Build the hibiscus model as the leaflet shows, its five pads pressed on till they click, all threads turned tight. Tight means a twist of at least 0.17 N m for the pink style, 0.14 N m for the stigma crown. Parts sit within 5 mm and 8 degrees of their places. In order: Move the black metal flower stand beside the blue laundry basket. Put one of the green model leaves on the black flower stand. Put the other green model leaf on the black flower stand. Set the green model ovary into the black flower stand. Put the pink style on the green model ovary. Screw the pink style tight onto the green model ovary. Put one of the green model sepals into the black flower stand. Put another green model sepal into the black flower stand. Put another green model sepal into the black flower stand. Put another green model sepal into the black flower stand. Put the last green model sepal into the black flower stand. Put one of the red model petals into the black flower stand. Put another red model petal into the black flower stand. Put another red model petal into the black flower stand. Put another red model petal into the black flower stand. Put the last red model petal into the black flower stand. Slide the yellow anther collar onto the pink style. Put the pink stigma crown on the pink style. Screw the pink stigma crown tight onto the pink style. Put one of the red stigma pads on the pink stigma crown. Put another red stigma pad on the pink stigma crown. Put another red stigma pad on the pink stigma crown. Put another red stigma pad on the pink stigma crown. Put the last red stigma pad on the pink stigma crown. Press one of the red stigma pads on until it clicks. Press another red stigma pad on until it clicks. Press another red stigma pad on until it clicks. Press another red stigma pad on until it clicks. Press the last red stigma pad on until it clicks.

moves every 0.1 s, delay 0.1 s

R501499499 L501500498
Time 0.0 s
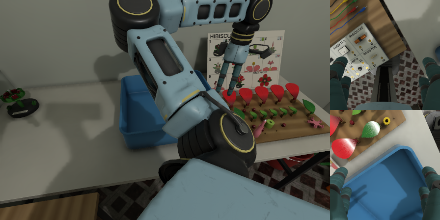C545 R552580370500600500458500409112t519434631i519566631m481566631r481434631e482526339 L415550271500600500542500591112t519566631i519434631m481434631r481566631e416514197 E434545

B500500497
B500498491
B501496481
R501500499 L501499500 B502495471
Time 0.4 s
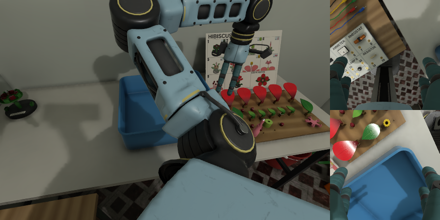C544 R552580370500600500458500409112t519434631i519566631m481566631r481434631e482526340 L415550271500600500542500591112t519566631i519434631m481434631r481566631e416514196 E434545

B502493461
B502492452
B502490444
B502489436
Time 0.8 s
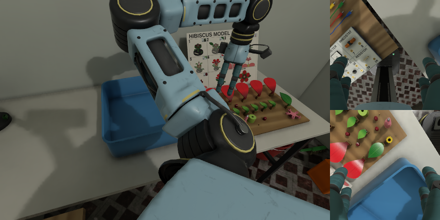C545 R552580370500600500458500409112t519434631i519566631m481566631r481434631e481526339 L415550271500600500542500591112t519566631i519434631m481434631r481566631e417514195 E434545

B503487430
B503487425
B503486421
B503485417
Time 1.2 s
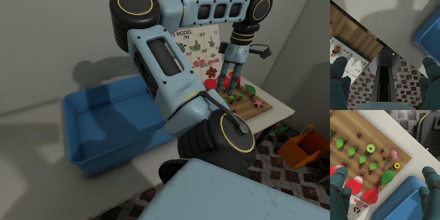C545 R552580370500600500458500409112t519434631i519566631m481566631r481434631e479526338 L415550271500600500542500591112t519566631i519434631m481434631r481566631e417514194 E434545

B503485415
B503485414
B503485415
B503485416
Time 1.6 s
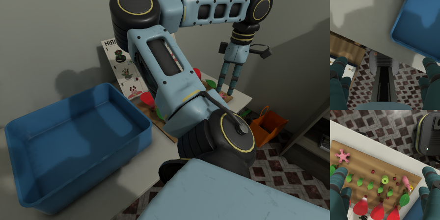C545 R552580370500600500458500409112t519434631i519566631m481566631r481434631e479526338 L415550271500600500542500591112t519566631i519434631m481434631r481566631e417514193 E434545

B503485419
B503486423
B503487428
B503488433
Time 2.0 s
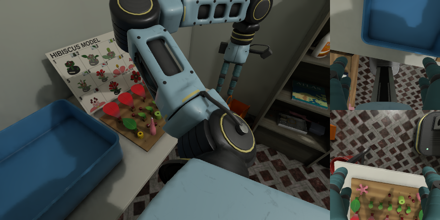C545 R552580370500600500458500409112t519434631i519566631m481566631r481434631e480526338 L415550271500600500542500591112t519566631i519434631m481434631r481566631e417514194 E434545

B502490440
B502491449
B502493458
B502494467
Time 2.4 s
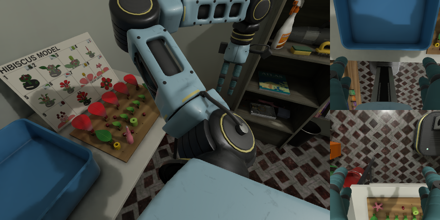C545 R552580370500600500458500409112t519434631i519566631m481566631r481434631e481526338 L415550271500600500542500591112t519566631i519434631m481434631r481566631e416514195 E434545

B501496476
B500497486
B502499493
B510501494
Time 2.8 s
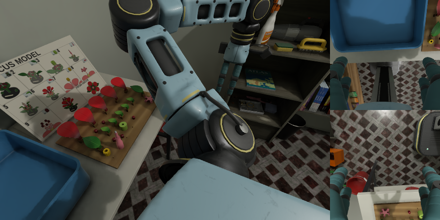C545 R552580370500600500458500409112t519434631i519566631m481566631r481434631e482526339 L415550271500600500542500591112t519566631i519434631m481434631r481566631e416514196 E434545

B522503490
B535505483
B545506478
B551506474
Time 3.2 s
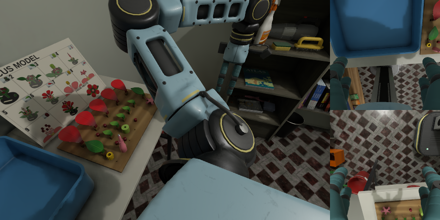C544 R552580370500600500458500409112t519434631i519566631m481566631r481434631e482526339 L415550271500600500542500591112t519566631i519434631m481434631r481566631e417514196 E434545

B553506473
B551506474
B545506478
B535504482
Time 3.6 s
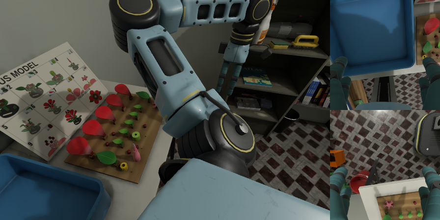C545 R552580370500600500458500409112t519434631i519566631m481566631r481434631e484526338 L415550271500600500542500591112t519566631i519434631m481434631r481566631e419514195 E434545

B523503488
hold
hold
hold
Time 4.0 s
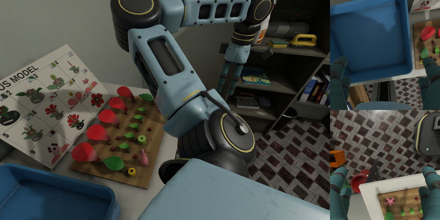C545 R553580369500600500458500409112t519434631i519566631m481566631r481434631e484526339 L416550271500600500542500591112t519566631i519434631m481434631r481566631e417514196 E434545

hold
hold
hold
hold
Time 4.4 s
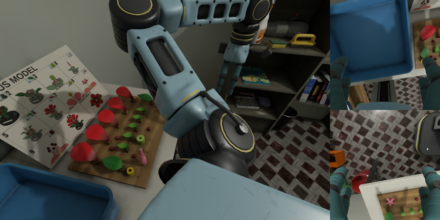C545 R552580370500600500458500409112t519434631i519566631m481566631r481434631e482526339 L415550271500600500542500591112t519566631i519434631m481434631r481566631e416514197 E434545

hold
hold
hold
hold
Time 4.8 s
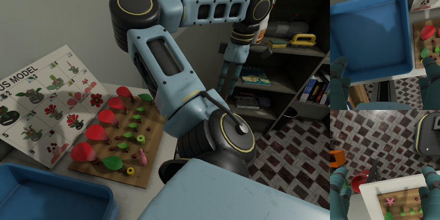C544 R552580370500600500458500409112t519434631i519566631m481566631r481434631e482526340 L415550271500600500542500591112t519566631i519434631m481434631r481566631e416514197 E434545

E501500
E511499
E529497
E554494
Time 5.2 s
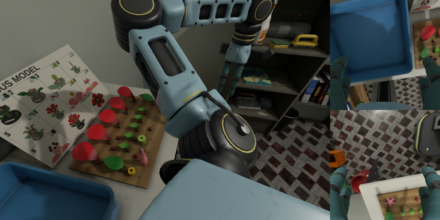C544 R555580369500600500457500410112t519434631i519566631m481566631r481434631e485526340 L416550273500600500543500590112t519566631i519434631m481434631r481566631e415514198 E436544

E581492
E606489
E630487
E650485
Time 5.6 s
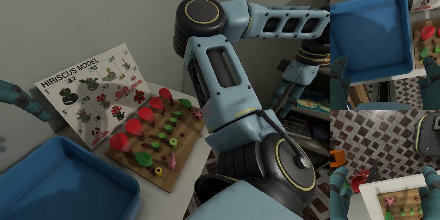C542 R596581342500600500429500429112t519434631i519566631m481566631r481434631e520527337 L434550297500600500570500571112t519566631i519434631m481434631r481566631e408515227 E455542

E666483
E677482
E683481
E684481
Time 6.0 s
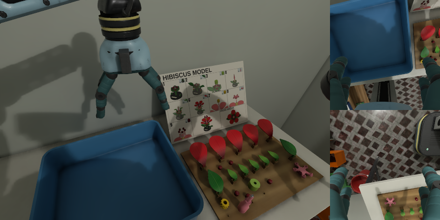C538 R643582253500600500400500490112t519434631i519566631m481566631r481434631e581528298 L488552322500600500599500510112t519566631i519434631m481434631r481566631e425516283 E494538

E680482
E672483
E658484
E640486
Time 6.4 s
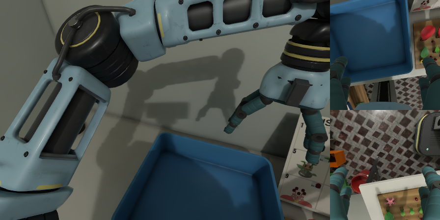C534 R618583148500600500420500561112t519434631i519566631m481566631r481434631e603529222 L552553303500600500580500440112t519566631i519434631m481434631r481566631e479517318 E537534

E619488
E594490
E566493
E538496
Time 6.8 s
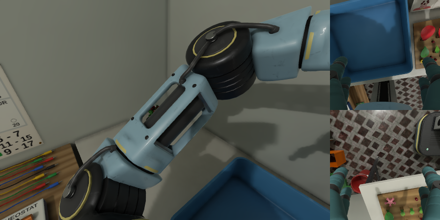C531 R563584100500600500459500591112t519434631i519566631m481566631r481434631e586530172 L579554268500600500541500409112t519566631i519434631m481434631r481566631e522518316 E565531

hold
hold
hold
hold
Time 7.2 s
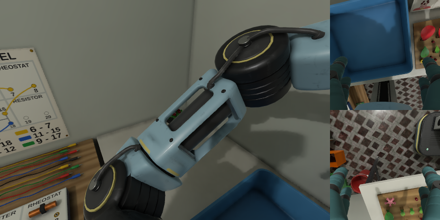C530 R551585094500600500467500595112t519434631i519566631m481566631r481434631e580531164 L582554260500600500533500406112t519566631i519434631m481434631r481566631e530518313 E571531

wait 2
L497494505t500495500i500505500m500505500r500495500
L494489513500498499500
L487487530501495498500t500495500i500505500m500505500r500495500
L480491549501492497500t500495500i500504500m500504500r500495500
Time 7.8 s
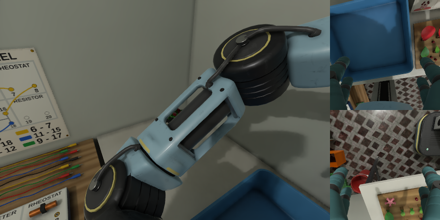C530 R551585094500600500467500595112t519434631i519566631m481566631r481434631e580531164 L581552262500600500534500406107t519562631i519438631m481438631r481562631e529518314 E571531

L474495566502490496500t500499500i500501500m500501500r500499500
L470498577502488495500t500488502i500518503m500518503r500482503
L468499582503487495500t500499500i500502500m500502500r500498500e450511554
L467499584503487496500t500486501i500522502m500522502r500478502e447514549
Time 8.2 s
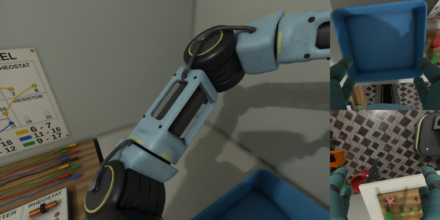C531 R551584094500600500467500595112t519434631i519566631m481566631r481434631e580531164 L574551282505600502544499410092t519554632i519446633m481446633r481553633e519519328 E571531

L467500584504487496500t500504499i500495498m500495498r500506498e446518543
L467500584504487496500t500504499i500494498m500494498r500506498e447522538
L467500585504486496500
L467500585504486496500
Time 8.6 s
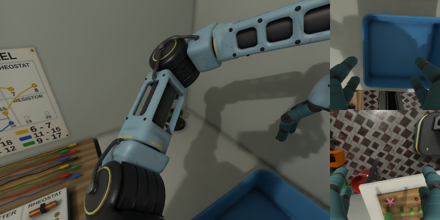C531 R551584094500600500467500595112t519434631i519566631m481566631r481434631e580531164 L564550308510599506556499417092t519555632i519447632m481447632r481553632e502524343 E571531

L467500585504486497500
L467500584505486497500
L467500584505486497500e459525513
L467500584505486497500e460520508
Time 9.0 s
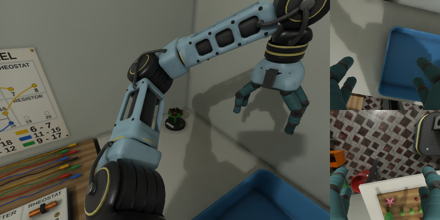C531 R551584094500600500467500595112t519434631i519566631m481566631r481434631e581531164 L555550335513599511568499427097t519557631i519443631m481443631r481556631e487534352 E571531

L467501584505486497500e462516504
L467503584506487497500e468518503
L468511584506487497500e472523503
L468522584506487497500e479531505
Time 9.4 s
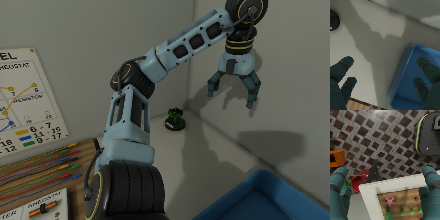C531 R551584094500600500467500595112t519434631i519566631m481566631r481434631e581531164 L545551362515597517578499438097t519557631i519443631m481443631r481556631e475540354 E571531

L468537585506486497500
L467549585506486498500
L467557585507486498500
L466560584507486498500
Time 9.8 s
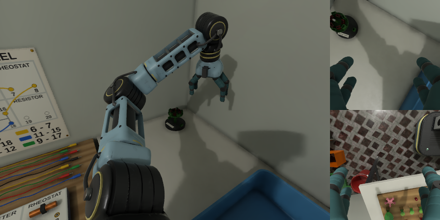C531 R551585094500600500467500595112t519434631i519566631m481566631r481434631e581531164 L536563389515596524586499450097t519557631i519443631m481443631r481557631e468551355 E571531

L467561584507486498500
L467562584507486498500
L467562584507486499500
L467562583508486499500
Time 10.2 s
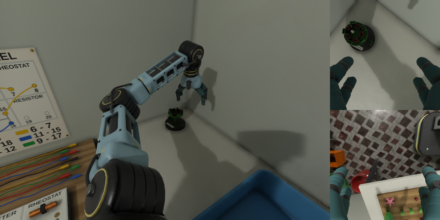C531 R551585094500600500467500595112t519434631i519566631m481566631r481434631e581531164 L526582415514594531593499463097t519557631i519443631m481443631r481557631e464560355 E571531

L468558579507487499500
L471552572507489499500
L477538555506491499500
L484524537506494500500
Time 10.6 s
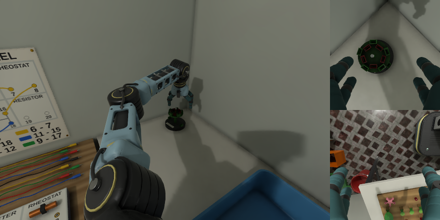C531 R551584094500600500467500595112t519434631i519566631m481566631r481434631e581531163 L517601440510592537597499476097t519557631i519443631m481443631r481557631e468558356 E571531

hold
L496503508
hold
hold
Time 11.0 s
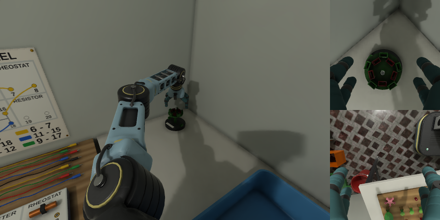C531 R551584094500600500467500595112t519434631i519566631m481566631r481434631e581531163 L514605447508591541598500480097t519557631i519443631m481443631r481557631e474556357 E571531

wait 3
L499499499
L499498498
hold
hold
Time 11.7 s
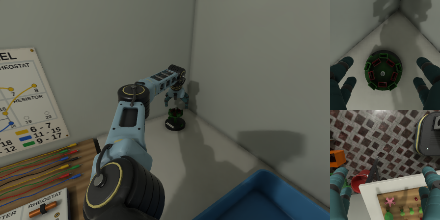C531 R551584094500600500467500595112t519434631i519566631m481566631r481434631e581531163 L514605447508591541598500480097t519557631i519443631m481443631r481557631e474556357 E571531

hold
L499499499
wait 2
L498502499
L498505500
L497510500
L496515501
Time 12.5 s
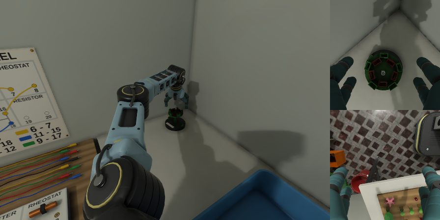C531 R551584094500600500467500595112t519434631i519566631m481566631r481434631e581531163 L514606447508591541598500480097t519557631i519443631m481443631r481557631e473556357 E571531

L496520500
L497524500
L498526499
L499526499
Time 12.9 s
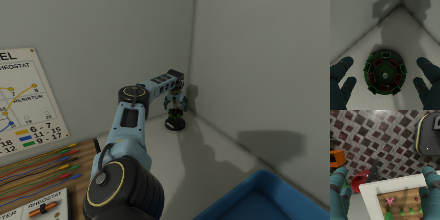C531 R551584094500600500467500595112t519434631i519566631m481566631r481434631e581531163 L513612447508591541598500480097t519557631i519443631m481443631r481557631e474558357 E571531

L499524499
L500521499
L499517499
L499512499
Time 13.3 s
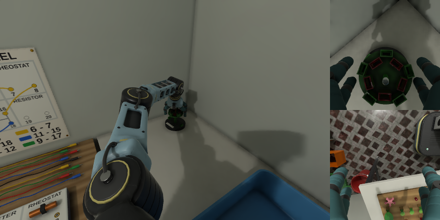C531 R551584094500600500467500595112t519434631i519566631m481566631r481434631e581531163 L513620447508591541598500480097t519557631i519443631m481443631r481557631e475559357 E571531

hold
hold
hold
hold
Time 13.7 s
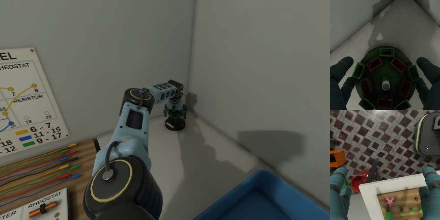C531 R551584094500600500467500595112t519434631i519566631m481566631r481434631e581531163 L513623448508591541598500480097t519557631i519443631m481443631r481557631e475560357 E571531

Lt500495500i500506500m500506500r500494500
Lt500488500i500512500m500512500r500488500
Li500512500m500512500r500488500
Lt500489500i500511500m500511500r500489500
Lt500493500i500513500m500513500r500487500
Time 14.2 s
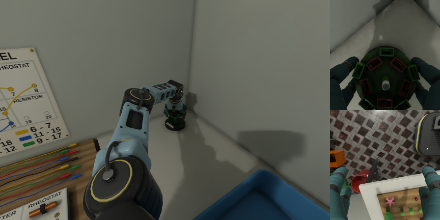C531 R551584094500600500467500595112t519434631i519566631m481566631r481434631e581531163 L513623447508591541598500480077t519546631i519453631m481453631r481547631e475560357 E571531

Lt500481498i500530496m500530496r500469496
Lt500469494i500547487m500546487r500453487
L499499499t500468493i500548485m500546486r500452485
Lt500474496i500541490m500538491r500461490
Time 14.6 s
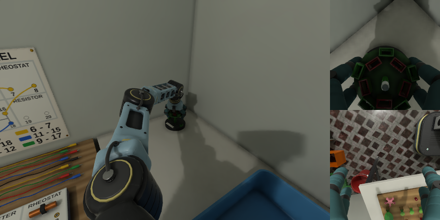C531 R551584094500600500467500595112t519434631i519566631m481566631r481434631e581531163 L513624447508591542598501480067t519542631i519458631m481460631r481540631e475560357 E571531

Lt499482499i500530495m500527496r500472496
Lt499490500i500520498m500516499r500483499
Lt499494501i500513500m500510501r500490501
Lt499496501i500508501m500506501r500493501
Lt500496500i500508500m500505500r500493500
Lt500490499i500516499m500514499r500484499
Lt500480498i500531495m500530495r500468495
Lt499470494i500546486m500544487r500454487
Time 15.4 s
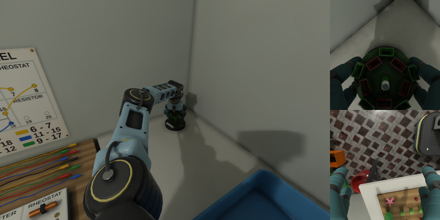C531 R551584094500600500467500595112t519434631i519566631m481566631r481434631e581531163 L513624448508590542598501480068t519543631i519458631m481460631r481542631e475560357 E571531

Lt499474496i500540490m500538491r500460491
Lt499481498i500532494m500528495r500470495
L499496499t499488500i500521498m500518499r500481499
L499493499t499492500i500514499m500511500r500487500
L499485499t499496501i500509500m500506501r500492501
L499477499r500491500
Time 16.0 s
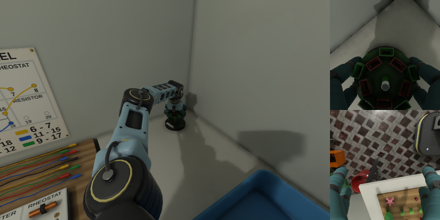C531 R551584094500600500467500595112t519434631i519566631m481566631r481434631e581531163 L513623447508590542598501480069t519543631i519458631m481459631r481542631e475560357 E571531

L499469498t500490500i500516499m500514499r500483499
L500464496t500480498i500531495m500529495r500470495
L500463493t500469493i500547486m500545486r500454486
L500471494t499469493i500548485m500545486r500454486
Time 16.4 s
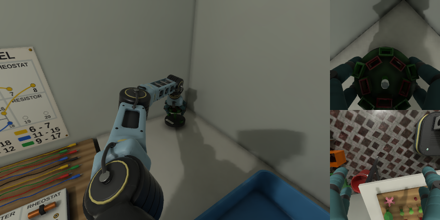C531 R551584093500600500467500595112t519434631i519566631m481566631r481434631e581531162 L513616447508591541598500480068t519542631i519458632m481460631r481541631e473559355 E571531

Lt499474495i500541489m500538490r500462490
Lt499481498i501532493m501528495r501472495
Lt499488500i501522498m501517499r501483499
Lt499493500i501515499m501511500r501490500
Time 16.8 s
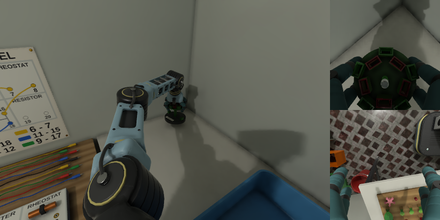C531 R551584093500600500467500595112t519434631i519566631m481566631r481434631e581531162 L513612447508591541598500480068t519542631i519458632m481461631r481539631e472558355 E571531

Lt499496500i501510499m501506500r501494500
Lt499492500i501515499m501511500r501489500
R499500497 L499491496t499484499i501527496m501523497r501476497
R499496497e500495502 L499488497t500475496i501539491m501536492r501463492e502495500
R499490497e500489502 L499482497t500474496i501540490m501537491r501462491e502488500
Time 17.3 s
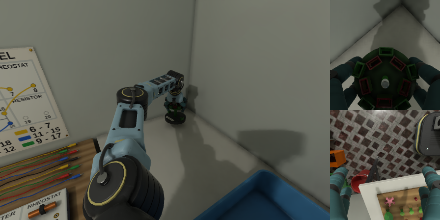C531 R551584093500600500467500595112t519434631i519566631m481566631r481434631e580531162 L513612447508591542598500480069t519543631i519458632m481460631r481541631e472558355 E571531

R499483497e501482502 L499474496t500477497i501536492m501533493r501466493e502481500
R499476497e501476502 L499467496t499483498i501529495m501524496r501475496e502474500
R499470497e500471502 L499461496t499488500i501521498m501516499r501483499e502471500
R499467497e500470502 L499460496t499492500i501515499m501511500r501488500e502469500
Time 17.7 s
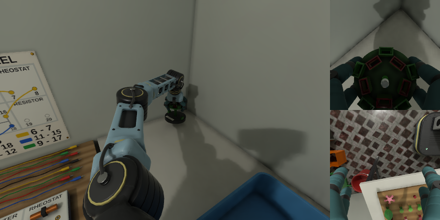C531 R551583093500600500467500595112t519434631i519566631m481566631r481434631e580530162 L513612447508591542598500480068t519542631i519458632m481461631r481539631e472558355 E571531

R499468497e500470502 L499461496t499493500i501514499m501510500r501490500e502469500
R499471497e500471502 L499464496t499491499i501516498m501512499r501487499e502469500
R500473497e500472502 L499465496t499484499i501527496m501523497r501476497e502471500
R500474497e500473502 L500466496t499477497i501536492m501533493r501466493e502472500
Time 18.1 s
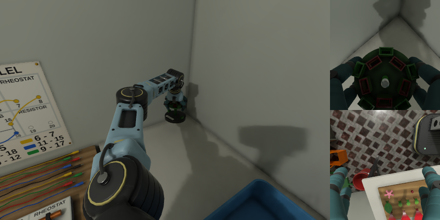C531 R551582093500600500467500595112t519434631i519566631m481566631r481434631e580530162 L513611447508591542598500480070t519543631i519457632m481459631r481541631e472558355 E571531

R500475497e501474502 L499467496i501536492m501532494r501467494e502473500
R499475497e501473502 L499466496t499480497i501533493m501529494r501470494e502472500
R499474497e501472502 L499465496t499482498i501529495m501525496r501474496e502470500
R499473497e500471502 L499465496t499485499i501526496m501522497r501478497e502469500
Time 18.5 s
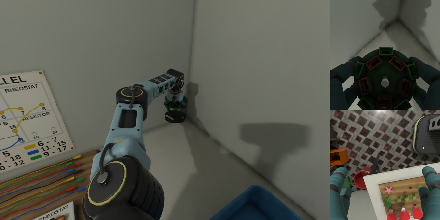C531 R551582093500600500467500595112t519434631i519566631m481566631r481434631e580530162 L513611447508591542598500480068t519542631i519458632m481461631r481540631e472558355 E571531

R499473497e500472502 L499465496t499487499i501523497m501518498r501481498e502470500
R499474497e500473502 L499466496t499490499i501518498m501514499r501486499e502472500
R499475497e501474502 L499467496t499491500i501517499m501513500r501486500e502473500
R499474497e501473502 L499466496i501516499m501512500r501487500e502472500
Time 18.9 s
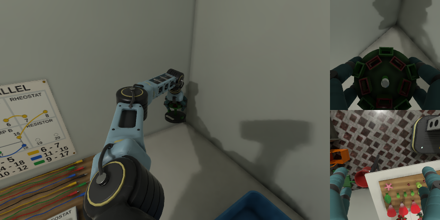C531 R551582093500600500467500595112t519434631i519566631m481566631r481434631e580530162 L513610447508591542598500480069t519543631i519458632m481460631r481540631e472558355 E571531

R499473497e501472502 L499465496t500489500i501518498m501514499r501484499e502470500
R499473496e500471502 L499464495t500484499i501526496m501522497r501476497e502469500
R499476496e501473502 L499467495t500477497i501535492m501532494r501467493e502471500
R499482496e501475502 L499473495t499478497i501535493m501531494r501468494e502474500
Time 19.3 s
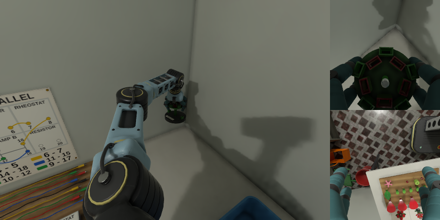C531 R551582093500600500467500595112t519434631i519566631m481566631r481434631e580530162 L513611447508591542598500480069t519543631i519458632m481460631r481541631e472558355 E571531

R499489497 L499481496t499481498i501531494m501527496r501472495e504482501
L499487496t499485499i501525496m501521498r501479498e504490501
R499499497 Lt499489500i501519498m501515499r501485499e504496501
L499492496t499492500i501516499m501512500r501488500
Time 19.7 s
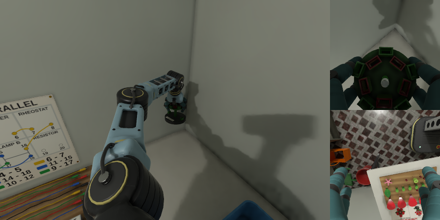C531 R551584093500600500467500595112t519434631i519566631m481566631r481434631e580531162 L513613447508591542598500480068t519542631i519458632m481461631r481539631e472558355 E571531

Li501515499m501511500r501488500
Lt499486499i501523497m501519498r501480498
Lt499479497i501533493m501530494r501469494
Lt499475496i501539491m501535492r501464492
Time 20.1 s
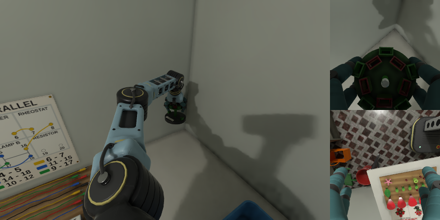C531 R551584093500600500467500595112t519434631i519566631m481566631r481434631e580530162 L513612447508591542598500480069t519543631i519457632m481460631r481541631e472558355 E571531

Lt499476497i501537491m501533493r501466493 B500495499
Lt499482498i501530494m501526496r501474496 B499486497
Lt499487499i501522497m501518498r501482498 B499475495
Lt499491500i501517499m501512500r501488500 B498466493
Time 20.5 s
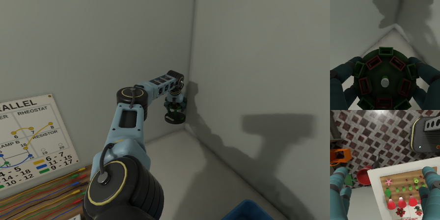C531 R551583093500600499467501595112t519434631i519566631m481566631r481434631e581530160 L513613446508591541598500480068t519542631i519458632m481461631r481539631e473558353 E571531

Lt499493500i501513499m501509500r501491500 B498458491
Lt499494500i501512499m501509500r501491500 B498450489
Lt499487499i501522497m501518498r501481498 B498444488
Lt500478497i501534493m501531494r501469494 B497438487
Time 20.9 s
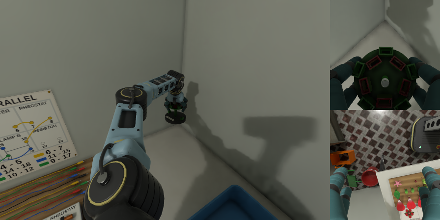C531 R551584092500600500467500595112t519434631i519566631m481566631r481434631e580530161 L513612446508590542598500480070t519543631i519457632m481459631r481541631e472558355 E571531

Lt500476496i501538491m501534492r501465492 B496434487
Lt500478497i501535493m501531494r501469494 B496431486
Lt499484499i501527496m501522497r501477497 B496430485
Lt499490500i501519498m501514499r501486499 B496429485
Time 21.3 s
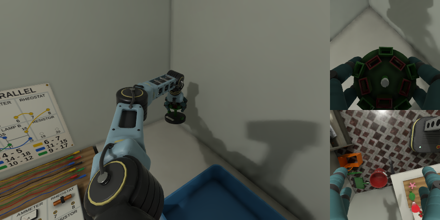C531 R551584093500600500467500595112t519434631i519566631m481566631r481434631e580530161 L513612446508591542598500480068t519542631i519458631m481461631r481539631e472558355 E571531

Lt499494500i502513499m502508500r502492500 B496430485
Lt499496500i502509499m502504500r502495500 B497433486
Lt499492500i502513499m502509500r502490500 B497437487
Lt499485499i502523497m502519498r502479498 B497442488
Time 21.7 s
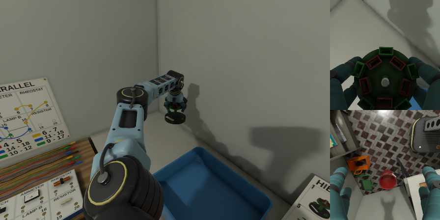C531 R551584093500600500467500595112t519434631i519566631m481566631r481434631e580530162 L513612447508591542598500480070t519543631i519457631m481460631r481541631e472558356 E571531

Lt499478497i502533493m502529495r502469494 B497448489
Li502535493m502530494r502469494 B498456490
Lt499481498i502531495m502527496r502473496 B498464492
Lt499487499i502524497m502519498r502482498 B499473494
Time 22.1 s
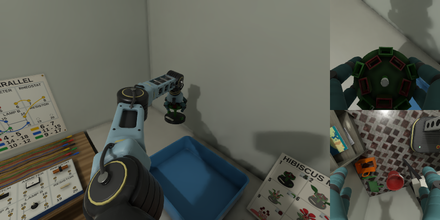C531 R551584094500600500467500595112t519434631i519566631m481566631r481434631e580530163 L513612447508590542598500480068t519542631i519458631m481461631r481539631e472558356 E571531

Lt499492500i502516499m502511500r502489500 B499482497
Lt499496500i502509499m502504500r502496500
Lt499496500i502508499m502504500r502496500
Lt500491500i502515499m502511500r502488500
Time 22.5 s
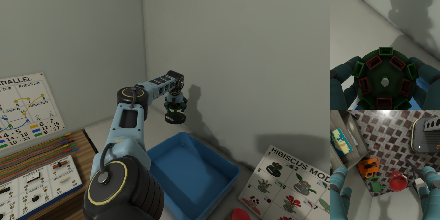C531 R551584094500600500467500595112t519434631i519566631m481566631r481434631e580530163 L513612447508590542598501480070t518543631i519457631m481460631r481541631e472558357 E571531

Lt500483498i502527496m502523497r502477497
Lt500477497i501536493m502532494r502468494
Lt499479497i501534493m502530494r502470494
Lt499484499i502528496m502524497r502477497
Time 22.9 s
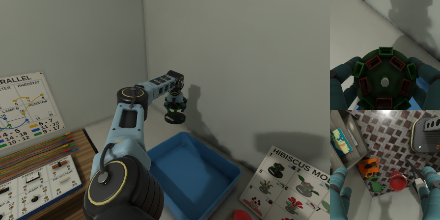C531 R551583093500600500467500595112t519434631i519566631m481566631r481434631e581530161 L513613447508591541598500480069t519542631i519457631m481461631r481539631e472558354 E571531

Lt499489500i502520498m502515499r502485499
Lt499494500i502513499m502508500r502492500
Lt499495500i502510499m502505500r502494500
Lt499491500i502515499m502510500r502489500
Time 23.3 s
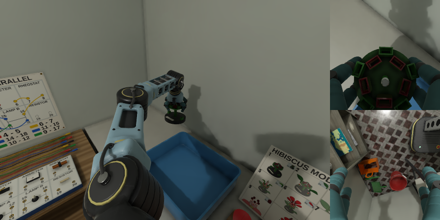C531 R551584093500600500467500595112t519434631i519566631m481566631r481434631e580530162 L513612447508591542598500480070t519543631i519457631m481460631r481540631e472558355 E571531

Lt500484499i502525497m502521498r502478498
Lt500478497i502534493m502530494r502470494
Li502534493m502530494r502470494
Li502534493m502529494r502471494 E493503
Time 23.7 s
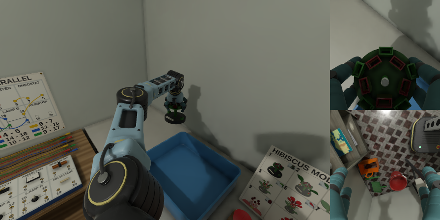C531 R551584093500600500467500595112t519434631i519566631m481566631r481434631e580530162 L513612447508591542598500480069t519542631i519457631m481461631r481539631e472558355 E571531

Lt499480498i502533494m502528495r502472495 E471515
Li502533494m502528495r502473495 E438531
Li502533494m502528495r502473495 E405547
Li502533494m502528495r502473495 E385557
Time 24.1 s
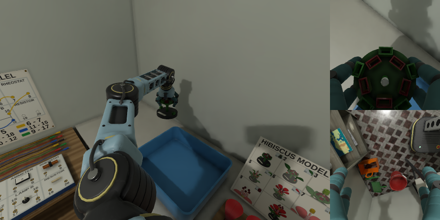C533 R563583099500600500459500591112t519434631i519566631m481566631r481434631e586530170 L493611448504591542599500489068t519542631i519457631m481461631r481538631e461557353 E565533

Li502533494m502528495r502473495 E383558
Li502533494m502528495r502473495 E401550
Li502533494m502528495r502473495 E435533
Li502533494m502528495r502473495
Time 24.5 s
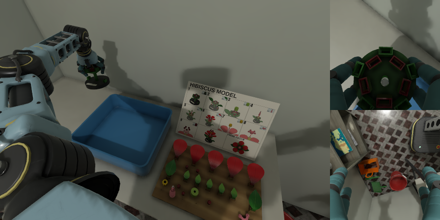C547 R616579145500600500422500563112t519434631i519566631m481566631r481434631e604525218 L396607425485591540594500535068t519542631i519457631m481461631r481538631e410553326 E539547

Li502533494m502528495r502473495
Li502533494m502528495r502473495
Li502533494m502528495r502473495
Li502533494m502528495r502473495
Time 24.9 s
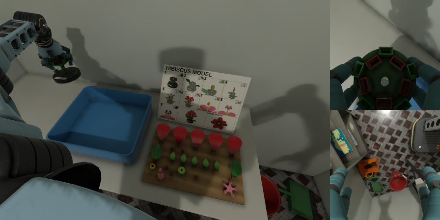C550 R625578160500600500415500553112t519434631i519566631m481566631r481434631e605524232 L375606412480591538589500545068t519542631i519457631m481461631r481538631e400552315 E532550

Li502533494m502528495r502473495
L502492495t499482498i502530495m502525496r502476496
L501488493t499489500i502520498m502515499r502485499
L499484489500501500500t499493500i502513499m502508500r502492500
L494482479501504500500t499496500i502510499m502505500r502495500
L489484467501506500500t499492500i502514499m502509500r502491500
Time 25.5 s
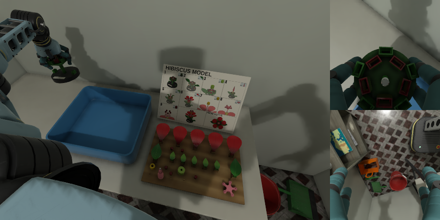C550 R625578160500600500415500553112t519434631i519566631m481566631r481434631e605524232 L374605411481590538589500545070t519543631i519457631m481460631r481540631e399553314 E532550

L483488457501508500500t499485499i502524497m502519498r502480498
L480491450501510500500t500476497i502537492m502532493r502466493
L479491447501510501500t500475496i502538491m502533492r502466492
L479492446501511501500t499479497i502533493m502529494r502471494e482528452
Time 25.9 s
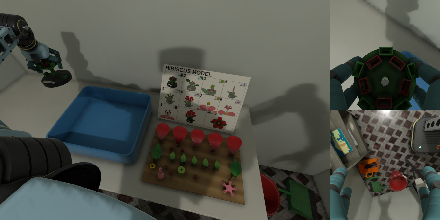C550 R625578160500600500415500553112t519434631i519566631m481566631r481434631e606524232 L369603399484590541593500537068t519542631i519458631m481462631r481539631e391559303 E532550

L479494446501511501500t499484499i502526496m502520498r502479497e487528454
L479499446501511500500t499491500i502518499m502512500r502488500
L478508446501511500500t499494500i502512499m502506500r502494500
L478519446501511500500t499496500i502509499m502504500r502496500
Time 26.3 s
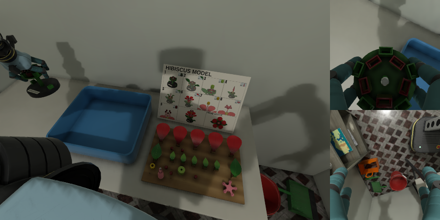C550 R625578160500600500415500553112t519434631i519566631m481566631r481434631e605525232 L362603384488589544597500525070t519543631i519457631m481461631r481539631e385568287 E532550

L477529446501511500500t499491500i502516499m502511500r502489500e500522455
L478536446501511500500t500483498i502527496m502522497r502478497e504524456
L478540446502510500500t500476497i502537492m502532494r502467493
L479541446502510500500i502536492m502531494r502468493
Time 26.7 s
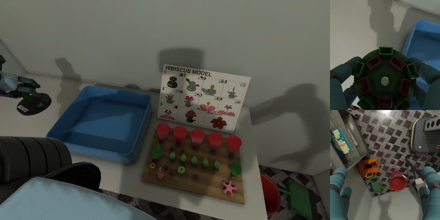C550 R626578160500600500415500553112t519434631i519566631m481566631r481434631e606525233 L354614368494588547599500513069t519543631i519457631m481461631r481539631e385576272 E532550

L478541446501510500500t499482498i502530495m502525496r502476496
L478541446501511500500t499488500i502521498m502516499r502485499e511517471
L478541447501511500500t499493500i502514499m502508500r502493500
L479541449501510499500t499496500i502510499m502504500r502497500
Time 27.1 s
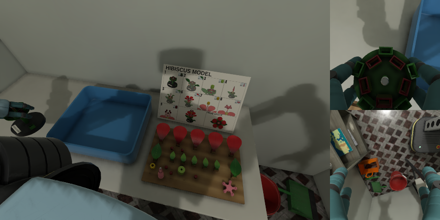C550 R626578160500600500415500553112t519434631i519566631m481566631r481434631e606525233 L347629352499587549600500502069t519543631i519457631m481461631r481539631e388582260 E532550

L482541456501508500500t499494500i502512499m502506500r502493500e506506486
L487541465501506500500t500487499i502521498m502516499r502483499e502502493
L492541477500504500500t500478497i502534493m502529495r502471495e499499500
L497541487t500477497i500536493m500533493r500467493e497498507
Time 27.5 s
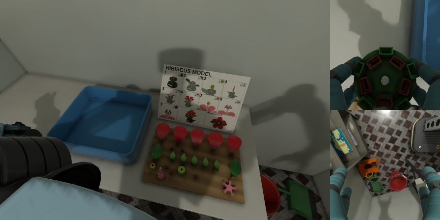C550 R626578161500600500415500553112t519434631i519566631m481566631r481434631e606525233 L341644339505586551600499492070t518543631i519457631m481461631r481539631e391586256 E532550

L499538494t500481498i500531495m500528495r500472495e497499512
L500534497t500487499i500524497m500519498r500481498e499503514
L501526497500500501500t500492500i500516499m500511500r500489500e500506512
L501517497t500495500i500511500m500506500r500494500e501506509
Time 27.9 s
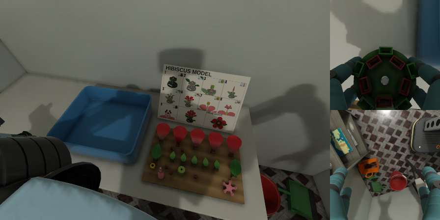C550 R626578160500600500415500553112t519434631i519566631m481566631r481434631e606525233 L340659337506586551600499491069t519543631i519457631m481462631r481538631e391587259 E532550

L501508497t500497500i500508500m500504500r500496500e501503505
L501503497t499493500i500514500m500510500r500490500e499502505
L501500497t499486499i500524497m500520497r500479497e499500503
L501498498t500477497i500536493m500533493r500467493e499501503
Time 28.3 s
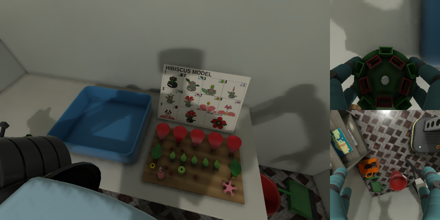C550 R626578160500600500415500553112t519434631i519566631m481566631r481434631e606525233 L340664337505586551600499491071t519544631i519457632m481460631r481540631e391589261 E532550

L502498498t500477497i500536492r500466492e499500502
Lt500481498i500531494m500526495r500473495e499500501
Lt499487499i500522497m500516498r500483498
L501497499t499493500i500514499m500509500r500490500
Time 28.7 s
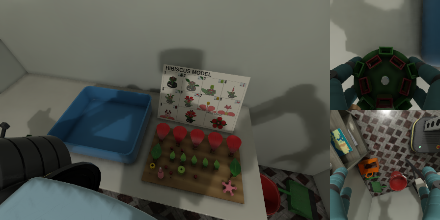C550 R625578161500600500415500553112t519434631i519566631m481566631r481434631e605525234 L340664337505586551600500491068t519542631i519458631m481463631r481538631e391590262 E532550

Lt499496501i500510500m500504501r500495501
Lt499498501i500506500m500501501r500498501
Lt500496500i500507500m500503500r500495500
Lt500489500i500517499m500514499r500483499
L501501502t500493500i500510500m500509500r500490500
Lt499500500i500501500m500501500r500499500
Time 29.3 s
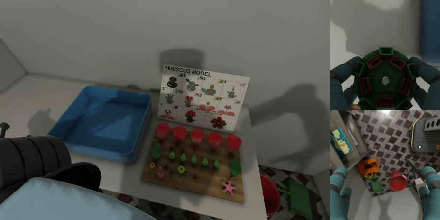C550 R625578161500600500415500553112t519434631i519566631m481566631r481434631e605525234 L340664337505586551600500491070t519544631i519457631m481461631r481540631e391590262 E532550

Lt500503500i500498500m500497500r500503500
Lt500505500i500496500m500495500r500505500
Lt500510500i500490500m500487500r500511500
Lt500515499i500486499m500481499r500515499
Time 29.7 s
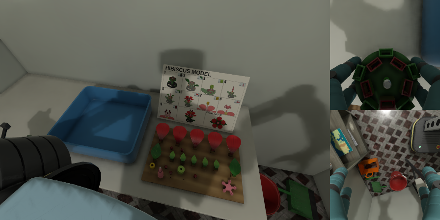C550 R625578161500600500415500553112t519434631i519566631m481566631r481434631e605525234 L340665338505586551600500491077t519548631i519455631m481457632r481547631e391590263 E532550

Lt500509500i500489500m500485500r500515499
L500500498m500492499r500510499
Li500497500m500498500r500502500
Lr500498500
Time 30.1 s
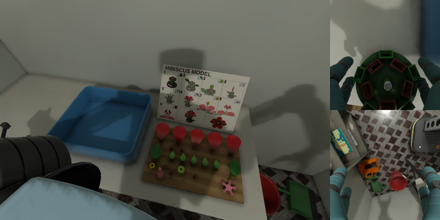C550 R625578161500600500415500553112t519434631i519566631m481566631r481434631e605525234 L340664338505586551600500491100t519559631i519443631m481441631r481561631e391590263 E532550

hold
Lr500498500
hold
Lr500499500
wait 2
L500497500
L500492500
L500479499
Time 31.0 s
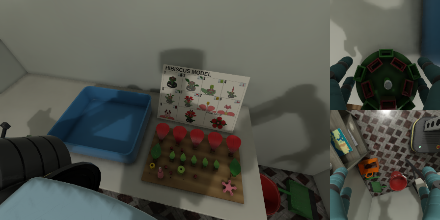C550 R625578161500600500415500553112t519434631i519566631m481566631r481434631e605525234 L340664338505586551600499491100t519558631i519442631m481441631r481558631e391589263 E532550

L500460499e491477480
L502446500e486462476
L505443501e485453477
L516452506e486450482
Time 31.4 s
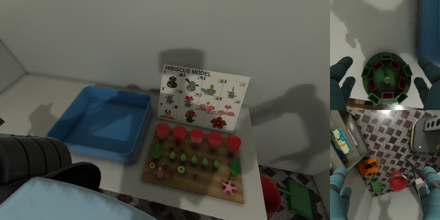C550 R625578161500600500415500553112t519434631i519566631m481566631r481434631e605525234 L339654337505586550600500491100t519558631i519442631m481441631r481558631e388583258 E532550

L535469512499501500500e488448488
L555484520e489443496
L573495524498502500500e489437510
Re500500500 L584500525498502500500e491439522
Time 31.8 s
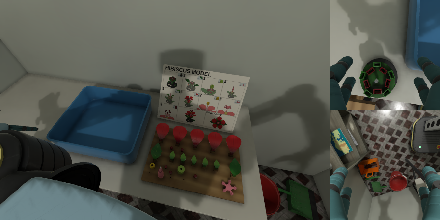C550 R625578161500600500415500553112t519434631i519566631m481566631r481434631e605525234 L348642341504587550600501491100t519558631i519442631m481441631r481558631e384567254 E532550

L590502523497502499500e494445534
L592502522497502499500e498451541
L593501519e500466542
L594502517497502498500e500484535
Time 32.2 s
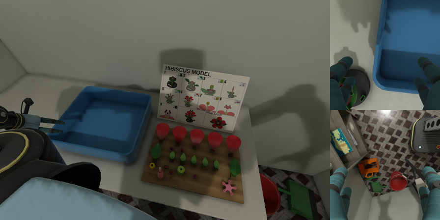C550 R625578161500600500415500553112t519434631i519566631m481566631r481434631e605525234 L374642349504588547599501490100t519558631i519442631m481441631r481558631e381548262 E532550

L593501514e499503527
L591500512498501499500e499517527
L589499510498501500500e500523531
L588499508498501500500e502523538
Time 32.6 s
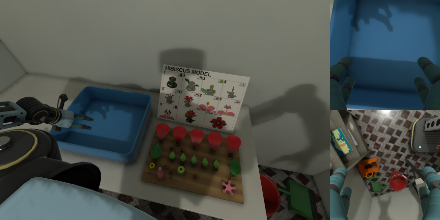C550 R625578161500600500415500553112t519434631i519566631m481566631r481434631e605525234 L403643353506590544599500488100t519558631i519442631m481441631r481558631e381546272 E532550

L587499506498502500500e506523546
L587499503498502500500
L586499500498501500500
L586499497497501500500
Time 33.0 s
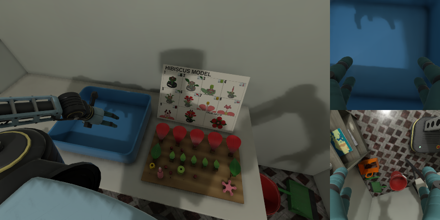C550 R625578161500600500415500553112t519434631i519566631m481566631r481434631e605525234 L432642356506591541599500486100t519558631i519442631m481441631r481558631e383553286 E532550

L586499494497501500500
L586499491497502500500
L586500488
L586500485498502500500e561511564
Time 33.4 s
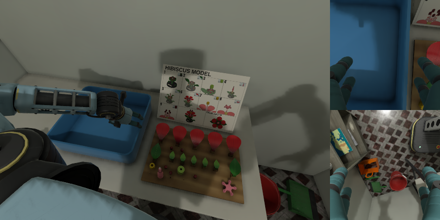C550 R625578161500600500415500553112t519434631i519566631m481566631r481434631e604525234 L459642354505592538599501485100t519558631i519442631m481441631r481558631e392558308 E532550

L585500482497502500500e569510558
L585499480497502500500e576509551
L585499477497502500500e579510542
L585499474497502500500e583511533
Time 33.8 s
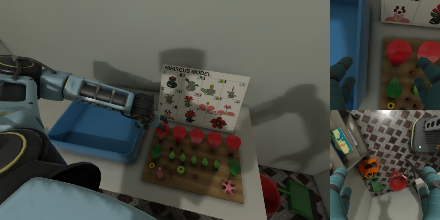C550 R625578161500600500415500553112t519434631i519566631m481566631r481434631e604525234 L486643350505593536599501483100t519558631i519442631m481441631r481558631e413561327 E532550

L584499472e585510524
L584500469497502500500
L583499467
L583500464497502500500
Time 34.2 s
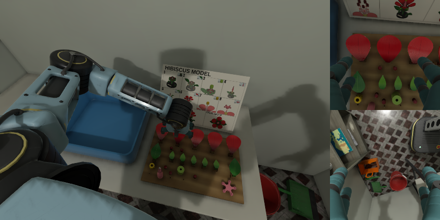C550 R625578160500600500415500553112t519434631i519566631m481566631r481434631e604524233 L513643342505594533598501482100t519558631i519442631m481441631r481558631e440564336 E532550

L583500461497502499500
L582504458497502499500
L581512456497502499500
L579523455497502499500
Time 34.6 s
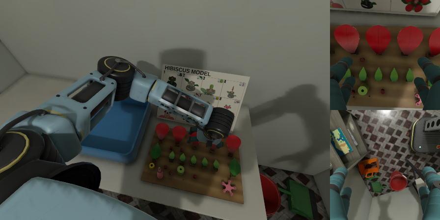C550 R625578160500600500415500553112t519434631i519566631m481566631r481434631e604524233 L540643330504595530598502481100t519558631i519442631m481441631r481558631e466569334 E532550

L575535455
L563537461498502499500
L545531471
L526520482
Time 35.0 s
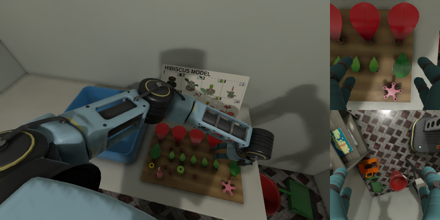C550 R625578160500600500415500553112t519434631i519566631m481566631r481434631e603524234 L564652316504596527598502479100t519558631i519442631m481441631r481558631e490576319 E532550

hold
hold
hold
hold
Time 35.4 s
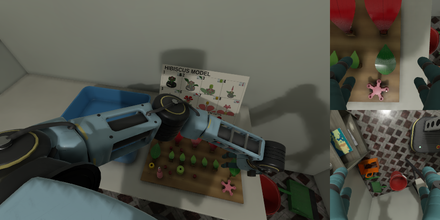C550 R624578161500600500415500553112t519434631i519566631m481566631r481434631e603524234 L571657311505596526598501478100t519558631i519442631m481441631r481558631e497579311 E532550

hold
hold
hold
L498500501
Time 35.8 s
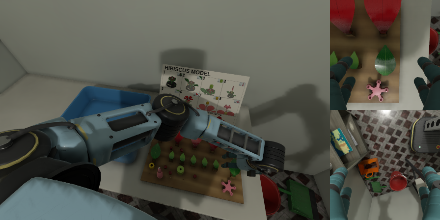C550 R624578161500600500415500553112t519434631i519566631m481566631r481434631e603524234 L571658312505596526598501478100t519558631i519442631m481441631r481558631e497579311 E532550

L497500501
L497500501
hold
hold
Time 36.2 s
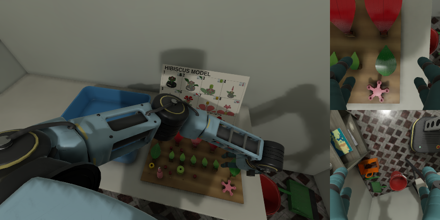C550 R624578161500600500415500553112t519434631i519566631m481566631r481434631e604524234 L570658312505596526598501478100t519558631i519442631m481441631r481558631e496579312 E532550

hold
L499500500t500491500i500509500m500509500r500490500
Lt500489500i500511500m500511500r500488500
L499502500t500489500i500511500m500511500r500488500
L499503501t500489500i500511500m500511500r500488500
L500504501501500500500t500489500i500511500m500511500r500488500
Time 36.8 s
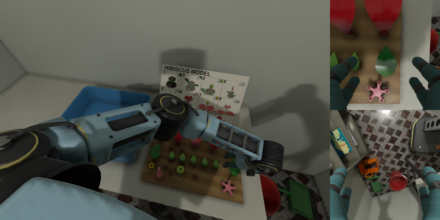C550 R624578161500600500415500553112t519434631i519566631m481566631r481434631e604524234 L571658312505596526598501478081t519548631i519451631m481450631r481548631e496580312 E532550

L500505502t500489500i500511500m500511500r500489500
L500506501t500496500i500509500m500510500r500495500
L500507501501500499500t500496500i500504500m500504500r500496500
L500508500t500499500i500501500m500500499r500499500
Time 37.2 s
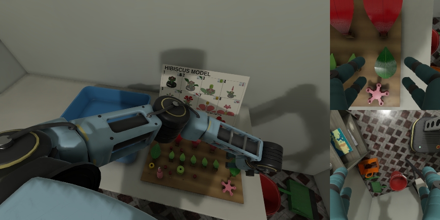C550 R624578161500600500415500553112t519434631i519566631m481566631r481434631e604524234 L571660313505596527598501478058t519537632i519463631m481462632r481537631e497580310 E532550

L499508500t500490498i500512498m500512498r500486498
L499509501t500499500i500502500m500502500r500498500
L498509500t500488498i500518497m500519497r500482497
L498509500t500503500i500496500m500497500r500505500
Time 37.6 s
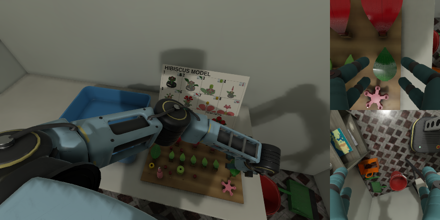C550 R624578161500600500415500553112t519434631i519566631m481566631r481434631e604524234 L571663313506596527598500478045t519531631i519470631m481469631r481529630e497582309 E532550

L498509500t500503500
L499508500i500491501m500491501r500509501
L499508500r500505501
L499507499
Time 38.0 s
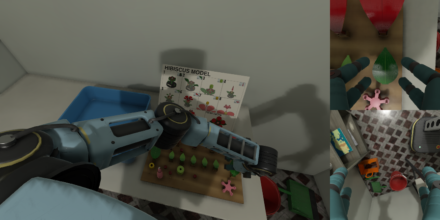C550 R624578161500600500415500553112t519434631i519566631m481566631r481434631e604524234 L571666313506596528598501478049t519533631i519468631m481468631r481532630e498583308 E532550

L498506499
L498505499
L498504500
L499503500
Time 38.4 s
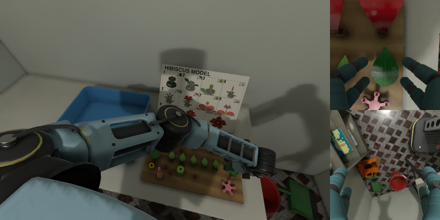C550 R624578161500600500415500553112t519434631i519566631m481566631r481434631e603524234 L571668313506596528598500478051t519534631i519466631m481466631r481534631e498584306 E532550

L499502500
hold
hold
hold
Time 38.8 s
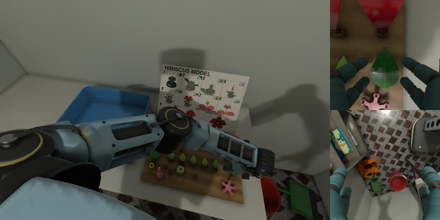C550 R624578161500600500415500553112t519434631i519566631m481566631r481434631e603524234 L571669313506596528598500478051t519534631i519466631m481466631r481534631e498585305 E532550

Lt500495500i500505500m500505500r500495500
L498500499
Lt500495500i500505500m500505500r500495500
Lt500495500i500505500m500505500r500495500
Lt500496500i500505500m500505500r500495500
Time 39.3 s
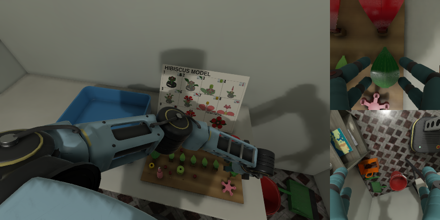C550 R624578161500600500415500553112t519434631i519566631m481566631r481434631e604524234 L571669313506596528598500478042t519529631i519470631m481471631r481530631e498585305 E532550

Li500506499m500505499r500494499
Li500503500m500503500r500497500
Lt500497500i500504499m500505499r500495499
Lr500495499
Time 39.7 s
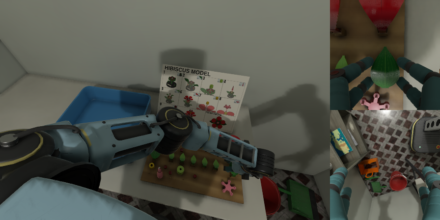C550 R624578161500600500415500553112t519434631i519566631m481566631r481434631e603524234 L571669313506596528598500478033t519525631i519475631m481474631r481526631e498585305 E532550

Lt500498499
Li500503499
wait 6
L499497499
L499493499
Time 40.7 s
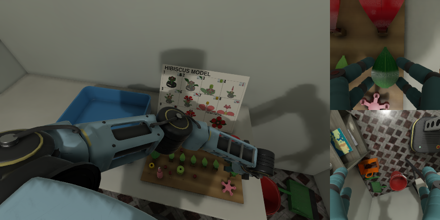C550 R624578161500600500415500553112t519434631i519566631m481566631r481434631e603524234 L571669313506596528598500478031t519524630i519476630m481475631r481525631e498585305 E532550

L498483499
L498474500
L498467500
L499465500
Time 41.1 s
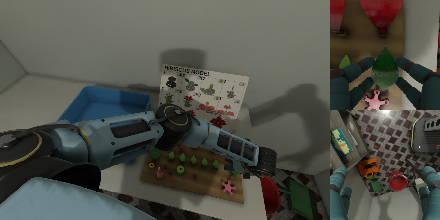C550 R624578161500600500415500553112t519434631i519566631m481566631r481434631e603524234 L571666313506596528598500478031t519524630i519477630m481475631r481525631e497583308 E532550

L499472500
L499480500m500504499r500496499
hold
Lm500503499
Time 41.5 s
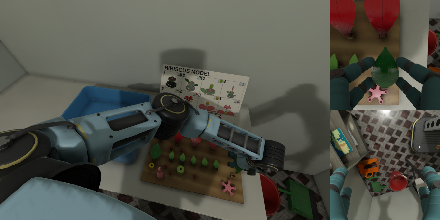C550 R625578161500600500415500553112t519434631i519566631m481566631r481434631e604524234 L571656313506596528598500478031t519524630i519477630m481475631r481525631e497579312 E532550

Lr500497499
hold
Lt500499500
hold
B499503505
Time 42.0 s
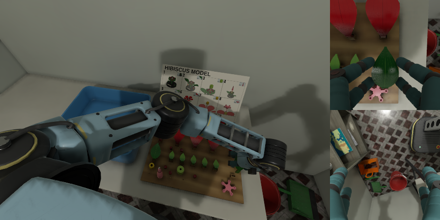C550 R624578161500600500415500553112t519434631i519566631m481566631r481434631e604524234 L571655313506596528598500478031t519524630i519477630m481475630r481525631e496578312 E532550

B498510519
B495520538
B493527551
B493528553
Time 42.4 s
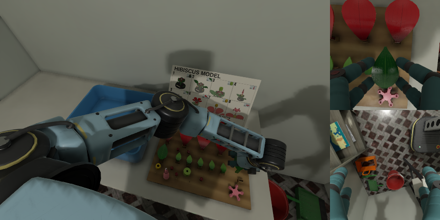C550 R624579161499600500415499553112t519434631i519566631m481566631r481434631e603524233 L570655314505596528598501478031t519524630i519477630m481475630r481525631e497578313 E532550

B495523543
B497513524
hold
hold
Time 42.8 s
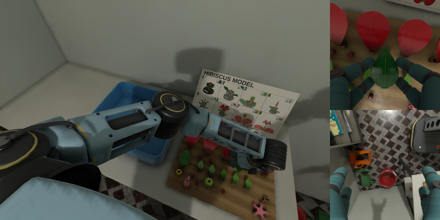C550 R625577160500600499415501553112t519434631i519566631m481566631r481434631e606524231 L572655312507596527598500478031t519524630i519477630m481475630r481525631e499578310 E532550

hold
hold
hold
hold
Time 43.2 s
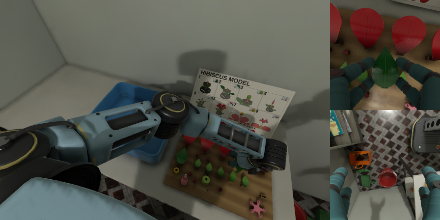C550 R624579161499600500415499553112t519434631i519566631m481566631r481434631e603524234 L571655313506596528598501478031t519524630i519477630m481475630r481525631e496578313 E532550

hold
hold
hold
hold
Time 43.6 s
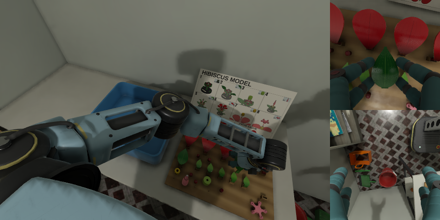C550 R625578160500600500415500553112t519434631i519566631m481566631r481434631e604524234 L571655313506596528598500478031t519524630i519477630m481475630r481525631e497578312 E532550

hold
L493493501500497500500
L485484501500492500500
L467468503500480500500
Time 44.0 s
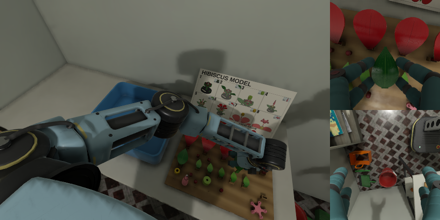C550 R624578161500600500415500553112t519434631i519566631m481566631r481434631e604524234 L571655313505596528598500479031t519524630i519477630m481475630r481525631e496578312 E532550

L447454507500468500500
L429453510500456500500
L417461513500449500500m500504499r500496499
L411476513500445501500
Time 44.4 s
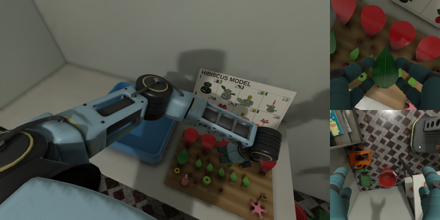C550 R624578161500600500415500553112t519434631i519566631m481566631r481434631e603524234 L554642315497596528599499513031t519524630i519477630m481475630r481525630e487573323 E532550

L409488513500444502500
L408496513500443502500
L408499513500443502500
L407500513500443502500
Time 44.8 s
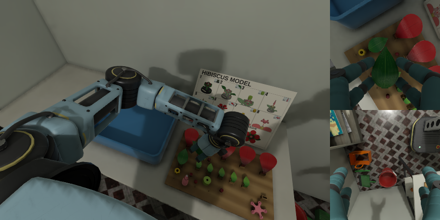C550 R625578160500600500415500553112t519434631i519566631m481566631r481434631e604524233 L526638319482596521574499568031t519524630i519477630m481476630r481525630e468573332 E532550

L407499513500443502500
L407499513500443502500
L407500513499443502500
L407500514499443502500i500502500
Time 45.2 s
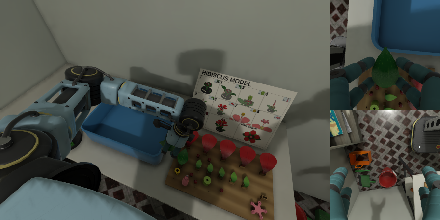C550 R625578160500600500415500553112t519434631i519566631m481566631r481434631e604524233 L498638323473596506521500598031t519524630i519477630m481476630r481525630e441574335 E532550

L407500513499443502500
L406500513500443502500
L406499513500443502500
L406499513500444501500
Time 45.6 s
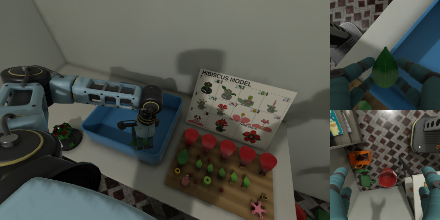C550 R625578160500600500415500553112t519434631i519566631m481566631r481434631e604524233 L469638327474596488460501592031t519524630i519477630m481476630r481525630e413568326 E532550

L406499513500444501500
L407500512500444501500i500501500m500503500r500497500
L407501512500444501500e466465445
L408509512500444501500e475474451
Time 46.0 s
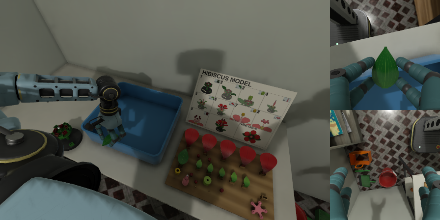C550 R625578161500600500415500553112t519434631i519566631m481566631r481434631e605524234 L440638331486596475414501551031t519524630i519477631m481476630r481525631e392555308 E532550

L407519512500444501500
L407535511500445501500
L407546511500445501500i500502499
L411553510500448501500m500504499r500496499
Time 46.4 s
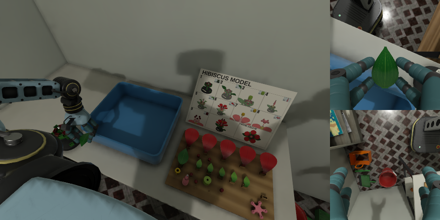C550 R625578161500600500415500553112t519434631i519566631m481566631r481434631e604525234 L411645335504595470400501491031t519524630i519477631m481476631r481525631e386548295 E532550

L419552510501452501500
L438540508501464502500
L459526505501477502500
L479513503501489502500i500502500
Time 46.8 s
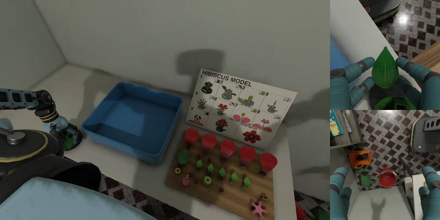C550 R625578161500600500415500553112t519434631i519566631m481566631r481434631e605524234 L387660338518595474417501444031t519524630i519477630m481476631r481525631e388552299 E532550

hold
L498501500501499501500i500501500m500503499r500497499
L501500499
hold
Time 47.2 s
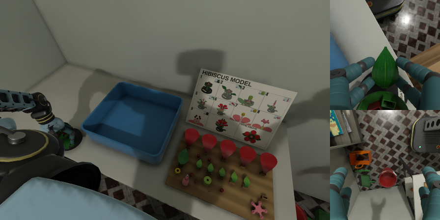C550 R625578161500600500415500553112t519434631i519566631m481566631r481434631e605525234 L383662339518595476421500439031t519524630i519477630m481476631r481525631e389555302 E532550

hold
L501498499500499500500
L502496500499498500500
L504496501498496500500
L506497501497495500500
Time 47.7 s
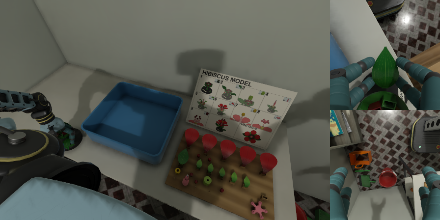C550 R625578161500600500415500553112t519434631i519566631m481566631r481434631e605524234 L384662339518595476421500438031t519524630i519477630m481476630r481525631e389554301 E532550

L505500501498495500500
L504503500
L502503500499498500500
hold
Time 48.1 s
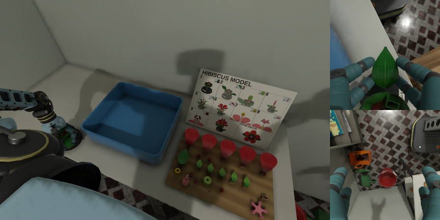C550 R625578161500600500415500553112t519434631i519566631m481566631r481434631e605524234 L385662340519595475424498435031t519524630i519477630m481476630r481525631e389555302 E532550

hold
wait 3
L500499498
L501499498
hold
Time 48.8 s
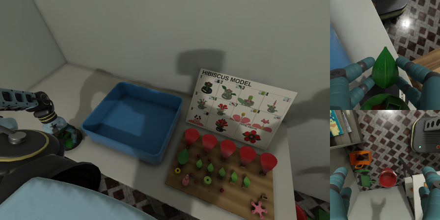C550 R625578161500600500415500553112t519434631i519566631m481566631r481434631e605524234 L386662340520595474425498434031t519524630i519477630m481476630r481525631e389555303 E532550

hold
hold
L502501497502500501500
L503502496504499502500
L503502496
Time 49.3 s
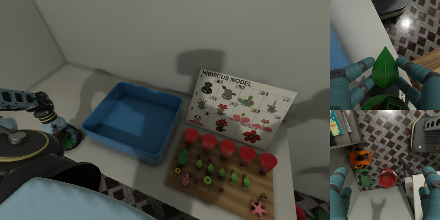C550 R625578161500600500415500553112t519434631i519566631m481566631r481434631e605524234 L386662339519595475425498434031t519524630i519477630m481476630r481525631e389555302 E532550

L502502497
L501503499
L500503499
L500504500
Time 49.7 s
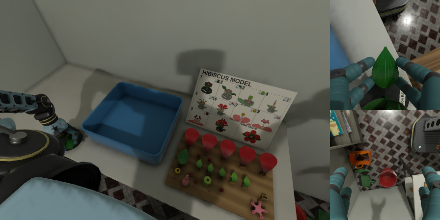C550 R625578161500600500415500553112t519434631i519566631m481566631r481434631e605525234 L387663339518596478425499433031t519524630i519477630m481476630r481525631e388554301 E532550

L500504499
L500505499
L500506499
L500506499
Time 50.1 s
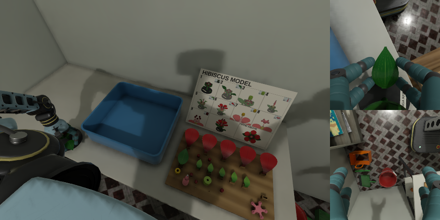C550 R625578161500600500415500553112t519434631i519566631m481566631r481434631e605524234 L387665339518596478425498433031t519524630i519477630m481476630r481525631e389555302 E532550

L500506499
L500505499
hold
L500502499
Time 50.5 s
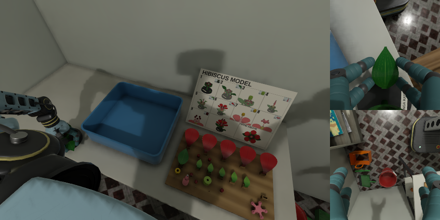C550 R625578161500600500415500553112t519434631i519566631m481566631r481434631e605524234 L387667339518596478425499433031t519524630i519477630m481476630r481525631e390556303 E532550

hold
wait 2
Lm500502500r500498500
Li500501500m500501500r500499500
Lt500501500i500499500m500499500r500501500
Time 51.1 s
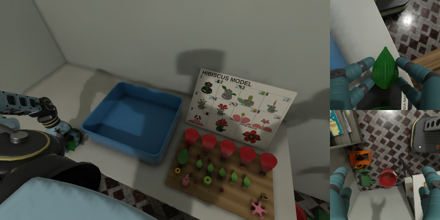C550 R625578161500600500415500553112t519434631i519566631m481566631r481434631e605524234 L387668339518596478425499433031t519524630i519477630m481475631r481525631e390556304 E532550

Lt500504500i500497500m500497500r500503500
Lt500506500i500494500m500495500r500505500
Lt500508500i500491500m500492500r500508500
Li500492500
Lt500504500
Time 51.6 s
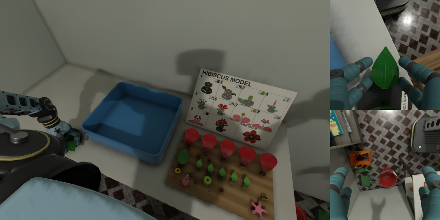C550 R625578161500600500415500553112t519434631i519566631m481566631r481434631e605524234 L387668339518596478426499433041t519529630i519472631m481471631r481529631e390556304 E532550

hold
Lt500501501
Lt500501501
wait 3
L500498499
L500494499
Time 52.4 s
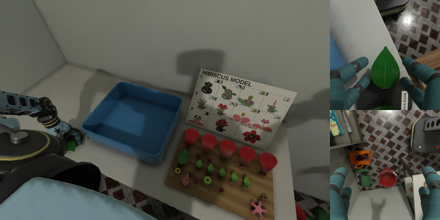C550 R625578161500600500415500553112t519434631i519566631m481566631r481434631e605524234 L387668339518596478426499433051t519534631i519467630m481467631r481534631e390556304 E532550

L500486499
L502468499500502500500e489485479
L506451498500506500500
L519442497500517500500
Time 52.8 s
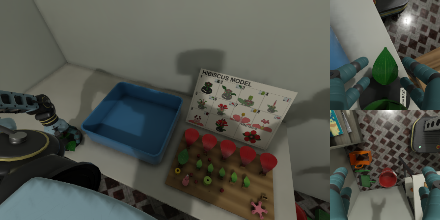C550 R625578161500600500415500553112t519434631i519566631m481566631r481434631e605525234 L387662339518596478425499434051t519534631i519467630m481467631r481534631e389554301 E532550

L532444495500530500500
L548459495500544500500
L559475494500555500500
L566489494500561500500e504505512
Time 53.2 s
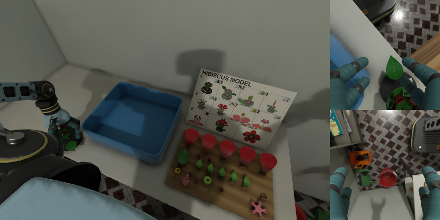C550 R625578161500600500415500553112t519434631i519566631m481566631r481434631e605525234 L397646338509596474408498462051t519534631i519467630m481467631r481534631e385547293 E532550

L568496493500563499500
L568498493500563499500
L568499492500563499500
L568499491500563499500
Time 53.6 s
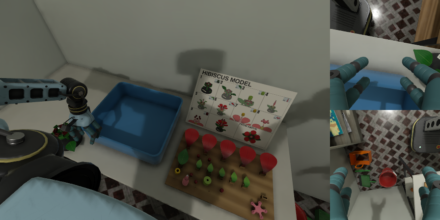C550 R625578161500600500415500553112t519434631i519566631m481566631r481434631e604525234 L418645336490596474405498530051t519534631i519467630m481467631r481534631e387548297 E532550

L568500491500562499500
L568500491500562499500
L567500490500562499500
L567499490500563499500
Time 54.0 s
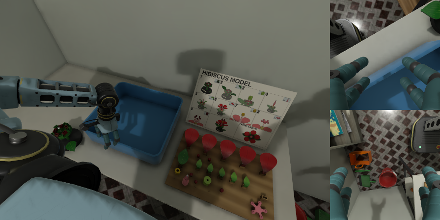C550 R625578161500600500415500553112t519434631i519566631m481566631r481434631e604525234 L440645333476596486446499584051t519534631i519467630m481467631r481534631e392555308 E532550

L567499490500563499500
L567499491500563499500e540529534
L566500491500562499500e544526532
L565499491500562499500
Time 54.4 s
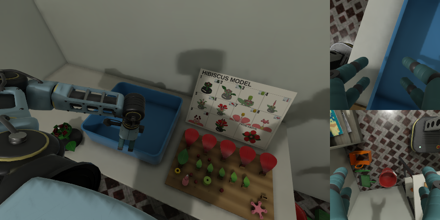C550 R625578161500600500415500553112t519434631i519566631m481566631r481434631e604524234 L461644331473596504513500599051t519534631i519467630m481467631r481534631e403565319 E532550

L565499490500562499500
L565499490500563499500
L565500491500563499500
L565502492500563500500
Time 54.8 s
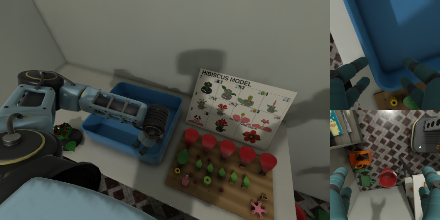C550 R625578161500600500415500553112t519434631i519566631m481566631r481434631e604524234 L482644328482596520573500568051t519534631i519467630m481467631r481534631e417572327 E532550

L564506492500563500500e544507514
L564517492500562500500e542507512
L560530493499560499500e541509507
L551541494499550499500
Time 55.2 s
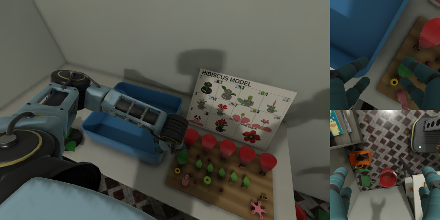C550 R625578161500600500415500553112t519434631i519566631m481566631r481434631e604524234 L503647326498596527600501505051t519534631i519467630m481467631r481534631e431576332 E532550

L538545495499539499500
L523538497500524499500
L510527498
hold
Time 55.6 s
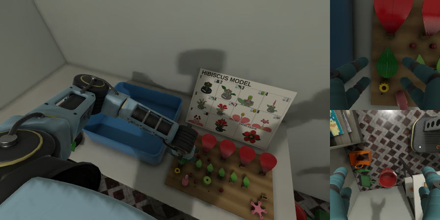C550 R625578160500600500415500553112t519434631i519566631m481566631r481434631e604524233 L516660325508596525593501464051t519534631i519467630m481467631r481534631e442580333 E532550

L499506500500501499500
hold
hold
hold
hold
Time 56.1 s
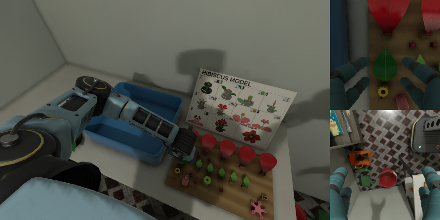C550 R625578160500600500415500553112t519434631i519566631m481566631r481434631e604524233 L517663325510596525592500462051t519534631i519467630m481467631r481534631e443582332 E532550

L498500500
hold
hold
L498500500
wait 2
L499504500
L499507499
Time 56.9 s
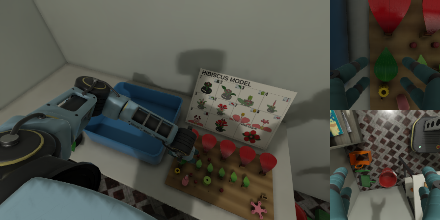C550 R625578160500600500415500553112t519434631i519566631m481566631r481434631e604524233 L516663325510596525592500462051t519534631i519467630m481467631r481534631e443582332 E532550

L499511499
L500512499501500499500
L500512499
L499511499
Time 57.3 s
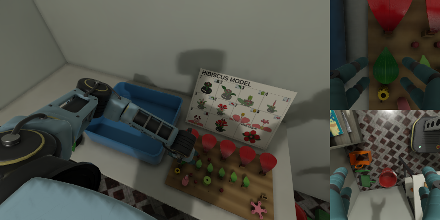C550 R625578160500600500415500553112t519434631i519566631m481566631r481434631e604524233 L516666325510596525592500462051t519534631i519467630m481467631r481534631e443583332 E532550

L499509499
L499507500
hold
hold
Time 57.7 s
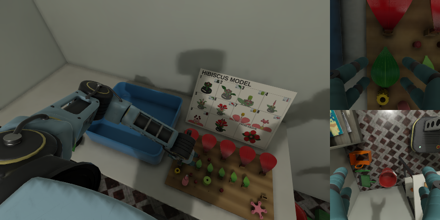C550 R625578160500600500415500553112t519434631i519566631m481566631r481434631e604524234 L517669325510596525593500462051t519534631i519467630m481467631r481534631e444585331 E532550

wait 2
Lt500495500i500504501m500505501r500495501
L499500499
Lt500495499i500505500r500495500
Lt500495500i500505500m500505500r500495500
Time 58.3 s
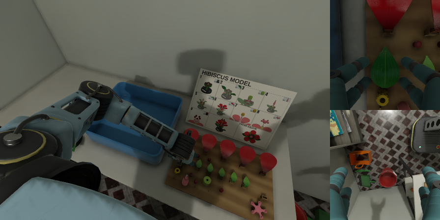C550 R625578160500600500415500553112t519434631i519566631m481566631r481434631e604524234 L517670325510596525592500462046t519531631i519469631m481470631r481531631e444585331 E532550

Lt500499500i500501500m500501500r500498500
Lt500496500i500506499m500507499r500493499
Lt500498500i500503500m500503500r500497500
Lt500497499i500505499m500506499r500495499
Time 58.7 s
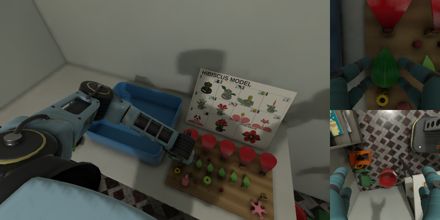C550 R625578160500600500415500553112t519434631i519566631m481566631r481434631e604524234 L517670324510596525592500462038t519527631i519473631m481473631r481527631e444585331 E532550

Lr500495499
hold
hold
hold
Lt500499500
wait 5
L499497500
L499493500
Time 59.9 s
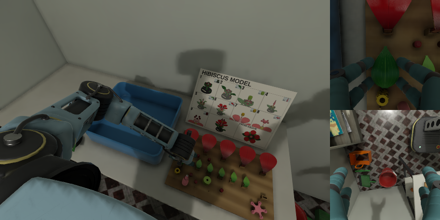C550 R625578160500600500415500553112t519434631i519566631m481566631r481434631e604524234 L517670324510596525592500462033t519525630i519476630m481475631r481525631e444585331 E532550

L498481500
L497464500
L490446502500498500500r500497499
L478433506500496500500
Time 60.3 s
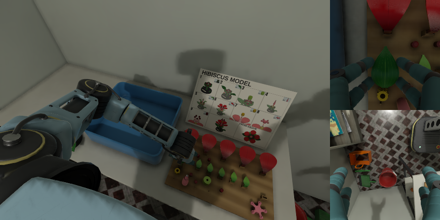C550 R625578160500600500415500553112t519434631i519566631m481566631r481434631e604524233 L516665324511596525592500462032t519525630i519476630m481475631r481525631e443583332 E532550

L459432511500492500500
L440440516500488500500t500498500i500502500m500504499r500496499
L426456520500485501500
L418473522500483501500
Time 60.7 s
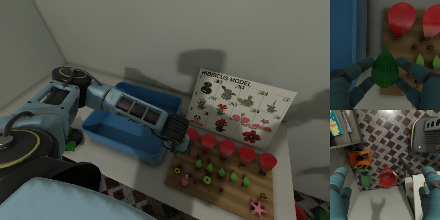C550 R625578160500600500415500553112t519434631i519566631m481566631r481434631e604524233 L506644327510596526595499468032t519524630i519476630m481475631r481525631e429573333 E532550

L414487522500483501500t500499500
L414495523501482501500
L414499523501482501500
L414500523501482501500m500503499r500497500
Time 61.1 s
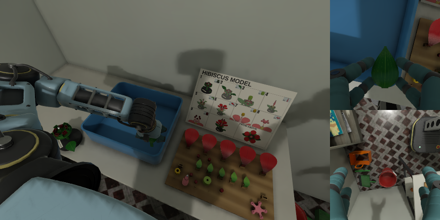C550 R625578160500600500415500553112t519434631i519566631m481566631r481434631e604524233 L481638335505596527599499486032t519524631i519476631m481476631r481525631e405563321 E532550

L414500522500482501500t499500500e454471440
L414500522500483501500i500501500m500502500r500498500e463474441
L414500522500483501500m500501500e472478444
L415499523501482500500i500499500e479482448
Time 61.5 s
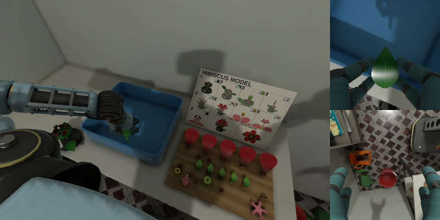C550 R625578161500600500415500553112t519434631i519566631m481566631r481434631e604524234 L454638342499596528600500505032t518524631i519476631m481476631r481525631e389554303 E532550

L415500523501482500500t501500500e485486455
L415500522501482501500
L415499522501483501500i500502499m500503499
L415499522501483501500r500497499
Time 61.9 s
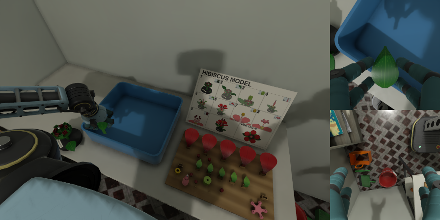C550 R625578161500600500415500553112t519434631i519566631m481566631r481434631e604525234 L427638350494596527597499525033t519524631i519475631m481475631r481525631e383549287 E532550

L415499523501483501500t500499500e498495487
L415499523501483501500i500502500m500504499r500496499e499500494
L415500523500482501500e500504501
L415500523500482501500e501507508
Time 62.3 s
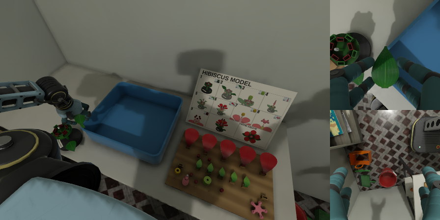C550 R625578161500600500415500553112t519434631i519566631m481566631r481434631e605525234 L400638358488596526591500542032t519524631i519476630m481476631r481525631e382546282 E532550

L418500522501483501500e502508514
L421500522501484501500m500503499r500497499e503510518
L434506518501487501500i500501500m500502500e504512521
L452516513501490501500i500500499r500498500
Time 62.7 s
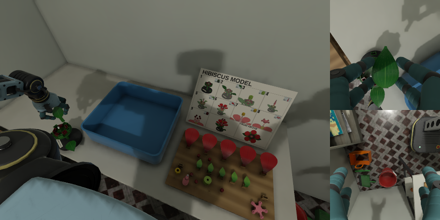C550 R625577161500600500415500553112t519434631i519566631m481566631r481434631e605524234 L373638365484596523581500559032t519524631i519477630m481476631r481525631e383548285 E532550

L472530508t499500500m500501500
L487543504501497501500r500499500
L496551501i500501500m500503499r500498499
L500552500t500499499i500502500m500504499r500496499
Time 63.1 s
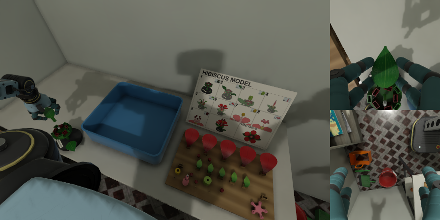C550 R625578161500600500415500553112t519434631i519566631m481566631r481434631e605525234 L361646368482596522576499566032t518524631i519476630m481475631r481525631e385553293 E532550

L501544500500500501500
L500530500
L500517499i500502500
hold
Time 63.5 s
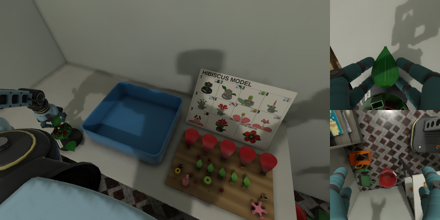C550 R625578161500600500415500553112t519434631i519566631m481566631r481434631e605525233 L360661368481596522575500566032t518524630i519476630m481476631r481525631e389557302 E532550

Li500501500m500503499r500497499
hold
hold
hold
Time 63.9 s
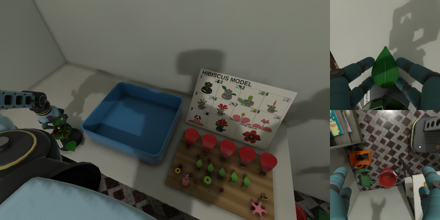C550 R625578161500600500415500553112t519434631i519566631m481566631r481434631e605525234 L360663368481596522575500566032t518524630i519476630m481476630r481524630e390558304 E532550

hold
L501499499
L502499498
hold
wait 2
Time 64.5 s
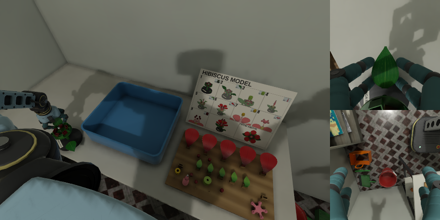C550 R625578161500600500415500553112t519434631i519566631m481566631r481434631e605525234 L361663368481596522575500566032t518524630i519476630m481476630r481524630e390558303 E532550

hold
L499500500500499499500
L498501500m499503500
Lm499503500
L499502499i499502500m499503500r499498500
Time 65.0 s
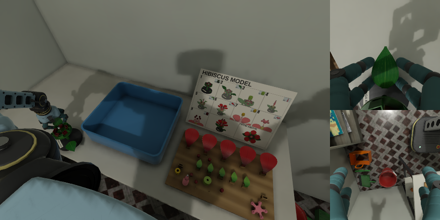C550 R625578161500600500415500553112t519434631i519566631m481566631r481434631e605525234 L360663368481596522575499566032t518524630i519476630m481476631r481524630e390558304 E532550

L499502499500499500500i499502500m499503499r499498500
L500503499i499502500m499503499r499498500
L500504499i499501499m499503499r499497499
L500504499i499501499m499503499r499497499
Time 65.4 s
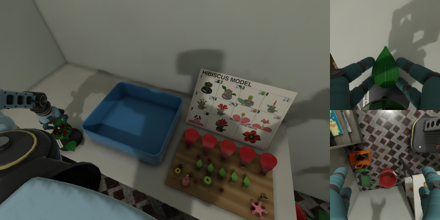C550 R625578161500600500415500553112t519434631i519566631m481566631r481434631e605525234 L360664369481596522574499567031t518524630i519477630m481476631r481525631e391559305 E532550

L500505499i499501499m499502499r499497499
L500505499i499501500m499502500r499497500
L500506499i499501500m499503500r499497500
L500506499i499501500m499503500r499497500
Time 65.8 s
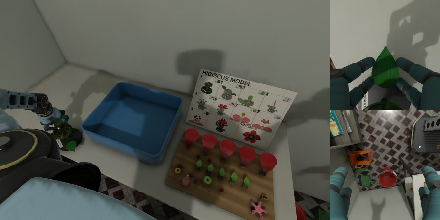C550 R625578161500600500415500553112t519434631i519566631m481566631r481434631e605525234 L360666369481596522574500567032t518524630i519476630m481476631r481525631e392559306 E532550

L500505499i499502500m499503499r499497499
L500503499i499502500m499503499r499497499
Li499502500m499503499r499497499
Li499501499m499503499r499497499
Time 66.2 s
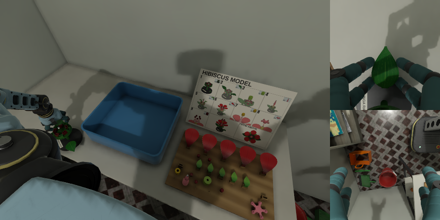C550 R625578161500600500415500553112t519434631i519566631m481566631r481434631e605525234 L360668368481596522574500567031t518524630i519477630m481476631r481524631e393560308 E532550

L500500499i499501499m499503499r499497499
Li499501499m499503499r499497499
Li499502500m499503500r499498500
Li499502500m499503499r499498500
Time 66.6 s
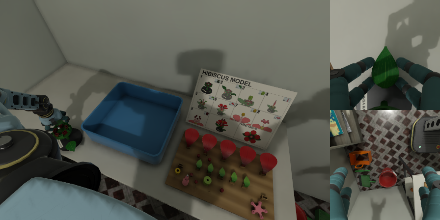C550 R625578161500600500415500553112t519434631i519566631m481566631r481434631e605525234 L360668369481596522574499567032t518524630i519477630m481476630r481524630e393560308 E532550

Li499501500m499501500r499499500
Lt500499500i500500499m500500499r500499500
Lt500502500i500497500m500498500r500502500
Lt500505500i500495500m500496500r500504500
Lt500508501i500493501m500492501r500507500
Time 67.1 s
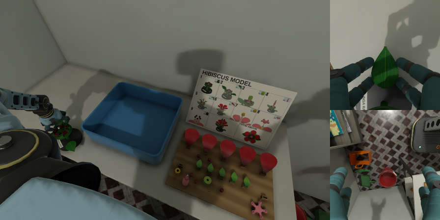C550 R625578161500600500415500553112t519434631i519566631m481566631r481434631e605525234 L360668369481596522574500567034t518525630i519475630m481475630r481526631e393560308 E532550

Li500493501
hold
Lt500502500r500503500
hold
Li500499500
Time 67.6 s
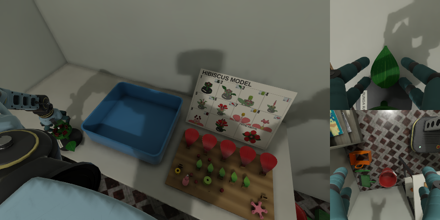C550 R625578161500600500415500553112t519434631i519566631m481566631r481434631e605525234 L360668369481596522574500567048t518533631i519468631m481468631r481532631e393560308 E532550

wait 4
L500497499
L500492498
L500479498
L500460498
L506445497499503499500
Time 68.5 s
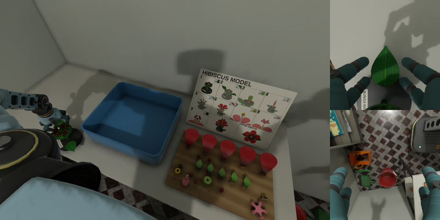C550 R625578161500600500415500553112t519434631i519566631m481566631r481434631e605525234 L360666368481596522574500567049t518533631i519468631m481467631r481533631e391559306 E532550

L515436493499507499500
L532443487499514499500
L551458481499522499500
L567475475498530499500
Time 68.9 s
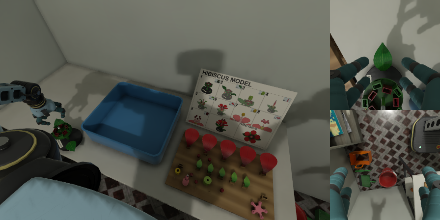C550 R625578161500600500415500553112t519434631i519566631m481566631r481434631e605525234 L365649367483596522578500563049t518533631i519468631m481467631r481533631e385552293 E532550

L578488471497534498500
L583495469496536498500
L585499468495536498500
L585500467495537498500e500494496
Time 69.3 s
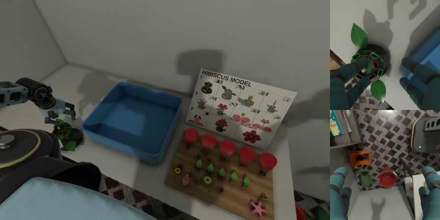C550 R625578161500600500415500553112t519434631i519566631m481566631r481434631e605525234 L387642359491597524594500533049t518533631i519468631m481467631r481533631e383546283 E532550

L585500467495537498500e500498500
L585500467495537499500e502502509
L585500467495536499500e503505516
L585501467495536500500e505508525
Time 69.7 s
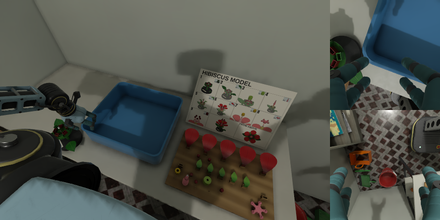C550 R625578161500600500415500553112t519434631i519566631m481566631r481434631e605525234 L413642349501598521600501494049t518533631i519468631m481467631r481533631e383544283 E532550

L585501467495537500500e507515531
L585501467496537500500e511518539
L585500467496537501500e517524547
L585499467496536501500
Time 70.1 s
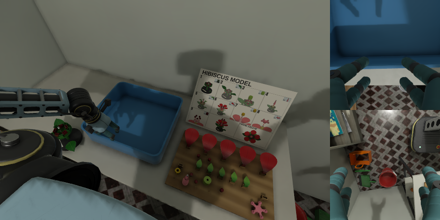C550 R625578161500600500415500553112t519434631i519566631m481566631r481434631e604525234 L440642339506599515590501456049t518533631i519468631m481467631r481533631e385548292 E532550

L584500468496536502500
L584499468497536502500
L584499468497536502500
L584499468498536502500
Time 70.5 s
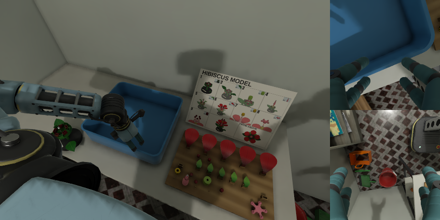C550 R625578161500600500415500553112t519434631i519566631m481566631r481434631e604525234 L467642329508599508565500424049t518533631i519468631m481467631r481533631e394558310 E532550

L584499468498536502500e577536553
L584499468499536503500e586530547
L584499467499536503500
L584504467500536503500
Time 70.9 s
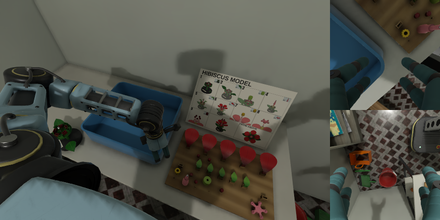C550 R625578161500600500415500553112t519434631i519566631m481566631r481434631e604524234 L494642319507600502531500405049t518533631i519468631m481467631r481533631e416570328 E532550

L584512467500536503500
L582525468500536503500
L579539469500534502500
L568548473500529501500
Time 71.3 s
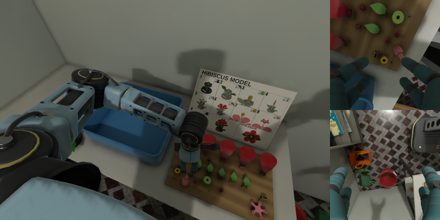C550 R625578160500600500415500553112t519434631i519566631m481566631r481434631e604524234 L520646309502600500492500400049t518533631i519468631m481467631r481533631e448577334 E532550

L551552479501522500500
L531545486501514499500
L515532493501508499500
L504519498
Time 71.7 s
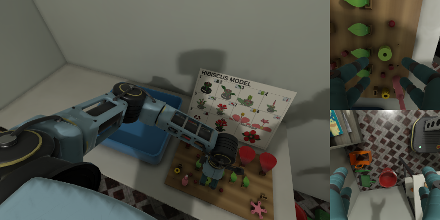C550 R625578161500600500415500553112t519434631i519566631m481566631r481434631e603524234 L539661302499600500464499407049t518533631i519468631m481467631r481533631e470585327 E532550

L500509500
hold
hold
hold
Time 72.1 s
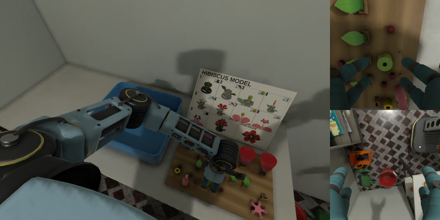C550 R625578161500600500415500553112t519434631i519566631m481566631r481434631e604524234 L541666301500600500462500408049t518533631i519468631m481467631r481533631e472587325 E532550

hold
hold
hold
L497500500
hold
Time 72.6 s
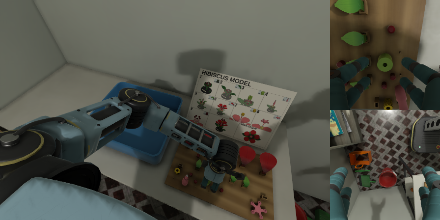C550 R625578161500600500415500553112t519434631i519566631m481566631r481434631e604524234 L541666301500600500462500408049t518533631i519468631m481467631r481533631e472587325 E532550

L497500500
hold
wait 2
L499500500t500488500i500511500m500512500r500488500
L499501500t500497500i500504500m500505499r500496500
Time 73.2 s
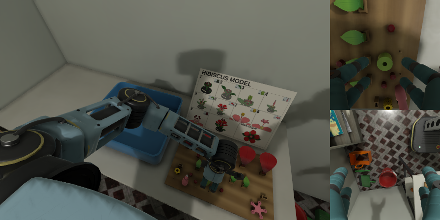C550 R625578161500600500415500553112t519434631i519566631m481566631r481434631e604524234 L540666301500600500462500408049t518533631i519468631m481467631r481533631e472587325 E532550

L499503500t500496499i500507499m500507498r500494499
L499505500t500495500i500505500m500505500r500495500
L500506499499499500500t500495500r500496500
L500507499r500496501
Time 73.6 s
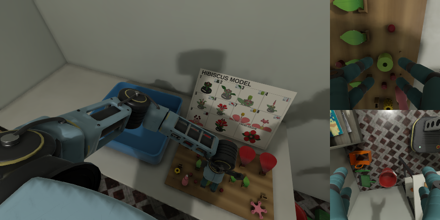C550 R625578161500600500415500553112t519434631i519566631m481566631r481434631e604524234 L540667301500600500462500408036t518526631i519475630m481475630r481526630e472587325 E532550

L500508499i500502500m500502500r500498500
L499509500t500496499i500506499m500506498r500494499
L499509500t500499500i500502500m500503500r500498500
L499509500t500497499i500505499m500506499r500495499
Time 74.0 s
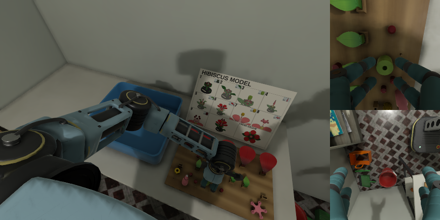C550 R625578161500600500415500553112t519434631i519566631m481566631r481434631e604524234 L541669301500600499462499407027t518522631i519479631m481479631r481522631e472588324 E532550

L499508500t500500501i500498501m500498501r500501501
L499506499i500498501
L499505500
hold
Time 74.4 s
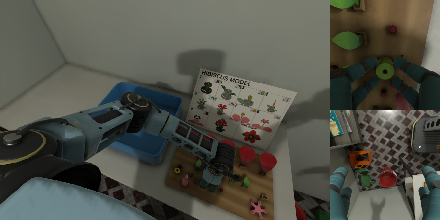C550 R625578161500600500415500553112t519434631i519566631m481566631r481434631e604524234 L541672301500600499462499407024t518521631i519480631m481481631r481520631e473589323 E532550

Lr500501500
hold
L499500499
hold
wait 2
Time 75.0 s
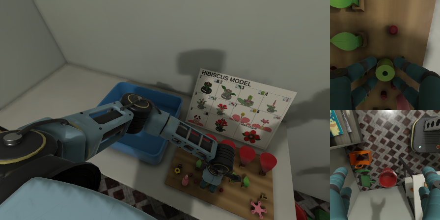C550 R625578161500600500415500553112t519434631i519566631m481566631r481434631e604524234 L541673301500600499462499407026t518521631i519479631m481479631r481521631e473590323 E532550

Lt500494500i500505500m500505500r500495500
hold
Lt500494500i500506500m500505500r500495500
Lt500495500i500506500m500505500r500495500
Li500505500m500505500r500495500
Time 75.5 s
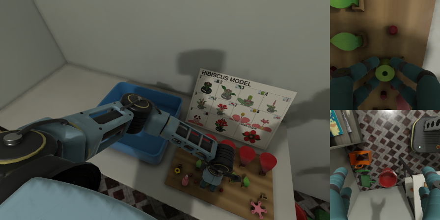C550 R625578161500600500415500553112t519434631i519566631m481566631r481434631e604524234 L541673301500600499462499407014t518515631i519484631m481484631r481516631e473590323 E532550

Lt500496498i500505498m500505498r500494498
Lt500499500i500502500m500502500r500497500
hold
Lr500499500
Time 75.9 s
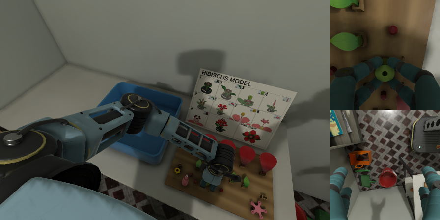C550 R625578161500600500415500553112t519434631i519566631m481566631r481434631e604524234 L541673301500600499462499407007t518512631i519488631m481487631r481513631e473590323 E532550

Lt500497499i500506498m500506498r500494498
Lt500493497i500510496m500510496r500490496
Lt500496498i500507497m500507497r500493497
Lt500498499i500504498m500504498r500496498
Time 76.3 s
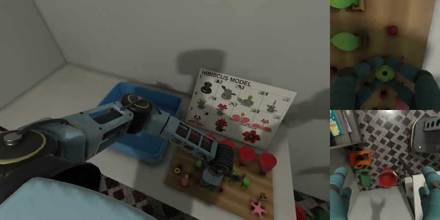C550 R625578161500600500415500553112t519434631i519566631m481566631r481434631e604524234 L541673301500600499462499407004t518510631i519490631m481489631r481511631e473590323 E532550

Lt500499500i500502499m500502499r500497499
Lt500499500i500501499r500498499
L498495500t500497499i500505498m500505498r500494498
L496488501
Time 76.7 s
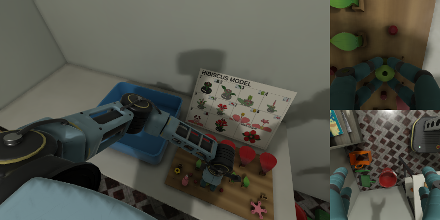C550 R625578161500600500415500553112t519434631i519566631m481566631r481434631e604524234 L541673301500600499462499407005t518511631i519489631m481489631r481512631e473590323 E532550

L488471505500496500500t500498499i500504498r500495498
L476453511500491500500m500504498
L456437520500483500500r500496498
L438429528500477500500t500497499i500505498m500505498r500494498
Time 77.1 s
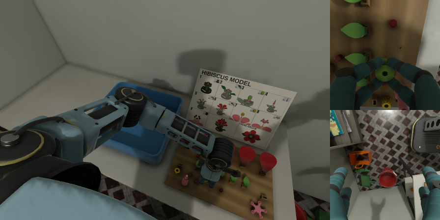C550 R625578161500600500415500553112t519434631i519566631m481566631r481434631e603524234 L537664303500600499467500405005t519510631i519490630m481489630r481511631e469587327 E532550

L424432532500472500500t500495498i500508497m500509497r500491496
L417442534500470501500t500494497i500510496m500510496r500489495
L415460533500469502500m500510496
L415477533500468502500
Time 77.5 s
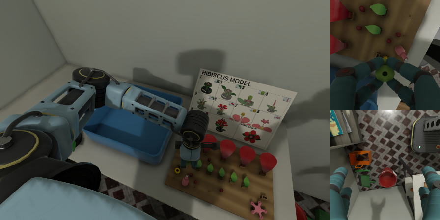C550 R625578160500600500415500553112t519434631i519566631m481566631r481434631e604524233 L514643313502600500496500400003t519509630i519490630m481490630r481510630e445576334 E532550

L415490532500468502500m500510496
L414497531500468501500
L413500530499468501500
L412500529499468501500
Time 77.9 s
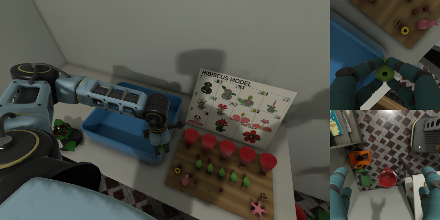C550 R625578160500600500415500553112t519434631i519566631m481566631r481434631e604524233 L488639324501600500530499405002t519509630i519491630m481490630r481510630e416568328 E532550

L412500528500468501500
L413500527500468502500
L413500526500468502500
L413500525500468501500e467475446
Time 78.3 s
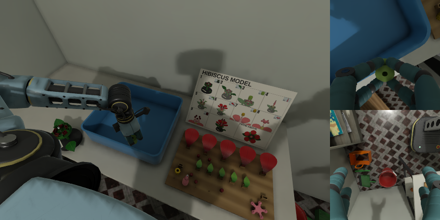C550 R625578161500600500415500553112t519434631i519566631m481566631r481434631e605525234 L461640333501600499561499421002t519509630i519491630m481490630r481510630e395558312 E532550

L413500524500469501500
L413500523501469501500
L412500521500469501500
L412499521501468501500
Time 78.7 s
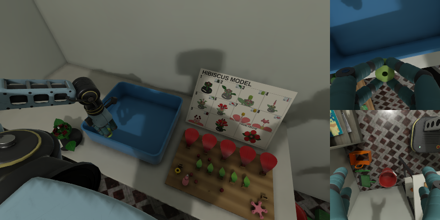C550 R625578161500600500415500553112t519434631i519566631m481566631r481434631e604524234 L434639341501600499585499447002t519509630i519491630m481490630r481510630e386550295 E532550

L412499519500468501500e493492474
L412499519500469501500e495497481
L412500517500469501500e497500489
L412501517501469501500e498504494
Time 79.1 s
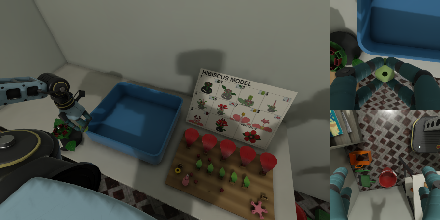C550 R625578161500600500415500553112t519434631i519566631m481566631r481434631e604525234 L406639348501600499598499479002t519509630i519491630m481490630r481510630e383546286 E532550

L417504515501470501500
L424508513501473501500
L443511509500480501500
L463513506500487501500
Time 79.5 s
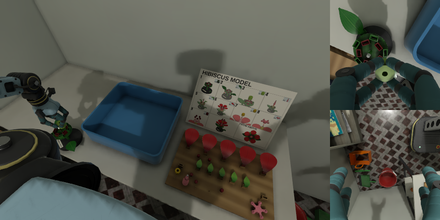C550 R625578161500600500415500553112t519434631i519566631m481566631r481434631e605525234 L380641353501600500599499511002t519509630i519491630m481490630r481510630e383548286 E532550

L482510503
hold
hold
L500500499i501509496m501511495r501489495
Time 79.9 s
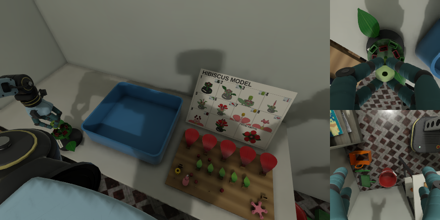C550 R625578161500600500415500553112t519434631i519566631m481566631r481434631e605525234 L373644354501600499598499520002t519509630i519491630m481490630r481510630e384550289 E532550

L500499499500500501500
hold
hold
hold
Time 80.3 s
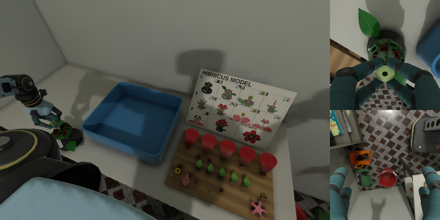C550 R625578161500600500415500553112t519434631i519566631m481566631r481434631e605525234 L373644354500600499598500520002t519509630i519491630m481490630r481510630e384550289 E532550

L501500500
L502500500499500499500
hold
hold
L501501500
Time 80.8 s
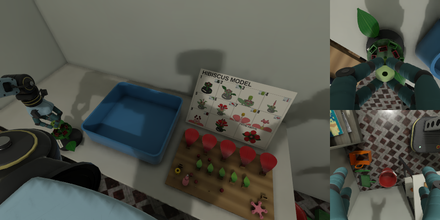C550 R625578161500600500415500553112t519434631i519566631m481566631r481434631e605525234 L373645354501600498598500520002t519509630i519491630m481490630r481510630e384550290 E532550

L501503499
L500504499
L500504499t499496499i501509496m501511495r501489495
L500505499
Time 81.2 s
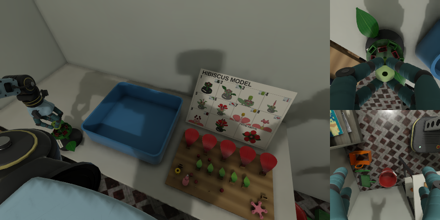C550 R625578161500600500415500553112t519434631i519566631m481566631r481434631e605525234 L373646354501600498598499520002t519509630i519491630m481490630r481510630e384551291 E532550

L500505499
L500507499
L500508499i501509497m501510496r501489495
L500510499i501508497m501510496r501489495
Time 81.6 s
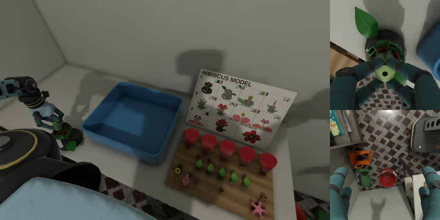C550 R625578161500600500415500553112t519434631i519566631m481566631r481434631e605525234 L373648354501600498598499520003t518509630i519491630m481490630r481510630e384551292 E532550

L500512499t500496498i501507497m501509496r501490495
L500512499i501507497m501509496r501491496
L500512499t500497499i501506498m501508497r501491497
L500510500i501508497m501509496r501490496
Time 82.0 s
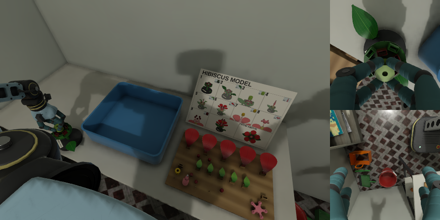C550 R625578161500600500415500553112t519434631i519566631m481566631r481434631e605525234 L373652354501600498598499520003t519509630i519491630m481490630r481510630e385552294 E532550

L500508499t499496498i501509496m501510495r501489495
L500506500i501508496m501510496r501489495
Li501507497m501509496r501490495
Li501507497m501509496r501489495
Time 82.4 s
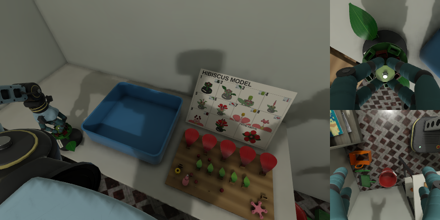C550 R625578161500600500415500553112t519434631i519566631m481566631r481434631e605525234 L373654354501600498598499520002t518510630i519491630m481490630r481511630e386553295 E532550

Li501508497m501510496r501489495
L500500499i501508497m501510496r501489495
Li501508497m501510496r501488495
hold
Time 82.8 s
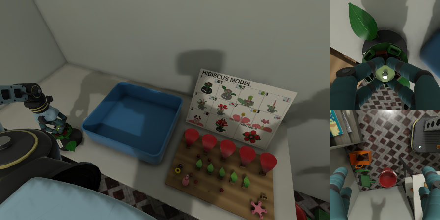C550 R625578161500600500415500553112t519434631i519566631m481566631r481434631e605525234 L373654354501600498598499520002t518510630i519491630m481490630r481510630e386553296 E532550

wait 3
L501499499
hold
hold
Li501508496m501511495r501489495
hold
hold
Lt500498500i501504499m500505498r500494498
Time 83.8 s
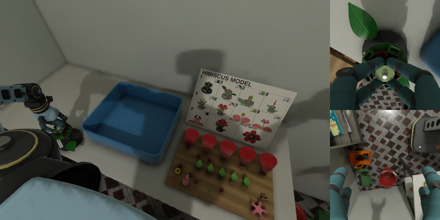C550 R625578161500600500415500553112t519434631i519566631m481566631r481434631e605525234 L374655354501600498598499520002t518510630i519491630m481490630r481510630e386553295 E532550

Lt500500501i500500501m500499500r500499500
Lt500502500i500498500m500498500r500502500
Lt500504500i500496500m500496500r500504500
L500500499t500511500i500488500m500489500r500511500
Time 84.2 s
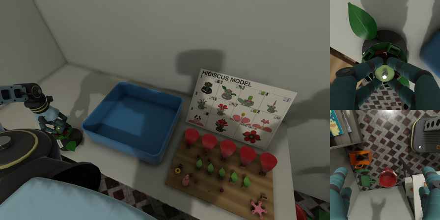C550 R625578161500600500415500553112t519434631i519566631m481566631r481434631e605525234 L374654354501600498598499520006t518511630i519489631m481488630r481512630e386553295 E532550

Lt500516500i500482500m500484500r500517500
Lt500512500i500485500m500488500r500514500
Lt500506500i500492500m500494500r500507500
hold
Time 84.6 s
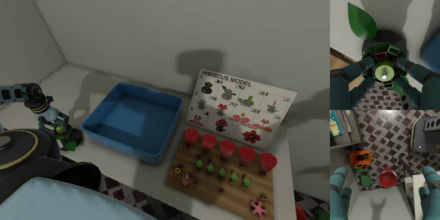C550 R625578161500600500415500553112t519434631i519566631m481566631r481434631e605525234 L374655354501600498598499520036t518526631i519474631m481474630r481526631e386553295 E532550

hold
Lm500500501
Li500500501
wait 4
L500497499
L500491499
L503481499500501500500
L508470498500502500500
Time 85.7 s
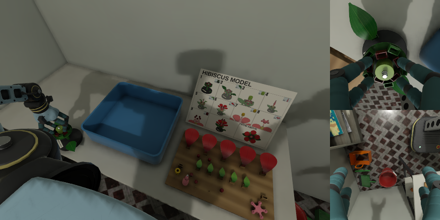C550 R625578161500600500415500553112t519434631i519566631m481566631r481434631e605525234 L374654354501600498598500520037t518526631i519473632m481474631r481527631e386553295 E532550

L520469495500504500500e493492480
L536477492500507500500
L551487489500510500500
L561495487500512500500
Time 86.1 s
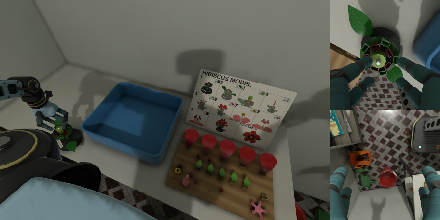C550 R625578161500600500415500553112t519434631i519566631m481566631r481434631e605525234 L379646353501600499599500516037t518526631i519473632m481474631r481527631e384550289 E532550

L566498486500514499500
L568499485500514499500
L569499483500515499500e501500503
L569499482500514499500
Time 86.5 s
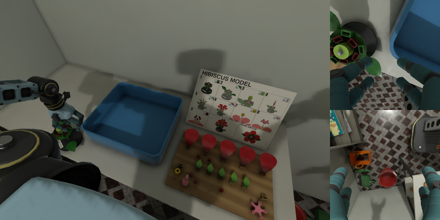C550 R625579161500600500415500553112t519434631i519566631m481566631r481434631e605525234 L398645349500600499600500502037t518526631i519473632m481474631r481527631e383548287 E532550

L569500481500514499500
L568500481500514499500
L568500480500514499500
L567499479500514499500
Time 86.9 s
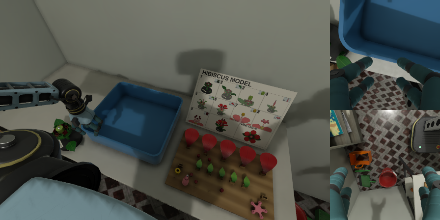C550 R625578161500600500415500553112t519434631i519566631m481566631r481434631e605525234 L420644344500600499599500486037t518526631i519473632m481474631r481527631e384548291 E532550

L567499478500514499500
L566499478500515499500
L566499477500515499500
L565500477500514500500
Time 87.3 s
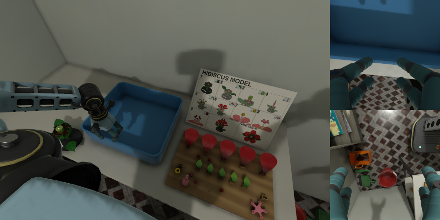C550 R625578161500600500415500553112t519434631i519566631m481566631r481434631e604525234 L442644337500600499596500471037t518526631i519473632m481474631r481527631e387551299 E532550

L566500476500514499500
L565499475500514499500
L565499474500514499500
L564499473500514499500e545523542
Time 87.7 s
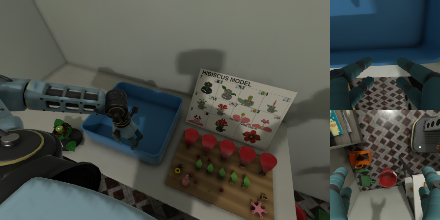C550 R625578161500600500415500553112t519434631i519566631m481566631r481434631e604525234 L463644330500600499590500456037t518526631i519473632m481474631r481527631e395559312 E532550

L564499473500514499500e553523541
L564499472500515499500
L563499472500515500500
L563499471500514499500
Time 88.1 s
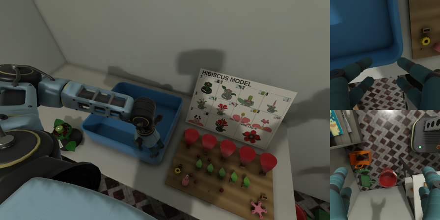C550 R625578161500600500415500553112t519434631i519566631m481566631r481434631e604524234 L484644321500600499582500443037t518526631i519473632m481474631r481527631e411566325 E532550

L563499470500514499500
L563501469500514499500
L561507469500514499500
L556516470500513499500
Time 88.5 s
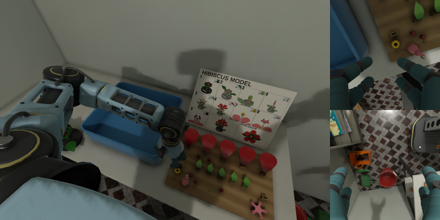C550 R625578161500600500415500553112t519434631i519566631m481566631r481434631e604524234 L504644312499600499572500430037t518526631i519473632m481474631r481527631e432574333 E532550

L546521475500511499500
L531520482
L517515490500504499500
hold
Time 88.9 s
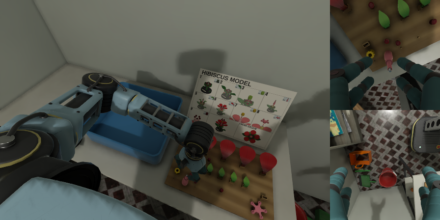C550 R625578160500600500415500553112t519434631i519566631m481566631r481434631e604524234 L520649304499600499562500422037t518526631i519473632m481474631r481527631e450580333 E532550

L501504498
hold
hold
hold
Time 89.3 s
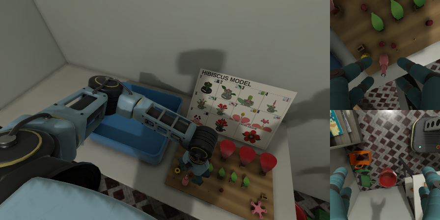C550 R625578161500600500415500553112t519434631i519566631m481566631r481434631e604524234 L522651303500600499561500421037t518526631i519473632m481474631r481527631e453581332 E532550

hold
hold
L498499500
L497500501
hold
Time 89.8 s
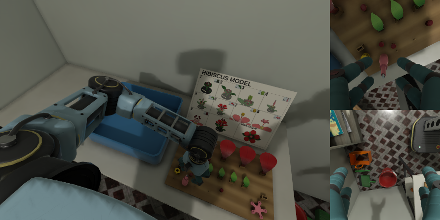C550 R625578160500600500415500553112t519434631i519566631m481566631r481434631e604524234 L522651303500600499561499421037t518526631i519473632m481474631r481527631e453581332 E532550

hold
hold
hold
L499502500
L499506500501500499500
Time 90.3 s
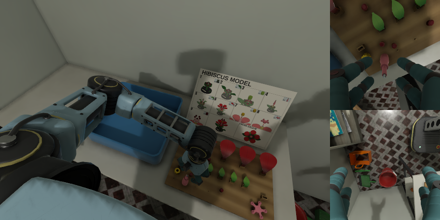C550 R625578160500600500415500553112t519434631i519566631m481566631r481434631e604524234 L521652303500600499561500421037t518526631i519473632m481474631r481527631e452581333 E532550

L499512500
L499518500
L499524501
L499528501501501500500
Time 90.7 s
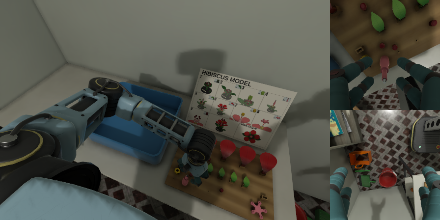C550 R625578161500600500415500553112t519434631i519566631m481566631r481434631e604524234 L522656303500600500561500421037t518526631i519473632m481474631r481527631e452582332 E532550

L499530501
L499530500
L499528500
L499526500
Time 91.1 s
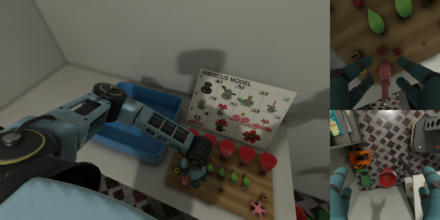C550 R625578161500600500415500553112t519434631i519566631m481566631r481434631e604524234 L522665304500600500561500420037t518526631i519473632m481474631r481527631e454586330 E532550

L499520500
L499515499
L499508500
hold
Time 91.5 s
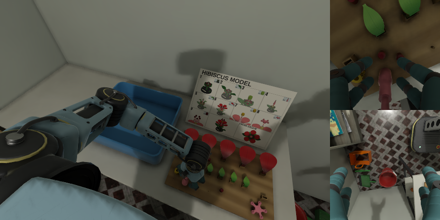C550 R625578161500600500415500553112t519434631i519566631m481566631r481434631e604524234 L522672304500600501560501420037t518526631i519473632m481474631r481527631e455589328 E532550

hold
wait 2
Lt500496501i500506500m500506500r500490501
hold
Lt500496500i500506499r500496500
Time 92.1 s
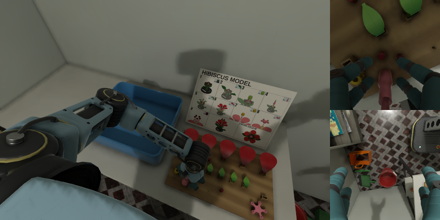C550 R625578161500600500415500553112t519434631i519566631m481566631r481434631e604524234 L522672304500600501560500420036t518525631i519474632m481475631r481526631e455589328 E532550

Lt500494500i500506500m500506500r500496500
Lt500496499i500505499m500504499r500495499
Lt500491497i500515495m500514495r500484495
Lt500485494i500524489m500524489r500474489
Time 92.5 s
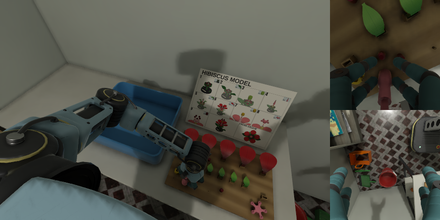C550 R625578161500600500415500553112t519434631i519566631m481566631r481434631e604524234 L522672304500600501560500420022t518519631i519481631m481481631r481519631e455589328 E532550

Lt500482492i500528485m500531484r500469483
Lt500489495i500518491m500528486r500471485
Lt500509504i500486506m500501500r500501500
Li500484506
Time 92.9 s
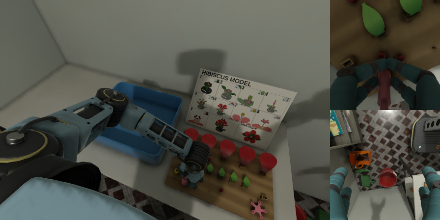C550 R625578161500600500415500553112t519434631i519566631m481566631r481434631e604524234 L522672304500600501560500420000t518508627i519498625m481482631r481516631e455589328 E532550

Lm500502501
Lm500503500
Li500497501m500504500
Li500500501r500498500
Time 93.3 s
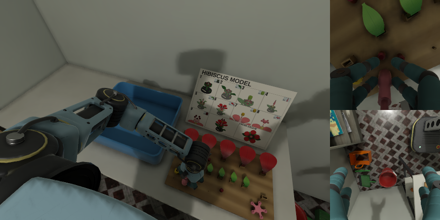C550 R625578161500600500415500553112t519434631i519566631m481566631r481434631e604524234 L522672304500600501560500420018t518517631i519483630m481481632r481519631e455589328 E532550

Lm500504499
L499498500r500497499
L499494500m500504499r500496499
L495482502500495500500e495490506
L488464505500488500500r500495499
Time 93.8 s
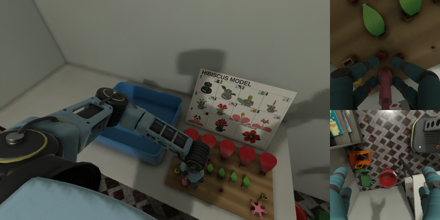C550 R625578161500600500415500553112t519434631i519566631m481566631r481434631e604524234 L522671304500600501561500420018t518517631i519483631m481482632r481519632e455589328 E532550

L477447511500477500500
L464434517500463500500m500504498r500494499
L453431522500452500500m500505498
L445435525499444500500r500494498
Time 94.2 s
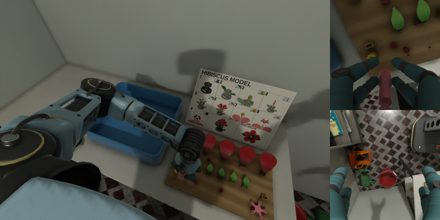C550 R625578160500600500415500553112t519434631i519566631m481566631r481434631e604524234 L514655307500600501580500440018t518517631i519483631m481482632r481519632e446583332 E532550

L442448526499441500500r500494498
L441466526499440501500
L441482525499439501500m500506498r500494498
L441492524499439501500r500493498
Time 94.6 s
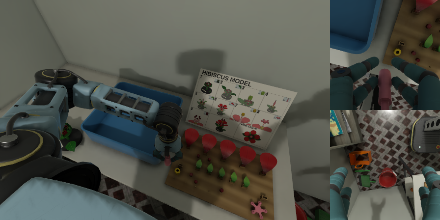C550 R625578160500600500415500553112t519434631i519566631m481566631r481434631e604524233 L497639316501600500600499499018t518517631i519483631m481482631r481518632e425574331 E532550

L440497524500439501500
L440499523500439501500
L440500523500439501500m500507498
L440500522499439501500r500493497
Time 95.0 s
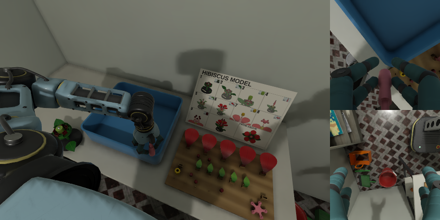C550 R625578161500600500415500553112t519434631i519566631m481566631r481434631e604524233 L479638324501600500579499562018t518517631i519483631m481482631r481518632e406566322 E532550

L441500522500440501500r500492497
L440500521499440501500m500507497
L440500520500440501500m500508497
L440499519500440500500e476476461
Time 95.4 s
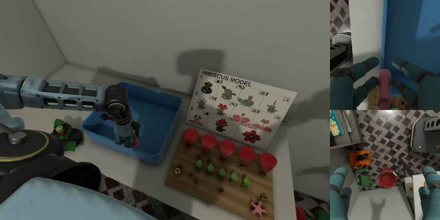C550 R625578161500600500415500553112t519434631i519566631m481566631r481434631e604524234 L460638331500600500523500597018t518517631i519483631m481482631r481518631e394556310 E532550

L440499518500440500500
L440499518500440500500
L440500517500439500500m500509497r500492497
L439500517500439501500
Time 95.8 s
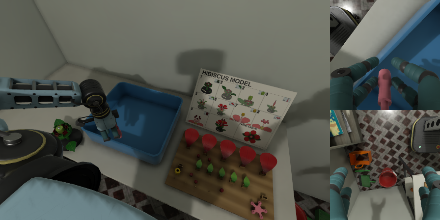C550 R625578161500600500415500553112t519434631i519566631m481566631r481434631e604525234 L441639337501600500458501591018t518517631i519483631m481482631r481518631e387549298 E532550

L439500516500440501500r500491497
L438500515500440501500
L438500514500440501500e495493480
L438499514500440501500m500510497e496497484
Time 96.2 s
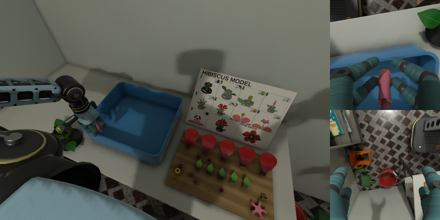C550 R625578161500600500415500553112t519434631i519566631m481566631r481434631e604525234 L422639343501600500411501545018t518517631i519483631m481482631r481518631e384544290 E532550

L439499514500440500500e497500488
L439499513500440500500e498500492
L438500512500439500500e499499495
L438500511500439501500r500490497e499502497
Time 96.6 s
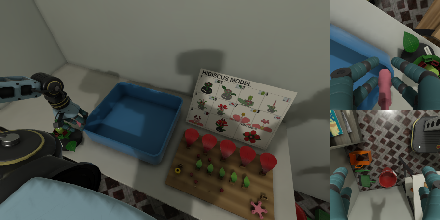C550 R625578161500600500415500553112t519434631i519566631m481566631r481434631e605525234 L402639347501600499402501480018t518517631i519483631m481482631r481518631e383544285 E532550

L440502510500442501500m500510497
L444506509500446501500m500511497
L454510507500456501500
L467513504500469501500
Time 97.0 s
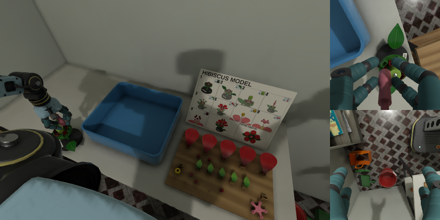C550 R625578161500600500415500553112t519434631i519566631m481566631r481434631e605525234 L384640351501600500434501425018t518517631i519483631m481482631r481518631e383545285 E532550

L481511502500482501500r500489497
hold
L497502500501497501500
hold
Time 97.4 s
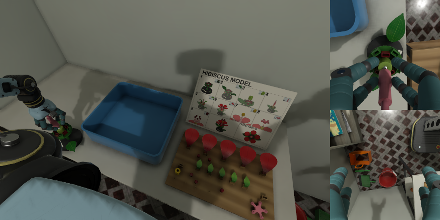C550 R625578161500600500415500553112t519434631i519566631m481566631r481434631e605525234 L377643352501600499451500413018t518517631i519483631m481482631r481518631e384546288 E532550

Lm500511497
hold
Lm500512496r500488496
hold
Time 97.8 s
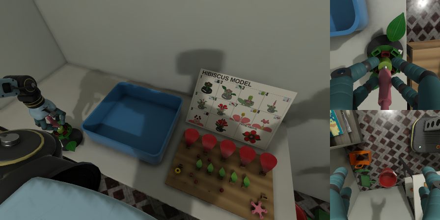C550 R625578161500600500415500553112t519434631i519566631m481566631r481434631e605525234 L377643352500600500452500413018t518517631i519483631m481482632r481518631e384546288 E532550

L501500499
L502499498
hold
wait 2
Lm500512495r500487496
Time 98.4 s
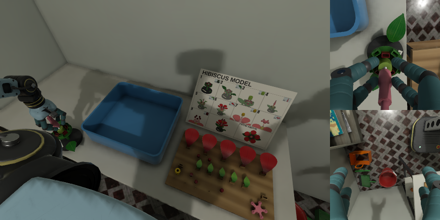C550 R625578161500600500415500553112t519434631i519566631m481566631r481434631e605525234 L377643352500600500452500413018t518517631i519483631m481482632r481518631e384546288 E532550

hold
Lr500487495
L501500499m500512495
L502500498500500501500
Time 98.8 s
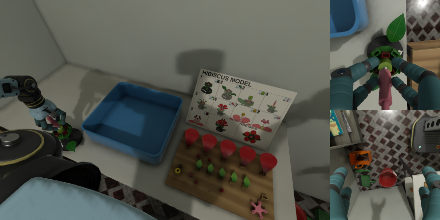C550 R625578161500600500415500553112t519434631i519566631m481566631r481434631e605525234 L377643352500600500452500413018t518517631i519483631m481482631r481518631e384546288 E532550

L503500498m500513495r500487495
L503500498500500502500
L503500498
L502501498
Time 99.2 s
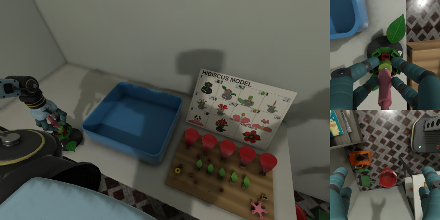C550 R625578161500600500415500553112t519434631i519566631m481566631r481434631e605525234 L378643351499600500452500413018t518517631i519483631m481482631r481517631e384546288 E532550

L501502499r500487495
L500503499m500514495
L500503499
L500503499
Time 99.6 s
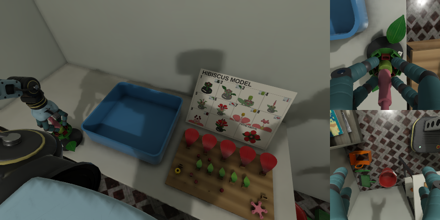C550 R625578161500600500415500553112t519434631i519566631m481566631r481434631e605525234 L379644351498600500452499413018t518517631i519483631m481482631r481517631e384546288 E532550

L500502499
L500502499
L500502499
L499503499m500515495
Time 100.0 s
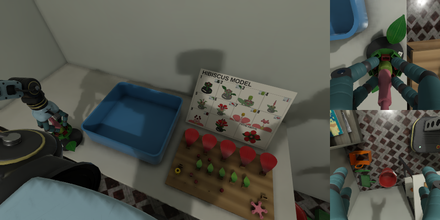C550 R625578161500600500415500553112t519434631i519566631m481566631r481434631e605525234 L379645351498600500452499413018t518517631i519483631m481482631r481517631e384546289 E532550

Lr500486495
L500502499
hold
hold
L499500499500505500500
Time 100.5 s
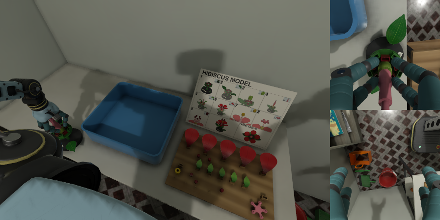C550 R625578161500600500415500553112t519434631i519566631m481566631r481434631e605525234 L378646351498600500452499412018t518517631i519483631m481483631r481518631e384546289 E532550

L499500498500512500500
L497500496500527500500e498502493
L495500494500541500500r500485494
L493500493500552500500
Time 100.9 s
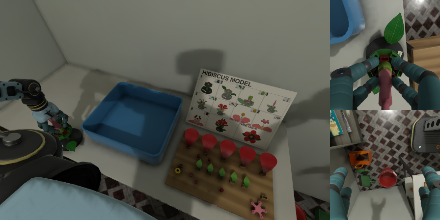C550 R625578161500600500415500553112t519434631i519566631m481566631r481434631e605525234 L378646351498600500442499418018t518517631i519483631m481483631r481518631e384546289 E532550

L492500494500558500500
L491500495500560500500
L490500497500561500500e498505494
L489500499500562500500r500484494
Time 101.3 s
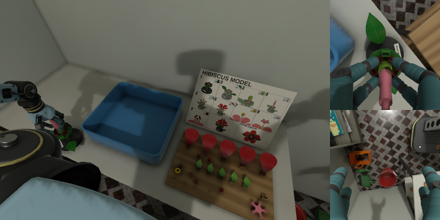C550 R625578161500600500415500553112t519434631i519566631m481566631r481434631e605525234 L376646349499600501406499465018t518517631i519483631m481483631r481518631e383546287 E532550

L490500500500562500500
L490500502501562500500r500483494
L491500504501562500500e499508500
L492500506500562500500e500509503
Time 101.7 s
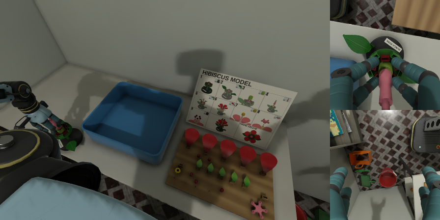C550 R625578161500600500415500553112t519434631i519566631m481566631r481434631e605525234 L372646349500600502405499531018t518517631i519483631m481484631r481518631e383548285 E532550

L493500507500562500500r500483493e500511505
L495500508500562500500
L497500509500561500500r500482493
L499500510500561500500m500513496
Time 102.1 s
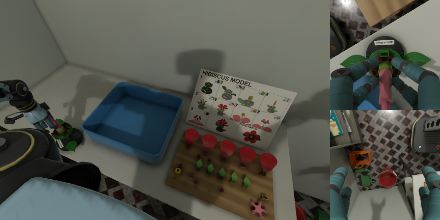C550 R625578161500600500415500553112t519434631i519566631m481566631r481434631e605525234 L369647351502600502446500584018t518517631i519483631m481484631r481518631e383551286 E532550

L500500510501562500500
L502500510501562500500r500481493e502508510
L504500510501562500500e502508509
L506500509500562500500e503507508
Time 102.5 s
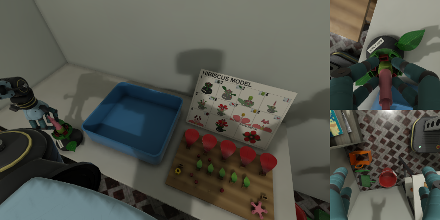C550 R625578161500600500415500553112t519434631i519566631m481566631r481434631e605525234 L369647354503600501510499600018t518517631i519483631m481483631r481518631e384553289 E532550

L508500508500562501500m500513495e503504509
L509500507500562500500r500481493e502503508
L510500505501562500500m500513495e503502505
L511500503501562500500r500481493e502502503
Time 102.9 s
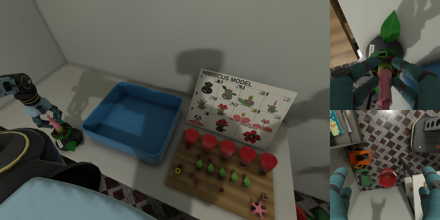C550 R625578161500600500415500553112t519434631i519566631m481566631r481434631e605524233 L370646357502600499570499571018t518517631i519483631m481483631r481518631e385554292 E532550

L511499501501561500500e501502501
L512500499500561500500e500502500
L511500498500561500500e500501499
L511500496500562500500e499501497
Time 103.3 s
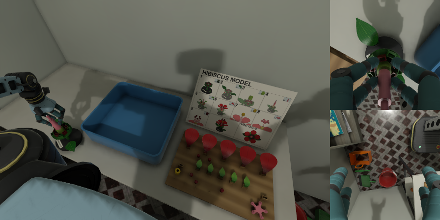C550 R625578161500600500415500553112t519434631i519566631m481566631r481434631e605524233 L373646359501600498599499512018t518517631i519483631m481482631r481517631e385555293 E532550

L510500494500562500500
L509500493500561500500m500515495
L508500492500561500500m500515494
L507500491500560500500m500516494
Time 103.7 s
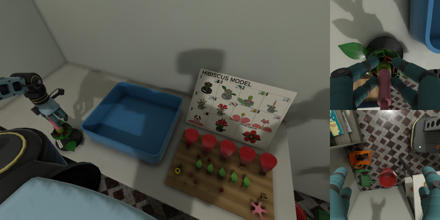C550 R625578161500600500415500553112t519434631i519566631m481566631r481434631e604525234 L376646358500600498585499447018t518517631i519483631m481482631r481517631e384555292 E532550

L505500490500557500500e496499490
L503500491500546500500e497500492
L502500494500533499500r500483492e498501494
L500500496m500516494e499500497
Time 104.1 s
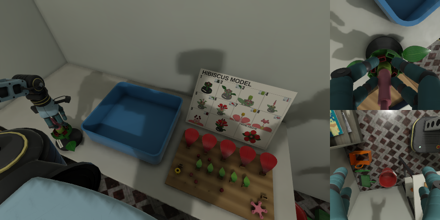C550 R625578161500600500415500553112t519434631i519566631m481566631r481434631e604525234 L379646356498600499538500407018t518517631i519483631m481482631r481517631e383554289 E532550

Le499500499
L499500499500503500500
Lm500517494
hold
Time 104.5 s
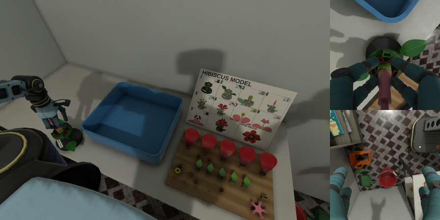C550 R625578161500600500415500553112t519434631i519566631m481566631r481434631e604525234 L379646355499600499523499403018t518517631i519483631m481482631r481517631e383554289 E532550

hold
Lt500508500i500492500m500508496r500491495
Lm500506496r500492495
Lm500505496r500493495
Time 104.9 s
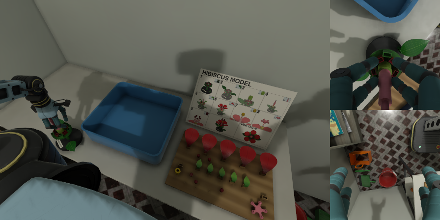C550 R625578161500600500415500553112t519434631i519566631m481566631r481434631e604525234 L379646355499600499522499402025t518521631i519480631m481482631r481518631e383554289 E532550

L500499499m500504497r500494496
Lm500502498r500495497
Lm500501499r500497498
Lm500500499r500498499
Lm500499500r500499499
L500499499500497500500m500498500r500499500
L499499500500492500500m500498501r500501501
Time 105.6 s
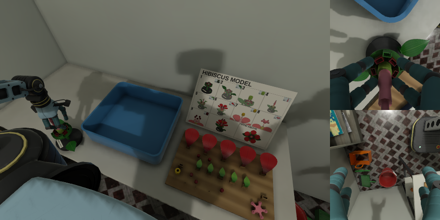C550 R625578161500600500415500553112t519434631i519566631m481566631r481434631e605525234 L379646355499600499522499402034t518525631i519475631m481481629r481519629e383554288 E532550

L498499502500480500500m500496502r500502501
L497499505499465500500m500496502r500503501e502502507
L496499506499451500500r500504501e503502509
L494500507500442500500r500504501e504502508
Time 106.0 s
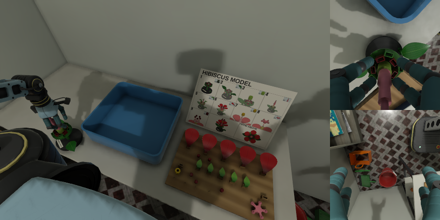C550 R625578161500600500415500553112t519434631i519566631m481566631r481434631e605525234 L378646356499600499539499408034t518525631i519475631m481477630r481521630e384554290 E532550

L493500506500439500500e503502508
L491500505500438500500m500499500r500502501e503502506
L491499503500437500500e501501505
L490499502500437501500e502501503
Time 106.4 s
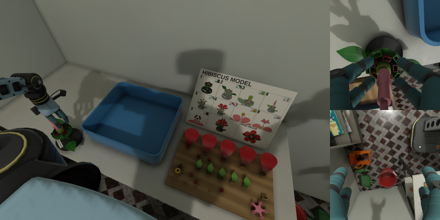C550 R625578161500600500415500553112t519434631i519566631m481566631r481434631e605524234 L376646358501600498587498450034t518525631i519475631m481476631r481524631e384555292 E532550

L489499500500437501500
L489499498500437501500
L490500496500437500500
L491500494500437500500
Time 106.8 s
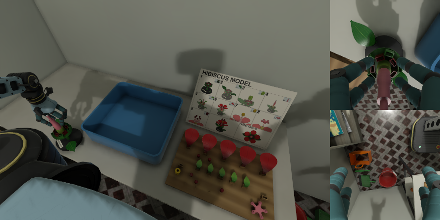C550 R625578161500600500415500553112t519434631i519566631m481566631r481434631e605525234 L373646359501600498599499517034t518525631i519475631m481475631r481525631e385555293 E532550

L491499492500437500500e497497494
L492499491500437500500e497498492
L494499490500437500500e497498491
L496499490500437500500e497497491
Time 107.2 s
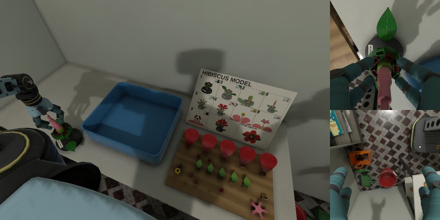C550 R625578161500600500415500553112t519434631i519566631m481566631r481434631e605525234 L370646357502600499565499576034t518525631i519475631m481475631r481525631e384554292 E532550

L498499489500437500500e497496492
L500499489500437500500e497495492
L501500489499437500500e498494491
L503500488499437500500
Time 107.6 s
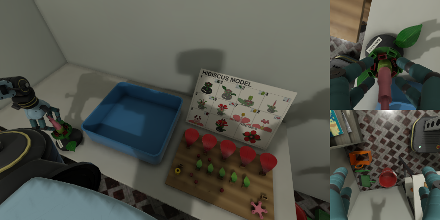C550 R625578161500600500415500553112t519434631i519566631m481566631r481434631e605525234 L369646354502600501501499600034t518525631i519475631m481475631r481525631e384553289 E532550

L505500489499437500500
L506499490500437500500
L508499492500437500500e499493495
L509499493500437500500e499495495
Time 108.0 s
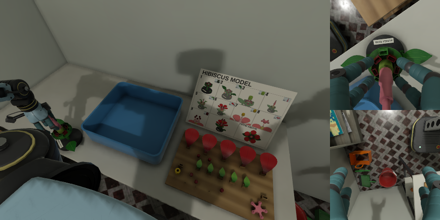C550 R625578161500600500415500553112t519434631i519566631m481566631r481434631e605525234 L370646351501600502437499577034t518525631i519475631m481475631r481525631e383550286 E532550

L510499495500437500500
L510499496500437500500
L511500498500437499500
L511500501500437499500e501497503
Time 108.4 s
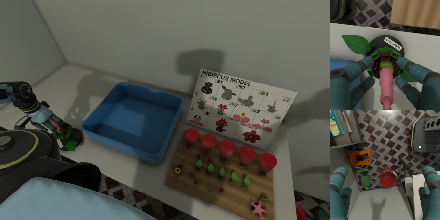C550 R625578161500600500415500553112t519434631i519566631m481566631r481434631e605525234 L373646349499600502402499519034t518525631i519475631m481475631r481525631e383548285 E532550

L510500502500437499500
L509499504500437500500
L508500505500437500500
L508499507500438500500
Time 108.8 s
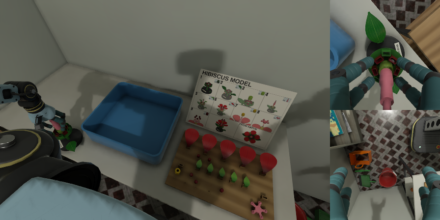C550 R625578161500600500415500553112t519434631i519566631m481566631r481434631e605525234 L376647349499600501412500452034t518525631i519475631m481475631r481525631e383547287 E532550

L506500506500446500500e502502507
L504499505500459500500
L502500503500474500500
hold
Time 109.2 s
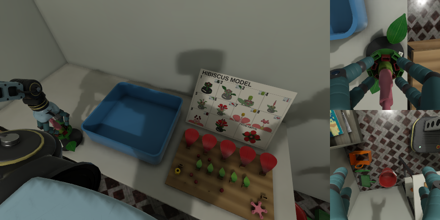C550 R625578161500600500415500553112t519434631i519566631m481566631r481434631e605525234 L378647352498600500456499410034t518525631i519475631m481475631r481525631e384547289 E532550

L500500500500494500500
L500499499
hold
hold
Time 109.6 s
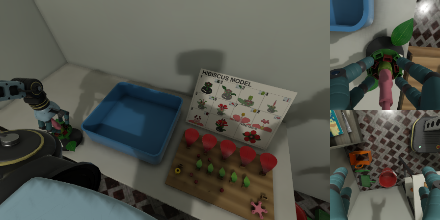C550 R625578161500600500415500553112t519434631i519566631m481566631r481434631e605525234 L379647352498600500467499405034t518525631i519475631m481475631r481525631e384547290 E532550

L499498499501500498500t500495500i500505500m500505500r500495500
L498497499
Li500506500m500505500r500495500
L499498499500501499500t500495500i500505500m500505500r500495500
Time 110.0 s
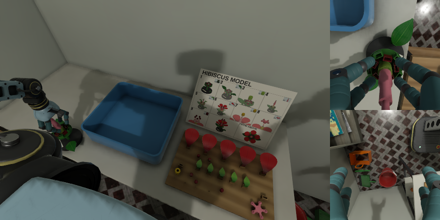C550 R625578161500600500415500553112t519434631i519566631m481566631r481434631e605525234 L379646352499600500468500405028t518522631i519478631m481478631r481522631e384547289 E532550

Lt500497500i500505499m500505499r500495499
L500500499t500491497i500514495m500514495r500485495
Lt500485494i500524489m500524489r500475489
Lt500484493i500525487m500528486r500471486
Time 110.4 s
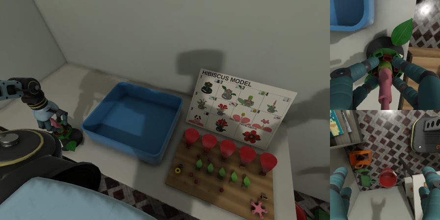C550 R625578161500600500415500553112t519434631i519566631m481566631r481434631e605525234 L378646352500600500467500406015t518517630i519485630m481482631r481519631e384547289 E532550

Lt500505503i500491504m500501501r500499501
L500499499i500486506
Lr500499500
Lt500504501
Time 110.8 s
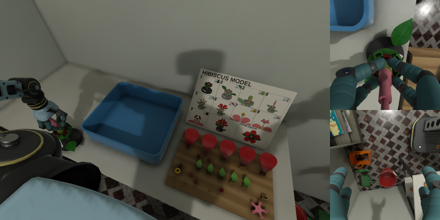C550 R625578161500600500415500553112t519434631i519566631m481566631r481434631e605525234 L378646352500600500467500406007t518513630i519491629m481481631r481519632e384547289 E532550

L499500498500505500500r500497499
L499500497500513500500m500503499r500496499
L497500495500528500500
L496500493500542500500m500504499
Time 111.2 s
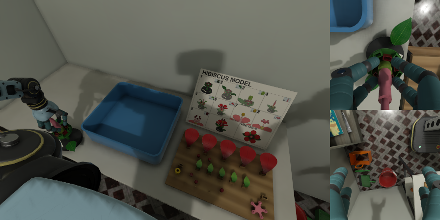C550 R625578161500600500415500553112t519434631i519566631m481566631r481434631e605525234 L378646352500600500463500407017t518517631i519484631m481481632r481519632e384547289 E532550

L494500493500554499500r500495499e498502493
L492500493500560499500m500504499e498502492
L491500494500562500500e498503494
L491500496501563500500m500505498r500494498e498504495
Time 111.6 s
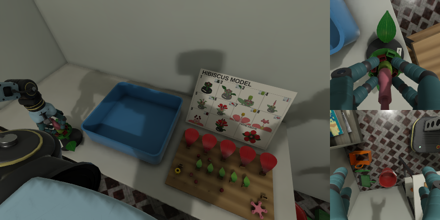C550 R625578161500600500415500553112t519434631i519566631m481566631r481434631e605525234 L377646350501600500422500438018t518517631i519484631m481481632r481519632e383547287 E532550

L490500498500563500500e499504497
L490500500500563500500e499506498
L490500501500563500500r500493498
L491500503501564500500m500505499
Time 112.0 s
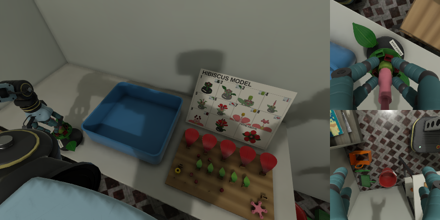C550 R625578161500600500415500553112t519434631i519566631m481566631r481434631e605525234 L374646349501600500400501502018t518517631i519484631m481482631r481519632e383548286 E532550

L492500505501564500500m500506498r500493498
L493500506501564500500
L495500508500563500500r500492498e501508505
L496500509500563500500m500506498
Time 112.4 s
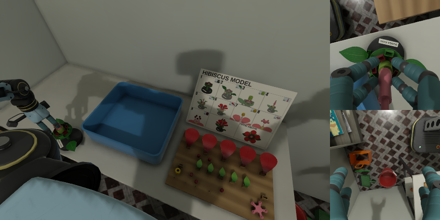C550 R625578161500600500415500553112t519434631i519566631m481566631r481434631e605525234 L371646350501600500425501566018t518517631i519484631m481482631r481519631e383550287 E532550

L498500510500563500500r500492497
L499500510501564500500m500507498r500491497
L502500510501564500500
L503500510501564500500e501506505
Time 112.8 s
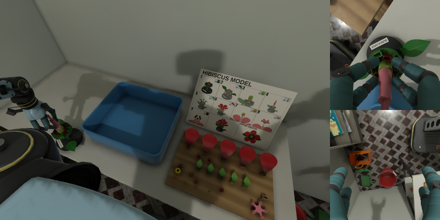C550 R625578161500600500415500553112t519434631i519566631m481566631r481434631e605525234 L369646353501600499484501599018t518517631i519484631m481482631r481519631e384552289 E532550

L506499509501564501500r500491497
L507499508501563501500
L509500507500563500500m500508498r500490497
L510500506500563500500
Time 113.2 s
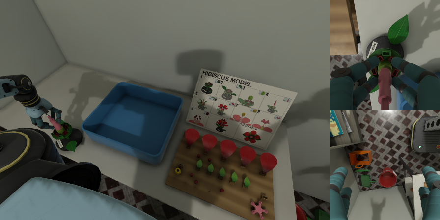C550 R625578161500600500415500553112t519434631i519566631m481566631r481434631e605525234 L370646356500600500551500586018t518517631i519484631m481482631r481518631e384554291 E532550

L511500504500564500500e500503502
L511500502501564500500m500509498e499503499
L511500500501564500500e499502499
L511500498500563500500m500510497e499501498
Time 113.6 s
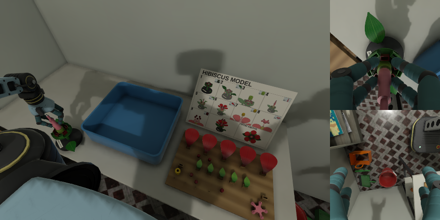C550 R625578161500600500415500553112t519434631i519566631m481566631r481434631e605524233 L372646358500600500594500533018t518517631i519484631m481481632r481517631e385554292 E532550

L511500496500563500500e499500497
L511500495500563500500m500511497e498500496
L510500493500563500500r500490497e497500493
L508500492500563500500e497500493
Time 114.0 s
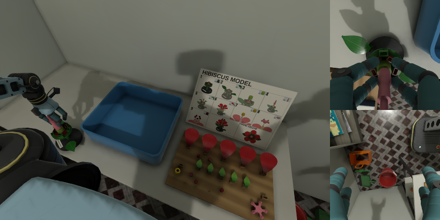C550 R625578161500600500415500553112t519434631i519566631m481566631r481434631e605524234 L375646358500600500594500465018t518517631i519484631m481481632r481517631e384554291 E532550

L507500491500562499500m500512496e497500492
L505500490500559499500e497500492
L503500492500548499500e498499493
L502500493500534500500m500513496e498500495
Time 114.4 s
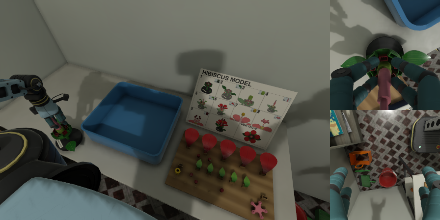C550 R625578161500600500415500553112t519434631i519566631m481566631r481434631e604525234 L378646356500600500550500414018t518517631i519484631m481481632r481517631e383554289 E532550

L501500496500519500500e499500498
Le500500499
hold
Lm500514496
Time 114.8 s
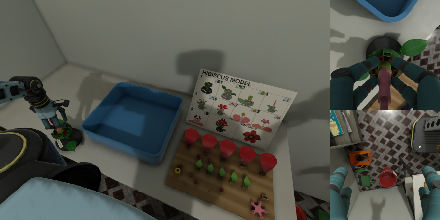C550 R625578161500600500415500553112t519434631i519566631m481566631r481434631e605525234 L379646355500600500522500403018t518517631i519484631m481481632r481517631e383554288 E532550

hold
Lm500514495
Lt500508500i500491500m500505496r500498498
Lm500504496r500500498
Lm500503497r500501498
Lm500502498r500502499
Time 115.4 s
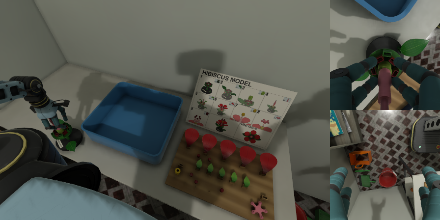C550 R625578161500600500415500553112t519434631i519566631m481566631r481434631e605525234 L379646355500600500522500402028t518523631i519478631m481481630r481519631e383554288 E532550

Lm500501499r500502499
Lm500500499r500503500
Lm500499500r500504501
Lm500498500
L500499499500497500500m500498500r500503501
L500499500500492500500m500497501
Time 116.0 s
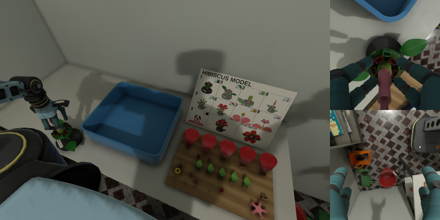C550 R625578161500600500415500553112t519434631i519566631m481566631r481434631e605525234 L379646355500600500522500402034t518525631i519475631m481479629r481523630e383554288 E532550

L499499502500480500500m500497502
L497499505500465500500m500497502
L496500506500451500500m500498501e501501507
L494500507500442500500e502502508
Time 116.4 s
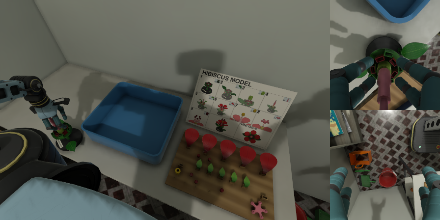C550 R625578161500600500415500553112t519434631i519566631m481566631r481434631e605525234 L378646355500600500539500408034t518525631i519475631m481476631r481524631e383554289 E532550

L493500506500439500500e503502506
L492499505500438500500e503502506
L491499503500437500500e501500505
L490499501500437500500e501500504
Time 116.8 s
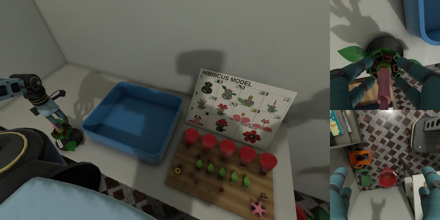C550 R625578161500600500415500553112t519434631i519566631m481566631r481434631e605524234 L376646358500600500586500450034t518525631i519475631m481475631r481525631e384555291 E532550

L490499500500437501500e501500503
L490499498500437501500
L491499497500437500500
L491500495500437500500
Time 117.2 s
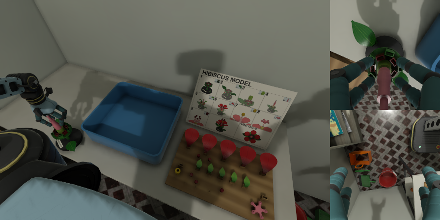C550 R625578161500600500415500553112t519434631i519566631m481566631r481434631e605525234 L373646358500600500599500517034t518525631i519475631m481475631r481525631e385555292 E532550

L492500493500436500500
L492500492500436500500e498498495
L494499490500437500500e497499492
L496499490500437500500
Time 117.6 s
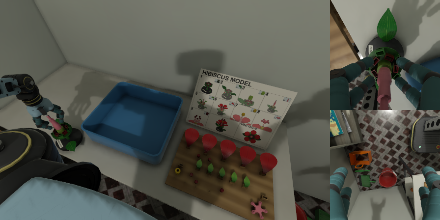C550 R625578161500600500415500553112t519434631i519566631m481566631r481434631e605525234 L370646357500600500564500576034t518525631i519475631m481475631r481525631e384553292 E532550

L497499489499437500500
L499499489499437500500
L501499489499437500500e498495492
L503499489500437500500
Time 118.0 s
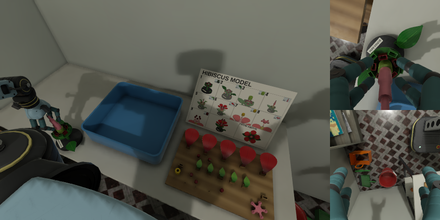C550 R625578161500600500415500553112t519434631i519566631m481566631r481434631e605525234 L369646354501600500501500600034t518525631i519475631m481475631r481525631e384553290 E532550

L504499490500437500500
L506500491500436500500
L507500492499436500500e500493496
L508500493499436500500e500494496
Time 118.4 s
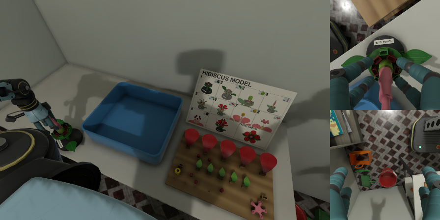C550 R625578161500600500415500553112t519434631i519566631m481566631r481434631e605525234 L370646351501600500436500577034t518525631i519475631m481475631r481525631e383551287 E532550

L510499495500437500500e499497496
L510499497500437500500
L510499499500437500500
L510500500500437499500
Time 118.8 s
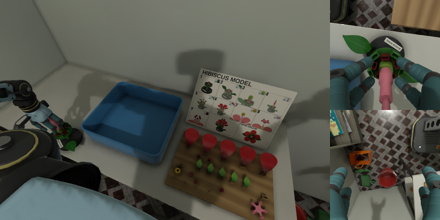C550 R625578161500600500415500553112t519434631i519566631m481566631r481434631e605525234 L373646349500600500402500518034t518525631i519475631m481475631r481525631e383549286 E532550

L510499501500437499500
L509499503500437500500e501499504
L509499505500437500500
L507500506500438500500
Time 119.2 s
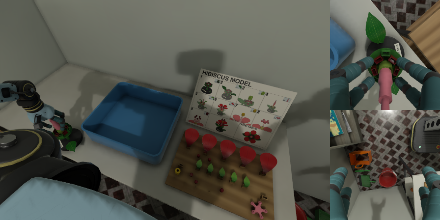C550 R625578161500600500415500553112t519434631i519566631m481566631r481434631e605525234 L376646350500600500413501451034t518525631i519475631m481475631r481525631e383547287 E532550

L505500506500446500500
L503500505500459500500
L502499503500474500500
L501499501500486499500
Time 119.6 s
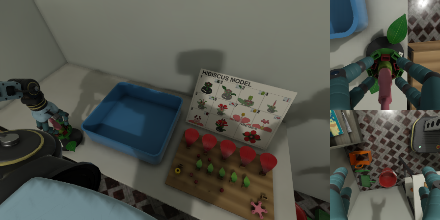C550 R625578161500600500415500553112t519434631i519566631m481566631r481434631e605525234 L378646352500600500457500410034t518525631i519475631m481475631r481525631e384547289 E532550

hold
hold
hold
hold
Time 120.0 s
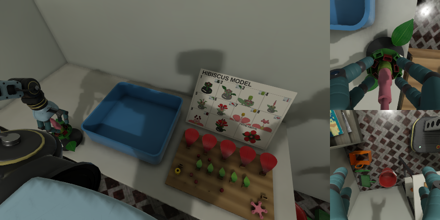C550 R625578161500600500415500553112t519434631i519566631m481566631r481434631e605525234 L378646352501600500469500405034t518525631i519475631m481475631r481525631e384547290 E532550

L500500499500500501500t500495500i500505500m500505500r500496500
hold
L501500499t500495500i500505500m500505500r500496500
Lt500495500i500505500m500505500r500496500
Li500504500r500496501
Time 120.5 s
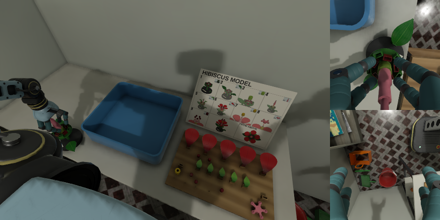C550 R625578161500600500415500553112t519434631i519566631m481566631r481434631e605525234 L378646352500600500469500405026t518521631i519479631m481479631r481521631e384547290 E532550

Lt500495498i500508497m500508497r500493498
Lt500490496i500517493m500518493r500483494
Lt500501500i500500501m500502500r500498500
Lt500503502i500496502r500498500
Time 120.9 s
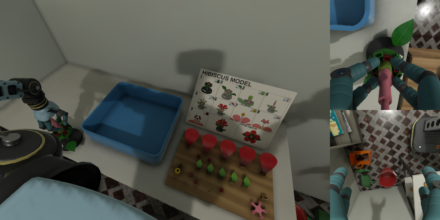C550 R625578161500600500415500553112t519434631i519566631m481566631r481434631e605525234 L379646352500600500469500405011t518514629i519487629m481482631r481518631e384547290 E532550

hold
Lr500497500
L500500499500501500500m500503499r500496500
L499500498500506500500m500504499
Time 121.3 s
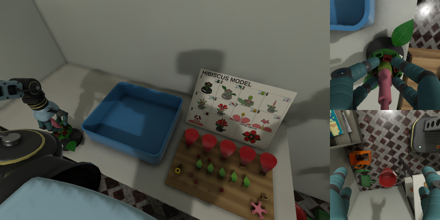C550 R625578161500600500415500553112t519434631i519566631m481566631r481434631e605525234 L378646352500600500469500405017t518517631i519484631m481481632r481519632e384547290 E532550

L499500497500513500500
L497500495500528500500m500504499r500496499e498502493
L496500493500542500500m500505499r500495499
L494500492501553500500
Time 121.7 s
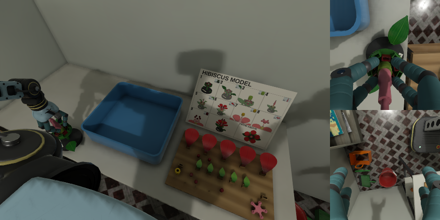C550 R625578161500600500415500553112t519434631i519566631m481566631r481434631e604525234 L378646351500600500452500412017t518517631i519484631m481481632r481519632e384547290 E532550

L492500493501559500500r500495498
L491500494500562500500m500505498e498503494
L491500496500563500500m500506498r500494498e498505494
L490500497500563500500r500494498
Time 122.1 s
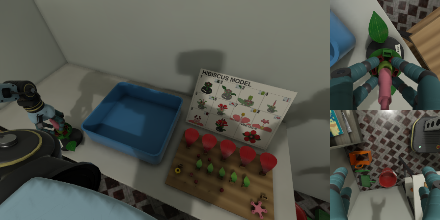C550 R625578161500600500415500553112t519434631i519566631m481566631r481434631e605525234 L376646349500600501409500458017t518517631i519483631m481482632r481519632e383547287 E532550

L490500499500563500500
L490500501500563500500m500506498r500493498
L491500503500563500500e500506501
L492500504501563500500e499509501
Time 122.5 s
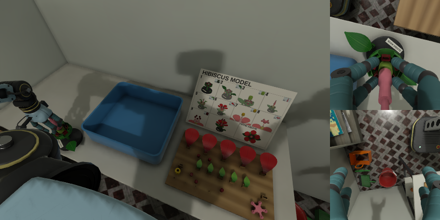C550 R625578161500600500415500553112t519434631i519566631m481566631r481434631e605525234 L373646349501600500403501526017t518517631i519483631m481482631r481519632e383548286 E532550

L493500506501563500500m500506498r500492497
L494500507501563500500
L496500508500563500500m500507498
L498500509500563500500r500491497
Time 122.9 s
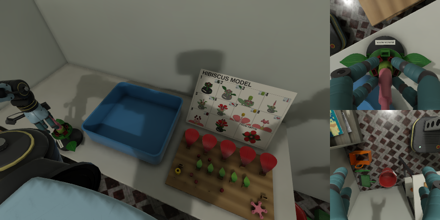C550 R625578161500600500415500553112t519434631i519566631m481566631r481434631e605525234 L370647351501600501442500581017t518517631i519483631m481482631r481519631e383551287 E532550

L499499510500563500500e502507508
L501499510501563500500r500490497e502507507
L503499510501563500500e502506505
L505500509501563500500r500490497e502505507
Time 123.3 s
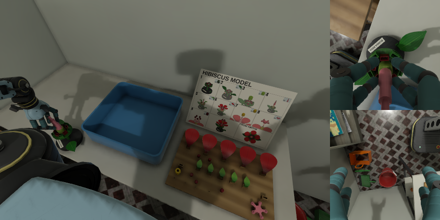C550 R625578161500600500415500553112t519434631i519566631m481566631r481434631e605525234 L369647354502600500507500600017t518517631i519483631m481482631r481519631e384553289 E532550

L507499508501563501500m500507498r500489497e501505508
L508499507500563500500e502503507
L510499506500563500500e502502506
L510500504500563500500m500508498r500489497e501502504
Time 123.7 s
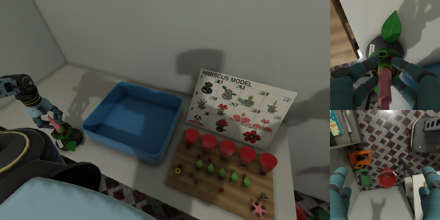C550 R625578161500600500415500553112t519434631i519566631m481566631r481434631e605525234 L370647357501600499569500573017t518517631i519483631m481482631r481518631e385554291 E532550

L511500502501563500500e500502502
L511499500501563500500m500509497e500501500
L511499498500563500500e499501498
L511500497500563500500m500510497e499500497
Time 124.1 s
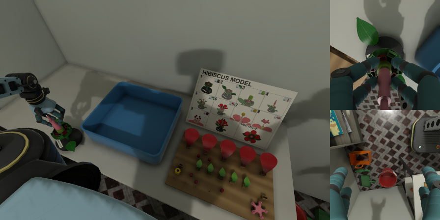C550 R625578161500600500415500553112t519434631i519566631m481566631r481434631e605524233 L373646358500600499599500512017t518517631i519483631m481481632r481517631e385555292 E532550

L511500495500563500500e498500496
L510500493500563500500e498500494
L509500492500563500500m500511496r500489496e497500493
L507500491500562500500e497500492
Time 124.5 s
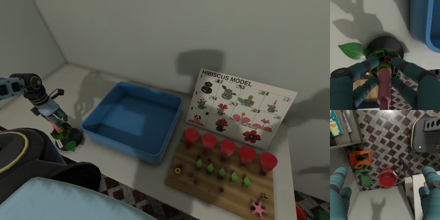C550 R625577161500600500415500553112t519434631i519566631m481566631r481434631e604524234 L376646358499600499584500446017t518517631i519483631m481481632r481517631e384554291 E532550

L506500490500559499500m500512496e497499492
L504500491500547499500e497499492
L502500493500533499500m500512496e498499495
L501500496500519500500m500513496e499500498
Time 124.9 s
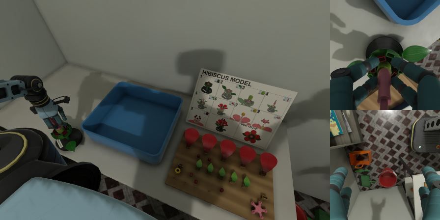C550 R625578161500600500415500553112t519434631i519566631m481566631r481434631e604524234 L378646355500600500538500407017t518517631i519483631m481481631r481517631e383554289 E532550

Le500500500
hold
hold
Lm500514496
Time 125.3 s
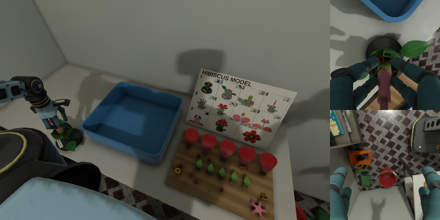C550 R625578161500600500415500553112t519434631i519566631m481566631r481434631e605525234 L379647355499600500527500404017t518517631i519483631m481482631r481517631e383554288 E532550

Lm500514495
Lt500508500i500491500m500505497r500498497
Lm500504497r500500497
Li500493500m500503497r500501497
Lm500502498r500501498
Lm500501498r500502499
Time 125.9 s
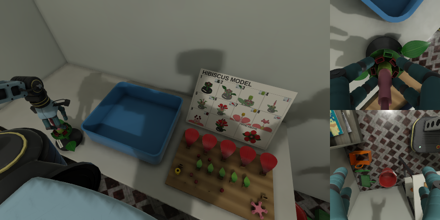C550 R625578161500600500415500553112t519434631i519566631m481566631r481434631e605525234 L379647355500600500527500404033t518525631i519476631m481481630r481520629e383554288 E532550

L500498498m500500499r500502500
Lm500499500r500504502
Lm500498500r500504502
L500499499500497500500m500498501
L499499500500492500500m500497501r500502501
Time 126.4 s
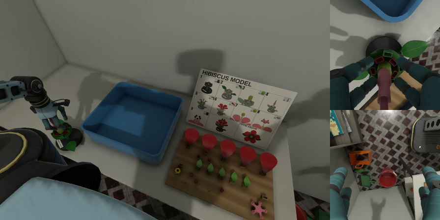C550 R625578161500600500415500553112t519434631i519566631m481566631r481434631e605525234 L379647355500600500527500404034t518525631i519475631m481479629r481523630e383554288 E532550

L498500502500480500500m500497501
L497500505500465500500m500497501
L496500506500451500500e501502507
L494499507500443500500e502502508
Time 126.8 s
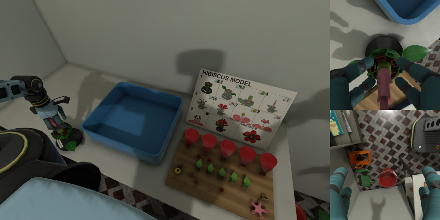C550 R625578161500600500415500553112t519434631i519566631m481566631r481434631e605525234 L378647356500600500549500413034t518525631i519475631m481476631r481525631e384554289 E532550

L493499506500439500500e503502506
L492499504500438500500e503501506
L491500502500438500500e502501505
L490499501500438500500e501501503
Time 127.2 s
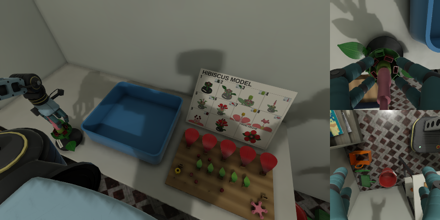C550 R625578161500600500415500553112t519434631i519566631m481566631r481434631e605525234 L376646358500600499592499462034t518525631i519475631m481475631r481525631e384555292 E532550

L490499500500438500500e500499502
L490499498500437500500e501500500
L490500496500437501500
L491500494500437500500
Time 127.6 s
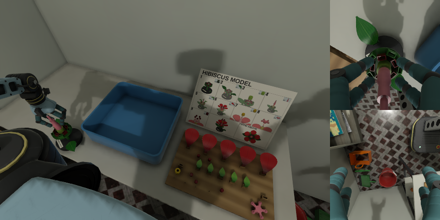C550 R625578161500600500415500553112t519434631i519566631m481566631r481434631e605525234 L373647358501600499596499529034t518525631i519475631m481475631r481525631e385555292 E532550

L492500492500437500500
L493499492500438500500
L494499491499438500500e498497494
L496499490499438500500e498498492
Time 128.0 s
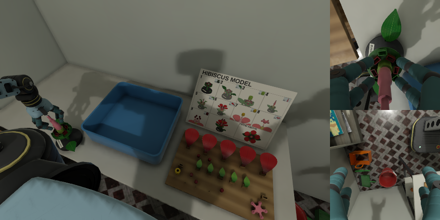C550 R625578161500600500415500553112t519434631i519566631m481566631r481434631e605525234 L370647356501600500555499583034t518525631i519475631m481475631r481525631e384554292 E532550

L498499489500437500500e497497491
L499499489500437500500e497496490
L501499489500437500500
L503500489499437500500
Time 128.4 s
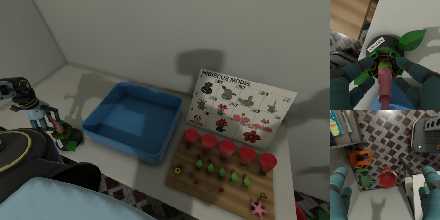C550 R625578161500600500415500553112t519434631i519566631m481566631r481434631e605525234 L369647353501600500489500599034t518525631i519475631m481475631r481525631e384553289 E532550

L505500490499437500500
L506500491499437500500e499494494
L507499492500437500500
L508499493500437500500
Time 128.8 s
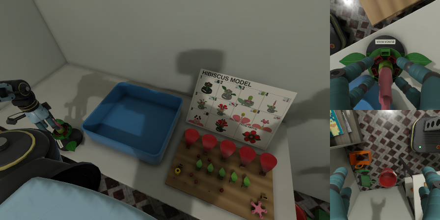C550 R625578161500600500415500553112t519434631i519566631m481566631r481434631e605525234 L371647350501600500428500570034t518525631i519475631m481475631r481525631e383551287 E532550

L510499495500438500500
L510499497500438500500e500496499
L510499499500437500500
L510499500500437499500
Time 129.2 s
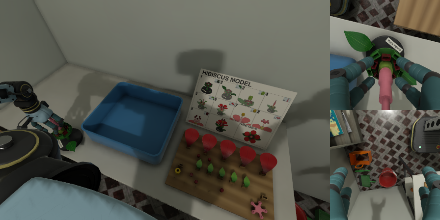C550 R625578161500600500415500553112t519434631i519566631m481566631r481434631e605525234 L373647349500600501400500508034t518525631i519475631m481475631r481525631e383548286 E532550

L510499502500437499500
L510500503500437499500
L508500505500438500500e502499507
L507500506500439500500e502500507
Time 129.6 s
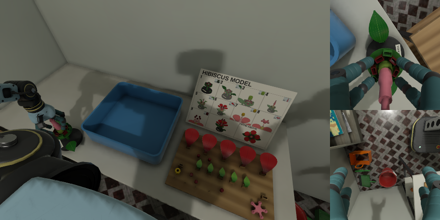C550 R625578161500600500415500553112t519434631i519566631m481566631r481434631e605525234 L377647350500600501418500443034t518525631i519475631m481475631r481525631e383547287 E532550

L505500506500447500500e501503505
L504499505500459500500e501502504
L502499503500474500500e501501504
hold
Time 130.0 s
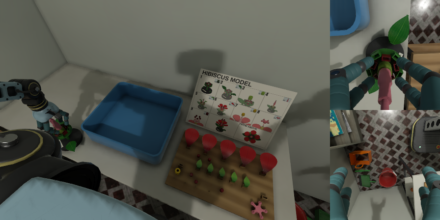C550 R625578161500600500415500553112t519434631i519566631m481566631r481434631e605525234 L378647352499600500461500408034t518525631i519475631m481475631r481525631e384547289 E532550

hold
hold
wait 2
L500499499500500499500t500494500i500505500m500504500r500496500
hold
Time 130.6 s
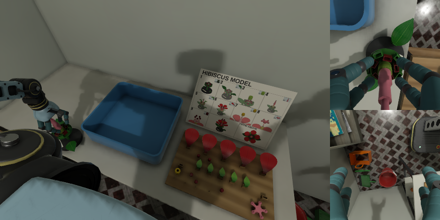C550 R625578161500600500415500553112t519434631i519566631m481566631r481434631e605525234 L378647352499600500468500405034t518525631i519475631m481475631r481525631e384547290 E532550

Lt500494500i500505500m500504500r500496500
Lt500496500i500505500m500504500r500496500
Lt500499500i500501500m500502500r500498500
Lt500493498i500509498m500508498r500492498
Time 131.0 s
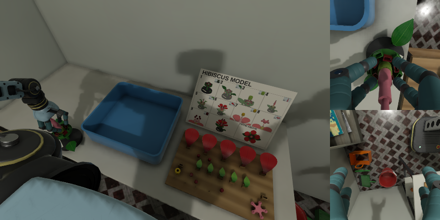C550 R625578161500600500415500553112t519434631i519566631m481566631r481434631e605525234 L378646352500600500468500405022t518518631i519481631m481479631r481521631e384547290 E532550

Lt500487495i500519493m500518493r500481493
Lt500481492i500527487m500527488r500473488
Lt500505502i500495502m500501501r500499501
Lm500501501r500499501
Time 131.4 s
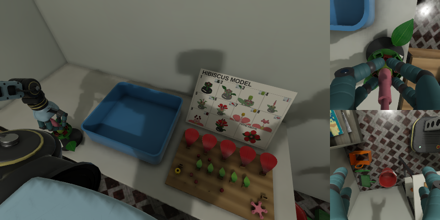C550 R625578161500600500415500553112t519434631i519566631m481566631r481434631e605525234 L378647352500600500468500405000t518507628i519495627m481482630r481518630e384547290 E532550

Lt500509503
Lr500497500
L499500498500505500500m500503500
L499501497500513500500i500499500r500496499
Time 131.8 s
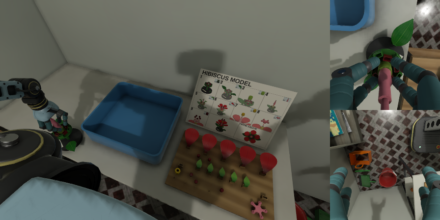C550 R625578161500600500415500553112t519434631i519566631m481566631r481434631e605525234 L378646352500600500468500405016t518516631i519484631m481481632r481519632e384547290 E532550

L497501495500528500500m500504499
L496501493500542500500r500496499
L494500492500554500500r500496499e498501493
L492500493500559500500m500505499r500495499e497504491
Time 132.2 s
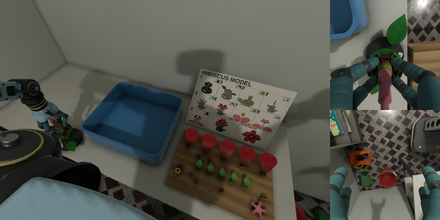C550 R625578161500600500415500553112t519434631i519566631m481566631r481434631e604525234 L378646351500600500446500416017t518517631i519483631m481481632r481519632e384547289 E532550

L491500494500562500500
L490500496500563500500m500505498r500495498
L490501497500563500500
L490500499500563500500m500506498r500494498
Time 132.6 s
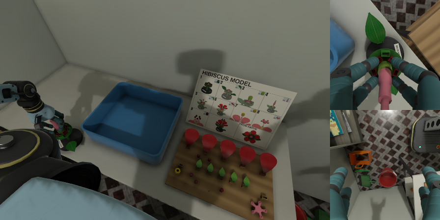C550 R625578161500600500415500553112t519434631i519566631m481566631r481434631e605525234 L375647349500600500406500466017t518517631i519483631m481482632r481519632e383548287 E532550

L490500501500563500500e499507498
L491500503500563500500m500506498
L492500504500563500500r500493498
L493500506500563500500
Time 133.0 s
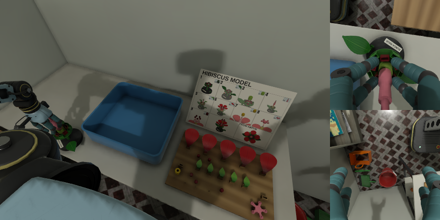C550 R625578161500600500415500553112t519434631i519566631m481566631r481434631e605525234 L372647349500600500406500534017t518517631i519483631m481482631r481519631e383550286 E532550

L494500507500563500500m500506498
L496500508500564500500r500492498e501508507
L497500509501564500500m500506498e501508506
L499500510501564500500r500491497e501509507
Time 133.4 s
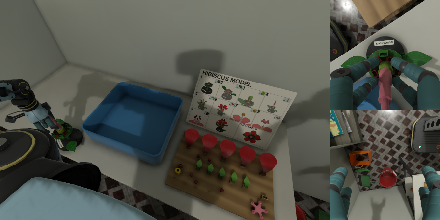C550 R625578161500600500415500553112t519434631i519566631m481566631r481434631e605525234 L370647351501600499449501586017t518517631i519483631m481482631r481519631e384551288 E532550

L501500510501563500500m500507498e502506507
L503500510500563500500e502505508
L505500509500563500500r500490497e502505507
L507500508500563500500
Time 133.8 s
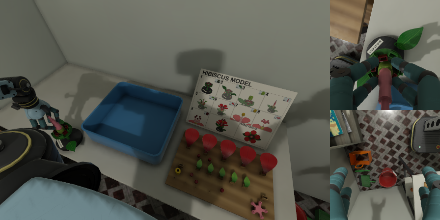C550 R625578161500600500415500553112t519434631i519566631m481566631r481434631e605525234 L369647354501600500516500599017t518517631i519483631m481482631r481519631e384553290 E532550

L508500507501563500500
L509500505501563500500
L511500504501563500500m500508497r500490497
L511500502500564500500e500502502
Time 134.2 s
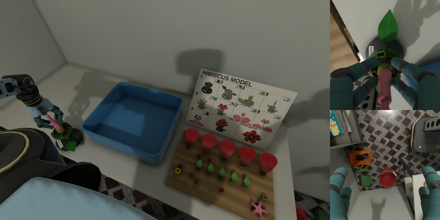C550 R625578161500600500415500553112t519434631i519566631m481566631r481434631e605525234 L371647357501600500576500566017t518517631i519483631m481482631r481518631e385554292 E532550

L512500500500564500500m500509497r500490497e500502500
L511500498500563500500r500490497e499502498
L511500496500563500500m500510497e498501496
L510500495500563500500e498500495
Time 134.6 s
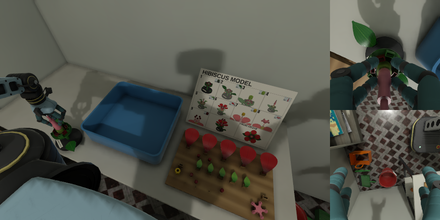C550 R625577161500600500415500553112t519434631i519566631m481566631r481434631e605524233 L374646358500600500600500502017t518517631i519483631m481481631r481517631e385554292 E532550

L510500493500563500500m500511497e498500494
L509500492500563500500e497499493
L507500491500562500500e497499492
L505500490500559499500m500512497e497499492
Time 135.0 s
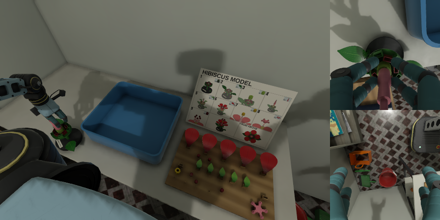C550 R625577161500600500415500553112t519434631i519566631m481566631r481434631e604524234 L377646357500600500578500437017t518517631i519483631m481481631r481517631e384554291 E532550

L504500491500547499500e498500493
L502500493500534499500m500513496e498500495
L501500496500519500500e499500497
Le499500499
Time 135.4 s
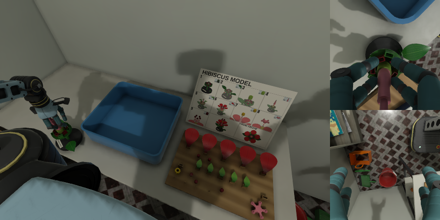C550 R625578161500600500415500553112t519434631i519566631m481566631r481434631e604524234 L378646355500600500532500405017t518517631i519483631m481481632r481517631e383554288 E532550

Lm500514496
hold
Lm500514495
hold
Lt500508500i500492500m500506496r500499498
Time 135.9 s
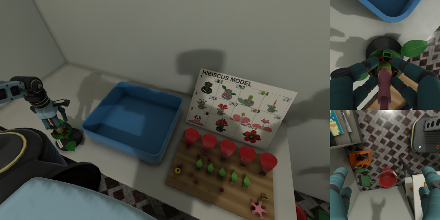C550 R625578161500600500415500553112t519434631i519566631m481566631r481434631e605524234 L379647355500600500525500403017t518517631i519483631m481482632r481517631e383554288 E532550

Lm500504496r500501498
Lt500507500m500503497r500502498
Lm500502498r500502499
Lm500501499r500503500
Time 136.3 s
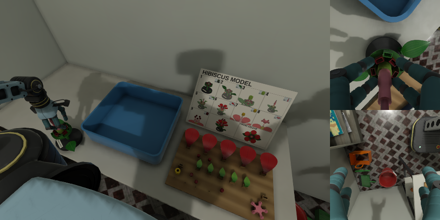C550 R625578161500600500415500553112t519434631i519566631m481566631r481434631e605524234 L379647355500600500525500403033t518525631i519476631m481481630r481520630e383554288 E532550

Lm500500499r500504501
Lm500499500r500504501
Lm500499500
L500499499500497500500m500498500r500502501
L499499500500492500500m500498501
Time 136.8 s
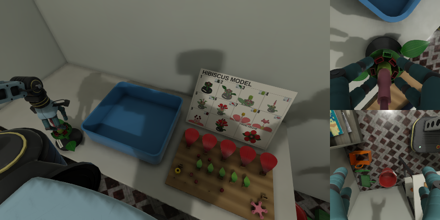C550 R625578161500600500415500553112t519434631i519566631m481566631r481434631e605524234 L379647355500600500525500403034t518525631i519475631m481479629r481524631e383554288 E532550

L498499502500481500500m500497501
L497500504500466500500m500497501
L496500506500453500500e501501506
L495500506500444500500m500498501e502501507
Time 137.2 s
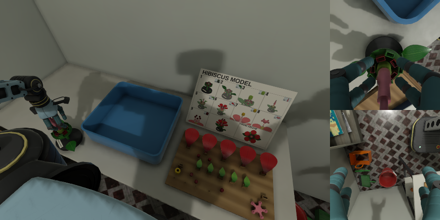C550 R625578161500600500415500553112t519434631i519566631m481566631r481434631e605524234 L378647356500600500547500412034t518525631i519475631m481476630r481525631e383554289 E532550

L493499506500441500500e503501506
L492499505500439500500e503500505
L491499503500439500500e502500504
L491499501500439501500e501501503
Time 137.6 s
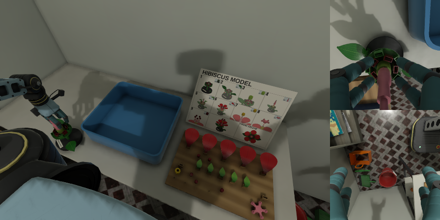C550 R625578161500600500415500553112t519434631i519566631m481566631r481434631e605525234 L376647358501600499591499458034t518525631i519475631m481475631r481525631e384555291 E532550

L491500500500439501500
L490500498500438501500
L490500497500438500500
L491499495500438500500
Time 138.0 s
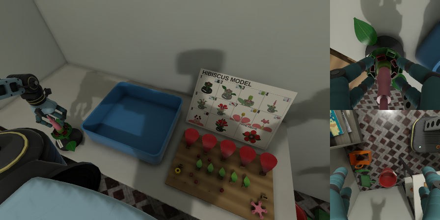C550 R625578161500600500415500553112t519434631i519566631m481566631r481434631e605525234 L373647358500600499597500524034t518525631i519475631m481475631r481525631e385555292 E532550

L492499493500439500500e498498496
L493499492500439500500e498499494
L494499491500439500500e498498493
L496499490500438500500e498496492
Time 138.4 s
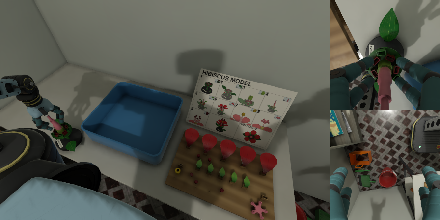C550 R625578161500600500415500553112t519434631i519566631m481566631r481434631e605525234 L370647356501600500561500580034t518525631i519475631m481475631r481525631e384554292 E532550

L497499490500438500500e498496494
L499500489500438500500e498495494
L501500490499439500500e498497493
L502499489499439500500
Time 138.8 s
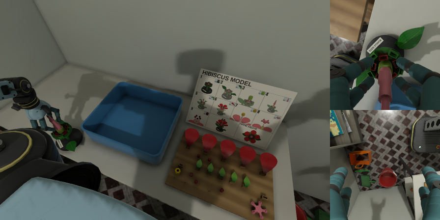C550 R625578161500600500415500553112t519434631i519566631m481566631r481434631e605525234 L369647353501600500497500600034t518525631i519475631m481475631r481525631e384553290 E532550

L503499490499439500500
L505499490500438500500
L507499492500438500500
L508499493500438500500e499495497
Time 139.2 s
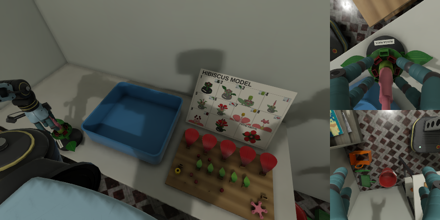C550 R625578161500600500415500553112t519434631i519566631m481566631r481434631e605525234 L370647350500600500435500576034t518525631i519475631m481475631r481525631e383551287 E532550

L509500494500439500500e499497497
L509500496500439500500
L510500498500439500500
L509499499500438499500
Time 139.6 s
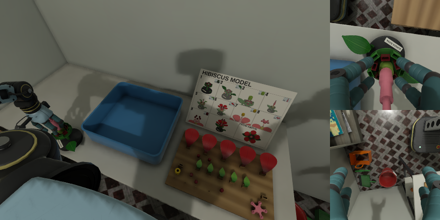C550 R625578161500600500415500553112t519434631i519566631m481566631r481434631e605525234 L373647349500600500402500519034t518525631i519475631m481475631r481525631e383550286 E532550

L510499501500439499500
L509499502500440499500e501498503
L508499503500448500500e501500504
L506500502500460500500
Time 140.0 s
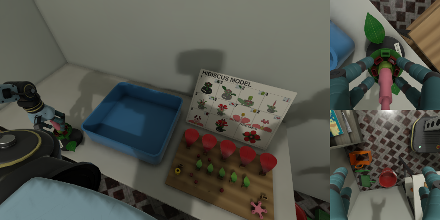C550 R625578161500600500415500553112t519434631i519566631m481566631r481434631e605525234 L376647349500600501411501454034t518525631i519475631m481475631r481525631e383548287 E532550

L503500501500475500500
hold
hold
L500499499
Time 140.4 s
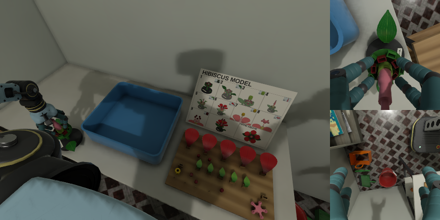C550 R625578161500600500415500553112t519434631i519566631m481566631r481434631e605525234 L377647350500600500428500431034t518525631i519475631m481475631r481525631e384547288 E532550

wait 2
L500499499t500495500i500505500m500505500r500495500
L500498499499500500500
Lt500495500i500505500m500505500r500495500
Lt500495500i500505500m500505500r500495500
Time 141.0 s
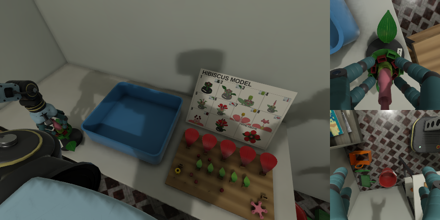C550 R625578161500600500415500553112t519434631i519566631m481566631r481434631e605525234 L377647350500600500428500430027t518522631i519478631m481478631r481522631e384547288 E532550

Lt500495498i500509497m500509497r500491497
Lt500488496i500519493m500519493r500481493
Lt500483492i500527486m500528486r500471486
Lt500485493i500523487m500529485r500471485
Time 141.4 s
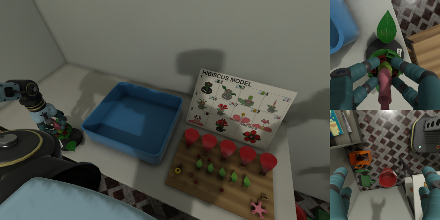C550 R625578161500600500415500553112t519434631i519566631m481566631r481434631e605525234 L377647350500600499428500430011t518515629i519487629m481482631r481518631e384547288 E532550

Lt500508504i500488506m500501501r500499501
hold
Li500487506
hold
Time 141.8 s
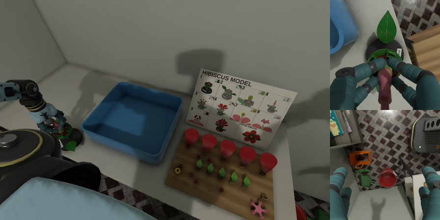C550 R625578161500600500415500553112t519434631i519566631m481566631r481434631e605525234 L377646350500600500428500430006t518513630i519491629m481481631r481519632e384547288 E532550

L499500499500504500500r500497499
L498500498500511500500m500503499
L496500497500525500500i500499500r500496499
L494501496500539500500m500504499r500496499
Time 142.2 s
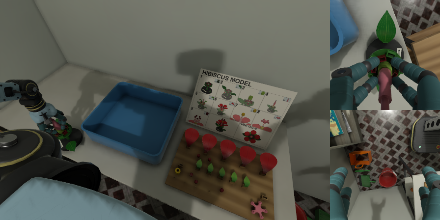C550 R625578161500600500415500553112t519434631i519566631m481566631r481434631e605525234 L377646350500600500426500433017t518517631i519484631m481481632r481519632e384547288 E532550

L493500496501550500500r500496498e498503495
L492500497501556500500r500495498e498504494
L491500498500558500500m500505498e498507496
L490500499500559500500r500494498
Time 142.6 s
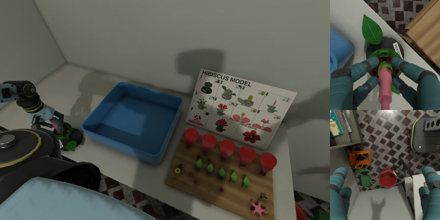C550 R625578161500600500415500553112t519434631i519566631m481566631r481434631e605525234 L375647349500600500403500474017t518517631i519483631m481482632r481519632e383548287 E532550

L491500501500559500500
L491500503500560500500r500493498
L492500504501560500500
L493500506501560500500m500505499r500492498e500507502
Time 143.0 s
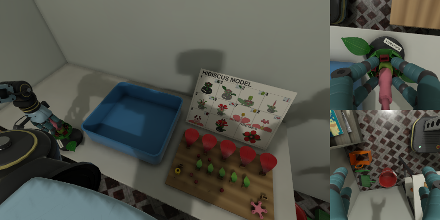C550 R625578161500600500415500553112t519434631i519566631m481566631r481434631e605525234 L372647349500600500407500538017t518517631i519483631m481482631r481519631e383550286 E532550

L495500507501560500500
L496500508500560500500
L497500508500559501500r500491498
L499500509500559500500m500506498r500491497
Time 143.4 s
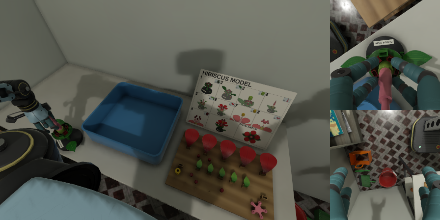C550 R625578161500600500415500553112t519434631i519566631m481566631r481434631e605525234 L370647351501600500450500587017t518517631i519483631m481482631r481519631e383552288 E532550

L501500509501560500500e501507505
L502500509501560500500r500491497
L504500508501559500500r500490497
L505499507501555500500
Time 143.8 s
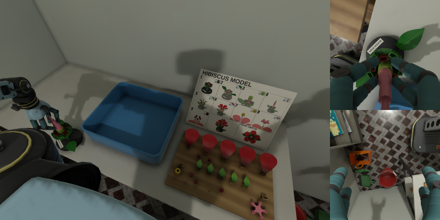C550 R625578161500600500415500553112t519434631i519566631m481566631r481434631e605525234 L369647354501600500513500599017t518517631i519483631m481482631r481519631e384553290 E532550

L505499505500544500500m500507498
L504499503500530500500r500490497
L503499500500517500500r500490497
Lm500508498
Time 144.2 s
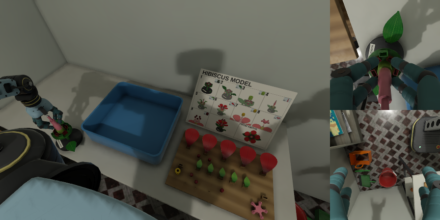C550 R625578161500600500415500553112t519434631i519566631m481566631r481434631e605525234 L370647356501600500561499579017t518517631i519483631m481481631r481518631e385554291 E532550

Lr500490497
hold
Lm500509498r500489497
Lm500509497
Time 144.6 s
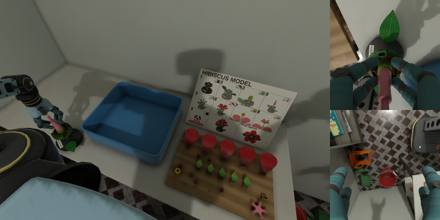C550 R625578161500600500415500553112t519434631i519566631m481566631r481434631e605525234 L370647357501600500566499575017t518517631i519483631m481481631r481518631e385554292 E532550

hold
Lt500498500i500502500m500508498r500491497
Lt500495499i500507498m500510497r500490497
Lt500487495i500519492m500521492r500479492
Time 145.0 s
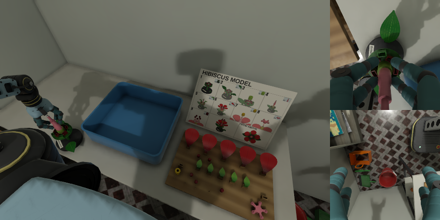C550 R625578161500600500415500553112t519434631i519566631m481566631r481434631e605525234 L370647357501600500566499575016t518516631i519484631m481481632r481518632e384554292 E532550

L501500499500502500500t500481491i500528485m500531484r500469484
L501500500500505500500t500503501i500496501m500504499r500496499
L502500500500511500500i500490504m500504499
L502499501501517500500t500508503i500489504m500505499r500496499
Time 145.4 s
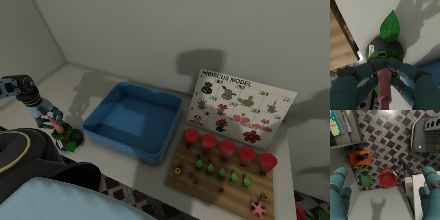C550 R625578161500600500415500553112t519434631i519566631m481566631r481434631e605525234 L370647357501600500568499573000t518509629i519494628m481482631r481518632e384554292 E532550

L503500502501523500500t500504501i500494502m500507499r500494499e499502499
L504500502501526500500r500493499
L504500501500528500500m500508498
L505499501500529500500m500509498r500492498
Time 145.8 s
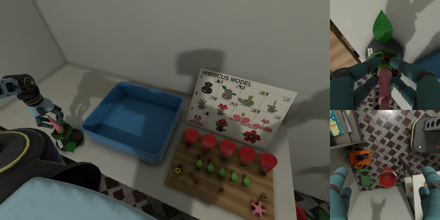C550 R625578161500600500415500553112t519434631i519566631m481566631r481434631e605524234 L371647358501600500584499555013t518515631i519486631m481482632r481518632e384554292 E532550

L505500501500529500500r500491498
L505500501500528500500m500510497r500490497
L504500500501528500500m500511497
L504500499501528500500r500490496
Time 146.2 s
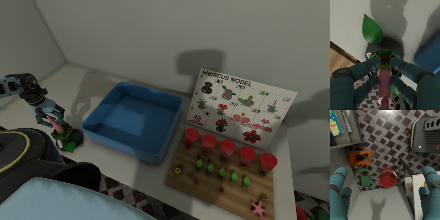C550 R625578161500600500415500553112t519434631i519566631m481566631r481434631e605524234 L373647358501600500596499526013t518515631i519486631m481482632r481518632e385554293 E532550

L504499499501528500500m500512496r500489496e498502498
L504499498500529500500m500512496e499502498
L504499497500529500500m500512495r500488496e499502498
L504499497500528500500m500512496e499501498
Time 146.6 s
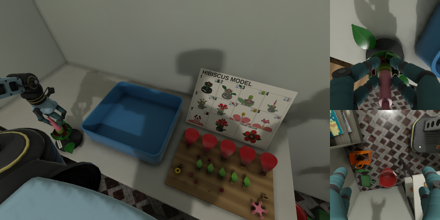C550 R625577161500600500415500553112t519434631i519566631m481566631r481434631e605524233 L374646358501600500600499495013t518515631i519486631m481483632r481518632e384554292 E532550

L504499496500528500500m500512495r500487495e499500498
L504499496500528500500e499500498
L503499495500529500500m500511496r500486495e499500498
L503499495500528500500e499500497
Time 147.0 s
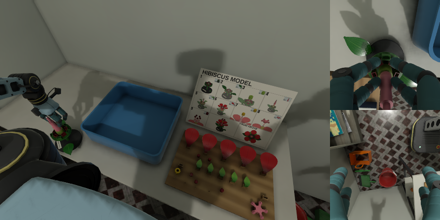C550 R625577161500600500415500553112t519434631i519566631m481566631r481434631e604524233 L376646358501600500594499465013t518515631i519486631m481486631r481517632e384554291 E532550

L502499495500528500500r500485495e499500497
L501499495500528500500m500508497e499500497
L501499495500528500500r500485494e499500497
L500499495500528501500m500505498r500485494e498500496
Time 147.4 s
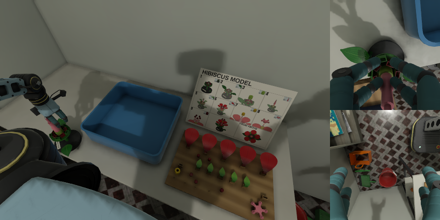C550 R625577161500600500415500553112t519434631i519566631m481566631r481434631e604524233 L377646357501600500578499438013t518515631i519486631m481490630r481516632e384554291 E532550

L500500495500523501500m500504498
L499500496500517500500m500502499
L499500497500511500500m500501499
Lm500501500
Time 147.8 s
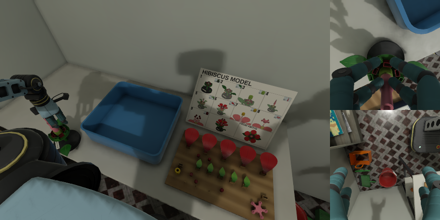C550 R625577161500600500415500553112t519434631i519566631m481566631r481434631e604524234 L378646356501600499561499421013t518515631i519486631m481490629r481513631e383554290 E532550

L497499499m500499500
Lm500499500
Lm500498501r500490496
Lm500498501r500491496
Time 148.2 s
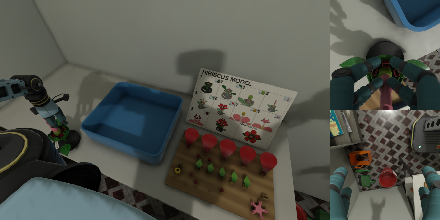C550 R625577161500600500415500553112t519434631i519566631m481566631r481434631e604524234 L378646356501600499558499418013t518515631i519486631m481489630r481511630e383554290 E532550

Lm500498501r500492496
Lm500498501
Lt500510500i500490500m500488500r500504498
Lm500488500r500507498
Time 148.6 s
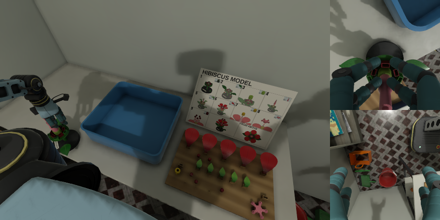C550 R625577161500600500415500553112t519434631i519566631m481566631r481434631e604524234 L378646356501600499558499418014t518515631i519485631m481487631r481511630e384554290 E532550

Lm500490500r500509499
Li500496500r500509500
Lr500508501
Lr500506502
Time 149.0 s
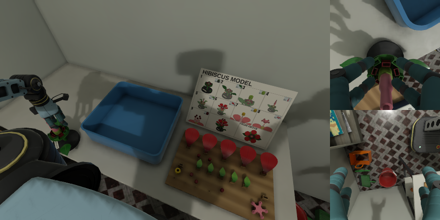C550 R625577161500600500415500553112t519434631i519566631m481566631r481434631e605524234 L378646356500600499558499419032t518525631i519476631m481476631r481520629e384554290 E532550

hold
hold
L500497499
L500491499
L500481499
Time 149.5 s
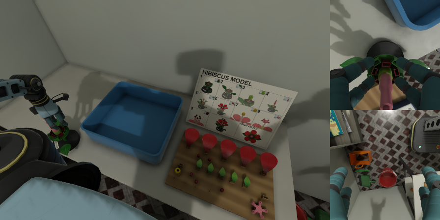C550 R625577161500600500415500553112t519434631i519566631m481566631r481434631e605524234 L378646356500600499558499419033t518525631i519476631m481476631r481525630e384554290 E532550

L500467499
L504459498500499500500
L514464495500498500500e496494484
L530475492500497500500e496497484
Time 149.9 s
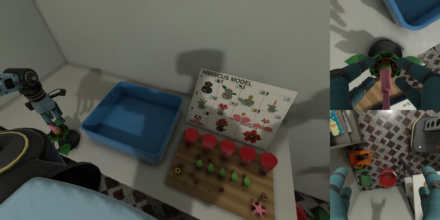C550 R625577161500600500415500553112t519434631i519566631m481566631r481434631e605524234 L378638356500600500558499419033t518525631i519476631m481476631r481525631e383553286 E532550

L550487487500495500500
L568494484500493500500
L579498481499492500500
L585499479499491500500e501499505
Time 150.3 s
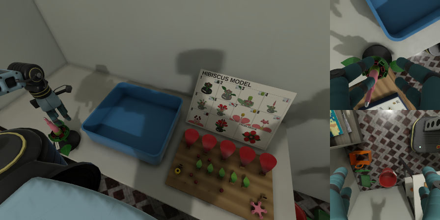C550 R625579161500600500415500553112t519434631i519566631m481566631r481434631e605525234 L391633353500600500562500422033t518525631i519476631m481476631r481525631e382553282 E532550

L587499479499491500500e503502514
L588499478500491499500e505505520
L588499478500491499500e507506528
L588500478499491499500
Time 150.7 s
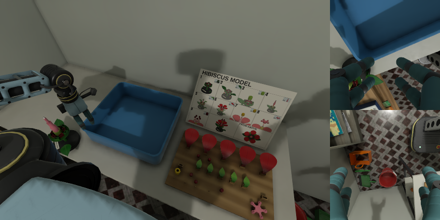C550 R625578161500600500415500553112t519434631i519566631m481566631r481434631e604525234 L418632347499600499569500428033t518525631i519476631m481476631r481525631e382552285 E532550

L588500478499491499500
L588500478499491499500
L588499478499491499500
L588499478499491499500
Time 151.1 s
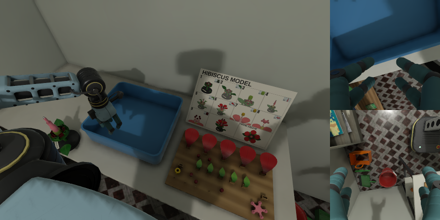C550 R625578161500600500415500553112t519434631i519566631m481566631r481434631e604525234 L445632341499600499576500435033t518525631i519476631m481476631r481525631e387554299 E532550

L588500478500491499500
L587504478500491500500e560514563
L587513478499492500500e571517559
L588524478499492499500e583518553
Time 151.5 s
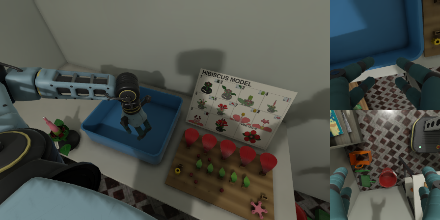C550 R625578161500600500415500553112t519434631i519566631m481566631r481434631e604525234 L473632334499600499582500443033t518525631i519476631m481476631r481525631e401559319 E532550

L588539478499491499500e589527542
L588550478500491499500e593533530
L588557478500491499500
L586559478500492499500
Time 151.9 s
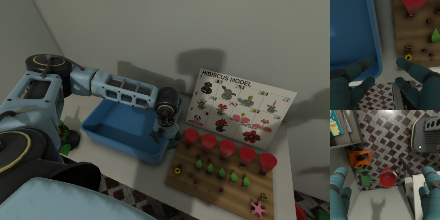C550 R625578161500600500415500553112t519434631i519566631m481566631r481434631e604525234 L501643328498600497587501451033t518525631i519476631m481476631r481525631e428566334 E532550

L581556479500492499500
L569549481500493498500
L550535485501495498500
L530522491501497498500
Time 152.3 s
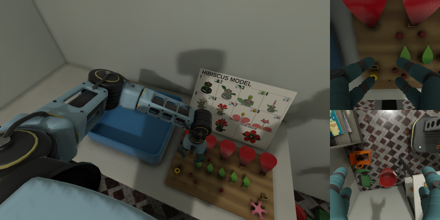C550 R625578160500600500415500553112t519434631i519566631m481566631r481434631e604524233 L526660321497600496591501459033t518525631i519476631m481476631r481525631e457578333 E532550

L514511495
L505505498
hold
hold
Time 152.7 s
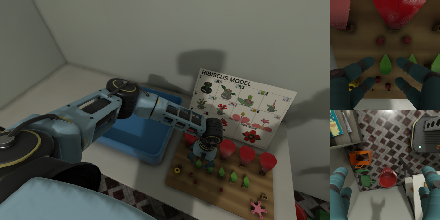C550 R625578160500600500415500553112t519434631i519566631m481566631r481434631e604524234 L534666319498600497592500462033t518525631i519476631m481476631r481525631e464582330 E532550

hold
hold
hold
L497499501
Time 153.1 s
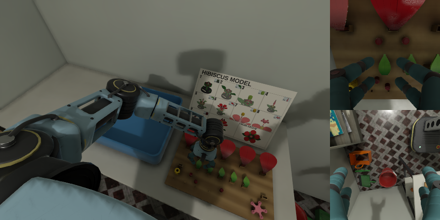C550 R625578160500600500415500553112t519434631i519566631m481566631r481434631e604524233 L535666319499600497592500461033t518525631i519476631m481476631r481525631e465582330 E532550

hold
hold
hold
hold
L499504499t500498500i500503500m500503500r500497500
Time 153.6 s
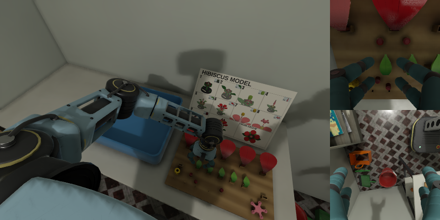C550 R625578160500600500415500553112t519434631i519566631m481566631r481434631e604524233 L534666319499600497592500461033t518525631i519476631m481476631r481525631e464582330 E532550

L499508499t500489497i500517495m500517495r500483495
L499512499500499500500t500495499i500508498m500508498r500493499
L500513499501499500500t500501501i500497501m500498501r500502501
L500514499
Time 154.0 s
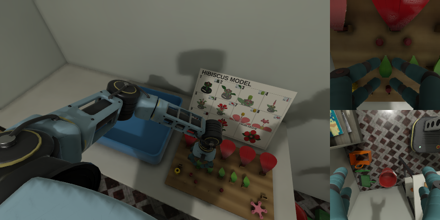C550 R625578160500600500415500553112t519434631i519566631m481566631r481434631e604524233 L534668319499600497592500462016t518518629i519486628m481485628r481515629e465583330 E532550

L499513499
L499510500
L499507500
hold
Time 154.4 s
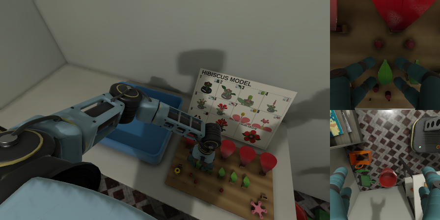C550 R625578160500600500415500553112t519434631i519566631m481566631r481434631e604524234 L535672319499600498593500462029t518523631i519477631m481478631r481522631e466585328 E532550

hold
hold
hold
Lt500494500i500510500m500505500r500490500
hold
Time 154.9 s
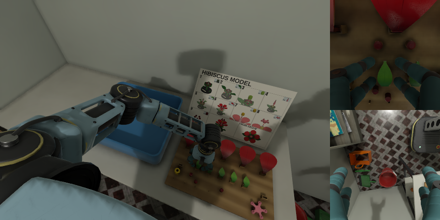C550 R625578160500600500415500553112t519434631i519566631m481566631r481434631e604524233 L535673319499600498593500462029t518523631i519477631m481478631r481523631e466585328 E532550

Lt500494500i500505500m500505500r500495500
Lt500494500i500505500m500505500r500496500
Lm500505500
Lt500497499i500505499m500504499r500496499
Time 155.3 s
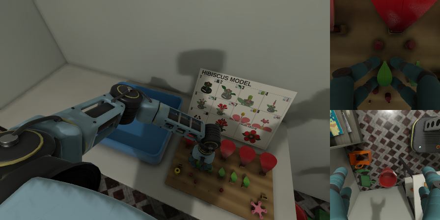C550 R625578160500600500415500553112t519434631i519566631m481566631r481434631e604524233 L535673319499600498593500462013t518515631i519485631m481484631r481515631e466585328 E532550

Lt500495498i500509497m500508497r500490497
Lt500499500i500501500m500503500r500498500
Li500498500
Lt500502501i500497501
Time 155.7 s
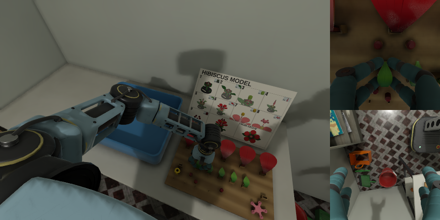C550 R625578160500600500415500553112t519434631i519566631m481566631r481434631e604524234 L535673319499600498593500462005t518511631i519490630m481486631r481513631e466585328 E532550

Li500498501m500503500
Lr500498499
Lm500503499
Lm500503499r500497499
hold
Lm500503499
L499498499m500504499
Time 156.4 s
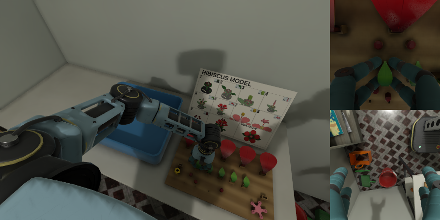C550 R625578161500600500415500553112t519434631i519566631m481566631r481434631e604524234 L535673319499600498593500462010t518513631i519487632m481487632r481514631e466585328 E532550

L499494499r500496499
L498482500
L497466500
L489449502500498500500m500504498
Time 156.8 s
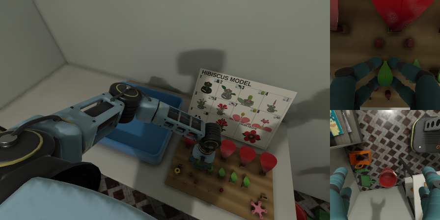C550 R625578160500600500415500553112t519434631i519566631m481566631r481434631e604524233 L534670319499600498593500462010t518513631i519487632m481487632r481514631e466585328 E532550

L476437505500495500500r500496499
L457429510500491500500
L438426514500487500500r500495498
L423425517499485501500
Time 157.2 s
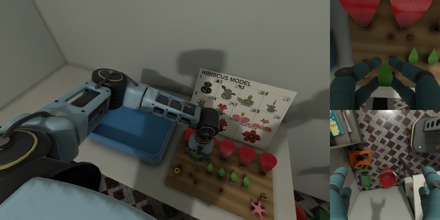C550 R625578160500600500415500553112t519434631i519566631m481566631r481434631e604524233 L527651321500600499595500468010t518513631i519487632m481487631r481514632e456576334 E532550

L415426518499483501500
L412431519500482501500r500495498
L411441519500482501500m500505498
L411456518500481502500
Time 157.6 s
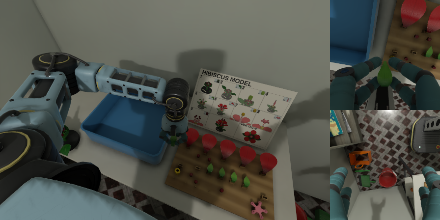C550 R625578160500600500415500553112t519434631i519566631m481566631r481434631e604524233 L501628327501600499599499486010t518513631i519487632m481487631r481513631e429564334 E532550

L411473518499481502500
L411487518499481502500
L412495519499482501500
L411499519500482501500
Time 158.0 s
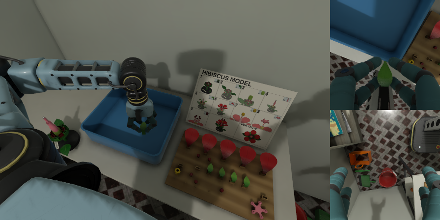C550 R625578161500600500415500553112t519434631i519566631m481566631r481434631e604524233 L474619334501600499600499506010t518513631i519487632m481487631r481513631e402557319 E532550

L411500519500482501500e457488432
L411500519501481501500r500495499e467492435
L411500519500481501500
L412500518500481501500m500505498r500494498
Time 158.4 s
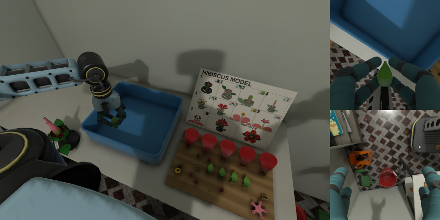C550 R625578161500600500415500553112t519434631i519566631m481566631r481434631e604525234 L447619340501600499597499526010t518513631i519487632m481487631r481513631e387553298 E532550

L411500518500481501500r500494498
L411500518501481501500e492498463
L410500519501481501500
L411500519501482502500m500506499
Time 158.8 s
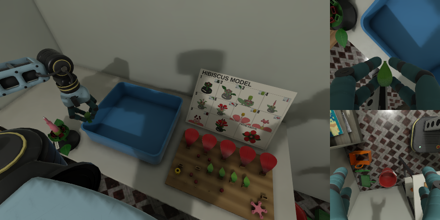C550 R625578161500600500415500553112t519434631i519566631m481566631r481434631e605525234 L419619346502600499589499545010t518513631i519487632m481487631r481513631e382551282 E532550

L411500519501482502500
L411500518501482502500e500500500
L411500519501481501500m500506498e501503508
L413504518501482501500e502505514
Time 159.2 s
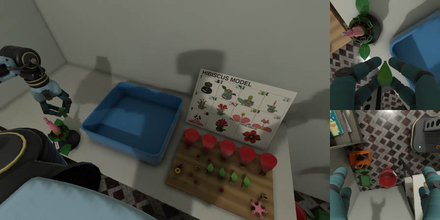C550 R625578161500600500415500553112t519434631i519566631m481566631r481434631e605524234 L392619353501600500579500562010t518513631i519487632m481487632r481513631e381551278 E532550

L416509518501482501500e503508523
L429520514501485502500
L447534510500489502500
L467547506500493502500m500506497r500494497
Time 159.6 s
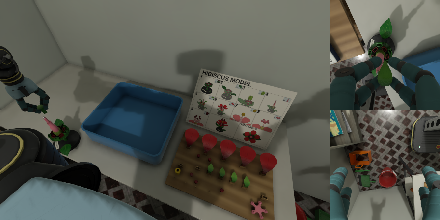C550 R625578161500600500415500553112t519434631i519566631m481566631r481434631e605525234 L367623359502600500566499575010t518513631i519487632m481487632r481513631e382553284 E532550

L483554503
L492556500
L497554499
L498544499
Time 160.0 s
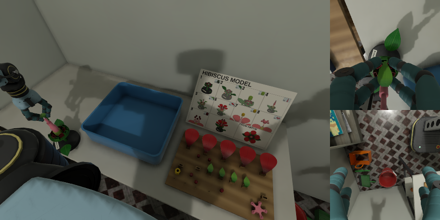C550 R625578161500600500415500553112t519434631i519566631m481566631r481434631e605525234 L361640360501600499563500578010t518513631i519487632m481487631r481513631e385556293 E532550

L498530499e506509514
L498517499501500501500
hold
hold
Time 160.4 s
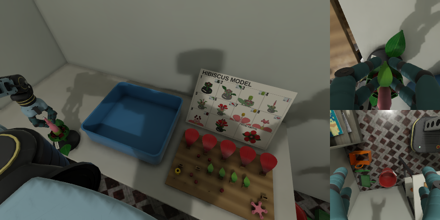C550 R625578161500600500415500553112t519434631i519566631m481566631r481434631e605525234 L361650360500600500563500578010t518513631i519487632m481487631r481513631e387558298 E532550

Lr500493499
hold
hold
Lr500493498
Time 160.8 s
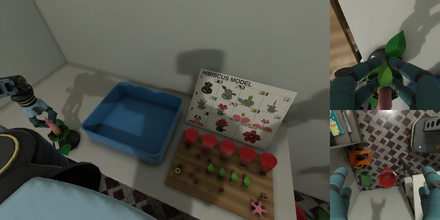C550 R625578161500600500415500553112t519434631i519566631m481566631r481434631e605525234 L361651360500600500563500578010t518513631i519487632m481487631r481513632e387559298 E532550

L501499499m500507498
L502499498
Lr500493497
hold
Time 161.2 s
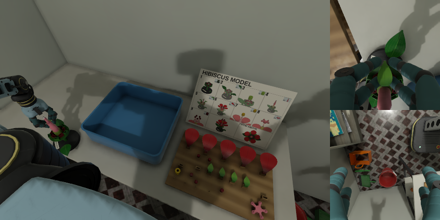C550 R625578161500600500415500553112t519434631i519566631m481566631r481434631e605525234 L361651360500600500563500578010t518513631i519487632m481487631r481513632e387559298 E532550

hold
Lr500494497
hold
L499499499502500501500
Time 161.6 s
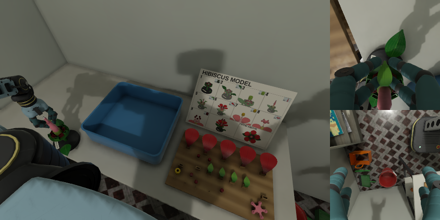C550 R625578161500600500415500553112t519434631i519566631m481566631r481434631e605525234 L361650360500600500563500578010t518513631i519487632m481487631r481512631e387558298 E532550

L498498500503500503500
hold
hold
L500500499
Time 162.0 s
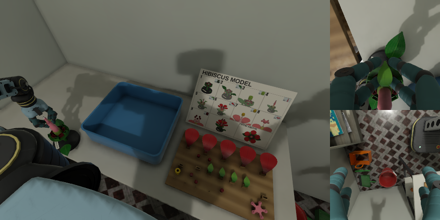C550 R625578161500600500415500553112t519434631i519566631m481566631r481434631e605525234 L360650360497600502563500578010t518513631i519487632m481487631r481513631e386558296 E532550

L500501500501500500500
L500502499m500508497
L500503499
L500504499
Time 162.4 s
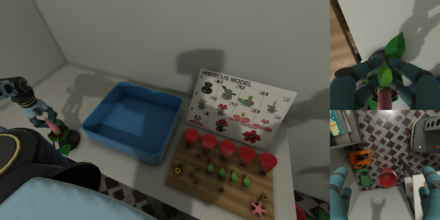C550 R625578161500600500415500553112t519434631i519566631m481566631r481434631e605525234 L360651360497600503563499578010t518513631i519487632m481487631r481513631e386558296 E532550

L500504499
L500505499
L500505499
L500506499
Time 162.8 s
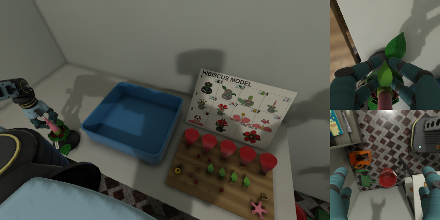C550 R625578161500600500415500553112t519434631i519566631m481566631r481434631e605525234 L360652360497600503563499578010t518513631i519487632m481487631r481513631e387558297 E532550

L500505500
L500505499
hold
L500502499
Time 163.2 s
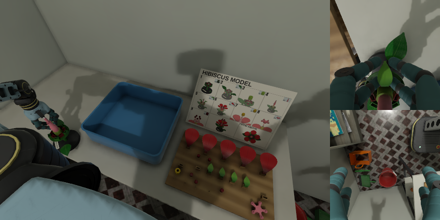C550 R625578161500600500415500553112t519434631i519566631m481566631r481434631e605525234 L360654360497600503563499578010t518513631i519487632m481487631r481513631e387559298 E532550

hold
hold
Lr500493498
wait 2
Lt500510500i500490500m500496498r500504498
Lm500494498r500506498
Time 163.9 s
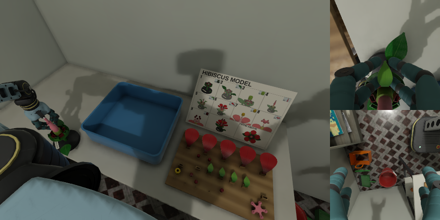C550 R625578161500600500415500553112t519434631i519566631m481566631r481434631e605525234 L360655360497600503563499578010t518513631i519487632m481488631r481513631e387559299 E532550

Lm500492498r500508498
Lm500492500r500507500
Lm500494502r500506502
hold
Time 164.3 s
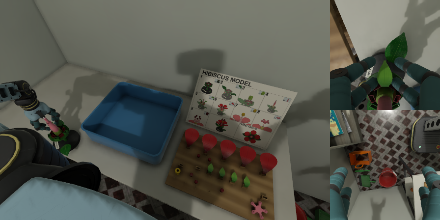C550 R625578161500600500415500553112t519434631i519566631m481566631r481434631e605525234 L360655360497600503563499578029t518523631i519478632m481481629r481520629e387559299 E532550

Lr500502501
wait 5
L500497499
L500493499
L501481499
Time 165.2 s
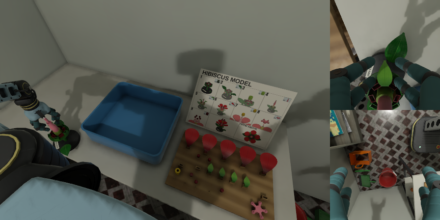C550 R625578161500600500415500553112t519434631i519566631m481566631r481434631e605525234 L360654360497600503563499578030t518523631i519477632m481477631r481523631e387559299 E532550

L501463499
L501445499
L500431498
L508428496500502500500
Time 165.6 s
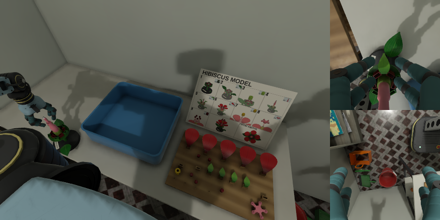C550 R625578161500600500415500553112t519434631i519566631m481566631r481434631e605525234 L361643360497600503563499578030t518523631i519477632m481477631r481523631e385557293 E532550

L521434493500504500500
L540450489499508500500
L560468485499512499500
L575483481499515499500e497490478
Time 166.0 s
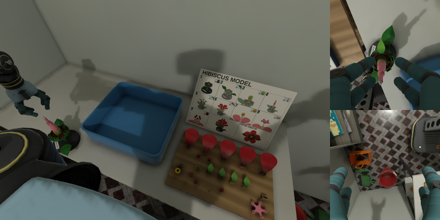C550 R625578161500600500415500553112t519434631i519566631m481566631r481434631e605525234 L368624358497600504566499575030t518523631i519477632m481477631r481523631e382551284 E532550

L583493478498516499500e498493483
L587498477498517499500e499496490
L588499477498517498500e500498498
L588500477499518498500e501500505
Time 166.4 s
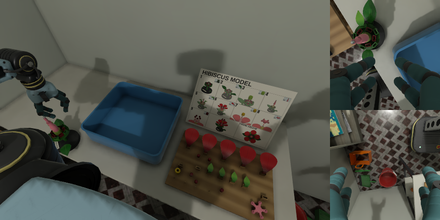C550 R625578161500600500415500553112t519434631i519566631m481566631r481434631e604525234 L393621352497600503578500562030t518523631i519477632m481477631r481523631e381548278 E532550

L588500477499518498500e502502513
L588500477499518498500e504504522
L589500477498517498500e506506532
L588500477498517498500e509508540
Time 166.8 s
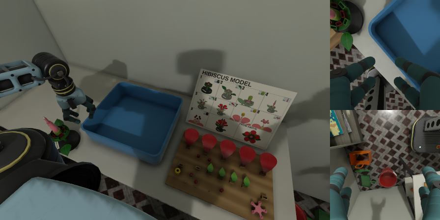C550 R625578161500600500415500553112t519434631i519566631m481566631r481434631e605525234 L421621345499600503589500546030t518523631i519477632m481477631r481523631e382549280 E532550

L588500477498517498500e514510549
L588499477498518498500e520513557
L588500477499518499500
L588500477499518499500
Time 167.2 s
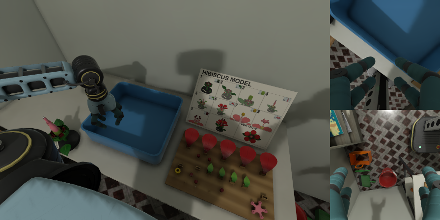C550 R625578161500600500415500553112t519434631i519566631m481566631r481434631e604525234 L449621339500600501596500528030t518523631i519477632m481477631r481523631e385551294 E532550

L588501477499517499500
L588507477498517498500
L588518476498517499500e571522565
L588531476498518499500
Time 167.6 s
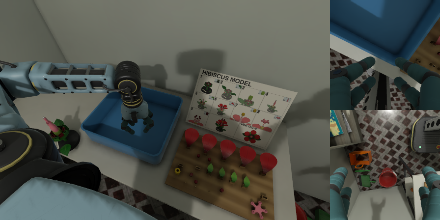C550 R625578161500600500415500553112t519434631i519566631m481566631r481434631e604525234 L476622332500600500600500510030t518523631i519477632m481477631r481523631e399557316 E532550

L588544476499518499500
L588554476499518499500
L588559476499517499500
L588561475499517499500
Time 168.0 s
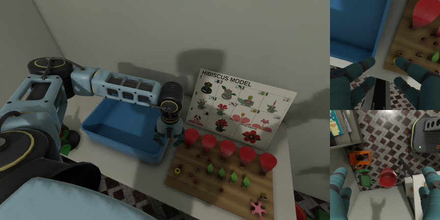C550 R625578161500600500415500553112t519434631i519566631m481566631r481434631e604525233 L504636325499600498600501491030t518523631i519477632m481477631r481523631e425566333 E532550

L587561475500517498500
L584559476500517498500
L579556478500516498500
L565546481500514498500
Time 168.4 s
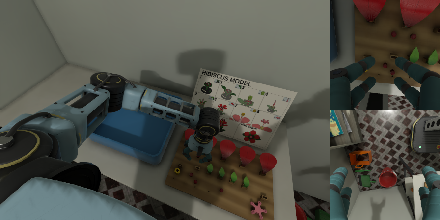C550 R625578160500600500415500553112t519434631i519566631m481566631r481434631e604524233 L531655318498600497596501473030t518523631i519477632m481477631r481523631e455579333 E532550

L546533486500510498500
L526519491501506498500
L512508496
hold
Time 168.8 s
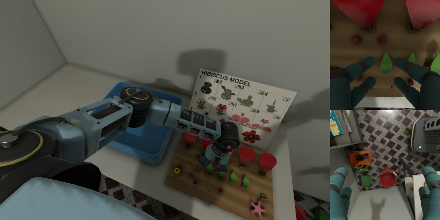C550 R624578160500600500415500553112t519434631i519566631m481566631r481434631e603524234 L546665314498600497593500463030t518523631i519477632m481477631r481523631e473585325 E532550

hold
hold
hold
hold
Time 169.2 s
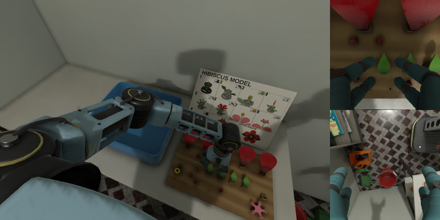C550 R625578160500600500415500553112t519434631i519566631m481566631r481434631e604524234 L547666314499600497593500462030t518523631i519477632m481477631r481523631e475586324 E532550

hold
L498500500
hold
L498500500
L498500500
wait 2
L498504500
L498508500
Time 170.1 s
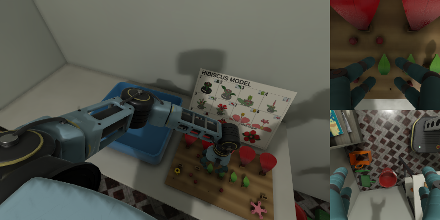C550 R625578160500600500415500553112t519434631i519566631m481566631r481434631e604524234 L546666314499600497593500462030t518523631i519477632m481477631r481523631e475586325 E532550

L498512500
L498513501501500500500
L498513501
L498512501
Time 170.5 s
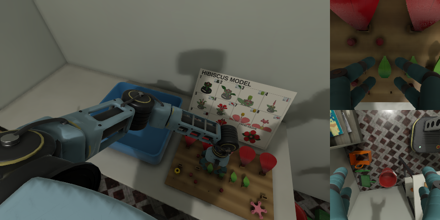C550 R625578160500600500415500553112t519434631i519566631m481566631r481434631e604524234 L546669314499600497593500462030t518523631i519477632m481477631r481523631e475587324 E532550

L499510499
L499507499
L499504499
hold
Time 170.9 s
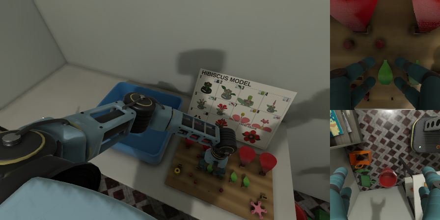C550 R625578160500600500415500553112t519434631i519566631m481566631r481434631e604524234 L546673315499600498593500462030t518523631i519477632m481477631r481523631e476588322 E532550

hold
hold
Lt500494500i500506499m500506500r500494500
Lm500511500r500490500
Li500506500m500505500r500490500
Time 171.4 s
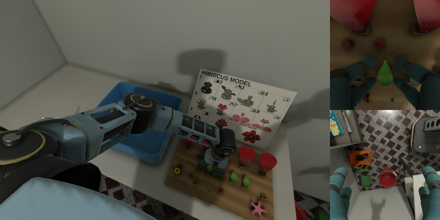C550 R625578161500600500415500553112t519434631i519566631m481566631r481434631e604524234 L546673315499600498593500462028t518522631i519478632m481478631r481522631e476589322 E532550

Lt500494500i500505500m500506500r500495500
Li500505500r500497500
Lt500498499i500502499m500504499r500497499
Lt500497498i500506497m500508497r500492497
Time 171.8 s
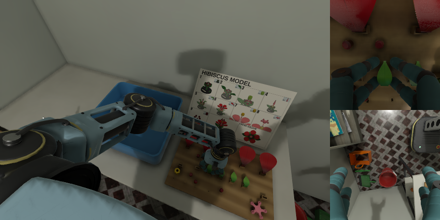C550 R625578161500600500415500553112t519434631i519566631m481566631r481434631e604524234 L546673315499600498593500462013t518514631i519485631m481485631r481514631e476589322 E532550

Lt500499500i500502500m500502500r500498500
Lm500502500
hold
Lr500498500
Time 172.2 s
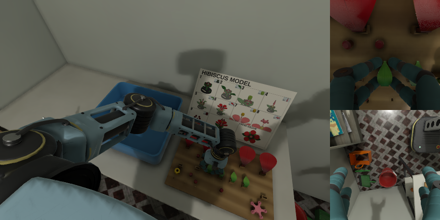C550 R625578161500600500415500553112t519434631i519566631m481566631r481434631e604524234 L546673315499600498593500462009t518513631i519488630m481486632r481514631e476589322 E532550

Lm500503499
hold
Lr500497499
Lm500504499
L499496500
L498489500r500497499
L497472501
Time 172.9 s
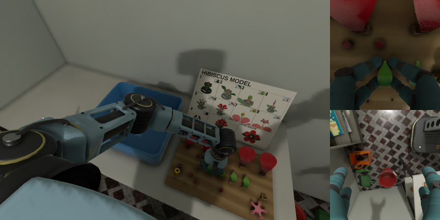C550 R625578161500600500415500553112t519434631i519566631m481566631r481434631e604524234 L546673315499600498593500462009t518513631i519487631m481486632r481514632e476589322 E532550

L492454502r500496499
L478438506
L461431511m500504498r500496498
L441436516
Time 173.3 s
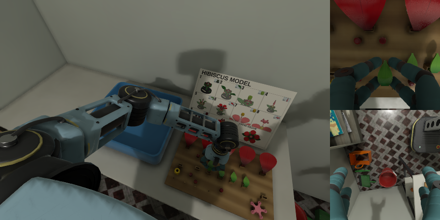C550 R625578160500600500415500553112t519434631i519566631m481566631r481434631e604524234 L544662315500600498593500462009t518513631i519488631m481487632r481513632e472583327 E532550

L427448520500500501500r500496498e429468523
L418467522e420473514
L414482523m500504499
L413493523
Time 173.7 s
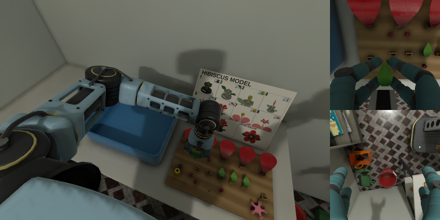C550 R625578160500600500415500553112t519434631i519566631m481566631r481434631e604524233 L524644321500600499593499462009t518513631i519488631m481487631r481513631e450573335 E532550

L413497523m500505499r500495499
L413499523500499501500
L413500523
L413501523m500505498
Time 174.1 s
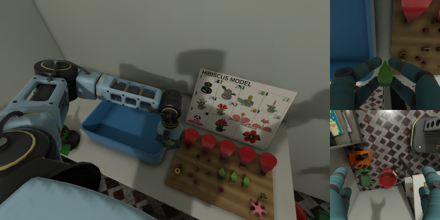C550 R625578160500600500415500553112t519434631i519566631m481566631r481434631e604524233 L498642329500600499593499462009t518513631i519488631m481487631r481513631e423568332 E532550

L413501523r500495498
L413500523
L413500523
L414500523
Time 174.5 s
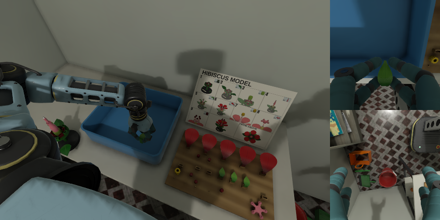C550 R625578161500600500415500553112t519434631i519566631m481566631r481434631e604524233 L471642337500600499593499463009t518513631i519488631m481487631r481513631e401561318 E532550

L414500523501499500500
L414500523r500494498e472482455
L415499523e479486460
L415499523e485490467
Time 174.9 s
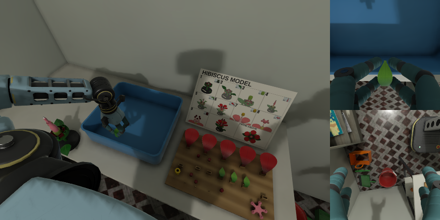C550 R625578161500600500415500553112t519434631i519566631m481566631r481434631e604525234 L444642345500600499593499464009t518513631i519488631m481487631r481513631e389554303 E532550

L415500523e489494474
L415500523
L415500523m500506498
L415501523501500501500
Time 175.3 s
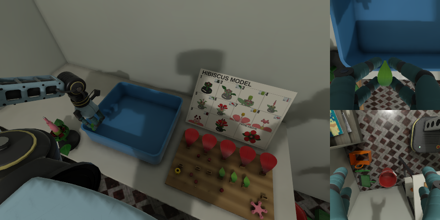C550 R625578161500600500415500553112t519434631i519566631m481566631r481434631e605525234 L417642352501600499593499464009t518513631i519488631m481487631r481513631e385551293 E532550

L416503523501499501500
L420512521
L428520519
L446522515
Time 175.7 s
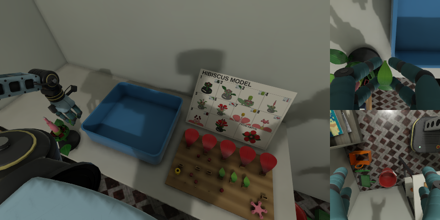C550 R625578161500600500415500553112t519434631i519566631m481566631r481434631e605525234 L390644360501600499594499465009t518513631i519488631m481487631r481513631e385551293 E532550

L465518510
L483511505
Lr500494497
L499502500
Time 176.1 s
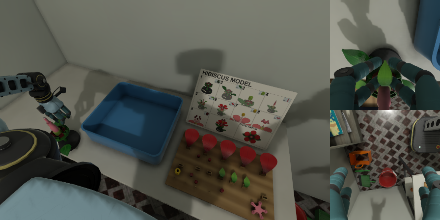C550 R625578161500600500415500553112t519434631i519566631m481566631r481434631e605525233 L376650364501600500594499465009t518513631i519488631m481487631r481513631e388554300 E532550

hold
Lr500494498
hold
hold
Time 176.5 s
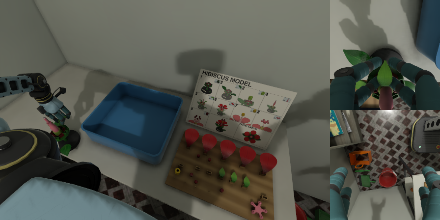C550 R625578161500600500415500553112t519434631i519566631m481566631r481434631e605525234 L375650364500600500594500465009t518513631i519488631m481487631r481513631e388555301 E532550

Lm500507497
L501499498
Lr500493498
L501499498
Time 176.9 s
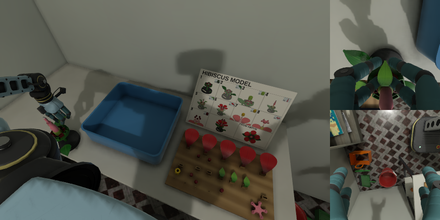C550 R625578161500600500415500553112t519434631i519566631m481566631r481434631e605525234 L376651364500600500594500465009t518513631i519488631m481487631r481513631e388555300 E532550

Lm500506498
hold
hold
L501499500503501498500
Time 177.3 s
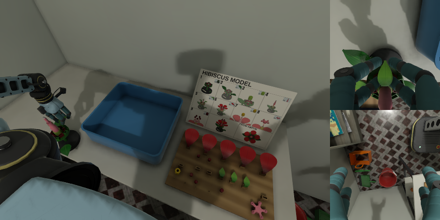C550 R625578161500600500415500553112t519434631i519566631m481566631r481434631e605525234 L376650364500600500594500465009t518513631i519488631m481487631r481513631e388555300 E532550

L502498501505502497500
hold
hold
L500500499
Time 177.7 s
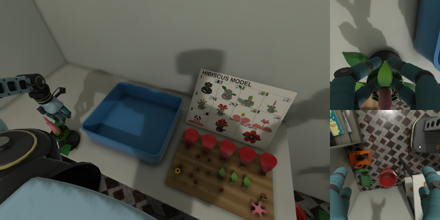C550 R625578161500600500415500553112t519434631i519566631m481566631r481434631e605525234 L376650364502600503593499463009t518513631i519488631m481487631r481513631e387554299 E532550

L500501499
L500503499
L500503499
L500504499
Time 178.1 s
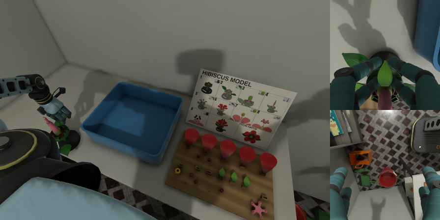C550 R625578161500600500415500553112t519434631i519566631m481566631r481434631e605525234 L376651365503600504593499463009t518513631i519488631m481487631r481513631e387554299 E532550

L500504499
L500505499
L500505499
L500506499r500492498
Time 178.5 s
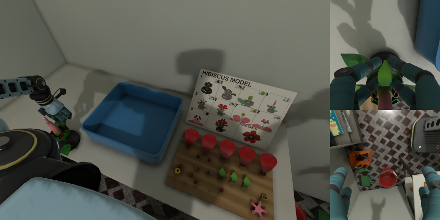C550 R625578161500600500415500553112t519434631i519566631m481566631r481434631e605525234 L376652365503600504593499463009t518513631i519488631m481487631r481513631e388555300 E532550

L500506499
L500505499
L500503499
hold
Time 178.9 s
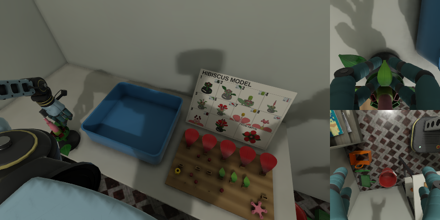C550 R625578161500600500415500553112t519434631i519566631m481566631r481434631e605525234 L376654365503600504593499463009t518513631i519488631m481487631r481512632e388555301 E532550

Lr500493497
hold
hold
Lt500511500i500489500m500495499r500504498
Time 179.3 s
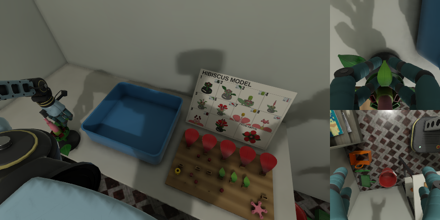C550 R625578161500600500415500553112t519434631i519566631m481566631r481434631e605525234 L376655364503600504593499463009t518513631i519488631m481487631r481512631e388555301 E532550

Lm500493499r500506498
Li500491500m500492499r500508498
L500500499m500493500r500508500
Lm500495501r500506501
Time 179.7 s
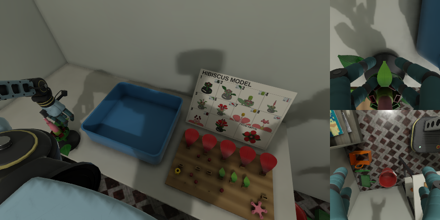C550 R625578161500600500415500553112t519434631i519566631m481566631r481434631e605525234 L376655365503600504593499463029t518523631i519478631m481481630r481518629e389555301 E532550

hold
Lr500502501
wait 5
L500496499
L500490499e497499492
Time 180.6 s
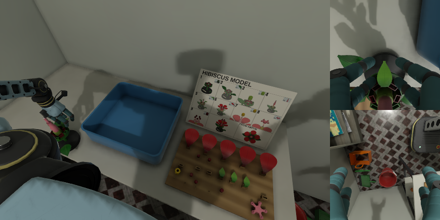C550 R625578161500600500415500553112t519434631i519566631m481566631r481434631e605525234 L376655364503600504593499463030t518523631i519477631m481477631r481523631e389555301 E532550

L501480499e494497488
L503470498e491495482
L513469495
L527477490
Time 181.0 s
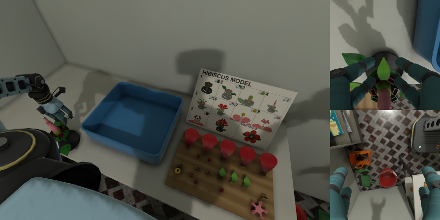C550 R625578161500600500415500553112t519434631i519566631m481566631r481434631e605525234 L377648364503600504593499463030t518524631i519477631m481477631r481523631e387554298 E532550

L546488485
L563495481499500500500
L575498477
L582499475e499497497
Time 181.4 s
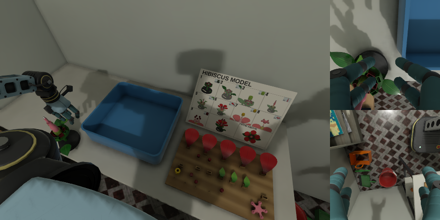C550 R625578161500600500415500553112t519434631i519566631m481566631r481434631e605525234 L391644360502600504593500463030t518523631i519477631m481477631r481523631e385551292 E532550

L584499474499501500500e501501503
L585499474e503505509
L585499474498501500500
L584500474
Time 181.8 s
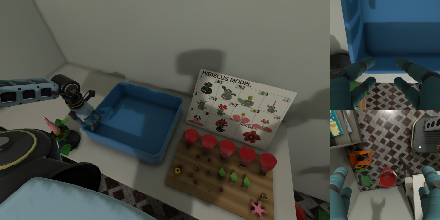C550 R625578161500600500415500553112t519434631i519566631m481566631r481434631e605525234 L418644352501600503593500462030t518524631i519477631m481477631r481523631e385551292 E532550

L584500474
L584500473
L584499473499500499500
L584499473
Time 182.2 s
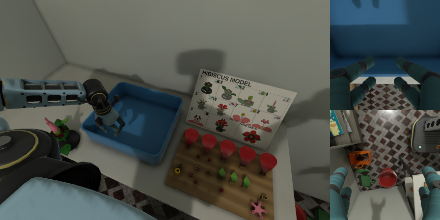C550 R625578161500600500415500553112t519434631i519566631m481566631r481434631e604525234 L444644344501600502593500462030t518524631i519477631m481477631r481523631e388554301 E532550

L583499474498500500500
L583499474
L583499474e557523550
L583499474
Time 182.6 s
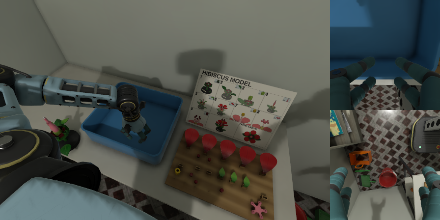C550 R625578161500600500415500553112t519434631i519566631m481566631r481434631e604525234 L471644336500600500593500462030t518524631i519477631m481477631r481523631e400561317 E532550

L583499474499500500500
L583499474
L583499474
L583499473499500499500
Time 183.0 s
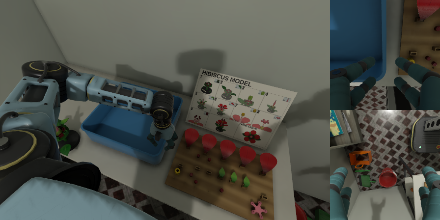C550 R625578161500600500415500553112t519434631i519566631m481566631r481434631e604525234 L498644328499600499593501462030t518524631i519477631m481477631r481523631e421568331 E532550

L583503473
L583510473499500499500
L583522474
L583536474499500499500
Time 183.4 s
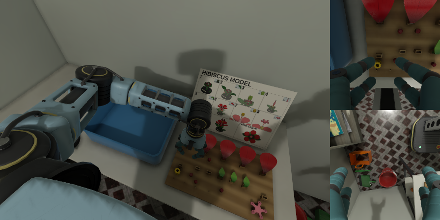C550 R625578160500600500415500553112t519434631i519566631m481566631r481434631e604524233 L524646320499600498593501462030t518524631i519477631m481477631r481523631e448574335 E532550

L580545475
L574549477499500499500
L560542481
L541531487
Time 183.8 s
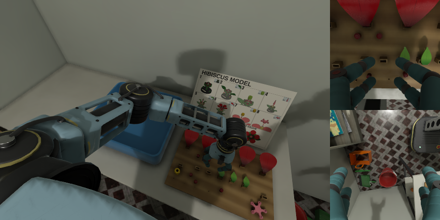C550 R625578160500600500415500553112t519434631i519566631m481566631r481434631e604524233 L549659312498600496593501462030t518524631i519477631m481477631r481523631e475582326 E532550

L523518493
hold
hold
L499501501
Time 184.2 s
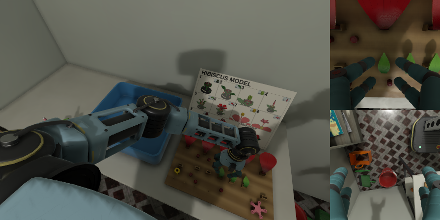C550 R624578161500600500415500553112t519434631i519566631m481566631r481434631e603524234 L558665310498600497593500462030t518524631i519477631m481477631r481523631e486586318 E532550

hold
hold
hold
hold
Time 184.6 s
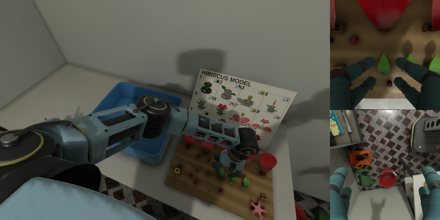C550 R625578161500600500415500553112t519434631i519566631m481566631r481434631e604524234 L558666310499600497593500462030t518524631i519477631m481477631r481523631e486586317 E532550

L497500500
L497500501
hold
hold
hold
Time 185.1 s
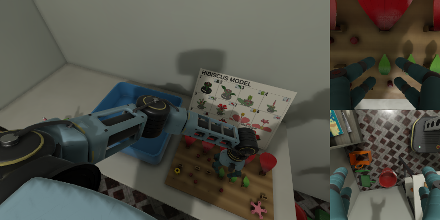C550 R625578161500600500415500553112t519434631i519566631m481566631r481434631e604524234 L558666310499600497593500462030t518524631i519477631m481477631r481523631e486586318 E532550

L498503500
L498508500501500500500
L498512500
L499513499502501500500
L499513499
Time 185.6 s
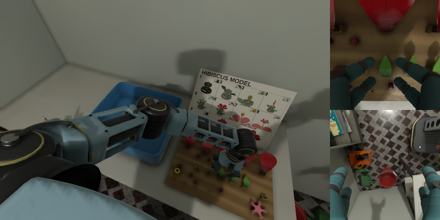C550 R625578161500600500415500553112t519434631i519566631m481566631r481434631e604524234 L557668310499600497593500462030t518524631i519477631m481477631r481523631e486587317 E532550

L499512499
L498510500
L498507500
hold
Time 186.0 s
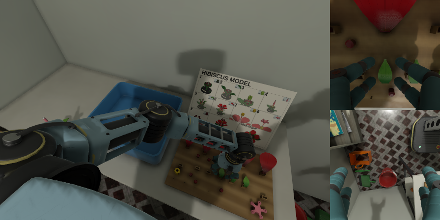C550 R625578161500600500415500553112t519434631i519566631m481566631r481434631e604524234 L558672310498600499592501462030t518524631i519477631m481477631r481523631e487588315 E532550

hold
hold
hold
Lt500489500i500510500m500510500r500489500
Lt500497499i500505499m500505499r500496499
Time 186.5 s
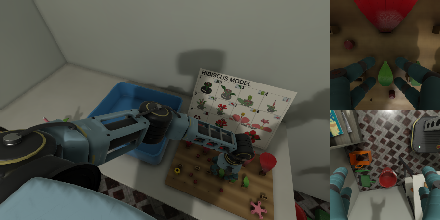C550 R625578161500600500415500553112t519434631i519566631m481566631r481434631e604524234 L557673310499600499592501461030t518523631i519477631m481477631r481523631e487589314 E532550

Lt500496500i500504500m500504500r500497500
Lt500495500i500505500m500505500r500496500
Lt500496500
Lt500495500
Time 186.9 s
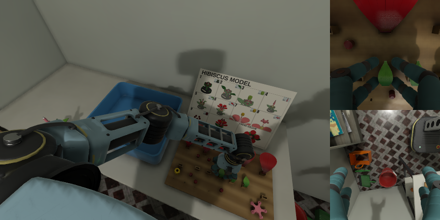C550 R625578161500600500415500553112t519434631i519566631m481566631r481434631e604524234 L557673310499600499592501461015t518516631i519484631m481484631r481517631e487589314 E532550

Lt500499499i500501499m500502499r500499499
Lt500496499i500505498m500506498r500494498
Lt500495498i500508497m500510496r500491497
Lr500491497
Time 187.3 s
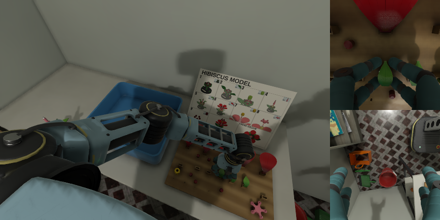C550 R625578161500600500415500553112t519434631i519566631m481566631r481434631e604524234 L557673310499600499592501461007t518512630i519488630m481487631r481515631e487589315 E532550

Lm500508497
Li500502499m500505498r500495498
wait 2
Lt500499500
hold
L499497500
L499493500
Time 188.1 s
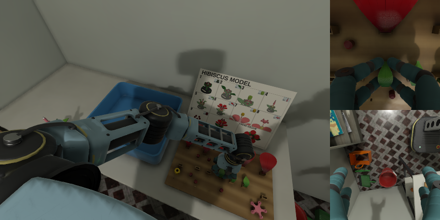C550 R625578161500600500415500553112t519434631i519566631m481566631r481434631e604524234 L557673310499600499592501461004t518511630i519490629m481488630r481514630e487589315 E532550

L498481500
L497464500500499500500
L488447501500496500500
L474434504500491500500t500498499i500503499m500506498r500494498
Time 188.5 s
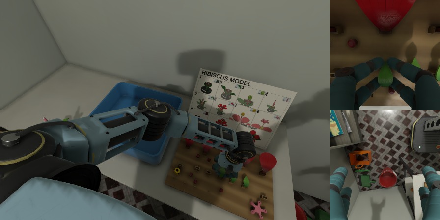C550 R625578161500600500415500553112t519434631i519566631m481566631r481434631e604524234 L557668310499600499592501462004t518511630i519491629m481488630r481514630e486587317 E532550

L454427507500484500500t500497499i500504499m500507498r500493498
L434424511499476500500t500496498i500505498m500508497r500492497
L420424513499471500500
L411425514499468501500t500497499
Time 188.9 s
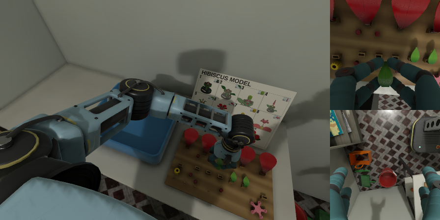C550 R624578161500600500415500553112t519434631i519566631m481566631r481434631e603524234 L546647312500600499597500475003t518510630i519491629m481488630r481514630e472578329 E532550

L409435514500468501500r500492497e412468517
L408450514500468502500
L408469514500467502500
L408484514499467502500
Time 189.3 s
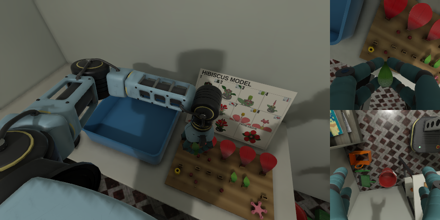C550 R625578160500600500415500553112t519434631i519566631m481566631r481434631e604524233 L519625317502600500600498510003t518510630i519491629m481488630r481513630e444568336 E532550

L408493515499467502500
L408498515499467502500
L408500514499467502500
L408500513499467502500
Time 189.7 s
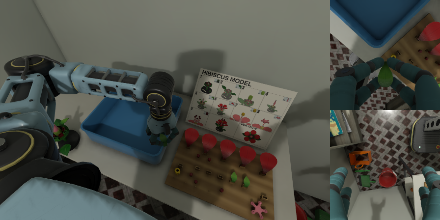C550 R625578160500600500415500553112t519434631i519566631m481566631r481434631e604524233 L491621322502600500590499544003t518510630i519491629m481488630r481513630e414563328 E532550

L409500513500467501500
L409499514500467501500
L409500514500467501500e458471416
L409499515500467502500
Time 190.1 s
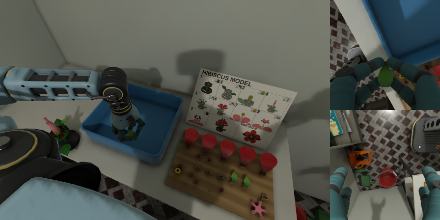C550 R625578161500600500415500553112t519434631i519566631m481566631r481434631e604524234 L463621327501600499568499573003t518510630i519491629m481488630r481513630e390553304 E532550

L409500514500467501500
L409500514500467501500
L408500514500467501500e495487447
L408499514500467502500e498492458
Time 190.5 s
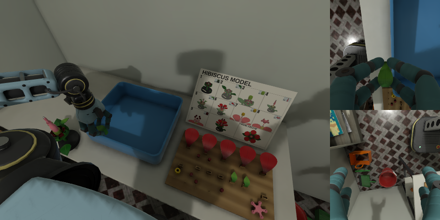C550 R625578161500600500415500553112t519434631i519566631m481566631r481434631e604525234 L434621332501600499538500592003t518510630i519491629m481488630r481513630e382545280 E532550

L408499515500467502500e499496468
L408500515501467502500e500498478
L408500515501467501500e500500488
L409500514500467501500e500501498
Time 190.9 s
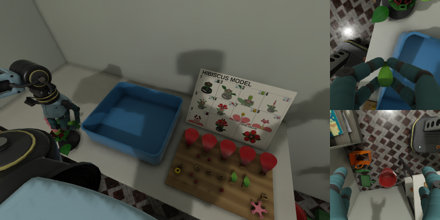C550 R625578161500600500415500553112t519434631i519566631m481566631r481434631e605525234 L406621337501600499503500600003t518510630i519491629m481488630r481513630e381543269 E532550

L409501514500467501500e499505506
L411503514500467502500e499507514
L420511513500471502500e499511519
L435524510500476502500
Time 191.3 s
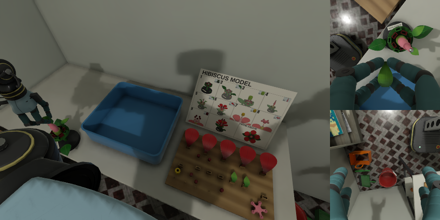C550 R625578161500600500415500553112t519434631i519566631m481566631r481434631e605525234 L378622342501600499468501595003t518510630i519491629m481488630r481513630e381545269 E532550

L455538507500484502500
L474550504501491502500
L488555502
L495555500
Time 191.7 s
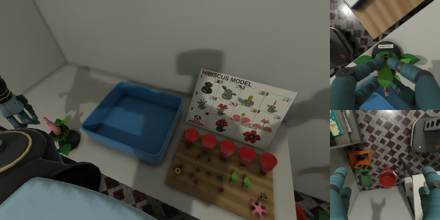C550 R625578161500600500415500553112t519434631i519566631m481566631r481434631e605525234 L361632345501600499448501585003t518510630i519491629m481488630r481513630e381549277 E532550

L499546500e502515517
L499533499
L500518500
L500508499
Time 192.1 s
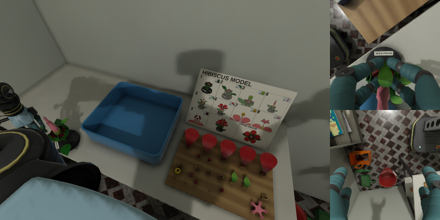C550 R625578161500600500415500553112t519434631i519566631m481566631r481434631e605525234 L360647345500600500447500585003t518510630i519491629m481488630r481513630e382553283 E532550

Lt500499499i500501499m500505498r500495498
hold
hold
Lt500499500i500502500
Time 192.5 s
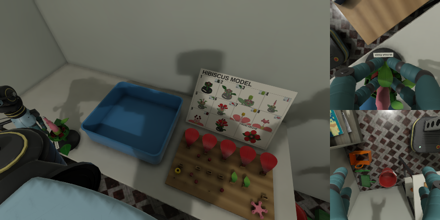C550 R625578161500600500415500553112t519434631i519566631m481566631r481434631e605524234 L359649345499600500447500585004t518510630i519490629m481488630r481514630e382554284 E532550

hold
hold
hold
L501499498
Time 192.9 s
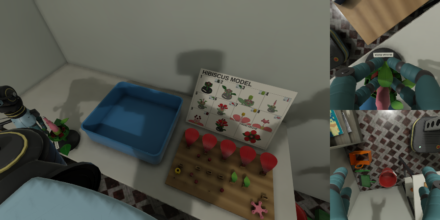C550 R625578161500600500415500553112t519434631i519566631m481566631r481434631e605524234 L359649345499600500447500585004t518511630i519490630m481488630r481514630e382554284 E532550

hold
hold
hold
L500500498500499500500
L500500497499498501500
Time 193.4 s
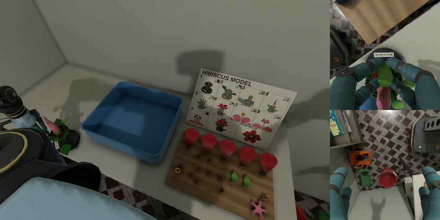C550 R625578161500600500415500553112t519434631i519566631m481566631r481434631e605525234 L360649345499600500447500585004t518511630i519490630m481488630r481514630e382554283 E532550

L500501495499497502500
L500501495
L500501496500498502500
L500501497
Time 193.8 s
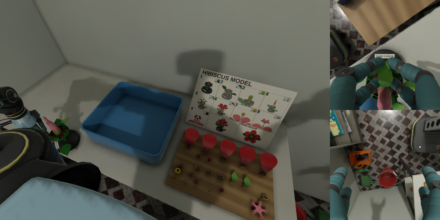C550 R625578161500600500415500553112t519434631i519566631m481566631r481434631e605524234 L360650343498600499445499584004t518511630i519490630m481488630r481514630e382553283 E532550

L500502498
L500502499
L500503499
L500503500
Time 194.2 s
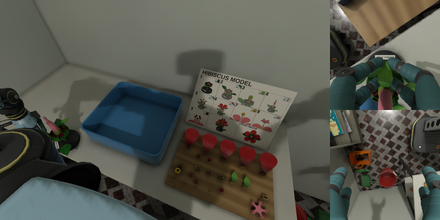C550 R625578161500600500415500553112t519434631i519566631m481566631r481434631e605525234 L360650343497600499444499583004t518511630i519490630m481488630r481514630e382553283 E532550

L501504500
L501504500
L501505499m500505499
L500505499i500503499
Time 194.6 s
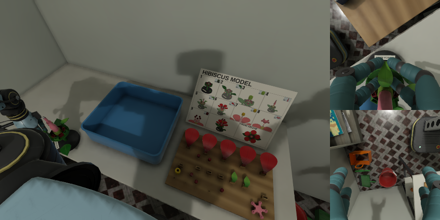C550 R625578161500600500415500553112t519434631i519566631m481566631r481434631e605525234 L360652343497600499444499583004t518511630i519490630m481488630r481514630e382554284 E532550

L500506499
L500506499m500505498
L500505499
L500503499
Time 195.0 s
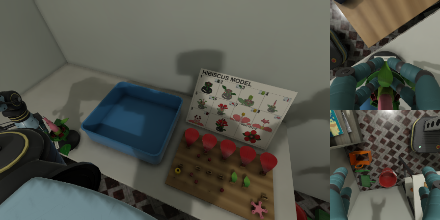C550 R625578161500600500415500553112t519434631i519566631m481566631r481434631e605524234 L360654343497600499444499583004t518511630i519491630m481488631r481514630e382554285 E532550

hold
hold
L500500499
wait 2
Li500502499m500504499r500496499
Lt500499500i500501500m500501500r500499500
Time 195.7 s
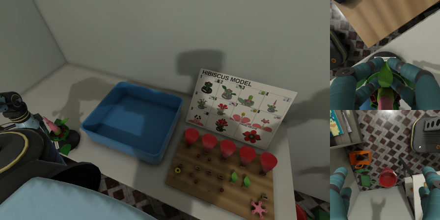C550 R625578161500600500415500553112t519434631i519566631m481566631r481434631e605524234 L360655343497600499444499583004t518511630i519491630m481488631r481514630e382555285 E532550

Lt500501500i500499500m500499500r500501500
Lt500503500i500496500m500497500r500503500
Lt500506500i500494500m500495500r500505500
Lt500510501i500488501m500490500r500510500
Lt500509501m500492500r500506501
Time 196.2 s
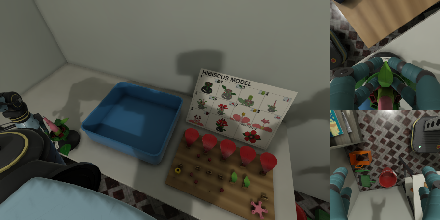C550 R625578161500600500415500553112t519434631i519566631m481566631r481434631e605524234 L360655343497600499444499583010t518514630i519488630m481485631r481516630e383555285 E532550

hold
Lr500501500
hold
Li500499500
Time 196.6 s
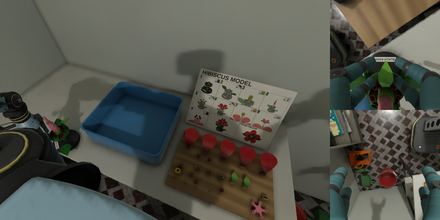C550 R625578161500600500415500553112t519434631i519566631m481566631r481434631e605525234 L360655343497600499444499583029t518522631i519477631m481477631r481523631e383555285 E532550

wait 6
L500497500
L500493500
L500484499
L500475499
L500466498
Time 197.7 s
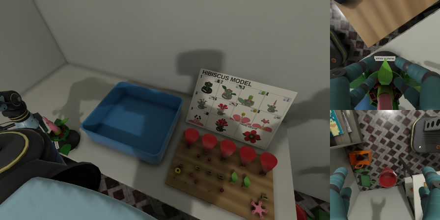C550 R625578161500600500415500553112t519434631i519566631m481566631r481434631e605524234 L360653343497600499444499583029t518522631i519477631m481477631r481523631e382554285 E532550

L500461499e497490483
L500458499e498489481
L500457499e498490484
L500457499e499490484
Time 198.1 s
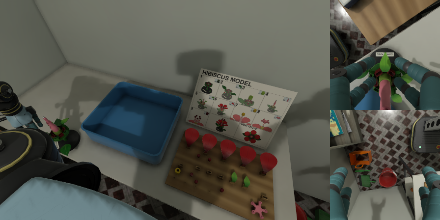C550 R625578161500600500415500553112t519434631i519566631m481566631r481434631e605525234 L360642343497600499444499583029t518522631i519477631m481477631r481523631e381550279 E532550

L500457499
L500459499
L500463499
L501472500
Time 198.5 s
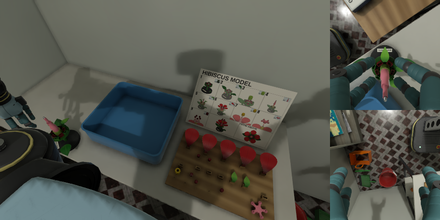C550 R625578161500600500415500553112t519434631i519566631m481566631r481434631e605525234 L359628343496600499444498583029t518522631i519477631m481477631r481523631e381547274 E532550

L501481499
hold
hold
hold
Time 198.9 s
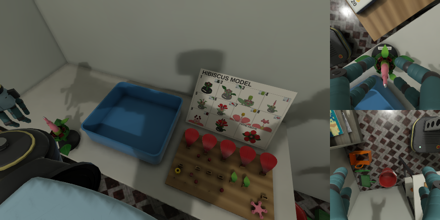C550 R625578161500600500415500553112t519434631i519566631m481566631r481434631e605525234 L360621343497600499444499583029t518522631i519477631m481477631r481523631e381545273 E532550

hold
B500499499
L500499500 B502491489
B505476473
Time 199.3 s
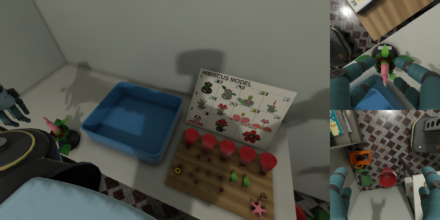C550 R625578161500600500415500553112t519434631i519566631m481566631r481434631e605525234 L360621343497600499444499583029t518522631i519477631m481477631r481523631e381545272 E532550

B508461457
B508453449
B508455451
B506466463
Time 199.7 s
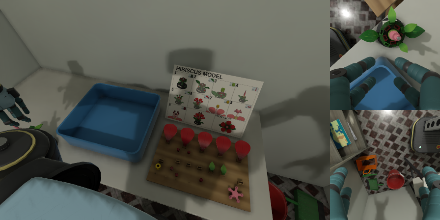C550 R626578160500600500416500554112t519434631i519566631m481566631r481434631e603525235 L360620343497600499445499583029t518522631i519477631m481477631r481523631e378544270 E532550

B504484481
L489507502
hold
hold
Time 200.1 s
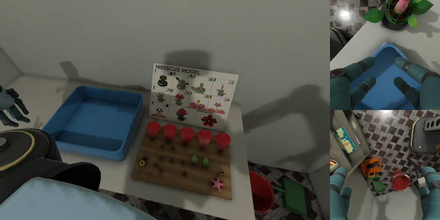C550 R624578161500600500415500553112t519434631i519566631m481566631r481434631e603524235 L358621344497600499444499583029t518522631i519477631m481477631r481523631e380545274 E532550

hold
hold
hold
hold
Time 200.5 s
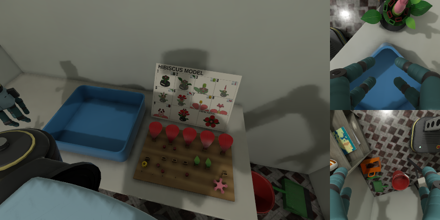C550 R625578161500600500415500553112t519434631i519566631m481566631r481434631e604525234 L360620343497600499444499583029t518522631i519477631m481477631r481523631e381545273 E532550

hold
hold
hold
hold
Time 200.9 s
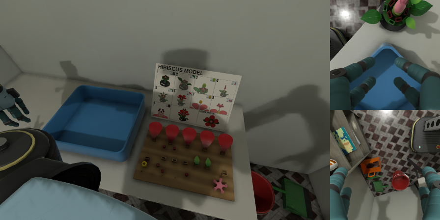C550 R625578161500600500415500553112t519434631i519566631m481566631r481434631e605525234 L360621343497600499444499583029t518522631i519477631m481477631r481523631e382545273 E532550

hold
L505493500500502500500
L512489503500505500500
L530488509500511500500
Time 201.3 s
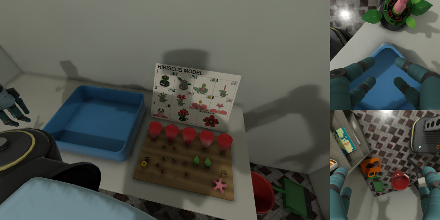C550 R625578161500600500415500553112t519434631i519566631m481566631r481434631e605525234 L360620343497600499445499584029t518522631i519477631m481477631r481523631e381545273 E532550

L550491514500518500500
L568495517500525499500
L580498519500530499500e501501514
L585499518500532499500e501505519
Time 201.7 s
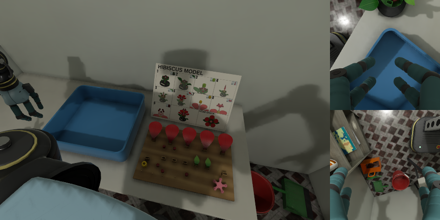C550 R625578161500600500415500553112t519434631i519566631m481566631r481434631e605525234 L376617348497600500463499593029t518522631i519477631m481477631r481523631e382543274 E532550

L587500516500533498500e501509522
L587500512500533498500
L586500509500533498500
L586500506500534498500
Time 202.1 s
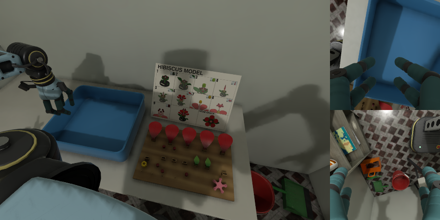C550 R625578161500600500415500553112t519434631i519566631m481566631r481434631e605525234 L403617353497600501498499600029t518522631i519477631m481477631r481523631e382545280 E532550

L586500504500534498500
L586500500499534498500
L586500498499533499500
L585500494500533499500
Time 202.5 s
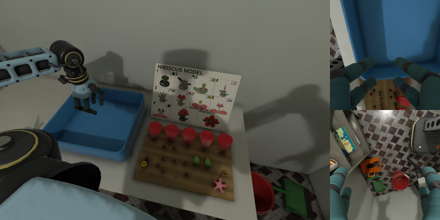C550 R625578161500600500415500553112t519434631i519566631m481566631r481434631e604525234 L430617354499600501535500594029t518522631i519477631m481477631r481523631e385548292 E532550

L584500491500533498500
L583503488499533498500
L583508485499533498500
L583520483499533499500
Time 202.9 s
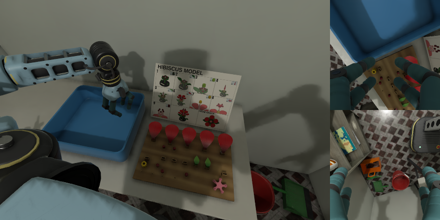C550 R625578161500600500415500553112t519434631i519566631m481566631r481434631e604525234 L457618352500600500566500575029t518522631i519477631m481477631r481523631e392553308 E532550

L583533480499533499500e553528549
L582547477499533499500
L582555474500533499500
L581559471500533499500
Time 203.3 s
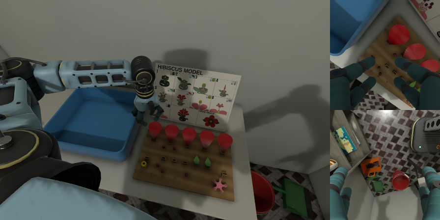C550 R625578161500600500415500553112t519434631i519566631m481566631r481434631e604524234 L484628346500600499588501547029t518523631i519477631m481477631r481523631e408563324 E532550

L581561468500533499500
L580561464499533499500
L579561462499533498500
L575558461500531498500
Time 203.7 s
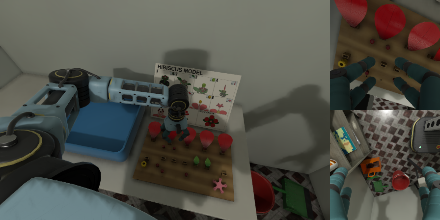C550 R625578160500600500415500553112t519434631i519566631m481566631r481434631e604524233 L509648336499600497599502512029t518523631i519477631m481477631r481523631e432575333 E532550

L567552463500528498500
L550539471500521499500
L531526481500514499500
L515513491
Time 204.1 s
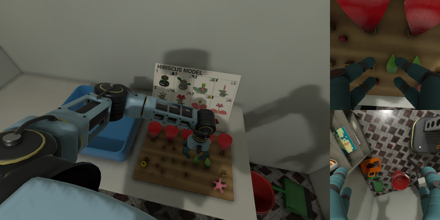C550 R625578160500600500415500553112t519434631i519566631m481566631r481434631e604524233 L530663325498600496598501482029t518523631i519477631m481477631r481523631e456585330 E532550

hold
L500502499
hold
hold
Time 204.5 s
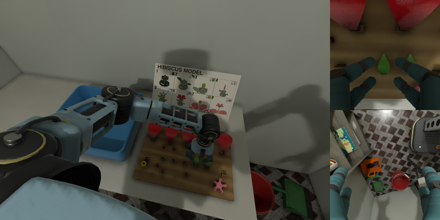C550 R625578160500600500415500553112t519434631i519566631m481566631r481434631e604524233 L533666323499600497598501478029t518523631i519477631m481477631r481523631e460587329 E532550

hold
hold
hold
L497500501
hold
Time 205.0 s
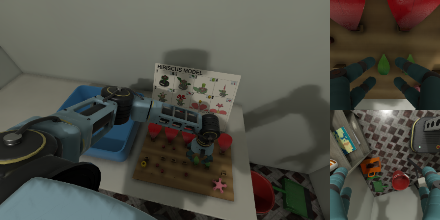C550 R625578160500600500415500553112t519434631i519566631m481566631r481434631e604524233 L533666323499600497598500479029t518523631i519477631m481477631r481523631e460587329 E532550

hold
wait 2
L498503499
L498508499501500500500
L498512499
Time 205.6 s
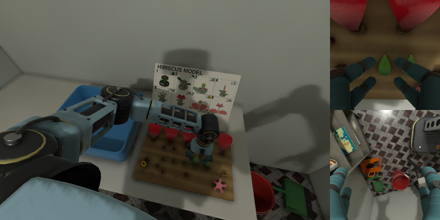C550 R625578160500600500415500553112t519434631i519566631m481566631r481434631e604524233 L532666324499600497598500479029t518523631i519477631m481477631r481523631e460587329 E532550

L498513499501500499500
L498513499501500499500
L498512500
L499509500
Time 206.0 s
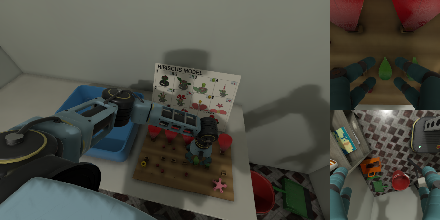C550 R625578160500600500415500553112t519434631i519566631m481566631r481434631e604524233 L532670323499600498598500479029t518523631i519477631m481477631r481523631e460589328 E532550

L499507500
hold
hold
hold
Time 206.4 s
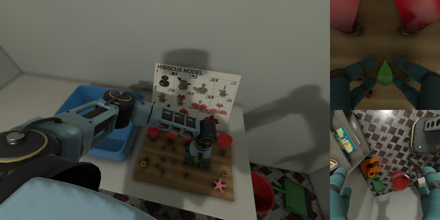C550 R625578160500600500415500553112t519434631i519566631m481566631r481434631e604524233 L532673323499600498598500479029t518523631i519477631m481477631r481523631e461590327 E532550

hold
Lt500495500i500510500m500510500r500490500
hold
Lt500495500i500505500m500505500r500496500
Lt500495500i500504500m500504500r500496500
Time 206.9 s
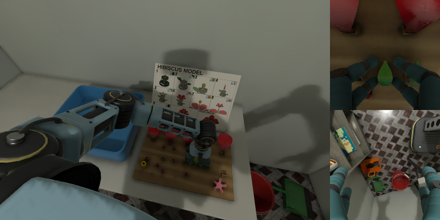C550 R625578160500600500415500553112t519434631i519566631m481566631r481434631e604524233 L532673323499600498598500479020t518519631i519483631m481483631r481517631e461590327 E532550

Lt500495500m500501500r500501500
Lt500498499i500503499m500504499r500496499
Lt500497498i500507497m500508497r500492497
Lt500497498i500508496m500510496r500490496
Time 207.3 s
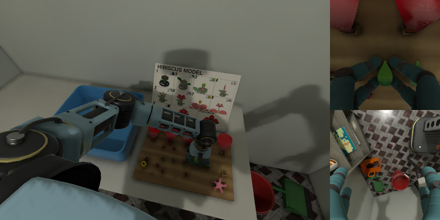C550 R625578160500600500415500553112t519434631i519566631m481566631r481434631e604524234 L532673323499600498598500479011t518514631i519487631m481485631r481516631e461590327 E532550

Lt500496498i500508497m500510496r500490496
Lt500497499r500491497
Lt500499500i500503500m500507498r500492498
hold
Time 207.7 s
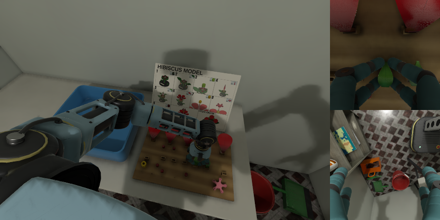C550 R625578160500600500415500553112t519434631i519566631m481566631r481434631e604524234 L532673323499600498598500479003t518511629i519492629m481488630r481513630e461590327 E532550

Li500503499
Lr500492497
Li500504498
Lm500508497r500491497
L499497500
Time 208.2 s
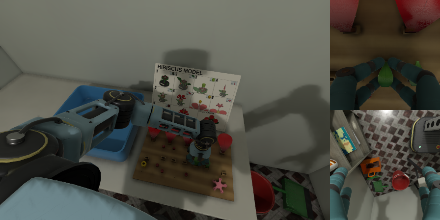C550 R625578161500600500415500553112t519434631i519566631m481566631r481434631e604524234 L532673323500600498598500479004t518512629i519492629m481488631r481513631e461590327 E532550

L499493500t500498500
L498480500
L497461500500499500500t500498499i500504498r500490496
L489443500500493500500e482475516
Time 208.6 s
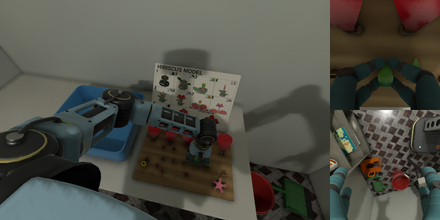C550 R625578160500600500415500553112t519434631i519566631m481566631r481434631e604524234 L532670323500600498598500479003t518511630i519492629m481488631r481513631e460589327 E532550

L476431501500483500500m500509497
L458432502500469500500
L440442503500455500500
L426459504500445501500
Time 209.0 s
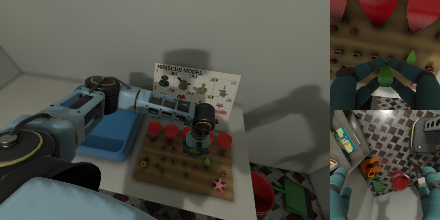C550 R625578160500600500415500553112t519434631i519566631m481566631r481434631e604524233 L524649324501600499600499499003t518511629i519492629m481488631r481513631e451581333 E532550

L419477504499440501500
L416490504499438501500m500509496
L416497504499437501500
L416499504499437501500
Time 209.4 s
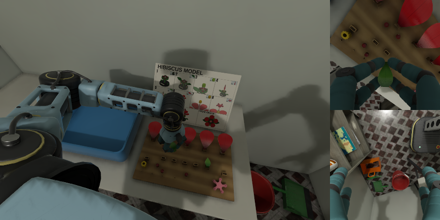C550 R625578160500600500415500553112t519434631i519566631m481566631r481434631e604524233 L500641326502600500581499559003t518511629i519492629m481488631r481513631e427575331 E532550

L416500504499436501500
L416500504499436501500
L416500504500436501500
L416499504500437501500
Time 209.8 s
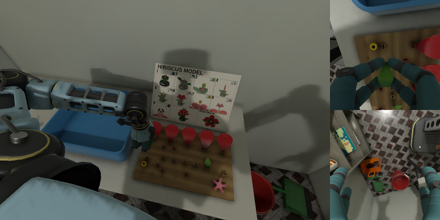C550 R625578161500600500415500553112t519434631i519566631m481566631r481434631e604524233 L474642327502600500524499597003t518511629i519492629m481488631r481513631e403565319 E532550

L417499504500437501500
L417499504499437501500e469455444
L417499504499437501500
L418499504499438501500
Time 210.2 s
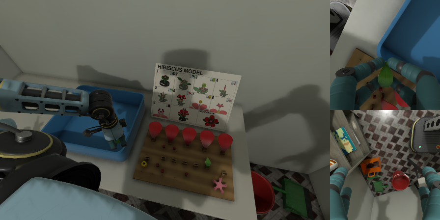C550 R625578161500600500415500553112t519434631i519566631m481566631r481434631e604525234 L448642329501600501456500590003t518511629i519492629m481488631r481513631e389550302 E532550

L418500504500438501500
L418500504500438501500
L417499504500438501500e496482463
L417499504500438500500e497488467
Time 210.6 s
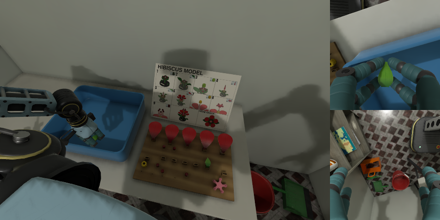C550 R625578161500600500415500553112t519434631i519566631m481566631r481434631e605525234 L422642331500600501409500541003t518511629i519492629m481488631r481513631e384539286 E532550

L417499504500438500500e498493474
L418499505500437500500e498498481
L418499504500438500500e498503487
L418499505500438501500e498505493
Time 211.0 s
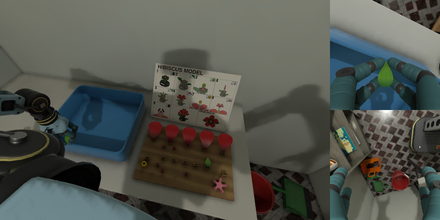C550 R625578161500600500415500553112t519434631i519566631m481566631r481434631e605525234 L396642333501600500404501473003t518511629i519492629m481488631r481513631e383536277 E532550

L418500504500438501500e498508499
L418500504500438501500e498511506
L418501504500438500500e498515511
L421506505500440500500e498522520
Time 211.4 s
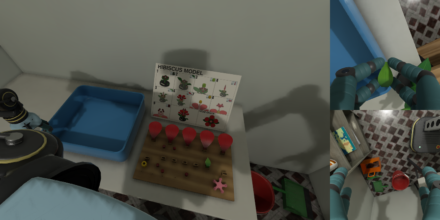C550 R625578161500600500415500553112t519434631i519566631m481566631r481434631e605525234 L369642334501600500443500418003t518511629i519492629m481488631r481513631e383538275 E532550

L425516504500443500500t500499500e499530529
L439521504500453501500e501531533
L457521503500467501500i500504499e503527527
L475515503500481502500
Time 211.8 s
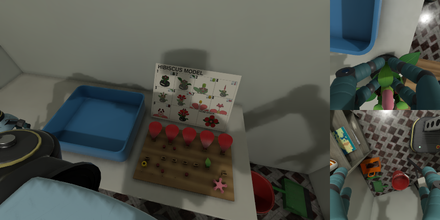C550 R625578161500600500415500553112t519434631i519566631m481566631r481434631e605525234 L347647335502600500501500400003t518512630i519492629m481488631r481513631e383547283 E532550

hold
Lt500498499
hold
hold
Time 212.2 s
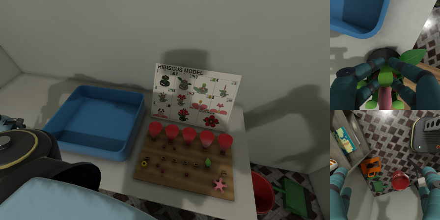C550 R625578161500600500415500553112t519434631i519566631m481566631r481434631e605525234 L342649336501600500512500401003t518512630i519492629m481488630r481513631e383551287 E532550

L500500500500500500500t500501500i500501499m500505498r500493497
hold
hold
L501500499t500499500r500494498
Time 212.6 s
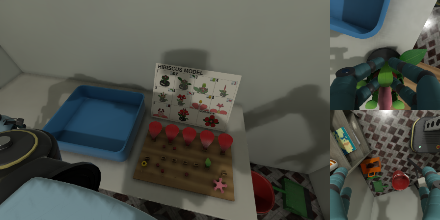C550 R625578161500600500415500553112t519434631i519566631m481566631r481434631e605525234 L342649336500600500512500401005t518513630i519492629m481487631r481513630e383551288 E532550

Lm500506498
L502500499500499500500
L503500500501497501500m500507498r500493498
L504500501501496501500i500503499
L504500501501496501500m500507497
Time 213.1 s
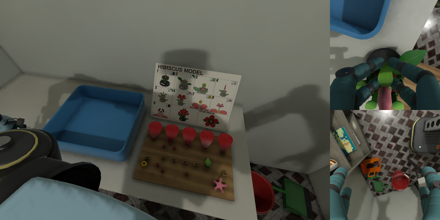C550 R625578161500600500415500553112t519434631i519566631m481566631r481434631e605525234 L343649336500600500513500401005t518512630i519492629m481488631r481513631e383551288 E532550

L503500500t500498499r500492497
L502501499500498500500
L501502499
L500502499t500499500
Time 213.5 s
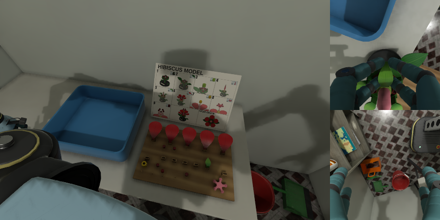C550 R625578161500600500415500553112t519434631i519566631m481566631r481434631e605525234 L344650336499600501517501401004t518512629i519492629m481488630r481513631e383550287 E532550

L500503500
L500503500
L501504499
L500504499
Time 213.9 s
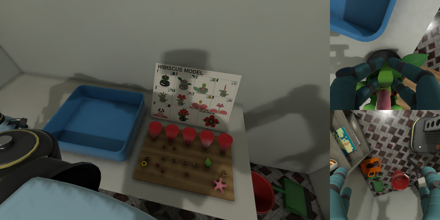C550 R625578161500600500415500553112t519434631i519566631m481566631r481434631e605525234 L344651336500600501518501402004t518512630i519492629m481488630r481513631e383551288 E532550

L500505499
L500506499
L500506499
L501506500i500502499m500506498r500493498
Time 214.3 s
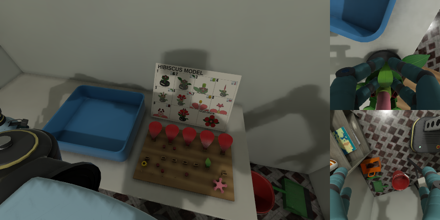C550 R625578161500600500415500553112t519434631i519566631m481566631r481434631e605525234 L343652336500600501518501402004t518512630i519492629m481488630r481513630e384552289 E532550

L501505500r500494498
L501504500
L501502499
Li500503499m500507498r500492497
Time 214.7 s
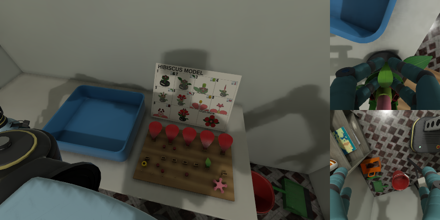C550 R625578161500600500415500553112t519434631i519566631m481566631r481434631e605525234 L344654337500600501518501402004t518512630i519492629m481488630r481513631e384553290 E532550

Lt500498499i500504498m500508497r500491496
Li500505498m500509497
hold
hold
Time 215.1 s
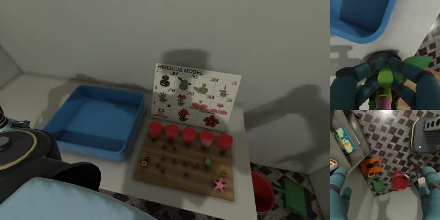C550 R625578161500600500415500553112t519434631i519566631m481566631r481434631e605525234 L344655336500600501518501402003t518511629i519492629m481488630r481513630e384553290 E532550

Lt500499500i500502500m500504499r500496499
Lt500500501i500499500m500499500r500499500
Lt500502500i500498500m500498500r500502500
Lt500504500i500496500m500496500r500504500
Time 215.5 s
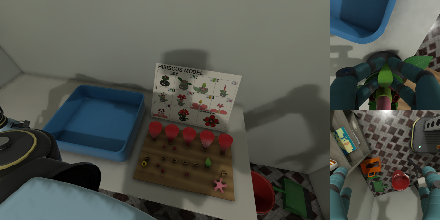C550 R625578161500600500415500553112t519434631i519566631m481566631r481434631e605525234 L344655336500600501518501402005t518512630i519491629m481486631r481513631e384553290 E532550

Lt500509500i500489501m500491500r500509500
Lt500508501i500489501
Lt500507501i500490501
hold
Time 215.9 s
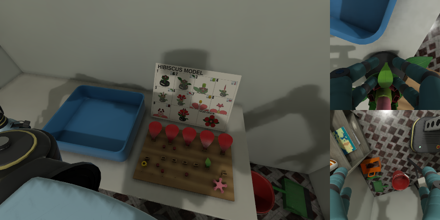C550 R625578161500600500415500553112t519434631i519566631m481566631r481434631e605525234 L344655336500600501518501402022t518520630i519482630m481479631r481521631e384553290 E532550

hold
hold
Li500499500
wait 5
L500496499
L500489500
L501479499
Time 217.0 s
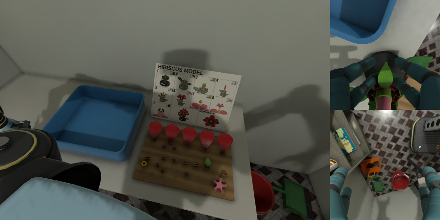C550 R625578161500600500415500553112t519434631i519566631m481566631r481434631e605525234 L344655336500600501518501402029t518522631i519478631m481477631r481523631e384553290 E532550

L502469499500501500500
L511469498500508500500e496480479
L525477497500518500500
L544488496500532500500
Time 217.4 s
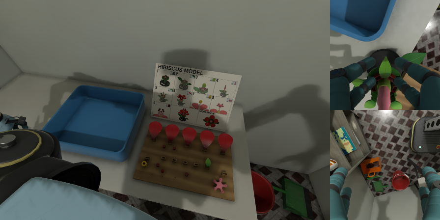C550 R625578161500600500415500553112t519434631i519566631m481566631r481434631e605525234 L344647336500600501516501401029t518522631i519477631m481477631r481523631e383548286 E532550

L563495495500545500500
L576498494500555500500e501478481
L584499494500561500500e502481484
L587499493500563500500e502486489
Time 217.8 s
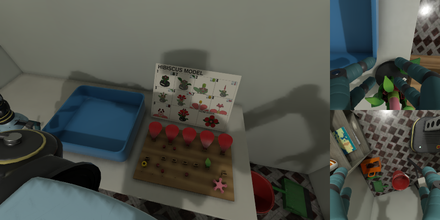C550 R625578161500600500415500553112t519434631i519566631m481566631r481434631e605525234 L361644335499600501474500403029t518522631i519477631m481477631r481523631e383541279 E532550

L588499493500564499500
L588500493500564499500
L588500493500564499500
L588501492500564499500e502502516
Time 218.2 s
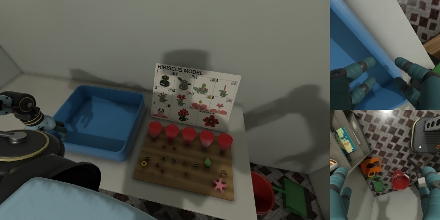C550 R625578161500600500415500553112t519434631i519566631m481566631r481434631e605525234 L388644333499600501418500442029t518522631i519477631m481477631r481523631e383536277 E532550

L588500492500563499500e502508522
L587500492500563499500e502514527
L587500492500563499500
L586500493500563499500
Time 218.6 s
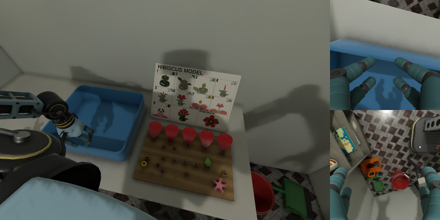C550 R625578161500600500415500553112t519434631i519566631m481566631r481434631e604525234 L416644331500600502400500509029t518522631i519477631m481477631r481523631e384538283 E532550

L586500493500563499500
L586500493500563499500
L586500492500563499500
L586500492500563499500
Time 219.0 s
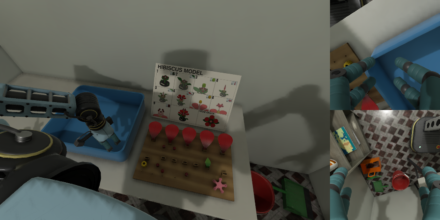C550 R625578161500600500415500553112t519434631i519566631m481566631r481434631e604525234 L443644329501600501430500571029t518523631i519477631m481477631r481523631e387547298 E532550

L586499492500563499500
L586499493501562499500
L587499493501562499500e562547550
L587499492500563499500
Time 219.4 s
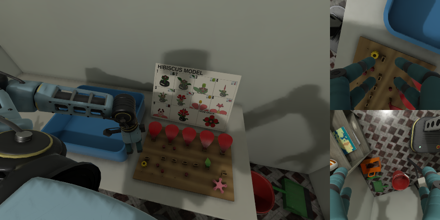C550 R625578161500600500415500553112t519434631i519566631m481566631r481434631e604525234 L471644327501600499492501600029t518523631i519477631m481477631r481523631e399563316 E532550

L587499492500563499500
L586502492500563499500
L586507492500563499500
L586518492500563499500
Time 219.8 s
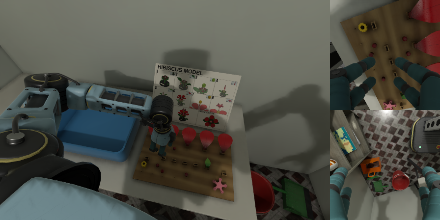C550 R625578161500600500415500553112t519434631i519566631m481566631r481434631e604525234 L498645324501600498558501582029t518523631i519477631m481477631r481523631e423576329 E532550

L586532492500563498500
L583544492500561498500
L578550493500558498500
L564544494500548498500
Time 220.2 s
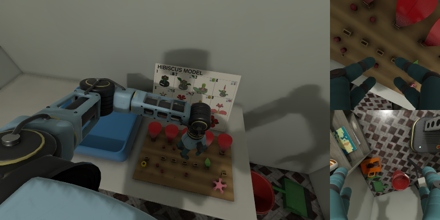C550 R625578160500600500415500553112t519434631i519566631m481566631r481434631e604525233 L526653322499600497597502526029t518523631i519477631m481477631r481523631e451583332 E532550

L545532496501534498500
L525520498501520498500
hold
hold
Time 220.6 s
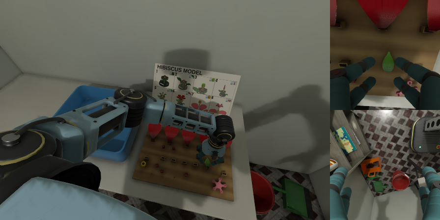C550 R625578160500600500415500553112t519434631i519566631m481566631r481434631e603524234 L543665321498600497598501481029t518523631i519477631m481477631r481523631e470587326 E532550

hold
L499500500
hold
hold
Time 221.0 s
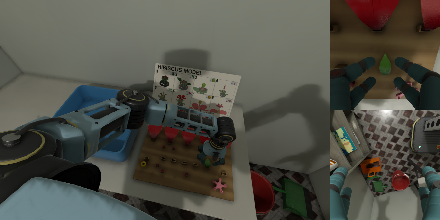C550 R625578160500600500415500553112t519434631i519566631m481566631r481434631e604524233 L544666321499600497598500478029t518523631i519477631m481477631r481523631e472587325 E532550

hold
L499504500
L499509500
L499513500
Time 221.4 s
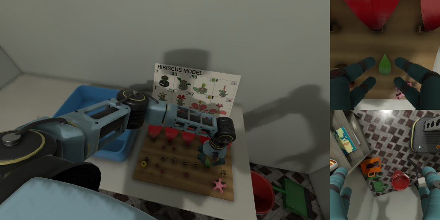C550 R625578160500600500415500553112t519434631i519566631m481566631r481434631e604524234 L544666321499600497598500479029t518523631i519477631m481477631r481523631e472587325 E532550

L499514500
L498513500
L498512500
L498510499
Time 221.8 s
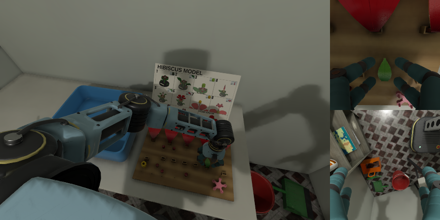C550 R625578160500600500415500553112t519434631i519566631m481566631r481434631e604524234 L544671321499600497598500479029t518523631i519477631m481477631r481523631e473589324 E532550

L499507499
L499504499
hold
hold
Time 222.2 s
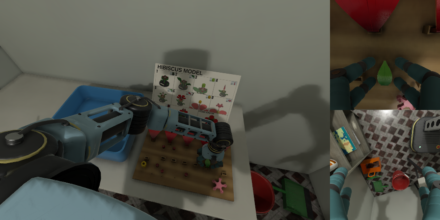C550 R625578160500600500415500553112t519434631i519566631m481566631r481434631e604524234 L544673321499600497598500479029t518523631i519477631m481477631r481523631e473590323 E532550

hold
Lt500495500i500505500m500506500r500495500
Lt500498500i500501500m500502500r500499500
Lt500496499i500506499m500507498r500494499
Lt500496500i500504500m500505500r500496500
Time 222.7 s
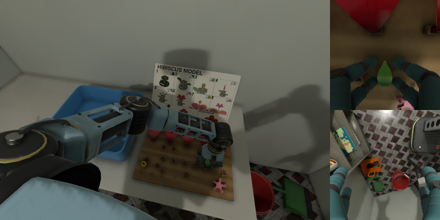C550 R625578160500600500415500553112t519434631i519566631m481566631r481434631e604524234 L544673321499600497598500479024t518520631i519480631m481480631r481520631e473590322 E532550

hold
Lt500497501i500503501r500497501
Lt500496501i500503501m500504501r500497501
Lt500497500i500504500r500496500
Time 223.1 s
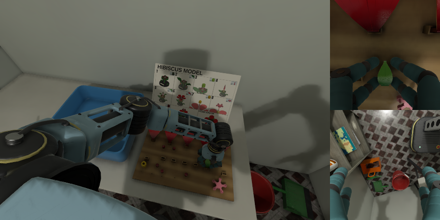C550 R625578160500600500415500553112t519434631i519566631m481566631r481434631e604524234 L544673321499600497598500479016t518516631i519484631m481485631r481516631e473590322 E532550

Lt500497499i500504499m500505499r500496499
Lt500495497i500508496m500509496r500491496
Lt500499500i500501500m500502499r500498500
Lt500501501r500498500
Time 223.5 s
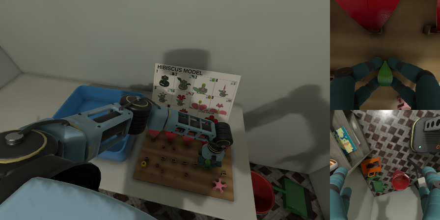C550 R625578160500600500415500553112t519434631i519566631m481566631r481434631e604524234 L544673321499600497598500479006t518511630i519489629m481487631r481513630e473590323 E532550

Lt500501501i500500501m500504499r500497500
Lt500496499i500506498m500509497r500492497
Lt500501500i500499501m500501500r500498500
Lt500501500i500498501
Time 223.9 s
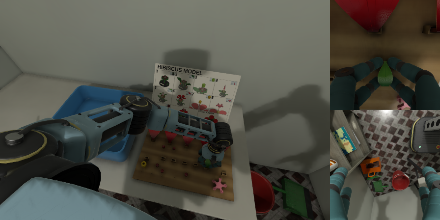C550 R625578161500600500415500553112t519434631i519566631m481566631r481434631e604524234 L544673321499600497598500479005t518511630i519490630m481488631r481513631e473590323 E532550

Lt500502501
hold
L499499500r500497499
L499495500
L498488500m500502500
L497470500500499500500r500497499
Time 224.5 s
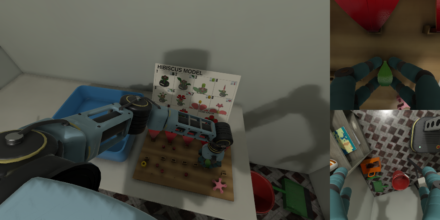C550 R625578161500600500415500553112t519434631i519566631m481566631r481434631e604524234 L544673321499600497598500479009t518513631i519488631m481486631r481514632e473590323 E532550

L494451500500497500500r500496499
L480435502500490500500m500503499
L463428504500482500500
L441436506500471500500
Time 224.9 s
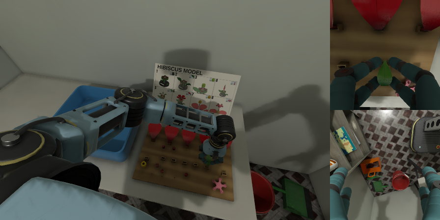C550 R625578160500600500415500553112t519434631i519566631m481566631r481434631e604524233 L543661321500600498598500482009t518513631i519488631m481486632r481513631e469585327 E532550

L424451508500462500500
L412470508499456501500m500504498r500496498
L408485508499453501500e410483497
L406494507499452501500
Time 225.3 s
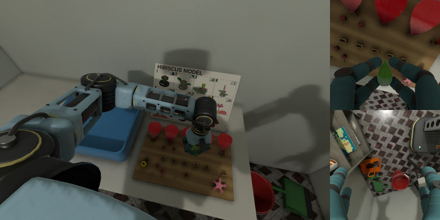C550 R625578160500600500415500553112t519434631i519566631m481566631r481434631e604524233 L523643323502600498598499518009t518513631i519488631m481486632r481513631e446578334 E532550

L407498506499452501500
L406500505499452502500
L406500504499452502500
L406500504500452502500m500504499
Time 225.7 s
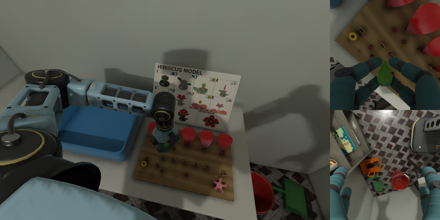C550 R625578160500600500415500553112t519434631i519566631m481566631r481434631e604524233 L494642326503600499576499564009t518513631i519488631m481487631r481513631e417572328 E532550

L407500503500452502500
L407500502500452501500m500505499
L407500501500452501500
L407499501500452501500m500505498r500496499e465452433
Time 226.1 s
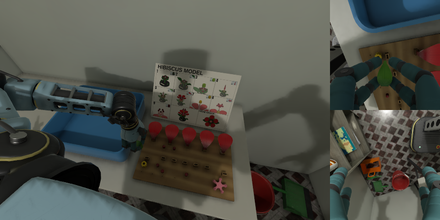C550 R625578161500600500415500553112t519434631i519566631m481566631r481434631e604525234 L465642327502600500534500594009t518513631i519488631m481487631r481513631e395558311 E532550

L408499500499452501500
L408499499499453501500
L408499498499453501500
L408499498500453501500
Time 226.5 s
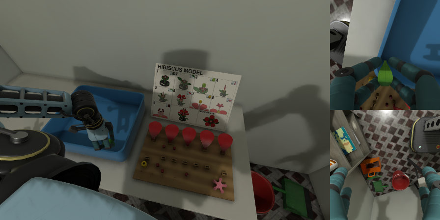C550 R625578161500600500415500553112t519434631i519566631m481566631r481434631e604525234 L436642328502600500481500598009t518513631i519488631m481487631r481513631e385543290 E532550

L408499498500453502500r500495498e498480458
L408500497500453501500e499488465
L408500496500453501500r500494498e499494471
L408500495500453501500e499499478
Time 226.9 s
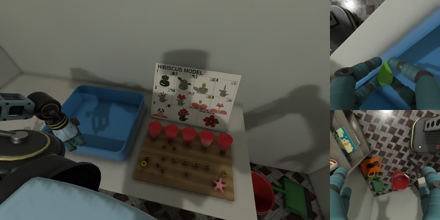C550 R625578161500600500415500553112t519434631i519566631m481566631r481434631e604525234 L406642328501600500435501576009t518513631i519488631m481487631r481513631e384535276 E532550

L408499494499452501500e498504485
L409499493499452501500m500505499e497510491
L409500493499453501500e496515497
L409501492499453501500
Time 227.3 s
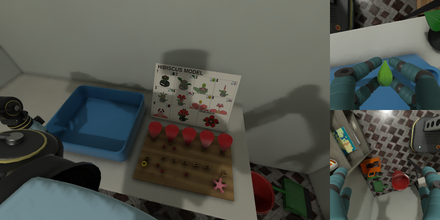C550 R625578161500600500415500553112t519434631i519566631m481566631r481434631e605525234 L377642326501600500405501532009t518513631i519488631m481487631r481513631e383536270 E532550

L410503492499454501500
L417511492500457501500
L428520493500463501500m500506498
L449522495500474502500
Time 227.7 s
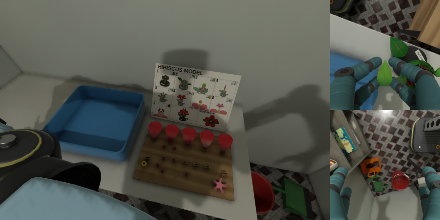C550 R625578161500600500415500553112t519434631i519566631m481566631r481434631e605525234 L349643324502600500402502482009t518513631i519488631m481487632r481513631e382543272 E532550

L469519498499484502500
hold
L496505501
L500502500m500506497
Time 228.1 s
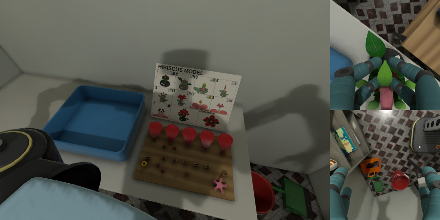C550 R625578161500600500415500553112t519434631i519566631m481566631r481434631e605525234 L335649322501600500409501459009t518513631i519488631m481487632r481513631e382552279 E532550

hold
hold
Lr500494499
hold
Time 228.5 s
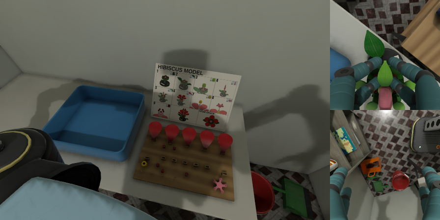C550 R625578161500600500415500553112t519434631i519566631m481566631r481434631e605525234 L335650322501600499409500458009t518513631i519488631m481487631r481513631e381553280 E532550

hold
L502499499
Lr500493497
L502499499m500506498
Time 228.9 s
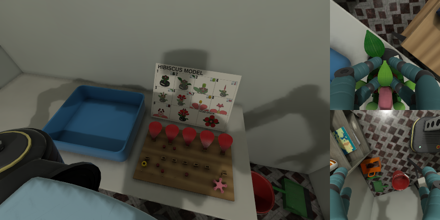C550 R625578161500600500415500553112t519434631i519566631m481566631r481434631e605525234 L335650322500600499409500458009t518513631i519488631m481487631r481513632e382553280 E532550

hold
hold
hold
L500499499498499501500m500506498
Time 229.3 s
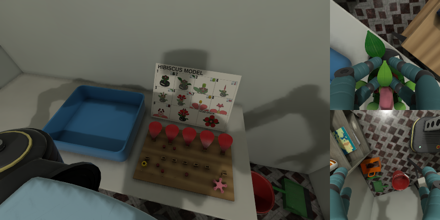C550 R625578161500600500415500553112t519434631i519566631m481566631r481434631e605525234 L335650322500600499409500458009t518513631i519488631m481487631r481512631e381552279 E532550

L500499498496499502500
L500499498496499502500
Lr500494497
L500501499m500507498
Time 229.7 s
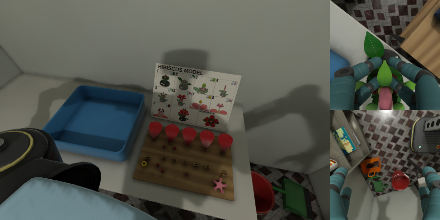C550 R625578161500600500415500553112t519434631i519566631m481566631r481434631e605525234 L335650322499600496409497458009t518513631i519488631m481487631r481512631e382552281 E532550

L500502499499500500500
L500502499
L501503499
L500503500e500504500
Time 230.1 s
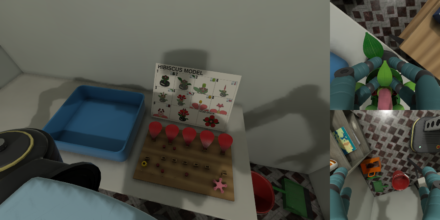C550 R625578161500600500415500553112t519434631i519566631m481566631r481434631e605525234 L335650322499600495409497458009t518513631i519488631m481487631r481513631e382552281 E532550

L500504500e500505500
L500505499r500494498e500505499
L500506499
L501506499
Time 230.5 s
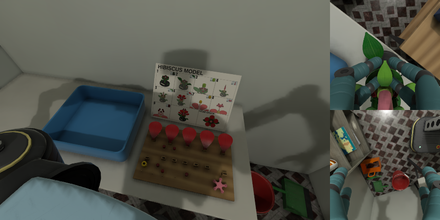C550 R625578161500600500415500553112t519434631i519566631m481566631r481434631e605525234 L335652322499600495410497458009t518513631i519488631m481487631r481513631e382553282 E532550

L500506499
L500505500
L500504500
Lm500507498
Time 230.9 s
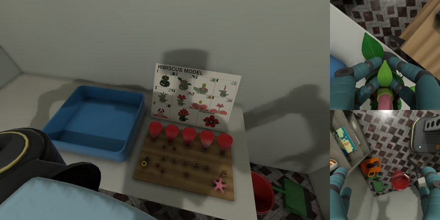C550 R625578161500600500415500553112t519434631i519566631m481566631r481434631e605525234 L335654322499600495410497458009t518513631i519488631m481487631r481513631e382555282 E532550

hold
hold
Lt500505499i500494500m500501498r500500498
Lt500516500i500483500m500488499r500513499
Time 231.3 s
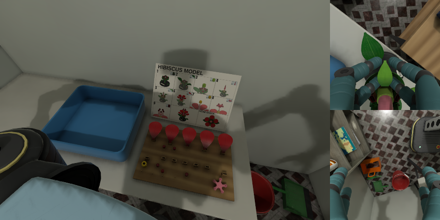C550 R625578161500600500415500553112t519434631i519566631m481566631r481434631e605525234 L335655322499600495410497458009t518513631i519488631m481487631r481513631e382556283 E532550

Lm500485499r500515499
Lt500511500m500484500r500515500
Lm500491501r500508501
hold
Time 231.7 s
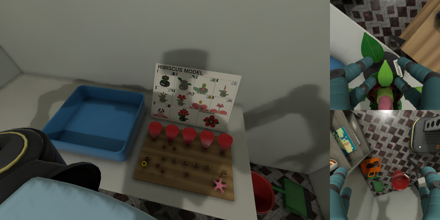C550 R625578161500600500415500553112t519434631i519566631m481566631r481434631e605525234 L335655322499600495410497458039t518528631i519473631m481475631r481526630e382556283 E532550

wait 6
L500498499
L500493499
L501486499
L503476499500501500500
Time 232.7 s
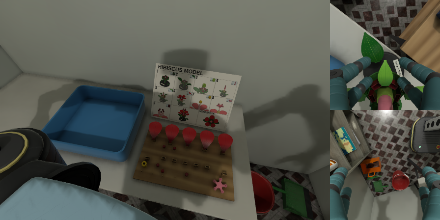C550 R625578161500600500415500553112t519434631i519566631m481566631r481434631e605525234 L335654322499600495409497458042t518529631i519471631m481471631r481529631e382555282 E532550

L507469500500503500500
L521473501500510499500
L539482504499518499500e501473483
L560491506498527499500e502473484
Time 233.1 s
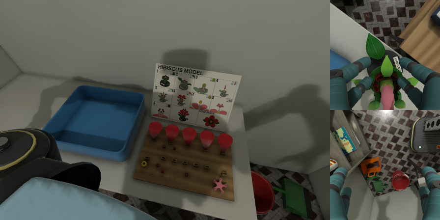C550 R625578161500600500415500553112t519434631i519566631m481566631r481434631e605525234 L337646322498600494408496461042t518529631i519471631m481471631r481529631e382548279 E532550

L575496508497534499500e503475489
L584498508497539499500
L588500508497541499500
L589500508497541499500
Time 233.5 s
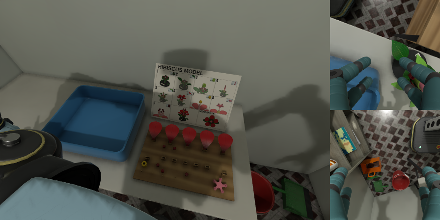C550 R625578161500600500415500553112t519434631i519566631m481566631r481434631e605525234 L358644324496600492400496493042t518529631i519471631m481471631r481529631e383540275 E532550

L590500508496541499500e504491513
L590500508496541499500e502499516
L589500508496542500500
L588500507497542500500
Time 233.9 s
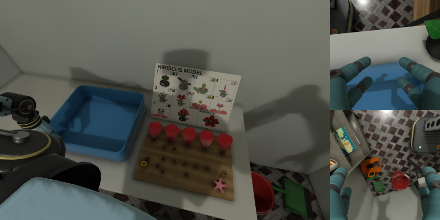C550 R625578161500600500415500553112t519434631i519566631m481566631r481434631e605525234 L386644327492599491407496537042t518529631i519471631m481471631r481529631e384535278 E532550

L588500507497541501500
L589500507497541501500
L588500508498541502500
L588500508498541502500
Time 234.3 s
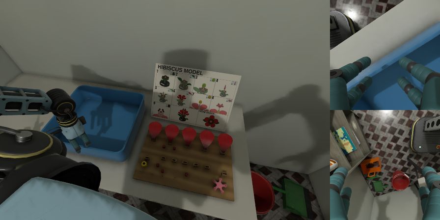C550 R625578161500600500415500553112t519434631i519566631m481566631r481434631e605525234 L414644329487599492433497575042t518529631i519471631m481471631r481529631e385540289 E532550

L588500508498541502500
L588500507499540502500
L588500507499541502500
L587499507500541502500
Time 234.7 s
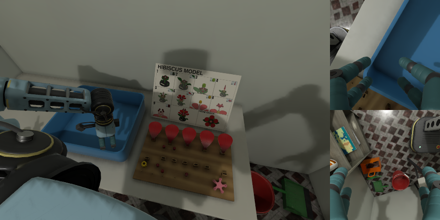C550 R625578161500600500415500553112t519434631i519566631m481566631r481434631e604525234 L442644332481598496473499596042t518529631i519471631m481471631r481529631e391553306 E532550

L587499507500541503500e560549550
L588499506501540503500e567544545
L588499506501541503500e574536540
L588499506501541502500e577529532
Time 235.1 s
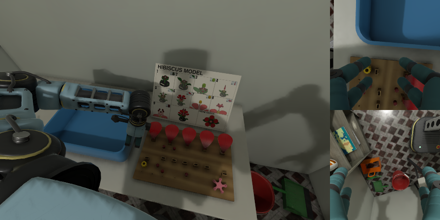C550 R625578161500600500415500553112t519434631i519566631m481566631r481434631e604525234 L469644335478597505518499598042t518529631i519471631m481471631r481529631e409570322 E532550

L587499506502541502500e579522525
L587499506502541502500e579515518
L586499506503541502500
L586499507503541501500
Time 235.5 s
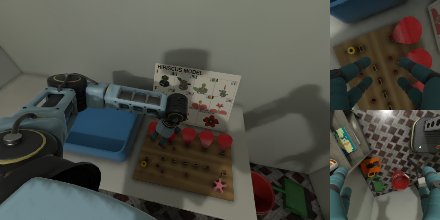C550 R625578160500600500415500553112t519434631i519566631m481566631r481434631e604525233 L497644337479597516559500581042t518529631i519471631m481471631r481529631e433578332 E532550

L586500507503541501500
L586500507503541501500
L586502507503542501500
L586509507503542500500
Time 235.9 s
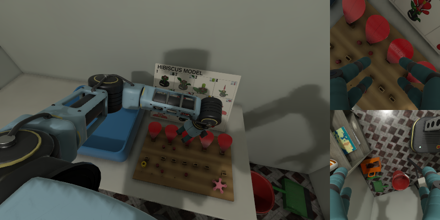C550 R625578160500600500415500553112t519434631i519566631m481566631r481434631e604525233 L525644340486596526588501547042t518529631i519471631m481471631r481529631e457579333 E532550

L584518508503541499500
L579529507504539498500
L571536507504535498500
L553532506503527498500
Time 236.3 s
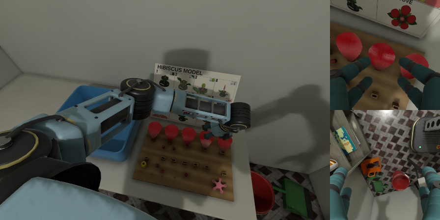C550 R625578160500600500415500553112t519434631i519566631m481566631r481434631e604524234 L553649342497595532600502504042t518529631i519471631m481471631r481529631e479579326 E532550

L534523504502518498500
L516513503
hold
hold
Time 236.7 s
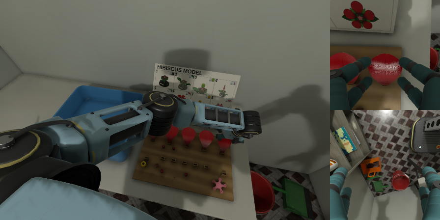C550 R624579161500600500415500553112t519434631i519566631m481566631r481434631e603524234 L567657344506594534598501479042t518529631i519471631m481471631r481529631e491581316 E532550

hold
hold
hold
hold
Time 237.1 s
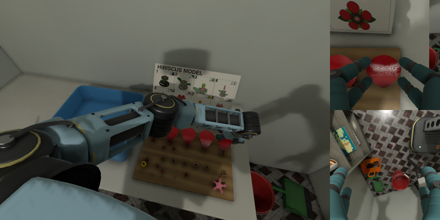C550 R625578160500600500415500553112t519434631i519566631m481566631r481434631e604524234 L568658344507594534598500478042t518529631i519471631m481471631r481529631e492582315 E532550

hold
L497499500
hold
L497499499
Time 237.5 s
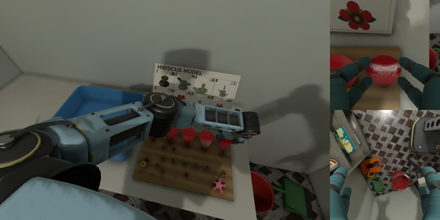C550 R625578160500600500415500553112t519434631i519566631m481566631r481434631e604524234 L567658344507594534598500479042t518529631i519471631m481471631r481529631e491582315 E532550

hold
L498499499
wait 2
L498500500t500511500i500490500m500489500r500511500
L498501500t500512500i500488500m500488500r500512500
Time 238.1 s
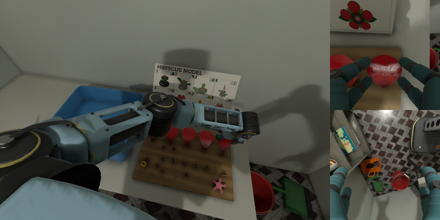C550 R625578160500600500415500553112t519434631i519566631m481566631r481434631e604524234 L567658344507594534598500479043t518529631i519470631m481471631r481529631e491582316 E532550

L498502500
L498504500501500500500
L498505500
L498507500i500499500
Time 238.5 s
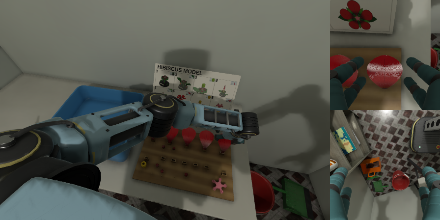C550 R625578160500600500415500553112t519434631i519566631m481566631r481434631e604524234 L567659344507594534598500479065t518541631i519459631m481460631r481540631e491582316 E532550

L498507500
L498508500
L498508500
L498508500
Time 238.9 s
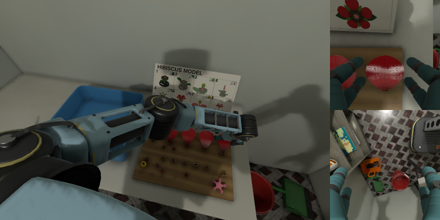C550 R625578160500600500415500553112t519434631i519566631m481566631r481434631e604524234 L567662344507594535598501479066t518541631i519459631m481459631r481541631e492583314 E532550

L498507499
L499505499
L499504500
hold
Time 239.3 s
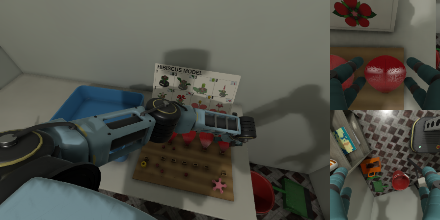C550 R625578160500600500415500553112t519434631i519566631m481566631r481434631e604524234 L567664344507594535598501479066t518541631i519459631m481459631r481541631e492584313 E532550

L498501500
hold
hold
Lt500495500i500505500m500504500r500495500
hold
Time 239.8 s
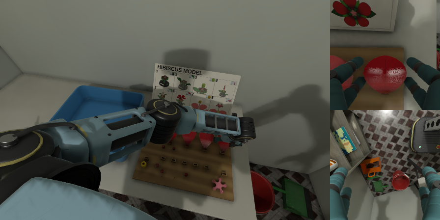C550 R625578160500600500415500553112t519434631i519566631m481566631r481434631e604524234 L567665344507593535598501479066t518541631i519459631m481459631r481541631e493584312 E532550

Lt500495500i500505500m500504500r500495500
Lt500499500i500501500m500501500r500499500
Lt500497499i500505499m500505499r500495499
hold
Lt500496500i500505500m500506500r500494500
Lt500500501i500500501m500502500r500498500
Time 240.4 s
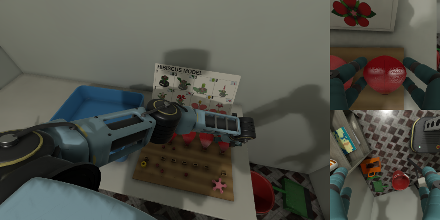C550 R625578160500600500415500553112t519434631i519566631m481566631r481434631e604524234 L567665344507593535598501479052t518534630i519466631m481464631r481536631e493584312 E532550

Lm500502500
Lm500503500r500498500
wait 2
Lm500503500
Lm500504500r500497501
L499497499r500496500
L498493499
L498480500
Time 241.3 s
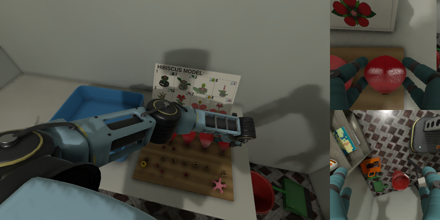C550 R625578160500600500415500553112t519434631i519566631m481566631r481434631e604524234 L567665344507593535598501479053t518534631i519466632m481465631r481536632e493584312 E532550

L497463500m500504499
L489445501r500496499
L475433502500499500500
L456430504500497500500r500495499
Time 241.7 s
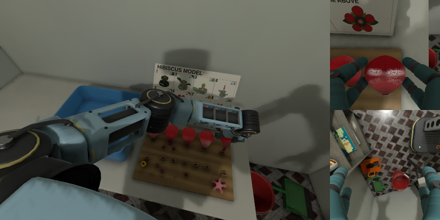C550 R624578160500600500415500553112t519434631i519566631m481566631r481434631e603524234 L566653344507593535598500479053t518534631i519466632m481465631r481535631e489581318 E532550

L437435507500495500500
L422450508500494500500
L413468508500493501500m500504500
L410484508500493501500
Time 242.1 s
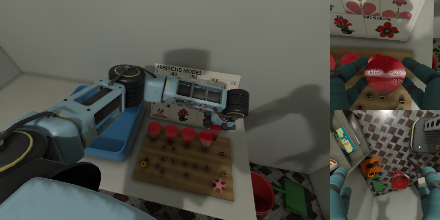C550 R625578160500600500415500553112t519434631i519566631m481566631r481434631e604524233 L547634346507593536599499483053t518534631i519466632m481465631r481535631e471572332 E532550

L410494508500492501500m500505500
L410499507499492501500r500496500
L409500506499492501500
L409501505499493501500
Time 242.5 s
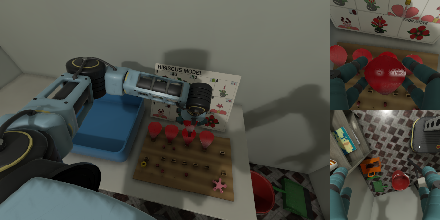C550 R625578160500600500415500553112t519434631i519566631m481566631r481434631e604525233 L519631349504593537600499491053t518534631i519466632m481465631r481535631e445569336 E532550

L409500505500493501500r500495500
L409501505500493501500
L409501504500493501500
L410500504499493501500
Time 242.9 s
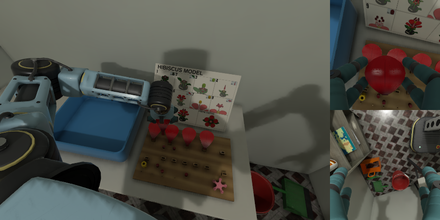C550 R625578160500600500415500553112t519434631i519566631m481566631r481434631e604525233 L491631351502593537600499498053t518534631i519466632m481466631r481534631e418565330 E532550

L410500503499493501500
L411500502500492501500
L411500502500492501500
L411500501500493501500e459475433
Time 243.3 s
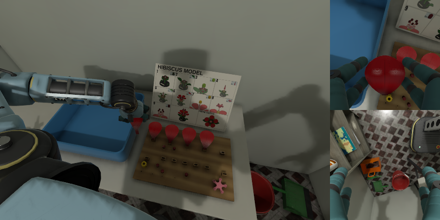C550 R625578161500600500415500553112t519434631i519566631m481566631r481434631e604525233 L463632353499593537600499506053t518534631i519466632m481466631r481534631e396558313 E532550

L411500501500493501500
L411499500500493501500
L411499500500493501500
L411499500500493501500e490479446
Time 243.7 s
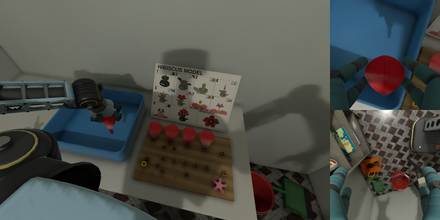C550 R625578161500600500415500553112t519434631i519566631m481566631r481434631e605525234 L435632354495593536599500513053t518534631i519466632m481466631r481534631e384550292 E532550

L411499499501493500500e495482452
L412500498501493500500e498485460
L411499498501493500500e500487467
L411499498501493501500e501490475
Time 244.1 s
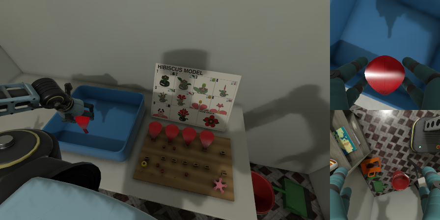C550 R625578161500600500415500553112t519434631i519566631m481566631r481434631e605525234 L407632354493593536598499521053t518534631i519466632m481466631r481534631e382543275 E532550

L411499497500493501500e501494483
L411499496500493501500m500505499e500500487
L411499496500493501500e499506492
L411500496501493501500e498512496
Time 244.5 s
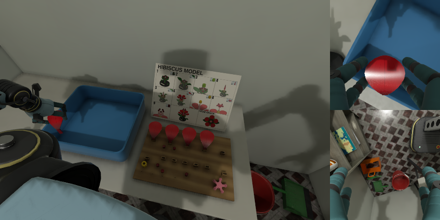C550 R625578161500600500415500553112t519434631i519566631m481566631r481434631e605525234 L378631353490593535596499528053t518534631i519466632m481466631r481534631e382541269 E532550

L412499496501493501500m500504499e497518501
L412499495501493501500e497522505
L412500494500493501500e497528512
L416501494500493501500
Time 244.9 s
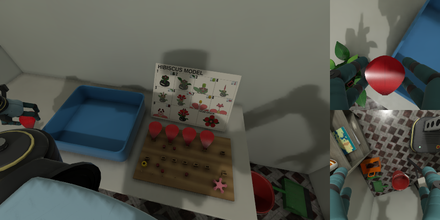C550 R625578161500600500415500553112t519434631i519566631m481566631r481434631e605525234 L350631352487593535594499535053t518534631i519466632m481466631r481534631e381546268 E532550

L422504494500493501500m500504500
L437511495r500496499
L456521497500496501500
L475525499m500504500
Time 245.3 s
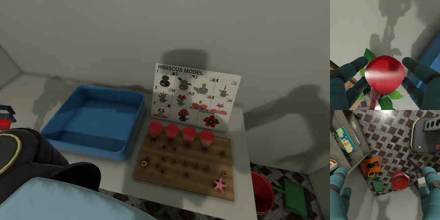C550 R625578161500600500415500553112t519434631i519566631m481566631r481434631e605525234 L326634350486593534591499542053t518534631i519466632m481466631r481534631e381556275 E532550

L489522500
L497515501
Lm500504500r500497500
hold
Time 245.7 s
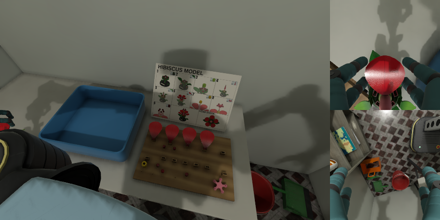C550 R625578161500600500415500553112t519434631i519566631m481566631r481434631e605525234 L321641350484593534590499543053t518534631i519466632m481466631r481534631e382562282 E532550

hold
hold
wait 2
L502499499
L503499499
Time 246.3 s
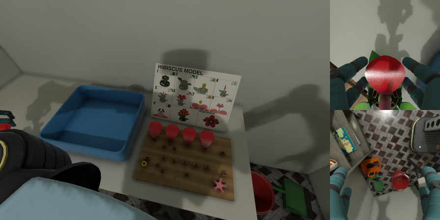C550 R625578161500600500415500553112t519434631i519566631m481566631r481434631e605525234 L321641350484593534590500543053t518534631i519466632m481466631r481534631e383563282 E532550

hold
hold
Lm500503500
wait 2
L499500500
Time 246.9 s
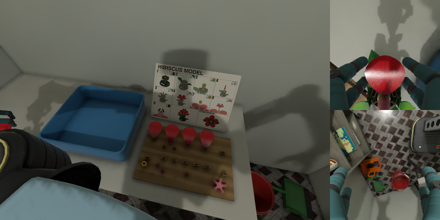C550 R625578161500600500415500553112t519434631i519566631m481566631r481434631e605525234 L322641350484593534590500543053t518534631i519466632m481466631r481534631e382562282 E532550

L499500500501500501500
L498500501
L498500501
L498500501500500501500
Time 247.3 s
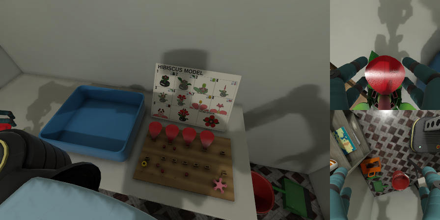C550 R625578161500600500415500553112t519434631i519566631m481566631r481434631e605525234 L322641350483592535590500543053t518534631i519466632m481465631r481534631e382563282 E532550

Lr500496500
L500501500m500504499
L500502499
hold
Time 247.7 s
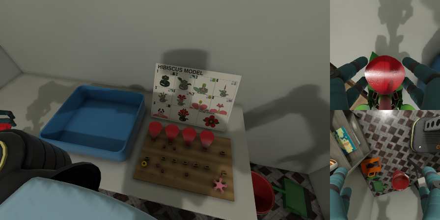C550 R625578161500600500415500553112t519434631i519566631m481566631r481434631e605525234 L321642351483592534590501543053t518534631i519466632m481466631r481534631e383563283 E532550

L500503499
L501503499
L501504499
L501505499
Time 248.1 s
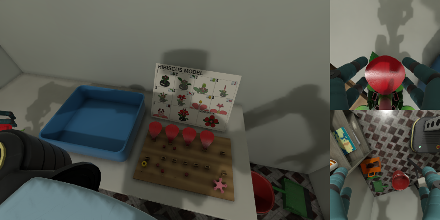C550 R625578161500600500415500553112t519434631i519566631m481566631r481434631e605525234 L321643351483592534590501543053t518534631i519466632m481466631r481534631e383564283 E532550

L500506499
L500506499
L500505499
L500504499m500503500
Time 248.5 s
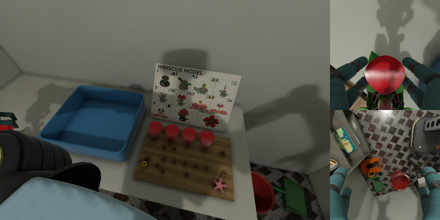C550 R625578161500600500415500553112t519434631i519566631m481566631r481434631e605525234 L321645351483592534590501543053t518534631i519466632m481466631r481534631e383565284 E532550

L500503499
L501502500
hold
hold
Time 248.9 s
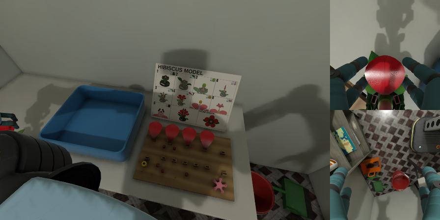C550 R625578161500600500415500553112t519434631i519566631m481566631r481434631e605525234 L321646351483592534590501543053t518534631i519466632m481466631r481534631e383566285 E532550

hold
L500499499t500506500i500494500m500497501r500502500
Lt500507500i500493500m500495501r500505500
Lm500495500r500506499
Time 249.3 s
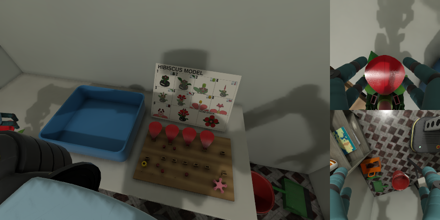C550 R625578161500600500415500553112t519434631i519566631m481566631r481434631e605525234 L321646351483592534590501543057t518537632i519464632m481464631r481535631e383566285 E532550

Lm500496500r500505500
hold
Lr500502500
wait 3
L500494499
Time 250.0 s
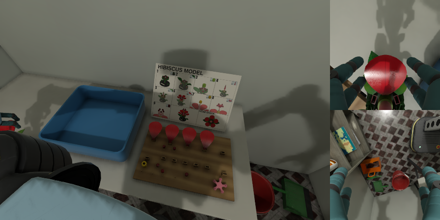C550 R625578161500600500415500553112t519434631i519566631m481566631r481434631e605525234 L321646351483592534590501543066t518541631i519459632m481460632r481541631e383566285 E532550

L502486499
L508470499500501500500
L518457499e492466471
Re500500500 L537454499500503500500e493459461
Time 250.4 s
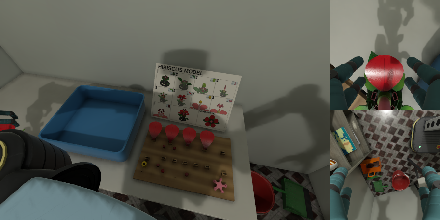C550 R625578161500600500415500553112t519434631i519566631m481566631r481434631e605525234 L322641350483592534590501543066t518541631i519459632m481460632r481541631e383563283 E532550

L556460499500505500500
L573474499501507500500
L583486499500508499500
L588495499500508499500e505466479
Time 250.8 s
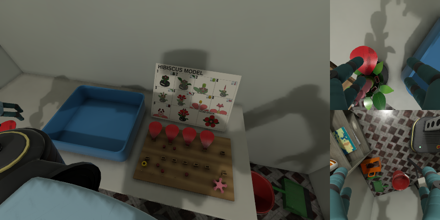C550 R625578161500600500415500553112t519434631i519566631m481566631r481434631e605525234 L339630351484592535592502538066t518541631i519459632m481460632r481541631e381550271 E532550

L590498499500508498500e505473488
L590500499500508498500e505477493
L590500499500508498500e504483498
L590500498499508498500e503488503
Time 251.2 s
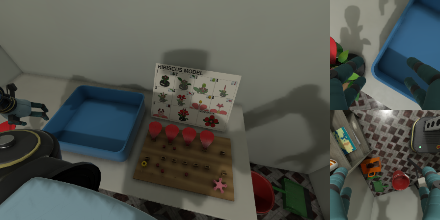C550 R625578161500600500415500553112t519434631i519566631m481566631r481434631e605525234 L367629350487592536595502530066t518541631i519459632m481460632r481541631e382539266 E532550

L590500498500507499500e501495507
L590500499500507499500e499501512
L590500499500508499500e498506519
L589500499500508499500e498511527
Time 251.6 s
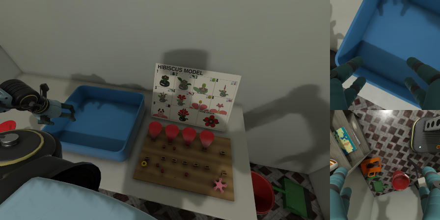C550 R625578161500600500415500553112t519434631i519566631m481566631r481434631e605525234 L395629350490593537597501523066t518541631i519459632m481460632r481541631e383537267 E532550

L589500499499508499500e498516535
L588500499499507499500e499521542
L588499499500507499500
L588499499500508499500
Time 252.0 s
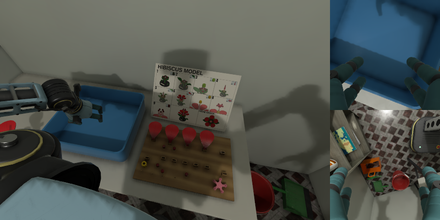C550 R625578161500600500415500553112t519434631i519566631m481566631r481434631e605525234 L423629350493593536599501515066t518541631i519459632m481460632r481541631e382541277 E532550

L587499499500508499500
L587499499500508499500
L587499499500508499500
L588499498500508499500
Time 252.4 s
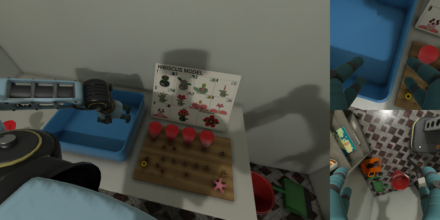C550 R625578161500600500415500553112t519434631i519566631m481566631r481434631e604525234 L451629350497593536600501506066t518541631i519459632m481460632r481541631e386550297 E532550

L588499498499507499500
L588499498499507499500
L588500498500507499500e570528555
L588503498500508499500
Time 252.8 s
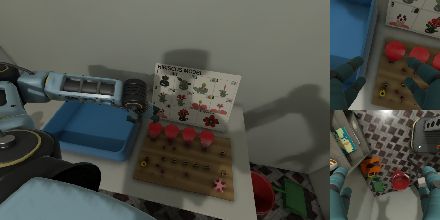C550 R625578161500600500415500553112t519434631i519566631m481566631r481434631e604525234 L479629350500593536600501499066t518541631i519459632m481460632r481541631e402561319 E532550

L588508497500508499500
L588521497500508499500
L588534498500508499500
L588548498500508499500
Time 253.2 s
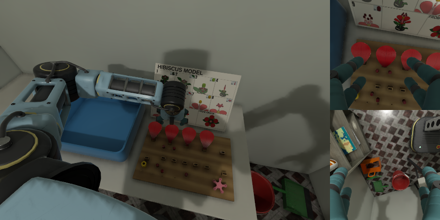C550 R625578160500600500415500553112t519434631i519566631m481566631r481434631e604524233 L507632349502594535600501491066t518541631i519459632m481460632r481541631e427569333 E532550

L586554498500508499500
L581556498500508499500
L573550498501507498500
L554538498501506498500
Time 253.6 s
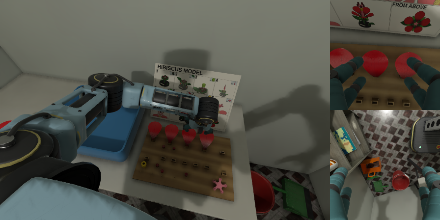C550 R625578160500600500415500553112t519434631i519566631m481566631r481434631e604524233 L535649349504594534599502483066t518541631i519459632m481460632r481541631e454579333 E532550

L534525499
L516513500
hold
hold
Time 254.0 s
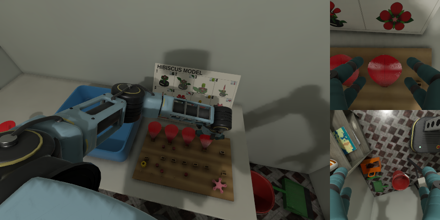C550 R625578160500600500415500553112t519434631i519566631m481566631r481434631e604524234 L547657348507594534598501479066t518541631i519459632m481460632r481541631e469584328 E532550

hold
hold
hold
hold
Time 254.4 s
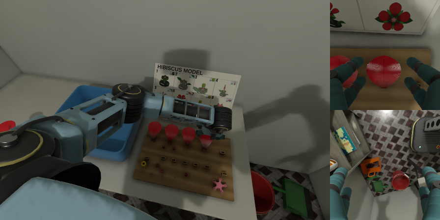C550 R625578160500600500415500553112t519434631i519566631m481566631r481434631e604524233 L547658348507594534598500479066t518541631i519459632m481460632r481541631e469584328 E532550

L498500500
L497500501
hold
hold
hold
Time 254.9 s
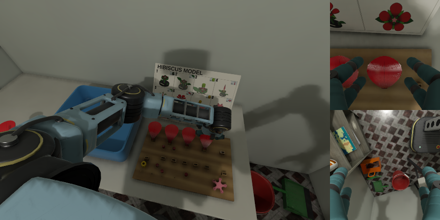C550 R625578160500600500415500553112t519434631i519566631m481566631r481434631e604524233 L547658349507594534598500479066t518541631i519459632m481460632r481541631e469584328 E532550

L498503499
L498507499
L498511498
L498513498
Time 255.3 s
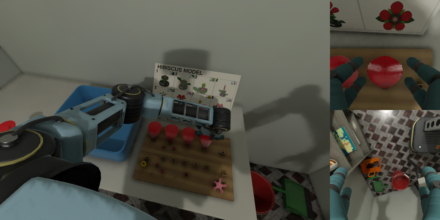C550 R625578160500600500415500553112t519434631i519566631m481566631r481434631e604524233 L546659349507594534598500479066t518541631i519459632m481460632r481541631e469584328 E532550

L498513498501500501500
L498512499
L499509499
L499506500
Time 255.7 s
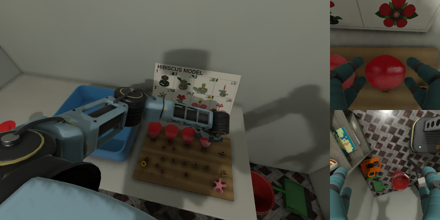C550 R625578160500600500415500553112t519434631i519566631m481566631r481434631e604524233 L546663348507593535598501479066t518541631i519459632m481460632r481541631e470586326 E532550

hold
hold
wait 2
Lt500496499i500504499m500504499r500495500
hold
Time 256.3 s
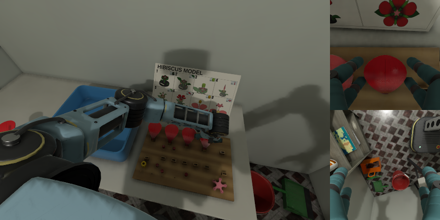C550 R625578160500600500415500553112t519434631i519566631m481566631r481434631e604524233 L546664348507593535598501479066t518541631i519459632m481460632r481541631e470587326 E532550

Lt500495500i500504500m500504500r500495500
Lt500499500i500502500m500502500r500498500
Lt500496500i500506500m500506500r500494500
Lt500497500
Lt500496500i500505500m500506500r500494500
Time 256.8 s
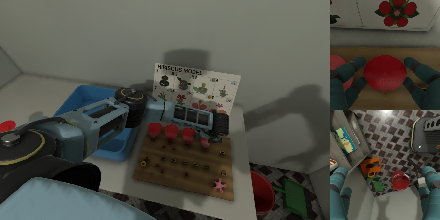C550 R625578160500600500415500553112t519434631i519566631m481566631r481434631e604524233 L546664348507593535598501479057t518536631i519464631m481463631r481537631e470587326 E532550

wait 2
Lt500499500
Li500501500m500503500r500496500
Lt500501500r500497500
Li500499500m500502500r500498500
hold
L499497499m500501500r500499500
L498493499t500499500i500501500m500503500r500497500
L498481500t500498500i500503500m500505499r500495499
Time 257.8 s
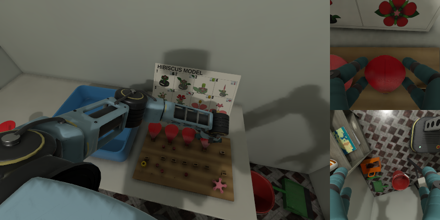C550 R625578160500600500415500553112t519434631i519566631m481566631r481434631e604524233 L546664348507593535598501479052t518534631i519466631m481465631r481535631e470587326 E532550

L497464500t500496500i500505500m500507499r500493499
L488447500500498500500t500497500i500503500m500506499r500494499
L472434501500494500500t500499500m500504500r500496500
L452427501500489500500i500501500m500503500r500497500
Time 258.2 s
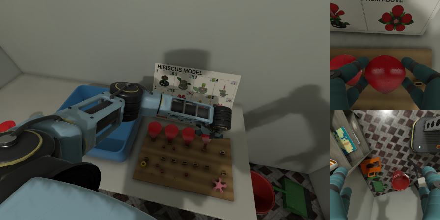C550 R625578160500600500415500553112t519434631i519566631m481566631r481434631e604524233 L545653348507593535598501480049t518533631i519468631m481466631r481534631e468583329 E532550

L432423502499484500500
L418423502499481500500i500500499m500502500
L410423501500479501500t500501500r500498500
L407429500500479501500
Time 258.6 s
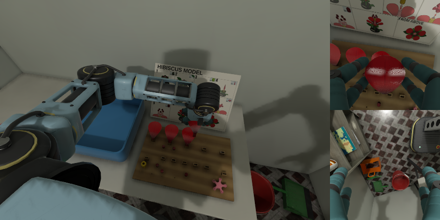C550 R625578160500600500415500553112t519434631i519566631m481566631r481434631e604524233 L524629349502593536600499496049t518533631i519467631m481465631r481535631e450574335 E532550

L406438499500478502500
L406454499500478502500i500500501
L407472499500478502500
L407487498499478502500
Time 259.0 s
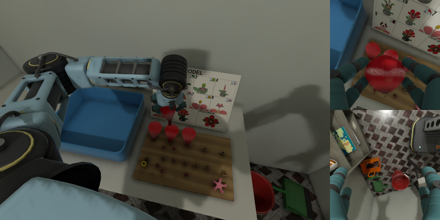C550 R625578160500600500415500553112t519434631i519566631m481566631r481434631e604524233 L495610349494593536598499519051t518534631i519467631m481465631r481535631e425564333 E532550

L407495497499478501500
L407498496499478501500
L407499496500478501500
L407500495500478501500
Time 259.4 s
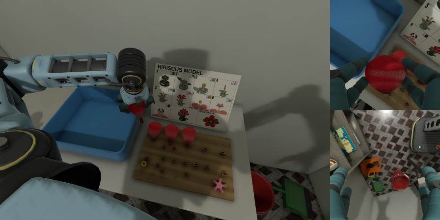C550 R625578160500600500415500553112t519434631i519566631m481566631r481434631e604524233 L467608349486593533591499541051t518534631i519467631m481465631r481535631e402558319 E532550

L408500494500478501500e454475423
L408500493500478501500
L408500493500478501500
L408500493500478501500
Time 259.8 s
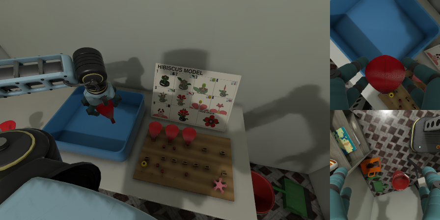C550 R625578161500600500415500553112t519434631i519566631m481566631r481434631e605525234 L438608348478593529579499561051t518534631i519467631m481465631r481535631e386549295 E532550

L408499492500478501500e491485434
L409499492500478501500e496491443
L409499491500478501500
L409500491500478501500
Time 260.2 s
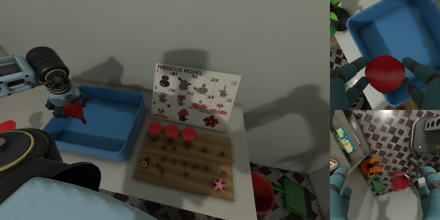C550 R625578161500600500415500553112t519434631i519566631m481566631r481434631e605525234 L409608346472593523562500578051t518534631i519467631m481465631r481535631e381544273 E532550

L408500490500478501500
L408500489500478501500e503497478
L408500489500479501500e502500485
L408499489500479501500e500504493
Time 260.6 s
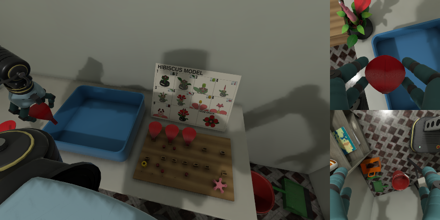C550 R625578161500600500415500553112t519434631i519566631m481566631r481434631e605525234 L380608343467593515542500591051t518534631i519467631m481465631r481535631e382542262 E532550

L408499488500479502500e499505500
L409499488500478502500
L409500487500478502500
L409500487500479502500
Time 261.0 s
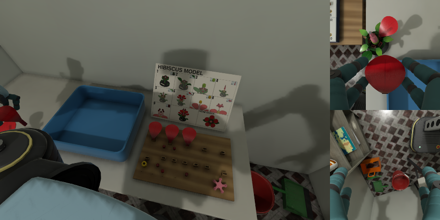C550 R625578161500600500415500553112t519434631i519566631m481566631r481434631e605525234 L351609339464593507519500598051t518534631i519467631m481465631r481535631e382543261 E532550

L409500486500479502500e497511529
L416503486500480502500
L428509488501483502500
L447521491500487502500
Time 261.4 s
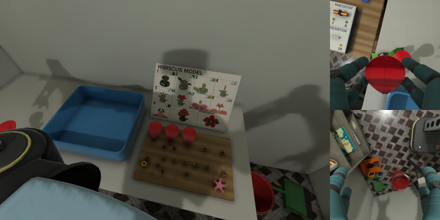C550 R625578161500600500415500553112t519434631i519566631m481566631r481434631e605525234 L323609335464593498497501600051t518534631i519467631m481465631r481535631e381546269 E532550

L467534495
L484547498500496502500
L494555500
L499558501e503525517
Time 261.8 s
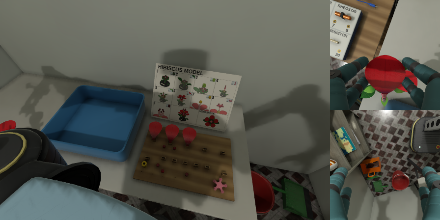C550 R625578161500600500415500553112t519434631i519566631m481566631r481434631e605525234 L312621332463593495487500599051t518534631i519467631m481465631r481535631e382552279 E532550

L501556501e503527518
L501546500
L501531500
L501517500
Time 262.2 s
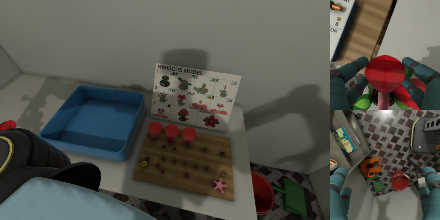C550 R625578161500600500415500553112t519434631i519566631m481566631r481434631e605525234 L311638333462593495487500599051t518534631i519467631m481465631r481535631e383560284 E532550

hold
hold
hold
hold
hold
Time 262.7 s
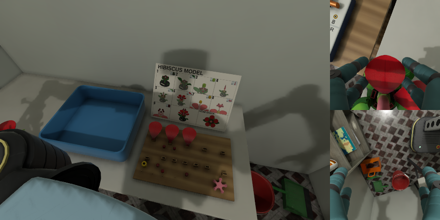C550 R625578161500600500415500553112t519434631i519566631m481566631r481434631e605525234 L311641333462592495487500599051t518534631i519467631m481465631r481535631e383562286 E532550

hold
L501499499
L502499499
hold
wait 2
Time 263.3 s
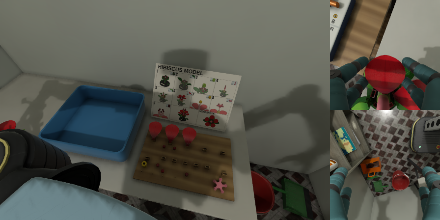C550 R625578161500600500415500553112t519434631i519566631m481566631r481434631e605525234 L312641333462592495487500599051t518534631i519467631m481465631r481535631e383562286 E532550

L500500498500500499500
L500500497500500498500
L500500496
L500499496499499498500
L500499497
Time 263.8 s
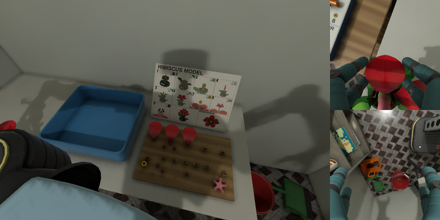C550 R625578161500600500415500553112t519434631i519566631m481566631r481434631e605525234 L312641332464593495487500599051t518534631i519467631m481465631r481535631e383562286 E532550

hold
L500500499500500499500
L500501499
L500503499
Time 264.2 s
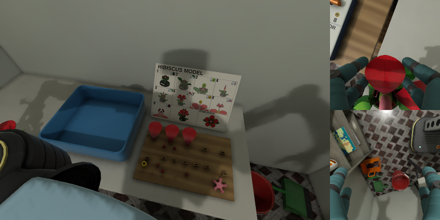C550 R625578161500600500415500553112t519434631i519566631m481566631r481434631e605525234 L312641332465593494486501599051t518534631i519467631m481465631r481535631e383563286 E532550

L500503499
L500504499
L500504499
L501505499
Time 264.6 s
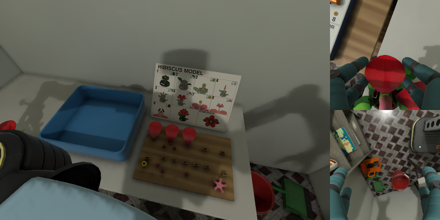C550 R625578161500600500415500553112t519434631i519566631m481566631r481434631e605525234 L311642332465594494487501599051t518534631i519467631m481465631r481535631e384563287 E532550

L501505500
L501506499
L500506499m500501500r500499500
L500505499
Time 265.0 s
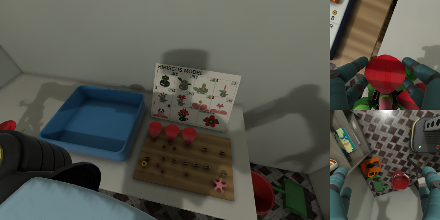C550 R625578161500600500415500553112t519434631i519566631m481566631r481434631e605525234 L312644332465594494487501599051t518534631i519467632m481466631r481535631e384565288 E532550

hold
L501501500
hold
hold
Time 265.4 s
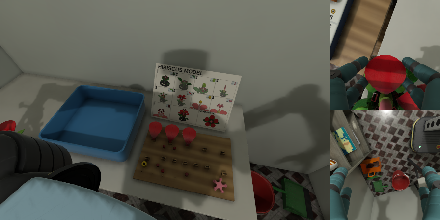C550 R625578161500600500415500553112t519434631i519566631m481566631r481434631e605525234 L311646331465594494487501599051t518534631i519467632m481466631r481535631e384566288 E532550

hold
Li500499500
Lt500503500i500496500m500498500r500502500
Lt500506500i500494500m500495500r500505500
Lt500507500i500493500m500494500r500506500
hold
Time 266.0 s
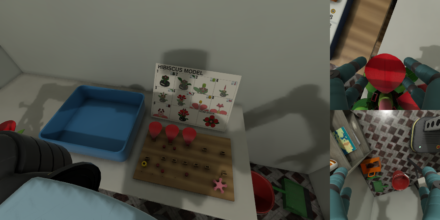C550 R625578161500600500415500553112t519434631i519566631m481566631r481434631e605525234 L312646332465594494487501599059t518538631i519463632m481463632r481537631e384566289 E532550

L500500499t500502500
hold
hold
hold
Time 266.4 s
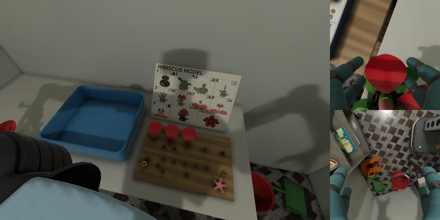C550 R625578161500600500415500553112t519434631i519566631m481566631r481434631e605525234 L311646331465594494487501599066t518541631i519459632m481460632r481540631e385566289 E532550

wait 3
L501495499
L501489499
L503482499500501500500
L508477500500502500500
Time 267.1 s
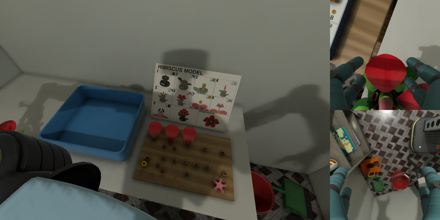C550 R625578161500600500415500553112t519434631i519566631m481566631r481434631e605525234 L312644332465594494487501599066t518541631i519459632m481460632r481541631e384565288 E532550

L521478501500505500500
L541484503500510500500e492473460
L561491505500516500500e493473454
L577495507501520500500e497475455
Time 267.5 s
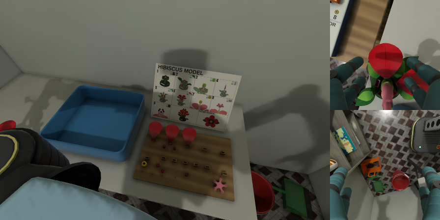C550 R625578161500600500415500553112t519434631i519566631m481566631r481434631e605525234 L319639332465594496493502600066t518541631i519459632m481460632r481541631e382558281 E532550

L586497507501522500500e499477463
L591499507501523499500e501480471
L592499508500523499500e502484481
L592500508500523498500e502489488
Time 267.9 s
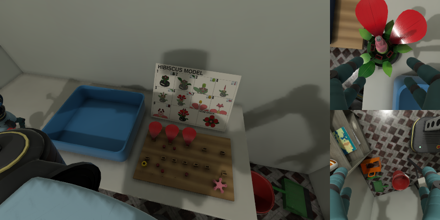C550 R625578161500600500415500553112t519434631i519566631m481566631r481434631e605525234 L345637335464593505517501599066t518541631i519459632m481460632r481541631e381550268 E532550

L592501508500523498500e501494496
L591501508500524498500e500497501
L591501507500524499500e500500511
L591501507500524499500e499502517
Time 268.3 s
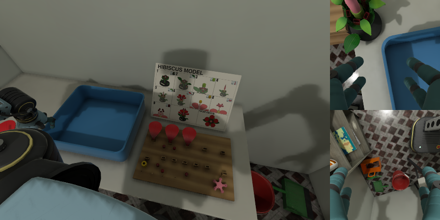C550 R625578161500600500415500553112t519434631i519566631m481566631r481434631e605525234 L374637338467593514541501591066t518541631i519459632m481460632r481541631e381547265 E532550

L592501508500523499500e499506526
L591500508500523498500e500508533
L591501508500523498500e502511542
L590500508500523499500e506513551
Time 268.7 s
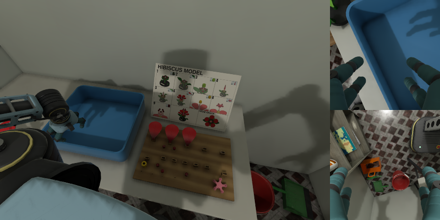C550 R625578161500600500415500553112t519434631i519566631m481566631r481434631e605525234 L403637341471593522563501578066t518541631i519459632m481460632r481541631e381548272 E532550

L590500508500523499500e511515559
L590500508500524499500e517518564
L590500508499524499500
L590500508500524499500
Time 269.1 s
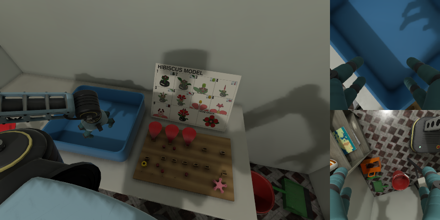C550 R625578161500600500415500553112t519434631i519566631m481566631r481434631e605525234 L432638344478593528581501559066t518541631i519459632m481460632r481541631e384552290 E532550

L589499508500523499500
L589499508500523499500
L589499508500523499500
L589499507500523499500e562511556
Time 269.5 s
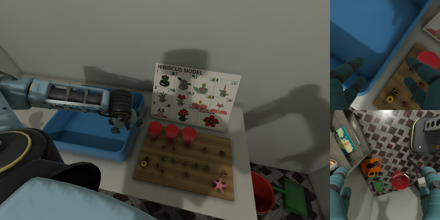C550 R625578161500600500415500553112t519434631i519566631m481566631r481434631e604525234 L460637347486594532593501537066t518541631i519459632m481460632r481541631e396558312 E532550

L589501507500523498500e567509549
L589505508500524498500
L589516508500524499500
L589529509500524499500
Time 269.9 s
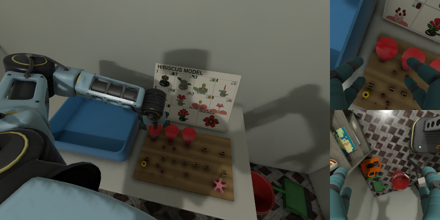C550 R625578161500600500415500553112t519434631i519566631m481566631r481434631e604524234 L489639349495594534599501512066t518541631i519459632m481460632r481541631e416562329 E532550

L586541508500523499500
L581548508500521498500
L567544506501518498500
L547533504501513498500
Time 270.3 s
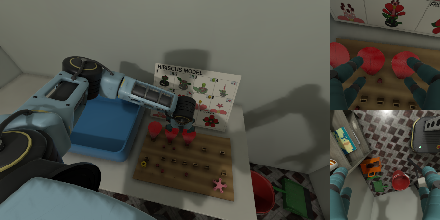C550 R625578160500600500415500553112t519434631i519566631m481566631r481434631e604524233 L516651352503594534599501488066t518541631i519459632m481460632r481541631e441569336 E532550

L526519502
hold
L502503501
hold
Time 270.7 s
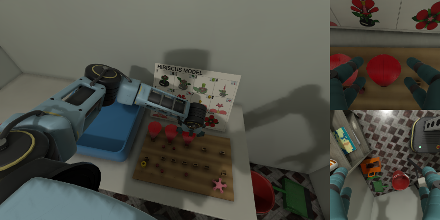C550 R625578160500600500415500553112t519434631i519566631m481566631r481434631e604524233 L526657352507594534598500479066t518541631i519459632m481460632r481541631e452574335 E532550

hold
hold
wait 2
L497500500
L496500500
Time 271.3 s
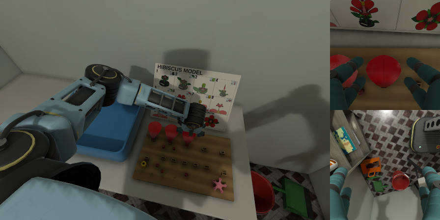C550 R625578160500600500415500553112t519434631i519566631m481566631r481434631e604524233 L526658353507594534598500479066t518541631i519459632m481460632r481541631e452574335 E532550

hold
hold
hold
hold
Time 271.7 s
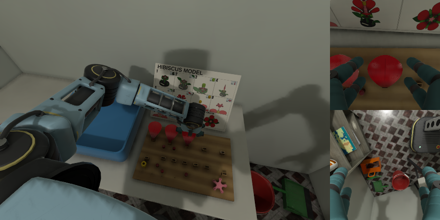C550 R625578160500600500415500553112t519434631i519566631m481566631r481434631e604524233 L526658353507594534598500479066t518541631i519459632m481460632r481541631e452574335 E532550

L499503500500501500500
L499507500
L499511500
L499512500501500500500
L499512500
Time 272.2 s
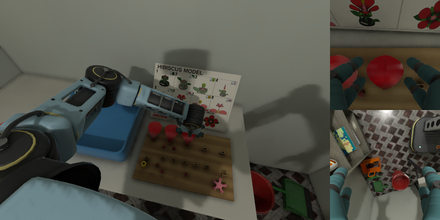C550 R625578160500600500415500553112t519434631i519566631m481566631r481434631e604524233 L526660353507594534598500478066t518541631i519459632m481460632r481541631e452575335 E532550

L499511500
L499509500
L499507499
hold
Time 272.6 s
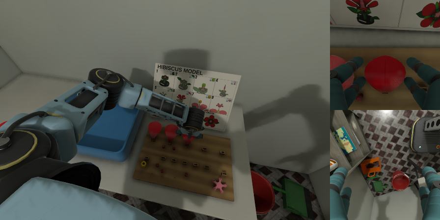C550 R625578160500600500415500553112t519434631i519566631m481566631r481434631e604524233 L526664353507593535598500478066t518541631i519459632m481460632r481541631e453577334 E532550

hold
L499500500
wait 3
Lt500495500i500504500m500504500r500496500
hold
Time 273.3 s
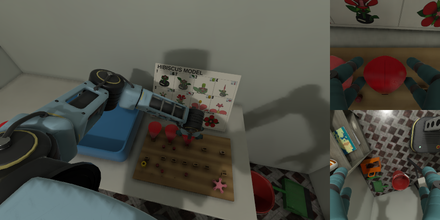C550 R625578160500600500415500553112t519434631i519566631m481566631r481434631e604524233 L526664353507593535598500478066t518541631i519459632m481460632r481541631e454577334 E532550

Lt500495500r500496500
Lt500497500i500504500m500504500r500496500
Lt500497499i500505499m500505499r500495499
Lm500505499r500495499
Lt500496500i500505499m500506499r500494499
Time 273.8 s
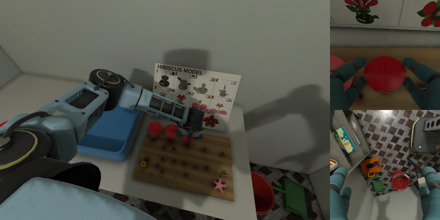C550 R625578160500600500415500553112t519434631i519566631m481566631r481434631e604524233 L526664353507593535598500478055t518535631i519464631m481463631r481537631e454577334 E532550

hold
Lt500498500
Li500501500m500504500r500496500
Lt500501500m500503500r500497500
Li500499500r500498500
Lm500502500
Lr500499500
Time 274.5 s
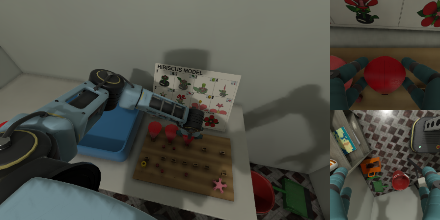C550 R625578160500600500415500553112t519434631i519566631m481566631r481434631e604524233 L526664353507593535598500478051t518533631i519466631m481464631r481535631e454577334 E532550

L499498500i500499500m500501500
L499496500
L499490500i500499500
L498481499
L498472499e495484505
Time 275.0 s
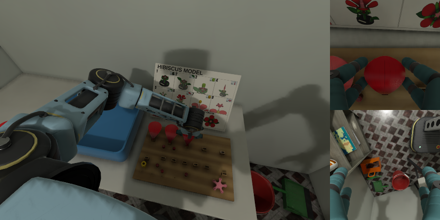C550 R625578160500600500415500553112t519434631i519566631m481566631r481434631e604524233 L526663353507593535598500478051t518533631i519466631m481464631r481536631e453577334 E532550

L499465499r500499500
L499461500t500501500
L499460500
L499460500
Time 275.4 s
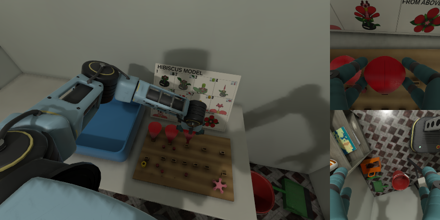C550 R625578160500600500415500553112t519434631i519566631m481566631r481434631e604525233 L526652353508593535598500478052t518534631i519466631m481464631r481536631e451572336 E532550

L499460500
L499461500m500502500r500498500
L499463500
L498470500
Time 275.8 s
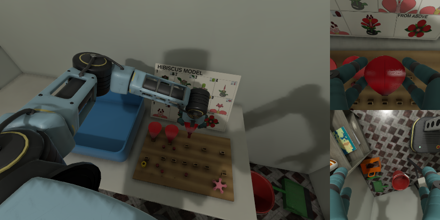C550 R625578160500600500415500553112t519434631i519566631m481566631r481434631e604525233 L526640353508593535598500478052t518534631i519466631m481464631r481536631e449566337 E532550

L499478500m500503500
L499487500r500497500
hold
Lm500503500
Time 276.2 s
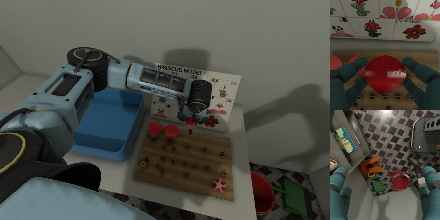C550 R625578160500600500415500553112t519434631i519566631m481566631r481434631e604525233 L526633353507593535598500478052t518534631i519466631m481465631r481536631e447563337 E532550

hold
Lr500497500
L498500499m500504500r500496500
hold
B500501501
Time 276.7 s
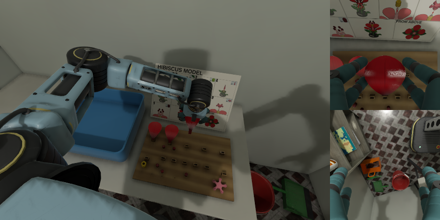C550 R625578160500600500415500553112t519434631i519566631m481566631r481434631e604525233 L526633353507593535598500478052t518534631i519466631m481465631r481535631e447563337 E532550

B499502504
Lm500504499 B498503507
Lr500496499 B497503510
B496504512
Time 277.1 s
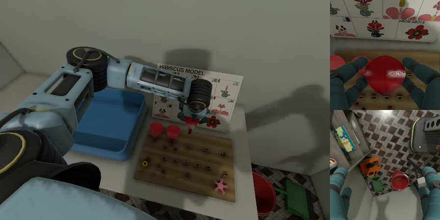C550 R625578160500600500415500553112t519434631i519566631m481566631r481434631e604524233 L525633353507593535598500478052t518534631i519466631m481465631r481535631e447563337 E532550

B496505514
B495506515
Lr500496500 B495507517
B495507517
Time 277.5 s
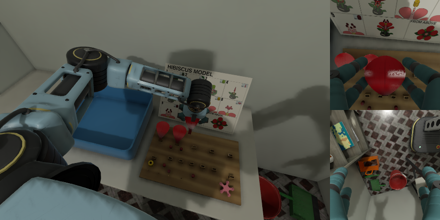C550 R625578160500600500415500553112t519434631i519566631m481566631r481434631e604524233 L526633353507593535598500478052t518534631i519466631m481465631r481535631e448563338 E532550

B495507518
Lm500504500r500495500 B495506517
B495506517
B495506515
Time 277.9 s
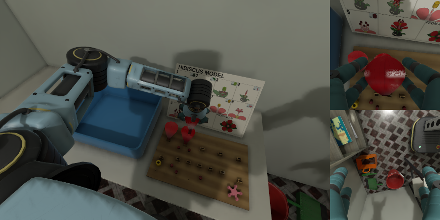C550 R625578160500600500415500553112t519434631i519566631m481566631r481434631e605525233 L526633353507593535598500478052t518534631i519466631m481465631r481534631e448563337 E532550

B496505513
B497504511
B498503509
B498503506
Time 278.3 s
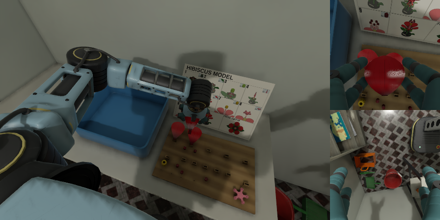C550 R625578160500600500415500553112t519434631i519566631m481566631r481434631e605525233 L526633353507593535598500478052t518534631i519466631m481465631r481534631e448563338 E532550

Lr500496499
B499501501
B499501503
B499502506
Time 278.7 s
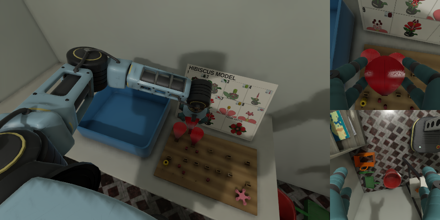C550 R625578160500600500415500553112t519434631i519566631m481566631r481434631e604525233 L526633353507593535598500478052t518534631i519466631m481465631r481534631e447563337 E532550

Lm500505500 B498503509
B497504511
Lr500497500 B496505513
B495506515
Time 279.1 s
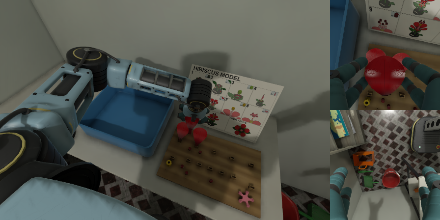C550 R625578160500600500415500553112t519434631i519566631m481566631r481434631e604524233 L525633353507593535598500478052t518534631i519466631m481466631r481534631e448563337 E532550

B495507517
B495507517
B495507517
Lm500504499 B495506517
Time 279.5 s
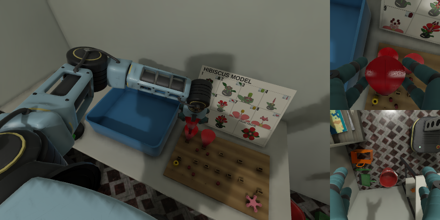C550 R625578160500600500415500553112t519434631i519566631m481566631r481434631e605525233 L526633353507593535598500478052t518534631i519466631m481466631r481535631e448563338 E532550

B495506517
B495506516
B496505514
Lr500496500 B496504512
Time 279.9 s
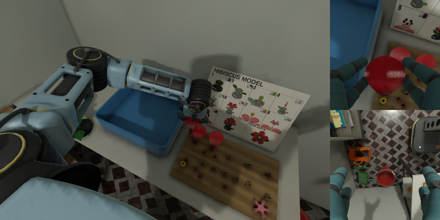C550 R625578160500600500415500553112t519434631i519566631m481566631r481434631e604525233 L526633353507593535598500478052t518534631i519466631m481466631r481535631e448563338 E532550

B497504509
Lm500503500 B498503506
B499501504
B499501505
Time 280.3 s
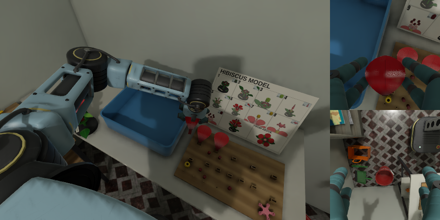C550 R625578160500600500415500553112t519434631i519566631m481566631r481434631e604525233 L526633353507593535598500478052t518534631i519466631m481466631r481535631e448563337 E532550

B496505513
Lr500496499 B494508520
B494508520
hold
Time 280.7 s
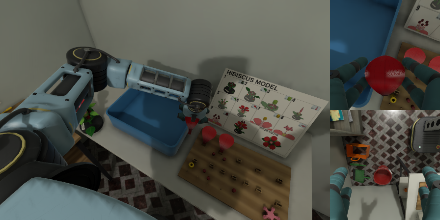C550 R624579160500600500415500553112t519434631i519566631m481566631r481434631e604524233 L525633353507593535598501478052t518534631i519466631m481466631r481534631e447563338 E532550

Lr500496500
hold
hold
hold
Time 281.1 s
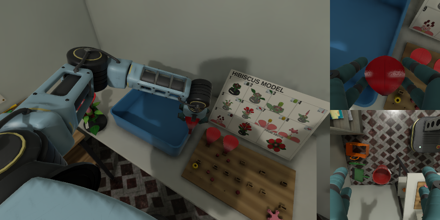C550 R625578161500600500415500553112t519434631i519566631m481566631r481434631e604525234 L526633353507593535598500478052t518534631i519466631m481466631r481534631e447563337 E532550

hold
hold
hold
hold
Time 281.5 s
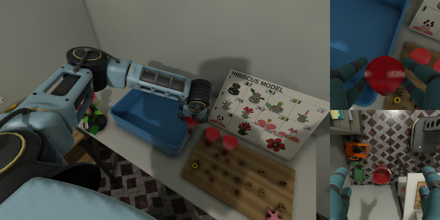C550 R625578160500600500415500553112t519434631i519566631m481566631r481434631e604524233 L526633353507593535598500478052t518534631i519466631m481466631r481534631e447563337 E532550

hold
hold
hold
hold
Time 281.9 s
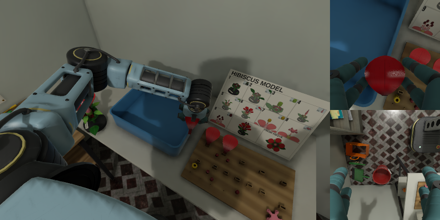C550 R625578160500600500415500553112t519434631i519566631m481566631r481434631e604525233 L526633353507593535598500478052t518534631i519466631m481466631r481534631e447563337 E532550

L494494501500501500500
L488488503500503500500
L473488507500506500500
L457491511500510500500
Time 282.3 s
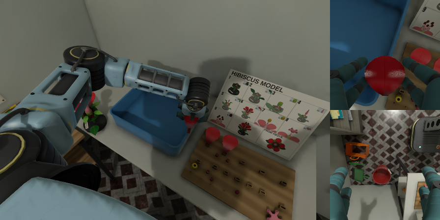C550 R625578160500600500415500553112t519434631i519566631m481566631r481434631e604525233 L524631354508593535597501477052t518534631i519466631m481466631r481534631e446562337 E532550

L442496516500513499500r500496499
L433498519500515499500
L429500520500516500500
L427500521501517500500
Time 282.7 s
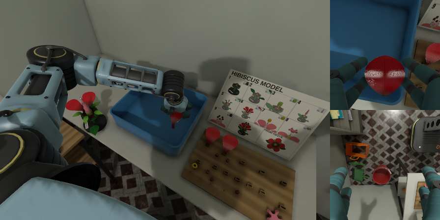C550 R625578160500600500415500553112t519434631i519566631m481566631r481434631e604525233 L507629359514593533593500463052t518534631i519466631m481466631r481534631e428560334 E532550

L428500521501517500500
L428500521501517500500
L428500520500517500500r500497500
L427500520500517500500
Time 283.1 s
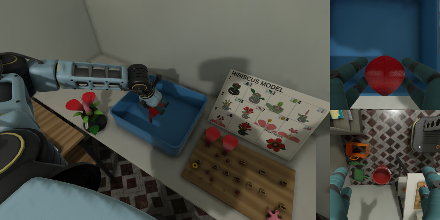C550 R625578160500600500415500553112t519434631i519566631m481566631r481434631e604525233 L484630366520593531584500446052t518534631i519466631m481466631r481534631e407558323 E532550

L427500521500517500500
L427500521501518500500
L428500521501518500500
L428499521501518500500
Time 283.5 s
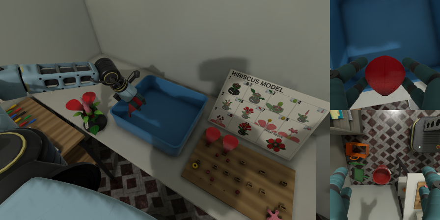C550 R625578161500600500415500553112t519434631i519566631m481566631r481434631e605525234 L462630372526593526573499431052t518534631i519466631m481466631r481534631e394556310 E532550

L428500521501517500500e488500480
Re500503500 L428500521501517500500e492502486
L428500521501517500500
L429500520501517500500
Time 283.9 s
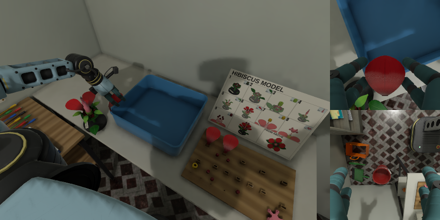C550 R625577161500600500415500553112t519434631i519566631m481566631r481434631e604524234 L439629379531593521559499419052t518534631i519466631m481466631r481534631e389555303 E532550

L435504519501516500500
L444510516501514500500r500496500
L460521511501511500500
L475530506
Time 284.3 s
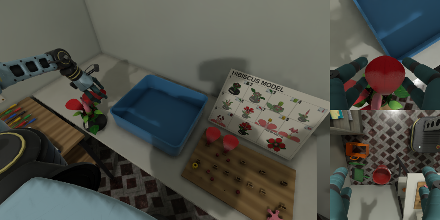C550 R625577161500600500415500553112t519434631i519566631m481566631r481434631e605525234 L419631386535592516544499410052t518534631i519466631m481466631r481534631e390556304 E532550

L488530503m500504499
L495523500
L499512499
L500505498500500501500
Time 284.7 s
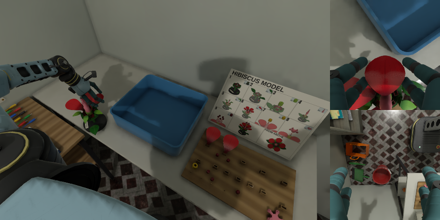C550 R625577161500600500415500553112t519434631i519566631m481566631r481434631e605525233 L414640387536592515540499408052t518534631i519466631m481466631r481534631e393557308 E532550

L500501499
Lm500503500
hold
hold
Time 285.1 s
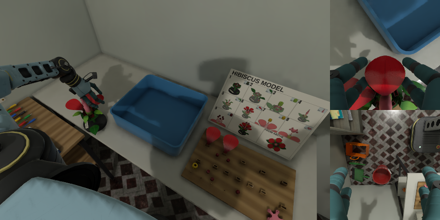C550 R625577161500600500415500553112t519434631i519566631m481566631r481434631e605525233 L414641387535592515540500408052t518534631i519466631m481466631r481534631e393557309 E532550

hold
hold
L502499498
hold
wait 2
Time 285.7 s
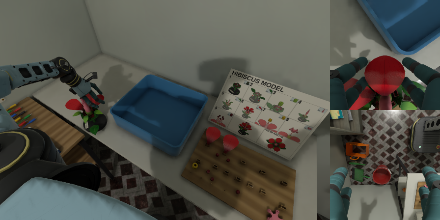C550 R625577161500600500415500553112t519434631i519566631m481566631r481434631e605525234 L415641387535592515540500408052t518534631i519466631m481465631r481534631e393557309 E532550

hold
L502499499500500499500
L503499500m500504500
L504499501500501498500
L504499501499501498500
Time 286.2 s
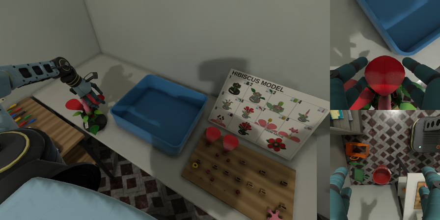C550 R625577161500600500415500553112t519434631i519566631m481566631r481434631e605525234 L415641387536592515540499408052t518534631i519466631m481465631r481534631e393557309 E532550

hold
hold
L500500499
L500501499
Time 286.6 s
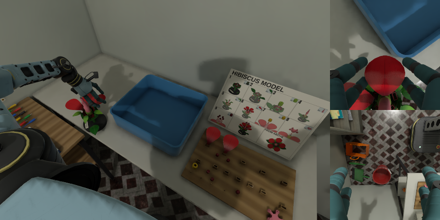C550 R625577161500600500415500553112t519434631i519566631m481566631r481434631e605525233 L416641387537592514539498408052t518534631i519466631m481466631r481534631e394558310 E532550

L500502499
L500503499
L500504499
L500504499
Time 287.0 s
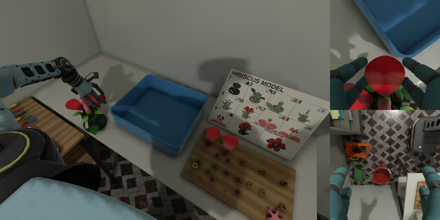C550 R625577161500600500415500553112t519434631i519566631m481566631r481434631e605525233 L416642387537592514539498408052t518534631i519466631m481466631r481534631e394558311 E532550

L500505499
L499505499
L499506498
L499506498
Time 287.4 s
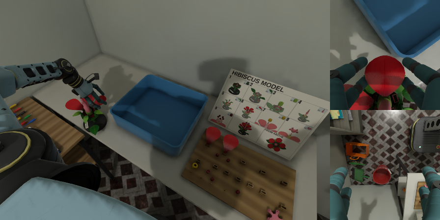C550 R625577161500600500415500553112t519434631i519566631m481566631r481434631e605525233 L416643387537592514539498408052t518534631i519466631m481466631r481534631e395558311 E532550

L500505499
L500503499
hold
L500500499
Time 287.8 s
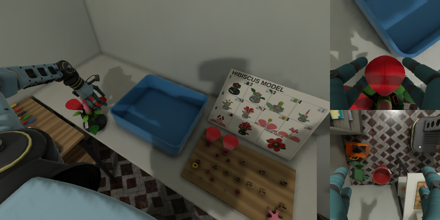C550 R625577161500600500415500553112t519434631i519566631m481566631r481434631e605525233 L416645387537592514539498408052t518534631i519466631m481466631r481534631e396559312 E532550

Lm500504500r500497499
hold
hold
Lt500507500i500493500m500496500r500504500
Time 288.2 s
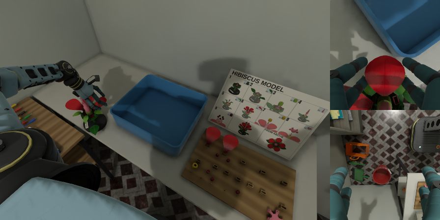C550 R625577161500600500415500553112t519434631i519566631m481566631r481434631e605525233 L416645387537592514539498408052t518534631i519466631m481466631r481534631e396559312 E532550

Lm500495500r500506500
Lm500494500r500506500
hold
Lm500497500
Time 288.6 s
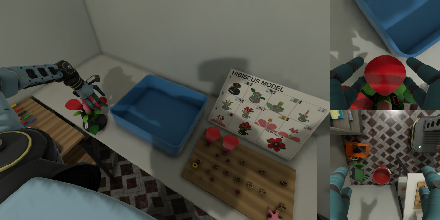C550 R625577161500600500415500553112t519434631i519566631m481566631r481434631e605525233 L416645387537592514539498408065t518541631i519459631m481461631r481540631e396559312 E532550

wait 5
L500496499
L500490499
L502480498
L505469497
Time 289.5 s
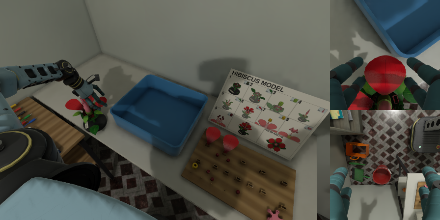C550 R625577161500600500415500553112t519434631i519566631m481566631r481434631e605525233 L416644387537592514539498408066t518541631i519459631m481459631r481541631e395558312 E532550

L517467494500498500500
L534474489500496500500
L554484484500494500500
L569492480500493500500
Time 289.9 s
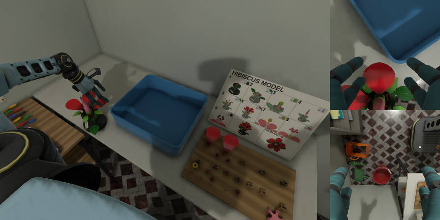C550 R625577161500600500415500553112t519434631i519566631m481566631r481434631e605525234 L423635385537592515542498409066t518541631i519459631m481459631r481541631e392556307 E532550

L578496477500492500500
L583498475500491500500
L584498474500491500500
L584498474500491500500
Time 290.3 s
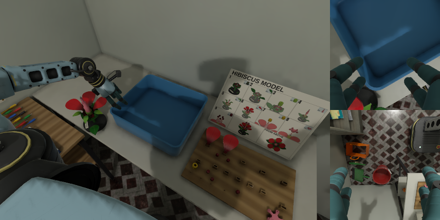C550 R625577161500600500415500553112t519434631i519566631m481566631r481434631e605525234 L447634379534592518550499413066t518541631i519459631m481459631r481541631e391556307 E532550

L584498474500491500500
L583499475500490500500
L583499475500490500500e535509537
L583498475500490500500e542508539
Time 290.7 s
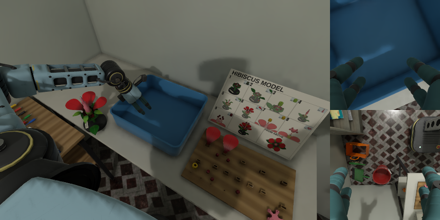C550 R625577161500600500415500553112t519434631i519566631m481566631r481434631e604525234 L473634371531593521558499419066t518541631i519459631m481459631r481541631e397558314 E532550

L583498475500491500500e550508540
L583498475500491500500e557508539
L583498475500491500500e564510536
L583498475499490500500e571509532
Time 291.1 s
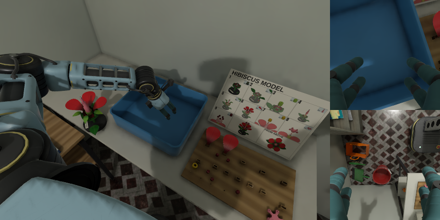C550 R625578161500600500415500553112t519434631i519566631m481566631r481434631e604525234 L500634363528593524566499425066t518541631i519459631m481459631r481541631e412561327 E532550

L583499475500490499500e577509526
L583500475500490500500
L583505474500491500500
L582514474500491500500
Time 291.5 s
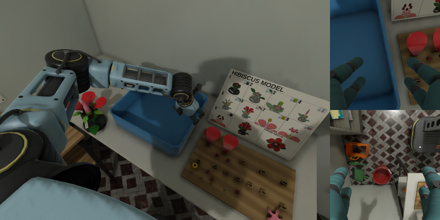C550 R625578160500600500415500553112t519434631i519566631m481566631r481434631e604525233 L526634356524593526574500433066t518541631i519459631m481459631r481541631e435563336 E532550

L582527474500491500500
L582541475500491499500
L580549476500491499500
L574551477500492499500
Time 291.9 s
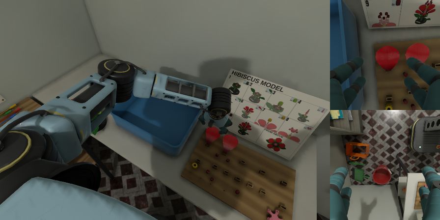C550 R625578160500600500415500553112t519434631i519566631m481566631r481434631e604525233 L553643348521594528580500440066t518541631i519459631m481459631r481541631e464570334 E532550

L560542481500493499500
L540529486
L522517492
L508508497501499499500
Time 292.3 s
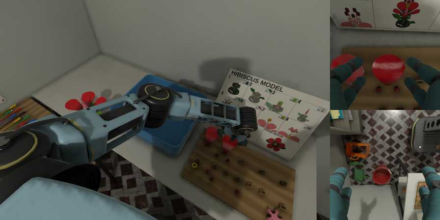C550 R624578160500600500415500553112t519434631i519566631m481566631r481434631e603524234 L571656342518594529584500446066t518541631i519459631m481459631r481541631e487578320 E532550

hold
hold
hold
hold
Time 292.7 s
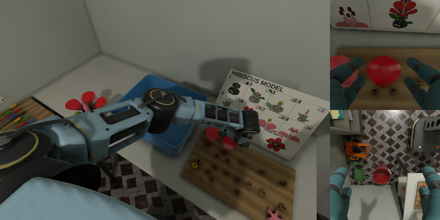C550 R625578160500600500415500553112t519434631i519566631m481566631r481434631e604524234 L573657342519594530585500447066t518541631i519459631m481459631r481541631e491580317 E532550

hold
hold
L497500500
L496500500
hold
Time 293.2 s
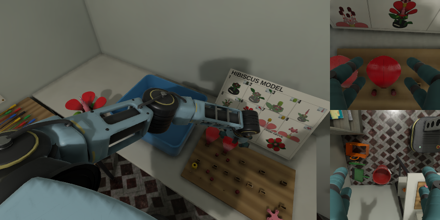C550 R625578160500600500415500553112t519434631i519566631m481566631r481434631e604524234 L573657342519594530585500447066t518541631i519459631m481459631r481541631e491580317 E532550

L497499500
hold
L498499500
hold
hold
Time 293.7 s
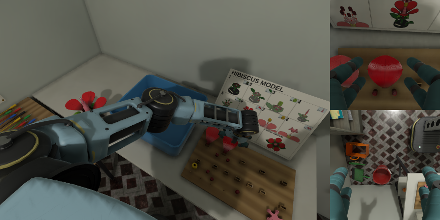C550 R625578160500600500415500553112t519434631i519566631m481566631r481434631e604525234 L573657342519594530585500447066t518541631i519459631m481459631r481541631e490580318 E532550

L498502500
L499506499
L499510499
L499512499501500500500
L499512500
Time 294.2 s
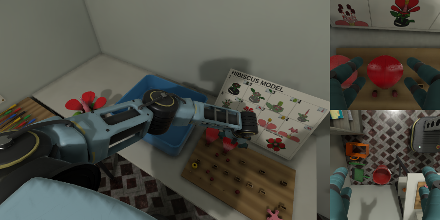C550 R625578160500600500415500553112t519434631i519566631m481566631r481434631e604524234 L573659342519594530585500447066t518541631i519459631m481459631r481541631e491580317 E532550

L499512499
L498510499
L498508499500500500500
hold
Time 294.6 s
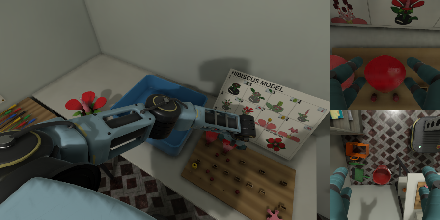C550 R625578160500600500415500553112t519434631i519566631m481566631r481434631e604524234 L573663342519593530585500447066t518541631i519459631m481459631r481541631e492582314 E532550

hold
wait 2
Lt500495500i500506500m500505499r500494500
Lm500505499
Lt500495500m500505500
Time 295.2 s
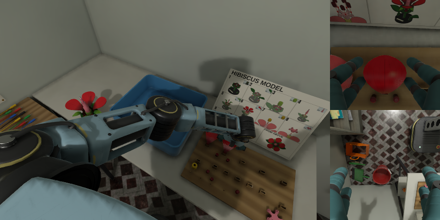C550 R625578160500600500415500553112t519434631i519566631m481566631r481434631e604525234 L573664342519593530585500447065t518540631i519459631m481460631r481540631e493583314 E532550

Li500503500m500503500r500497500
Lt500497500i500505500m500505500r500495500
Lt500497500i500505500m500506500r500494500
Lt500497500i500505500m500506500r500494500
Lt500500501i500500501m500502500r500499500
Lt500501500i500499500r500498500
Li500499500m500502500
hold
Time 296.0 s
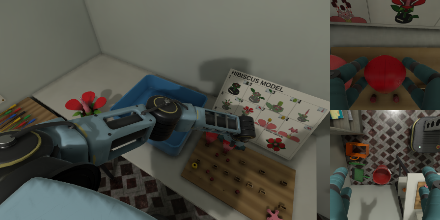C550 R625578160500600500415500553112t519434631i519566631m481566631r481434631e604525234 L573664342519593530585500447053t518535631i519466631m481464631r481536631e493583314 E532550

hold
L498498500t500499500m500503500r500497500
L498494500
L498486500
L498470500m500503500r500497500
L493453500500497500500m500504500
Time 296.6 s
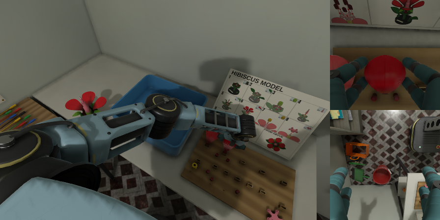C550 R625578160500600500415500553112t519434631i519566631m481566631r481434631e604524234 L573662342519593530585500447053t518534631i519466631m481465631r481535631e492582314 E532550

L481438502500491500500r500496500
L465430504500483500500
L445428506500473500500
L429434508500465501500
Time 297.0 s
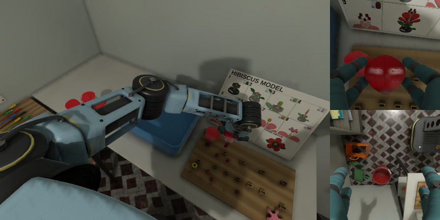C550 R624578160500600500415500553112t519434631i519566631m481566631r481434631e604524234 L567643343516593533590500456052t518534631i519466631m481465631r481535631e485574324 E532550

L418450509500460501500m500504500
L414467510499457501500
L412483511499456501500r500496500
L412493511499455501500
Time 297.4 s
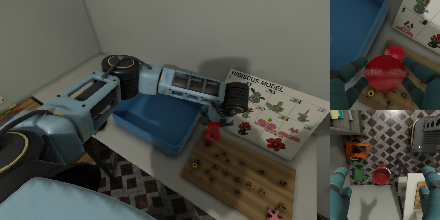C550 R625578160500600500415500553112t519434631i519566631m481566631r481434631e604525233 L542628346502593536600499497052t518534631i519466631m481465631r481535631e468566334 E532550

L412498511500455502500m500504499
L412500511500456502500r500496499
L412500510500456502500
L412500511500456501500m500504499
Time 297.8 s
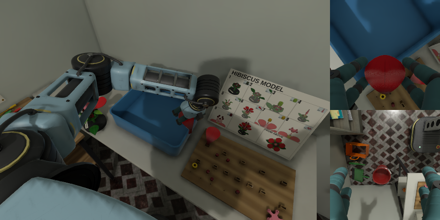C550 R625578160500600500415500553112t519434631i519566631m481566631r481434631e604525233 L515627350485593532590500543052t518534631i519466631m481465631r481535631e449566337 E532550

L412500511500455501500
L411501511500455501500
L411500511500455502500m500504500
L411500511499456502500r500496500
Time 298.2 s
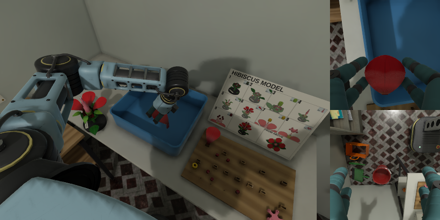C550 R625578160500600500415500553112t519434631i519566631m481566631r481434631e604525233 L487627353472593522560499580052t518534631i519466631m481466631r481534631e430566334 E532550

L411500511499456502500
L411500511499456501500
L411500511500456501500
L411500511500456501500
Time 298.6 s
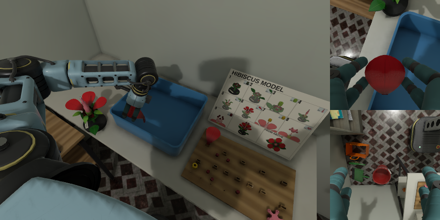C550 R625578160500600500415500553112t519434631i519566631m481566631r481434631e604525233 L459627357464593505516501599052t518534631i519466631m481466631r481534631e411563326 E532550

L411500511500456501500
L412500511500456502500
L412500511500456502500
L412499511500456501500
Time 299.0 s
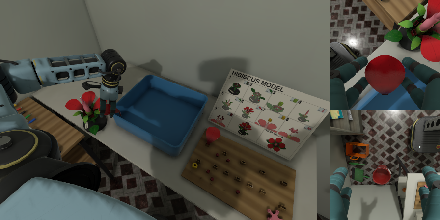C550 R625578161500600500415500553112t519434631i519566631m481566631r481434631e605525233 L432627360466593487468501595052t518534631i519466631m481466631r481534631e399558316 E532550

L412500510500457501500
L415502510500458501500
L423510509500463501500
L437520507500470501500
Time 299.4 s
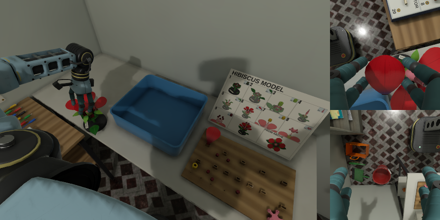C550 R625577161500600500415500553112t519434631i519566631m481566631r481434631e605525234 L405628364475593472428502569052t518534631i519466631m481466631r481534631e394555310 E532550

L458531504501480501500
L477535502501489502500m500504500
L491530500
L497520499
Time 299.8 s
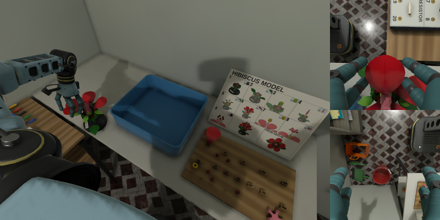C550 R625577161500600500415500553112t519434631i519566631m481566631r481434631e605525233 L391637365482592467414501551052t518534631i519466631m481466631r481534631e396558312 E532550

L500510499
hold
L500501499
hold
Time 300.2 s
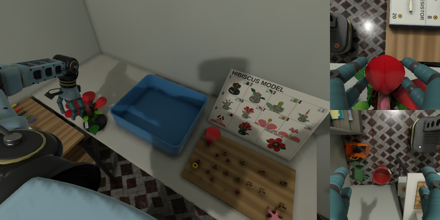C550 R625577161500600500415500553112t519434631i519566631m481566631r481434631e605525233 L391641365481592467414500550052t518534631i519466631m481466631r481534631e397559313 E532550

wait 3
L501499499
L502499498
hold
hold
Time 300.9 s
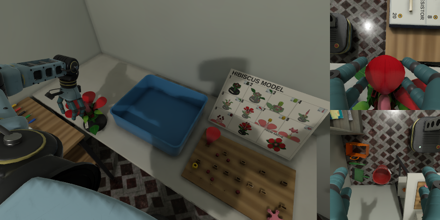C550 R625577161500600500415500553112t519434631i519566631m481566631r481434631e605525233 L391641365481592467414500551052t518534631i519466631m481466631r481534631e397559313 E532550

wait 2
L499499497
L499499496500499500500
L499500495
Lr500495499
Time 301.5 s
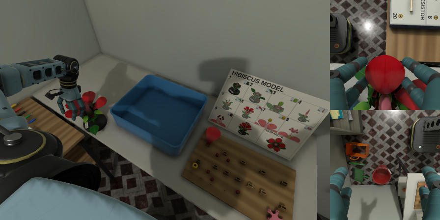C550 R625577161500600500415500553112t519434631i519566631m481566631r481434631e605525233 L391641365481592467414500551052t518534631i519466631m481466631r481534631e396559313 E532550

L500501498
L500501499
L500502499m500504499
L500503499r500496500
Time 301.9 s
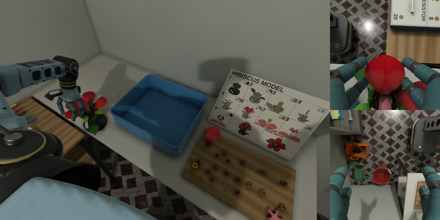C550 R625577161500600500415500553112t519434631i519566631m481566631r481434631e605525234 L391641364481592467413500550052t518534631i519466631m481466631r481534631e396559313 E532550

L500504499
L500504499r500497500
L500505499
L500505499
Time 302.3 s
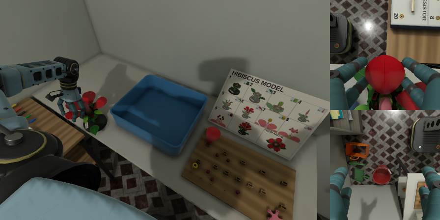C550 R625577161500600500415500553112t519434631i519566631m481566631r481434631e605525233 L391642364481592467413500550052t518534631i519466631m481466631r481534631e396559313 E532550

L500506499
L500506499m500503500
L500505499m500502500
L500504500r500499500
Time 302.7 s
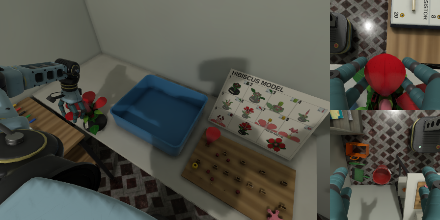C550 R625577161500600500415500553112t519434631i519566631m481566631r481434631e605525234 L391644364481592467413500550053t518534631i519465631m481468631r481532631e397560314 E532550

Lm500499500r500501500
Li500501500m500497500r500503500
hold
hold
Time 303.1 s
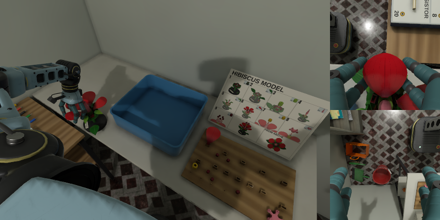C550 R625577161500600500415500553112t519434631i519566631m481566631r481434631e605525233 L391646364481592467413500550053t518534631i519465631m481467631r481533631e397560314 E532550

hold
L500495499
L500492499
L500488499
L500488498
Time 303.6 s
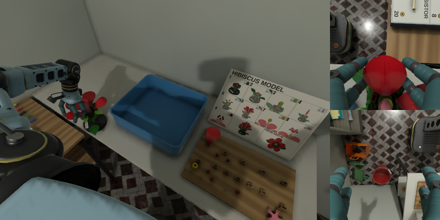C550 R625577161500600500415500553112t519434631i519566631m481566631r481434631e605525233 L391645364481592467413500550052t518534631i519466631m481466631r481534631e397560314 E532550

L500491498
hold
hold
hold
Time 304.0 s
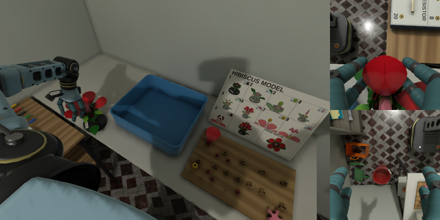C550 R625577161500600500415500553112t519434631i519566631m481566631r481434631e605525234 L391642364481592467413500550052t518534631i519466631m481465631r481534631e396559313 E532550

L500499500499499499500m500500501
L499498500498497497500
L499497499497496497500
L499497499497495496500m500501500
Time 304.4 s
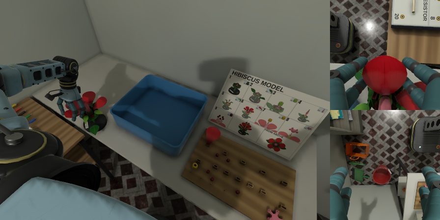C550 R625577161500600500415500553112t519434631i519566631m481566631r481434631e605525234 L391642364483592465413502548052t518534631i519466631m481465631r481535631e397559313 E532550

L500498499497495497500
L499498499497495497500
hold
L499499499
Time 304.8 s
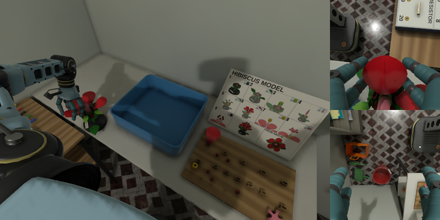C550 R625577161500600500415500553112t519434631i519566631m481566631r481434631e605525233 L391641364488591461410507543052t518534631i519466631m481465631r481535631e398560315 E532550

L500501499
L500502499
L500503499
L500503499
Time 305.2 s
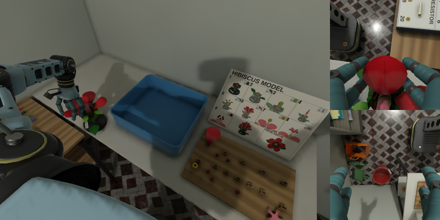C550 R625577161500600500415500553112t519434631i519566631m481566631r481434631e605525233 L391641364489591461410508543052t518534631i519466631m481465631r481535631e399561315 E532550

L500503499
L500504499
L500505499
L500506499
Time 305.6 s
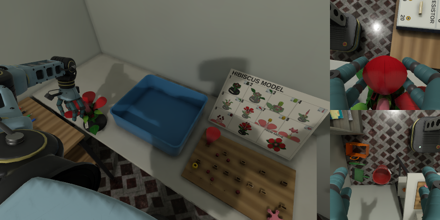C550 R625577161500600500415500553112t519434631i519566631m481566631r481434631e605525233 L391643364489591461410508543052t518534631i519466631m481465631r481535631e399561315 E532550

L500506499
L500505499
L500504499
L500503499
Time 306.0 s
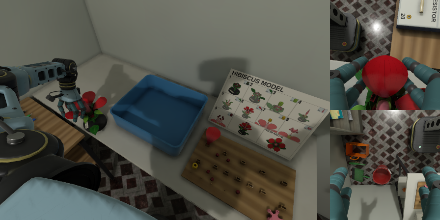C550 R625577161500600500415500553112t519434631i519566631m481566631r481434631e605525233 L391645364489591461410508543052t518534631i519466631m481466631r481535631e400562316 E532550

L500502499
hold
hold
hold
L500499499501501500500
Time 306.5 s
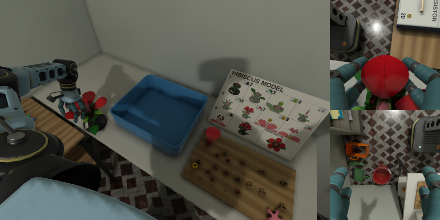C550 R625577161500600500415500553112t519434631i519566631m481566631r481434631e605525233 L391646364489591461410508543052t518534631i519466631m481466631r481535631e400563316 E532550

L500499499501503501500t500496499i500506499m500506499r500494499
L500499498502504502500
L500499498502505503500t500496500
L501499498503505504500t500497500i500505500m500504500r500496500
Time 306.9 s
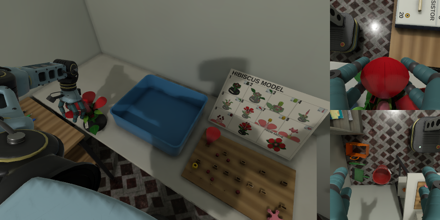C550 R625577161500600500415500553112t519434631i519566631m481566631r481434631e605525233 L391646364487592462411506545046t518531630i519469630m481470631r481531630e399562316 E532550

L500499499502505504500i500503500
L501499499502504503500i500502500m500502500r500498500
L500499499t500499500i500501500m500501500r500499500
Li500500501
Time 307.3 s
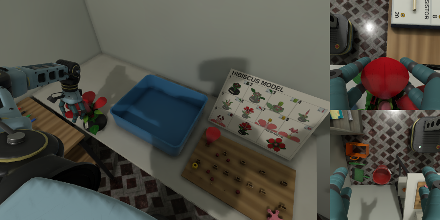C550 R625577161500600500415500553112t519434631i519566631m481566631r481434631e605525234 L391645364481592465413501550043t518530631i519471631m481471631r481530630e398561315 E532550

Lm500499500r500500501
Lt500500501
hold
Li500500499
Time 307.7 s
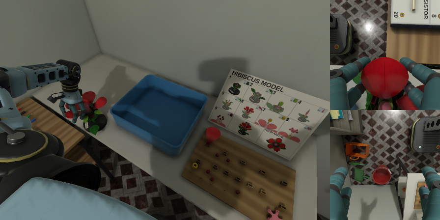C550 R625577161500600500415500553112t519434631i519566631m481566631r481434631e605525233 L391645364481592466414501550044t518530631i519470631m481470631r481530631e398561314 E532550

hold
Lt500500499
Lr500500499
L500500498501501500500
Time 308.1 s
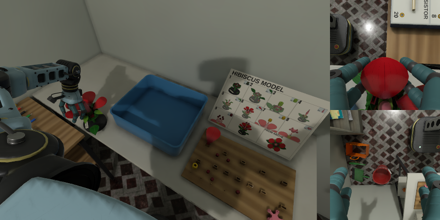C550 R625577161500600500415500553112t519434631i519566631m481566631r481434631e605525233 L391645364481592466414501550044t518530631i519470631m481470631r481530631e398561314 E532550

L500500498502502500500
L499500497503503500500
L499501498504503500500
L499502498
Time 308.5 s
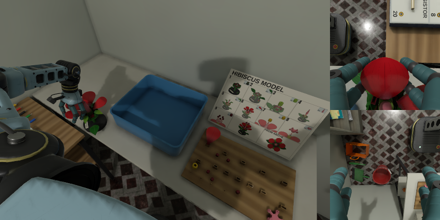C550 R625577161500600500415500553112t519434631i519566631m481566631r481434631e605525233 L390646364480593468415500552045t518531631i519470631m481470631r481531631e397560313 E532550

L500502498502502500500
L500502499
L500502499
L500502499
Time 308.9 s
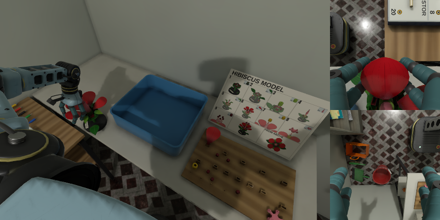C550 R625577161500600500415500553112t519434631i519566631m481566631r481434631e605525234 L390647364479593470416499554045t518531631i519470631m481470631r481531631e396559312 E532550

hold
hold
hold
L500500499500499500500
L500501498
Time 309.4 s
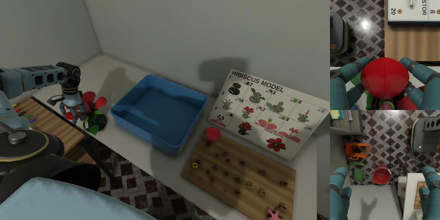C550 R625577161500600500415500553112t519434631i519566631m481566631r481434631e605525234 L390647364479593470416499554045t518531631i519470631m481470631r481531631e396560313 E532550

L500502498
L500503499500499499500
L500502499
L500502499
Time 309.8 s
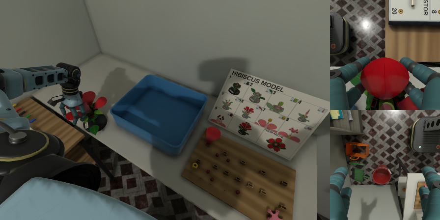C550 R625577161500600500415500553112t519434631i519566631m481566631r481434631e605525234 L390648363480593470415499553045t518531631i519470631m481470631r481531631e396560313 E532550

L499501499500500500500
hold
hold
hold
hold
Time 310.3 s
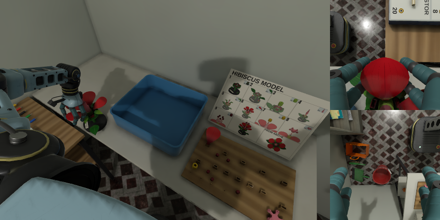C550 R625577161500600500415500553112t519434631i519566631m481566631r481434631e605525233 L390649363480593470415499553045t518531631i519470631m481470631r481531631e397560313 E532550

Lt500501500i500499500m500499500r500501500
Lt500503500i500497500m500497500r500503500
Lt500504500i500495500m500495500r500504500
Li500496501r500504501
hold
L500499499
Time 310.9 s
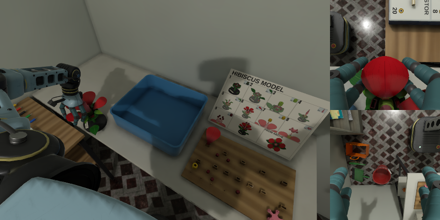C550 R625577161500600500415500553112t519434631i519566631m481566631r481434631e605525234 L390649363480593470415499553052t518534631i519466631m481466631r481534631e397560313 E532550

Lr500502500
L500499499r500502500
hold
hold
hold
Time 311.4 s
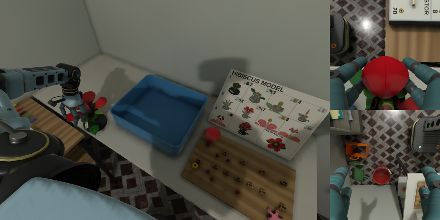C550 R625577161500600500415500553112t519434631i519566631m481566631r481434631e605525234 L390648363480593470415499553053t518535631i519465631m481465631r481535631e397560313 E532550

L500499499t500502501i500499500r500502500
L500498499t500507501i500494500m500494501r500508500
L500497499m500494500r500509499
L500495499r500509499
L499494499
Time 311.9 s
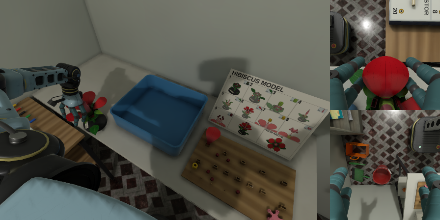C550 R625577161500600500415500553112t519434631i519566631m481566631r481434631e605525234 L390648363480593470415499553064t518541632i519461631m481461631r481540631e396560313 E532550

L499493500m500499500r500505500
L499492500
L500489499r500502500
L500487499r500499500
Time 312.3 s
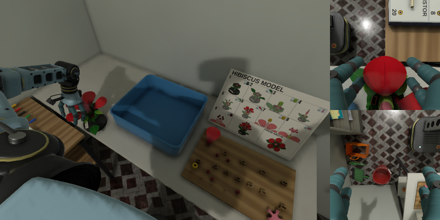C550 R625577161500600500415500553112t519434631i519566631m481566631r481434631e605525234 L390646364480593470415499553066t518541632i519459631m481459631r481545631e396559312 E532550

L500484499r500497500
L500481499r500496500
L503479499500501500500
L508477498500504500500
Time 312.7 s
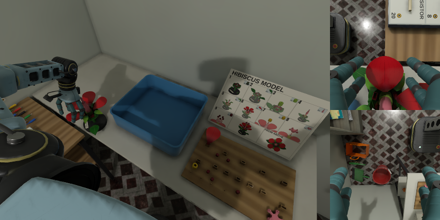C550 R625577161500600500415500553112t519434631i519566631m481566631r481434631e605525234 L390641364480593470415499553066t518541632i519459631m481459631r481543631e395558311 E532550

L524469497500513500500
L543461496500523500500
L564465495500534500500
L578475493500542500500
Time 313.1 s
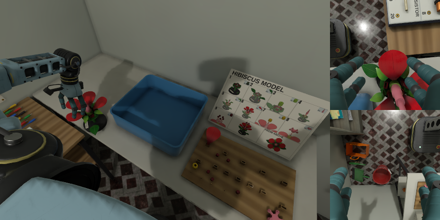C550 R625577161500600500415500553112t519434631i519566631m481566631r481434631e605525233 L399631363476593474424499565066t518541632i519459631m481459631r481542631e393555308 E532550

L586487492499547500500
L590494492499549499500
L590498492499549499500
L590499492499549499500
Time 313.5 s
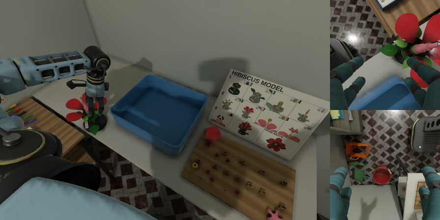C550 R625578161500600500415500553112t519434631i519566631m481566631r481434631e604525234 L425626362465593488466499594066t518541632i519459631m481459631r481542631e394556311 E532550

L590500492500549499500e532517532
L590499491500549499500
L589499492500549499500
L589499492500549499500
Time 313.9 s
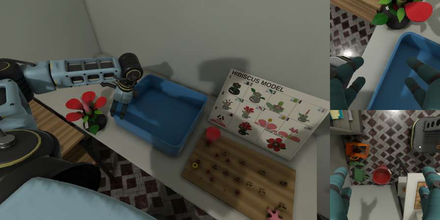C550 R625577161500600500415500553112t519434631i519566631m481566631r481434631e604525234 L454626360465593507519500598066t518541632i519459631m481459631r481542631e404561321 E532550

L588499492499549499500
L588499492499549499500
L588500492499549499500
L588501492500549499500
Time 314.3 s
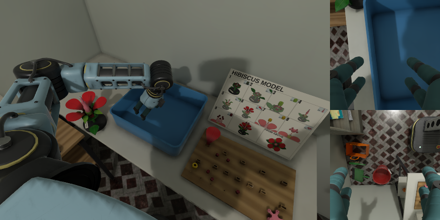C550 R625577160500600500415500553112t519434631i519566631m481566631r481434631e604525233 L482626358473593523567501574066t518541632i519459631m481459631r481542631e419567330 E532550

L588505493500549498500
L588512493500549498500
L587526494500549498500
L587540494500549499500
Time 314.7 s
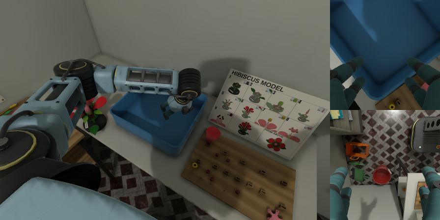C550 R625577160500600500415500553112t519434631i519566631m481566631r481434631e604524233 L511628356489594533596501529066t518541632i519459631m481459631r481542631e438570335 E532550

L587552494500549499500
L586557494500549499500
L579557495500545498500
L567552495501539498500
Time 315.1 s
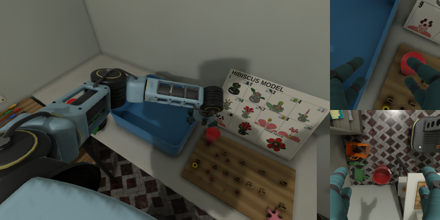C550 R625577160500600500415500553112t519434631i519566631m481566631r481434631e604524233 L539644354507594533597501476066t518541632i519459631m481459631r481542631e458576334 E532550

L547539497501528497500
L527526498501517498500
L511514500
hold
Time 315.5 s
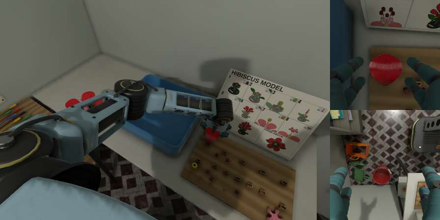C550 R625578160500600500415500553112t519434631i519566631m481566631r481434631e604524233 L555656353517594530585501448066t518541632i519459631m481459631r481542631e471581328 E532550

hold
L498500500500500499500
L498500500
hold
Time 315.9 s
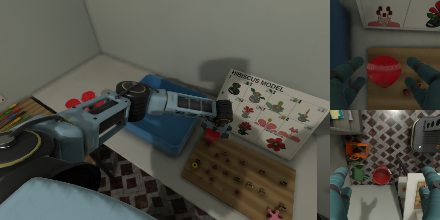C550 R625577160500600500415500553112t519434631i519566631m481566631r481434631e604524233 L555657353518594530585500447066t518541632i519459631m481459631r481542631e473582327 E532550

L498502500
L498505500
L498509500
L498512501501500500500
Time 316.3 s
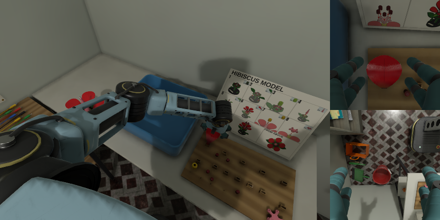C550 R625577160500600500415500553112t519434631i519566631m481566631r481434631e604524233 L555658353519594529585500447066t518541632i519459631m481459631r481542631e472582327 E532550

L498513500
L498512500
L498510500
L498508500
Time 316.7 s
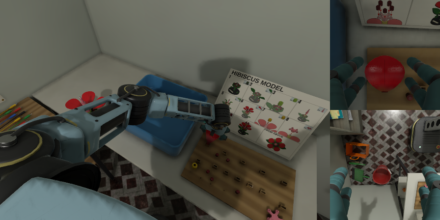C550 R625577160500600500415500553112t519434631i519566631m481566631r481434631e604524233 L555662353518594530585500447066t518541632i519459631m481459631r481542631e473584326 E532550

hold
hold
hold
L499500499
hold
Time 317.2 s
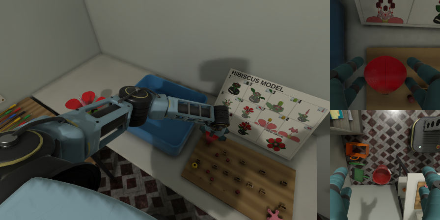C550 R625577160500600500415500553112t519434631i519566631m481566631r481434631e604524233 L555664353518594530585501447066t518541632i519459631m481459631r481542631e474585325 E532550

hold
hold
hold
L497499500
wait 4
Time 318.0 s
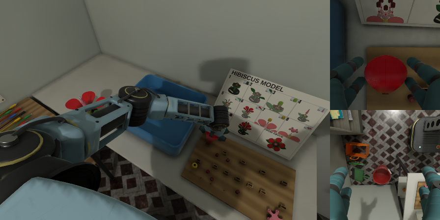C550 R625577160500600500415500553112t519434631i519566631m481566631r481434631e604524233 L555664353518594530585500447066t518541632i519459631m481459631r481542631e474585326 E532550

Lt500496499i500504499m500505500r500494500
hold
Lt500496500i500505500m500505500
Lt500499500i500502500m500502500r500498500
Lt500496500i500506500m500505500r500495500
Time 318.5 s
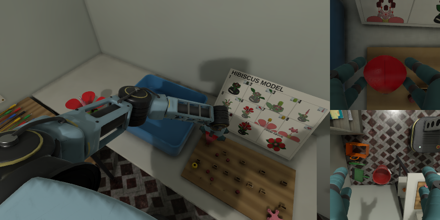C550 R625577160500600500415500553112t519434631i519566631m481566631r481434631e604524233 L555664353518594530585501447058t518537631i519464631m481463631r481537631e474585326 E532550

hold
Lt500496500i500505500m500506500r500494500
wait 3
Li500502500m500504500r500496500
Lt500501500i500501500m500503500r500497500
Li500500499m500502500
Li500499500r500498500
Lm500501500
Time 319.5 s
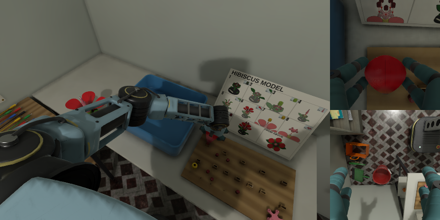C550 R625577160500600500415500553112t519434631i519566631m481566631r481434631e604524233 L555664353518594530585501447052t518535631i519466631m481465631r481535631e474585326 E532550

L499495500t500499500i500502500m500504499r500496499
L498489500t500498500i500503500r500495499
L498472500500499499500t500499500i500499500m500501500r500499500
L495455500500497500500
L487438501500489500500t500501500
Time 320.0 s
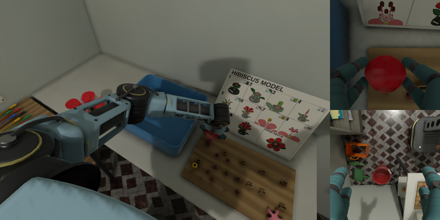C550 R625577160500600500415500553112t519434631i519566631m481566631r481434631e604524233 L554659353519593530585500447051t518534631i519467631m481465631r481535631e472583327 E532550

L475429502500478500500
L458432503500464500500r500498500
L445442504500452500500
L436461506500444501500m500502499
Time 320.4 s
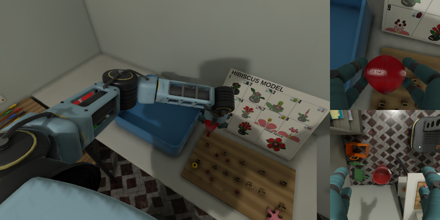C550 R625577160500600500415500553112t519434631i519566631m481566631r481434631e604524233 L546639354511593534595500470053t518535631i519466631m481465631r481535631e465575332 E532550

L432478506500440501500
L431491507500438501500r500497500e475497504
L430497507500438501500e474501502
L430499507500437501500m500503500
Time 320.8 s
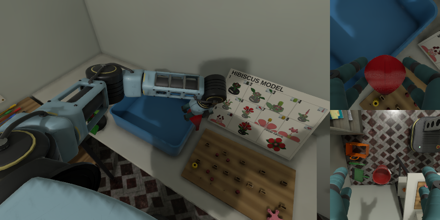C550 R625577160500600500415500553112t519434631i519566631m481566631r481434631e604525233 L525631356489593534594499533053t518535631i519465631m481465631r481535631e456573335 E532550

L430500507499437502500
L430500507499437502500
L429501507499438502500r500497500
L428500507500438501500e460494497
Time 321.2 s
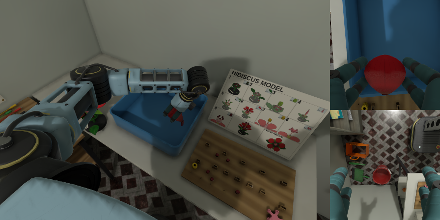C550 R625578160500600500415500553112t519434631i519566631m481566631r481434631e604525233 L503631358470594518552500585053t518535631i519465631m481465631r481535631e446574335 E532550

L428500507500438501500m500503500e457492495
L428500507500437501500e456490493
L428500507499437501500m500504500
L428500507499438501500
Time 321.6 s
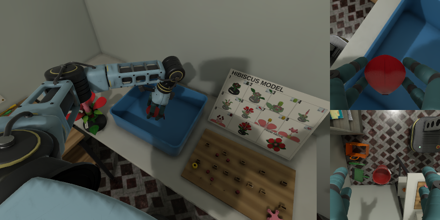C550 R625578160500600500415500553112t519434631i519566631m481566631r481434631e604525233 L481631360465593495487500599053t518535631i519465631m481465631r481535631e432572333 E532550

L428500507499438501500r500496499
L428500507499439501500
L428500507499439501500
L428500507499439501500
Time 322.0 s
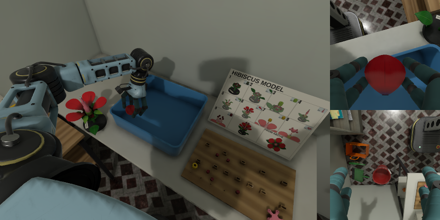C550 R625577160500600500415500553112t519434631i519566631m481566631r481434631e604525233 L459632362476593473427501569053t518535631i519465631m481465631r481534631e417569328 E532550

L428499506499439501500
L428499506499439501500
L428499505499439501500m500504500r500497500
L428499505500440501500
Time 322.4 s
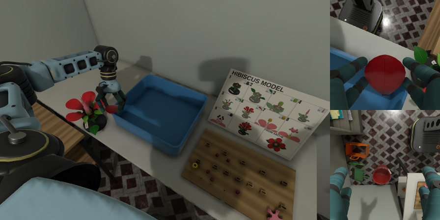C550 R625577160500600500415500553112t519434631i519566631m481566631r481434631e605525233 L437632364498592462400501508053t518535631i519465631m481465631r481534631e404564320 E532550

L431500505500442501500
L440501504500449501500
L451505503500459500500
L468514501500473500500
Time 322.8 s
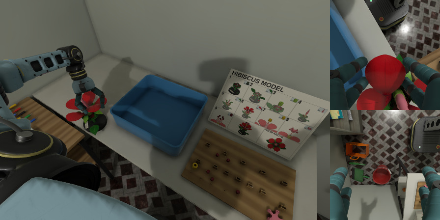C550 R625577161500600500415500553112t519434631i519566631m481566631r481434631e605525233 L416632366520592467415500448053t518535631i519465631m481466631r481535631e396558313 E532550

L483523500
L494525499
L498521499
L500512499501500501500r500496500
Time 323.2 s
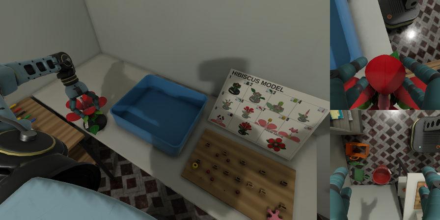C550 R625577161500600500415500553112t519434631i519566631m481566631r481434631e605525234 L410639367526592471425500434053t518535631i519465631m481466631r481535631e396558312 E532550

hold
hold
hold
hold
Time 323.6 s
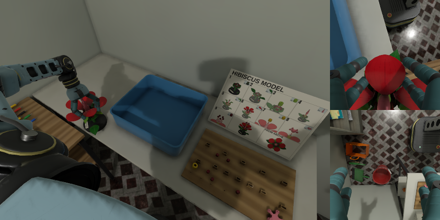C550 R625577161500600500415500553112t519434631i519566631m481566631r481434631e605525234 L410641367525592471425500434053t518535631i519465631m481466631r481534631e396559312 E532550

Lm500504499
hold
hold
L501499498
hold
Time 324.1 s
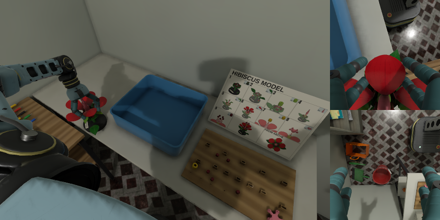C550 R625577161500600500415500553112t519434631i519566631m481566631r481434631e605525233 L410641367525592472425500434053t518535631i519465631m481466631r481534631e396559312 E532550

hold
Lm500503500
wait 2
L501499499500500499500
L501499499500500498500
L502499499499500497500
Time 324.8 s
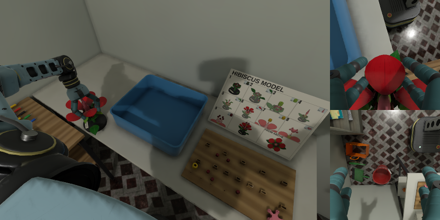C550 R625577161500600500415500553112t519434631i519566631m481566631r481434631e605525233 L411641367525592472425500434053t518535631i519465631m481466631r481534631e396559312 E532550

L502500498499500497500
L502500498499500497500
hold
hold
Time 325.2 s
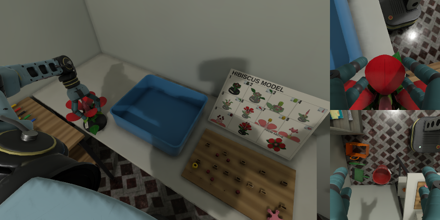C550 R625577161500600500415500553112t519434631i519566631m481566631r481434631e605525233 L411641367528591471425502434053t518535631i519465631m481466631r481534631e396560313 E532550

hold
L500499499501499499500
L499500499501499498500
L499501499
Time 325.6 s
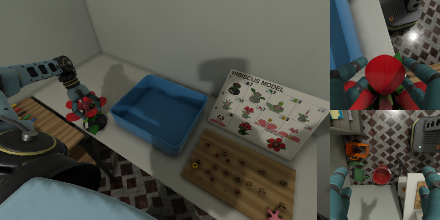C550 R625577161500600500415500553112t519434631i519566631m481566631r481434631e605525233 L412641366530591471425503433053t518535631i519465631m481466631r481534631e396560313 E532550

L499502498
L500503498
L500504498m500504500r500497499
L500505499
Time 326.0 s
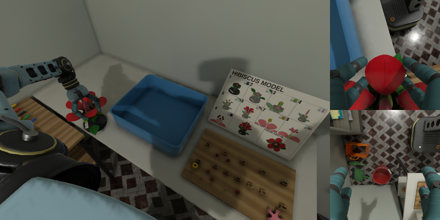C550 R625577161500600500415500553112t519434631i519566631m481566631r481434631e605525233 L412642366531591471426504433053t518535631i519465631m481466631r481534631e396560312 E532550

L500505499
L500505499r500497500
L500505499
L500505499
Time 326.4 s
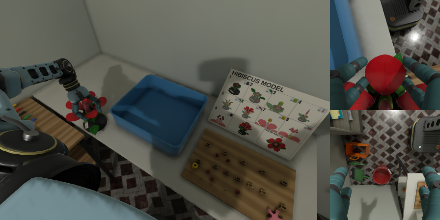C550 R625577161500600500415500553112t519434631i519566631m481566631r481434631e605525233 L412644366531591471426504433053t518535631i519465631m481466631r481534631e397561313 E532550

L500504499
hold
hold
hold
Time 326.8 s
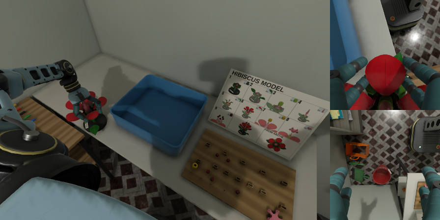C550 R625577161500600500415500553112t519434631i519566631m481566631r481434631e605525233 L412645366531591471426504433053t518535631i519465631m481466631r481535631e397562313 E532550

Lt500506500i500494500m500497500r500503500
Lm500495500r500504500
Lm500494500r500505500
Lr500504500
hold
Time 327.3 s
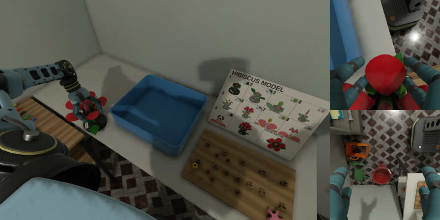C550 R625577161500600500415500553112t519434631i519566631m481566631r481434631e605525233 L412645366531591471426504433063t518540631i519461631m481462631r481538631e397562313 E532550

hold
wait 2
L500498499
L500493499
L500485499
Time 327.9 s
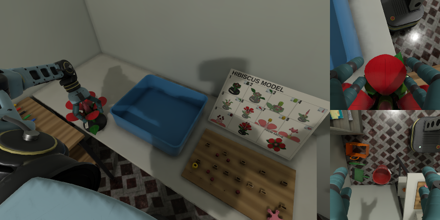C550 R625577161500600500415500553112t519434631i519566631m481566631r481434631e605525233 L412645366531591471426504433065t518540631i519460631m481460631r481540631e397562313 E532550

L502474498501501500500
L507466496501503500500
L520470490501509501500
L537480483501515501500
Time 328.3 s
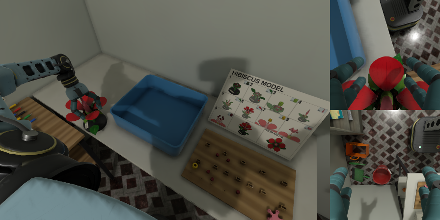C550 R625577161500600500415500553112t519434631i519566631m481566631r481434631e605525233 L413637366530591472425505434065t518540631i519460631m481460631r481540631e395558311 E532550

L557491475501523502500
L571496469502528501500
L579498465502531501500
L581498463502533501500
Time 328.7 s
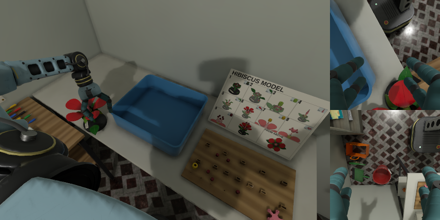C550 R625577161500600500415500553112t519434631i519566631m481566631r481434631e605525234 L430634359521592467411503455065t518540631i519460631m481460631r481540631e394555310 E532550

L582498462502533501500
L582498462503533501500
L582499462503533500500e531529528
L582499463504533500500e539531531
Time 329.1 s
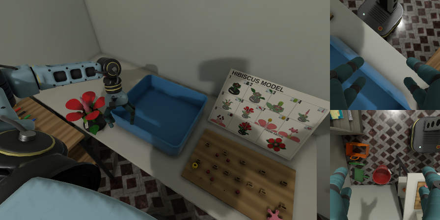C550 R625577161500600500415500553112t519434631i519566631m481566631r481434631e604525234 L455634347506593465401502490065t518540631i519460631m481460631r481540631e398560314 E532550

L582499463503533500500e548532533
L582499463504533500500e558532533
L582499462503533499500
L582500462504533499500
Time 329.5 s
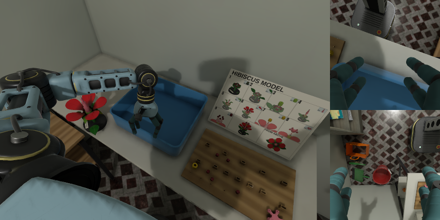C550 R625577161500600500415500553112t519434631i519566631m481566631r481434631e604525233 L481634335493595468404501526065t518540631i519460631m481460631r481540631e412571325 E532550

L581508462504533498500
L581518462504533498500
L578533463503532498500
L573545465503529498500
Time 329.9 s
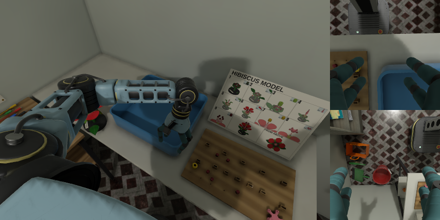C550 R625578160500600500415500553112t519434631i519566631m481566631r481434631e604525233 L507637324483596476419500559065t518540631i519460631m481460631r481540631e436580332 E532550

L557555472502523497500
L539558480502516497500
L520557489501509498500
L507553496501504498500
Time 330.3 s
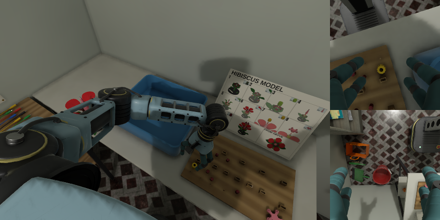C550 R625578160500600500415500553112t519434631i519566631m481566631r481434631e604525234 L525654315479596483437500578065t518540631i519460631m481460631r481540631e459588328 E532550

L500540499
L498527500
L498514500
hold
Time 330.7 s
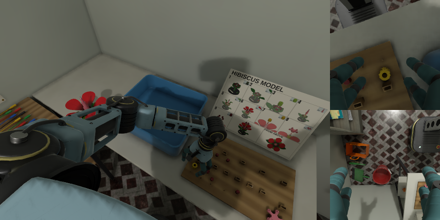C550 R625578160500600500415500553112t519434631i519566631m481566631r481434631e604525234 L527666315480597484439500579065t518540631i519460631m481460631r481540631e464593324 E532550

hold
hold
hold
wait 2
L498500501
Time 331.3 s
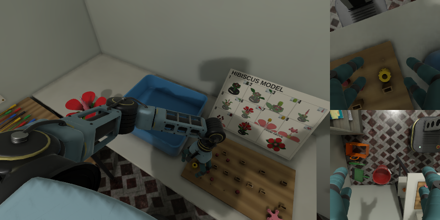C550 R625578160500600500415500553112t519434631i519566631m481566631r481434631e604525234 L526667315480597484438500579065t518540631i519460631m481460631r481540631e463593324 E532550

hold
hold
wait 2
L498500500t500488500i500512500m500512500r500488500
L498501499
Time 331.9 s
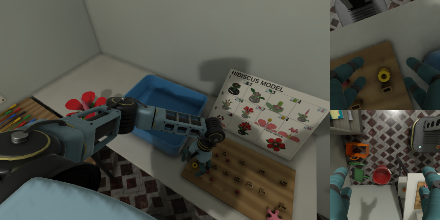C550 R625578160500600500415500553112t519434631i519566631m481566631r481434631e604525234 L526667315480597484438500579065t518540631i519460631m481460631r481540631e463593324 E532550

L498502499t500488500i500512500m500512500r500488500
L498504498t500498499i500504499m500504499r500496499
L498505498t500496499i500506499m500506499r500494499
L499506498t500499500i500502500m500503500r500498500
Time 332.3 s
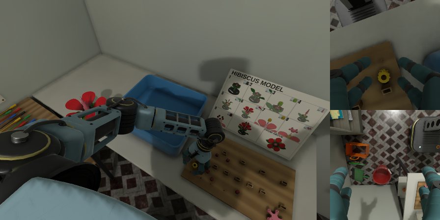C550 R625578160500600500415500553112t519434631i519566631m481566631r481434631e604525234 L526668315480597484438500579041t518528631i519471631m481472631r481528631e463593324 E532550

L499506499500500501500t500496500i500505500m500505499r500495499
L499507499t500499501i500501501m500501501r500499501
L499508499t500497499i500504499m500505499r500496499
L498508499t500500501i500499500m500499500r500501500
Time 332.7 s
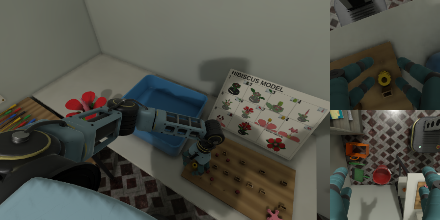C550 R625578160500600500415500553112t519434631i519566631m481566631r481434631e604525234 L526670314479596484438500579034t518526631i519475631m481475631r481525630e464594323 E532550

L498508499r500501500
L498507499t500501501
L499506499
L499505500
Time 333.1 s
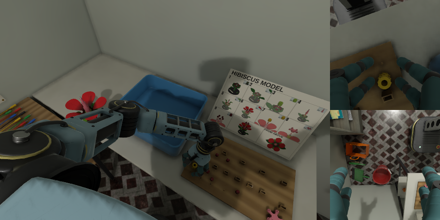C550 R625578160500600500415500553112t519434631i519566631m481566631r481434631e604525234 L526673314479596484438500579035t518526632i519475631m481475631r481525631e465595322 E532550

L499504500
L499503500
hold
hold
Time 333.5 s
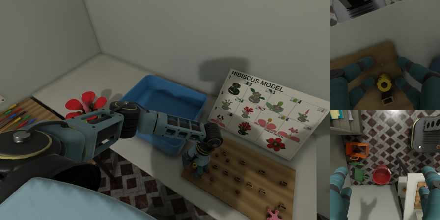C550 R625578160500600500415500553112t519434631i519566631m481566631r481434631e604525234 L526674314479596484438500579035t518526632i519474631m481475631r481525631e465595322 E532550

hold
Lt500494499i500505500m500504500r500496500
Li500509500
Lt500494500i500504501
Lt500495500i500504500m500504500r500496500
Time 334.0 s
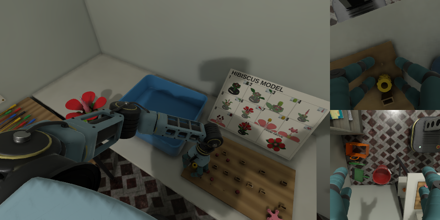C550 R625578160500600500415500553112t519434631i519566631m481566631r481434631e604525234 L526674314479596484438500579028t518522631i519478631m481477631r481523631e465596322 E532550

Li500503500m500504500r500496500
hold
Li500501500m500501500r500499500
Lt500496499i500505499m500505499r500495499
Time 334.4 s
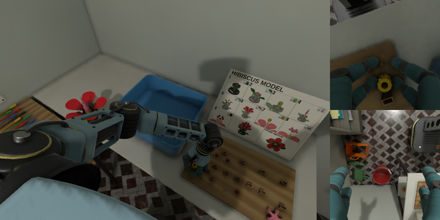C550 R625578160500600500415500553112t519434631i519566631m481566631r481434631e604525234 L526674314479596484438500579019t518517631i519482631m481481631r481519631e465596322 E532550

Lt500493497i500510496m500511496r500489496
Lt500490496i500515494m500515494r500485494
Lt500503501i500498501m500502500r500498500
Li500493503m500502501r500498501
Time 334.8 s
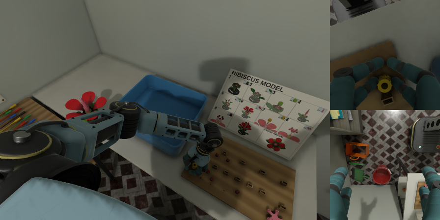C550 R625578160500600500415500553112t519434631i519566631m481566631r481434631e604525234 L526674314479596484438500579000t518509628i519493627m481482630r481518630e465596322 E532550

hold
hold
hold
Lm500504499r500496499
hold
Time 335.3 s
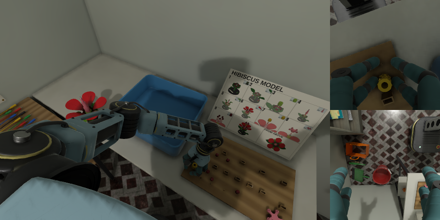C550 R625578161500600500415500553112t519434631i519566631m481566631r481434631e604525234 L526674314479596484438500579016t518516631i519484631m481481632r481519632e465595322 E532550

L498496499m500505499r500495499
L498489499
L498472500
L497454501500499500500m500505499r500494499
L487438506500495500500m500506498
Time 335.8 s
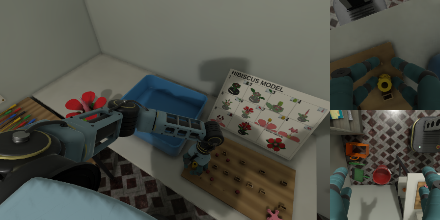C550 R625578160500600500415500553112t519434631i519566631m481566631r481434631e604525234 L526670314479596484438500579016t518516631i519484631m481482632r481518632e464595323 E532550

L473429513500490500500r500494498
L452425523500483500500r500494498
L435423532499476500500m500507498
L423422538499472500500r500493497
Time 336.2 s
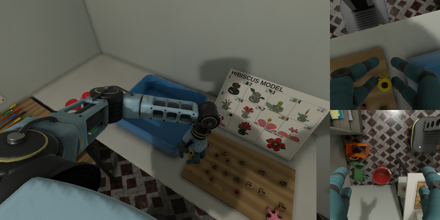C550 R625578160500600500415500553112t519434631i519566631m481566631r481434631e604525234 L517648319482597482429500571017t518516631i519484631m481482632r481518632e453587329 E532550

L417424540499469501500
L415434540499468501500
L415446540499468502500m500508497r500492497
L415465541499468501500
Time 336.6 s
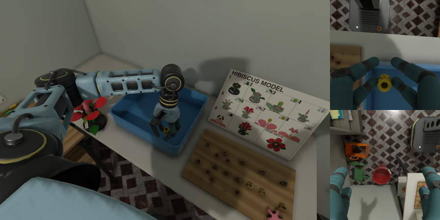C550 R625578160500600500415500553112t519434631i519566631m481566631r481434631e604525233 L492625331490597477410501544017t518516631i519484631m481482632r481518631e426575331 E532550

L415480541499468501500
L414492541500468501500m500509497
L414497541500468501500
L415498541500468501500r500491497
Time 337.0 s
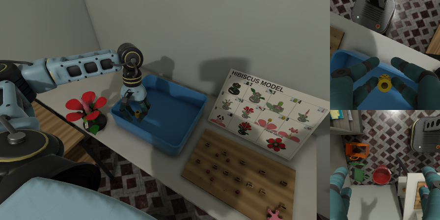C550 R625578161500600500415500553112t519434631i519566631m481566631r481434631e604525233 L466618345499596474401501510017t518516631i519484631m481482631r481518631e404563320 E532550

L415499540500468501500
L416499540500468501500
L416499540501468501500m500510497
L416500540501468501500r500490497
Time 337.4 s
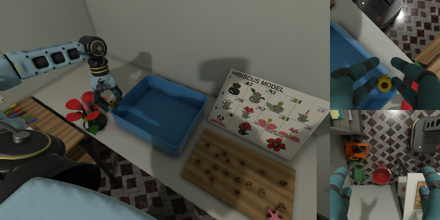C550 R625578161500600500415500553112t519434631i519566631m481566631r481434631e605525234 L440618358508596474403501475017t518516631i519484631m481482631r481518631e394554310 E532550

L416500540501468501500
L420504538501470501500m500510497
L427508534500473501500
L445512525500479502500m500511497
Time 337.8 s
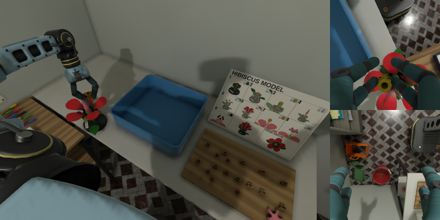C550 R625578161500600500415500553112t519434631i519566631m481566631r481434631e605525234 L414619371516596478418501443017t518516631i519484631m481482631r481518631e393552308 E532550

L464514516500486502500r500489497
L482511508m500511496
hold
Lm500511496
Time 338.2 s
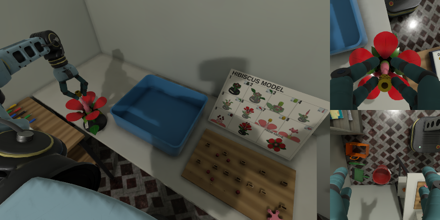C550 R625577161500600500415500553112t519434631i519566631m481566631r481434631e605525233 L402623377519596480428500431017t518516631i519484631m481483632r481518632e396556312 E532550

Lm500511496r500488496
hold
hold
Lr500487495
hold
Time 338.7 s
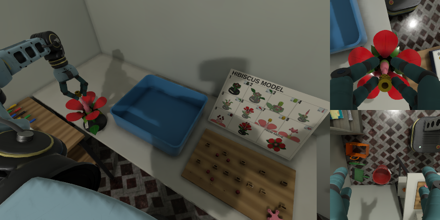C550 R625578161500600500415500553112t519434631i519566631m481566631r481434631e605525234 L402623377518596481428500431017t518516631i519484631m481483631r481518632e396557312 E532550

L501499498m500512496
L502499498r500487495
hold
hold
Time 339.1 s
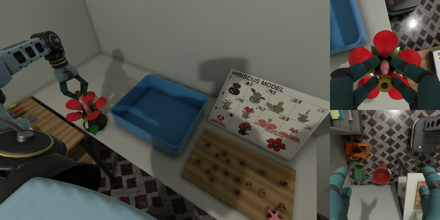C550 R625577161500600500415500553112t519434631i519566631m481566631r481434631e605525233 L402623377518597481428500431017t518516631i519484631m481483631r481517631e396556312 E532550

Lm500513495r500487495
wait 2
L500500498501500500500r500486495
L501500497
L502500496
L502499496501500500500
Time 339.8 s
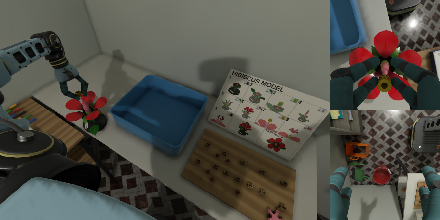C550 R625577161500600500415500553112t519434631i519566631m481566631r481434631e605525233 L402623377518597481428500431017t518516631i519484631m481482631r481517631e395556311 E532550

Lm500514495
L501500498
L500502498
L500505499m500514494
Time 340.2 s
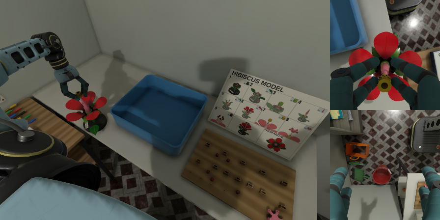C550 R625578161500600500415500553112t519434631i519566631m481566631r481434631e605525234 L403623376518597482428500431017t518516631i519484631m481483631r481517631e394555311 E532550

L500506499
L500506499r500485494
L500505499
L500505499m500515494
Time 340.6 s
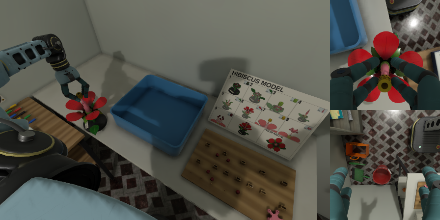C550 R625577161500600500415500553112t519434631i519566631m481566631r481434631e605525233 L403625376518597482428500431017t518516631i519484631m481483631r481517631e395556311 E532550

L500506499
L500507498
L500508498
L500510499
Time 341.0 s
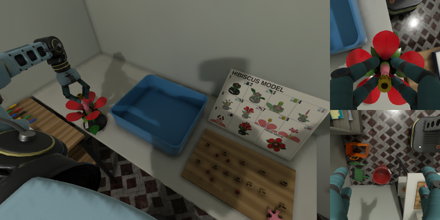C550 R625578161500600500415500553112t519434631i519566631m481566631r481434631e605525234 L403627376518597482428500431017t518516631i519484631m481483631r481517631e395556311 E532550

L500511499
L500512499r500484494
L500511499m500516494
L500509499
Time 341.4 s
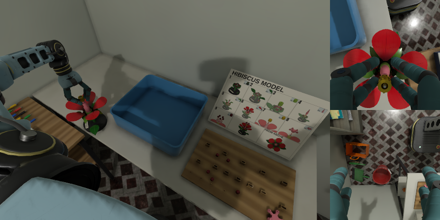C550 R625577161500600500415500553112t519434631i519566631m481566631r481434631e605525233 L403631376518597482428500431017t518516631i519484631m481483631r481517631e396557312 E532550

L501507499
hold
L501502499
Lm500516495
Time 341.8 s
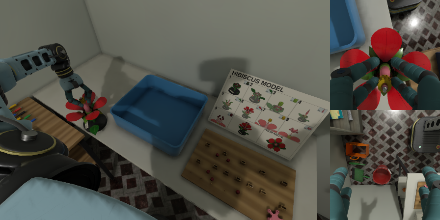C550 R625577161500600500415500553112t519434631i519566631m481566631r481434631e605525233 L403633376518597482428500431017t518516631i519484631m481483631r481517631e396558312 E532550

L500500499
Lm500517495
hold
Lr500483494
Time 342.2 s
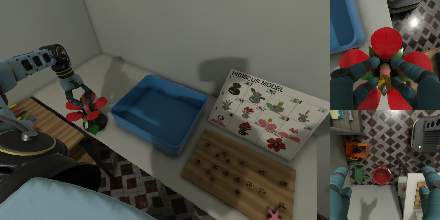C550 R625578161500600500415500553112t519434631i519566631m481566631r481434631e605525234 L403634376518597482428500431017t518516631i519484631m481483632r481517631e396558313 E532550

Lt500512500i500488500m500504496r500496496
Lt500515500i500485500m500499497r500501497
Lm500496497r500503497
Lt500506500m500494498r500505499
Lm500493499r500506500
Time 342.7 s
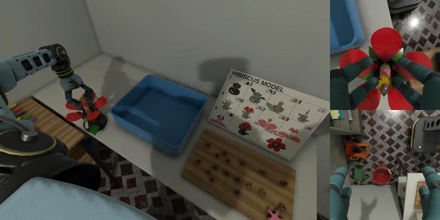C550 R625577161500600500415500553112t519434631i519566631m481566631r481434631e605525233 L403634376518597482428500431041t518529631i519472631m481481630r481519629e396558312 E532550

Lm500491501r500509502
Lm500492502r500508502
Lm500494502r500507502
Lr500504501
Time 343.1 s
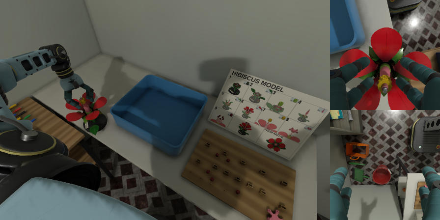C550 R625578161500600500415500553112t519434631i519566631m481566631r481434631e605525234 L403634376518597482428500431046t518531631i519469631m481472630r481527630e396558313 E532550

hold
L500498499
L500496498
L500489498
L500480498
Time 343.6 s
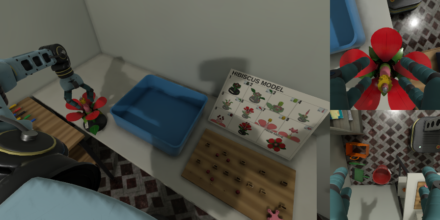C550 R625578161500600500415500553112t519434631i519566631m481566631r481434631e605525233 L403633376518597482428500431046t518531631i519469631m481469631r481531631e396558312 E532550

L500472499
L500467499
L500470499
L500477499
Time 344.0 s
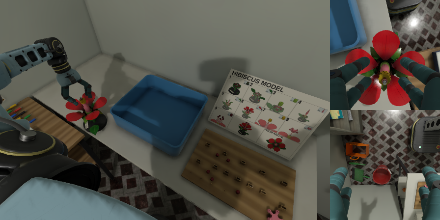C550 R625578161500600500415500553112t519434631i519566631m481566631r481434631e605525234 L403626376518597482428500431046t518531631i519469631m481469631r481531631e395556311 E532550

L500487499
hold
L500497499
hold
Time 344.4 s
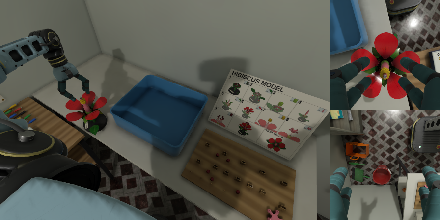C550 R625578161500600500415500553112t519434631i519566631m481566631r481434631e605525234 L403620376518597482428500431046t518531631i519469631m481469631r481531631e394554310 E532550

hold
hold
B500499499
B504491490
B510477473
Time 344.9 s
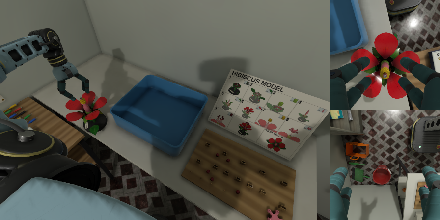C550 R625577161500600500415500553112t519434631i519566631m481566631r481434631e605525233 L403620376518597482428500431046t518531631i519469631m481469631r481531631e394554310 E532550

B515463457
B517456449
B516457451
B513468463
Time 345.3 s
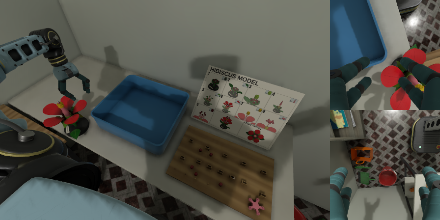C550 R626577160500600500416500554112t519434631i519566631m481566631r481434631e607525232 L404620375518597482428501431046t518531631i519469631m481469631r481531631e395554309 E532550

B506484482
hold
hold
L495503501
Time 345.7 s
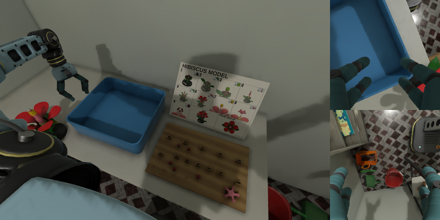C550 R623578161499600500415499553112t519434631i519566631m481566631r481434631e601524234 L401619376517597482428500431046t518531631i519469631m481469631r481531631e391554311 E532550

hold
L507496498501500501500
hold
hold
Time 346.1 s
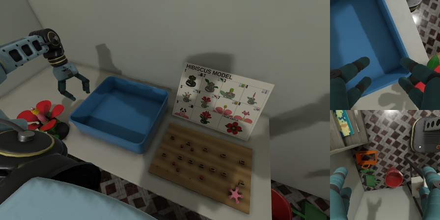C550 R625578161500600500415500553112t519434631i519566631m481566631r481434631e605525233 L403620376518597482428500431046t518531631i519469631m481469631r481531631e394554310 E532550

L497501499
hold
hold
hold
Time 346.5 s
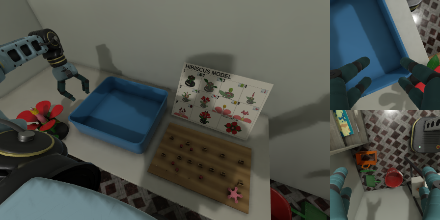C550 R625577161500600500415500553112t519434631i519566631m481566631r481434631e605525233 L403620376518597483428501431046t518531631i519469631m481469631r481531631e394554310 E532550

hold
hold
L504493496500501500500
L510489493500504500500
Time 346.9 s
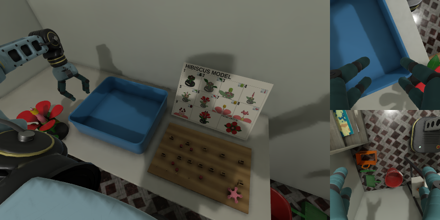C550 R625578161500600500415500553112t519434631i519566631m481566631r481434631e604525234 L403620376518597483428501431046t518531631i519469631m481469631r481531631e394554310 E532550

L526488484501510501500
L543490475502515501500
L560494465502521501500
L571497459502524501500
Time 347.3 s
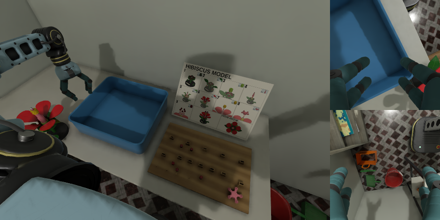C550 R625577161500600500415500553112t519434631i519566631m481566631r481434631e605525233 L410617372515597482422501437046t518531631i519469631m481469631r481531631e392551307 E532550

L576499455502527501500
L578499454503528501500
L578499454503528501500
L578499454503528500500
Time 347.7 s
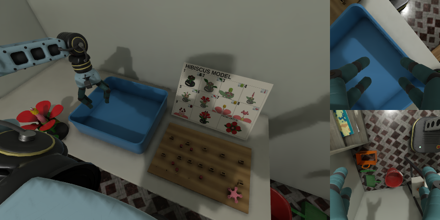C550 R625578161500600500415500553112t519434631i519566631m481566631r481434631e605525234 L432617360508598482408500461046t518531631i519469631m481469631r481531631e391548305 E532550

L579499455503527500500
L578499455502527499500
L578499455503527499500
L578499455503528499500e539542539
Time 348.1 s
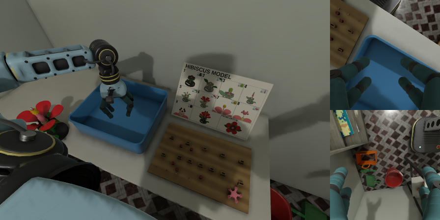C550 R625578161500600500415500553112t519434631i519566631m481566631r481434631e604525234 L457617346501599484401500490046t518531631i519469631m481469631r481531631e394554311 E532550

L578500455503528499500
L578501455503528499500
L577507455503528498500
L577516455503527498500
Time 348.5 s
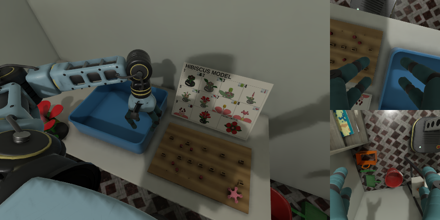C550 R625577161500600500415500553112t519434631i519566631m481566631r481434631e604525234 L482617332497599488402500521046t518531631i519469631m481469631r481531631e409568323 E532550

L577530455503527498500
L577543455503527497500
L576553455503528497500
L576558455503528497500
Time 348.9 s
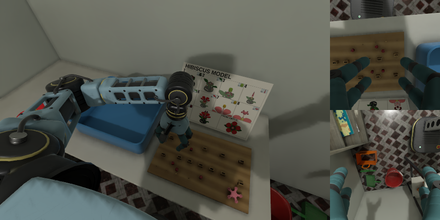C550 R625577160500600500415500553112t519434631i519566631m481566631r481434631e604525233 L506625318495600492413499549046t518531631i519469631m481469631r481531631e434581331 E532550

L576560455503528496500
L576561455503527496500
L575562455503527496500
L574561455502527496500
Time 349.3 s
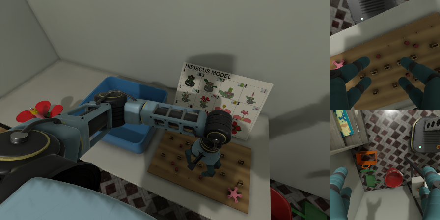C550 R625578160500600500415500553112t519434631i519566631m481566631r481434631e604525234 L531643304495600496432500573046t518531631i519469631m481469631r481531631e459591326 E532550

L570558458502526495500
L563552463502524495500
L547539473502518496500
L530525483501512497500
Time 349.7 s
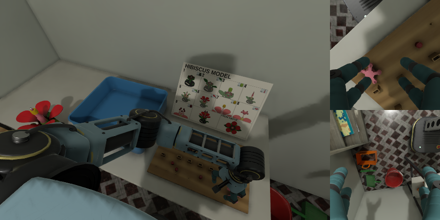C550 R625578161500600500415500553112t519434631i519566631m481566631r481434631e604524234 L554662290497600499455500589046t518531631i519469631m481469631r481531631e482596313 E532550

L514513492
hold
hold
hold
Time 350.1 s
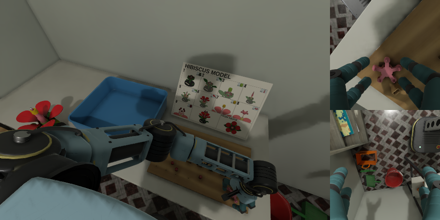C550 R624578161500600500415500553112t519434631i519566631m481566631r481434631e603524234 L562668286499600500465500594046t518531631i519469631m481469631r481531631e490596305 E532550

hold
hold
hold
hold
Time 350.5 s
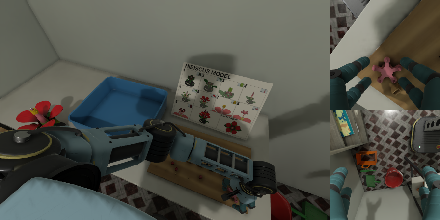C550 R625578161500600500415500553112t519434631i519566631m481566631r481434631e604524234 L562668286500600500465500594046t518531631i519469631m481469631r481531631e490596305 E532550

L497500500
hold
hold
L499500500
L499500500
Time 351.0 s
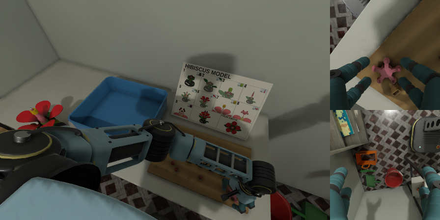C550 R625578161500600500415500553112t519434631i519566631m481566631r481434631e604524234 L562669286500600500465500594046t518531631i519469631m481469631r481531631e489596306 E532550

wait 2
L499501501
L499503502
L500506502500499499500
L500508503
L500510502
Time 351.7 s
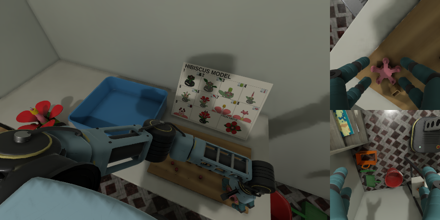C550 R625578161500600500415500553112t519434631i519566631m481566631r481434631e604524234 L562669287500600500465500594046t518531631i519469631m481469631r481531631e490596305 E532550

L499512501
L499512500
L499512500
L499509500
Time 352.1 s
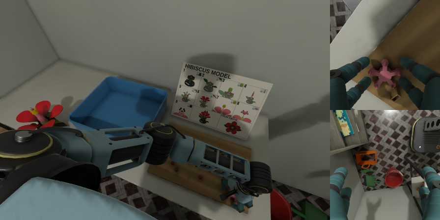C550 R625578161500600500415500553112t519434631i519566631m481566631r481434631e604524234 L562673287500600500464500593046t518531631i519469631m481469631r481531631e490597304 E532550

L499506500
L499503500
hold
hold
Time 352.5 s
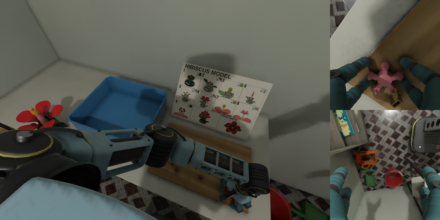C550 R625578161500600500415500553112t519434631i519566631m481566631r481434631e604524234 L562676287500600500464500593046t518531631i519469631m481469631r481531631e490598303 E532550

hold
Lt500494500i500506500m500506500r500494500
Lt500488500i500512500m500512500r500488500
Lt500488500i500512500r500488500
Lt500490500i500511500m500511500r500489500
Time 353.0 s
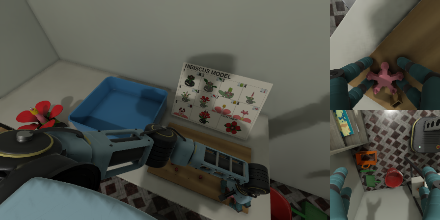C550 R625578161500600500415500553112t519434631i519566631m481566631r481434631e604524234 L562676287500600500464500593032t518523631i519475631m481476631r481524631e490598302 E532550

Lt500496499i500506499m500506499r500494499
Lt500497500i500504500m500504500r500496500
Lt500497499i500505498m500505498r500494498
Lt500492497i500511496m500512495r500487495
Lt500489495i500517492m500519492r500480491
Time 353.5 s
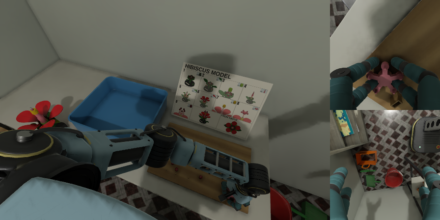C550 R625578161500600500415500553112t519434631i519566631m481566631r481434631e604524234 L562676287500600500464500593016t518516631i519484631m481482631r481518631e490598302 E532550

Li500514494
Lt500494498m500518493
Li500510496
hold
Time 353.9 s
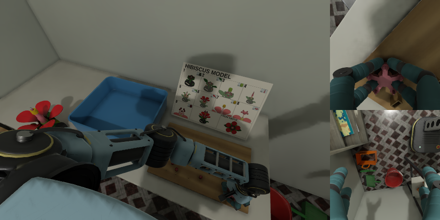C550 R625578161500600500415500553112t519434631i519566631m481566631r481434631e604524234 L562676287500600500464500593004t519511628i519490628m481483630r481517630e490598302 E532550

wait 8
Lm500518492
hold
L498495500
L494489502500499500500r500481492
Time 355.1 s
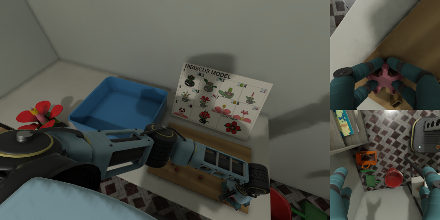C550 R625578161500600500415500553112t519434631i519566631m481566631r481434631e604524234 L562676287500600500464500593004t519511629i519490628m481483630r481517630e490598302 E532550

L483473509500495500500
L469457518500491500500
L451441529500485500500
L435431538499480500500
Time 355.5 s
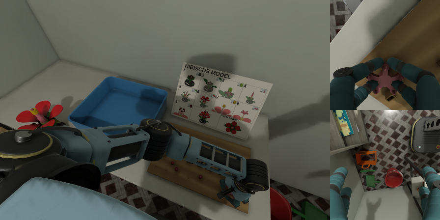C550 R624578161500600500415500553112t519434631i519566631m481566631r481434631e603524234 L558669290501600500460500592004t519511629i519490628m481483630r481517630e485597309 E532550

L425426543499477501500
L420424544500475501500e423475543
L418424543500475502500e422470535
L417425541500475502500e421466526
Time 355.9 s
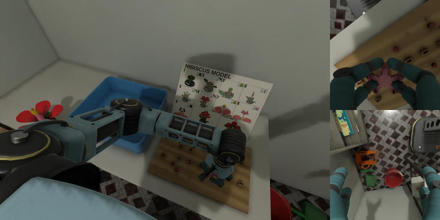C550 R625577161500600500415500553112t519434631i519566631m481566631r481434631e604524233 L538647302502600500440501580004t519511629i519490628m481483630r481517630e464592325 E532550

L417433540500475502500
L416444539500475502500
L416462538500475502500
L416478537499475501500
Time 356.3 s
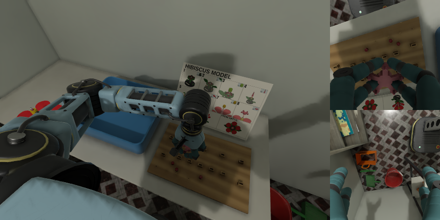C550 R625578160500600500415500553112t519434631i519566631m481566631r481434631e604525233 L512625315502600500421501561004t519511629i519490628m481483630r481517630e437582331 E532550

L416490535499474501500
L415496534500474501500
L414499533500474502500
L414500532500475502500
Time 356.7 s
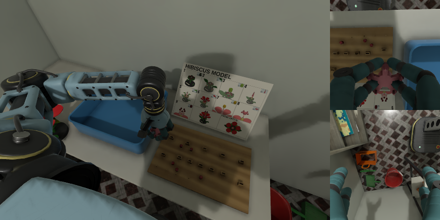C550 R625578160500600500415500553112t519434631i519566631m481566631r481434631e604525233 L487620327502600500407502537004t519511629i519490628m481483630r481517630e409569323 E532550

L415500530500475501500
L415499529500475501500e463443444
L415499528500475501500e473450446
L414499527500475501500i500509496e482459451
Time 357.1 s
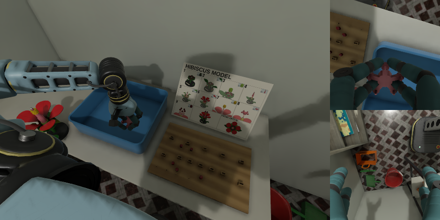C550 R625578161500600500415500553112t519434631i519566631m481566631r481434631e605525234 L460620337501600500401501510004t519511629i519490628m481483630r481517630e391549306 E532550

L413499525500475501500e488468457
L413499524501475501500e492474463
L413499523501475501500e495482471
L412500522501475501500e497488479
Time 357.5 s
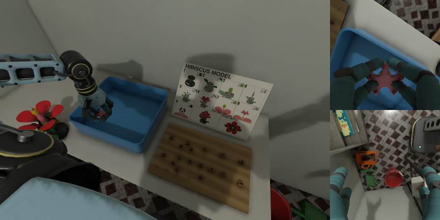C550 R625577161500600500415500553112t519434631i519566631m481566631r481434631e604525234 L433620346501600499402501482004t519511629i519490628m481483630r481517630e386538291 E532550

L412500520500475501500e498494486
L412500519500475501500e498499492
L412500517500475501500e498504497
L411500516500475501500
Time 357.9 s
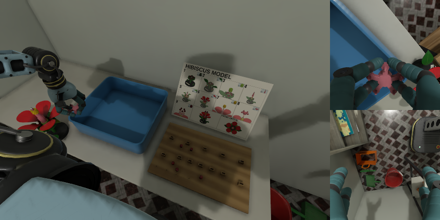C550 R625578161500600500415500553112t519434631i519566631m481566631r481434631e605525234 L405620353501600500410501456004t519511629i519490628m481483630r481517630e385535286 E532550

L411500515500475501500
L412501514500475501500
L416505512500477501500
L424509510500479501500
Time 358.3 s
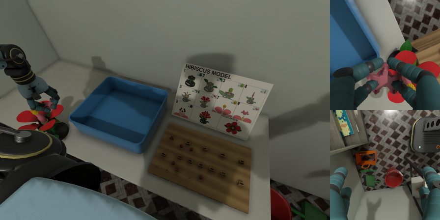C550 R625578161500600500415500553112t519434631i519566631m481566631r481434631e605525234 L377620358501600500426501433004t519511629i519490628m481483630r481517630e385538288 E532550

L443513507500484501500
L463513505500489501500t500495498
L482510502
hold
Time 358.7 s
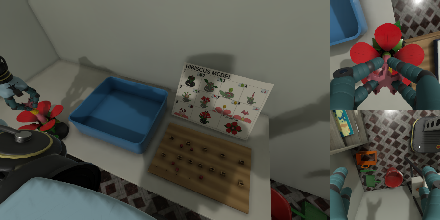C550 R625577161500600500415500553112t519434631i519566631m481566631r481434631e605525234 L356624361502600500441501420004t519511629i519490628m481483630r481517630e387545296 E532550

hold
L501501499500500501500
hold
hold
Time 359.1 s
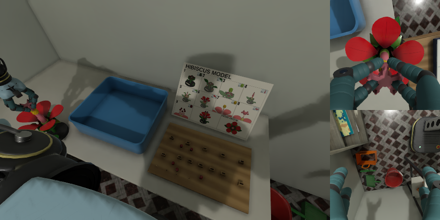C550 R625578161500600500415500553112t519434631i519566631m481566631r481434631e605525234 L354625361501600500442500418004t519511629i519490628m481483630r481517630e387546297 E532550

L502500500500500501500
L504499501501499502500
hold
L503499500
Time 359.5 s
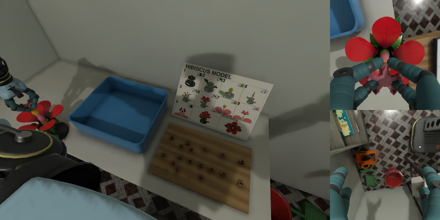C550 R625577161500600500415500553112t519434631i519566631m481566631r481434631e605525234 L354625362500600500442500418004t519511629i519490628m481483630r481517630e387546297 E532550

L501501499
L500502499
L500503499
L500503499
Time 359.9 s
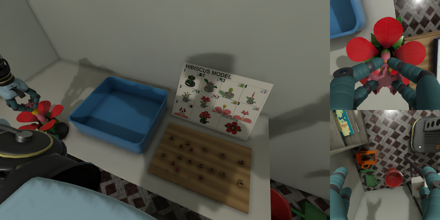C550 R625578161500600500415500553112t519434631i519566631m481566631r481434631e605525234 L355626362499600501443500418004t519511629i519490628m481483630r481517630e387545297 E532550

L500503499
L500502498
L500502498
hold
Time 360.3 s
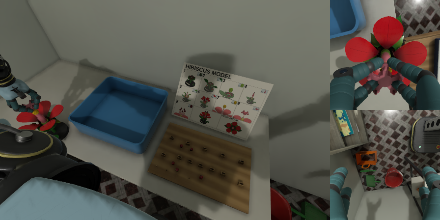C550 R625578161500600500415500553112t519434631i519566631m481566631r481434631e605525234 L355627362499600501443500418004t519511629i519490628m481483630r481517630e387546297 E532550

L500502499
L500502499
hold
hold
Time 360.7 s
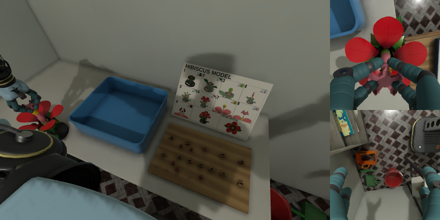C550 R625578161500600500415500553112t519434631i519566631m481566631r481434631e605525234 L355627362499600501443500418004t519511629i519490628m481484630r481517630e387546297 E532550

L500502498499504500500
L499502498499509500500
L498502497500520499500
L497502496500531499500
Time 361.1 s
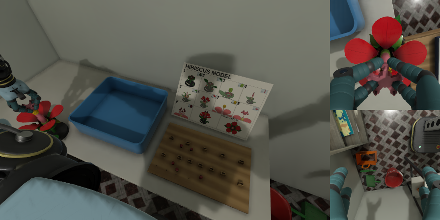C550 R625578161500600500415500553112t519434631i519566631m481566631r481434631e605525234 L355627362498600500439499421004t519511629i519490628m481484630r481516630e387546297 E532550

L495502495500540499500e498504495
L495502495500545500500
L494502496500547500500
L494502496500547500500
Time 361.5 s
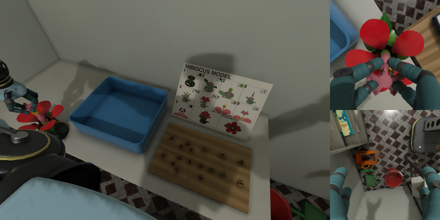C550 R625578161500600500415500553112t519434631i519566631m481566631r481434631e604525234 L353627361499600501412500453004t519511629i519490628m481484630r481516630e386547296 E532550

L493502497500547500500
L493502498500548500500
L493502499500548500500
L493502500500548500500
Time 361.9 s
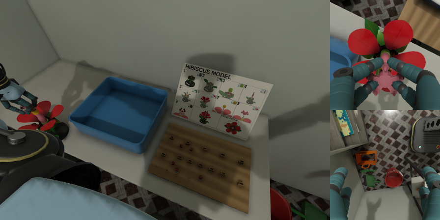C550 R625578161500600500415500553112t519434631i519566631m481566631r481434631e605525234 L351627360500600502400500502004t519511629i519490628m481484630r481516630e386547296 E532550

L494502501500548500500
L494502502500548501500
L495502503500547501500
L495502503500544501500
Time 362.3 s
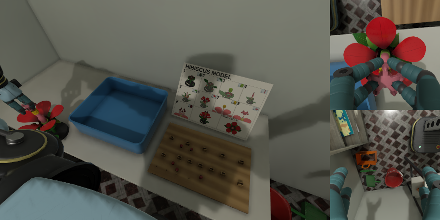C550 R625578161500600500415500553112t519434631i519566631m481566631r481434631e605525234 L349627361501600502415500552004t519511629i519490628m481484630r481516630e387549297 E532550

L496501503500535500500
L498501502500525500500
L499501501500514500500
hold
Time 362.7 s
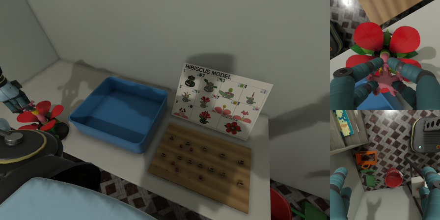C550 R625578161500600500415500553112t519434631i519566631m481566631r481434631e605525234 L348627361501600502439499579004t519511629i519490628m481484630r481516630e387550299 E532550

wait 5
Li501509496m501517493
Li501509496m501517493
Li501509496m501517493
Li501509496m501517493
Li501509496m501517493
L500500500499500501500i501509496m501517493
L501499500498500502500i501509496m501517493e499504500
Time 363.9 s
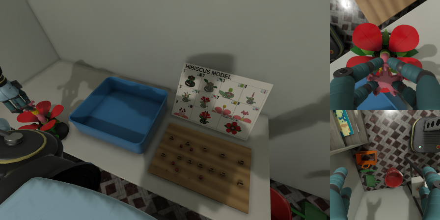C550 R625578161500600500415500553112t519434631i519566631m481566631r481434631e605525234 L348627362501600502442499581004t519511629i519490628m481484630r481516630e387550299 E532550

L503499501498500504500i501509496m501517493e499501497
L504499501498500504500i501509496m501517493
L503499501498500504500i501509496m501517493r501482492
L502499500i501509496m501517493r501482492
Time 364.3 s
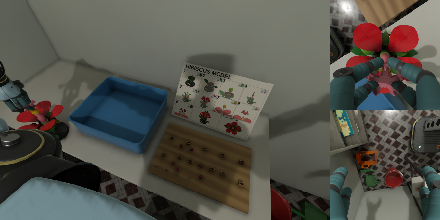C550 R625577161500600500415500553112t519434631i519566631m481566631r481434631e605525234 L349627362498600500442499581004t519511629i519490628m481484630r481516630e387550298 E532550

Li501509496m501517493r501482492
Li501509496m501517493r501482493
Li501509496m501517493r501482493
Li501509496m501517493r501482492
Li501509496m501517493r501482492
Li501509496m501517493r501482492
Li501509496m501517493r501482492
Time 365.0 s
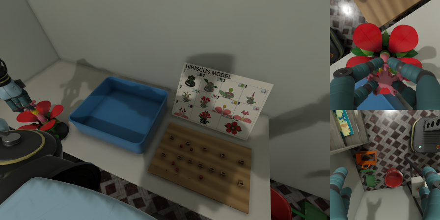C550 R625577161500600500415500553112t519434631i519566631m481566631r481434631e605525234 L349627362496600499442499581004t519511629i519490628m481484630r481517630e387550299 E532550

Li501509496m501517493r501482492
Li501509496m501517493r501482492
L502499498i501509496m501517493r501482492
Li501509496m501517493r501482492
Li501509496m501517493r501482492
L501500498i501509496m501517493r501482492
Li501509496m501517493r501482492
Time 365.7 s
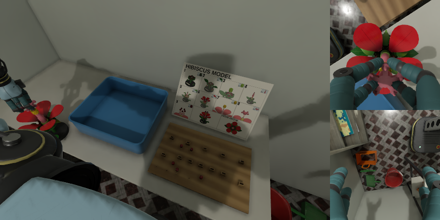C550 R625577161500600500415500553112t519434631i519566631m481566631r481434631e605525234 L350627362496600499442499581004t519511629i519490628m481484630r481517630e387550298 E532550

Li501509496m501517493r501482492
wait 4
L501501498
L501502498
hold
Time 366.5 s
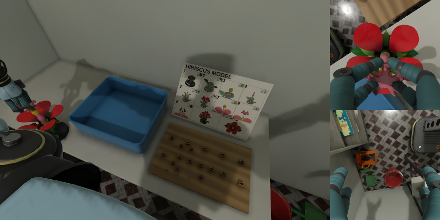C550 R625577161500600500415500553112t519434631i519566631m481566631r481434631e605525234 L350627362496600499442499581004t519511629i519490628m481484630r481517630e387550298 E532550

L501502499
L501503499
L501502499500501500500
L501502499500503500500
L500502499500507500500
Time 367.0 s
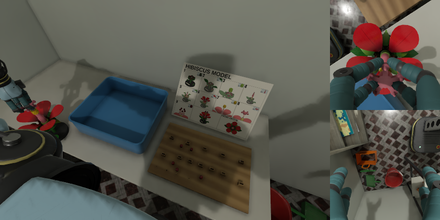C550 R625578161500600500415500553112t519434631i519566631m481566631r481434631e605525234 L349627362496600499442498581004t519511629i519490628m481484630r481517630e387550298 E532550

L500502500500517500500
L499502501500529500500
L499502501500538500500
L499502502499544500500
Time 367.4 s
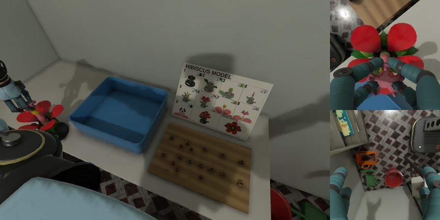C550 R625578161500600500415500553112t519434631i519566631m481566631r481434631e605525234 L349627362496600500454498589004t519511629i519490628m481484630r481517630e387550298 E532550

L500502503500546500500
L500502503500548500500
L501502503500548500500
L502502503500548500500
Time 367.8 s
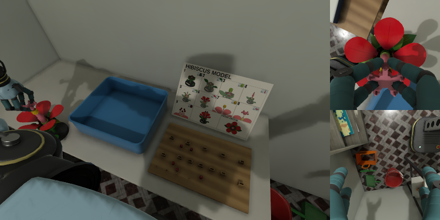C550 R625578161500600500415500553112t519434631i519566631m481566631r481434631e605525234 L349627363496600502501498600004t519511629i519490628m481484630r481517630e387550299 E532550

L502502502500548501500
L502502502500548501500
L503500501500548500500i501509496m501516494r501482493
L503500500500548500500
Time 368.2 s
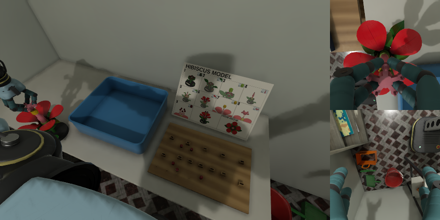C550 R625577161500600500415500553112t519434631i519566631m481566631r481434631e605525233 L349628364497600504550498586004t519511629i519491628m481485630r481517630e388551299 E532550

L503500500500547500500
L503500500500546500500e500505500
L503500499500539500500
L502500498500529500500
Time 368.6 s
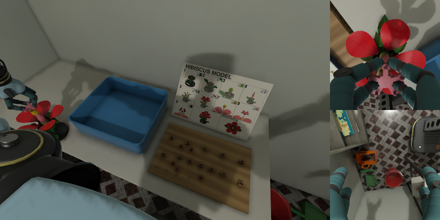C550 R625577161500600500415500553112t519434631i519566631m481566631r481434631e605525233 L350628366499600505586498551004t519511629i519491628m481485630r481517630e388552300 E532550

L501500497500517500500i501509496m501516493r501481492
Li501509496m501516493r501481492
Li501509497m501516494r501481493
Li501509496m501516494r501481493
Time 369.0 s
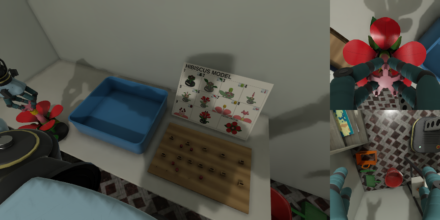C550 R625577161500600500415500553112t519434631i519566631m481566631r481434631e605525233 L350628366501600505596498528004t519511629i519491628m481485630r481517630e388553300 E532550

Li501509496m501516494r501481493
Li501509496m501516494r501481493
L499500497500499500500i501509496m501516494r501482493
L499500496500495500500i501509496m501516493r501481492
L498500496500487500500i501509496m501516493r501481492
L497500495499473500500t499494497i501509496m501516493r501481492
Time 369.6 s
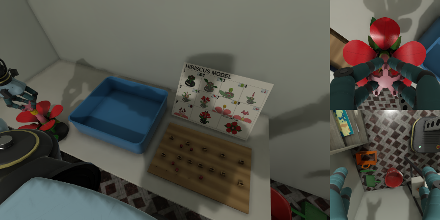C550 R625577161500600500415500553112t519434631i519566631m481566631r481434631e605525233 L350628366501600505596498528004t519511629i519491628m481485630r481517631e388553300 E532550

L496500495499460500500i501509496m501516493r501481492
L495499494499451500500i501509496m501516493r501482492
L495499494500447500500t500494498i501509496m501516493r501482492
L496499493500445500500i501508496m501516493r501481492
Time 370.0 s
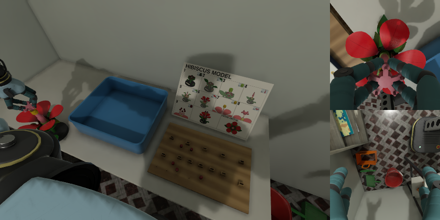C550 R625577161500600500415500553112t519434631i519566631m481566631r481434631e605525233 L349628366499600504580498560004t518511628i519491628m481485630r481517631e388552300 E532550

L496499492500444500500i501508496m501516493r501481492
L497499492500443500500i501508496m501516493r501481492
L498499492500444500500i501508496m501516493r501481492e498498497
L498499492499444500500i501508496m501516493r501481492e499501498
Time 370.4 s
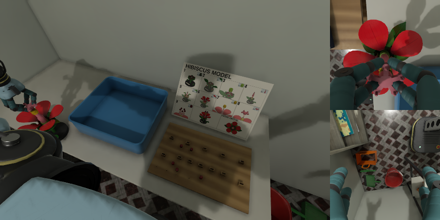C550 R625577161500600500415500553112t519434631i519566631m481566631r481434631e605525233 L348627364497600503532498595004t518511629i519491628m481485630r481517631e388551299 E532550

L499499492499444500500i501508496m501516493r501481492
L500499493499444500500i501508496m501516493r501481492
L501498493500444500500i501508496m501516493r501481492
L501498493500444500500i501508496m501516493r501481492
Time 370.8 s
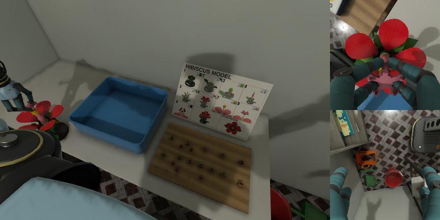C550 R625578161500600500415500553112t519434631i519566631m481566631r481434631e605525233 L348628362496600500471499596004t518511629i519491628m481485630r481517631e387551298 E532550

L501498493500444500500i501508497m501516494r501481492
L502499494499444500500i501508497m501516494r501481492
L503499494499444500500i501509496m501517493r501481492
L503499495499444500500i501509496m501517493r501482492
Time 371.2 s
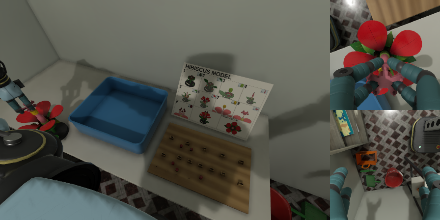C550 R625578161500600500415500553112t519434631i519566631m481566631r481434631e605525233 L349628361497600498422499562004t518511629i519490628m481484630r481516630e387550298 E532550

L503499495500444500500i501510496m501517493r501482493
L503498496500444500500i501510496m501517493r501482493
L504498497500444500500i501510496m501518493r501482493e499501501
L504498498499444500500i501510496m501518493r501483493e500503502
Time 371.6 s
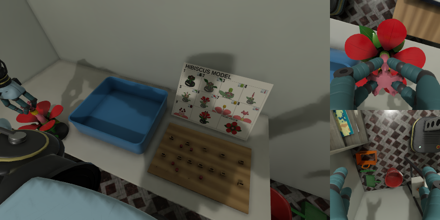C550 R625578161500600500415500553112t519434631i519566631m481566631r481434631e605525233 L351627360499600496400499506004t518510628i519490629m481483630r481516630e387549298 E532550

L504499499499444500500i501510496m501517493r501483493
L503499499499445500500t500496498i501509496m501517493r501484493
L502499500500449500500t500497499i501509496m501516493r501485494
L501499500500460500500i501508496m501516493r501486494
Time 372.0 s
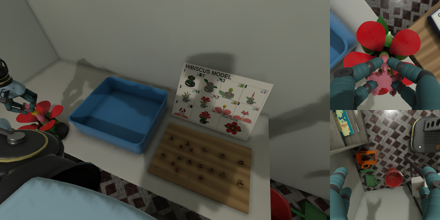C550 R625578161500600500415500553112t519434631i519566631m481566631r481434631e605525233 L353627360501600495415499448004t518510628i519490629m481483631r481515630e387550299 E532550

L500499499500472500500i501508496m501516493r501486494
Li501508496m501516494r501486494
Lt500496498i501509496m501517493r501485493
Lt500495498i501510495m501519492r501484493
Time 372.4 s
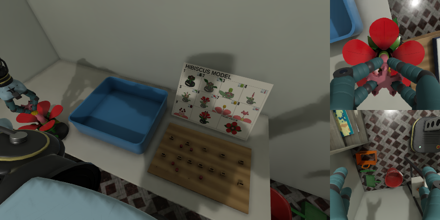C550 R625578161500600500415500553112t519434631i519566631m481566631r481434631e605525233 L353627361503600496439499420005t519510629i519490629m481483630r481515630e388549299 E532550

Li501511495m501518492r501484493
Li501511495m501518492r501484493
Li501511495m501518492r501484493
L499499498500499501500i501511495m501518492r501484492
L500499498500497502500i501511495m501518492r501484492
L500499499500496502500i501511495m501518492r501484493
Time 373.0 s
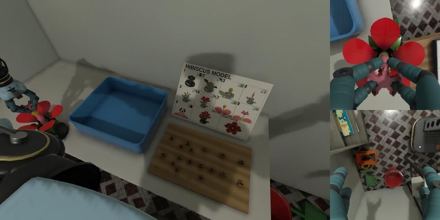C550 R625578161500600500415500553112t519434631i519566631m481566631r481434631e605525233 L353627361503600496441499419004t519510628i519490628m481483630r481515630e388549299 E532550

L500499499500496502500i501511495m501518492r501484493
Li501511495m501518492r501484493
L499500498i501511495m501518492r501484493
L499501498i501511495m501518493r501484493
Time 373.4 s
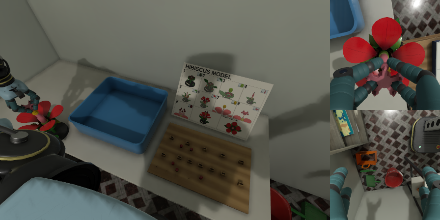C550 R625578161500600500415500553112t519434631i519566631m481566631r481434631e605525233 L354627361502600496444498417004t519510628i519490628m481483630r481515630e388549299 E532550

L498502497i501511495m501518493r501484493
Li501511495m501518493r501484493
Li501511495m501518492r501484493
L498500497500503501500i501511495m501518492r501484493
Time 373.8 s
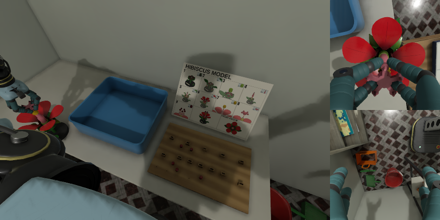C550 R625578161500600500415500553112t519434631i519566631m481566631r481434631e605525233 L354628362501600497445498417004t519510628i519490628m481483630r481515630e388549299 E532550

L498500497500507501500i501511495m501518492r501484493
L497500497500517500500i501511495m501518492r501484493
L497500496500528500500i501511495m501518492r501484493
L496500495500537500500i501511495m501518493r501484493
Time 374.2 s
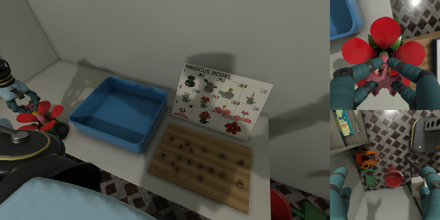C550 R625578161500600500415500553112t519434631i519566631m481566631r481434631e605525233 L354628361501600497439498421004t519510628i519490628m481483630r481515630e388549299 E532550

L495500495500543500500i501511495m501518493r501484493
L495500496500546500500i501511495m501518493r501484493
L494500496500548501500i501510495m501518492r501484493
L494500497501548501500i501510495m501518492r501484493e497503496
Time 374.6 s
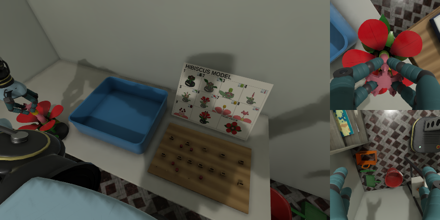C550 R625578161500600500415500553112t519434631i519566631m481566631r481434631e605525233 L353628361500600496412498453004t519510628i519490628m481483630r481515630e387549299 E532550

L494500497501548501500i501510495m501518492r501484493
L494500498500548500500i501510495m501518492r501484493
L494500499500548500500i501510496m501518493r501483493
L494500499500548500500i501510496m501518493r501483493
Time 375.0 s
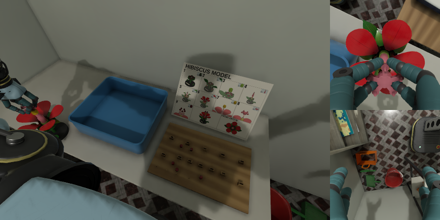C550 R625578161500600500415500553112t519434631i519566631m481566631r481434631e605525234 L351628360498600498400498503004t519510628i519490628m481483630r481515630e387549298 E532550

L495500500501548500500i501510496m501518493r501483493
L495500500501547500500i501510496m501518493r501483493
L496500501501546500500i501510496m501518493r501483493
L496500501500538500500i501510496m501518493r501483493
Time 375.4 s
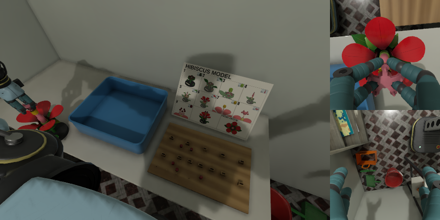C550 R625578161500600500415500553112t519434631i519566631m481566631r481434631e605525234 L350628361497600499415498552004t519510628i519490628m481484630r481516630e387549298 E532550

L497500500500529501500i501510496m501518493r501483493
L498500500500517500500i501510496m501518493r501482493
L499500499501509500500i501510496m501518493r501482493
Li501509496m501517492r502482492
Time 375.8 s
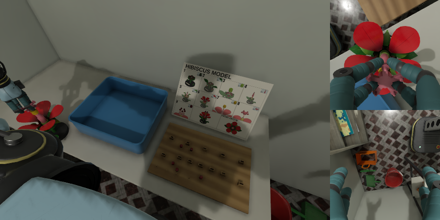C550 R625578161500600500415500553112t519434631i519566631m481566631r481434631e605525234 L349628362497600500438498578004t519510628i519490628m481484630r481516631e387550298 E532550

Li501509496m501517492r502482492
Li501509496m502517492r502482492
Li502509496m502517493r502482492
Lt500497499i501506498m501512496r501488496
Lt500499500i500501500m500503499r500497499
Lt500502500i500498500m500498500r500502500
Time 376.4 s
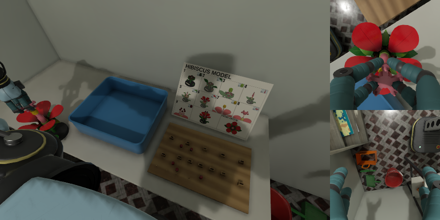C550 R625578161500600500415500553112t519434631i519566631m481566631r481434631e605525234 L349628362497600501440498580005t519511629i519490628m481483630r481517631e387550298 E532550

Lt500504500i500496500m500496500r500503500
Lt500508501i500492501m500493500r500506500
Lt500514502i500485502m500487501r500512500
Lm500486501r500513500
Lt500508501i500490501m500488500r500511499
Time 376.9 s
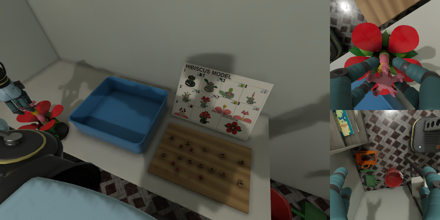C550 R625577161500600500415500553112t519434631i519566631m481566631r481434631e605525234 L349628362497600501441498580025t519522630i519480630m481475631r481525631e387550298 E532550

Lt500504501i500495501m500495500r500504500
Lt500502500i500497501m500502500r500498500
Lm500504500
Lm500504500
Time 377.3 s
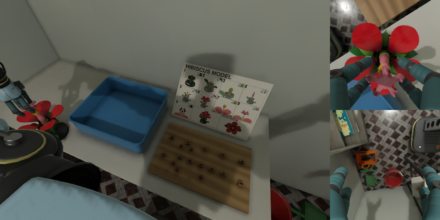C550 R625578161500600500415500553112t519434631i519566631m481566631r481434631e605525234 L349628362497600501441498580038t519527631i519473631m481469631r481530631e387550298 E532550

L500498499
L500492499
L500485498500501500500
L500477497500503500500
L500474495500507500500
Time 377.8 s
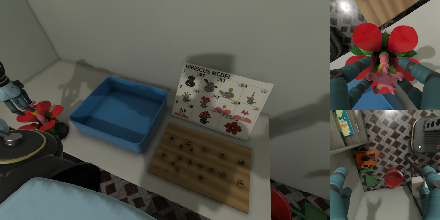C550 R625577161500600500415500553112t519434631i519566631m481566631r481434631e605525234 L349626362497600501441498580039t519528631i519472631m481471631r481529631e387549297 E532550

L501480494500513499500e496496490
L502489492499517498500e497499491
L502496492499519497500
L502499492499518498500
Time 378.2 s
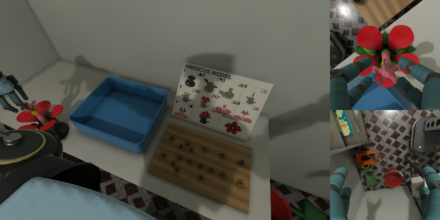C550 R625577161500600500415500553112t519434631i519566631m481566631r481434631e605525234 L349620360498600501450498587039t519528631i519472631m481471631r481529631e386547294 E532550

L501500494499514498500
L501500496500509499500
hold
hold
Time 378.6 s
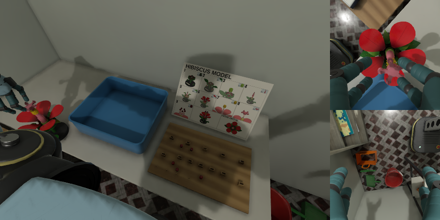C550 R625577161500600500415500553112t519434631i519566631m481566631r481434631e605525234 L350620358500600500465500594039t519528631i519472631m481471631r481529631e385547293 E532550

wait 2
Lt500496502i500501501m500502502r500498502
Lt500480503i500506505m500506505r500494504
Lt500460499i500507508m500513508r500487508
Lt500447488i500514507m500511507r500489508
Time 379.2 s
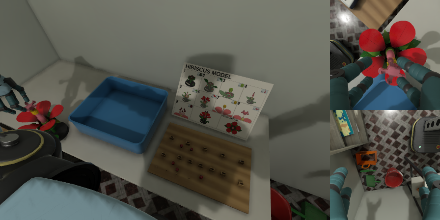C550 R625577161500600500415500553112t519434631i519566631m481566631r481434631e605525234 L350620358500600500467500594033t519523633i519473632m481473633r481527633e385547293 E532550

Lt500456484i500514504m500509505r500491505
Lt500474487m500509501r500491501
Lt500482488i500518498
Lt499492494i500513499r500495499
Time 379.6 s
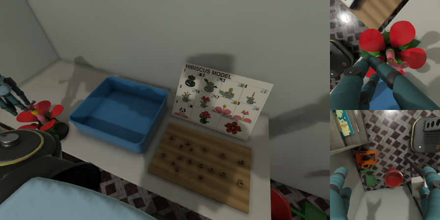C550 R625577161500600500415500553112t519434631i519566631m481566631r481434631e605525234 L350620358500600500467500594000t519482629i519472641m481484640r481516640e385547293 E532550

Lt494499497i500523492m500504494r500494494
Lt488510501i500520480m500501481r500495481
Lt485518502i500512470m500499472r500502470
Lt489513501i500508472m500496471r500505471
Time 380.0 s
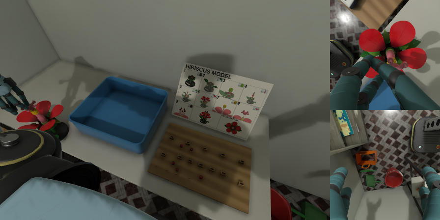C550 R625577161500600500415500553112t519434631i519566631m481566631r481434631e605525234 L350620358500600500467500594000t514486630i519477638m481491635r481507635e385547293 E532550

hold
Lt497504500i500500489m500501489
Lt498501500i500499494m500499495r500502496
Li500500495m500499498
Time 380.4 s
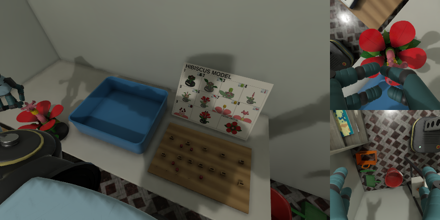C550 R625577161500600500415500553112t519434631i519566631m481566631r481434631e605525234 L350620358500600500467500594000t503499631i519486611m481488607r481512607e385547293 E532550

L500501498
L501503498t499500500i500501498
L501507498
L501509499t499500501
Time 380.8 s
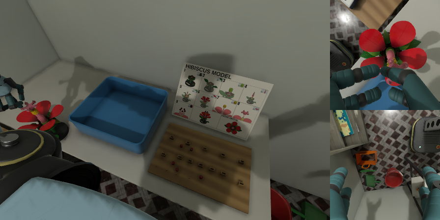C550 R625577161500600500415500553112t519434631i519566631m481566631r481434631e605525234 L350620358500600500467500594000t502500632i519486606m481488605r481513606e385547293 E532550

L500510499i500501500
L500509499
L500507499
L500505499
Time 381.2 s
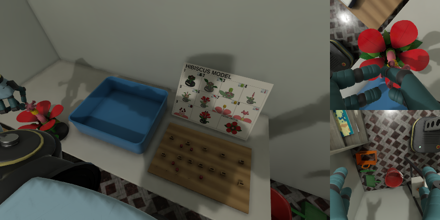C550 R625577161500600500415500553112t519434631i519566631m481566631r481434631e605525234 L350623358500600500467500594000t501500633i519487606m481487605r481513606e385548294 E532550

L500503499
L499501500
L495500502t500501500
L490500506t500502500
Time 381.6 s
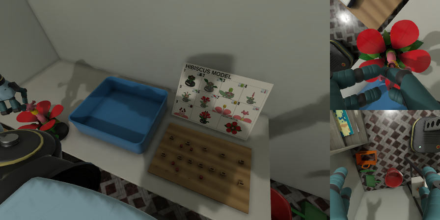C550 R625577161500600500415500553112t519434631i519566631m481566631r481434631e605525234 L350625358501600500467500594000t501499633i519487606m481487605r481513606e386548294 E532550

L488500512
L489500518t500501500
L497501523
L505501524
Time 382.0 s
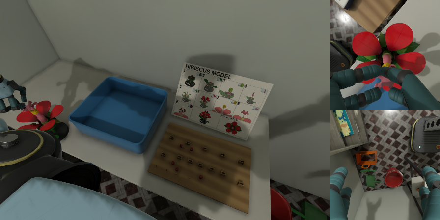C550 R625578161500600500415500553112t519434631i519566631m481566631r481434631e605525234 L347625362501600500467500594000t501499632i519487606m481487605r481513606e388552300 E532550

L514501520t500503501
L521500514
L525499504t500503501
L526499494
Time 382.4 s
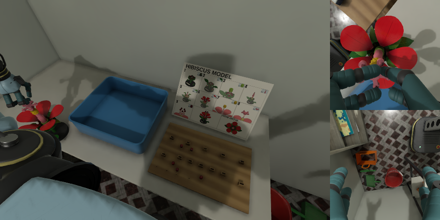C550 R625577161500600500415500553112t519434631i519566631m481566631r481434631e605525234 L350625368501600500467500594000t502499632i519487606m481487605r481513606e392555306 E532550

L521498483t499501500
L514499476
L504499473
L493499473e491494478
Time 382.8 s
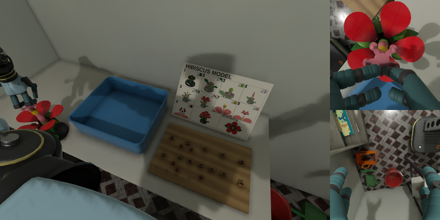C550 R625577161500600500415500553112t519434631i519566631m481566631r481434631e605525234 L356625365500600500467500594000t501504633i519487606m481487605r481513606e387550298 E532550

L483499478
L475500486t500497499
L472501497t499497499
L474501508
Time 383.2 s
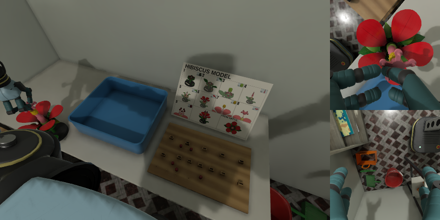C550 R625578161500600500415500553112t519434631i519566631m481566631r481434631e604525234 L353625359500600501467500594000t501501633i519487606m481487605r481513606e384548293 E532550

L481501517
L489500523
L501500524
L511500523
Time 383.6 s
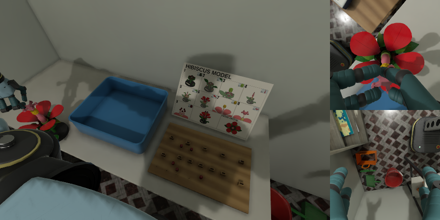C550 R625578161500600500415500553112t519434631i519566631m481566631r481434631e605525234 L347625363501600500467500594000t501497631i519487606m481487605r481513606e389553302 E532550

L519500516
L525500508t499504501
L526500497
L524499487t500502501
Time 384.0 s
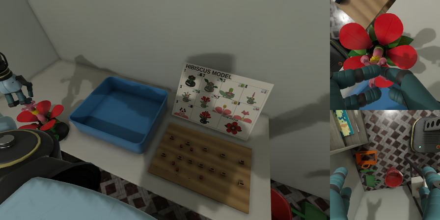C550 R625577161500600500415500553112t519434631i519566631m481566631r481434631e605525234 L351626368500600500467500594000t501499632i519487606m481487605r481513606e391555305 E532550

L516499479
L508498474
L497499473t500499499
L487499475t500496498
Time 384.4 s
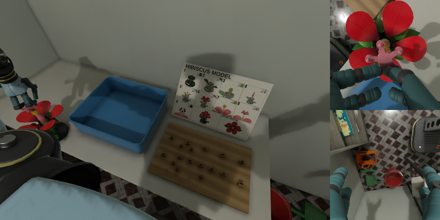C550 R625577161500600500415500553112t519434631i519566631m481566631r481434631e605525234 L357626364500600501467499594001t501504634i519487606m481487605r481513606e386550296 E532550

L478500482t500495498
L472500492
L473501504t500497499
L478501514
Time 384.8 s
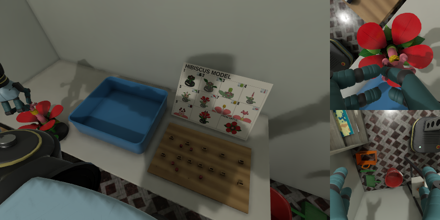C550 R625578161500600500415500553112t519434631i519566631m481566631r481434631e604525234 L352625359501600500467500594000t501499632i519487606m481487605r481513606e385549294 E532550

L487501521
L497500525t500502500
L507500523t500503501
L516500520
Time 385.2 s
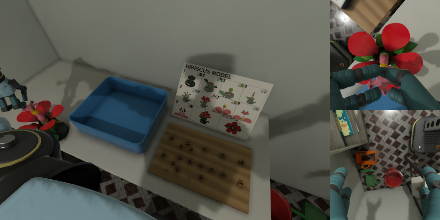C550 R625578161500600500415500553112t519434631i519566631m481566631r481434631e605525234 L346625364501600500467500594000t501496631i519487606m481487605r481513606e390554303 E532550

L522500511
L527500502t499503501
L525499491t499503501e484489472
L520499481
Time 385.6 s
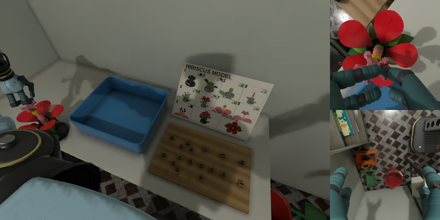C550 R625577161500600500415500553112t519434631i519566631m481566631r481434631e605525233 L352626369500600500467500594000t502500632i519487606m481487605r481513606e391554304 E532550

L511499475t499500500
L501499472
L490499475t499496498
L480500479
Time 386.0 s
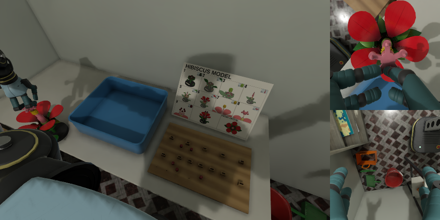C550 R625577161500600500415500553112t519434631i519566631m481566631r481434631e605525234 L357626363500600501467499594001t501505634i519487606m481487605r481513606e386550295 E532550

L474500489t500496498
L472500499
L477501511
L483501519t499500500
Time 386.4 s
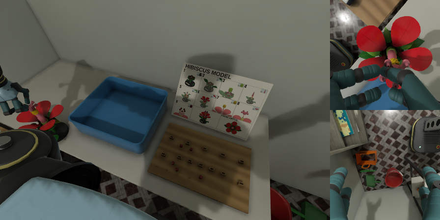C550 R625578161500600500415500553112t519434631i519566631m481566631r481434631e605525234 L350626359501600500467500594000t501499632i519487606m481487605r481513606e385550294 E532550

L494500524
L503500525
L513500521t499504501
L520500515
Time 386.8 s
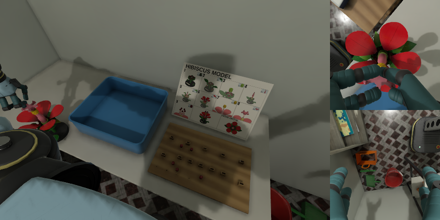C550 R625577161500600500415500553112t519434631i519566631m481566631r481434631e605525234 L347626365501600500467500594000t501496631i519487606m481487605r481513606e390555305 E532550

L524500507t499504501
L523499499t499503501
L517499495
L511498494
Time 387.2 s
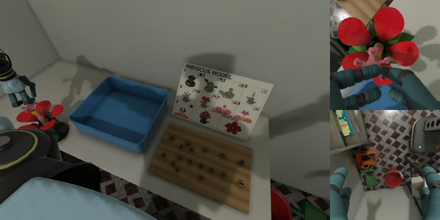C550 R625577161500600500415500553112t519434631i519566631m481566631r481434631e605525234 L353626369500600500467500594000t501500633i519487606m481487605r481513606e390554304 E532550

hold
L501498499t499499499
L500495500
L500491500t500498499
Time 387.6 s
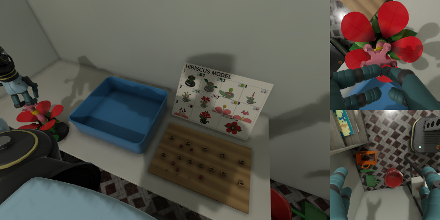C550 R625577161500600500415500553112t519434631i519566631m481566631r481434631e605525234 L355626368500600500467500594000t501502633i519487606m481487605r481513606e389553301 E532550

L500487499t499498499
L500485497t500498499
L499487495t500499500
L498490492
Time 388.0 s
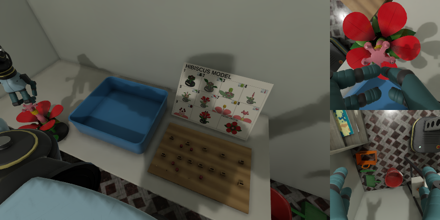C550 R625577161500600500415500553112t519434631i519566631m481566631r481434631e605525234 L355623368500600500467500594000t501500632i519487606m481487605r481513606e388552301 E532550

L498493491
L498495491
L499496492500500501500
L499497494e497500493
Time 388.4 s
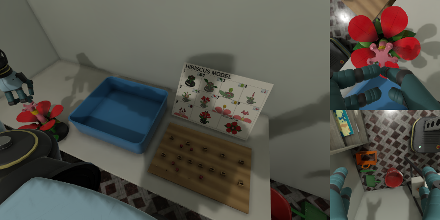C550 R625577161500600500415500553112t519434631i519566631m481566631r481434631e605525234 L355620366500600500467500594000t501500633i519487606m481487605r481513606e387551298 E532550

Le498502496
hold
L500499498
hold
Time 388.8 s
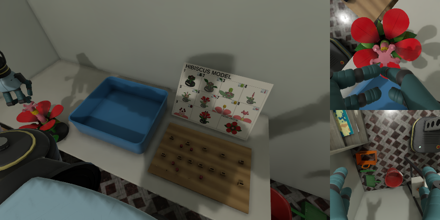C550 R625578161500600500415500553112t519434631i519566631m481566631r481434631e605525234 L355620365500600500467500594000t501500633i519487606m481487605r481513606e386551296 E532550

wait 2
L500499499t500501500i500500501m500499501r500501501
Lt504513504i500493511m500492511r500508511
Lt509535506i500475523m500474523r500525523
Lt513552502i500456524m500456524r500544524
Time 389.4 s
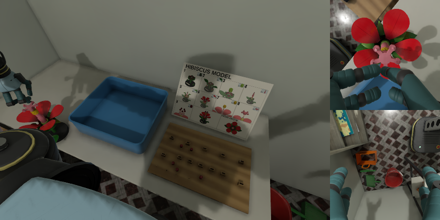C550 R625578161500600500415500553112t519434631i519566631m481566631r481434631e605525234 L354620365499600500467500594000t502502633i519486608m481486608r481514608e386551296 E532550

Lt513552496i500454516m500455516r500545516
Lt508536492
Lt505518494i500483499m500483500r500517500
hold
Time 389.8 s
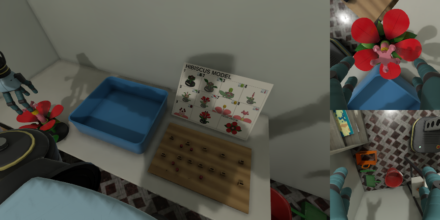C550 R625578161500600500415500553112t519434631i519566631m481566631r481434631e605525234 L354620365499600500467500594103t516559634i519440632m481441632r481559632e386551296 E532550

hold
L500501499500499500500t501495500i500504500m500504500r500496500
L500503499500498500500i500505500
L499506499500496500500i500505500
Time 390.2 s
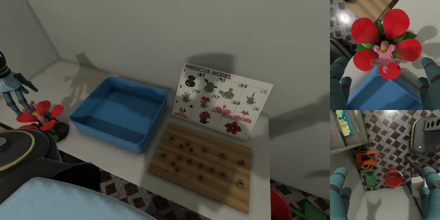C550 R625578161500600500415500553112t519434631i519566631m481566631r481434631e605525234 L354620365500600500466500594110t518563631i519436631m481436631r481564632e386551296 E532550

L499508499500495500500t500496500i500504500m500504500r500497500
L499511499t500496500i500505500m500504500r500497500
L500512499t500496500i500505500m500504500r500497500
L501513499500499499500t500496500i500504500m500504500r500497500
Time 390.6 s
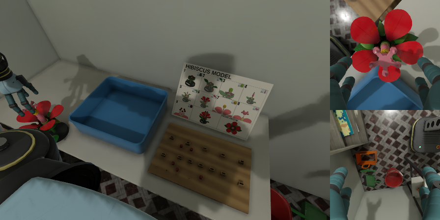C550 R625578161500600500415500553112t519434631i519566631m481566631r481434631e605525234 L354623365500600500462500593099t519557631i519442631m481441632r481559632e387552297 E532550

L500512499t500496500i500504500m500504500r500497500
L500509499t500496500i500504500r500497500
L500507499t500496500i500504500m500503500r500497500
Lt500496500i500504500m500503500r500497500
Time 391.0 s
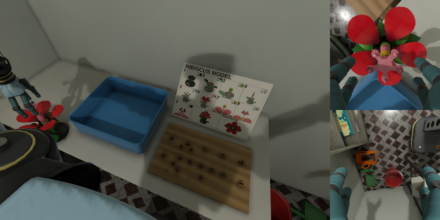C550 R625578161500600500415500553112t519434631i519566631m481566631r481434631e605525234 L354627365500600500462501592089t519553631i519447631m481445632r481556632e387553298 E532550

Lt500496500i500504500m500503500r500497500
Lt500496500i500504500m500503500r500497500
Lt500496500i500504500m500503500r500498500
Lt500496500i500504500m500503500r500497500
Lt500496500i500504500m500503500r500497500
Lt500496500i500504500m500503500r500497500
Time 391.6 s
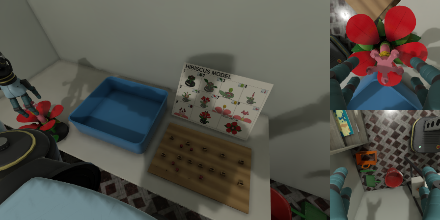C550 R625578161500600500415500553112t519434631i519566631m481566631r481434631e605525234 L354628365500600500462500592076t519545631i519453631m481450632r481551632e387553299 E532550

Lt500496500i500504500m500503500r500497500
Lt500496500i500505500m500503500
Lt500496500i500505500m500504500r500497500
Lt500496500i500505500
Lt500496500i500505500m500504500r500497500
Lt500495500i500505500m500504500
Lt500495500i500505500m500504500r500497500
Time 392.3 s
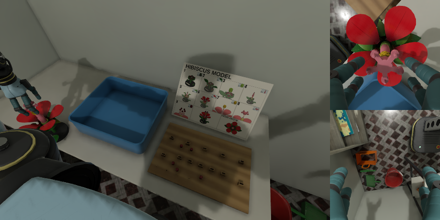C550 R625578161500600500415500553112t519434631i519566631m481566631r481434631e605525234 L354628365500600500462500592059t519537631i519462631m481456632r481546632e387553299 E532550

Lt500495500i500505500m500504500
Lt500495500i500505500m500504500r500497500
Lt500495500i500505500m500504500r500497500
Lt500495500i500505500m500504500
Lt500494500i500505500m500505500r500497500
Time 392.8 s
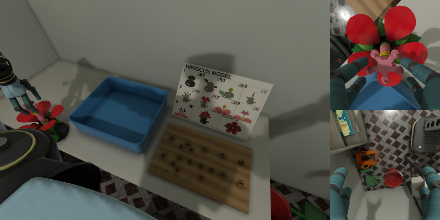C550 R625578161500600500415500553112t519434631i519566631m481566631r481434631e605525234 L354628365500600500462500592046t519530631i519468631m481461632r481543632e387553299 E532550

Lt500494500i500505500r500497500
Lt500494500i500506500m500505500r500496500
Lt500494500i500506500m500505500
Lt500494500i500506500m500505500r500496500
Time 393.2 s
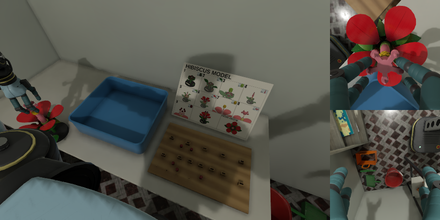C550 R625578161500600500415500553112t519434631i519566631m481566631r481434631e605525234 L354628365500600500462500592034t519523631i519473631m481465632r481540632e387553299 E532550

Lt500494500i500506500m500505500r500496500
Lt500494500i500506500m500506500r500496500
Lt500499500i500506500m500506500r500495500
Lt500500499i500501499m500506499r500495499
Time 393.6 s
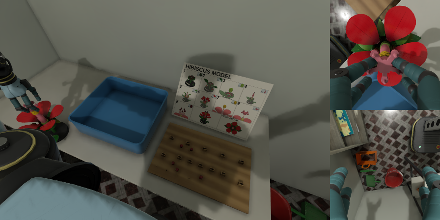C550 R625578161500600500415500553112t519434631i519566631m481566631r481434631e605525234 L354628365500600500462500592022t519518632i519480631m481471632r481536632e387553299 E532550

Li500501499m500506499r500495499
Lm500506499r500495499
Lm500505500r500495500
L500500498m500504500r500495500
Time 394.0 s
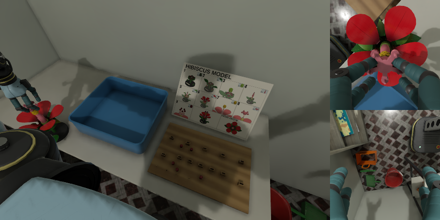C550 R625578161500600500415500553112t519434631i519566631m481566631r481434631e605525234 L354628365500600500462500592022t519519631i519480631m481478631r481531631e387553299 E532550

Lm500504500r500495500
L500500498500502500500m500505500r500495500
L500500498500505500500r500495500
L500500498500511500500m500504500r500495500
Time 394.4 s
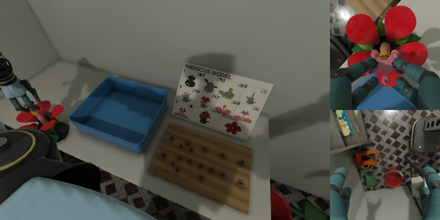C550 R625578161500600500415500553112t519434631i519566631m481566631r481434631e605525234 L354628365500600500462500592022t519519631i519481631m481483631r481526631e387553299 E532550

L501500497500517500500m500504500r500495500
L501500496500522500500i500500501m500504500r500495500
L501500496500524500500m500504500r500495500
L500499496500524500500m500504500r500495500
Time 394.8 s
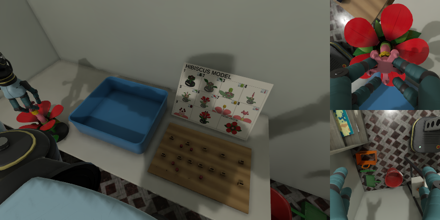C550 R625578161500600500415500553112t519434631i519566631m481566631r481434631e605525234 L354628364500600499476501597022t519519631i519480631m481487631r481520631e387553298 E532550

L500499496501524500500i500500499m500504500r500495500
L500499496501525500500m500504500r500495500
L500499496501525500500m500499500r500495500
L500499496500525500500i500501500m500501500r500499500
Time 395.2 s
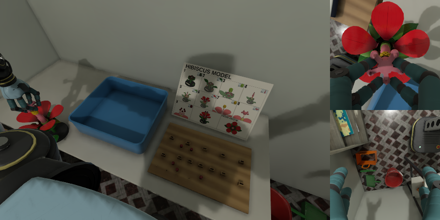C550 R625578161500600500415500553112t519434631i519566631m481566631r481434631e605525234 L354628363500600500503500600023t519519631i519480631m481490631r481515631e387552297 E532550

L500499496500525500500t500490497i500516495m500515493r500487494
L499499496500525500500t500481491i500529486m500529482r500474485e498503496
L499499496500524500500t500474486i500537478m500536473r500465476
L499499496500524500500t500477489i500532482m500532478r500470481
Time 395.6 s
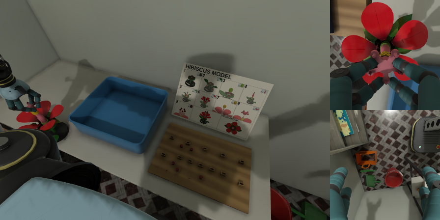C550 R625578161500600500415500553112t519434631i519566631m481566631r481434631e605525234 L354628362500600500531500595018t519517631i519483630m481492631r481512630e386552296 E532550

L498498496500524500500t499477489i500533481m500532477r500470481
L498498497500524500500i500534480m500533476r500469480
L498498497501523500500t499477488
L498498497501519500500
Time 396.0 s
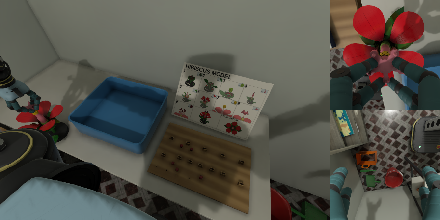C550 R625577161500600500415500553112t519434631i519566631m481566631r481434631e605525234 L354628362500600499555500584016t520516630i519484630m481494630r481511630e386552295 E532550

L498498498501514500500
hold
hold
hold
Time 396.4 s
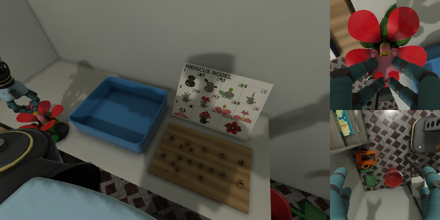C550 R625577161500600500415500553112t519434631i519566631m481566631r481434631e605525234 L354628361500600500569500573016t520516630i519484630m481494630r481511630e385552295 E532550

hold
L500500499
L500501499
L499501499500501500500
L499501499500503500500
L499501499500507500500
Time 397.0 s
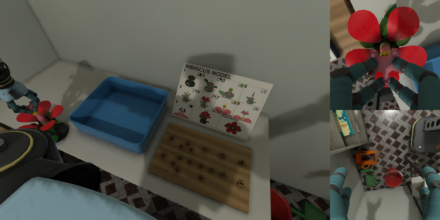C550 R625578161500600500415500553112t519434631i519566631m481566631r481434631e605525234 L354628361500600500570500572016t520516630i519484630m481494630r481511630e385552295 E532550

L499501499500510500500t498477489i501535479m501531477r501468479
L499501499500510500500
L499501499500508500500
hold
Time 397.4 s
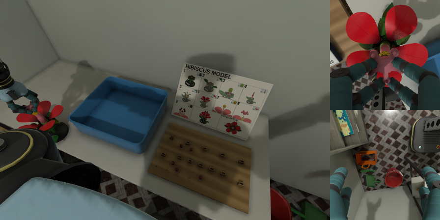C550 R625578161500600500415500553112t519434631i519566631m481566631r481434631e605525234 L353628361500600500576500565016t520516630i519484630m481495630r481511629e385552295 E532550

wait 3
Lt499488495i501519491m501517490r501483491
Lt500499500i500499500m500499500r500499500
Lt500502500i500498500m500498500r500502500
Lt500504500i500496500m500496500r500504500
Lt499511500i500490500m500484500r500513500
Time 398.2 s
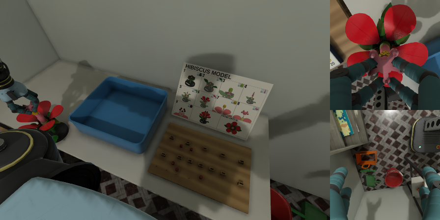C550 R625578161500600500415500553112t519434631i519566631m481566631r481434631e605525234 L353628361500600500578500563020t520517630i519481630m481492630r481513630e385552295 E532550

Lt499515501i500488500m500477500r500516500
Lt499516501m500482500
Lt498512501i500497501m500491501r500507501
L501498499t499504501i500501501r500502501
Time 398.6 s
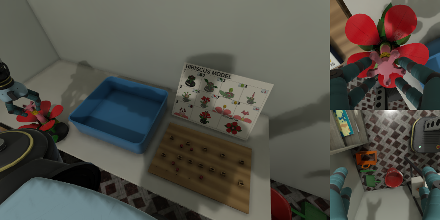C550 R625577161500600500415500553112t519434631i519566631m481566631r481434631e605525234 L353629361500600500578500563044t519531631i519471631m481474630r481526630e386552295 E532550

Lt500495501
Lt500493500
Lt500494500i500501500
hold
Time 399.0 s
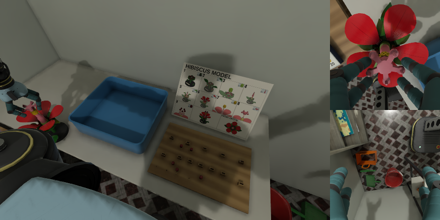C550 R625578161500600500415500553112t519434631i519566631m481566631r481434631e605525234 L353629361500600500578500563044t519531632i519472631m481472631r481529631e386552295 E532550

Lt500497500
hold
L500498498
L500497498t500498499
L500496498
L500492498
L500486498
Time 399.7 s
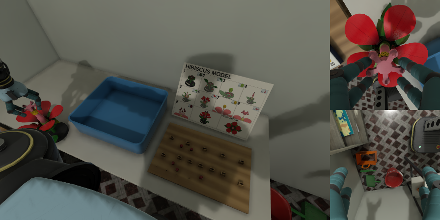C550 R625577161500600500415500553112t519434631i519566631m481566631r481434631e605525234 L353628361500600500578500563040t519528631i519472631m481472631r481528631e386552294 E532550

L503478499
L508470500500501500500
L522471502499504499500
L542480506498508498500t500501501e498496492
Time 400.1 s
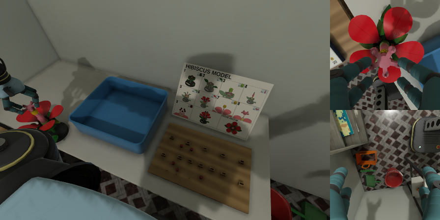C550 R625577161500600500415500553112t519434631i519566631m481566631r481434631e605525234 L354623361500600500578500563039t518527631i519472631m481472631r481528631e385551293 E532550

L562490508497511497500e498500496
L577496509496514497500
L586498507495516497500
L590499504494516496500
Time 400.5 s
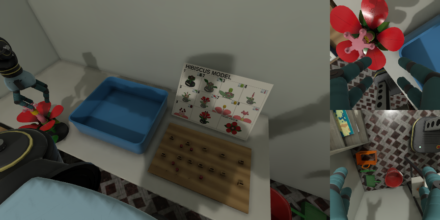C550 R625578161500600500415500553112t519434631i519566631m481566631r481434631e605525234 L370618364501600497584500554040t518528631i519472631m481472631r481528631e384550291 E532550

L590499500494517496500
L589500496494517496500
L588500493494517497500
L587500489494516497500e510508523
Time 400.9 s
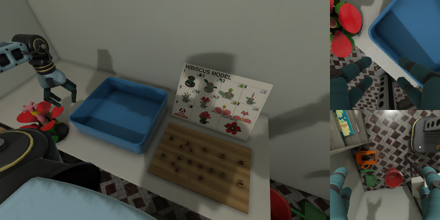C550 R625578161500600500415500553112t519434631i519566631m481566631r481434631e605525234 L398618364503600491592501538040t518528632i519472631m481472631r481528631e386550295 E532550

L586500485494516497500e512510525
L585499482494517497500
L584502478494517498500
L583507474493517498500
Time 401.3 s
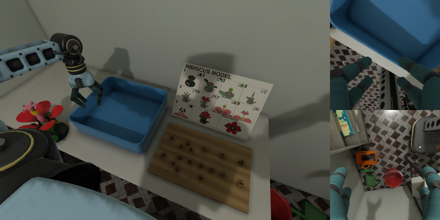C550 R625578161500600500415500553112t519434631i519566631m481566631r481434631e605525234 L425617361503599484598501521040t518528632i519472631m481472631r481528631e389552302 E532550

L582519471493516498500
L581533467493516499500
L579547464494516499500
L578556460494517499500e544526540
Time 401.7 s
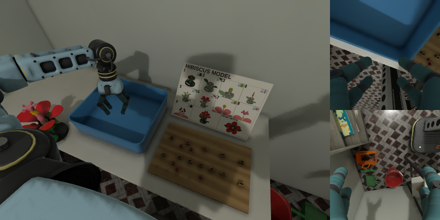C550 R625577161500600500415500553112t519434631i519566631m481566631r481434631e604525234 L451622352500597477600501503040t518528632i519472631m481472631r481528631e396556313 E532550

L577560456494517499500e552530539
L577562452494517500500e560534536
L576562449494516500500e568539531
L574562445494516500500
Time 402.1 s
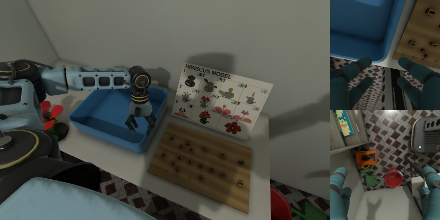C550 R625577161500600500415500553112t519434631i519566631m481566631r481434631e604525233 L476640340494595471599501484040t518528632i519472631m481472631r481528631e412565326 E532550

L568560446495515500500
L557557451496513500500
L542548462497510500500
L525534476
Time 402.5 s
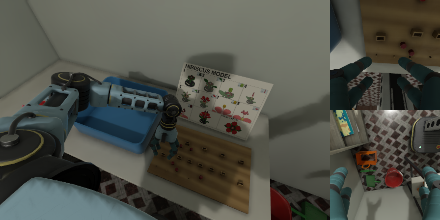C550 R625578160500600500415500553112t519434631i519566631m481566631r481434631e604525233 L497659323488593466595501467040t518528632i519472631m481472631r481528631e434579332 E532550

L512520488
hold
hold
hold
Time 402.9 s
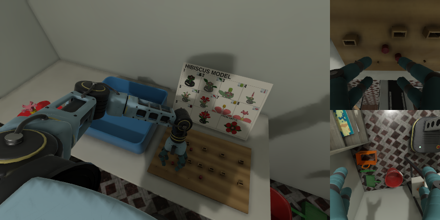C550 R625578160500600500415500553112t519434631i519566631m481566631r481434631e604525233 L504668317486593465593500463040t518528632i519472631m481472631r481528631e443584331 E532550

hold
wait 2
L498500500
hold
hold
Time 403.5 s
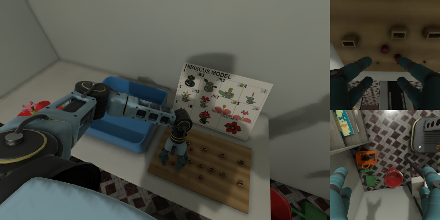C550 R625578160500600500415500553112t519434631i519566631m481566631r481434631e604525233 L504668317486593465593500463040t518528632i519472631m481472631r481528631e443584331 E532550

L498500500
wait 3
L499501500t500494500i500506500m500506500r500495500
L499502500
L500504499t500494500i500506500m500506500r500495500
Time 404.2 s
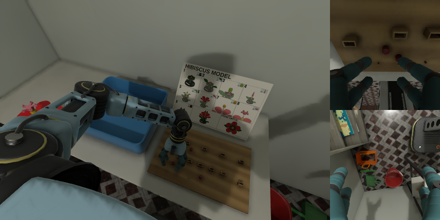C550 R625578160500600500415500553112t519434631i519566631m481566631r481434631e604525233 L504668317486593465593500463038t518527632i519473631m481472631r481528631e442584331 E532550

L500506499t500496500i500505500m500505500r500495500
L500507499t500496499i500504499m500505499r500496499
L499509499500501500500t500488496i500517494m500517494r500484495
L499509499t500499500i500501500m500501500r500498500
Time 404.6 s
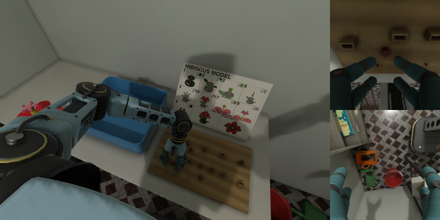C550 R625578160500600500415500553112t519434631i519566631m481566631r481434631e604525233 L504670317486593465593500463025t518520631i519479631m481479631r481522631e443585330 E532550

L499510499
L499509499
L499508500
L499506500
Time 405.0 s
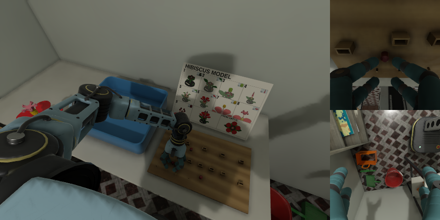C550 R625578160500600500415500553112t519434631i519566631m481566631r481434631e604525233 L504673317485593465592500462020t518519631i519482631m481482631r481518631e444587330 E532550

L499505500
hold
Lt500501500
hold
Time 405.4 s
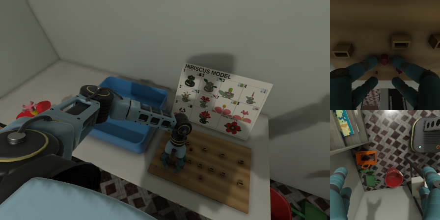C550 R625578161500600500415500553112t519434631i519566631m481566631r481434631e604525234 L504674318486593465592500462022t518519631i519481631m481481631r481519631e445587330 E532550

hold
Lt500496500i500504500m500505500r500495500
hold
Lm500505500
Lt500496500i500505500m500504500r500496500
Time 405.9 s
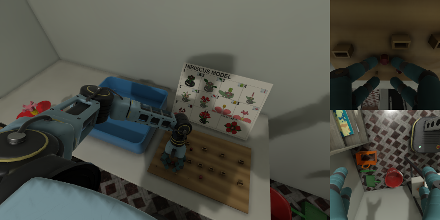C550 R625578161500600500415500553112t519434631i519566631m481566631r481434631e604525234 L504674318486593466593500462019t518516631i519481631m481484631r481516631e445587330 E532550

hold
Lt501500500i500501500r500499500
Lt500497499i500506498m500506498r500495498
hold
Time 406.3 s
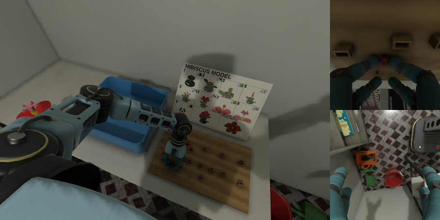C550 R625578161500600500415500553112t519434631i519566631m481566631r481434631e604525234 L504674318485593466593501462016t518514631i519482631m481487631r481513631e445587330 E532550

hold
hold
hold
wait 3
L497499500
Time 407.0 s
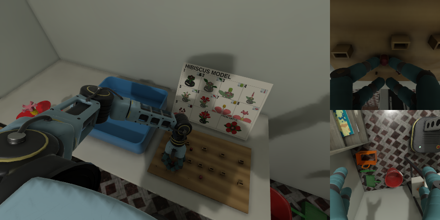C550 R625578161500600500415500553112t519434631i519566631m481566631r481434631e604525234 L504675318486593466592500462012t518513630i519485630m481492629r481509629e445587330 E532550

L496495501500499500500
L488483507500495500500
L476464516500488500500
L459446528500479500500
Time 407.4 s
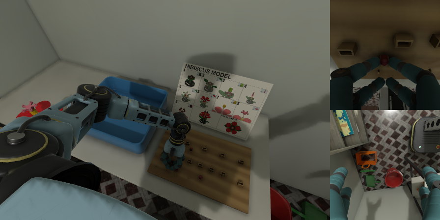C550 R625578160500600500415500553112t519434631i519566631m481566631r481434631e604525233 L503672318487593465593500464011t518513630i519485630m481492629r481509629e443586330 E532550

L441434539499470500500
L428427545499464500500
L421424547499460500500
L419422546499459500500
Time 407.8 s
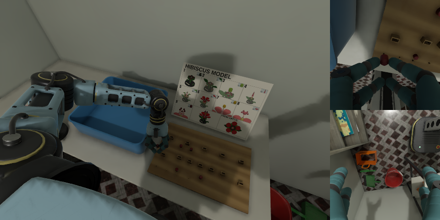C550 R625578160500600500415500553112t519434631i519566631m481566631r481434631e604525233 L485652330499593463600500495011t518513630i519485630m481492629r481509629e422575329 E532550

L417422543499459500500
L416425540499459501500t500498499
L415430537499459501500
L415443535499459500500
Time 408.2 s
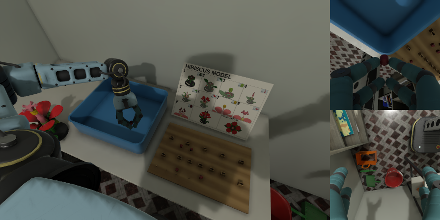C550 R625577161500600500415500553112t519434631i519566631m481566631r481434631e605525233 L460628345515593466592499540011t518512630i519485630m481492629r481509629e399559316 E532550

L414461532499459500500e472481457
L413478530499458500500
L412490527499458500500
L411497524500458500500
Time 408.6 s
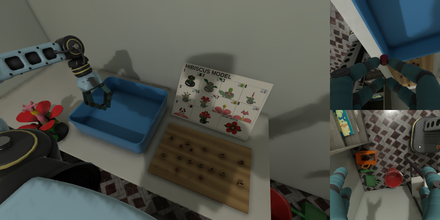C550 R625578161500600500415500553112t519434631i519566631m481566631r481434631e605525234 L434616356529592476565499576011t518512630i519485630m481492629r481509629e388551301 E532550

L410499521500459501500
L409500518500459501500
L409500515500459501500e496499490
L408500513500458501500e498501495
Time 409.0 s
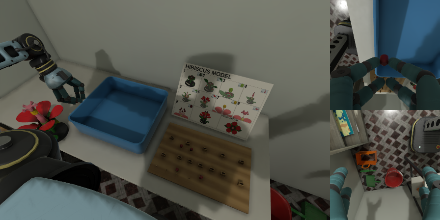C550 R625578161500600500415500553112t519434631i519566631m481566631r481434631e605525234 L406615363537592490525500597011t518512630i519485630m481492629r481509629e385549294 E532550

L407500511500458501500e500506500
L409502508500459501500
L413505505500462501500
L428509503500468502500
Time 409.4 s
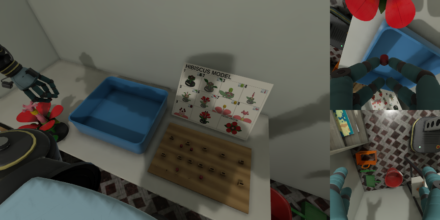C550 R625578161500600500415500553112t519434631i519566631m481566631r481434631e605525234 L377616367539592507480501598011t518512630i519485630m481492629r481509629e385550294 E532550

L448512501501477502500
L469512500501486502500
hold
hold
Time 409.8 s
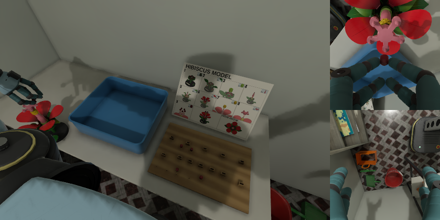C550 R625577161500600500415500553112t519434631i519566631m481566631r481434631e605525234 L361619368535592516457501590011t518512630i519485630m481492629r481509629e388553300 E532550

L498500499500499501500
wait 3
L501500499
L501501499
L501502499
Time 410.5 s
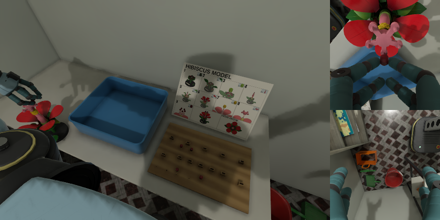C550 R625577161500600500415500553112t519434631i519566631m481566631r481434631e605525234 L360620368534593517455500589011t518512630i519485630m481492629r481509629e388554300 E532550

L500502499
L500502499
L500502499
L500502499
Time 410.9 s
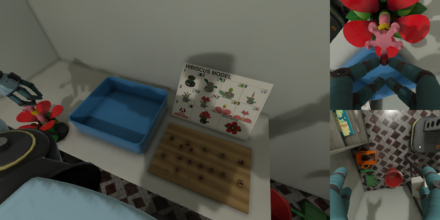C550 R625578161500600500415500553112t519434631i519566631m481566631r481434631e605525234 L360621368534593517455500589011t518512630i519485630m481492629r481509629e388554301 E532550

L500502499
hold
hold
hold
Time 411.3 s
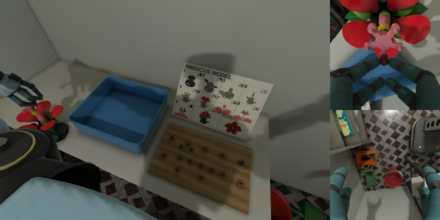C550 R625578161500600500415500553112t519434631i519566631m481566631r481434631e605525234 L360622368534593517455500589011t518512630i519485630m481492629r481509629e388554301 E532550

hold
hold
L501499498
L501498498
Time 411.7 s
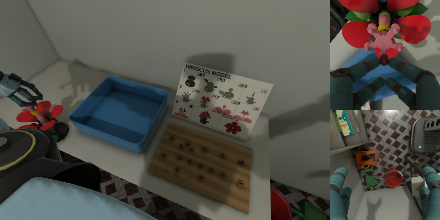C550 R625578161500600500415500553112t519434631i519566631m481566631r481434631e605525234 L360622368534593517455500589011t518512630i519485630m481492629r481509629e389554301 E532550

hold
hold
hold
L501501499t500499500i500502500
L501502499i500501500
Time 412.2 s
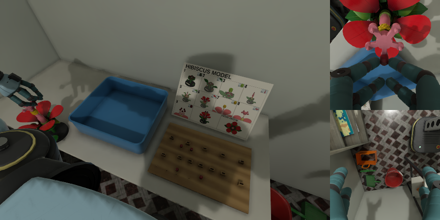C550 R625578161500600500415500553112t519434631i519566631m481566631r481434631e605525234 L360621368534593517455500589011t518512630i519485630m481492629r481509629e388554301 E532550

Lt500501500i500499500m500499500r500501500
L500499498t500503500i500497500m500496500r500504500
L500493498t500505500i500495500m500495500r500505500
L502486498500501500500t500504500i500496500
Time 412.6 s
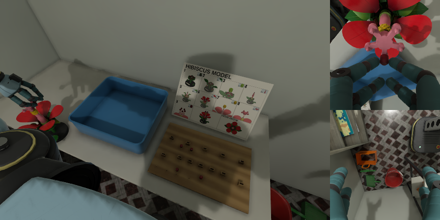C550 R625577161500600500415500553112t519434631i519566631m481566631r481434631e605525234 L360622368534593517455500589014t518513630i519484630m481491629r481510629e388554301 E532550

L512479497500505501500t500503500i500499500m500493501r500506501
L525475495500511502500t500502500m500493501
L545480492499520504500t500502501i500500501r500505502
L563487488499528506500m500496501
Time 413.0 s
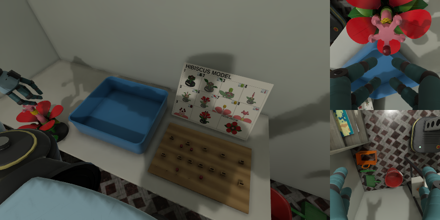C550 R625577161500600500415500553112t519434631i519566631m481566631r481434631e605525234 L363617368534593515459500591021t518518630i519481630m481485630r481516630e387551297 E532550

L577494484498534508500e493486474
L585497482499537508500e495489480
L587498480500538508500r500501500e497492487
L588498479501539508500e499494494
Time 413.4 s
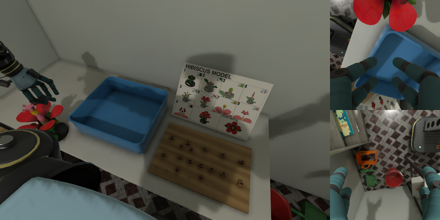C550 R625577161500600500415500553112t519434631i519566631m481566631r481434631e605525234 L385614364529596503491500600023t518519631i519480631m481481631r481519631e384546289 E532550

L588499477501539508500e501496501
L587499475502539508500e502500507
L587501474503539507500
L586504473503539507500
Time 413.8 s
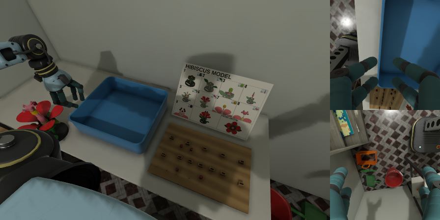C550 R625578161500600500415500553112t519434631i519566631m481566631r481434631e605525234 L412614357518598494533499594023t518519631i519480631m481481631r481519631e384544287 E532550

L586515472504539506500
L585527471505539506500
L585541469506539505500
L585550468507539504500
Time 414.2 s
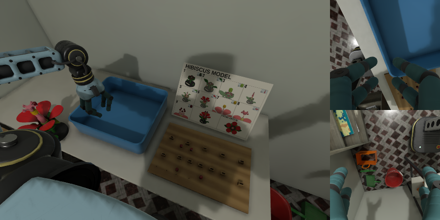C550 R625578161500600500415500553112t519434631i519566631m481566631r481434631e605525234 L439618349506600493569500572023t518519631i519480631m481481631r481519631e386547296 E532550

L584556466507539503500
L584559465508539502500
L583560464508538501500e554555551
L583561462509538500500e564558545
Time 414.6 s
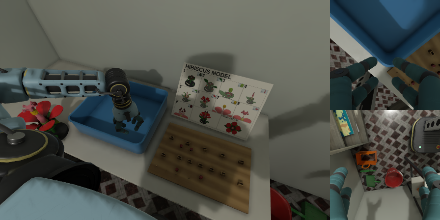C550 R625578161500600500415500553112t519434631i519566631m481566631r481434631e604525234 L465634339499600500593501537023t518519631i519480631m481481631r481519631e396559313 E532550

L582561461509539499500
L580560460509539499500
L575557461509537498500
L567551464508533498500
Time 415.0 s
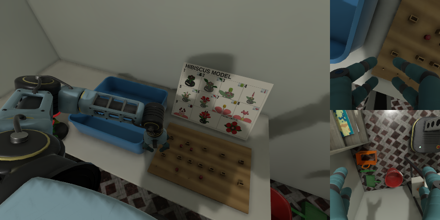C550 R625577161500600500415500553112t519434631i519566631m481566631r481434631e604525233 L491654328500600509600500495023t518519631i519480631m481481631r481519631e418577326 E532550

L550539472507525498500
L533526481504517498500
hold
L506506496501504499500
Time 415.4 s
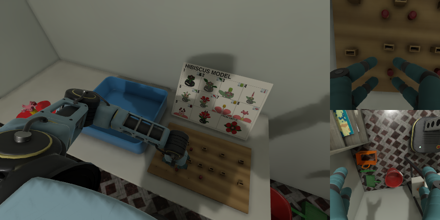C550 R625578160500600500415500553112t519434631i519566631m481566631r481434631e604525234 L509667318505599515594500465023t518519631i519480631m481481631r481519631e435589327 E532550

hold
hold
hold
hold
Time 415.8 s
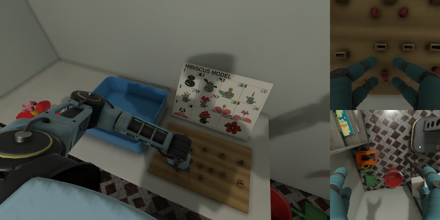C550 R625577161500600500415500553112t519434631i519566631m481566631r481434631e604525234 L511669317507598516593500462023t518519631i519480631m481481631r481519631e437590327 E532550

hold
L498500500
L497501501
hold
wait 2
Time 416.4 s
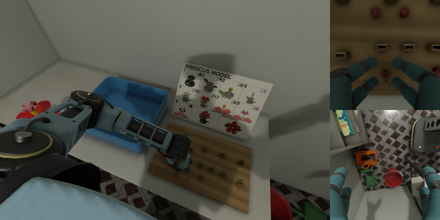C550 R625577161500600500415500553112t519434631i519566631m481566631r481434631e604525234 L511669318507598516593500462023t518519631i519480631m481481631r481519631e437590327 E532550

hold
L499503500
L500507500
L500510500
L500512501
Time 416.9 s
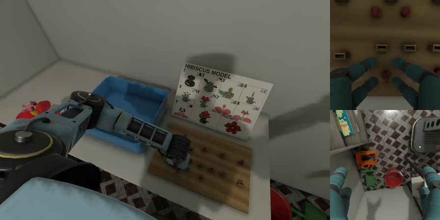C550 R625577161500600500415500553112t519434631i519566631m481566631r481434631e604525234 L511670318507598516593500462023t518519631i519480631m481481631r481519631e437590327 E532550

L500512501
L500511500
L500509500
L499506500
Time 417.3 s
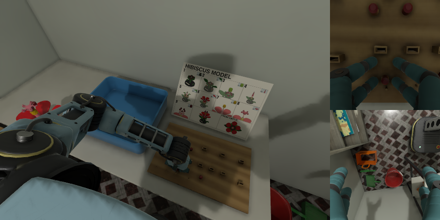C550 R625577161500600500415500553112t519434631i519566631m481566631r481434631e604525234 L511674318507598516593500462023t518519631i519480631m481481631r481519631e438592326 E532550

hold
hold
Lm500499500
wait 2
Lt500495500i500506500m500504500r500496500
hold
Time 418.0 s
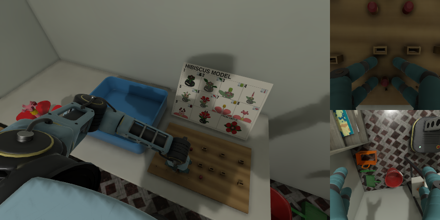C550 R625578161500600500415500553112t519434631i519566631m481566631r481434631e604525234 L511675318507598516593500462023t518519631i519481631m481481631r481519631e439592326 E532550

Lt500495500r500496500
Lt500497500i500504500m500504500r500495500
Lt500498499i500504498m500502499r500497499
Lt501496499i500506498m500505499r500495499
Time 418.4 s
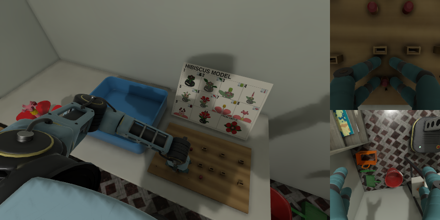C550 R625578161500600500415500553112t519434631i519566631m481566631r481434631e604525234 L511675318507599516593500462011t518514631i519487631m481485631r481515631e439592326 E532550

hold
Lr500496499
Lm500503499
Lt500502501i500496502m500501501r500498501
hold
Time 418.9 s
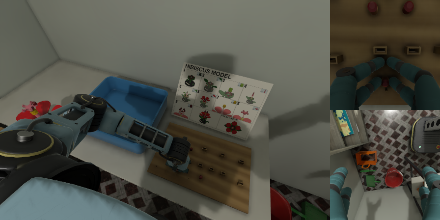C550 R625578161500600500415500553112t519434631i519566631m481566631r481434631e604525234 L511675318507598516593500462002t519510630i519492629m481487630r481514630e439592326 E532550

hold
L499499500r500498500
L498496500i500499500
L494484506500497500500r500497500
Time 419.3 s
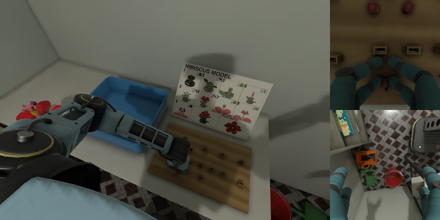C550 R625578161500600500415500553112t519434631i519566631m481566631r481434631e604525234 L511675318507599516593500462008t519512631i519488631m481487631r481514632e439592326 E532550

L488467515500493500500
L476450531500485500500r500497499
L463439547500476500500m500503499r500497499
L450432560500469500500
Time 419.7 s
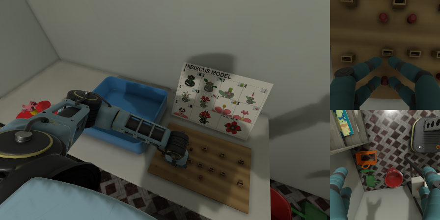C550 R625578160500600500415500553112t519434631i519566631m481566631r481434631e604525234 L508667322506599516595500468008t519512631i519487631m481486632r481513632e434588327 E532550

L443428566500464500500r500497499e449450499
L438426565500462501500
L437425562500461501500m500504499r500497498
L435426557500461501500
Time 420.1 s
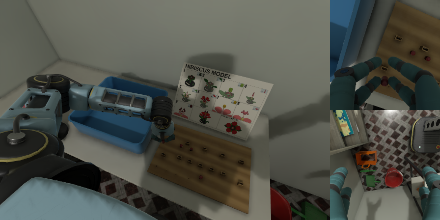C550 R625578160500600500415500553112t519434631i519566631m481566631r481434631e604525233 L492645341500599517600499503009t519512631i519487631m481486632r481513632e418574327 E532550

L434427553500461501500m500504498
L433435548500461501500m500504498
L432447544500461500500
L431463538500461500500r500496499
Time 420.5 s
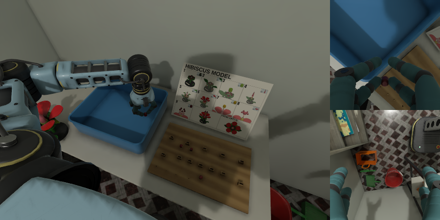C550 R625578161500600500415500553112t519434631i519566631m481566631r481434631e604525233 L472623359493599515590500544009t519512631i519487631m481487631r481513631e405562322 E532550

L430479534500461500500m500504499
L429490529500461501500
L428496524500461501500
L427499519500461501500m500505498r500495498
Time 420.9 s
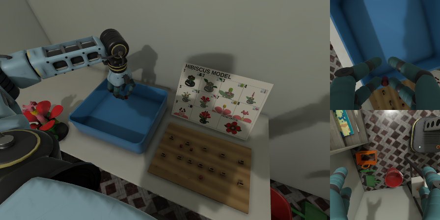C550 R625578161500600500415500553112t519434631i519566631m481566631r481434631e604525233 L450614371488599510563500578009t519512631i519487631m481487631r481513631e399557316 E532550

L426499514500462501500
L425500509501462501500
L424499505501462501500
L423500500500461501500
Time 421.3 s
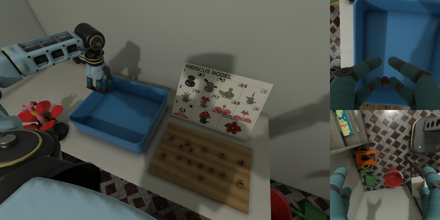C550 R625578161500600500415500553112t519434631i519566631m481566631r481434631e605525233 L427614376484599504525500597009t519512631i519487631m481487631r481513631e394554310 E532550

L422499495500461501500
L421500490500461501500
L421499485500462501500e489494481
L420499480500462501500r500495498
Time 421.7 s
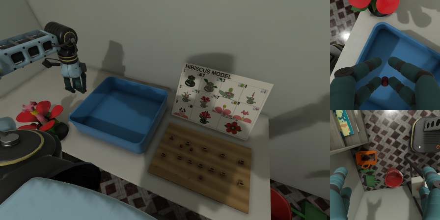C550 R625577161500600500415500553112t519434631i519566631m481566631r481434631e605525233 L403614376484599496483501598009t519512631i519487631m481487631r481513631e390551305 E532550

L419499475500462501500
L418500470500462501500
L417500466500462501500m500505498
L419503463500463501500r500494498
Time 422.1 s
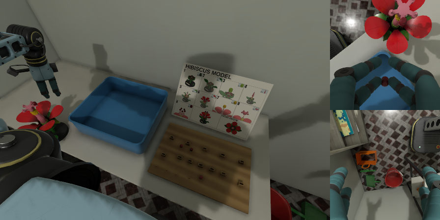C550 R625578161500600500415500553112t519434631i519566631m481566631r481434631e605525234 L377614369486599490444501583009t519512631i519487631m481487631r481513631e388549299 E532550

L423510462500465501500
L436515466500471501500
L455516474500480501500
L474512484500489501500
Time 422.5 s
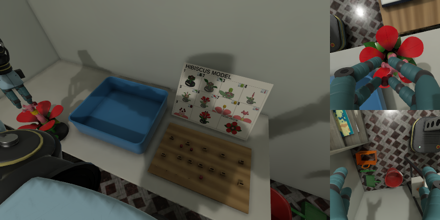C550 R625578161500600500415500553112t519434631i519566631m481566631r481434631e605525234 L352617358492599485416501555009t519512631i519487631m481487631r481513631e387549297 E532550

L488507492m500506499
Lr500494499
Lm500506498
hold
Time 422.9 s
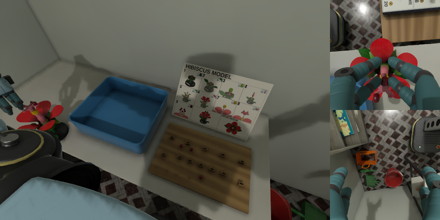C550 R625578161500600500415500553112t519434631i519566631m481566631r481434631e605525234 L346620354493598484411501546009t519512631i519487631m481487632r481513631e387550298 E532550

Lr500494498
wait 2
L501499499
L502499498
Lr500493497
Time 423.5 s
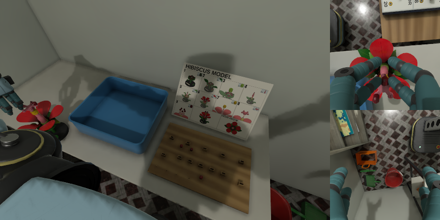C550 R625578161500600500415500553112t519434631i519566631m481566631r481434631e605525234 L346620354492598484411501546009t519512631i519487631m481487631r481513632e387550298 E532550

hold
hold
Lm500507497r500494497
hold
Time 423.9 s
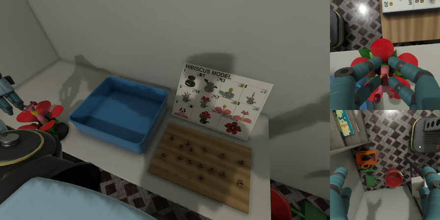C550 R625578161500600500415500553112t519434631i519566631m481566631r481434631e605525234 L346620354492598484411501546009t519512631i519487631m481487631r481512631e387549297 E532550

L500499499501500500500
L500499498
L500499497502500499500
L500500497
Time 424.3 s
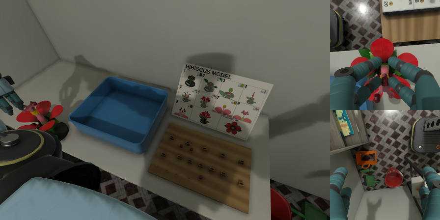C550 R625578161500600500415500553112t519434631i519566631m481566631r481434631e605525234 L346620354492599485411500546009t519512631i519487631m481487631r481513631e387549297 E532550

hold
L500501498
L501502499
L501503499
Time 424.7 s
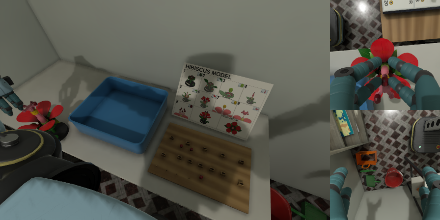C550 R625578161500600500415500553112t519434631i519566631m481566631r481434631e605525234 L346620353493599486411500546009t519512631i519487631m481487631r481513631e386549296 E532550

L501503499r500493498
L500502499
L500502499
L500502499
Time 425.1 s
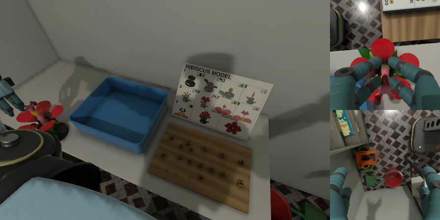C550 R625578161500600500415500553112t519434631i519566631m481566631r481434631e605525234 L346621353493599486411501546009t519512631i519487631m481487631r481513631e386549296 E532550

L500503499
hold
Lm500506498r500492497
hold
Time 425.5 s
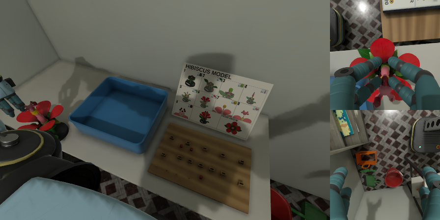C550 R625578161500600500415500553112t519434631i519566631m481566631r481434631e605525234 L346622353493599486411501546009t519512631i519487631m481487631r481513631e387549297 E532550

hold
L500500498t500507500i500493500m500499499r500500498
L500501499m500497499r500502498
Lm500497499r500503498
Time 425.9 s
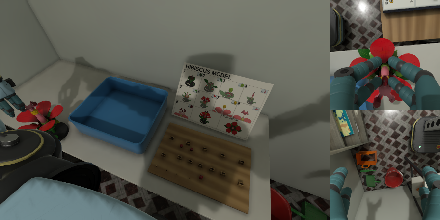C550 R625578161500600500415500553112t519434631i519566631m481566631r481434631e605525234 L346622353493599486411501546011t519513631i519486631m481487631r481513631e387549297 E532550

L500499499m500497499r500503499
L500493499m500496500r500504501e499501497
L502485499m500497501r500504502e498499493
L508477503500501500500
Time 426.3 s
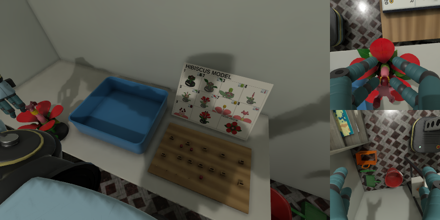C550 R625578161500600500415500553112t519434631i519566631m481566631r481434631e605525234 L346622353493599486411501546022t519519631i519481631m481483630r481516629e387549297 E532550

L518473509500503500500r500502501
L538478520500506500500m500499500
L556486530500509500500
L572494536500511500500
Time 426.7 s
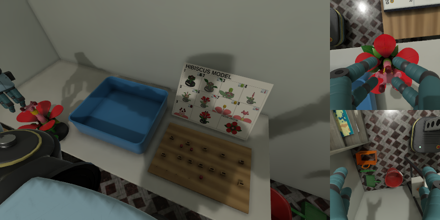C550 R625577161500600500415500553112t519434631i519566631m481566631r481434631e605525234 L351615356493599486413500549022t519519631i519480631m481481631r481519631e386548295 E532550

L580498537500512500500
L584499535500513500500
L584499530500513500500
L584499525500513500500
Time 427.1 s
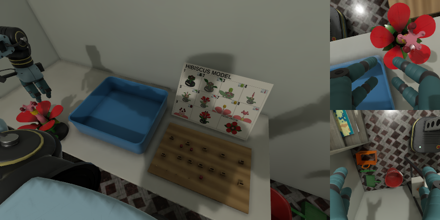C550 R625578161500600500415500553112t519434631i519566631m481566631r481434631e605525234 L374614368490599487419500559022t519519631i519480631m481480631r481519631e388549300 E532550

L583499521500513499500
L583499516500514499500
L583499512500514499500
L583499507500514499500
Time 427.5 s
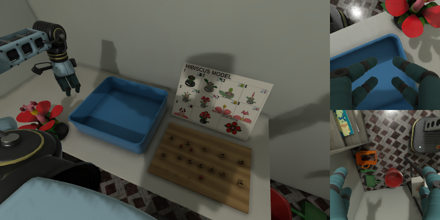C550 R625578161500600500415500553112t519434631i519566631m481566631r481434631e605525234 L401614376488599488429500570022t519519631i519480631m481480631r481519631e392552307 E532550

L582499503500513499500
L581500498500513499500
L581503494500513500500e525512526
L581512488500513500500
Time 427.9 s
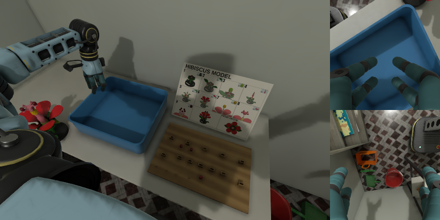C550 R625578161500600500415500553112t519434631i519566631m481566631r481434631e605525233 L427614378487599490440500580022t519519631i519480631m481480631r481519631e398557316 E532550

L581522484500513500500
L580537480500514499500
L580548476500514499500
L579557471500514499500
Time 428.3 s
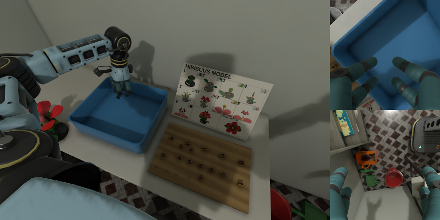C550 R625578161500600500415500553112t519434631i519566631m481566631r481434631e604525233 L453619374484598492453500588022t519519631i519480631m481480631r481519631e408562324 E532550

L579561466500513499500
L579562460500513499500
L579562456500513499500e555533512
L578562452500514499500
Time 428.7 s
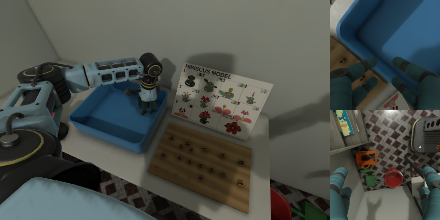C550 R625578160500600500415500553112t519434631i519566631m481566631r481434631e604525233 L478638364483598494467500594022t519519631i519480631m481480631r481519631e422572330 E532550

L576562450500513499500
L567559452500512499500
L554554458501509499500
L535541471501506499500
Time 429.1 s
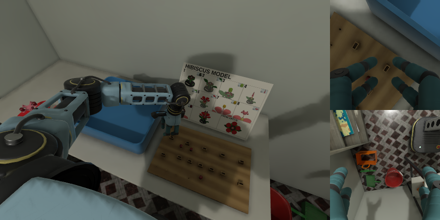C550 R625578160500600500415500553112t519434631i519566631m481566631r481434631e604525233 L503658349482598496481501598022t519519631i519480631m481480631r481519631e441583331 E532550

L518527483
L507514493500502499500
L501506497500501499500
hold
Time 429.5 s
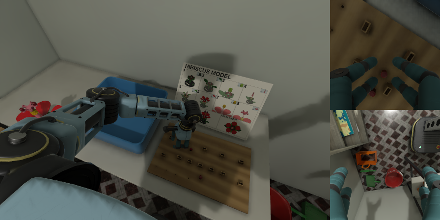C550 R625578160500600500415500553112t519434631i519566631m481566631r481434631e604525233 L512668342483598498486500599022t519519631i519480631m481480631r481519631e450588329 E532550

hold
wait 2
L498500500
L497500501
hold
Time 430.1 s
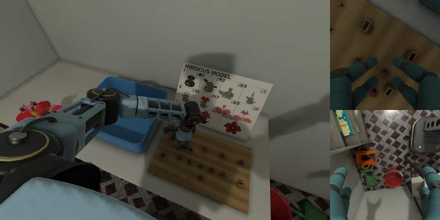C550 R625578160500600500415500553112t519434631i519566631m481566631r481434631e604525233 L512669342483599498486500599022t519519631i519480631m481480631r481519631e451589329 E532550

hold
hold
hold
L499503499
L499507499
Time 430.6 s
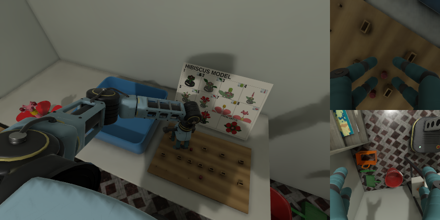C550 R625578160500600500415500553112t519434631i519566631m481566631r481434631e604525233 L512669342483599498486500599022t519519631i519480631m481480631r481519631e450589329 E532550

L499511499
L499512499
L499512499
L498511499
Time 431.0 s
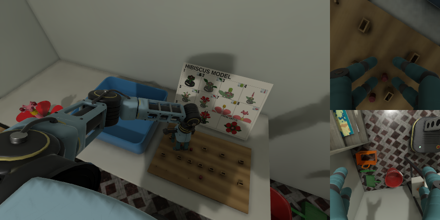C550 R625578160500600500415500553112t519434631i519566631m481566631r481434631e604525233 L512672342483598497486500599022t519519631i519480631m481480631r481519631e451590328 E532550

L499509499
L499507500
L499504500
hold
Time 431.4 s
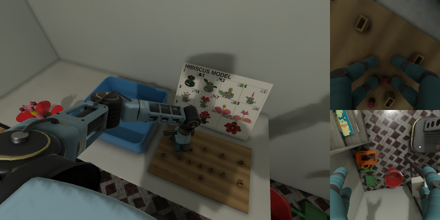C550 R625578160500600500415500553112t519434631i519566631m481566631r481434631e604525233 L512675342483598497486500599022t519519631i519480631m481480631r481519631e452591327 E532550

hold
Lt500495500i500505500m500504500r500496500
hold
Lt500495500i500505500m500504500
Lt500497500i500504500m500504500r500495500
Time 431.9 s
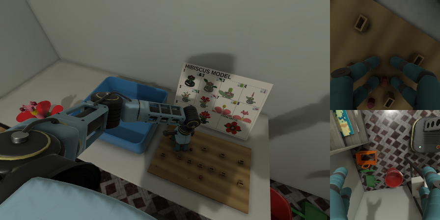C550 R625578160500600500415500553112t519434631i519566631m481566631r481434631e604525234 L512675342483599498486500599015t519515631i519484631m481483631r481517631e452591327 E532550

Lt500498499i500502499m500501499r500498499
Lt500496499i500506498m500505499r500495499
Lr500495499
Lr500496499
Lm500503499r500496499
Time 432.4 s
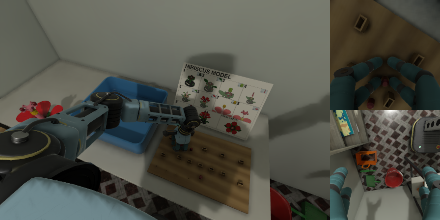C550 R625578160500600500415500553112t519434631i519566631m481566631r481434631e604525233 L512676342483599498486500599005t519511630i519489630m481487630r481514630e452591327 E532550

Lt500503501i500497502m500501501r500498501
hold
hold
Lr500497500
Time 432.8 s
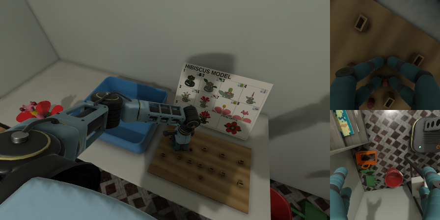C550 R625578160500600500415500553112t519434631i519566631m481566631r481434631e604525234 L512675342483599498486500599006t519512631i519489631m481487631r481514631e452591327 E532550

L498497500i500499500
L496491500
L487475504500501501500m500502500
L475457510r500497499
L455442518500503500500m500503499
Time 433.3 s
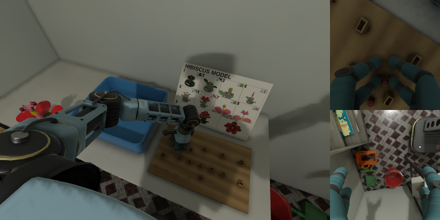C550 R625578160500600500415500553112t519434631i519566631m481566631r481434631e604525233 L511673342483599498486500599009t519513631i519487631m481486632r481513632e450590328 E532550

L437433524500504500500r500497499
L423428527499505500500
L416425528499505501500m500504499r500496499
L413425527499506501500
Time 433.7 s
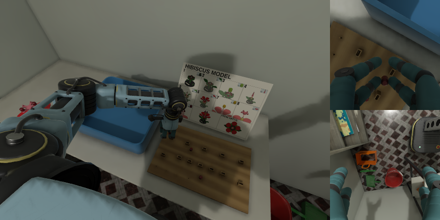C550 R625578160500600500415500553112t519434631i519566631m481566631r481434631e604525233 L495654349483599499490499600009t519513631i519487631m481486632r481513632e432579331 E532550

L413425525499506501500m500504498r500496498
L413426523499506501500
L412430521499505501500m500504498
L412442519499505501500
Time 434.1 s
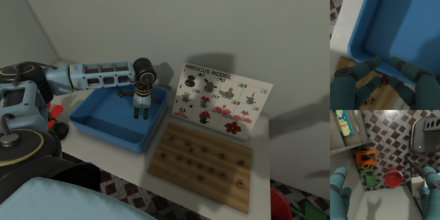C550 R625578160500600500415500553112t519434631i519566631m481566631r481434631e604525233 L468630358484599500497500600009t519513631i519487631m481487632r481513631e409565324 E532550

L412457517500505501500
L411474515500506501500m500504498
L411487513500506501500m500505498
L411495511500506501500r500495498e476484462
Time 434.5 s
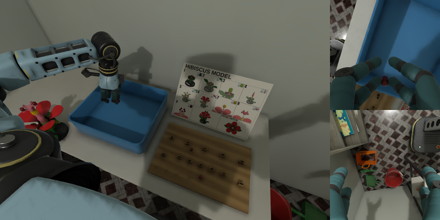C550 R625578161500600500415500553112t519434631i519566631m481566631r481434631e605525234 L440614364483599501502500600009t519513631i519487631m481487631r481513631e394554311 E532550

L411498509500505501500
L411499507500505501500
L411499505500505501500
L411499502501505501500
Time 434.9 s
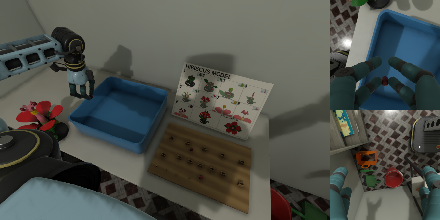C550 R625578161500600500415500553112t519434631i519566631m481566631r481434631e605525234 L412613367483599501509501600009t519513631i519487631m481487631r481513631e387549299 E532550

L411499500501506501500
L411500498501506500500m500505499e494498484
L410500497501506501500
L410500494501505501500
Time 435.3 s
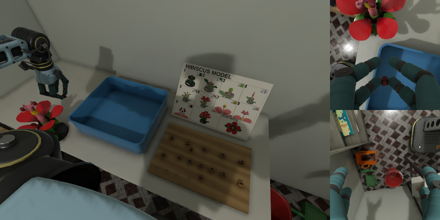C550 R625578161500600500415500553112t519434631i519566631m481566631r481434631e605525234 L384613368484599502515500599009t519513631i519487631m481487631r481513631e385546292 E532550

L410501492500505501500
L415507491500505501500m500506498r500495498
L423514491500505501500
L442517492
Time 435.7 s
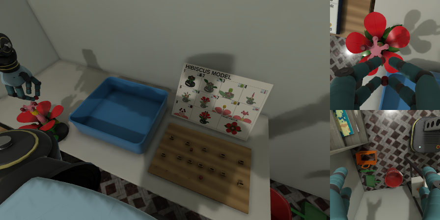C550 R625578161500600500415500553112t519434631i519566631m481566631r481434631e605525234 L356614367484599503520500598009t519513631i519487631m481487631r481513631e385548292 E532550

L462516494501502502500r500494499
L480510497
Lm500506498
L498501499r500494498
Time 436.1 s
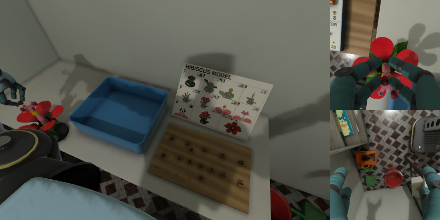C550 R625578161500600500415500553112t519434631i519566631m481566631r481434631e605525234 L341620365484599504523500597009t519513631i519487631m481487631r481513632e387551297 E532550

hold
hold
Lm500507497r500494497
hold
hold
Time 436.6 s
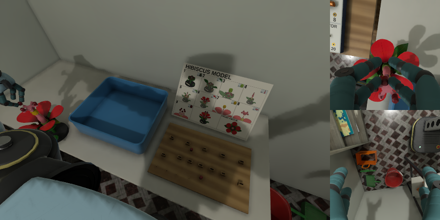C550 R625578161500600500415500553112t519434631i519566631m481566631r481434631e605525234 L340620365483598504523500597009t519513631i519487631m481487631r481513632e387551298 E532550

L502499498
hold
Lr500493497
Lm500506498
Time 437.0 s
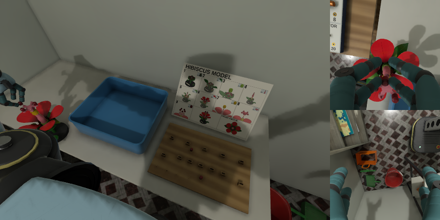C550 R625578161500600500415500553112t519434631i519566631m481566631r481434631e605525234 L340620365483598504523500597009t519513631i519487631m481488631r481513631e387551297 E532550

L501500499
hold
hold
Lr500493498
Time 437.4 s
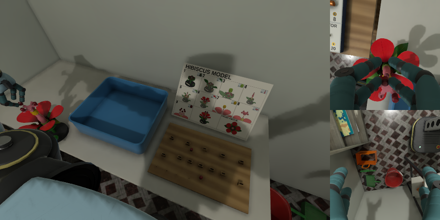C550 R625578161500600500415500553112t519434631i519566631m481566631r481434631e605525234 L341620365483598504523500597009t519513631i519487631m481487631r481513631e387551297 E532550

L500499500500500499500
L500499501501500498500
Lr500492498
L500499501
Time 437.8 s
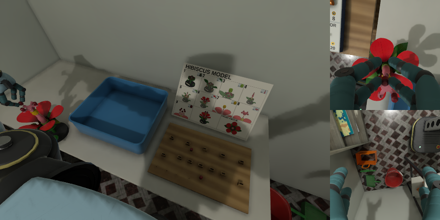C550 R625578161500600500415500553112t519434631i519566631m481566631r481434631e605525234 L341620365484599504523500597009t519513631i519487631m481487631r481513631e387551298 E532550

L500500500r500492497
hold
L500501499
L500502499
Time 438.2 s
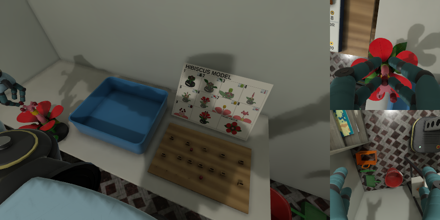C550 R625578161500600500415500553112t519434631i519566631m481566631r481434631e605525234 L341621366485599505523499597009t519513631i519487631m481487631r481513631e387551298 E532550

L500502499
L500502498
L500502498
L500503498m500507497
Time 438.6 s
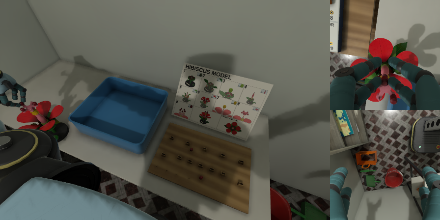C550 R625578161500600500415500553112t519434631i519566631m481566631r481434631e605525234 L341622366485599505523499597009t519513631i519487631m481487631r481513631e387552298 E532550

L500503499
hold
L500502499
hold
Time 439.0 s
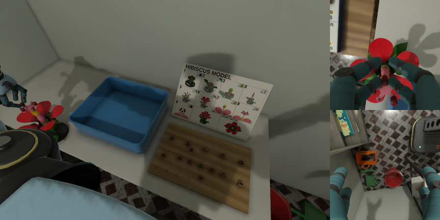C550 R625578161500600500415500553112t519434631i519566631m481566631r481434631e605525234 L341623366485599505523499597009t519513631i519487631m481487631r481513631e387552299 E532550

Lm500508498
hold
hold
L500500499t500507500i500493500m500500498r500500497
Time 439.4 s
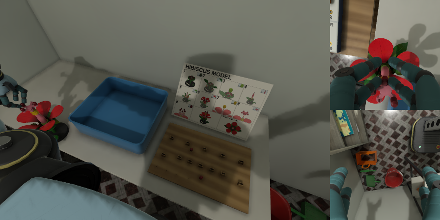C550 R625578161500600500415500553112t519434631i519566631m481566631r481434631e605525234 L340623365485599505523499597009t519513631i519487631m481487631r481513631e387552299 E532550

L500501499m500499498r500502497
Lm500498498r500502498
Lm500497499r500503499
L501493499m500496499r500503500
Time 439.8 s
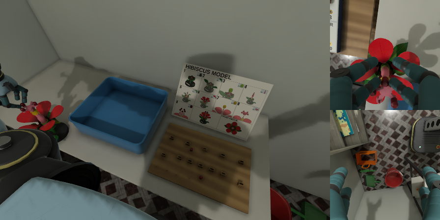C550 R625578161500600500415500553112t519434631i519566631m481566631r481434631e605525234 L340623365485599505523499597022t519519631i519481631m481485630r481515629e388552299 E532550

L501485499m500496501r500504502
L506476498500502499500
L513471496500504499500e493493484
L532476493500509498500m500499501r500501501e490489471
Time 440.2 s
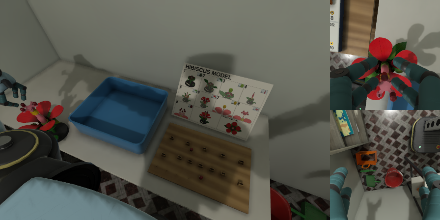C550 R625578161500600500415500553112t519434631i519566631m481566631r481434631e605525234 L341619365485599505524499597023t519520631i519481631m481481630r481519631e387551298 E532550

L551485490500514498500e488489464
L570493487499518497500
L582497484498521496500
L588499483497523495500
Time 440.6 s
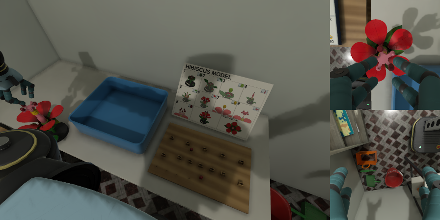C550 R625578161500600500415500553112t519434631i519566631m481566631r481434631e605525234 L357614363488599506538499592023t519520631i519480631m481481631r481520631e384547288 E532550

L590500483497524495500e497494480
L591500483497524494500e498498487
L591500483496524495500
L591500483496524495500
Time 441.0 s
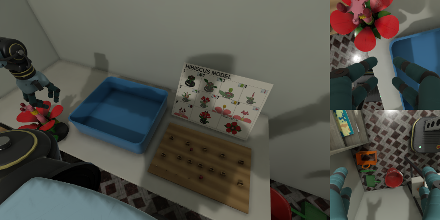C550 R625578161500600500415500553112t519434631i519566631m481566631r481434631e605525234 L385614358493600506561499580023t519520631i519480631m481481631r481520631e382544280 E532550

L591500483496525495500
L591500483496524495500e503507519
L591500483495524496500
L591501484495524496500
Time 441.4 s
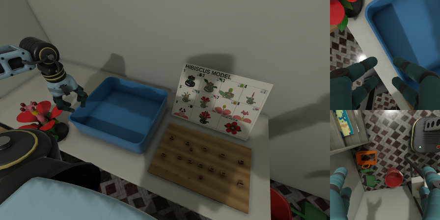C550 R625578161500600500415500553112t519434631i519566631m481566631r481434631e605525234 L414614353498600503579499561023t519520631i519480631m481481631r481520631e383544282 E532550

L591503484495525497500
L591512484495525497500
L591522483495524497500
L591537483495524497500
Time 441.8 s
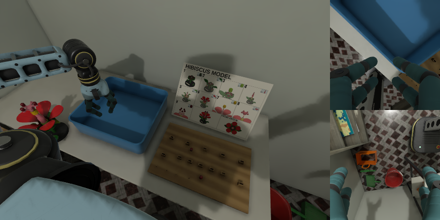C550 R625578161500600500415500553112t519434631i519566631m481566631r481434631e605525234 L443615348500600498593500538023t519520631i519480631m481481631r481520631e386548296 E532550

L591549483495524498500
L592558483495524498500
L592561483495524498500e569546559
L593563482495524498500
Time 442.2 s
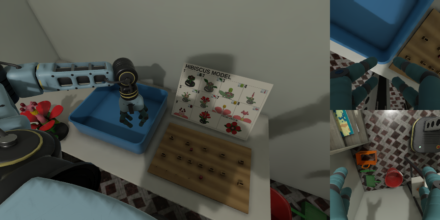C550 R625578161500600500415500553112t519434631i519566631m481566631r481434631e604525234 L471630344500600492599501512023t519520631i519480631m481481631r481520631e399559316 E532550

L592563482496524499500
L592563482496524499500
L591563482496524500500
L587560483497523500500
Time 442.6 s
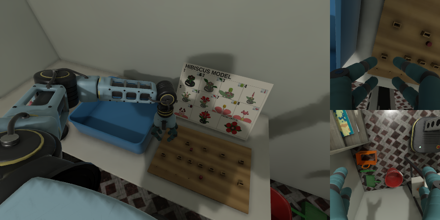C550 R625578160500600500415500553112t519434631i519566631m481566631r481434631e604525233 L500650339498599486599500486023t519520631i519480631m481481631r481520631e425574330 E532550

L579554484497521500500
L559541487499516499500
L539527491499511499500
L519514494
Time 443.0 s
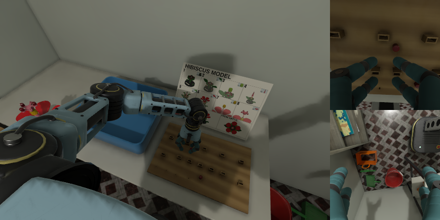C550 R625578160500600500415500553112t519434631i519566631m481566631r481434631e604525233 L523666334493598483594500465023t519520631i519480631m481481631r481520631e453585330 E532550

L508507497
hold
hold
hold
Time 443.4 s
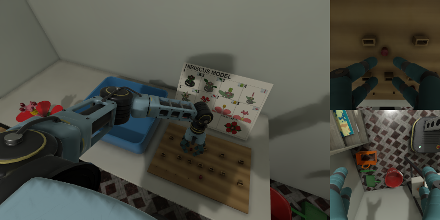C550 R625578160500600500415500553112t519434631i519566631m481566631r481434631e604525233 L527669333493598483592500462023t519520631i519480631m481481631r481520631e460587329 E532550

hold
hold
L498499500
L497500500
L497500501
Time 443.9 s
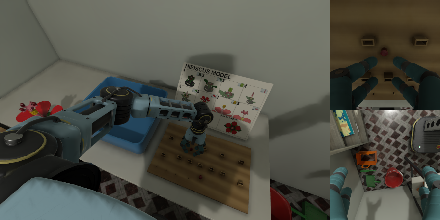C550 R625578160500600500415500553112t519434631i519566631m481566631r481434631e604525233 L527669333493598484593500462023t519520631i519480631m481481631r481520631e460587329 E532550

L497500500
hold
hold
hold
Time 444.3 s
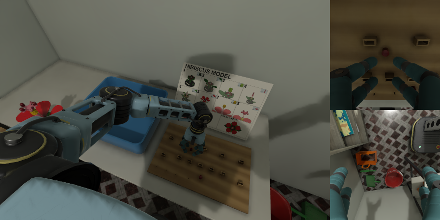C550 R625578160500600500415500553112t519434631i519566631m481566631r481434631e604525233 L526669334493598484593500462023t519520631i519480631m481481631r481520631e460587329 E532550

L499503500
L500507501
L500511501501500500500
L500512501
L499512500
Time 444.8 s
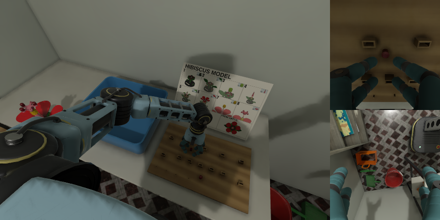C550 R625578160500600500415500553112t519434631i519566631m481566631r481434631e604525233 L527671334493598484593500462023t519520631i519480631m481481631r481520631e460588328 E532550

L500511500
L499509500
L499506500
hold
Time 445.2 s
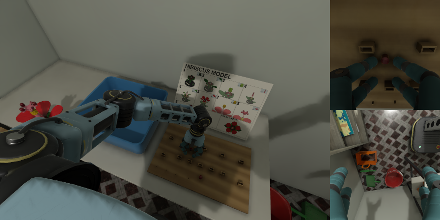C550 R625578160500600500415500553112t519434631i519566631m481566631r481434631e604525233 L527674334493599484593500462023t519520631i519480631m481481631r481520631e462589327 E532550

hold
hold
L499500499t500495500i500506500m500505500r500495500
hold
Lt500495500m500505500r500495500
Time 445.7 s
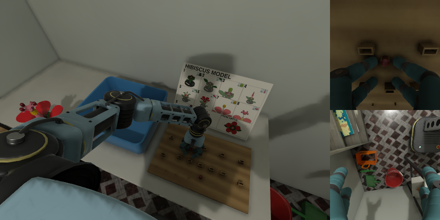C550 R625578160500600500415500553112t519434631i519566631m481566631r481434631e604525233 L527675334493599484593500462022t519519631i519481631m481481631r481519631e462590327 E532550

Lt500498499i500503499m500503499r500497499
Lt500496499i500506498m500505498r500494498
Lm500505498
L499500500
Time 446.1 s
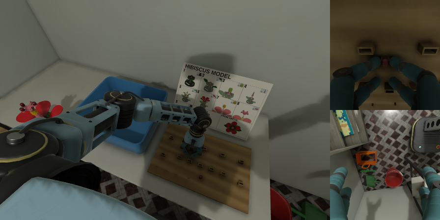C550 R625578160500600500415500553112t519434631i519566631m481566631r481434631e604525233 L527675334493599484593500462012t519514631i519486631m481487630r481514631e462590327 E532550

hold
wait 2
L498499500
L498496500
L497489501
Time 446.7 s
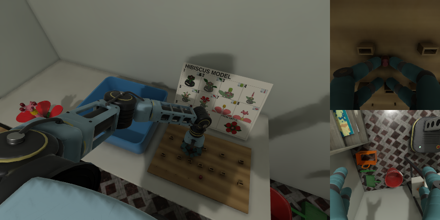C550 R625578160500600500415500553112t519434631i519566631m481566631r481434631e604525234 L527675334493599484593500462011t519514631i519487631m481490629r481510629e462590327 E532550

L492474505500499500500
L484457513500497500500
L467441527500493500500
L450432540500489500500
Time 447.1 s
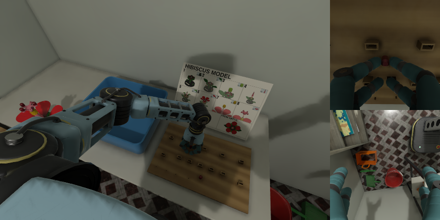C550 R625578160500600500415500553112t519434631i519566631m481566631r481434631e604525233 L525669335494599485593500463011t519514631i519487631m481490629r481510629e458587329 E532550

L435427548499487500500
L427425551499485500500
L423424549499485501500
L422424546499484501500
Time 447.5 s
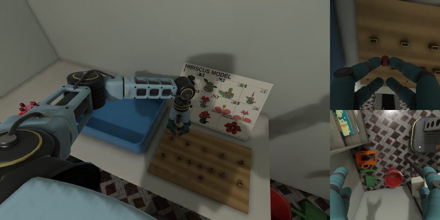C550 R625578160500600500415500553112t519434631i519566631m481566631r481434631e604525233 L508647349496599484597499475011t519514631i519487631m481490629r481510629e439576334 E532550

L422427541499484501500
L421434538499484501500
L420450533499484501500
L419466529499484501500
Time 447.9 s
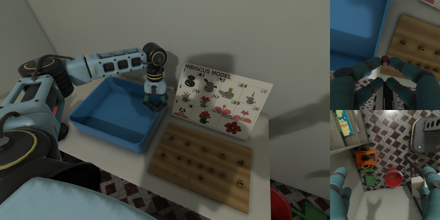C550 R625578160500600500415500553112t519434631i519566631m481566631r481434631e604525233 L484624363499599483600499493011t519514631i519487631m481490629r481510629e420565331 E532550

L419482524500484500500
L419492521500484500500
L418498516500484501500
L418499512500484501500
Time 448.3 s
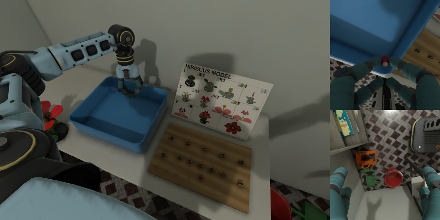C550 R625577160500600500415500553112t519434631i519566631m481566631r481434631e604525233 L459616372503599483599499510011t519514631i519487631m481490629r481510629e407560323 E532550

L418499507500484501500
L418499503500484501500
L417499498500484500500
L417500494500484500500
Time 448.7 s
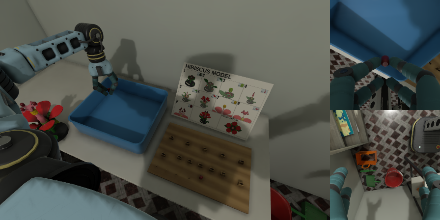C550 R625577160500600500415500553112t519434631i519566631m481566631r481434631e605525233 L433616375505598483596499528011t519514631i519487631m481490629r481510629e398557315 E532550

L416500489500484500500
L416499485500484501500
L415499480500484501500e483491474
L415499477500484501500
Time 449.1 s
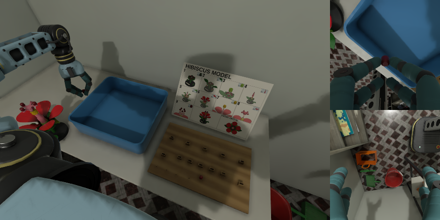C550 R625577161500600500415500553112t519434631i519566631m481566631r481434631e605525233 L407616373509598484590499544011t519514631i519487631m481490629r481510629e392553307 E532550

L415499472500484501500
L416500468500484501500t500496499
L419502466500485501500
L426505466500486501500
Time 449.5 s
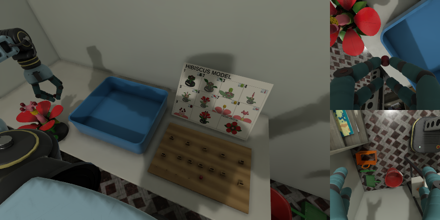C550 R625578161500600500415500553112t519434631i519566631m481566631r481434631e605525234 L380616366511598486580499560010t519513631i519487631m481490629r481510629e388550299 E532550

L444508473500490501500
L463510481500493501500
L482508490
hold
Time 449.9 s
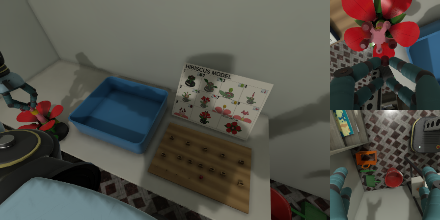C550 R625577161500600500415500553112t519434631i519566631m481566631r481434631e605525234 L360618357513598487572500570010t519513631i519487631m481490629r481510629e387550297 E532550

hold
L500500498
hold
hold
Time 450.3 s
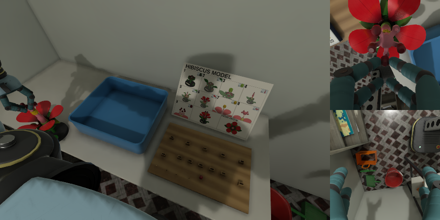C550 R625578161500600500415500553112t519434631i519566631m481566631r481434631e605525234 L358620356513598487571500571010t519513631i519487631m481490629r481510629e387550297 E532550

L501499499501500500500
L502499500
L502500500501500499500
L502501500
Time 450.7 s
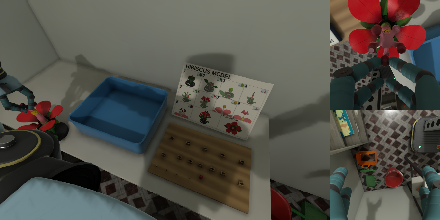C550 R625578161500600500415500553112t519434631i519566631m481566631r481434631e605525234 L358620356513598488571500571010t519513631i519487631m481490629r481510629e386550296 E532550

L501502499
L500503499
L500503499
L500503499
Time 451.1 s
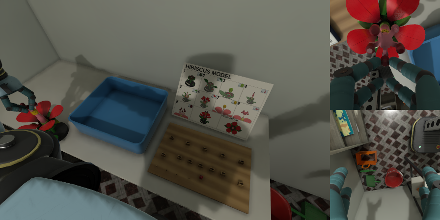C550 R625578161500600500415500553112t519434631i519566631m481566631r481434631e605525234 L358621356513598488571499571010t519513631i519487631m481490629r481510629e386550297 E532550

L500502499
L500502499
L500502499
L500503499
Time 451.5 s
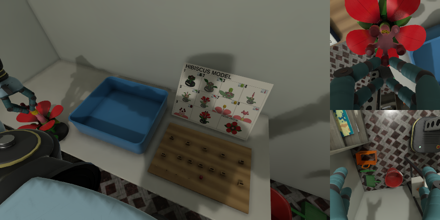C550 R625578161500600500415500553112t519434631i519566631m481566631r481434631e605525234 L358622356513598488571499571010t519513631i519487631m481490629r481510629e387550297 E532550

hold
hold
hold
hold
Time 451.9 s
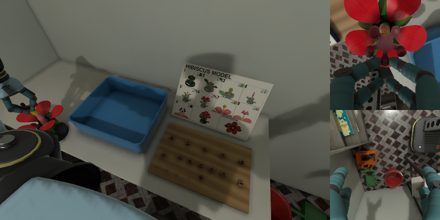C550 R625578161500600500415500553112t519434631i519566631m481566631r481434631e605525234 L358622356513598488571499571010t519513631i519487631m481490629r481510629e387550297 E532550

hold
L501499498
hold
L502499498
L501499498
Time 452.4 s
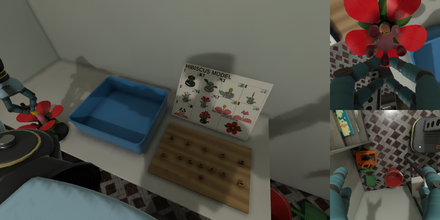C550 R625578161500600500415500553112t519434631i519566631m481566631r481434631e605525234 L359622356513598488571499571010t519513631i519487631m481490629r481510629e387550297 E532550

hold
hold
L500500498t500498499i500503499
L500501499t500499500i500501500
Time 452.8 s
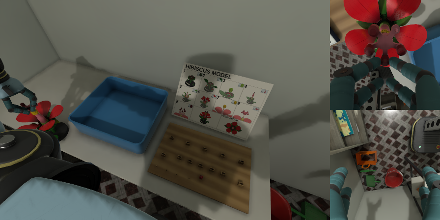C550 R625577161500600500415500553112t519434631i519566631m481566631r481434631e605525234 L359622356513598488571499571010t519513631i519487631m481490629r481510629e387550297 E532550

Lt500501500i500499500m500499500r500501500
L501500499t500503500i500497500m500496500r500504500
L501493498t500505500i500495500m500494500r500506500
L502485498m500495500e497500494
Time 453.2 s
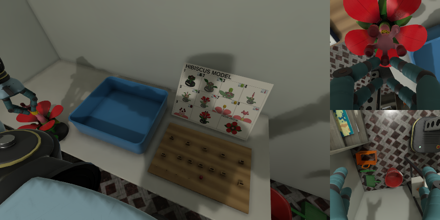C550 R625577161500600500415500553112t519434631i519566631m481566631r481434631e605525234 L359623356513598488571499571014t519515631i519485631m481489629r481511629e387550297 E532550

L506476498501502500500t500503500m500496501r500505501
L514472499501506501500t500502500m500496501r500504501
L534478498502514501500i500499500m500496502
L555486497502522502500r500503501
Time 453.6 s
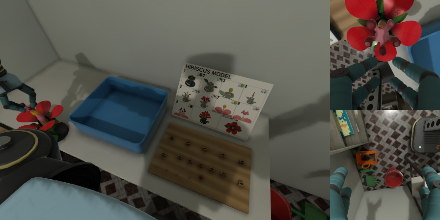C550 R625578161500600500415500553112t519434631i519566631m481566631r481434631e605525234 L361616356512599489573499568022t519519631i519481631m481483630r481517630e386549294 E532550

L574494494503530502500
L585497492504534502500
L591498490504537501500m500499500e497495485
L593499488504538500500e498500492
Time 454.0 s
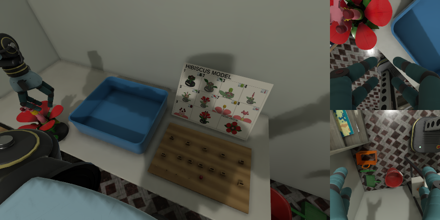C550 R625578161500600500415500553112t519434631i519566631m481566631r481434631e605525234 L383614355505599489591500542023t519520631i519481631m481481631r481519631e383545286 E532550

L593499487504538500500
L592500485504538499500
L592500483504538499500
L591500481504538498500
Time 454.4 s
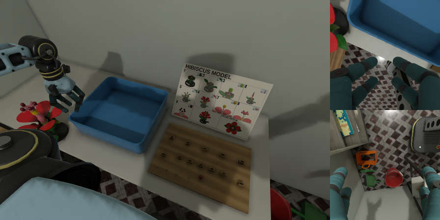C550 R625578161500600500415500553112t519434631i519566631m481566631r481434631e605525234 L412614351500600493600500502023t519520631i519481631m481480631r481519631e383545285 E532550

L590500479504538498500
L589500477504539497500
L589500475504539497500
L588502474504539496500
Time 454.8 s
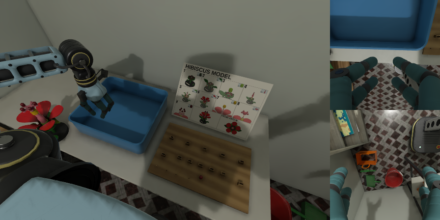C550 R625578161500600500415500553112t519434631i519566631m481566631r481434631e605525234 L441614345499600498592500461023t519520631i519481631m481480631r481519631e385547293 E532550

L588510472504538496500
L587520471503538496500
L587535469503538495500
L586547467502538495500e555541555
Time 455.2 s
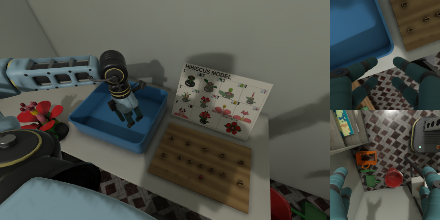C550 R625578161500600500415500553112t519434631i519566631m481566631r481434631e604525234 L468617337501600502568501427023t519520631i519481631m481480631r481519631e393554309 E532550

L586557464502539494500e564545549
L585561463502539494500e572547541
L584563461502539494500e577549531
L584563459501539494500e580548521
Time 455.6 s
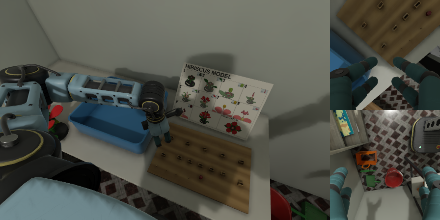C550 R625578161500600500415500553112t519434631i519566631m481566631r481434631e604525234 L495634327507600502532500405023t519520631i519481631m481480631r481519631e412567326 E532550

L583564457501539494500
L582564455500538494500
L577561456500536494500
L570555459500533494500
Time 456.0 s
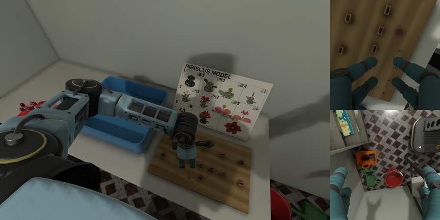C550 R625578160500600500415500553112t519434631i519566631m481566631r481434631e604525233 L522655314512599498491499400023t519520631i519481631m481480631r481519631e438582331 E532550

L553541468500526495500
L535527478500518496500
L517514487
L506507494
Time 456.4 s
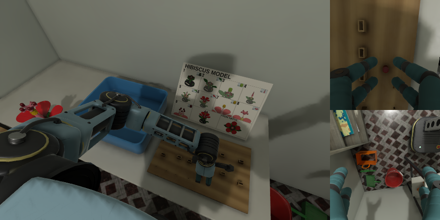C550 R625578160500600500415500553112t519434631i519566631m481566631r481434631e604525234 L538667304515599494464500407023t519520631i519481631m481480631r481519631e457591327 E532550

hold
hold
hold
hold
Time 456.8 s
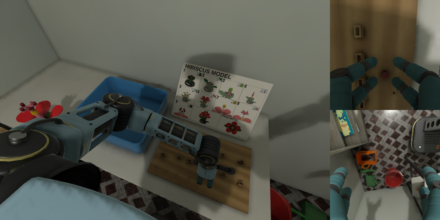C550 R625578161500600500415500553112t519434631i519566631m481566631r481434631e604525234 L539668303516598494462500407023t519520631i519481631m481480631r481519631e460592326 E532550

hold
hold
L498500500
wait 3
L499503500
L499508500
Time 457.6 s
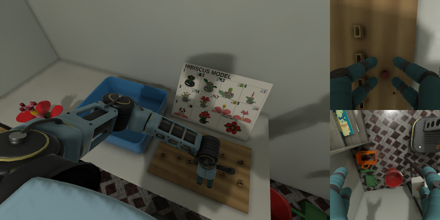C550 R625578161500600500415500553112t519434631i519566631m481566631r481434631e604525234 L539669303516598494462500407023t519520631i519481631m481480631r481519631e459592326 E532550

L499511500
L499513500
L499513500
L499512500
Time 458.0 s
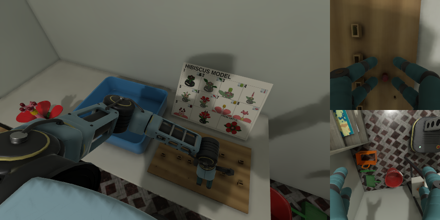C550 R625578161500600500415500553112t519434631i519566631m481566631r481434631e604525234 L539672304516598494462500407023t519520631i519481631m481480631r481519631e460593325 E532550

L499509500500500500500
L499506500
L499504500
hold
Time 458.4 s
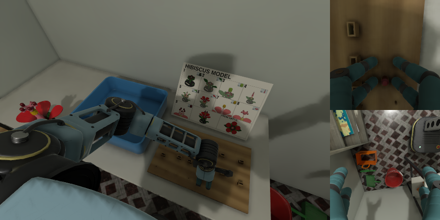C550 R625578161500600500415500553112t519434631i519566631m481566631r481434631e604525234 L539675304516598494462500407023t519520631i519481631m481480631r481519631e461594324 E532550

hold
hold
Lt500495500i500505500m500505500r500496500
hold
Lt500495500i500505500
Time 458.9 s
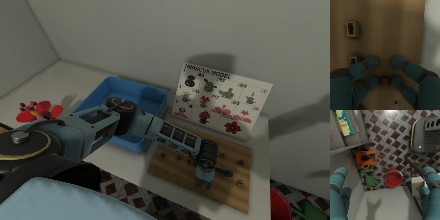C550 R625578161500600500415500553112t519434631i519566631m481566631r481434631e604525234 L539675304516599494462500407019t519517631i519482631m481481631r481518631e461594324 E532550

Lt500496500i500504500m500505500r500496500
Lt500497499i500504499m500504499r500497499
Lt500496498i500505498m500506498r500495498
Lt500497499i500505499r500495499
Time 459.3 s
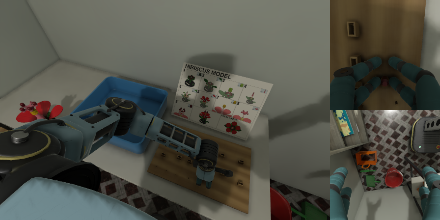C550 R625578161500600500415500553112t519434631i519566631m481566631r481434631e604525234 L539675304516599494462500407009t519513631i519487631m481485631r481514630e461594324 E532550

Li500504499r500496499
hold
hold
Lt500502501i500496501m500501501r500500501
hold
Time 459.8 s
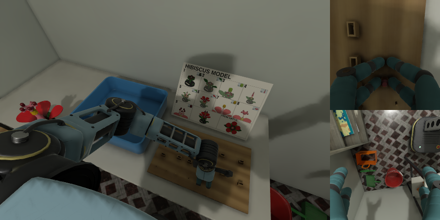C550 R625578161500600500415500553112t519434631i519566631m481566631r481434631e604525234 L539676304516599494462500407002t519510630i519492630m481486630r481513630e461594324 E532550

L498498500m500502501r500499501
L497494501m500502501r500499501
L490482506500497500500
L478465514500493500500r500498500
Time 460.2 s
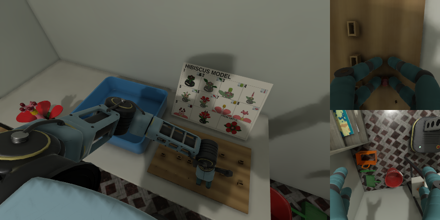C550 R625578161500600500415500553112t519434631i519566631m481566631r481434631e604525234 L539675304516599494462500407008t519512631i519488631m481486632r481514632e460594324 E532550

L461449524500487500500
L443437534499481500500m500503499r500497499
L431430541499477500500
L424426544500475500500
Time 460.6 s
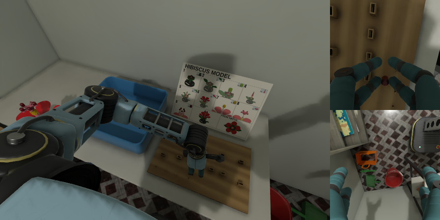C550 R625578161500600500415500553112t519434631i519566631m481566631r481434631e604525234 L527659312517598496476500403008t519512631i519488631m481486632r481514632e448587330 E532550

L421425544500474501500r500497499
L420425542500473501500m500503498
L420426541499473501500r500496498
L419427539499473501500
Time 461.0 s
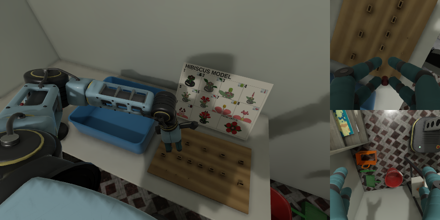C550 R625578160500600500415500553112t519434631i519566631m481566631r481434631e604525233 L503635326518598501504500400008t519512631i519488631m481487632r481514632e421572329 E532550

L418436538499473501500m500503498
L418450537500473501500m500504498
L417467535500474501500
L417482534500473501500r500496499
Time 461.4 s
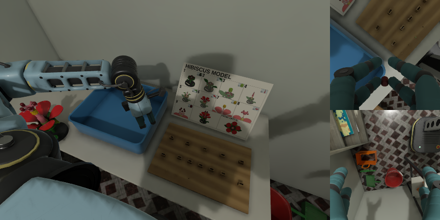C550 R625578161500600500415500553112t519434631i519566631m481566631r481434631e605525234 L478616339517598506533500406008t519512631i519488631m481487631r481513631e398557315 E532550

L416491533500473501500m500504499e471478446
L416497532500473501500e477484450
L416499531500473501500
L415499529500473501500m500505499
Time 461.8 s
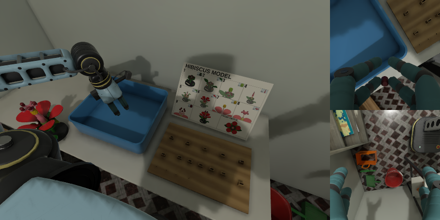C550 R625577161500600500415500553112t519434631i519566631m481566631r481434631e604525234 L452613350515598510559500419008t519512631i519488631m481487631r481513631e386549297 E532550

L414499527500473501500r500495498
L413499526500473501500e494492475
L413500524500473501500e496496482
L413500523501473501500e497500487
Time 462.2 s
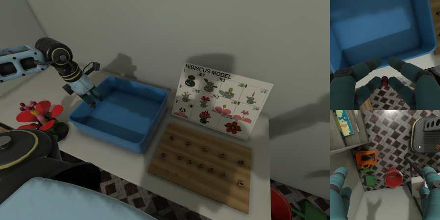C550 R625577161500600500415500553112t519434631i519566631m481566631r481434631e605525234 L425613359511598513580499440008t519512631i519488631m481487631r481513631e383545286 E532550

L413500521501473501500
L412500520501473501500m500506498
L411499519500473501500
L411500517500473501500
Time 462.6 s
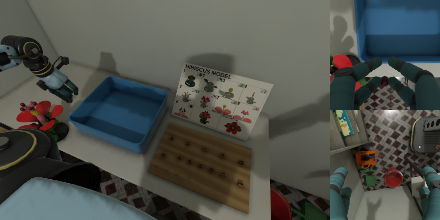C550 R625578161500600500415500553112t519434631i519566631m481566631r481434631e605525234 L398613366507598516594499466008t519512631i519488631m481487631r481513631e382545283 E532550

L411500516500473501500
L411500514501473501500e504510522
L415504512501475502500
L423511510501477502500m500506498
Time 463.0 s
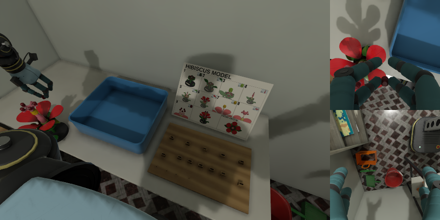C550 R625578161500600500415500553112t519434631i519566631m481566631r481434631e605525234 L369613371502599517600498494008t519512631i519488631m481487631r481513631e383546287 E532550

L439517507500482502500
L460517505500488501500r500495498
L478513502
L491508500501497502500r500494498
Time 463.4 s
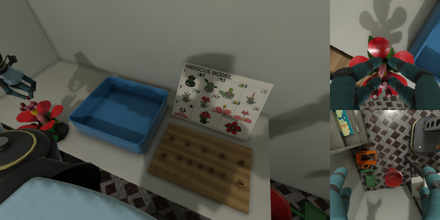C550 R625577161500600500415500553112t519434631i519566631m481566631r481434631e605525234 L351618374499599517599499513008t519512631i519488631m481487631r481513631e387551297 E532550

L497503499
Lm500507497
hold
L500499499500500500500
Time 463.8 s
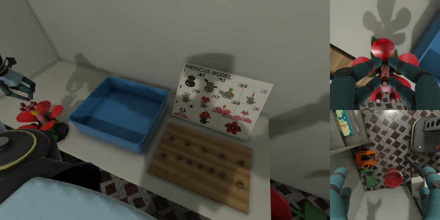C550 R625578161500600500415500553112t519434631i519566631m481566631r481434631e605525234 L349620374497598517599500515008t519512631i519488631m481487631r481513631e387552299 E532550

hold
hold
L500499500499500498500m500506498
L501500501499500497500
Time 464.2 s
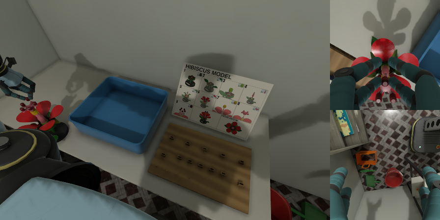C550 R625578161500600500415500553112t519434631i519566631m481566631r481434631e605525234 L349620374498598517599500515008t519512631i519488631m481488631r481513631e387552299 E532550

L501501501499500497500
L501502500r500493498
L500503499
L500503499
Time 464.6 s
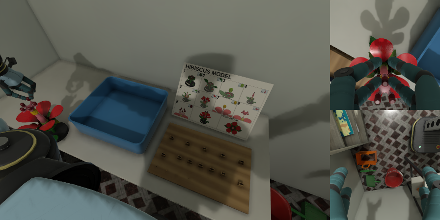C550 R625578161500600500415500553112t519434631i519566631m481566631r481434631e605525234 L350620375500599516599497515008t519512631i519488631m481487631r481513631e389553301 E532550

L500503499
L500502499
L500502499
L500502498
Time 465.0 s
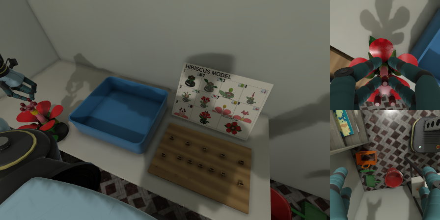C550 R625578161500600500415500553112t519434631i519566631m481566631r481434631e605525234 L349621375500599516599497515008t519512631i519488631m481487631r481513631e389553302 E532550

L500502498
L500502498
Lr500493497
hold
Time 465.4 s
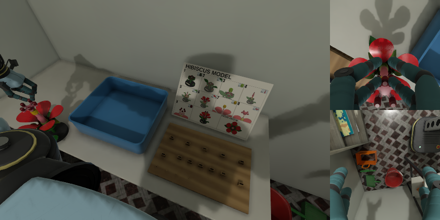C550 R625578161500600500415500553112t519434631i519566631m481566631r481434631e605525234 L349622375500599516599497515008t519512631i519488631m481487631r481513631e389553302 E532550

hold
Lr500493497
hold
L501499499
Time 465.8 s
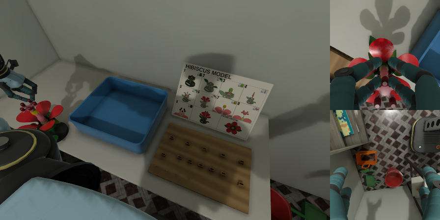C550 R625578161500600500415500553112t519434631i519566631m481566631r481434631e605525234 L349622375500599516599497515008t519512631i519488631m481487631r481513631e389553302 E532550

hold
L501499498
L501499498
Lm500507497
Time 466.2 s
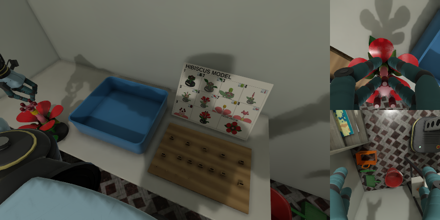C550 R625578161500600500415500553112t519434631i519566631m481566631r481434631e605525234 L350622375500599516599497515008t519512631i519488631m481487631r481513631e389553302 E532550

hold
hold
L500500499t500507500i500494500m500501498r500499498
L500501499m500499498r500501498
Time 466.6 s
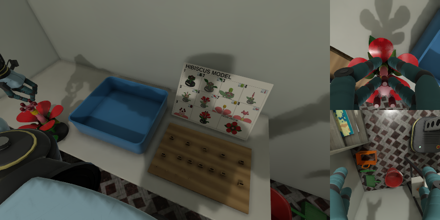C550 R625578161500600500415500553112t519434631i519566631m481566631r481434631e605525234 L350622374500599516599497515008t519512631i519488631m481487631r481513631e389553301 E532550

Lm500499498r500501498
Lm500498499r500502499
L500493499m500498500r500502500
L500486498m500497501r500503501
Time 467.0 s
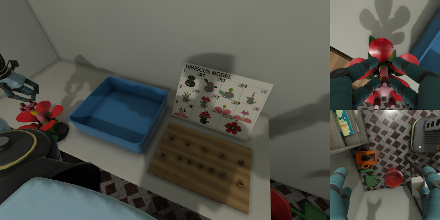C550 R625578161500600500415500553112t519434631i519566631m481566631r481434631e605525234 L350623374500599516599497515021t519519631i519482631m481485629r481515629e389553302 E532550

L501481496498500500500r500503501
L501480493495500500500m500497501r500503501
L502485490491500500500m500498501r500502501
L502491487488500500500
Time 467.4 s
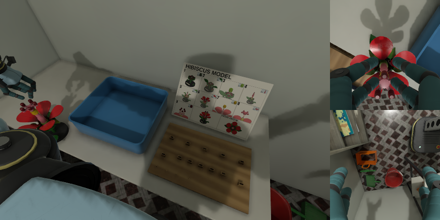C550 R625578161500600500415500553112t519434631i519566631m481566631r481434631e605525234 L350617374500599513599498515021t519519631i519482631m481482630r481518630e388552301 E532550

L503497488488500500500
L502500490491500500500
hold
hold
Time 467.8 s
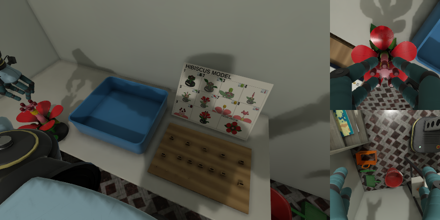C550 R625578161500600500415500553112t519434631i519566631m481566631r481434631e605525234 L350616370500600501599499515021t519519631i519482631m481481631r481519631e390553304 E532550

L500499498499500500500
hold
hold
hold
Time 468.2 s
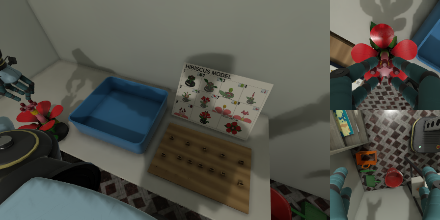C550 R625578161500600500415500553112t519434631i519566631m481566631r481434631e605525234 L350617370500600500599500515021t519519631i519482631m481481631r481519631e391553305 E532550

hold
Lt500497501i500500501m500501501r500500501
Lt500483501i500501504m500503503r500499504
Lt500465497i500505507m500501507r500495506
Lt500455489i500507508m500507507r500493507
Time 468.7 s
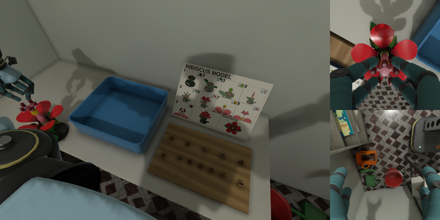C550 R625578161500600500415500553112t519434631i519566631m481566631r481434631e605525234 L351617370500600500599500515017t519515632i519482632m481482632r481519632e391553305 E532550

Lt500460484i500507505r500493505
Li500507502
Lt499481488i500510500m500504501r500496501
Lt499491493i500508500m500503500r500497500
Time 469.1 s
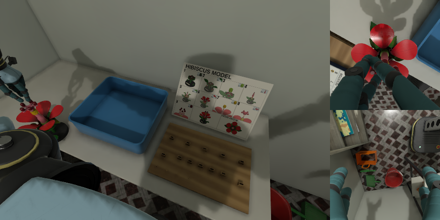C550 R625578161500600500415500553112t519434631i519566631m481566631r481434631e605525234 L351617370500600500599500515000t519482630i519471641m481487639r481513639e391553305 E532550

Lt496496495i500516495m500508494r500498495
Lt489506499i500517483m500502484r500498484
Lt486517503i500514473m500498472r500501471
Lt488515502i500511468m500493471r500504471
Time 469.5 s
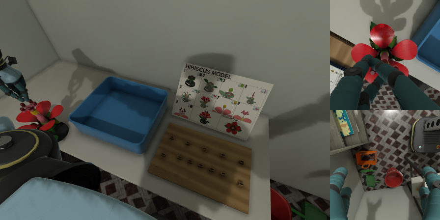C550 R625578161500600500415500553112t519434631i519566631m481566631r481434631e605525234 L351617370500600500599500515000t515484629i519475639m481494635r481509635e391553305 E532550

Lt494510501
Lt495506500m500496489
Lt497503500r500502495
Li500500497m500499498
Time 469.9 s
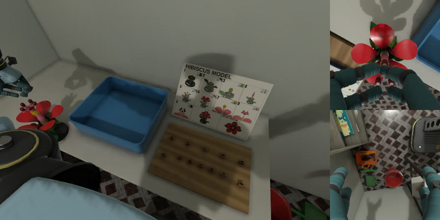C550 R625578161500600500415500553112t519434631i519566631m481566631r481434631e605525234 L351617370500600500599500515000t503498631i519486609m481488607r481512608e391553305 E532550

L500502498t499500500
L501506498i500501498
L501509497i500501499
L501509498t499499501i500501499
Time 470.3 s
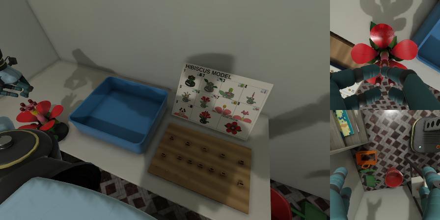C550 R625578161500600500415500553112t519434631i519566631m481566631r481434631e605525234 L351617370500600500599500515000t502500632i519486606m481487605r481513605e391553305 E532550

L500509499
L499510501
L499512502
L497517503t500502500
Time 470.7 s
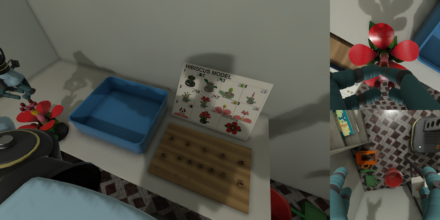C550 R625578161500600500415500553112t519434631i519566631m481566631r481434631e605525234 L351620370501600500599499515000t501499632i519487606m481487605r481513605e391554306 E532550

L496518504t500502500
Lt501502500
Lt500505502
Lt500505502
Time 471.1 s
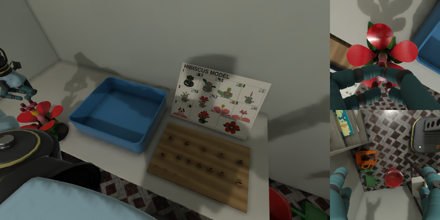C550 R624579161499600500415499553112t519434631i519566631m481566631r481434631e602525236 L349621372500600501599499515000t501495630i519487605m481487605r481513605e391556311 E532550

R493496504 L493506504500500499500t500507503
L494506504t500508503
Lt500508503
Lt500506503
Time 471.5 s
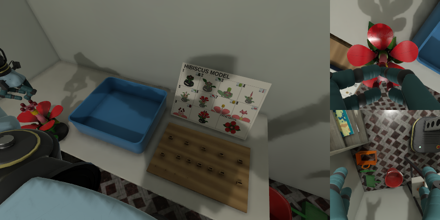C550 R624578161500600500415500553112t519434631i519566631m481566631r481434631e603525236 L349621371501600501599499515000t502498631i519487605m481487605r481513605e391556311 E532550

hold
hold
L498506503
hold
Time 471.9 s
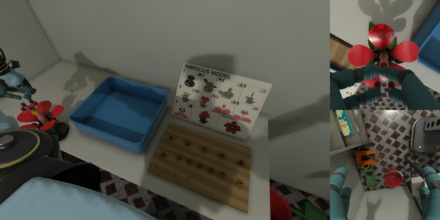C550 R625578161500600500415500553112t519434631i519566631m481566631r481434631e604525235 L350620371501600501599499516000t501499632i519487605m481487605r481513605e392555310 E532550

L498504503
L499504502
L500503502
Lt500501501
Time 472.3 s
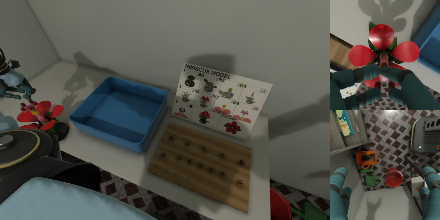C550 R625578161500600500415500553112t519434631i519566631m481566631r481434631e604525235 L350621371501600501599499515000t501501633i519487605m481487605r481513605e392555309 E532550

hold
L500499499t501500500
L499498499t500501501
L499496499t500501500
L499493499
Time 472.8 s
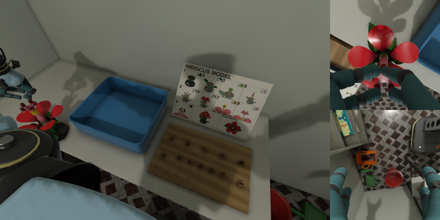C550 R625578161500600500415500553112t519434631i519566631m481566631r481434631e605525234 L351621371501600501599499515000t501501633i519487605m481487605r481513605e392555307 E532550

L500492499t501499499
L497493495t500498499
L493495491499500501500
L489498486
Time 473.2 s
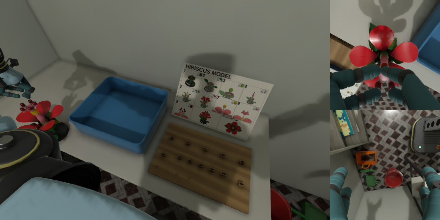C550 R625578161500600500415500553112t519434631i519566631m481566631r481434631e605525234 L350619370501600501599499515000t501501633i519487605m481487605r481513605e392554306 E532550

L486499483
L487500484500500501500
L490500488
L495500493
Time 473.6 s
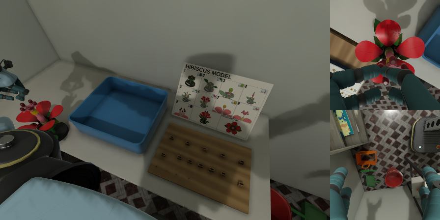C550 R625578161500600500415500553112t519434631i519566631m481566631r481434631e605525234 L346619366500600500599500515000t501500632i519487605m481487605r481513605e390553304 E532550

L498499496
hold
hold
hold
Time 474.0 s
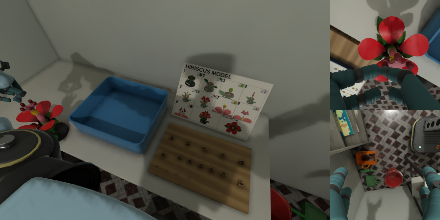C550 R625578161500600500415500553112t519434631i519566631m481566631r481434631e605525234 L345619365500600500599500515000t501500632i519487605m481487605r481513605e390553303 E532550

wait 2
L500502499
L500504499
L499508500
L499511502
L499514503
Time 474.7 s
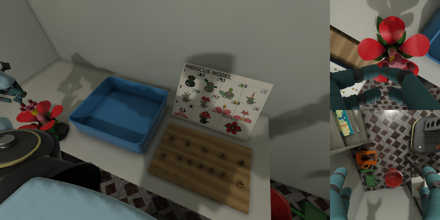C550 R625578161500600500415500553112t519434631i519566631m481566631r481434631e605525234 L345620365500600500599500515000t501500632i519487605m481487605r481513605e390553304 E532550

L497517504
L496517503t500503501
hold
hold
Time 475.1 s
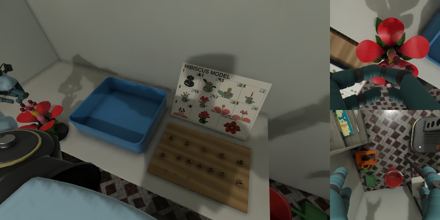C550 R625579161499600500415499553112t519434631i519566631m481566631r481434631e603525235 L344622367500600501599500515000t502493629i519487605m481487605r481513605e390556309 E532550

Lt499510505
Lt499511504
Lt499509503
hold
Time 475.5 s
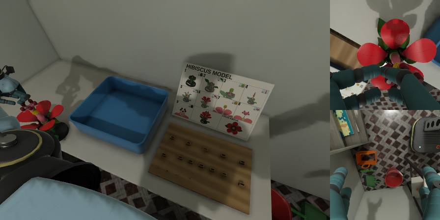C550 R625577161500600500415500553112t519434631i519566631m481566631r481434631e606525233 L344625366500600500599500515000t502498632i519487605m481487605r481513605e394556308 E532550

L502498498
hold
hold
hold
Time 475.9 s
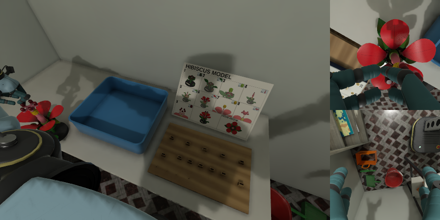C550 R625578161500600500415500553112t519434631i519566631m481566631r481434631e605525234 L344625366500600500599500515000t502500633i519487605m481487605r481513605e393557308 E532550

hold
Lt498505501
Lt498503500
Lt498500499
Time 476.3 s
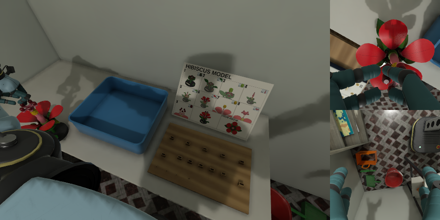C550 R625578160500600500415500553112t519434631i519566631m481566631r481434631e605525233 L344625366500600500599500515001t502504634i519487605m481487605r481513605e393556308 E532550

hold
Lt498498499
Lt499498499
Lt499496498
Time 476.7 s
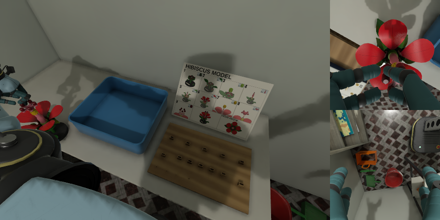C550 R625578160500600500415500553112t519434631i519566631m481566631r481434631e605525233 L344625366500600500599500515002t501505634i519487605m481487605r481513605e393557308 E532550

Lt499496498
Lt499495498
Lt499495498
hold
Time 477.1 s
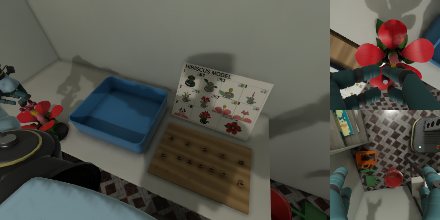C550 R625578160500600500415500553112t519434631i519566631m481566631r481434631e605525233 L344625366500600500599500515000t501503633i519487605m481487605r481513605e393557308 E532550

Lt499495497
Lt499495497
L499498497t499495497
L499497498
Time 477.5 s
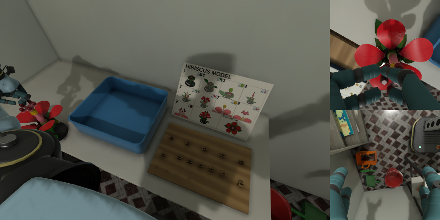C550 R625578160500600500415500553112t519434631i519566631m481566631r481434631e605525233 L344625366500600500599500515000t501500632i519487605m481487605r481513605e393557308 E532550

L499495499
L499493500
L499491500
L500489500t499500500
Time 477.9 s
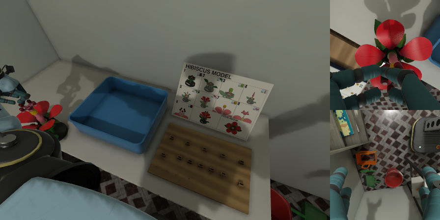C550 R625578160500600500415500553112t519434631i519566631m481566631r481434631e605525233 L344624367500600500599500515000t501497631i519487605m481487605r481513605e394557309 E532550

L500488500t499502501
L500488499t500503501
L500489497t500502501
L502491493
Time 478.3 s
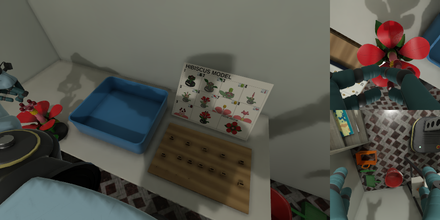C550 R625578161500600500415500553112t519434631i519566631m481566631r481434631e605525234 L344621367500600500599500515000t501498632i519487605m481487605r481513605e394556310 E532550

L503493491
L503496490
L503499491
L502500493
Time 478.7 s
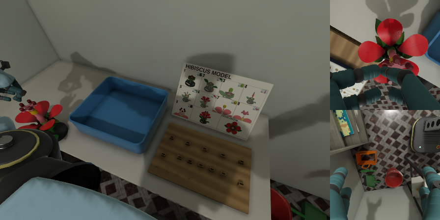C550 R625578161500600500415500553112t519434631i519566631m481566631r481434631e605525234 L345619365499600500599500515000t501499632i519487605m481487605r481513605e391554305 E532550

hold
hold
hold
hold
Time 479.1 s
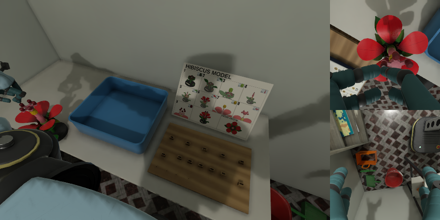C550 R625578161500600500415500553112t519434631i519566631m481566631r481434631e605525234 L345619364500600500599500515000t501499632i519487605m481487605r481513605e389553302 E532550

L499500498
L498501498
L498502498
L499503498
L500503498
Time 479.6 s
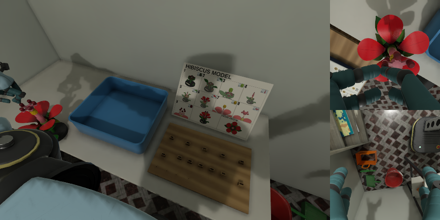C550 R625578161500600500415500553112t519434631i519566631m481566631r481434631e605525234 L344619364500600500599500515000t501499632i519487605m481487605r481513605e389553303 E532550

L501503499
L500503499
L500504500t500501500
L499505500
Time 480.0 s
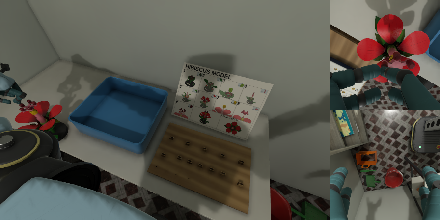C550 R625578161500600500415500553112t519434631i519566631m481566631r481434631e604525234 L344620364500600500599500515000t501498632i519487605m481487605r481513605e389553303 E532550

L499506500t500503501
hold
hold
L498505500
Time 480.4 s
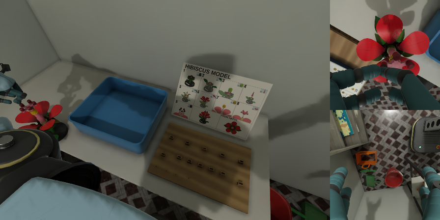C550 R625578161500600500415500553112t519434631i519566631m481566631r481434631e604525234 L344620364500600501599500515000t501497631i519487605m481487605r481513605e389554304 E532550

hold
Lt500504502
Lt500505502
L498506500
L498507500t500506503
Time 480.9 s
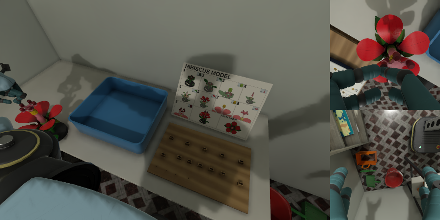C550 R625578161500600500415500553112t519434631i519566631m481566631r481434631e604525234 L344620364500600501599500515000t501497631i519487605m481487605r481513605e389554304 E532550

L497508501
L497510501
L496512502t500507503
L496513502t500508503
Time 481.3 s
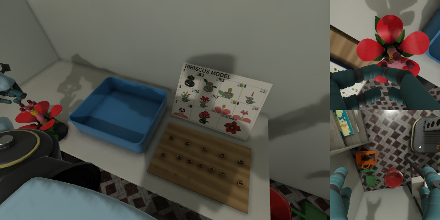C550 R625578161500600500415500553112t519434631i519566631m481566631r481434631e604525235 L344620365500600501599500515000t501497632i519487605m481487605r481513605e389554305 E532550

L496514502
L496515502
Lt500509503
L495516502t500510503
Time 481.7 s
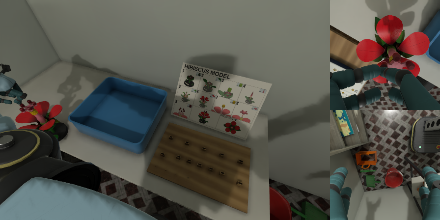C550 R624579161499600500415499553112t519434631i519566631m481566631r481434631e603525235 L343621365500600501599500515000t501497631i519487605m481487605r481513605e389555307 E532550

hold
Lt500512504
Lt500511504
hold
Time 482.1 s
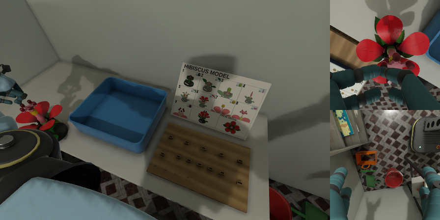C550 R624579161499600500415499553112t519434631i519566631m481566631r481434631e602525236 L342621366500600501599500516000t501497631i519487605m481487605r481513605e389556309 E532550

L495515503498501500500
Lt500511504
hold
hold
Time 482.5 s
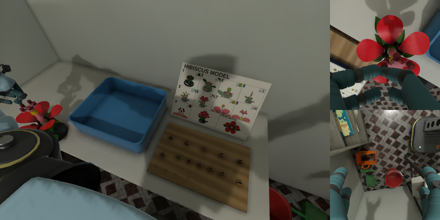C550 R624579161499600500415499553112t519434631i519566631m481566631r481434631e602525236 L342621366500600501599500515000t501498631i519487605m481487605r481513605e390556309 E532550

L497513502t500511504
L497510501
L498507500
L499503499t500511505
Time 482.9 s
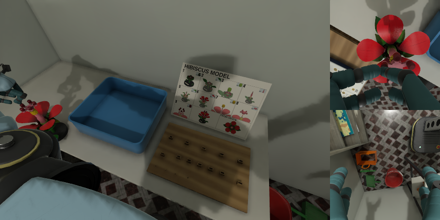C550 R624579161500600500415500553112t519434631i519566631m481566631r481434631e603525236 L343621365499600501599500515000t502498631i519487605m481487605r481513605e390555308 E532550

L499501498t500511504
L500498498t500512504
L501497498t500511504
L502495498
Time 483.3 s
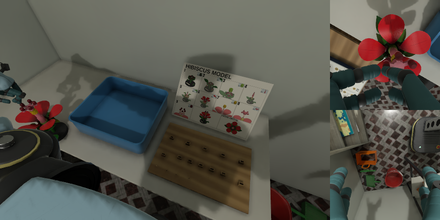C550 R625578161500600500415500553112t519434631i519566631m481566631r481434631e605525234 L344620364499600500599501515000t501503634i519487605m481487605r481513605e390553304 E532550

L504495494t500499500
L507494489t500493498
L509496483t500492497e487491471
L511498481t500495498
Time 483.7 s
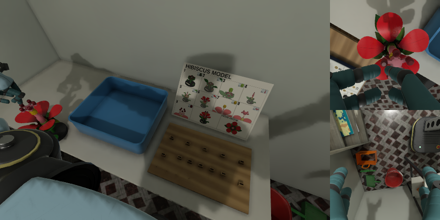C550 R625578161500600500415500553112t519434631i519566631m481566631r481434631e605525233 L345619362499600500599501515002t501505635i519487605m481487605r481513605e388552300 E532550

L509501484t500496498
L506503489t500497499
L504504494t500498499
L502504497
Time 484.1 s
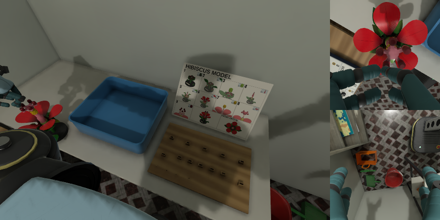C550 R625578161500600500415500553112t519434631i519566631m481566631r481434631e605525234 L348619358499600500599501515000t501500633i519487605m481487605r481513605e385549293 E532550

L501504498
L500504499
L500504500
L499505500
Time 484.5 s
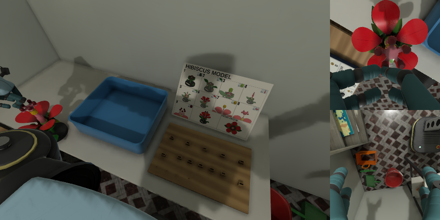C550 R625578161500600500415500553112t519434631i519566631m481566631r481434631e605525234 L348620357500600500599500515000t501499632i519487605m481487605r481513605e385549292 E532550

L498507501
L497509501t500502501
L497510501
L497512502t500504501
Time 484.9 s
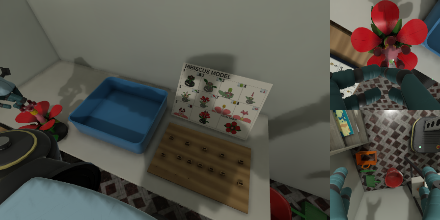C550 R625578161500600500415500553112t519434631i519566631m481566631r481434631e604525234 L348620358500600500599500515000t501497631i519487605m481487605r481513605e384550294 E532550

L496513502t500505502
L495514503
L495515503
L495515503t500506503
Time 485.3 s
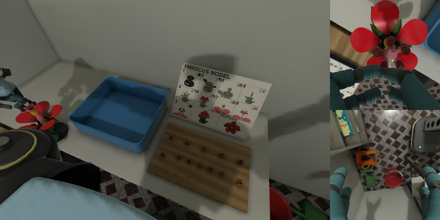C550 R625579161499600500415499553112t519434631i519566631m481566631r481434631e603525235 L347621359499600500599500515000t501496631i519487605m481487605r481513605e383550295 E532550

Lt500507503
Lt500509504
Lt500510504
hold
L494515503t500511504
Lt500512504
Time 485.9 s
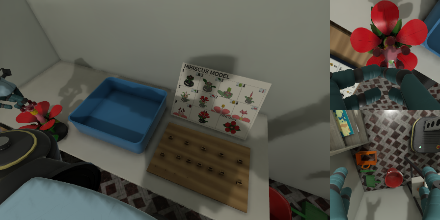C550 R624579161499600500415499553112t519434631i519566631m481566631r481434631e602525236 L346621359499600501599500515000t501496631i519487605m481487605r481513605e383551297 E532550

Lt500512505
hold
L496514503
L497511502t500513505
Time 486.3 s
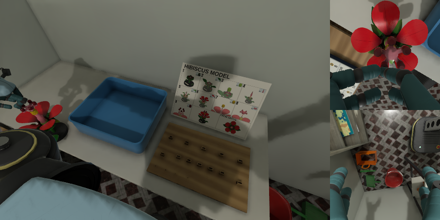C550 R624579161499600500415499553112t519434631i519566631m481566631r481434631e602525236 L346621359499600501599500515000t501497631i519487605m481487605r481513605e383551297 E532550

L497508501
L498505500
L499503499
L501500499t501513504
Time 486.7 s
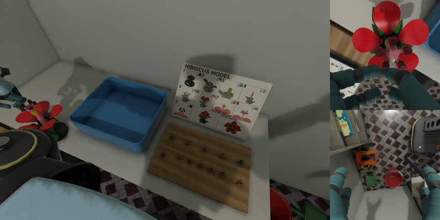C550 R625578161500600500415500553112t519434631i519566631m481566631r481434631e604525235 L347620358499600500599501515000t500499633i519487605m481487605r481513605e384550295 E532550

L502498498
L502496499t501511503
L505495500t501510502
L509494501t500495498
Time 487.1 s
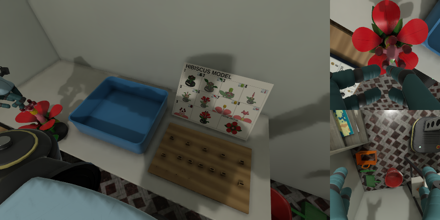C550 R625578161500600500415500553112t519434631i519566631m481566631r481434631e605525234 L348620357500600500599500515007t501510636i519487605m481487605r481513605e385549292 E532550

L515496502t500491497
L519498503t500489497
L518500503
L513502502t500497499
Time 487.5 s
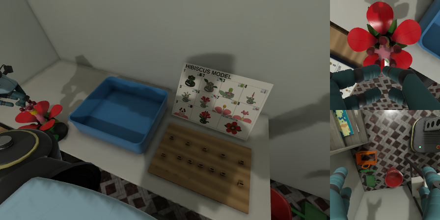C550 R625578161500600500415500553112t519434631i519566631m481566631r481434631e605525234 L353619358499600500599501515000t501502633i519487605m481487605r481513605e384548291 E532550

L508503501
L504504500
L502504499
L501504499
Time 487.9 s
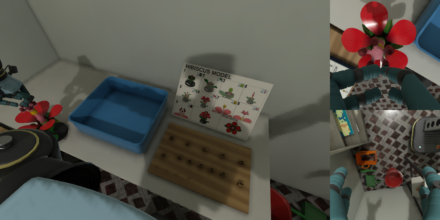C550 R625578161500600500415500553112t519434631i519566631m481566631r481434631e605525234 L355620359500600500599501515000t502500633i519487605m481487605r481513605e384548290 E532550

L500504499
L500505500
L499507500
L498508501t500501500
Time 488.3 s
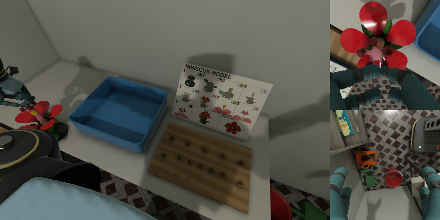C550 R625578161500600500415500553112t519434631i519566631m481566631r481434631e604525234 L355620359500600500599500515000t501498632i519487605m481487605r481513605e384548291 E532550

L497510501
L496511501t500503501
L495513501
L495514502
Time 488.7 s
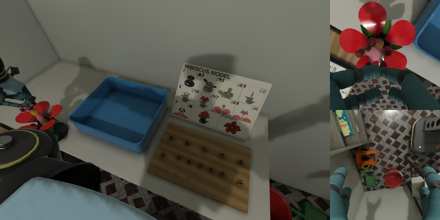C550 R625579161500600500415499553112t519434631i519566631m481566631r481434631e604525235 L355621360500600500599500515000t501496631i519487605m481487605r481513605e383548292 E532550

L494515502t499505502
L494516503t499506503
hold
hold
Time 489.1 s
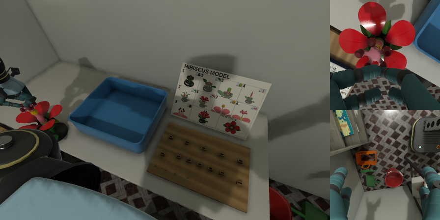C550 R624579161499600500415499553112t519434631i519566631m481566631r481434631e602525236 L354621361500600501599500515000t501496631i519487605m481487605r481513605e383549294 E532550

Lt500508503
hold
Lt500508503
Lt500510504
L494516502
L495513501t500510504
L496510500t500511504
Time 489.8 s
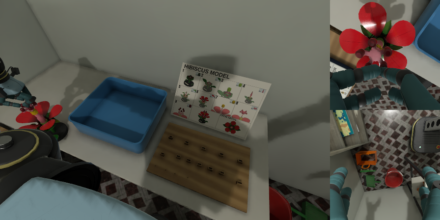C550 R624579162499600500415499553112t519434631i519566631m481566631r481434631e602525236 L353621361500600501599500515000t501497631i519487605m481487605r481513605e383549295 E532550

L497507500
L498504499t500511504
L499502498
L500499498
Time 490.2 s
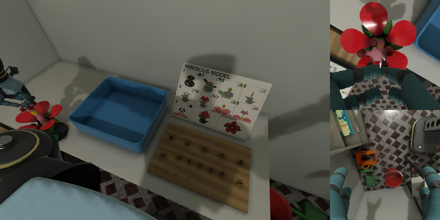C550 R624578161500600500415500553112t519434631i519566631m481566631r481434631e604525235 L354620360500600500599500515000t501500632i519487605m481487605r481513605e384548293 E532550

L501497498t500509503
L501495499t500509503
L502495505
L502495510t500496499
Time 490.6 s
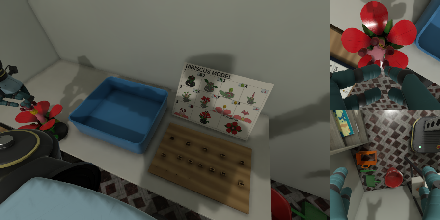C550 R625578161500600500415500553112t519434631i519566631m481566631r481434631e605525234 L355620359500600500599500515005t501508635i519487605m481487605r481513605e385547290 E532550

L502497516t500493497
L501500518t500493497
L501502516t500496498
L501503511t500497499
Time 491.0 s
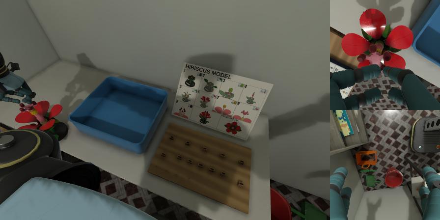C550 R625578161500600500415500553112t519434631i519566631m481566631r481434631e605525234 L356618363500600499599500515000t501503634i519487605m481487605r481513605e386549295 E532550

L501503505
L500503501
L500504499
L500504499
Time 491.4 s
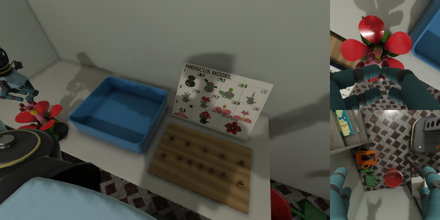C550 R625578161500600500415500553112t519434631i519566631m481566631r481434631e605525234 L356620366500600499599500515000t501500633i519487605m481487605r481513605e387550298 E532550

L500505499
L499506500
L498508501
L497509501
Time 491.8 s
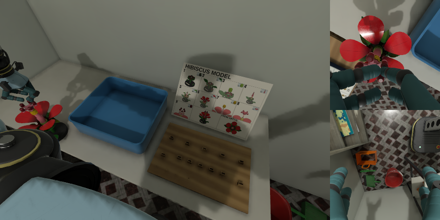C550 R625578161500600500415500553112t519434631i519566631m481566631r481434631e604525234 L356620367500600500599500515000t501498632i519487605m481487605r481513605e387550299 E532550

L496511501
L496513502t500503501
L495514502
L495515502t500505502
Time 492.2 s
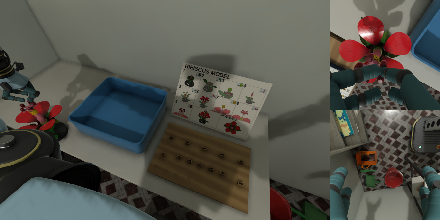C550 R625579161499600500415499553112t519434631i519566631m481566631r481434631e603525235 L355620368500600500599500515000t501497631i519487605m481487605r481513605e386551300 E532550

L494515502
L494516503t500506502
L494517503
Lt500507503
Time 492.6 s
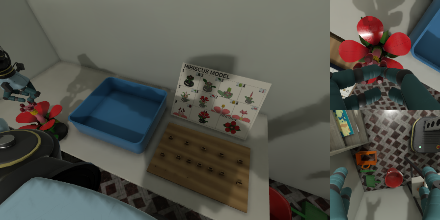C550 R624579161499600500415499553112t519434631i519566631m481566631r481434631e602525236 L354621368500600501599500515000t501497631i519487605m481487605r481513605e386552302 E532550

Lt500508503
hold
Lt500509504
hold
L494515503
L495512502
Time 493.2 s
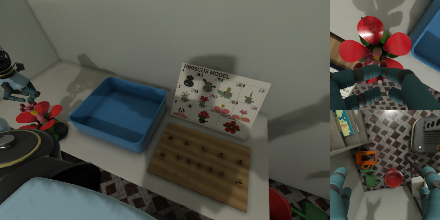C550 R624579162499600500415499553112t519434631i519566631m481566631r481434631e602525237 L354621369500600501599500515000t501497631i519487605m481487605r481513605e386552303 E532550

L496509501t500509504
L497506500t500509504
L498503499
L499501498t501509503
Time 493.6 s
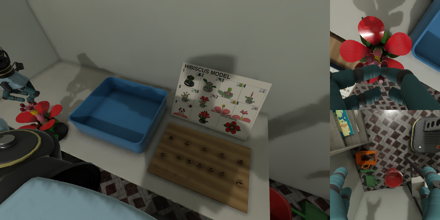C550 R624578161500600500415500553112t519434631i519566631m481566631r481434631e603525236 L355620368500600500599500515000t501499632i519487605m481487605r481513605e386551301 E532550

L500498498t501509503
L501495499
L503491500500502500500
L505486502500505500500t500498499e499501498
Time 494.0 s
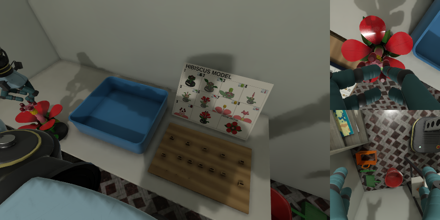C550 R625578161500600500415500553112t519434631i519566631m481566631r481434631e605525234 L356620366500600500599500515003t501506635i519487605m481487605r481513605e387550298 E532550

L511485508500515500500t500494498
L520489516500529500500t500493497
L530494525500543500500t500494498
L537498532500553500500
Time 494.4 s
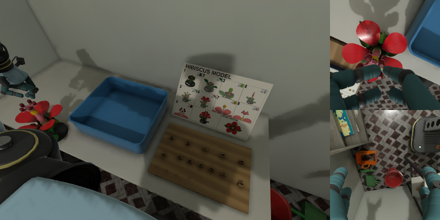C550 R625578161500600500415500553112t519434631i519566631m481566631r481434631e605525234 L359616369500600500600500501000t501503634i519487605m481487605r481513605e387551299 E532550

L540500535500557500500
L540500534500556500500
L533502527500548500500
L524504519500534500500
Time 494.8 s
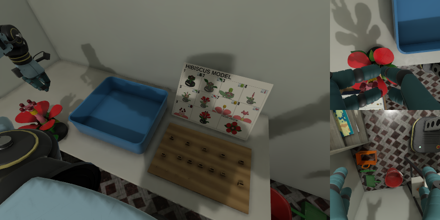C550 R625578161500600500415500553112t519434631i519566631m481566631r481434631e605525234 L370615379499600500584500445000t501499633i519487605m481487605r481513605e391553306 E532550

L513505510500520500500
L506504504
hold
hold
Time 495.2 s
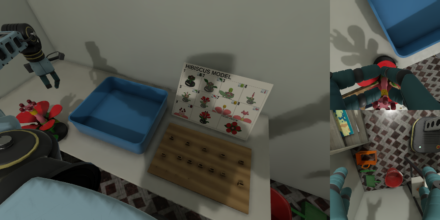C550 R625578161500600500415500553112t519434631i519566631m481566631r481434631e605525233 L376617384499600500563500423000t501499633i519487605m481487605r481513605e394555310 E532550

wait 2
Lt501504501i500499503m500499503r500502503
Lt505520505i500489515m500488515r500512515
Lt510542505i500469525m500469525r500532525
Lt514556499i500456523m500456523r500544523
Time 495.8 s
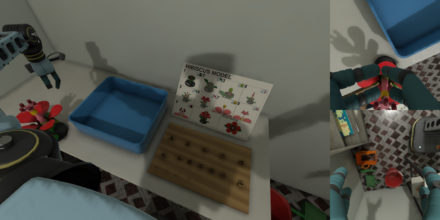C550 R625578161500600500415500553112t519434631i519566631m481566631r481434631e605525234 L377617384499600500563500422004t503505634i519485609m481485609r481515609e394555310 E532550

Lt511544495i500461513m500461513r500539513
Lt506529493i500473503m500473503r500527503
Lt504513495i500485499m500485499r500515499
hold
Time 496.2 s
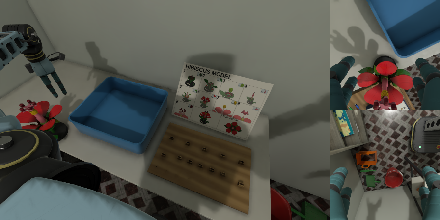C550 R625578161500600500415500553112t519434631i519566631m481566631r481434631e605525234 L377617384499600500563500422102t516560633i519442632m481441632r481559632e394555310 E532550

hold
Lt501501500
hold
hold
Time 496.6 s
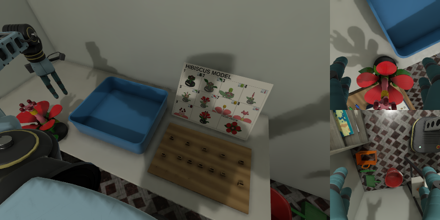C550 R625578161500600500415500553112t519434631i519566631m481566631r481434631e605525234 L377617384499600500563500422112t518566631i519434631m481434631r481566631e394555310 E532550

hold
hold
hold
hold
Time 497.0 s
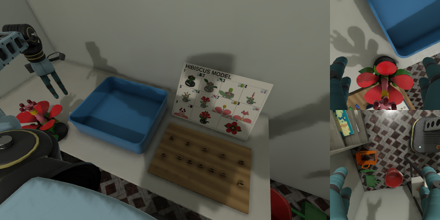C550 R625578161500600500415500553112t519434631i519566631m481566631r481434631e605525234 L377617384499600500563500422112t519566631i519434631m481434631r481566631e394555310 E532550

hold
hold
hold
hold
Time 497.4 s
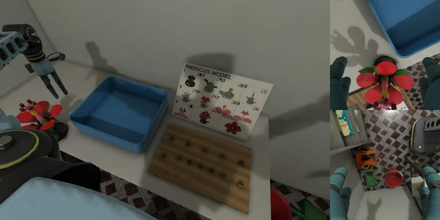C550 R625578161500600500415500553112t519434631i519566631m481566631r481434631e605525234 L377617384499600500563500422112t519566631i519434631m481434631r481566631e394555310 E532550

done
